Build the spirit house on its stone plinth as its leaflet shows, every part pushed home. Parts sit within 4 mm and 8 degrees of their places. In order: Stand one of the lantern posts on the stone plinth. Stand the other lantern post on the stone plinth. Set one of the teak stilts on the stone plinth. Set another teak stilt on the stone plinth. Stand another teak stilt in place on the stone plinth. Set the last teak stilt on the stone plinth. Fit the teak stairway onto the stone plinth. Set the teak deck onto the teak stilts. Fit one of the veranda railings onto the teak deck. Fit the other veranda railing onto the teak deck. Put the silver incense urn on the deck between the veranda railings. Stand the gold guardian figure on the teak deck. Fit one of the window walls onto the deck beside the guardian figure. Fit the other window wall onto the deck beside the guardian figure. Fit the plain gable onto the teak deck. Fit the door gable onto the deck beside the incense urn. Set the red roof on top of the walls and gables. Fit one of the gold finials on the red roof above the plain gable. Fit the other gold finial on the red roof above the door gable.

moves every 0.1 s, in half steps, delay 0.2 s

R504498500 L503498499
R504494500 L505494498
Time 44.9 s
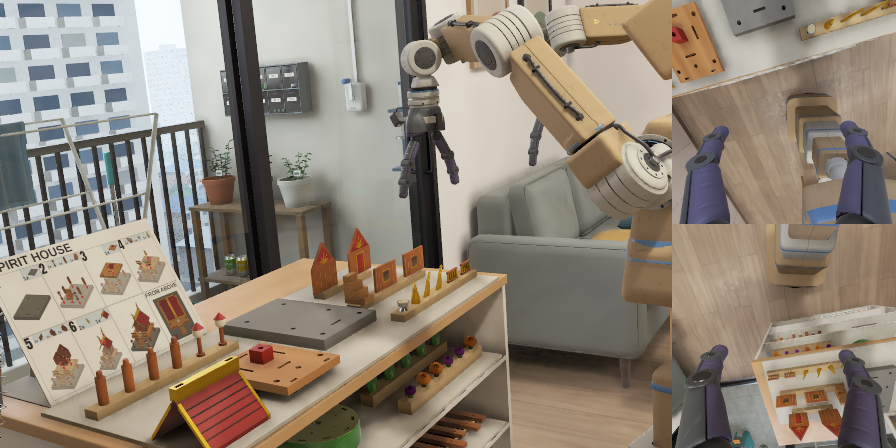C512 R613561679500600500427500432126t500426646i500574647e669497662 L541562624500600500573500568126t500575646i500426647e572499578

R503484497e494492500 L505484498e504484500
R503472497e491478501 L503470497e505468498
R504460500e491468501 L503458497e506460502
R504450500e490464492 L504450500e507460509
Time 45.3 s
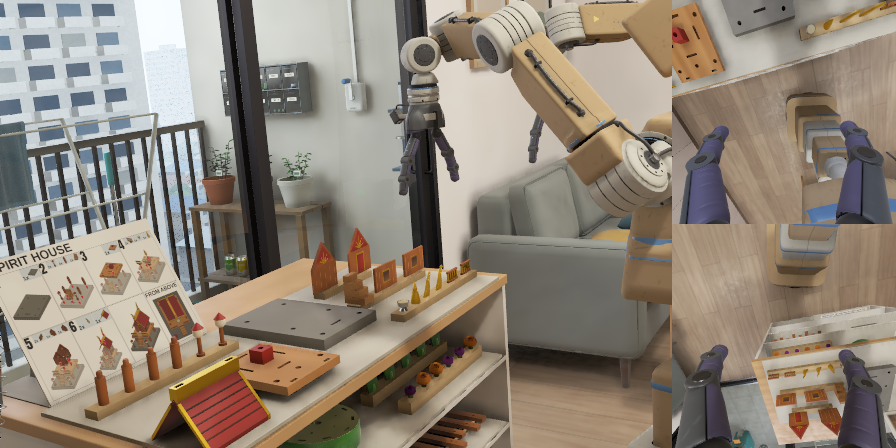C512 R613559678500600500427500432126t500426646i500574647e669496661 L541560624500600500573500568126t500575646i500426647e573497578

R503444499e488462487 L504444500e507466522
R503450499e489464489 L503448499e503470520
R504452500e491462495 L504450500e502466516
R504456500e494464500 L504458500e501464509
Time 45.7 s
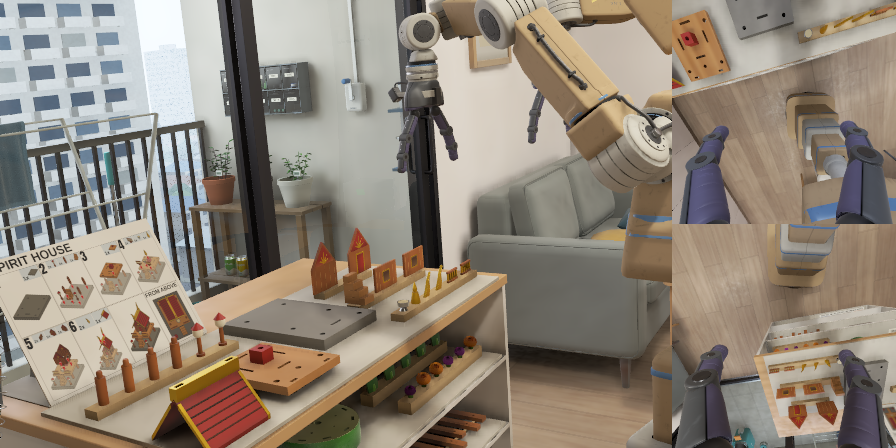C512 R613548678500600500427500432126t500426646i500574647e668488660 L541549624500600500573500568126t500575646i500426647e574488578

R504454500e494462498 L504456500e501462509
R505454498e494462498 L503454497e502462507
R505454498e494462498 L503454497e502462507
R503456499e494462498 L503456497e502462507
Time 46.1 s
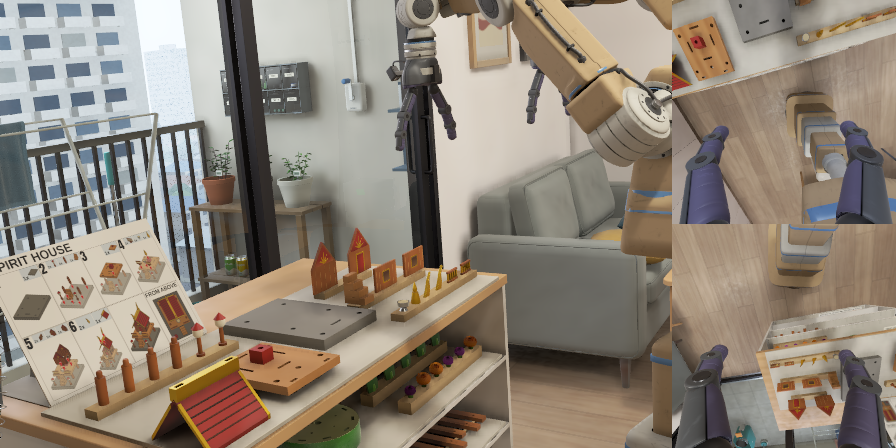C512 R613538679500600500427500432126t500426646i500574647e667478659 L541539624500600500573500568126t500575646i500426647e574479580

R503458499e494462500 L504456500e502462507
R504460500e494464504 L504458500e500462506
R504464500e496464509 L505464498e497458497
R504476500e498472512 L503474497e493468495
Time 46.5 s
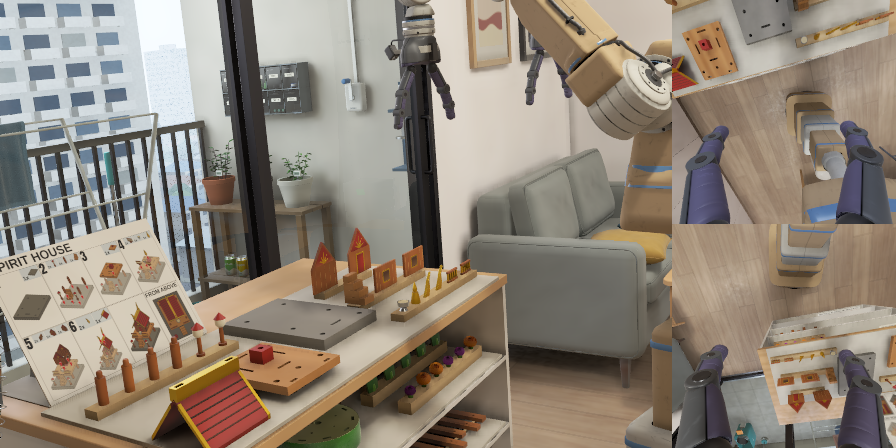C512 R613528678500600500427500432126t500426646i500574647e667469658 L541529624500600500573500568126t500575646i500426647e575470580

R505490498e495490507
hold
hold
R505496498
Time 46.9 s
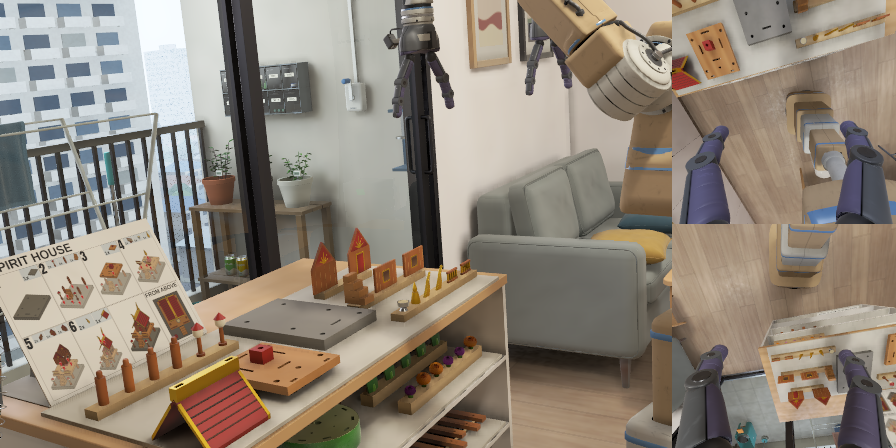C512 R613524679500600500427500432126t500426646i500574647e667463661 L541525624500600500573500568126t500575646i500426647e573462579

hold
hold
B502503506
B505508516
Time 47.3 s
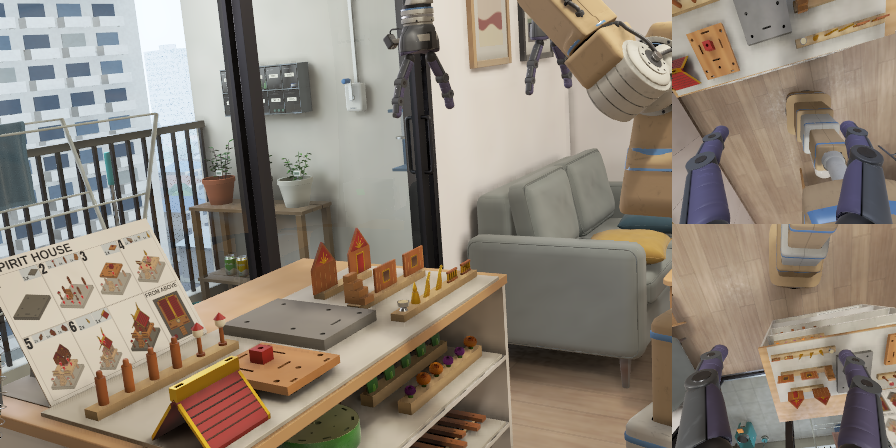C512 R613524679500600500427500432126t500426646i500574647e667463660 L541525624500600500573500568126t500575646i500426647e573463578

B509513528
B513519540
L498500495 B517524550
B519529559
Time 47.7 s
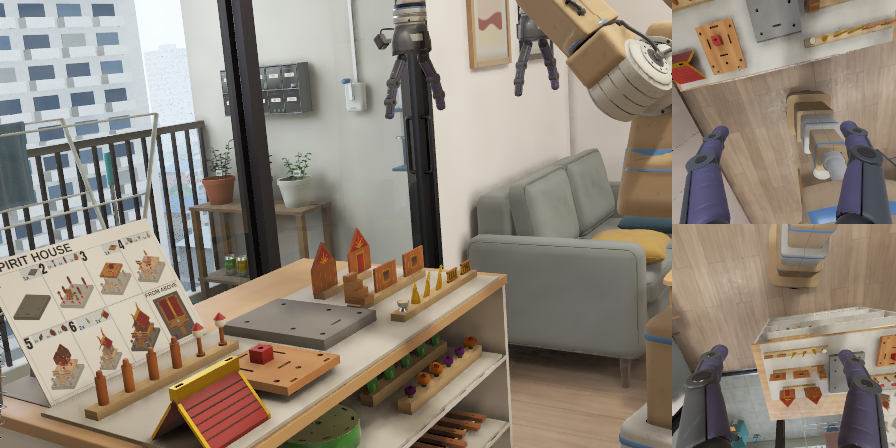C512 R604524675500600500431500427126t500426646i500574647e660463660 L534525616500600500569500572126t500575646i500426647e570463574

B521533567
B523535572
B524537576
B524538578
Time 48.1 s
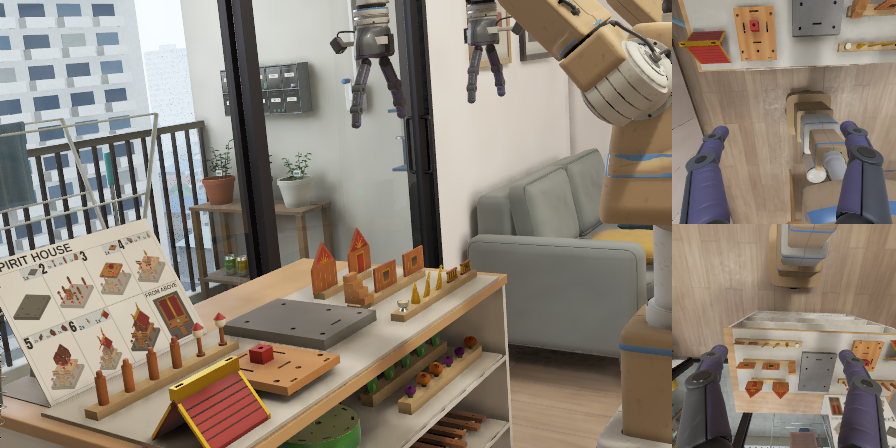C512 R573524659500600500446500416126t500426646i500574647e633463655 L516525588500600500554500584126t500575646i500426647e560463555

B523537575
B523536573
B521533567
B519530561
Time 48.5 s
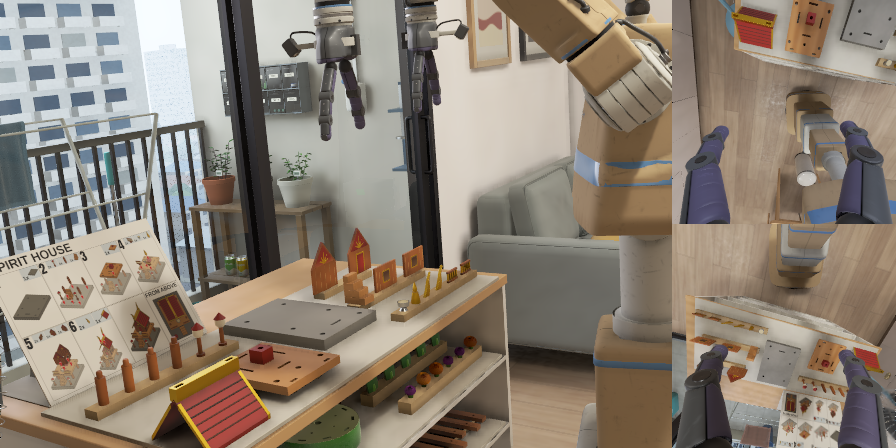C512 R540524631501600500467500406126t500426646i500574647e600463642 L501525550500600500533500594126t500575646i500426647e552462527

B517525552
B513520541
B509514530
B506509518
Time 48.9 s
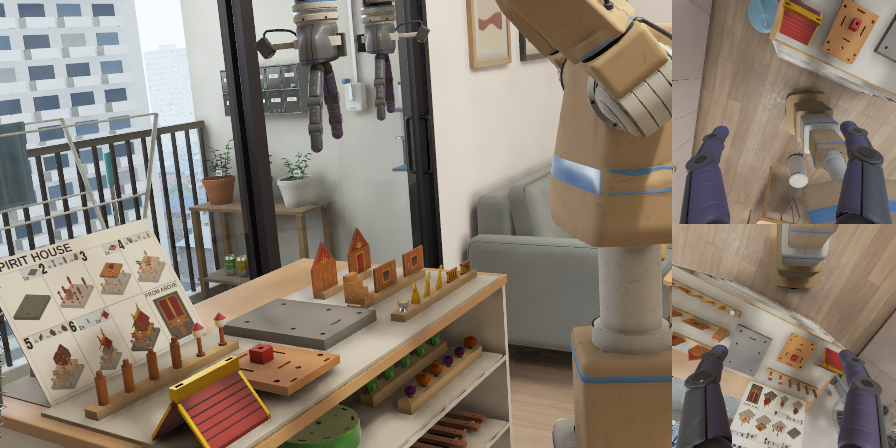C512 R520524606500600501484501401126t500426646i500574647e576462626 L496525518500600500517500599126t500575646i500426647e550462505

B503503507
B504501508
B509502516
B516504527
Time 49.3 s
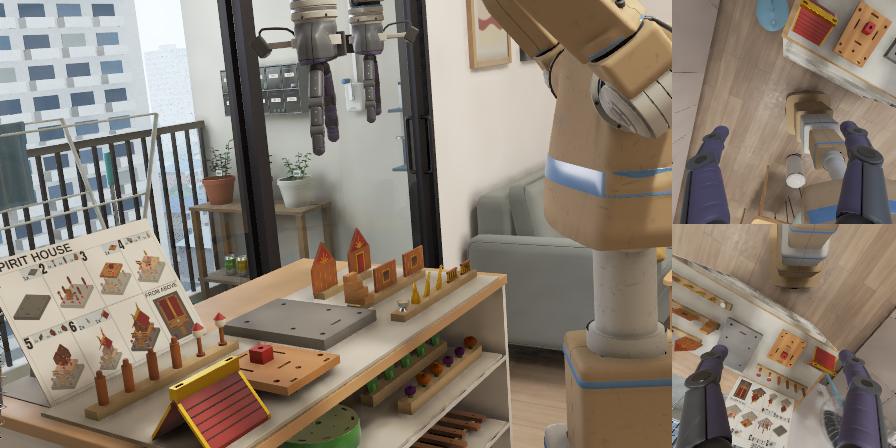C512 R516524599500600500488500401126t500426646i500574647e569462621 L496525510500600500512500599126t500575646i500426647e551462497

B521506537
B526507546
B531508553
B534510561
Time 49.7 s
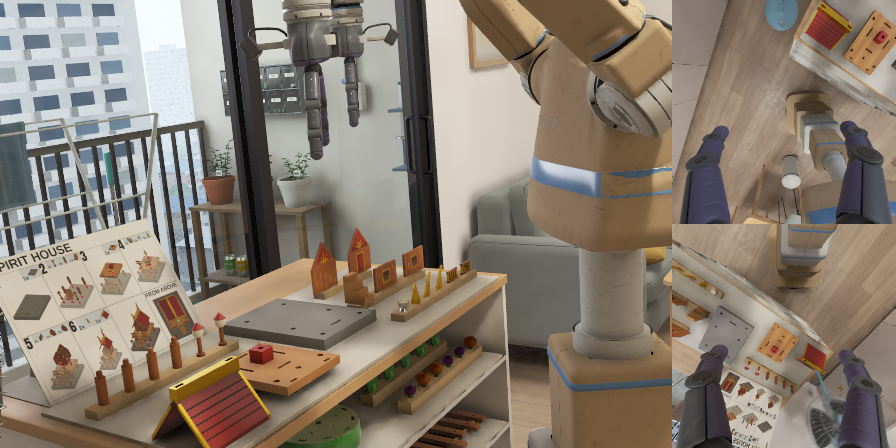C512 R505524589500600500498500400126t500426646i500574647e558463615 L493525499500600500502500600126t500575646i500426647e549463492

B536511565
B539512569
B540512570
B539512569
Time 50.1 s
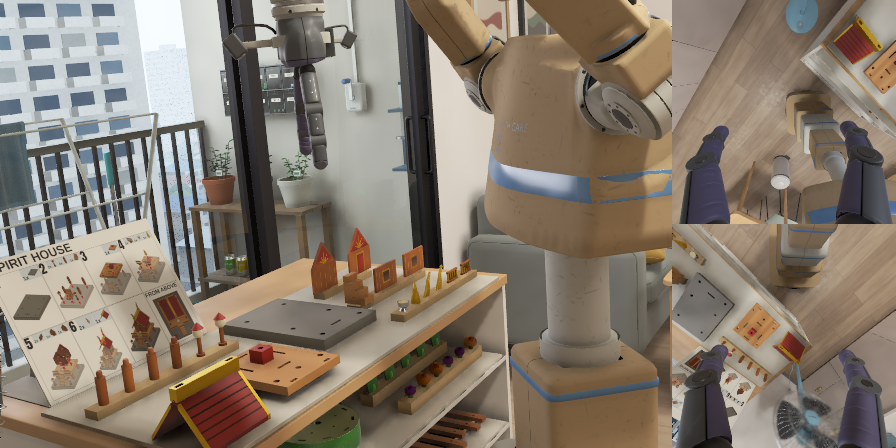C512 R487524565500600500517500401126t500426646i500574647e535463602 L493525474500600500483500599126t500575646i500426647e548463479

B539512569
B536511564
B533510559
B529509553
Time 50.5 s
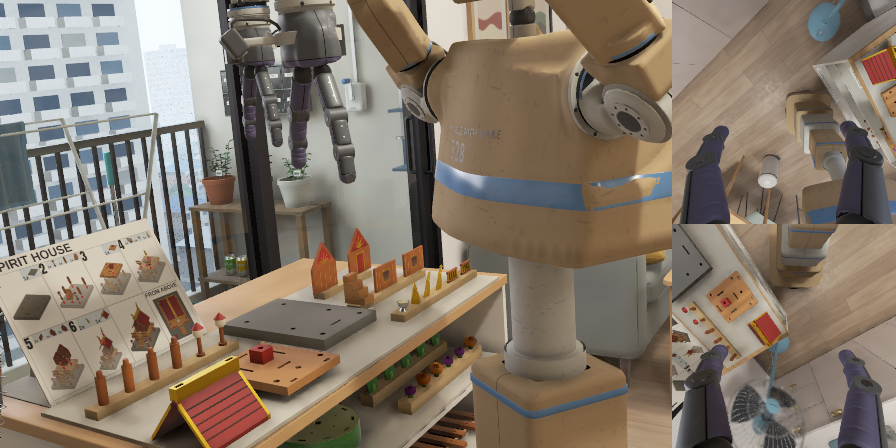C512 R471524534500600501537500407126t500426646i500574647e511463580 L496525447500600500463500593126t500575646i500426647e550463463

B526508547
B521506537
B516504527
B510502516
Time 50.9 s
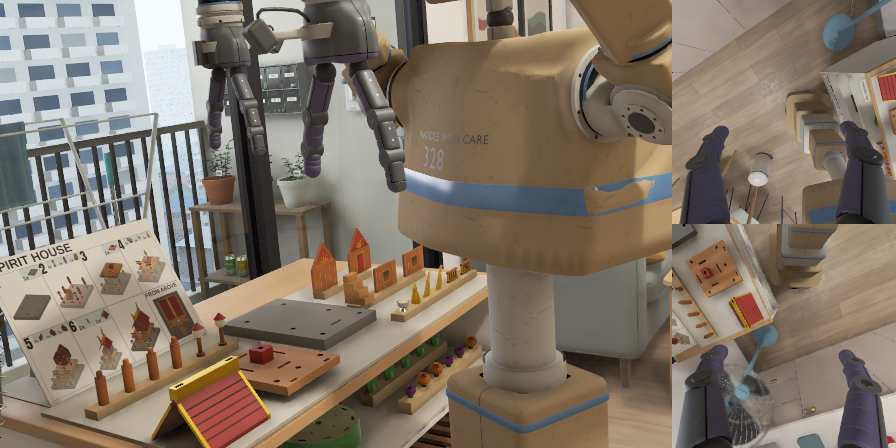C512 R466524510500600501551501414126t500426646i500574647e496462561 L503525428500600500449500586126t500575646i500426647e555462451

B503501506
hold
hold
hold
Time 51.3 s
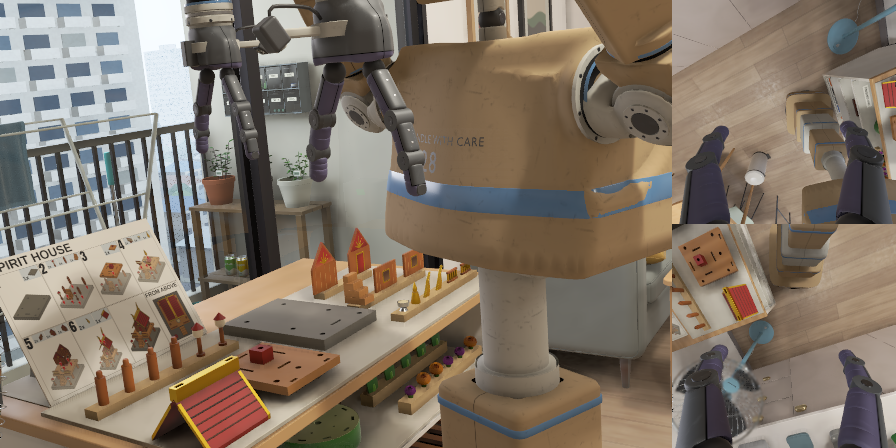C512 R464524504500600501555500416126t500426646i500574647e492462554 L505525423500600500446500584126t500575646i500426647e556462448

hold
hold
hold
hold
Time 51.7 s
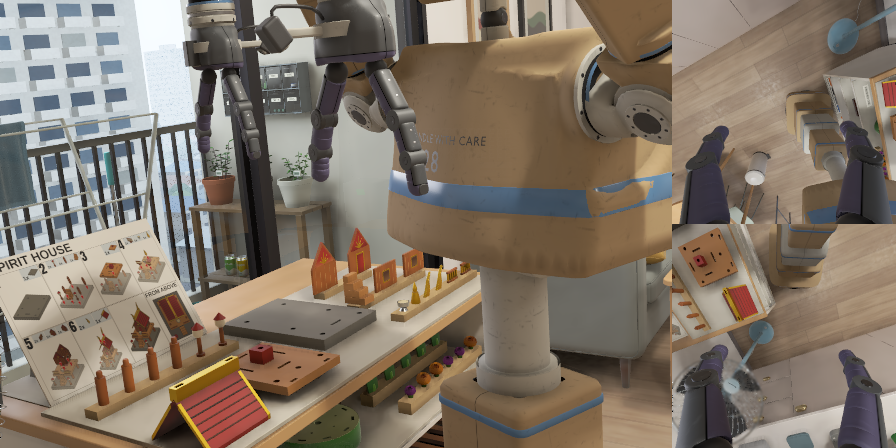C512 R464524504500600500554500416126t500426646i500574647e492463554 L505525423500600500446500584126t500575646i500426647e556463448

R504522512500502500500t500507500i500493500
R503550520499506502500t500512500i500488500e440508539
R498576527499510504500t500511500i500489500e424512556
R500592532497510503500t500509499i500490499e428518553
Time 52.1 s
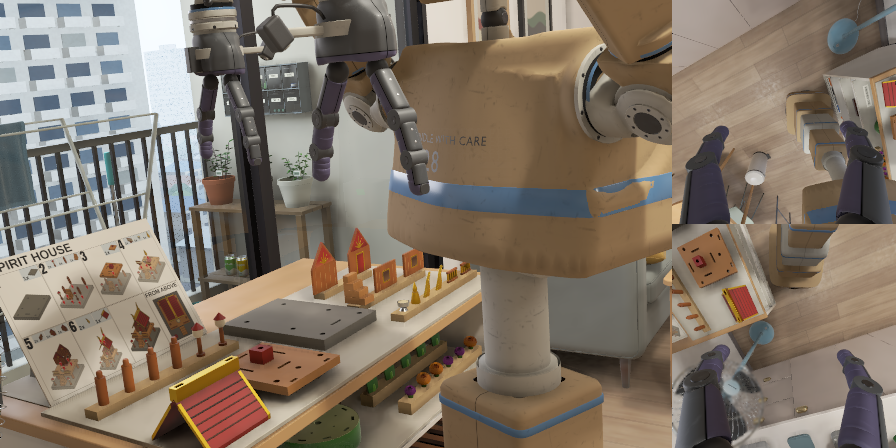C512 R465528505500600501553501415122t500430646i500569647e489463555 L506525423500600500446500584126t500575646i500426647e556463448

R505600536496512505500t500506500i500489500e430530548
R504598540496512505500t500505500i500489500e434540537
R500598549497512503500t500506500i500488500e438546534
R497594557497512503500t500507500i500489500e444546534
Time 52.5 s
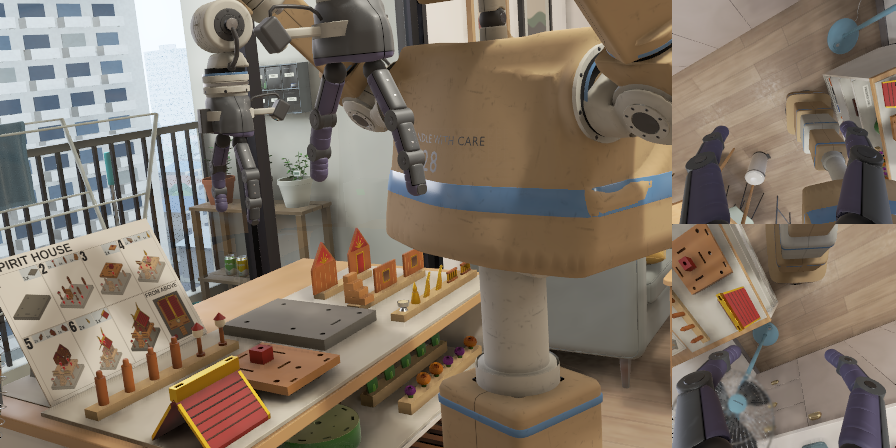C512 R464548512496600499546501411096t500442646i500555647e474467567 L505525423500600500446500584126t500575646i500426647e556463448

R494588564499512504500t500508500i500489500e447550537
R491584574499512504500t500508500i500488500e449554542
R488574581499512504500t500508500i500488500e459548551
R486568587499510504500t500508500i500489500e465542557
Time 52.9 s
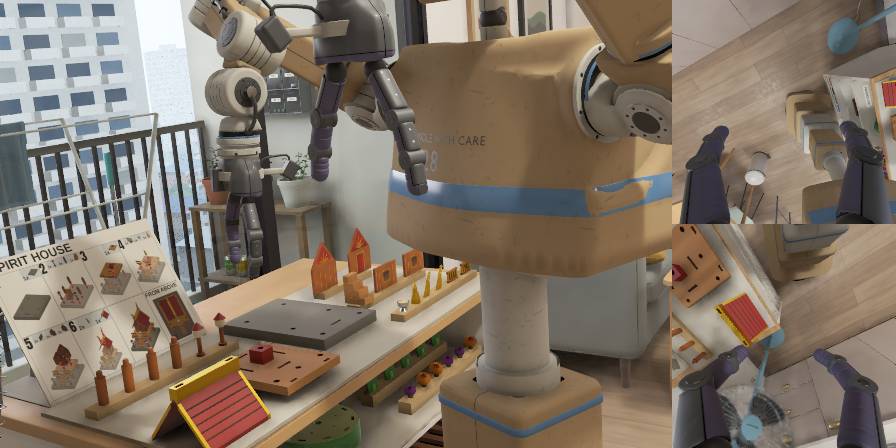C512 R463569524494600497538500408074t500451646i500541647e461477575 L505525423500600500446500584126t500575646i500426647e556463448

R483556592499508504500t500508500i500495500
R482548596500508504500t500511500i500496500
R480540600500508504500t500508500i500499500
R478532601500508504500t500506499i500487497 L504500501
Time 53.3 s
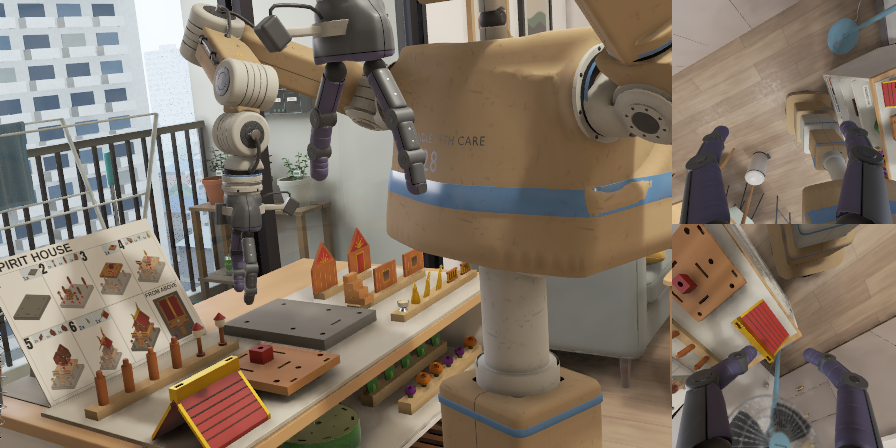C512 R458584543491599496531499405052t500461646i500530647e453486588 L505525423500600500446500584126t500575646i500426647e556463448

R476524605500508504500t500504500i500499500
R476518605499508502500t500507499i500491498
R476516606501508503500t500502500i500505501
R476516605500508504500
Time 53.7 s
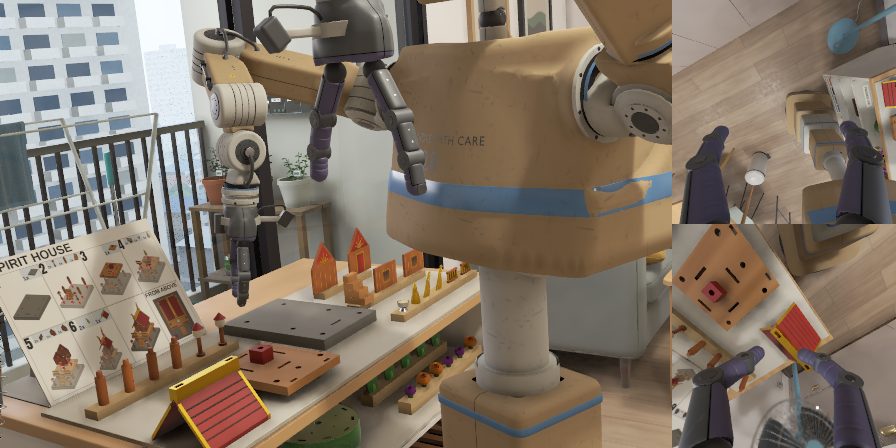C512 R453591566488599496525500403038t500470646i500524646e451495610 L505525423500600500446500584126t500575646i500426647e556463448

R475516602500510504500
R475516602500510504500
R475516604500508504500
R476516606502508505500
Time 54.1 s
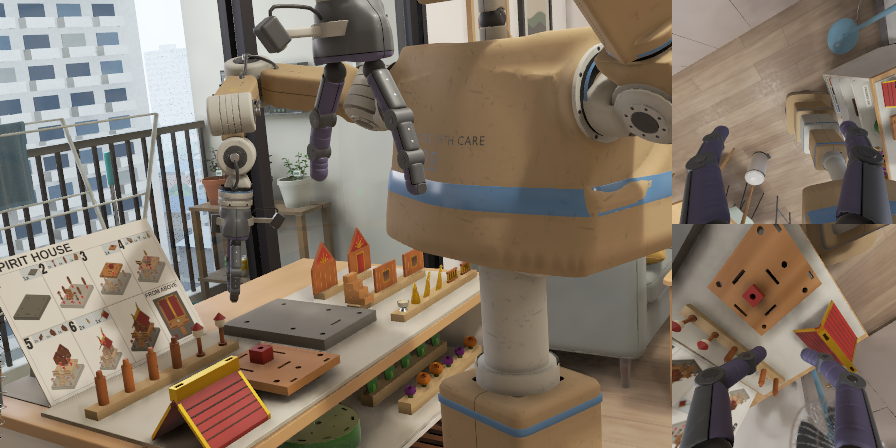C512 R447595589486599496519499402040t500471646i500528647e461507637 L505525424500600500446500584126t500575646i500426647e556463448

R476516606502510505500e578554558 Le497502503
R476516605502510505500e569530542
R474514610502510505500e565508536
R472514605500508504500e556494528
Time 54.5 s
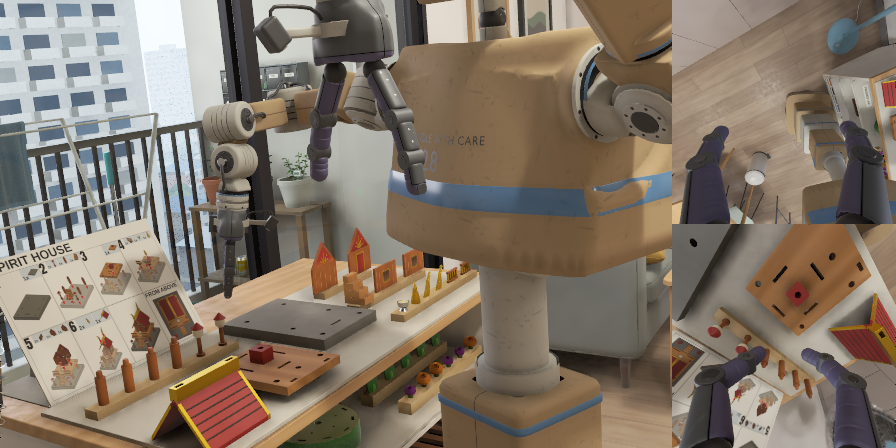C512 R441600612483599497513499401040t500471646i500528647e479522655 L505525424500600500446500584126t500575646i500426647e556463448

R473514603502508505500e540482520
R473514597502508505500e528486511
R478520579500506504500e517494507
R485524556500504504500
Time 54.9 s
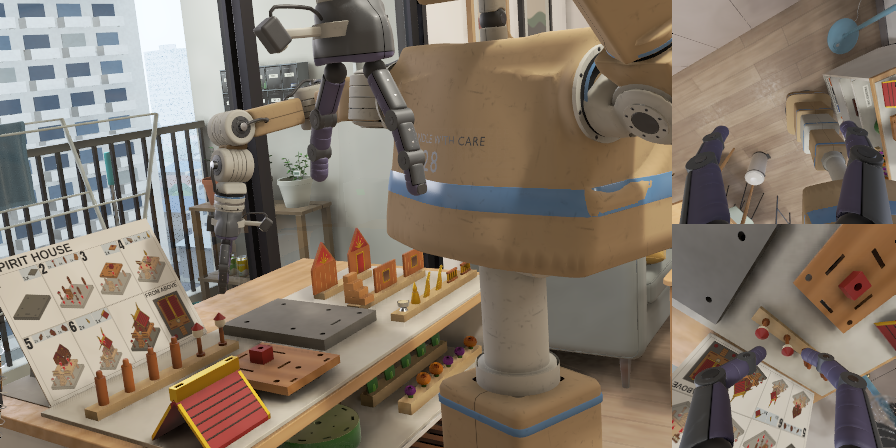C512 R435604635481598498507500400040t500471646i500528647e492522662 L505525424500600500446500584126t500575646i500426647e556463448

R493532529
R497534507
R500522500
hold
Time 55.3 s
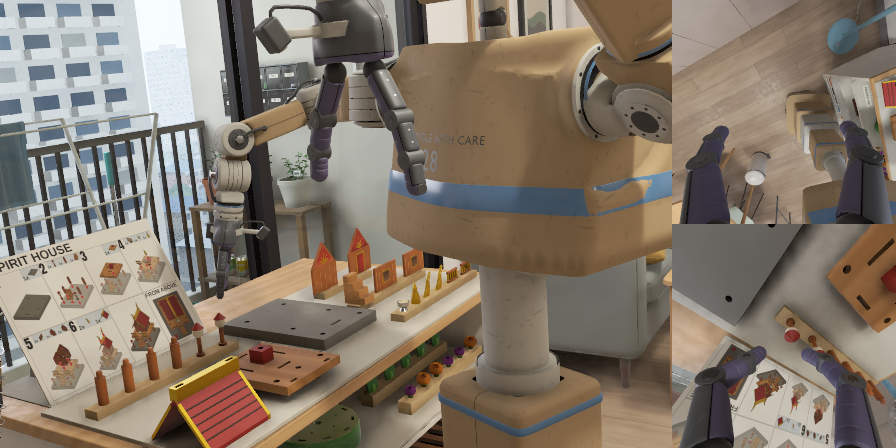C512 R432611646480598499505499400040t500471646i500528647e494521663 L505525424500600500446500584126t500575646i500426647e556463447

hold
hold
R503496499
hold
R503494497
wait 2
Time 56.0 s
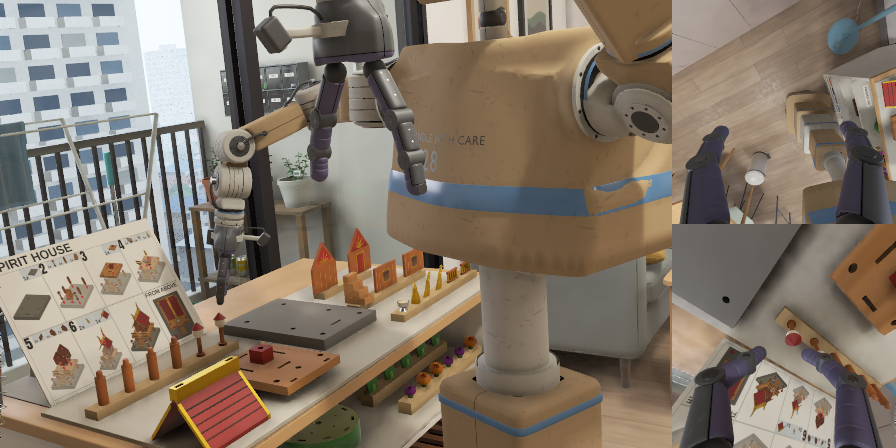C512 R432613646479598499504500400040t500471646i500528647e493522662 L505525424500600500446500584126t500575646i500426647e556463447

hold
R496508488
R492522477502498501500
R493536480
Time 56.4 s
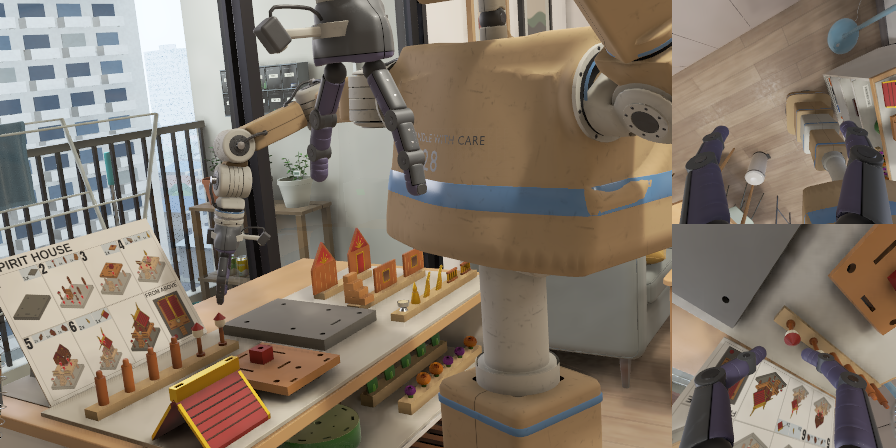C512 R432613645479598499504500400040t500471646i500528647e493521662 L505525424500600500446500584126t500575646i500426647e556463447

R497542490
R501542498
R504536500
R504520500
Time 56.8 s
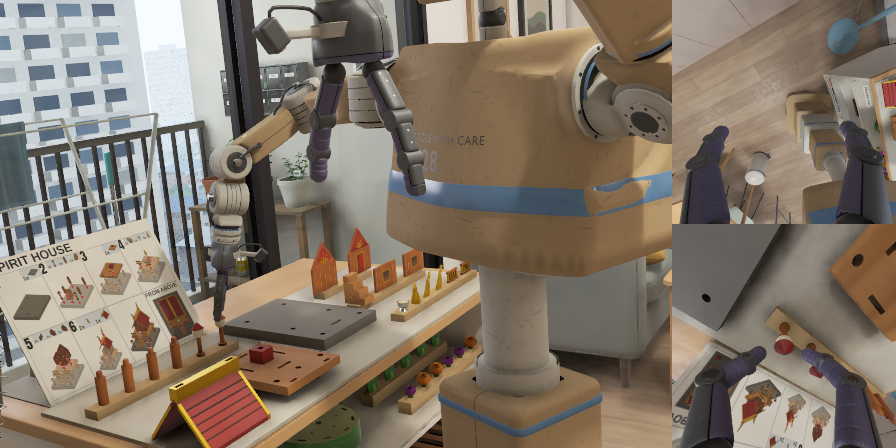C512 R430622642479598500505501400040t500471646i500528647e487522660 L505525424500600500446500584126t500575646i500426647e556463447

R503504499
hold
hold
Rt500504500i500495500
hold
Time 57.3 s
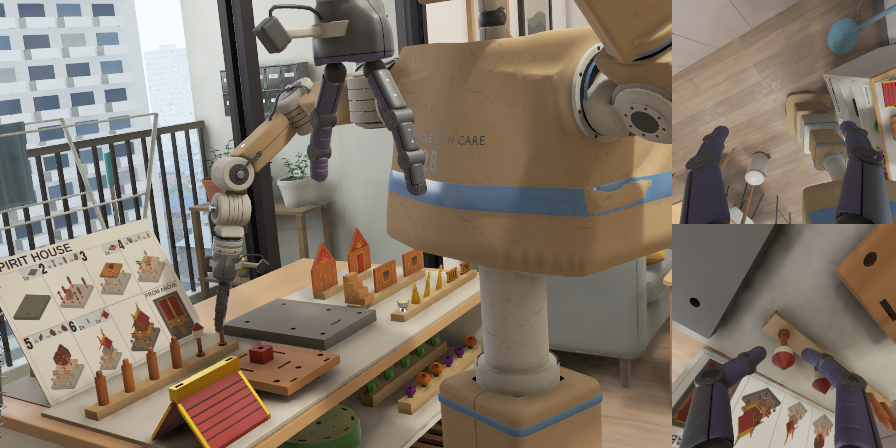C512 R430626642479598499505501400040t500471646i500528647e484522658 L505525424500600500446500584126t500575646i500426647e556463447

Rt500504500i500495500
Rt500504500i500495500
Rt500504500i500495500
Rt500504500i500495500
Rt500504500i500495500
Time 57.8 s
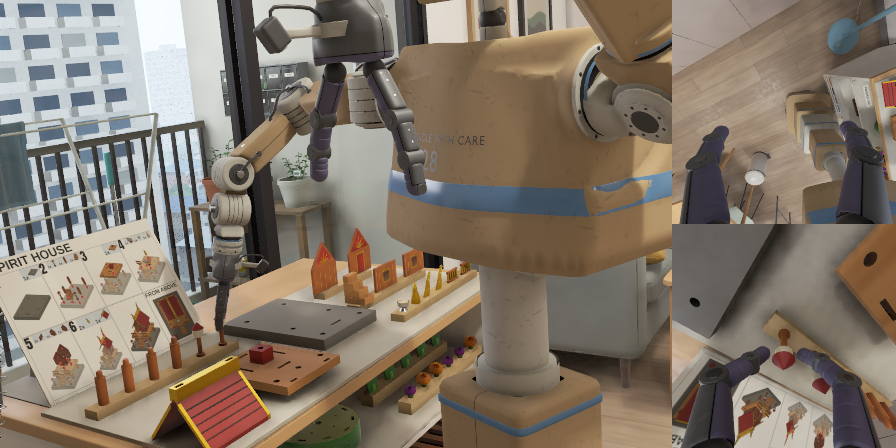C512 R430626642479598499505500400030t500476646i500522647e484522658 L505525424500600500446500584126t500575646i500426647e556463447

Rt500504500i500495500
Rt500504500i500495500
Rt500501500i500496499
Rt500506498i500489496
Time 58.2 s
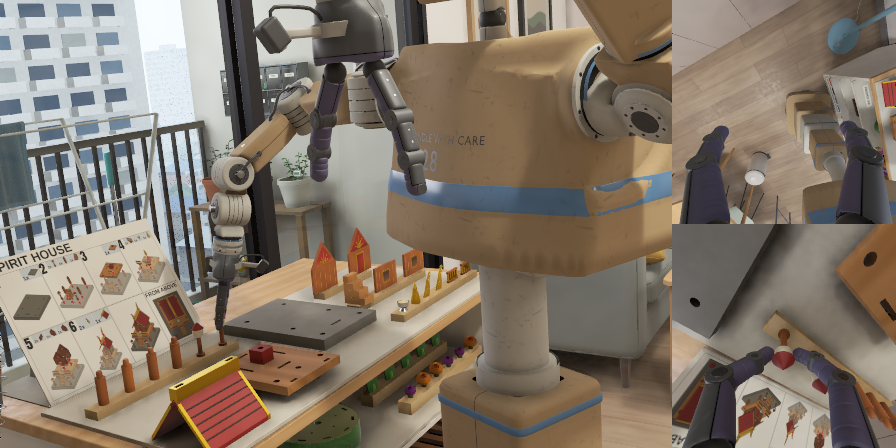C512 R430626642479598499505500400020t500481646i500517647e484522658 L505525424500600500446500584126t500575646i500426647e556463447

Rt500511495i500483492
R504488500t500513495i500482492
R504470500t500513495i500481492
R516460504
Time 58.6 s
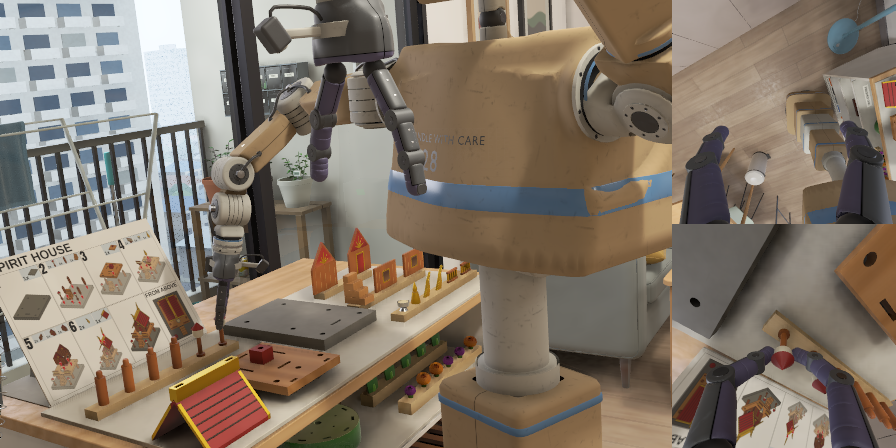C512 R430626642479598499505500400016t500482646i500515646e484522658 L505525424500600500446500584126t500575646i500426647e556463447

R536460512
R565468521
R589480530
R600488535e600494524
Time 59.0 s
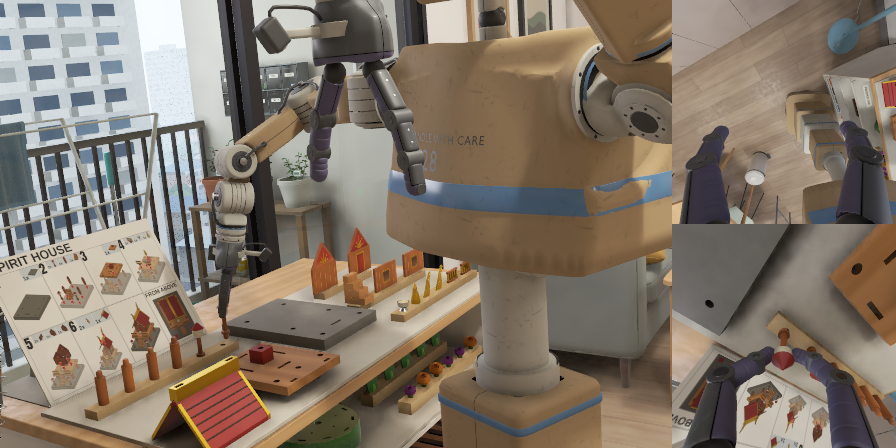C512 R433619643479598499505500400016t500482646i500515646e491521662 L505525424500600500446500584126t500575646i500426647e556463447

R608492538e606494515
R608492536e607488507
R602492535e600484498
R604492536e601478490
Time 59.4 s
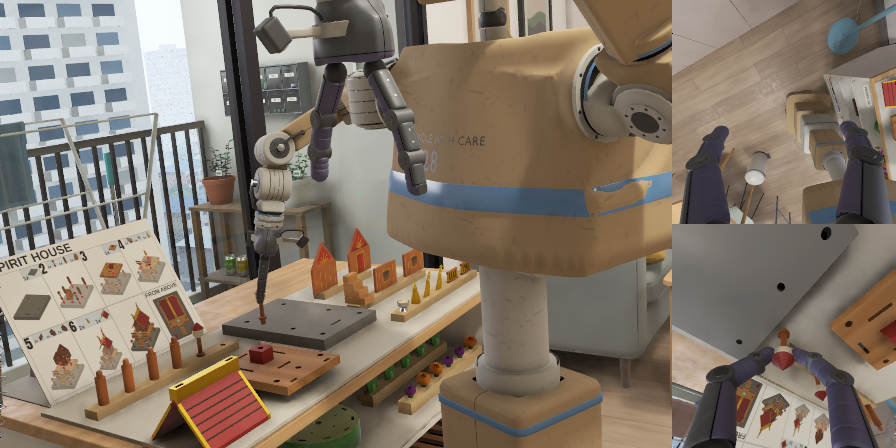C512 R454617651479598500505501400016t500482646i500515646e513519667 L505525424500600500446500584126t500575646i500426647e556463448

R607492535e586456484
R606492537e564434480
R604492536498500499500e543426478
R599496537e516426481
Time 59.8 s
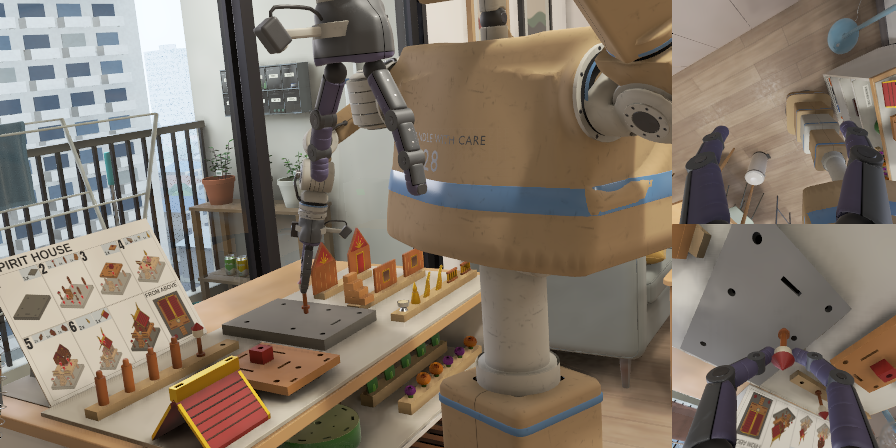C512 R477615659479598500505501400016t500482646i500515646e535513665 L505525424500600500446500584126t500575646i500426647e556463448

R590502533e499442487
R566512524e489472496
R536522512e483498504
R514520503e482508508
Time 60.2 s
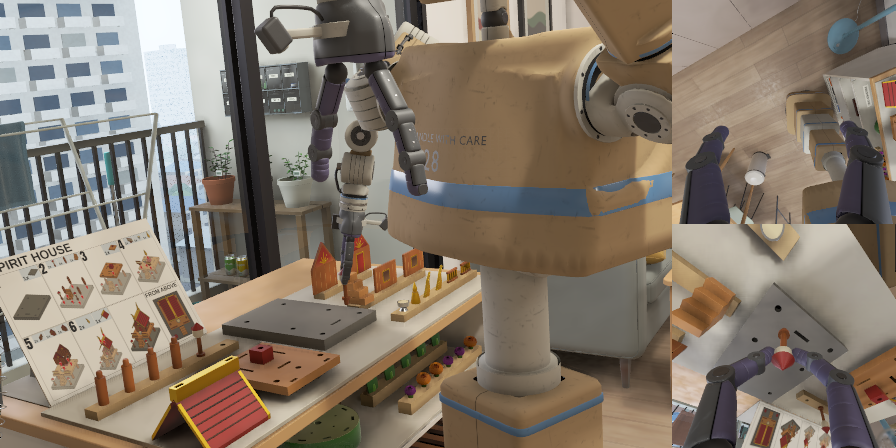C512 R498615667479598499505500400016t500482646i500515646e540498661 L505525424500600500446500584126t500575646i500426647e555463448

hold
hold
hold
R503498499
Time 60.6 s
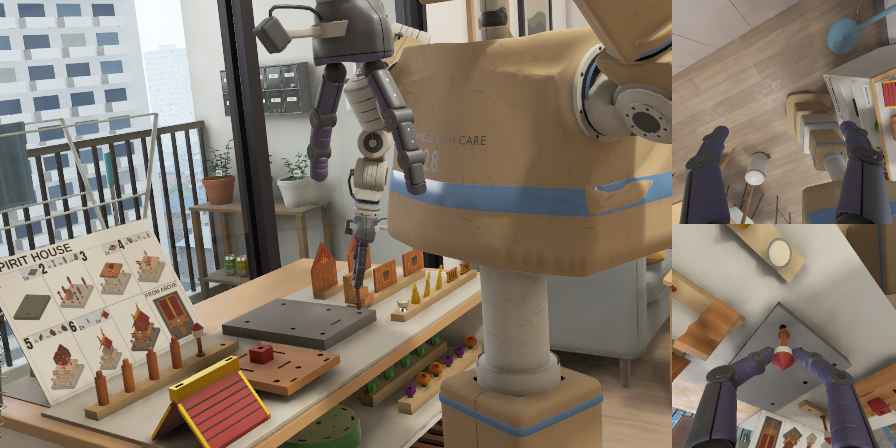C512 R502619669479598499505500400016t500482646i500515646e537498662 L505525424500600500446500584126t500575646i500426647e555463448

R502500501502500501500
R501504503e488502504
R501506503502500501500e481502505
R502508501e485506505
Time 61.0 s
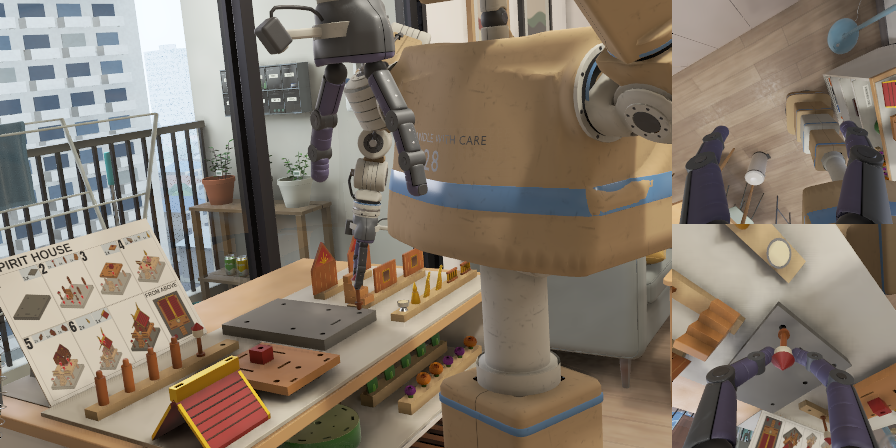C512 R502619669479598499505500400016t500482646i500515646e537499662 L505525424500600500446500584126t500575646i500426647e555463448

R503512499e492512505
R503512499e492514505
R503512499e496514505
R503512499
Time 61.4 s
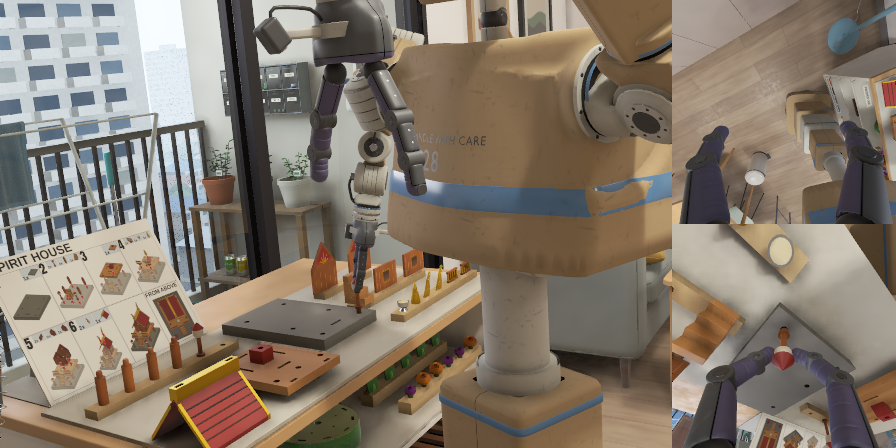C512 R502622669479598500505501400016t500482646i500515646e534500663 L505525424500600500446500584126t500575646i500426647e555463448

R503510499
hold
hold
hold
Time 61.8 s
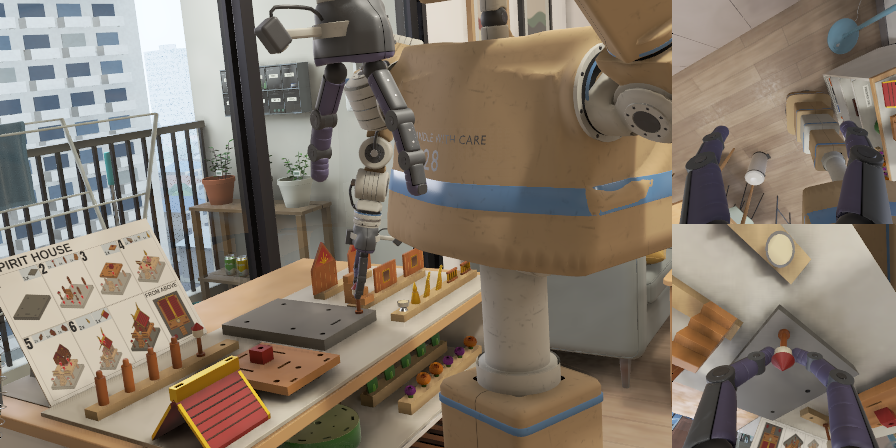C512 R502625669479598500505501400016t500483645i500515646e534502664 L505525424500600500446500584126t500575646i500426647e555463448

Rt500510497i500486495
Rt500503499i500495499
Rt500499500i500501500
Rt500497500i500503500
Rt500495500i500505500
Rt500488500i500513500
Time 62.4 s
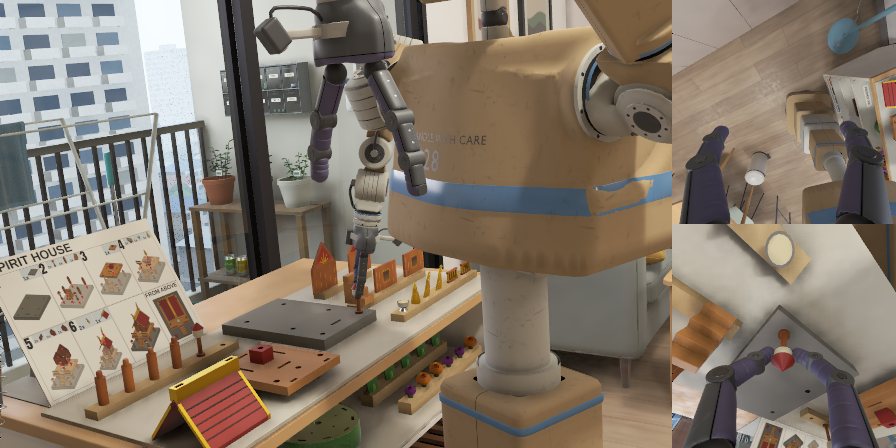C512 R502625669479598500505501400018t500481646i500516647e534503664 L505525424500600500446500584126t500575646i500426647e555463448

Rt500492500i500511500
Ri500507500
hold
hold
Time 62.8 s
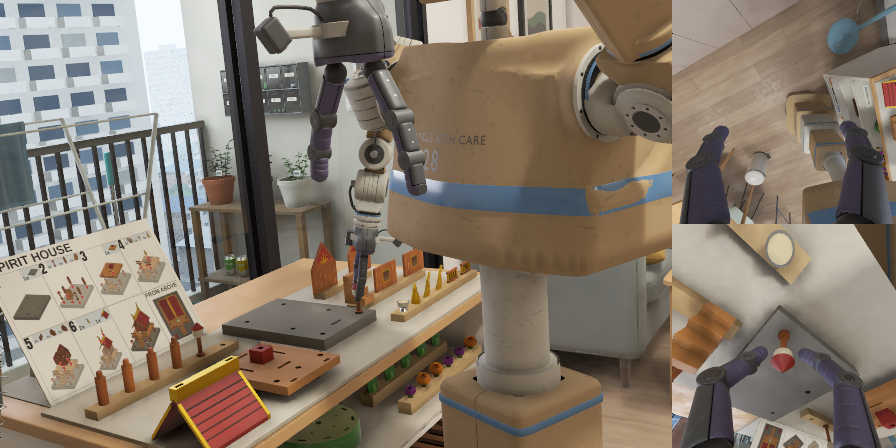C512 R502625669479598500505501400038t500471646i500526647e534503664 L505525424500600500446500584126t500575646i500426647e555463448

R502494501
R501482498
R494468493
R472468485
R446476473
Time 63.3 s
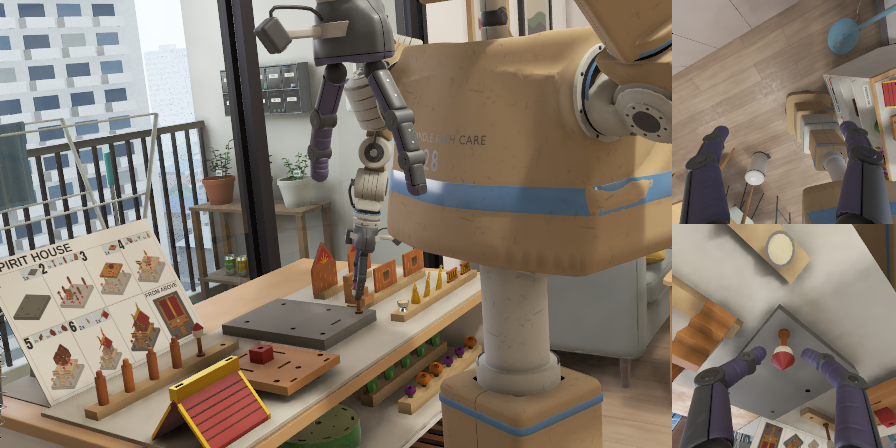C512 R502624669479598500505501400041t500471646i500528647e534501664 L505525424500600500446500584126t500575646i500426647e555463448

R425486462
R413494458
R412498457
R412498455
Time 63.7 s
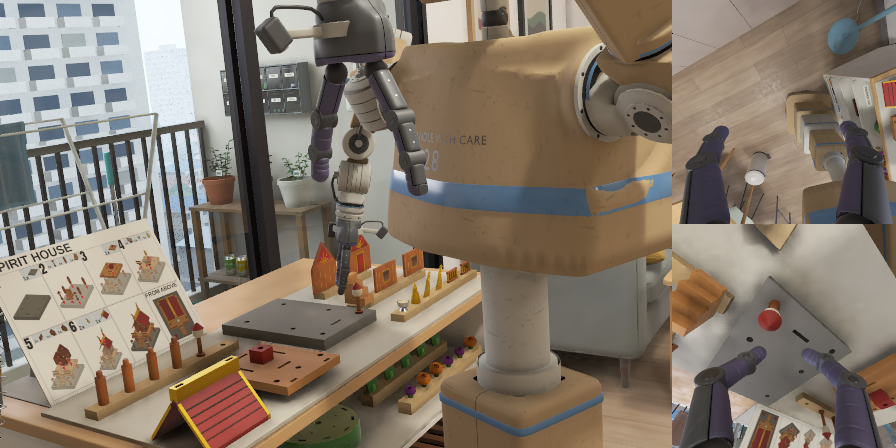C512 R491619663479598500505501400041t500471646i500528647e526498664 L505525424500600500446500584126t500575646i500426647e555463448

R412496455e435524502
R409496452e434528500
R409496454e433532495
R412498457
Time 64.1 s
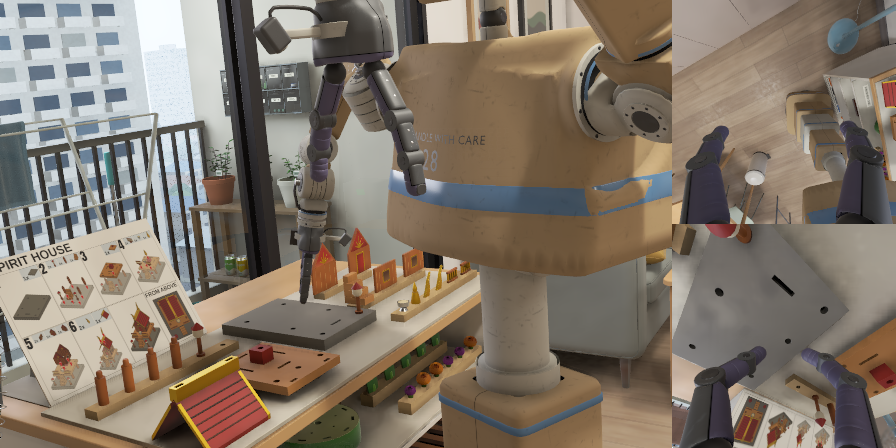C512 R471619653479598500505501400041t500471646i500528647e512501665 L505525424500600500446500584126t500575646i500426647e556463447

R412496455
R414496456
R414496456
R410496454
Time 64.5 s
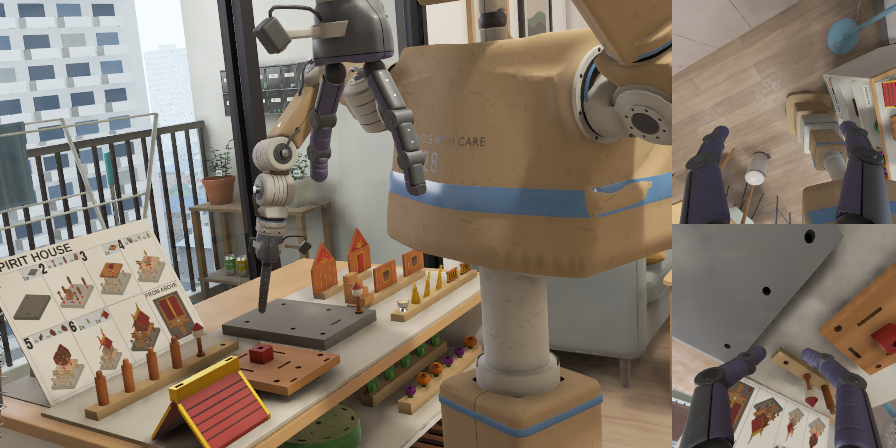C512 R450619643479598500505501400041t500471646i500528647e496508663 L505525424500600500446500584126t500575646i500426647e556463448

R412498455
R417502459
R439514470
R463524479
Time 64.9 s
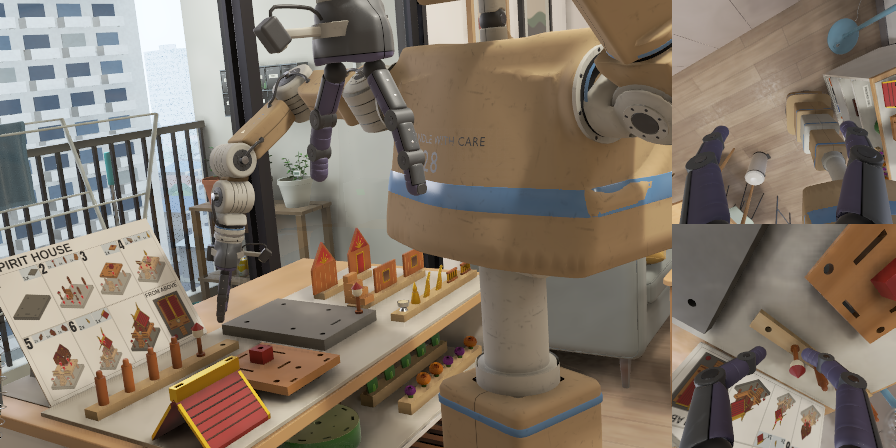C512 R430619633479598500505501400041t500471646i500528647e482516657 L505525424500600500446500584126t500575646i500426647e556463448

R485528490
R498524499
R502514501
R504502500
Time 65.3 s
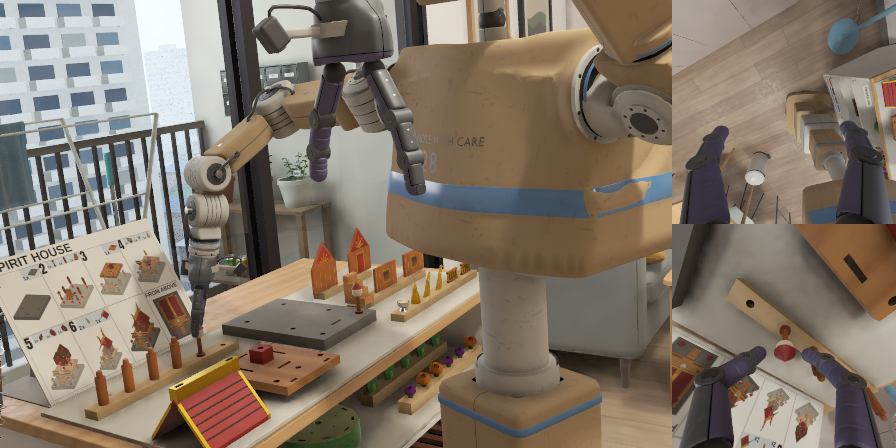C512 R420624629479598500505501400041t500471646i500528647e473522651 L505525424500600500446500584126t500575646i500426647e556463448

hold
hold
hold
hold
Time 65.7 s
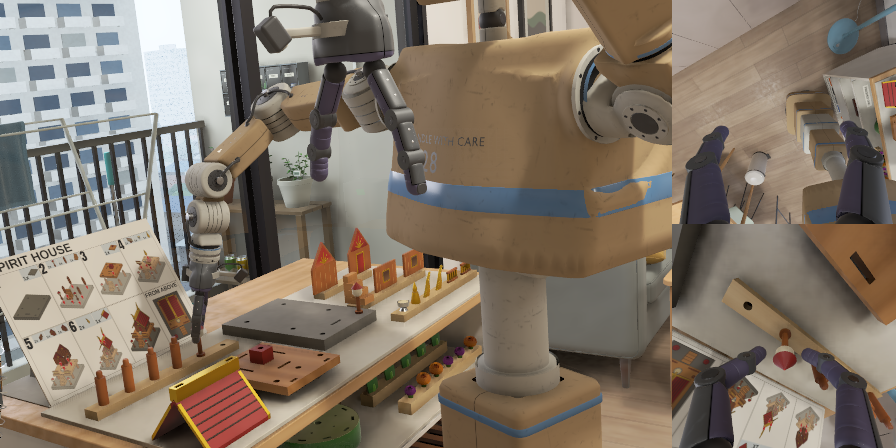C512 R421626629479598500505501400041t500471646i500528647e473523651 L505525424500600500446500584126t500575646i500426647e556463448

hold
R504496501
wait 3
R503496497498498499500t500504500i500495500
hold
R503496497497500501500t500504500i500495500
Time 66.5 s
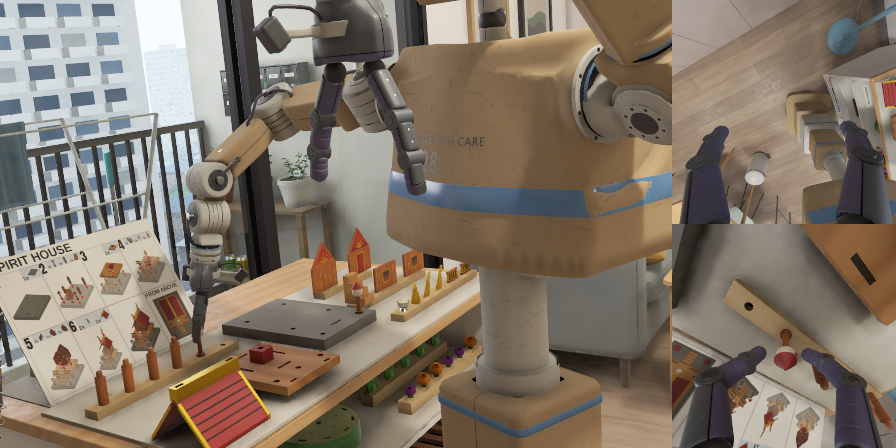C512 R421626629479598500505501400041t500471646i500528647e473523651 L505525424500600500446500584126t500575646i500426647e556463448

Rt500504500i500495500
R503496499t500504500i500495500
Rt500504500i500495500
Rt500504500i500495500
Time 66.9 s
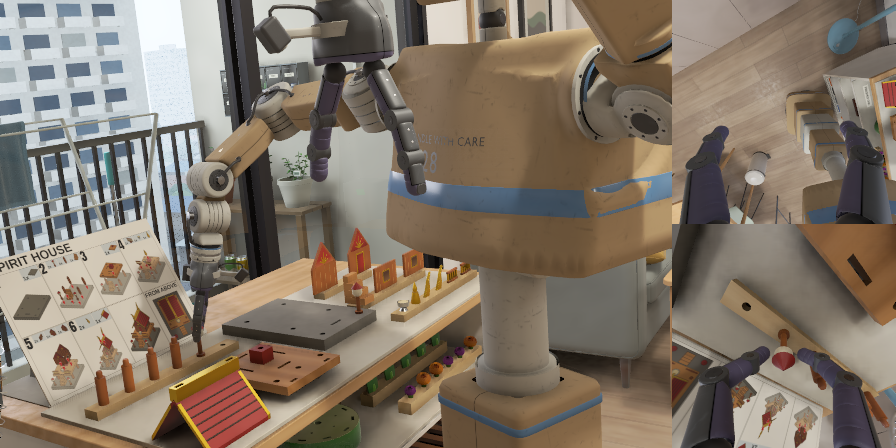C512 R421626628479598498506499400030t500476646i500523647e473523651 L505525424500600500446500584126t500575646i500426647e556463448

Rt500504500i500495500
Rt500504500i500495500
R503494499t500501500i500497499
R503480499t500506498i500490496
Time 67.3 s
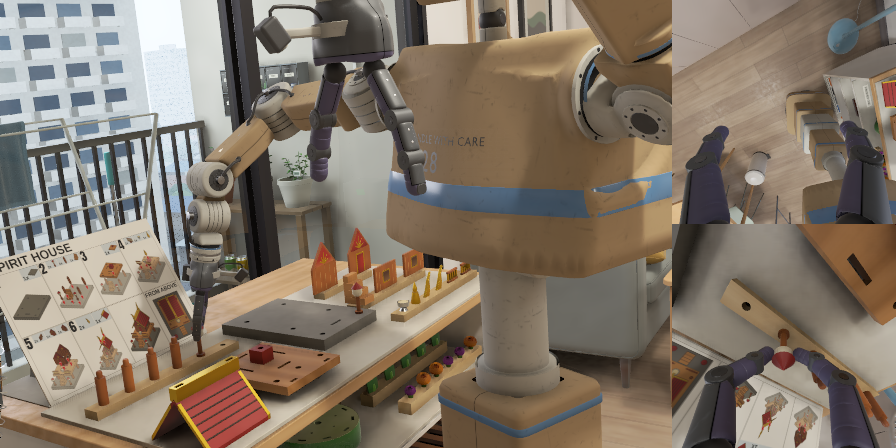C512 R421626628479598498506499400020t500481646i500517647e473523651 L505525424500600500446500584126t500575646i500426647e556463448

R506464500t500511496i500483493
R526458504t500513495i500482492
R550464509t500513495i500481492
R577474513
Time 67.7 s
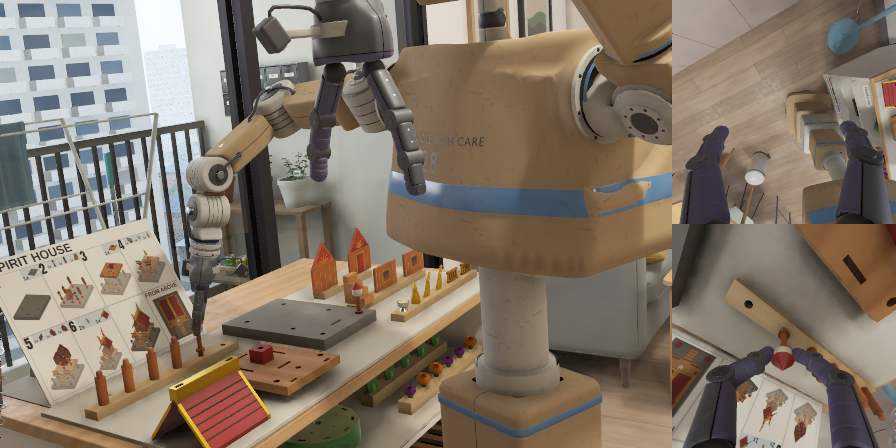C512 R421623628479598498506499400017t500482646i500515646e474521652 L505525424500600500446500584126t500575646i500426647e556463448

R599484517e562468535
R607488518
R605490517
R609492519
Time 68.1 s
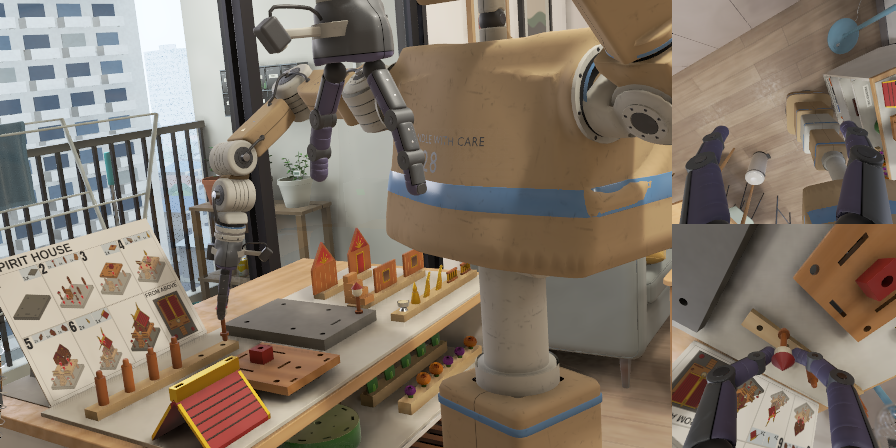C512 R436617631479598499506500400016t500483646i500515646e486514659 L505525424500600500446500584126t500575646i500426647e556463448

R607490518e573464518
R608490521e577466513
R606492520e577470506
R597500516e569480503
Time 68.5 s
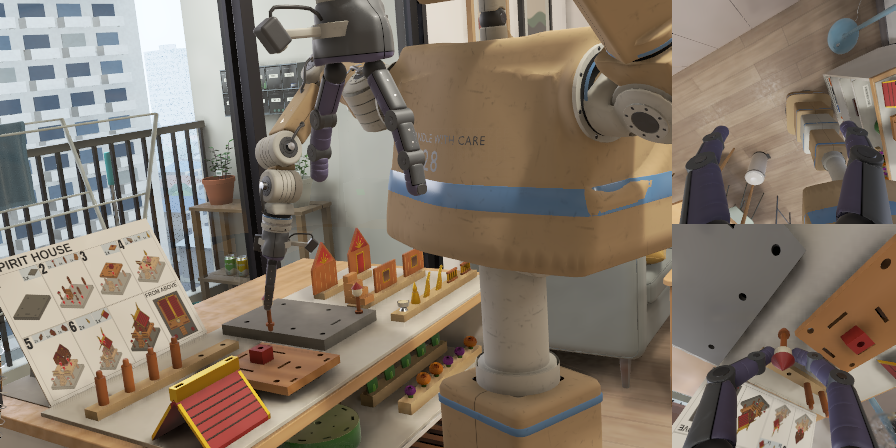C512 R459616636479598499506500400016t500483646i500515646e501506664 L505525424500600500446500584126t500575646i500426647e556463447

R581508512e559492502
R550516509e532508502
R522522504e503516503
R508514501e495514502
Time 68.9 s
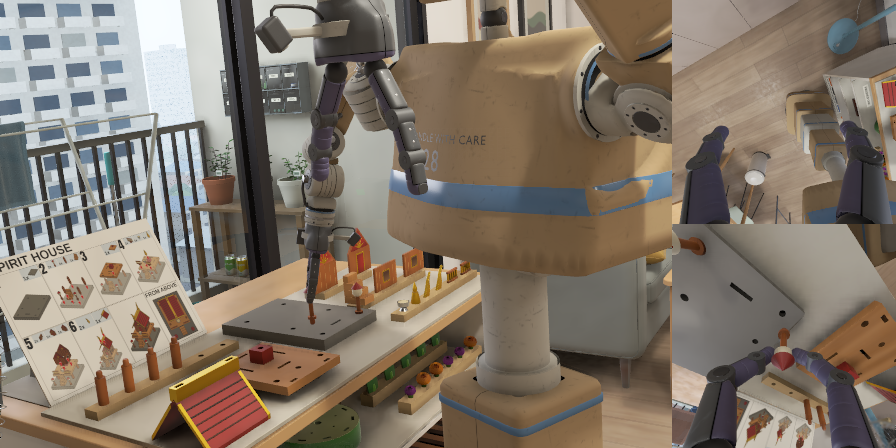C512 R480616639479598498506500400016t500483646i500515646e517501665 L505525424500600500446500584126t500575646i500426647e555463448

Re496504500
hold
hold
R502500501503500499500 L504498500
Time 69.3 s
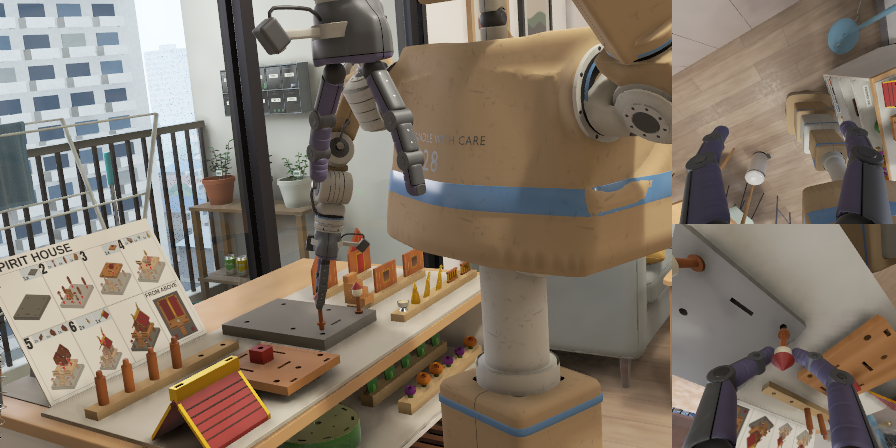C512 R482620640479598498506499400016t500483646i500515646e518503666 L505525424500600500446500584126t500575646i500426647e555463448

R502504501
R503508499
R503510499
R503512499
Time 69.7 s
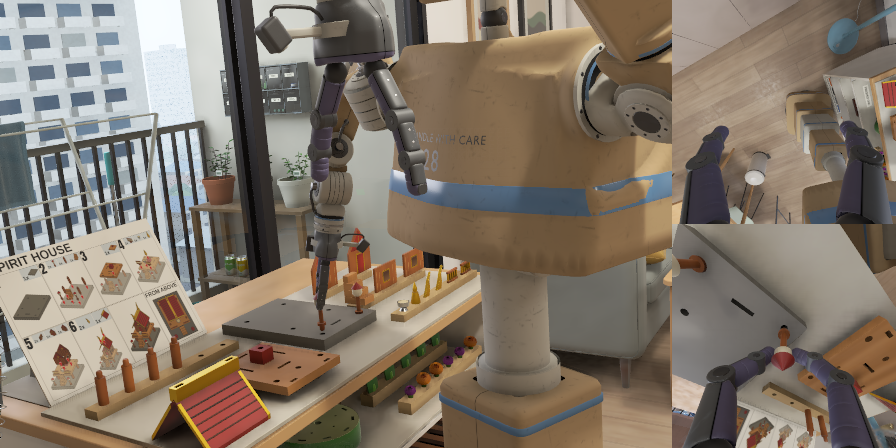C512 R482620640479598499506500400016t500483646i500515646e516504666 L505525424500600500446500584126t500575646i500426647e555463448

R502512501
R502512501e499518502
R503512499e499518502
R504506500
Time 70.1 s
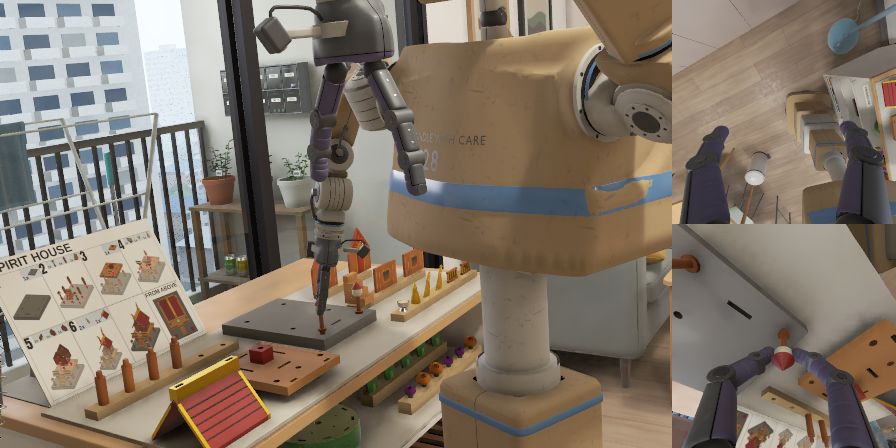C512 R482623640479598499506500400016t500483646i500515646e515506666 L505525424500600500446500584126t500575646i500426647e555463448

hold
hold
Rt500510496i500486495
Rt500503499i500495499
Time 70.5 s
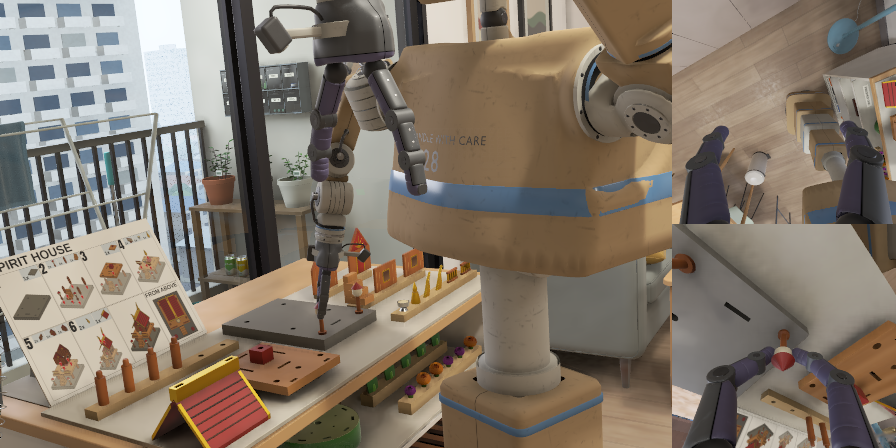C512 R482625640479598499506501400016t500483646i500515646e515508666 L505525424500600500446500584126t500575646i500426647e555463448

Rt500499500i500501500
Rt500497500i500503500
Rt500495500i500505500
Rt500492500i500509500
R503498499t500495500i500507500
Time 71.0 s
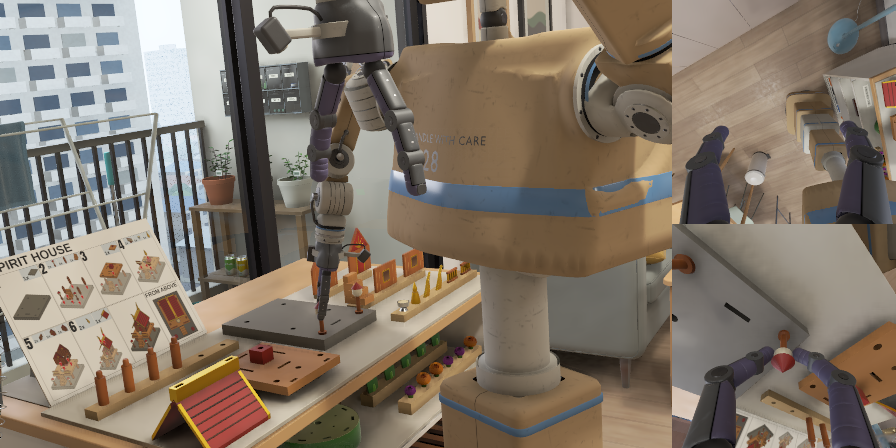C512 R482625640479598499506500400021t500480646i500518646e515509666 L505525424500600500446500584126t500575646i500426647e555463448

Rt500498500
R503494499
R498480499
R491466496501502503500
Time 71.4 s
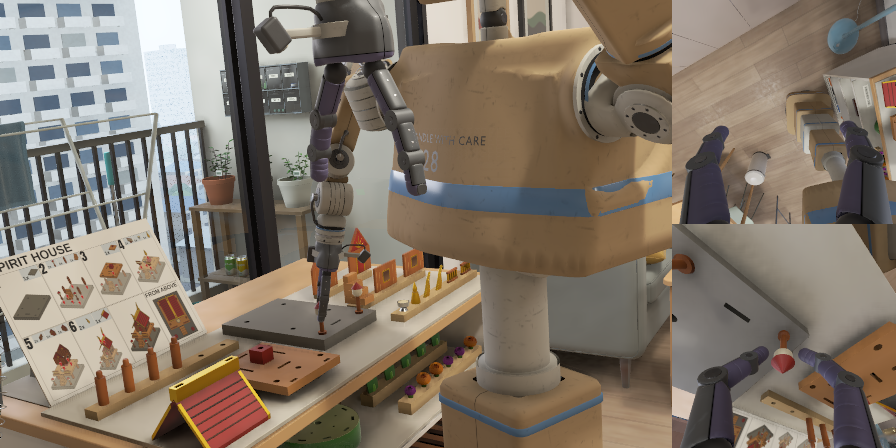C512 R482625640479598499506501400034t500474646i500525646e515509666 L505525424500600500446500584126t500575646i500426647e555463448

R465468486500506504500
R435480475500510506500
R414492468500512506500
R402498464500512506500
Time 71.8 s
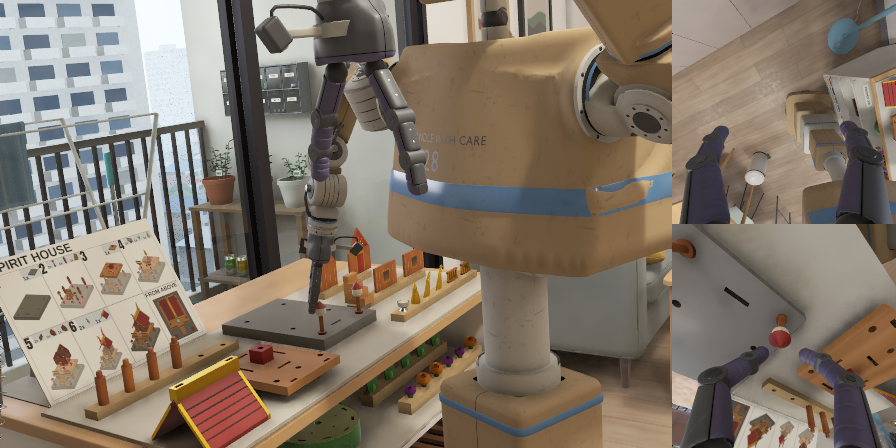C512 R476620638477597500503501400034t500474646i500525646e514506666 L505525424500600500446500584126t500575646i500426647e555463448

R399500463502512507500
R401500463502512507500
R403498462501512509500
R401498462501512509500
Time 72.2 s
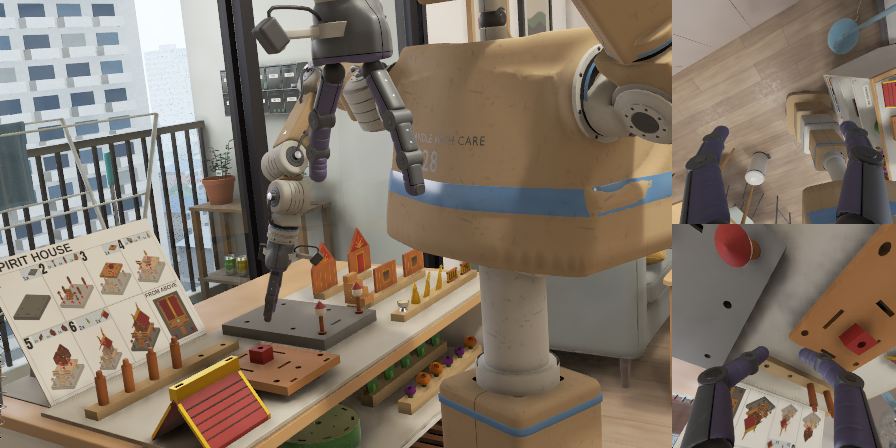C512 R455620630473596502494501400034t500474646i500525646e496511663 L505525424500600500446500584126t500575646i500426647e555463448

R401500463502514507500
R404500465502514507500
R402500464501512509500
R404502465501512509500
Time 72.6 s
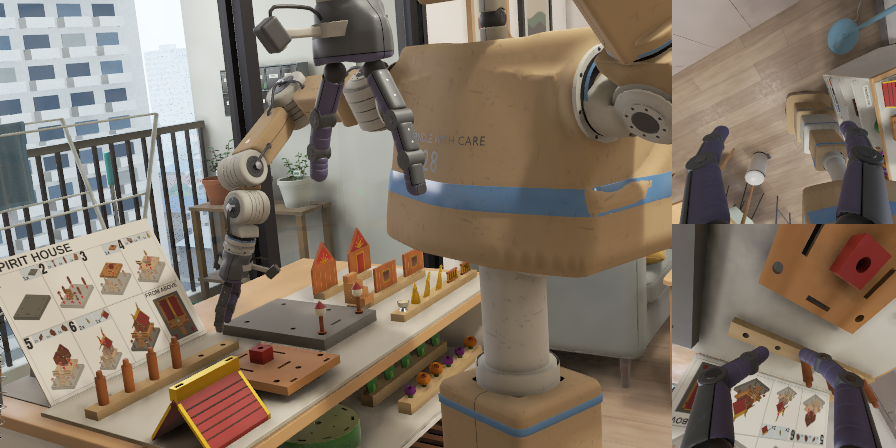C512 R432621622469595505484500401034t500474646i500525646e480518656 L505525424500600500446500584126t500575646i500426647e556463448

R427514472502510507500
R453524482502508505500e457520455
R478530491
R493526497
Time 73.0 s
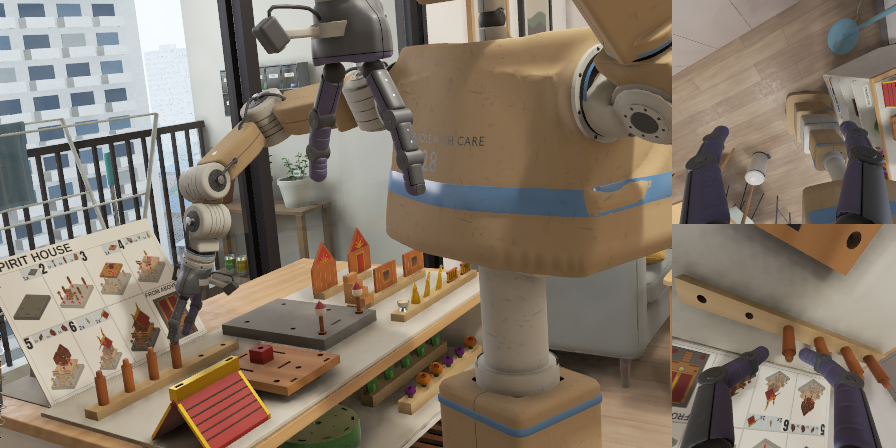C512 R414624616465593509476500403034t500474646i500525646e468525646 L505525424500600500446500584126t500575646i500426647e556463448

R504516501
hold
hold
hold
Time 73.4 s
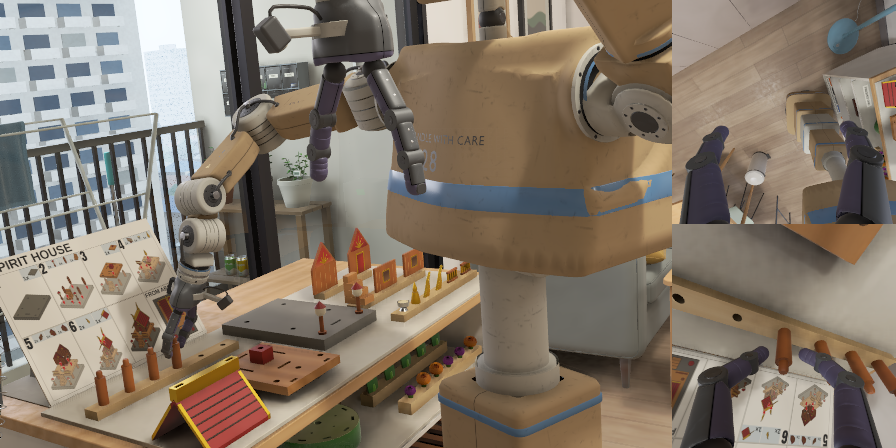C512 R412629615464593509475500403034t500474646i500525646e464527642 L505525424500600500446500584126t500575646i500426647e556463447

R504496500t500504500i500496500
R505496498501500503500
Rt500504500i500496500
Rt500504500i500496500
Rt500504500i500496500
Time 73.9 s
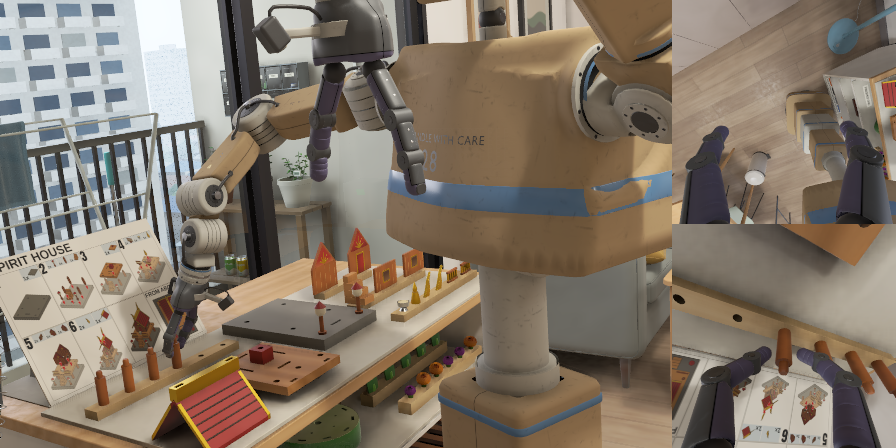C512 R412629615463592510475500403028t500478646i500522646e464527642 L505525424500600500446500584126t500575646i500426647e556463447

Rt500504500i500496500
Rt500504500i500496500
R503492499t500504500i500496500
R503478499t500504500i500495500
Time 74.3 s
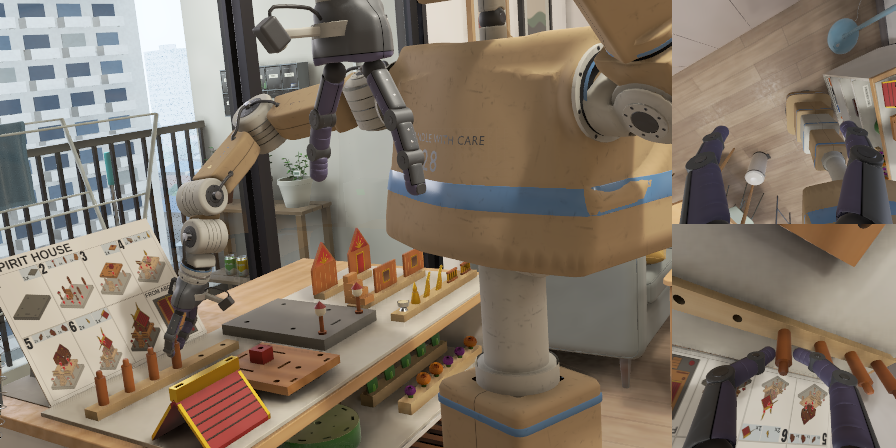C512 R412629615463592510475500403018t500483646i500518646e464527642 L505525424500600500446500584126t500575646i500426647e556463447

R505466504t500502499i500495498
R514462518t500507497i500488495
R524464537t500512495i500482492
R538474562
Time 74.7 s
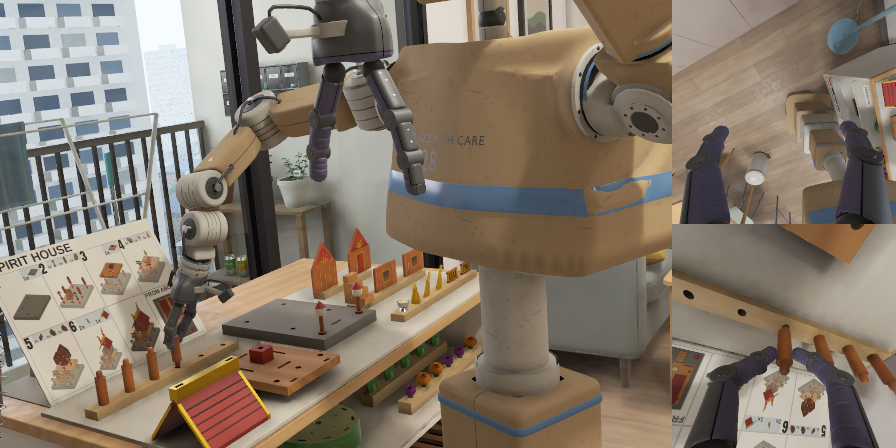C512 R412624615463592510475500403015t500484646i500516647e465526643 L505525424500600500446500584126t500575646i500426647e556463447

R550484582t500513495i500482493
R555490590
R557492591
R555492590e569474538
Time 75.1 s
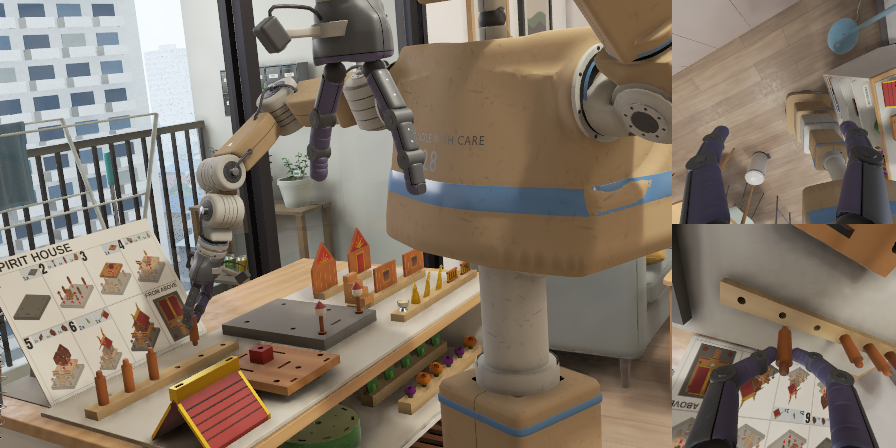C512 R421620630463592510475500403013t500485646i500515646e475521653 L505525424500600500446500584126t500575646i500426647e556463447

R553492589e568478531
R555492590e561478524
R555492590e555476517
R555492590e549480513
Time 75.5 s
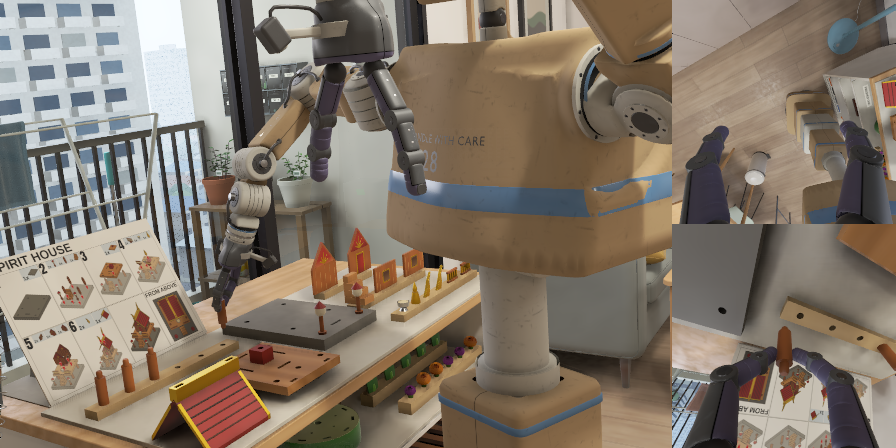C512 R432619651463592510475500403013t500486646i500515646e491514662 L505525424500600500446500584126t500575646i500426647e556463448

R555492590e546482509
R555492590e538486506
R553492589e535492505
R555492590
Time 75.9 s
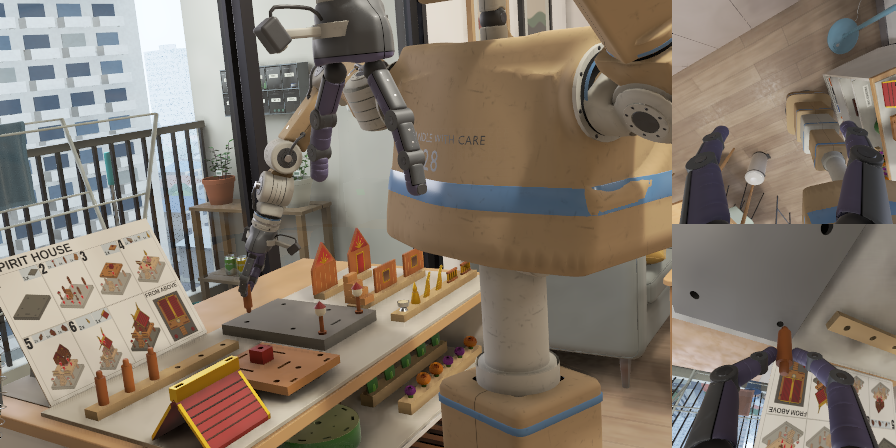C512 R443618671463592510475500403013t500486646i500515646e503509665 L505525424500600500446500584126t500575646i500426647e556463447

R554494588
R550500580
R539508565
R525516540
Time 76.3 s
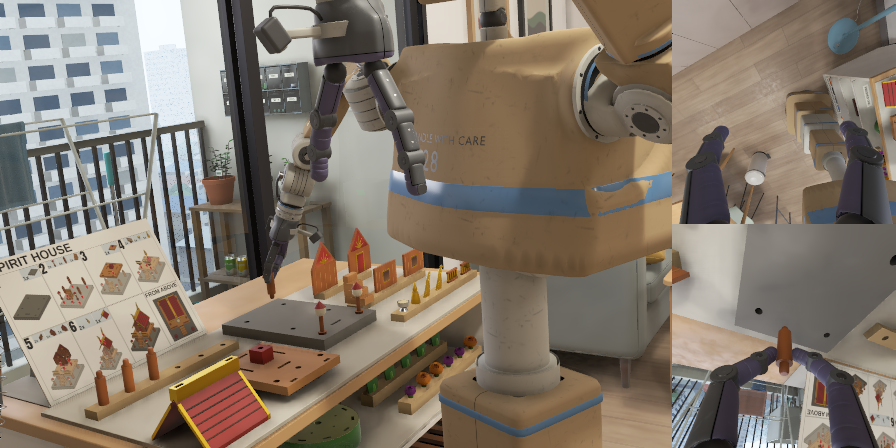C512 R455617690463592510475500403013t500486646i500515646e511507666 L505525424500600500446500584126t500575646i500426647e555463448

R511522515
hold
R503502499
hold
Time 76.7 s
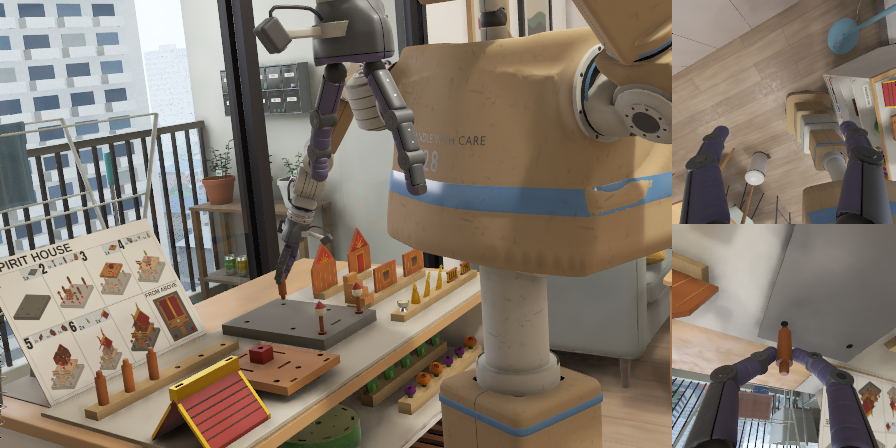C512 R459622698463592509475500403013t500486646i500515646e512512666 L505525424500600500446500584126t500575646i500426647e555463448

R503496499
hold
R502500501500502500500
R502504501
R500508500
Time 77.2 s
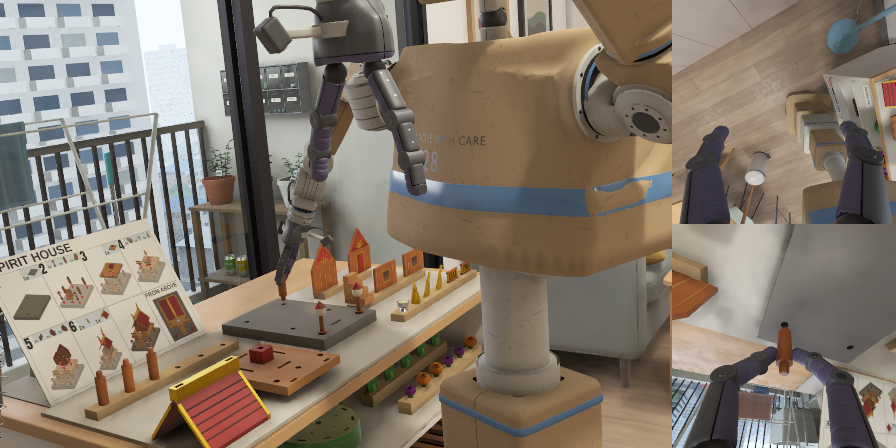C512 R459622698463592510475500403013t500486646i500515646e512512666 L505525424500600500446500584126t500575646i500426647e555463448

R503510499
R503510499
R503512499
R503512499
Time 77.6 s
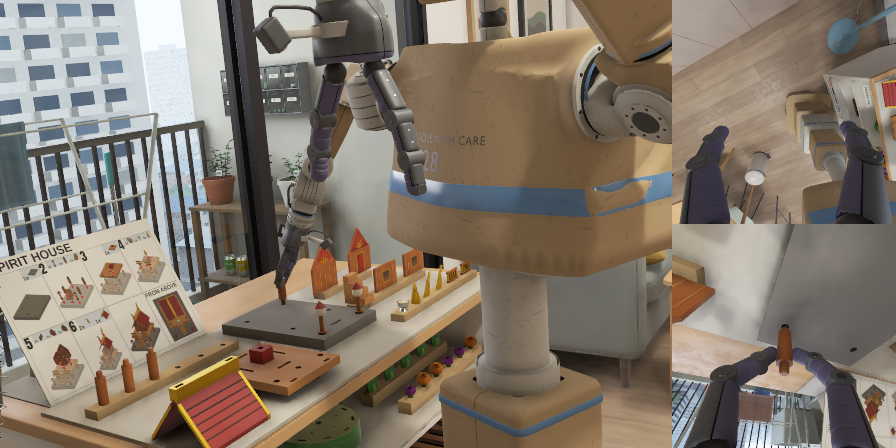C512 R459624698463592510474500403013t500486646i500515646e511514667 L505525424500600500446500584126t500575646i500426647e555463448

R503510499
R503504499
R503500499
hold
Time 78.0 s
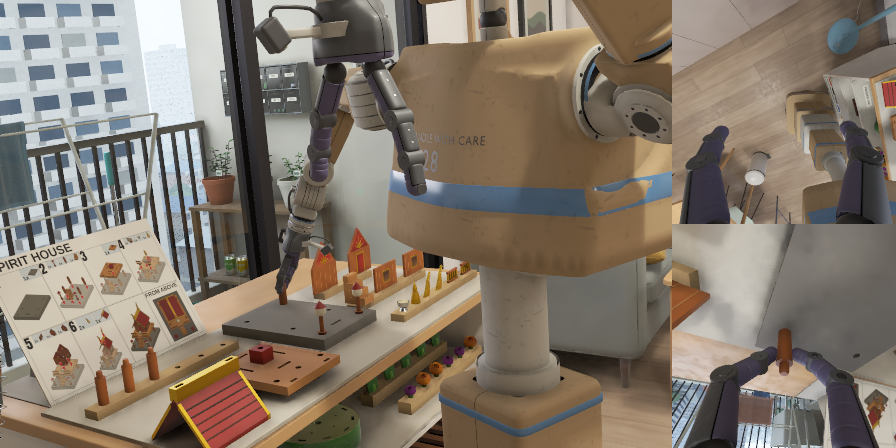C512 R459627698463592510474500403013t500486646i500515646e510517667 L505525424500600500446500584126t500575646i500426647e555463448

hold
Rt500506498i500490497
Rt500499500i500499500
Rt500498500i500502500
Rt500496500i500504500
Rt500491500i500509500
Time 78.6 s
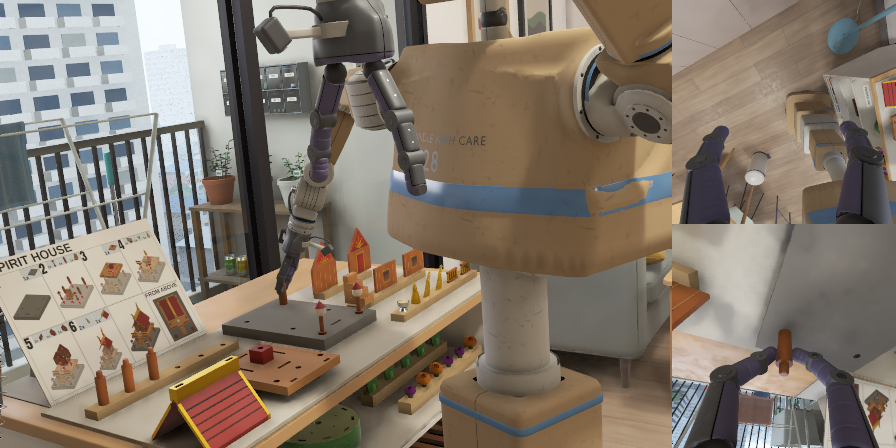C512 R459627698463592510474500403014t500485646i500515646e510517667 L505525424500600500446500584126t500575646i500426647e555463448

Rt500491500i500509500
Rt500495500i500506500
Ri500502500
R503486499
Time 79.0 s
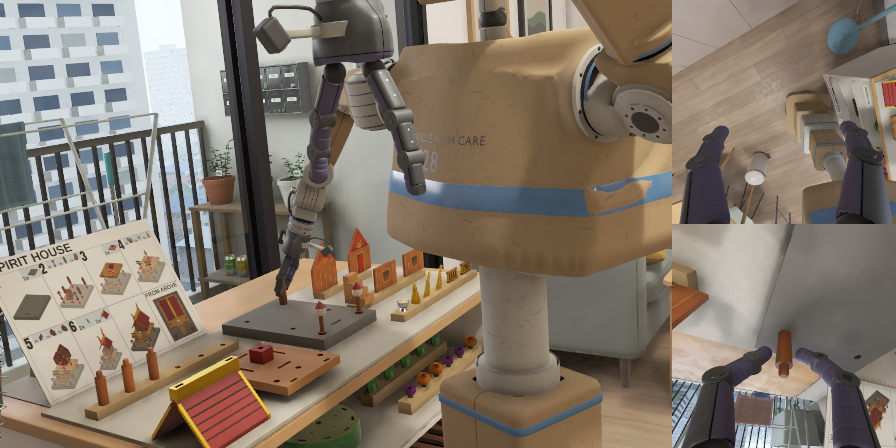C512 R458628698463592510474500403030t500476646i500523647e510517666 L505525424500600500446500584126t500575646i500426647e555463448

R501470498
R496452488
R487438472
R473444449
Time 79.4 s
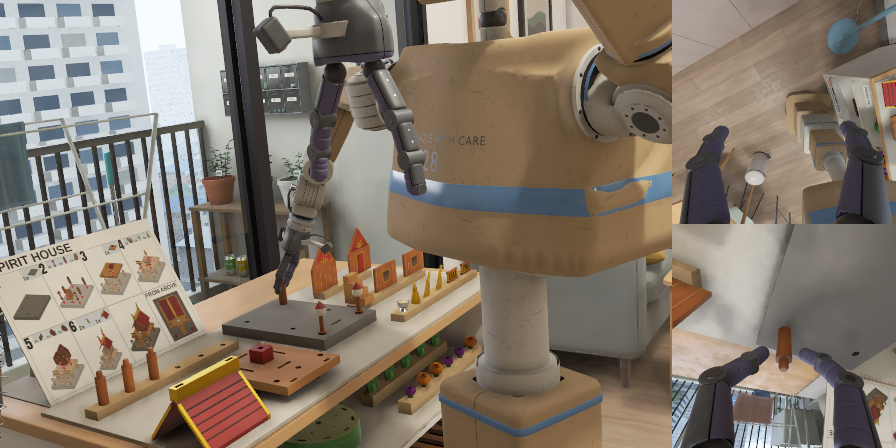C512 R458625698463592510474500403034t500475646i500525647e510515667 L505525424500600500446500584126t500575646i500426647e555463448

R458466426
R450486414
R449496411498500499500
R449500409e465514497
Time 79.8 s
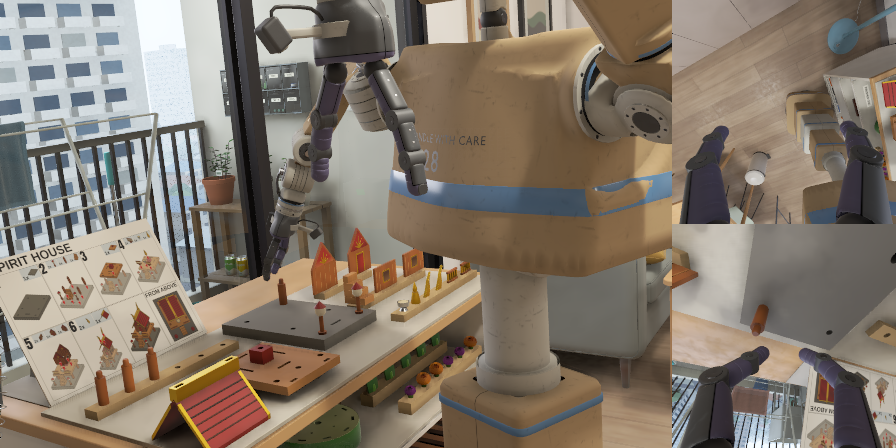C512 R452615687463592510474501403034t500475646i500525647e510505665 L505525424500600500446500584126t500575646i500426647e555463448

R449500409e463520496
R451500410
R451500410
R448500407
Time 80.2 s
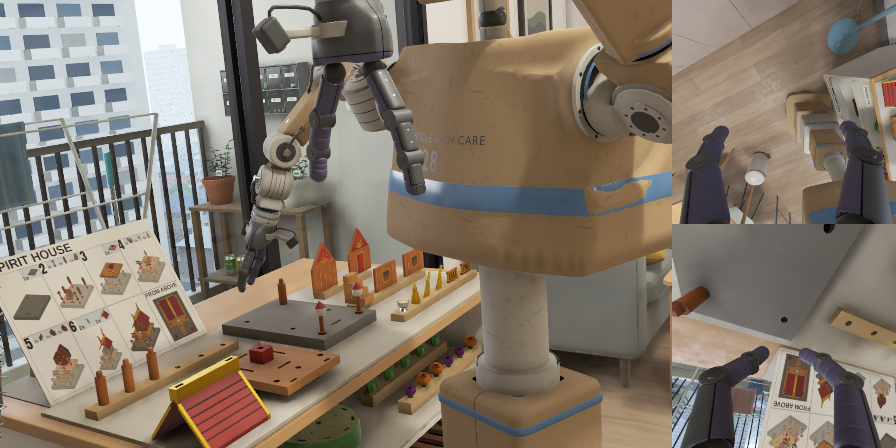C512 R441615667464593510474500403034t500475646i500525647e503507665 L505525424500600500446500584126t500575646i500426647e555463448

R449500409
R449500409
R451500412
R451500410
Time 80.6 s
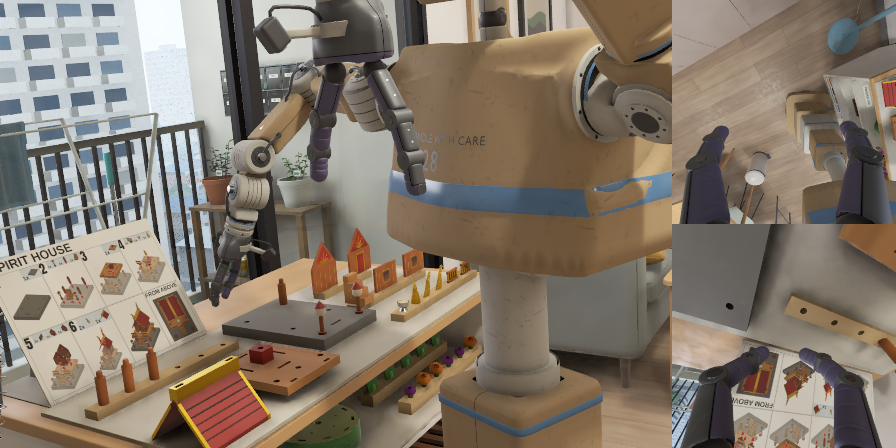C512 R429616647464593510474500403034t500475646i500525647e490512661 L505525424500600500446500584126t500575646i500426647e555463448

R448500407
R449500409
R449500409
R452502413
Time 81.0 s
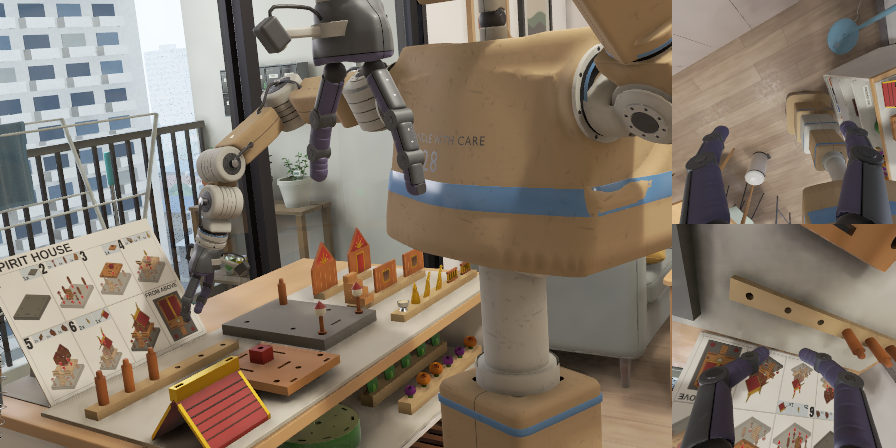C512 R418616628464593510474500403034t500475646i500525647e476520653 L505525424500600500446500584126t500575646i500426647e556463448

R454510415500500500500e437526426
R462524432
R479536460
R495542481
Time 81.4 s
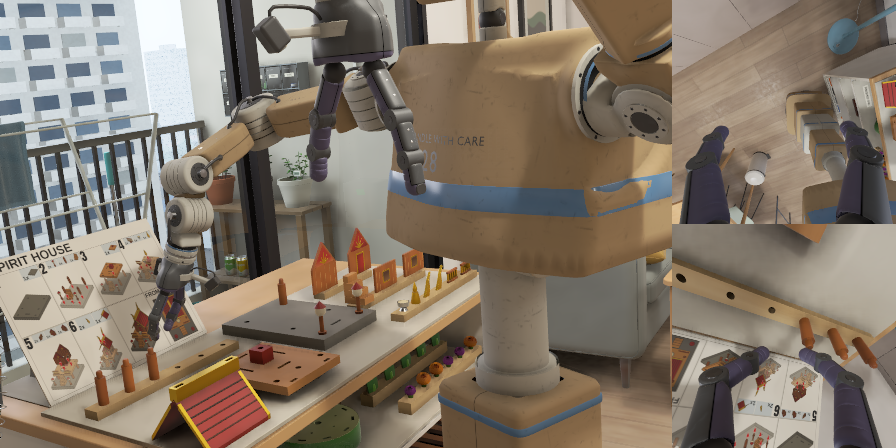C512 R406618608464593509474500403034t500475646i500525647e461527639 L505525424500600500446500584126t500575646i500426647e556463448

R500536496
R502522501
hold
hold
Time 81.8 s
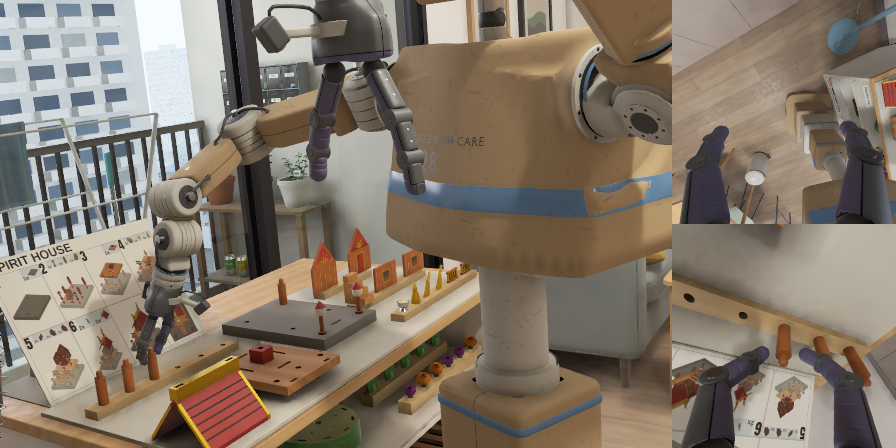C512 R403627603464593510474500403034t500475646i500525647e457532632 L505525424500600500446500584126t500575646i500426647e556463448

hold
hold
R504496500500498500500t500505500i500495500
R506498500
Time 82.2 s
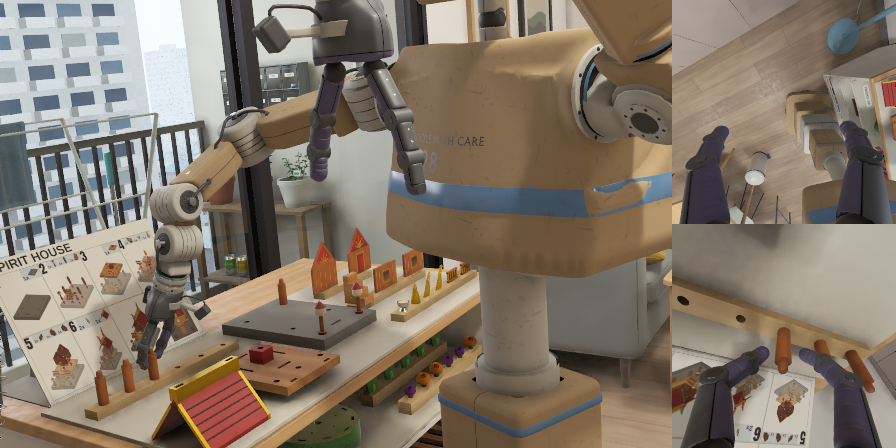C512 R403628602464593510474500403034t500475646i500525647e457532631 L505525424500600500446500584126t500575646i500426647e556463448

Rt500505500i500495500
R504496500t500505500i500495500
Rt500505500i500495500
Rt500505500i500495500
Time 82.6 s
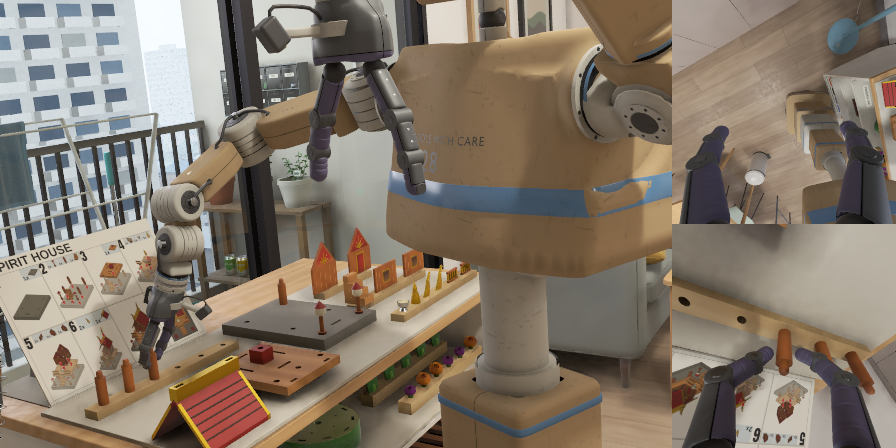C512 R403629603464593509475500403023t500480646i500520647e457532632 L505525424500600500446500584126t500575646i500426647e556463448

Rt500505500i500495500
R503494499t500502499i500496499
R503478499t500506497i500489496
R505464504t500511495i500482492
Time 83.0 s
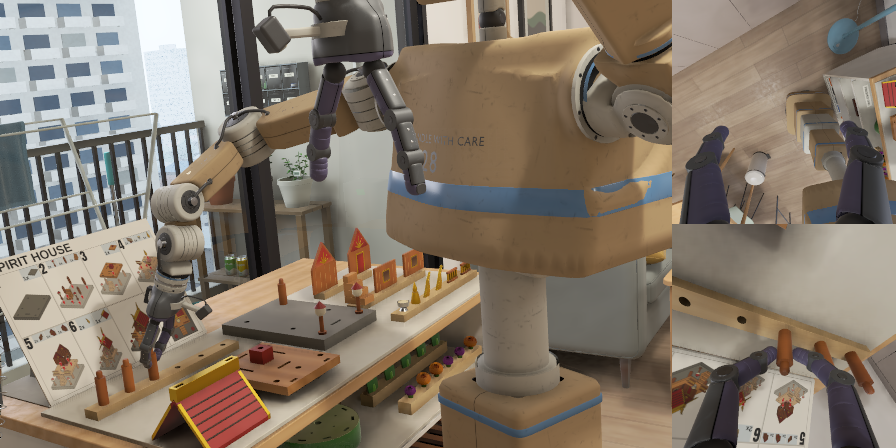C512 R403629603464593509475500403015t500485647i500517647e458532632 L505525424500600500446500584126t500575646i500426647e556463448

R515460521t500512494i500481491
R528462545t500513495i500481492
R541474570
R549486588
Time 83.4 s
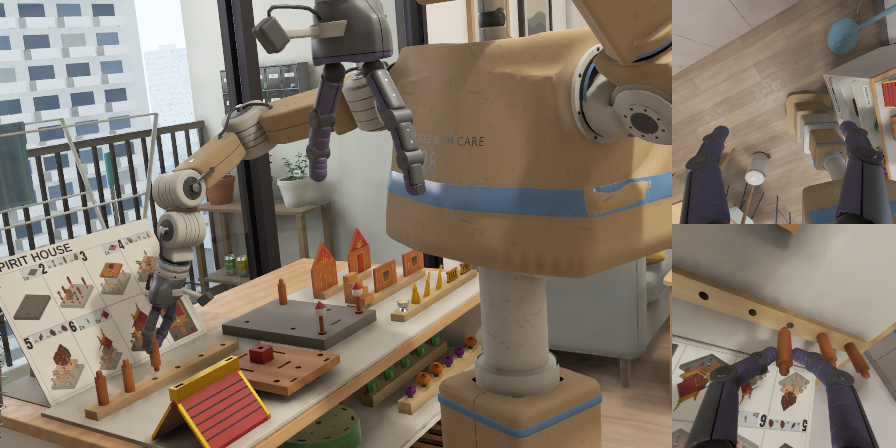C512 R405622606464593509475500403013t500486645i500515646e459529635 L505525423500600500446500584126t500575646i500426647e556463448

R555490596
R557490597
R555490595
R557490597
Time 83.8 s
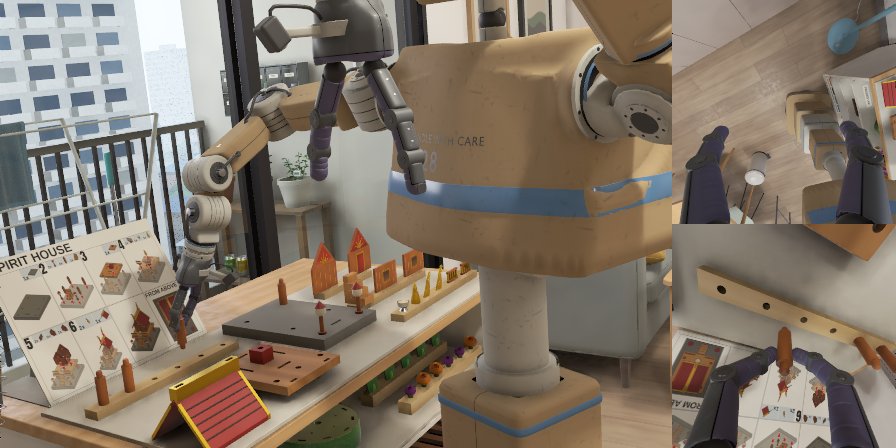C512 R415619625464593509475500403013t500486646i500515646e471523649 L505525424500600500446500584126t500575646i500426647e556463448

R554492594
R555492596e566468530
R555490596
R555492595
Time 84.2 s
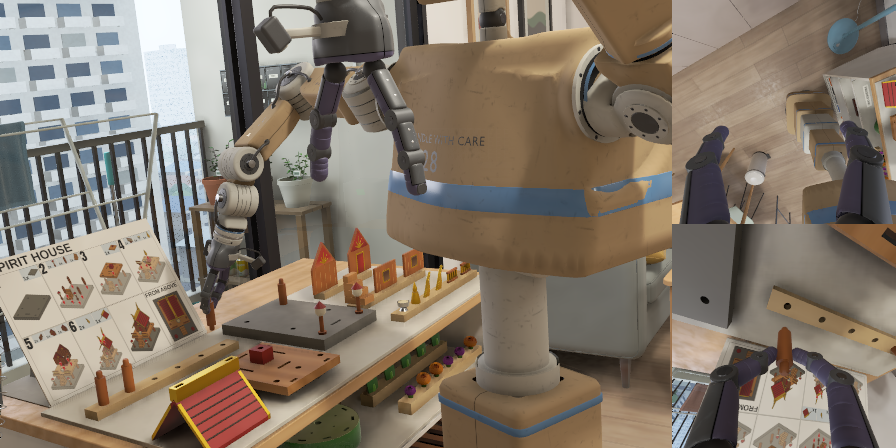C512 R427618646464593509475500403013t500486646i500515646e485514659 L505525424500600500446500584126t500575646i500426647e556463448

R552498587
R544506575
R527516547
R512522518
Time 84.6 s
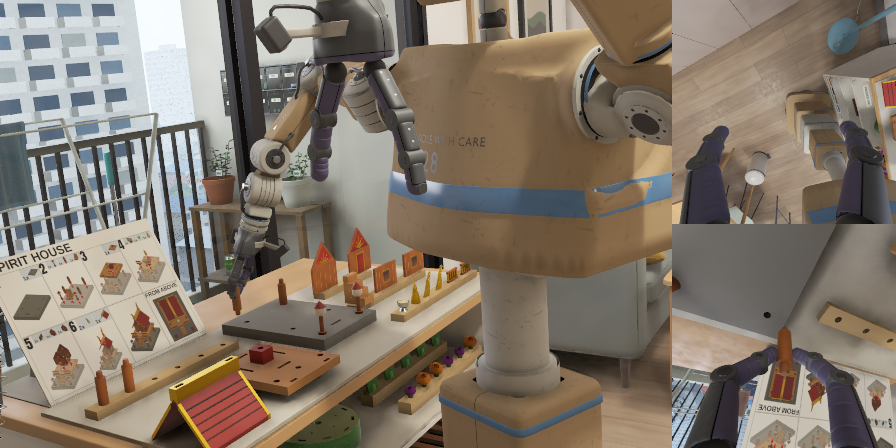C512 R438618666464593509475500403013t500486646i500515646e497508663 L505525424500600500446500584126t500575646i500426647e555463448

R505514504502500501500
hold
hold
hold
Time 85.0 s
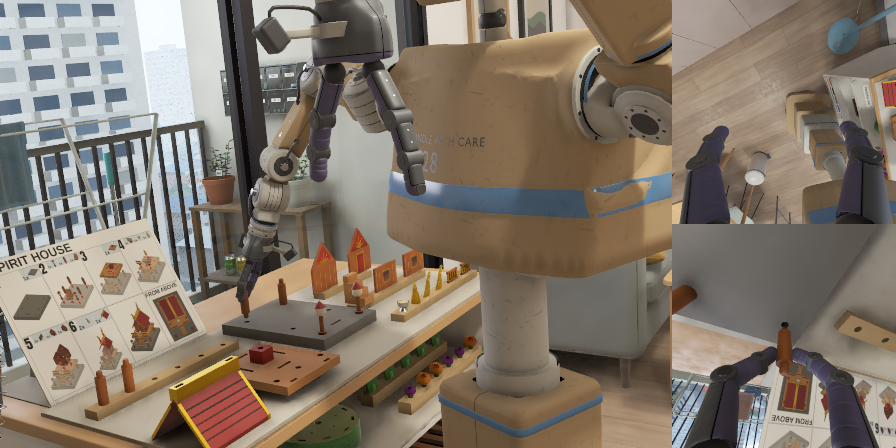C512 R440622671464593509475500403013t500486646i500515646e497509663 L505525424500600500446500584126t500575646i500426647e555464448

R503500499498500499500
R502504501
R502508501
R503510499
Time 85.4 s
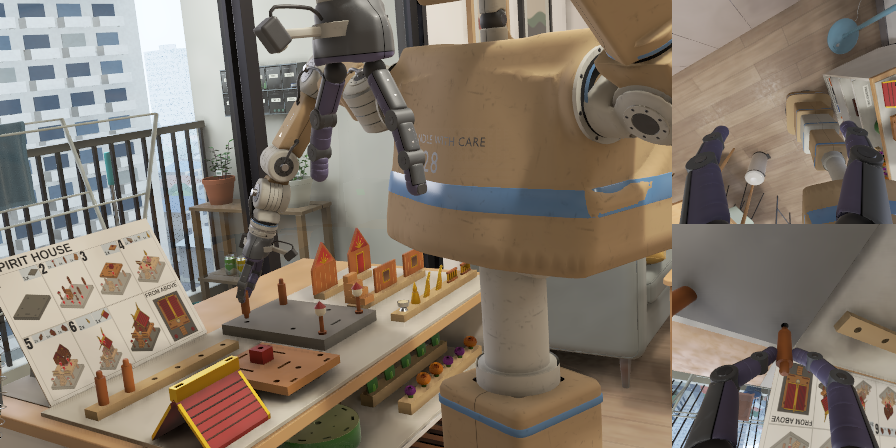C512 R440622671464593509475500403013t500486646i500515646e497509663 L505525424500600500446500584126t500575646i500426647e555463448

R503510499
R503510499
R504512500
R503510499
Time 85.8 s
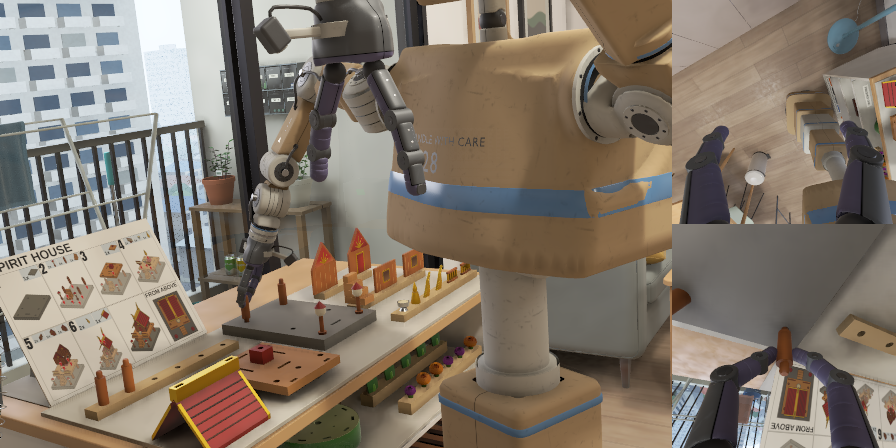C512 R440625671464593509475500403013t500486646i500515646e495511663 L505525424500600500446500584126t500575646i500426647e555463448

R503506499
R503500499
hold
hold
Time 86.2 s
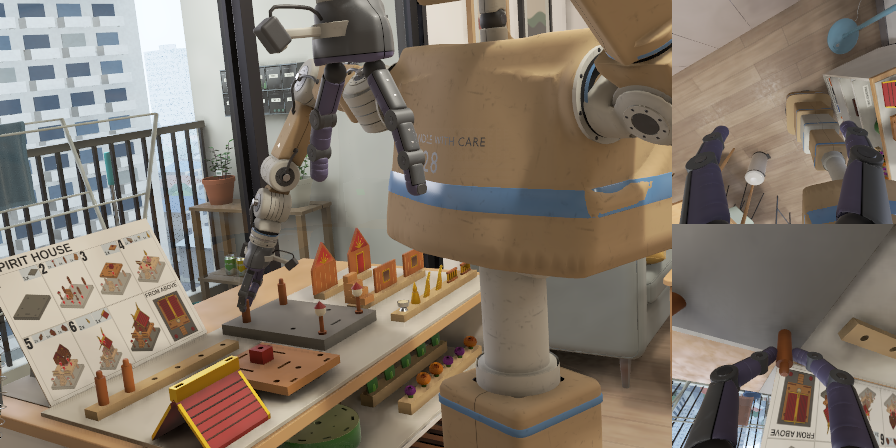C512 R440627671464593509475500403013t500486646i500515646e493513662 L505525424500600500446500584126t500575646i500426647e555463448

Rt500506498i500490497
Rt500499500i500499500
Rt500498500i500502500
Rt500496500i500504500
Rt500491500i500509500
Rt500491500
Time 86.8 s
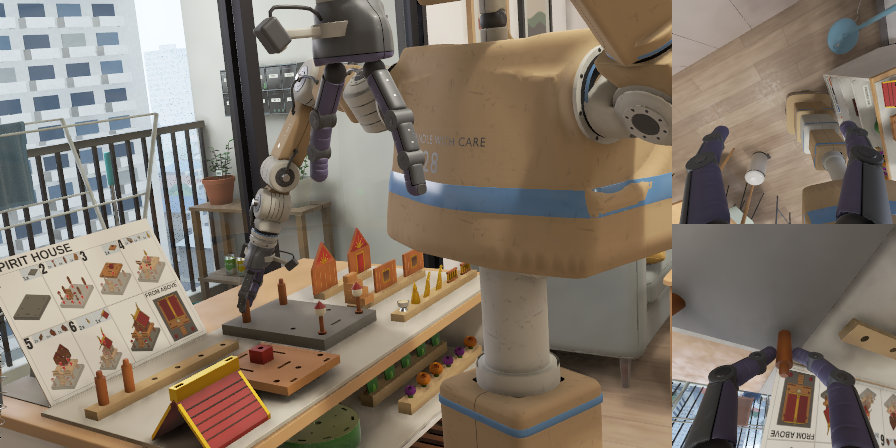C512 R440628671464593509475500403017t500483646i500517647e493513662 L505525424500600500446500584126t500575646i500426647e555463448

Rt500494500
Rt500498500i500502500
R503486499
R503466499e525486508
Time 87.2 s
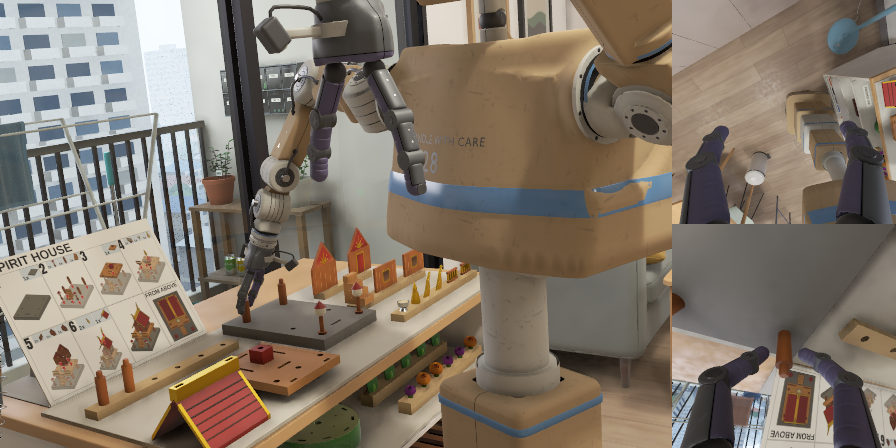C512 R440628671464593509475500403034t500474646i500525647e493513662 L505525424500600500446500584126t500575646i500426647e555463448

R496450488500498500500
R485440466499494502500
R471446443500492500500
R457468423500490500500
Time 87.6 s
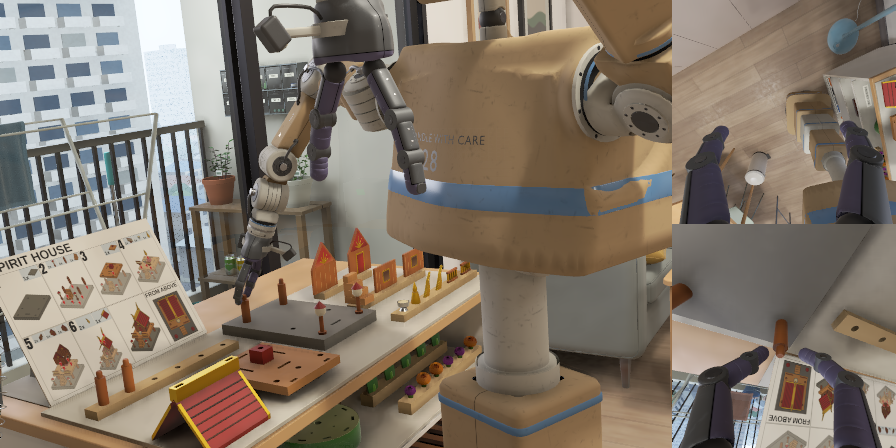C512 R439620669464593508476499403034t500474646i500525647e497510663 L505525424500600500446500584126t500575646i500426647e555463447

R450488408500490500500
R447498404500490500500
R448500407500490500500
R451500406500490500500
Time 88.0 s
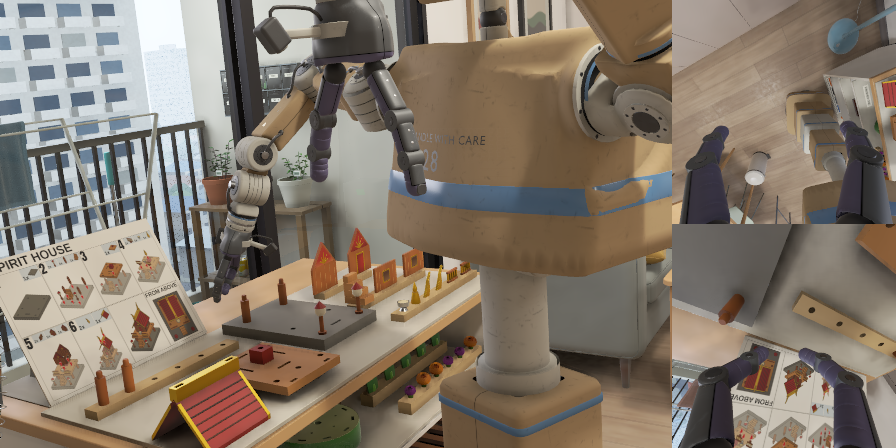C512 R429615651463593506483500401034t500474646i500525647e494509662 L505525424500600500446500584126t500575646i500426647e555463448

R450500403500492500500
R448500402499492502500
R449500405499490502500
R449500405500490500500
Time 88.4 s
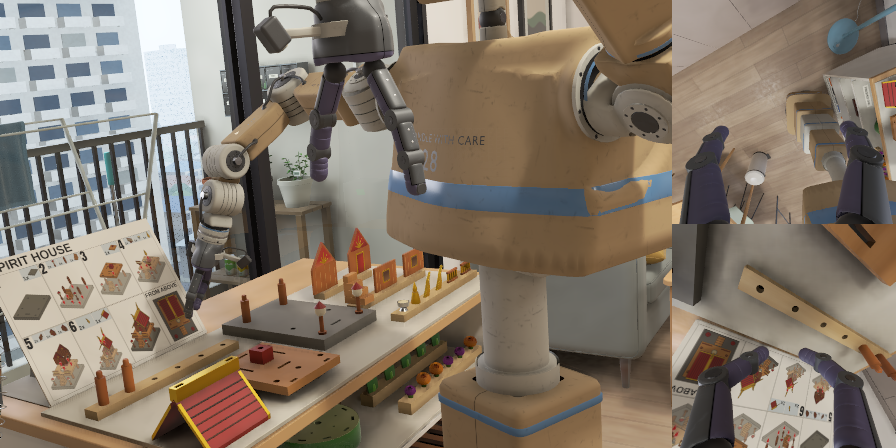C512 R417616630463593503490499400034t500474646i500525647e481516657 L505525424500600500446500584126t500575646i500426647e556463447

R450500408502490501500
R448500407501490503500
R449504405499490502500e437526424
R453510411500492500500e444524423
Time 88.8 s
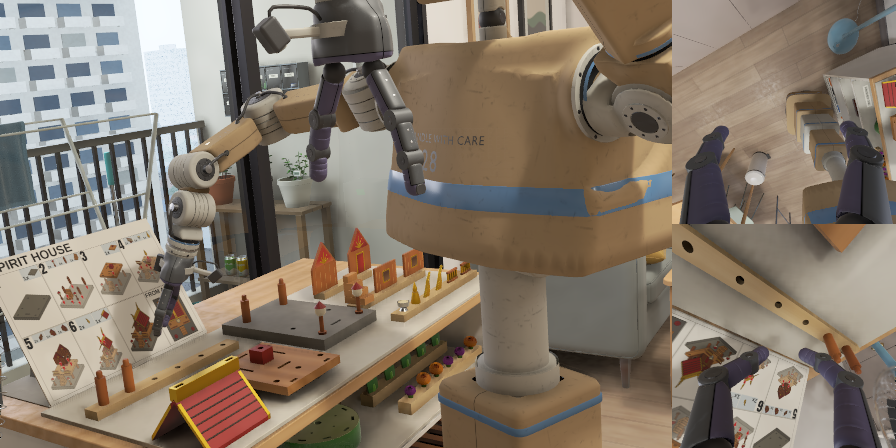C512 R405616610463593500498500400034t500474646i500525647e468524646 L505525424500600500446500584126t500575646i500426647e556463447

R460520426502492501500e456526427
R477538455501494503500
R490542477499496502500
R500538494
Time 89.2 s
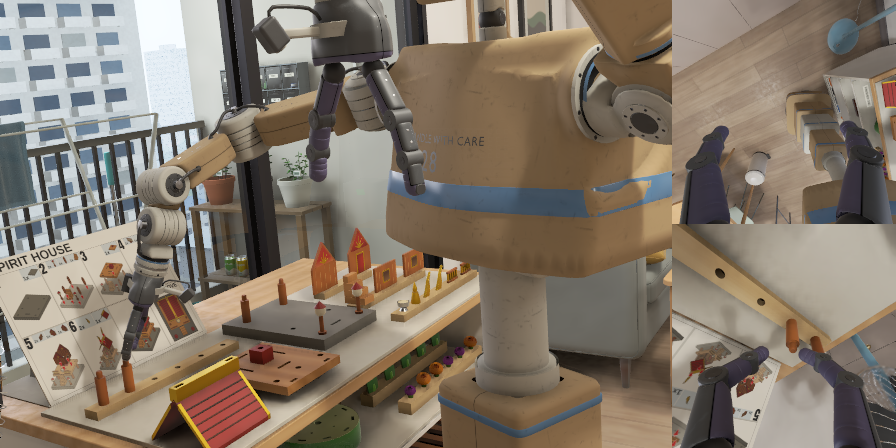C512 R395621592463593498504500400034t500474646i500525647e456530630 L505525423500600500446500584126t500575646i500426647e556463448

R504524500
hold
hold
hold
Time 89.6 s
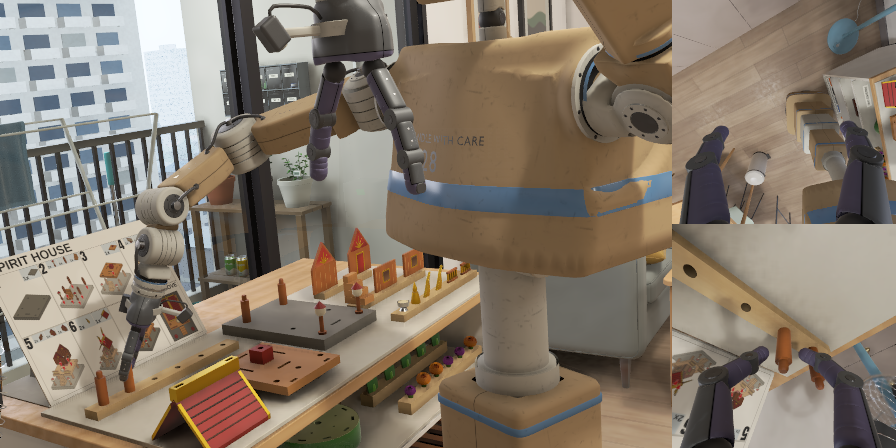C512 R395629590463593498506500400034t500474646i500525647e455535626 L505525424500600500446500584126t500575646i500426647e556463447

Rt500505500i500495500
hold
Rt500505500i500495500
Rt500505500i500495500
Rt500505500i500495500
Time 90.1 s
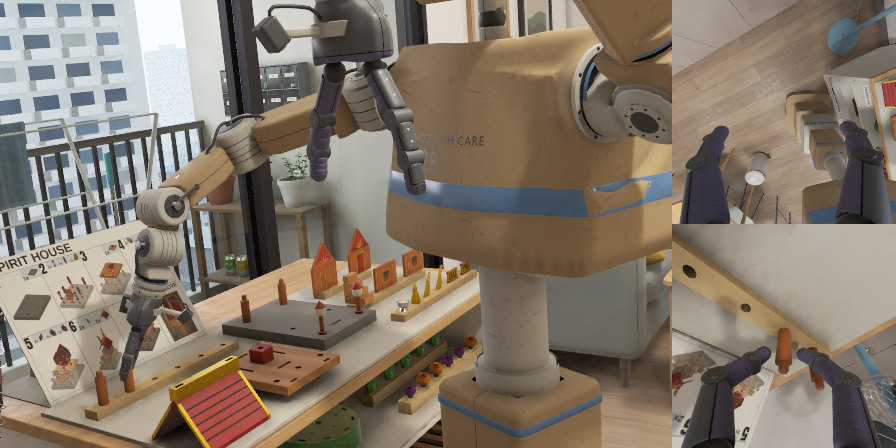C512 R395628590463593498506500400027t500478646i500522647e455535626 L505525424500600500446500584126t500575646i500426647e556463448

Rt500505500i500495500
Rt500505500i500495500
Rt500502500i500497499
Rt500506497i500489495
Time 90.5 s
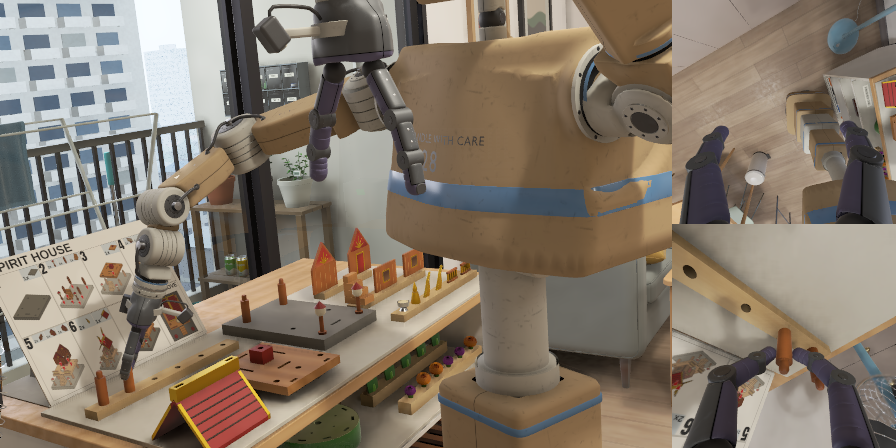C512 R395628590463593498505500400017t500483646i500517647e455535626 L505525424500600500446500584126t500575646i500426647e556463447

Rt500511495i500482492
R503488499t500513494i500481491
R503470499i500481492
R513460510
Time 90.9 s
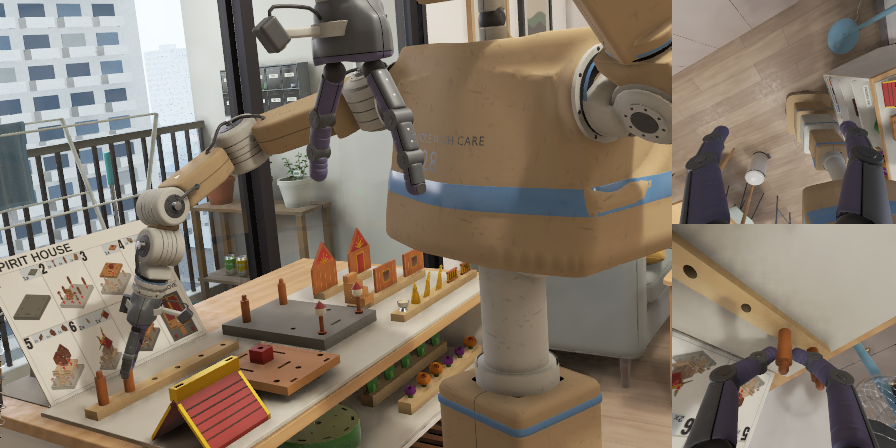C512 R395628590463593498505500400014t500485646i500515646e455535626 L505525424500600500446500584126t500575646i500426647e556463448

R530460527
R550470547
R570482564
R582490575
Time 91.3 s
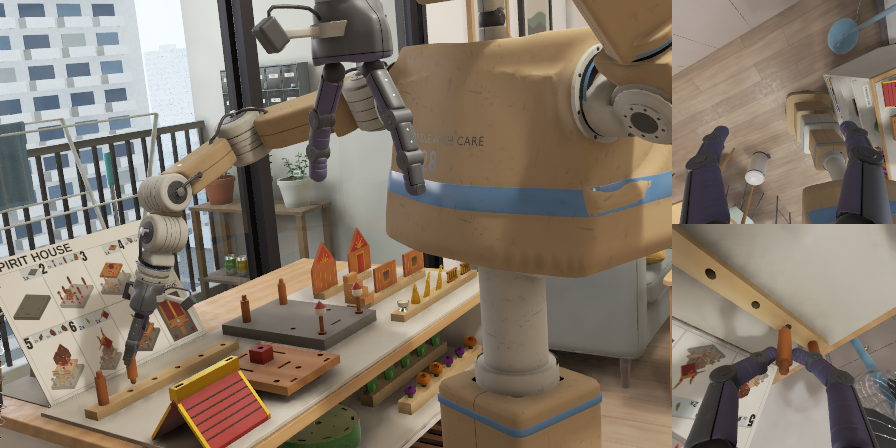C512 R397622593462593498505500400013t500485645i500515646e457531631 L505525423500600500446500584126t500575646i500426647e556463447

R582494577
R582494577
R584492578
R584494578
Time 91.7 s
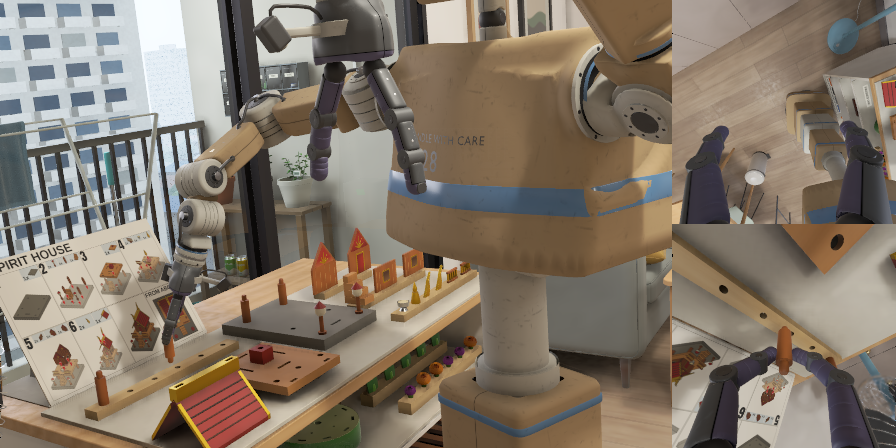C512 R413620609462593498505500400013t500485645i500515646e469525647 L505525424500600500446500584126t500575646i500426647e556463448

R582494577e568458541
R584494578
R581494574
R584494578
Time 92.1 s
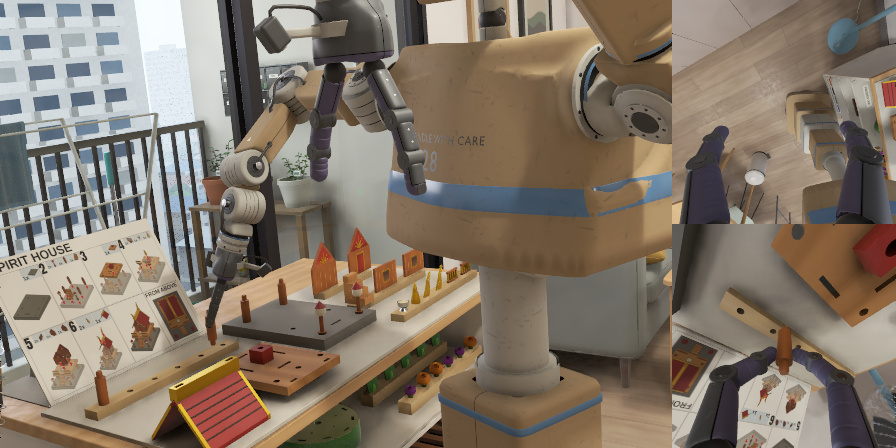C512 R431619626462593498505500400013t500485645i500515646e484514658 L505525424500600500446500584126t500575646i500426647e555463448

R581494579e564460517
R582494577
R582494575
R582494577
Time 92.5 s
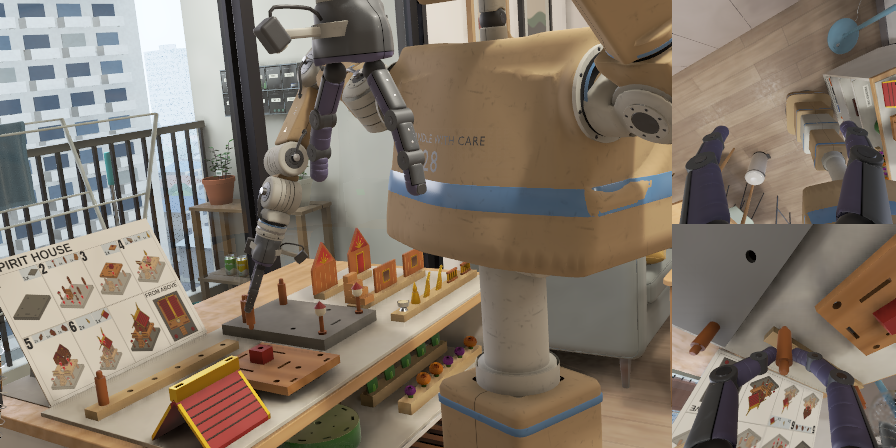C512 R448618643462593498505500400013t500485645i500515646e499505663 L505525424500600500446500584126t500575646i500426647e555463447

R581492579
R582494577e553488501
R582494577
R579498574
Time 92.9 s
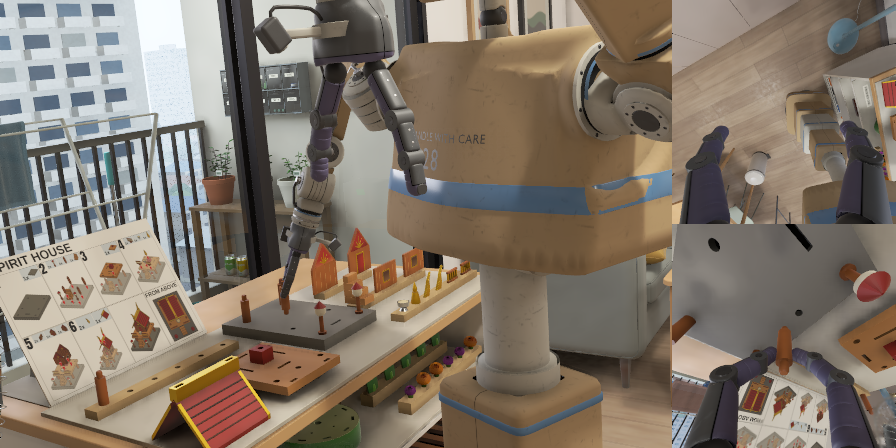C512 R465617660462593498506500400013t500485645i500515646e510499664 L505525424500600500446500584126t500575646i500426647e555463447

R572504564
R554514549
R528522526e535532505
R510520508e537530504
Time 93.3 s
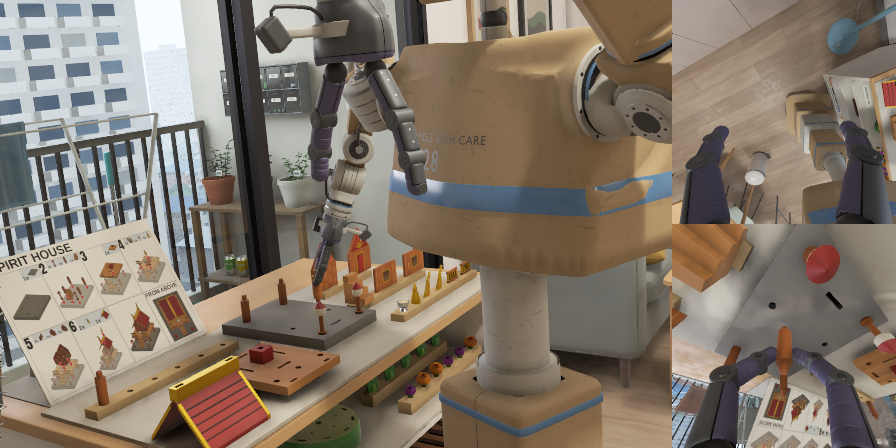C512 R482618676462593497506500400013t500485645i500515646e520499665 L505525424500600500446500584126t500575646i500426647e555463448

R504508500e516516502
hold
hold
hold
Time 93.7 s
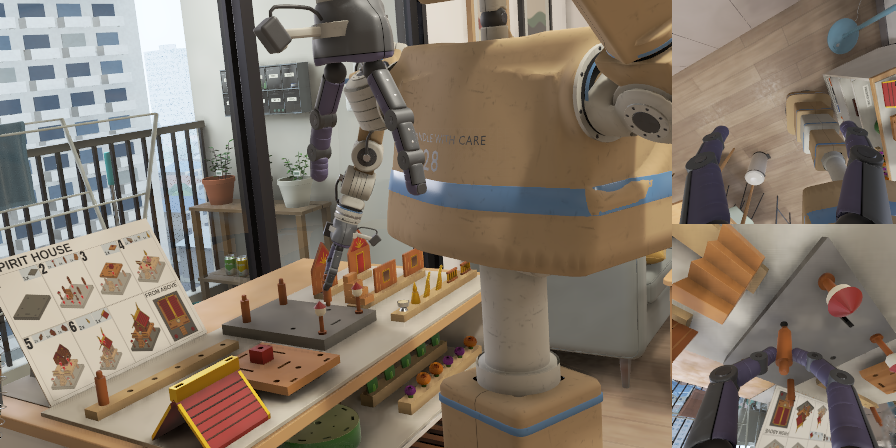C512 R485622680462593497506499400013t500485645i500515646e526504665 L505525424500600500446500584126t500575646i500426647e555463448

hold
R500500500
R500504500
R502508501e504512501
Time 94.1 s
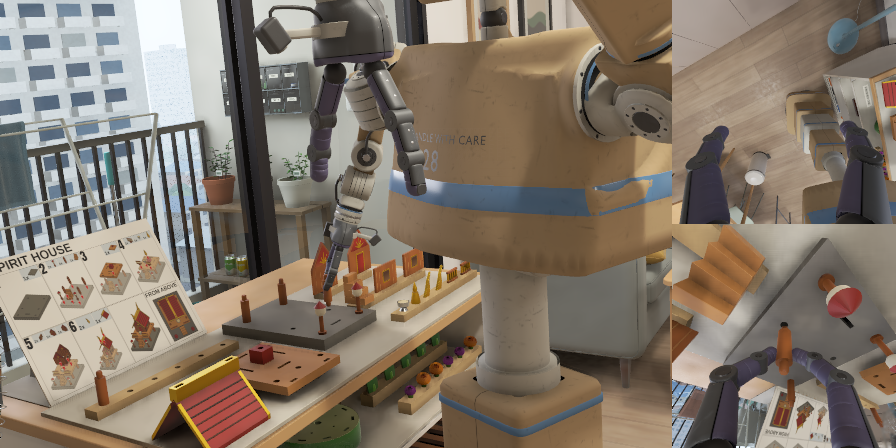C512 R485622680462593498505500400013t500485645i500515646e526504665 L505525424500600500446500584126t500575646i500426647e555463448

R502510501e514518501
R503510499e519522501
R503512499e517520500
R503512499e513522501
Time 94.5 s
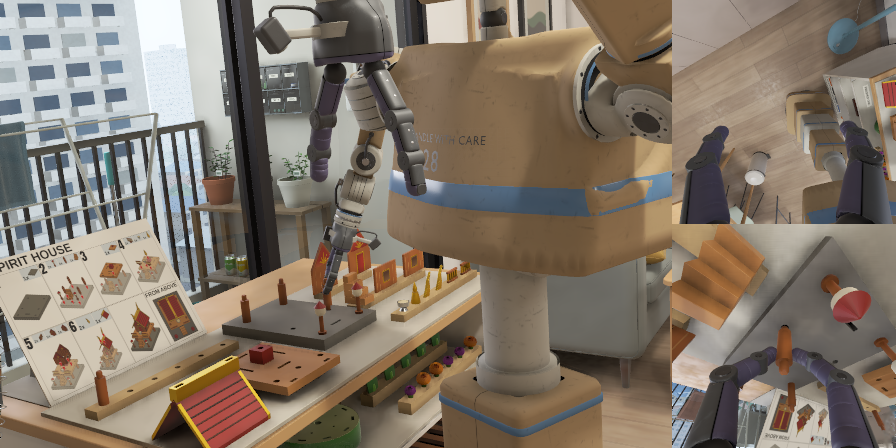C512 R485624680462593498506500400013t500485645i500515646e527507666 L505525424500600500446500584126t500575646i500426647e555463448

R503510499e511518500
R503506499501500498500e506512500
hold
hold
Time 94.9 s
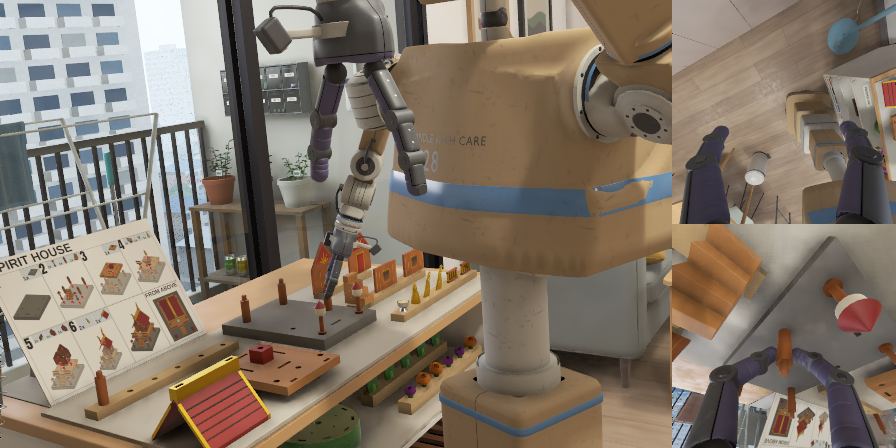C512 R485627680462593498506500400013t500486645i500515646e531511666 L505525424500600500446500584126t500575646i500426647e555463448

hold
Rt500509497i500486495
Rt500503499i500495499
Rt500499500i500501500
Rt500497500i500503500
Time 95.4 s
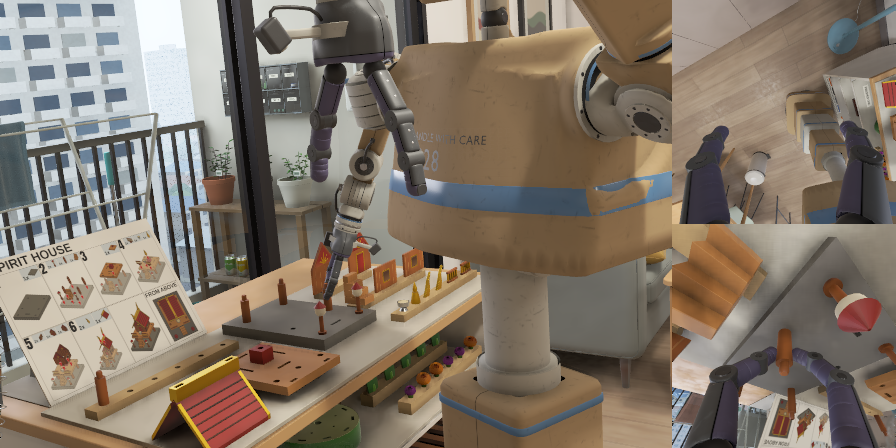C512 R485627680463593498506500400013t500485645i500515646e531511666 L505525424500600500446500584126t500575646i500426647e555463448

Rt500495500i500505500
Rt500491500i500509500
Ri500507500
hold
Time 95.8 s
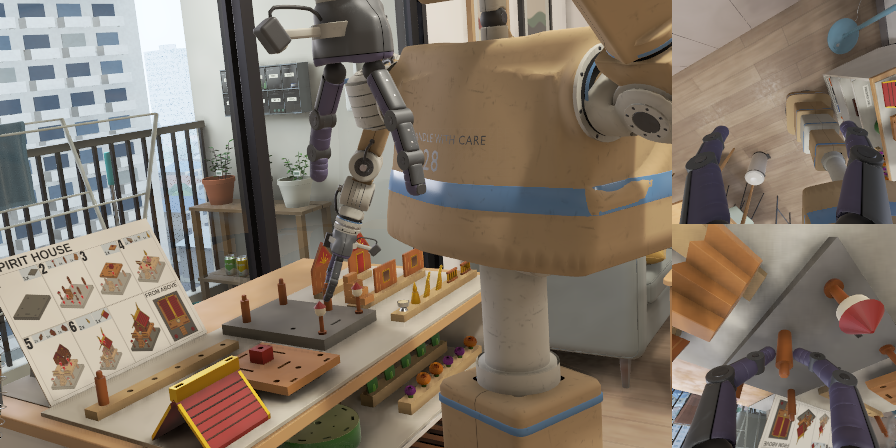C512 R485628680463593498506500400022t500481646i500519646e531511666 L505525424500600500446500584126t500575646i500426647e555463448

R502494501
R500478500
R498460495
R483454476
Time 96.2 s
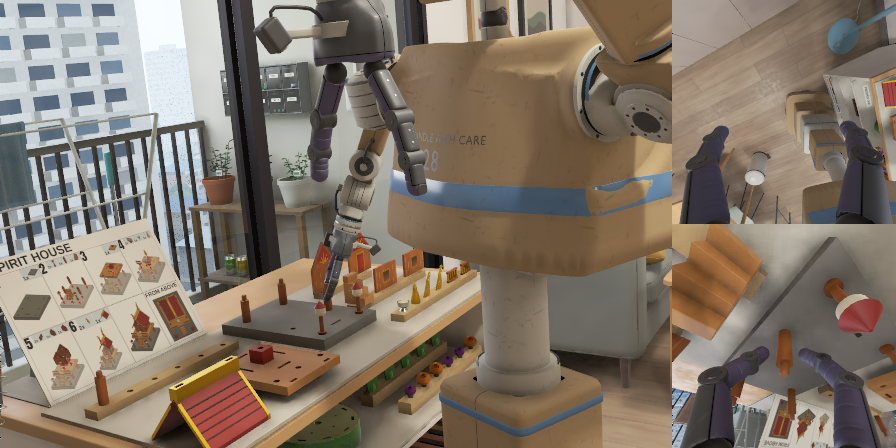C512 R485627680463593498506500400034t500475646i500525646e531511666 L505525424500600500446500584126t500575646i500426647e555463448

R463458458
R443474441
R431490430
R428498425
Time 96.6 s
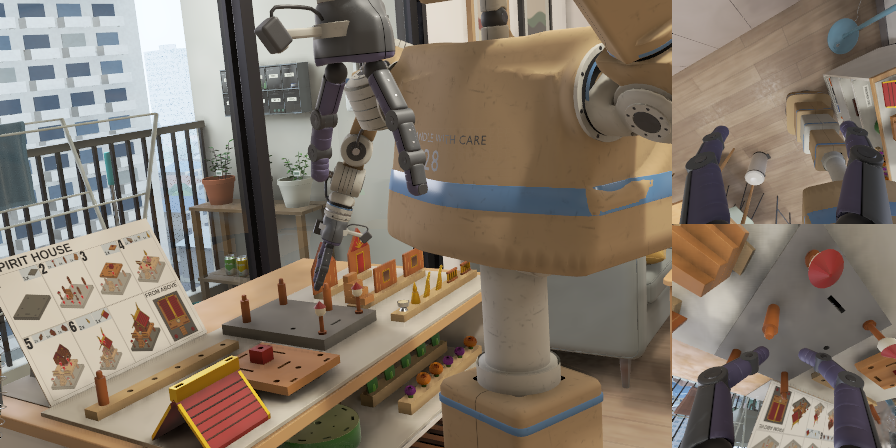C512 R479618673463593498505500400034t500474646i500525646e530503665 L505525424500600500446500584126t500575646i500426647e555463448

R427500422
R429500423
R429498423e437524501
R428498425e434530498
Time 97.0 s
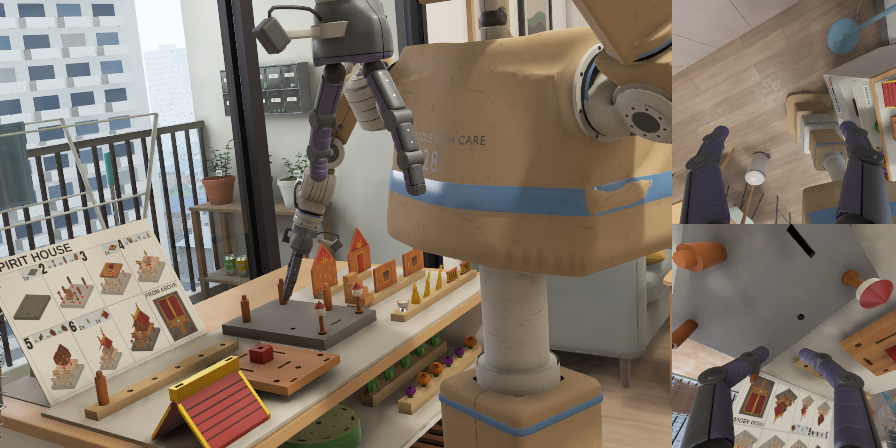C512 R462619657463593498506500400034t500474646i500525646e518504666 L505525424500600500446500584126t500575646i500426647e555463448

R427500424e426532493
R427500422
R429498423
R427498422
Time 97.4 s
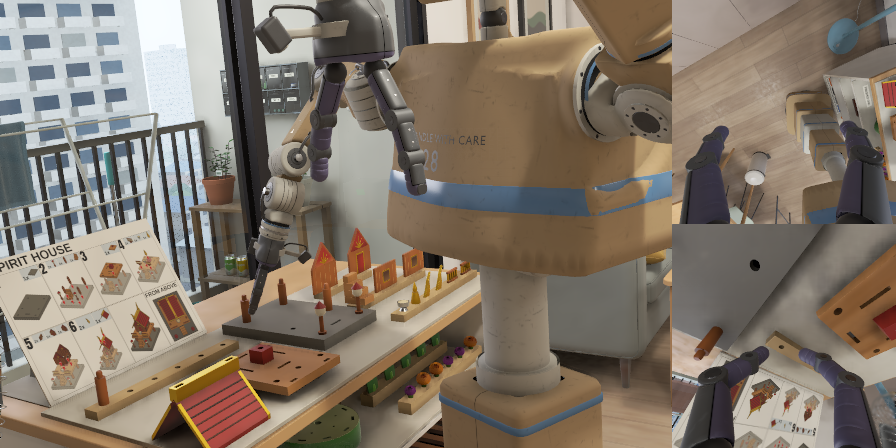C512 R446619640463593498506500400034t500474646i500525646e503510665 L505525424500600500446500584126t500575646i500426647e555463447

R427498422
R428498425501500503500
R427500422
R427500422
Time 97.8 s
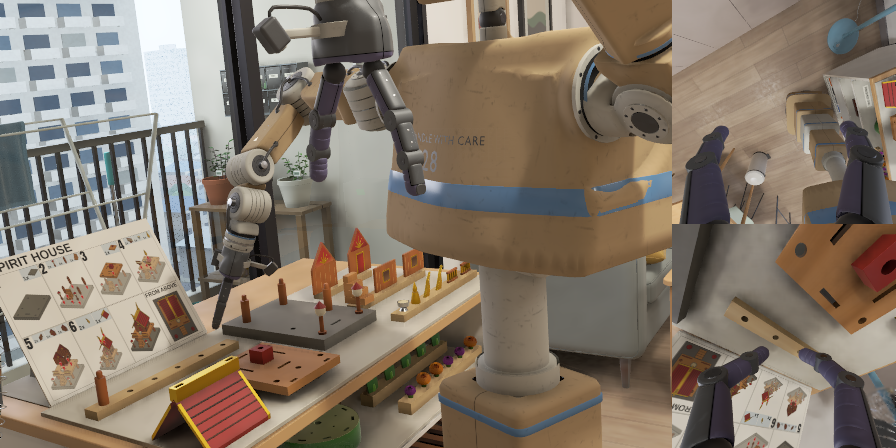C512 R430619623463593498506500400034t500474646i500525646e485517659 L505525424500600500446500584126t500575646i500426647e555463448

R427498422
R428498425
R428498425e432518422
R427498422e435512414
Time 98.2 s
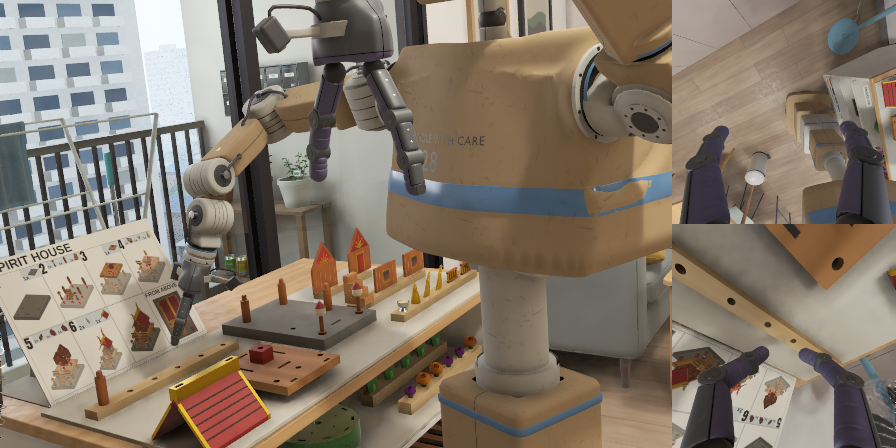C512 R413620606463593498506500400034t500474646i500525646e469524647 L505525424500600500446500584126t500575646i500426647e556463447

R427498422
R429500423
R433502429
R448512445499498502500
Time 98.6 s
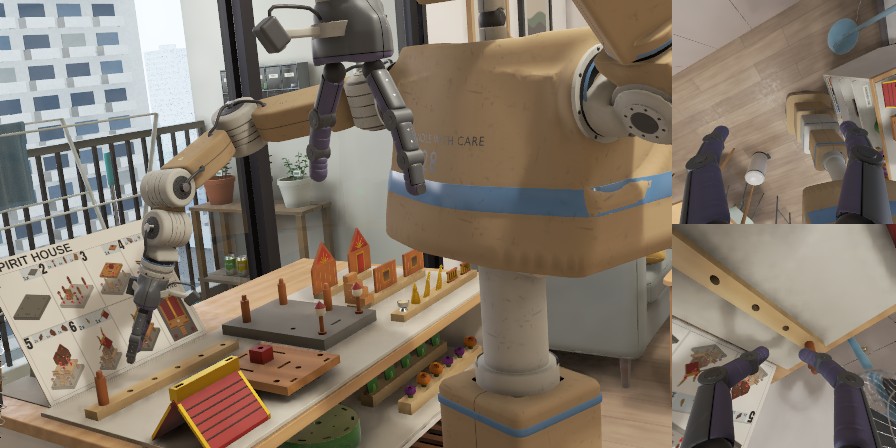C512 R397621589463593498506500400034t500474646i500525646e455527629 L505525423500600500446500584126t500575646i500426647e556463447

R466524461
R484528481
R499526497
R504514501
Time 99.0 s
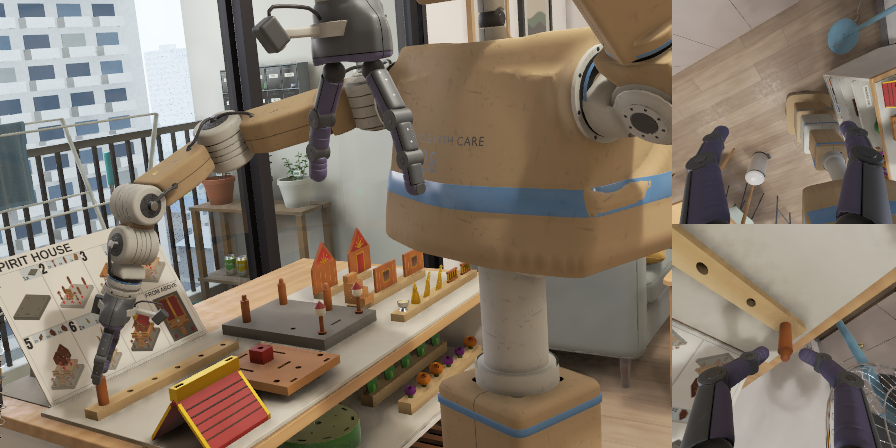C512 R386625578463593497507500400034t500474646i500525646e449532612 L505525423500600500446500584126t500575646i500426647e556463448

hold
hold
hold
R504498500500502500500t500504500i500496500
R506498500
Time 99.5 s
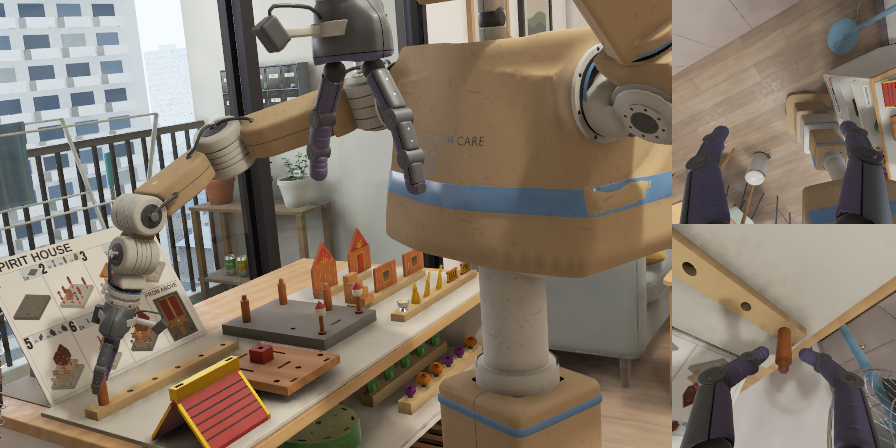C512 R386628578462593497507500400034t500474646i500525646e449534610 L505525424500600500446500584126t500575646i500426647e556463448

Rt500504500i500496500
Rt500504500i500496500
Rt500504500i500496500
Rt500504500i500496500
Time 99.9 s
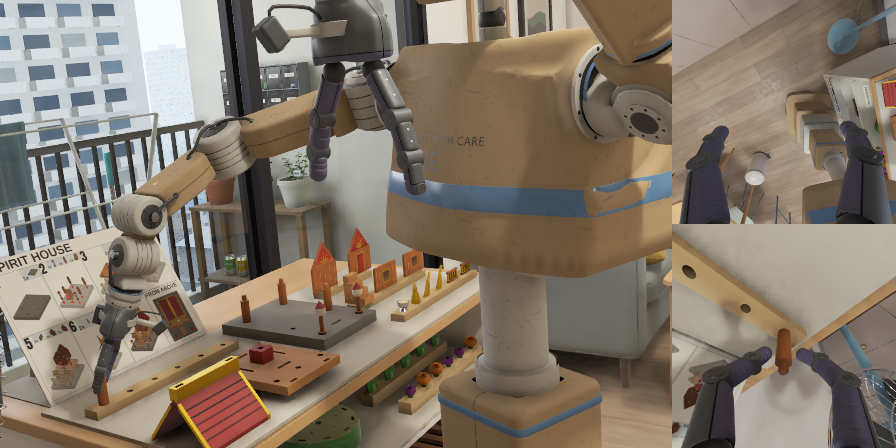C512 R386629578462593498506500400027t500478646i500522646e449534610 L505525424500600500446500584126t500575646i500426647e556463448

Rt500504500i500496500
R503494499t500504500i500496500
R503480499t500504500i500495500
R507464503t500503499i500494498
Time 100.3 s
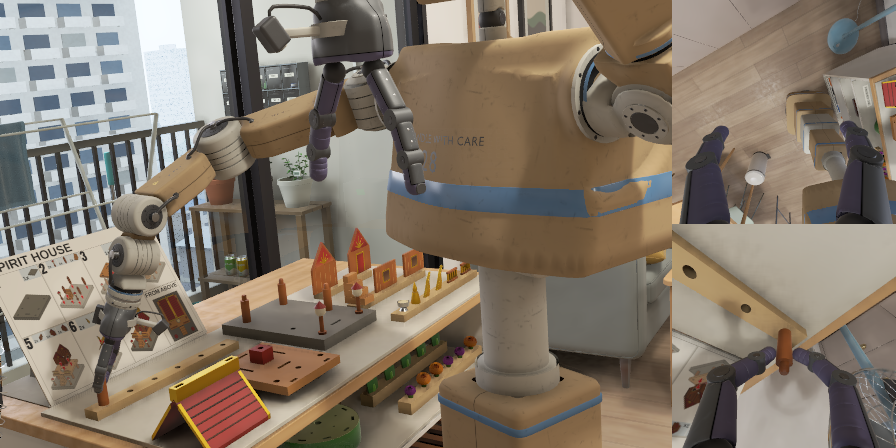C512 R386629578462593498506500400017t500483646i500517646e449534610 L505525424500600500446500584126t500575646i500426647e556463448

R522460515t500507496i500486494
R539464532t500512495i500481491
R560474551t500512495
R573486565t500512495
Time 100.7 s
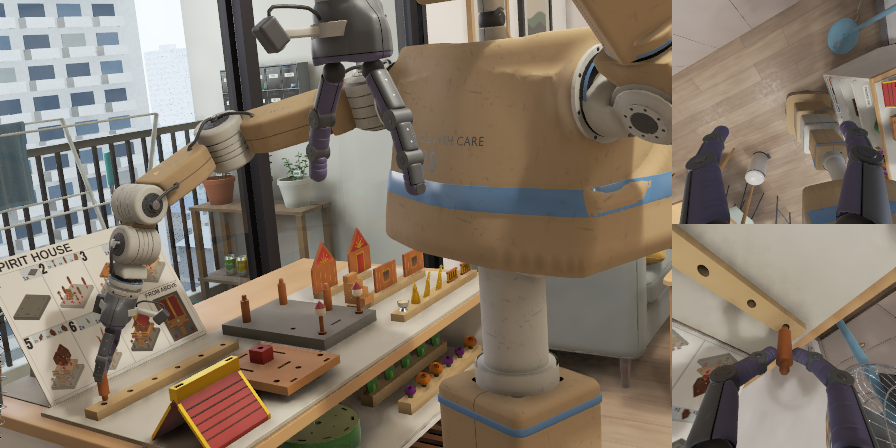C512 R388623579462593498506500400014t500485646i500515646e449531614 L505525423500600500446500584126t500575646i500426647e556463448

R579492572
R582494571
R584494571
R580494570
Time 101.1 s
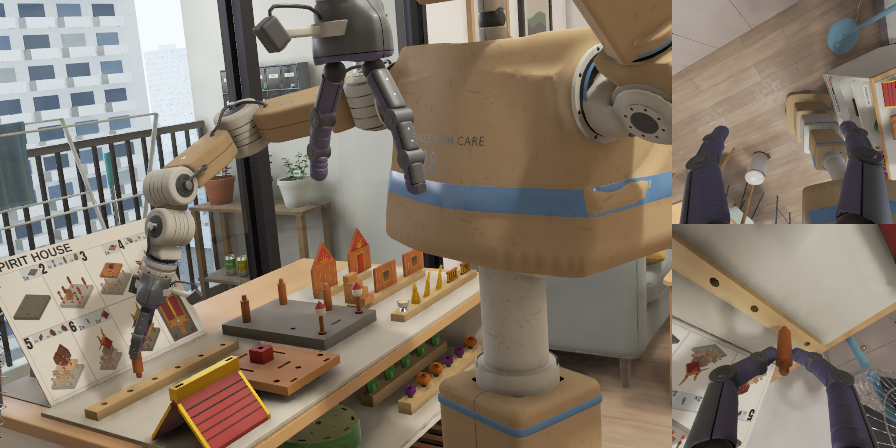C512 R402620593462592498506500400013t500485645i500515646e457527633 L505525424500600500446500584126t500575646i500426647e556463448

R579494572
R579494572
R581494572
R582492571e581470551
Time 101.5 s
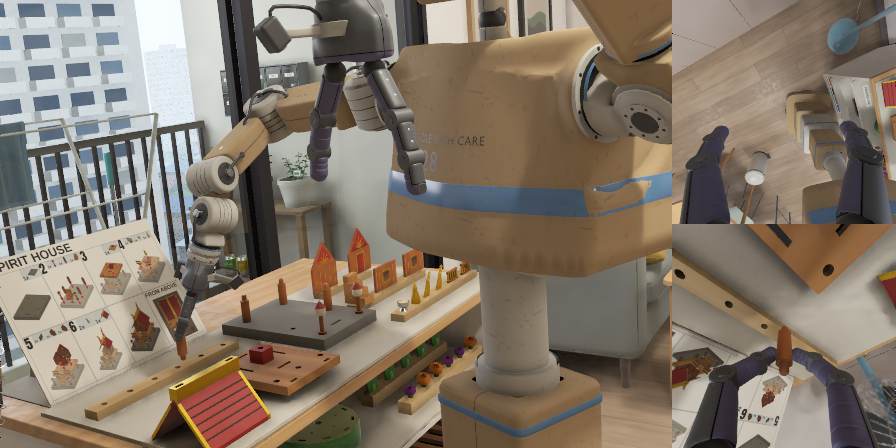C512 R419619609462592498506500400013t500485645i500515646e471523649 L505525424500600500446500584126t500575646i500426647e556463448

R584492571e583472545
R580494570e582474536
R581494574
R580494570
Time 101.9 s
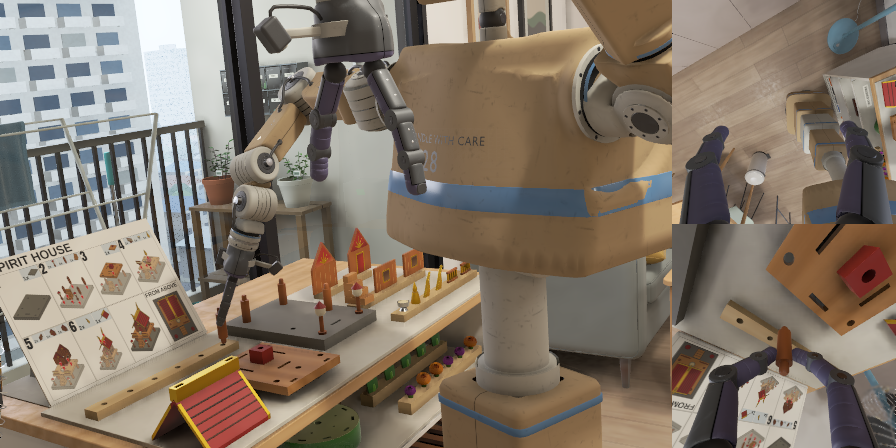C512 R436618624462592498506500400013t500485645i500515646e488516661 L505525424500600500446500584126t500575646i500426647e555463448

R580494570
R578494569e579470507
R573502565e574484503
R561510554
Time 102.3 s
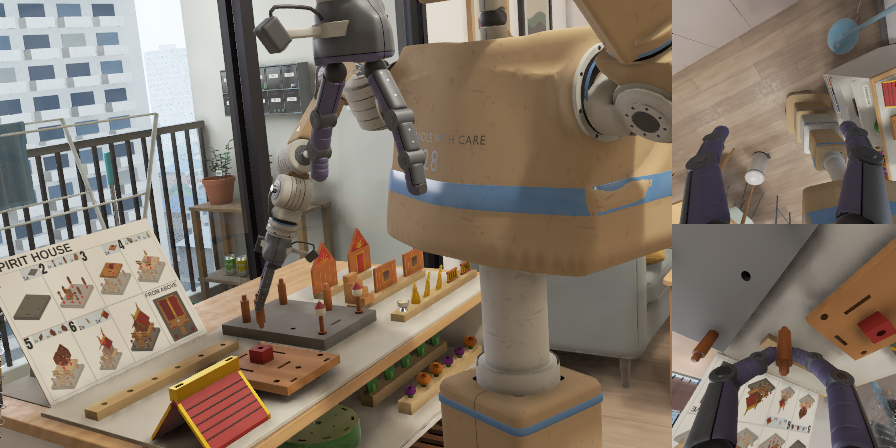C512 R454617640462593498506500400013t500485645i500515646e507508666 L505525424500600500446500584126t500575646i500426647e555463447

R538518534
R518522514
R506514502
hold
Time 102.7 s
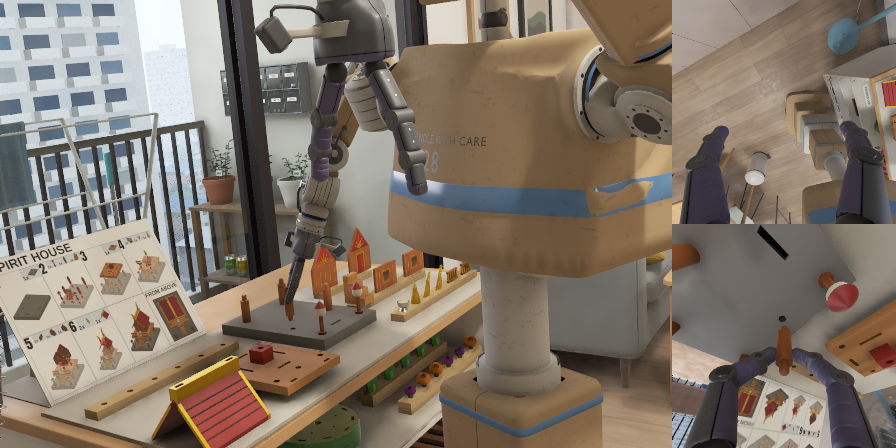C512 R466620652462593498506500400013t500485645i500515646e519506666 L505525424500600500446500584126t500575646i500426647e555464448

hold
hold
R504500500
R504504500
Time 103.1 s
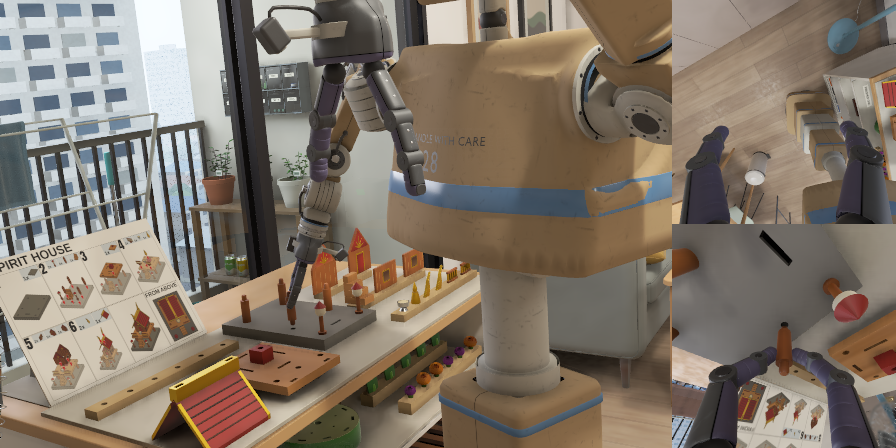C512 R467622653462593498506500400013t500485645i500515646e519508666 L505525424500600500446500584126t500575646i500426647e555464448

R503508499
R501510498
R503512499
R502512501
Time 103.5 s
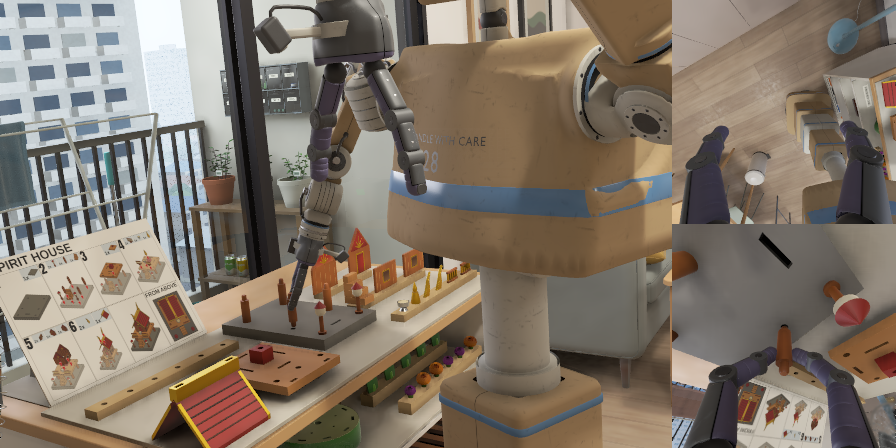C512 R467623653462593498506500400013t500485645i500515646e519509666 L505525424500600500446500584126t500575646i500426647e555464448

R502510501
R503510499
R504506500
hold
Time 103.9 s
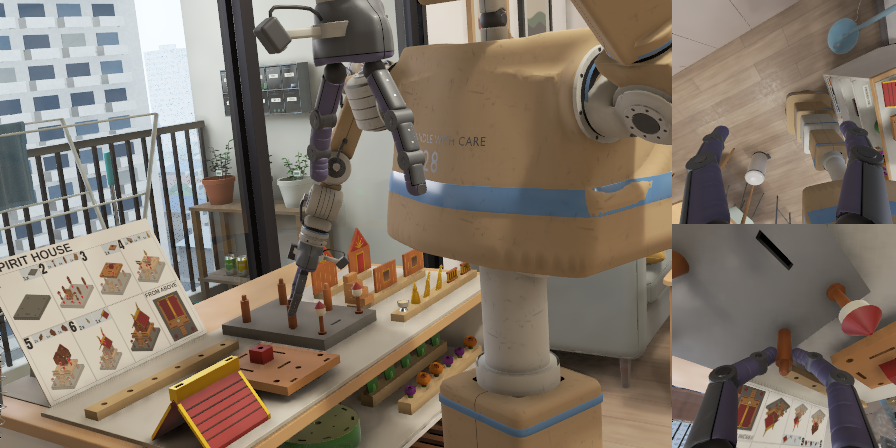C512 R467627653462593498506500400013t500485645i500515646e517511667 L505525424500600500446500584126t500575646i500426647e555464448

hold
hold
Rt500506498i500491497
Rt500499500i500499500
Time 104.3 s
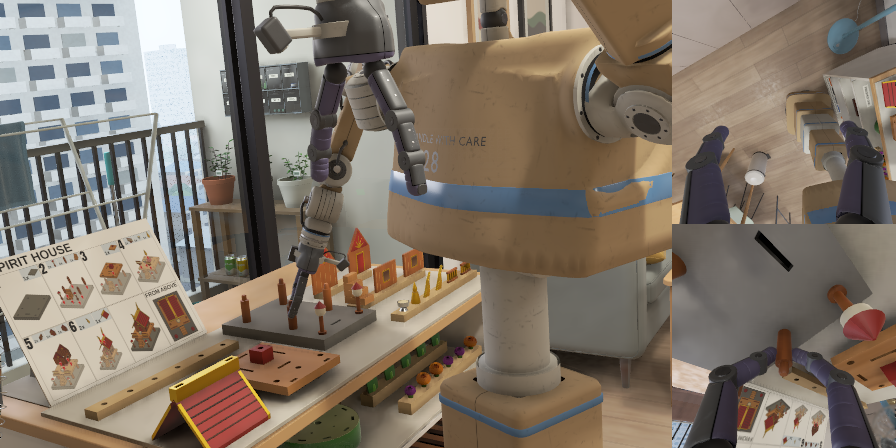C512 R467627653462593498506500400013t500485645i500515646e517512667 L505525424500600500446500584126t500575646i500426647e555464448

Rt500498500i500502500
Rt500496500i500504500
Rt500490500i500511500
Rt500481500i500520500
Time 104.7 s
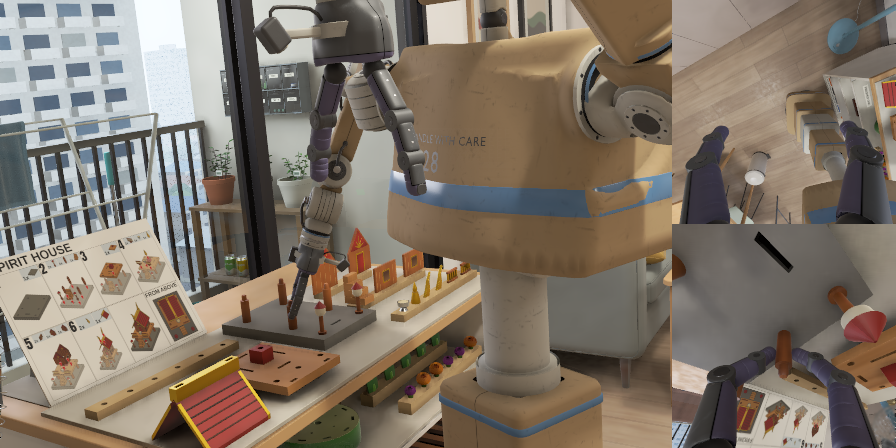C512 R467628653462593498506500400017t500483645i500516646e517512667 L505525424500600500446500584126t500575646i500426647e555464448

Ri500516500
Rt500491500i500510500
hold
hold
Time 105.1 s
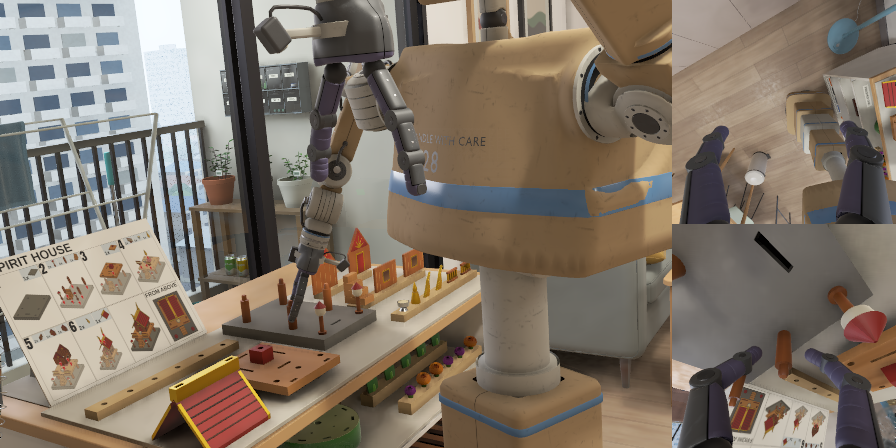C512 R467628653462593498506500400052t500465646i500534646e517512667 L505525424500600500446500584126t500575646i500426647e555464448

R503488499500498500500
R502470501501496498500
R509458510500488496500
R525454525501478492500
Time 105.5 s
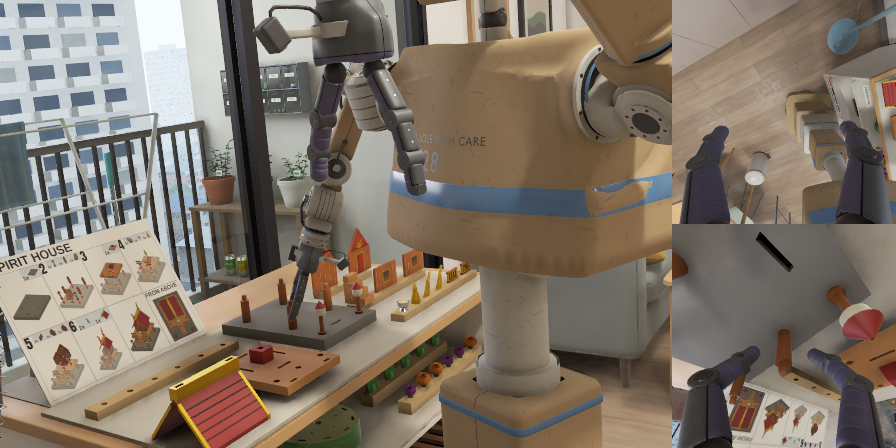C512 R467626653463593497507500400055t500464646i500536646e517512667 L505525424500600500446500584126t500575646i500426647e555464448

R538462545502470488500
R548482559503466486500
R552496565503464486500
R556500567506464485500
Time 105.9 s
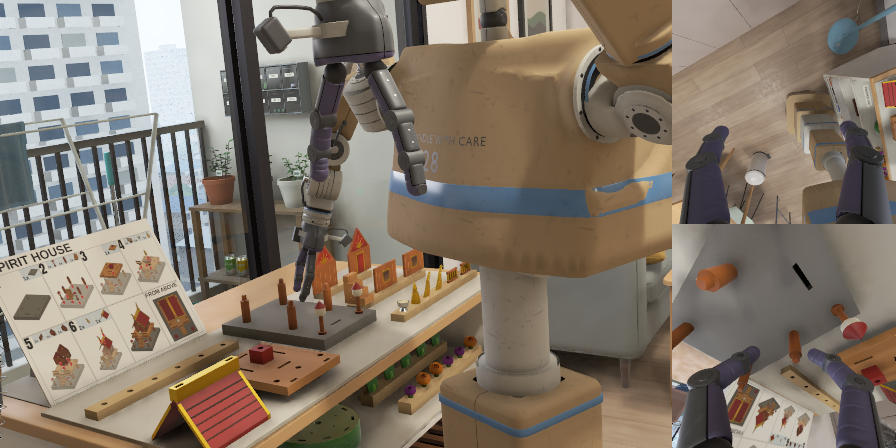C512 R473618660471595493524500403055t500464646i500536646e519501665 L505525424500600500446500584126t500575646i500426647e555464448

R556500567508464486500e487496499
R554500566507466488500
R556500565509466488500
R558500566511464487500
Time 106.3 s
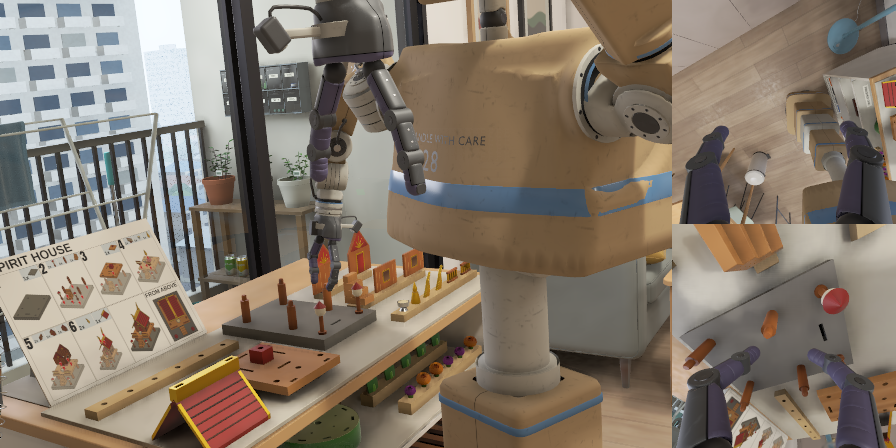C512 R484619675483598490550500413055t500464646i500536646e517499664 L505525424500600500446500584126t500575646i500426647e555463448

R556504565511464487500
R551514561511466489500
R542524551512468492500
R526536532511474494500e507544509
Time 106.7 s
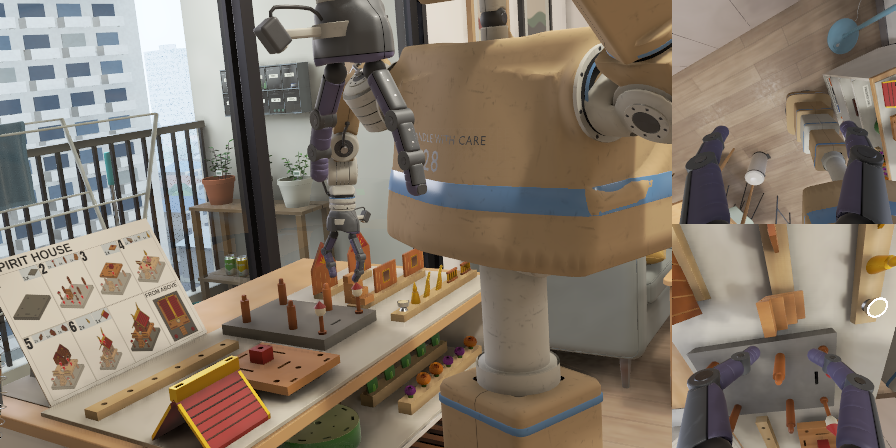C512 R496620689494600495571500430055t500464646i500536646e513500665 L505525424500600500446500584126t500575646i500426647e555463448

R514540514508482495500e539552511
R507538503e544554509
R504524500e526538504
R503508499e508516501
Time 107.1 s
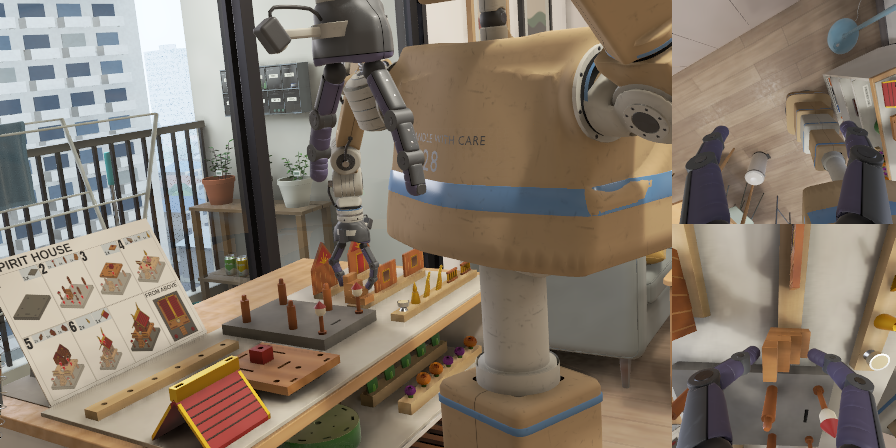C512 R501629696499600500582501443055t500464646i500536646e515509666 L505525424500600500446500584126t500575646i500426647e555463448

Re502508501
hold
hold
hold
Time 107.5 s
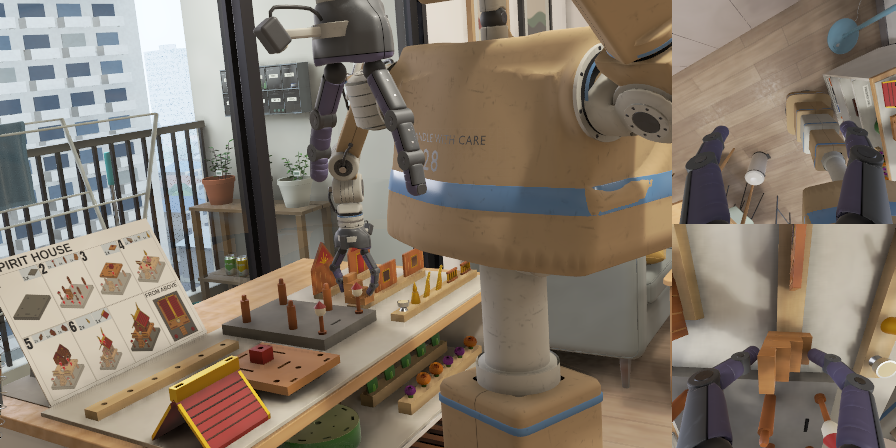C512 R501631696499600501582501443055t500464646i500536646e519514667 L505525424500600500446500584126t500575646i500426647e555463447

Rt500505500i500495500
hold
hold
Rt500504500i500496500
Rt500504500i500496500
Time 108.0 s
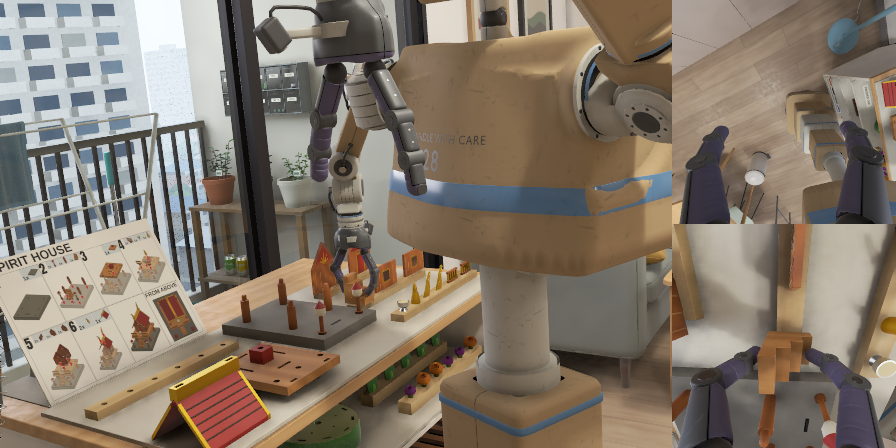C512 R501631696499600501582501443047t500468646i500532646e519514667 L505525424500600500446500584126t500575646i500426647e555463447

Rt500504500i500496500
Rt500501500i500496500
Rt500499500i500496500
Rt500503499i500496499
Rt500511498i500487497
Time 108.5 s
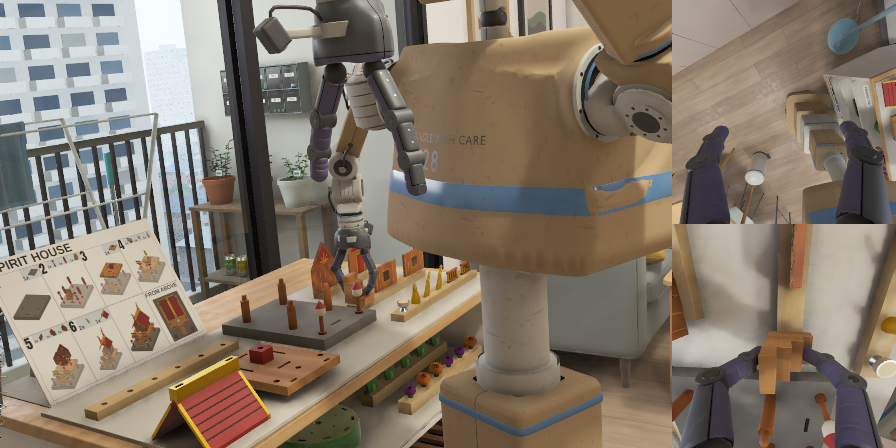C512 R501631696499600501582501443040t500470646i500527646e519514667 L505525424500600500446500584126t500575646i500426647e555463447

Rt500517495i500479493
Rt500517495i500477492
R503490499t500517495i500476492
R503474499e509486499
R503458497e516474498
R502446494e515462495
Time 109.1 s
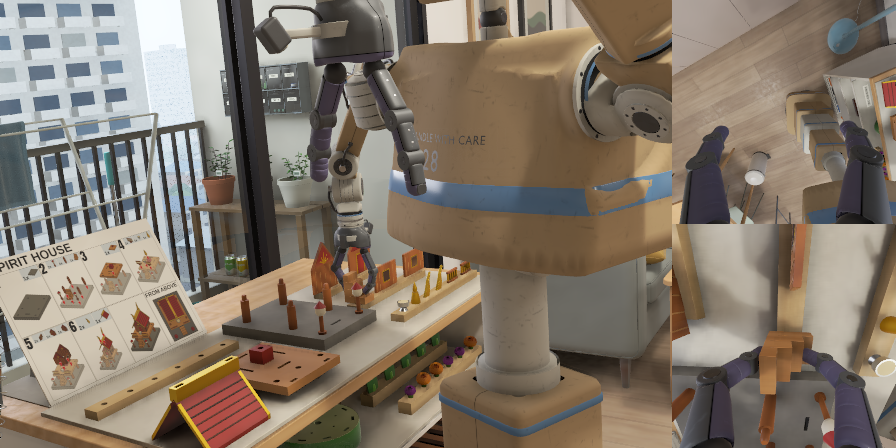C512 R501630696499600501582501443036t500474646i500526646e519513667 L505525424500600500446500584126t500575646i500426647e555463447

R496438483
R489430463
R482436441
R476452424
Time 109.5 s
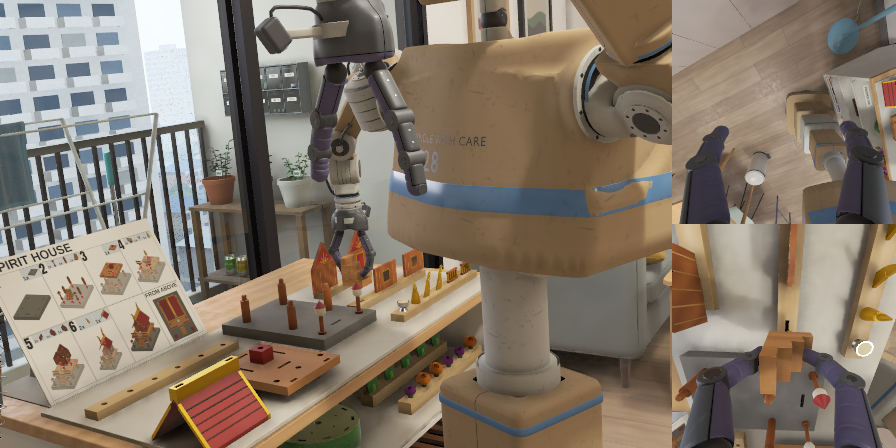C512 R500618693499600501582501443036t500474646i500526646e523504666 L505525424500600500446500584126t500575646i500426647e555464448

R471472414497500501500
R467484408
R468502410
R471522416
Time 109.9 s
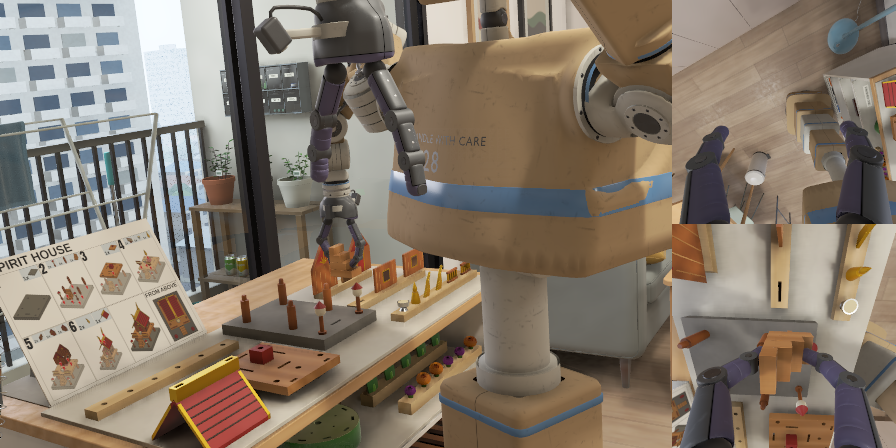C512 R494609676499600501582501443036t500474646i500526646e525493662 L505525424500600500446500584126t500575646i500426647e555464448

R477540431
R488554454
R494552476497500501500
R499536491
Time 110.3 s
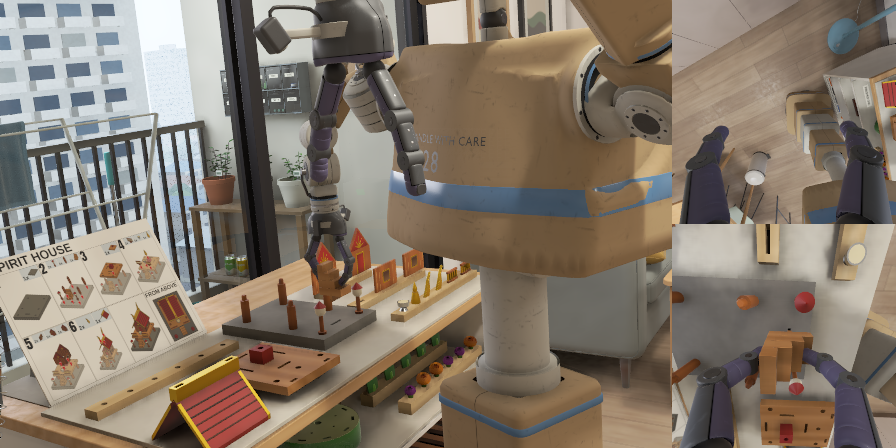C512 R488616659499600500582501443036t500474646i500526646e518496664 L505525424500600500446500584126t500575646i500426647e555464448

R503520499
R504506501500500500500
hold
hold
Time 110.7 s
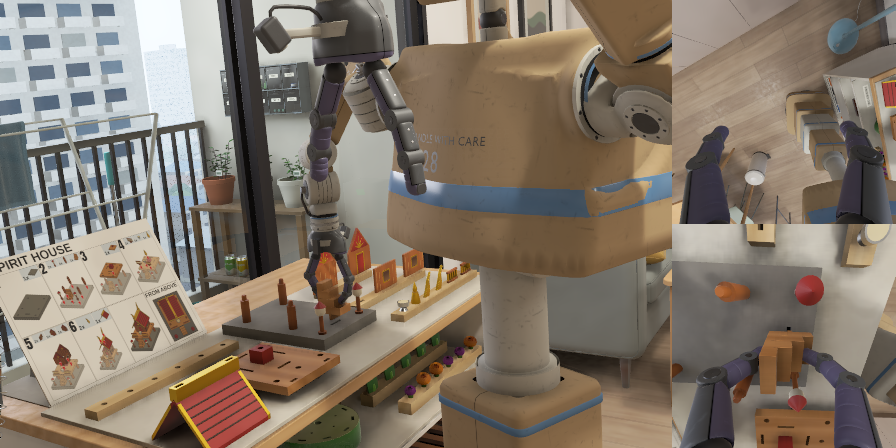C512 R487624658499600499582501443036t500474646i500526646e513503665 L505525424500600500446500584126t500575646i500426647e555464448

R503500499
R503504499
R503506499
R503508499502500501500
R502512501
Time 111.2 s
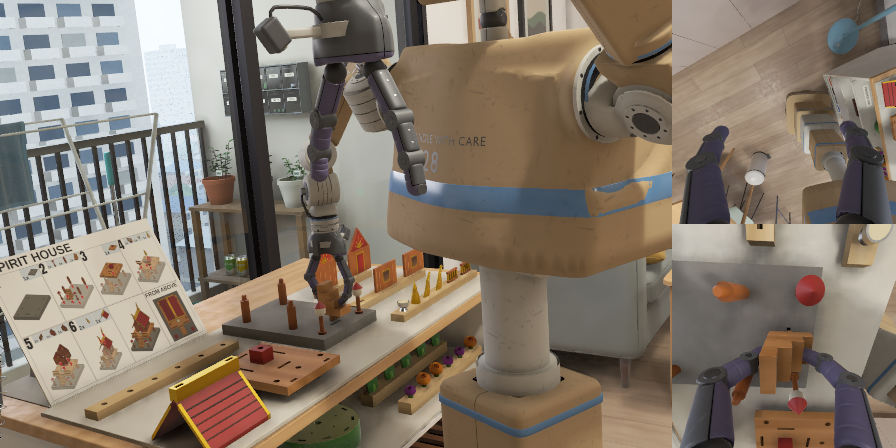C512 R488624658499600499582500443036t500474646i500526646e513504665 L505525424500600500446500584126t500575646i500426647e555464448

R502514501
R502516501
R503514499
R503506499
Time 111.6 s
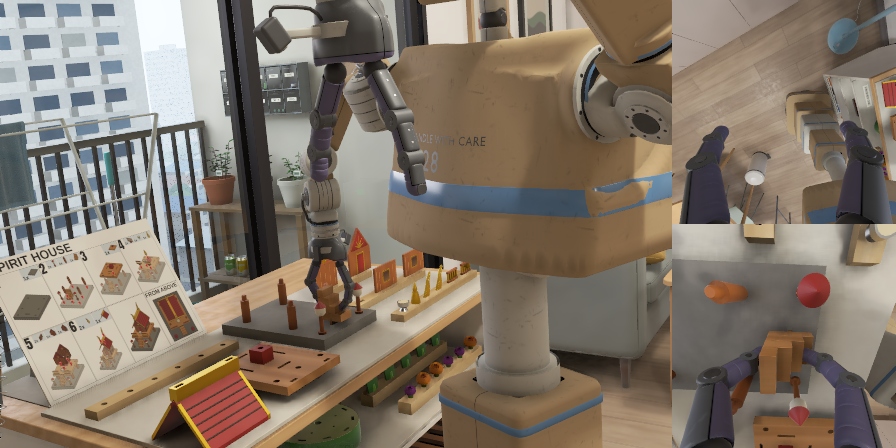C512 R487627658499600500582501443036t500474646i500526646e511506666 L505525424500600500446500584126t500575646i500426647e555464448

hold
R503500499
hold
Rt500512497i500481495
Rt500504499i500493499
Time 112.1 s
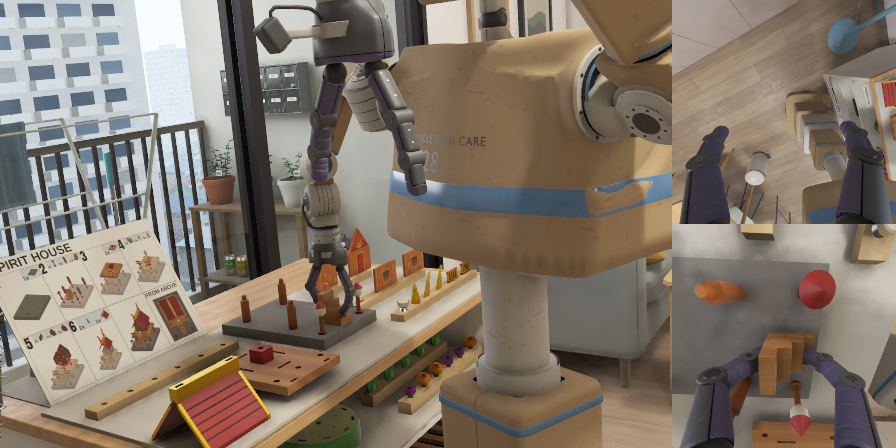C512 R487630658499600500582501443036t500474646i500526646e509508666 L505525424500600500446500584126t500575646i500426647e555464448

Rt500499500i500501500
Rt500497500i500503500
Rt500495500i500505500
Rt500491500i500509500
Rt500493500i500510500
Ri500510501
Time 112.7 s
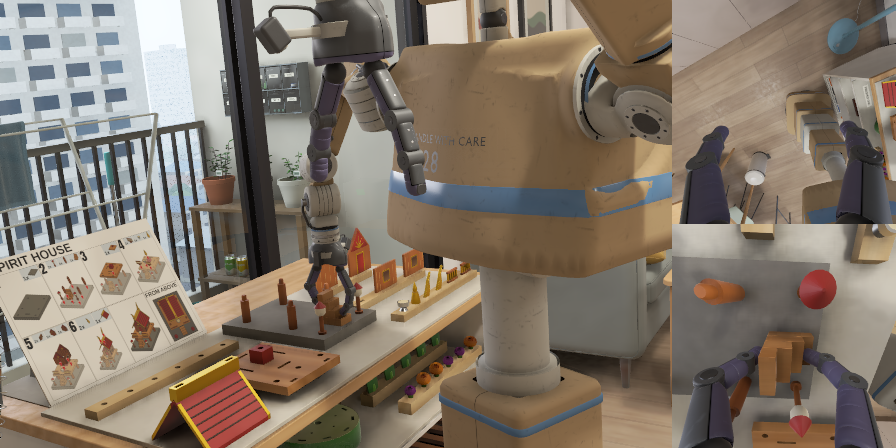C512 R487630658499600500582501443044t500469646i500529646e509508666 L505525424500600500446500584126t500575646i500426647e555464448

Rt500499500i500508501
Ri500505501
R503494499i500498500
R503478499
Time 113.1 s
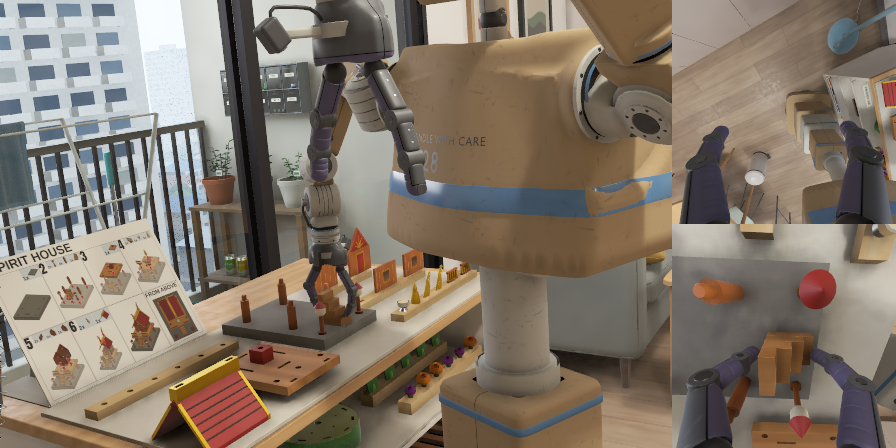C512 R487630658499600500582501443060t500463646i500539647e509508666 L505525424500600500446500584126t500575646i500426647e555464448

R500460496i500496500
R491444479i500498500
R477438459
R463454436e478492496
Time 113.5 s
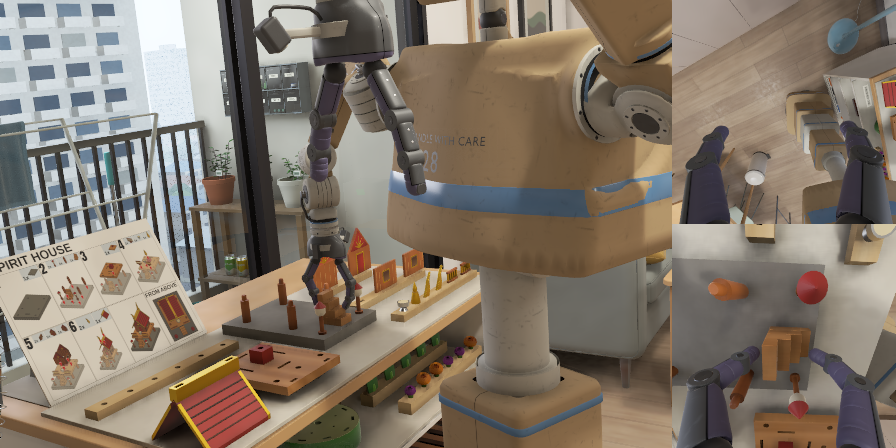C512 R487624657499600500582501443057t500463646i500537647e511505665 L505525424500600500446500584126t500575646i500426647e555464448

R452476419499500497500e449516497
R445488410e426534493
R445494410
R446496408
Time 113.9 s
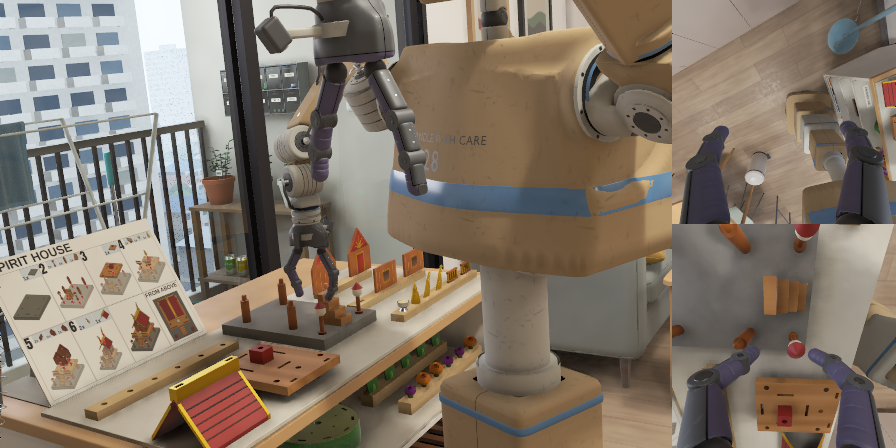C512 R478616642500600500582500443057t500463646i500536647e507502664 L505525424500600500446500584126t500575646i500426647e555463448

R446496406
R446496406
R447498411
R451504417
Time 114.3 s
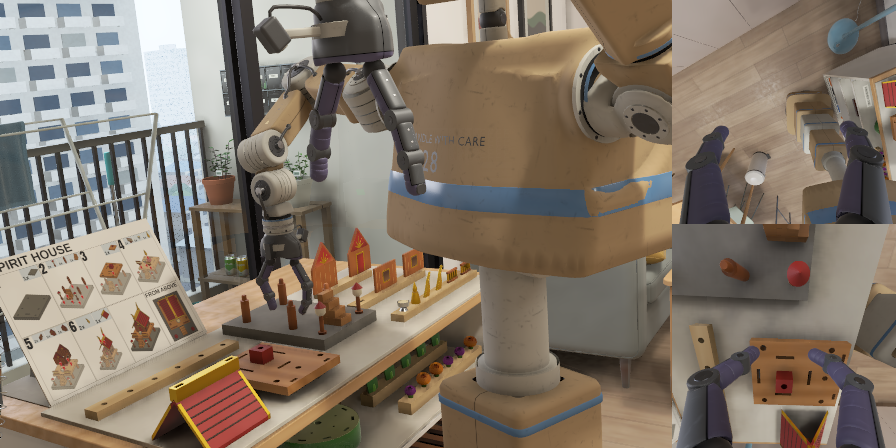C512 R465616622500600500582500443057t500463646i500536647e488511660 L505525424500600500446500584126t500575646i500426647e555463448

R459510430
R474522456
R492530482
R501520496
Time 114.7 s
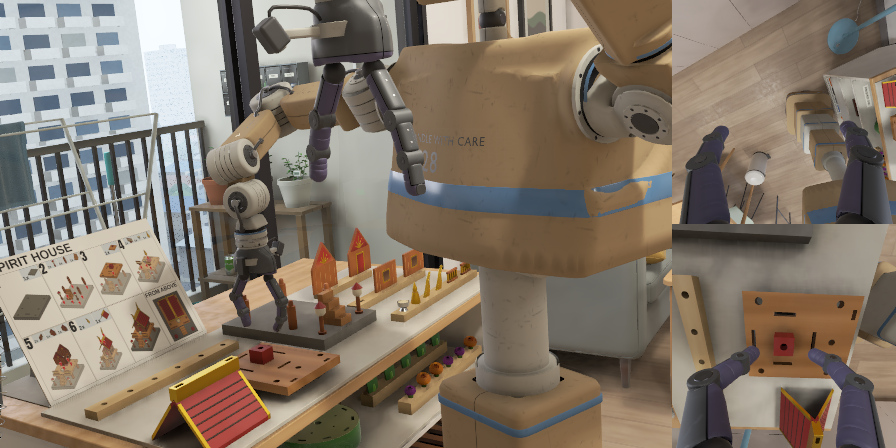C512 R455618605500600500582500443057t500463646i500536647e472522650 L505525423500600500446500584126t500575646i500426647e555463448

hold
hold
hold
R503510499
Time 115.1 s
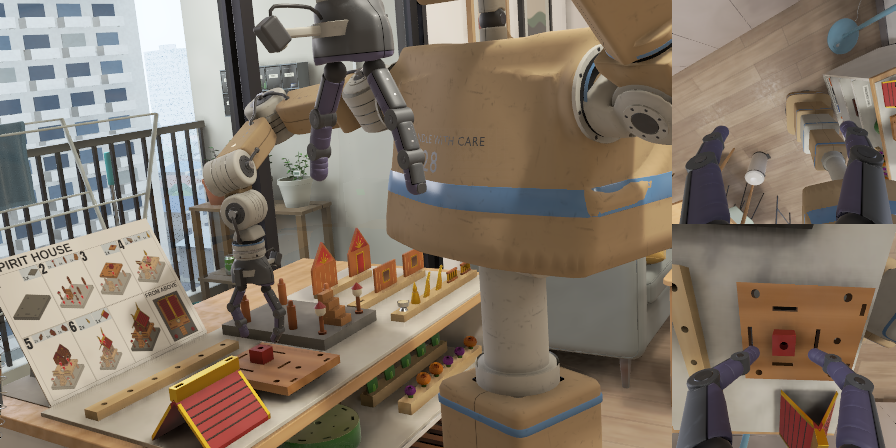C512 R454622604500600500582500443057t500463646i500536647e469525648 L505525424500600500446500584126t500575646i500426647e555463448

R503522499
R503526499
R503526499
R503522499
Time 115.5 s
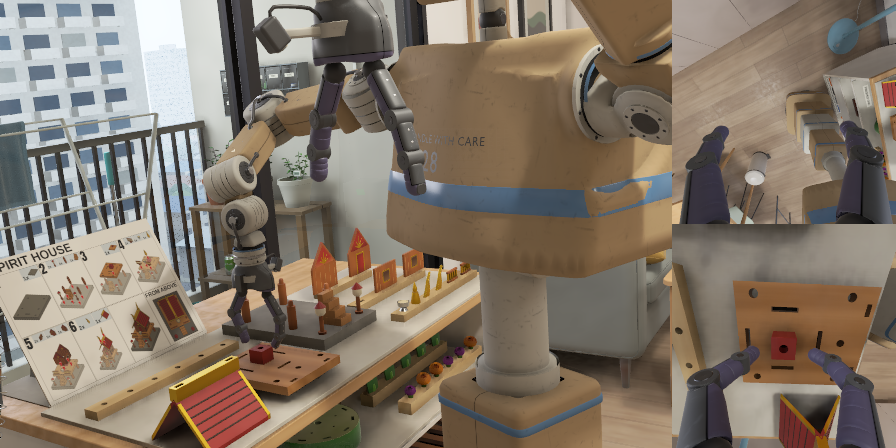C512 R454625604500600500582500443057t500463646i500536647e469526647 L505525424500600500446500584126t500575646i500426647e555463448

R502518501
R504510501
hold
hold
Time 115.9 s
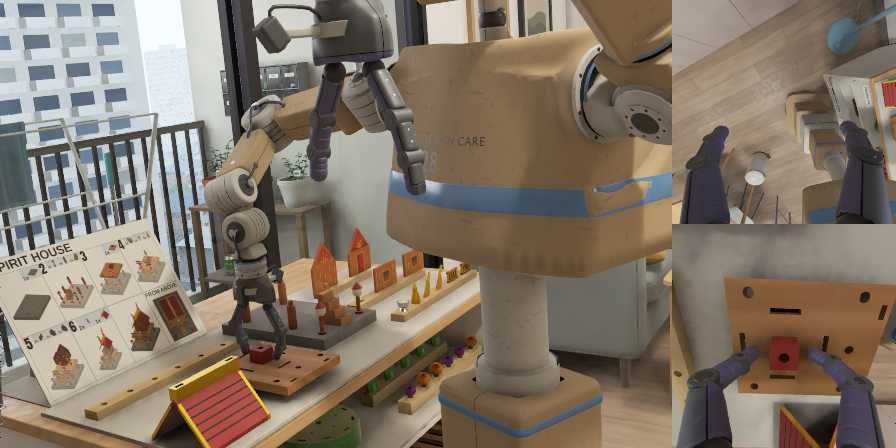C512 R454630604500600500582500443057t500463646i500536647e468528645 L505525424500600500446500584126t500575646i500426647e555463448

hold
Rt500505500i500495500
hold
Rt500505500i500495500
Rt500504500i500495500
Rt500505500i500495500
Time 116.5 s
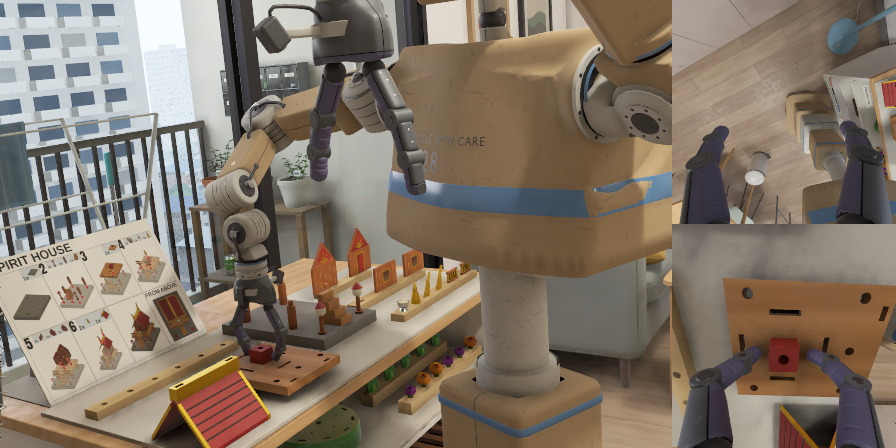C512 R454631604500600500582500443050t500467646i500533647e468529646 L505525424500600500446500584126t500575646i500426647e555463448

Rt500504500i500495500
Rt500504500i500495500
Rt500504500i500495500
Rt500504500i500495500
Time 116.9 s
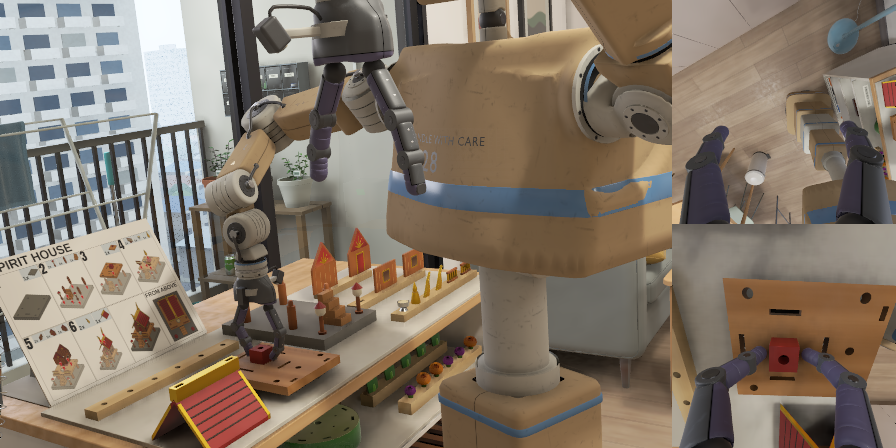C512 R454631604500600500582500443039t500472646i500528647e468529646 L505525424500600500446500584126t500575646i500426647e555463448

Rt500504500i500495500
Rt500504500i500495500
Rt500505498i500491497
Rt500515494i500476490
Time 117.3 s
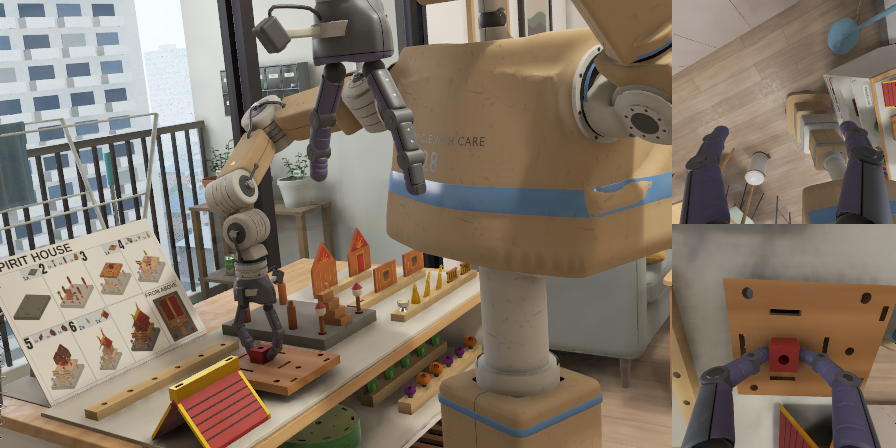C512 R454631604500600500582500443029t500477646i500522647e468529646 L505525424500600500446500584126t500575646i500426647e555463448

Rt500525488i500463480
Rt500527487i500460478
R503496499t500527487
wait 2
R503478499t500527488
R503460499
R504442506
R504428519
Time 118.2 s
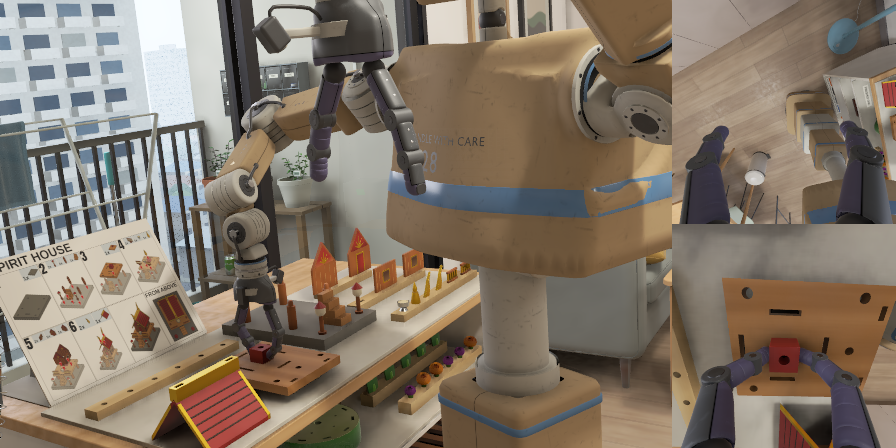C512 R454629604500600500582500443025t500479645i500521646e468528646 L505525424500600500446500584126t500575646i500426647e555463448

R506424545
R507430569
R506448588500500500500
R506466599e571464538
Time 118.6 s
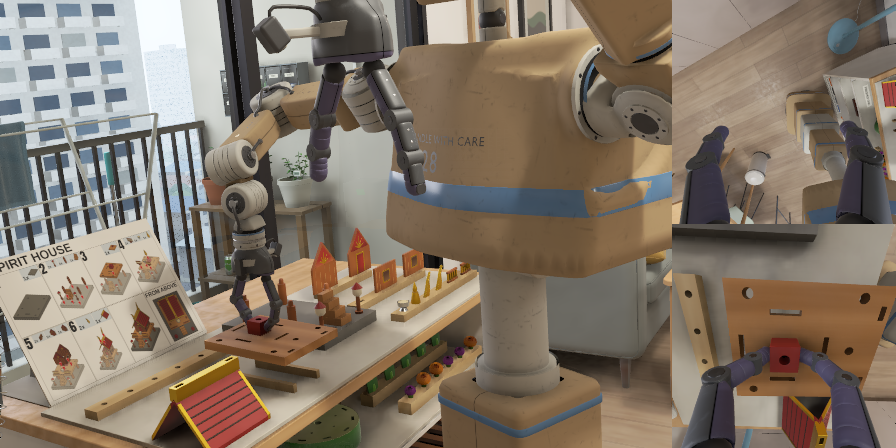C512 R454616609500600500582500443025t500479645i500521646e474521652 L505525423500600500446500584126t500575646i500426647e555463448

R509478604
R509482604
R508484606
R507482604
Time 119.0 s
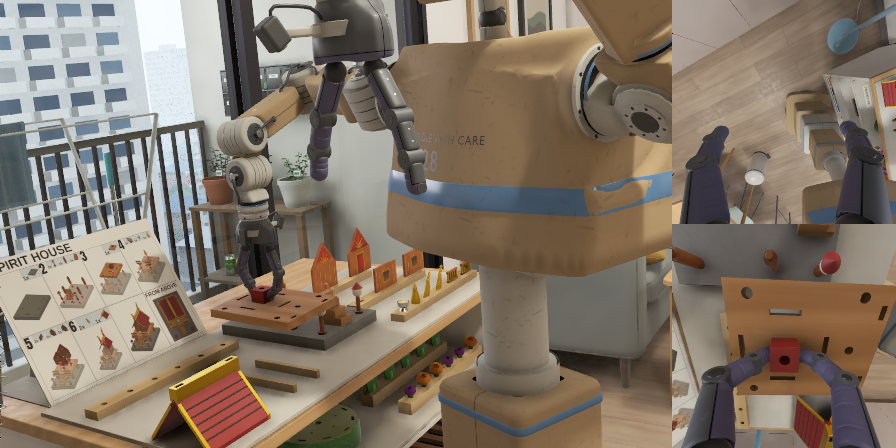C512 R455608629500600500582500443025t500479645i500521646e490511661 L505525424500600500446500584126t500575646i500426647e555463447

R509482604
R508482606e528488505
R509484604e516494502
R508488602e506494500
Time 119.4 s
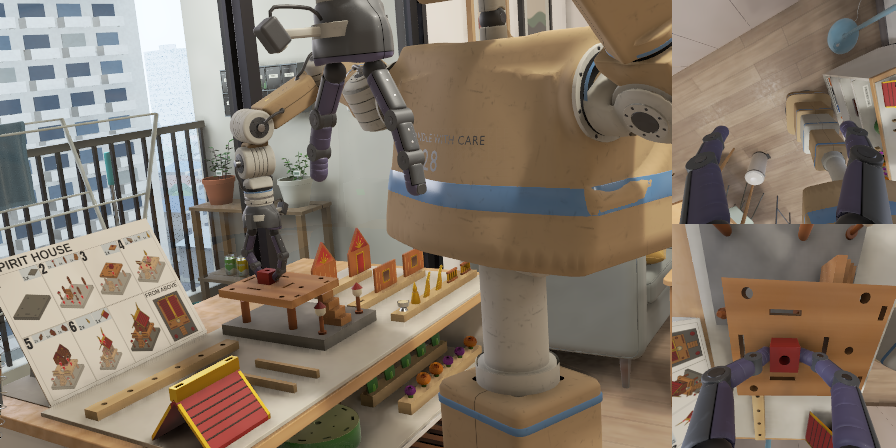C512 R456605653500600500582500443025t500479645i500521646e501505664 L505525424500600500446500584126t500575646i500426647e555463447

R506506584e492504499
R505524560
R505530532
R503526508
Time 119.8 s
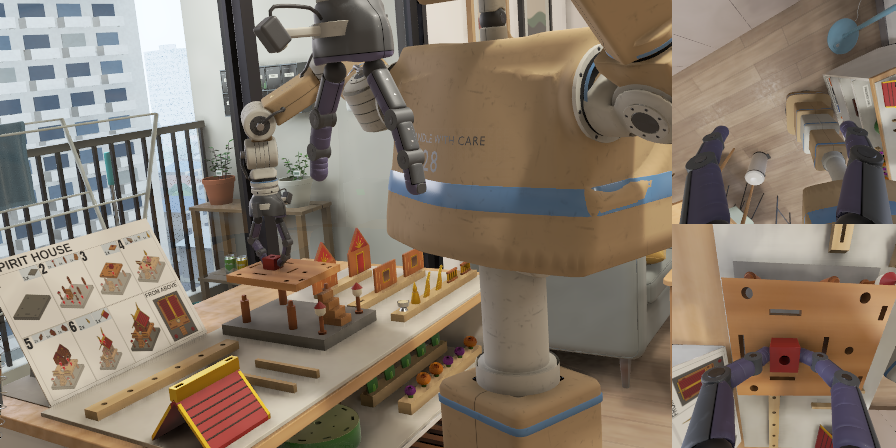C512 R457605674500600499582500443025t500479645i500521646e503505664 L505525424500600500446500584126t500575646i500426647e555463448

R503514499
hold
hold
hold
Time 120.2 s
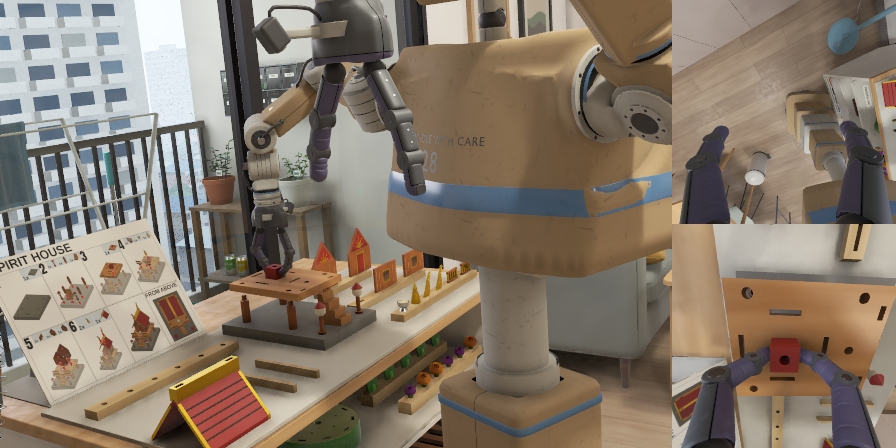C512 R457611679500600500582500443025t500479645i500521646e500508664 L505525424500600500446500584126t500575646i500426647e555464448

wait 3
Rt500526488i500460477
hold
hold
R503498499497500497500
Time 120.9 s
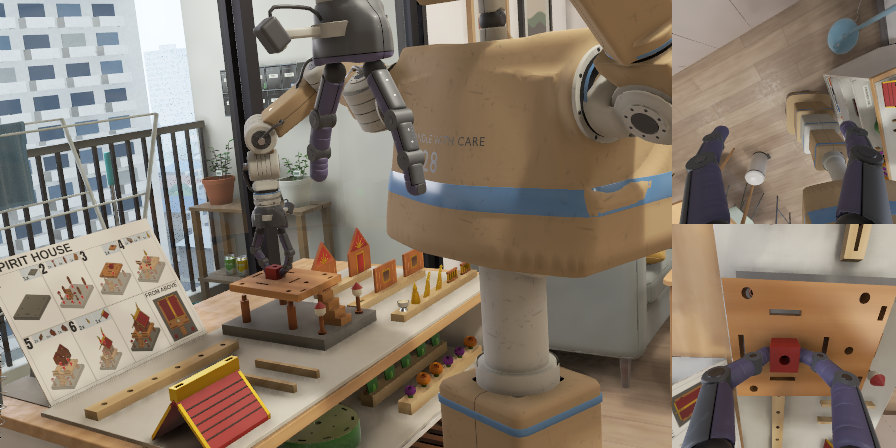C512 R457611678500600500582500443025t500479645i500521646e500508664 L505525424500600500446500584126t500575646i500426647e555464448

R503502499496500494500
R503506499
R504508500499500497500
R504510500
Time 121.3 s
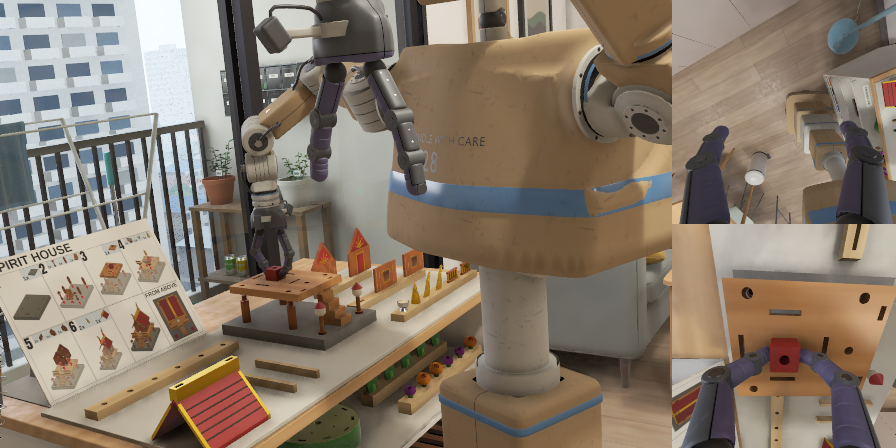C512 R457612678502600498582497443025t500479645i500521646e498508663 L505525424500600500446500584126t500575646i500426647e555464448

R504510500
R503510499
R503510499
hold
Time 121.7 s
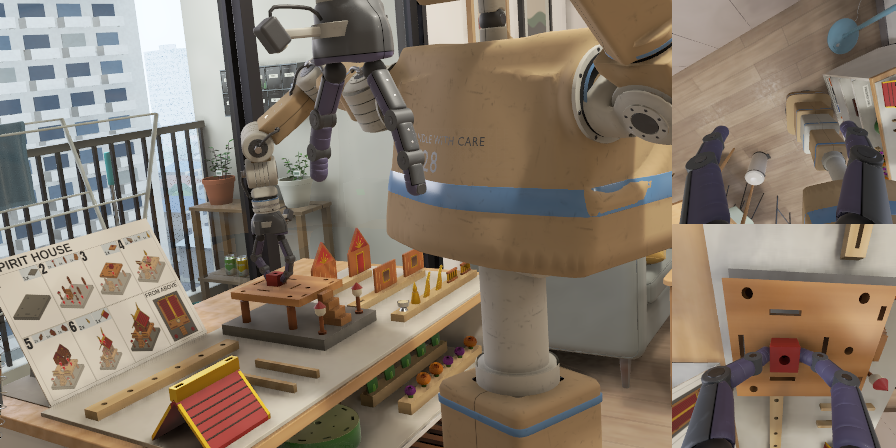C512 R457615678503600498582496443025t500479645i500521646e496510663 L505525424500600500446500584126t500575646i500426647e555464448

hold
hold
R504502500t500520492i500468485
Rt500507498i500488496
Rt500499500i500501500
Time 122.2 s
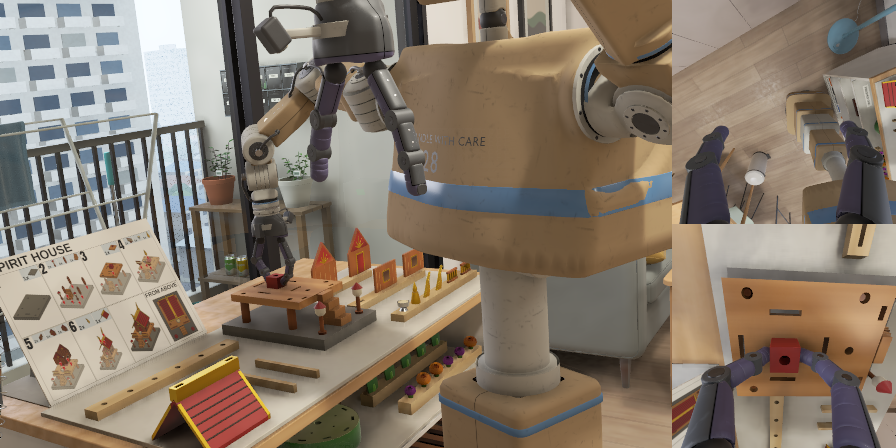C512 R457617678503600498582497443025t500479645i500521646e495511663 L505525424500600500446500584126t500575646i500426647e555464448

R503500499500500500500t500497500i500503500
R503500499t500496500i500504500
Rt500492501i500508500
Rt500494501i500506500
hold
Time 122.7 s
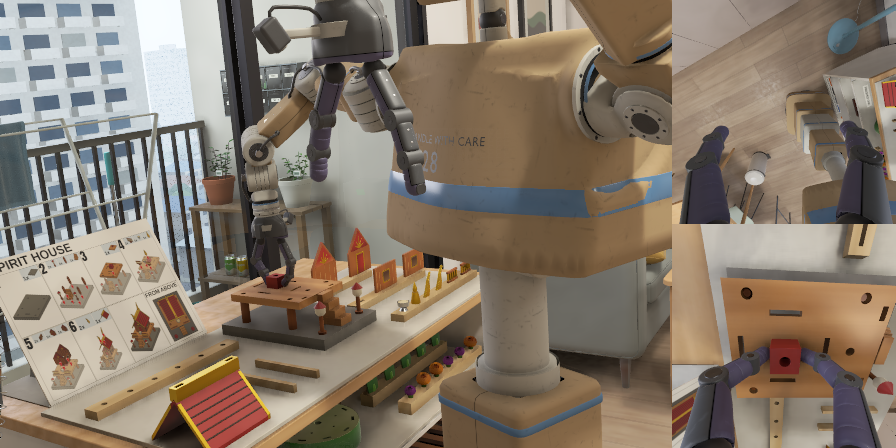C512 R457617678503600498582497443032t500476645i500524646e495511663 L505525424500600500446500584126t500575646i500426647e555464448

Ri500501500
hold
hold
R504476500499498502500
R510456495497496503500
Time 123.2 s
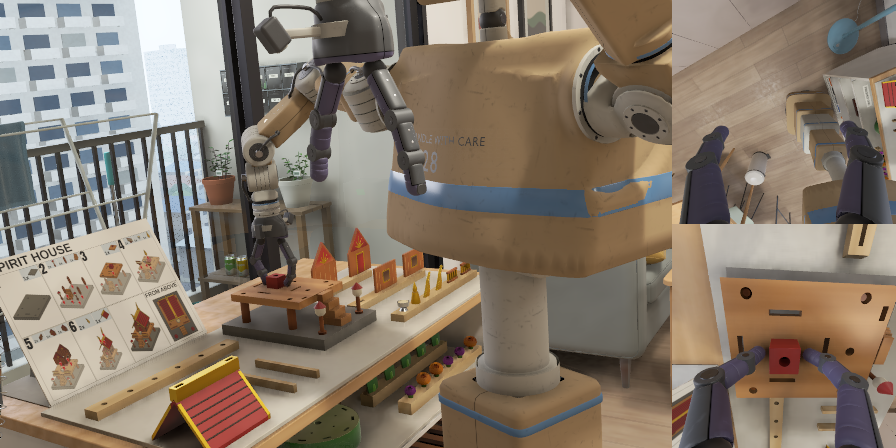C512 R457617678503600498582497443043t500470646i500530647e495511663 L505525424500600500446500584126t500575646i500426647e555464448

R536450486496490505500
R562458473493484506500e577464511
R585474464491482507500e589474509
R598490457488480508500
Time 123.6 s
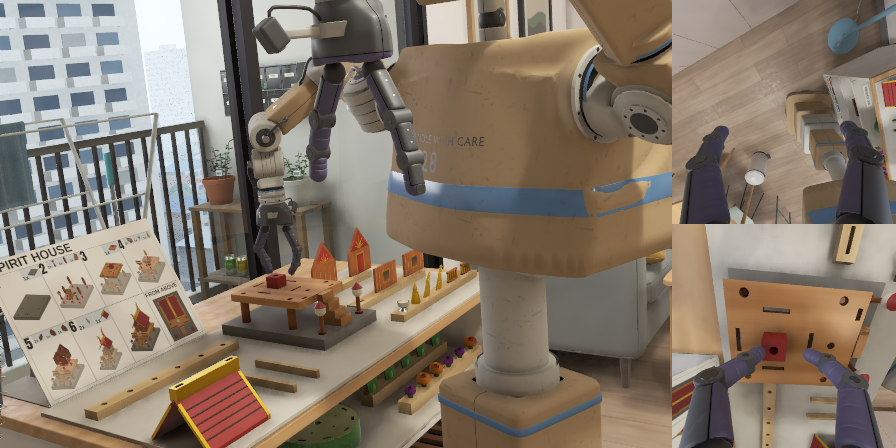C512 R462609676500600496585498448044t500470646i500530647e502506664 L505525424500600500446500584126t500575646i500426647e555464448

R602500454488480508500
R595500455489482506500
R577502463490486505500
R555504474492488503500
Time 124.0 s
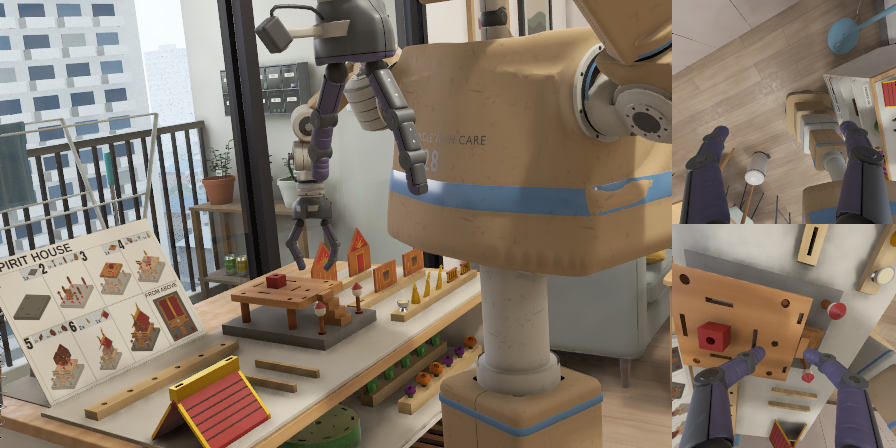C512 R482608667495599489592500461044t500470646i500530647e523500665 L505525424500600500446500584126t500575646i500426647e555463447

R528502487495494502500
hold
hold
hold
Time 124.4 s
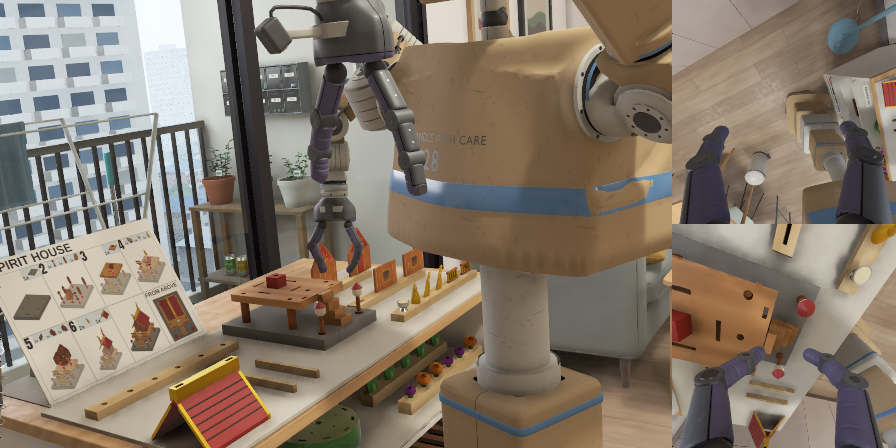C512 R492608662494598484595501468044t500470646i500530647e533498663 L505525424500600500446500584126t500575646i500426647e555463448

hold
hold
R504496501
hold
R504498501
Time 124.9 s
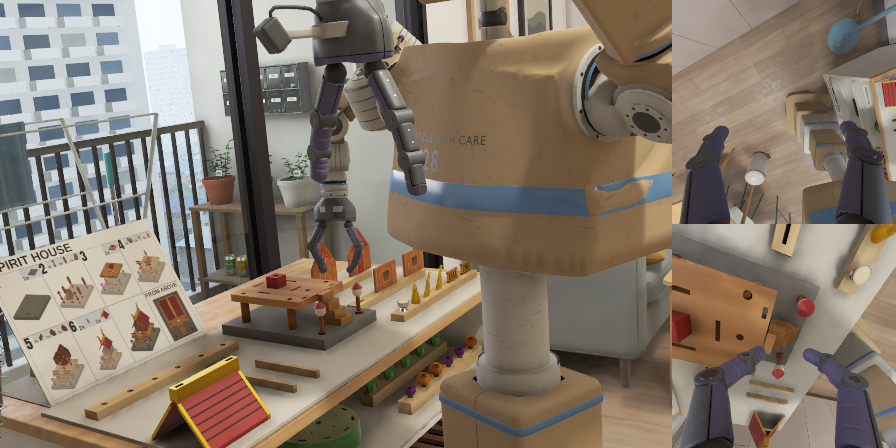C512 R492608662494598483595500467044t500470646i500530647e533498663 L505525424500600500446500584126t500575646i500426647e555463447

hold
hold
hold
B498499498
B491495493
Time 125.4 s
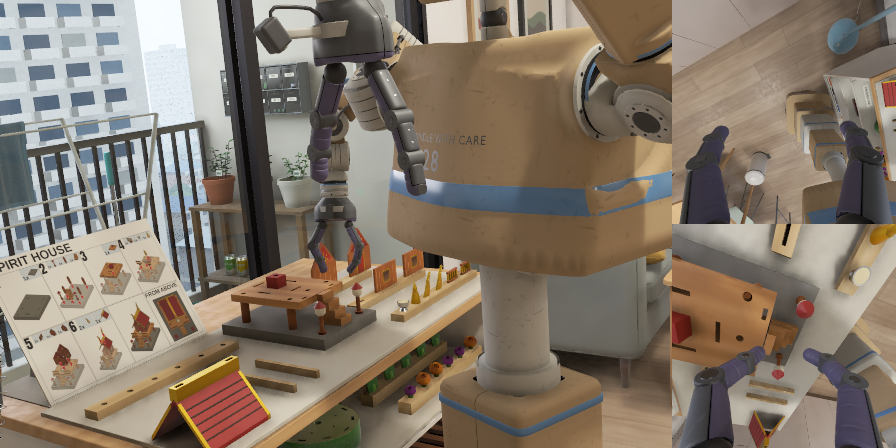C512 R492608663494598483595500467044t500470646i500530647e533498663 L505525424500600500446500584126t500575646i500426647e555463447

B481490486
B471485478
B463481472
B458478467
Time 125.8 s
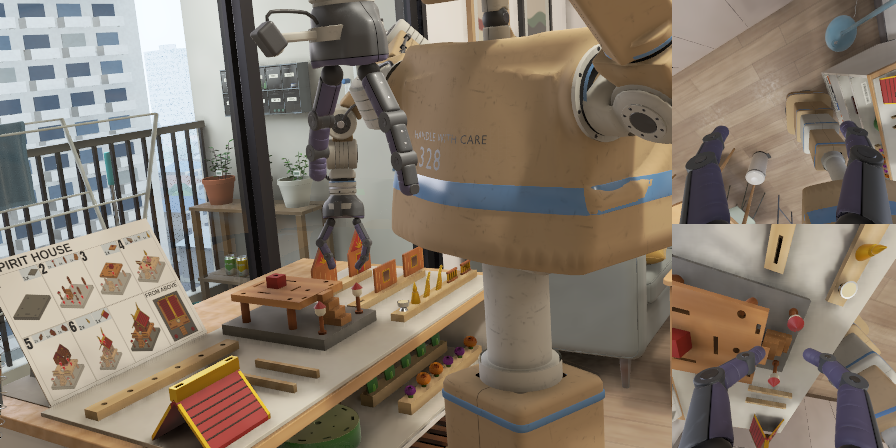C512 R499608670494598484594500465044t500470646i500530647e538498667 L504526430501600500448500585126t500575646i500426647e556463452

B453476464
B452476463
B451476462
B453477464
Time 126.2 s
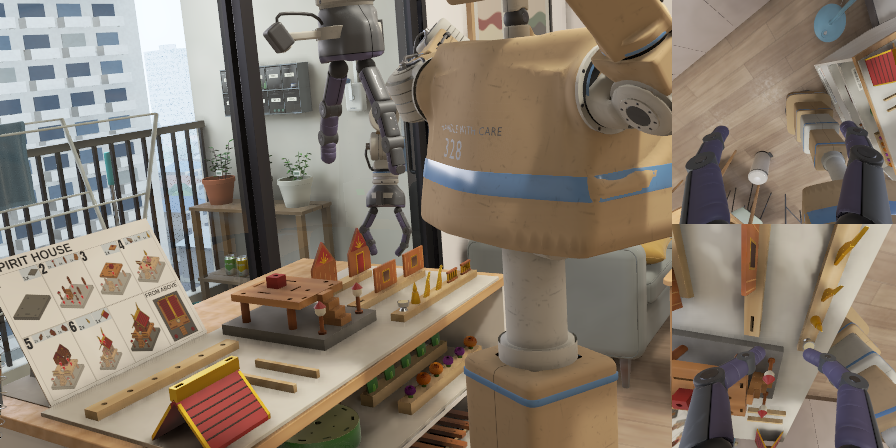C512 R524609695492598484589500455044t500470646i500530647e561498686 L505525456500600500457500590126t500575646i500426647e558463470

B458479468
B465482473
B472485479
B483490487
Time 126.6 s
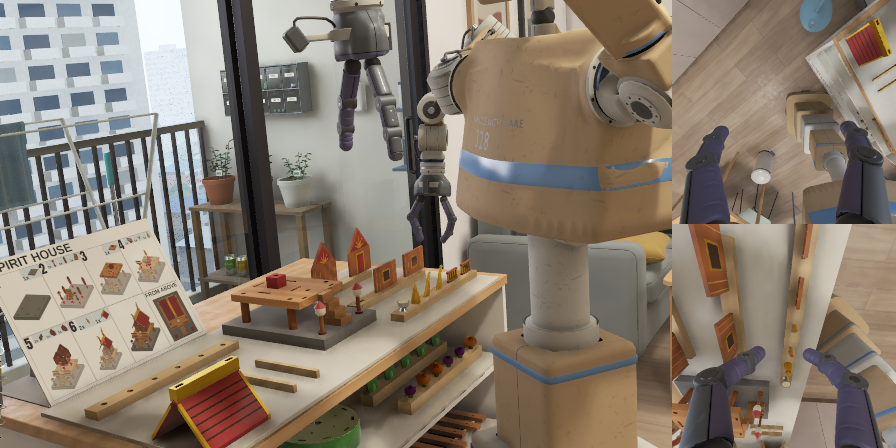C512 R552609716490598485584500446044t500470646i500530647e588498704 L509525481500600500467500594126t500575646i500426647e562463490

B493496494
hold
hold
hold
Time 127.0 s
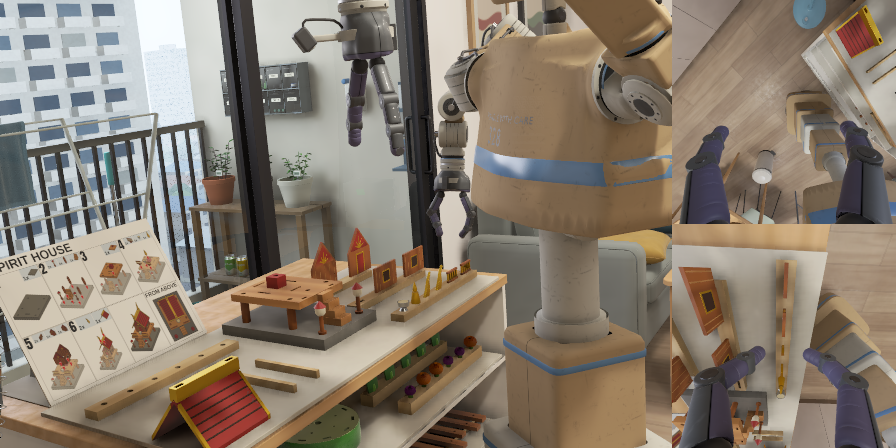C512 R562609723489598485582500443044t500470646i500530647e601498711 L511525489500600500470500595126t500575646i500426647e564464498

hold
hold
hold
hold
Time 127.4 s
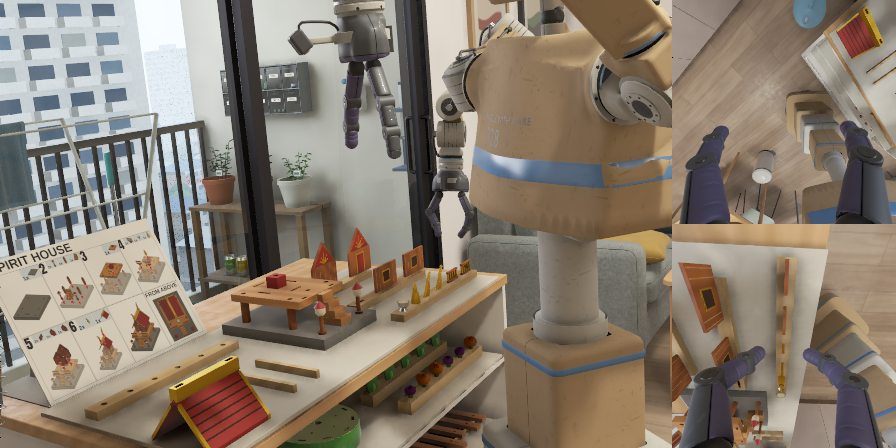C512 R561609722490598485582500443044t500470646i500530647e600498711 L510525488500600500470500595126t500575646i500426647e564463498

hold
hold
R503518499t500504500i500495500
R503544499t500503500i500498500
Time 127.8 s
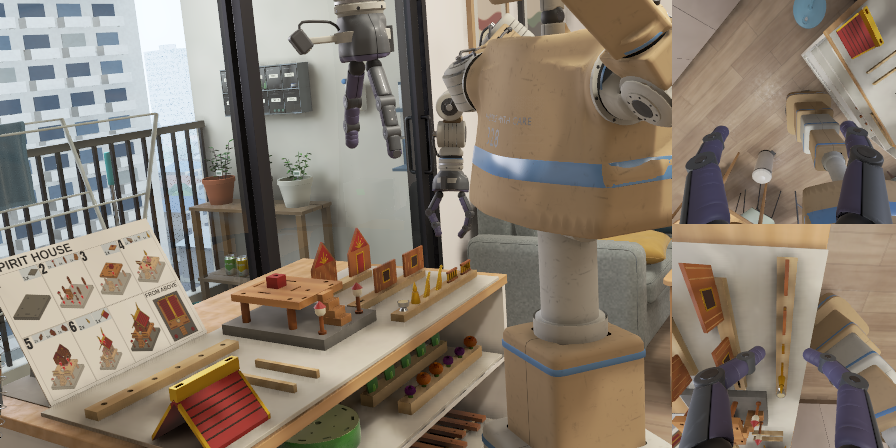C512 R561608722490598486582500443044t500470646i500530647e600498711 L510525488500600500470500595126t500575646i500426647e564463498

R501568498t500508498i500488497
R501582498t500504500i500496500
R501578496t500504501i500496501
R503560497t500502501i500498501
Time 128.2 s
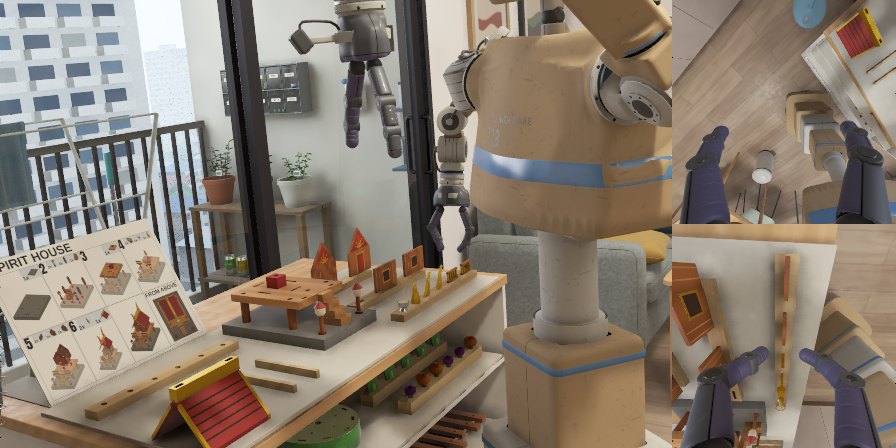C512 R561620722490598485582500443030t500476645i500523645e598505714 L510525488500600500470500595126t500575646i500426647e564463498

R503542499e493538506
R503530499t500512496i500482494e494530504
R503514497t500501500i500499500e497516503
R503502499t500507498i500491497e497504501
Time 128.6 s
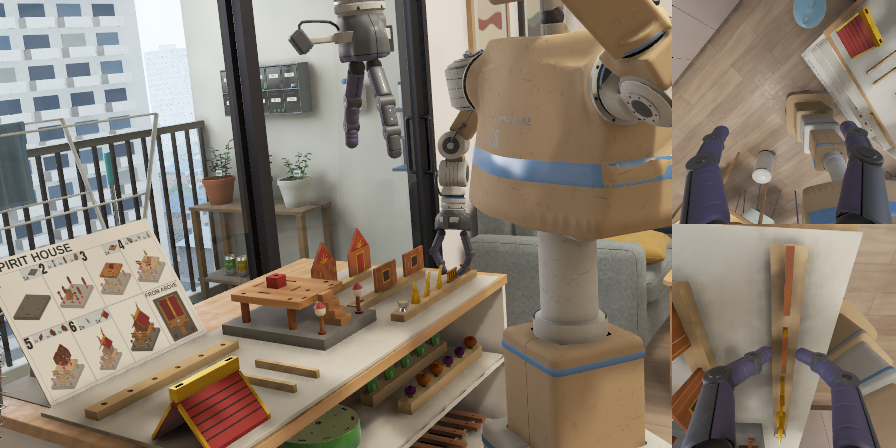C512 R561633722490598485582500443024t500479646i500520646e595516717 L510525488500600500470500595126t500575646i500426647e564463498

Rt500496502i500507503e500502500
Ri500505502
hold
Rt500504501i500497501
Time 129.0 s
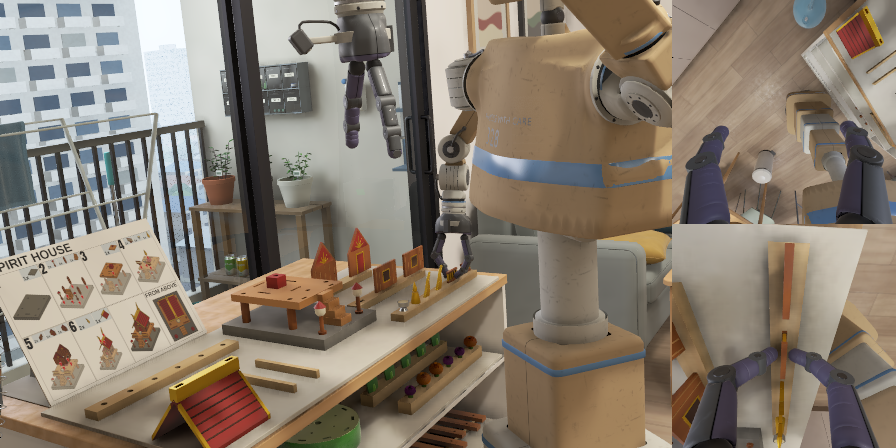C512 R561635722490598485582500443015t500483645i500515645e595518717 L510525488500600500470500595126t500575646i500426647e564463498

Rt500505500
Rt500506500i500495500
Rt500506500i500494500
Rt500505500i500494500
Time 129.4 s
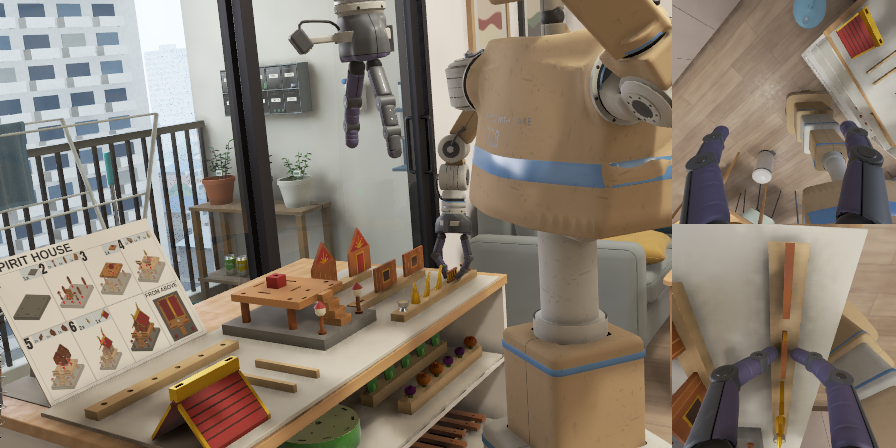C512 R561635722490598486582500443013t500485646i500515647e595518717 L510525488500600500470500595126t500575646i500426647e564463498

Rt500506500i500494500
Rt500505500i500494500
Rt500503499i500495498
Rt500508495i500487493
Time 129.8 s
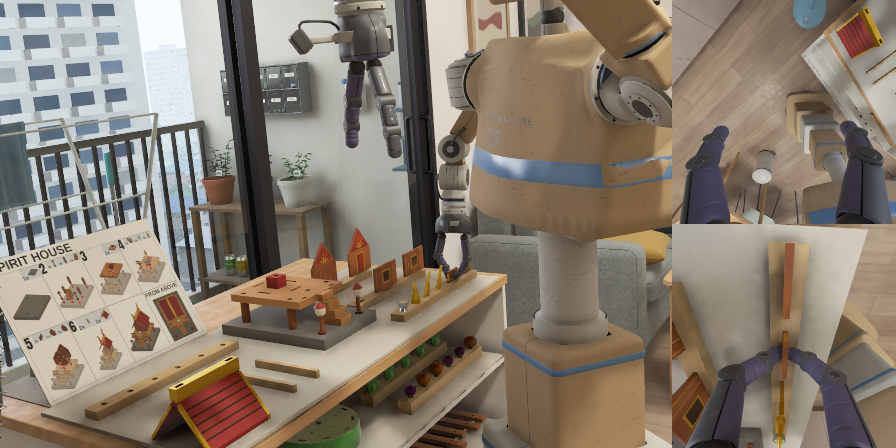C512 R561635722490598486582500443001t500492647i500509647e595518717 L510525488500600500470500595126t500575646i500426647e564463498

Rt500513492i500479488
R503496499t500515492i500478488
R503488499
R503480499
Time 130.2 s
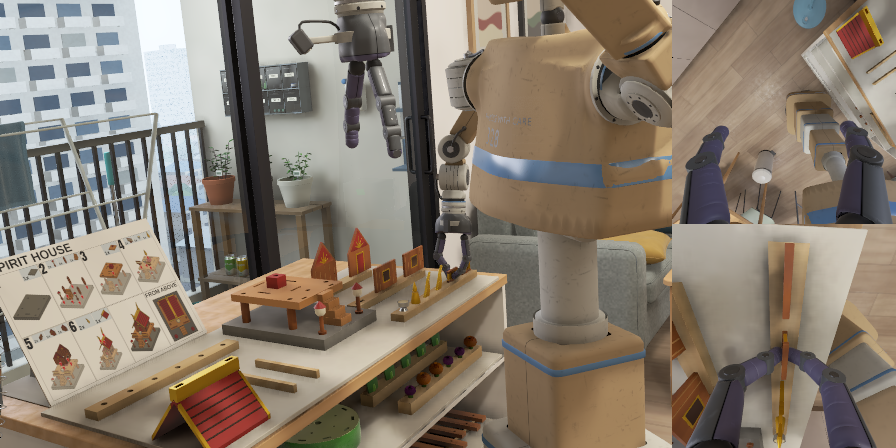C512 R561635722490598486582500443000t500493645i500508646e595518717 L510525488500600500470500595126t500575646i500426647e564463498

R503476499
R501474498
R501466496501500498500
R500452496
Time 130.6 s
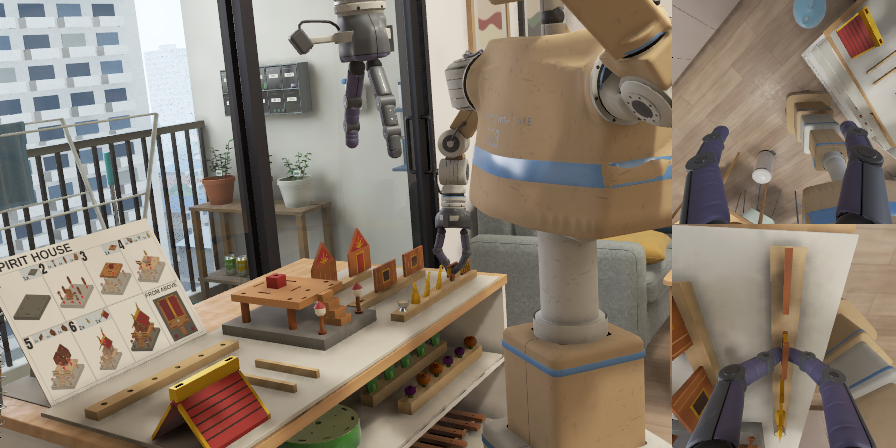C512 R561631722490598486582500443000t500493645i500508646e595516716 L510525488500600500470500595126t500575646i500426647e564463498

R491432490503500499500
R479416481503500499500e510444487
R465414469503500497500
R450422457503500497500
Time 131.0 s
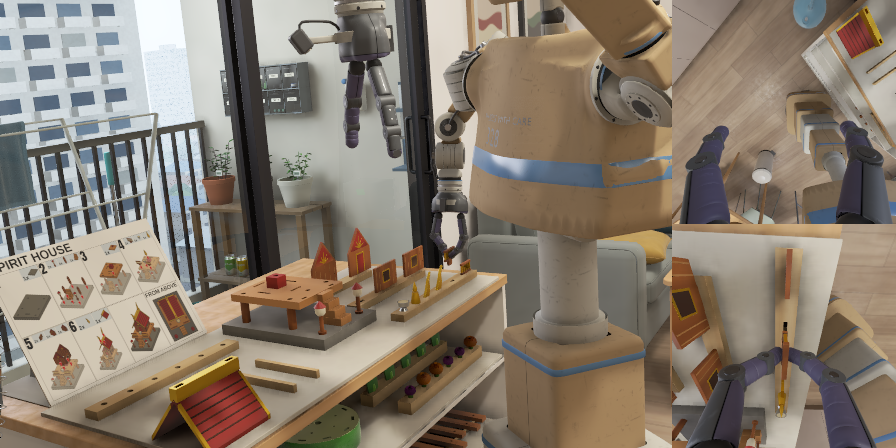C512 R559619720491599487582500443000t500493645i500508646e597507715 L510525488500600500470500595126t500575646i500426647e564463498

R436438445503500497500
R427456439503500497500
R422474435e435508524
R419484432503500499500e421522527
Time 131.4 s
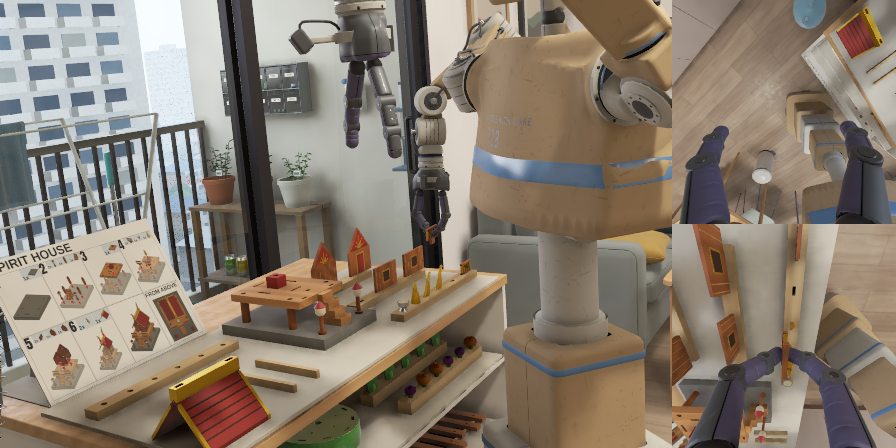C512 R547604711494599491582500443000t500493645i500508646e593497714 L510525488500600500470500595126t500575646i500426647e564464498

R419494432503500497500e404532527
R419500432503500497500
R419502432503500497500
R419502432
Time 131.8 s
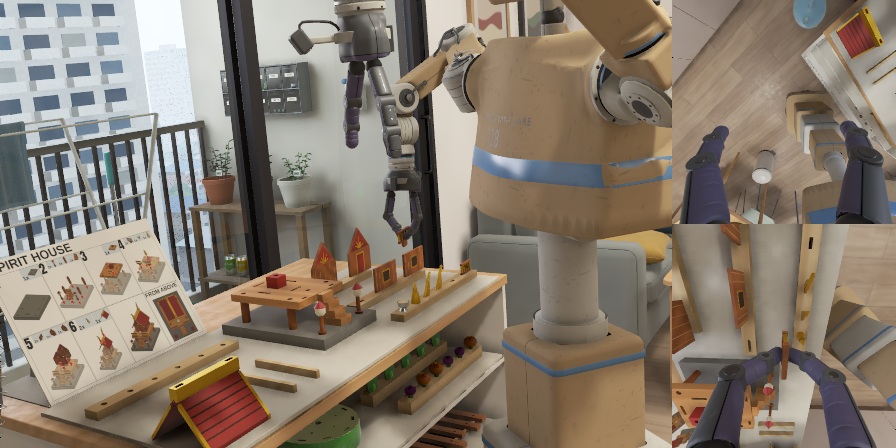C512 R529602696496600493582499443000t500493645i500508646e576501719 L510525488500600500470500595126t500575646i500426647e564463498

R421502433504500500500
R424502436505500498500
R434502444
R447500454503500499500
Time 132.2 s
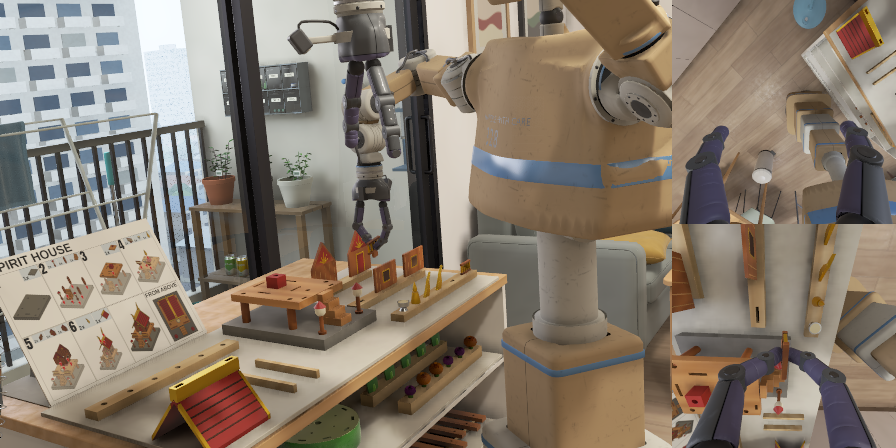C512 R511603682498600496583500444000t500493645i500508646e551512720 L510525488500600500470500595126t500575646i500426647e564463498

R455500457503500499500e428528465
R445502449503500499500e417510453 Le495502502
R429502440504500500500e405496440
R418500436505500498500e404490426
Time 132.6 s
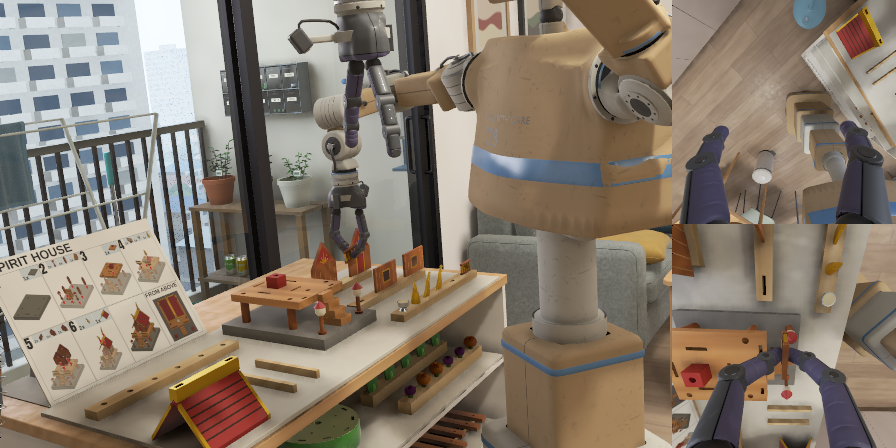C512 R499604671500600497582499443000t500493645i500508646e533522713 L510525488500600500470500595126t500575646i500426647e565463497

R420500435505500498500e412484418
R429506440504500500500e422482418
R437512446504500500500e438484418
R461520463e459488439
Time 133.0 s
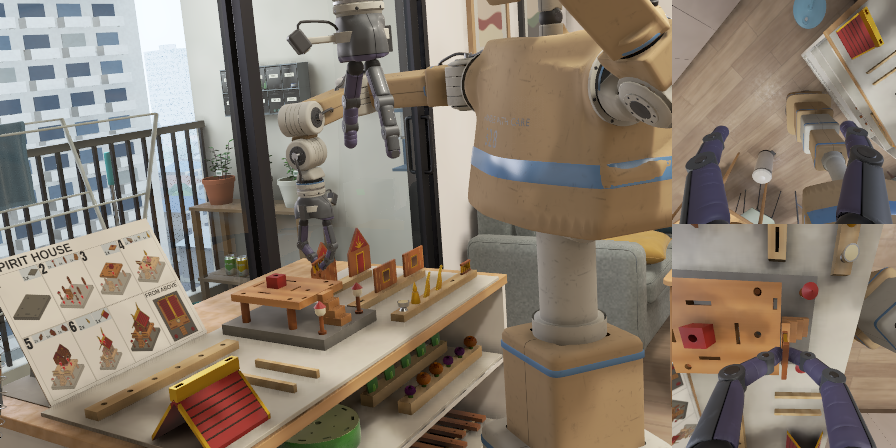C512 R481605658502600501582499443000t500493645i500508646e514520698 L509525488500600500470500595126t500575646i500426647e564463498

R483524483e479496466
R497516497e492502488
hold
hold
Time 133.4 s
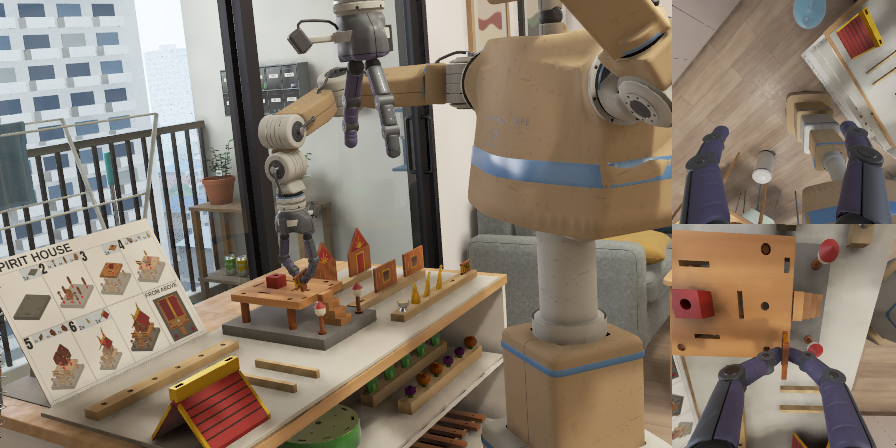C512 R473610651503600503582499443000t500493645i500508646e505517685 L510525488500600500470500595126t500575646i500426647e565463497

R503496497
hold
hold
R504502500499502497500
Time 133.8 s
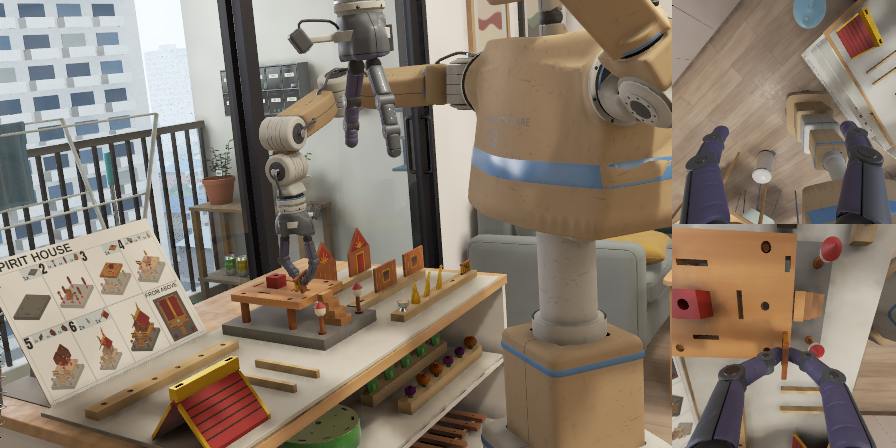C512 R473611651502600502582499443000t500493645i500508646e505517685 L510525488500600500470500595126t500575646i500426647e565463498

R504508500497502497500
R503508499
R501506498
R498504493500500500500
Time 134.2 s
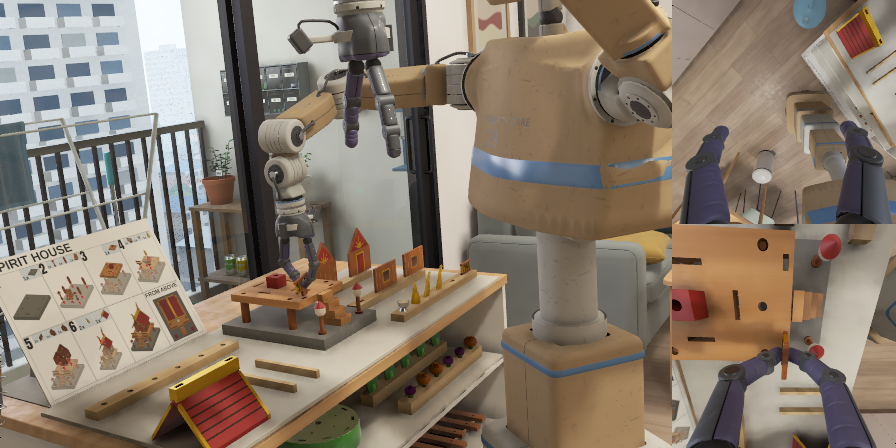C512 R473612651504600501582497443000t500493645i500508646e504518685 L510525488500600500470500595126t500575646i500426647e565463498

R499502491
R501502496494500504500
R505504504486500509500
R510506508480500514500
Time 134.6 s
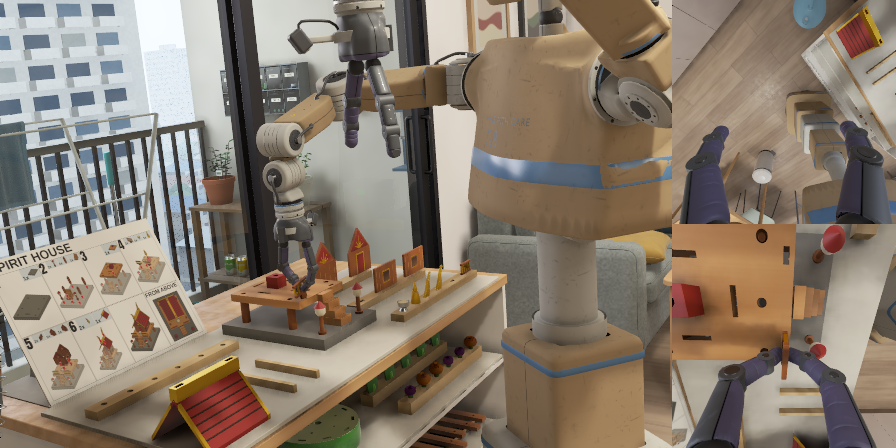C512 R473614650504600500582497443000t500493645i500508646e504519683 L510525488500600500470500595126t500575646i500426647e565463498

R511508511476500517500
R508510507482500512500
R506510502493500506500
hold
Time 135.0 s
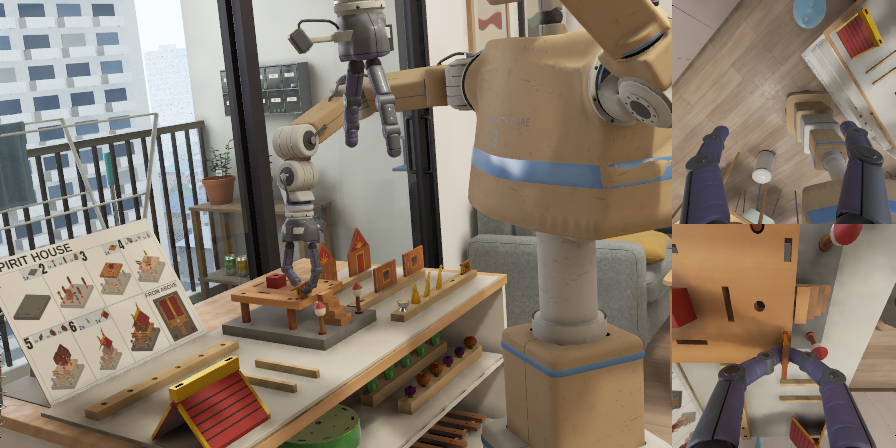C512 R474616652494599486582497443000t500493645i500508646e511521694 L510525488500600500470500595126t500575646i500426647e565463498

hold
hold
hold
Rt500511495i500484492
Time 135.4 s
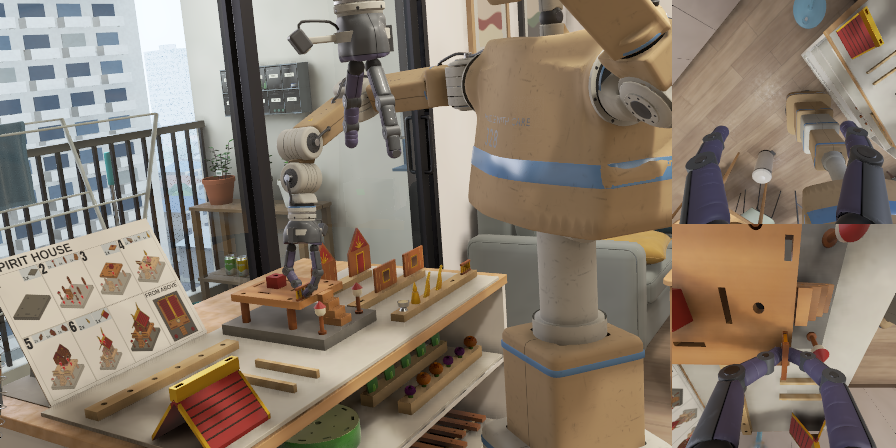C512 R474617652493598484582497443000t500493645i500507646e513522697 L510525488500600500470500595126t500575646i500426647e564463498

Rt500504499i500494498
R503500499500500500500t500499500i500501500
Rt500497500i500503500
Rt500495500i500504500
Rt500488500i500510499
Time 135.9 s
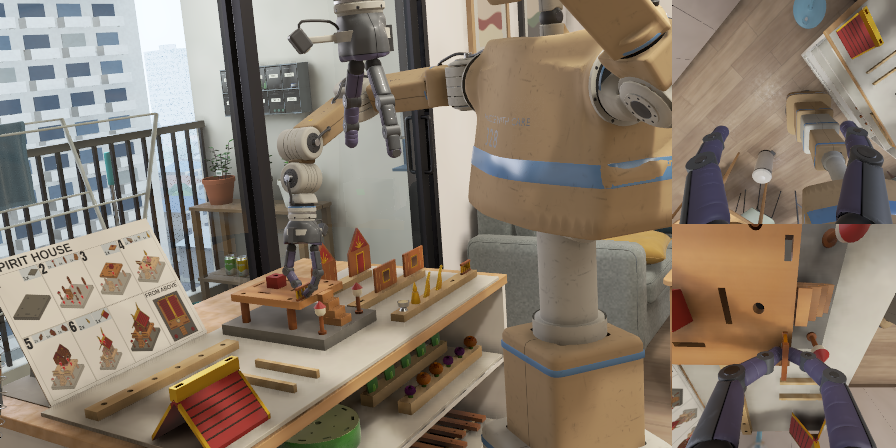C512 R474617652493598484582497443000t500492646i500509647e513522697 L510525488500600500470500595126t500575646i500426647e564463498

Rt500486501i500509500
Rt500487501i500506500
Rt500490501
Rt500493501
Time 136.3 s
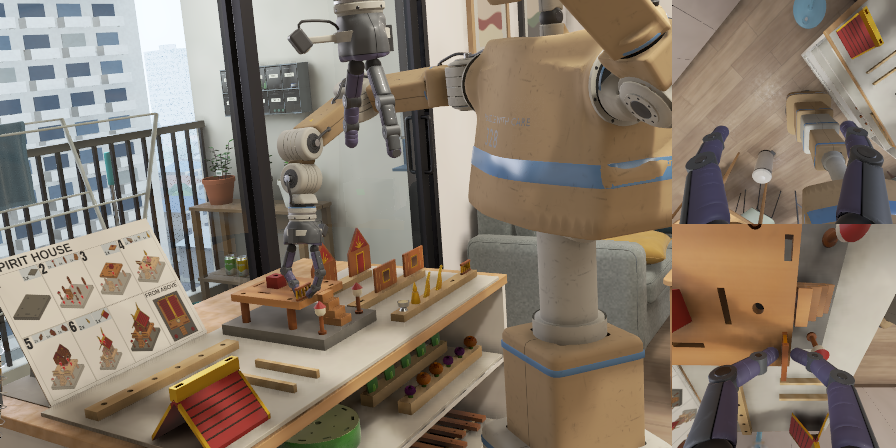C512 R474617652493598484582497443017t500484645i500517646e513522697 L510525488500600500470500595126t500575646i500426647e564463498

hold
Rt500497501
Rt500498501
Rt500499502
Rt500500502
Rt500500502
R504496500t500500501
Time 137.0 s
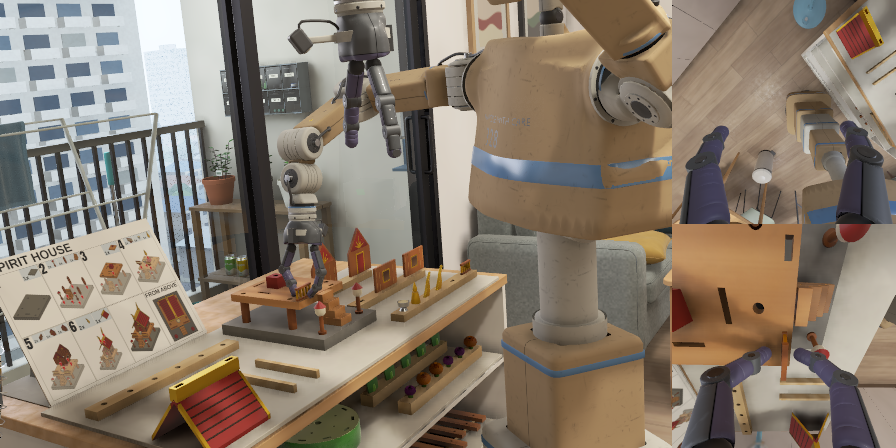C512 R474617652492598484582497443025t500477646i500519646e513522697 L510525488500600500470500595126t500575646i500426647e564463498

R504480500t500500501
R509462504t500501500
R529454520t500502499
R549462539t500502499
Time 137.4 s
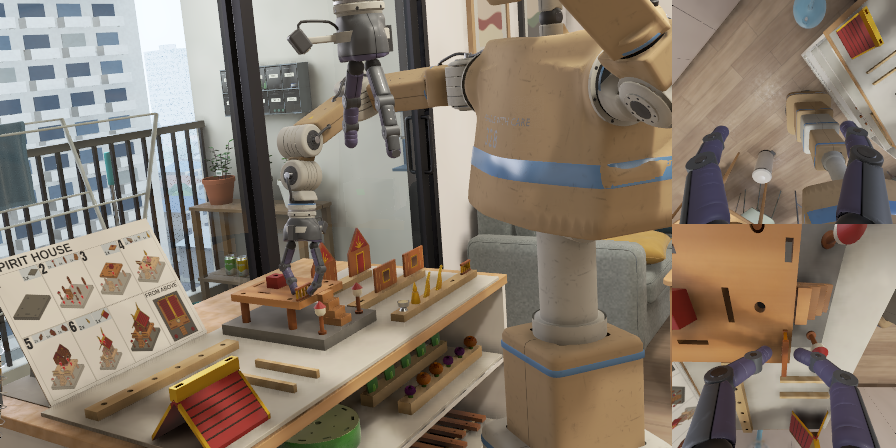C512 R474614652492598484582497443024t500478647i500519646e513521697 L510525488500600500470500595126t500575646i500426647e564463498

R569480555
R582498566500500500500
R585506569
R585508568
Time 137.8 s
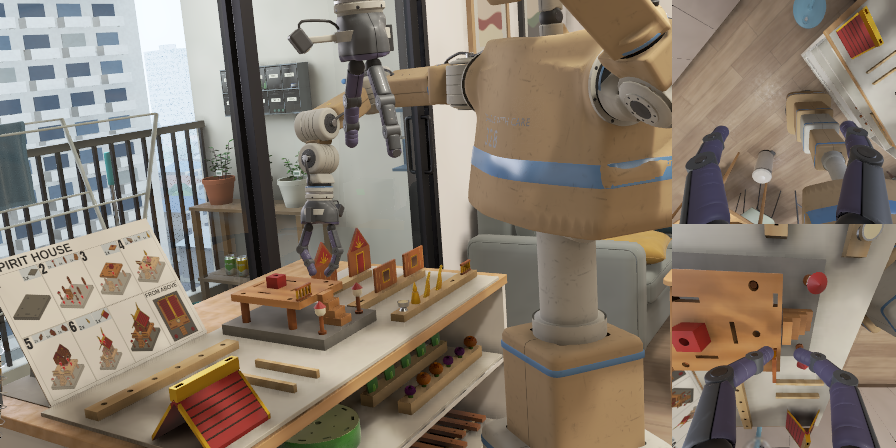C512 R485609662492598484582497443023t500480646i500519646e524519707 L510525488500600500470500595126t500575646i500426647e565463498

R585508568
R585506569
R586508570502500501500e610506521
R586508570
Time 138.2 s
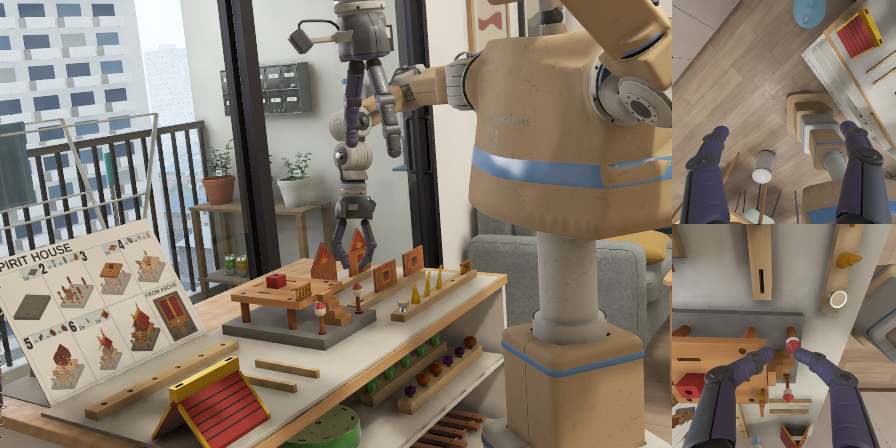C512 R504611678492598484582498443022t500480646i500519646e545520718 L510525488500600500470500595126t500575646i500426647e564463498

R583508569
R586508572
R586506570e597494488
R586506570502500501500e591494482
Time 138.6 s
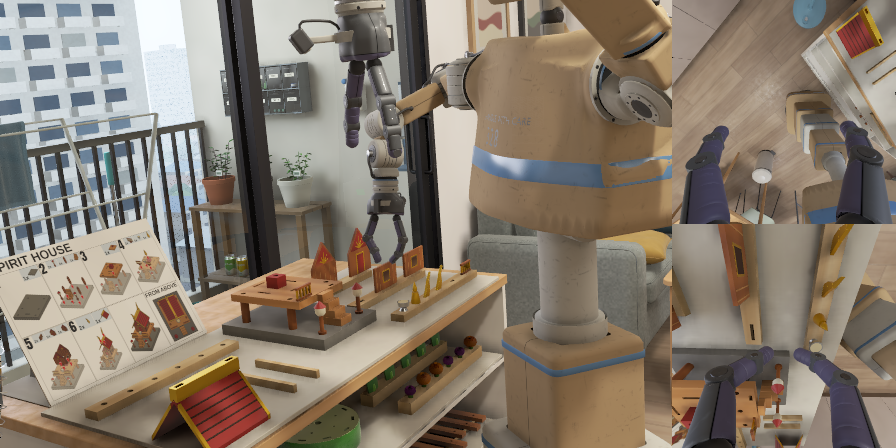C512 R522613694491598484582498443022t500480646i500519646e570520722 L510525488500600500470500595126t500575646i500426647e564463498

R586508572e579488479
R586508572e564488478
R586508570
R585508569
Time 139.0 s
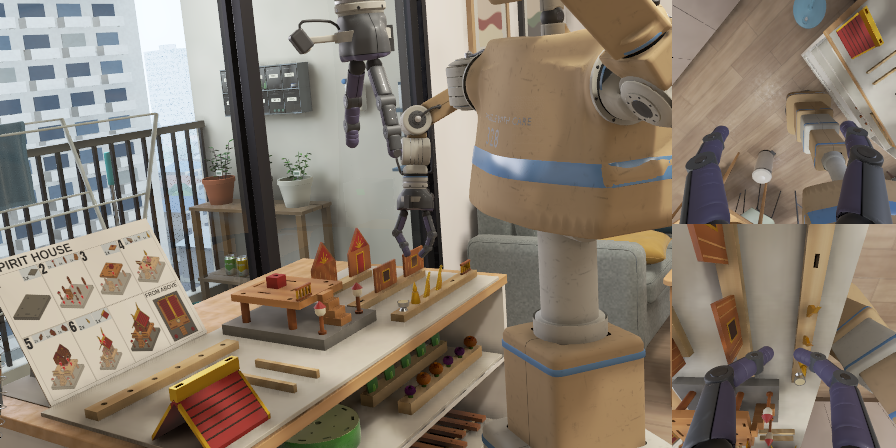C512 R540616710491598485582499443022t500480646i500519646e590518718 L510525488500600500470500595126t500575646i500426647e564464498

R586508570502500501500
R586510570e516474491
R580524565e503494499
R571538560
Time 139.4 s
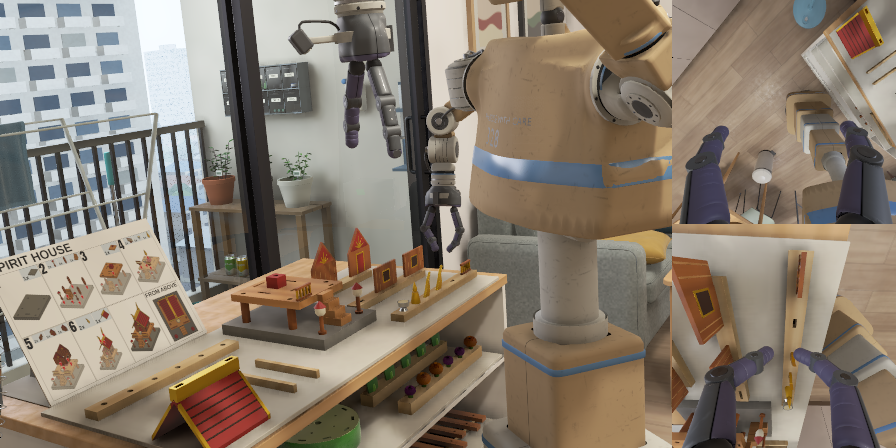C512 R558618726490598485582499443022t500480646i500519646e601515714 L510525488500600500470500595126t500575646i500426647e564464498

R549550539502500501500
R525556518
R510548506e492548503
R504534501
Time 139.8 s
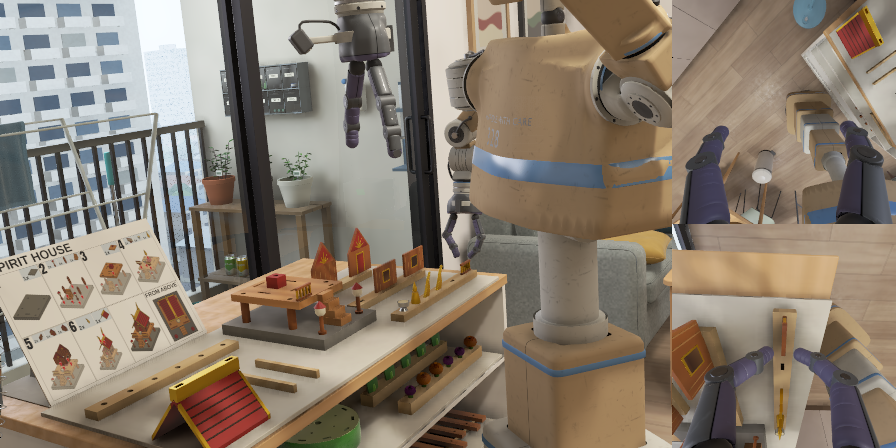C512 R571628737490598485582500443022t500480646i500519646e600517714 L510525488500600500470500595126t500575646i500426647e564464498

R503516499
hold
R501498498
hold
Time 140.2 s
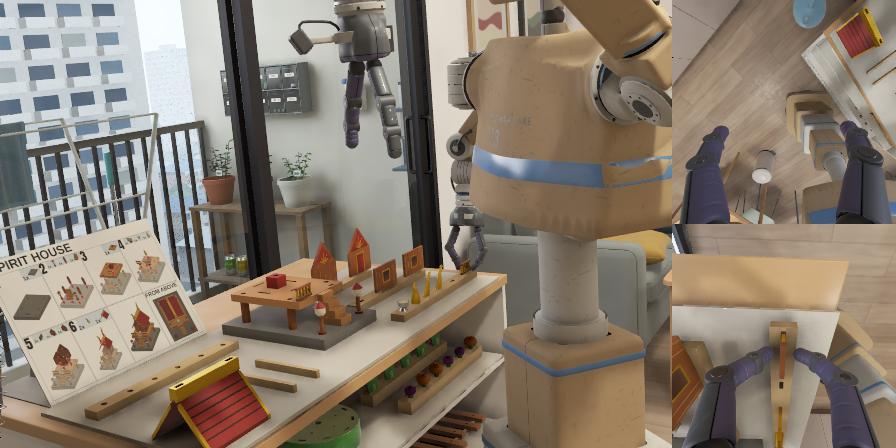C512 R572634737490598486582500443022t500480646i500519646e599525715 L510525488500600500470500595126t500575646i500426647e564464498

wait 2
Rt500505500i500496500
hold
Rt500506500i500496500
Rt500505500i500496500
Rt500505500i500496500
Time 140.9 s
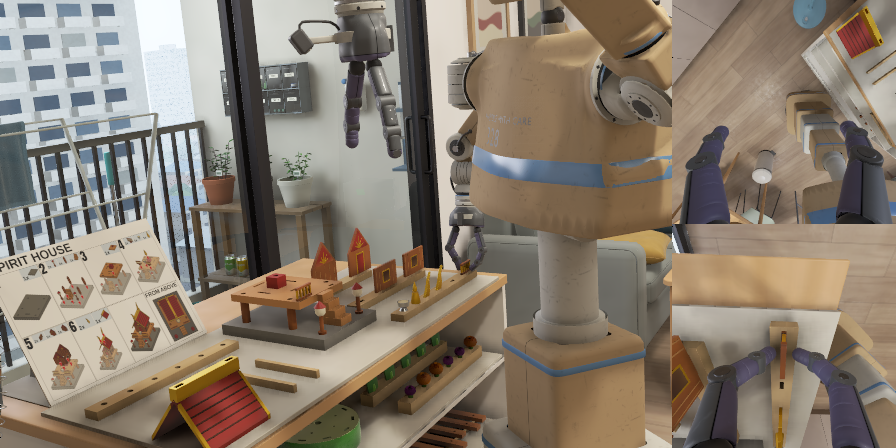C512 R572634737490598486582500443016t500484646i500517646e599525715 L510525488500600500470500595126t500575646i500426647e564464498

Rt500505500i500496500
Rt500505500i500495500
Rt500505500i500495500
Rt500500499i500495500
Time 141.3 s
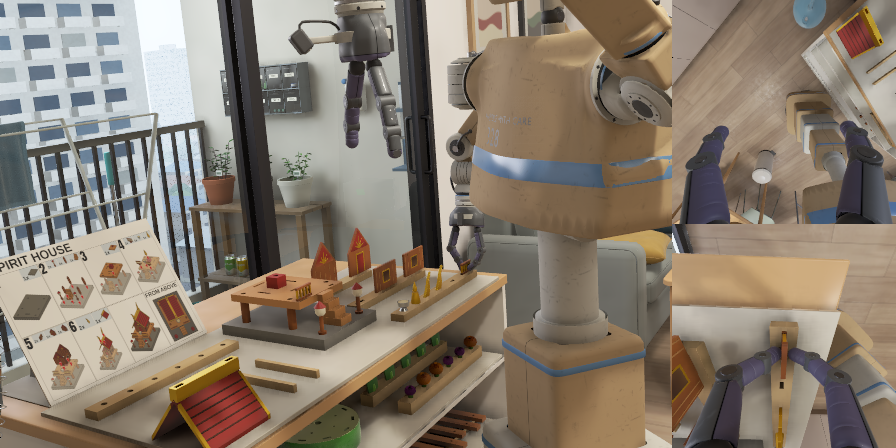C512 R572634737490598486582500443006t500490646i500512646e599525715 L510525488500600500470500595126t500575646i500426647e564464498

Rt500504498i500496498
Rt500510495i500488494
Rt500515493i500482490
R503492499t500516492i500480489
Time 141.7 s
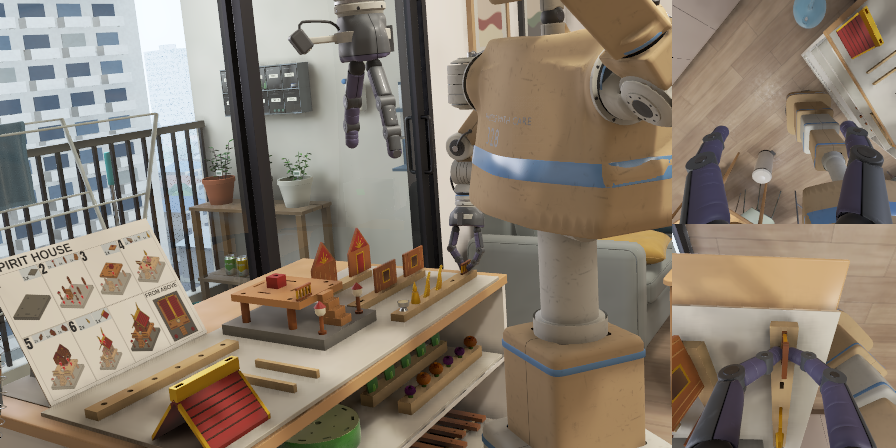C512 R572634737490598486582500443001t500491646i500509647e599525715 L510525488500600500470500595126t500575646i500426647e564464498

R503482497i500480489
R503476497
R503474499
R499468497
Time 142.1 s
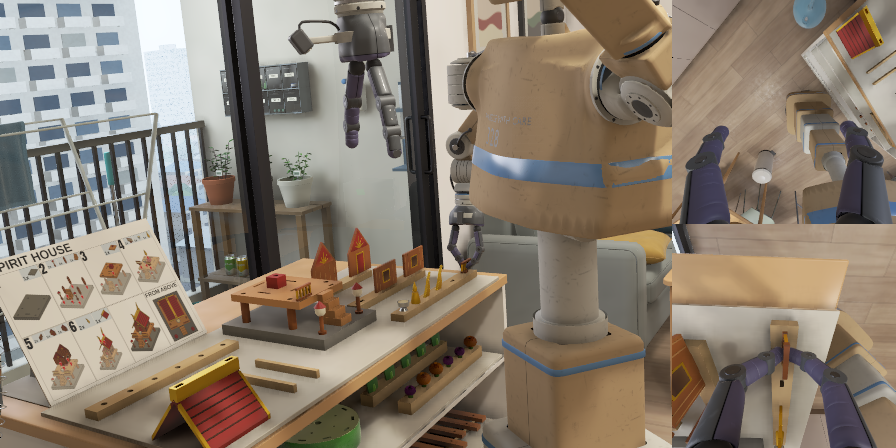C512 R572633737490598486582500443000t500493646i500508646e600523714 L510525488500600500470500595126t500575646i500426647e564464498

R493456491503500499500
R475452477
R446458456503500497500
R426466441505500498500e492488503
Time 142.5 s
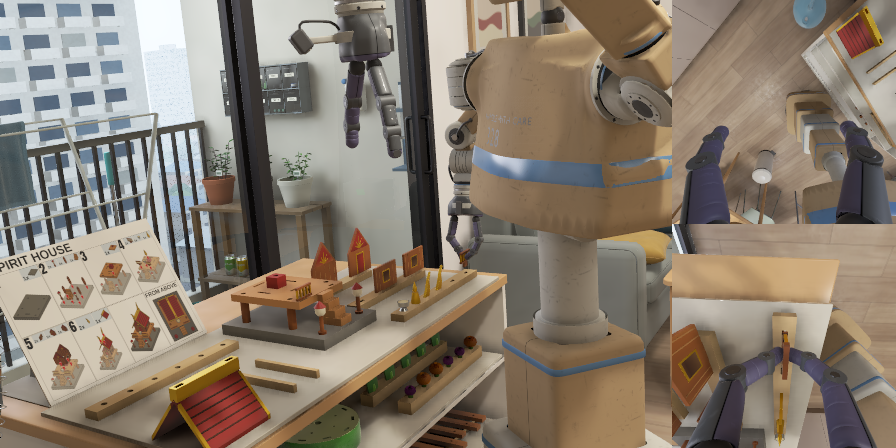C512 R571626737491599487582500443000t500493646i500508646e601518714 L510525488500600500470500595126t500575646i500426647e564464498

R418474434505500498500e481498510
R415478432503500497500e463508518
R415480431503500497500
R417480433503500497500
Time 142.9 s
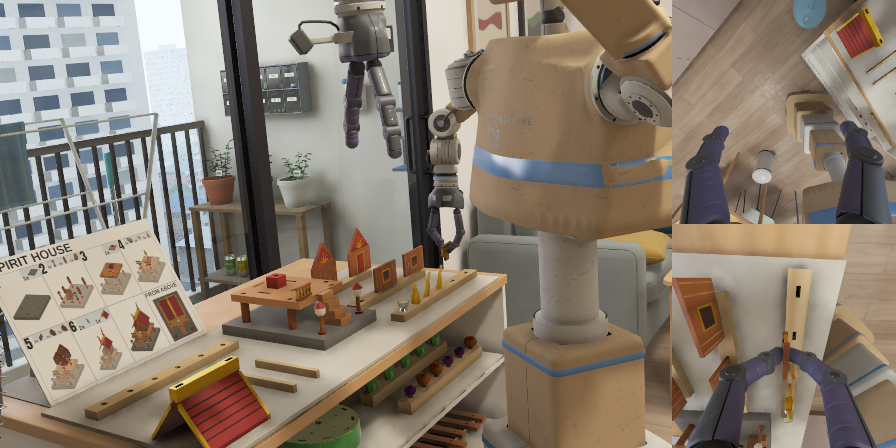C512 R556619725493599491582501443000t500493646i500508646e600514715 L510525488500600500470500595126t500575646i500426647e564464498

R417480431503500497500
R417480431503502497500
R417482433503502497500e397516516
R417482433503500497500e389518508
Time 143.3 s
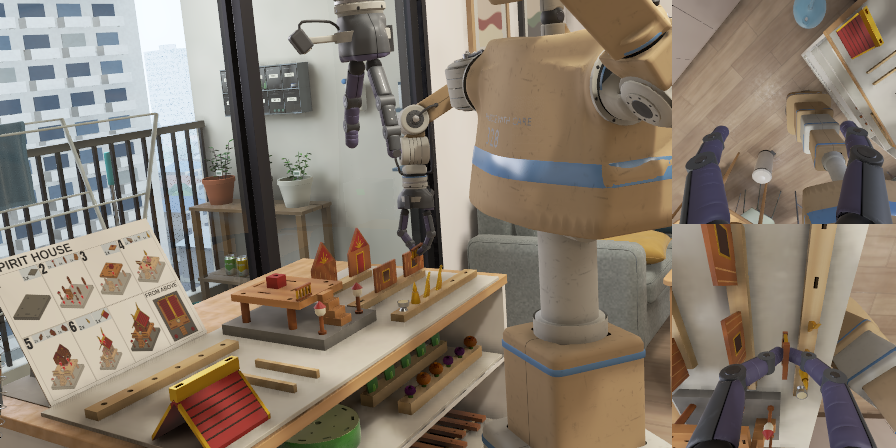C512 R537615710496600494582500443000t500493646i500508646e585515720 L510525488500600500470500595126t500575646i500426647e564464498

R417480433505500498500e380514498
R415478431505500498500
R415478431503500497500
R417480431504500495500
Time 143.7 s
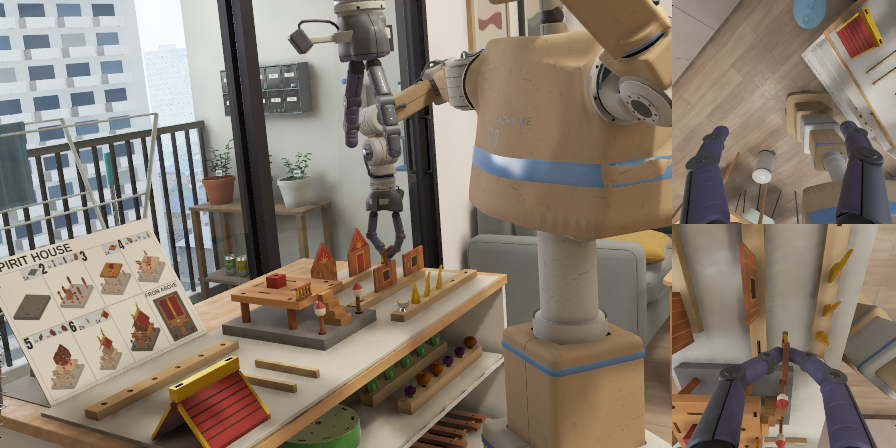C512 R518611696498600497582500443000t500493646i500508646e562518722 L510525488500600500470500595126t500575646i500426647e564463498

R417480431506500496500
R420484435505500498500
R432494443504500500500
R452506458503500499500e430496453
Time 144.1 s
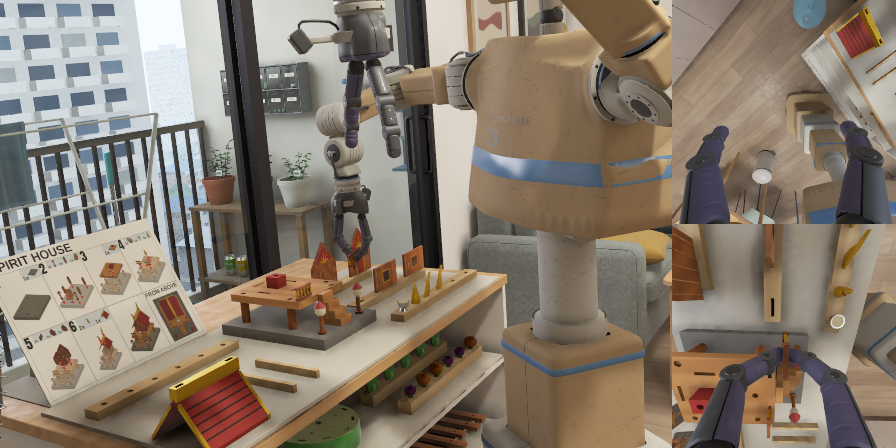C512 R499607681501600501582500443000t500493646i500508646e535519714 L510525488500600500470500595126t500575646i500426647e564463497

R475516477
R491516495
hold
R504500500502500501500
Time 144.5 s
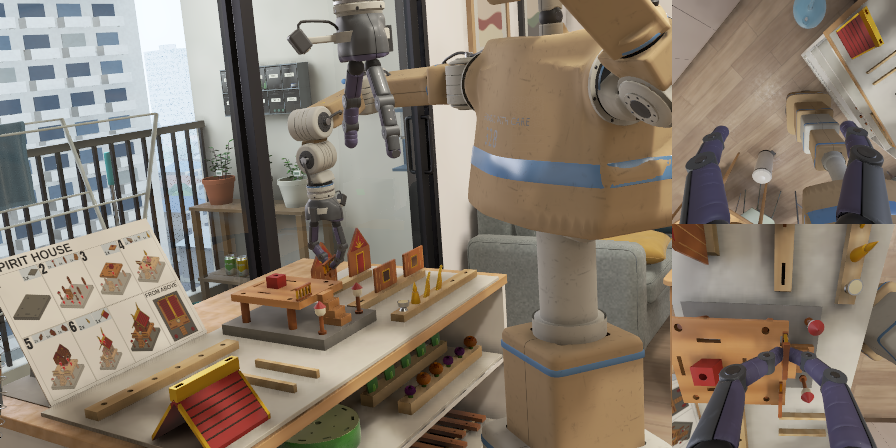C512 R488609672503600503582500443000t500493646i500508646e521519704 L510525488500600500470500595126t500575646i500426647e565463498

hold
R503496497
hold
R502498501496500499500
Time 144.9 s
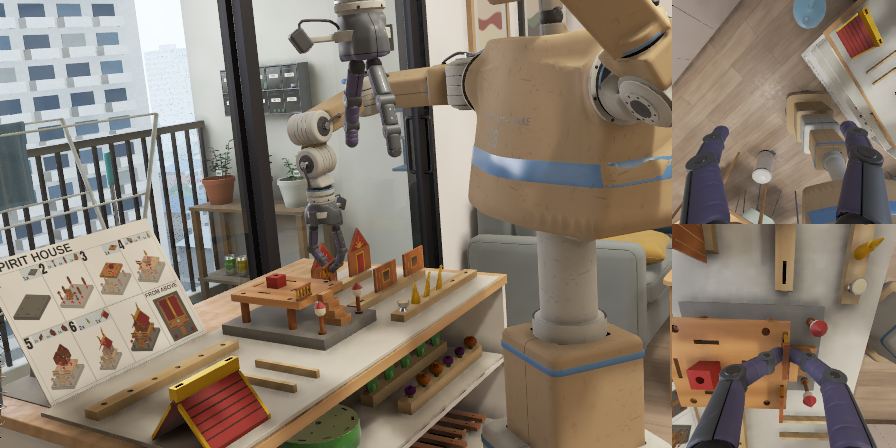C512 R488611672503600504582500443000t500493646i500508646e520520704 L510525488500600500470500595126t500575646i500426647e565463498

R499502502493500495500
R499506502493500495500
R501508498
R500506496
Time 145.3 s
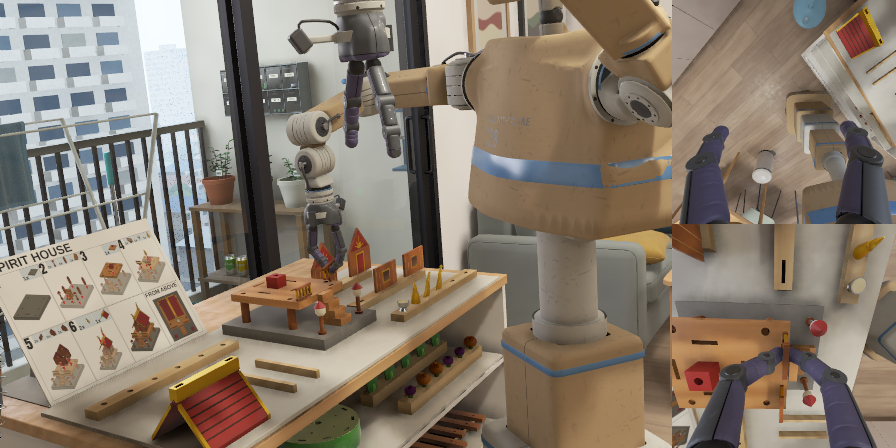C512 R488611672504600502582497443000t500493646i500508646e520520704 L510525488500600500470500595126t500575646i500426647e564463498

R499502491
R500500494497500501500
R503502499491502507500
R507506505484502513500
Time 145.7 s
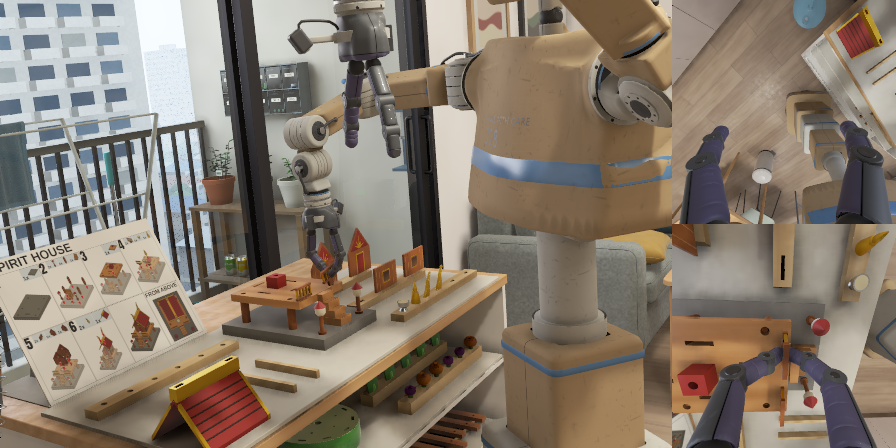C512 R487613671505600500582496443000t500493646i500508646e519521703 L510525488500600500470500595126t500575646i500426647e564463498

R511508511476500517500
R509508510480500514500
R505508504488500508500
R504508500
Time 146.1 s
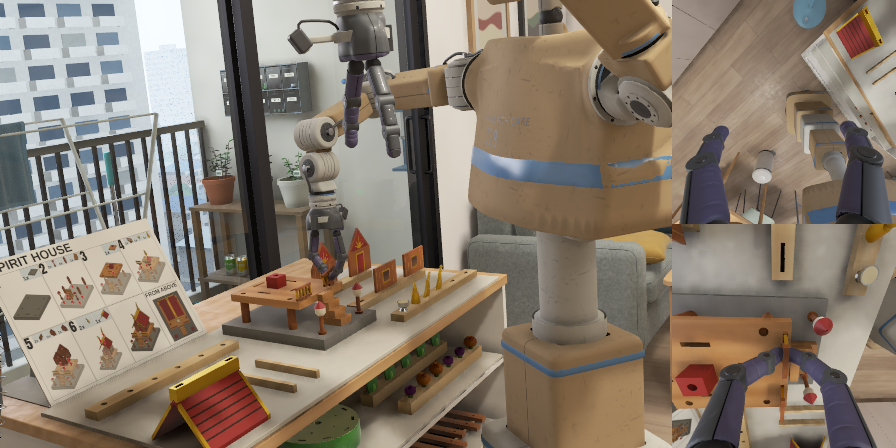C512 R488615672498599489582495443000t500493646i500508646e528521710 L510525488500600500470500595126t500575646i500426647e565463498

R503502499499500502500
R503498499499500502500
Rt500514494i500479489
hold
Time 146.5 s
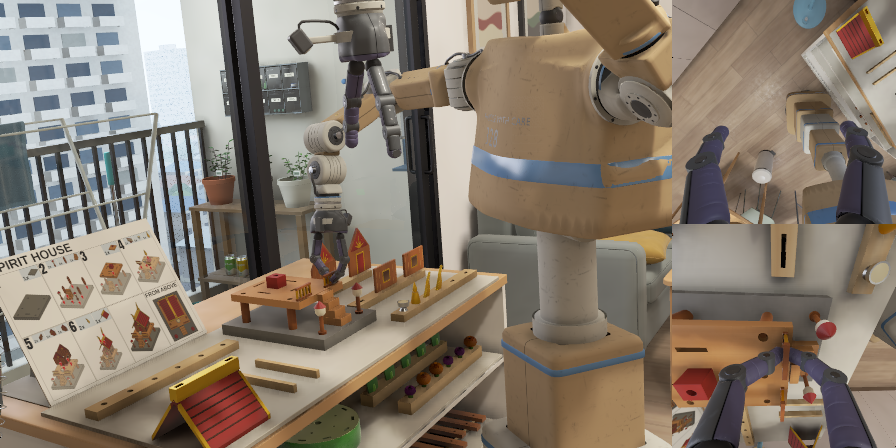C512 R488617673494598483582495443000t500494645i500508646e531522712 L510525488500600500470500595126t500575646i500426647e564463498

Rt500507497i500489495
Rt500500499i500499500
Rt500498500i500502500
Rt500496500i500504500
Rt500488500i500510500
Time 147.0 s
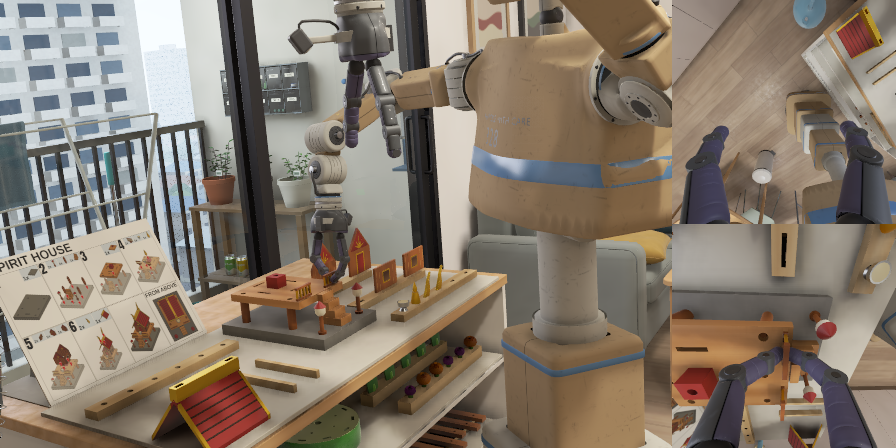C512 R488617673494598483582496443001t500492646i500510646e532522712 L510525488500600500470500595126t500575646i500426647e564463498

Rt500478500i500520500
Rt500483500i500516500
Rt500488500
Rt500493500i500503500
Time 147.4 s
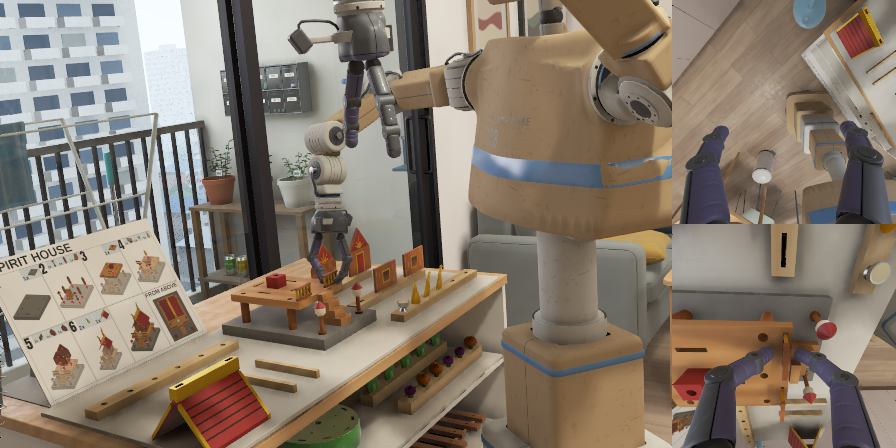C512 R488617673494598483582495443030t500476646i500523646e531522712 L510525488500600500470500595126t500575646i500426647e564463498

hold
R503486499
R504468500t500499500
R518454498t500503500
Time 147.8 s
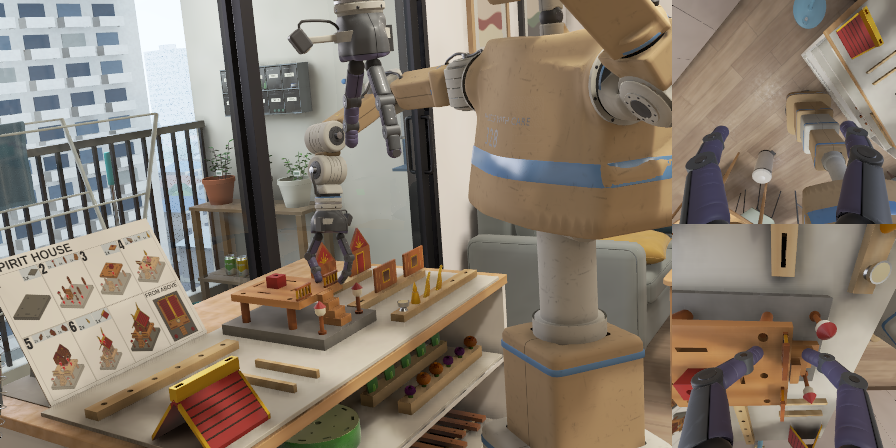C512 R488617673494598483582495443045t500467646i500529646e531522712 L510525488500600500470500595126t500575646i500426647e564463498

R540448496502500501500
R568464496501500503500t500503500
R593496498
R605520496502500501500
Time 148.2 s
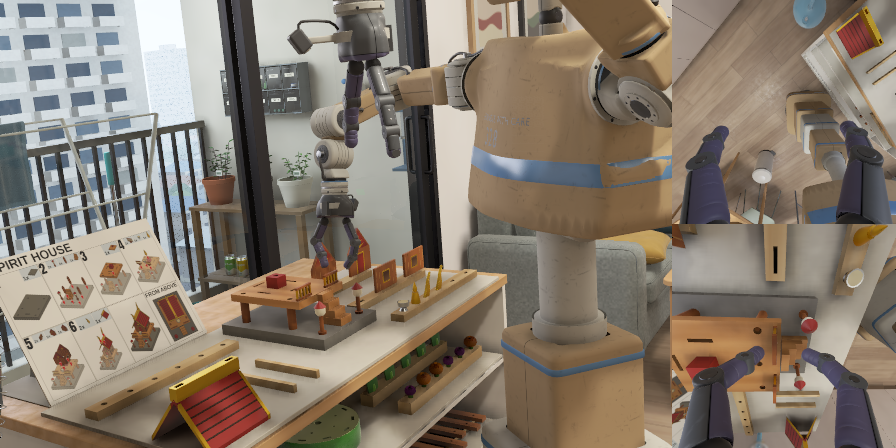C512 R494608673493598484582497443043t500469646i500529646e536520715 L510525488500600500470500595126t500575646i500426647e564463498

R605534496502500501500
R596548497499500502500e551504511
R583564496499500502500
R563574497
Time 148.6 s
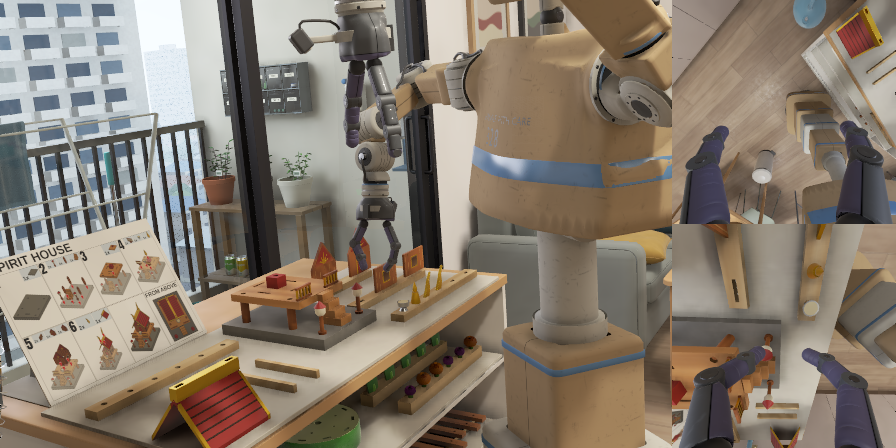C512 R515613672491598485582499443042t500470646i500529646e550519720 L510525488500600500470500595126t500575646i500426647e564463498

R536570501501500503500
R516556502
R508542501
R503524499
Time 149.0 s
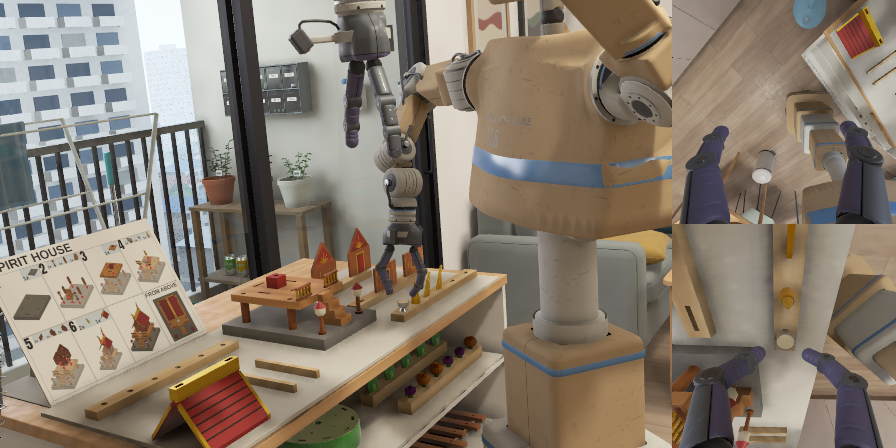C512 R526629672490598485582500443042t500470646i500529646e551521720 L510525488500600500470500595126t500575646i500426647e564463498

R503510499
hold
hold
hold
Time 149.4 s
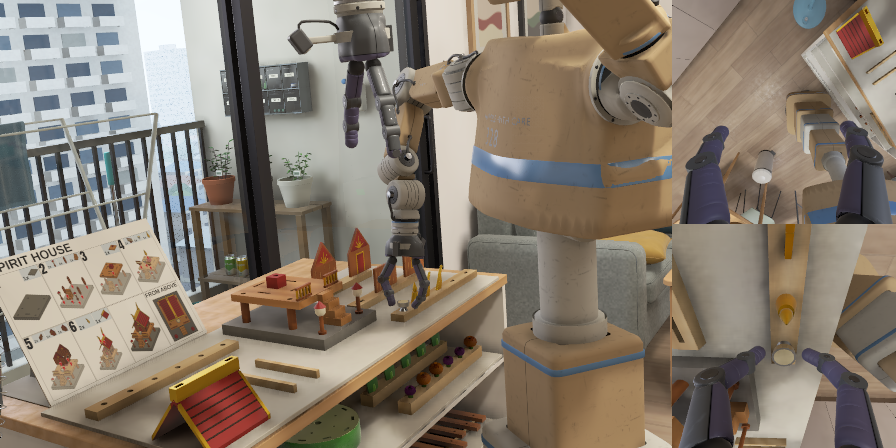C512 R527634673490598485582500443042t500470646i500529646e547522718 L510525488500600500470500595126t500575646i500426647e564463498

Rt500505500i500496500
hold
Rt500505500i500496500
Rt500505500i500496500
Rt500505500i500496500
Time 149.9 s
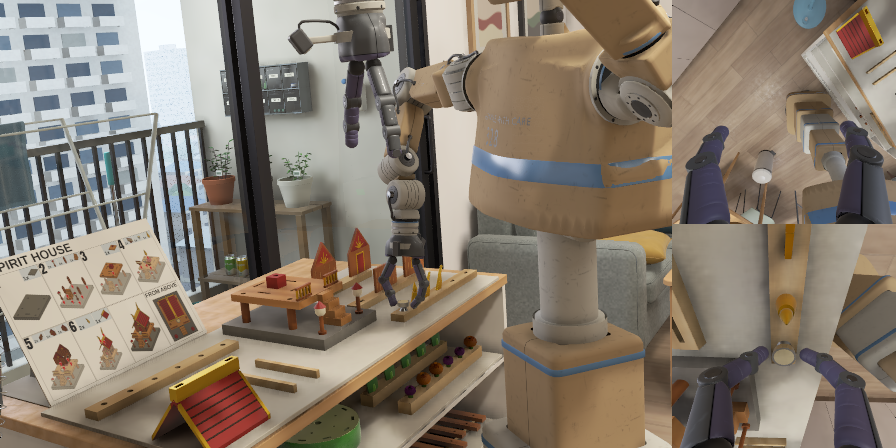C512 R527634673490598485582500443035t500474646i500526646e547522718 L510525488500600500470500595126t500575646i500426647e564463498

Rt500505500i500496500
Rt500505500i500496500
Rt500499500i500496500
Rt500502499i500497499
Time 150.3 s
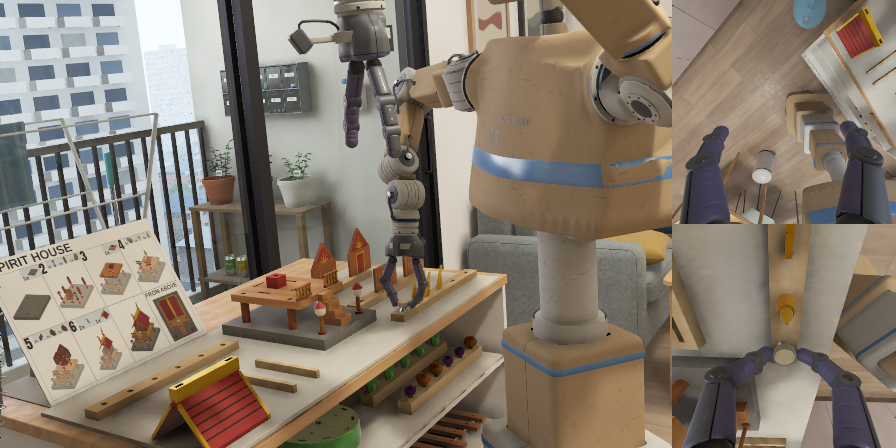C512 R527634673490598485582500443025t500480646i500522646e547522718 L510525488500600500470500595126t500575646i500426647e564463498

Rt500507497i500491497
Rt500512496i500486495
Ri500486495
R503488499i500485495
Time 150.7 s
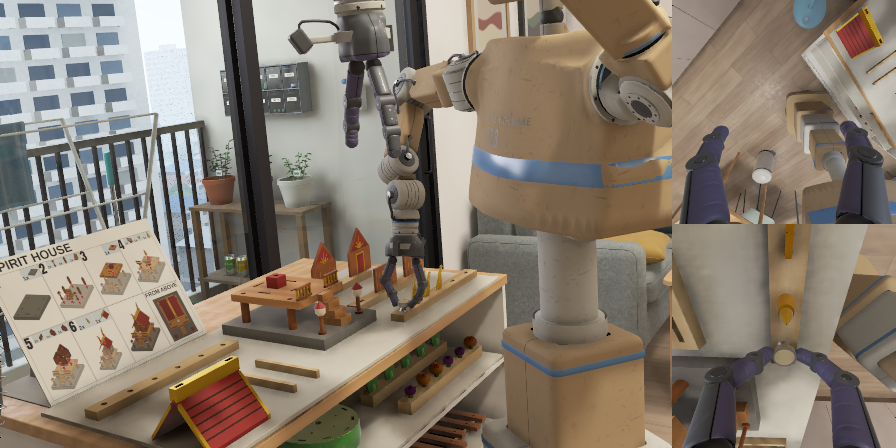C512 R527634673490598485582500443023t500481646i500520646e547522718 L510525488500600500470500595126t500575646i500426647e564463498

R503474497t500510497
R500458496
R495442496
R480430496
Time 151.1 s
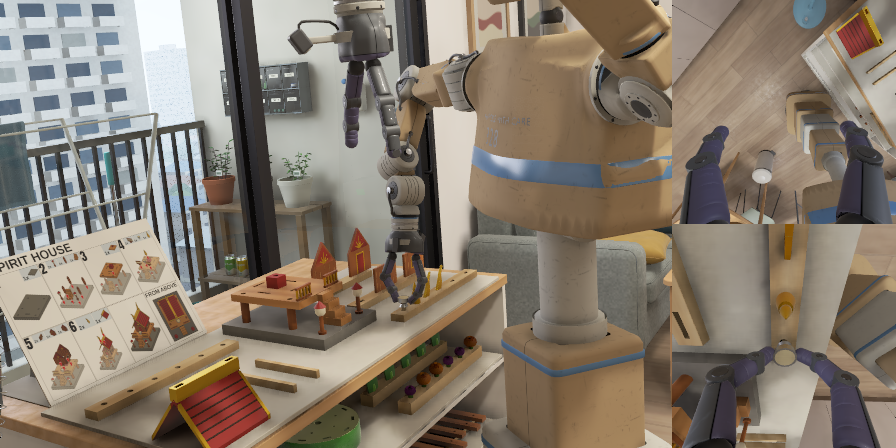C512 R527631672490598485582500443022t500482646i500520646e549522719 L510525488500600500470500595126t500575646i500426647e564463498

R460424493
R441430492
R424440492
R414452490
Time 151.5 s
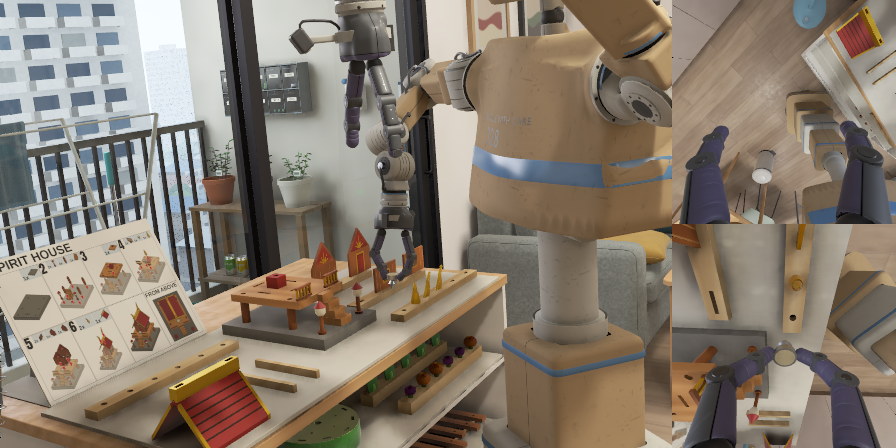C512 R520616671489598485582500443022t500482646i500520646e555519721 L510525488500600500470500595126t500575646i500426647e564463498

R411462487
R407464485
R408466488
R408472488
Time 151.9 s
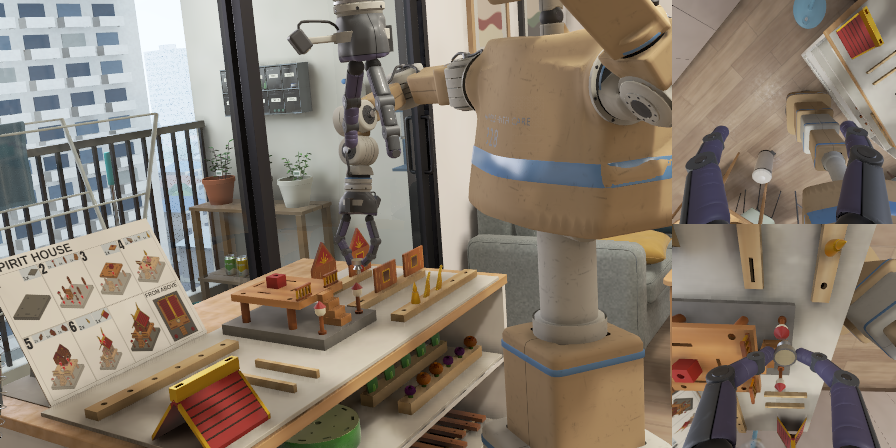C512 R501606669490598485582500443022t500482646i500520646e544519718 L510525488500600500470500595126t500575646i500426647e564463498

R411482487
R425502490
R449528493
R474540496
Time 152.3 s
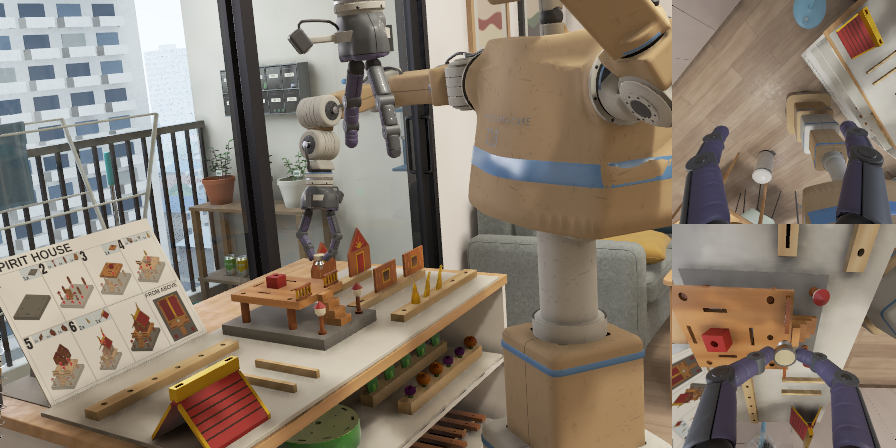C512 R481602667490598485582499443022t500482646i500520646e529519711 L510525488500600500470500595126t500575646i500426647e564463498

R492534499
R502522501
hold
hold
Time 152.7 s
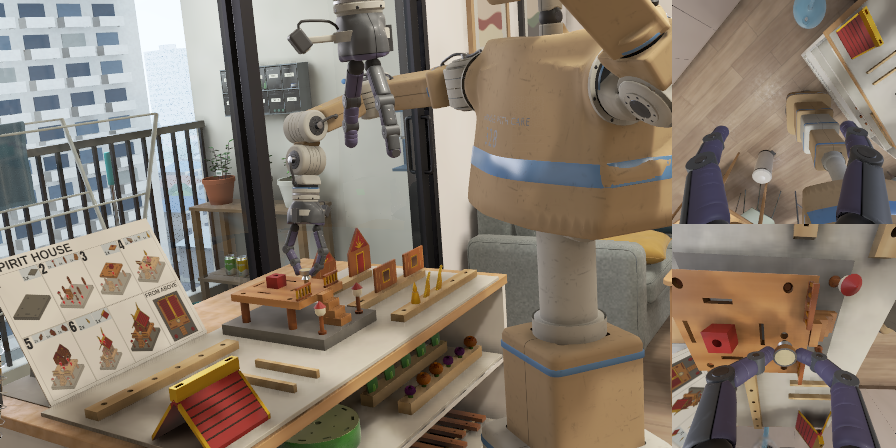C512 R475610666490598485582500443022t500482646i500520646e523522706 L510525488500600500470500595126t500575646i500426647e565463497

hold
R503500499
R502504501498500499500
R502506501
R503508499500500500500
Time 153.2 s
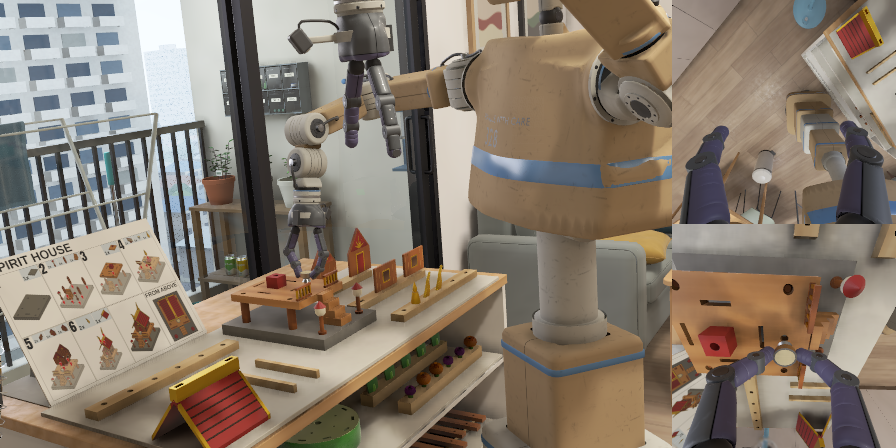C512 R475611666490598485582500443022t500482646i500520646e523522706 L510525488500600500470500595126t500575646i500426647e564463498

R503510497
R503512499
R503512499
R503510499
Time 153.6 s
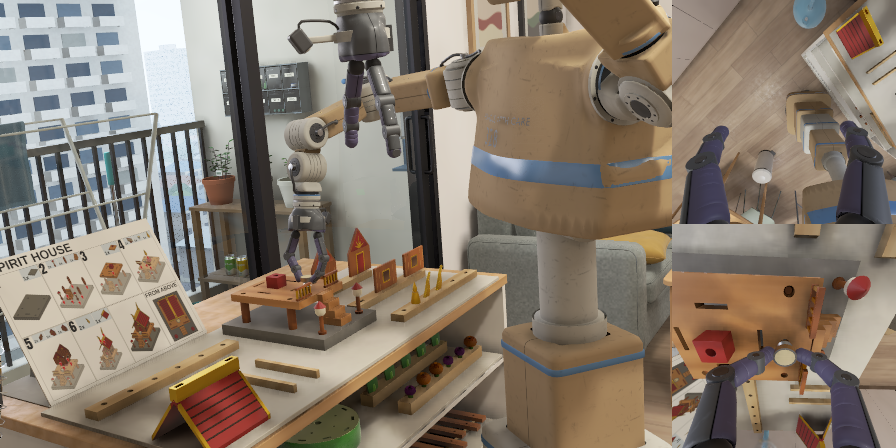C512 R475614666490598485582499443022t500482646i500520646e523523706 L510525488500600500470500595126t500575646i500426647e564463498

R503506499
hold
hold
hold
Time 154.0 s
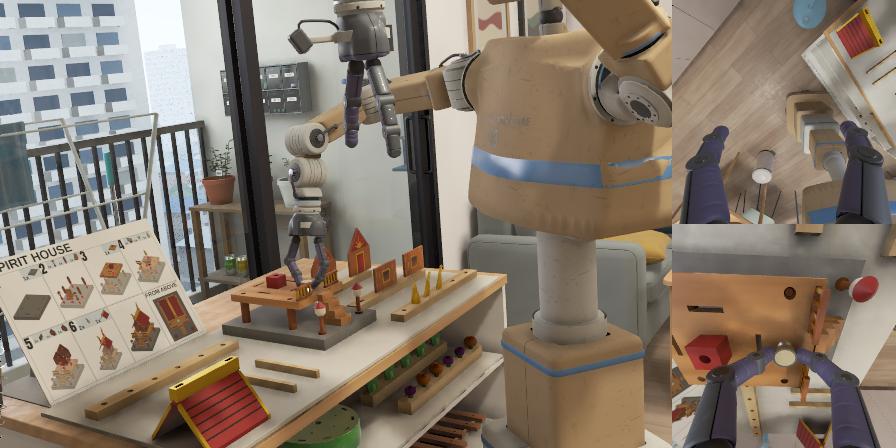C512 R475616666490598485582499443021t500482646i500520646e522524705 L510525488500600500470500595126t500575646i500426647e564463498

Rt500505498i500492498
Rt500499500i500499500
Rt500498500i500502500
Rt500496500i500504500
Rt500491500i500508500
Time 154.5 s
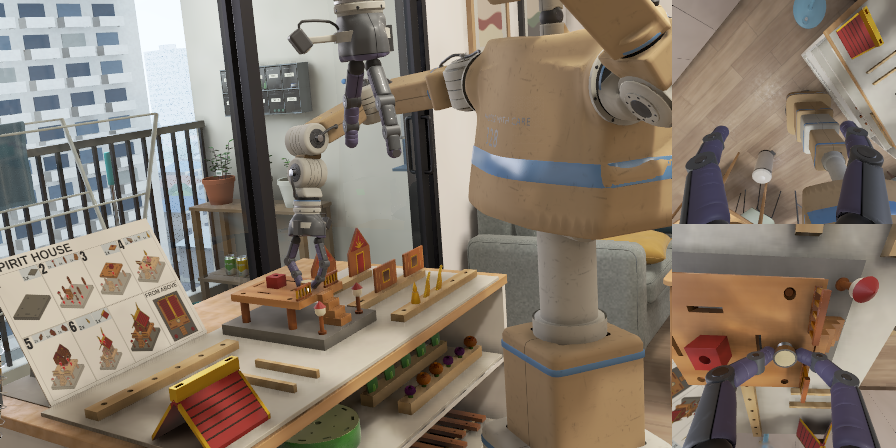C512 R475616667490598485582499443022t500481646i500520646e522524705 L510525488500600500470500595126t500575646i500426647e564463498

hold
Ri500503500
Rt500499500
R503486499
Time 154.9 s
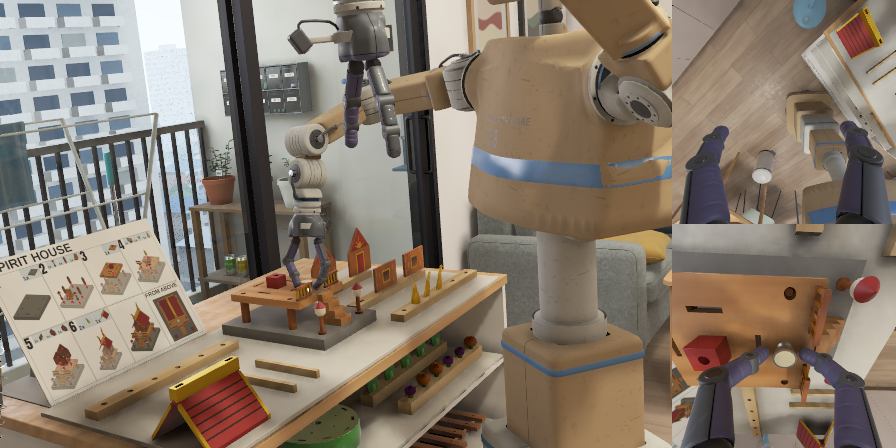C512 R475617666490598485582499443037t500473646i500527646e522524705 L510525488500600500470500595126t500575646i500426647e564463498

R504466500
R514448501
R530438505
R555450513
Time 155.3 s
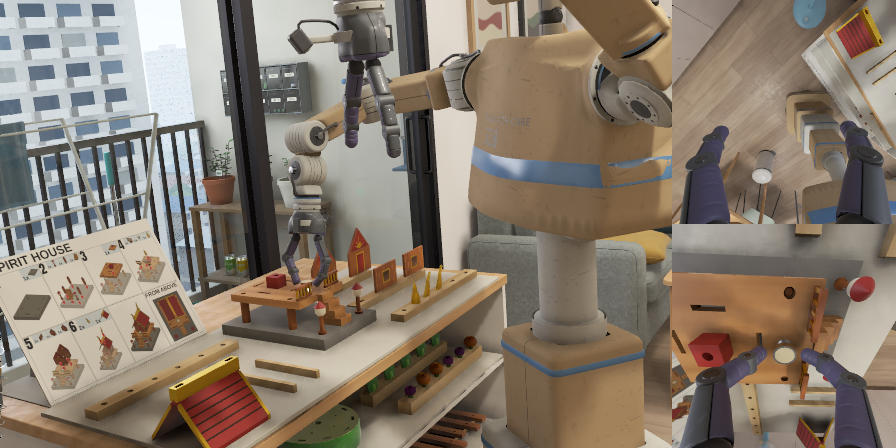C512 R475614667490598485582499443039t500472646i500527646e523523706 L510525488500600500470500595126t500575646i500426647e564463498

R580480520
R596508524
R601526527
R599534526
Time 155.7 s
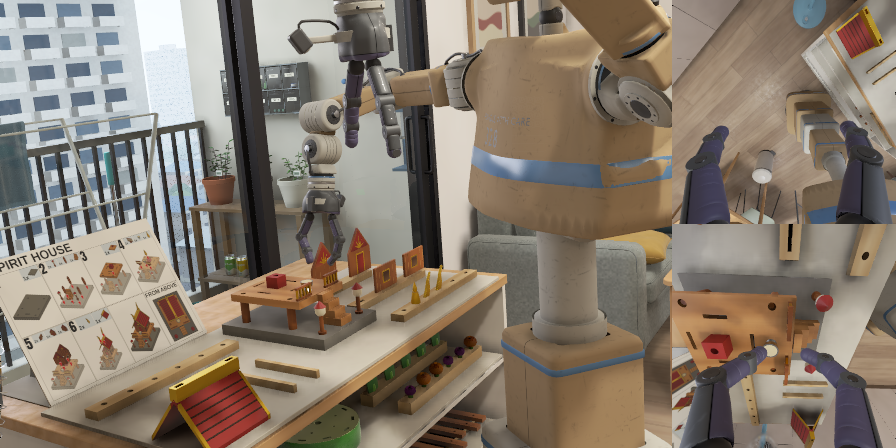C512 R486605670490598485582500443039t500472646i500527646e533520713 L510525488500600500470500595126t500575646i500426647e564463498

R598534525e570494523
R601536527e574494518 Le499500504
R601536527e575490516
R598538525500500500500e567484509
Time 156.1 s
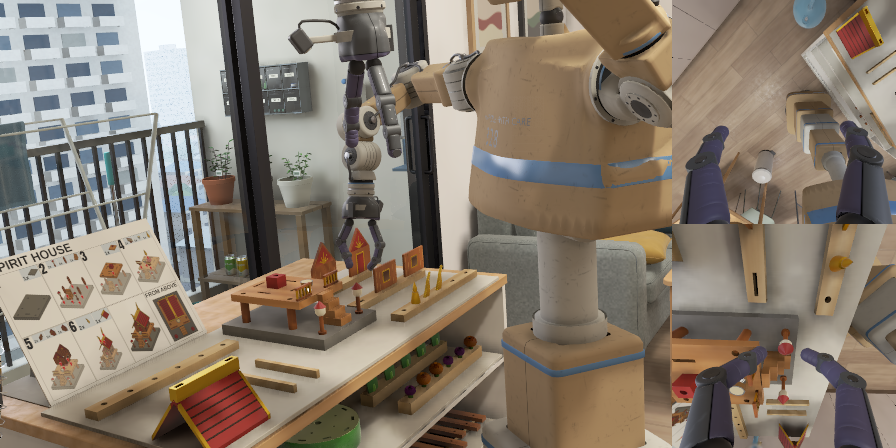C512 R507612676490598485582500443039t500472646i500527646e549518719 L510525488500600500470500595126t500575646i500426647e564464498

R596546524e554492506
R574550518
R547554512e487502499
R523550507e456506498
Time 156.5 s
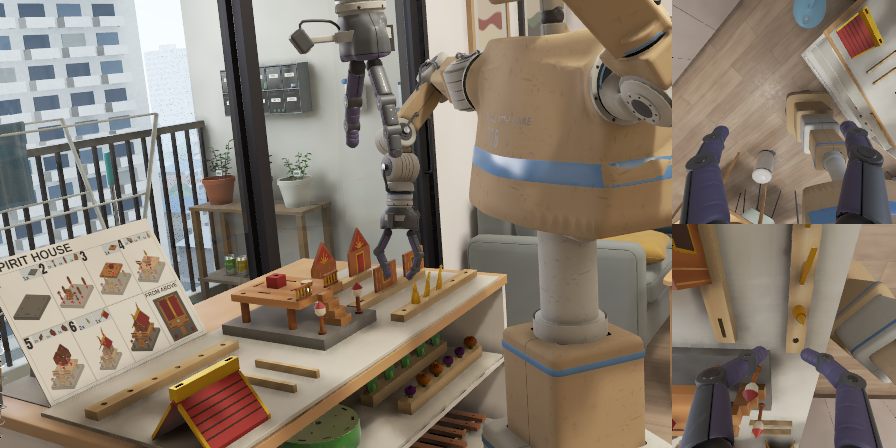C512 R528621682490598485582500443039t500472646i500527646e564516722 L510525488500600500470500595126t500575646i500426647e565463498

R509540504502500501500e452510496
R504524500e465508497
hold
R503498499
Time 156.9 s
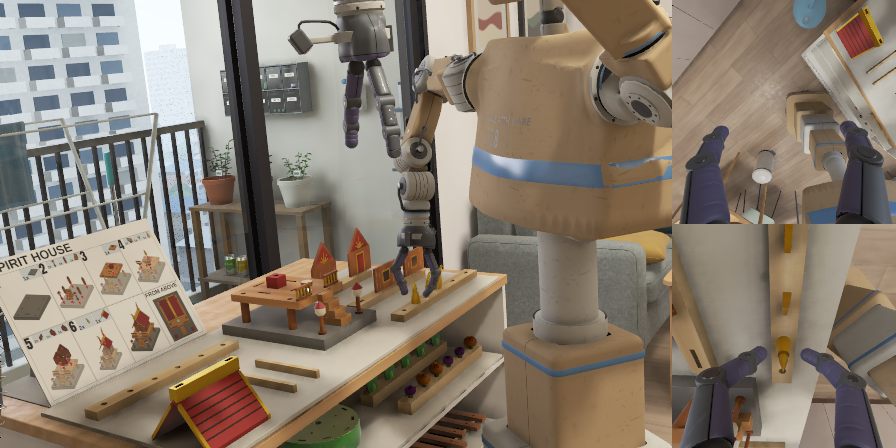C512 R534633684490598486582500443039t500472646i500527646e559517721 L510525488500600500470500595126t500575646i500426647e564463498

hold
hold
Rt500505500i500496500
hold
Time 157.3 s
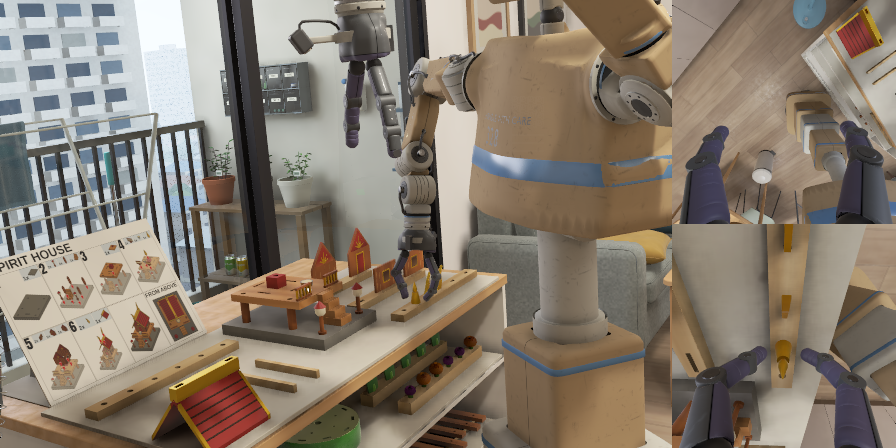C512 R535634684490598486582500443039t500472646i500527646e557517721 L510525488500600500470500595126t500575646i500426647e565463497

Rt500505500i500496500
Rt500505500i500496500
Rt500504500i500496500
Rt500504500i500496500
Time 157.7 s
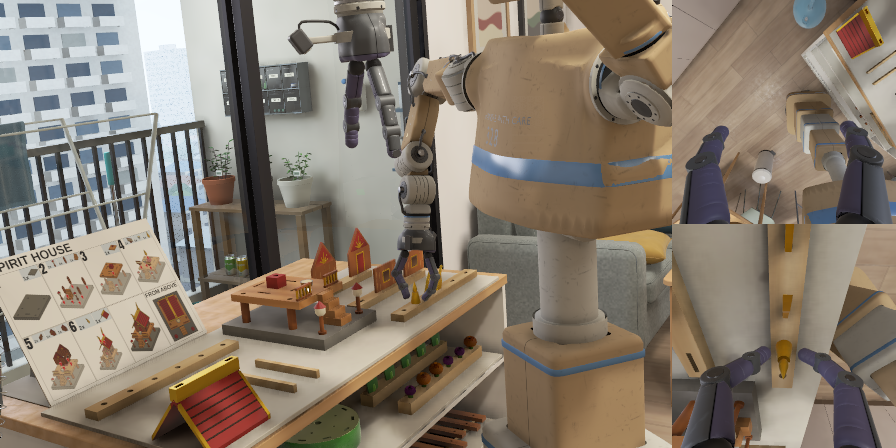C512 R535634684490598486582500443030t500477646i500524646e557517721 L510525488500600500470500595126t500575646i500426647e565463497

Rt500504500i500496500
Rt500504500i500496500
Rt500504500i500496500
Rt500502500i500496500
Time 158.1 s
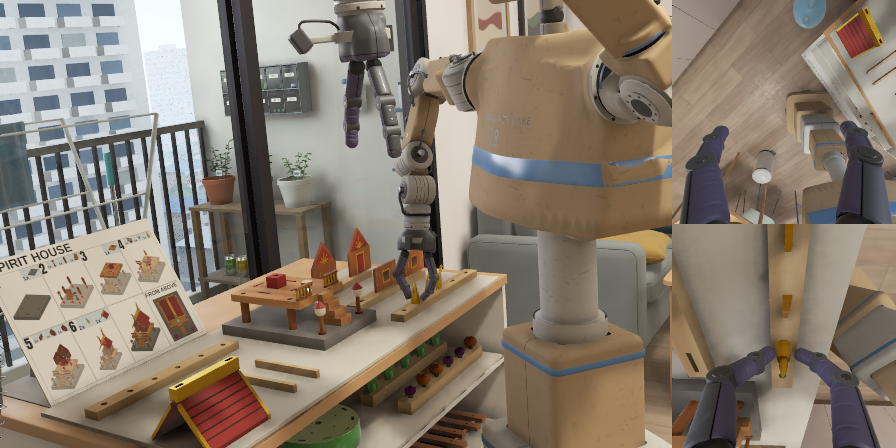C512 R535634684490598486582500443020t500482646i500519646e557517721 L510525488500600500470500595126t500575646i500426647e565463497

Rt500499500i500499500
Rt500504498i500495498
Rt500509497i500489496
Rt500512496i500485494
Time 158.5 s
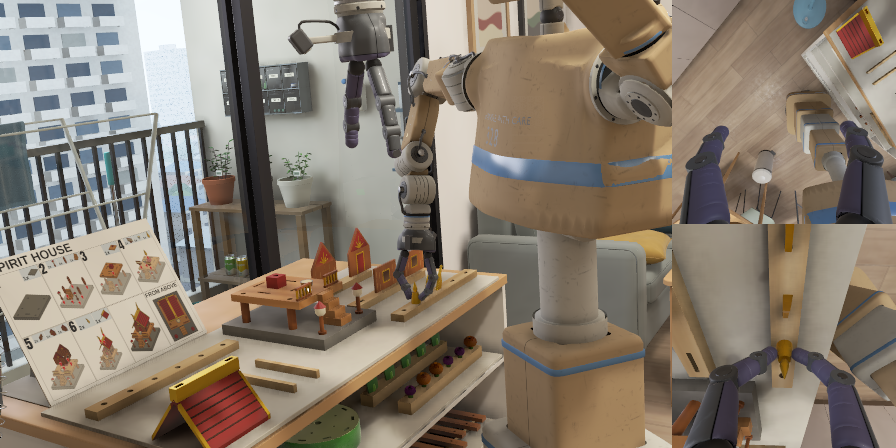C512 R535634684490598486582500443016t500484646i500516647e557517721 L510525488500600500470500595126t500575646i500426647e565463497

R503490499
R503474499i500485494e511486500
R499456497t500510496e523474501
R491440496
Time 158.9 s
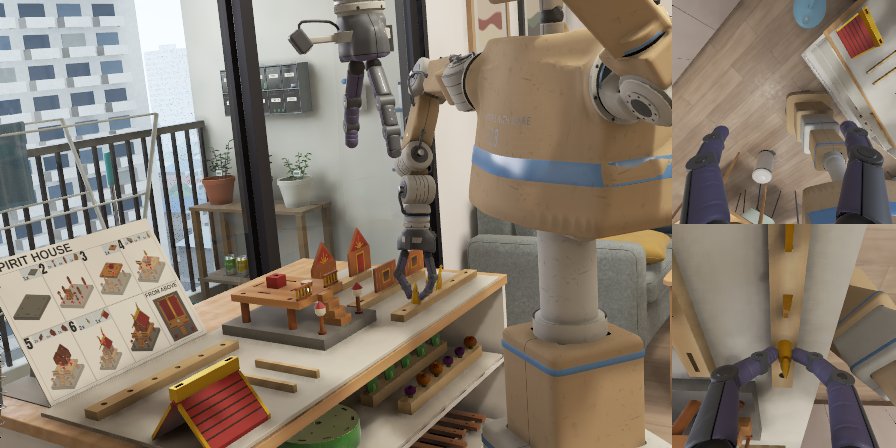C512 R535633684490598486582500443013t500486646i500515646e557517721 L510525488500600500470500595126t500575646i500426647e565463497

R474432496
R448430495
R425438494
R412450494
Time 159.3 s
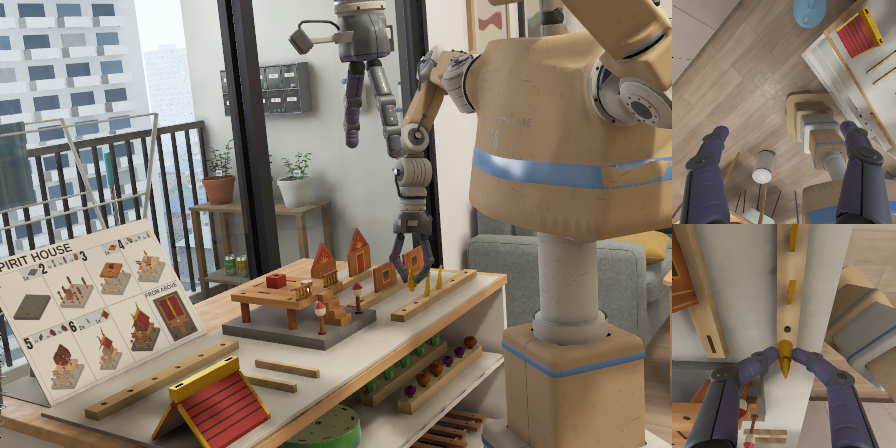C512 R532622683490598486582500443013t500486646i500515646e564511721 L510525488500600500470500595126t500575646i500426647e564463498

R406458493
R405464491
R407464492500500500500
R405462491
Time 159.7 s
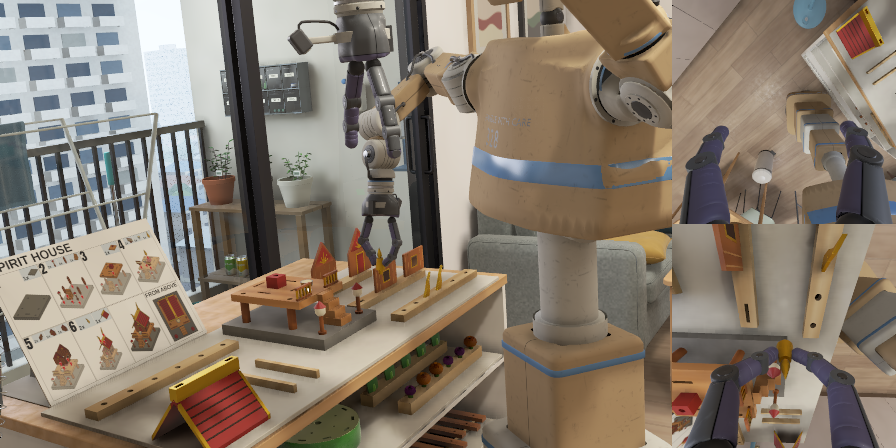C512 R513611682490598486582500443013t500486646i500515646e557513721 L510525488500600500470500595126t500575646i500426647e564463498

R407462492
R407464492
R408464494e424516468
R404462493e420508458
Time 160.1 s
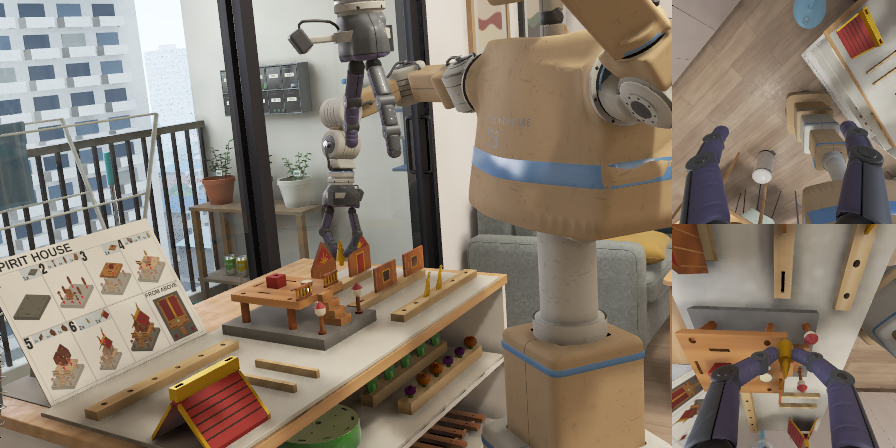C512 R492603681490598485582499443013t500486646i500515646e542518717 L510525488500600500470500595126t500575646i500426647e565463498

R405468491e423500451
R409480492e419492445
R425500494e435490447
R445524498501500503500e448494458
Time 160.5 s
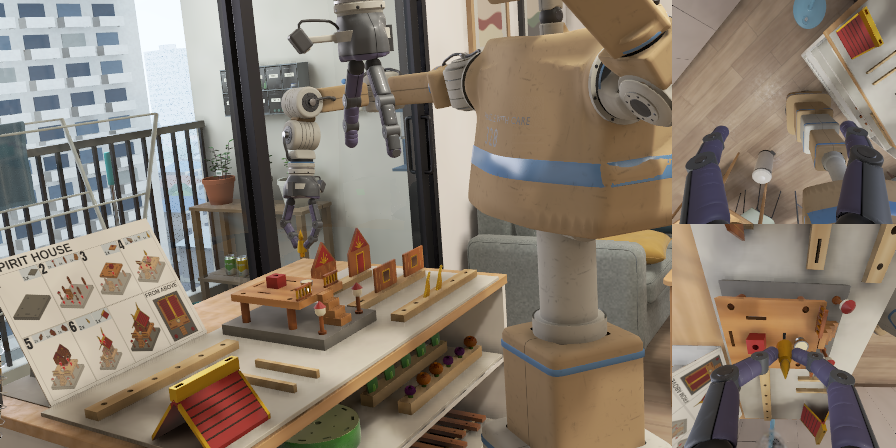C512 R471597679491598485582499443013t500486646i500515646e526520708 L510525488500600500470500595126t500575646i500426647e565463497

R470538501e469506471
R491534501e486510486
R502524501
hold
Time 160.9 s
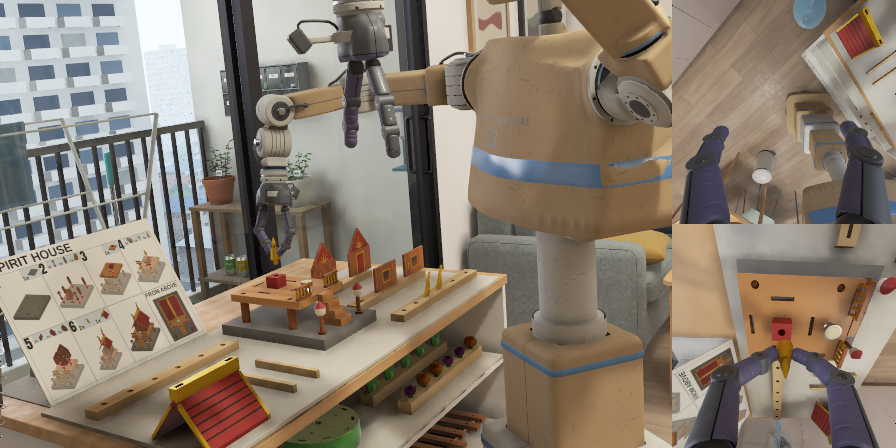C512 R458601678491598484582499443013t500486646i500515646e515519699 L510525488500600500470500595126t500575646i500426647e565463497

hold
hold
R503500499
R502504501498502499500
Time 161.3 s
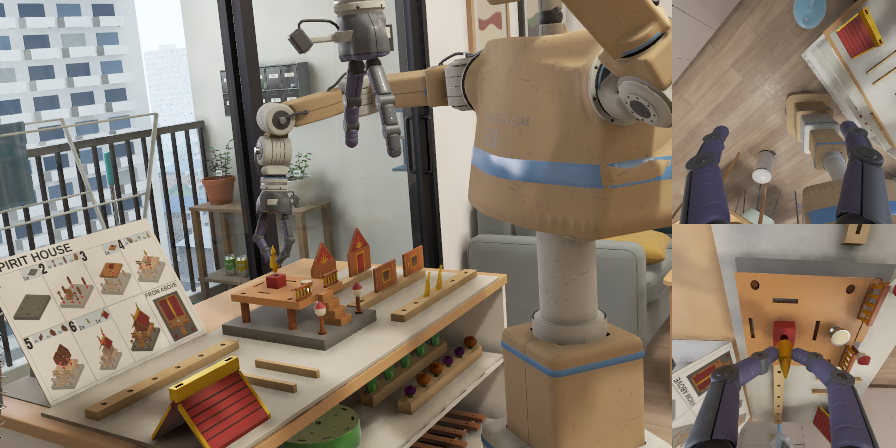C512 R457604678490598485582500443013t500486646i500515646e515520699 L510525488500600500470500595126t500575646i500426647e565463498

R504506501
R504508500497500501500
R503510499
R503512497500500500500
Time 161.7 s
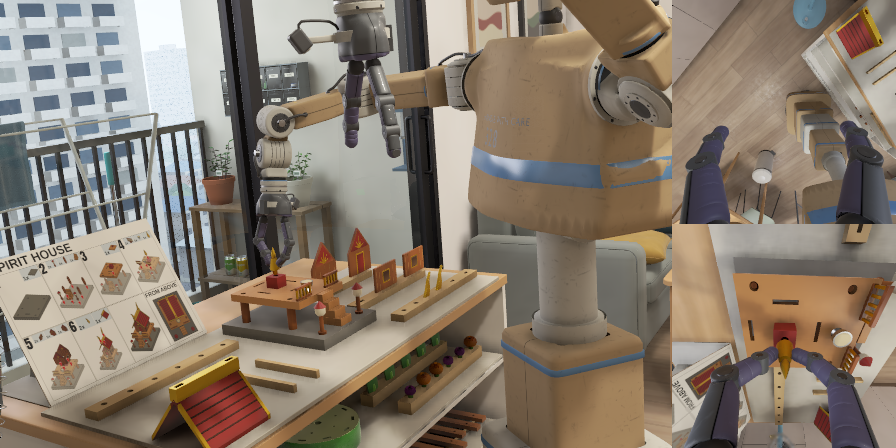C512 R457606679490598484582499443013t500486646i500515646e515521699 L510525488500600500470500595126t500575646i500426647e565463498

R503512497
R503510499
hold
R504500500
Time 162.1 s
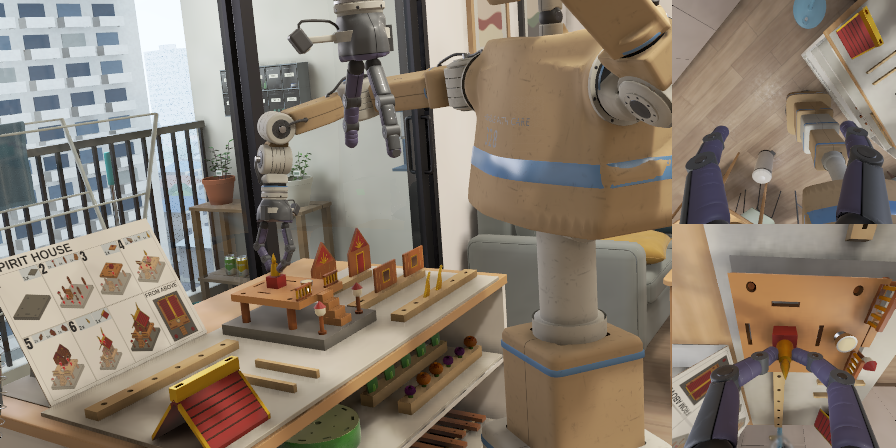C512 R457609679490598484582498443013t500486646i500515646e515522698 L510525488500600500470500595126t500575646i500426647e565463498

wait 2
Rt500505498i500492497
Rt500499500i500499500
Rt500498500i500502500
Rt500496500i500504500
Rt500489500i500510500
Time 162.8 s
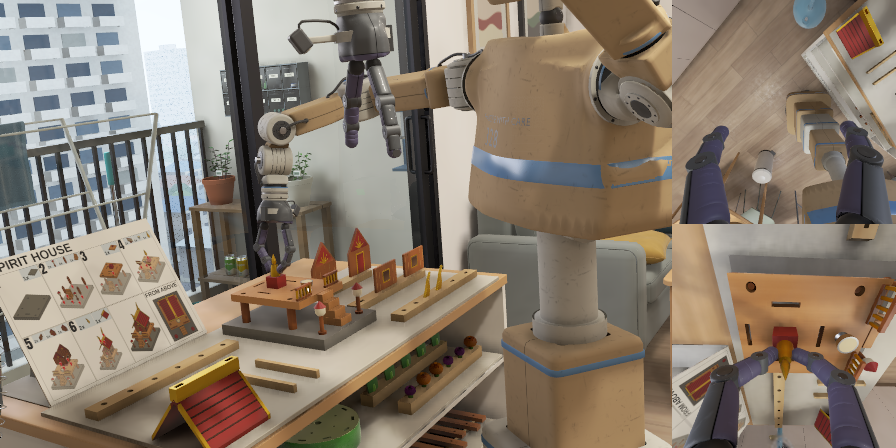C512 R457609679490598483582498443014t500486646i500516646e515522698 L510525488500600500470500595126t500575646i500426647e565463498

Rt500476500i500524500
Rt500469500i500531500
Rt500465500i500536500
Rt500473500i500527500
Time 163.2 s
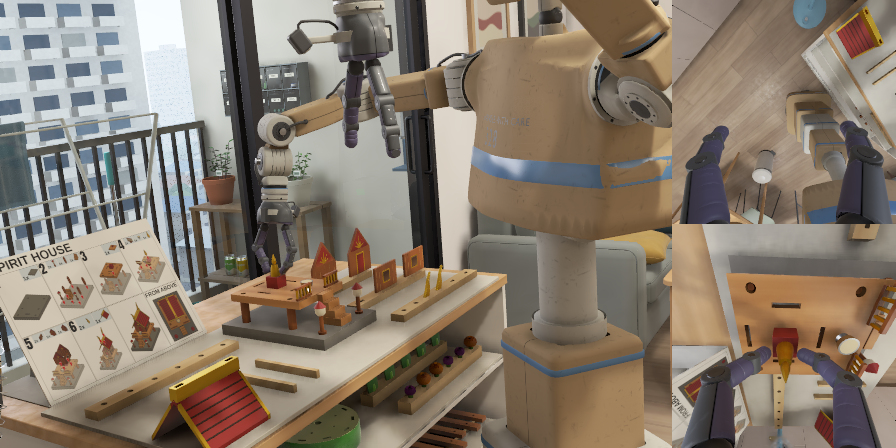C512 R457610679490598484582498443038t500472646i500527646e515523698 L510525488500600500470500595126t500575646i500426647e565463498

hold
hold
Rt500498500
hold
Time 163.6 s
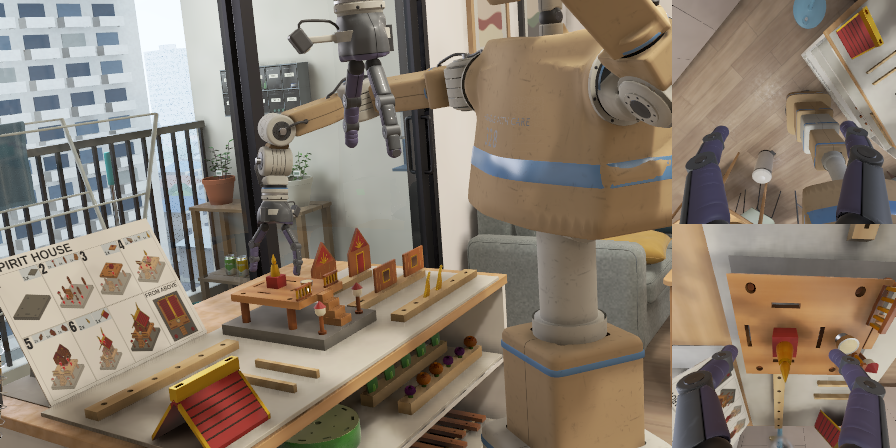C512 R457610679490598484582498443111t500436646i500563647e515523698 L510525488500600500470500595126t500575646i500426647e565463498

Rt500501500
R505488498500502500500t500501500
R506474500500504500500
R517470507500512500500
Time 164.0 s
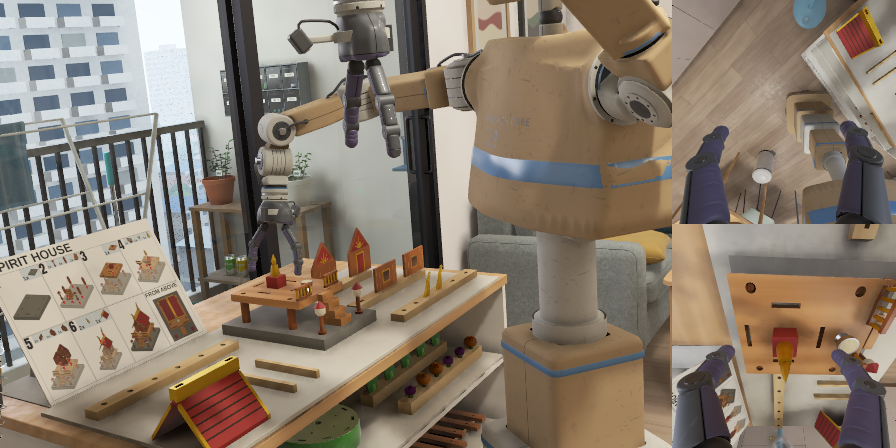C512 R457610679490598484582498443114t500434646i500565647e515523698 L510525488500600500470500595126t500575646i500426647e565463498

R535478516500524500500
R549488528499532502500
R560498534499536502500
R563506535500538500500
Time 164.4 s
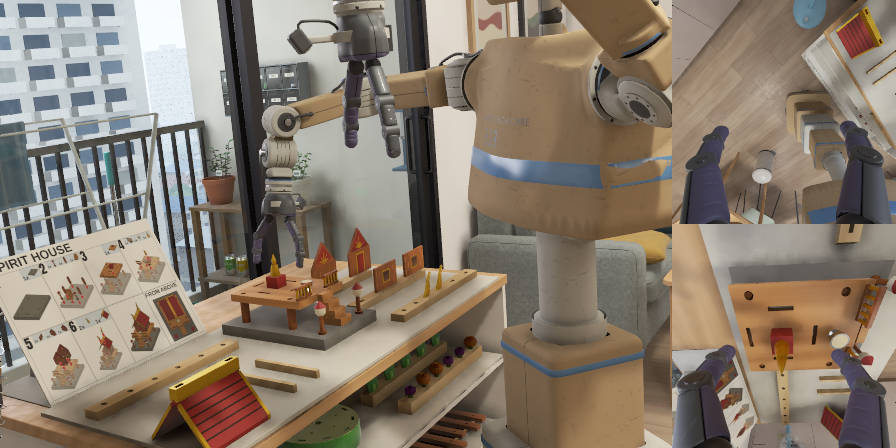C512 R461605681489598485576499435114t500434646i500565647e519521703 L510525488500600500470500595126t500575646i500426647e565463498

R562508535500538500500
R560508534500538500500
R560506534500538500500
R563508535500538500500
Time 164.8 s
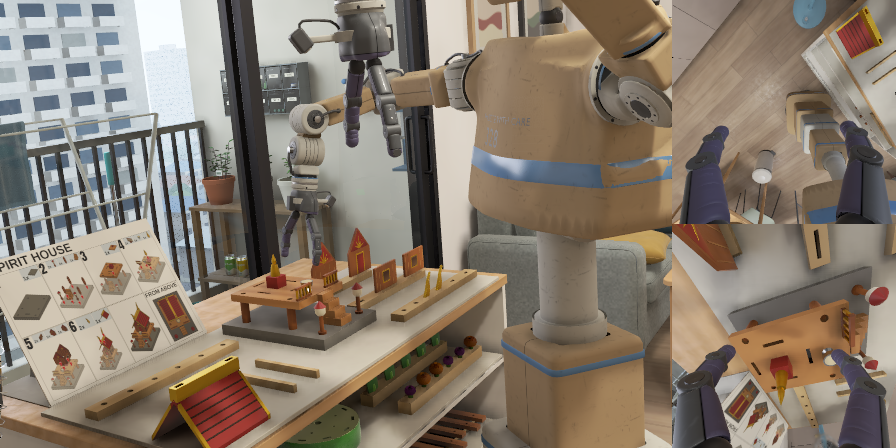C512 R473607689484598489554499416114t500434646i500565647e533520713 L510525488500600500470500595126t500575646i500426647e565463498

R562508535500538500500
R562508535500538500500
R560508534500536500500
R560508534500538500500e551492513
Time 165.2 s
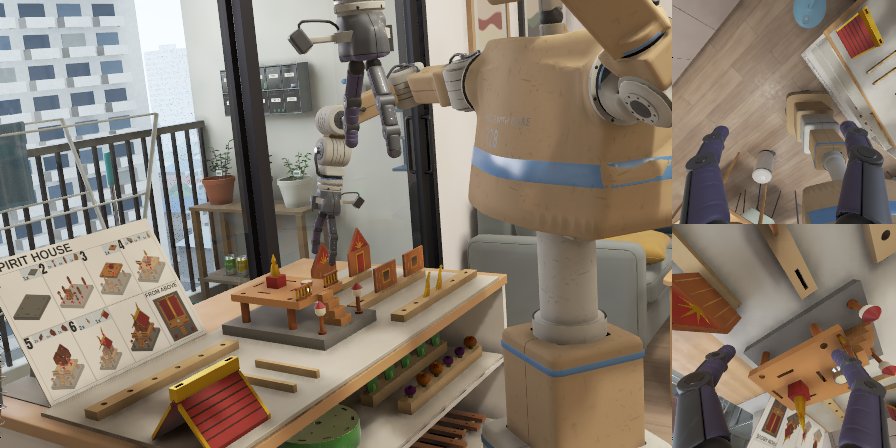C512 R486609697481598494527500404114t500434646i500565647e546518718 L510525488500600500470500595126t500575646i500426647e565463498

R560508534500538500500e551498511
R558506533500536500500
R562508535500538500500
R560508534502538501500
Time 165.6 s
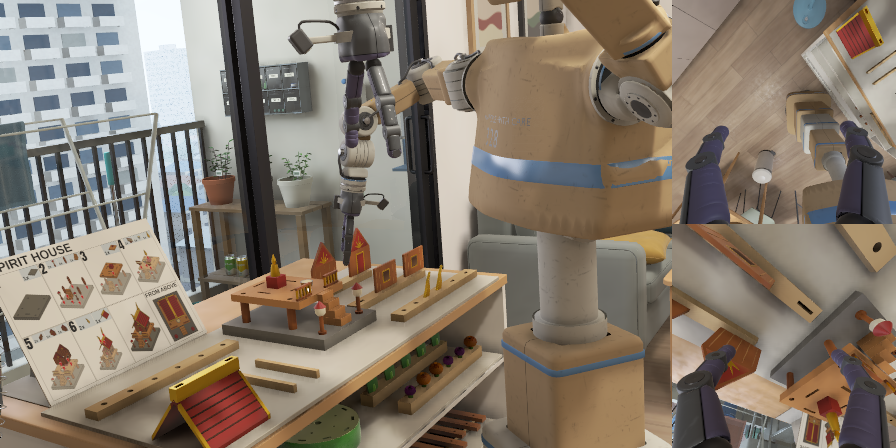C512 R498612705480598500499500400114t500434646i500565647e558517721 L510525488500600500470500595126t500575646i500426647e565463498

R559508536502538501500
R560514534500538500500
R554524532500538500500
R542532525502536501500
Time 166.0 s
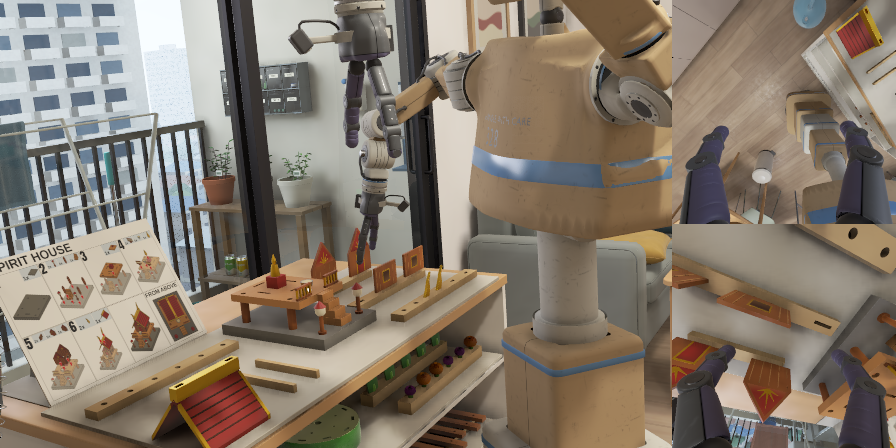C512 R511614713481598506470500405114t500434646i500565647e568514722 L510525488500600500470500595126t500575646i500426647e564463498

R525536512502528501500e497516501
R511536504500518500500
R504532500500508500500
R503522499
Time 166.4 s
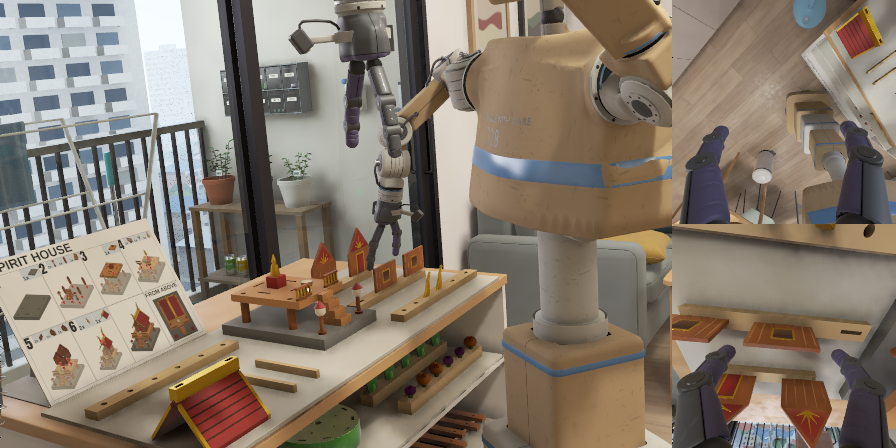C512 R520621719483598512446501416114t500434646i500565647e572515722 L510525488500600500470500595126t500575646i500426647e564463498

R503508499
hold
hold
hold
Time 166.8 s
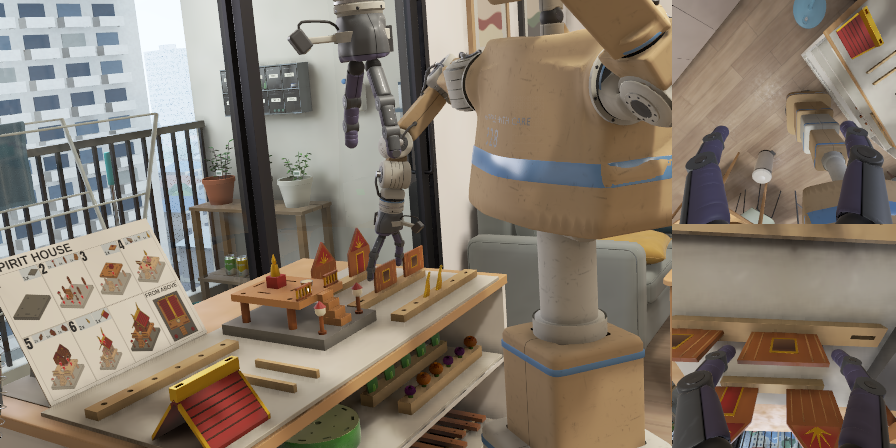C512 R520627719483598512443501418114t500434646i500565647e568517722 L510525488500600500470500595126t500575646i500426647e564463498

Rt500505500i500496500
hold
Ri500496500
Rt500502500i500496500
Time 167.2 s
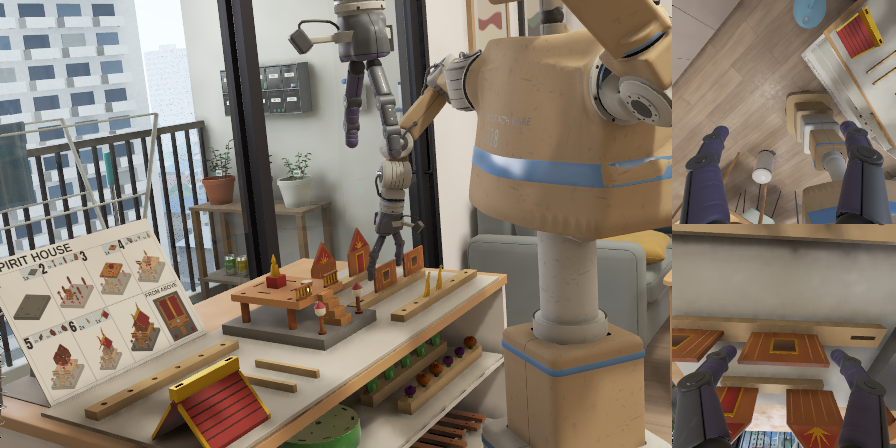C512 R520627719483598512443501418109t500437646i500563647e568517722 L510525488500600500470500595126t500575646i500426647e564463498

Ri500496500
Rt500502500i500496500
Rt500503500i500496500
Rt500503500i500496500
Rt500503500i500496500
Rt500501500i500497500
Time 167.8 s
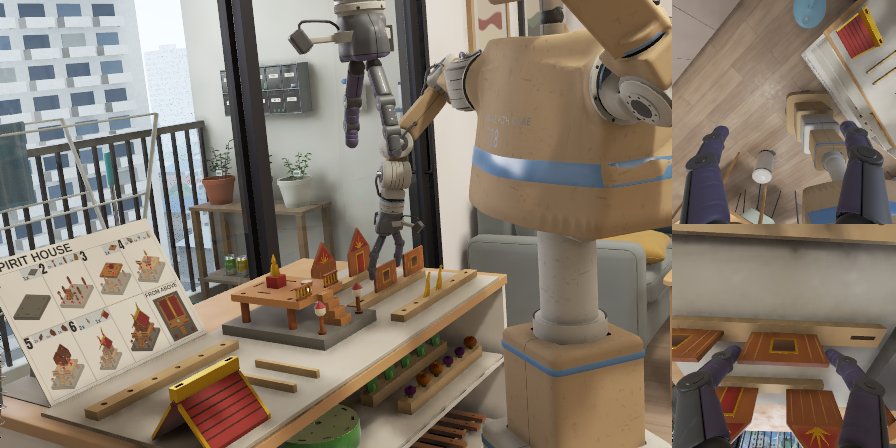C512 R520627719483598512443501418096t500443646i500556647e568517722 L510525488500600500470500595126t500575646i500426647e564463498

Rt500506501i500489501
Rt500512501i500481501
R503488499t500514501i500479500
R503472499t500515500i500477499
R501454496500496500500t500515500
R494444493500486500500
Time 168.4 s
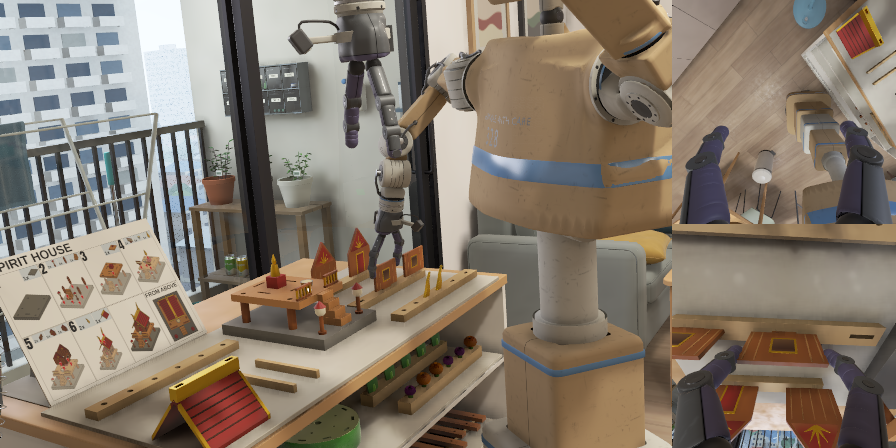C512 R520625719483598512443501418093t500444647i500553647e569517722 L510525488500600500470500595126t500575646i500426647e564463498

R479438481500474500500
R459438467500466500500
R442442456500462500500
R436452454500462500500e454510502
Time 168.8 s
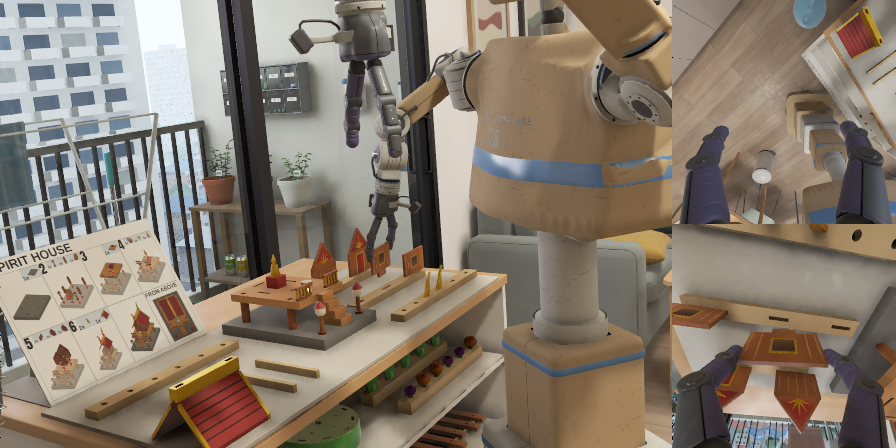C512 R516613716481598510456500410092t500444646i500553647e573513722 L510525488500600500470500595126t500575646i500426647e564463498

R432454450500462500500
R432454448500462500500
R432454448500460500500
R433454450500462500500
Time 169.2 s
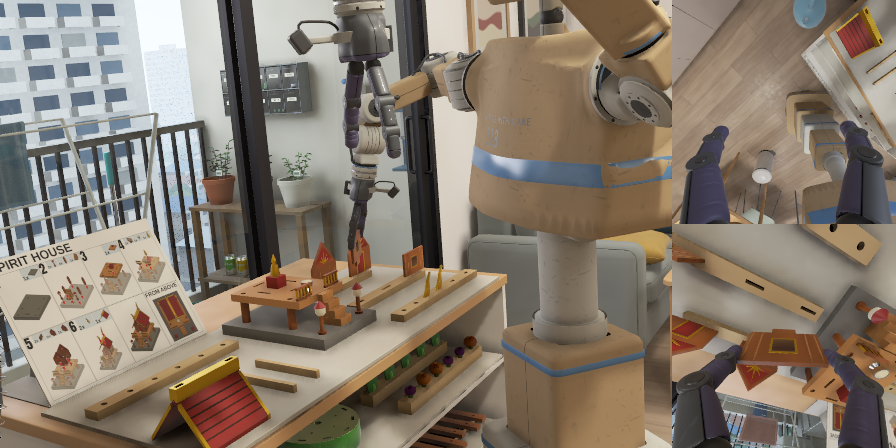C512 R502603706479598504483501401092t500444646i500553647e564514722 L510525488500600500470500595126t500575646i500426647e564463498

R435454451500462500500
R432454448499462502500
R441460453499466502500
R454468463502472501500
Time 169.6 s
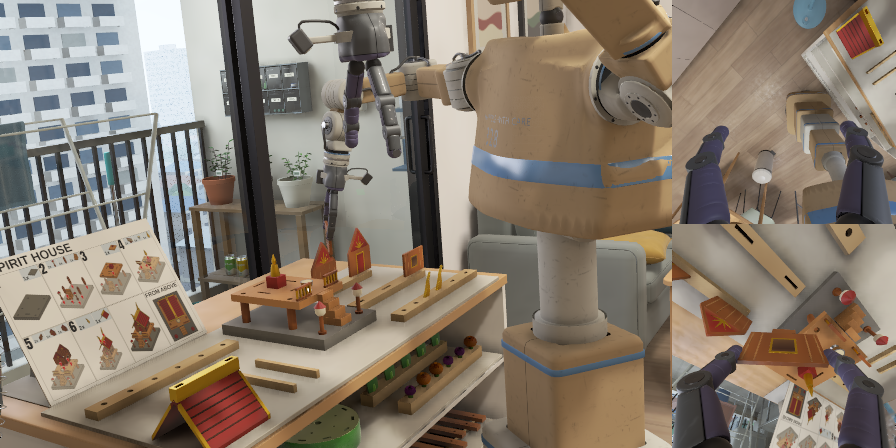C512 R487593695479598498513500401092t500444646i500553647e550516719 L510525488500600500470500595126t500575646i500426647e565463498

R463472468500478500500
R464474471500480500500e455492478 Le497502503
R452472464502474501500e445480470
R435468453501466503500e432470459
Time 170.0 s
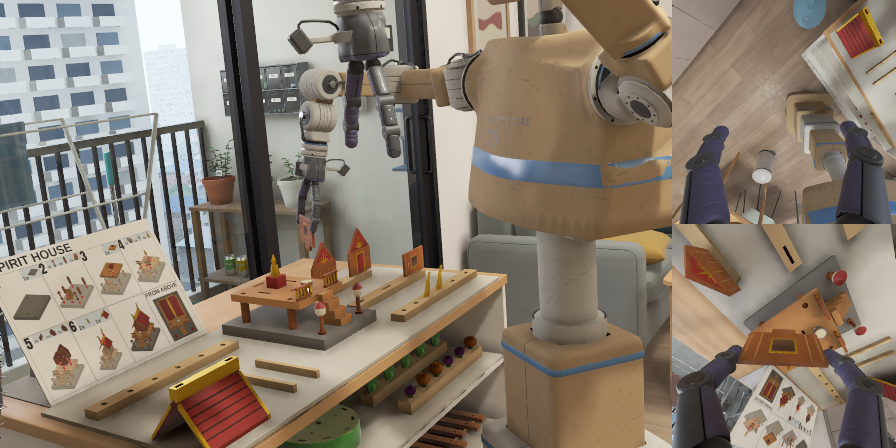C512 R476587687480598493533500405092t500444646i500553647e538517715 L510525488500600500470500595126t500575646i500426647e565463498

R429480445500462500500e424468447
R429494445500462500500e428468442
R435520451501462503500e435476440
R446548462501462503500e446496447
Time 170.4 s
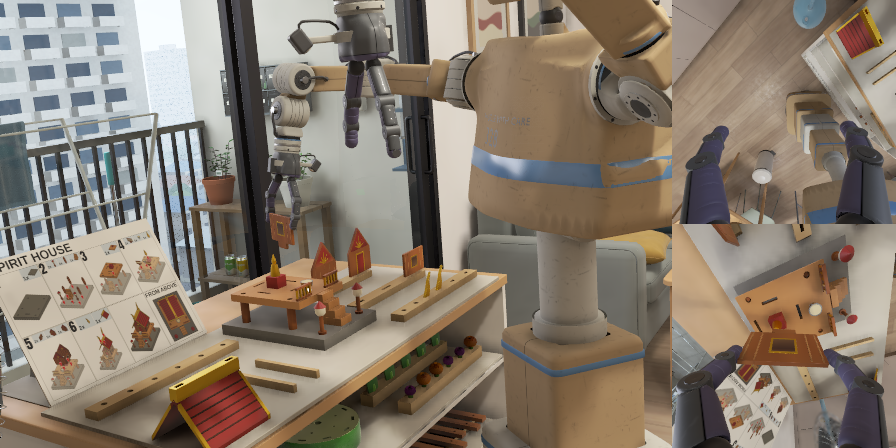C512 R462583676483598488556500417092t500444646i500553647e524512707 L510525488500600500470500595126t500575646i500426647e565463497

R465566474499464502500e455520455
R486572486499468502500
R498560495499476502500
R501540498499488502500
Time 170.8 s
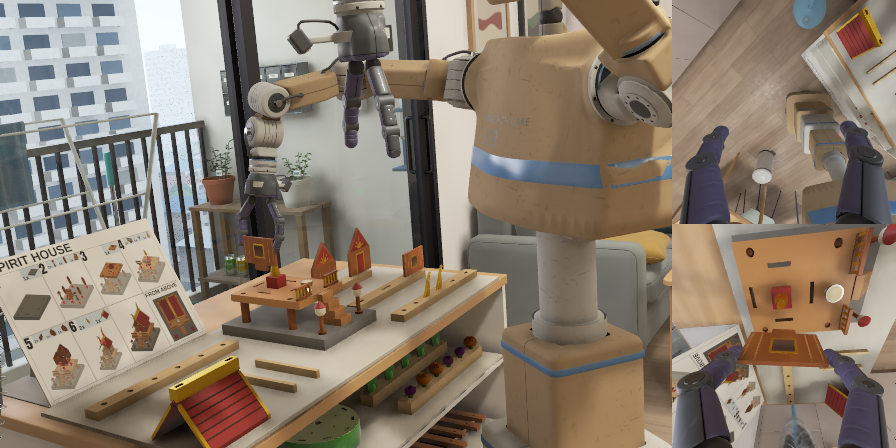C512 R451595669487598484577500436092t500444646i500553647e512510695 L510525488500600500470500595126t500575646i500426647e565463497

R505518498499496502500
R505504498
hold
hold
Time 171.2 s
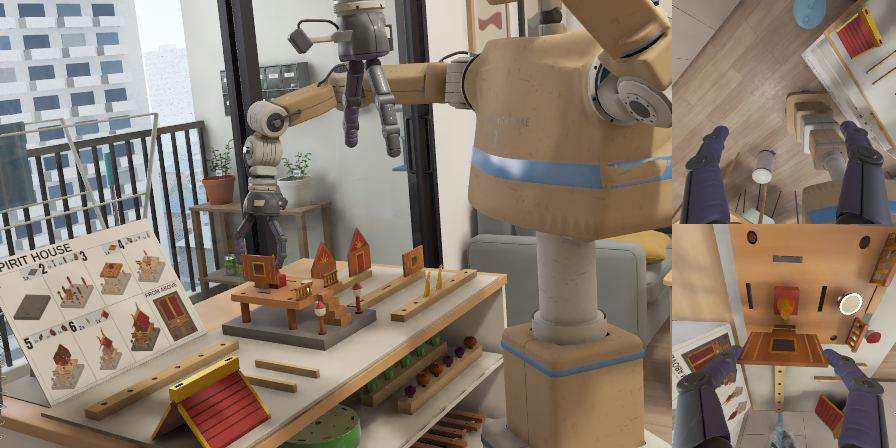C512 R451603669487598483582501443092t500444646i500553647e510515693 L510525488500600500470500595126t500575646i500426647e565463498

R504498500500500500500
R506502500
R504506500
R505510498
R505512498500498500500
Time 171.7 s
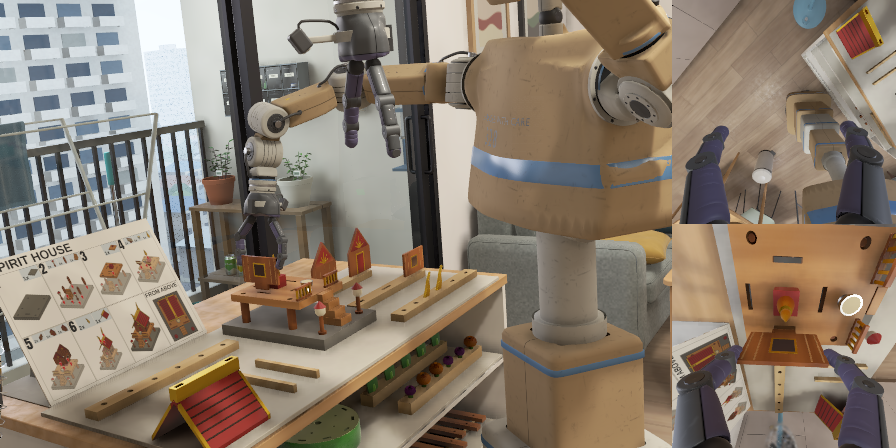C512 R451603669487598483582501443092t500444646i500553647e510515693 L510525488500600500470500595126t500575646i500426647e565463498

R503514499
R503514499
R503512497
R503506497
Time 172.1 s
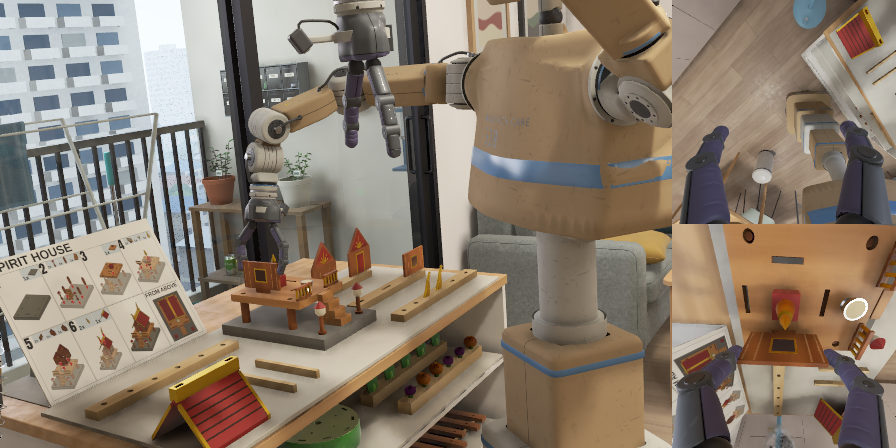C512 R451607669488598483583500444092t500444646i500553647e510517693 L510525488500600500470500595126t500575646i500426647e565463498

R504500500
hold
hold
Rt500511500i500483500
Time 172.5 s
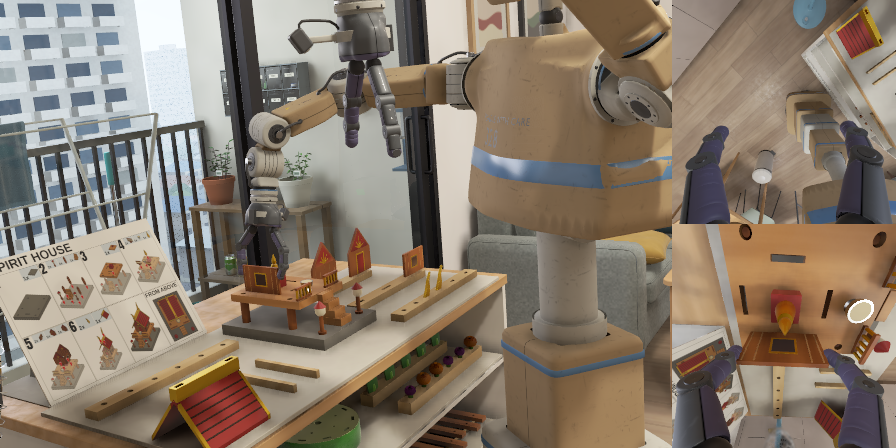C512 R451609669487598483583501444092t500444646i500553647e509518692 L510525488500600500470500595126t500575646i500426647e565463498

Rt500504500i500494500
Rt500499500i500501500
Rt500497500i500503500
Rt500495500i500504500
Rt500490500i500511500
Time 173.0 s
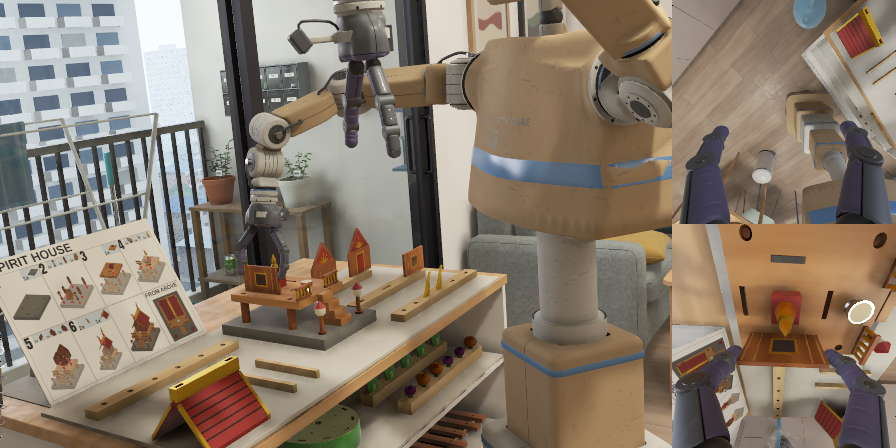C512 R451609669488598483583500444096t500443646i500555647e509518692 L510525488500600500470500595126t500575646i500426647e565463498

Rt500493500i500509500
Rt500497500i500505500
hold
hold
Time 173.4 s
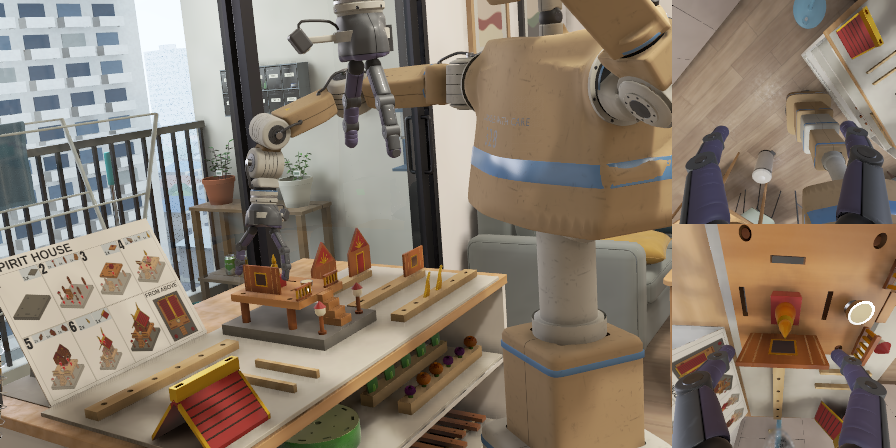C512 R451609669488598483583500444114t500434646i500565647e509518692 L510525488500600500470500595126t500575646i500426647e565463498

R503494499
R506480500500504500500
R513466505500508500500
R536472525500518500500
R557486546500528500500
R573498561500534500500
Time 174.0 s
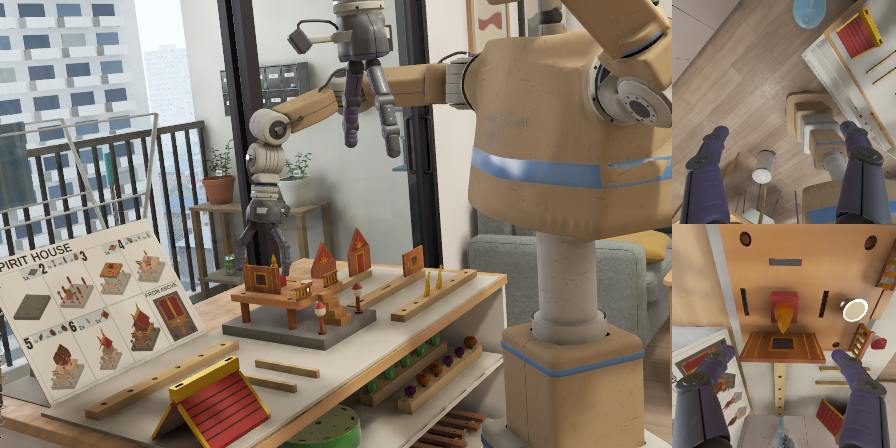C512 R452606669487598483581500441114t500434646i500565647e511516694 L510525488500600500470500595126t500575646i500426647e565463498

R580506565500536500500
R582512566500538500500
R580512564501538498500
R580510564499538497500
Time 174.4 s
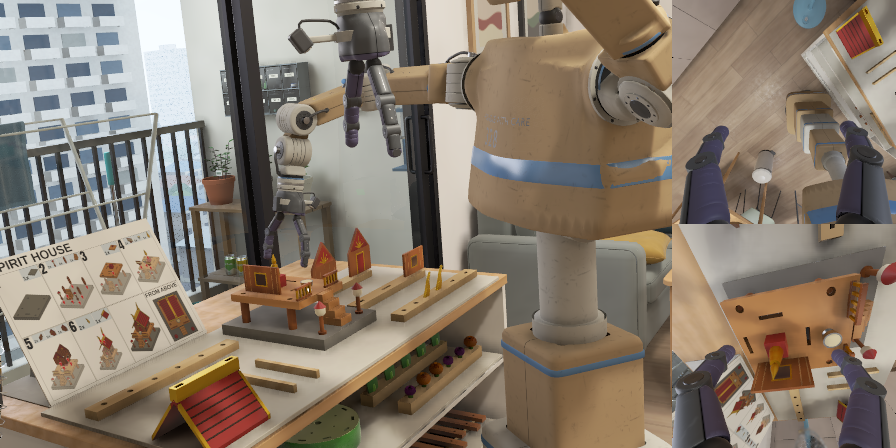C512 R466605682483598487564501423114t500434646i500565647e526518708 L510525488500600500470500595126t500575646i500426647e565463498

R582510566498538499500
R581512568500538500500
R581512568500538500500e585516518
R583512567501540498500e587516514
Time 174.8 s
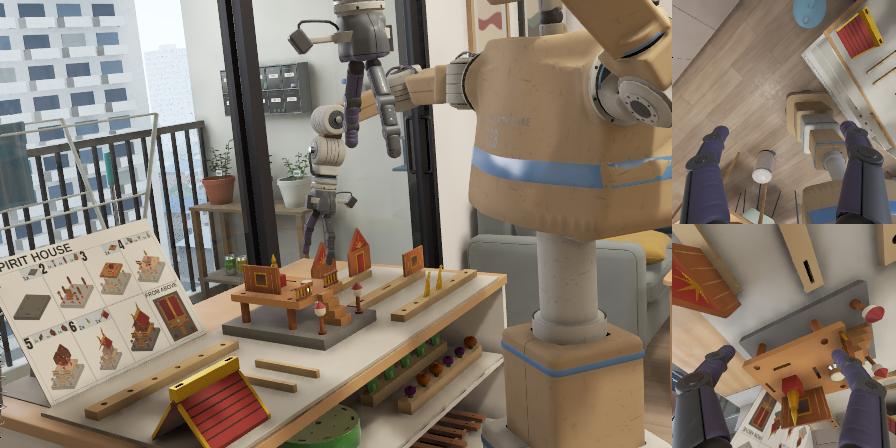C512 R483609697480598492539500408114t500434646i500565647e545520718 L510525488500600500470500595126t500575646i500426647e565463498

R580512564501538498500
R583512569501538498500
R579510567500538500500
R579510567500538500500e571510493
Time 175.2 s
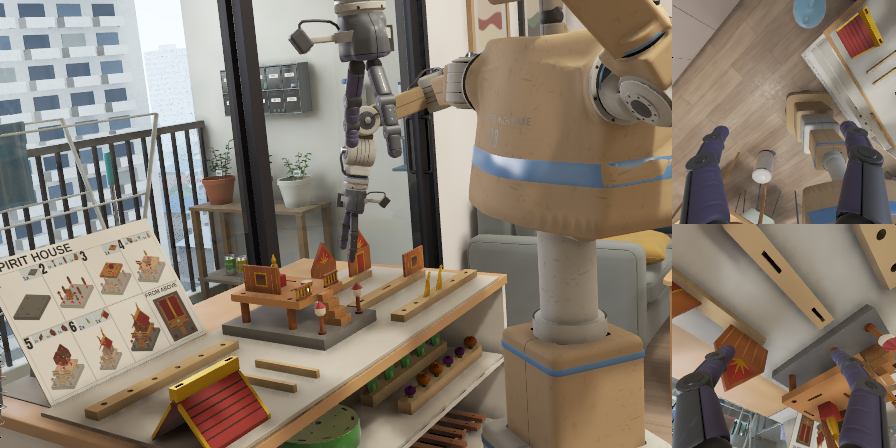C512 R500612713479598498510500401114t500434646i500565647e565523722 L510525488500600500470500595126t500575646i500426647e565463498

R583512569500540500500
R580512565502538501500
R582512566502538501500
R580512565500538500500
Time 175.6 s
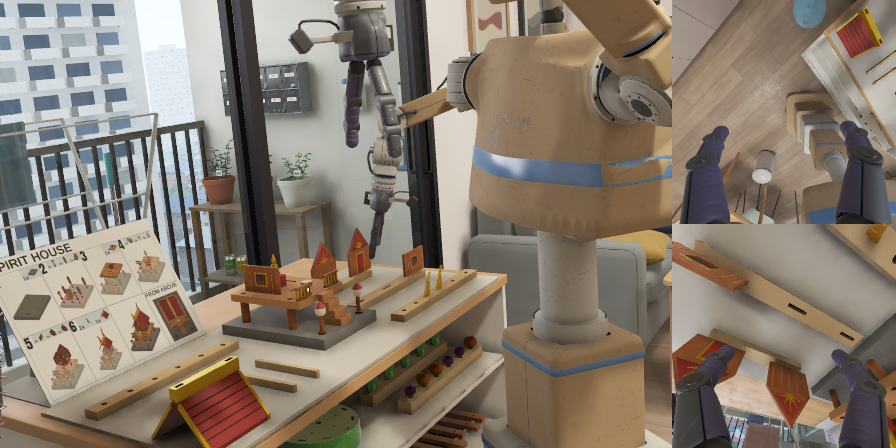C512 R517615728479598503481499402114t500434646i500565647e581524720 L510525488500600500470500595126t500575646i500426647e564463498

R576514564501538498500e537510487
R562522550501532498500
R545530535500526500500
R521532517502514501500
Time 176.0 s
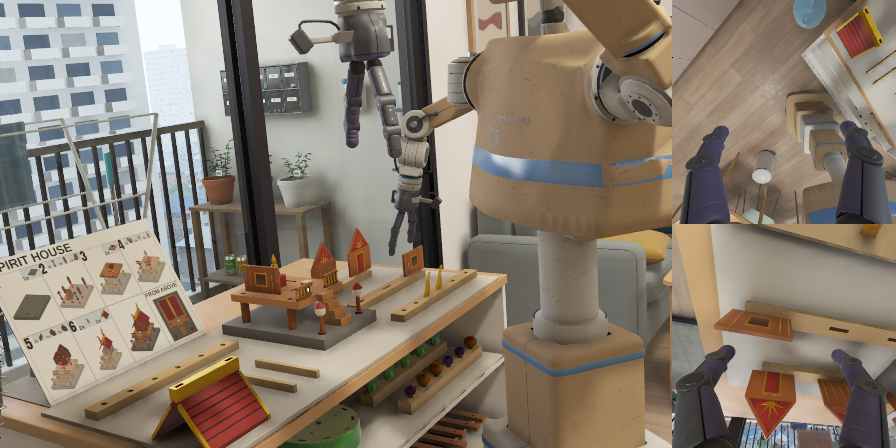C512 R534619743481598509454500411114t500434646i500565647e592525717 L510525488500600500470500595126t500575646i500426647e564463498

R509530505
R503514499
R501502498
hold
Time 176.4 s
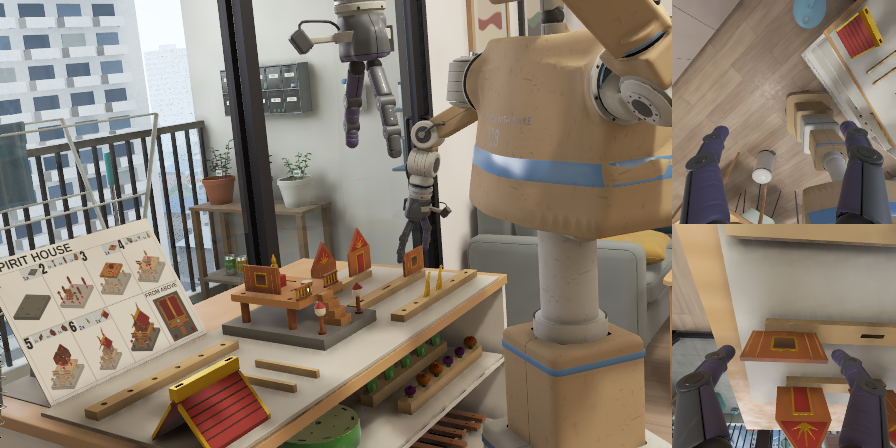C512 R540626748483598512443500418114t500434646i500565647e593529717 L510525488500600500470500595126t500575646i500426647e564463498

R501496498
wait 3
R501496498
hold
hold
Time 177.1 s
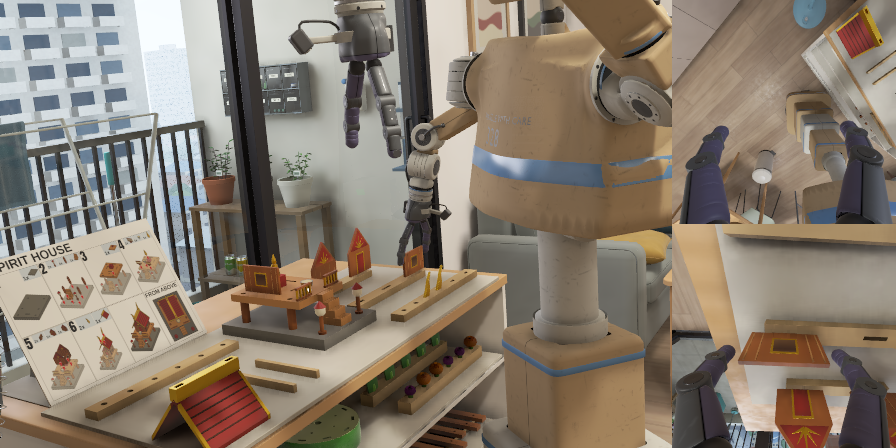C512 R540627748483598512444500417114t500434646i500565647e593529717 L510525488500600500470500595126t500575646i500426647e564463498

hold
Rt500505500i500496500
hold
Rt500504500i500496500
Rt500502500i500496500
Rt500502500i500496500
Rt500497500i500495500
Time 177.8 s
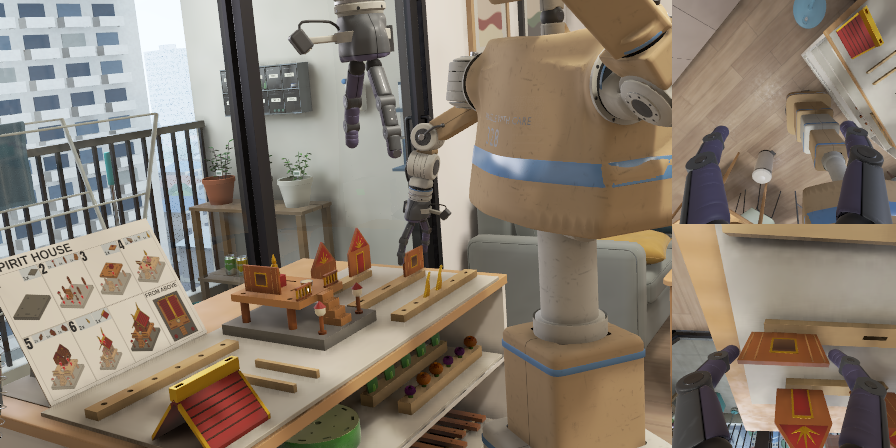C512 R540627748483598512444500417104t500440646i500560647e592529717 L510525488500600500470500595126t500575646i500426647e564463498

Ri500495500
Ri500495500
Ri500495500
Rt500504500i500497500
Rt500509501i500491501
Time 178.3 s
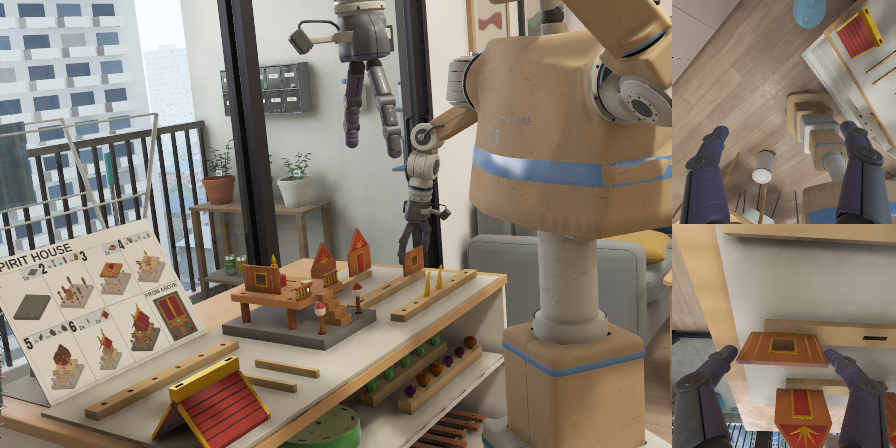C512 R540627748483598512444500417101t500437646i500555647e592529717 L510525488500600500470500595126t500575646i500426647e564463498

Rt500514501i500483501
Rt500514501i500479500
hold
R503488499t500515500i500477499
R503472499
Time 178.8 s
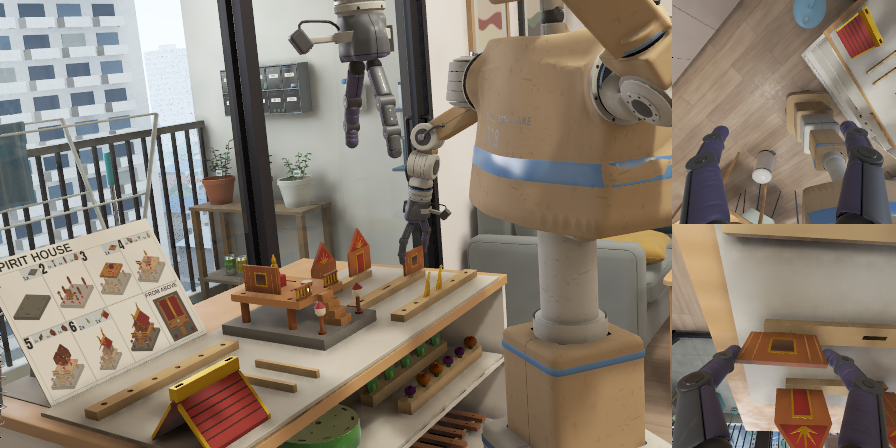C512 R540627748483598512444500417093t500443647i500552647e592529717 L510525488500600500470500595126t500575646i500426647e564463498

R501458496500496500500
R497450492500488500500
R483450483500478500500
R463452468500470500500
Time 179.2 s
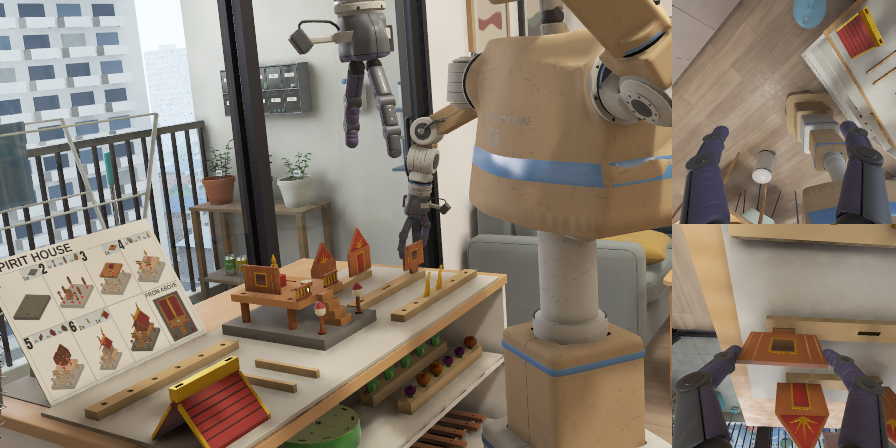C512 R540622748483598512445500417092t500443646i500552647e594526717 L510525488500600500470500595126t500575646i500426647e564463498

R446460457500466500500e475488510
R440470451500464500500
R437478447500464500500
R437480447498464499500
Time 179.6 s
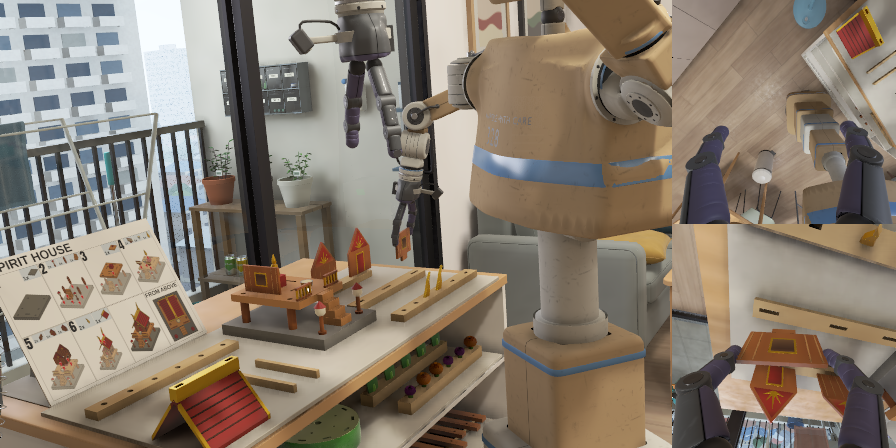C512 R532612742481598508463500407092t500443646i500552647e591521718 L510525488500600500470500595126t500575646i500426647e564463498

R435478447497464501500
R437478447499464502500
R439480448500464500500e444502506
R438480450500464500500
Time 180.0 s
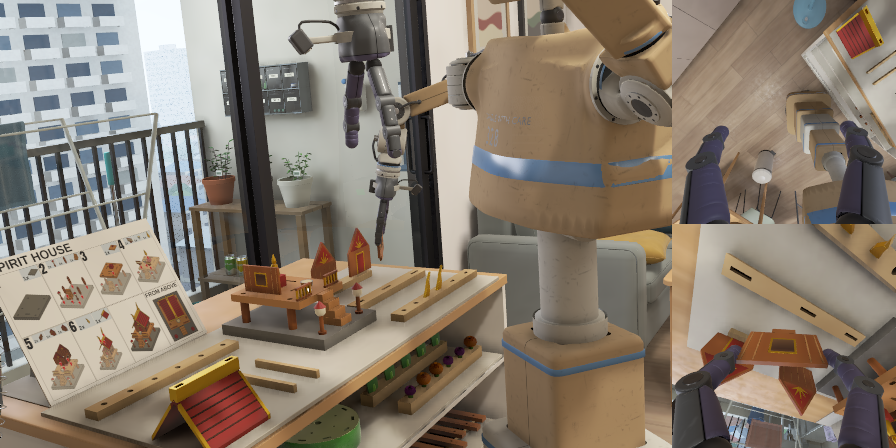C512 R517608730479598502490500401092t500443646i500552647e581519721 L510525488500600500470500595126t500575646i500426647e564463498

R434478449499464502500
R437478447499464502500
R437478447500464500500
R437478447500464500500
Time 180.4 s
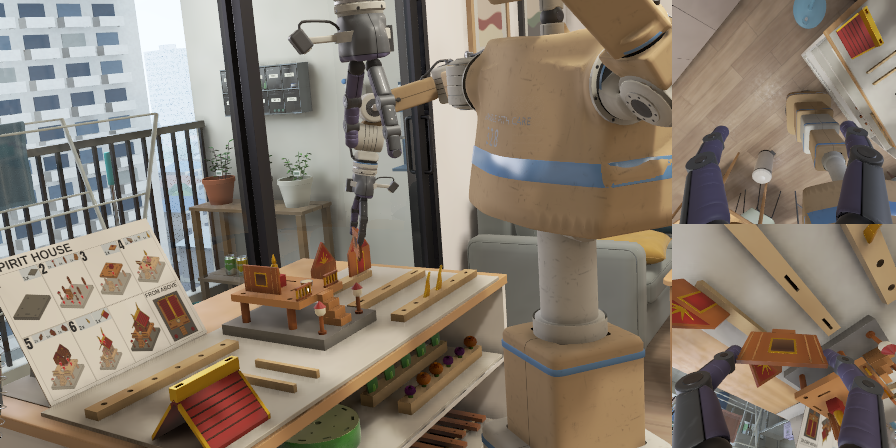C512 R503604719479598496517500402092t500443646i500552647e568519722 L510525488500600500470500595126t500575646i500426647e564463498

R437478447500464500500
R435478447500464500500
R437478447499464502500
R435478447499464502500
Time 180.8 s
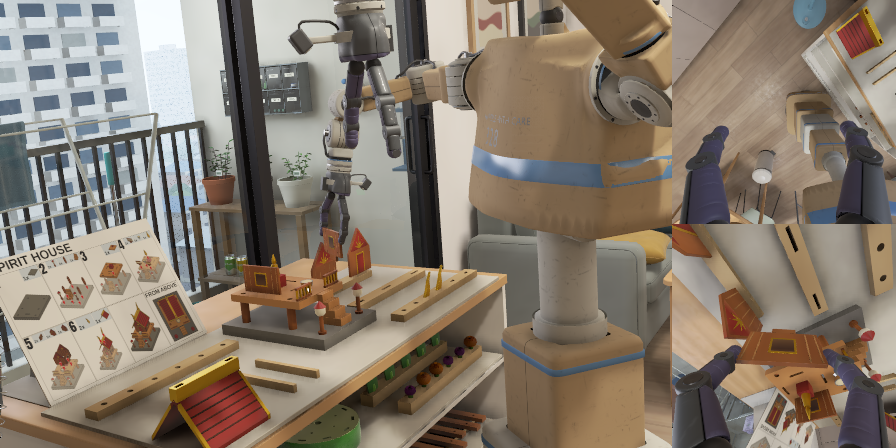C512 R488600707481598491544500410092t500443646i500552647e553518720 L510525488500600500470500595126t500575646i500426647e565463498

R437480447500464500500
R439484448502466501500
R445496455501468503500
R459518467499472502500
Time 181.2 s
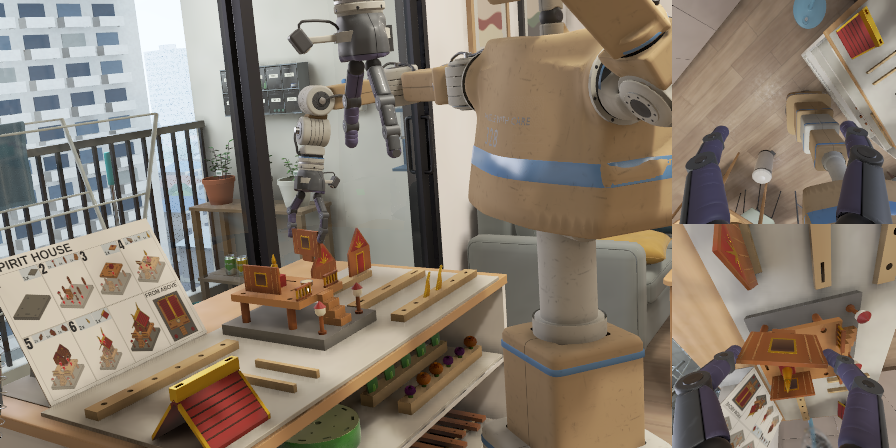C512 R474596696485598486567499425092t500443646i500552647e536518715 L510525488500600500470500595126t500575646i500426647e565463497

R479528481500480500500
R493528491502488501500
R501518498501494503500
hold
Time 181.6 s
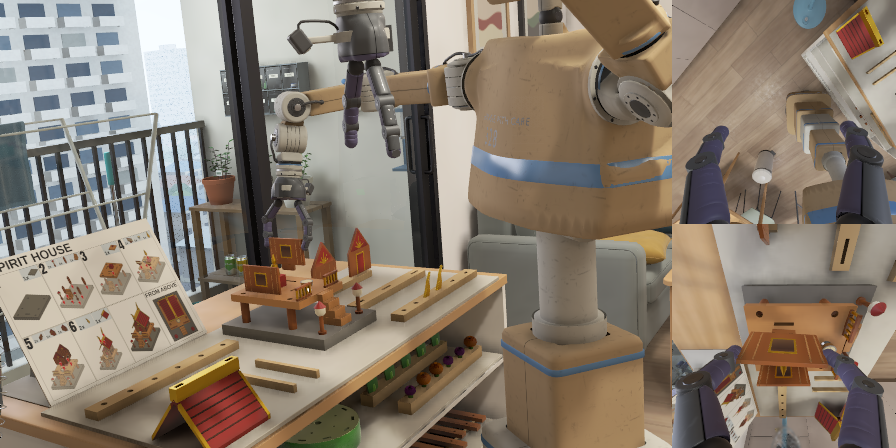C512 R464600688488598483581499441092t500443646i500552647e525519708 L510525488500600500470500595126t500575646i500426647e565463497

R505498498500500500500
hold
hold
R505500498501500503500
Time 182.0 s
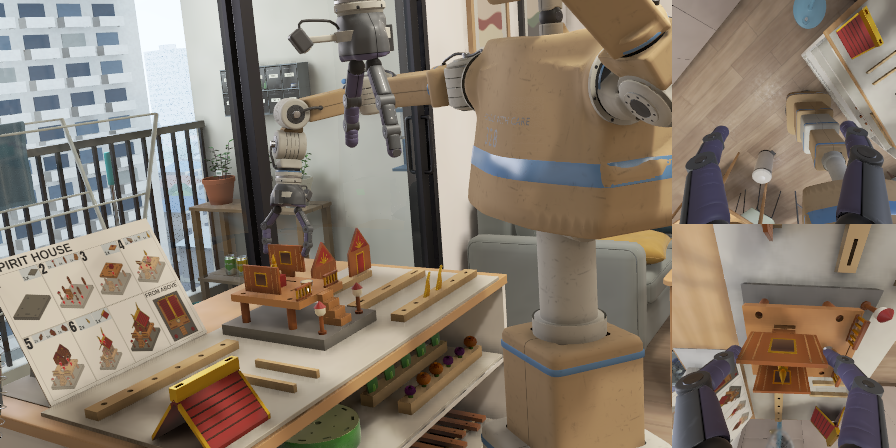C512 R464602688488598483582500443092t500443646i500552647e524520707 L510525488500600500470500595126t500575646i500426647e565463497

R507504498
R505508498501500503500
R505510498e494498498
R503512499
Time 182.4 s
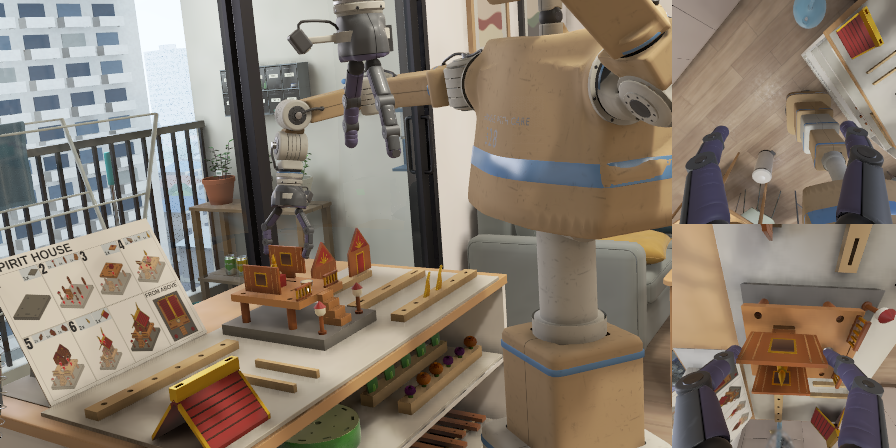C512 R464603688487598483582501443092t500443646i500552647e525521708 L510525488500600500470500595126t500575646i500426647e565463497

R503514499
R504516500
R503514499
R503506497
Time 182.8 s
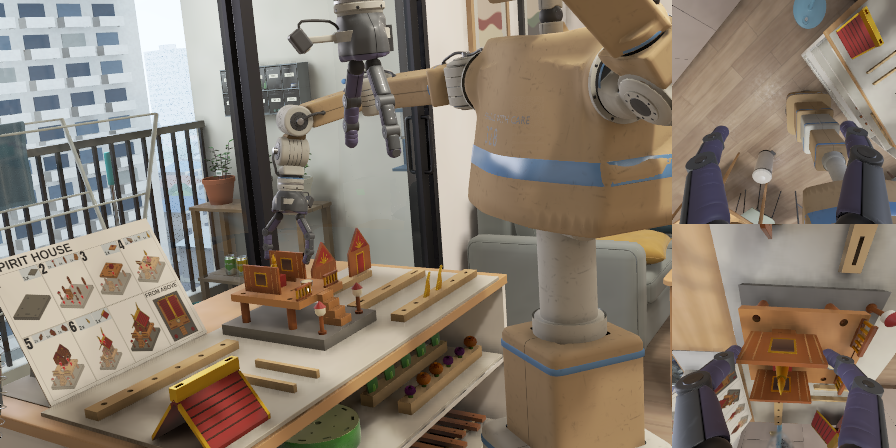C512 R464607688487598483582502443092t500443646i500552647e525521707 L510525488500600500470500595126t500575646i500426647e565463497

hold
hold
hold
Rt500507501i500488500
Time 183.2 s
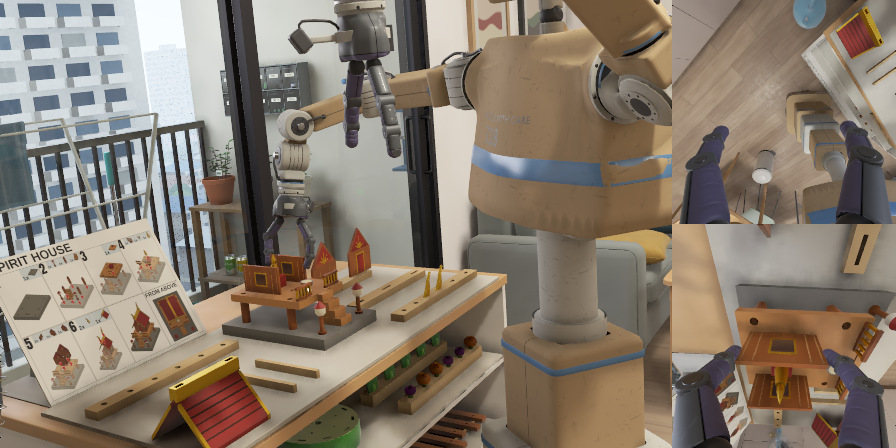C512 R464609688487598483582501443092t500443646i500552647e524521707 L510525488500600500470500595126t500575646i500426647e565463497

Rt500499500i500500501
Rt500498500i500502500
R503498499t500496500i500504500
Rt500491500i500511500
Ri500511500
Rt500496500
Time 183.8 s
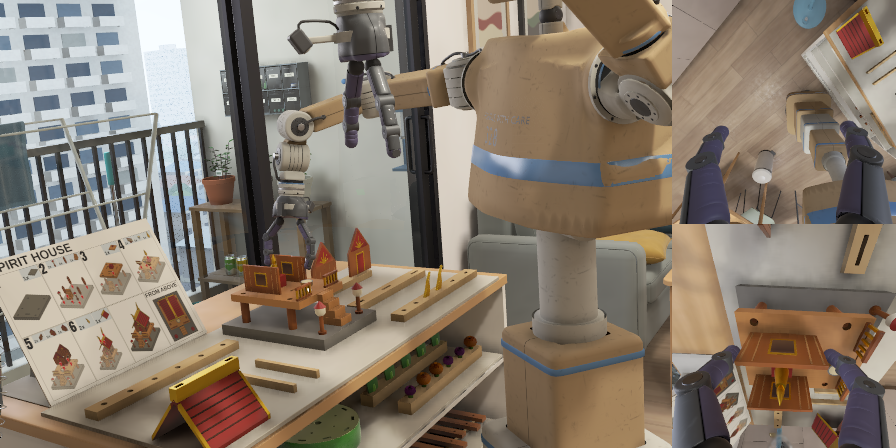C512 R464609688487598483582502443100t500439646i500556647e524521707 L510525488500600500470500595126t500575646i500426647e565463497

hold
Rt500501500
hold
R504490500500502500500
R504476500500504500500
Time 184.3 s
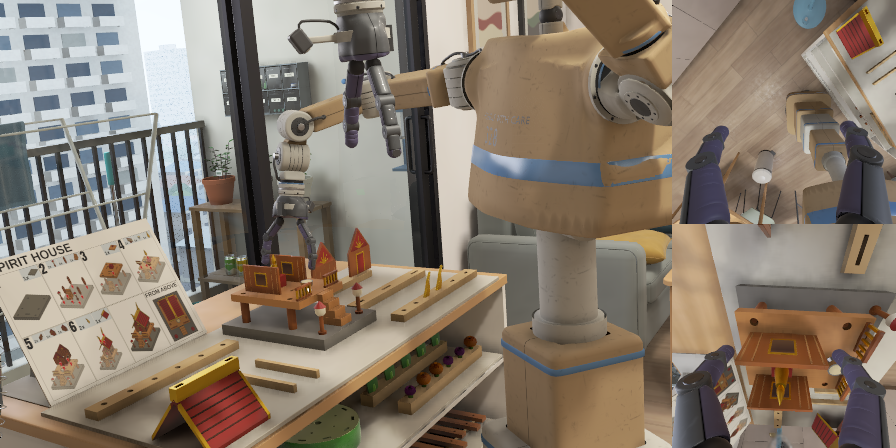C512 R464609688487598483582502443115t500433646i500566647e524521707 L510525488500600500470500595126t500575646i500426647e565463497

R506470507500512500500
R512476518498524499500
R520488527497532501500
R521496534499536502500
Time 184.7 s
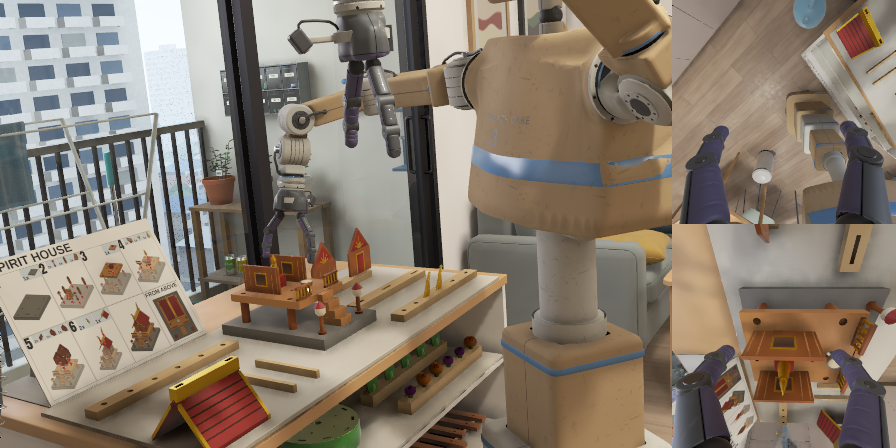C512 R465605689485598484578501438115t500434646i500566647e526520708 L510525488500600500470500595126t500575646i500426647e565463497

R522502537499540502500
R521504534497540501500
R521506534497538503500
R520506536499538504500
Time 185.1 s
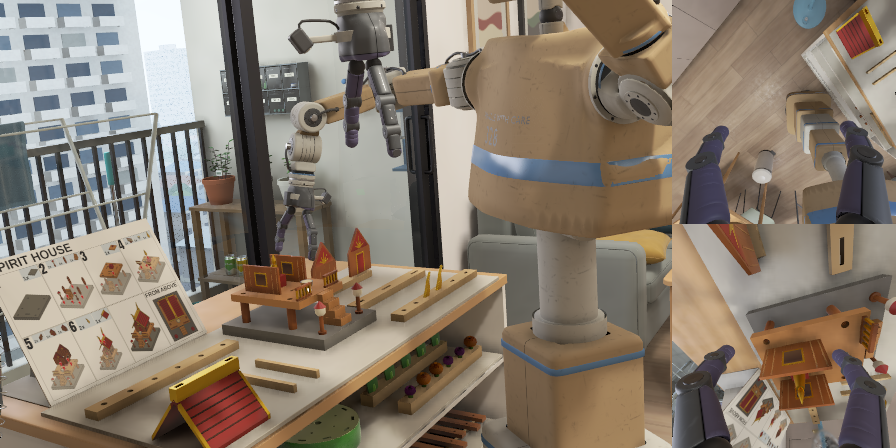C512 R469605697481597488558501418115t500434646i500566647e532520713 L510525488500600500470500595126t500575646i500426647e565463497

R522506537499538502500
R523506535499538502500
R522506537499538502500
R520506536499538502500
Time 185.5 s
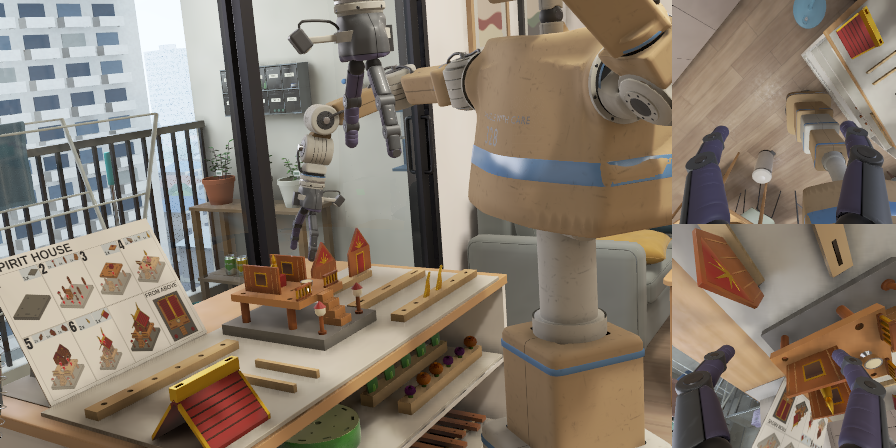C512 R473607705476597493532500405115t500434646i500566647e539519716 L510525488500600500470500595126t500575646i500426647e565463497

R521506534500540504500
R521506534500538504500
R521506534499538502500e514504503
R520506536499538502500e510506502
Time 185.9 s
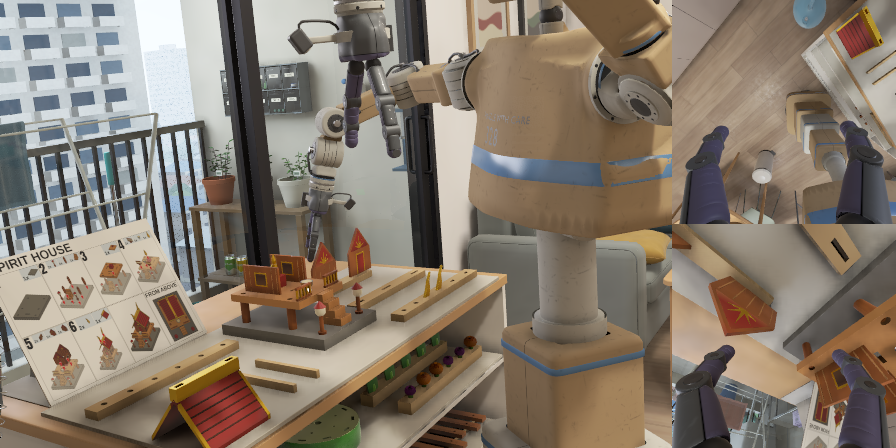C512 R477610713473596500502501400115t500434646i500566647e544518718 L510525488500600500470500595126t500575646i500426647e565463497

R519510533501538503500e507502503
R519514533501538503500e504500501
R519520529501538503500e496504499
R515524523501538503500e489506496
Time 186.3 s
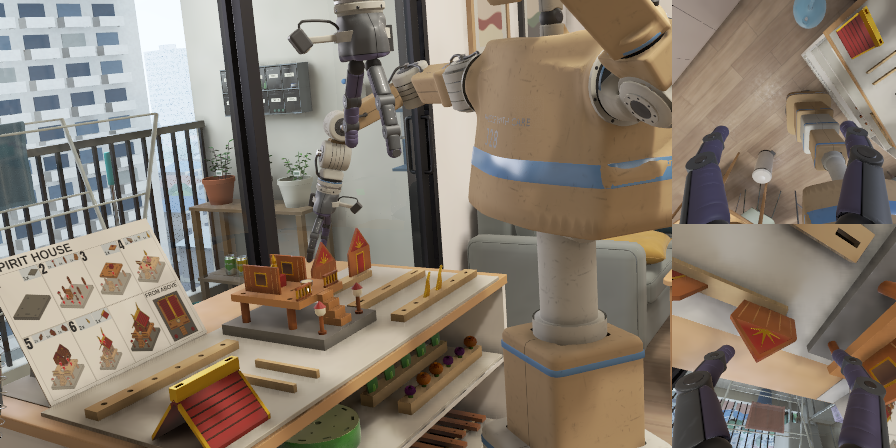C512 R480612721473596508473500404115t500434646i500566647e548518719 L510525488500600500470500595126t500575646i500426647e565463498

R511528515501534503500e483506495
R506526507501530503500e479508494
R504524501501520503500e480510492
R503526499
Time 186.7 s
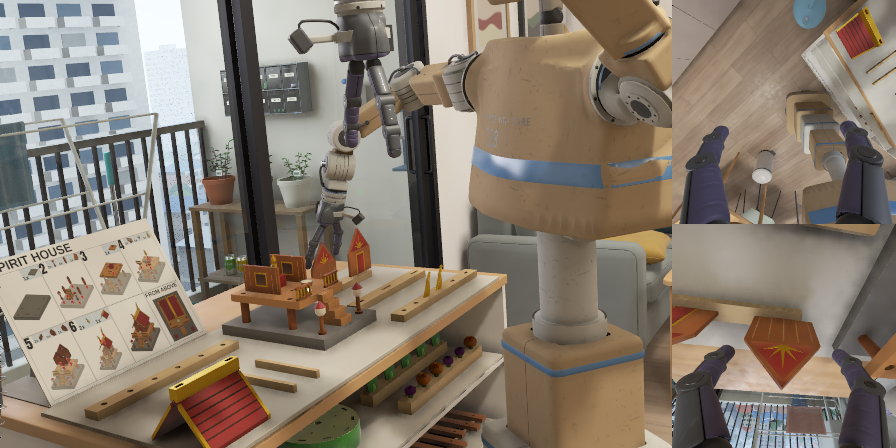C512 R483619727474595515448500415115t500434646i500566647e546519719 L510525488500600500470500595126t500575646i500426647e565463498

R503520497
R504508500
hold
hold
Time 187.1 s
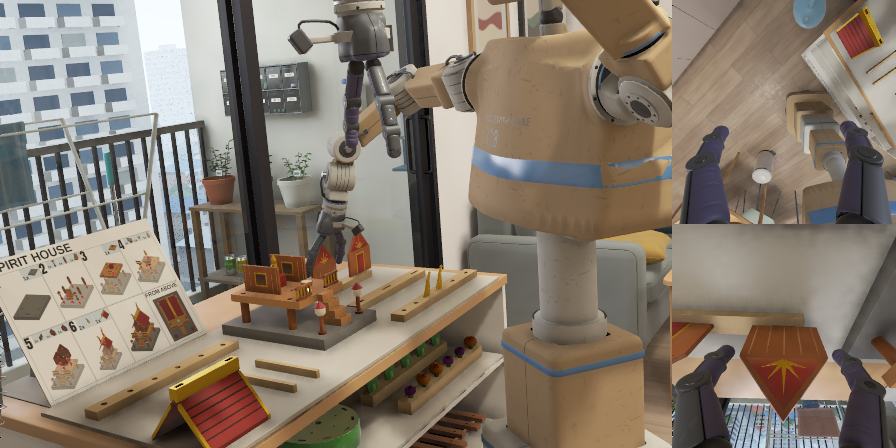C512 R483624727475595517443500418115t500434646i500566647e543521717 L510525488500600500470500595126t500575646i500426647e565463498

hold
R501496496t500505500i500496500
R501496496501500498500
R501496496t500504500i500496500
Rt500502500i500496499
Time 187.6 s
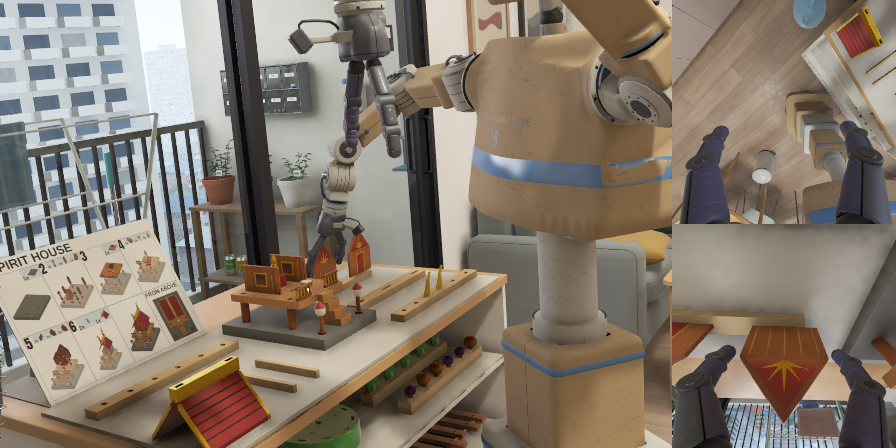C512 R483624727475595517443500418110t500437646i500563647e543521717 L510525488500600500470500595126t500575646i500426647e565463498

Rt500502500
Rt500502500i500496500
Rt500503500i500495500
Rt500503500i500494500
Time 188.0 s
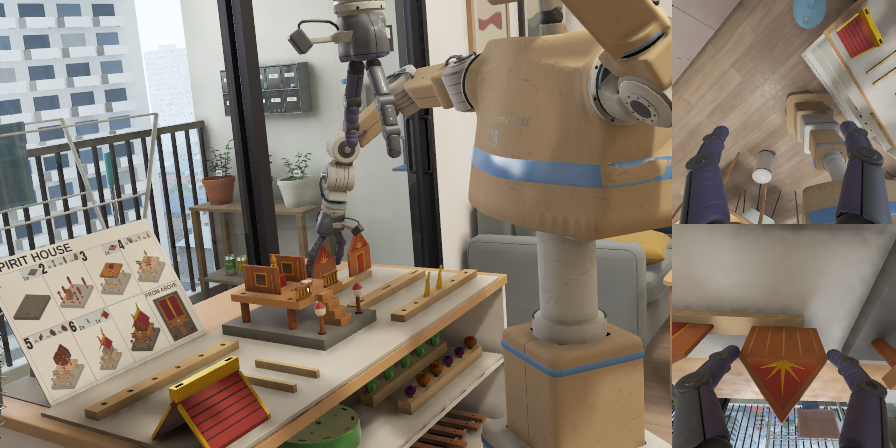C512 R483624726475595518443500418101t500440646i500558646e543521717 L510525488500600500470500595126t500575646i500426647e565463498

Rt500503500i500499500
Rt500504501i500493501
Rt500509501i500484501
R503494499t500514501i500476500
R503482499i500478500
R503466499t500516500i500477499
R501450496
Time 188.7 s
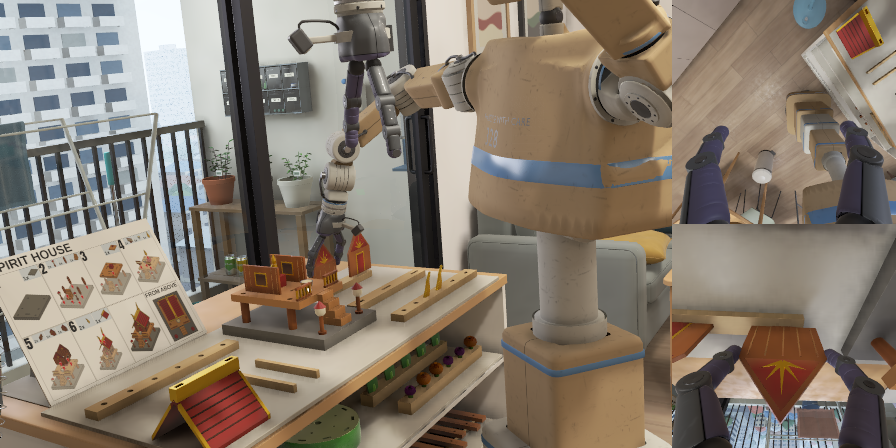C512 R483624726475595517443500418095t500443646i500554647e543521717 L510525488500600500470500595126t500575646i500426647e565463498

R498438493
R489424485
R478416474
R467416459
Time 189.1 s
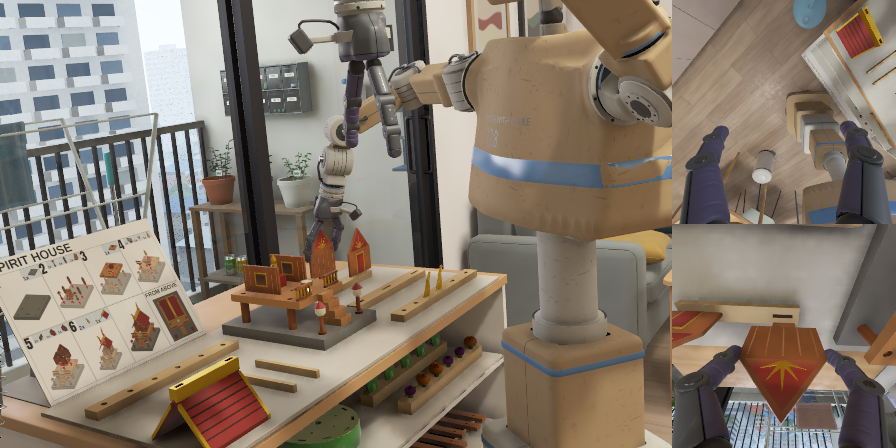C512 R482613725475595518443500418094t500443646i500554647e547519719 L510525488500600500470500595126t500575646i500426647e565463498

R456424448500500500500
R448436441
R444446435
R441454432e423492461 Le494502504
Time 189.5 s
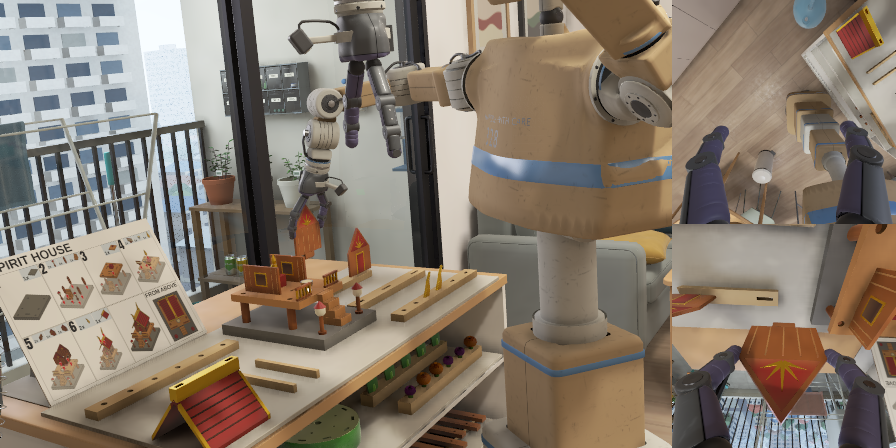C512 R473596716475595517443500418094t500443646i500554647e543518717 L510525488500600500470500595126t500575646i500426647e565463498

R438462429e422482452
R438468429e422474446 Le497500501
R438480427e423474438
R441500432e432478437
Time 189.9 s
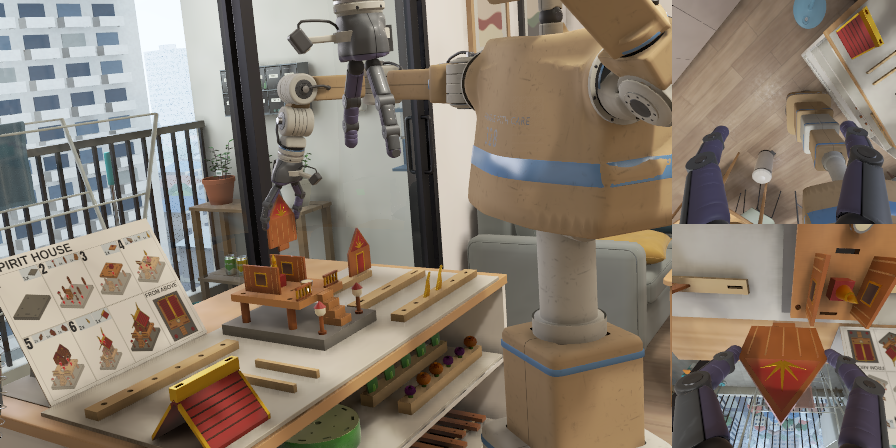C512 R460587701475595517443500418094t500443646i500554647e528516710 L510525488500600500470500595126t500575646i500426647e565463497

R449524439e440488438
R468546460e461508457
R483560476
R495550490
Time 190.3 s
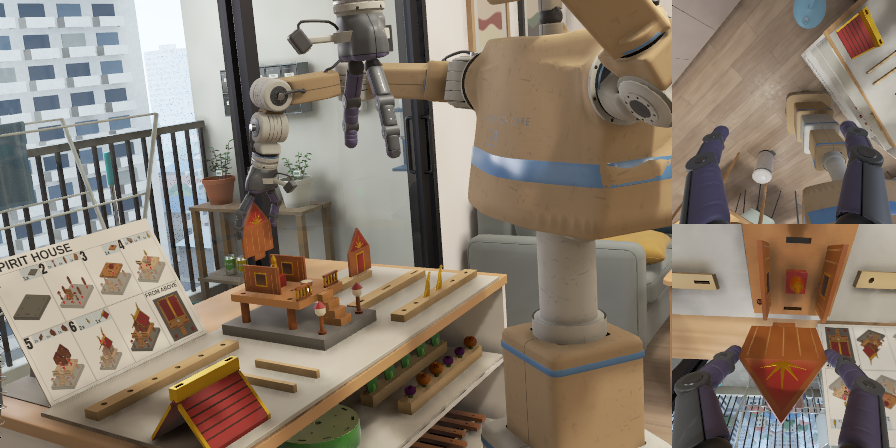C512 R447590688475595518443501418094t500443646i500554647e513512697 L510525488500600500470500595126t500575646i500426647e565463497

R501530496
R504514500
hold
hold
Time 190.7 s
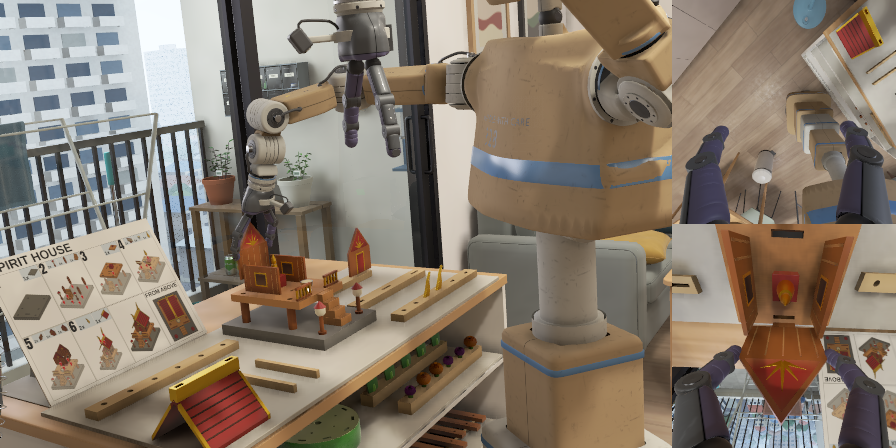C512 R445600686475595518443500418094t500443646i500554647e510516693 L510525488500600500470500595126t500575646i500426647e565463498

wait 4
R505496498
hold
hold
hold
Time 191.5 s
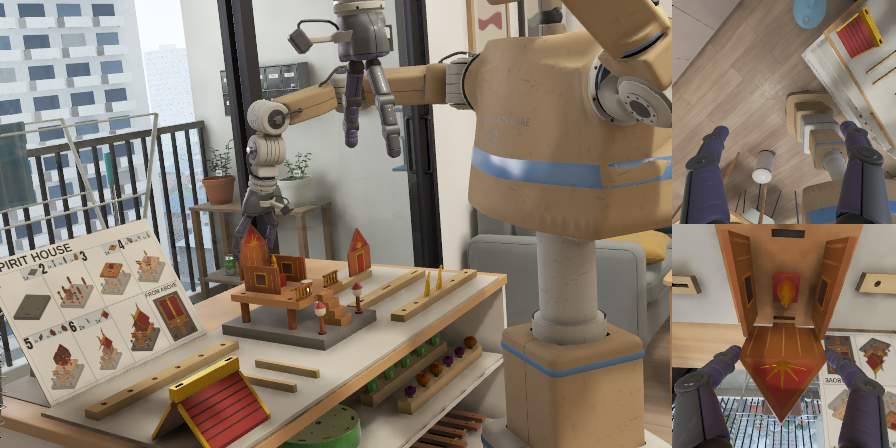C512 R446600686475595517443500418094t500443646i500554647e510516693 L510525488500600500470500595126t500575646i500426647e565463498

R508496497
R511496494
R508498495
R504502495
R503506497
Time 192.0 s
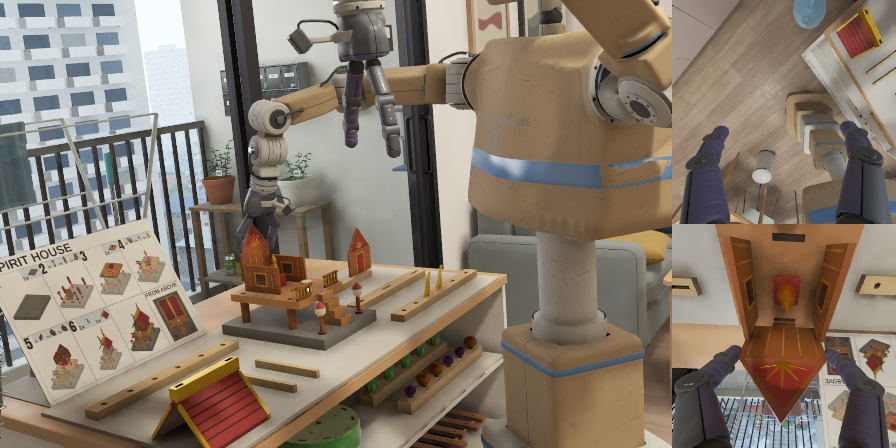C512 R447600685475595518443500418094t500443646i500554647e511516694 L510525488500600500470500595126t500575646i500426647e565463498

R503508499
R504510500
R504514500
R503514499
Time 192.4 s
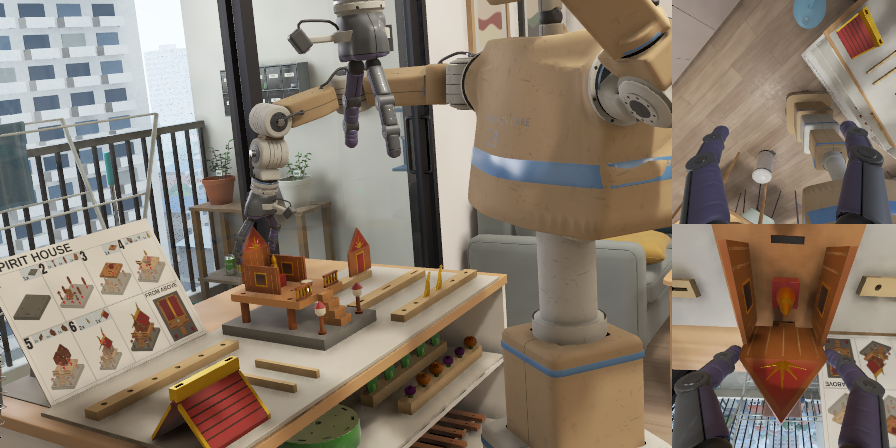C512 R447602685475595517443500418094t500443646i500554647e510517694 L510525488500600500470500595126t500575646i500426647e565463498

R503512499
R505506498
hold
hold
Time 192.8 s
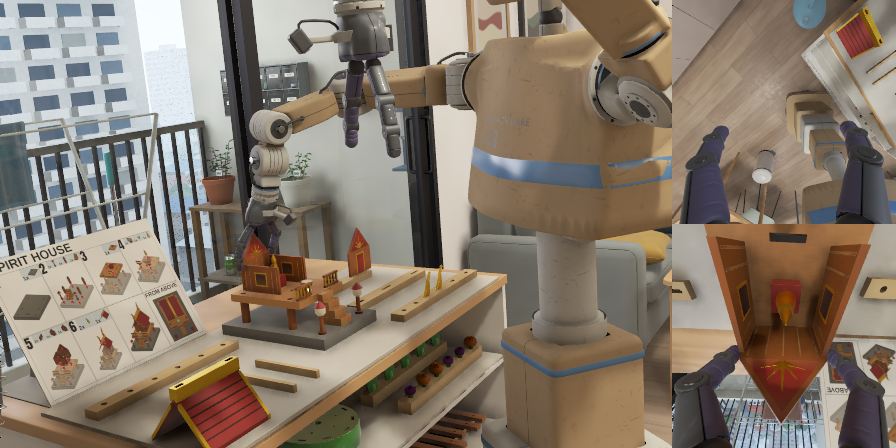C512 R447606685475595517443500418094t500443646i500554647e510519693 L510525488500600500470500595126t500575646i500426647e565463498

hold
Rt500508501i500488501
Rt500499500i500499500
Rt500498500i500502500
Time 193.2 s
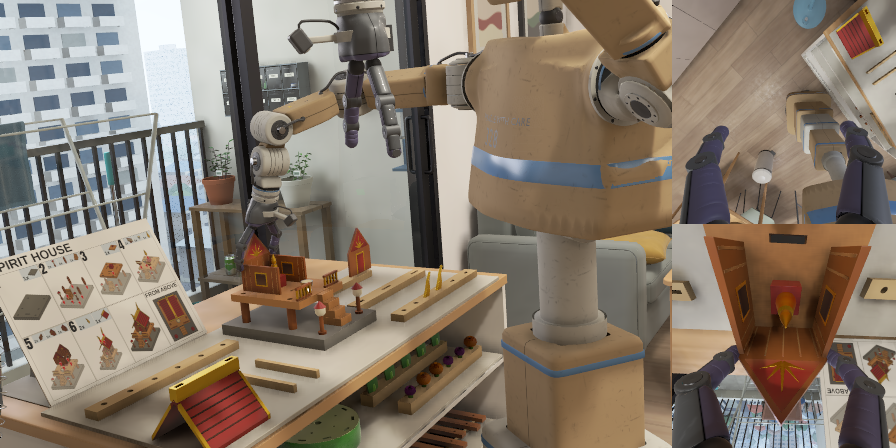C512 R447606685475595518443500418094t500443646i500554646e510519693 L510525488500600500470500595126t500575646i500426647e565463498

Rt500496500i500504500
Rt500491500i500510500
R503496499i500510500
Rt500496500i500506500
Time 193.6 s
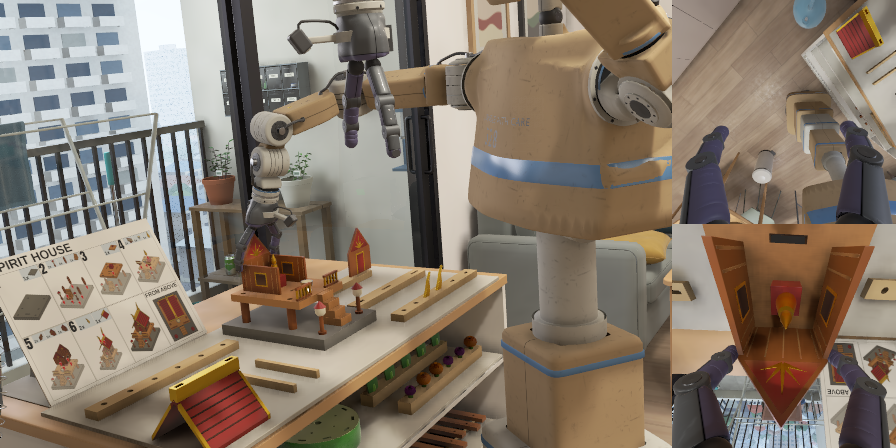C512 R447607685475595517443500418102t500439646i500558647e510519693 L510525488500600500470500595126t500575646i500426647e565463498

hold
Rt500501500
hold
R504486500
R504470500
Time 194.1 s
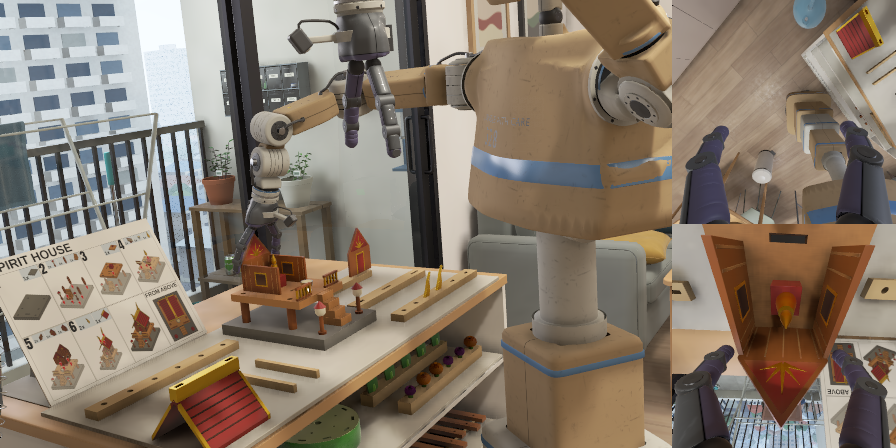C512 R447607685475595517443500418116t500433646i500566647e510519693 L510525488500600500470500595126t500575646i500426647e565463498

R507448503
R512424509
R525420525
R542430546e536468535
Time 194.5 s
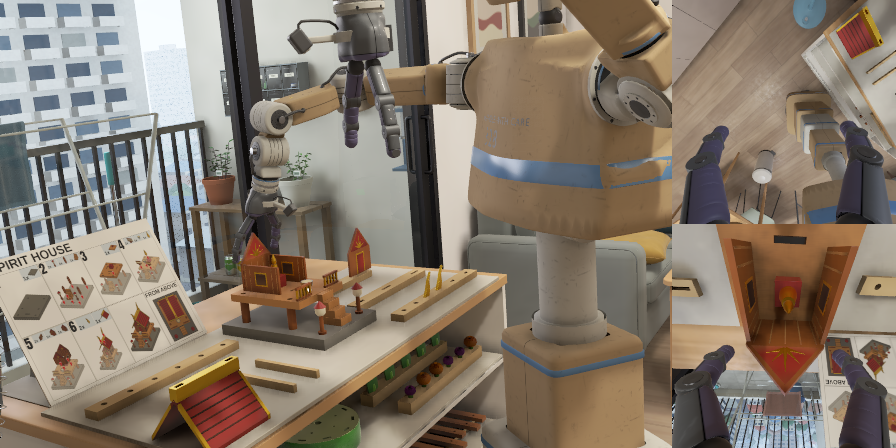C512 R447598686475595517443500418115t500434646i500566647e511517695 L510525488500600500470500595126t500575646i500426647e565463498

R555450562e552480548
R564476572e561500552
R566498577
R566512577
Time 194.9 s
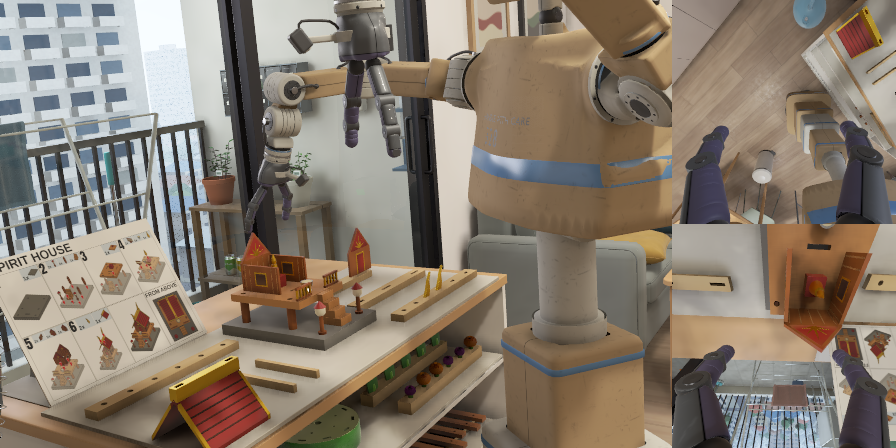C512 R456586697474595517443500418115t500434646i500566647e520511704 L510525488500600500470500595126t500575646i500426647e565463497

R565518577
R565522575
R565524575
R565524575
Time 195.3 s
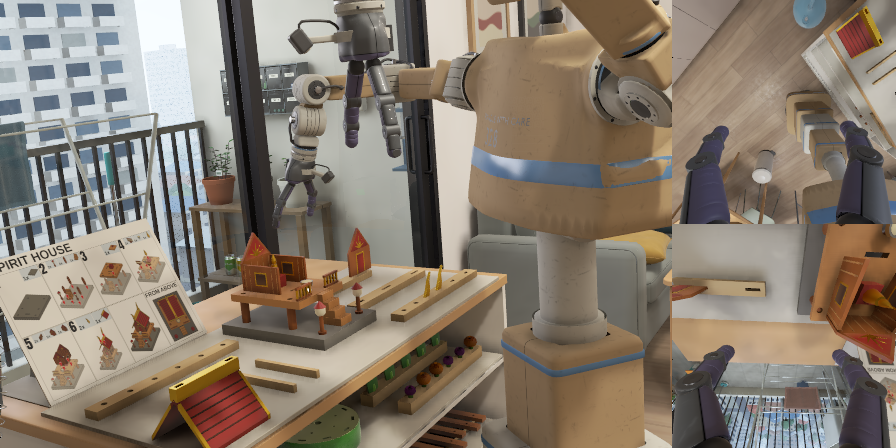C512 R470589715475595517443500418115t500434646i500566647e536516714 L510525488500600500470500595126t500575646i500426647e565463498

R565524575
R565524577e561512513
R563524576e557502509
R566524577
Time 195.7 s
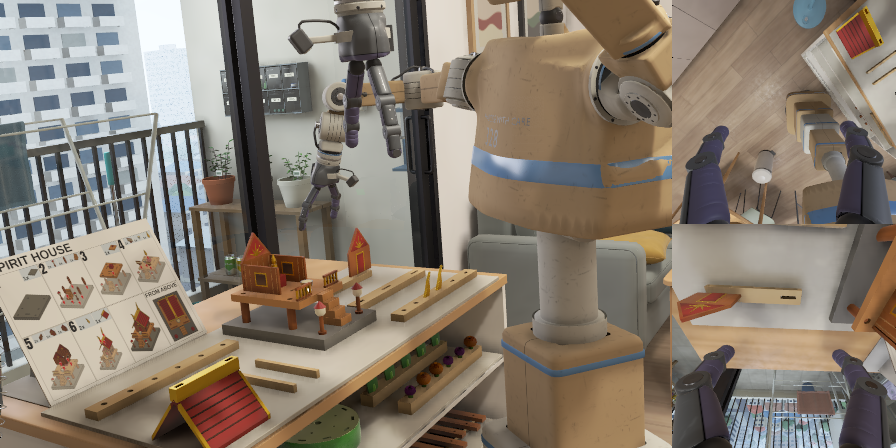C512 R484596731475595517443500418115t500434646i500566647e552522720 L510525488500600500470500595126t500575646i500426647e565463498

R563528574
R560534571
R556548565
R548564553
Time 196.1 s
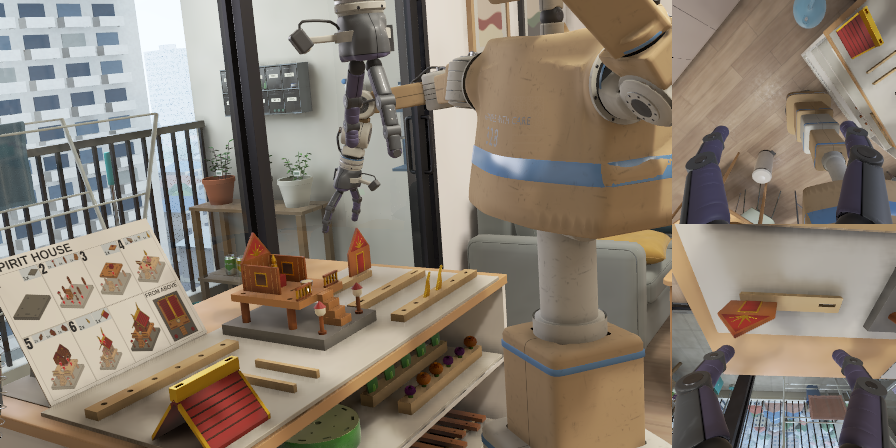C512 R497602749475595517443500418115t500434646i500566647e563523721 L510525488500600500470500595126t500575646i500426647e565463497

R533568536e494524498
R517560517501500503500e488524498
R507548505e484518498
R504536500
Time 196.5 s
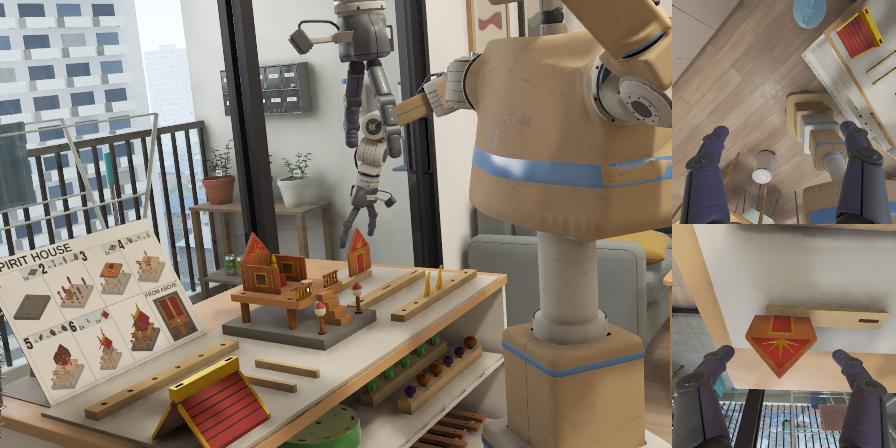C512 R505617759475595517443500418115t500434646i500566647e566525721 L510525488500600500470500595126t500575646i500426647e564463498

R505522498
hold
hold
hold
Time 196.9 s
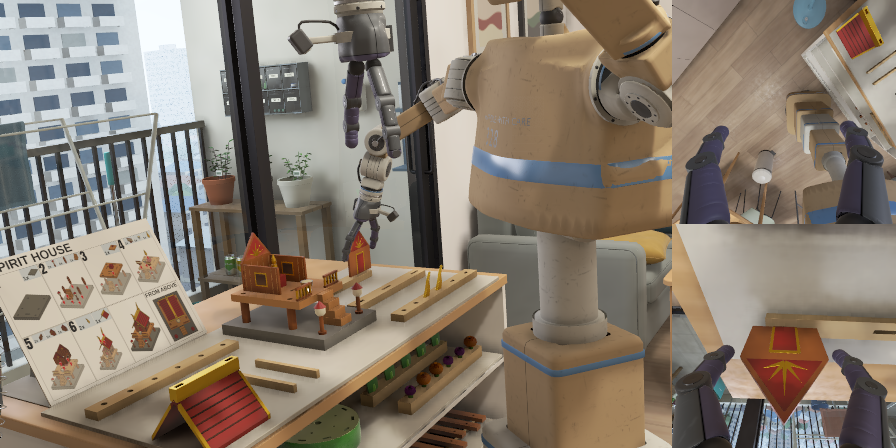C512 R506624760474595517443500418115t500434646i500566647e563528721 L510525488500600500470500595126t500575646i500426647e564463498

hold
hold
R501496496
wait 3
Re489492502
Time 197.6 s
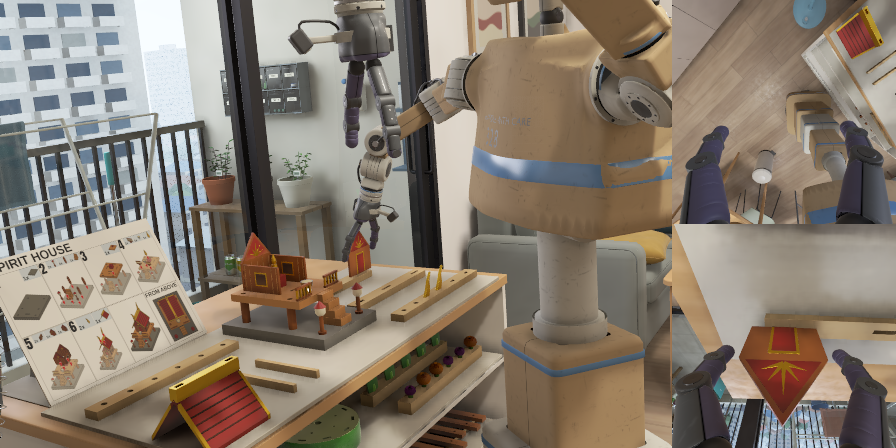C512 R506624759474595517443500418115t500434646i500566647e563528721 L510525488500600500470500595126t500575646i500426647e564463498

Re484482502
Re482476502
Re478470500
Re476474501
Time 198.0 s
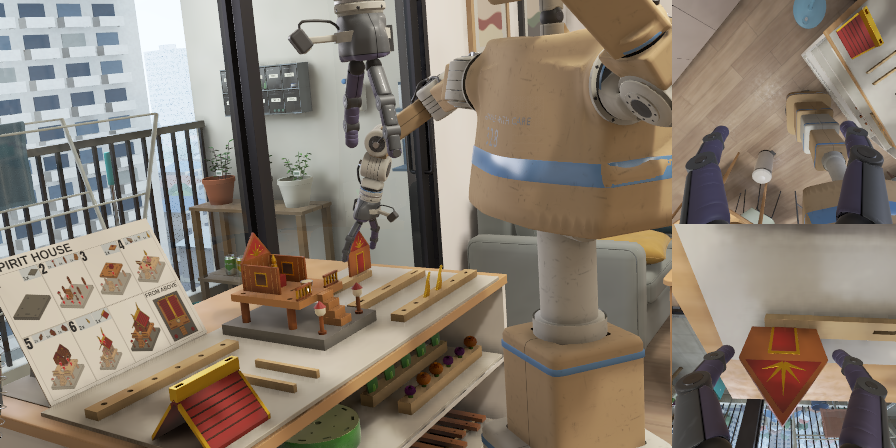C512 R506624759474595517443500418115t500434646i500566647e562526721 L510525488500600500470500595126t500575646i500426647e564463498

R501496498e477480499
Re479482498
Re479484498
Re479484498
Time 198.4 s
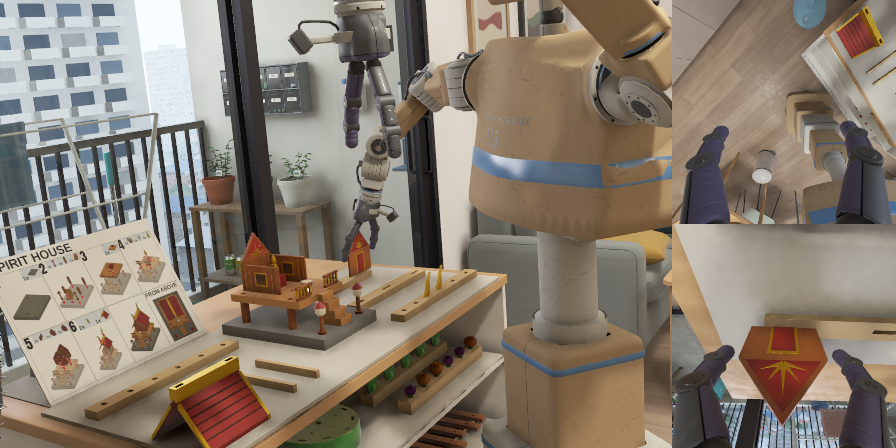C512 R505624759474595517443500418115t500434646i500566647e558521721 L510525488500600500470500595126t500575646i500426647e564463498

Re481486499
Re482490497 Le499502504
Re482490497 Le500502506
hold
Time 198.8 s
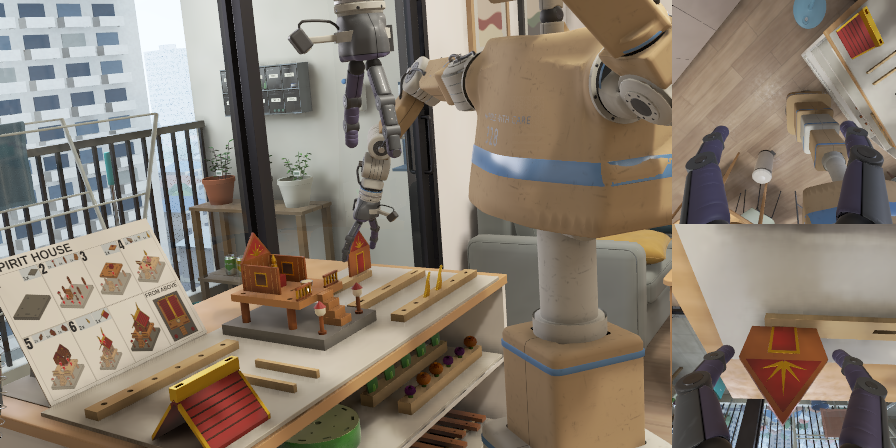C512 R505624759474595517443500418115t500434646i500566647e554517721 L510525488500600500470500595126t500575646i500426647e565463497

Re484494496 Le498502506
hold
Re483494495 Le495502507
R503494499
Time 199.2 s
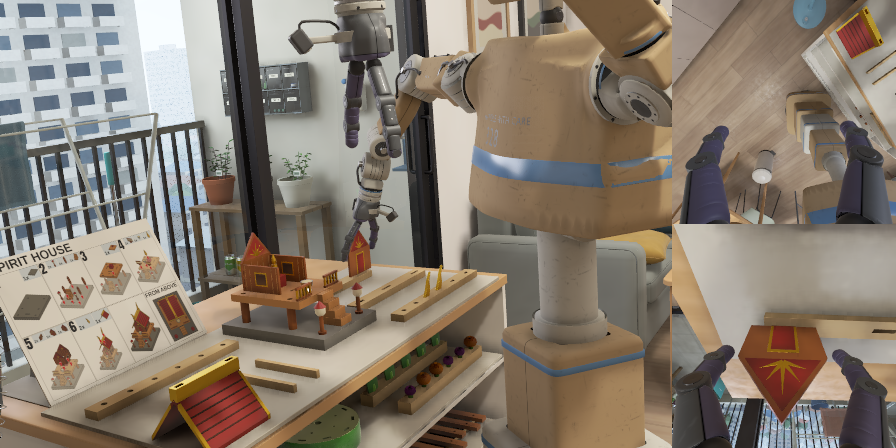C512 R506624759475595517443500418115t500434646i500566647e552515720 L510525488500600500470500595126t500575646i500426647e565463497

Re483496493
hold
Re483496493
Rt500504500i500496500
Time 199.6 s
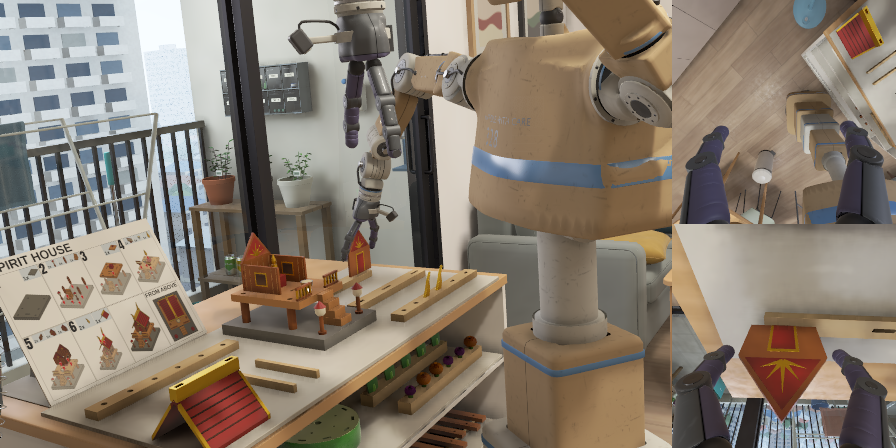C512 R505624759474595517443500418115t500434646i500566647e549514719 L510525488500600500470500595126t500575646i500426647e565463498

R504498500t500505500i500495500e488504498
Ri500495500e493502497
R503496499501500498500t500503500i500495500
Ri500495500
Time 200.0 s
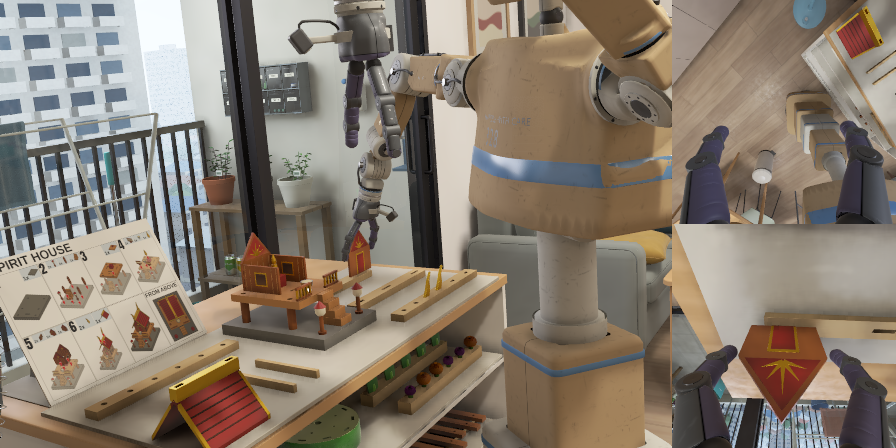C512 R505624759474595517443500418107t500438646i500562647e546513718 L510525488500600500470500595126t500575646i500426647e565463498

Rt500502500i500495500
Rt500503500i500495500
Rt500503500i500495500
Rt500500501i500497500
Rt500506501i500489501
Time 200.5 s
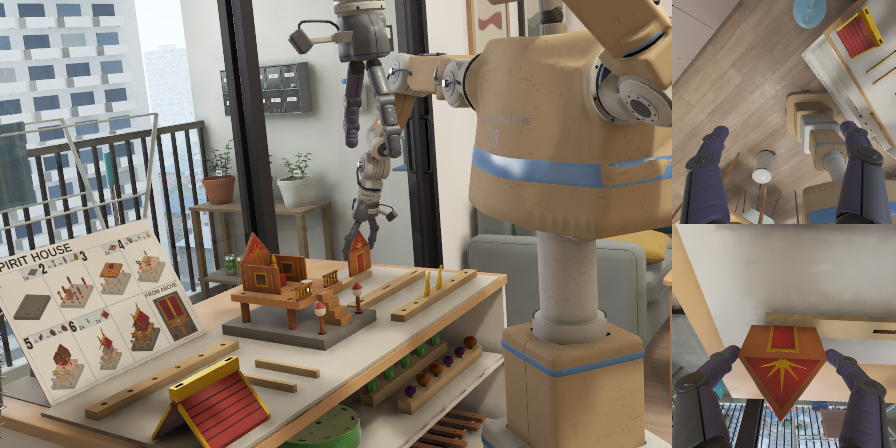C512 R505624759475595518443500418098t500441646i500556646e545513718 L510525488500600500470500595126t500575646i500426647e565463498

Rt500512502i500482501
Rt500515501i500478500
hold
R503482499t500516500i500477499
R503466499
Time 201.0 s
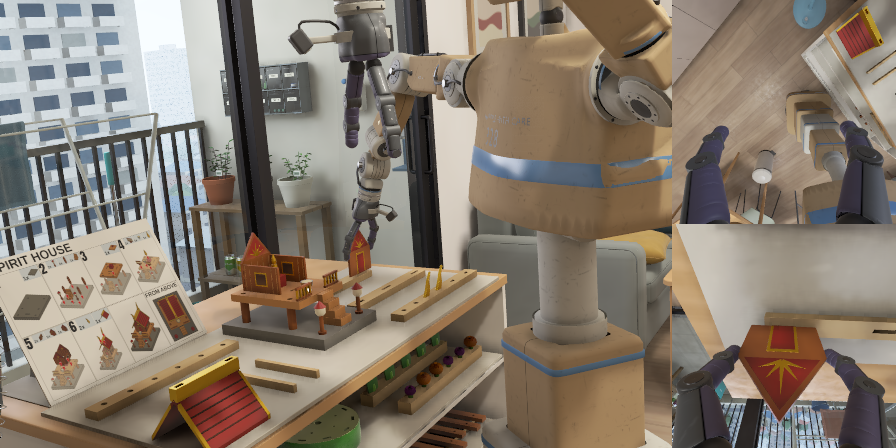C512 R505624759475595518443500418095t500442647i500553647e545513718 L510525488500600500470500595126t500575646i500426647e565463498

R497452486
R490446466
R480448441
R469452419
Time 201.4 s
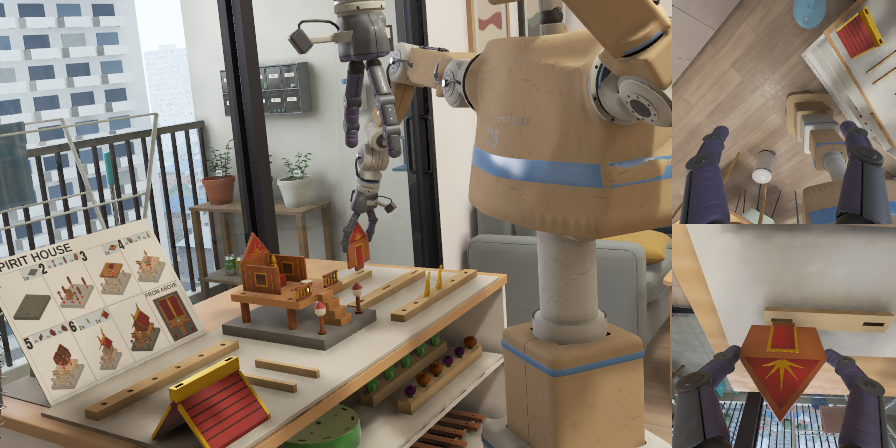C512 R504617758475595518443500418094t500443646i500554647e546507718 L510525488500600500470500595126t500575646i500426647e565463498

R463456406
R465458407
R464458405
R465458403
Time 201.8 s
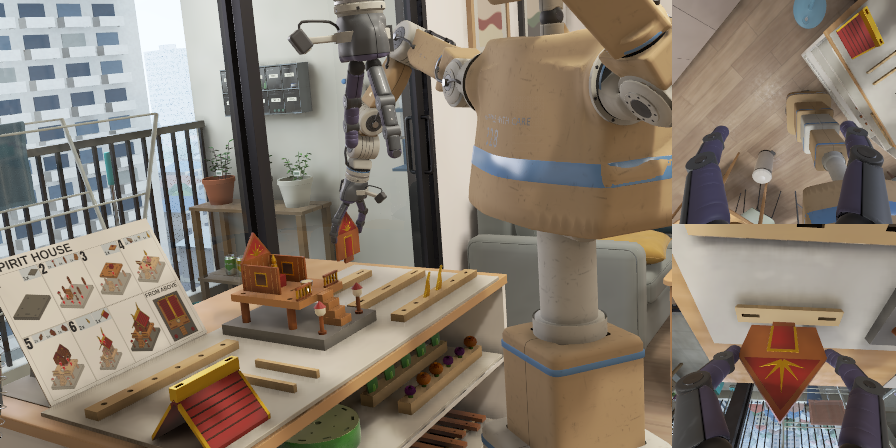C512 R498608740475595518443501418094t500443646i500554647e547496715 L510525488500600500470500595126t500575646i500426647e565463498

R465458403e483488489
R464458405
R464460405
R462458404
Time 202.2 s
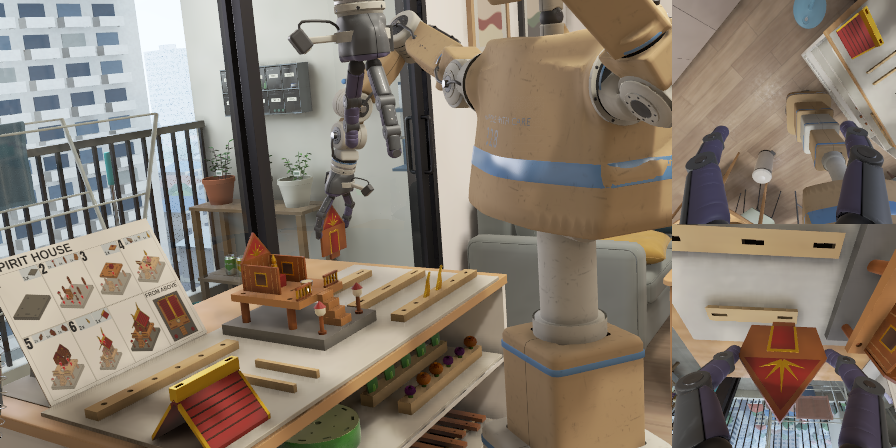C512 R489599719475595518443501418094t500443646i500554647e545491713 L510525488500600500470500595126t500575646i500426647e565463498

R464458405
R464458405
R462460406
R461464401
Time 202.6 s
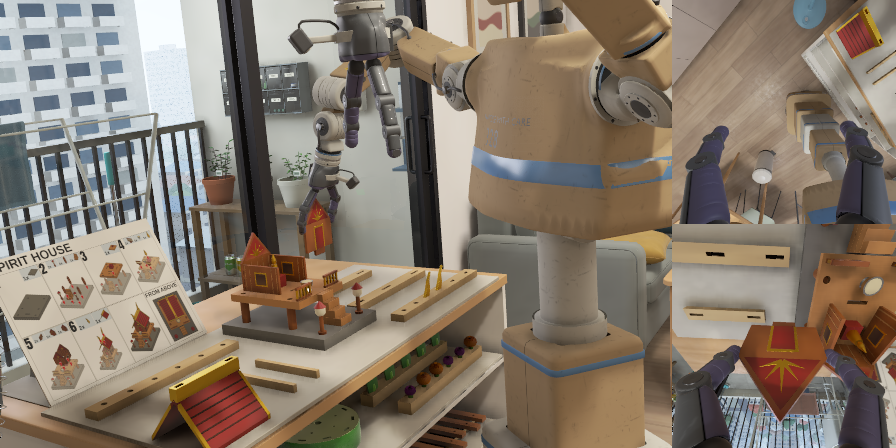C512 R481591699475595518443501418094t500443646i500554647e538493711 L510525488500600500470500595126t500575646i500426647e565463498

R462484399
R466510405
R474540428
R485562456
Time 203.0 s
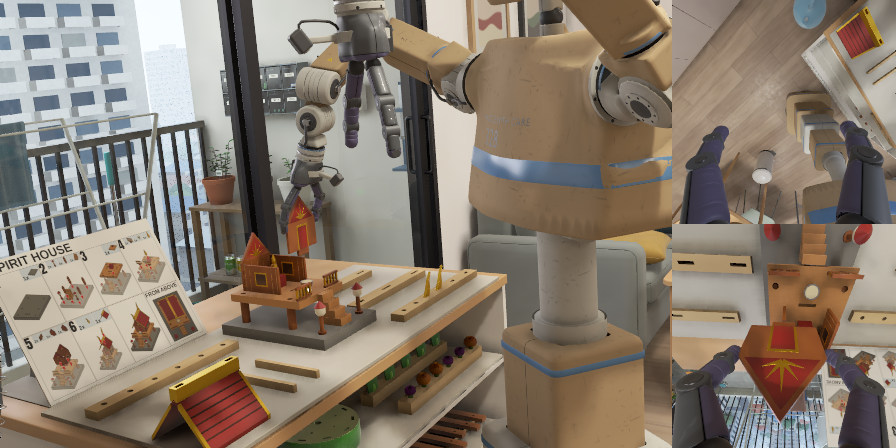C512 R473586678476595519443501418094t500443646i500554647e523486697 L510525488500600500470500595126t500575646i500426647e565463498

R495556481
R500538496
R503518499
hold
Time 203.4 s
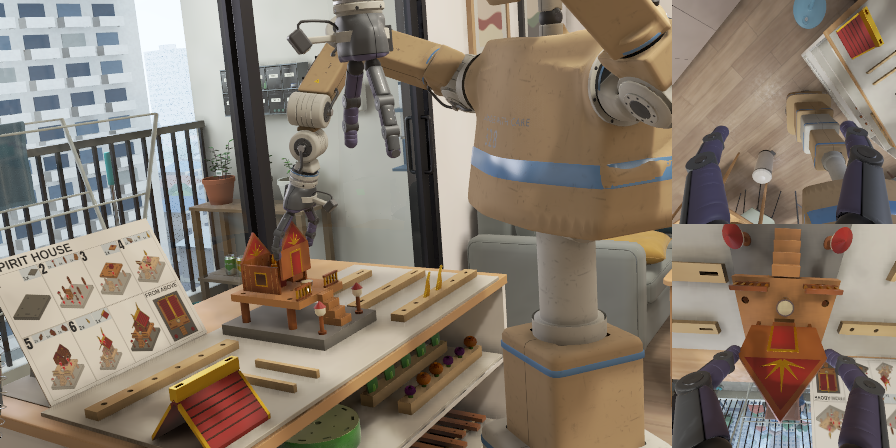C512 R470598669476595518443501418094t500443646i500554647e511491686 L510525488500600500470500595126t500575646i500426647e565463498

R503496499499500502500
hold
hold
R499496504
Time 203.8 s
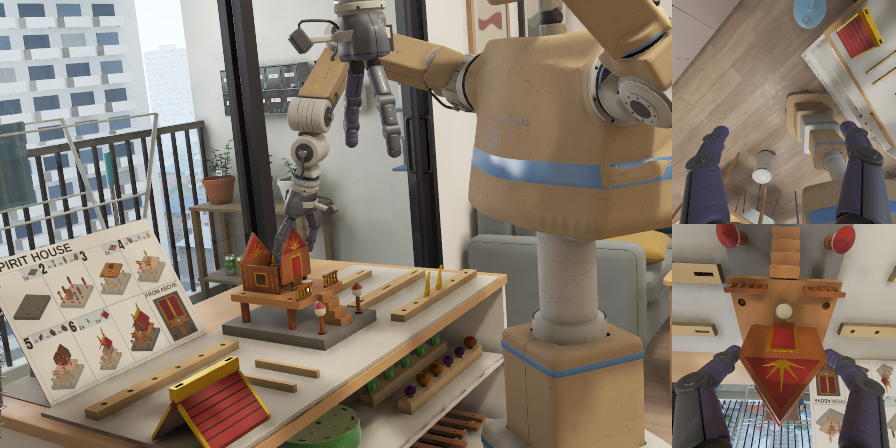C512 R470600669475595518443500418094t500443646i500554647e510492686 L510525488500600500470500595126t500575646i500426647e565463498

R495496507
R496500505
R500502500
R503504499501500503500
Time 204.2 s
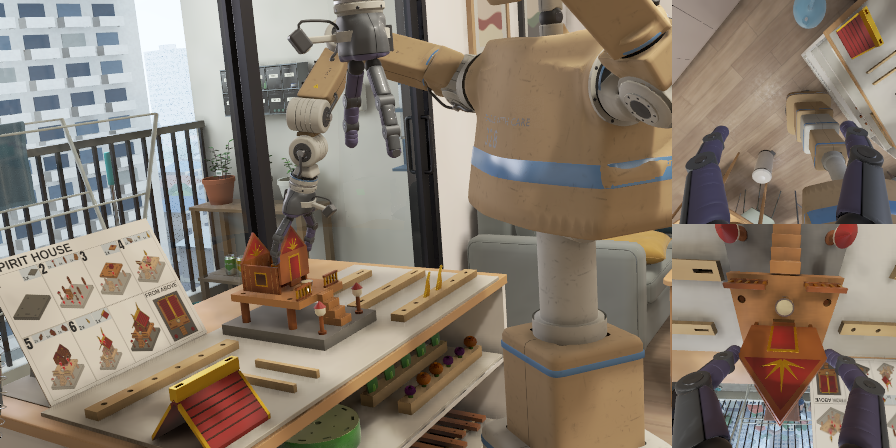C512 R468600670475595517443500418094t500443646i500554647e510493686 L510525488500600500470500595126t500575646i500426647e565463498

R503506499
R503510497
R503512499
R503514499
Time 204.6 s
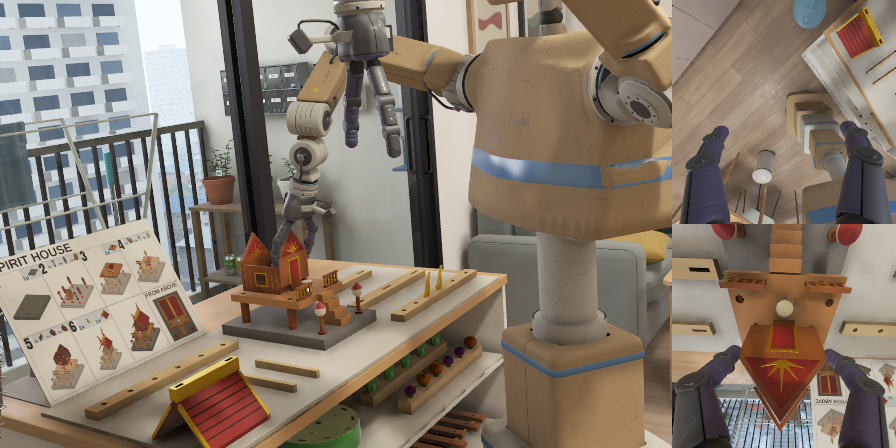C512 R468602670474595518443500418094t500443646i500554647e510494686 L510525488500600500470500595126t500575646i500426647e565463498

R503514499
R503508499
hold
hold
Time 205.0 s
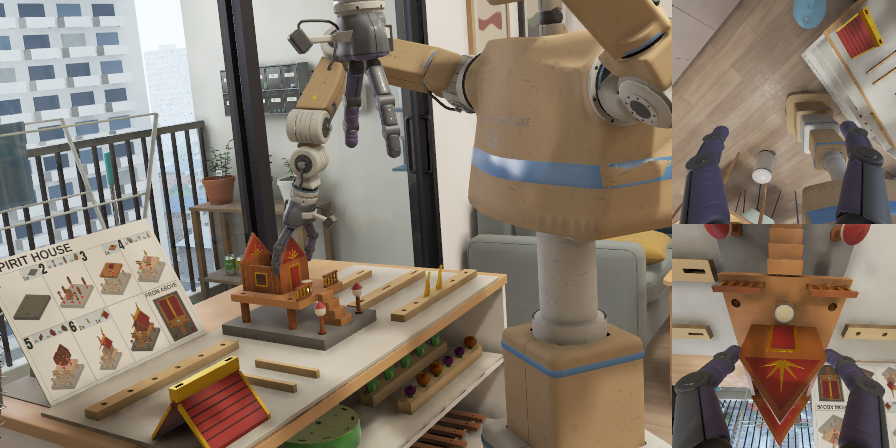C512 R468606670474595518443500418094t500443646i500554647e508496685 L510525488500600500470500595126t500575646i500426647e565463498

hold
Rt500513501i500480500
Rt500505501i500492501
Rt500499500i500501500
Rt500497500i500503500
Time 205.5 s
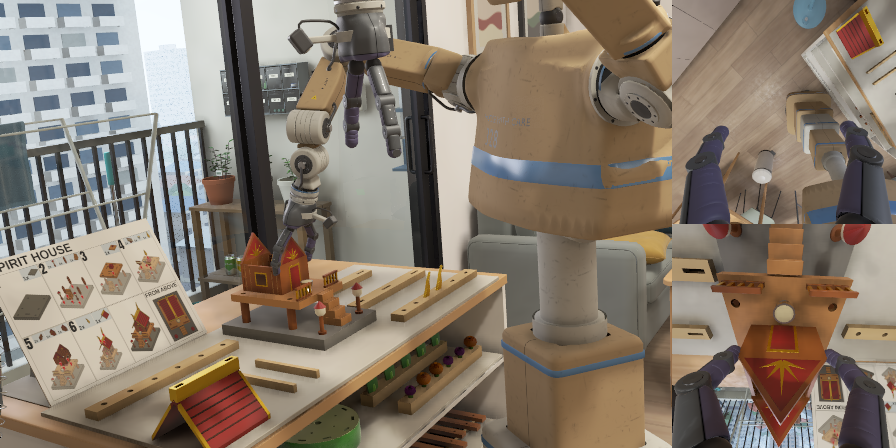C512 R468606670474595518443500418094t500443646i500554647e508496685 L510525488500600500470500595126t500575646i500426647e565463498

Rt500496500i500504500
Rt500492500i500509500
Rt500496500
Ri500505500
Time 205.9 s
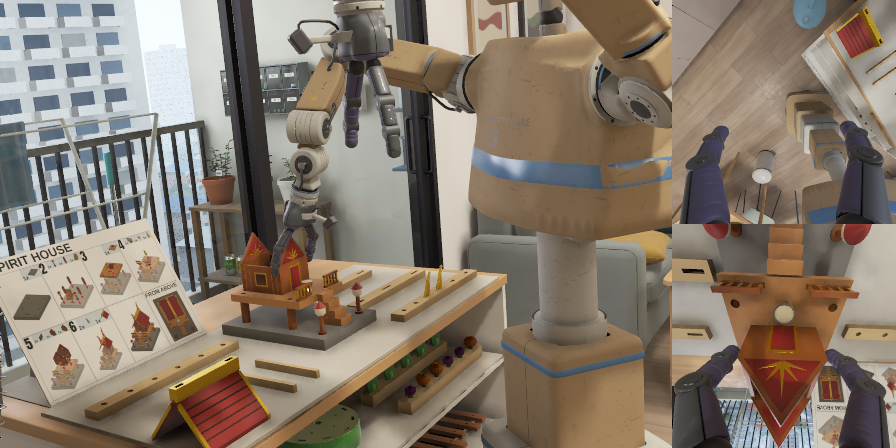C512 R468606670474595518443500418101t500439646i500557647e508497685 L510525488500600500470500595126t500575646i500426647e565463498

Ri500501500
hold
hold
R503486499500498500500
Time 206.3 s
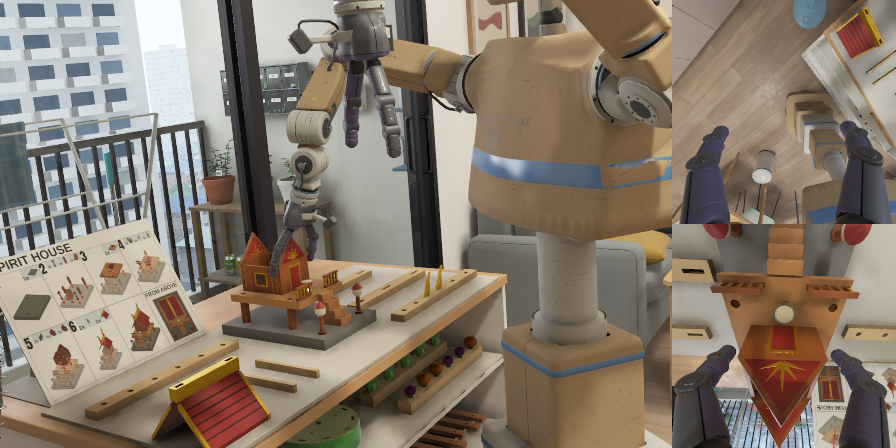C512 R468606670474595518443500418112t500435646i500564647e508496685 L510525488500600500470500595126t500575646i500426647e565463498

R503474497500494500500
R506466496500486500500
R506462496502476501500
R505462491502468501500
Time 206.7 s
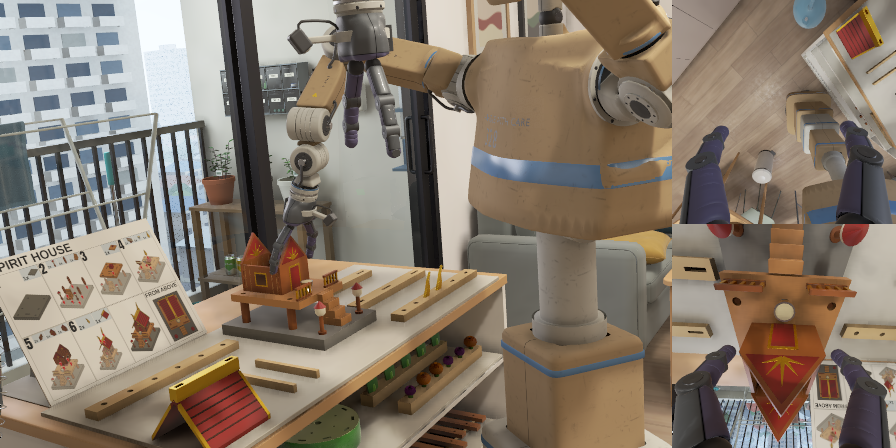C512 R468604670474595517445500417112t500435646i500564647e509495686 L510525488500600500470500595126t500575646i500426647e565463498

R506460485501464503500
R508462480501464503500
R509464476501464503500
R511470472499464502500
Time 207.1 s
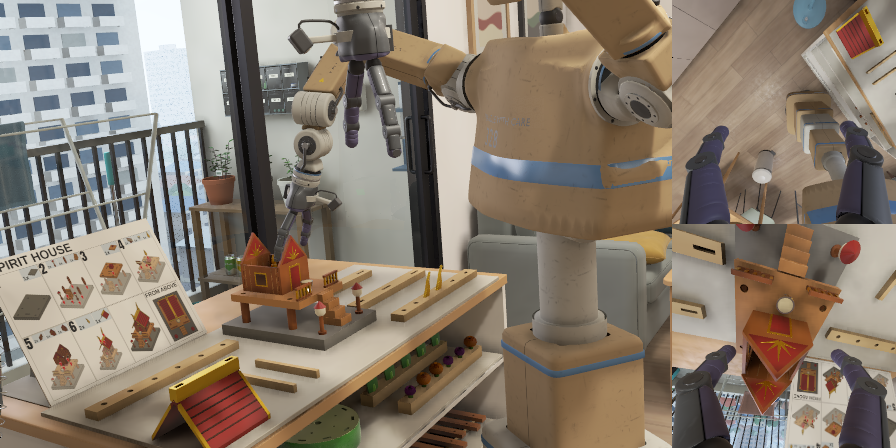C512 R469596668469595511465500406112t500435646i500564647e515490690 L510525488500600500470500595126t500575646i500426647e565463498

R510472468500464500500
R511474466502464501500
R511478466501466503500
R512482464499464502500
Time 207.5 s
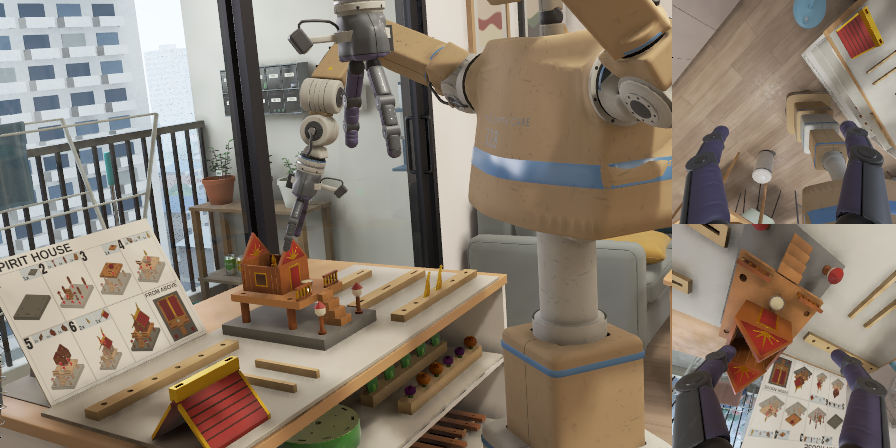C512 R470590662466594503492500400112t500435646i500564647e519487694 L510525488500600500470500595126t500575646i500426647e565463498

R512482464499464502500
R513486462499464502500
R512490459499464502500
R511498461497464501500
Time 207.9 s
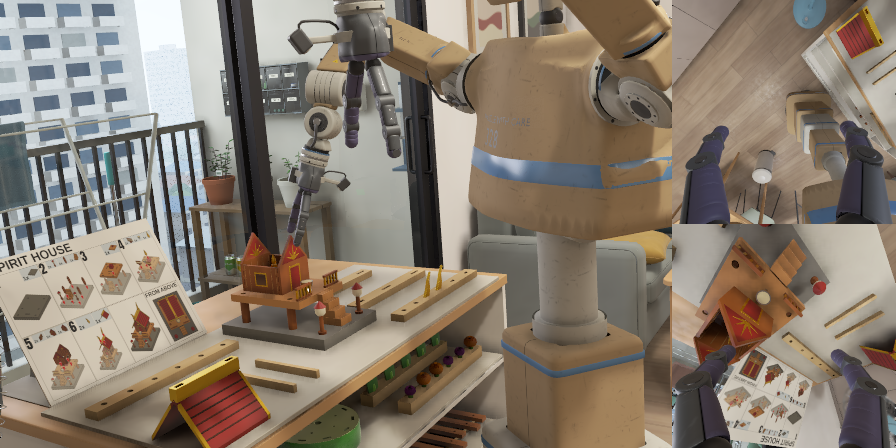C512 R472586654465594494519500402112t500435646i500564647e521486695 L510525488500600500470500595126t500575646i500426647e565463498

R512508464497464501500
R511518472499466502500
R507526481499466502500
R504526491497472501500
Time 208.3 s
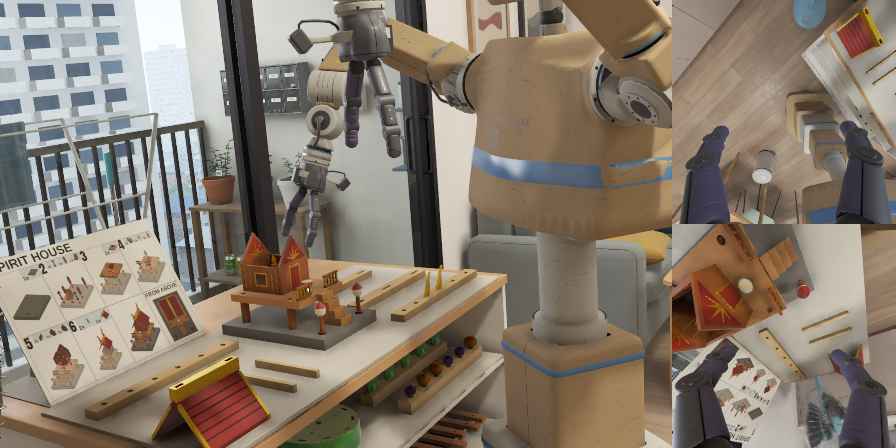C512 R474586646467593483545500411112t500435646i500564647e520487695 L510525488500600500470500595126t500575646i500426647e565463498

R503520497497480501500
R504512500
hold
hold
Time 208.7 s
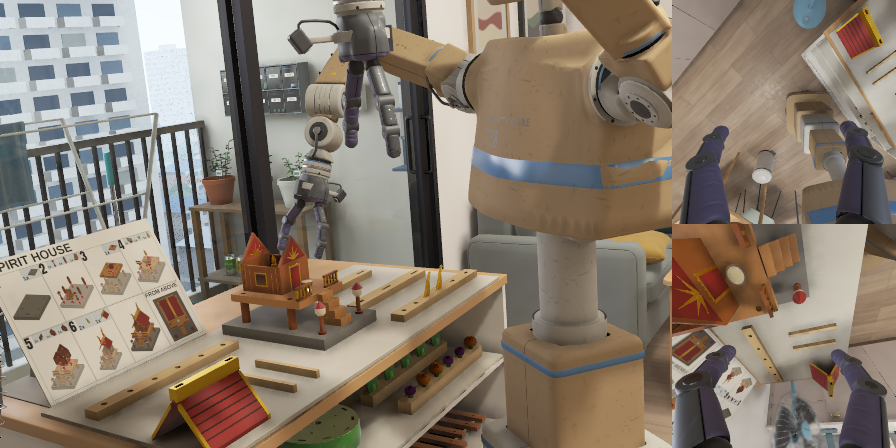C512 R475592643471593476563499422112t500435646i500564647e519492696 L510525488500600500470500595126t500575646i500426647e565463498

hold
hold
B503502502
B509507507
R500496496502498501500 B516514513
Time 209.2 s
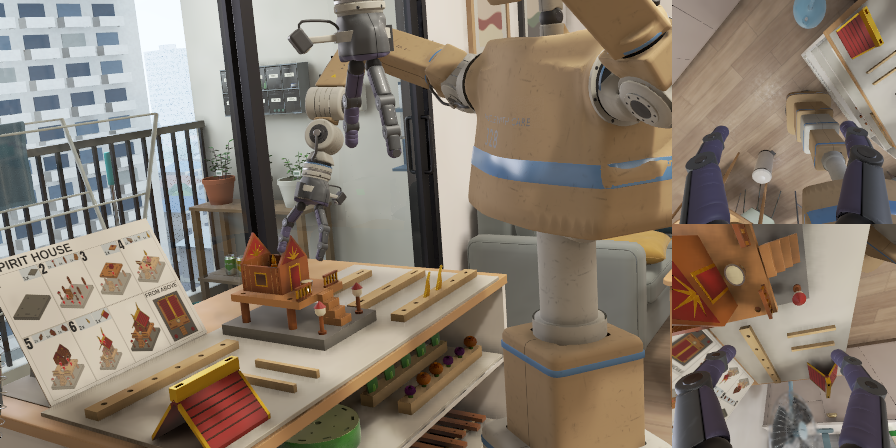C512 R475593643471593476563499423112t500435646i500564647e519492696 L510525488500600500470500595126t500575646i500426647e565463498

R498496493 B522520519
B528525524
B533529528
B537532531
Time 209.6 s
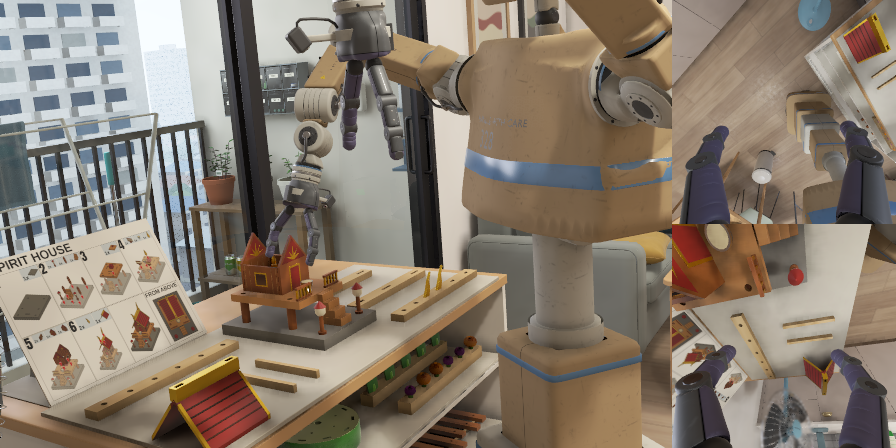C512 R468593632472593475567500425112t500435646i500564647e510492685 L509525478500600500466500594126t500575646i500426647e563463490

B539534534
B540535534
B539535533
B537533532
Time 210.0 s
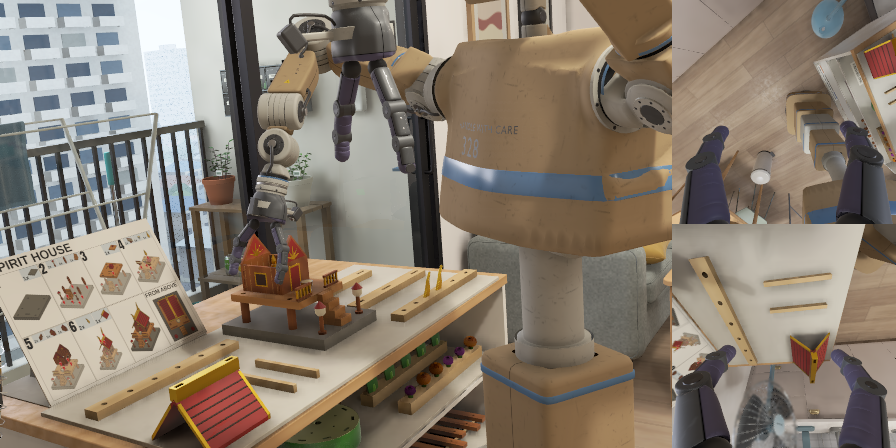C512 R454593602474593472573500432112t500435646i500564647e491492660 L509525453500600500458500591126t500575646i500426647e562463469

B534530530
B530526526
B524521520
B518516515
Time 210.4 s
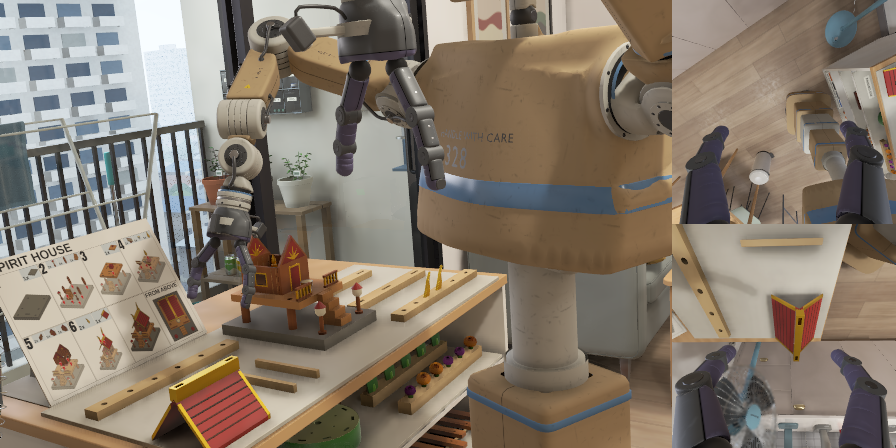C512 R442593569477593470580500439112t500435646i500564647e473492631 L511525426500600500449500586126t500575646i500426647e563463448

B512510510
hold
hold
hold
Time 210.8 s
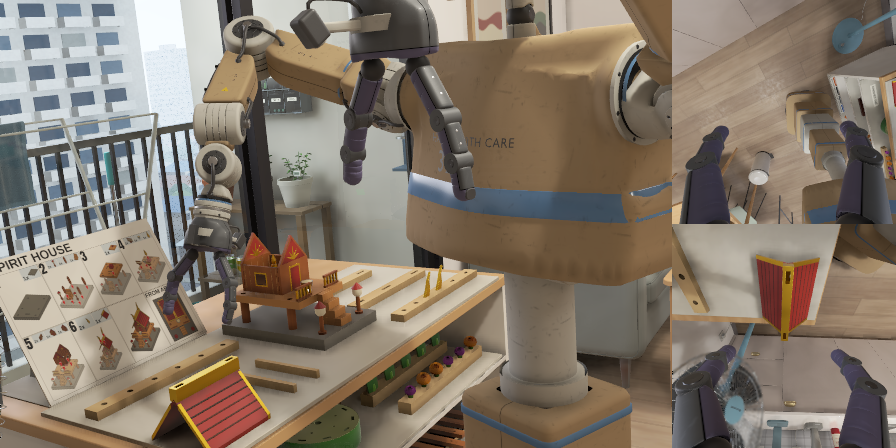C512 R437593552479593469582500443112t500435646i500564647e465492616 L513525412500600500445500584126t500575646i500426647e564463437

hold
hold
hold
hold
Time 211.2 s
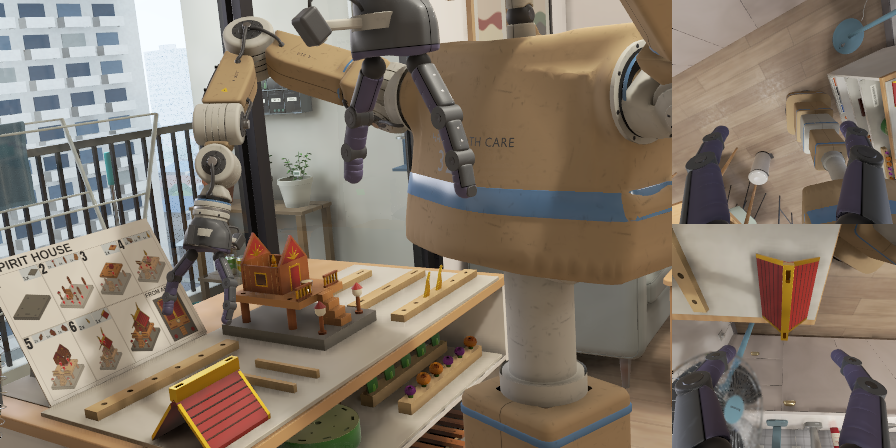C512 R437593553479593469582500443112t500435646i500564647e465492615 L513525413500600500445500584126t500575646i500426647e564463437

hold
R504498501t500502500i500499500
R504508500t500512500i500488500
R504518500t500512500
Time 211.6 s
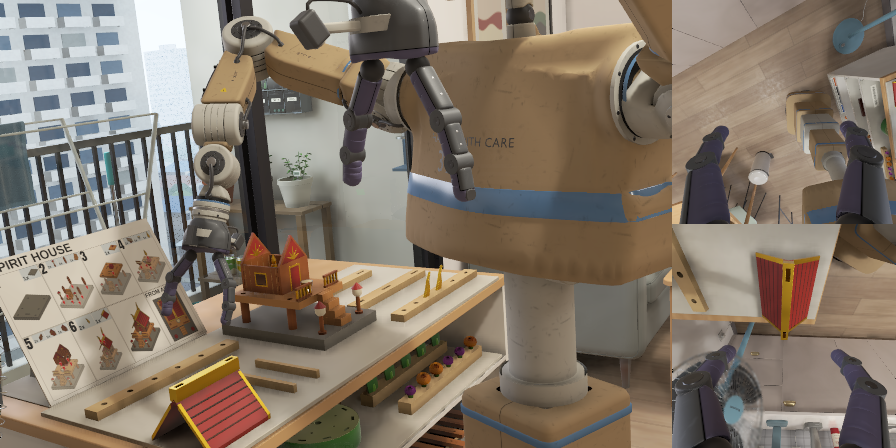C512 R437593552479593469582500443112t500435646i500564647e465492615 L513525413500600500445500584126t500575646i500426647e564463437

R504522500t500509500i500489500
R504522500t500505500i500488500 L504500500
R504522500t500504500i500488500
R504522501t500505500i500488500
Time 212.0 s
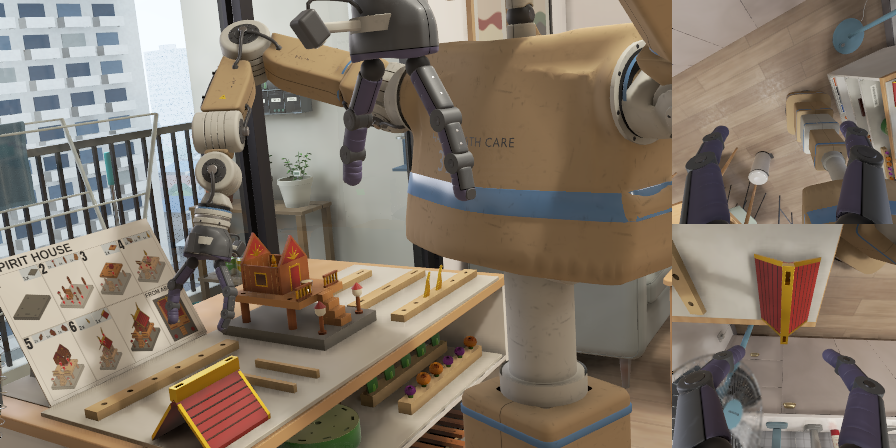C512 R437597553479593469582500443089t500447646i500553647e464494614 L513525413500600500445500584126t500575646i500426647e563463437

R504522501t500507500i500488500
R504522500t500508500i500488500
R504522500t500508500i500488500
R504522500t500508500i500495500
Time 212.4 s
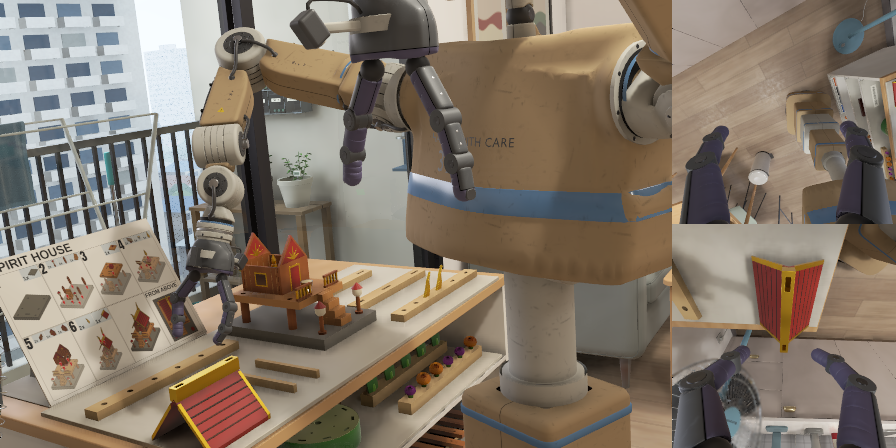C512 R438603553479593469582500443068t500453646i500538647e462497613 L513525413500600500445500584126t500575646i500426647e564463437

R504522501t500512500i500495500
R504522500t500512500
R504522500t500503499i500493498
R504522500t500510497i500481494
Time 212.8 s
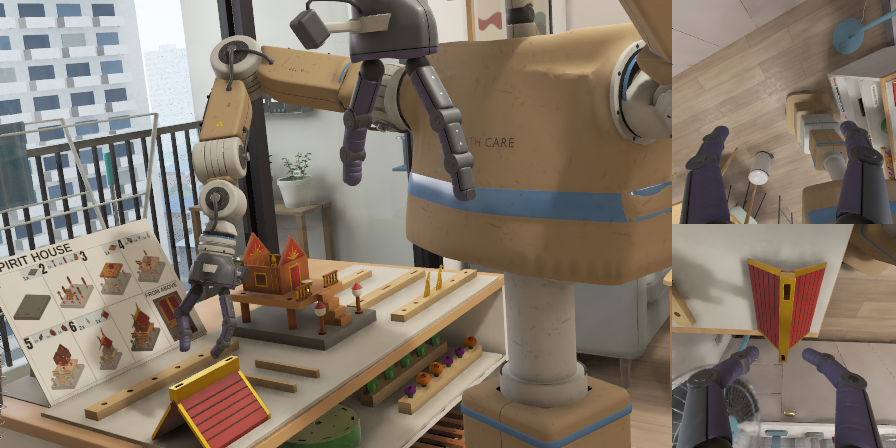C512 R438608553479593469582500443047t500465646i500529647e460501611 L513525413500600500445500584126t500575646i500426647e564463437

R504522501t500504499i500495499
R504524501t500510499i500491498e490512481
R504526500t500498502i500510503e487510472
R503524499e485500451
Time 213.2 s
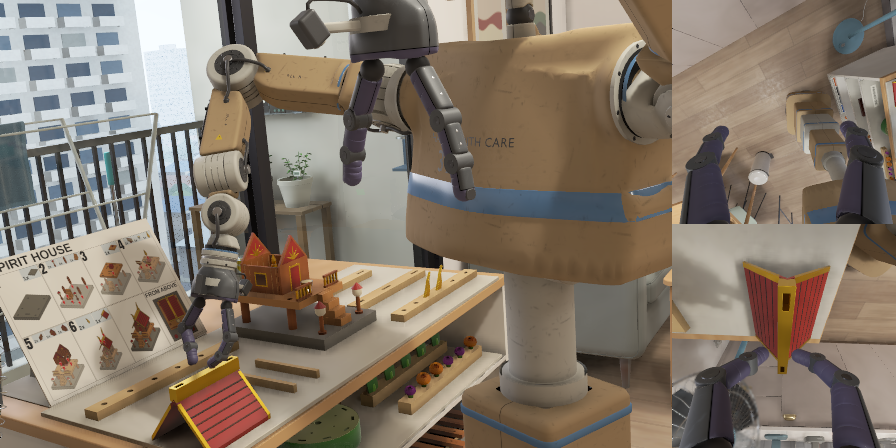C512 R438614553479593469582500443024t500475644i500516644e458504609 L513525413500600500445500584126t500575646i500426647e564463437

R503514499e489496461
Re496498483
hold
hold
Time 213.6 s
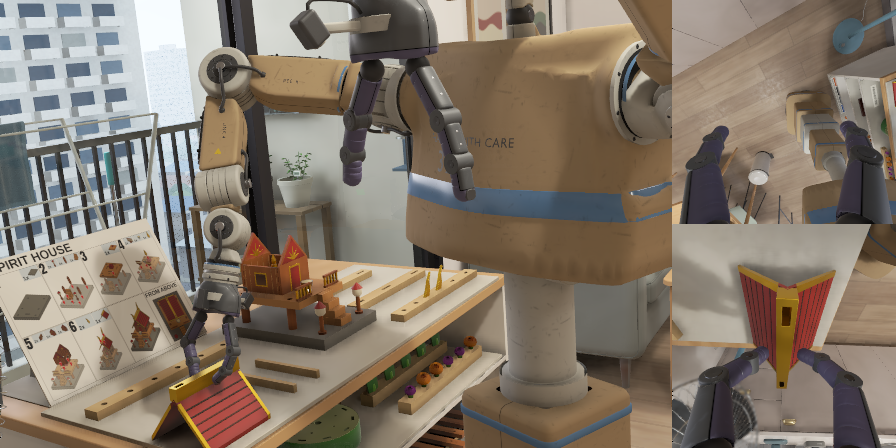C512 R438619553479593469582500443033t500474646i500524646e456505602 L513525413500600500445500584126t500575646i500426647e563463437

R504498501i500501500
hold
Rt500505500i500495500
Ri500495500
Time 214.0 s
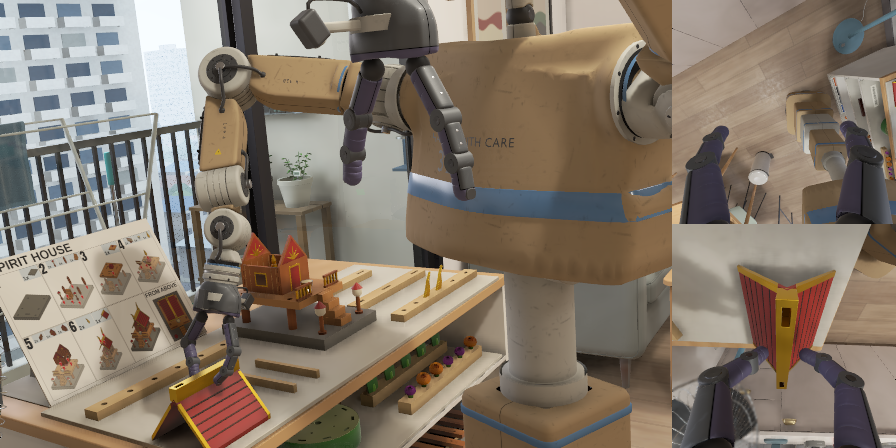C512 R438620553479593469582500443035t500474646i500526646e456504602 L513525413500600500445500584126t500575646i500426647e564463437

Rt500505500
Rt500505500i500495500
Rt500505500i500495500
Rt500505500i500495500
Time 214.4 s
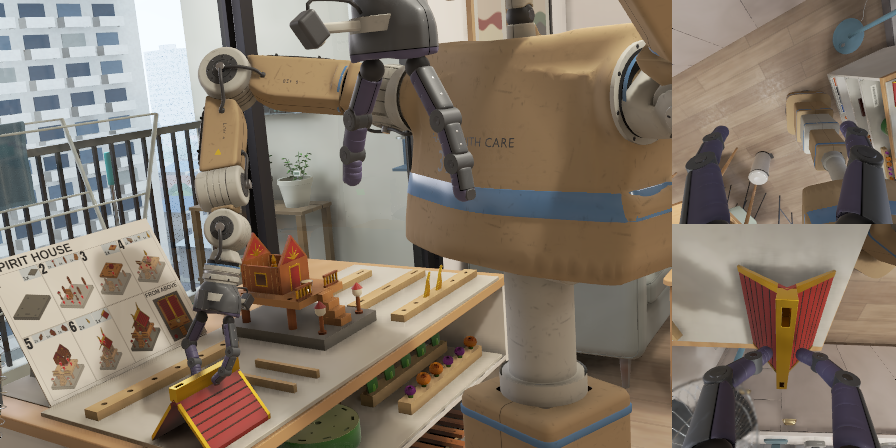C512 R438620553479593469582500443025t500479646i500521646e456505602 L513525413500600500445500584126t500575646i500426647e564463437

Rt500505500i500495500
Rt500505500i500495500
Rt500500499i500495500
Rt500506498i500492497
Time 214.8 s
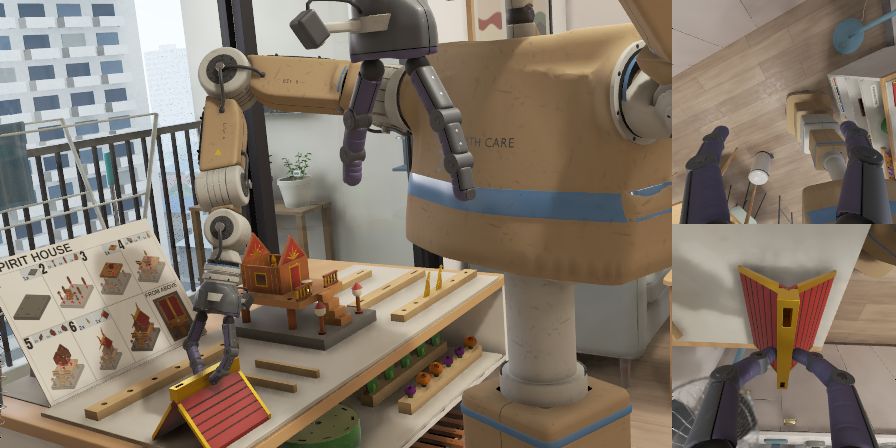C512 R438620553479593469582500443014t500485646i500516647e456505602 L513525413500600500445500584126t500575646i500426647e564463437

Rt500516492i500478489
Rt500525487i500467480
Rt500526485i500465478
Rt500526486
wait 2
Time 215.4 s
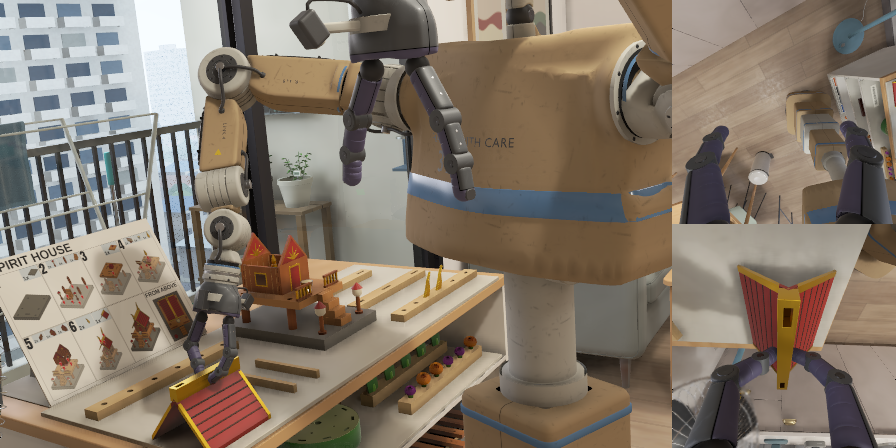C512 R438620553479593469582500443009t500487645i500513646e456505602 L513525413500600500445500584126t500575646i500426647e564463437

R503480499i500465478
R502462501500502500500
R502452501500504500500
R505448504500506500500
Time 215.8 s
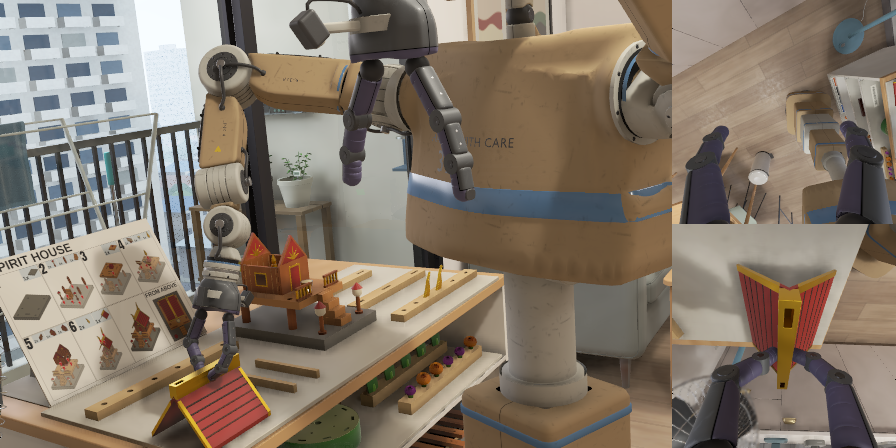C512 R438617553479593469582500443009t500487645i500513646e456504602 L513525413500600500445500584126t500575646i500426647e564463437

R508434518500514500500
R510424536502524501500
R513430561502530501500
R517440584500532500500
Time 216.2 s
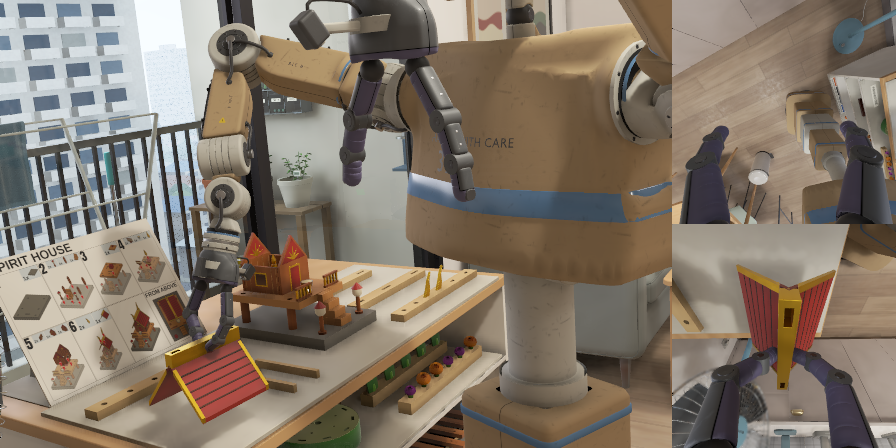C512 R439605556476593471577500437009t500487645i500513646e460495608 L513525413500600500445500584126t500575646i500426647e564463437

R519454593500532500500e565474577
R520460598500532500500e567470558
R520462598503532499500
R520462598503532499500
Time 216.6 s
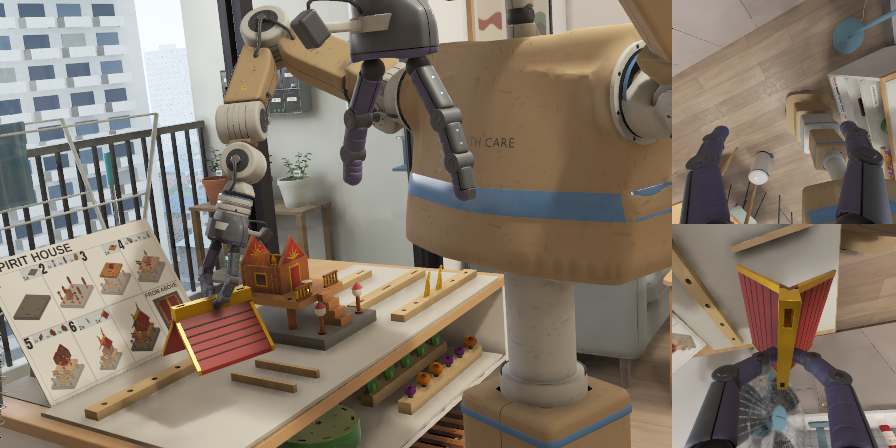C512 R442593574470592477560499420009t500488645i500513646e473488625 L513525413500600500445500584126t500575646i500426647e563463437

R520462598502532501500
R520462598502532501500
R521462600501532498500
R519462600501532498500
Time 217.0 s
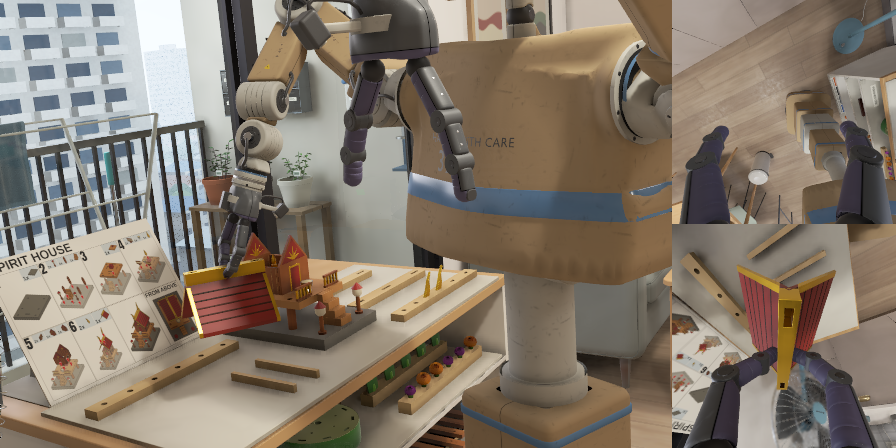C512 R445586595465592484540500408009t500488645i500513646e490478633 L513525413500600500445500584126t500575646i500426647e563463437

R520462598502532501500
R520460598502532501500e568482507
R519460595500532500500e569498516
R518462597500532500500e564506518
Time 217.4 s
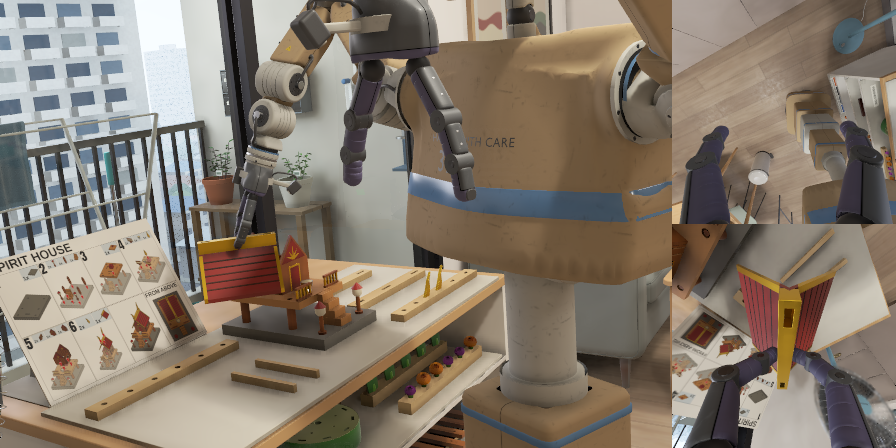C512 R449578617463593493516500401009t500488645i500513646e507470635 L513525413500600500445500584126t500575646i500426647e563463437

R520464598501532498500e559514519
R521462596501532498500e546508509
R519462595502532501500
R519462595502532501500e525502501
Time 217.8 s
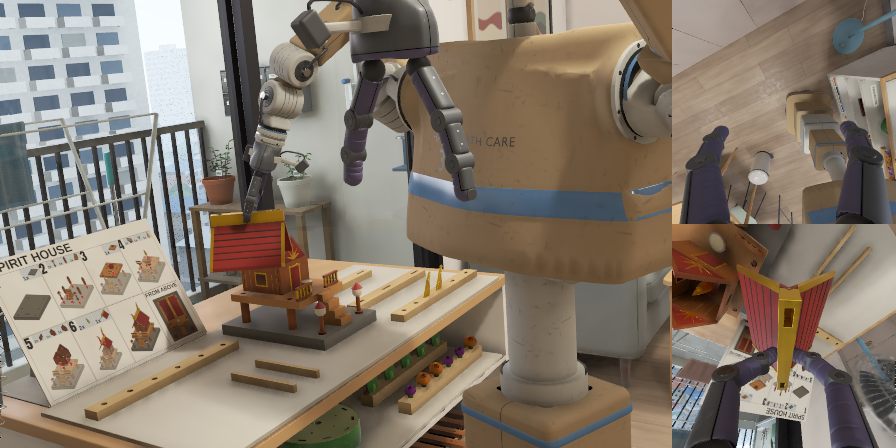C512 R452570639463593502492499400009t500488645i500513646e522471639 L513525413500600500445500584126t500575646i500426647e563463437

R519468595500530500500e519512507
R520476598500530500500e507512509
R519498595503532499500e493516512
R518522586503532499500
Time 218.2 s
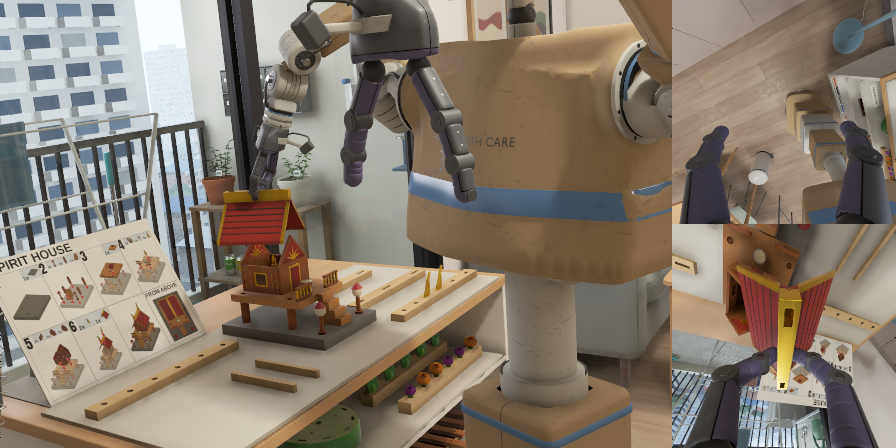C512 R456564661464593510469498405009t500488645i500513646e529472640 L513525413500600500445500584126t500575646i500426647e563463437

R511546560502528501500
R507560533502524501500t500524487i500464477
R506552513502516501500
R504532501502508501500
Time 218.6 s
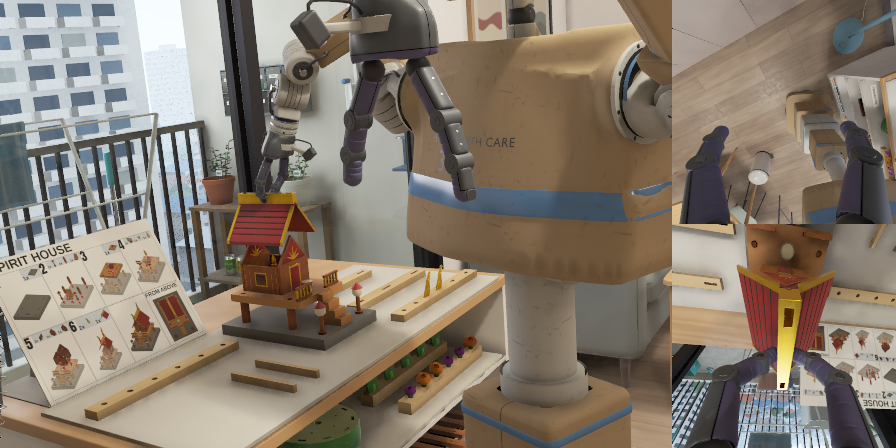C512 R458571677468593518448499414009t500487645i500513646e527477644 L513525413500600500445500584126t500575646i500426647e563463437

R503514497
hold
hold
hold
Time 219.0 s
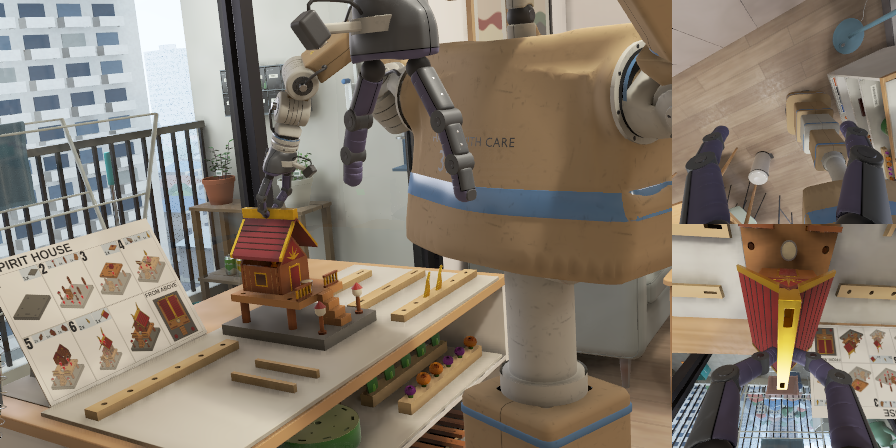C512 R458578678469593520444499417009t500487645i500513646e525482647 L513525413500600500445500584126t500575646i500426647e563463437

R501498496
R501498496499500502500
R501500496
R503502499
R503506499
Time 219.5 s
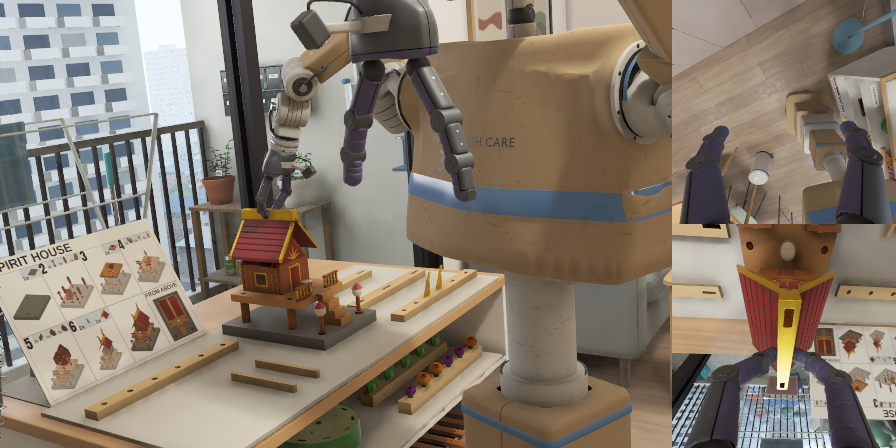C512 R458578678468593520444499417009t500487645i500513646e525482647 L513525413500600500445500584126t500575646i500426647e563463437

R503506499
R503508499
R504510500
R504510500
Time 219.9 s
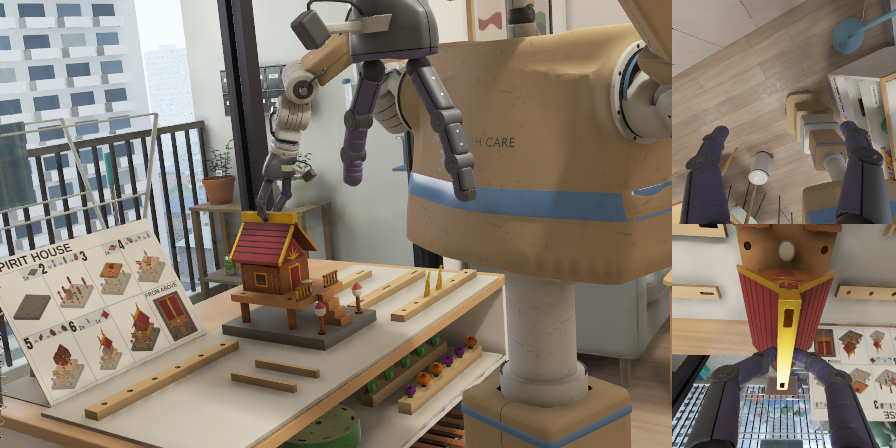C512 R458580678468593520444499417009t500487645i500513646e524483648 L513525413500600500445500584126t500575646i500426647e563463437

R503510499
R503510499
R503510499
R504510500
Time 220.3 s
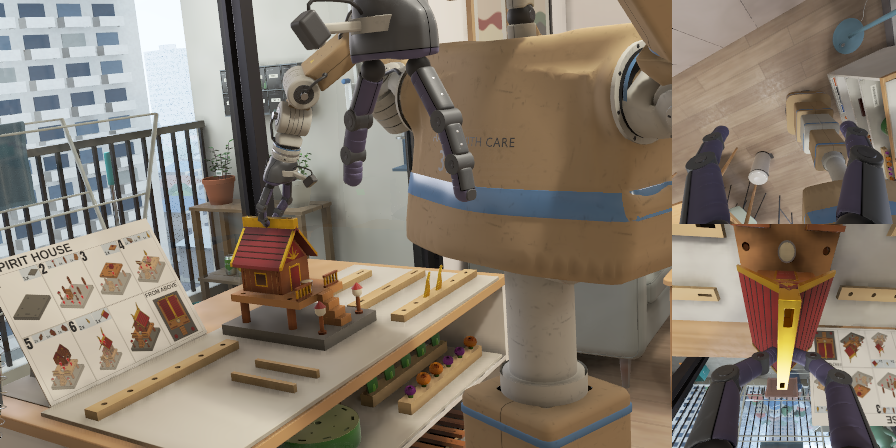C512 R458583678468593520444498417009t500487645i500513646e524485648 L513525413500600500445500584126t500575646i500426647e563463437

R504510500
R503504499
hold
hold
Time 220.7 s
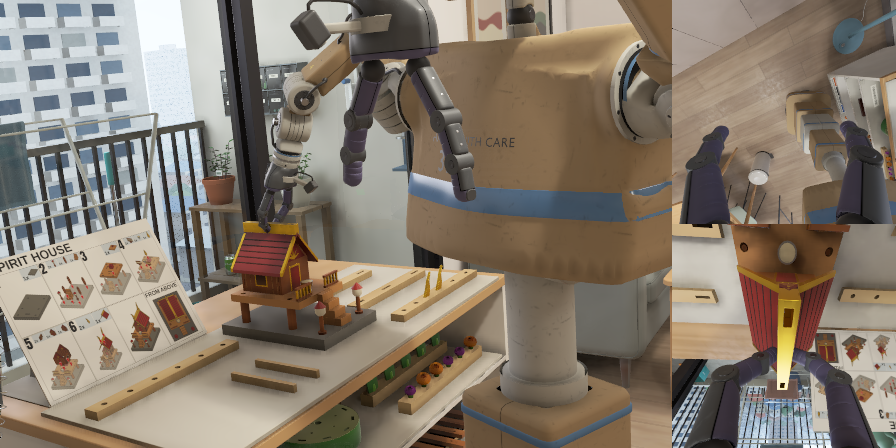C512 R458586678468593520444498417009t500487645i500513646e523487649 L513525413500600500445500584126t500575646i500426647e563463437

hold
Rt500513495i500480491
Rt500499500i500499500
Rt500498500i500502500
R503502499t500496500i500504500
Rt500494500i500507500
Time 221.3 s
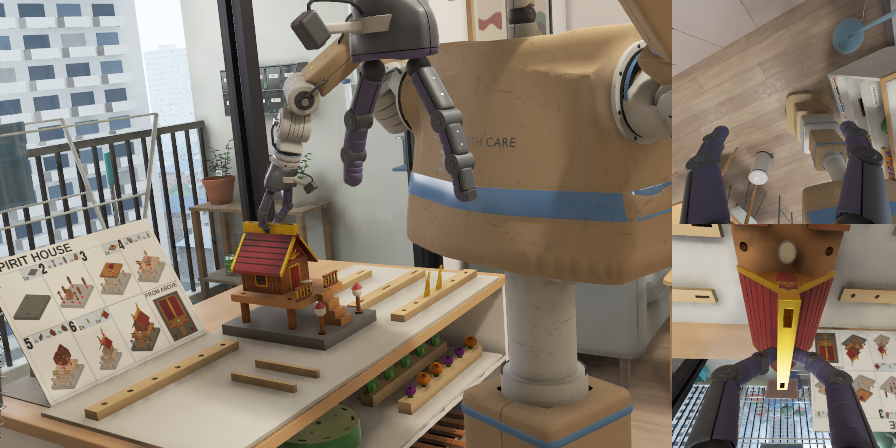C512 R458586678468593520444499417011t500486646i500514646e523487649 L513525413500600500445500584126t500575646i500426647e563463437

Rt500493500
hold
Rt500498500
hold
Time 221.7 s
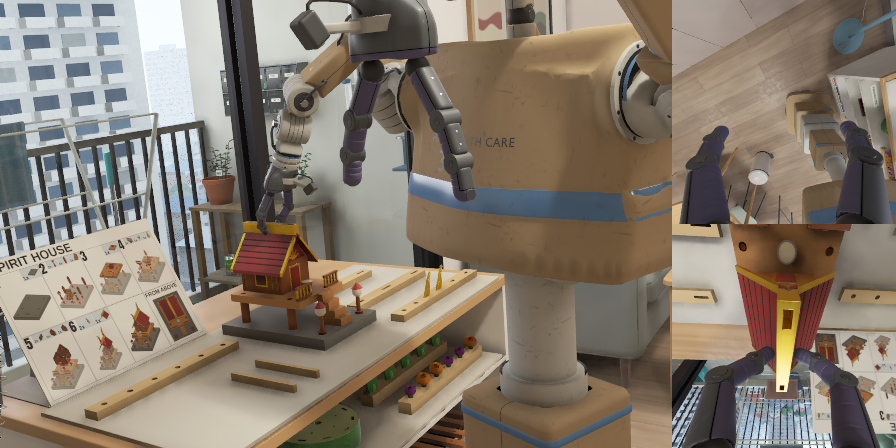C512 R458587678468593520444498417024t500480646i500520646e523487649 L513525413500600500445500584126t500575646i500426647e563463437

hold
R504478500500502500500
R506460500500506500500t500503499i500494498
R518452503498514499500t500499500i500500501
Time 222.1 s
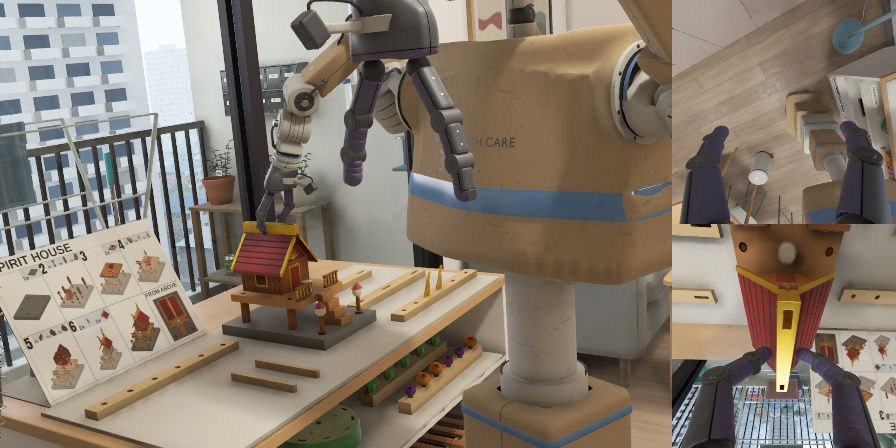C512 R458586678468593520444499417028t500477646i500522646e523487649 L513525413500600500445500584126t500575646i500426647e563463437

R536458507498522499500t500503499i500496499
R558480516500528500500t500498501i500502501
R577508522500532500500t500500501
R585528524500536500500
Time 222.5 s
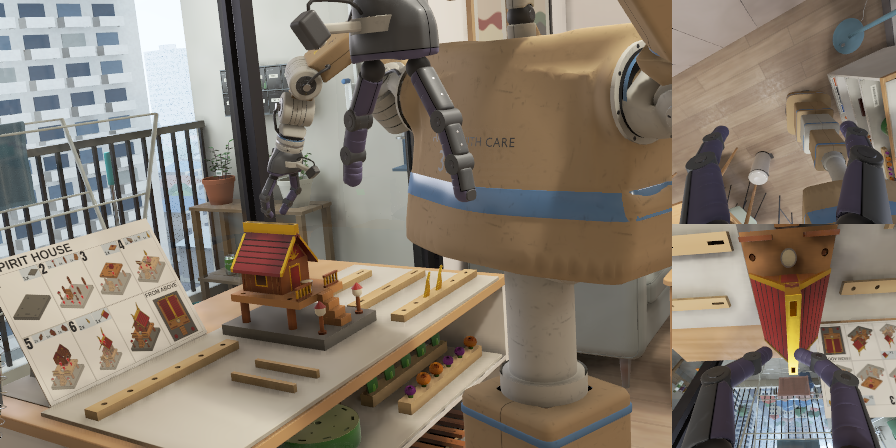C512 R463578679471593524434498425023t500479645i500519646e526482647 L513525413500600500445500584126t500575646i500426647e563463437

R585536524498536499500
R585538524499536497500
R586540523499536497500
R586540523500538500500e517514505
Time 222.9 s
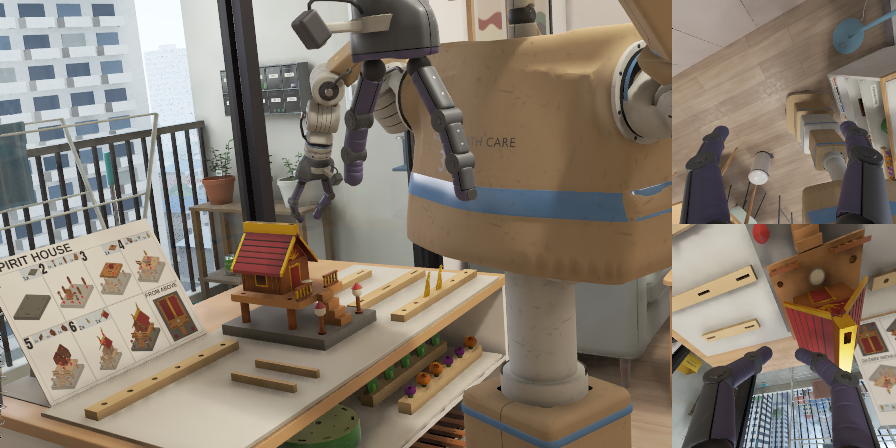C512 R481585685479593529416498445026t500478646i500521647e535483647 L513525413500600500445500584126t500575646i500426647e563463437

R585538524500536500500e497500501
R585538524501536498500e480494501
R581538523499536497500e473500504
R584538526498536499500e469506507
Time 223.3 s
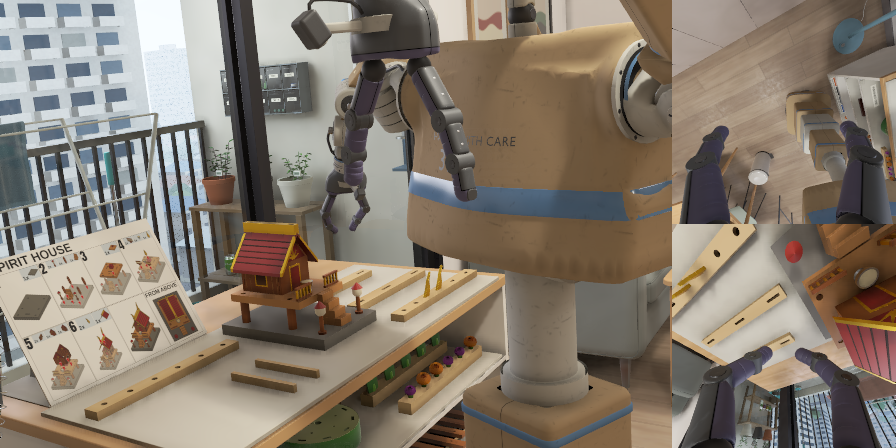C512 R499594691488593534404498470026t500478646i500521647e539486647 L513525413500600500445500584126t500575646i500426647e563463437

R586538527500536500500e481516510
R587538525500538500500e506530513
R583536524500536500500
R581538523500536500500
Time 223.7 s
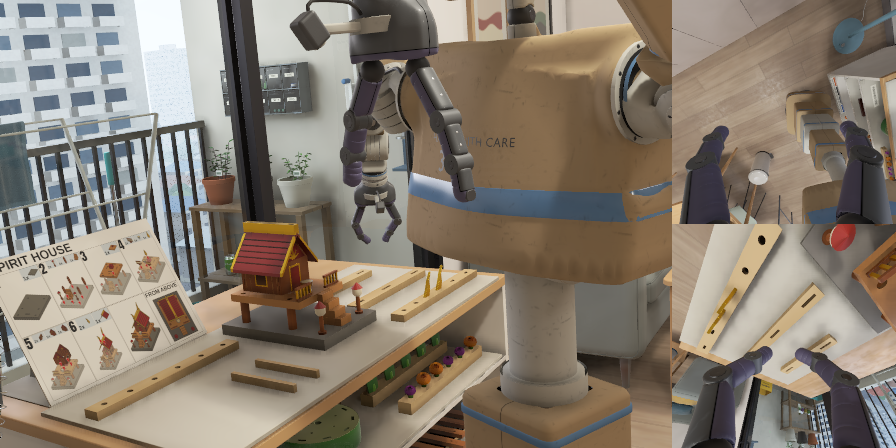C512 R518603697499594535400499498026t500478646i500521647e534487649 L513525413500600500445500584126t500575646i500426647e563463437

R585540524499536497500
R581540523499536497500
R579544524500536500500e536562507
R569554522500536500500e547578501
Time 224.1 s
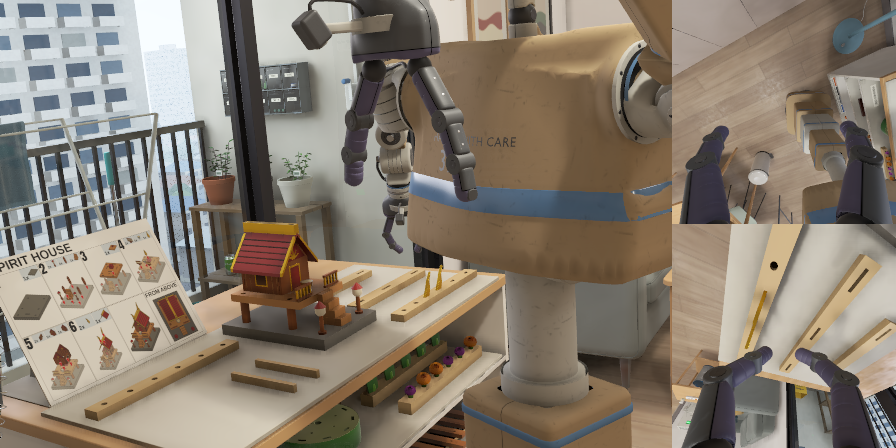C512 R536612702508594533403500526026t500478646i500521647e539497652 L513525413500600500445500584126t500575646i500426647e563463437

R558564516500534500500e538596502
R536562507498528499500e519590501
R516556502501522498500e504580500
R504544500501512498500e500560496
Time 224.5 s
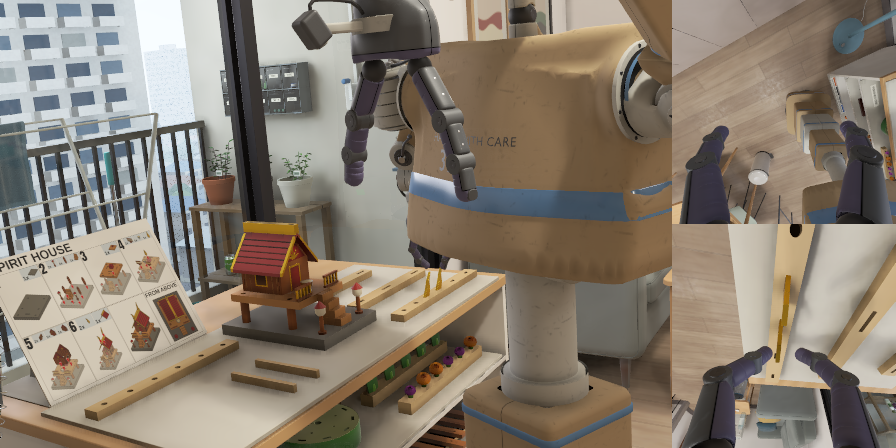C512 R550625707516594529413499550026t500478646i500521647e548513652 L513525413500600500445500584126t500575646i500426647e563463437

R501530498e497540497
R501514498
hold
hold
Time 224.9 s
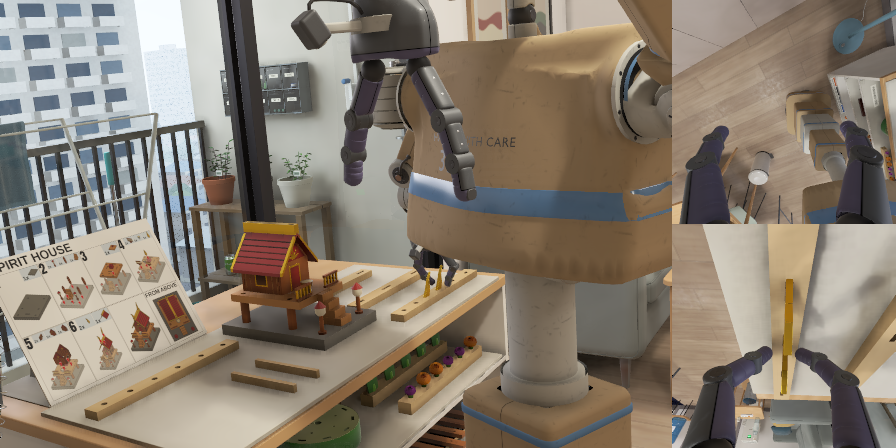C512 R551635707519594528417500556026t500478646i500521647e549527652 L513525413500600500445500584126t500575646i500426647e563464437

hold
hold
hold
R500498500
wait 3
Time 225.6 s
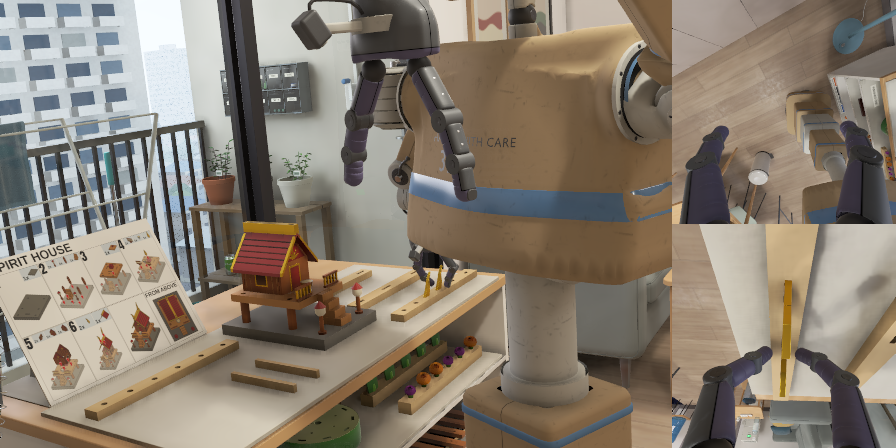C512 R550635707519594528417500556026t500478646i500521647e548527652 L513525413500600500445500584126t500575646i500426647e563464437

Rt500505500i500495500
hold
Rt500505500i500495500
Rt500505500i500495500
Rt500505500i500495500
Rt500505500i500495500
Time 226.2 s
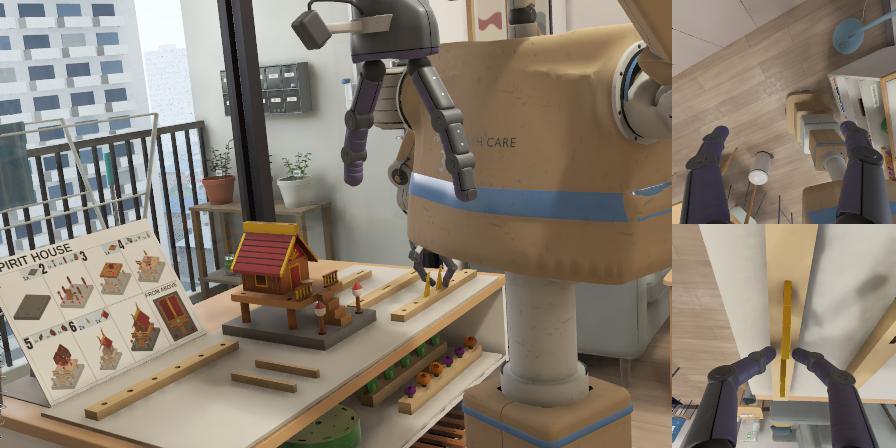C512 R550635707519594528417500556016t500483646i500516647e548527652 L513525413500600500445500584126t500575646i500426647e563464437

Rt500505500i500495500
Rt500505500i500495500
Rt500505500i500494500
Rt500504498i500494497
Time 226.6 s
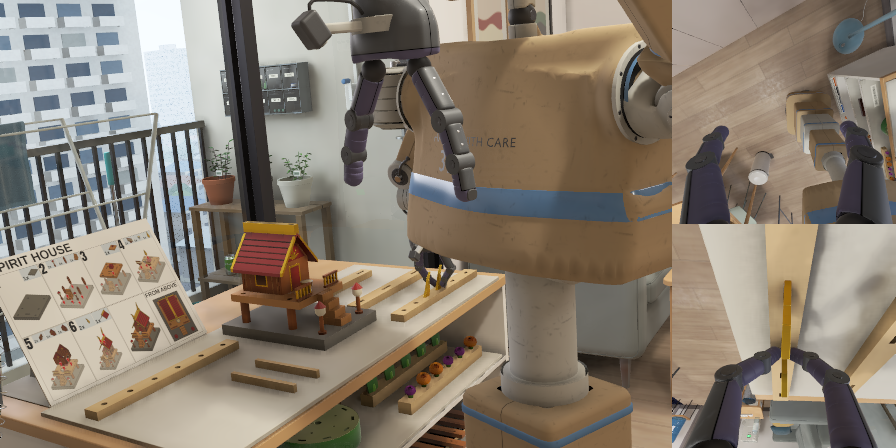C512 R550635707519594528417500556005t500489646i500511647e548527652 L513525413500600500445500584126t500575646i500426647e563464437

R502498501t500507496i500488494
R502498501t500511494i500483491
R503492499i500484492
R503482499t500511495i500484492
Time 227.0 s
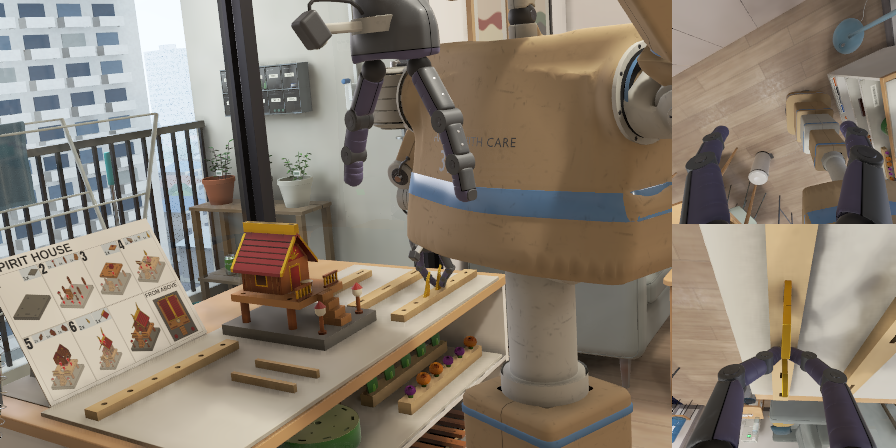C512 R550635707519594528417500556002t500491646i500509647e548528652 L513525413500600500445500584126t500575646i500426647e563464437

R501476498
R501476498
R501468498500498500500
R500454500499492502500
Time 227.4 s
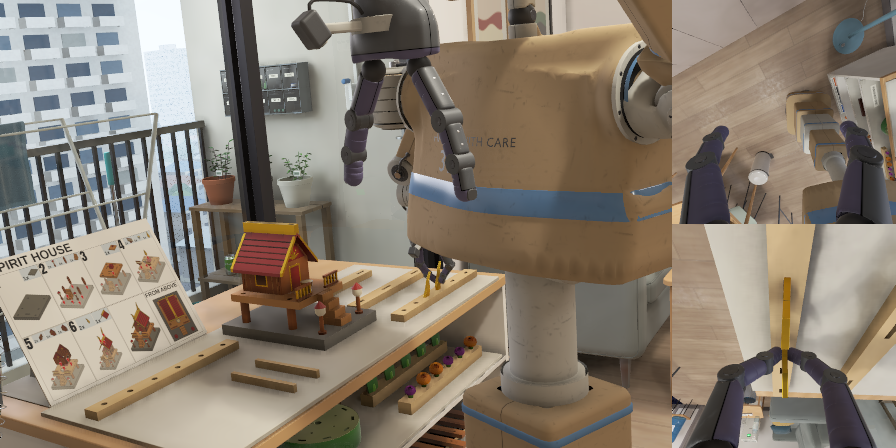C512 R550632707519594528417500556001t500492646i500509646e549525652 L513525413500600500445500584126t500575646i500426647e563464437

R492434499497482503500e508434497
R483414495497474503500e493406497
R467404491497472503500e481396493
R451404487495470502500e475404488
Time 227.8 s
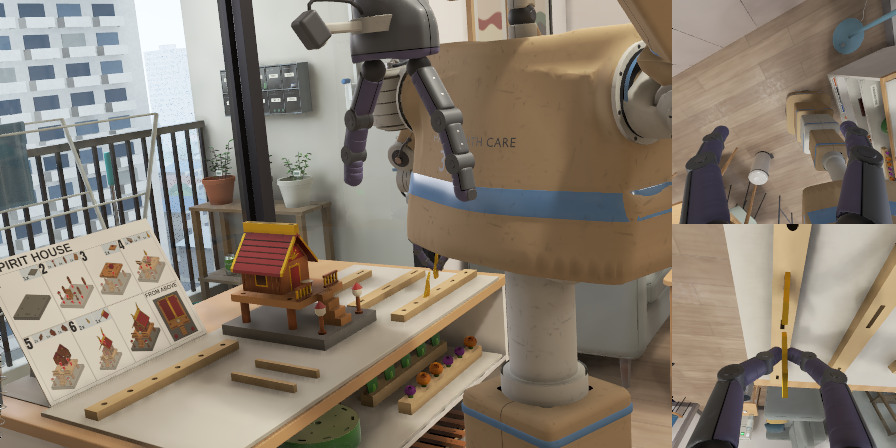C512 R549622707516594528414500550001t500492646i500509646e551515652 L513525413500600500445500584126t500575646i500426647e563464437

R439410487495470502500e469416486
R430420488497470503500e467430485
R422426487497468503500e455432483
R418430485496468500500e436434482
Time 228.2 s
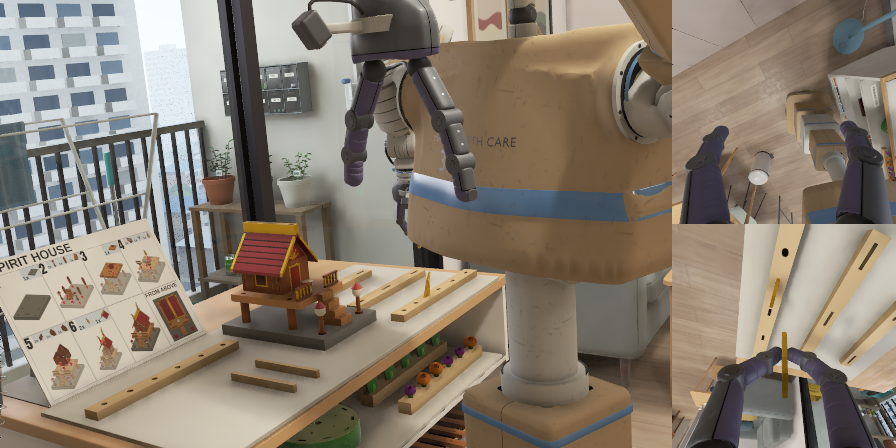C512 R539602705509595529405500530001t500492646i500509646e546494649 L513525413500600500445500584126t500575646i500426647e563464437

R416434484496470500500e433440478
R416434484495470502500e447450477
R419434483495470502500
R418432485495468502500
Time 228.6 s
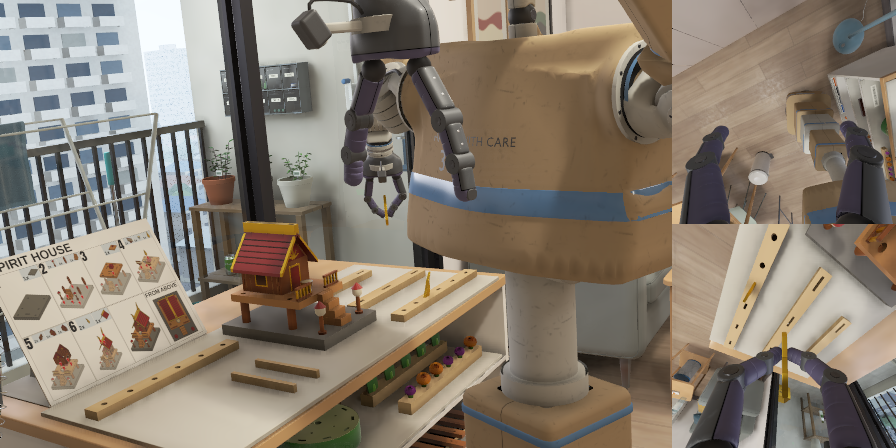C512 R520587702502596527400501507001t500492646i500509646e533479645 L513525413500600500445500584126t500575646i500426647e563464437

R418434485496470500500
R416432484496468500500
R416432484496468500500
R417432487496470500500
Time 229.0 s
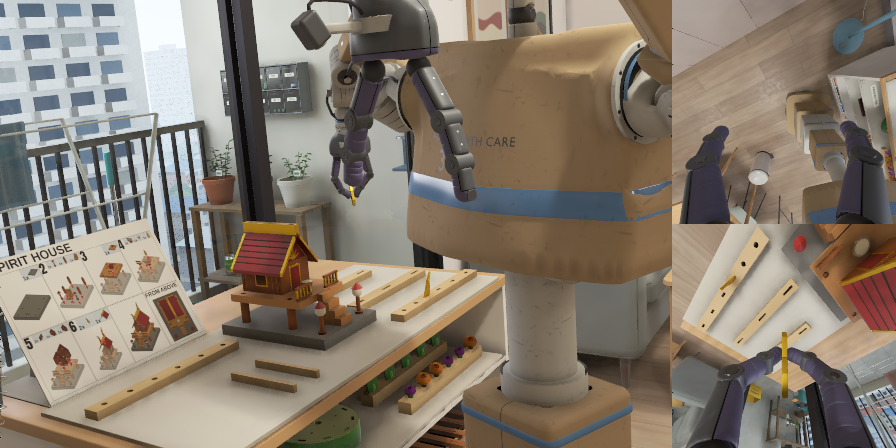C512 R502573698496597524401500484001t500492646i500509646e525471639 L513525413500600500445500584126t500575646i500426647e563463437

R415436486496470500500
R416440484496470500500
R410444482496470500500
R406452483496470499500
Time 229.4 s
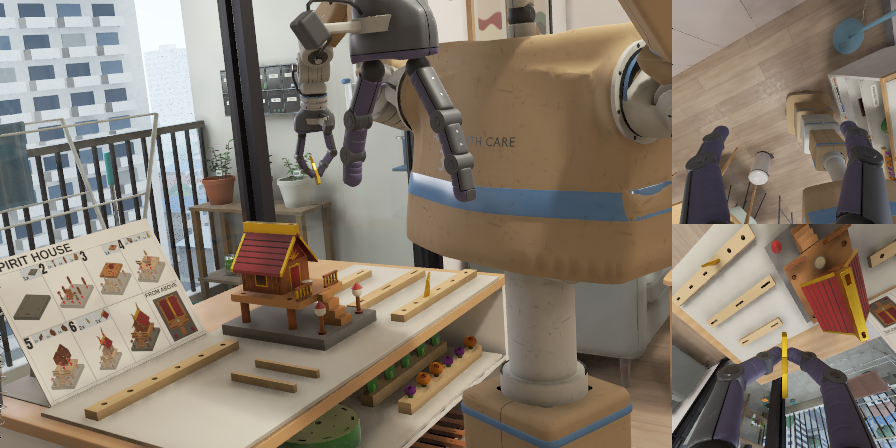C512 R482559695492598519408500462001t500492646i500509646e516466634 L513525413500600500445500584126t500575646i500426647e563463437

R403472484496470499500
R403494484496468499500
R413526486496468499500
R434562487498470499500
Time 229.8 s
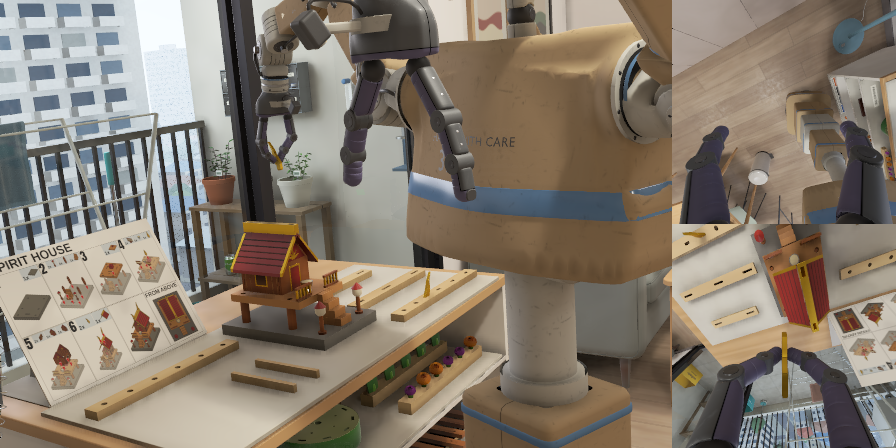C512 R461550691490598514419500442001t500492646i500509646e504467631 L513525413500600500445500584126t500575646i500426647e563463437

R456582491497472501500
R480584496498474499500
R494572498500478500500
R501552498500486500500
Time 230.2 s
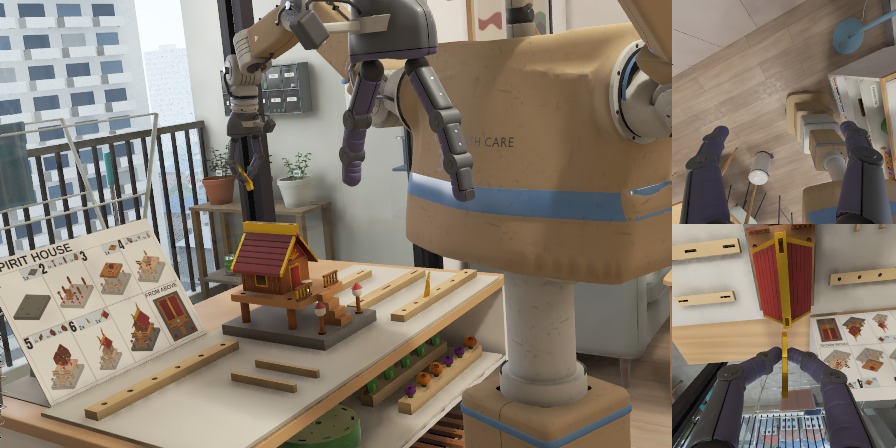C512 R445562688489599509434500425001t500492646i500509646e493478635 L513525413500600500445500584126t500575646i500426647e563463437

R503526499
hold
hold
R505496498
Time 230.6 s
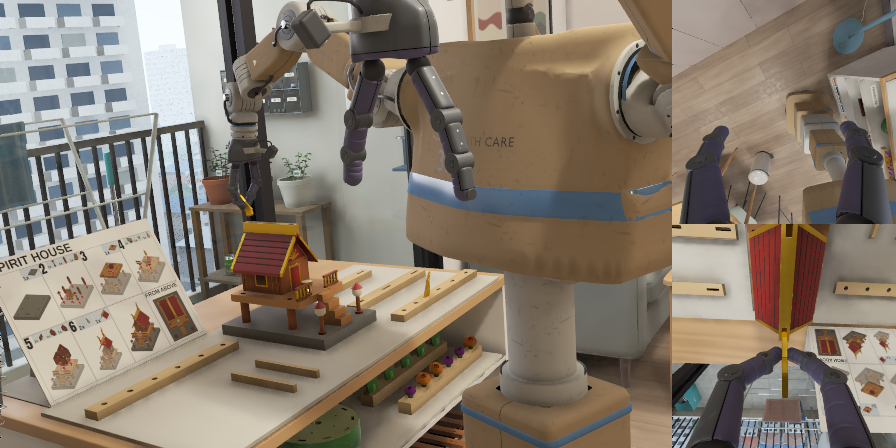C512 R444574688489599507443500418001t500492646i500509646e490484638 L513525413500600500445500584126t500575646i500426647e563463437

hold
hold
hold
hold
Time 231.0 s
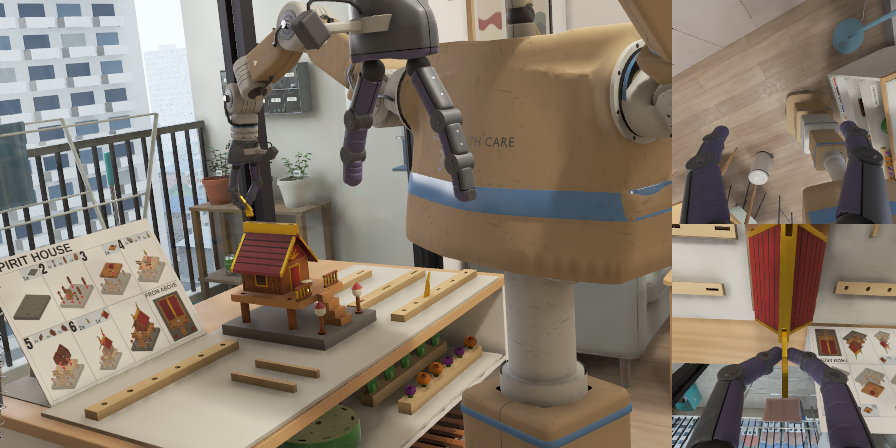C512 R444574687489599507443500418001t500492646i500509646e490484638 L513525413500600500445500584126t500575646i500426647e563463437

R504496500
hold
R505496498
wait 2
R504502501496502500500
R503510503491502501500
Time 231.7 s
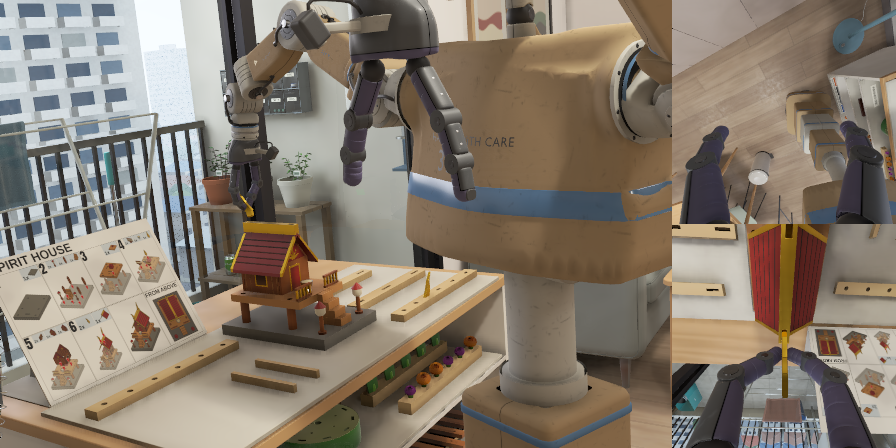C512 R444574687489599507443500418001t500492646i500509646e490484638 L513525413500600500445500584126t500575646i500426647e563463437

R503512503494502500500
R502508501
R497504501
R497500503501500503500
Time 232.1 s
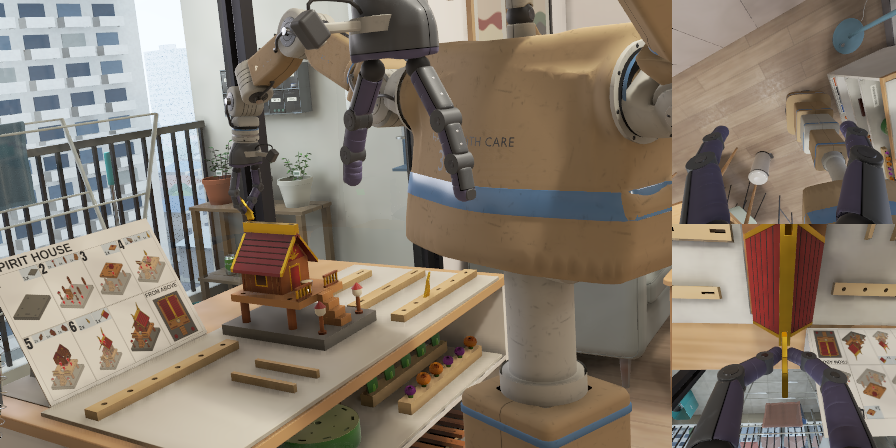C512 R444577688489599503442496419001t500492646i500509646e490487639 L513525413500600500445500584126t500575646i500426647e563463437

R499502502506500507500
R507504498510500513500
R513504494514500520500
R516506491515500523500
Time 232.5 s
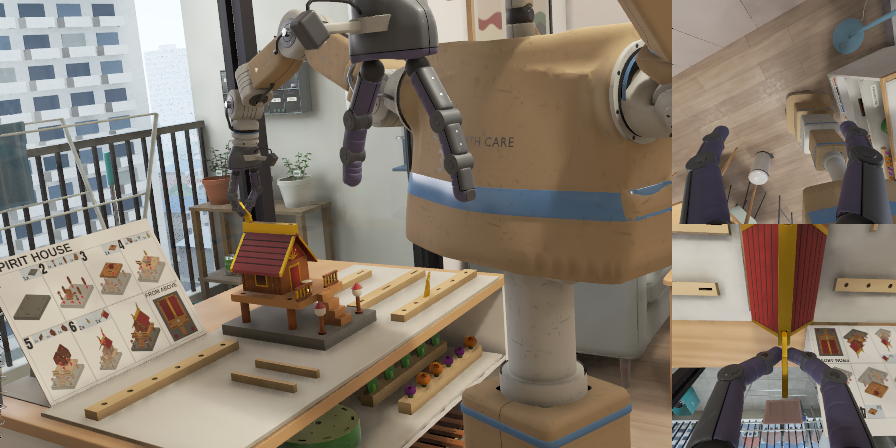C512 R443578689486599506442497419001t500492646i500509646e490488640 L513525413500600500445500584126t500575646i500426647e563463437

R512508492511500517500
R506510496505500508500
R503506499
hold
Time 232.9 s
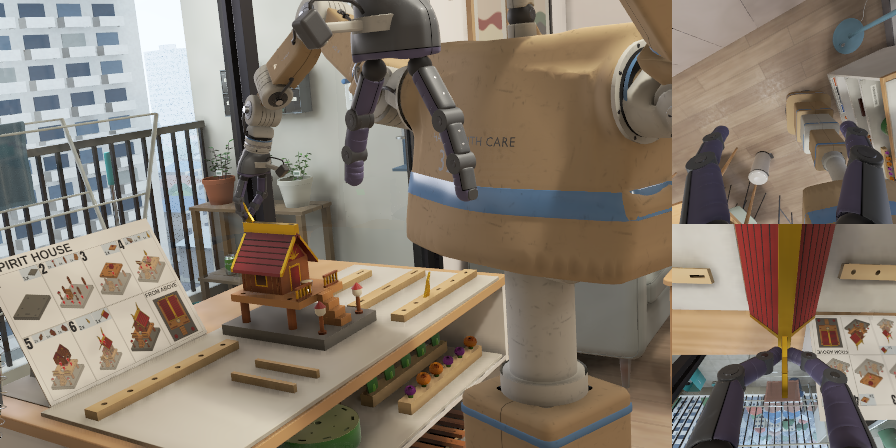C512 R445580687473595515442496418001t500492646i500509646e499482641 L513525413500600500445500584126t500575646i500426647e563463437

R504500500500500500500
hold
Rt500508497i500488495
Rt500503499i500496499
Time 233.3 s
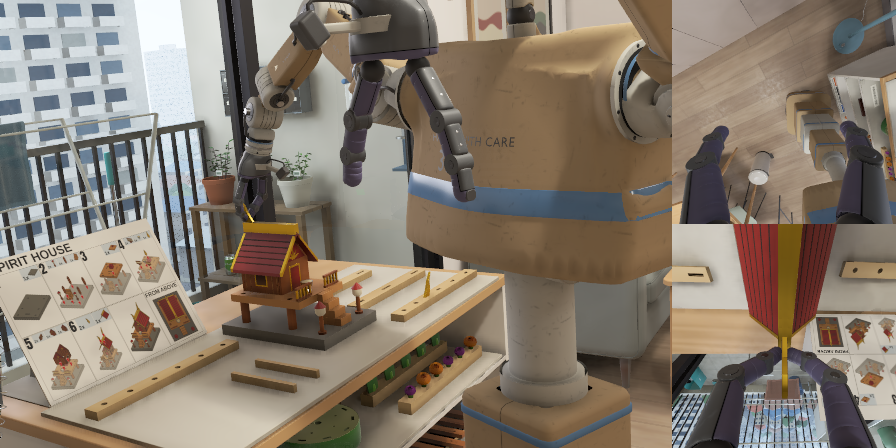C512 R445581688472595515442496418000t500492646i500509646e499482641 L513525413500600500445500584126t500575646i500426647e563463437

R503500499t500499500i500501500
Rt500497500i500503500
Rt500495500i500504500
Rt500487500i500512500
Rt500490500i500509500
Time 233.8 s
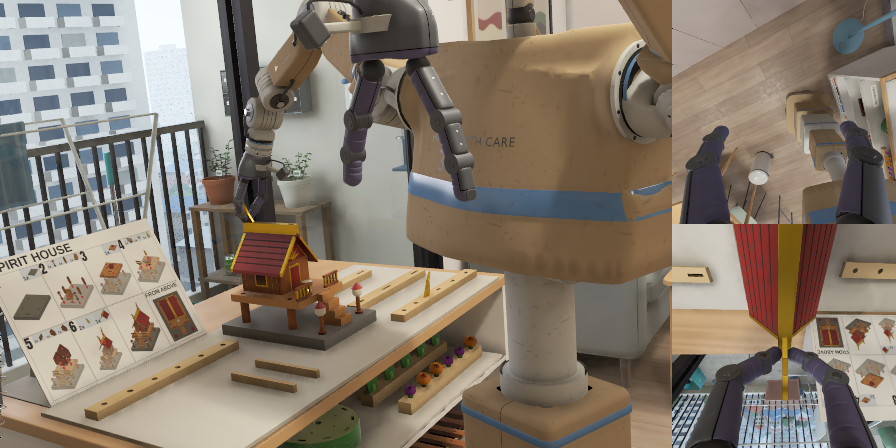C512 R444581687472595515442496418006t500489646i500511647e499482641 L513525413500600500445500584126t500575646i500426647e563463437

hold
hold
hold
R503494499
R504480500500498500500
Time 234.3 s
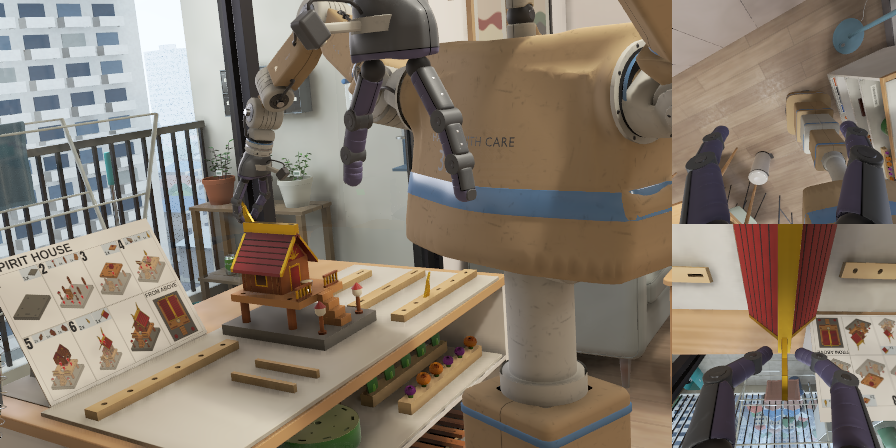C512 R445581687472595515442496418026t500478646i500521647e499482641 L513525413500600500445500584126t500575646i500426647e563463437

R507464498499494497500
R519454501498486495500
R533458502496480494500
R554482504495474492500
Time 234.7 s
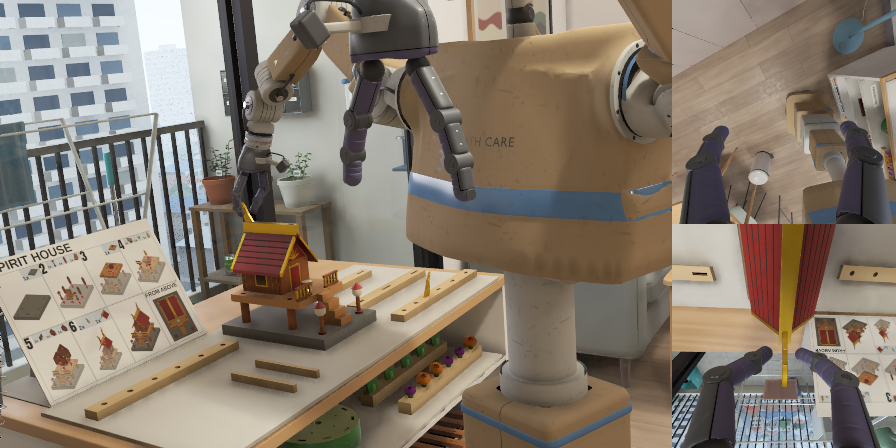C512 R445576687473595514445497416026t500478646i500521647e500480640 L513525413500600500445500584126t500575646i500426647e563463437

R572508507495470490500
R581528508496466488500
R581538506494466487500
R580542503497466486500e496520511
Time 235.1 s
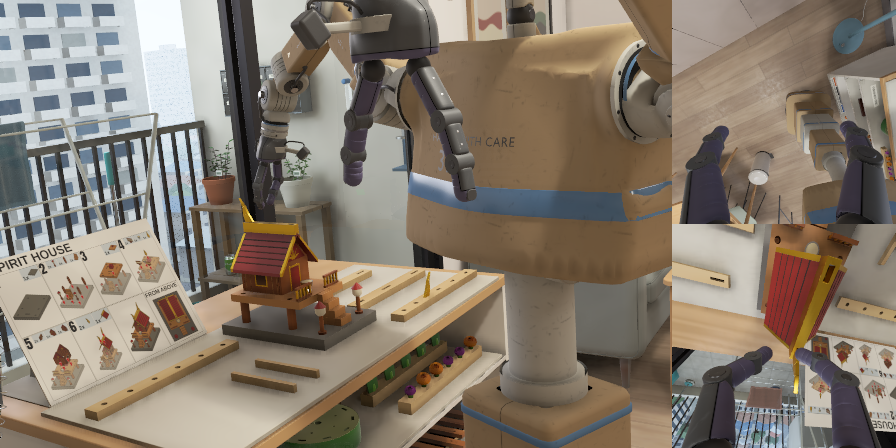C512 R458575689478597506463497407026t500478646i500521647e504478640 L513525413500600500445500584126t500575646i500426647e563463437

R580542505499466487500
R580542505499466487500
R580542505499466485500
R580542505501466486500
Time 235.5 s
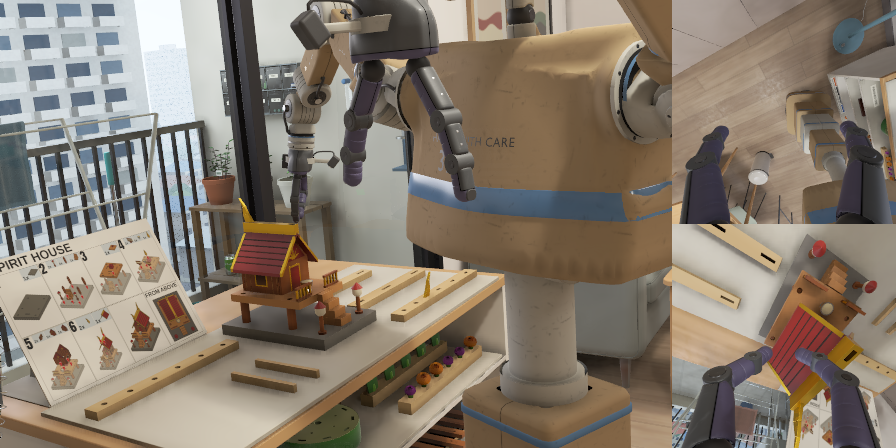C512 R475585690487599499488497401026t500478646i500521647e505481643 L513525413500600500445500584126t500575646i500426647e563463437

R580542503501466486500
R580542503503468486500
R578540504503468486500
R578540504505466487500
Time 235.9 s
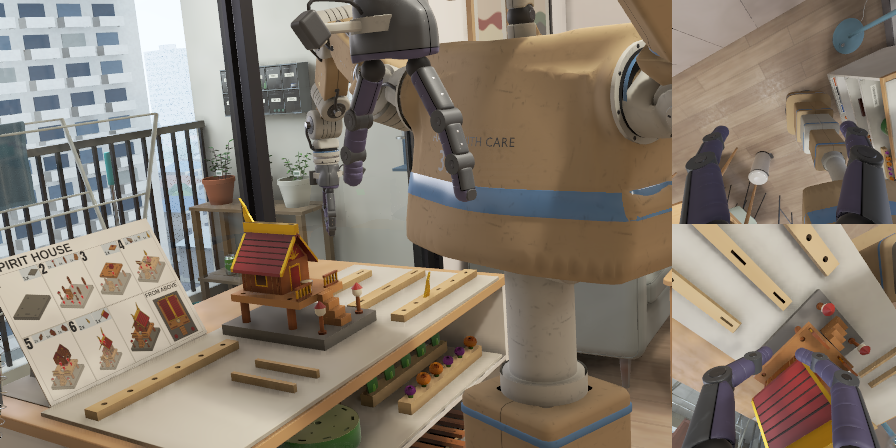C512 R492595691498600497514498401026t500478646i500521647e504487646 L513525413500600500445500584126t500575646i500426647e563463437

R580542505505466487500
R580542505507466488500
R578540504507468488500
R571536504509470488500e518522514
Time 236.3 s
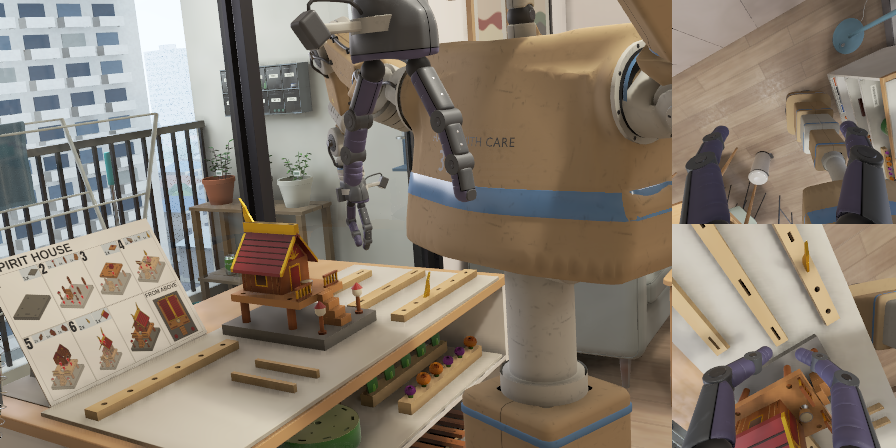C512 R509604692508600501538498408026t500478646i500521647e502493648 L513525413500600500445500584126t500575646i500426647e563463437

R561532504508474490500e567504520
R563532503507474492500e605504524
R572536502508472490500e623520520
R577542502509468488500e623542514
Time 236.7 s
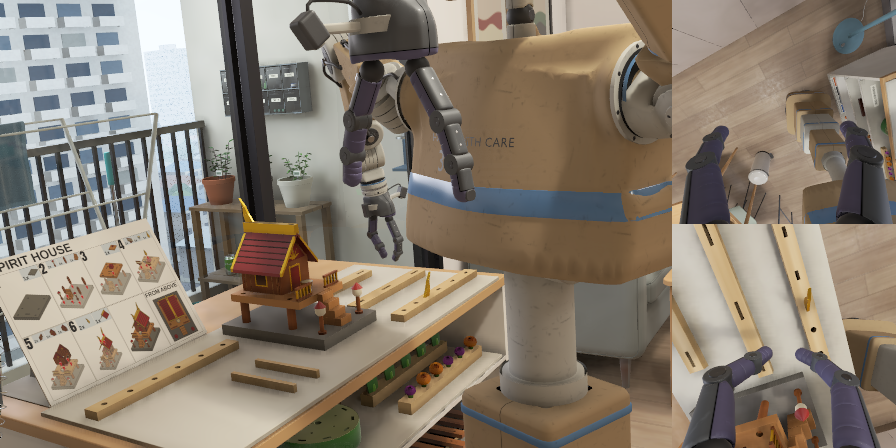C512 R523613694514599509558500419026t500478646i500521647e509497651 L513525413500600500445500584126t500575646i500426647e563463437

R573552500511466489500e621560504
R558556499510470491500e598570497
R537556497507476492500e574572492
R519546496507484494500e546560492
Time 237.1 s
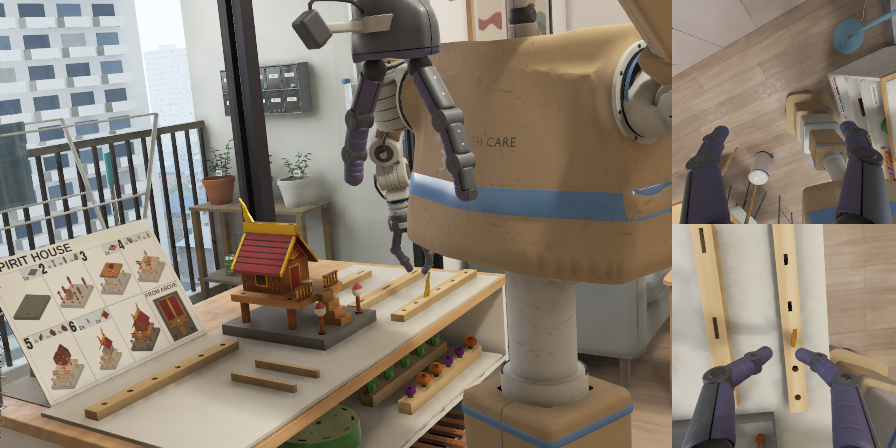C512 R539624695517597520576500435026t500478646i500521647e535505654 L513525413500600500445500584126t500575646i500426647e563464437

R508536497e527550491
R503526497e513534494
R503512499500500500500
hold
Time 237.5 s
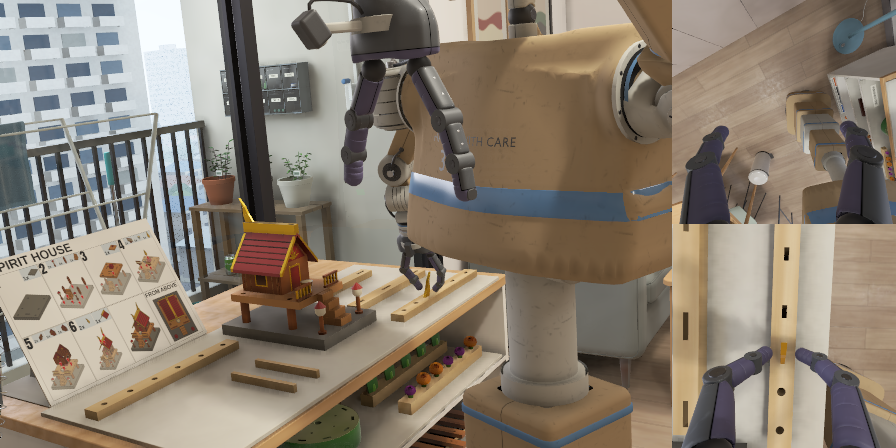C512 R542634695518595525582500443026t500478646i500521647e547519653 L513525413500600500445500584126t500575646i500426647e562464437

hold
R500496500
hold
hold
R499498502
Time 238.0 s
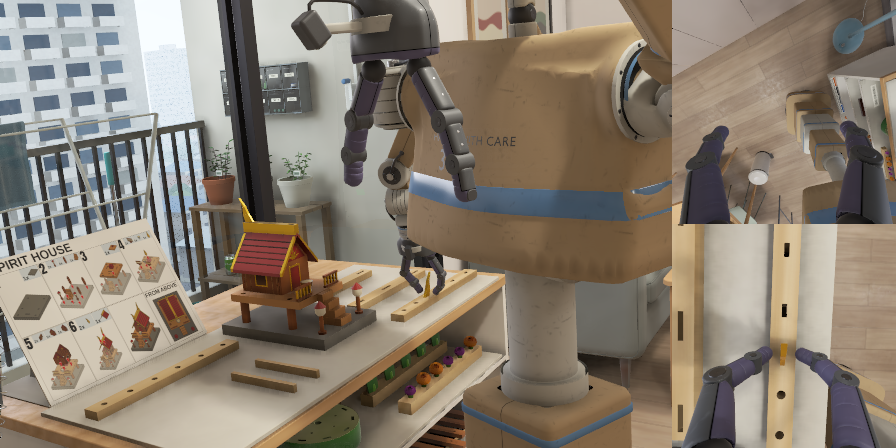C512 R542635695518595525582499443026t500478646i500521647e547521653 L513525413500600500445500584126t500575646i500426647e563464437

hold
hold
hold
R503494497502500501500t500505500i500495500
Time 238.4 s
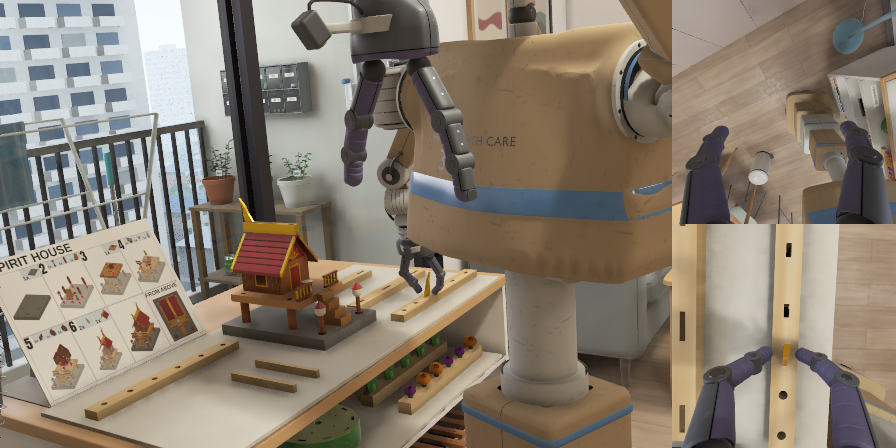C512 R542635695518595525582499443026t500478646i500521647e547521653 L513525413500600500445500584126t500575646i500426647e563464437

hold
R503496497502500501500t500505500i500495500
Rt500505500i500495500
Rt500505500i500495500
Rt500505500i500495500
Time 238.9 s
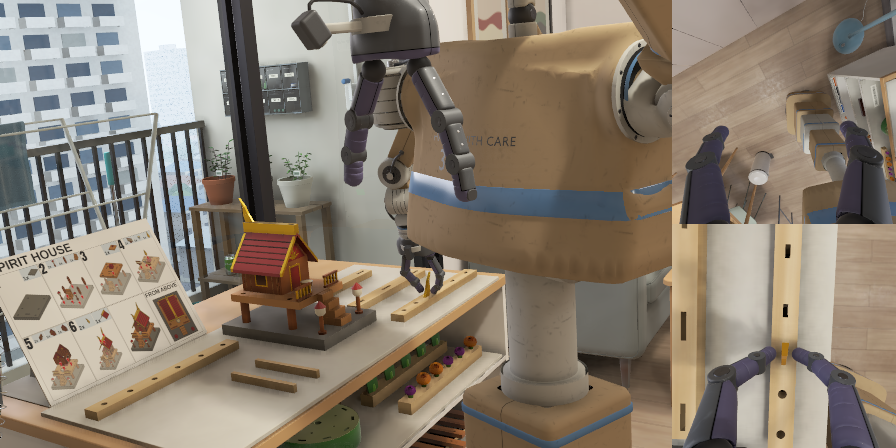C512 R542634695518595526582500443017t500483646i500517647e548521653 L513525413500600500445500584126t500575646i500426647e563464437

Rt500505500i500494500
Rt500505500i500494500
Rt500503500i500497500
R502496501t500504498i500494497
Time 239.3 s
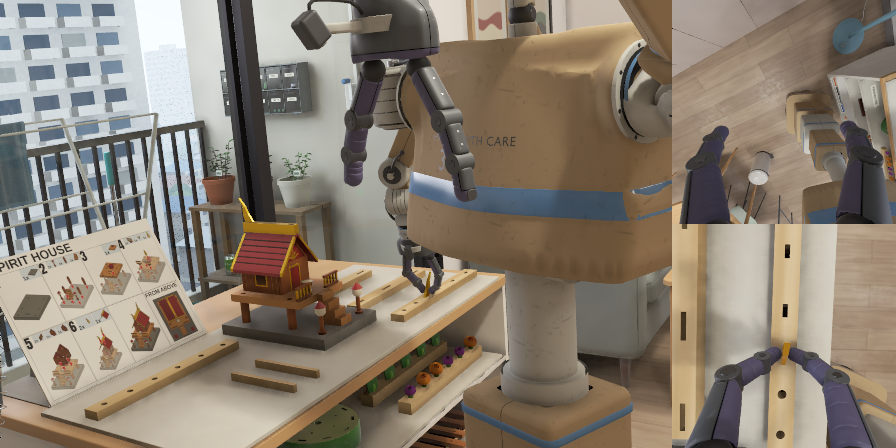C512 R542634695518595526582500443005t500490646i500511647e548521653 L513525413500600500445500584126t500575646i500426647e563464437

R502488501t500507496i500487494
R503480499t500510494i500483491
R503476499t500510495i500484492
R503474499t500511495i500484492
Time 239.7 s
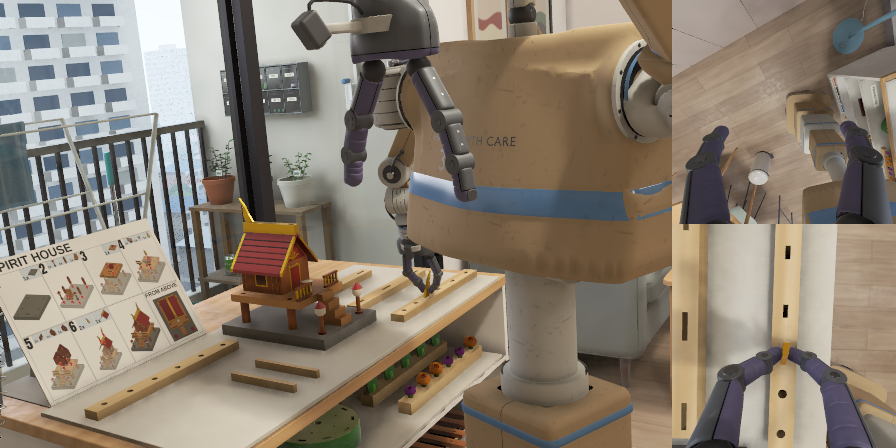C512 R542634695518595526582500443002t500491646i500509647e548520653 L513525413500600500445500584126t500575646i500426647e563464437

R497470497499508502500
R489464496497516501500
R472456489497524503500
R456448485497532503500
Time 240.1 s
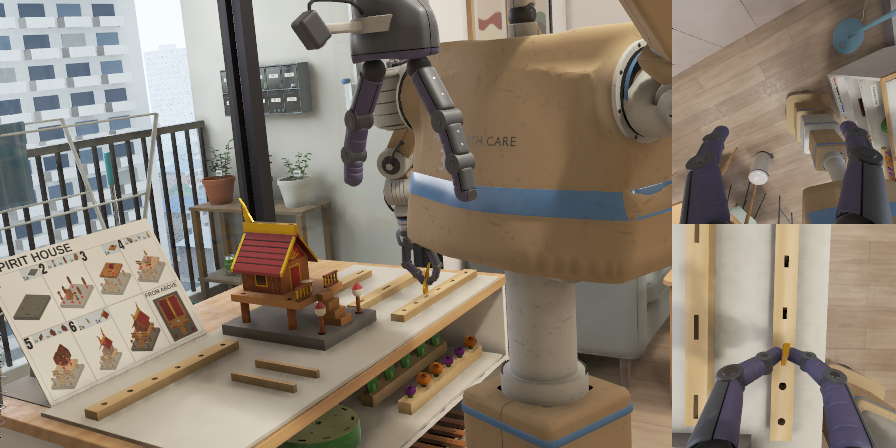C512 R542628695518595526581501441001t500491645i500509646e548515653 L513525413500600500445500584126t500575646i500426647e563464437

R447448482497536503500
R443450480497536503500
R442450479496538505500e473486504
R444450478496538505500
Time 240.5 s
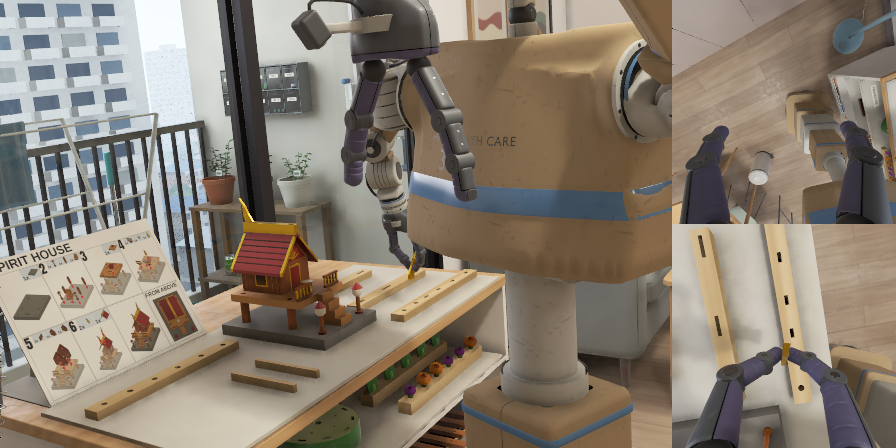C512 R533618692521596519566501425001t500491645i500509646e543509653 L513525413500600500445500584126t500575646i500426647e563464437

R444450478496536505500
R442450479498536506500
R442450479498538506500
R443450480499538504500e458472499
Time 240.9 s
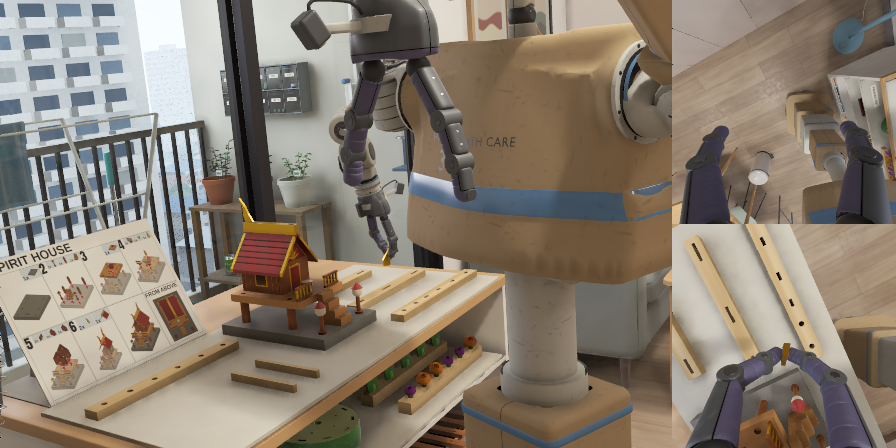C512 R520608687522597511543501410001t500491645i500509646e537504654 L513525413500600500445500584126t500575646i500426647e563464437

R443450480499538504500e457468496
R442450477498536506500e459470495
R442450477498536506500e460472493
R446452479500538506500e463470490
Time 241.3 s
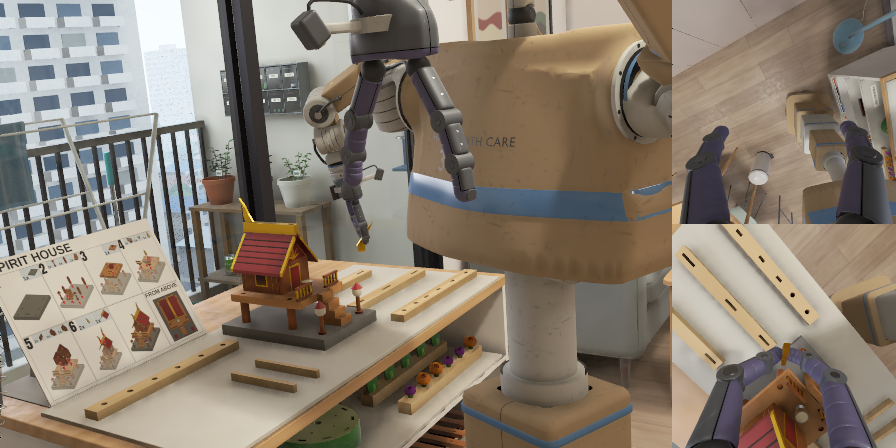C512 R506597682521598504515501401001t500491645i500509646e530499654 L513525413500600500445500584126t500575646i500426647e563464437

R443452480500538506500e462468487
R444450478500536506500e464472488
R444450478500536504500e465474486
R444450478500538504500e462470483
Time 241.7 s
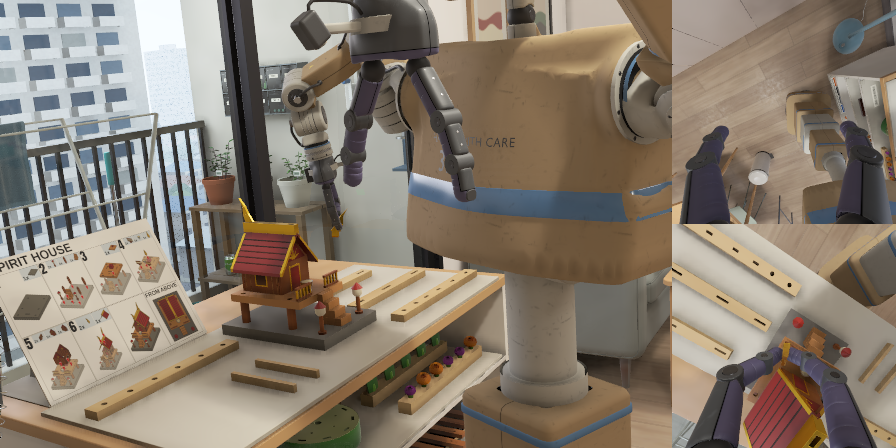C512 R493586677517599498487501401001t500491645i500509646e522492651 L513525413500600500445500584126t500575646i500426647e563464437

R445452481502536507500e466472482
R446452479502536507500e468476483
R452464481500530504500e469486486
R463482485501522503500e473496492
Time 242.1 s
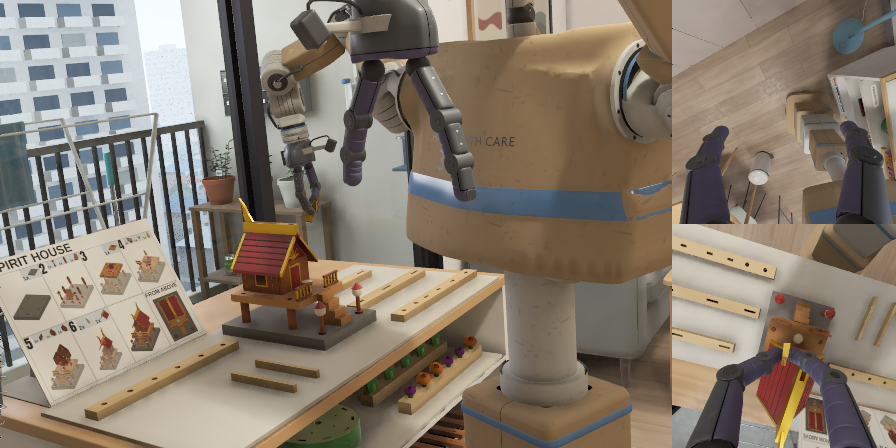C512 R480576672512599495460501408001t500491645i500509646e514485648 L513525413500600500445500584126t500575646i500426647e563464437

R480502492501514503500
R493512495499508502500
R503510499499504502500
hold
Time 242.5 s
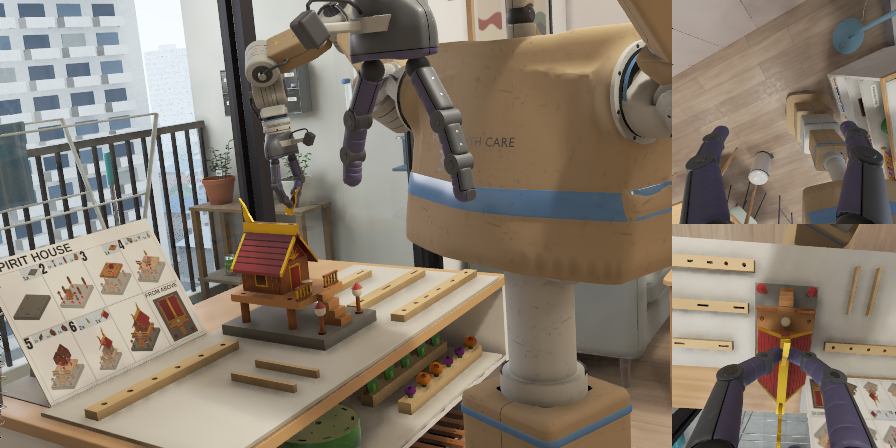C512 R471572669509599494444501417001t500491645i500509646e509484646 L513525413500600500445500584126t500575646i500426647e563463437

hold
R503496499
hold
R503502499500498500500
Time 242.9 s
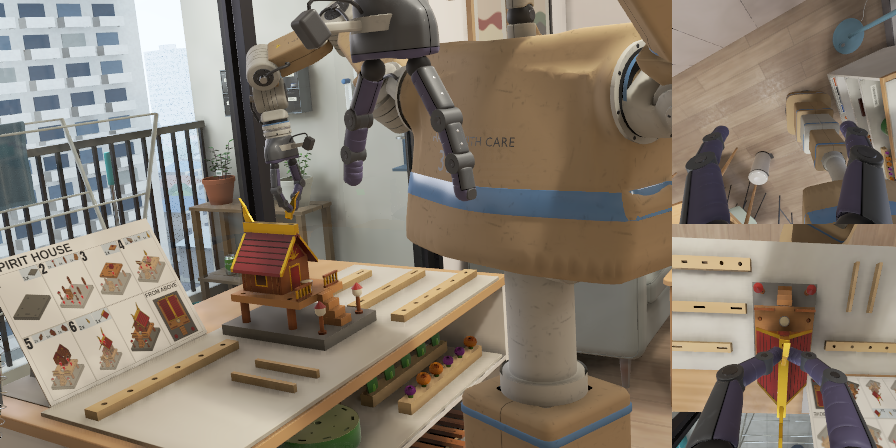C512 R471574669509599494443500418001t500491645i500509646e510485646 L513525413500600500445500584126t500575646i500426647e563463437

R504508500497496501500
R504510500
R505508498
R508504495
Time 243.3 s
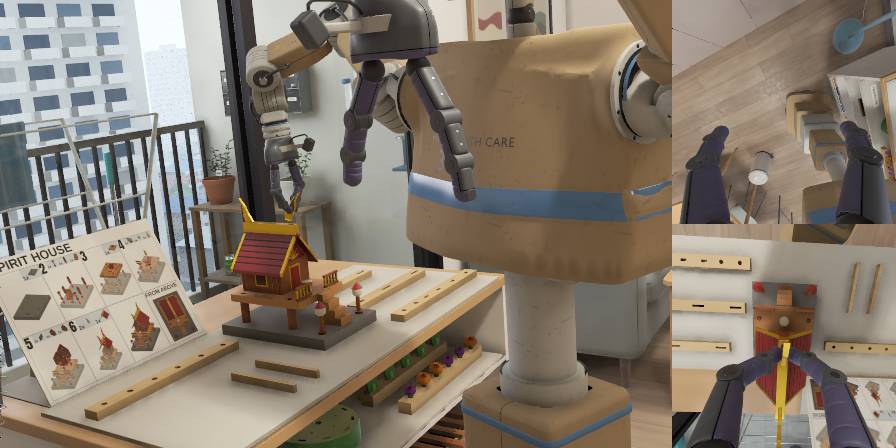C512 R471575669509599493444499417001t500491645i500509646e510485647 L513525413500600500445500584126t500575646i500426647e563464437

R511502494498500499500
R507502498496500494500
R499502502492500486500
R493504506486500480500
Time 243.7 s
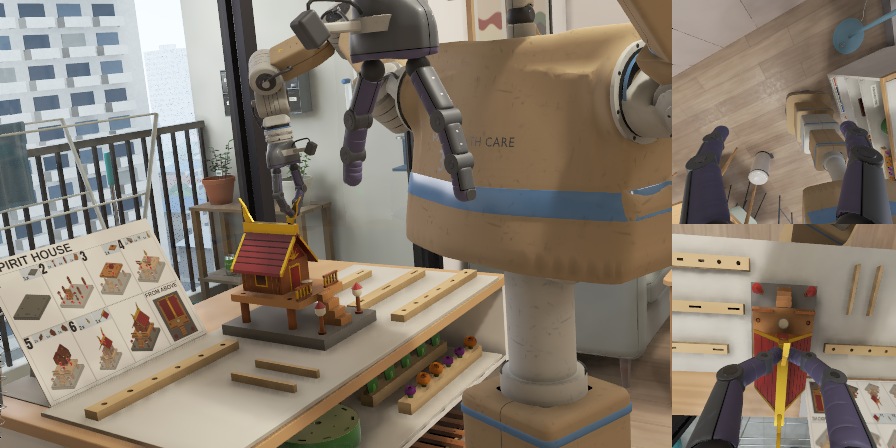C512 R472577668509599492444499417001t500491645i500509646e510486647 L513525413500600500445500584126t500575646i500426647e563464437

R491508507483500476500
R494512504489500485500e420534473
R502514501494500493500e463518485
hold
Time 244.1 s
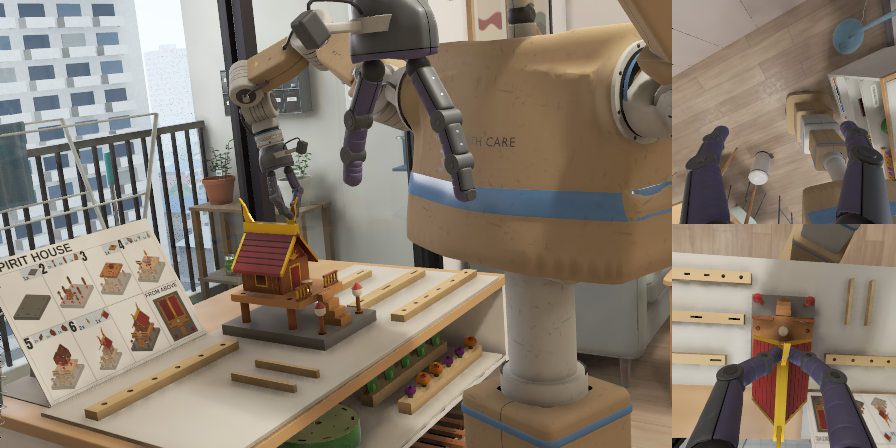C512 R470578669522596483444499417001t500491645i500509646e493492643 L513525413500600500445500584126t500575646i500426647e563464437

hold
hold
hold
hold
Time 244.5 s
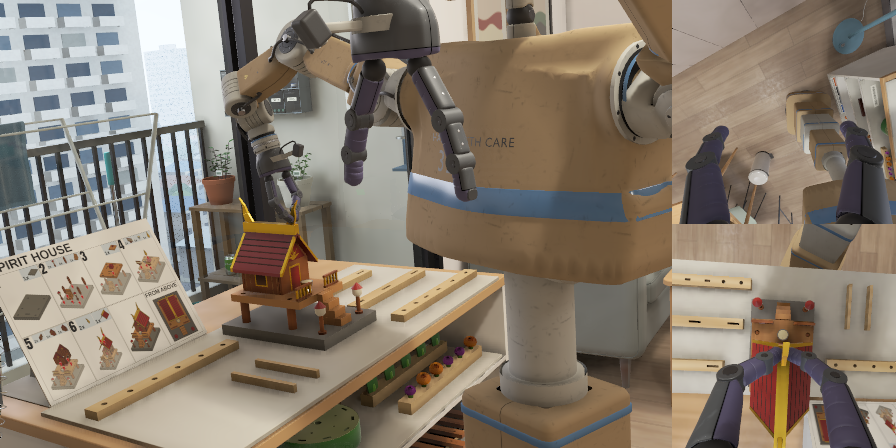C512 R470580669525595481444498417000t500492645i500509646e488493641 L513525413500600500445500584126t500575646i500426647e563463437

R503500499
Rt500509497i500486494
Rt500504499i500494498
Rt500499500i500501500
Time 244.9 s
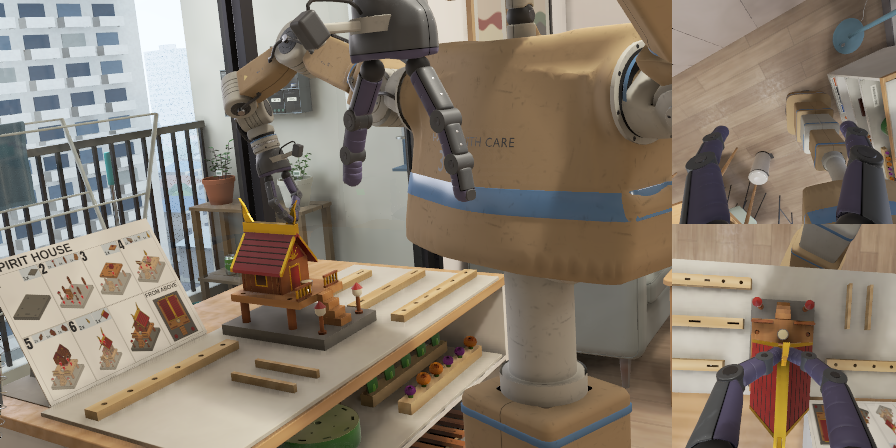C512 R470580669525595481444498417000t500491645i500509646e488494641 L513525413500600500445500584126t500575646i500426647e563464437

Rt500497500i500503500
Rt500496500i500504500
Rt500485500i500514500
Rt500478500i500522500
hold
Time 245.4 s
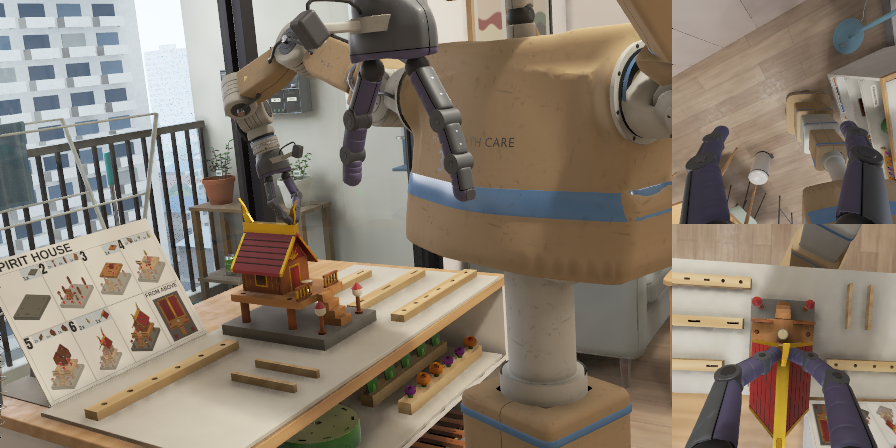C512 R470581669526595481444498417007t500488646i500511646e488494641 L513525413500600500445500584126t500575646i500426647e563464437

Rt500491500i500511500
hold
R504496500
R504480500
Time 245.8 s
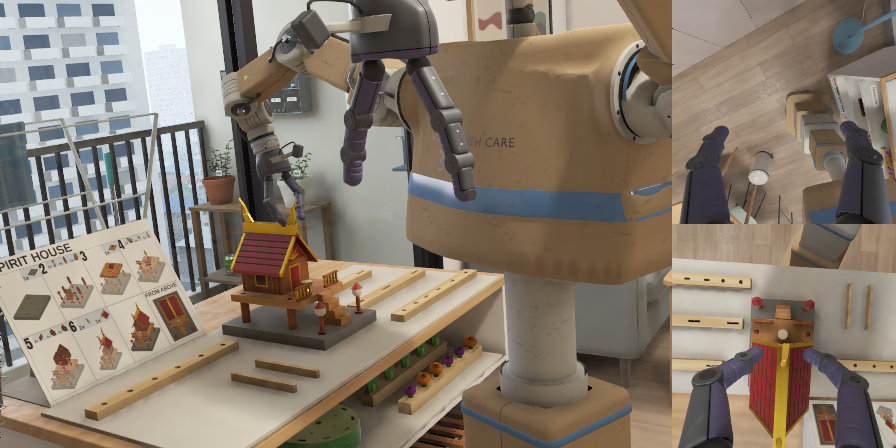C512 R470581669525595481444498417048t500467646i500532647e488494641 L513525413500600500445500584126t500575646i500426647e563464437

R504462500
R505450498
R507442498
R519444507
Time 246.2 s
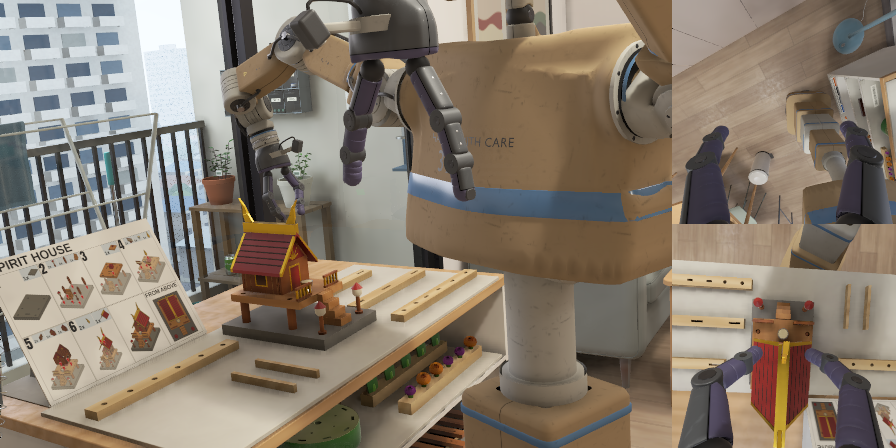C512 R470577670525595481444498417049t500467646i500533647e488491640 L513525413500600500445500584126t500575646i500426647e563464437

R531452519
R553468536
R573482550
R581490557
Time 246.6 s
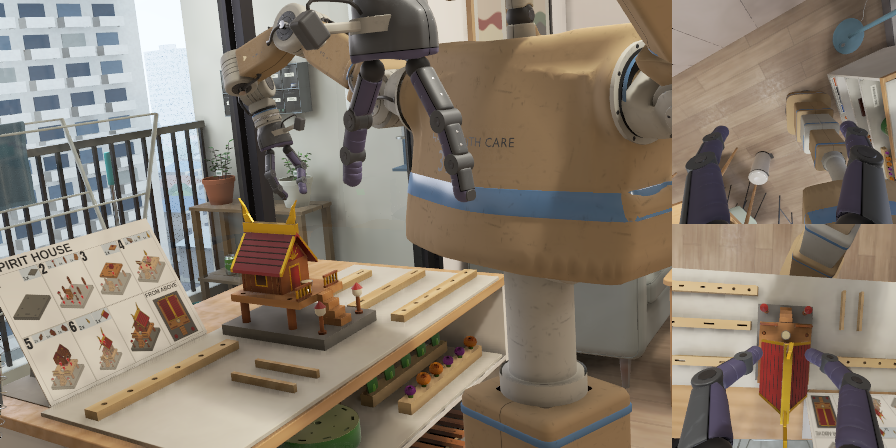C512 R473566672525595481444498417049t500467646i500533647e489485637 L513525413500600500445500584126t500575646i500426647e563464437

R580494555
R568496546
R550496532
R530496518
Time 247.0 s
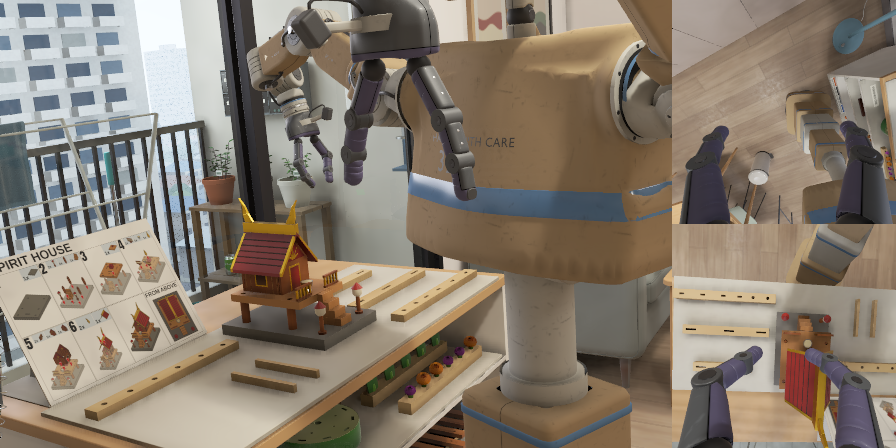C512 R489563684525595480444497417049t500467646i500533647e494487641 L513525413500600500445500584126t500575646i500426647e563464437

hold
hold
hold
hold
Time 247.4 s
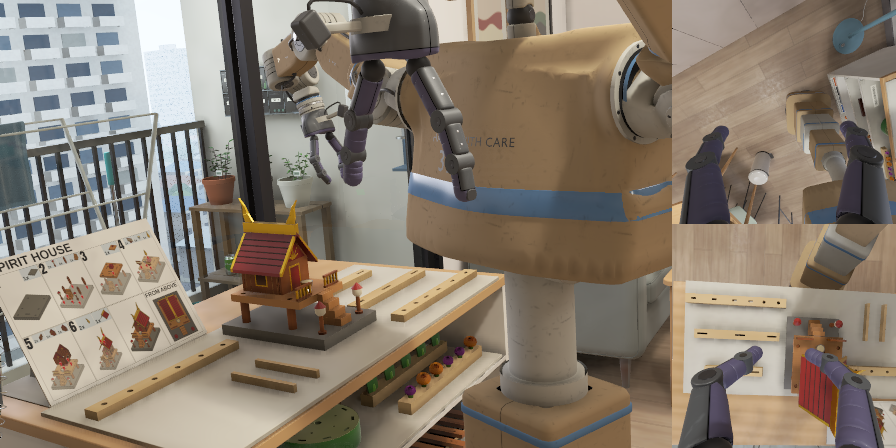C512 R495563688525595481444498417049t500467646i500533647e496488643 L513525413500600500445500584126t500575646i500426647e563464437

hold
R507498498
hold
hold
hold
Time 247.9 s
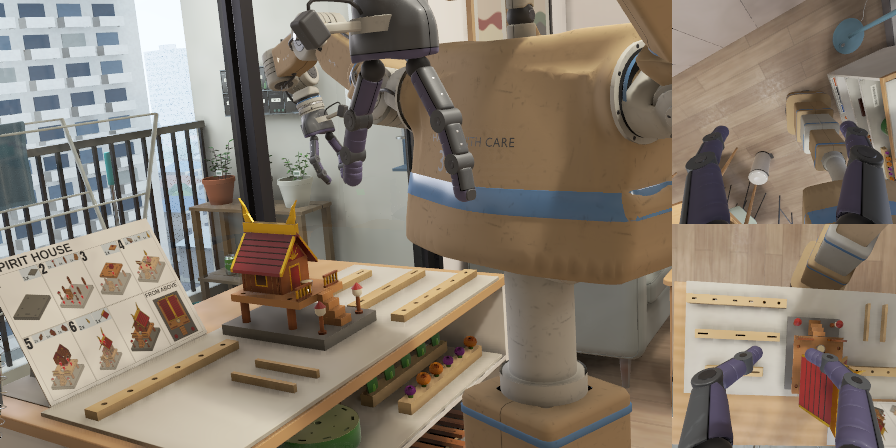C512 R496563688525595481444498417049t500467646i500533647e496488643 L513525413500600500445500584126t500575646i500426647e563464437

hold
hold
hold
hold
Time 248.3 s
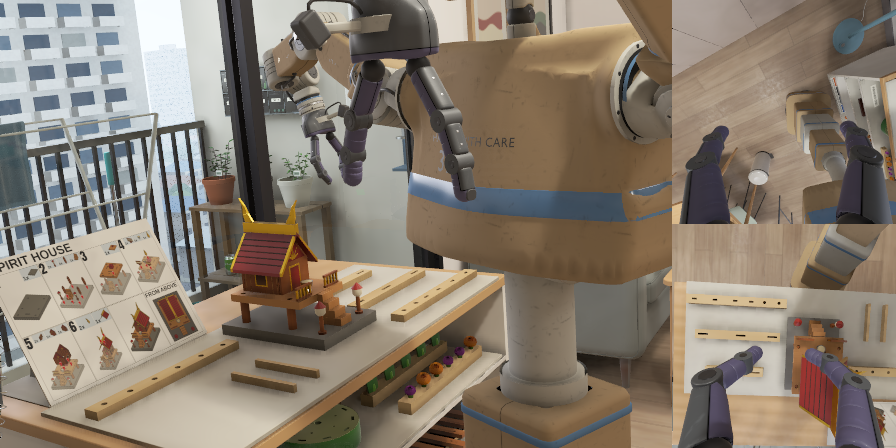C512 R496563688525595481444498417049t500467646i500533647e496488643 L513525413500600500445500584126t500575646i500426647e563464437

hold
hold
hold
hold
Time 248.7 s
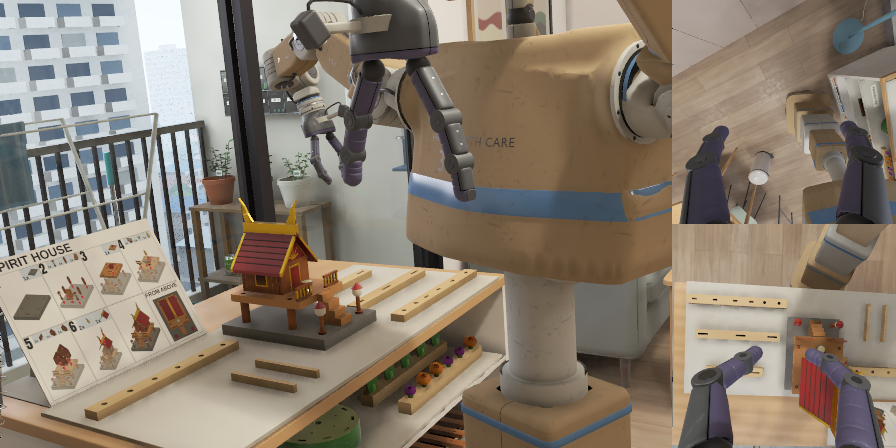C512 R496563688525595481444498417049t500467646i500533647e496488643 L513525413500600500445500584126t500575646i500426647e563464437

done
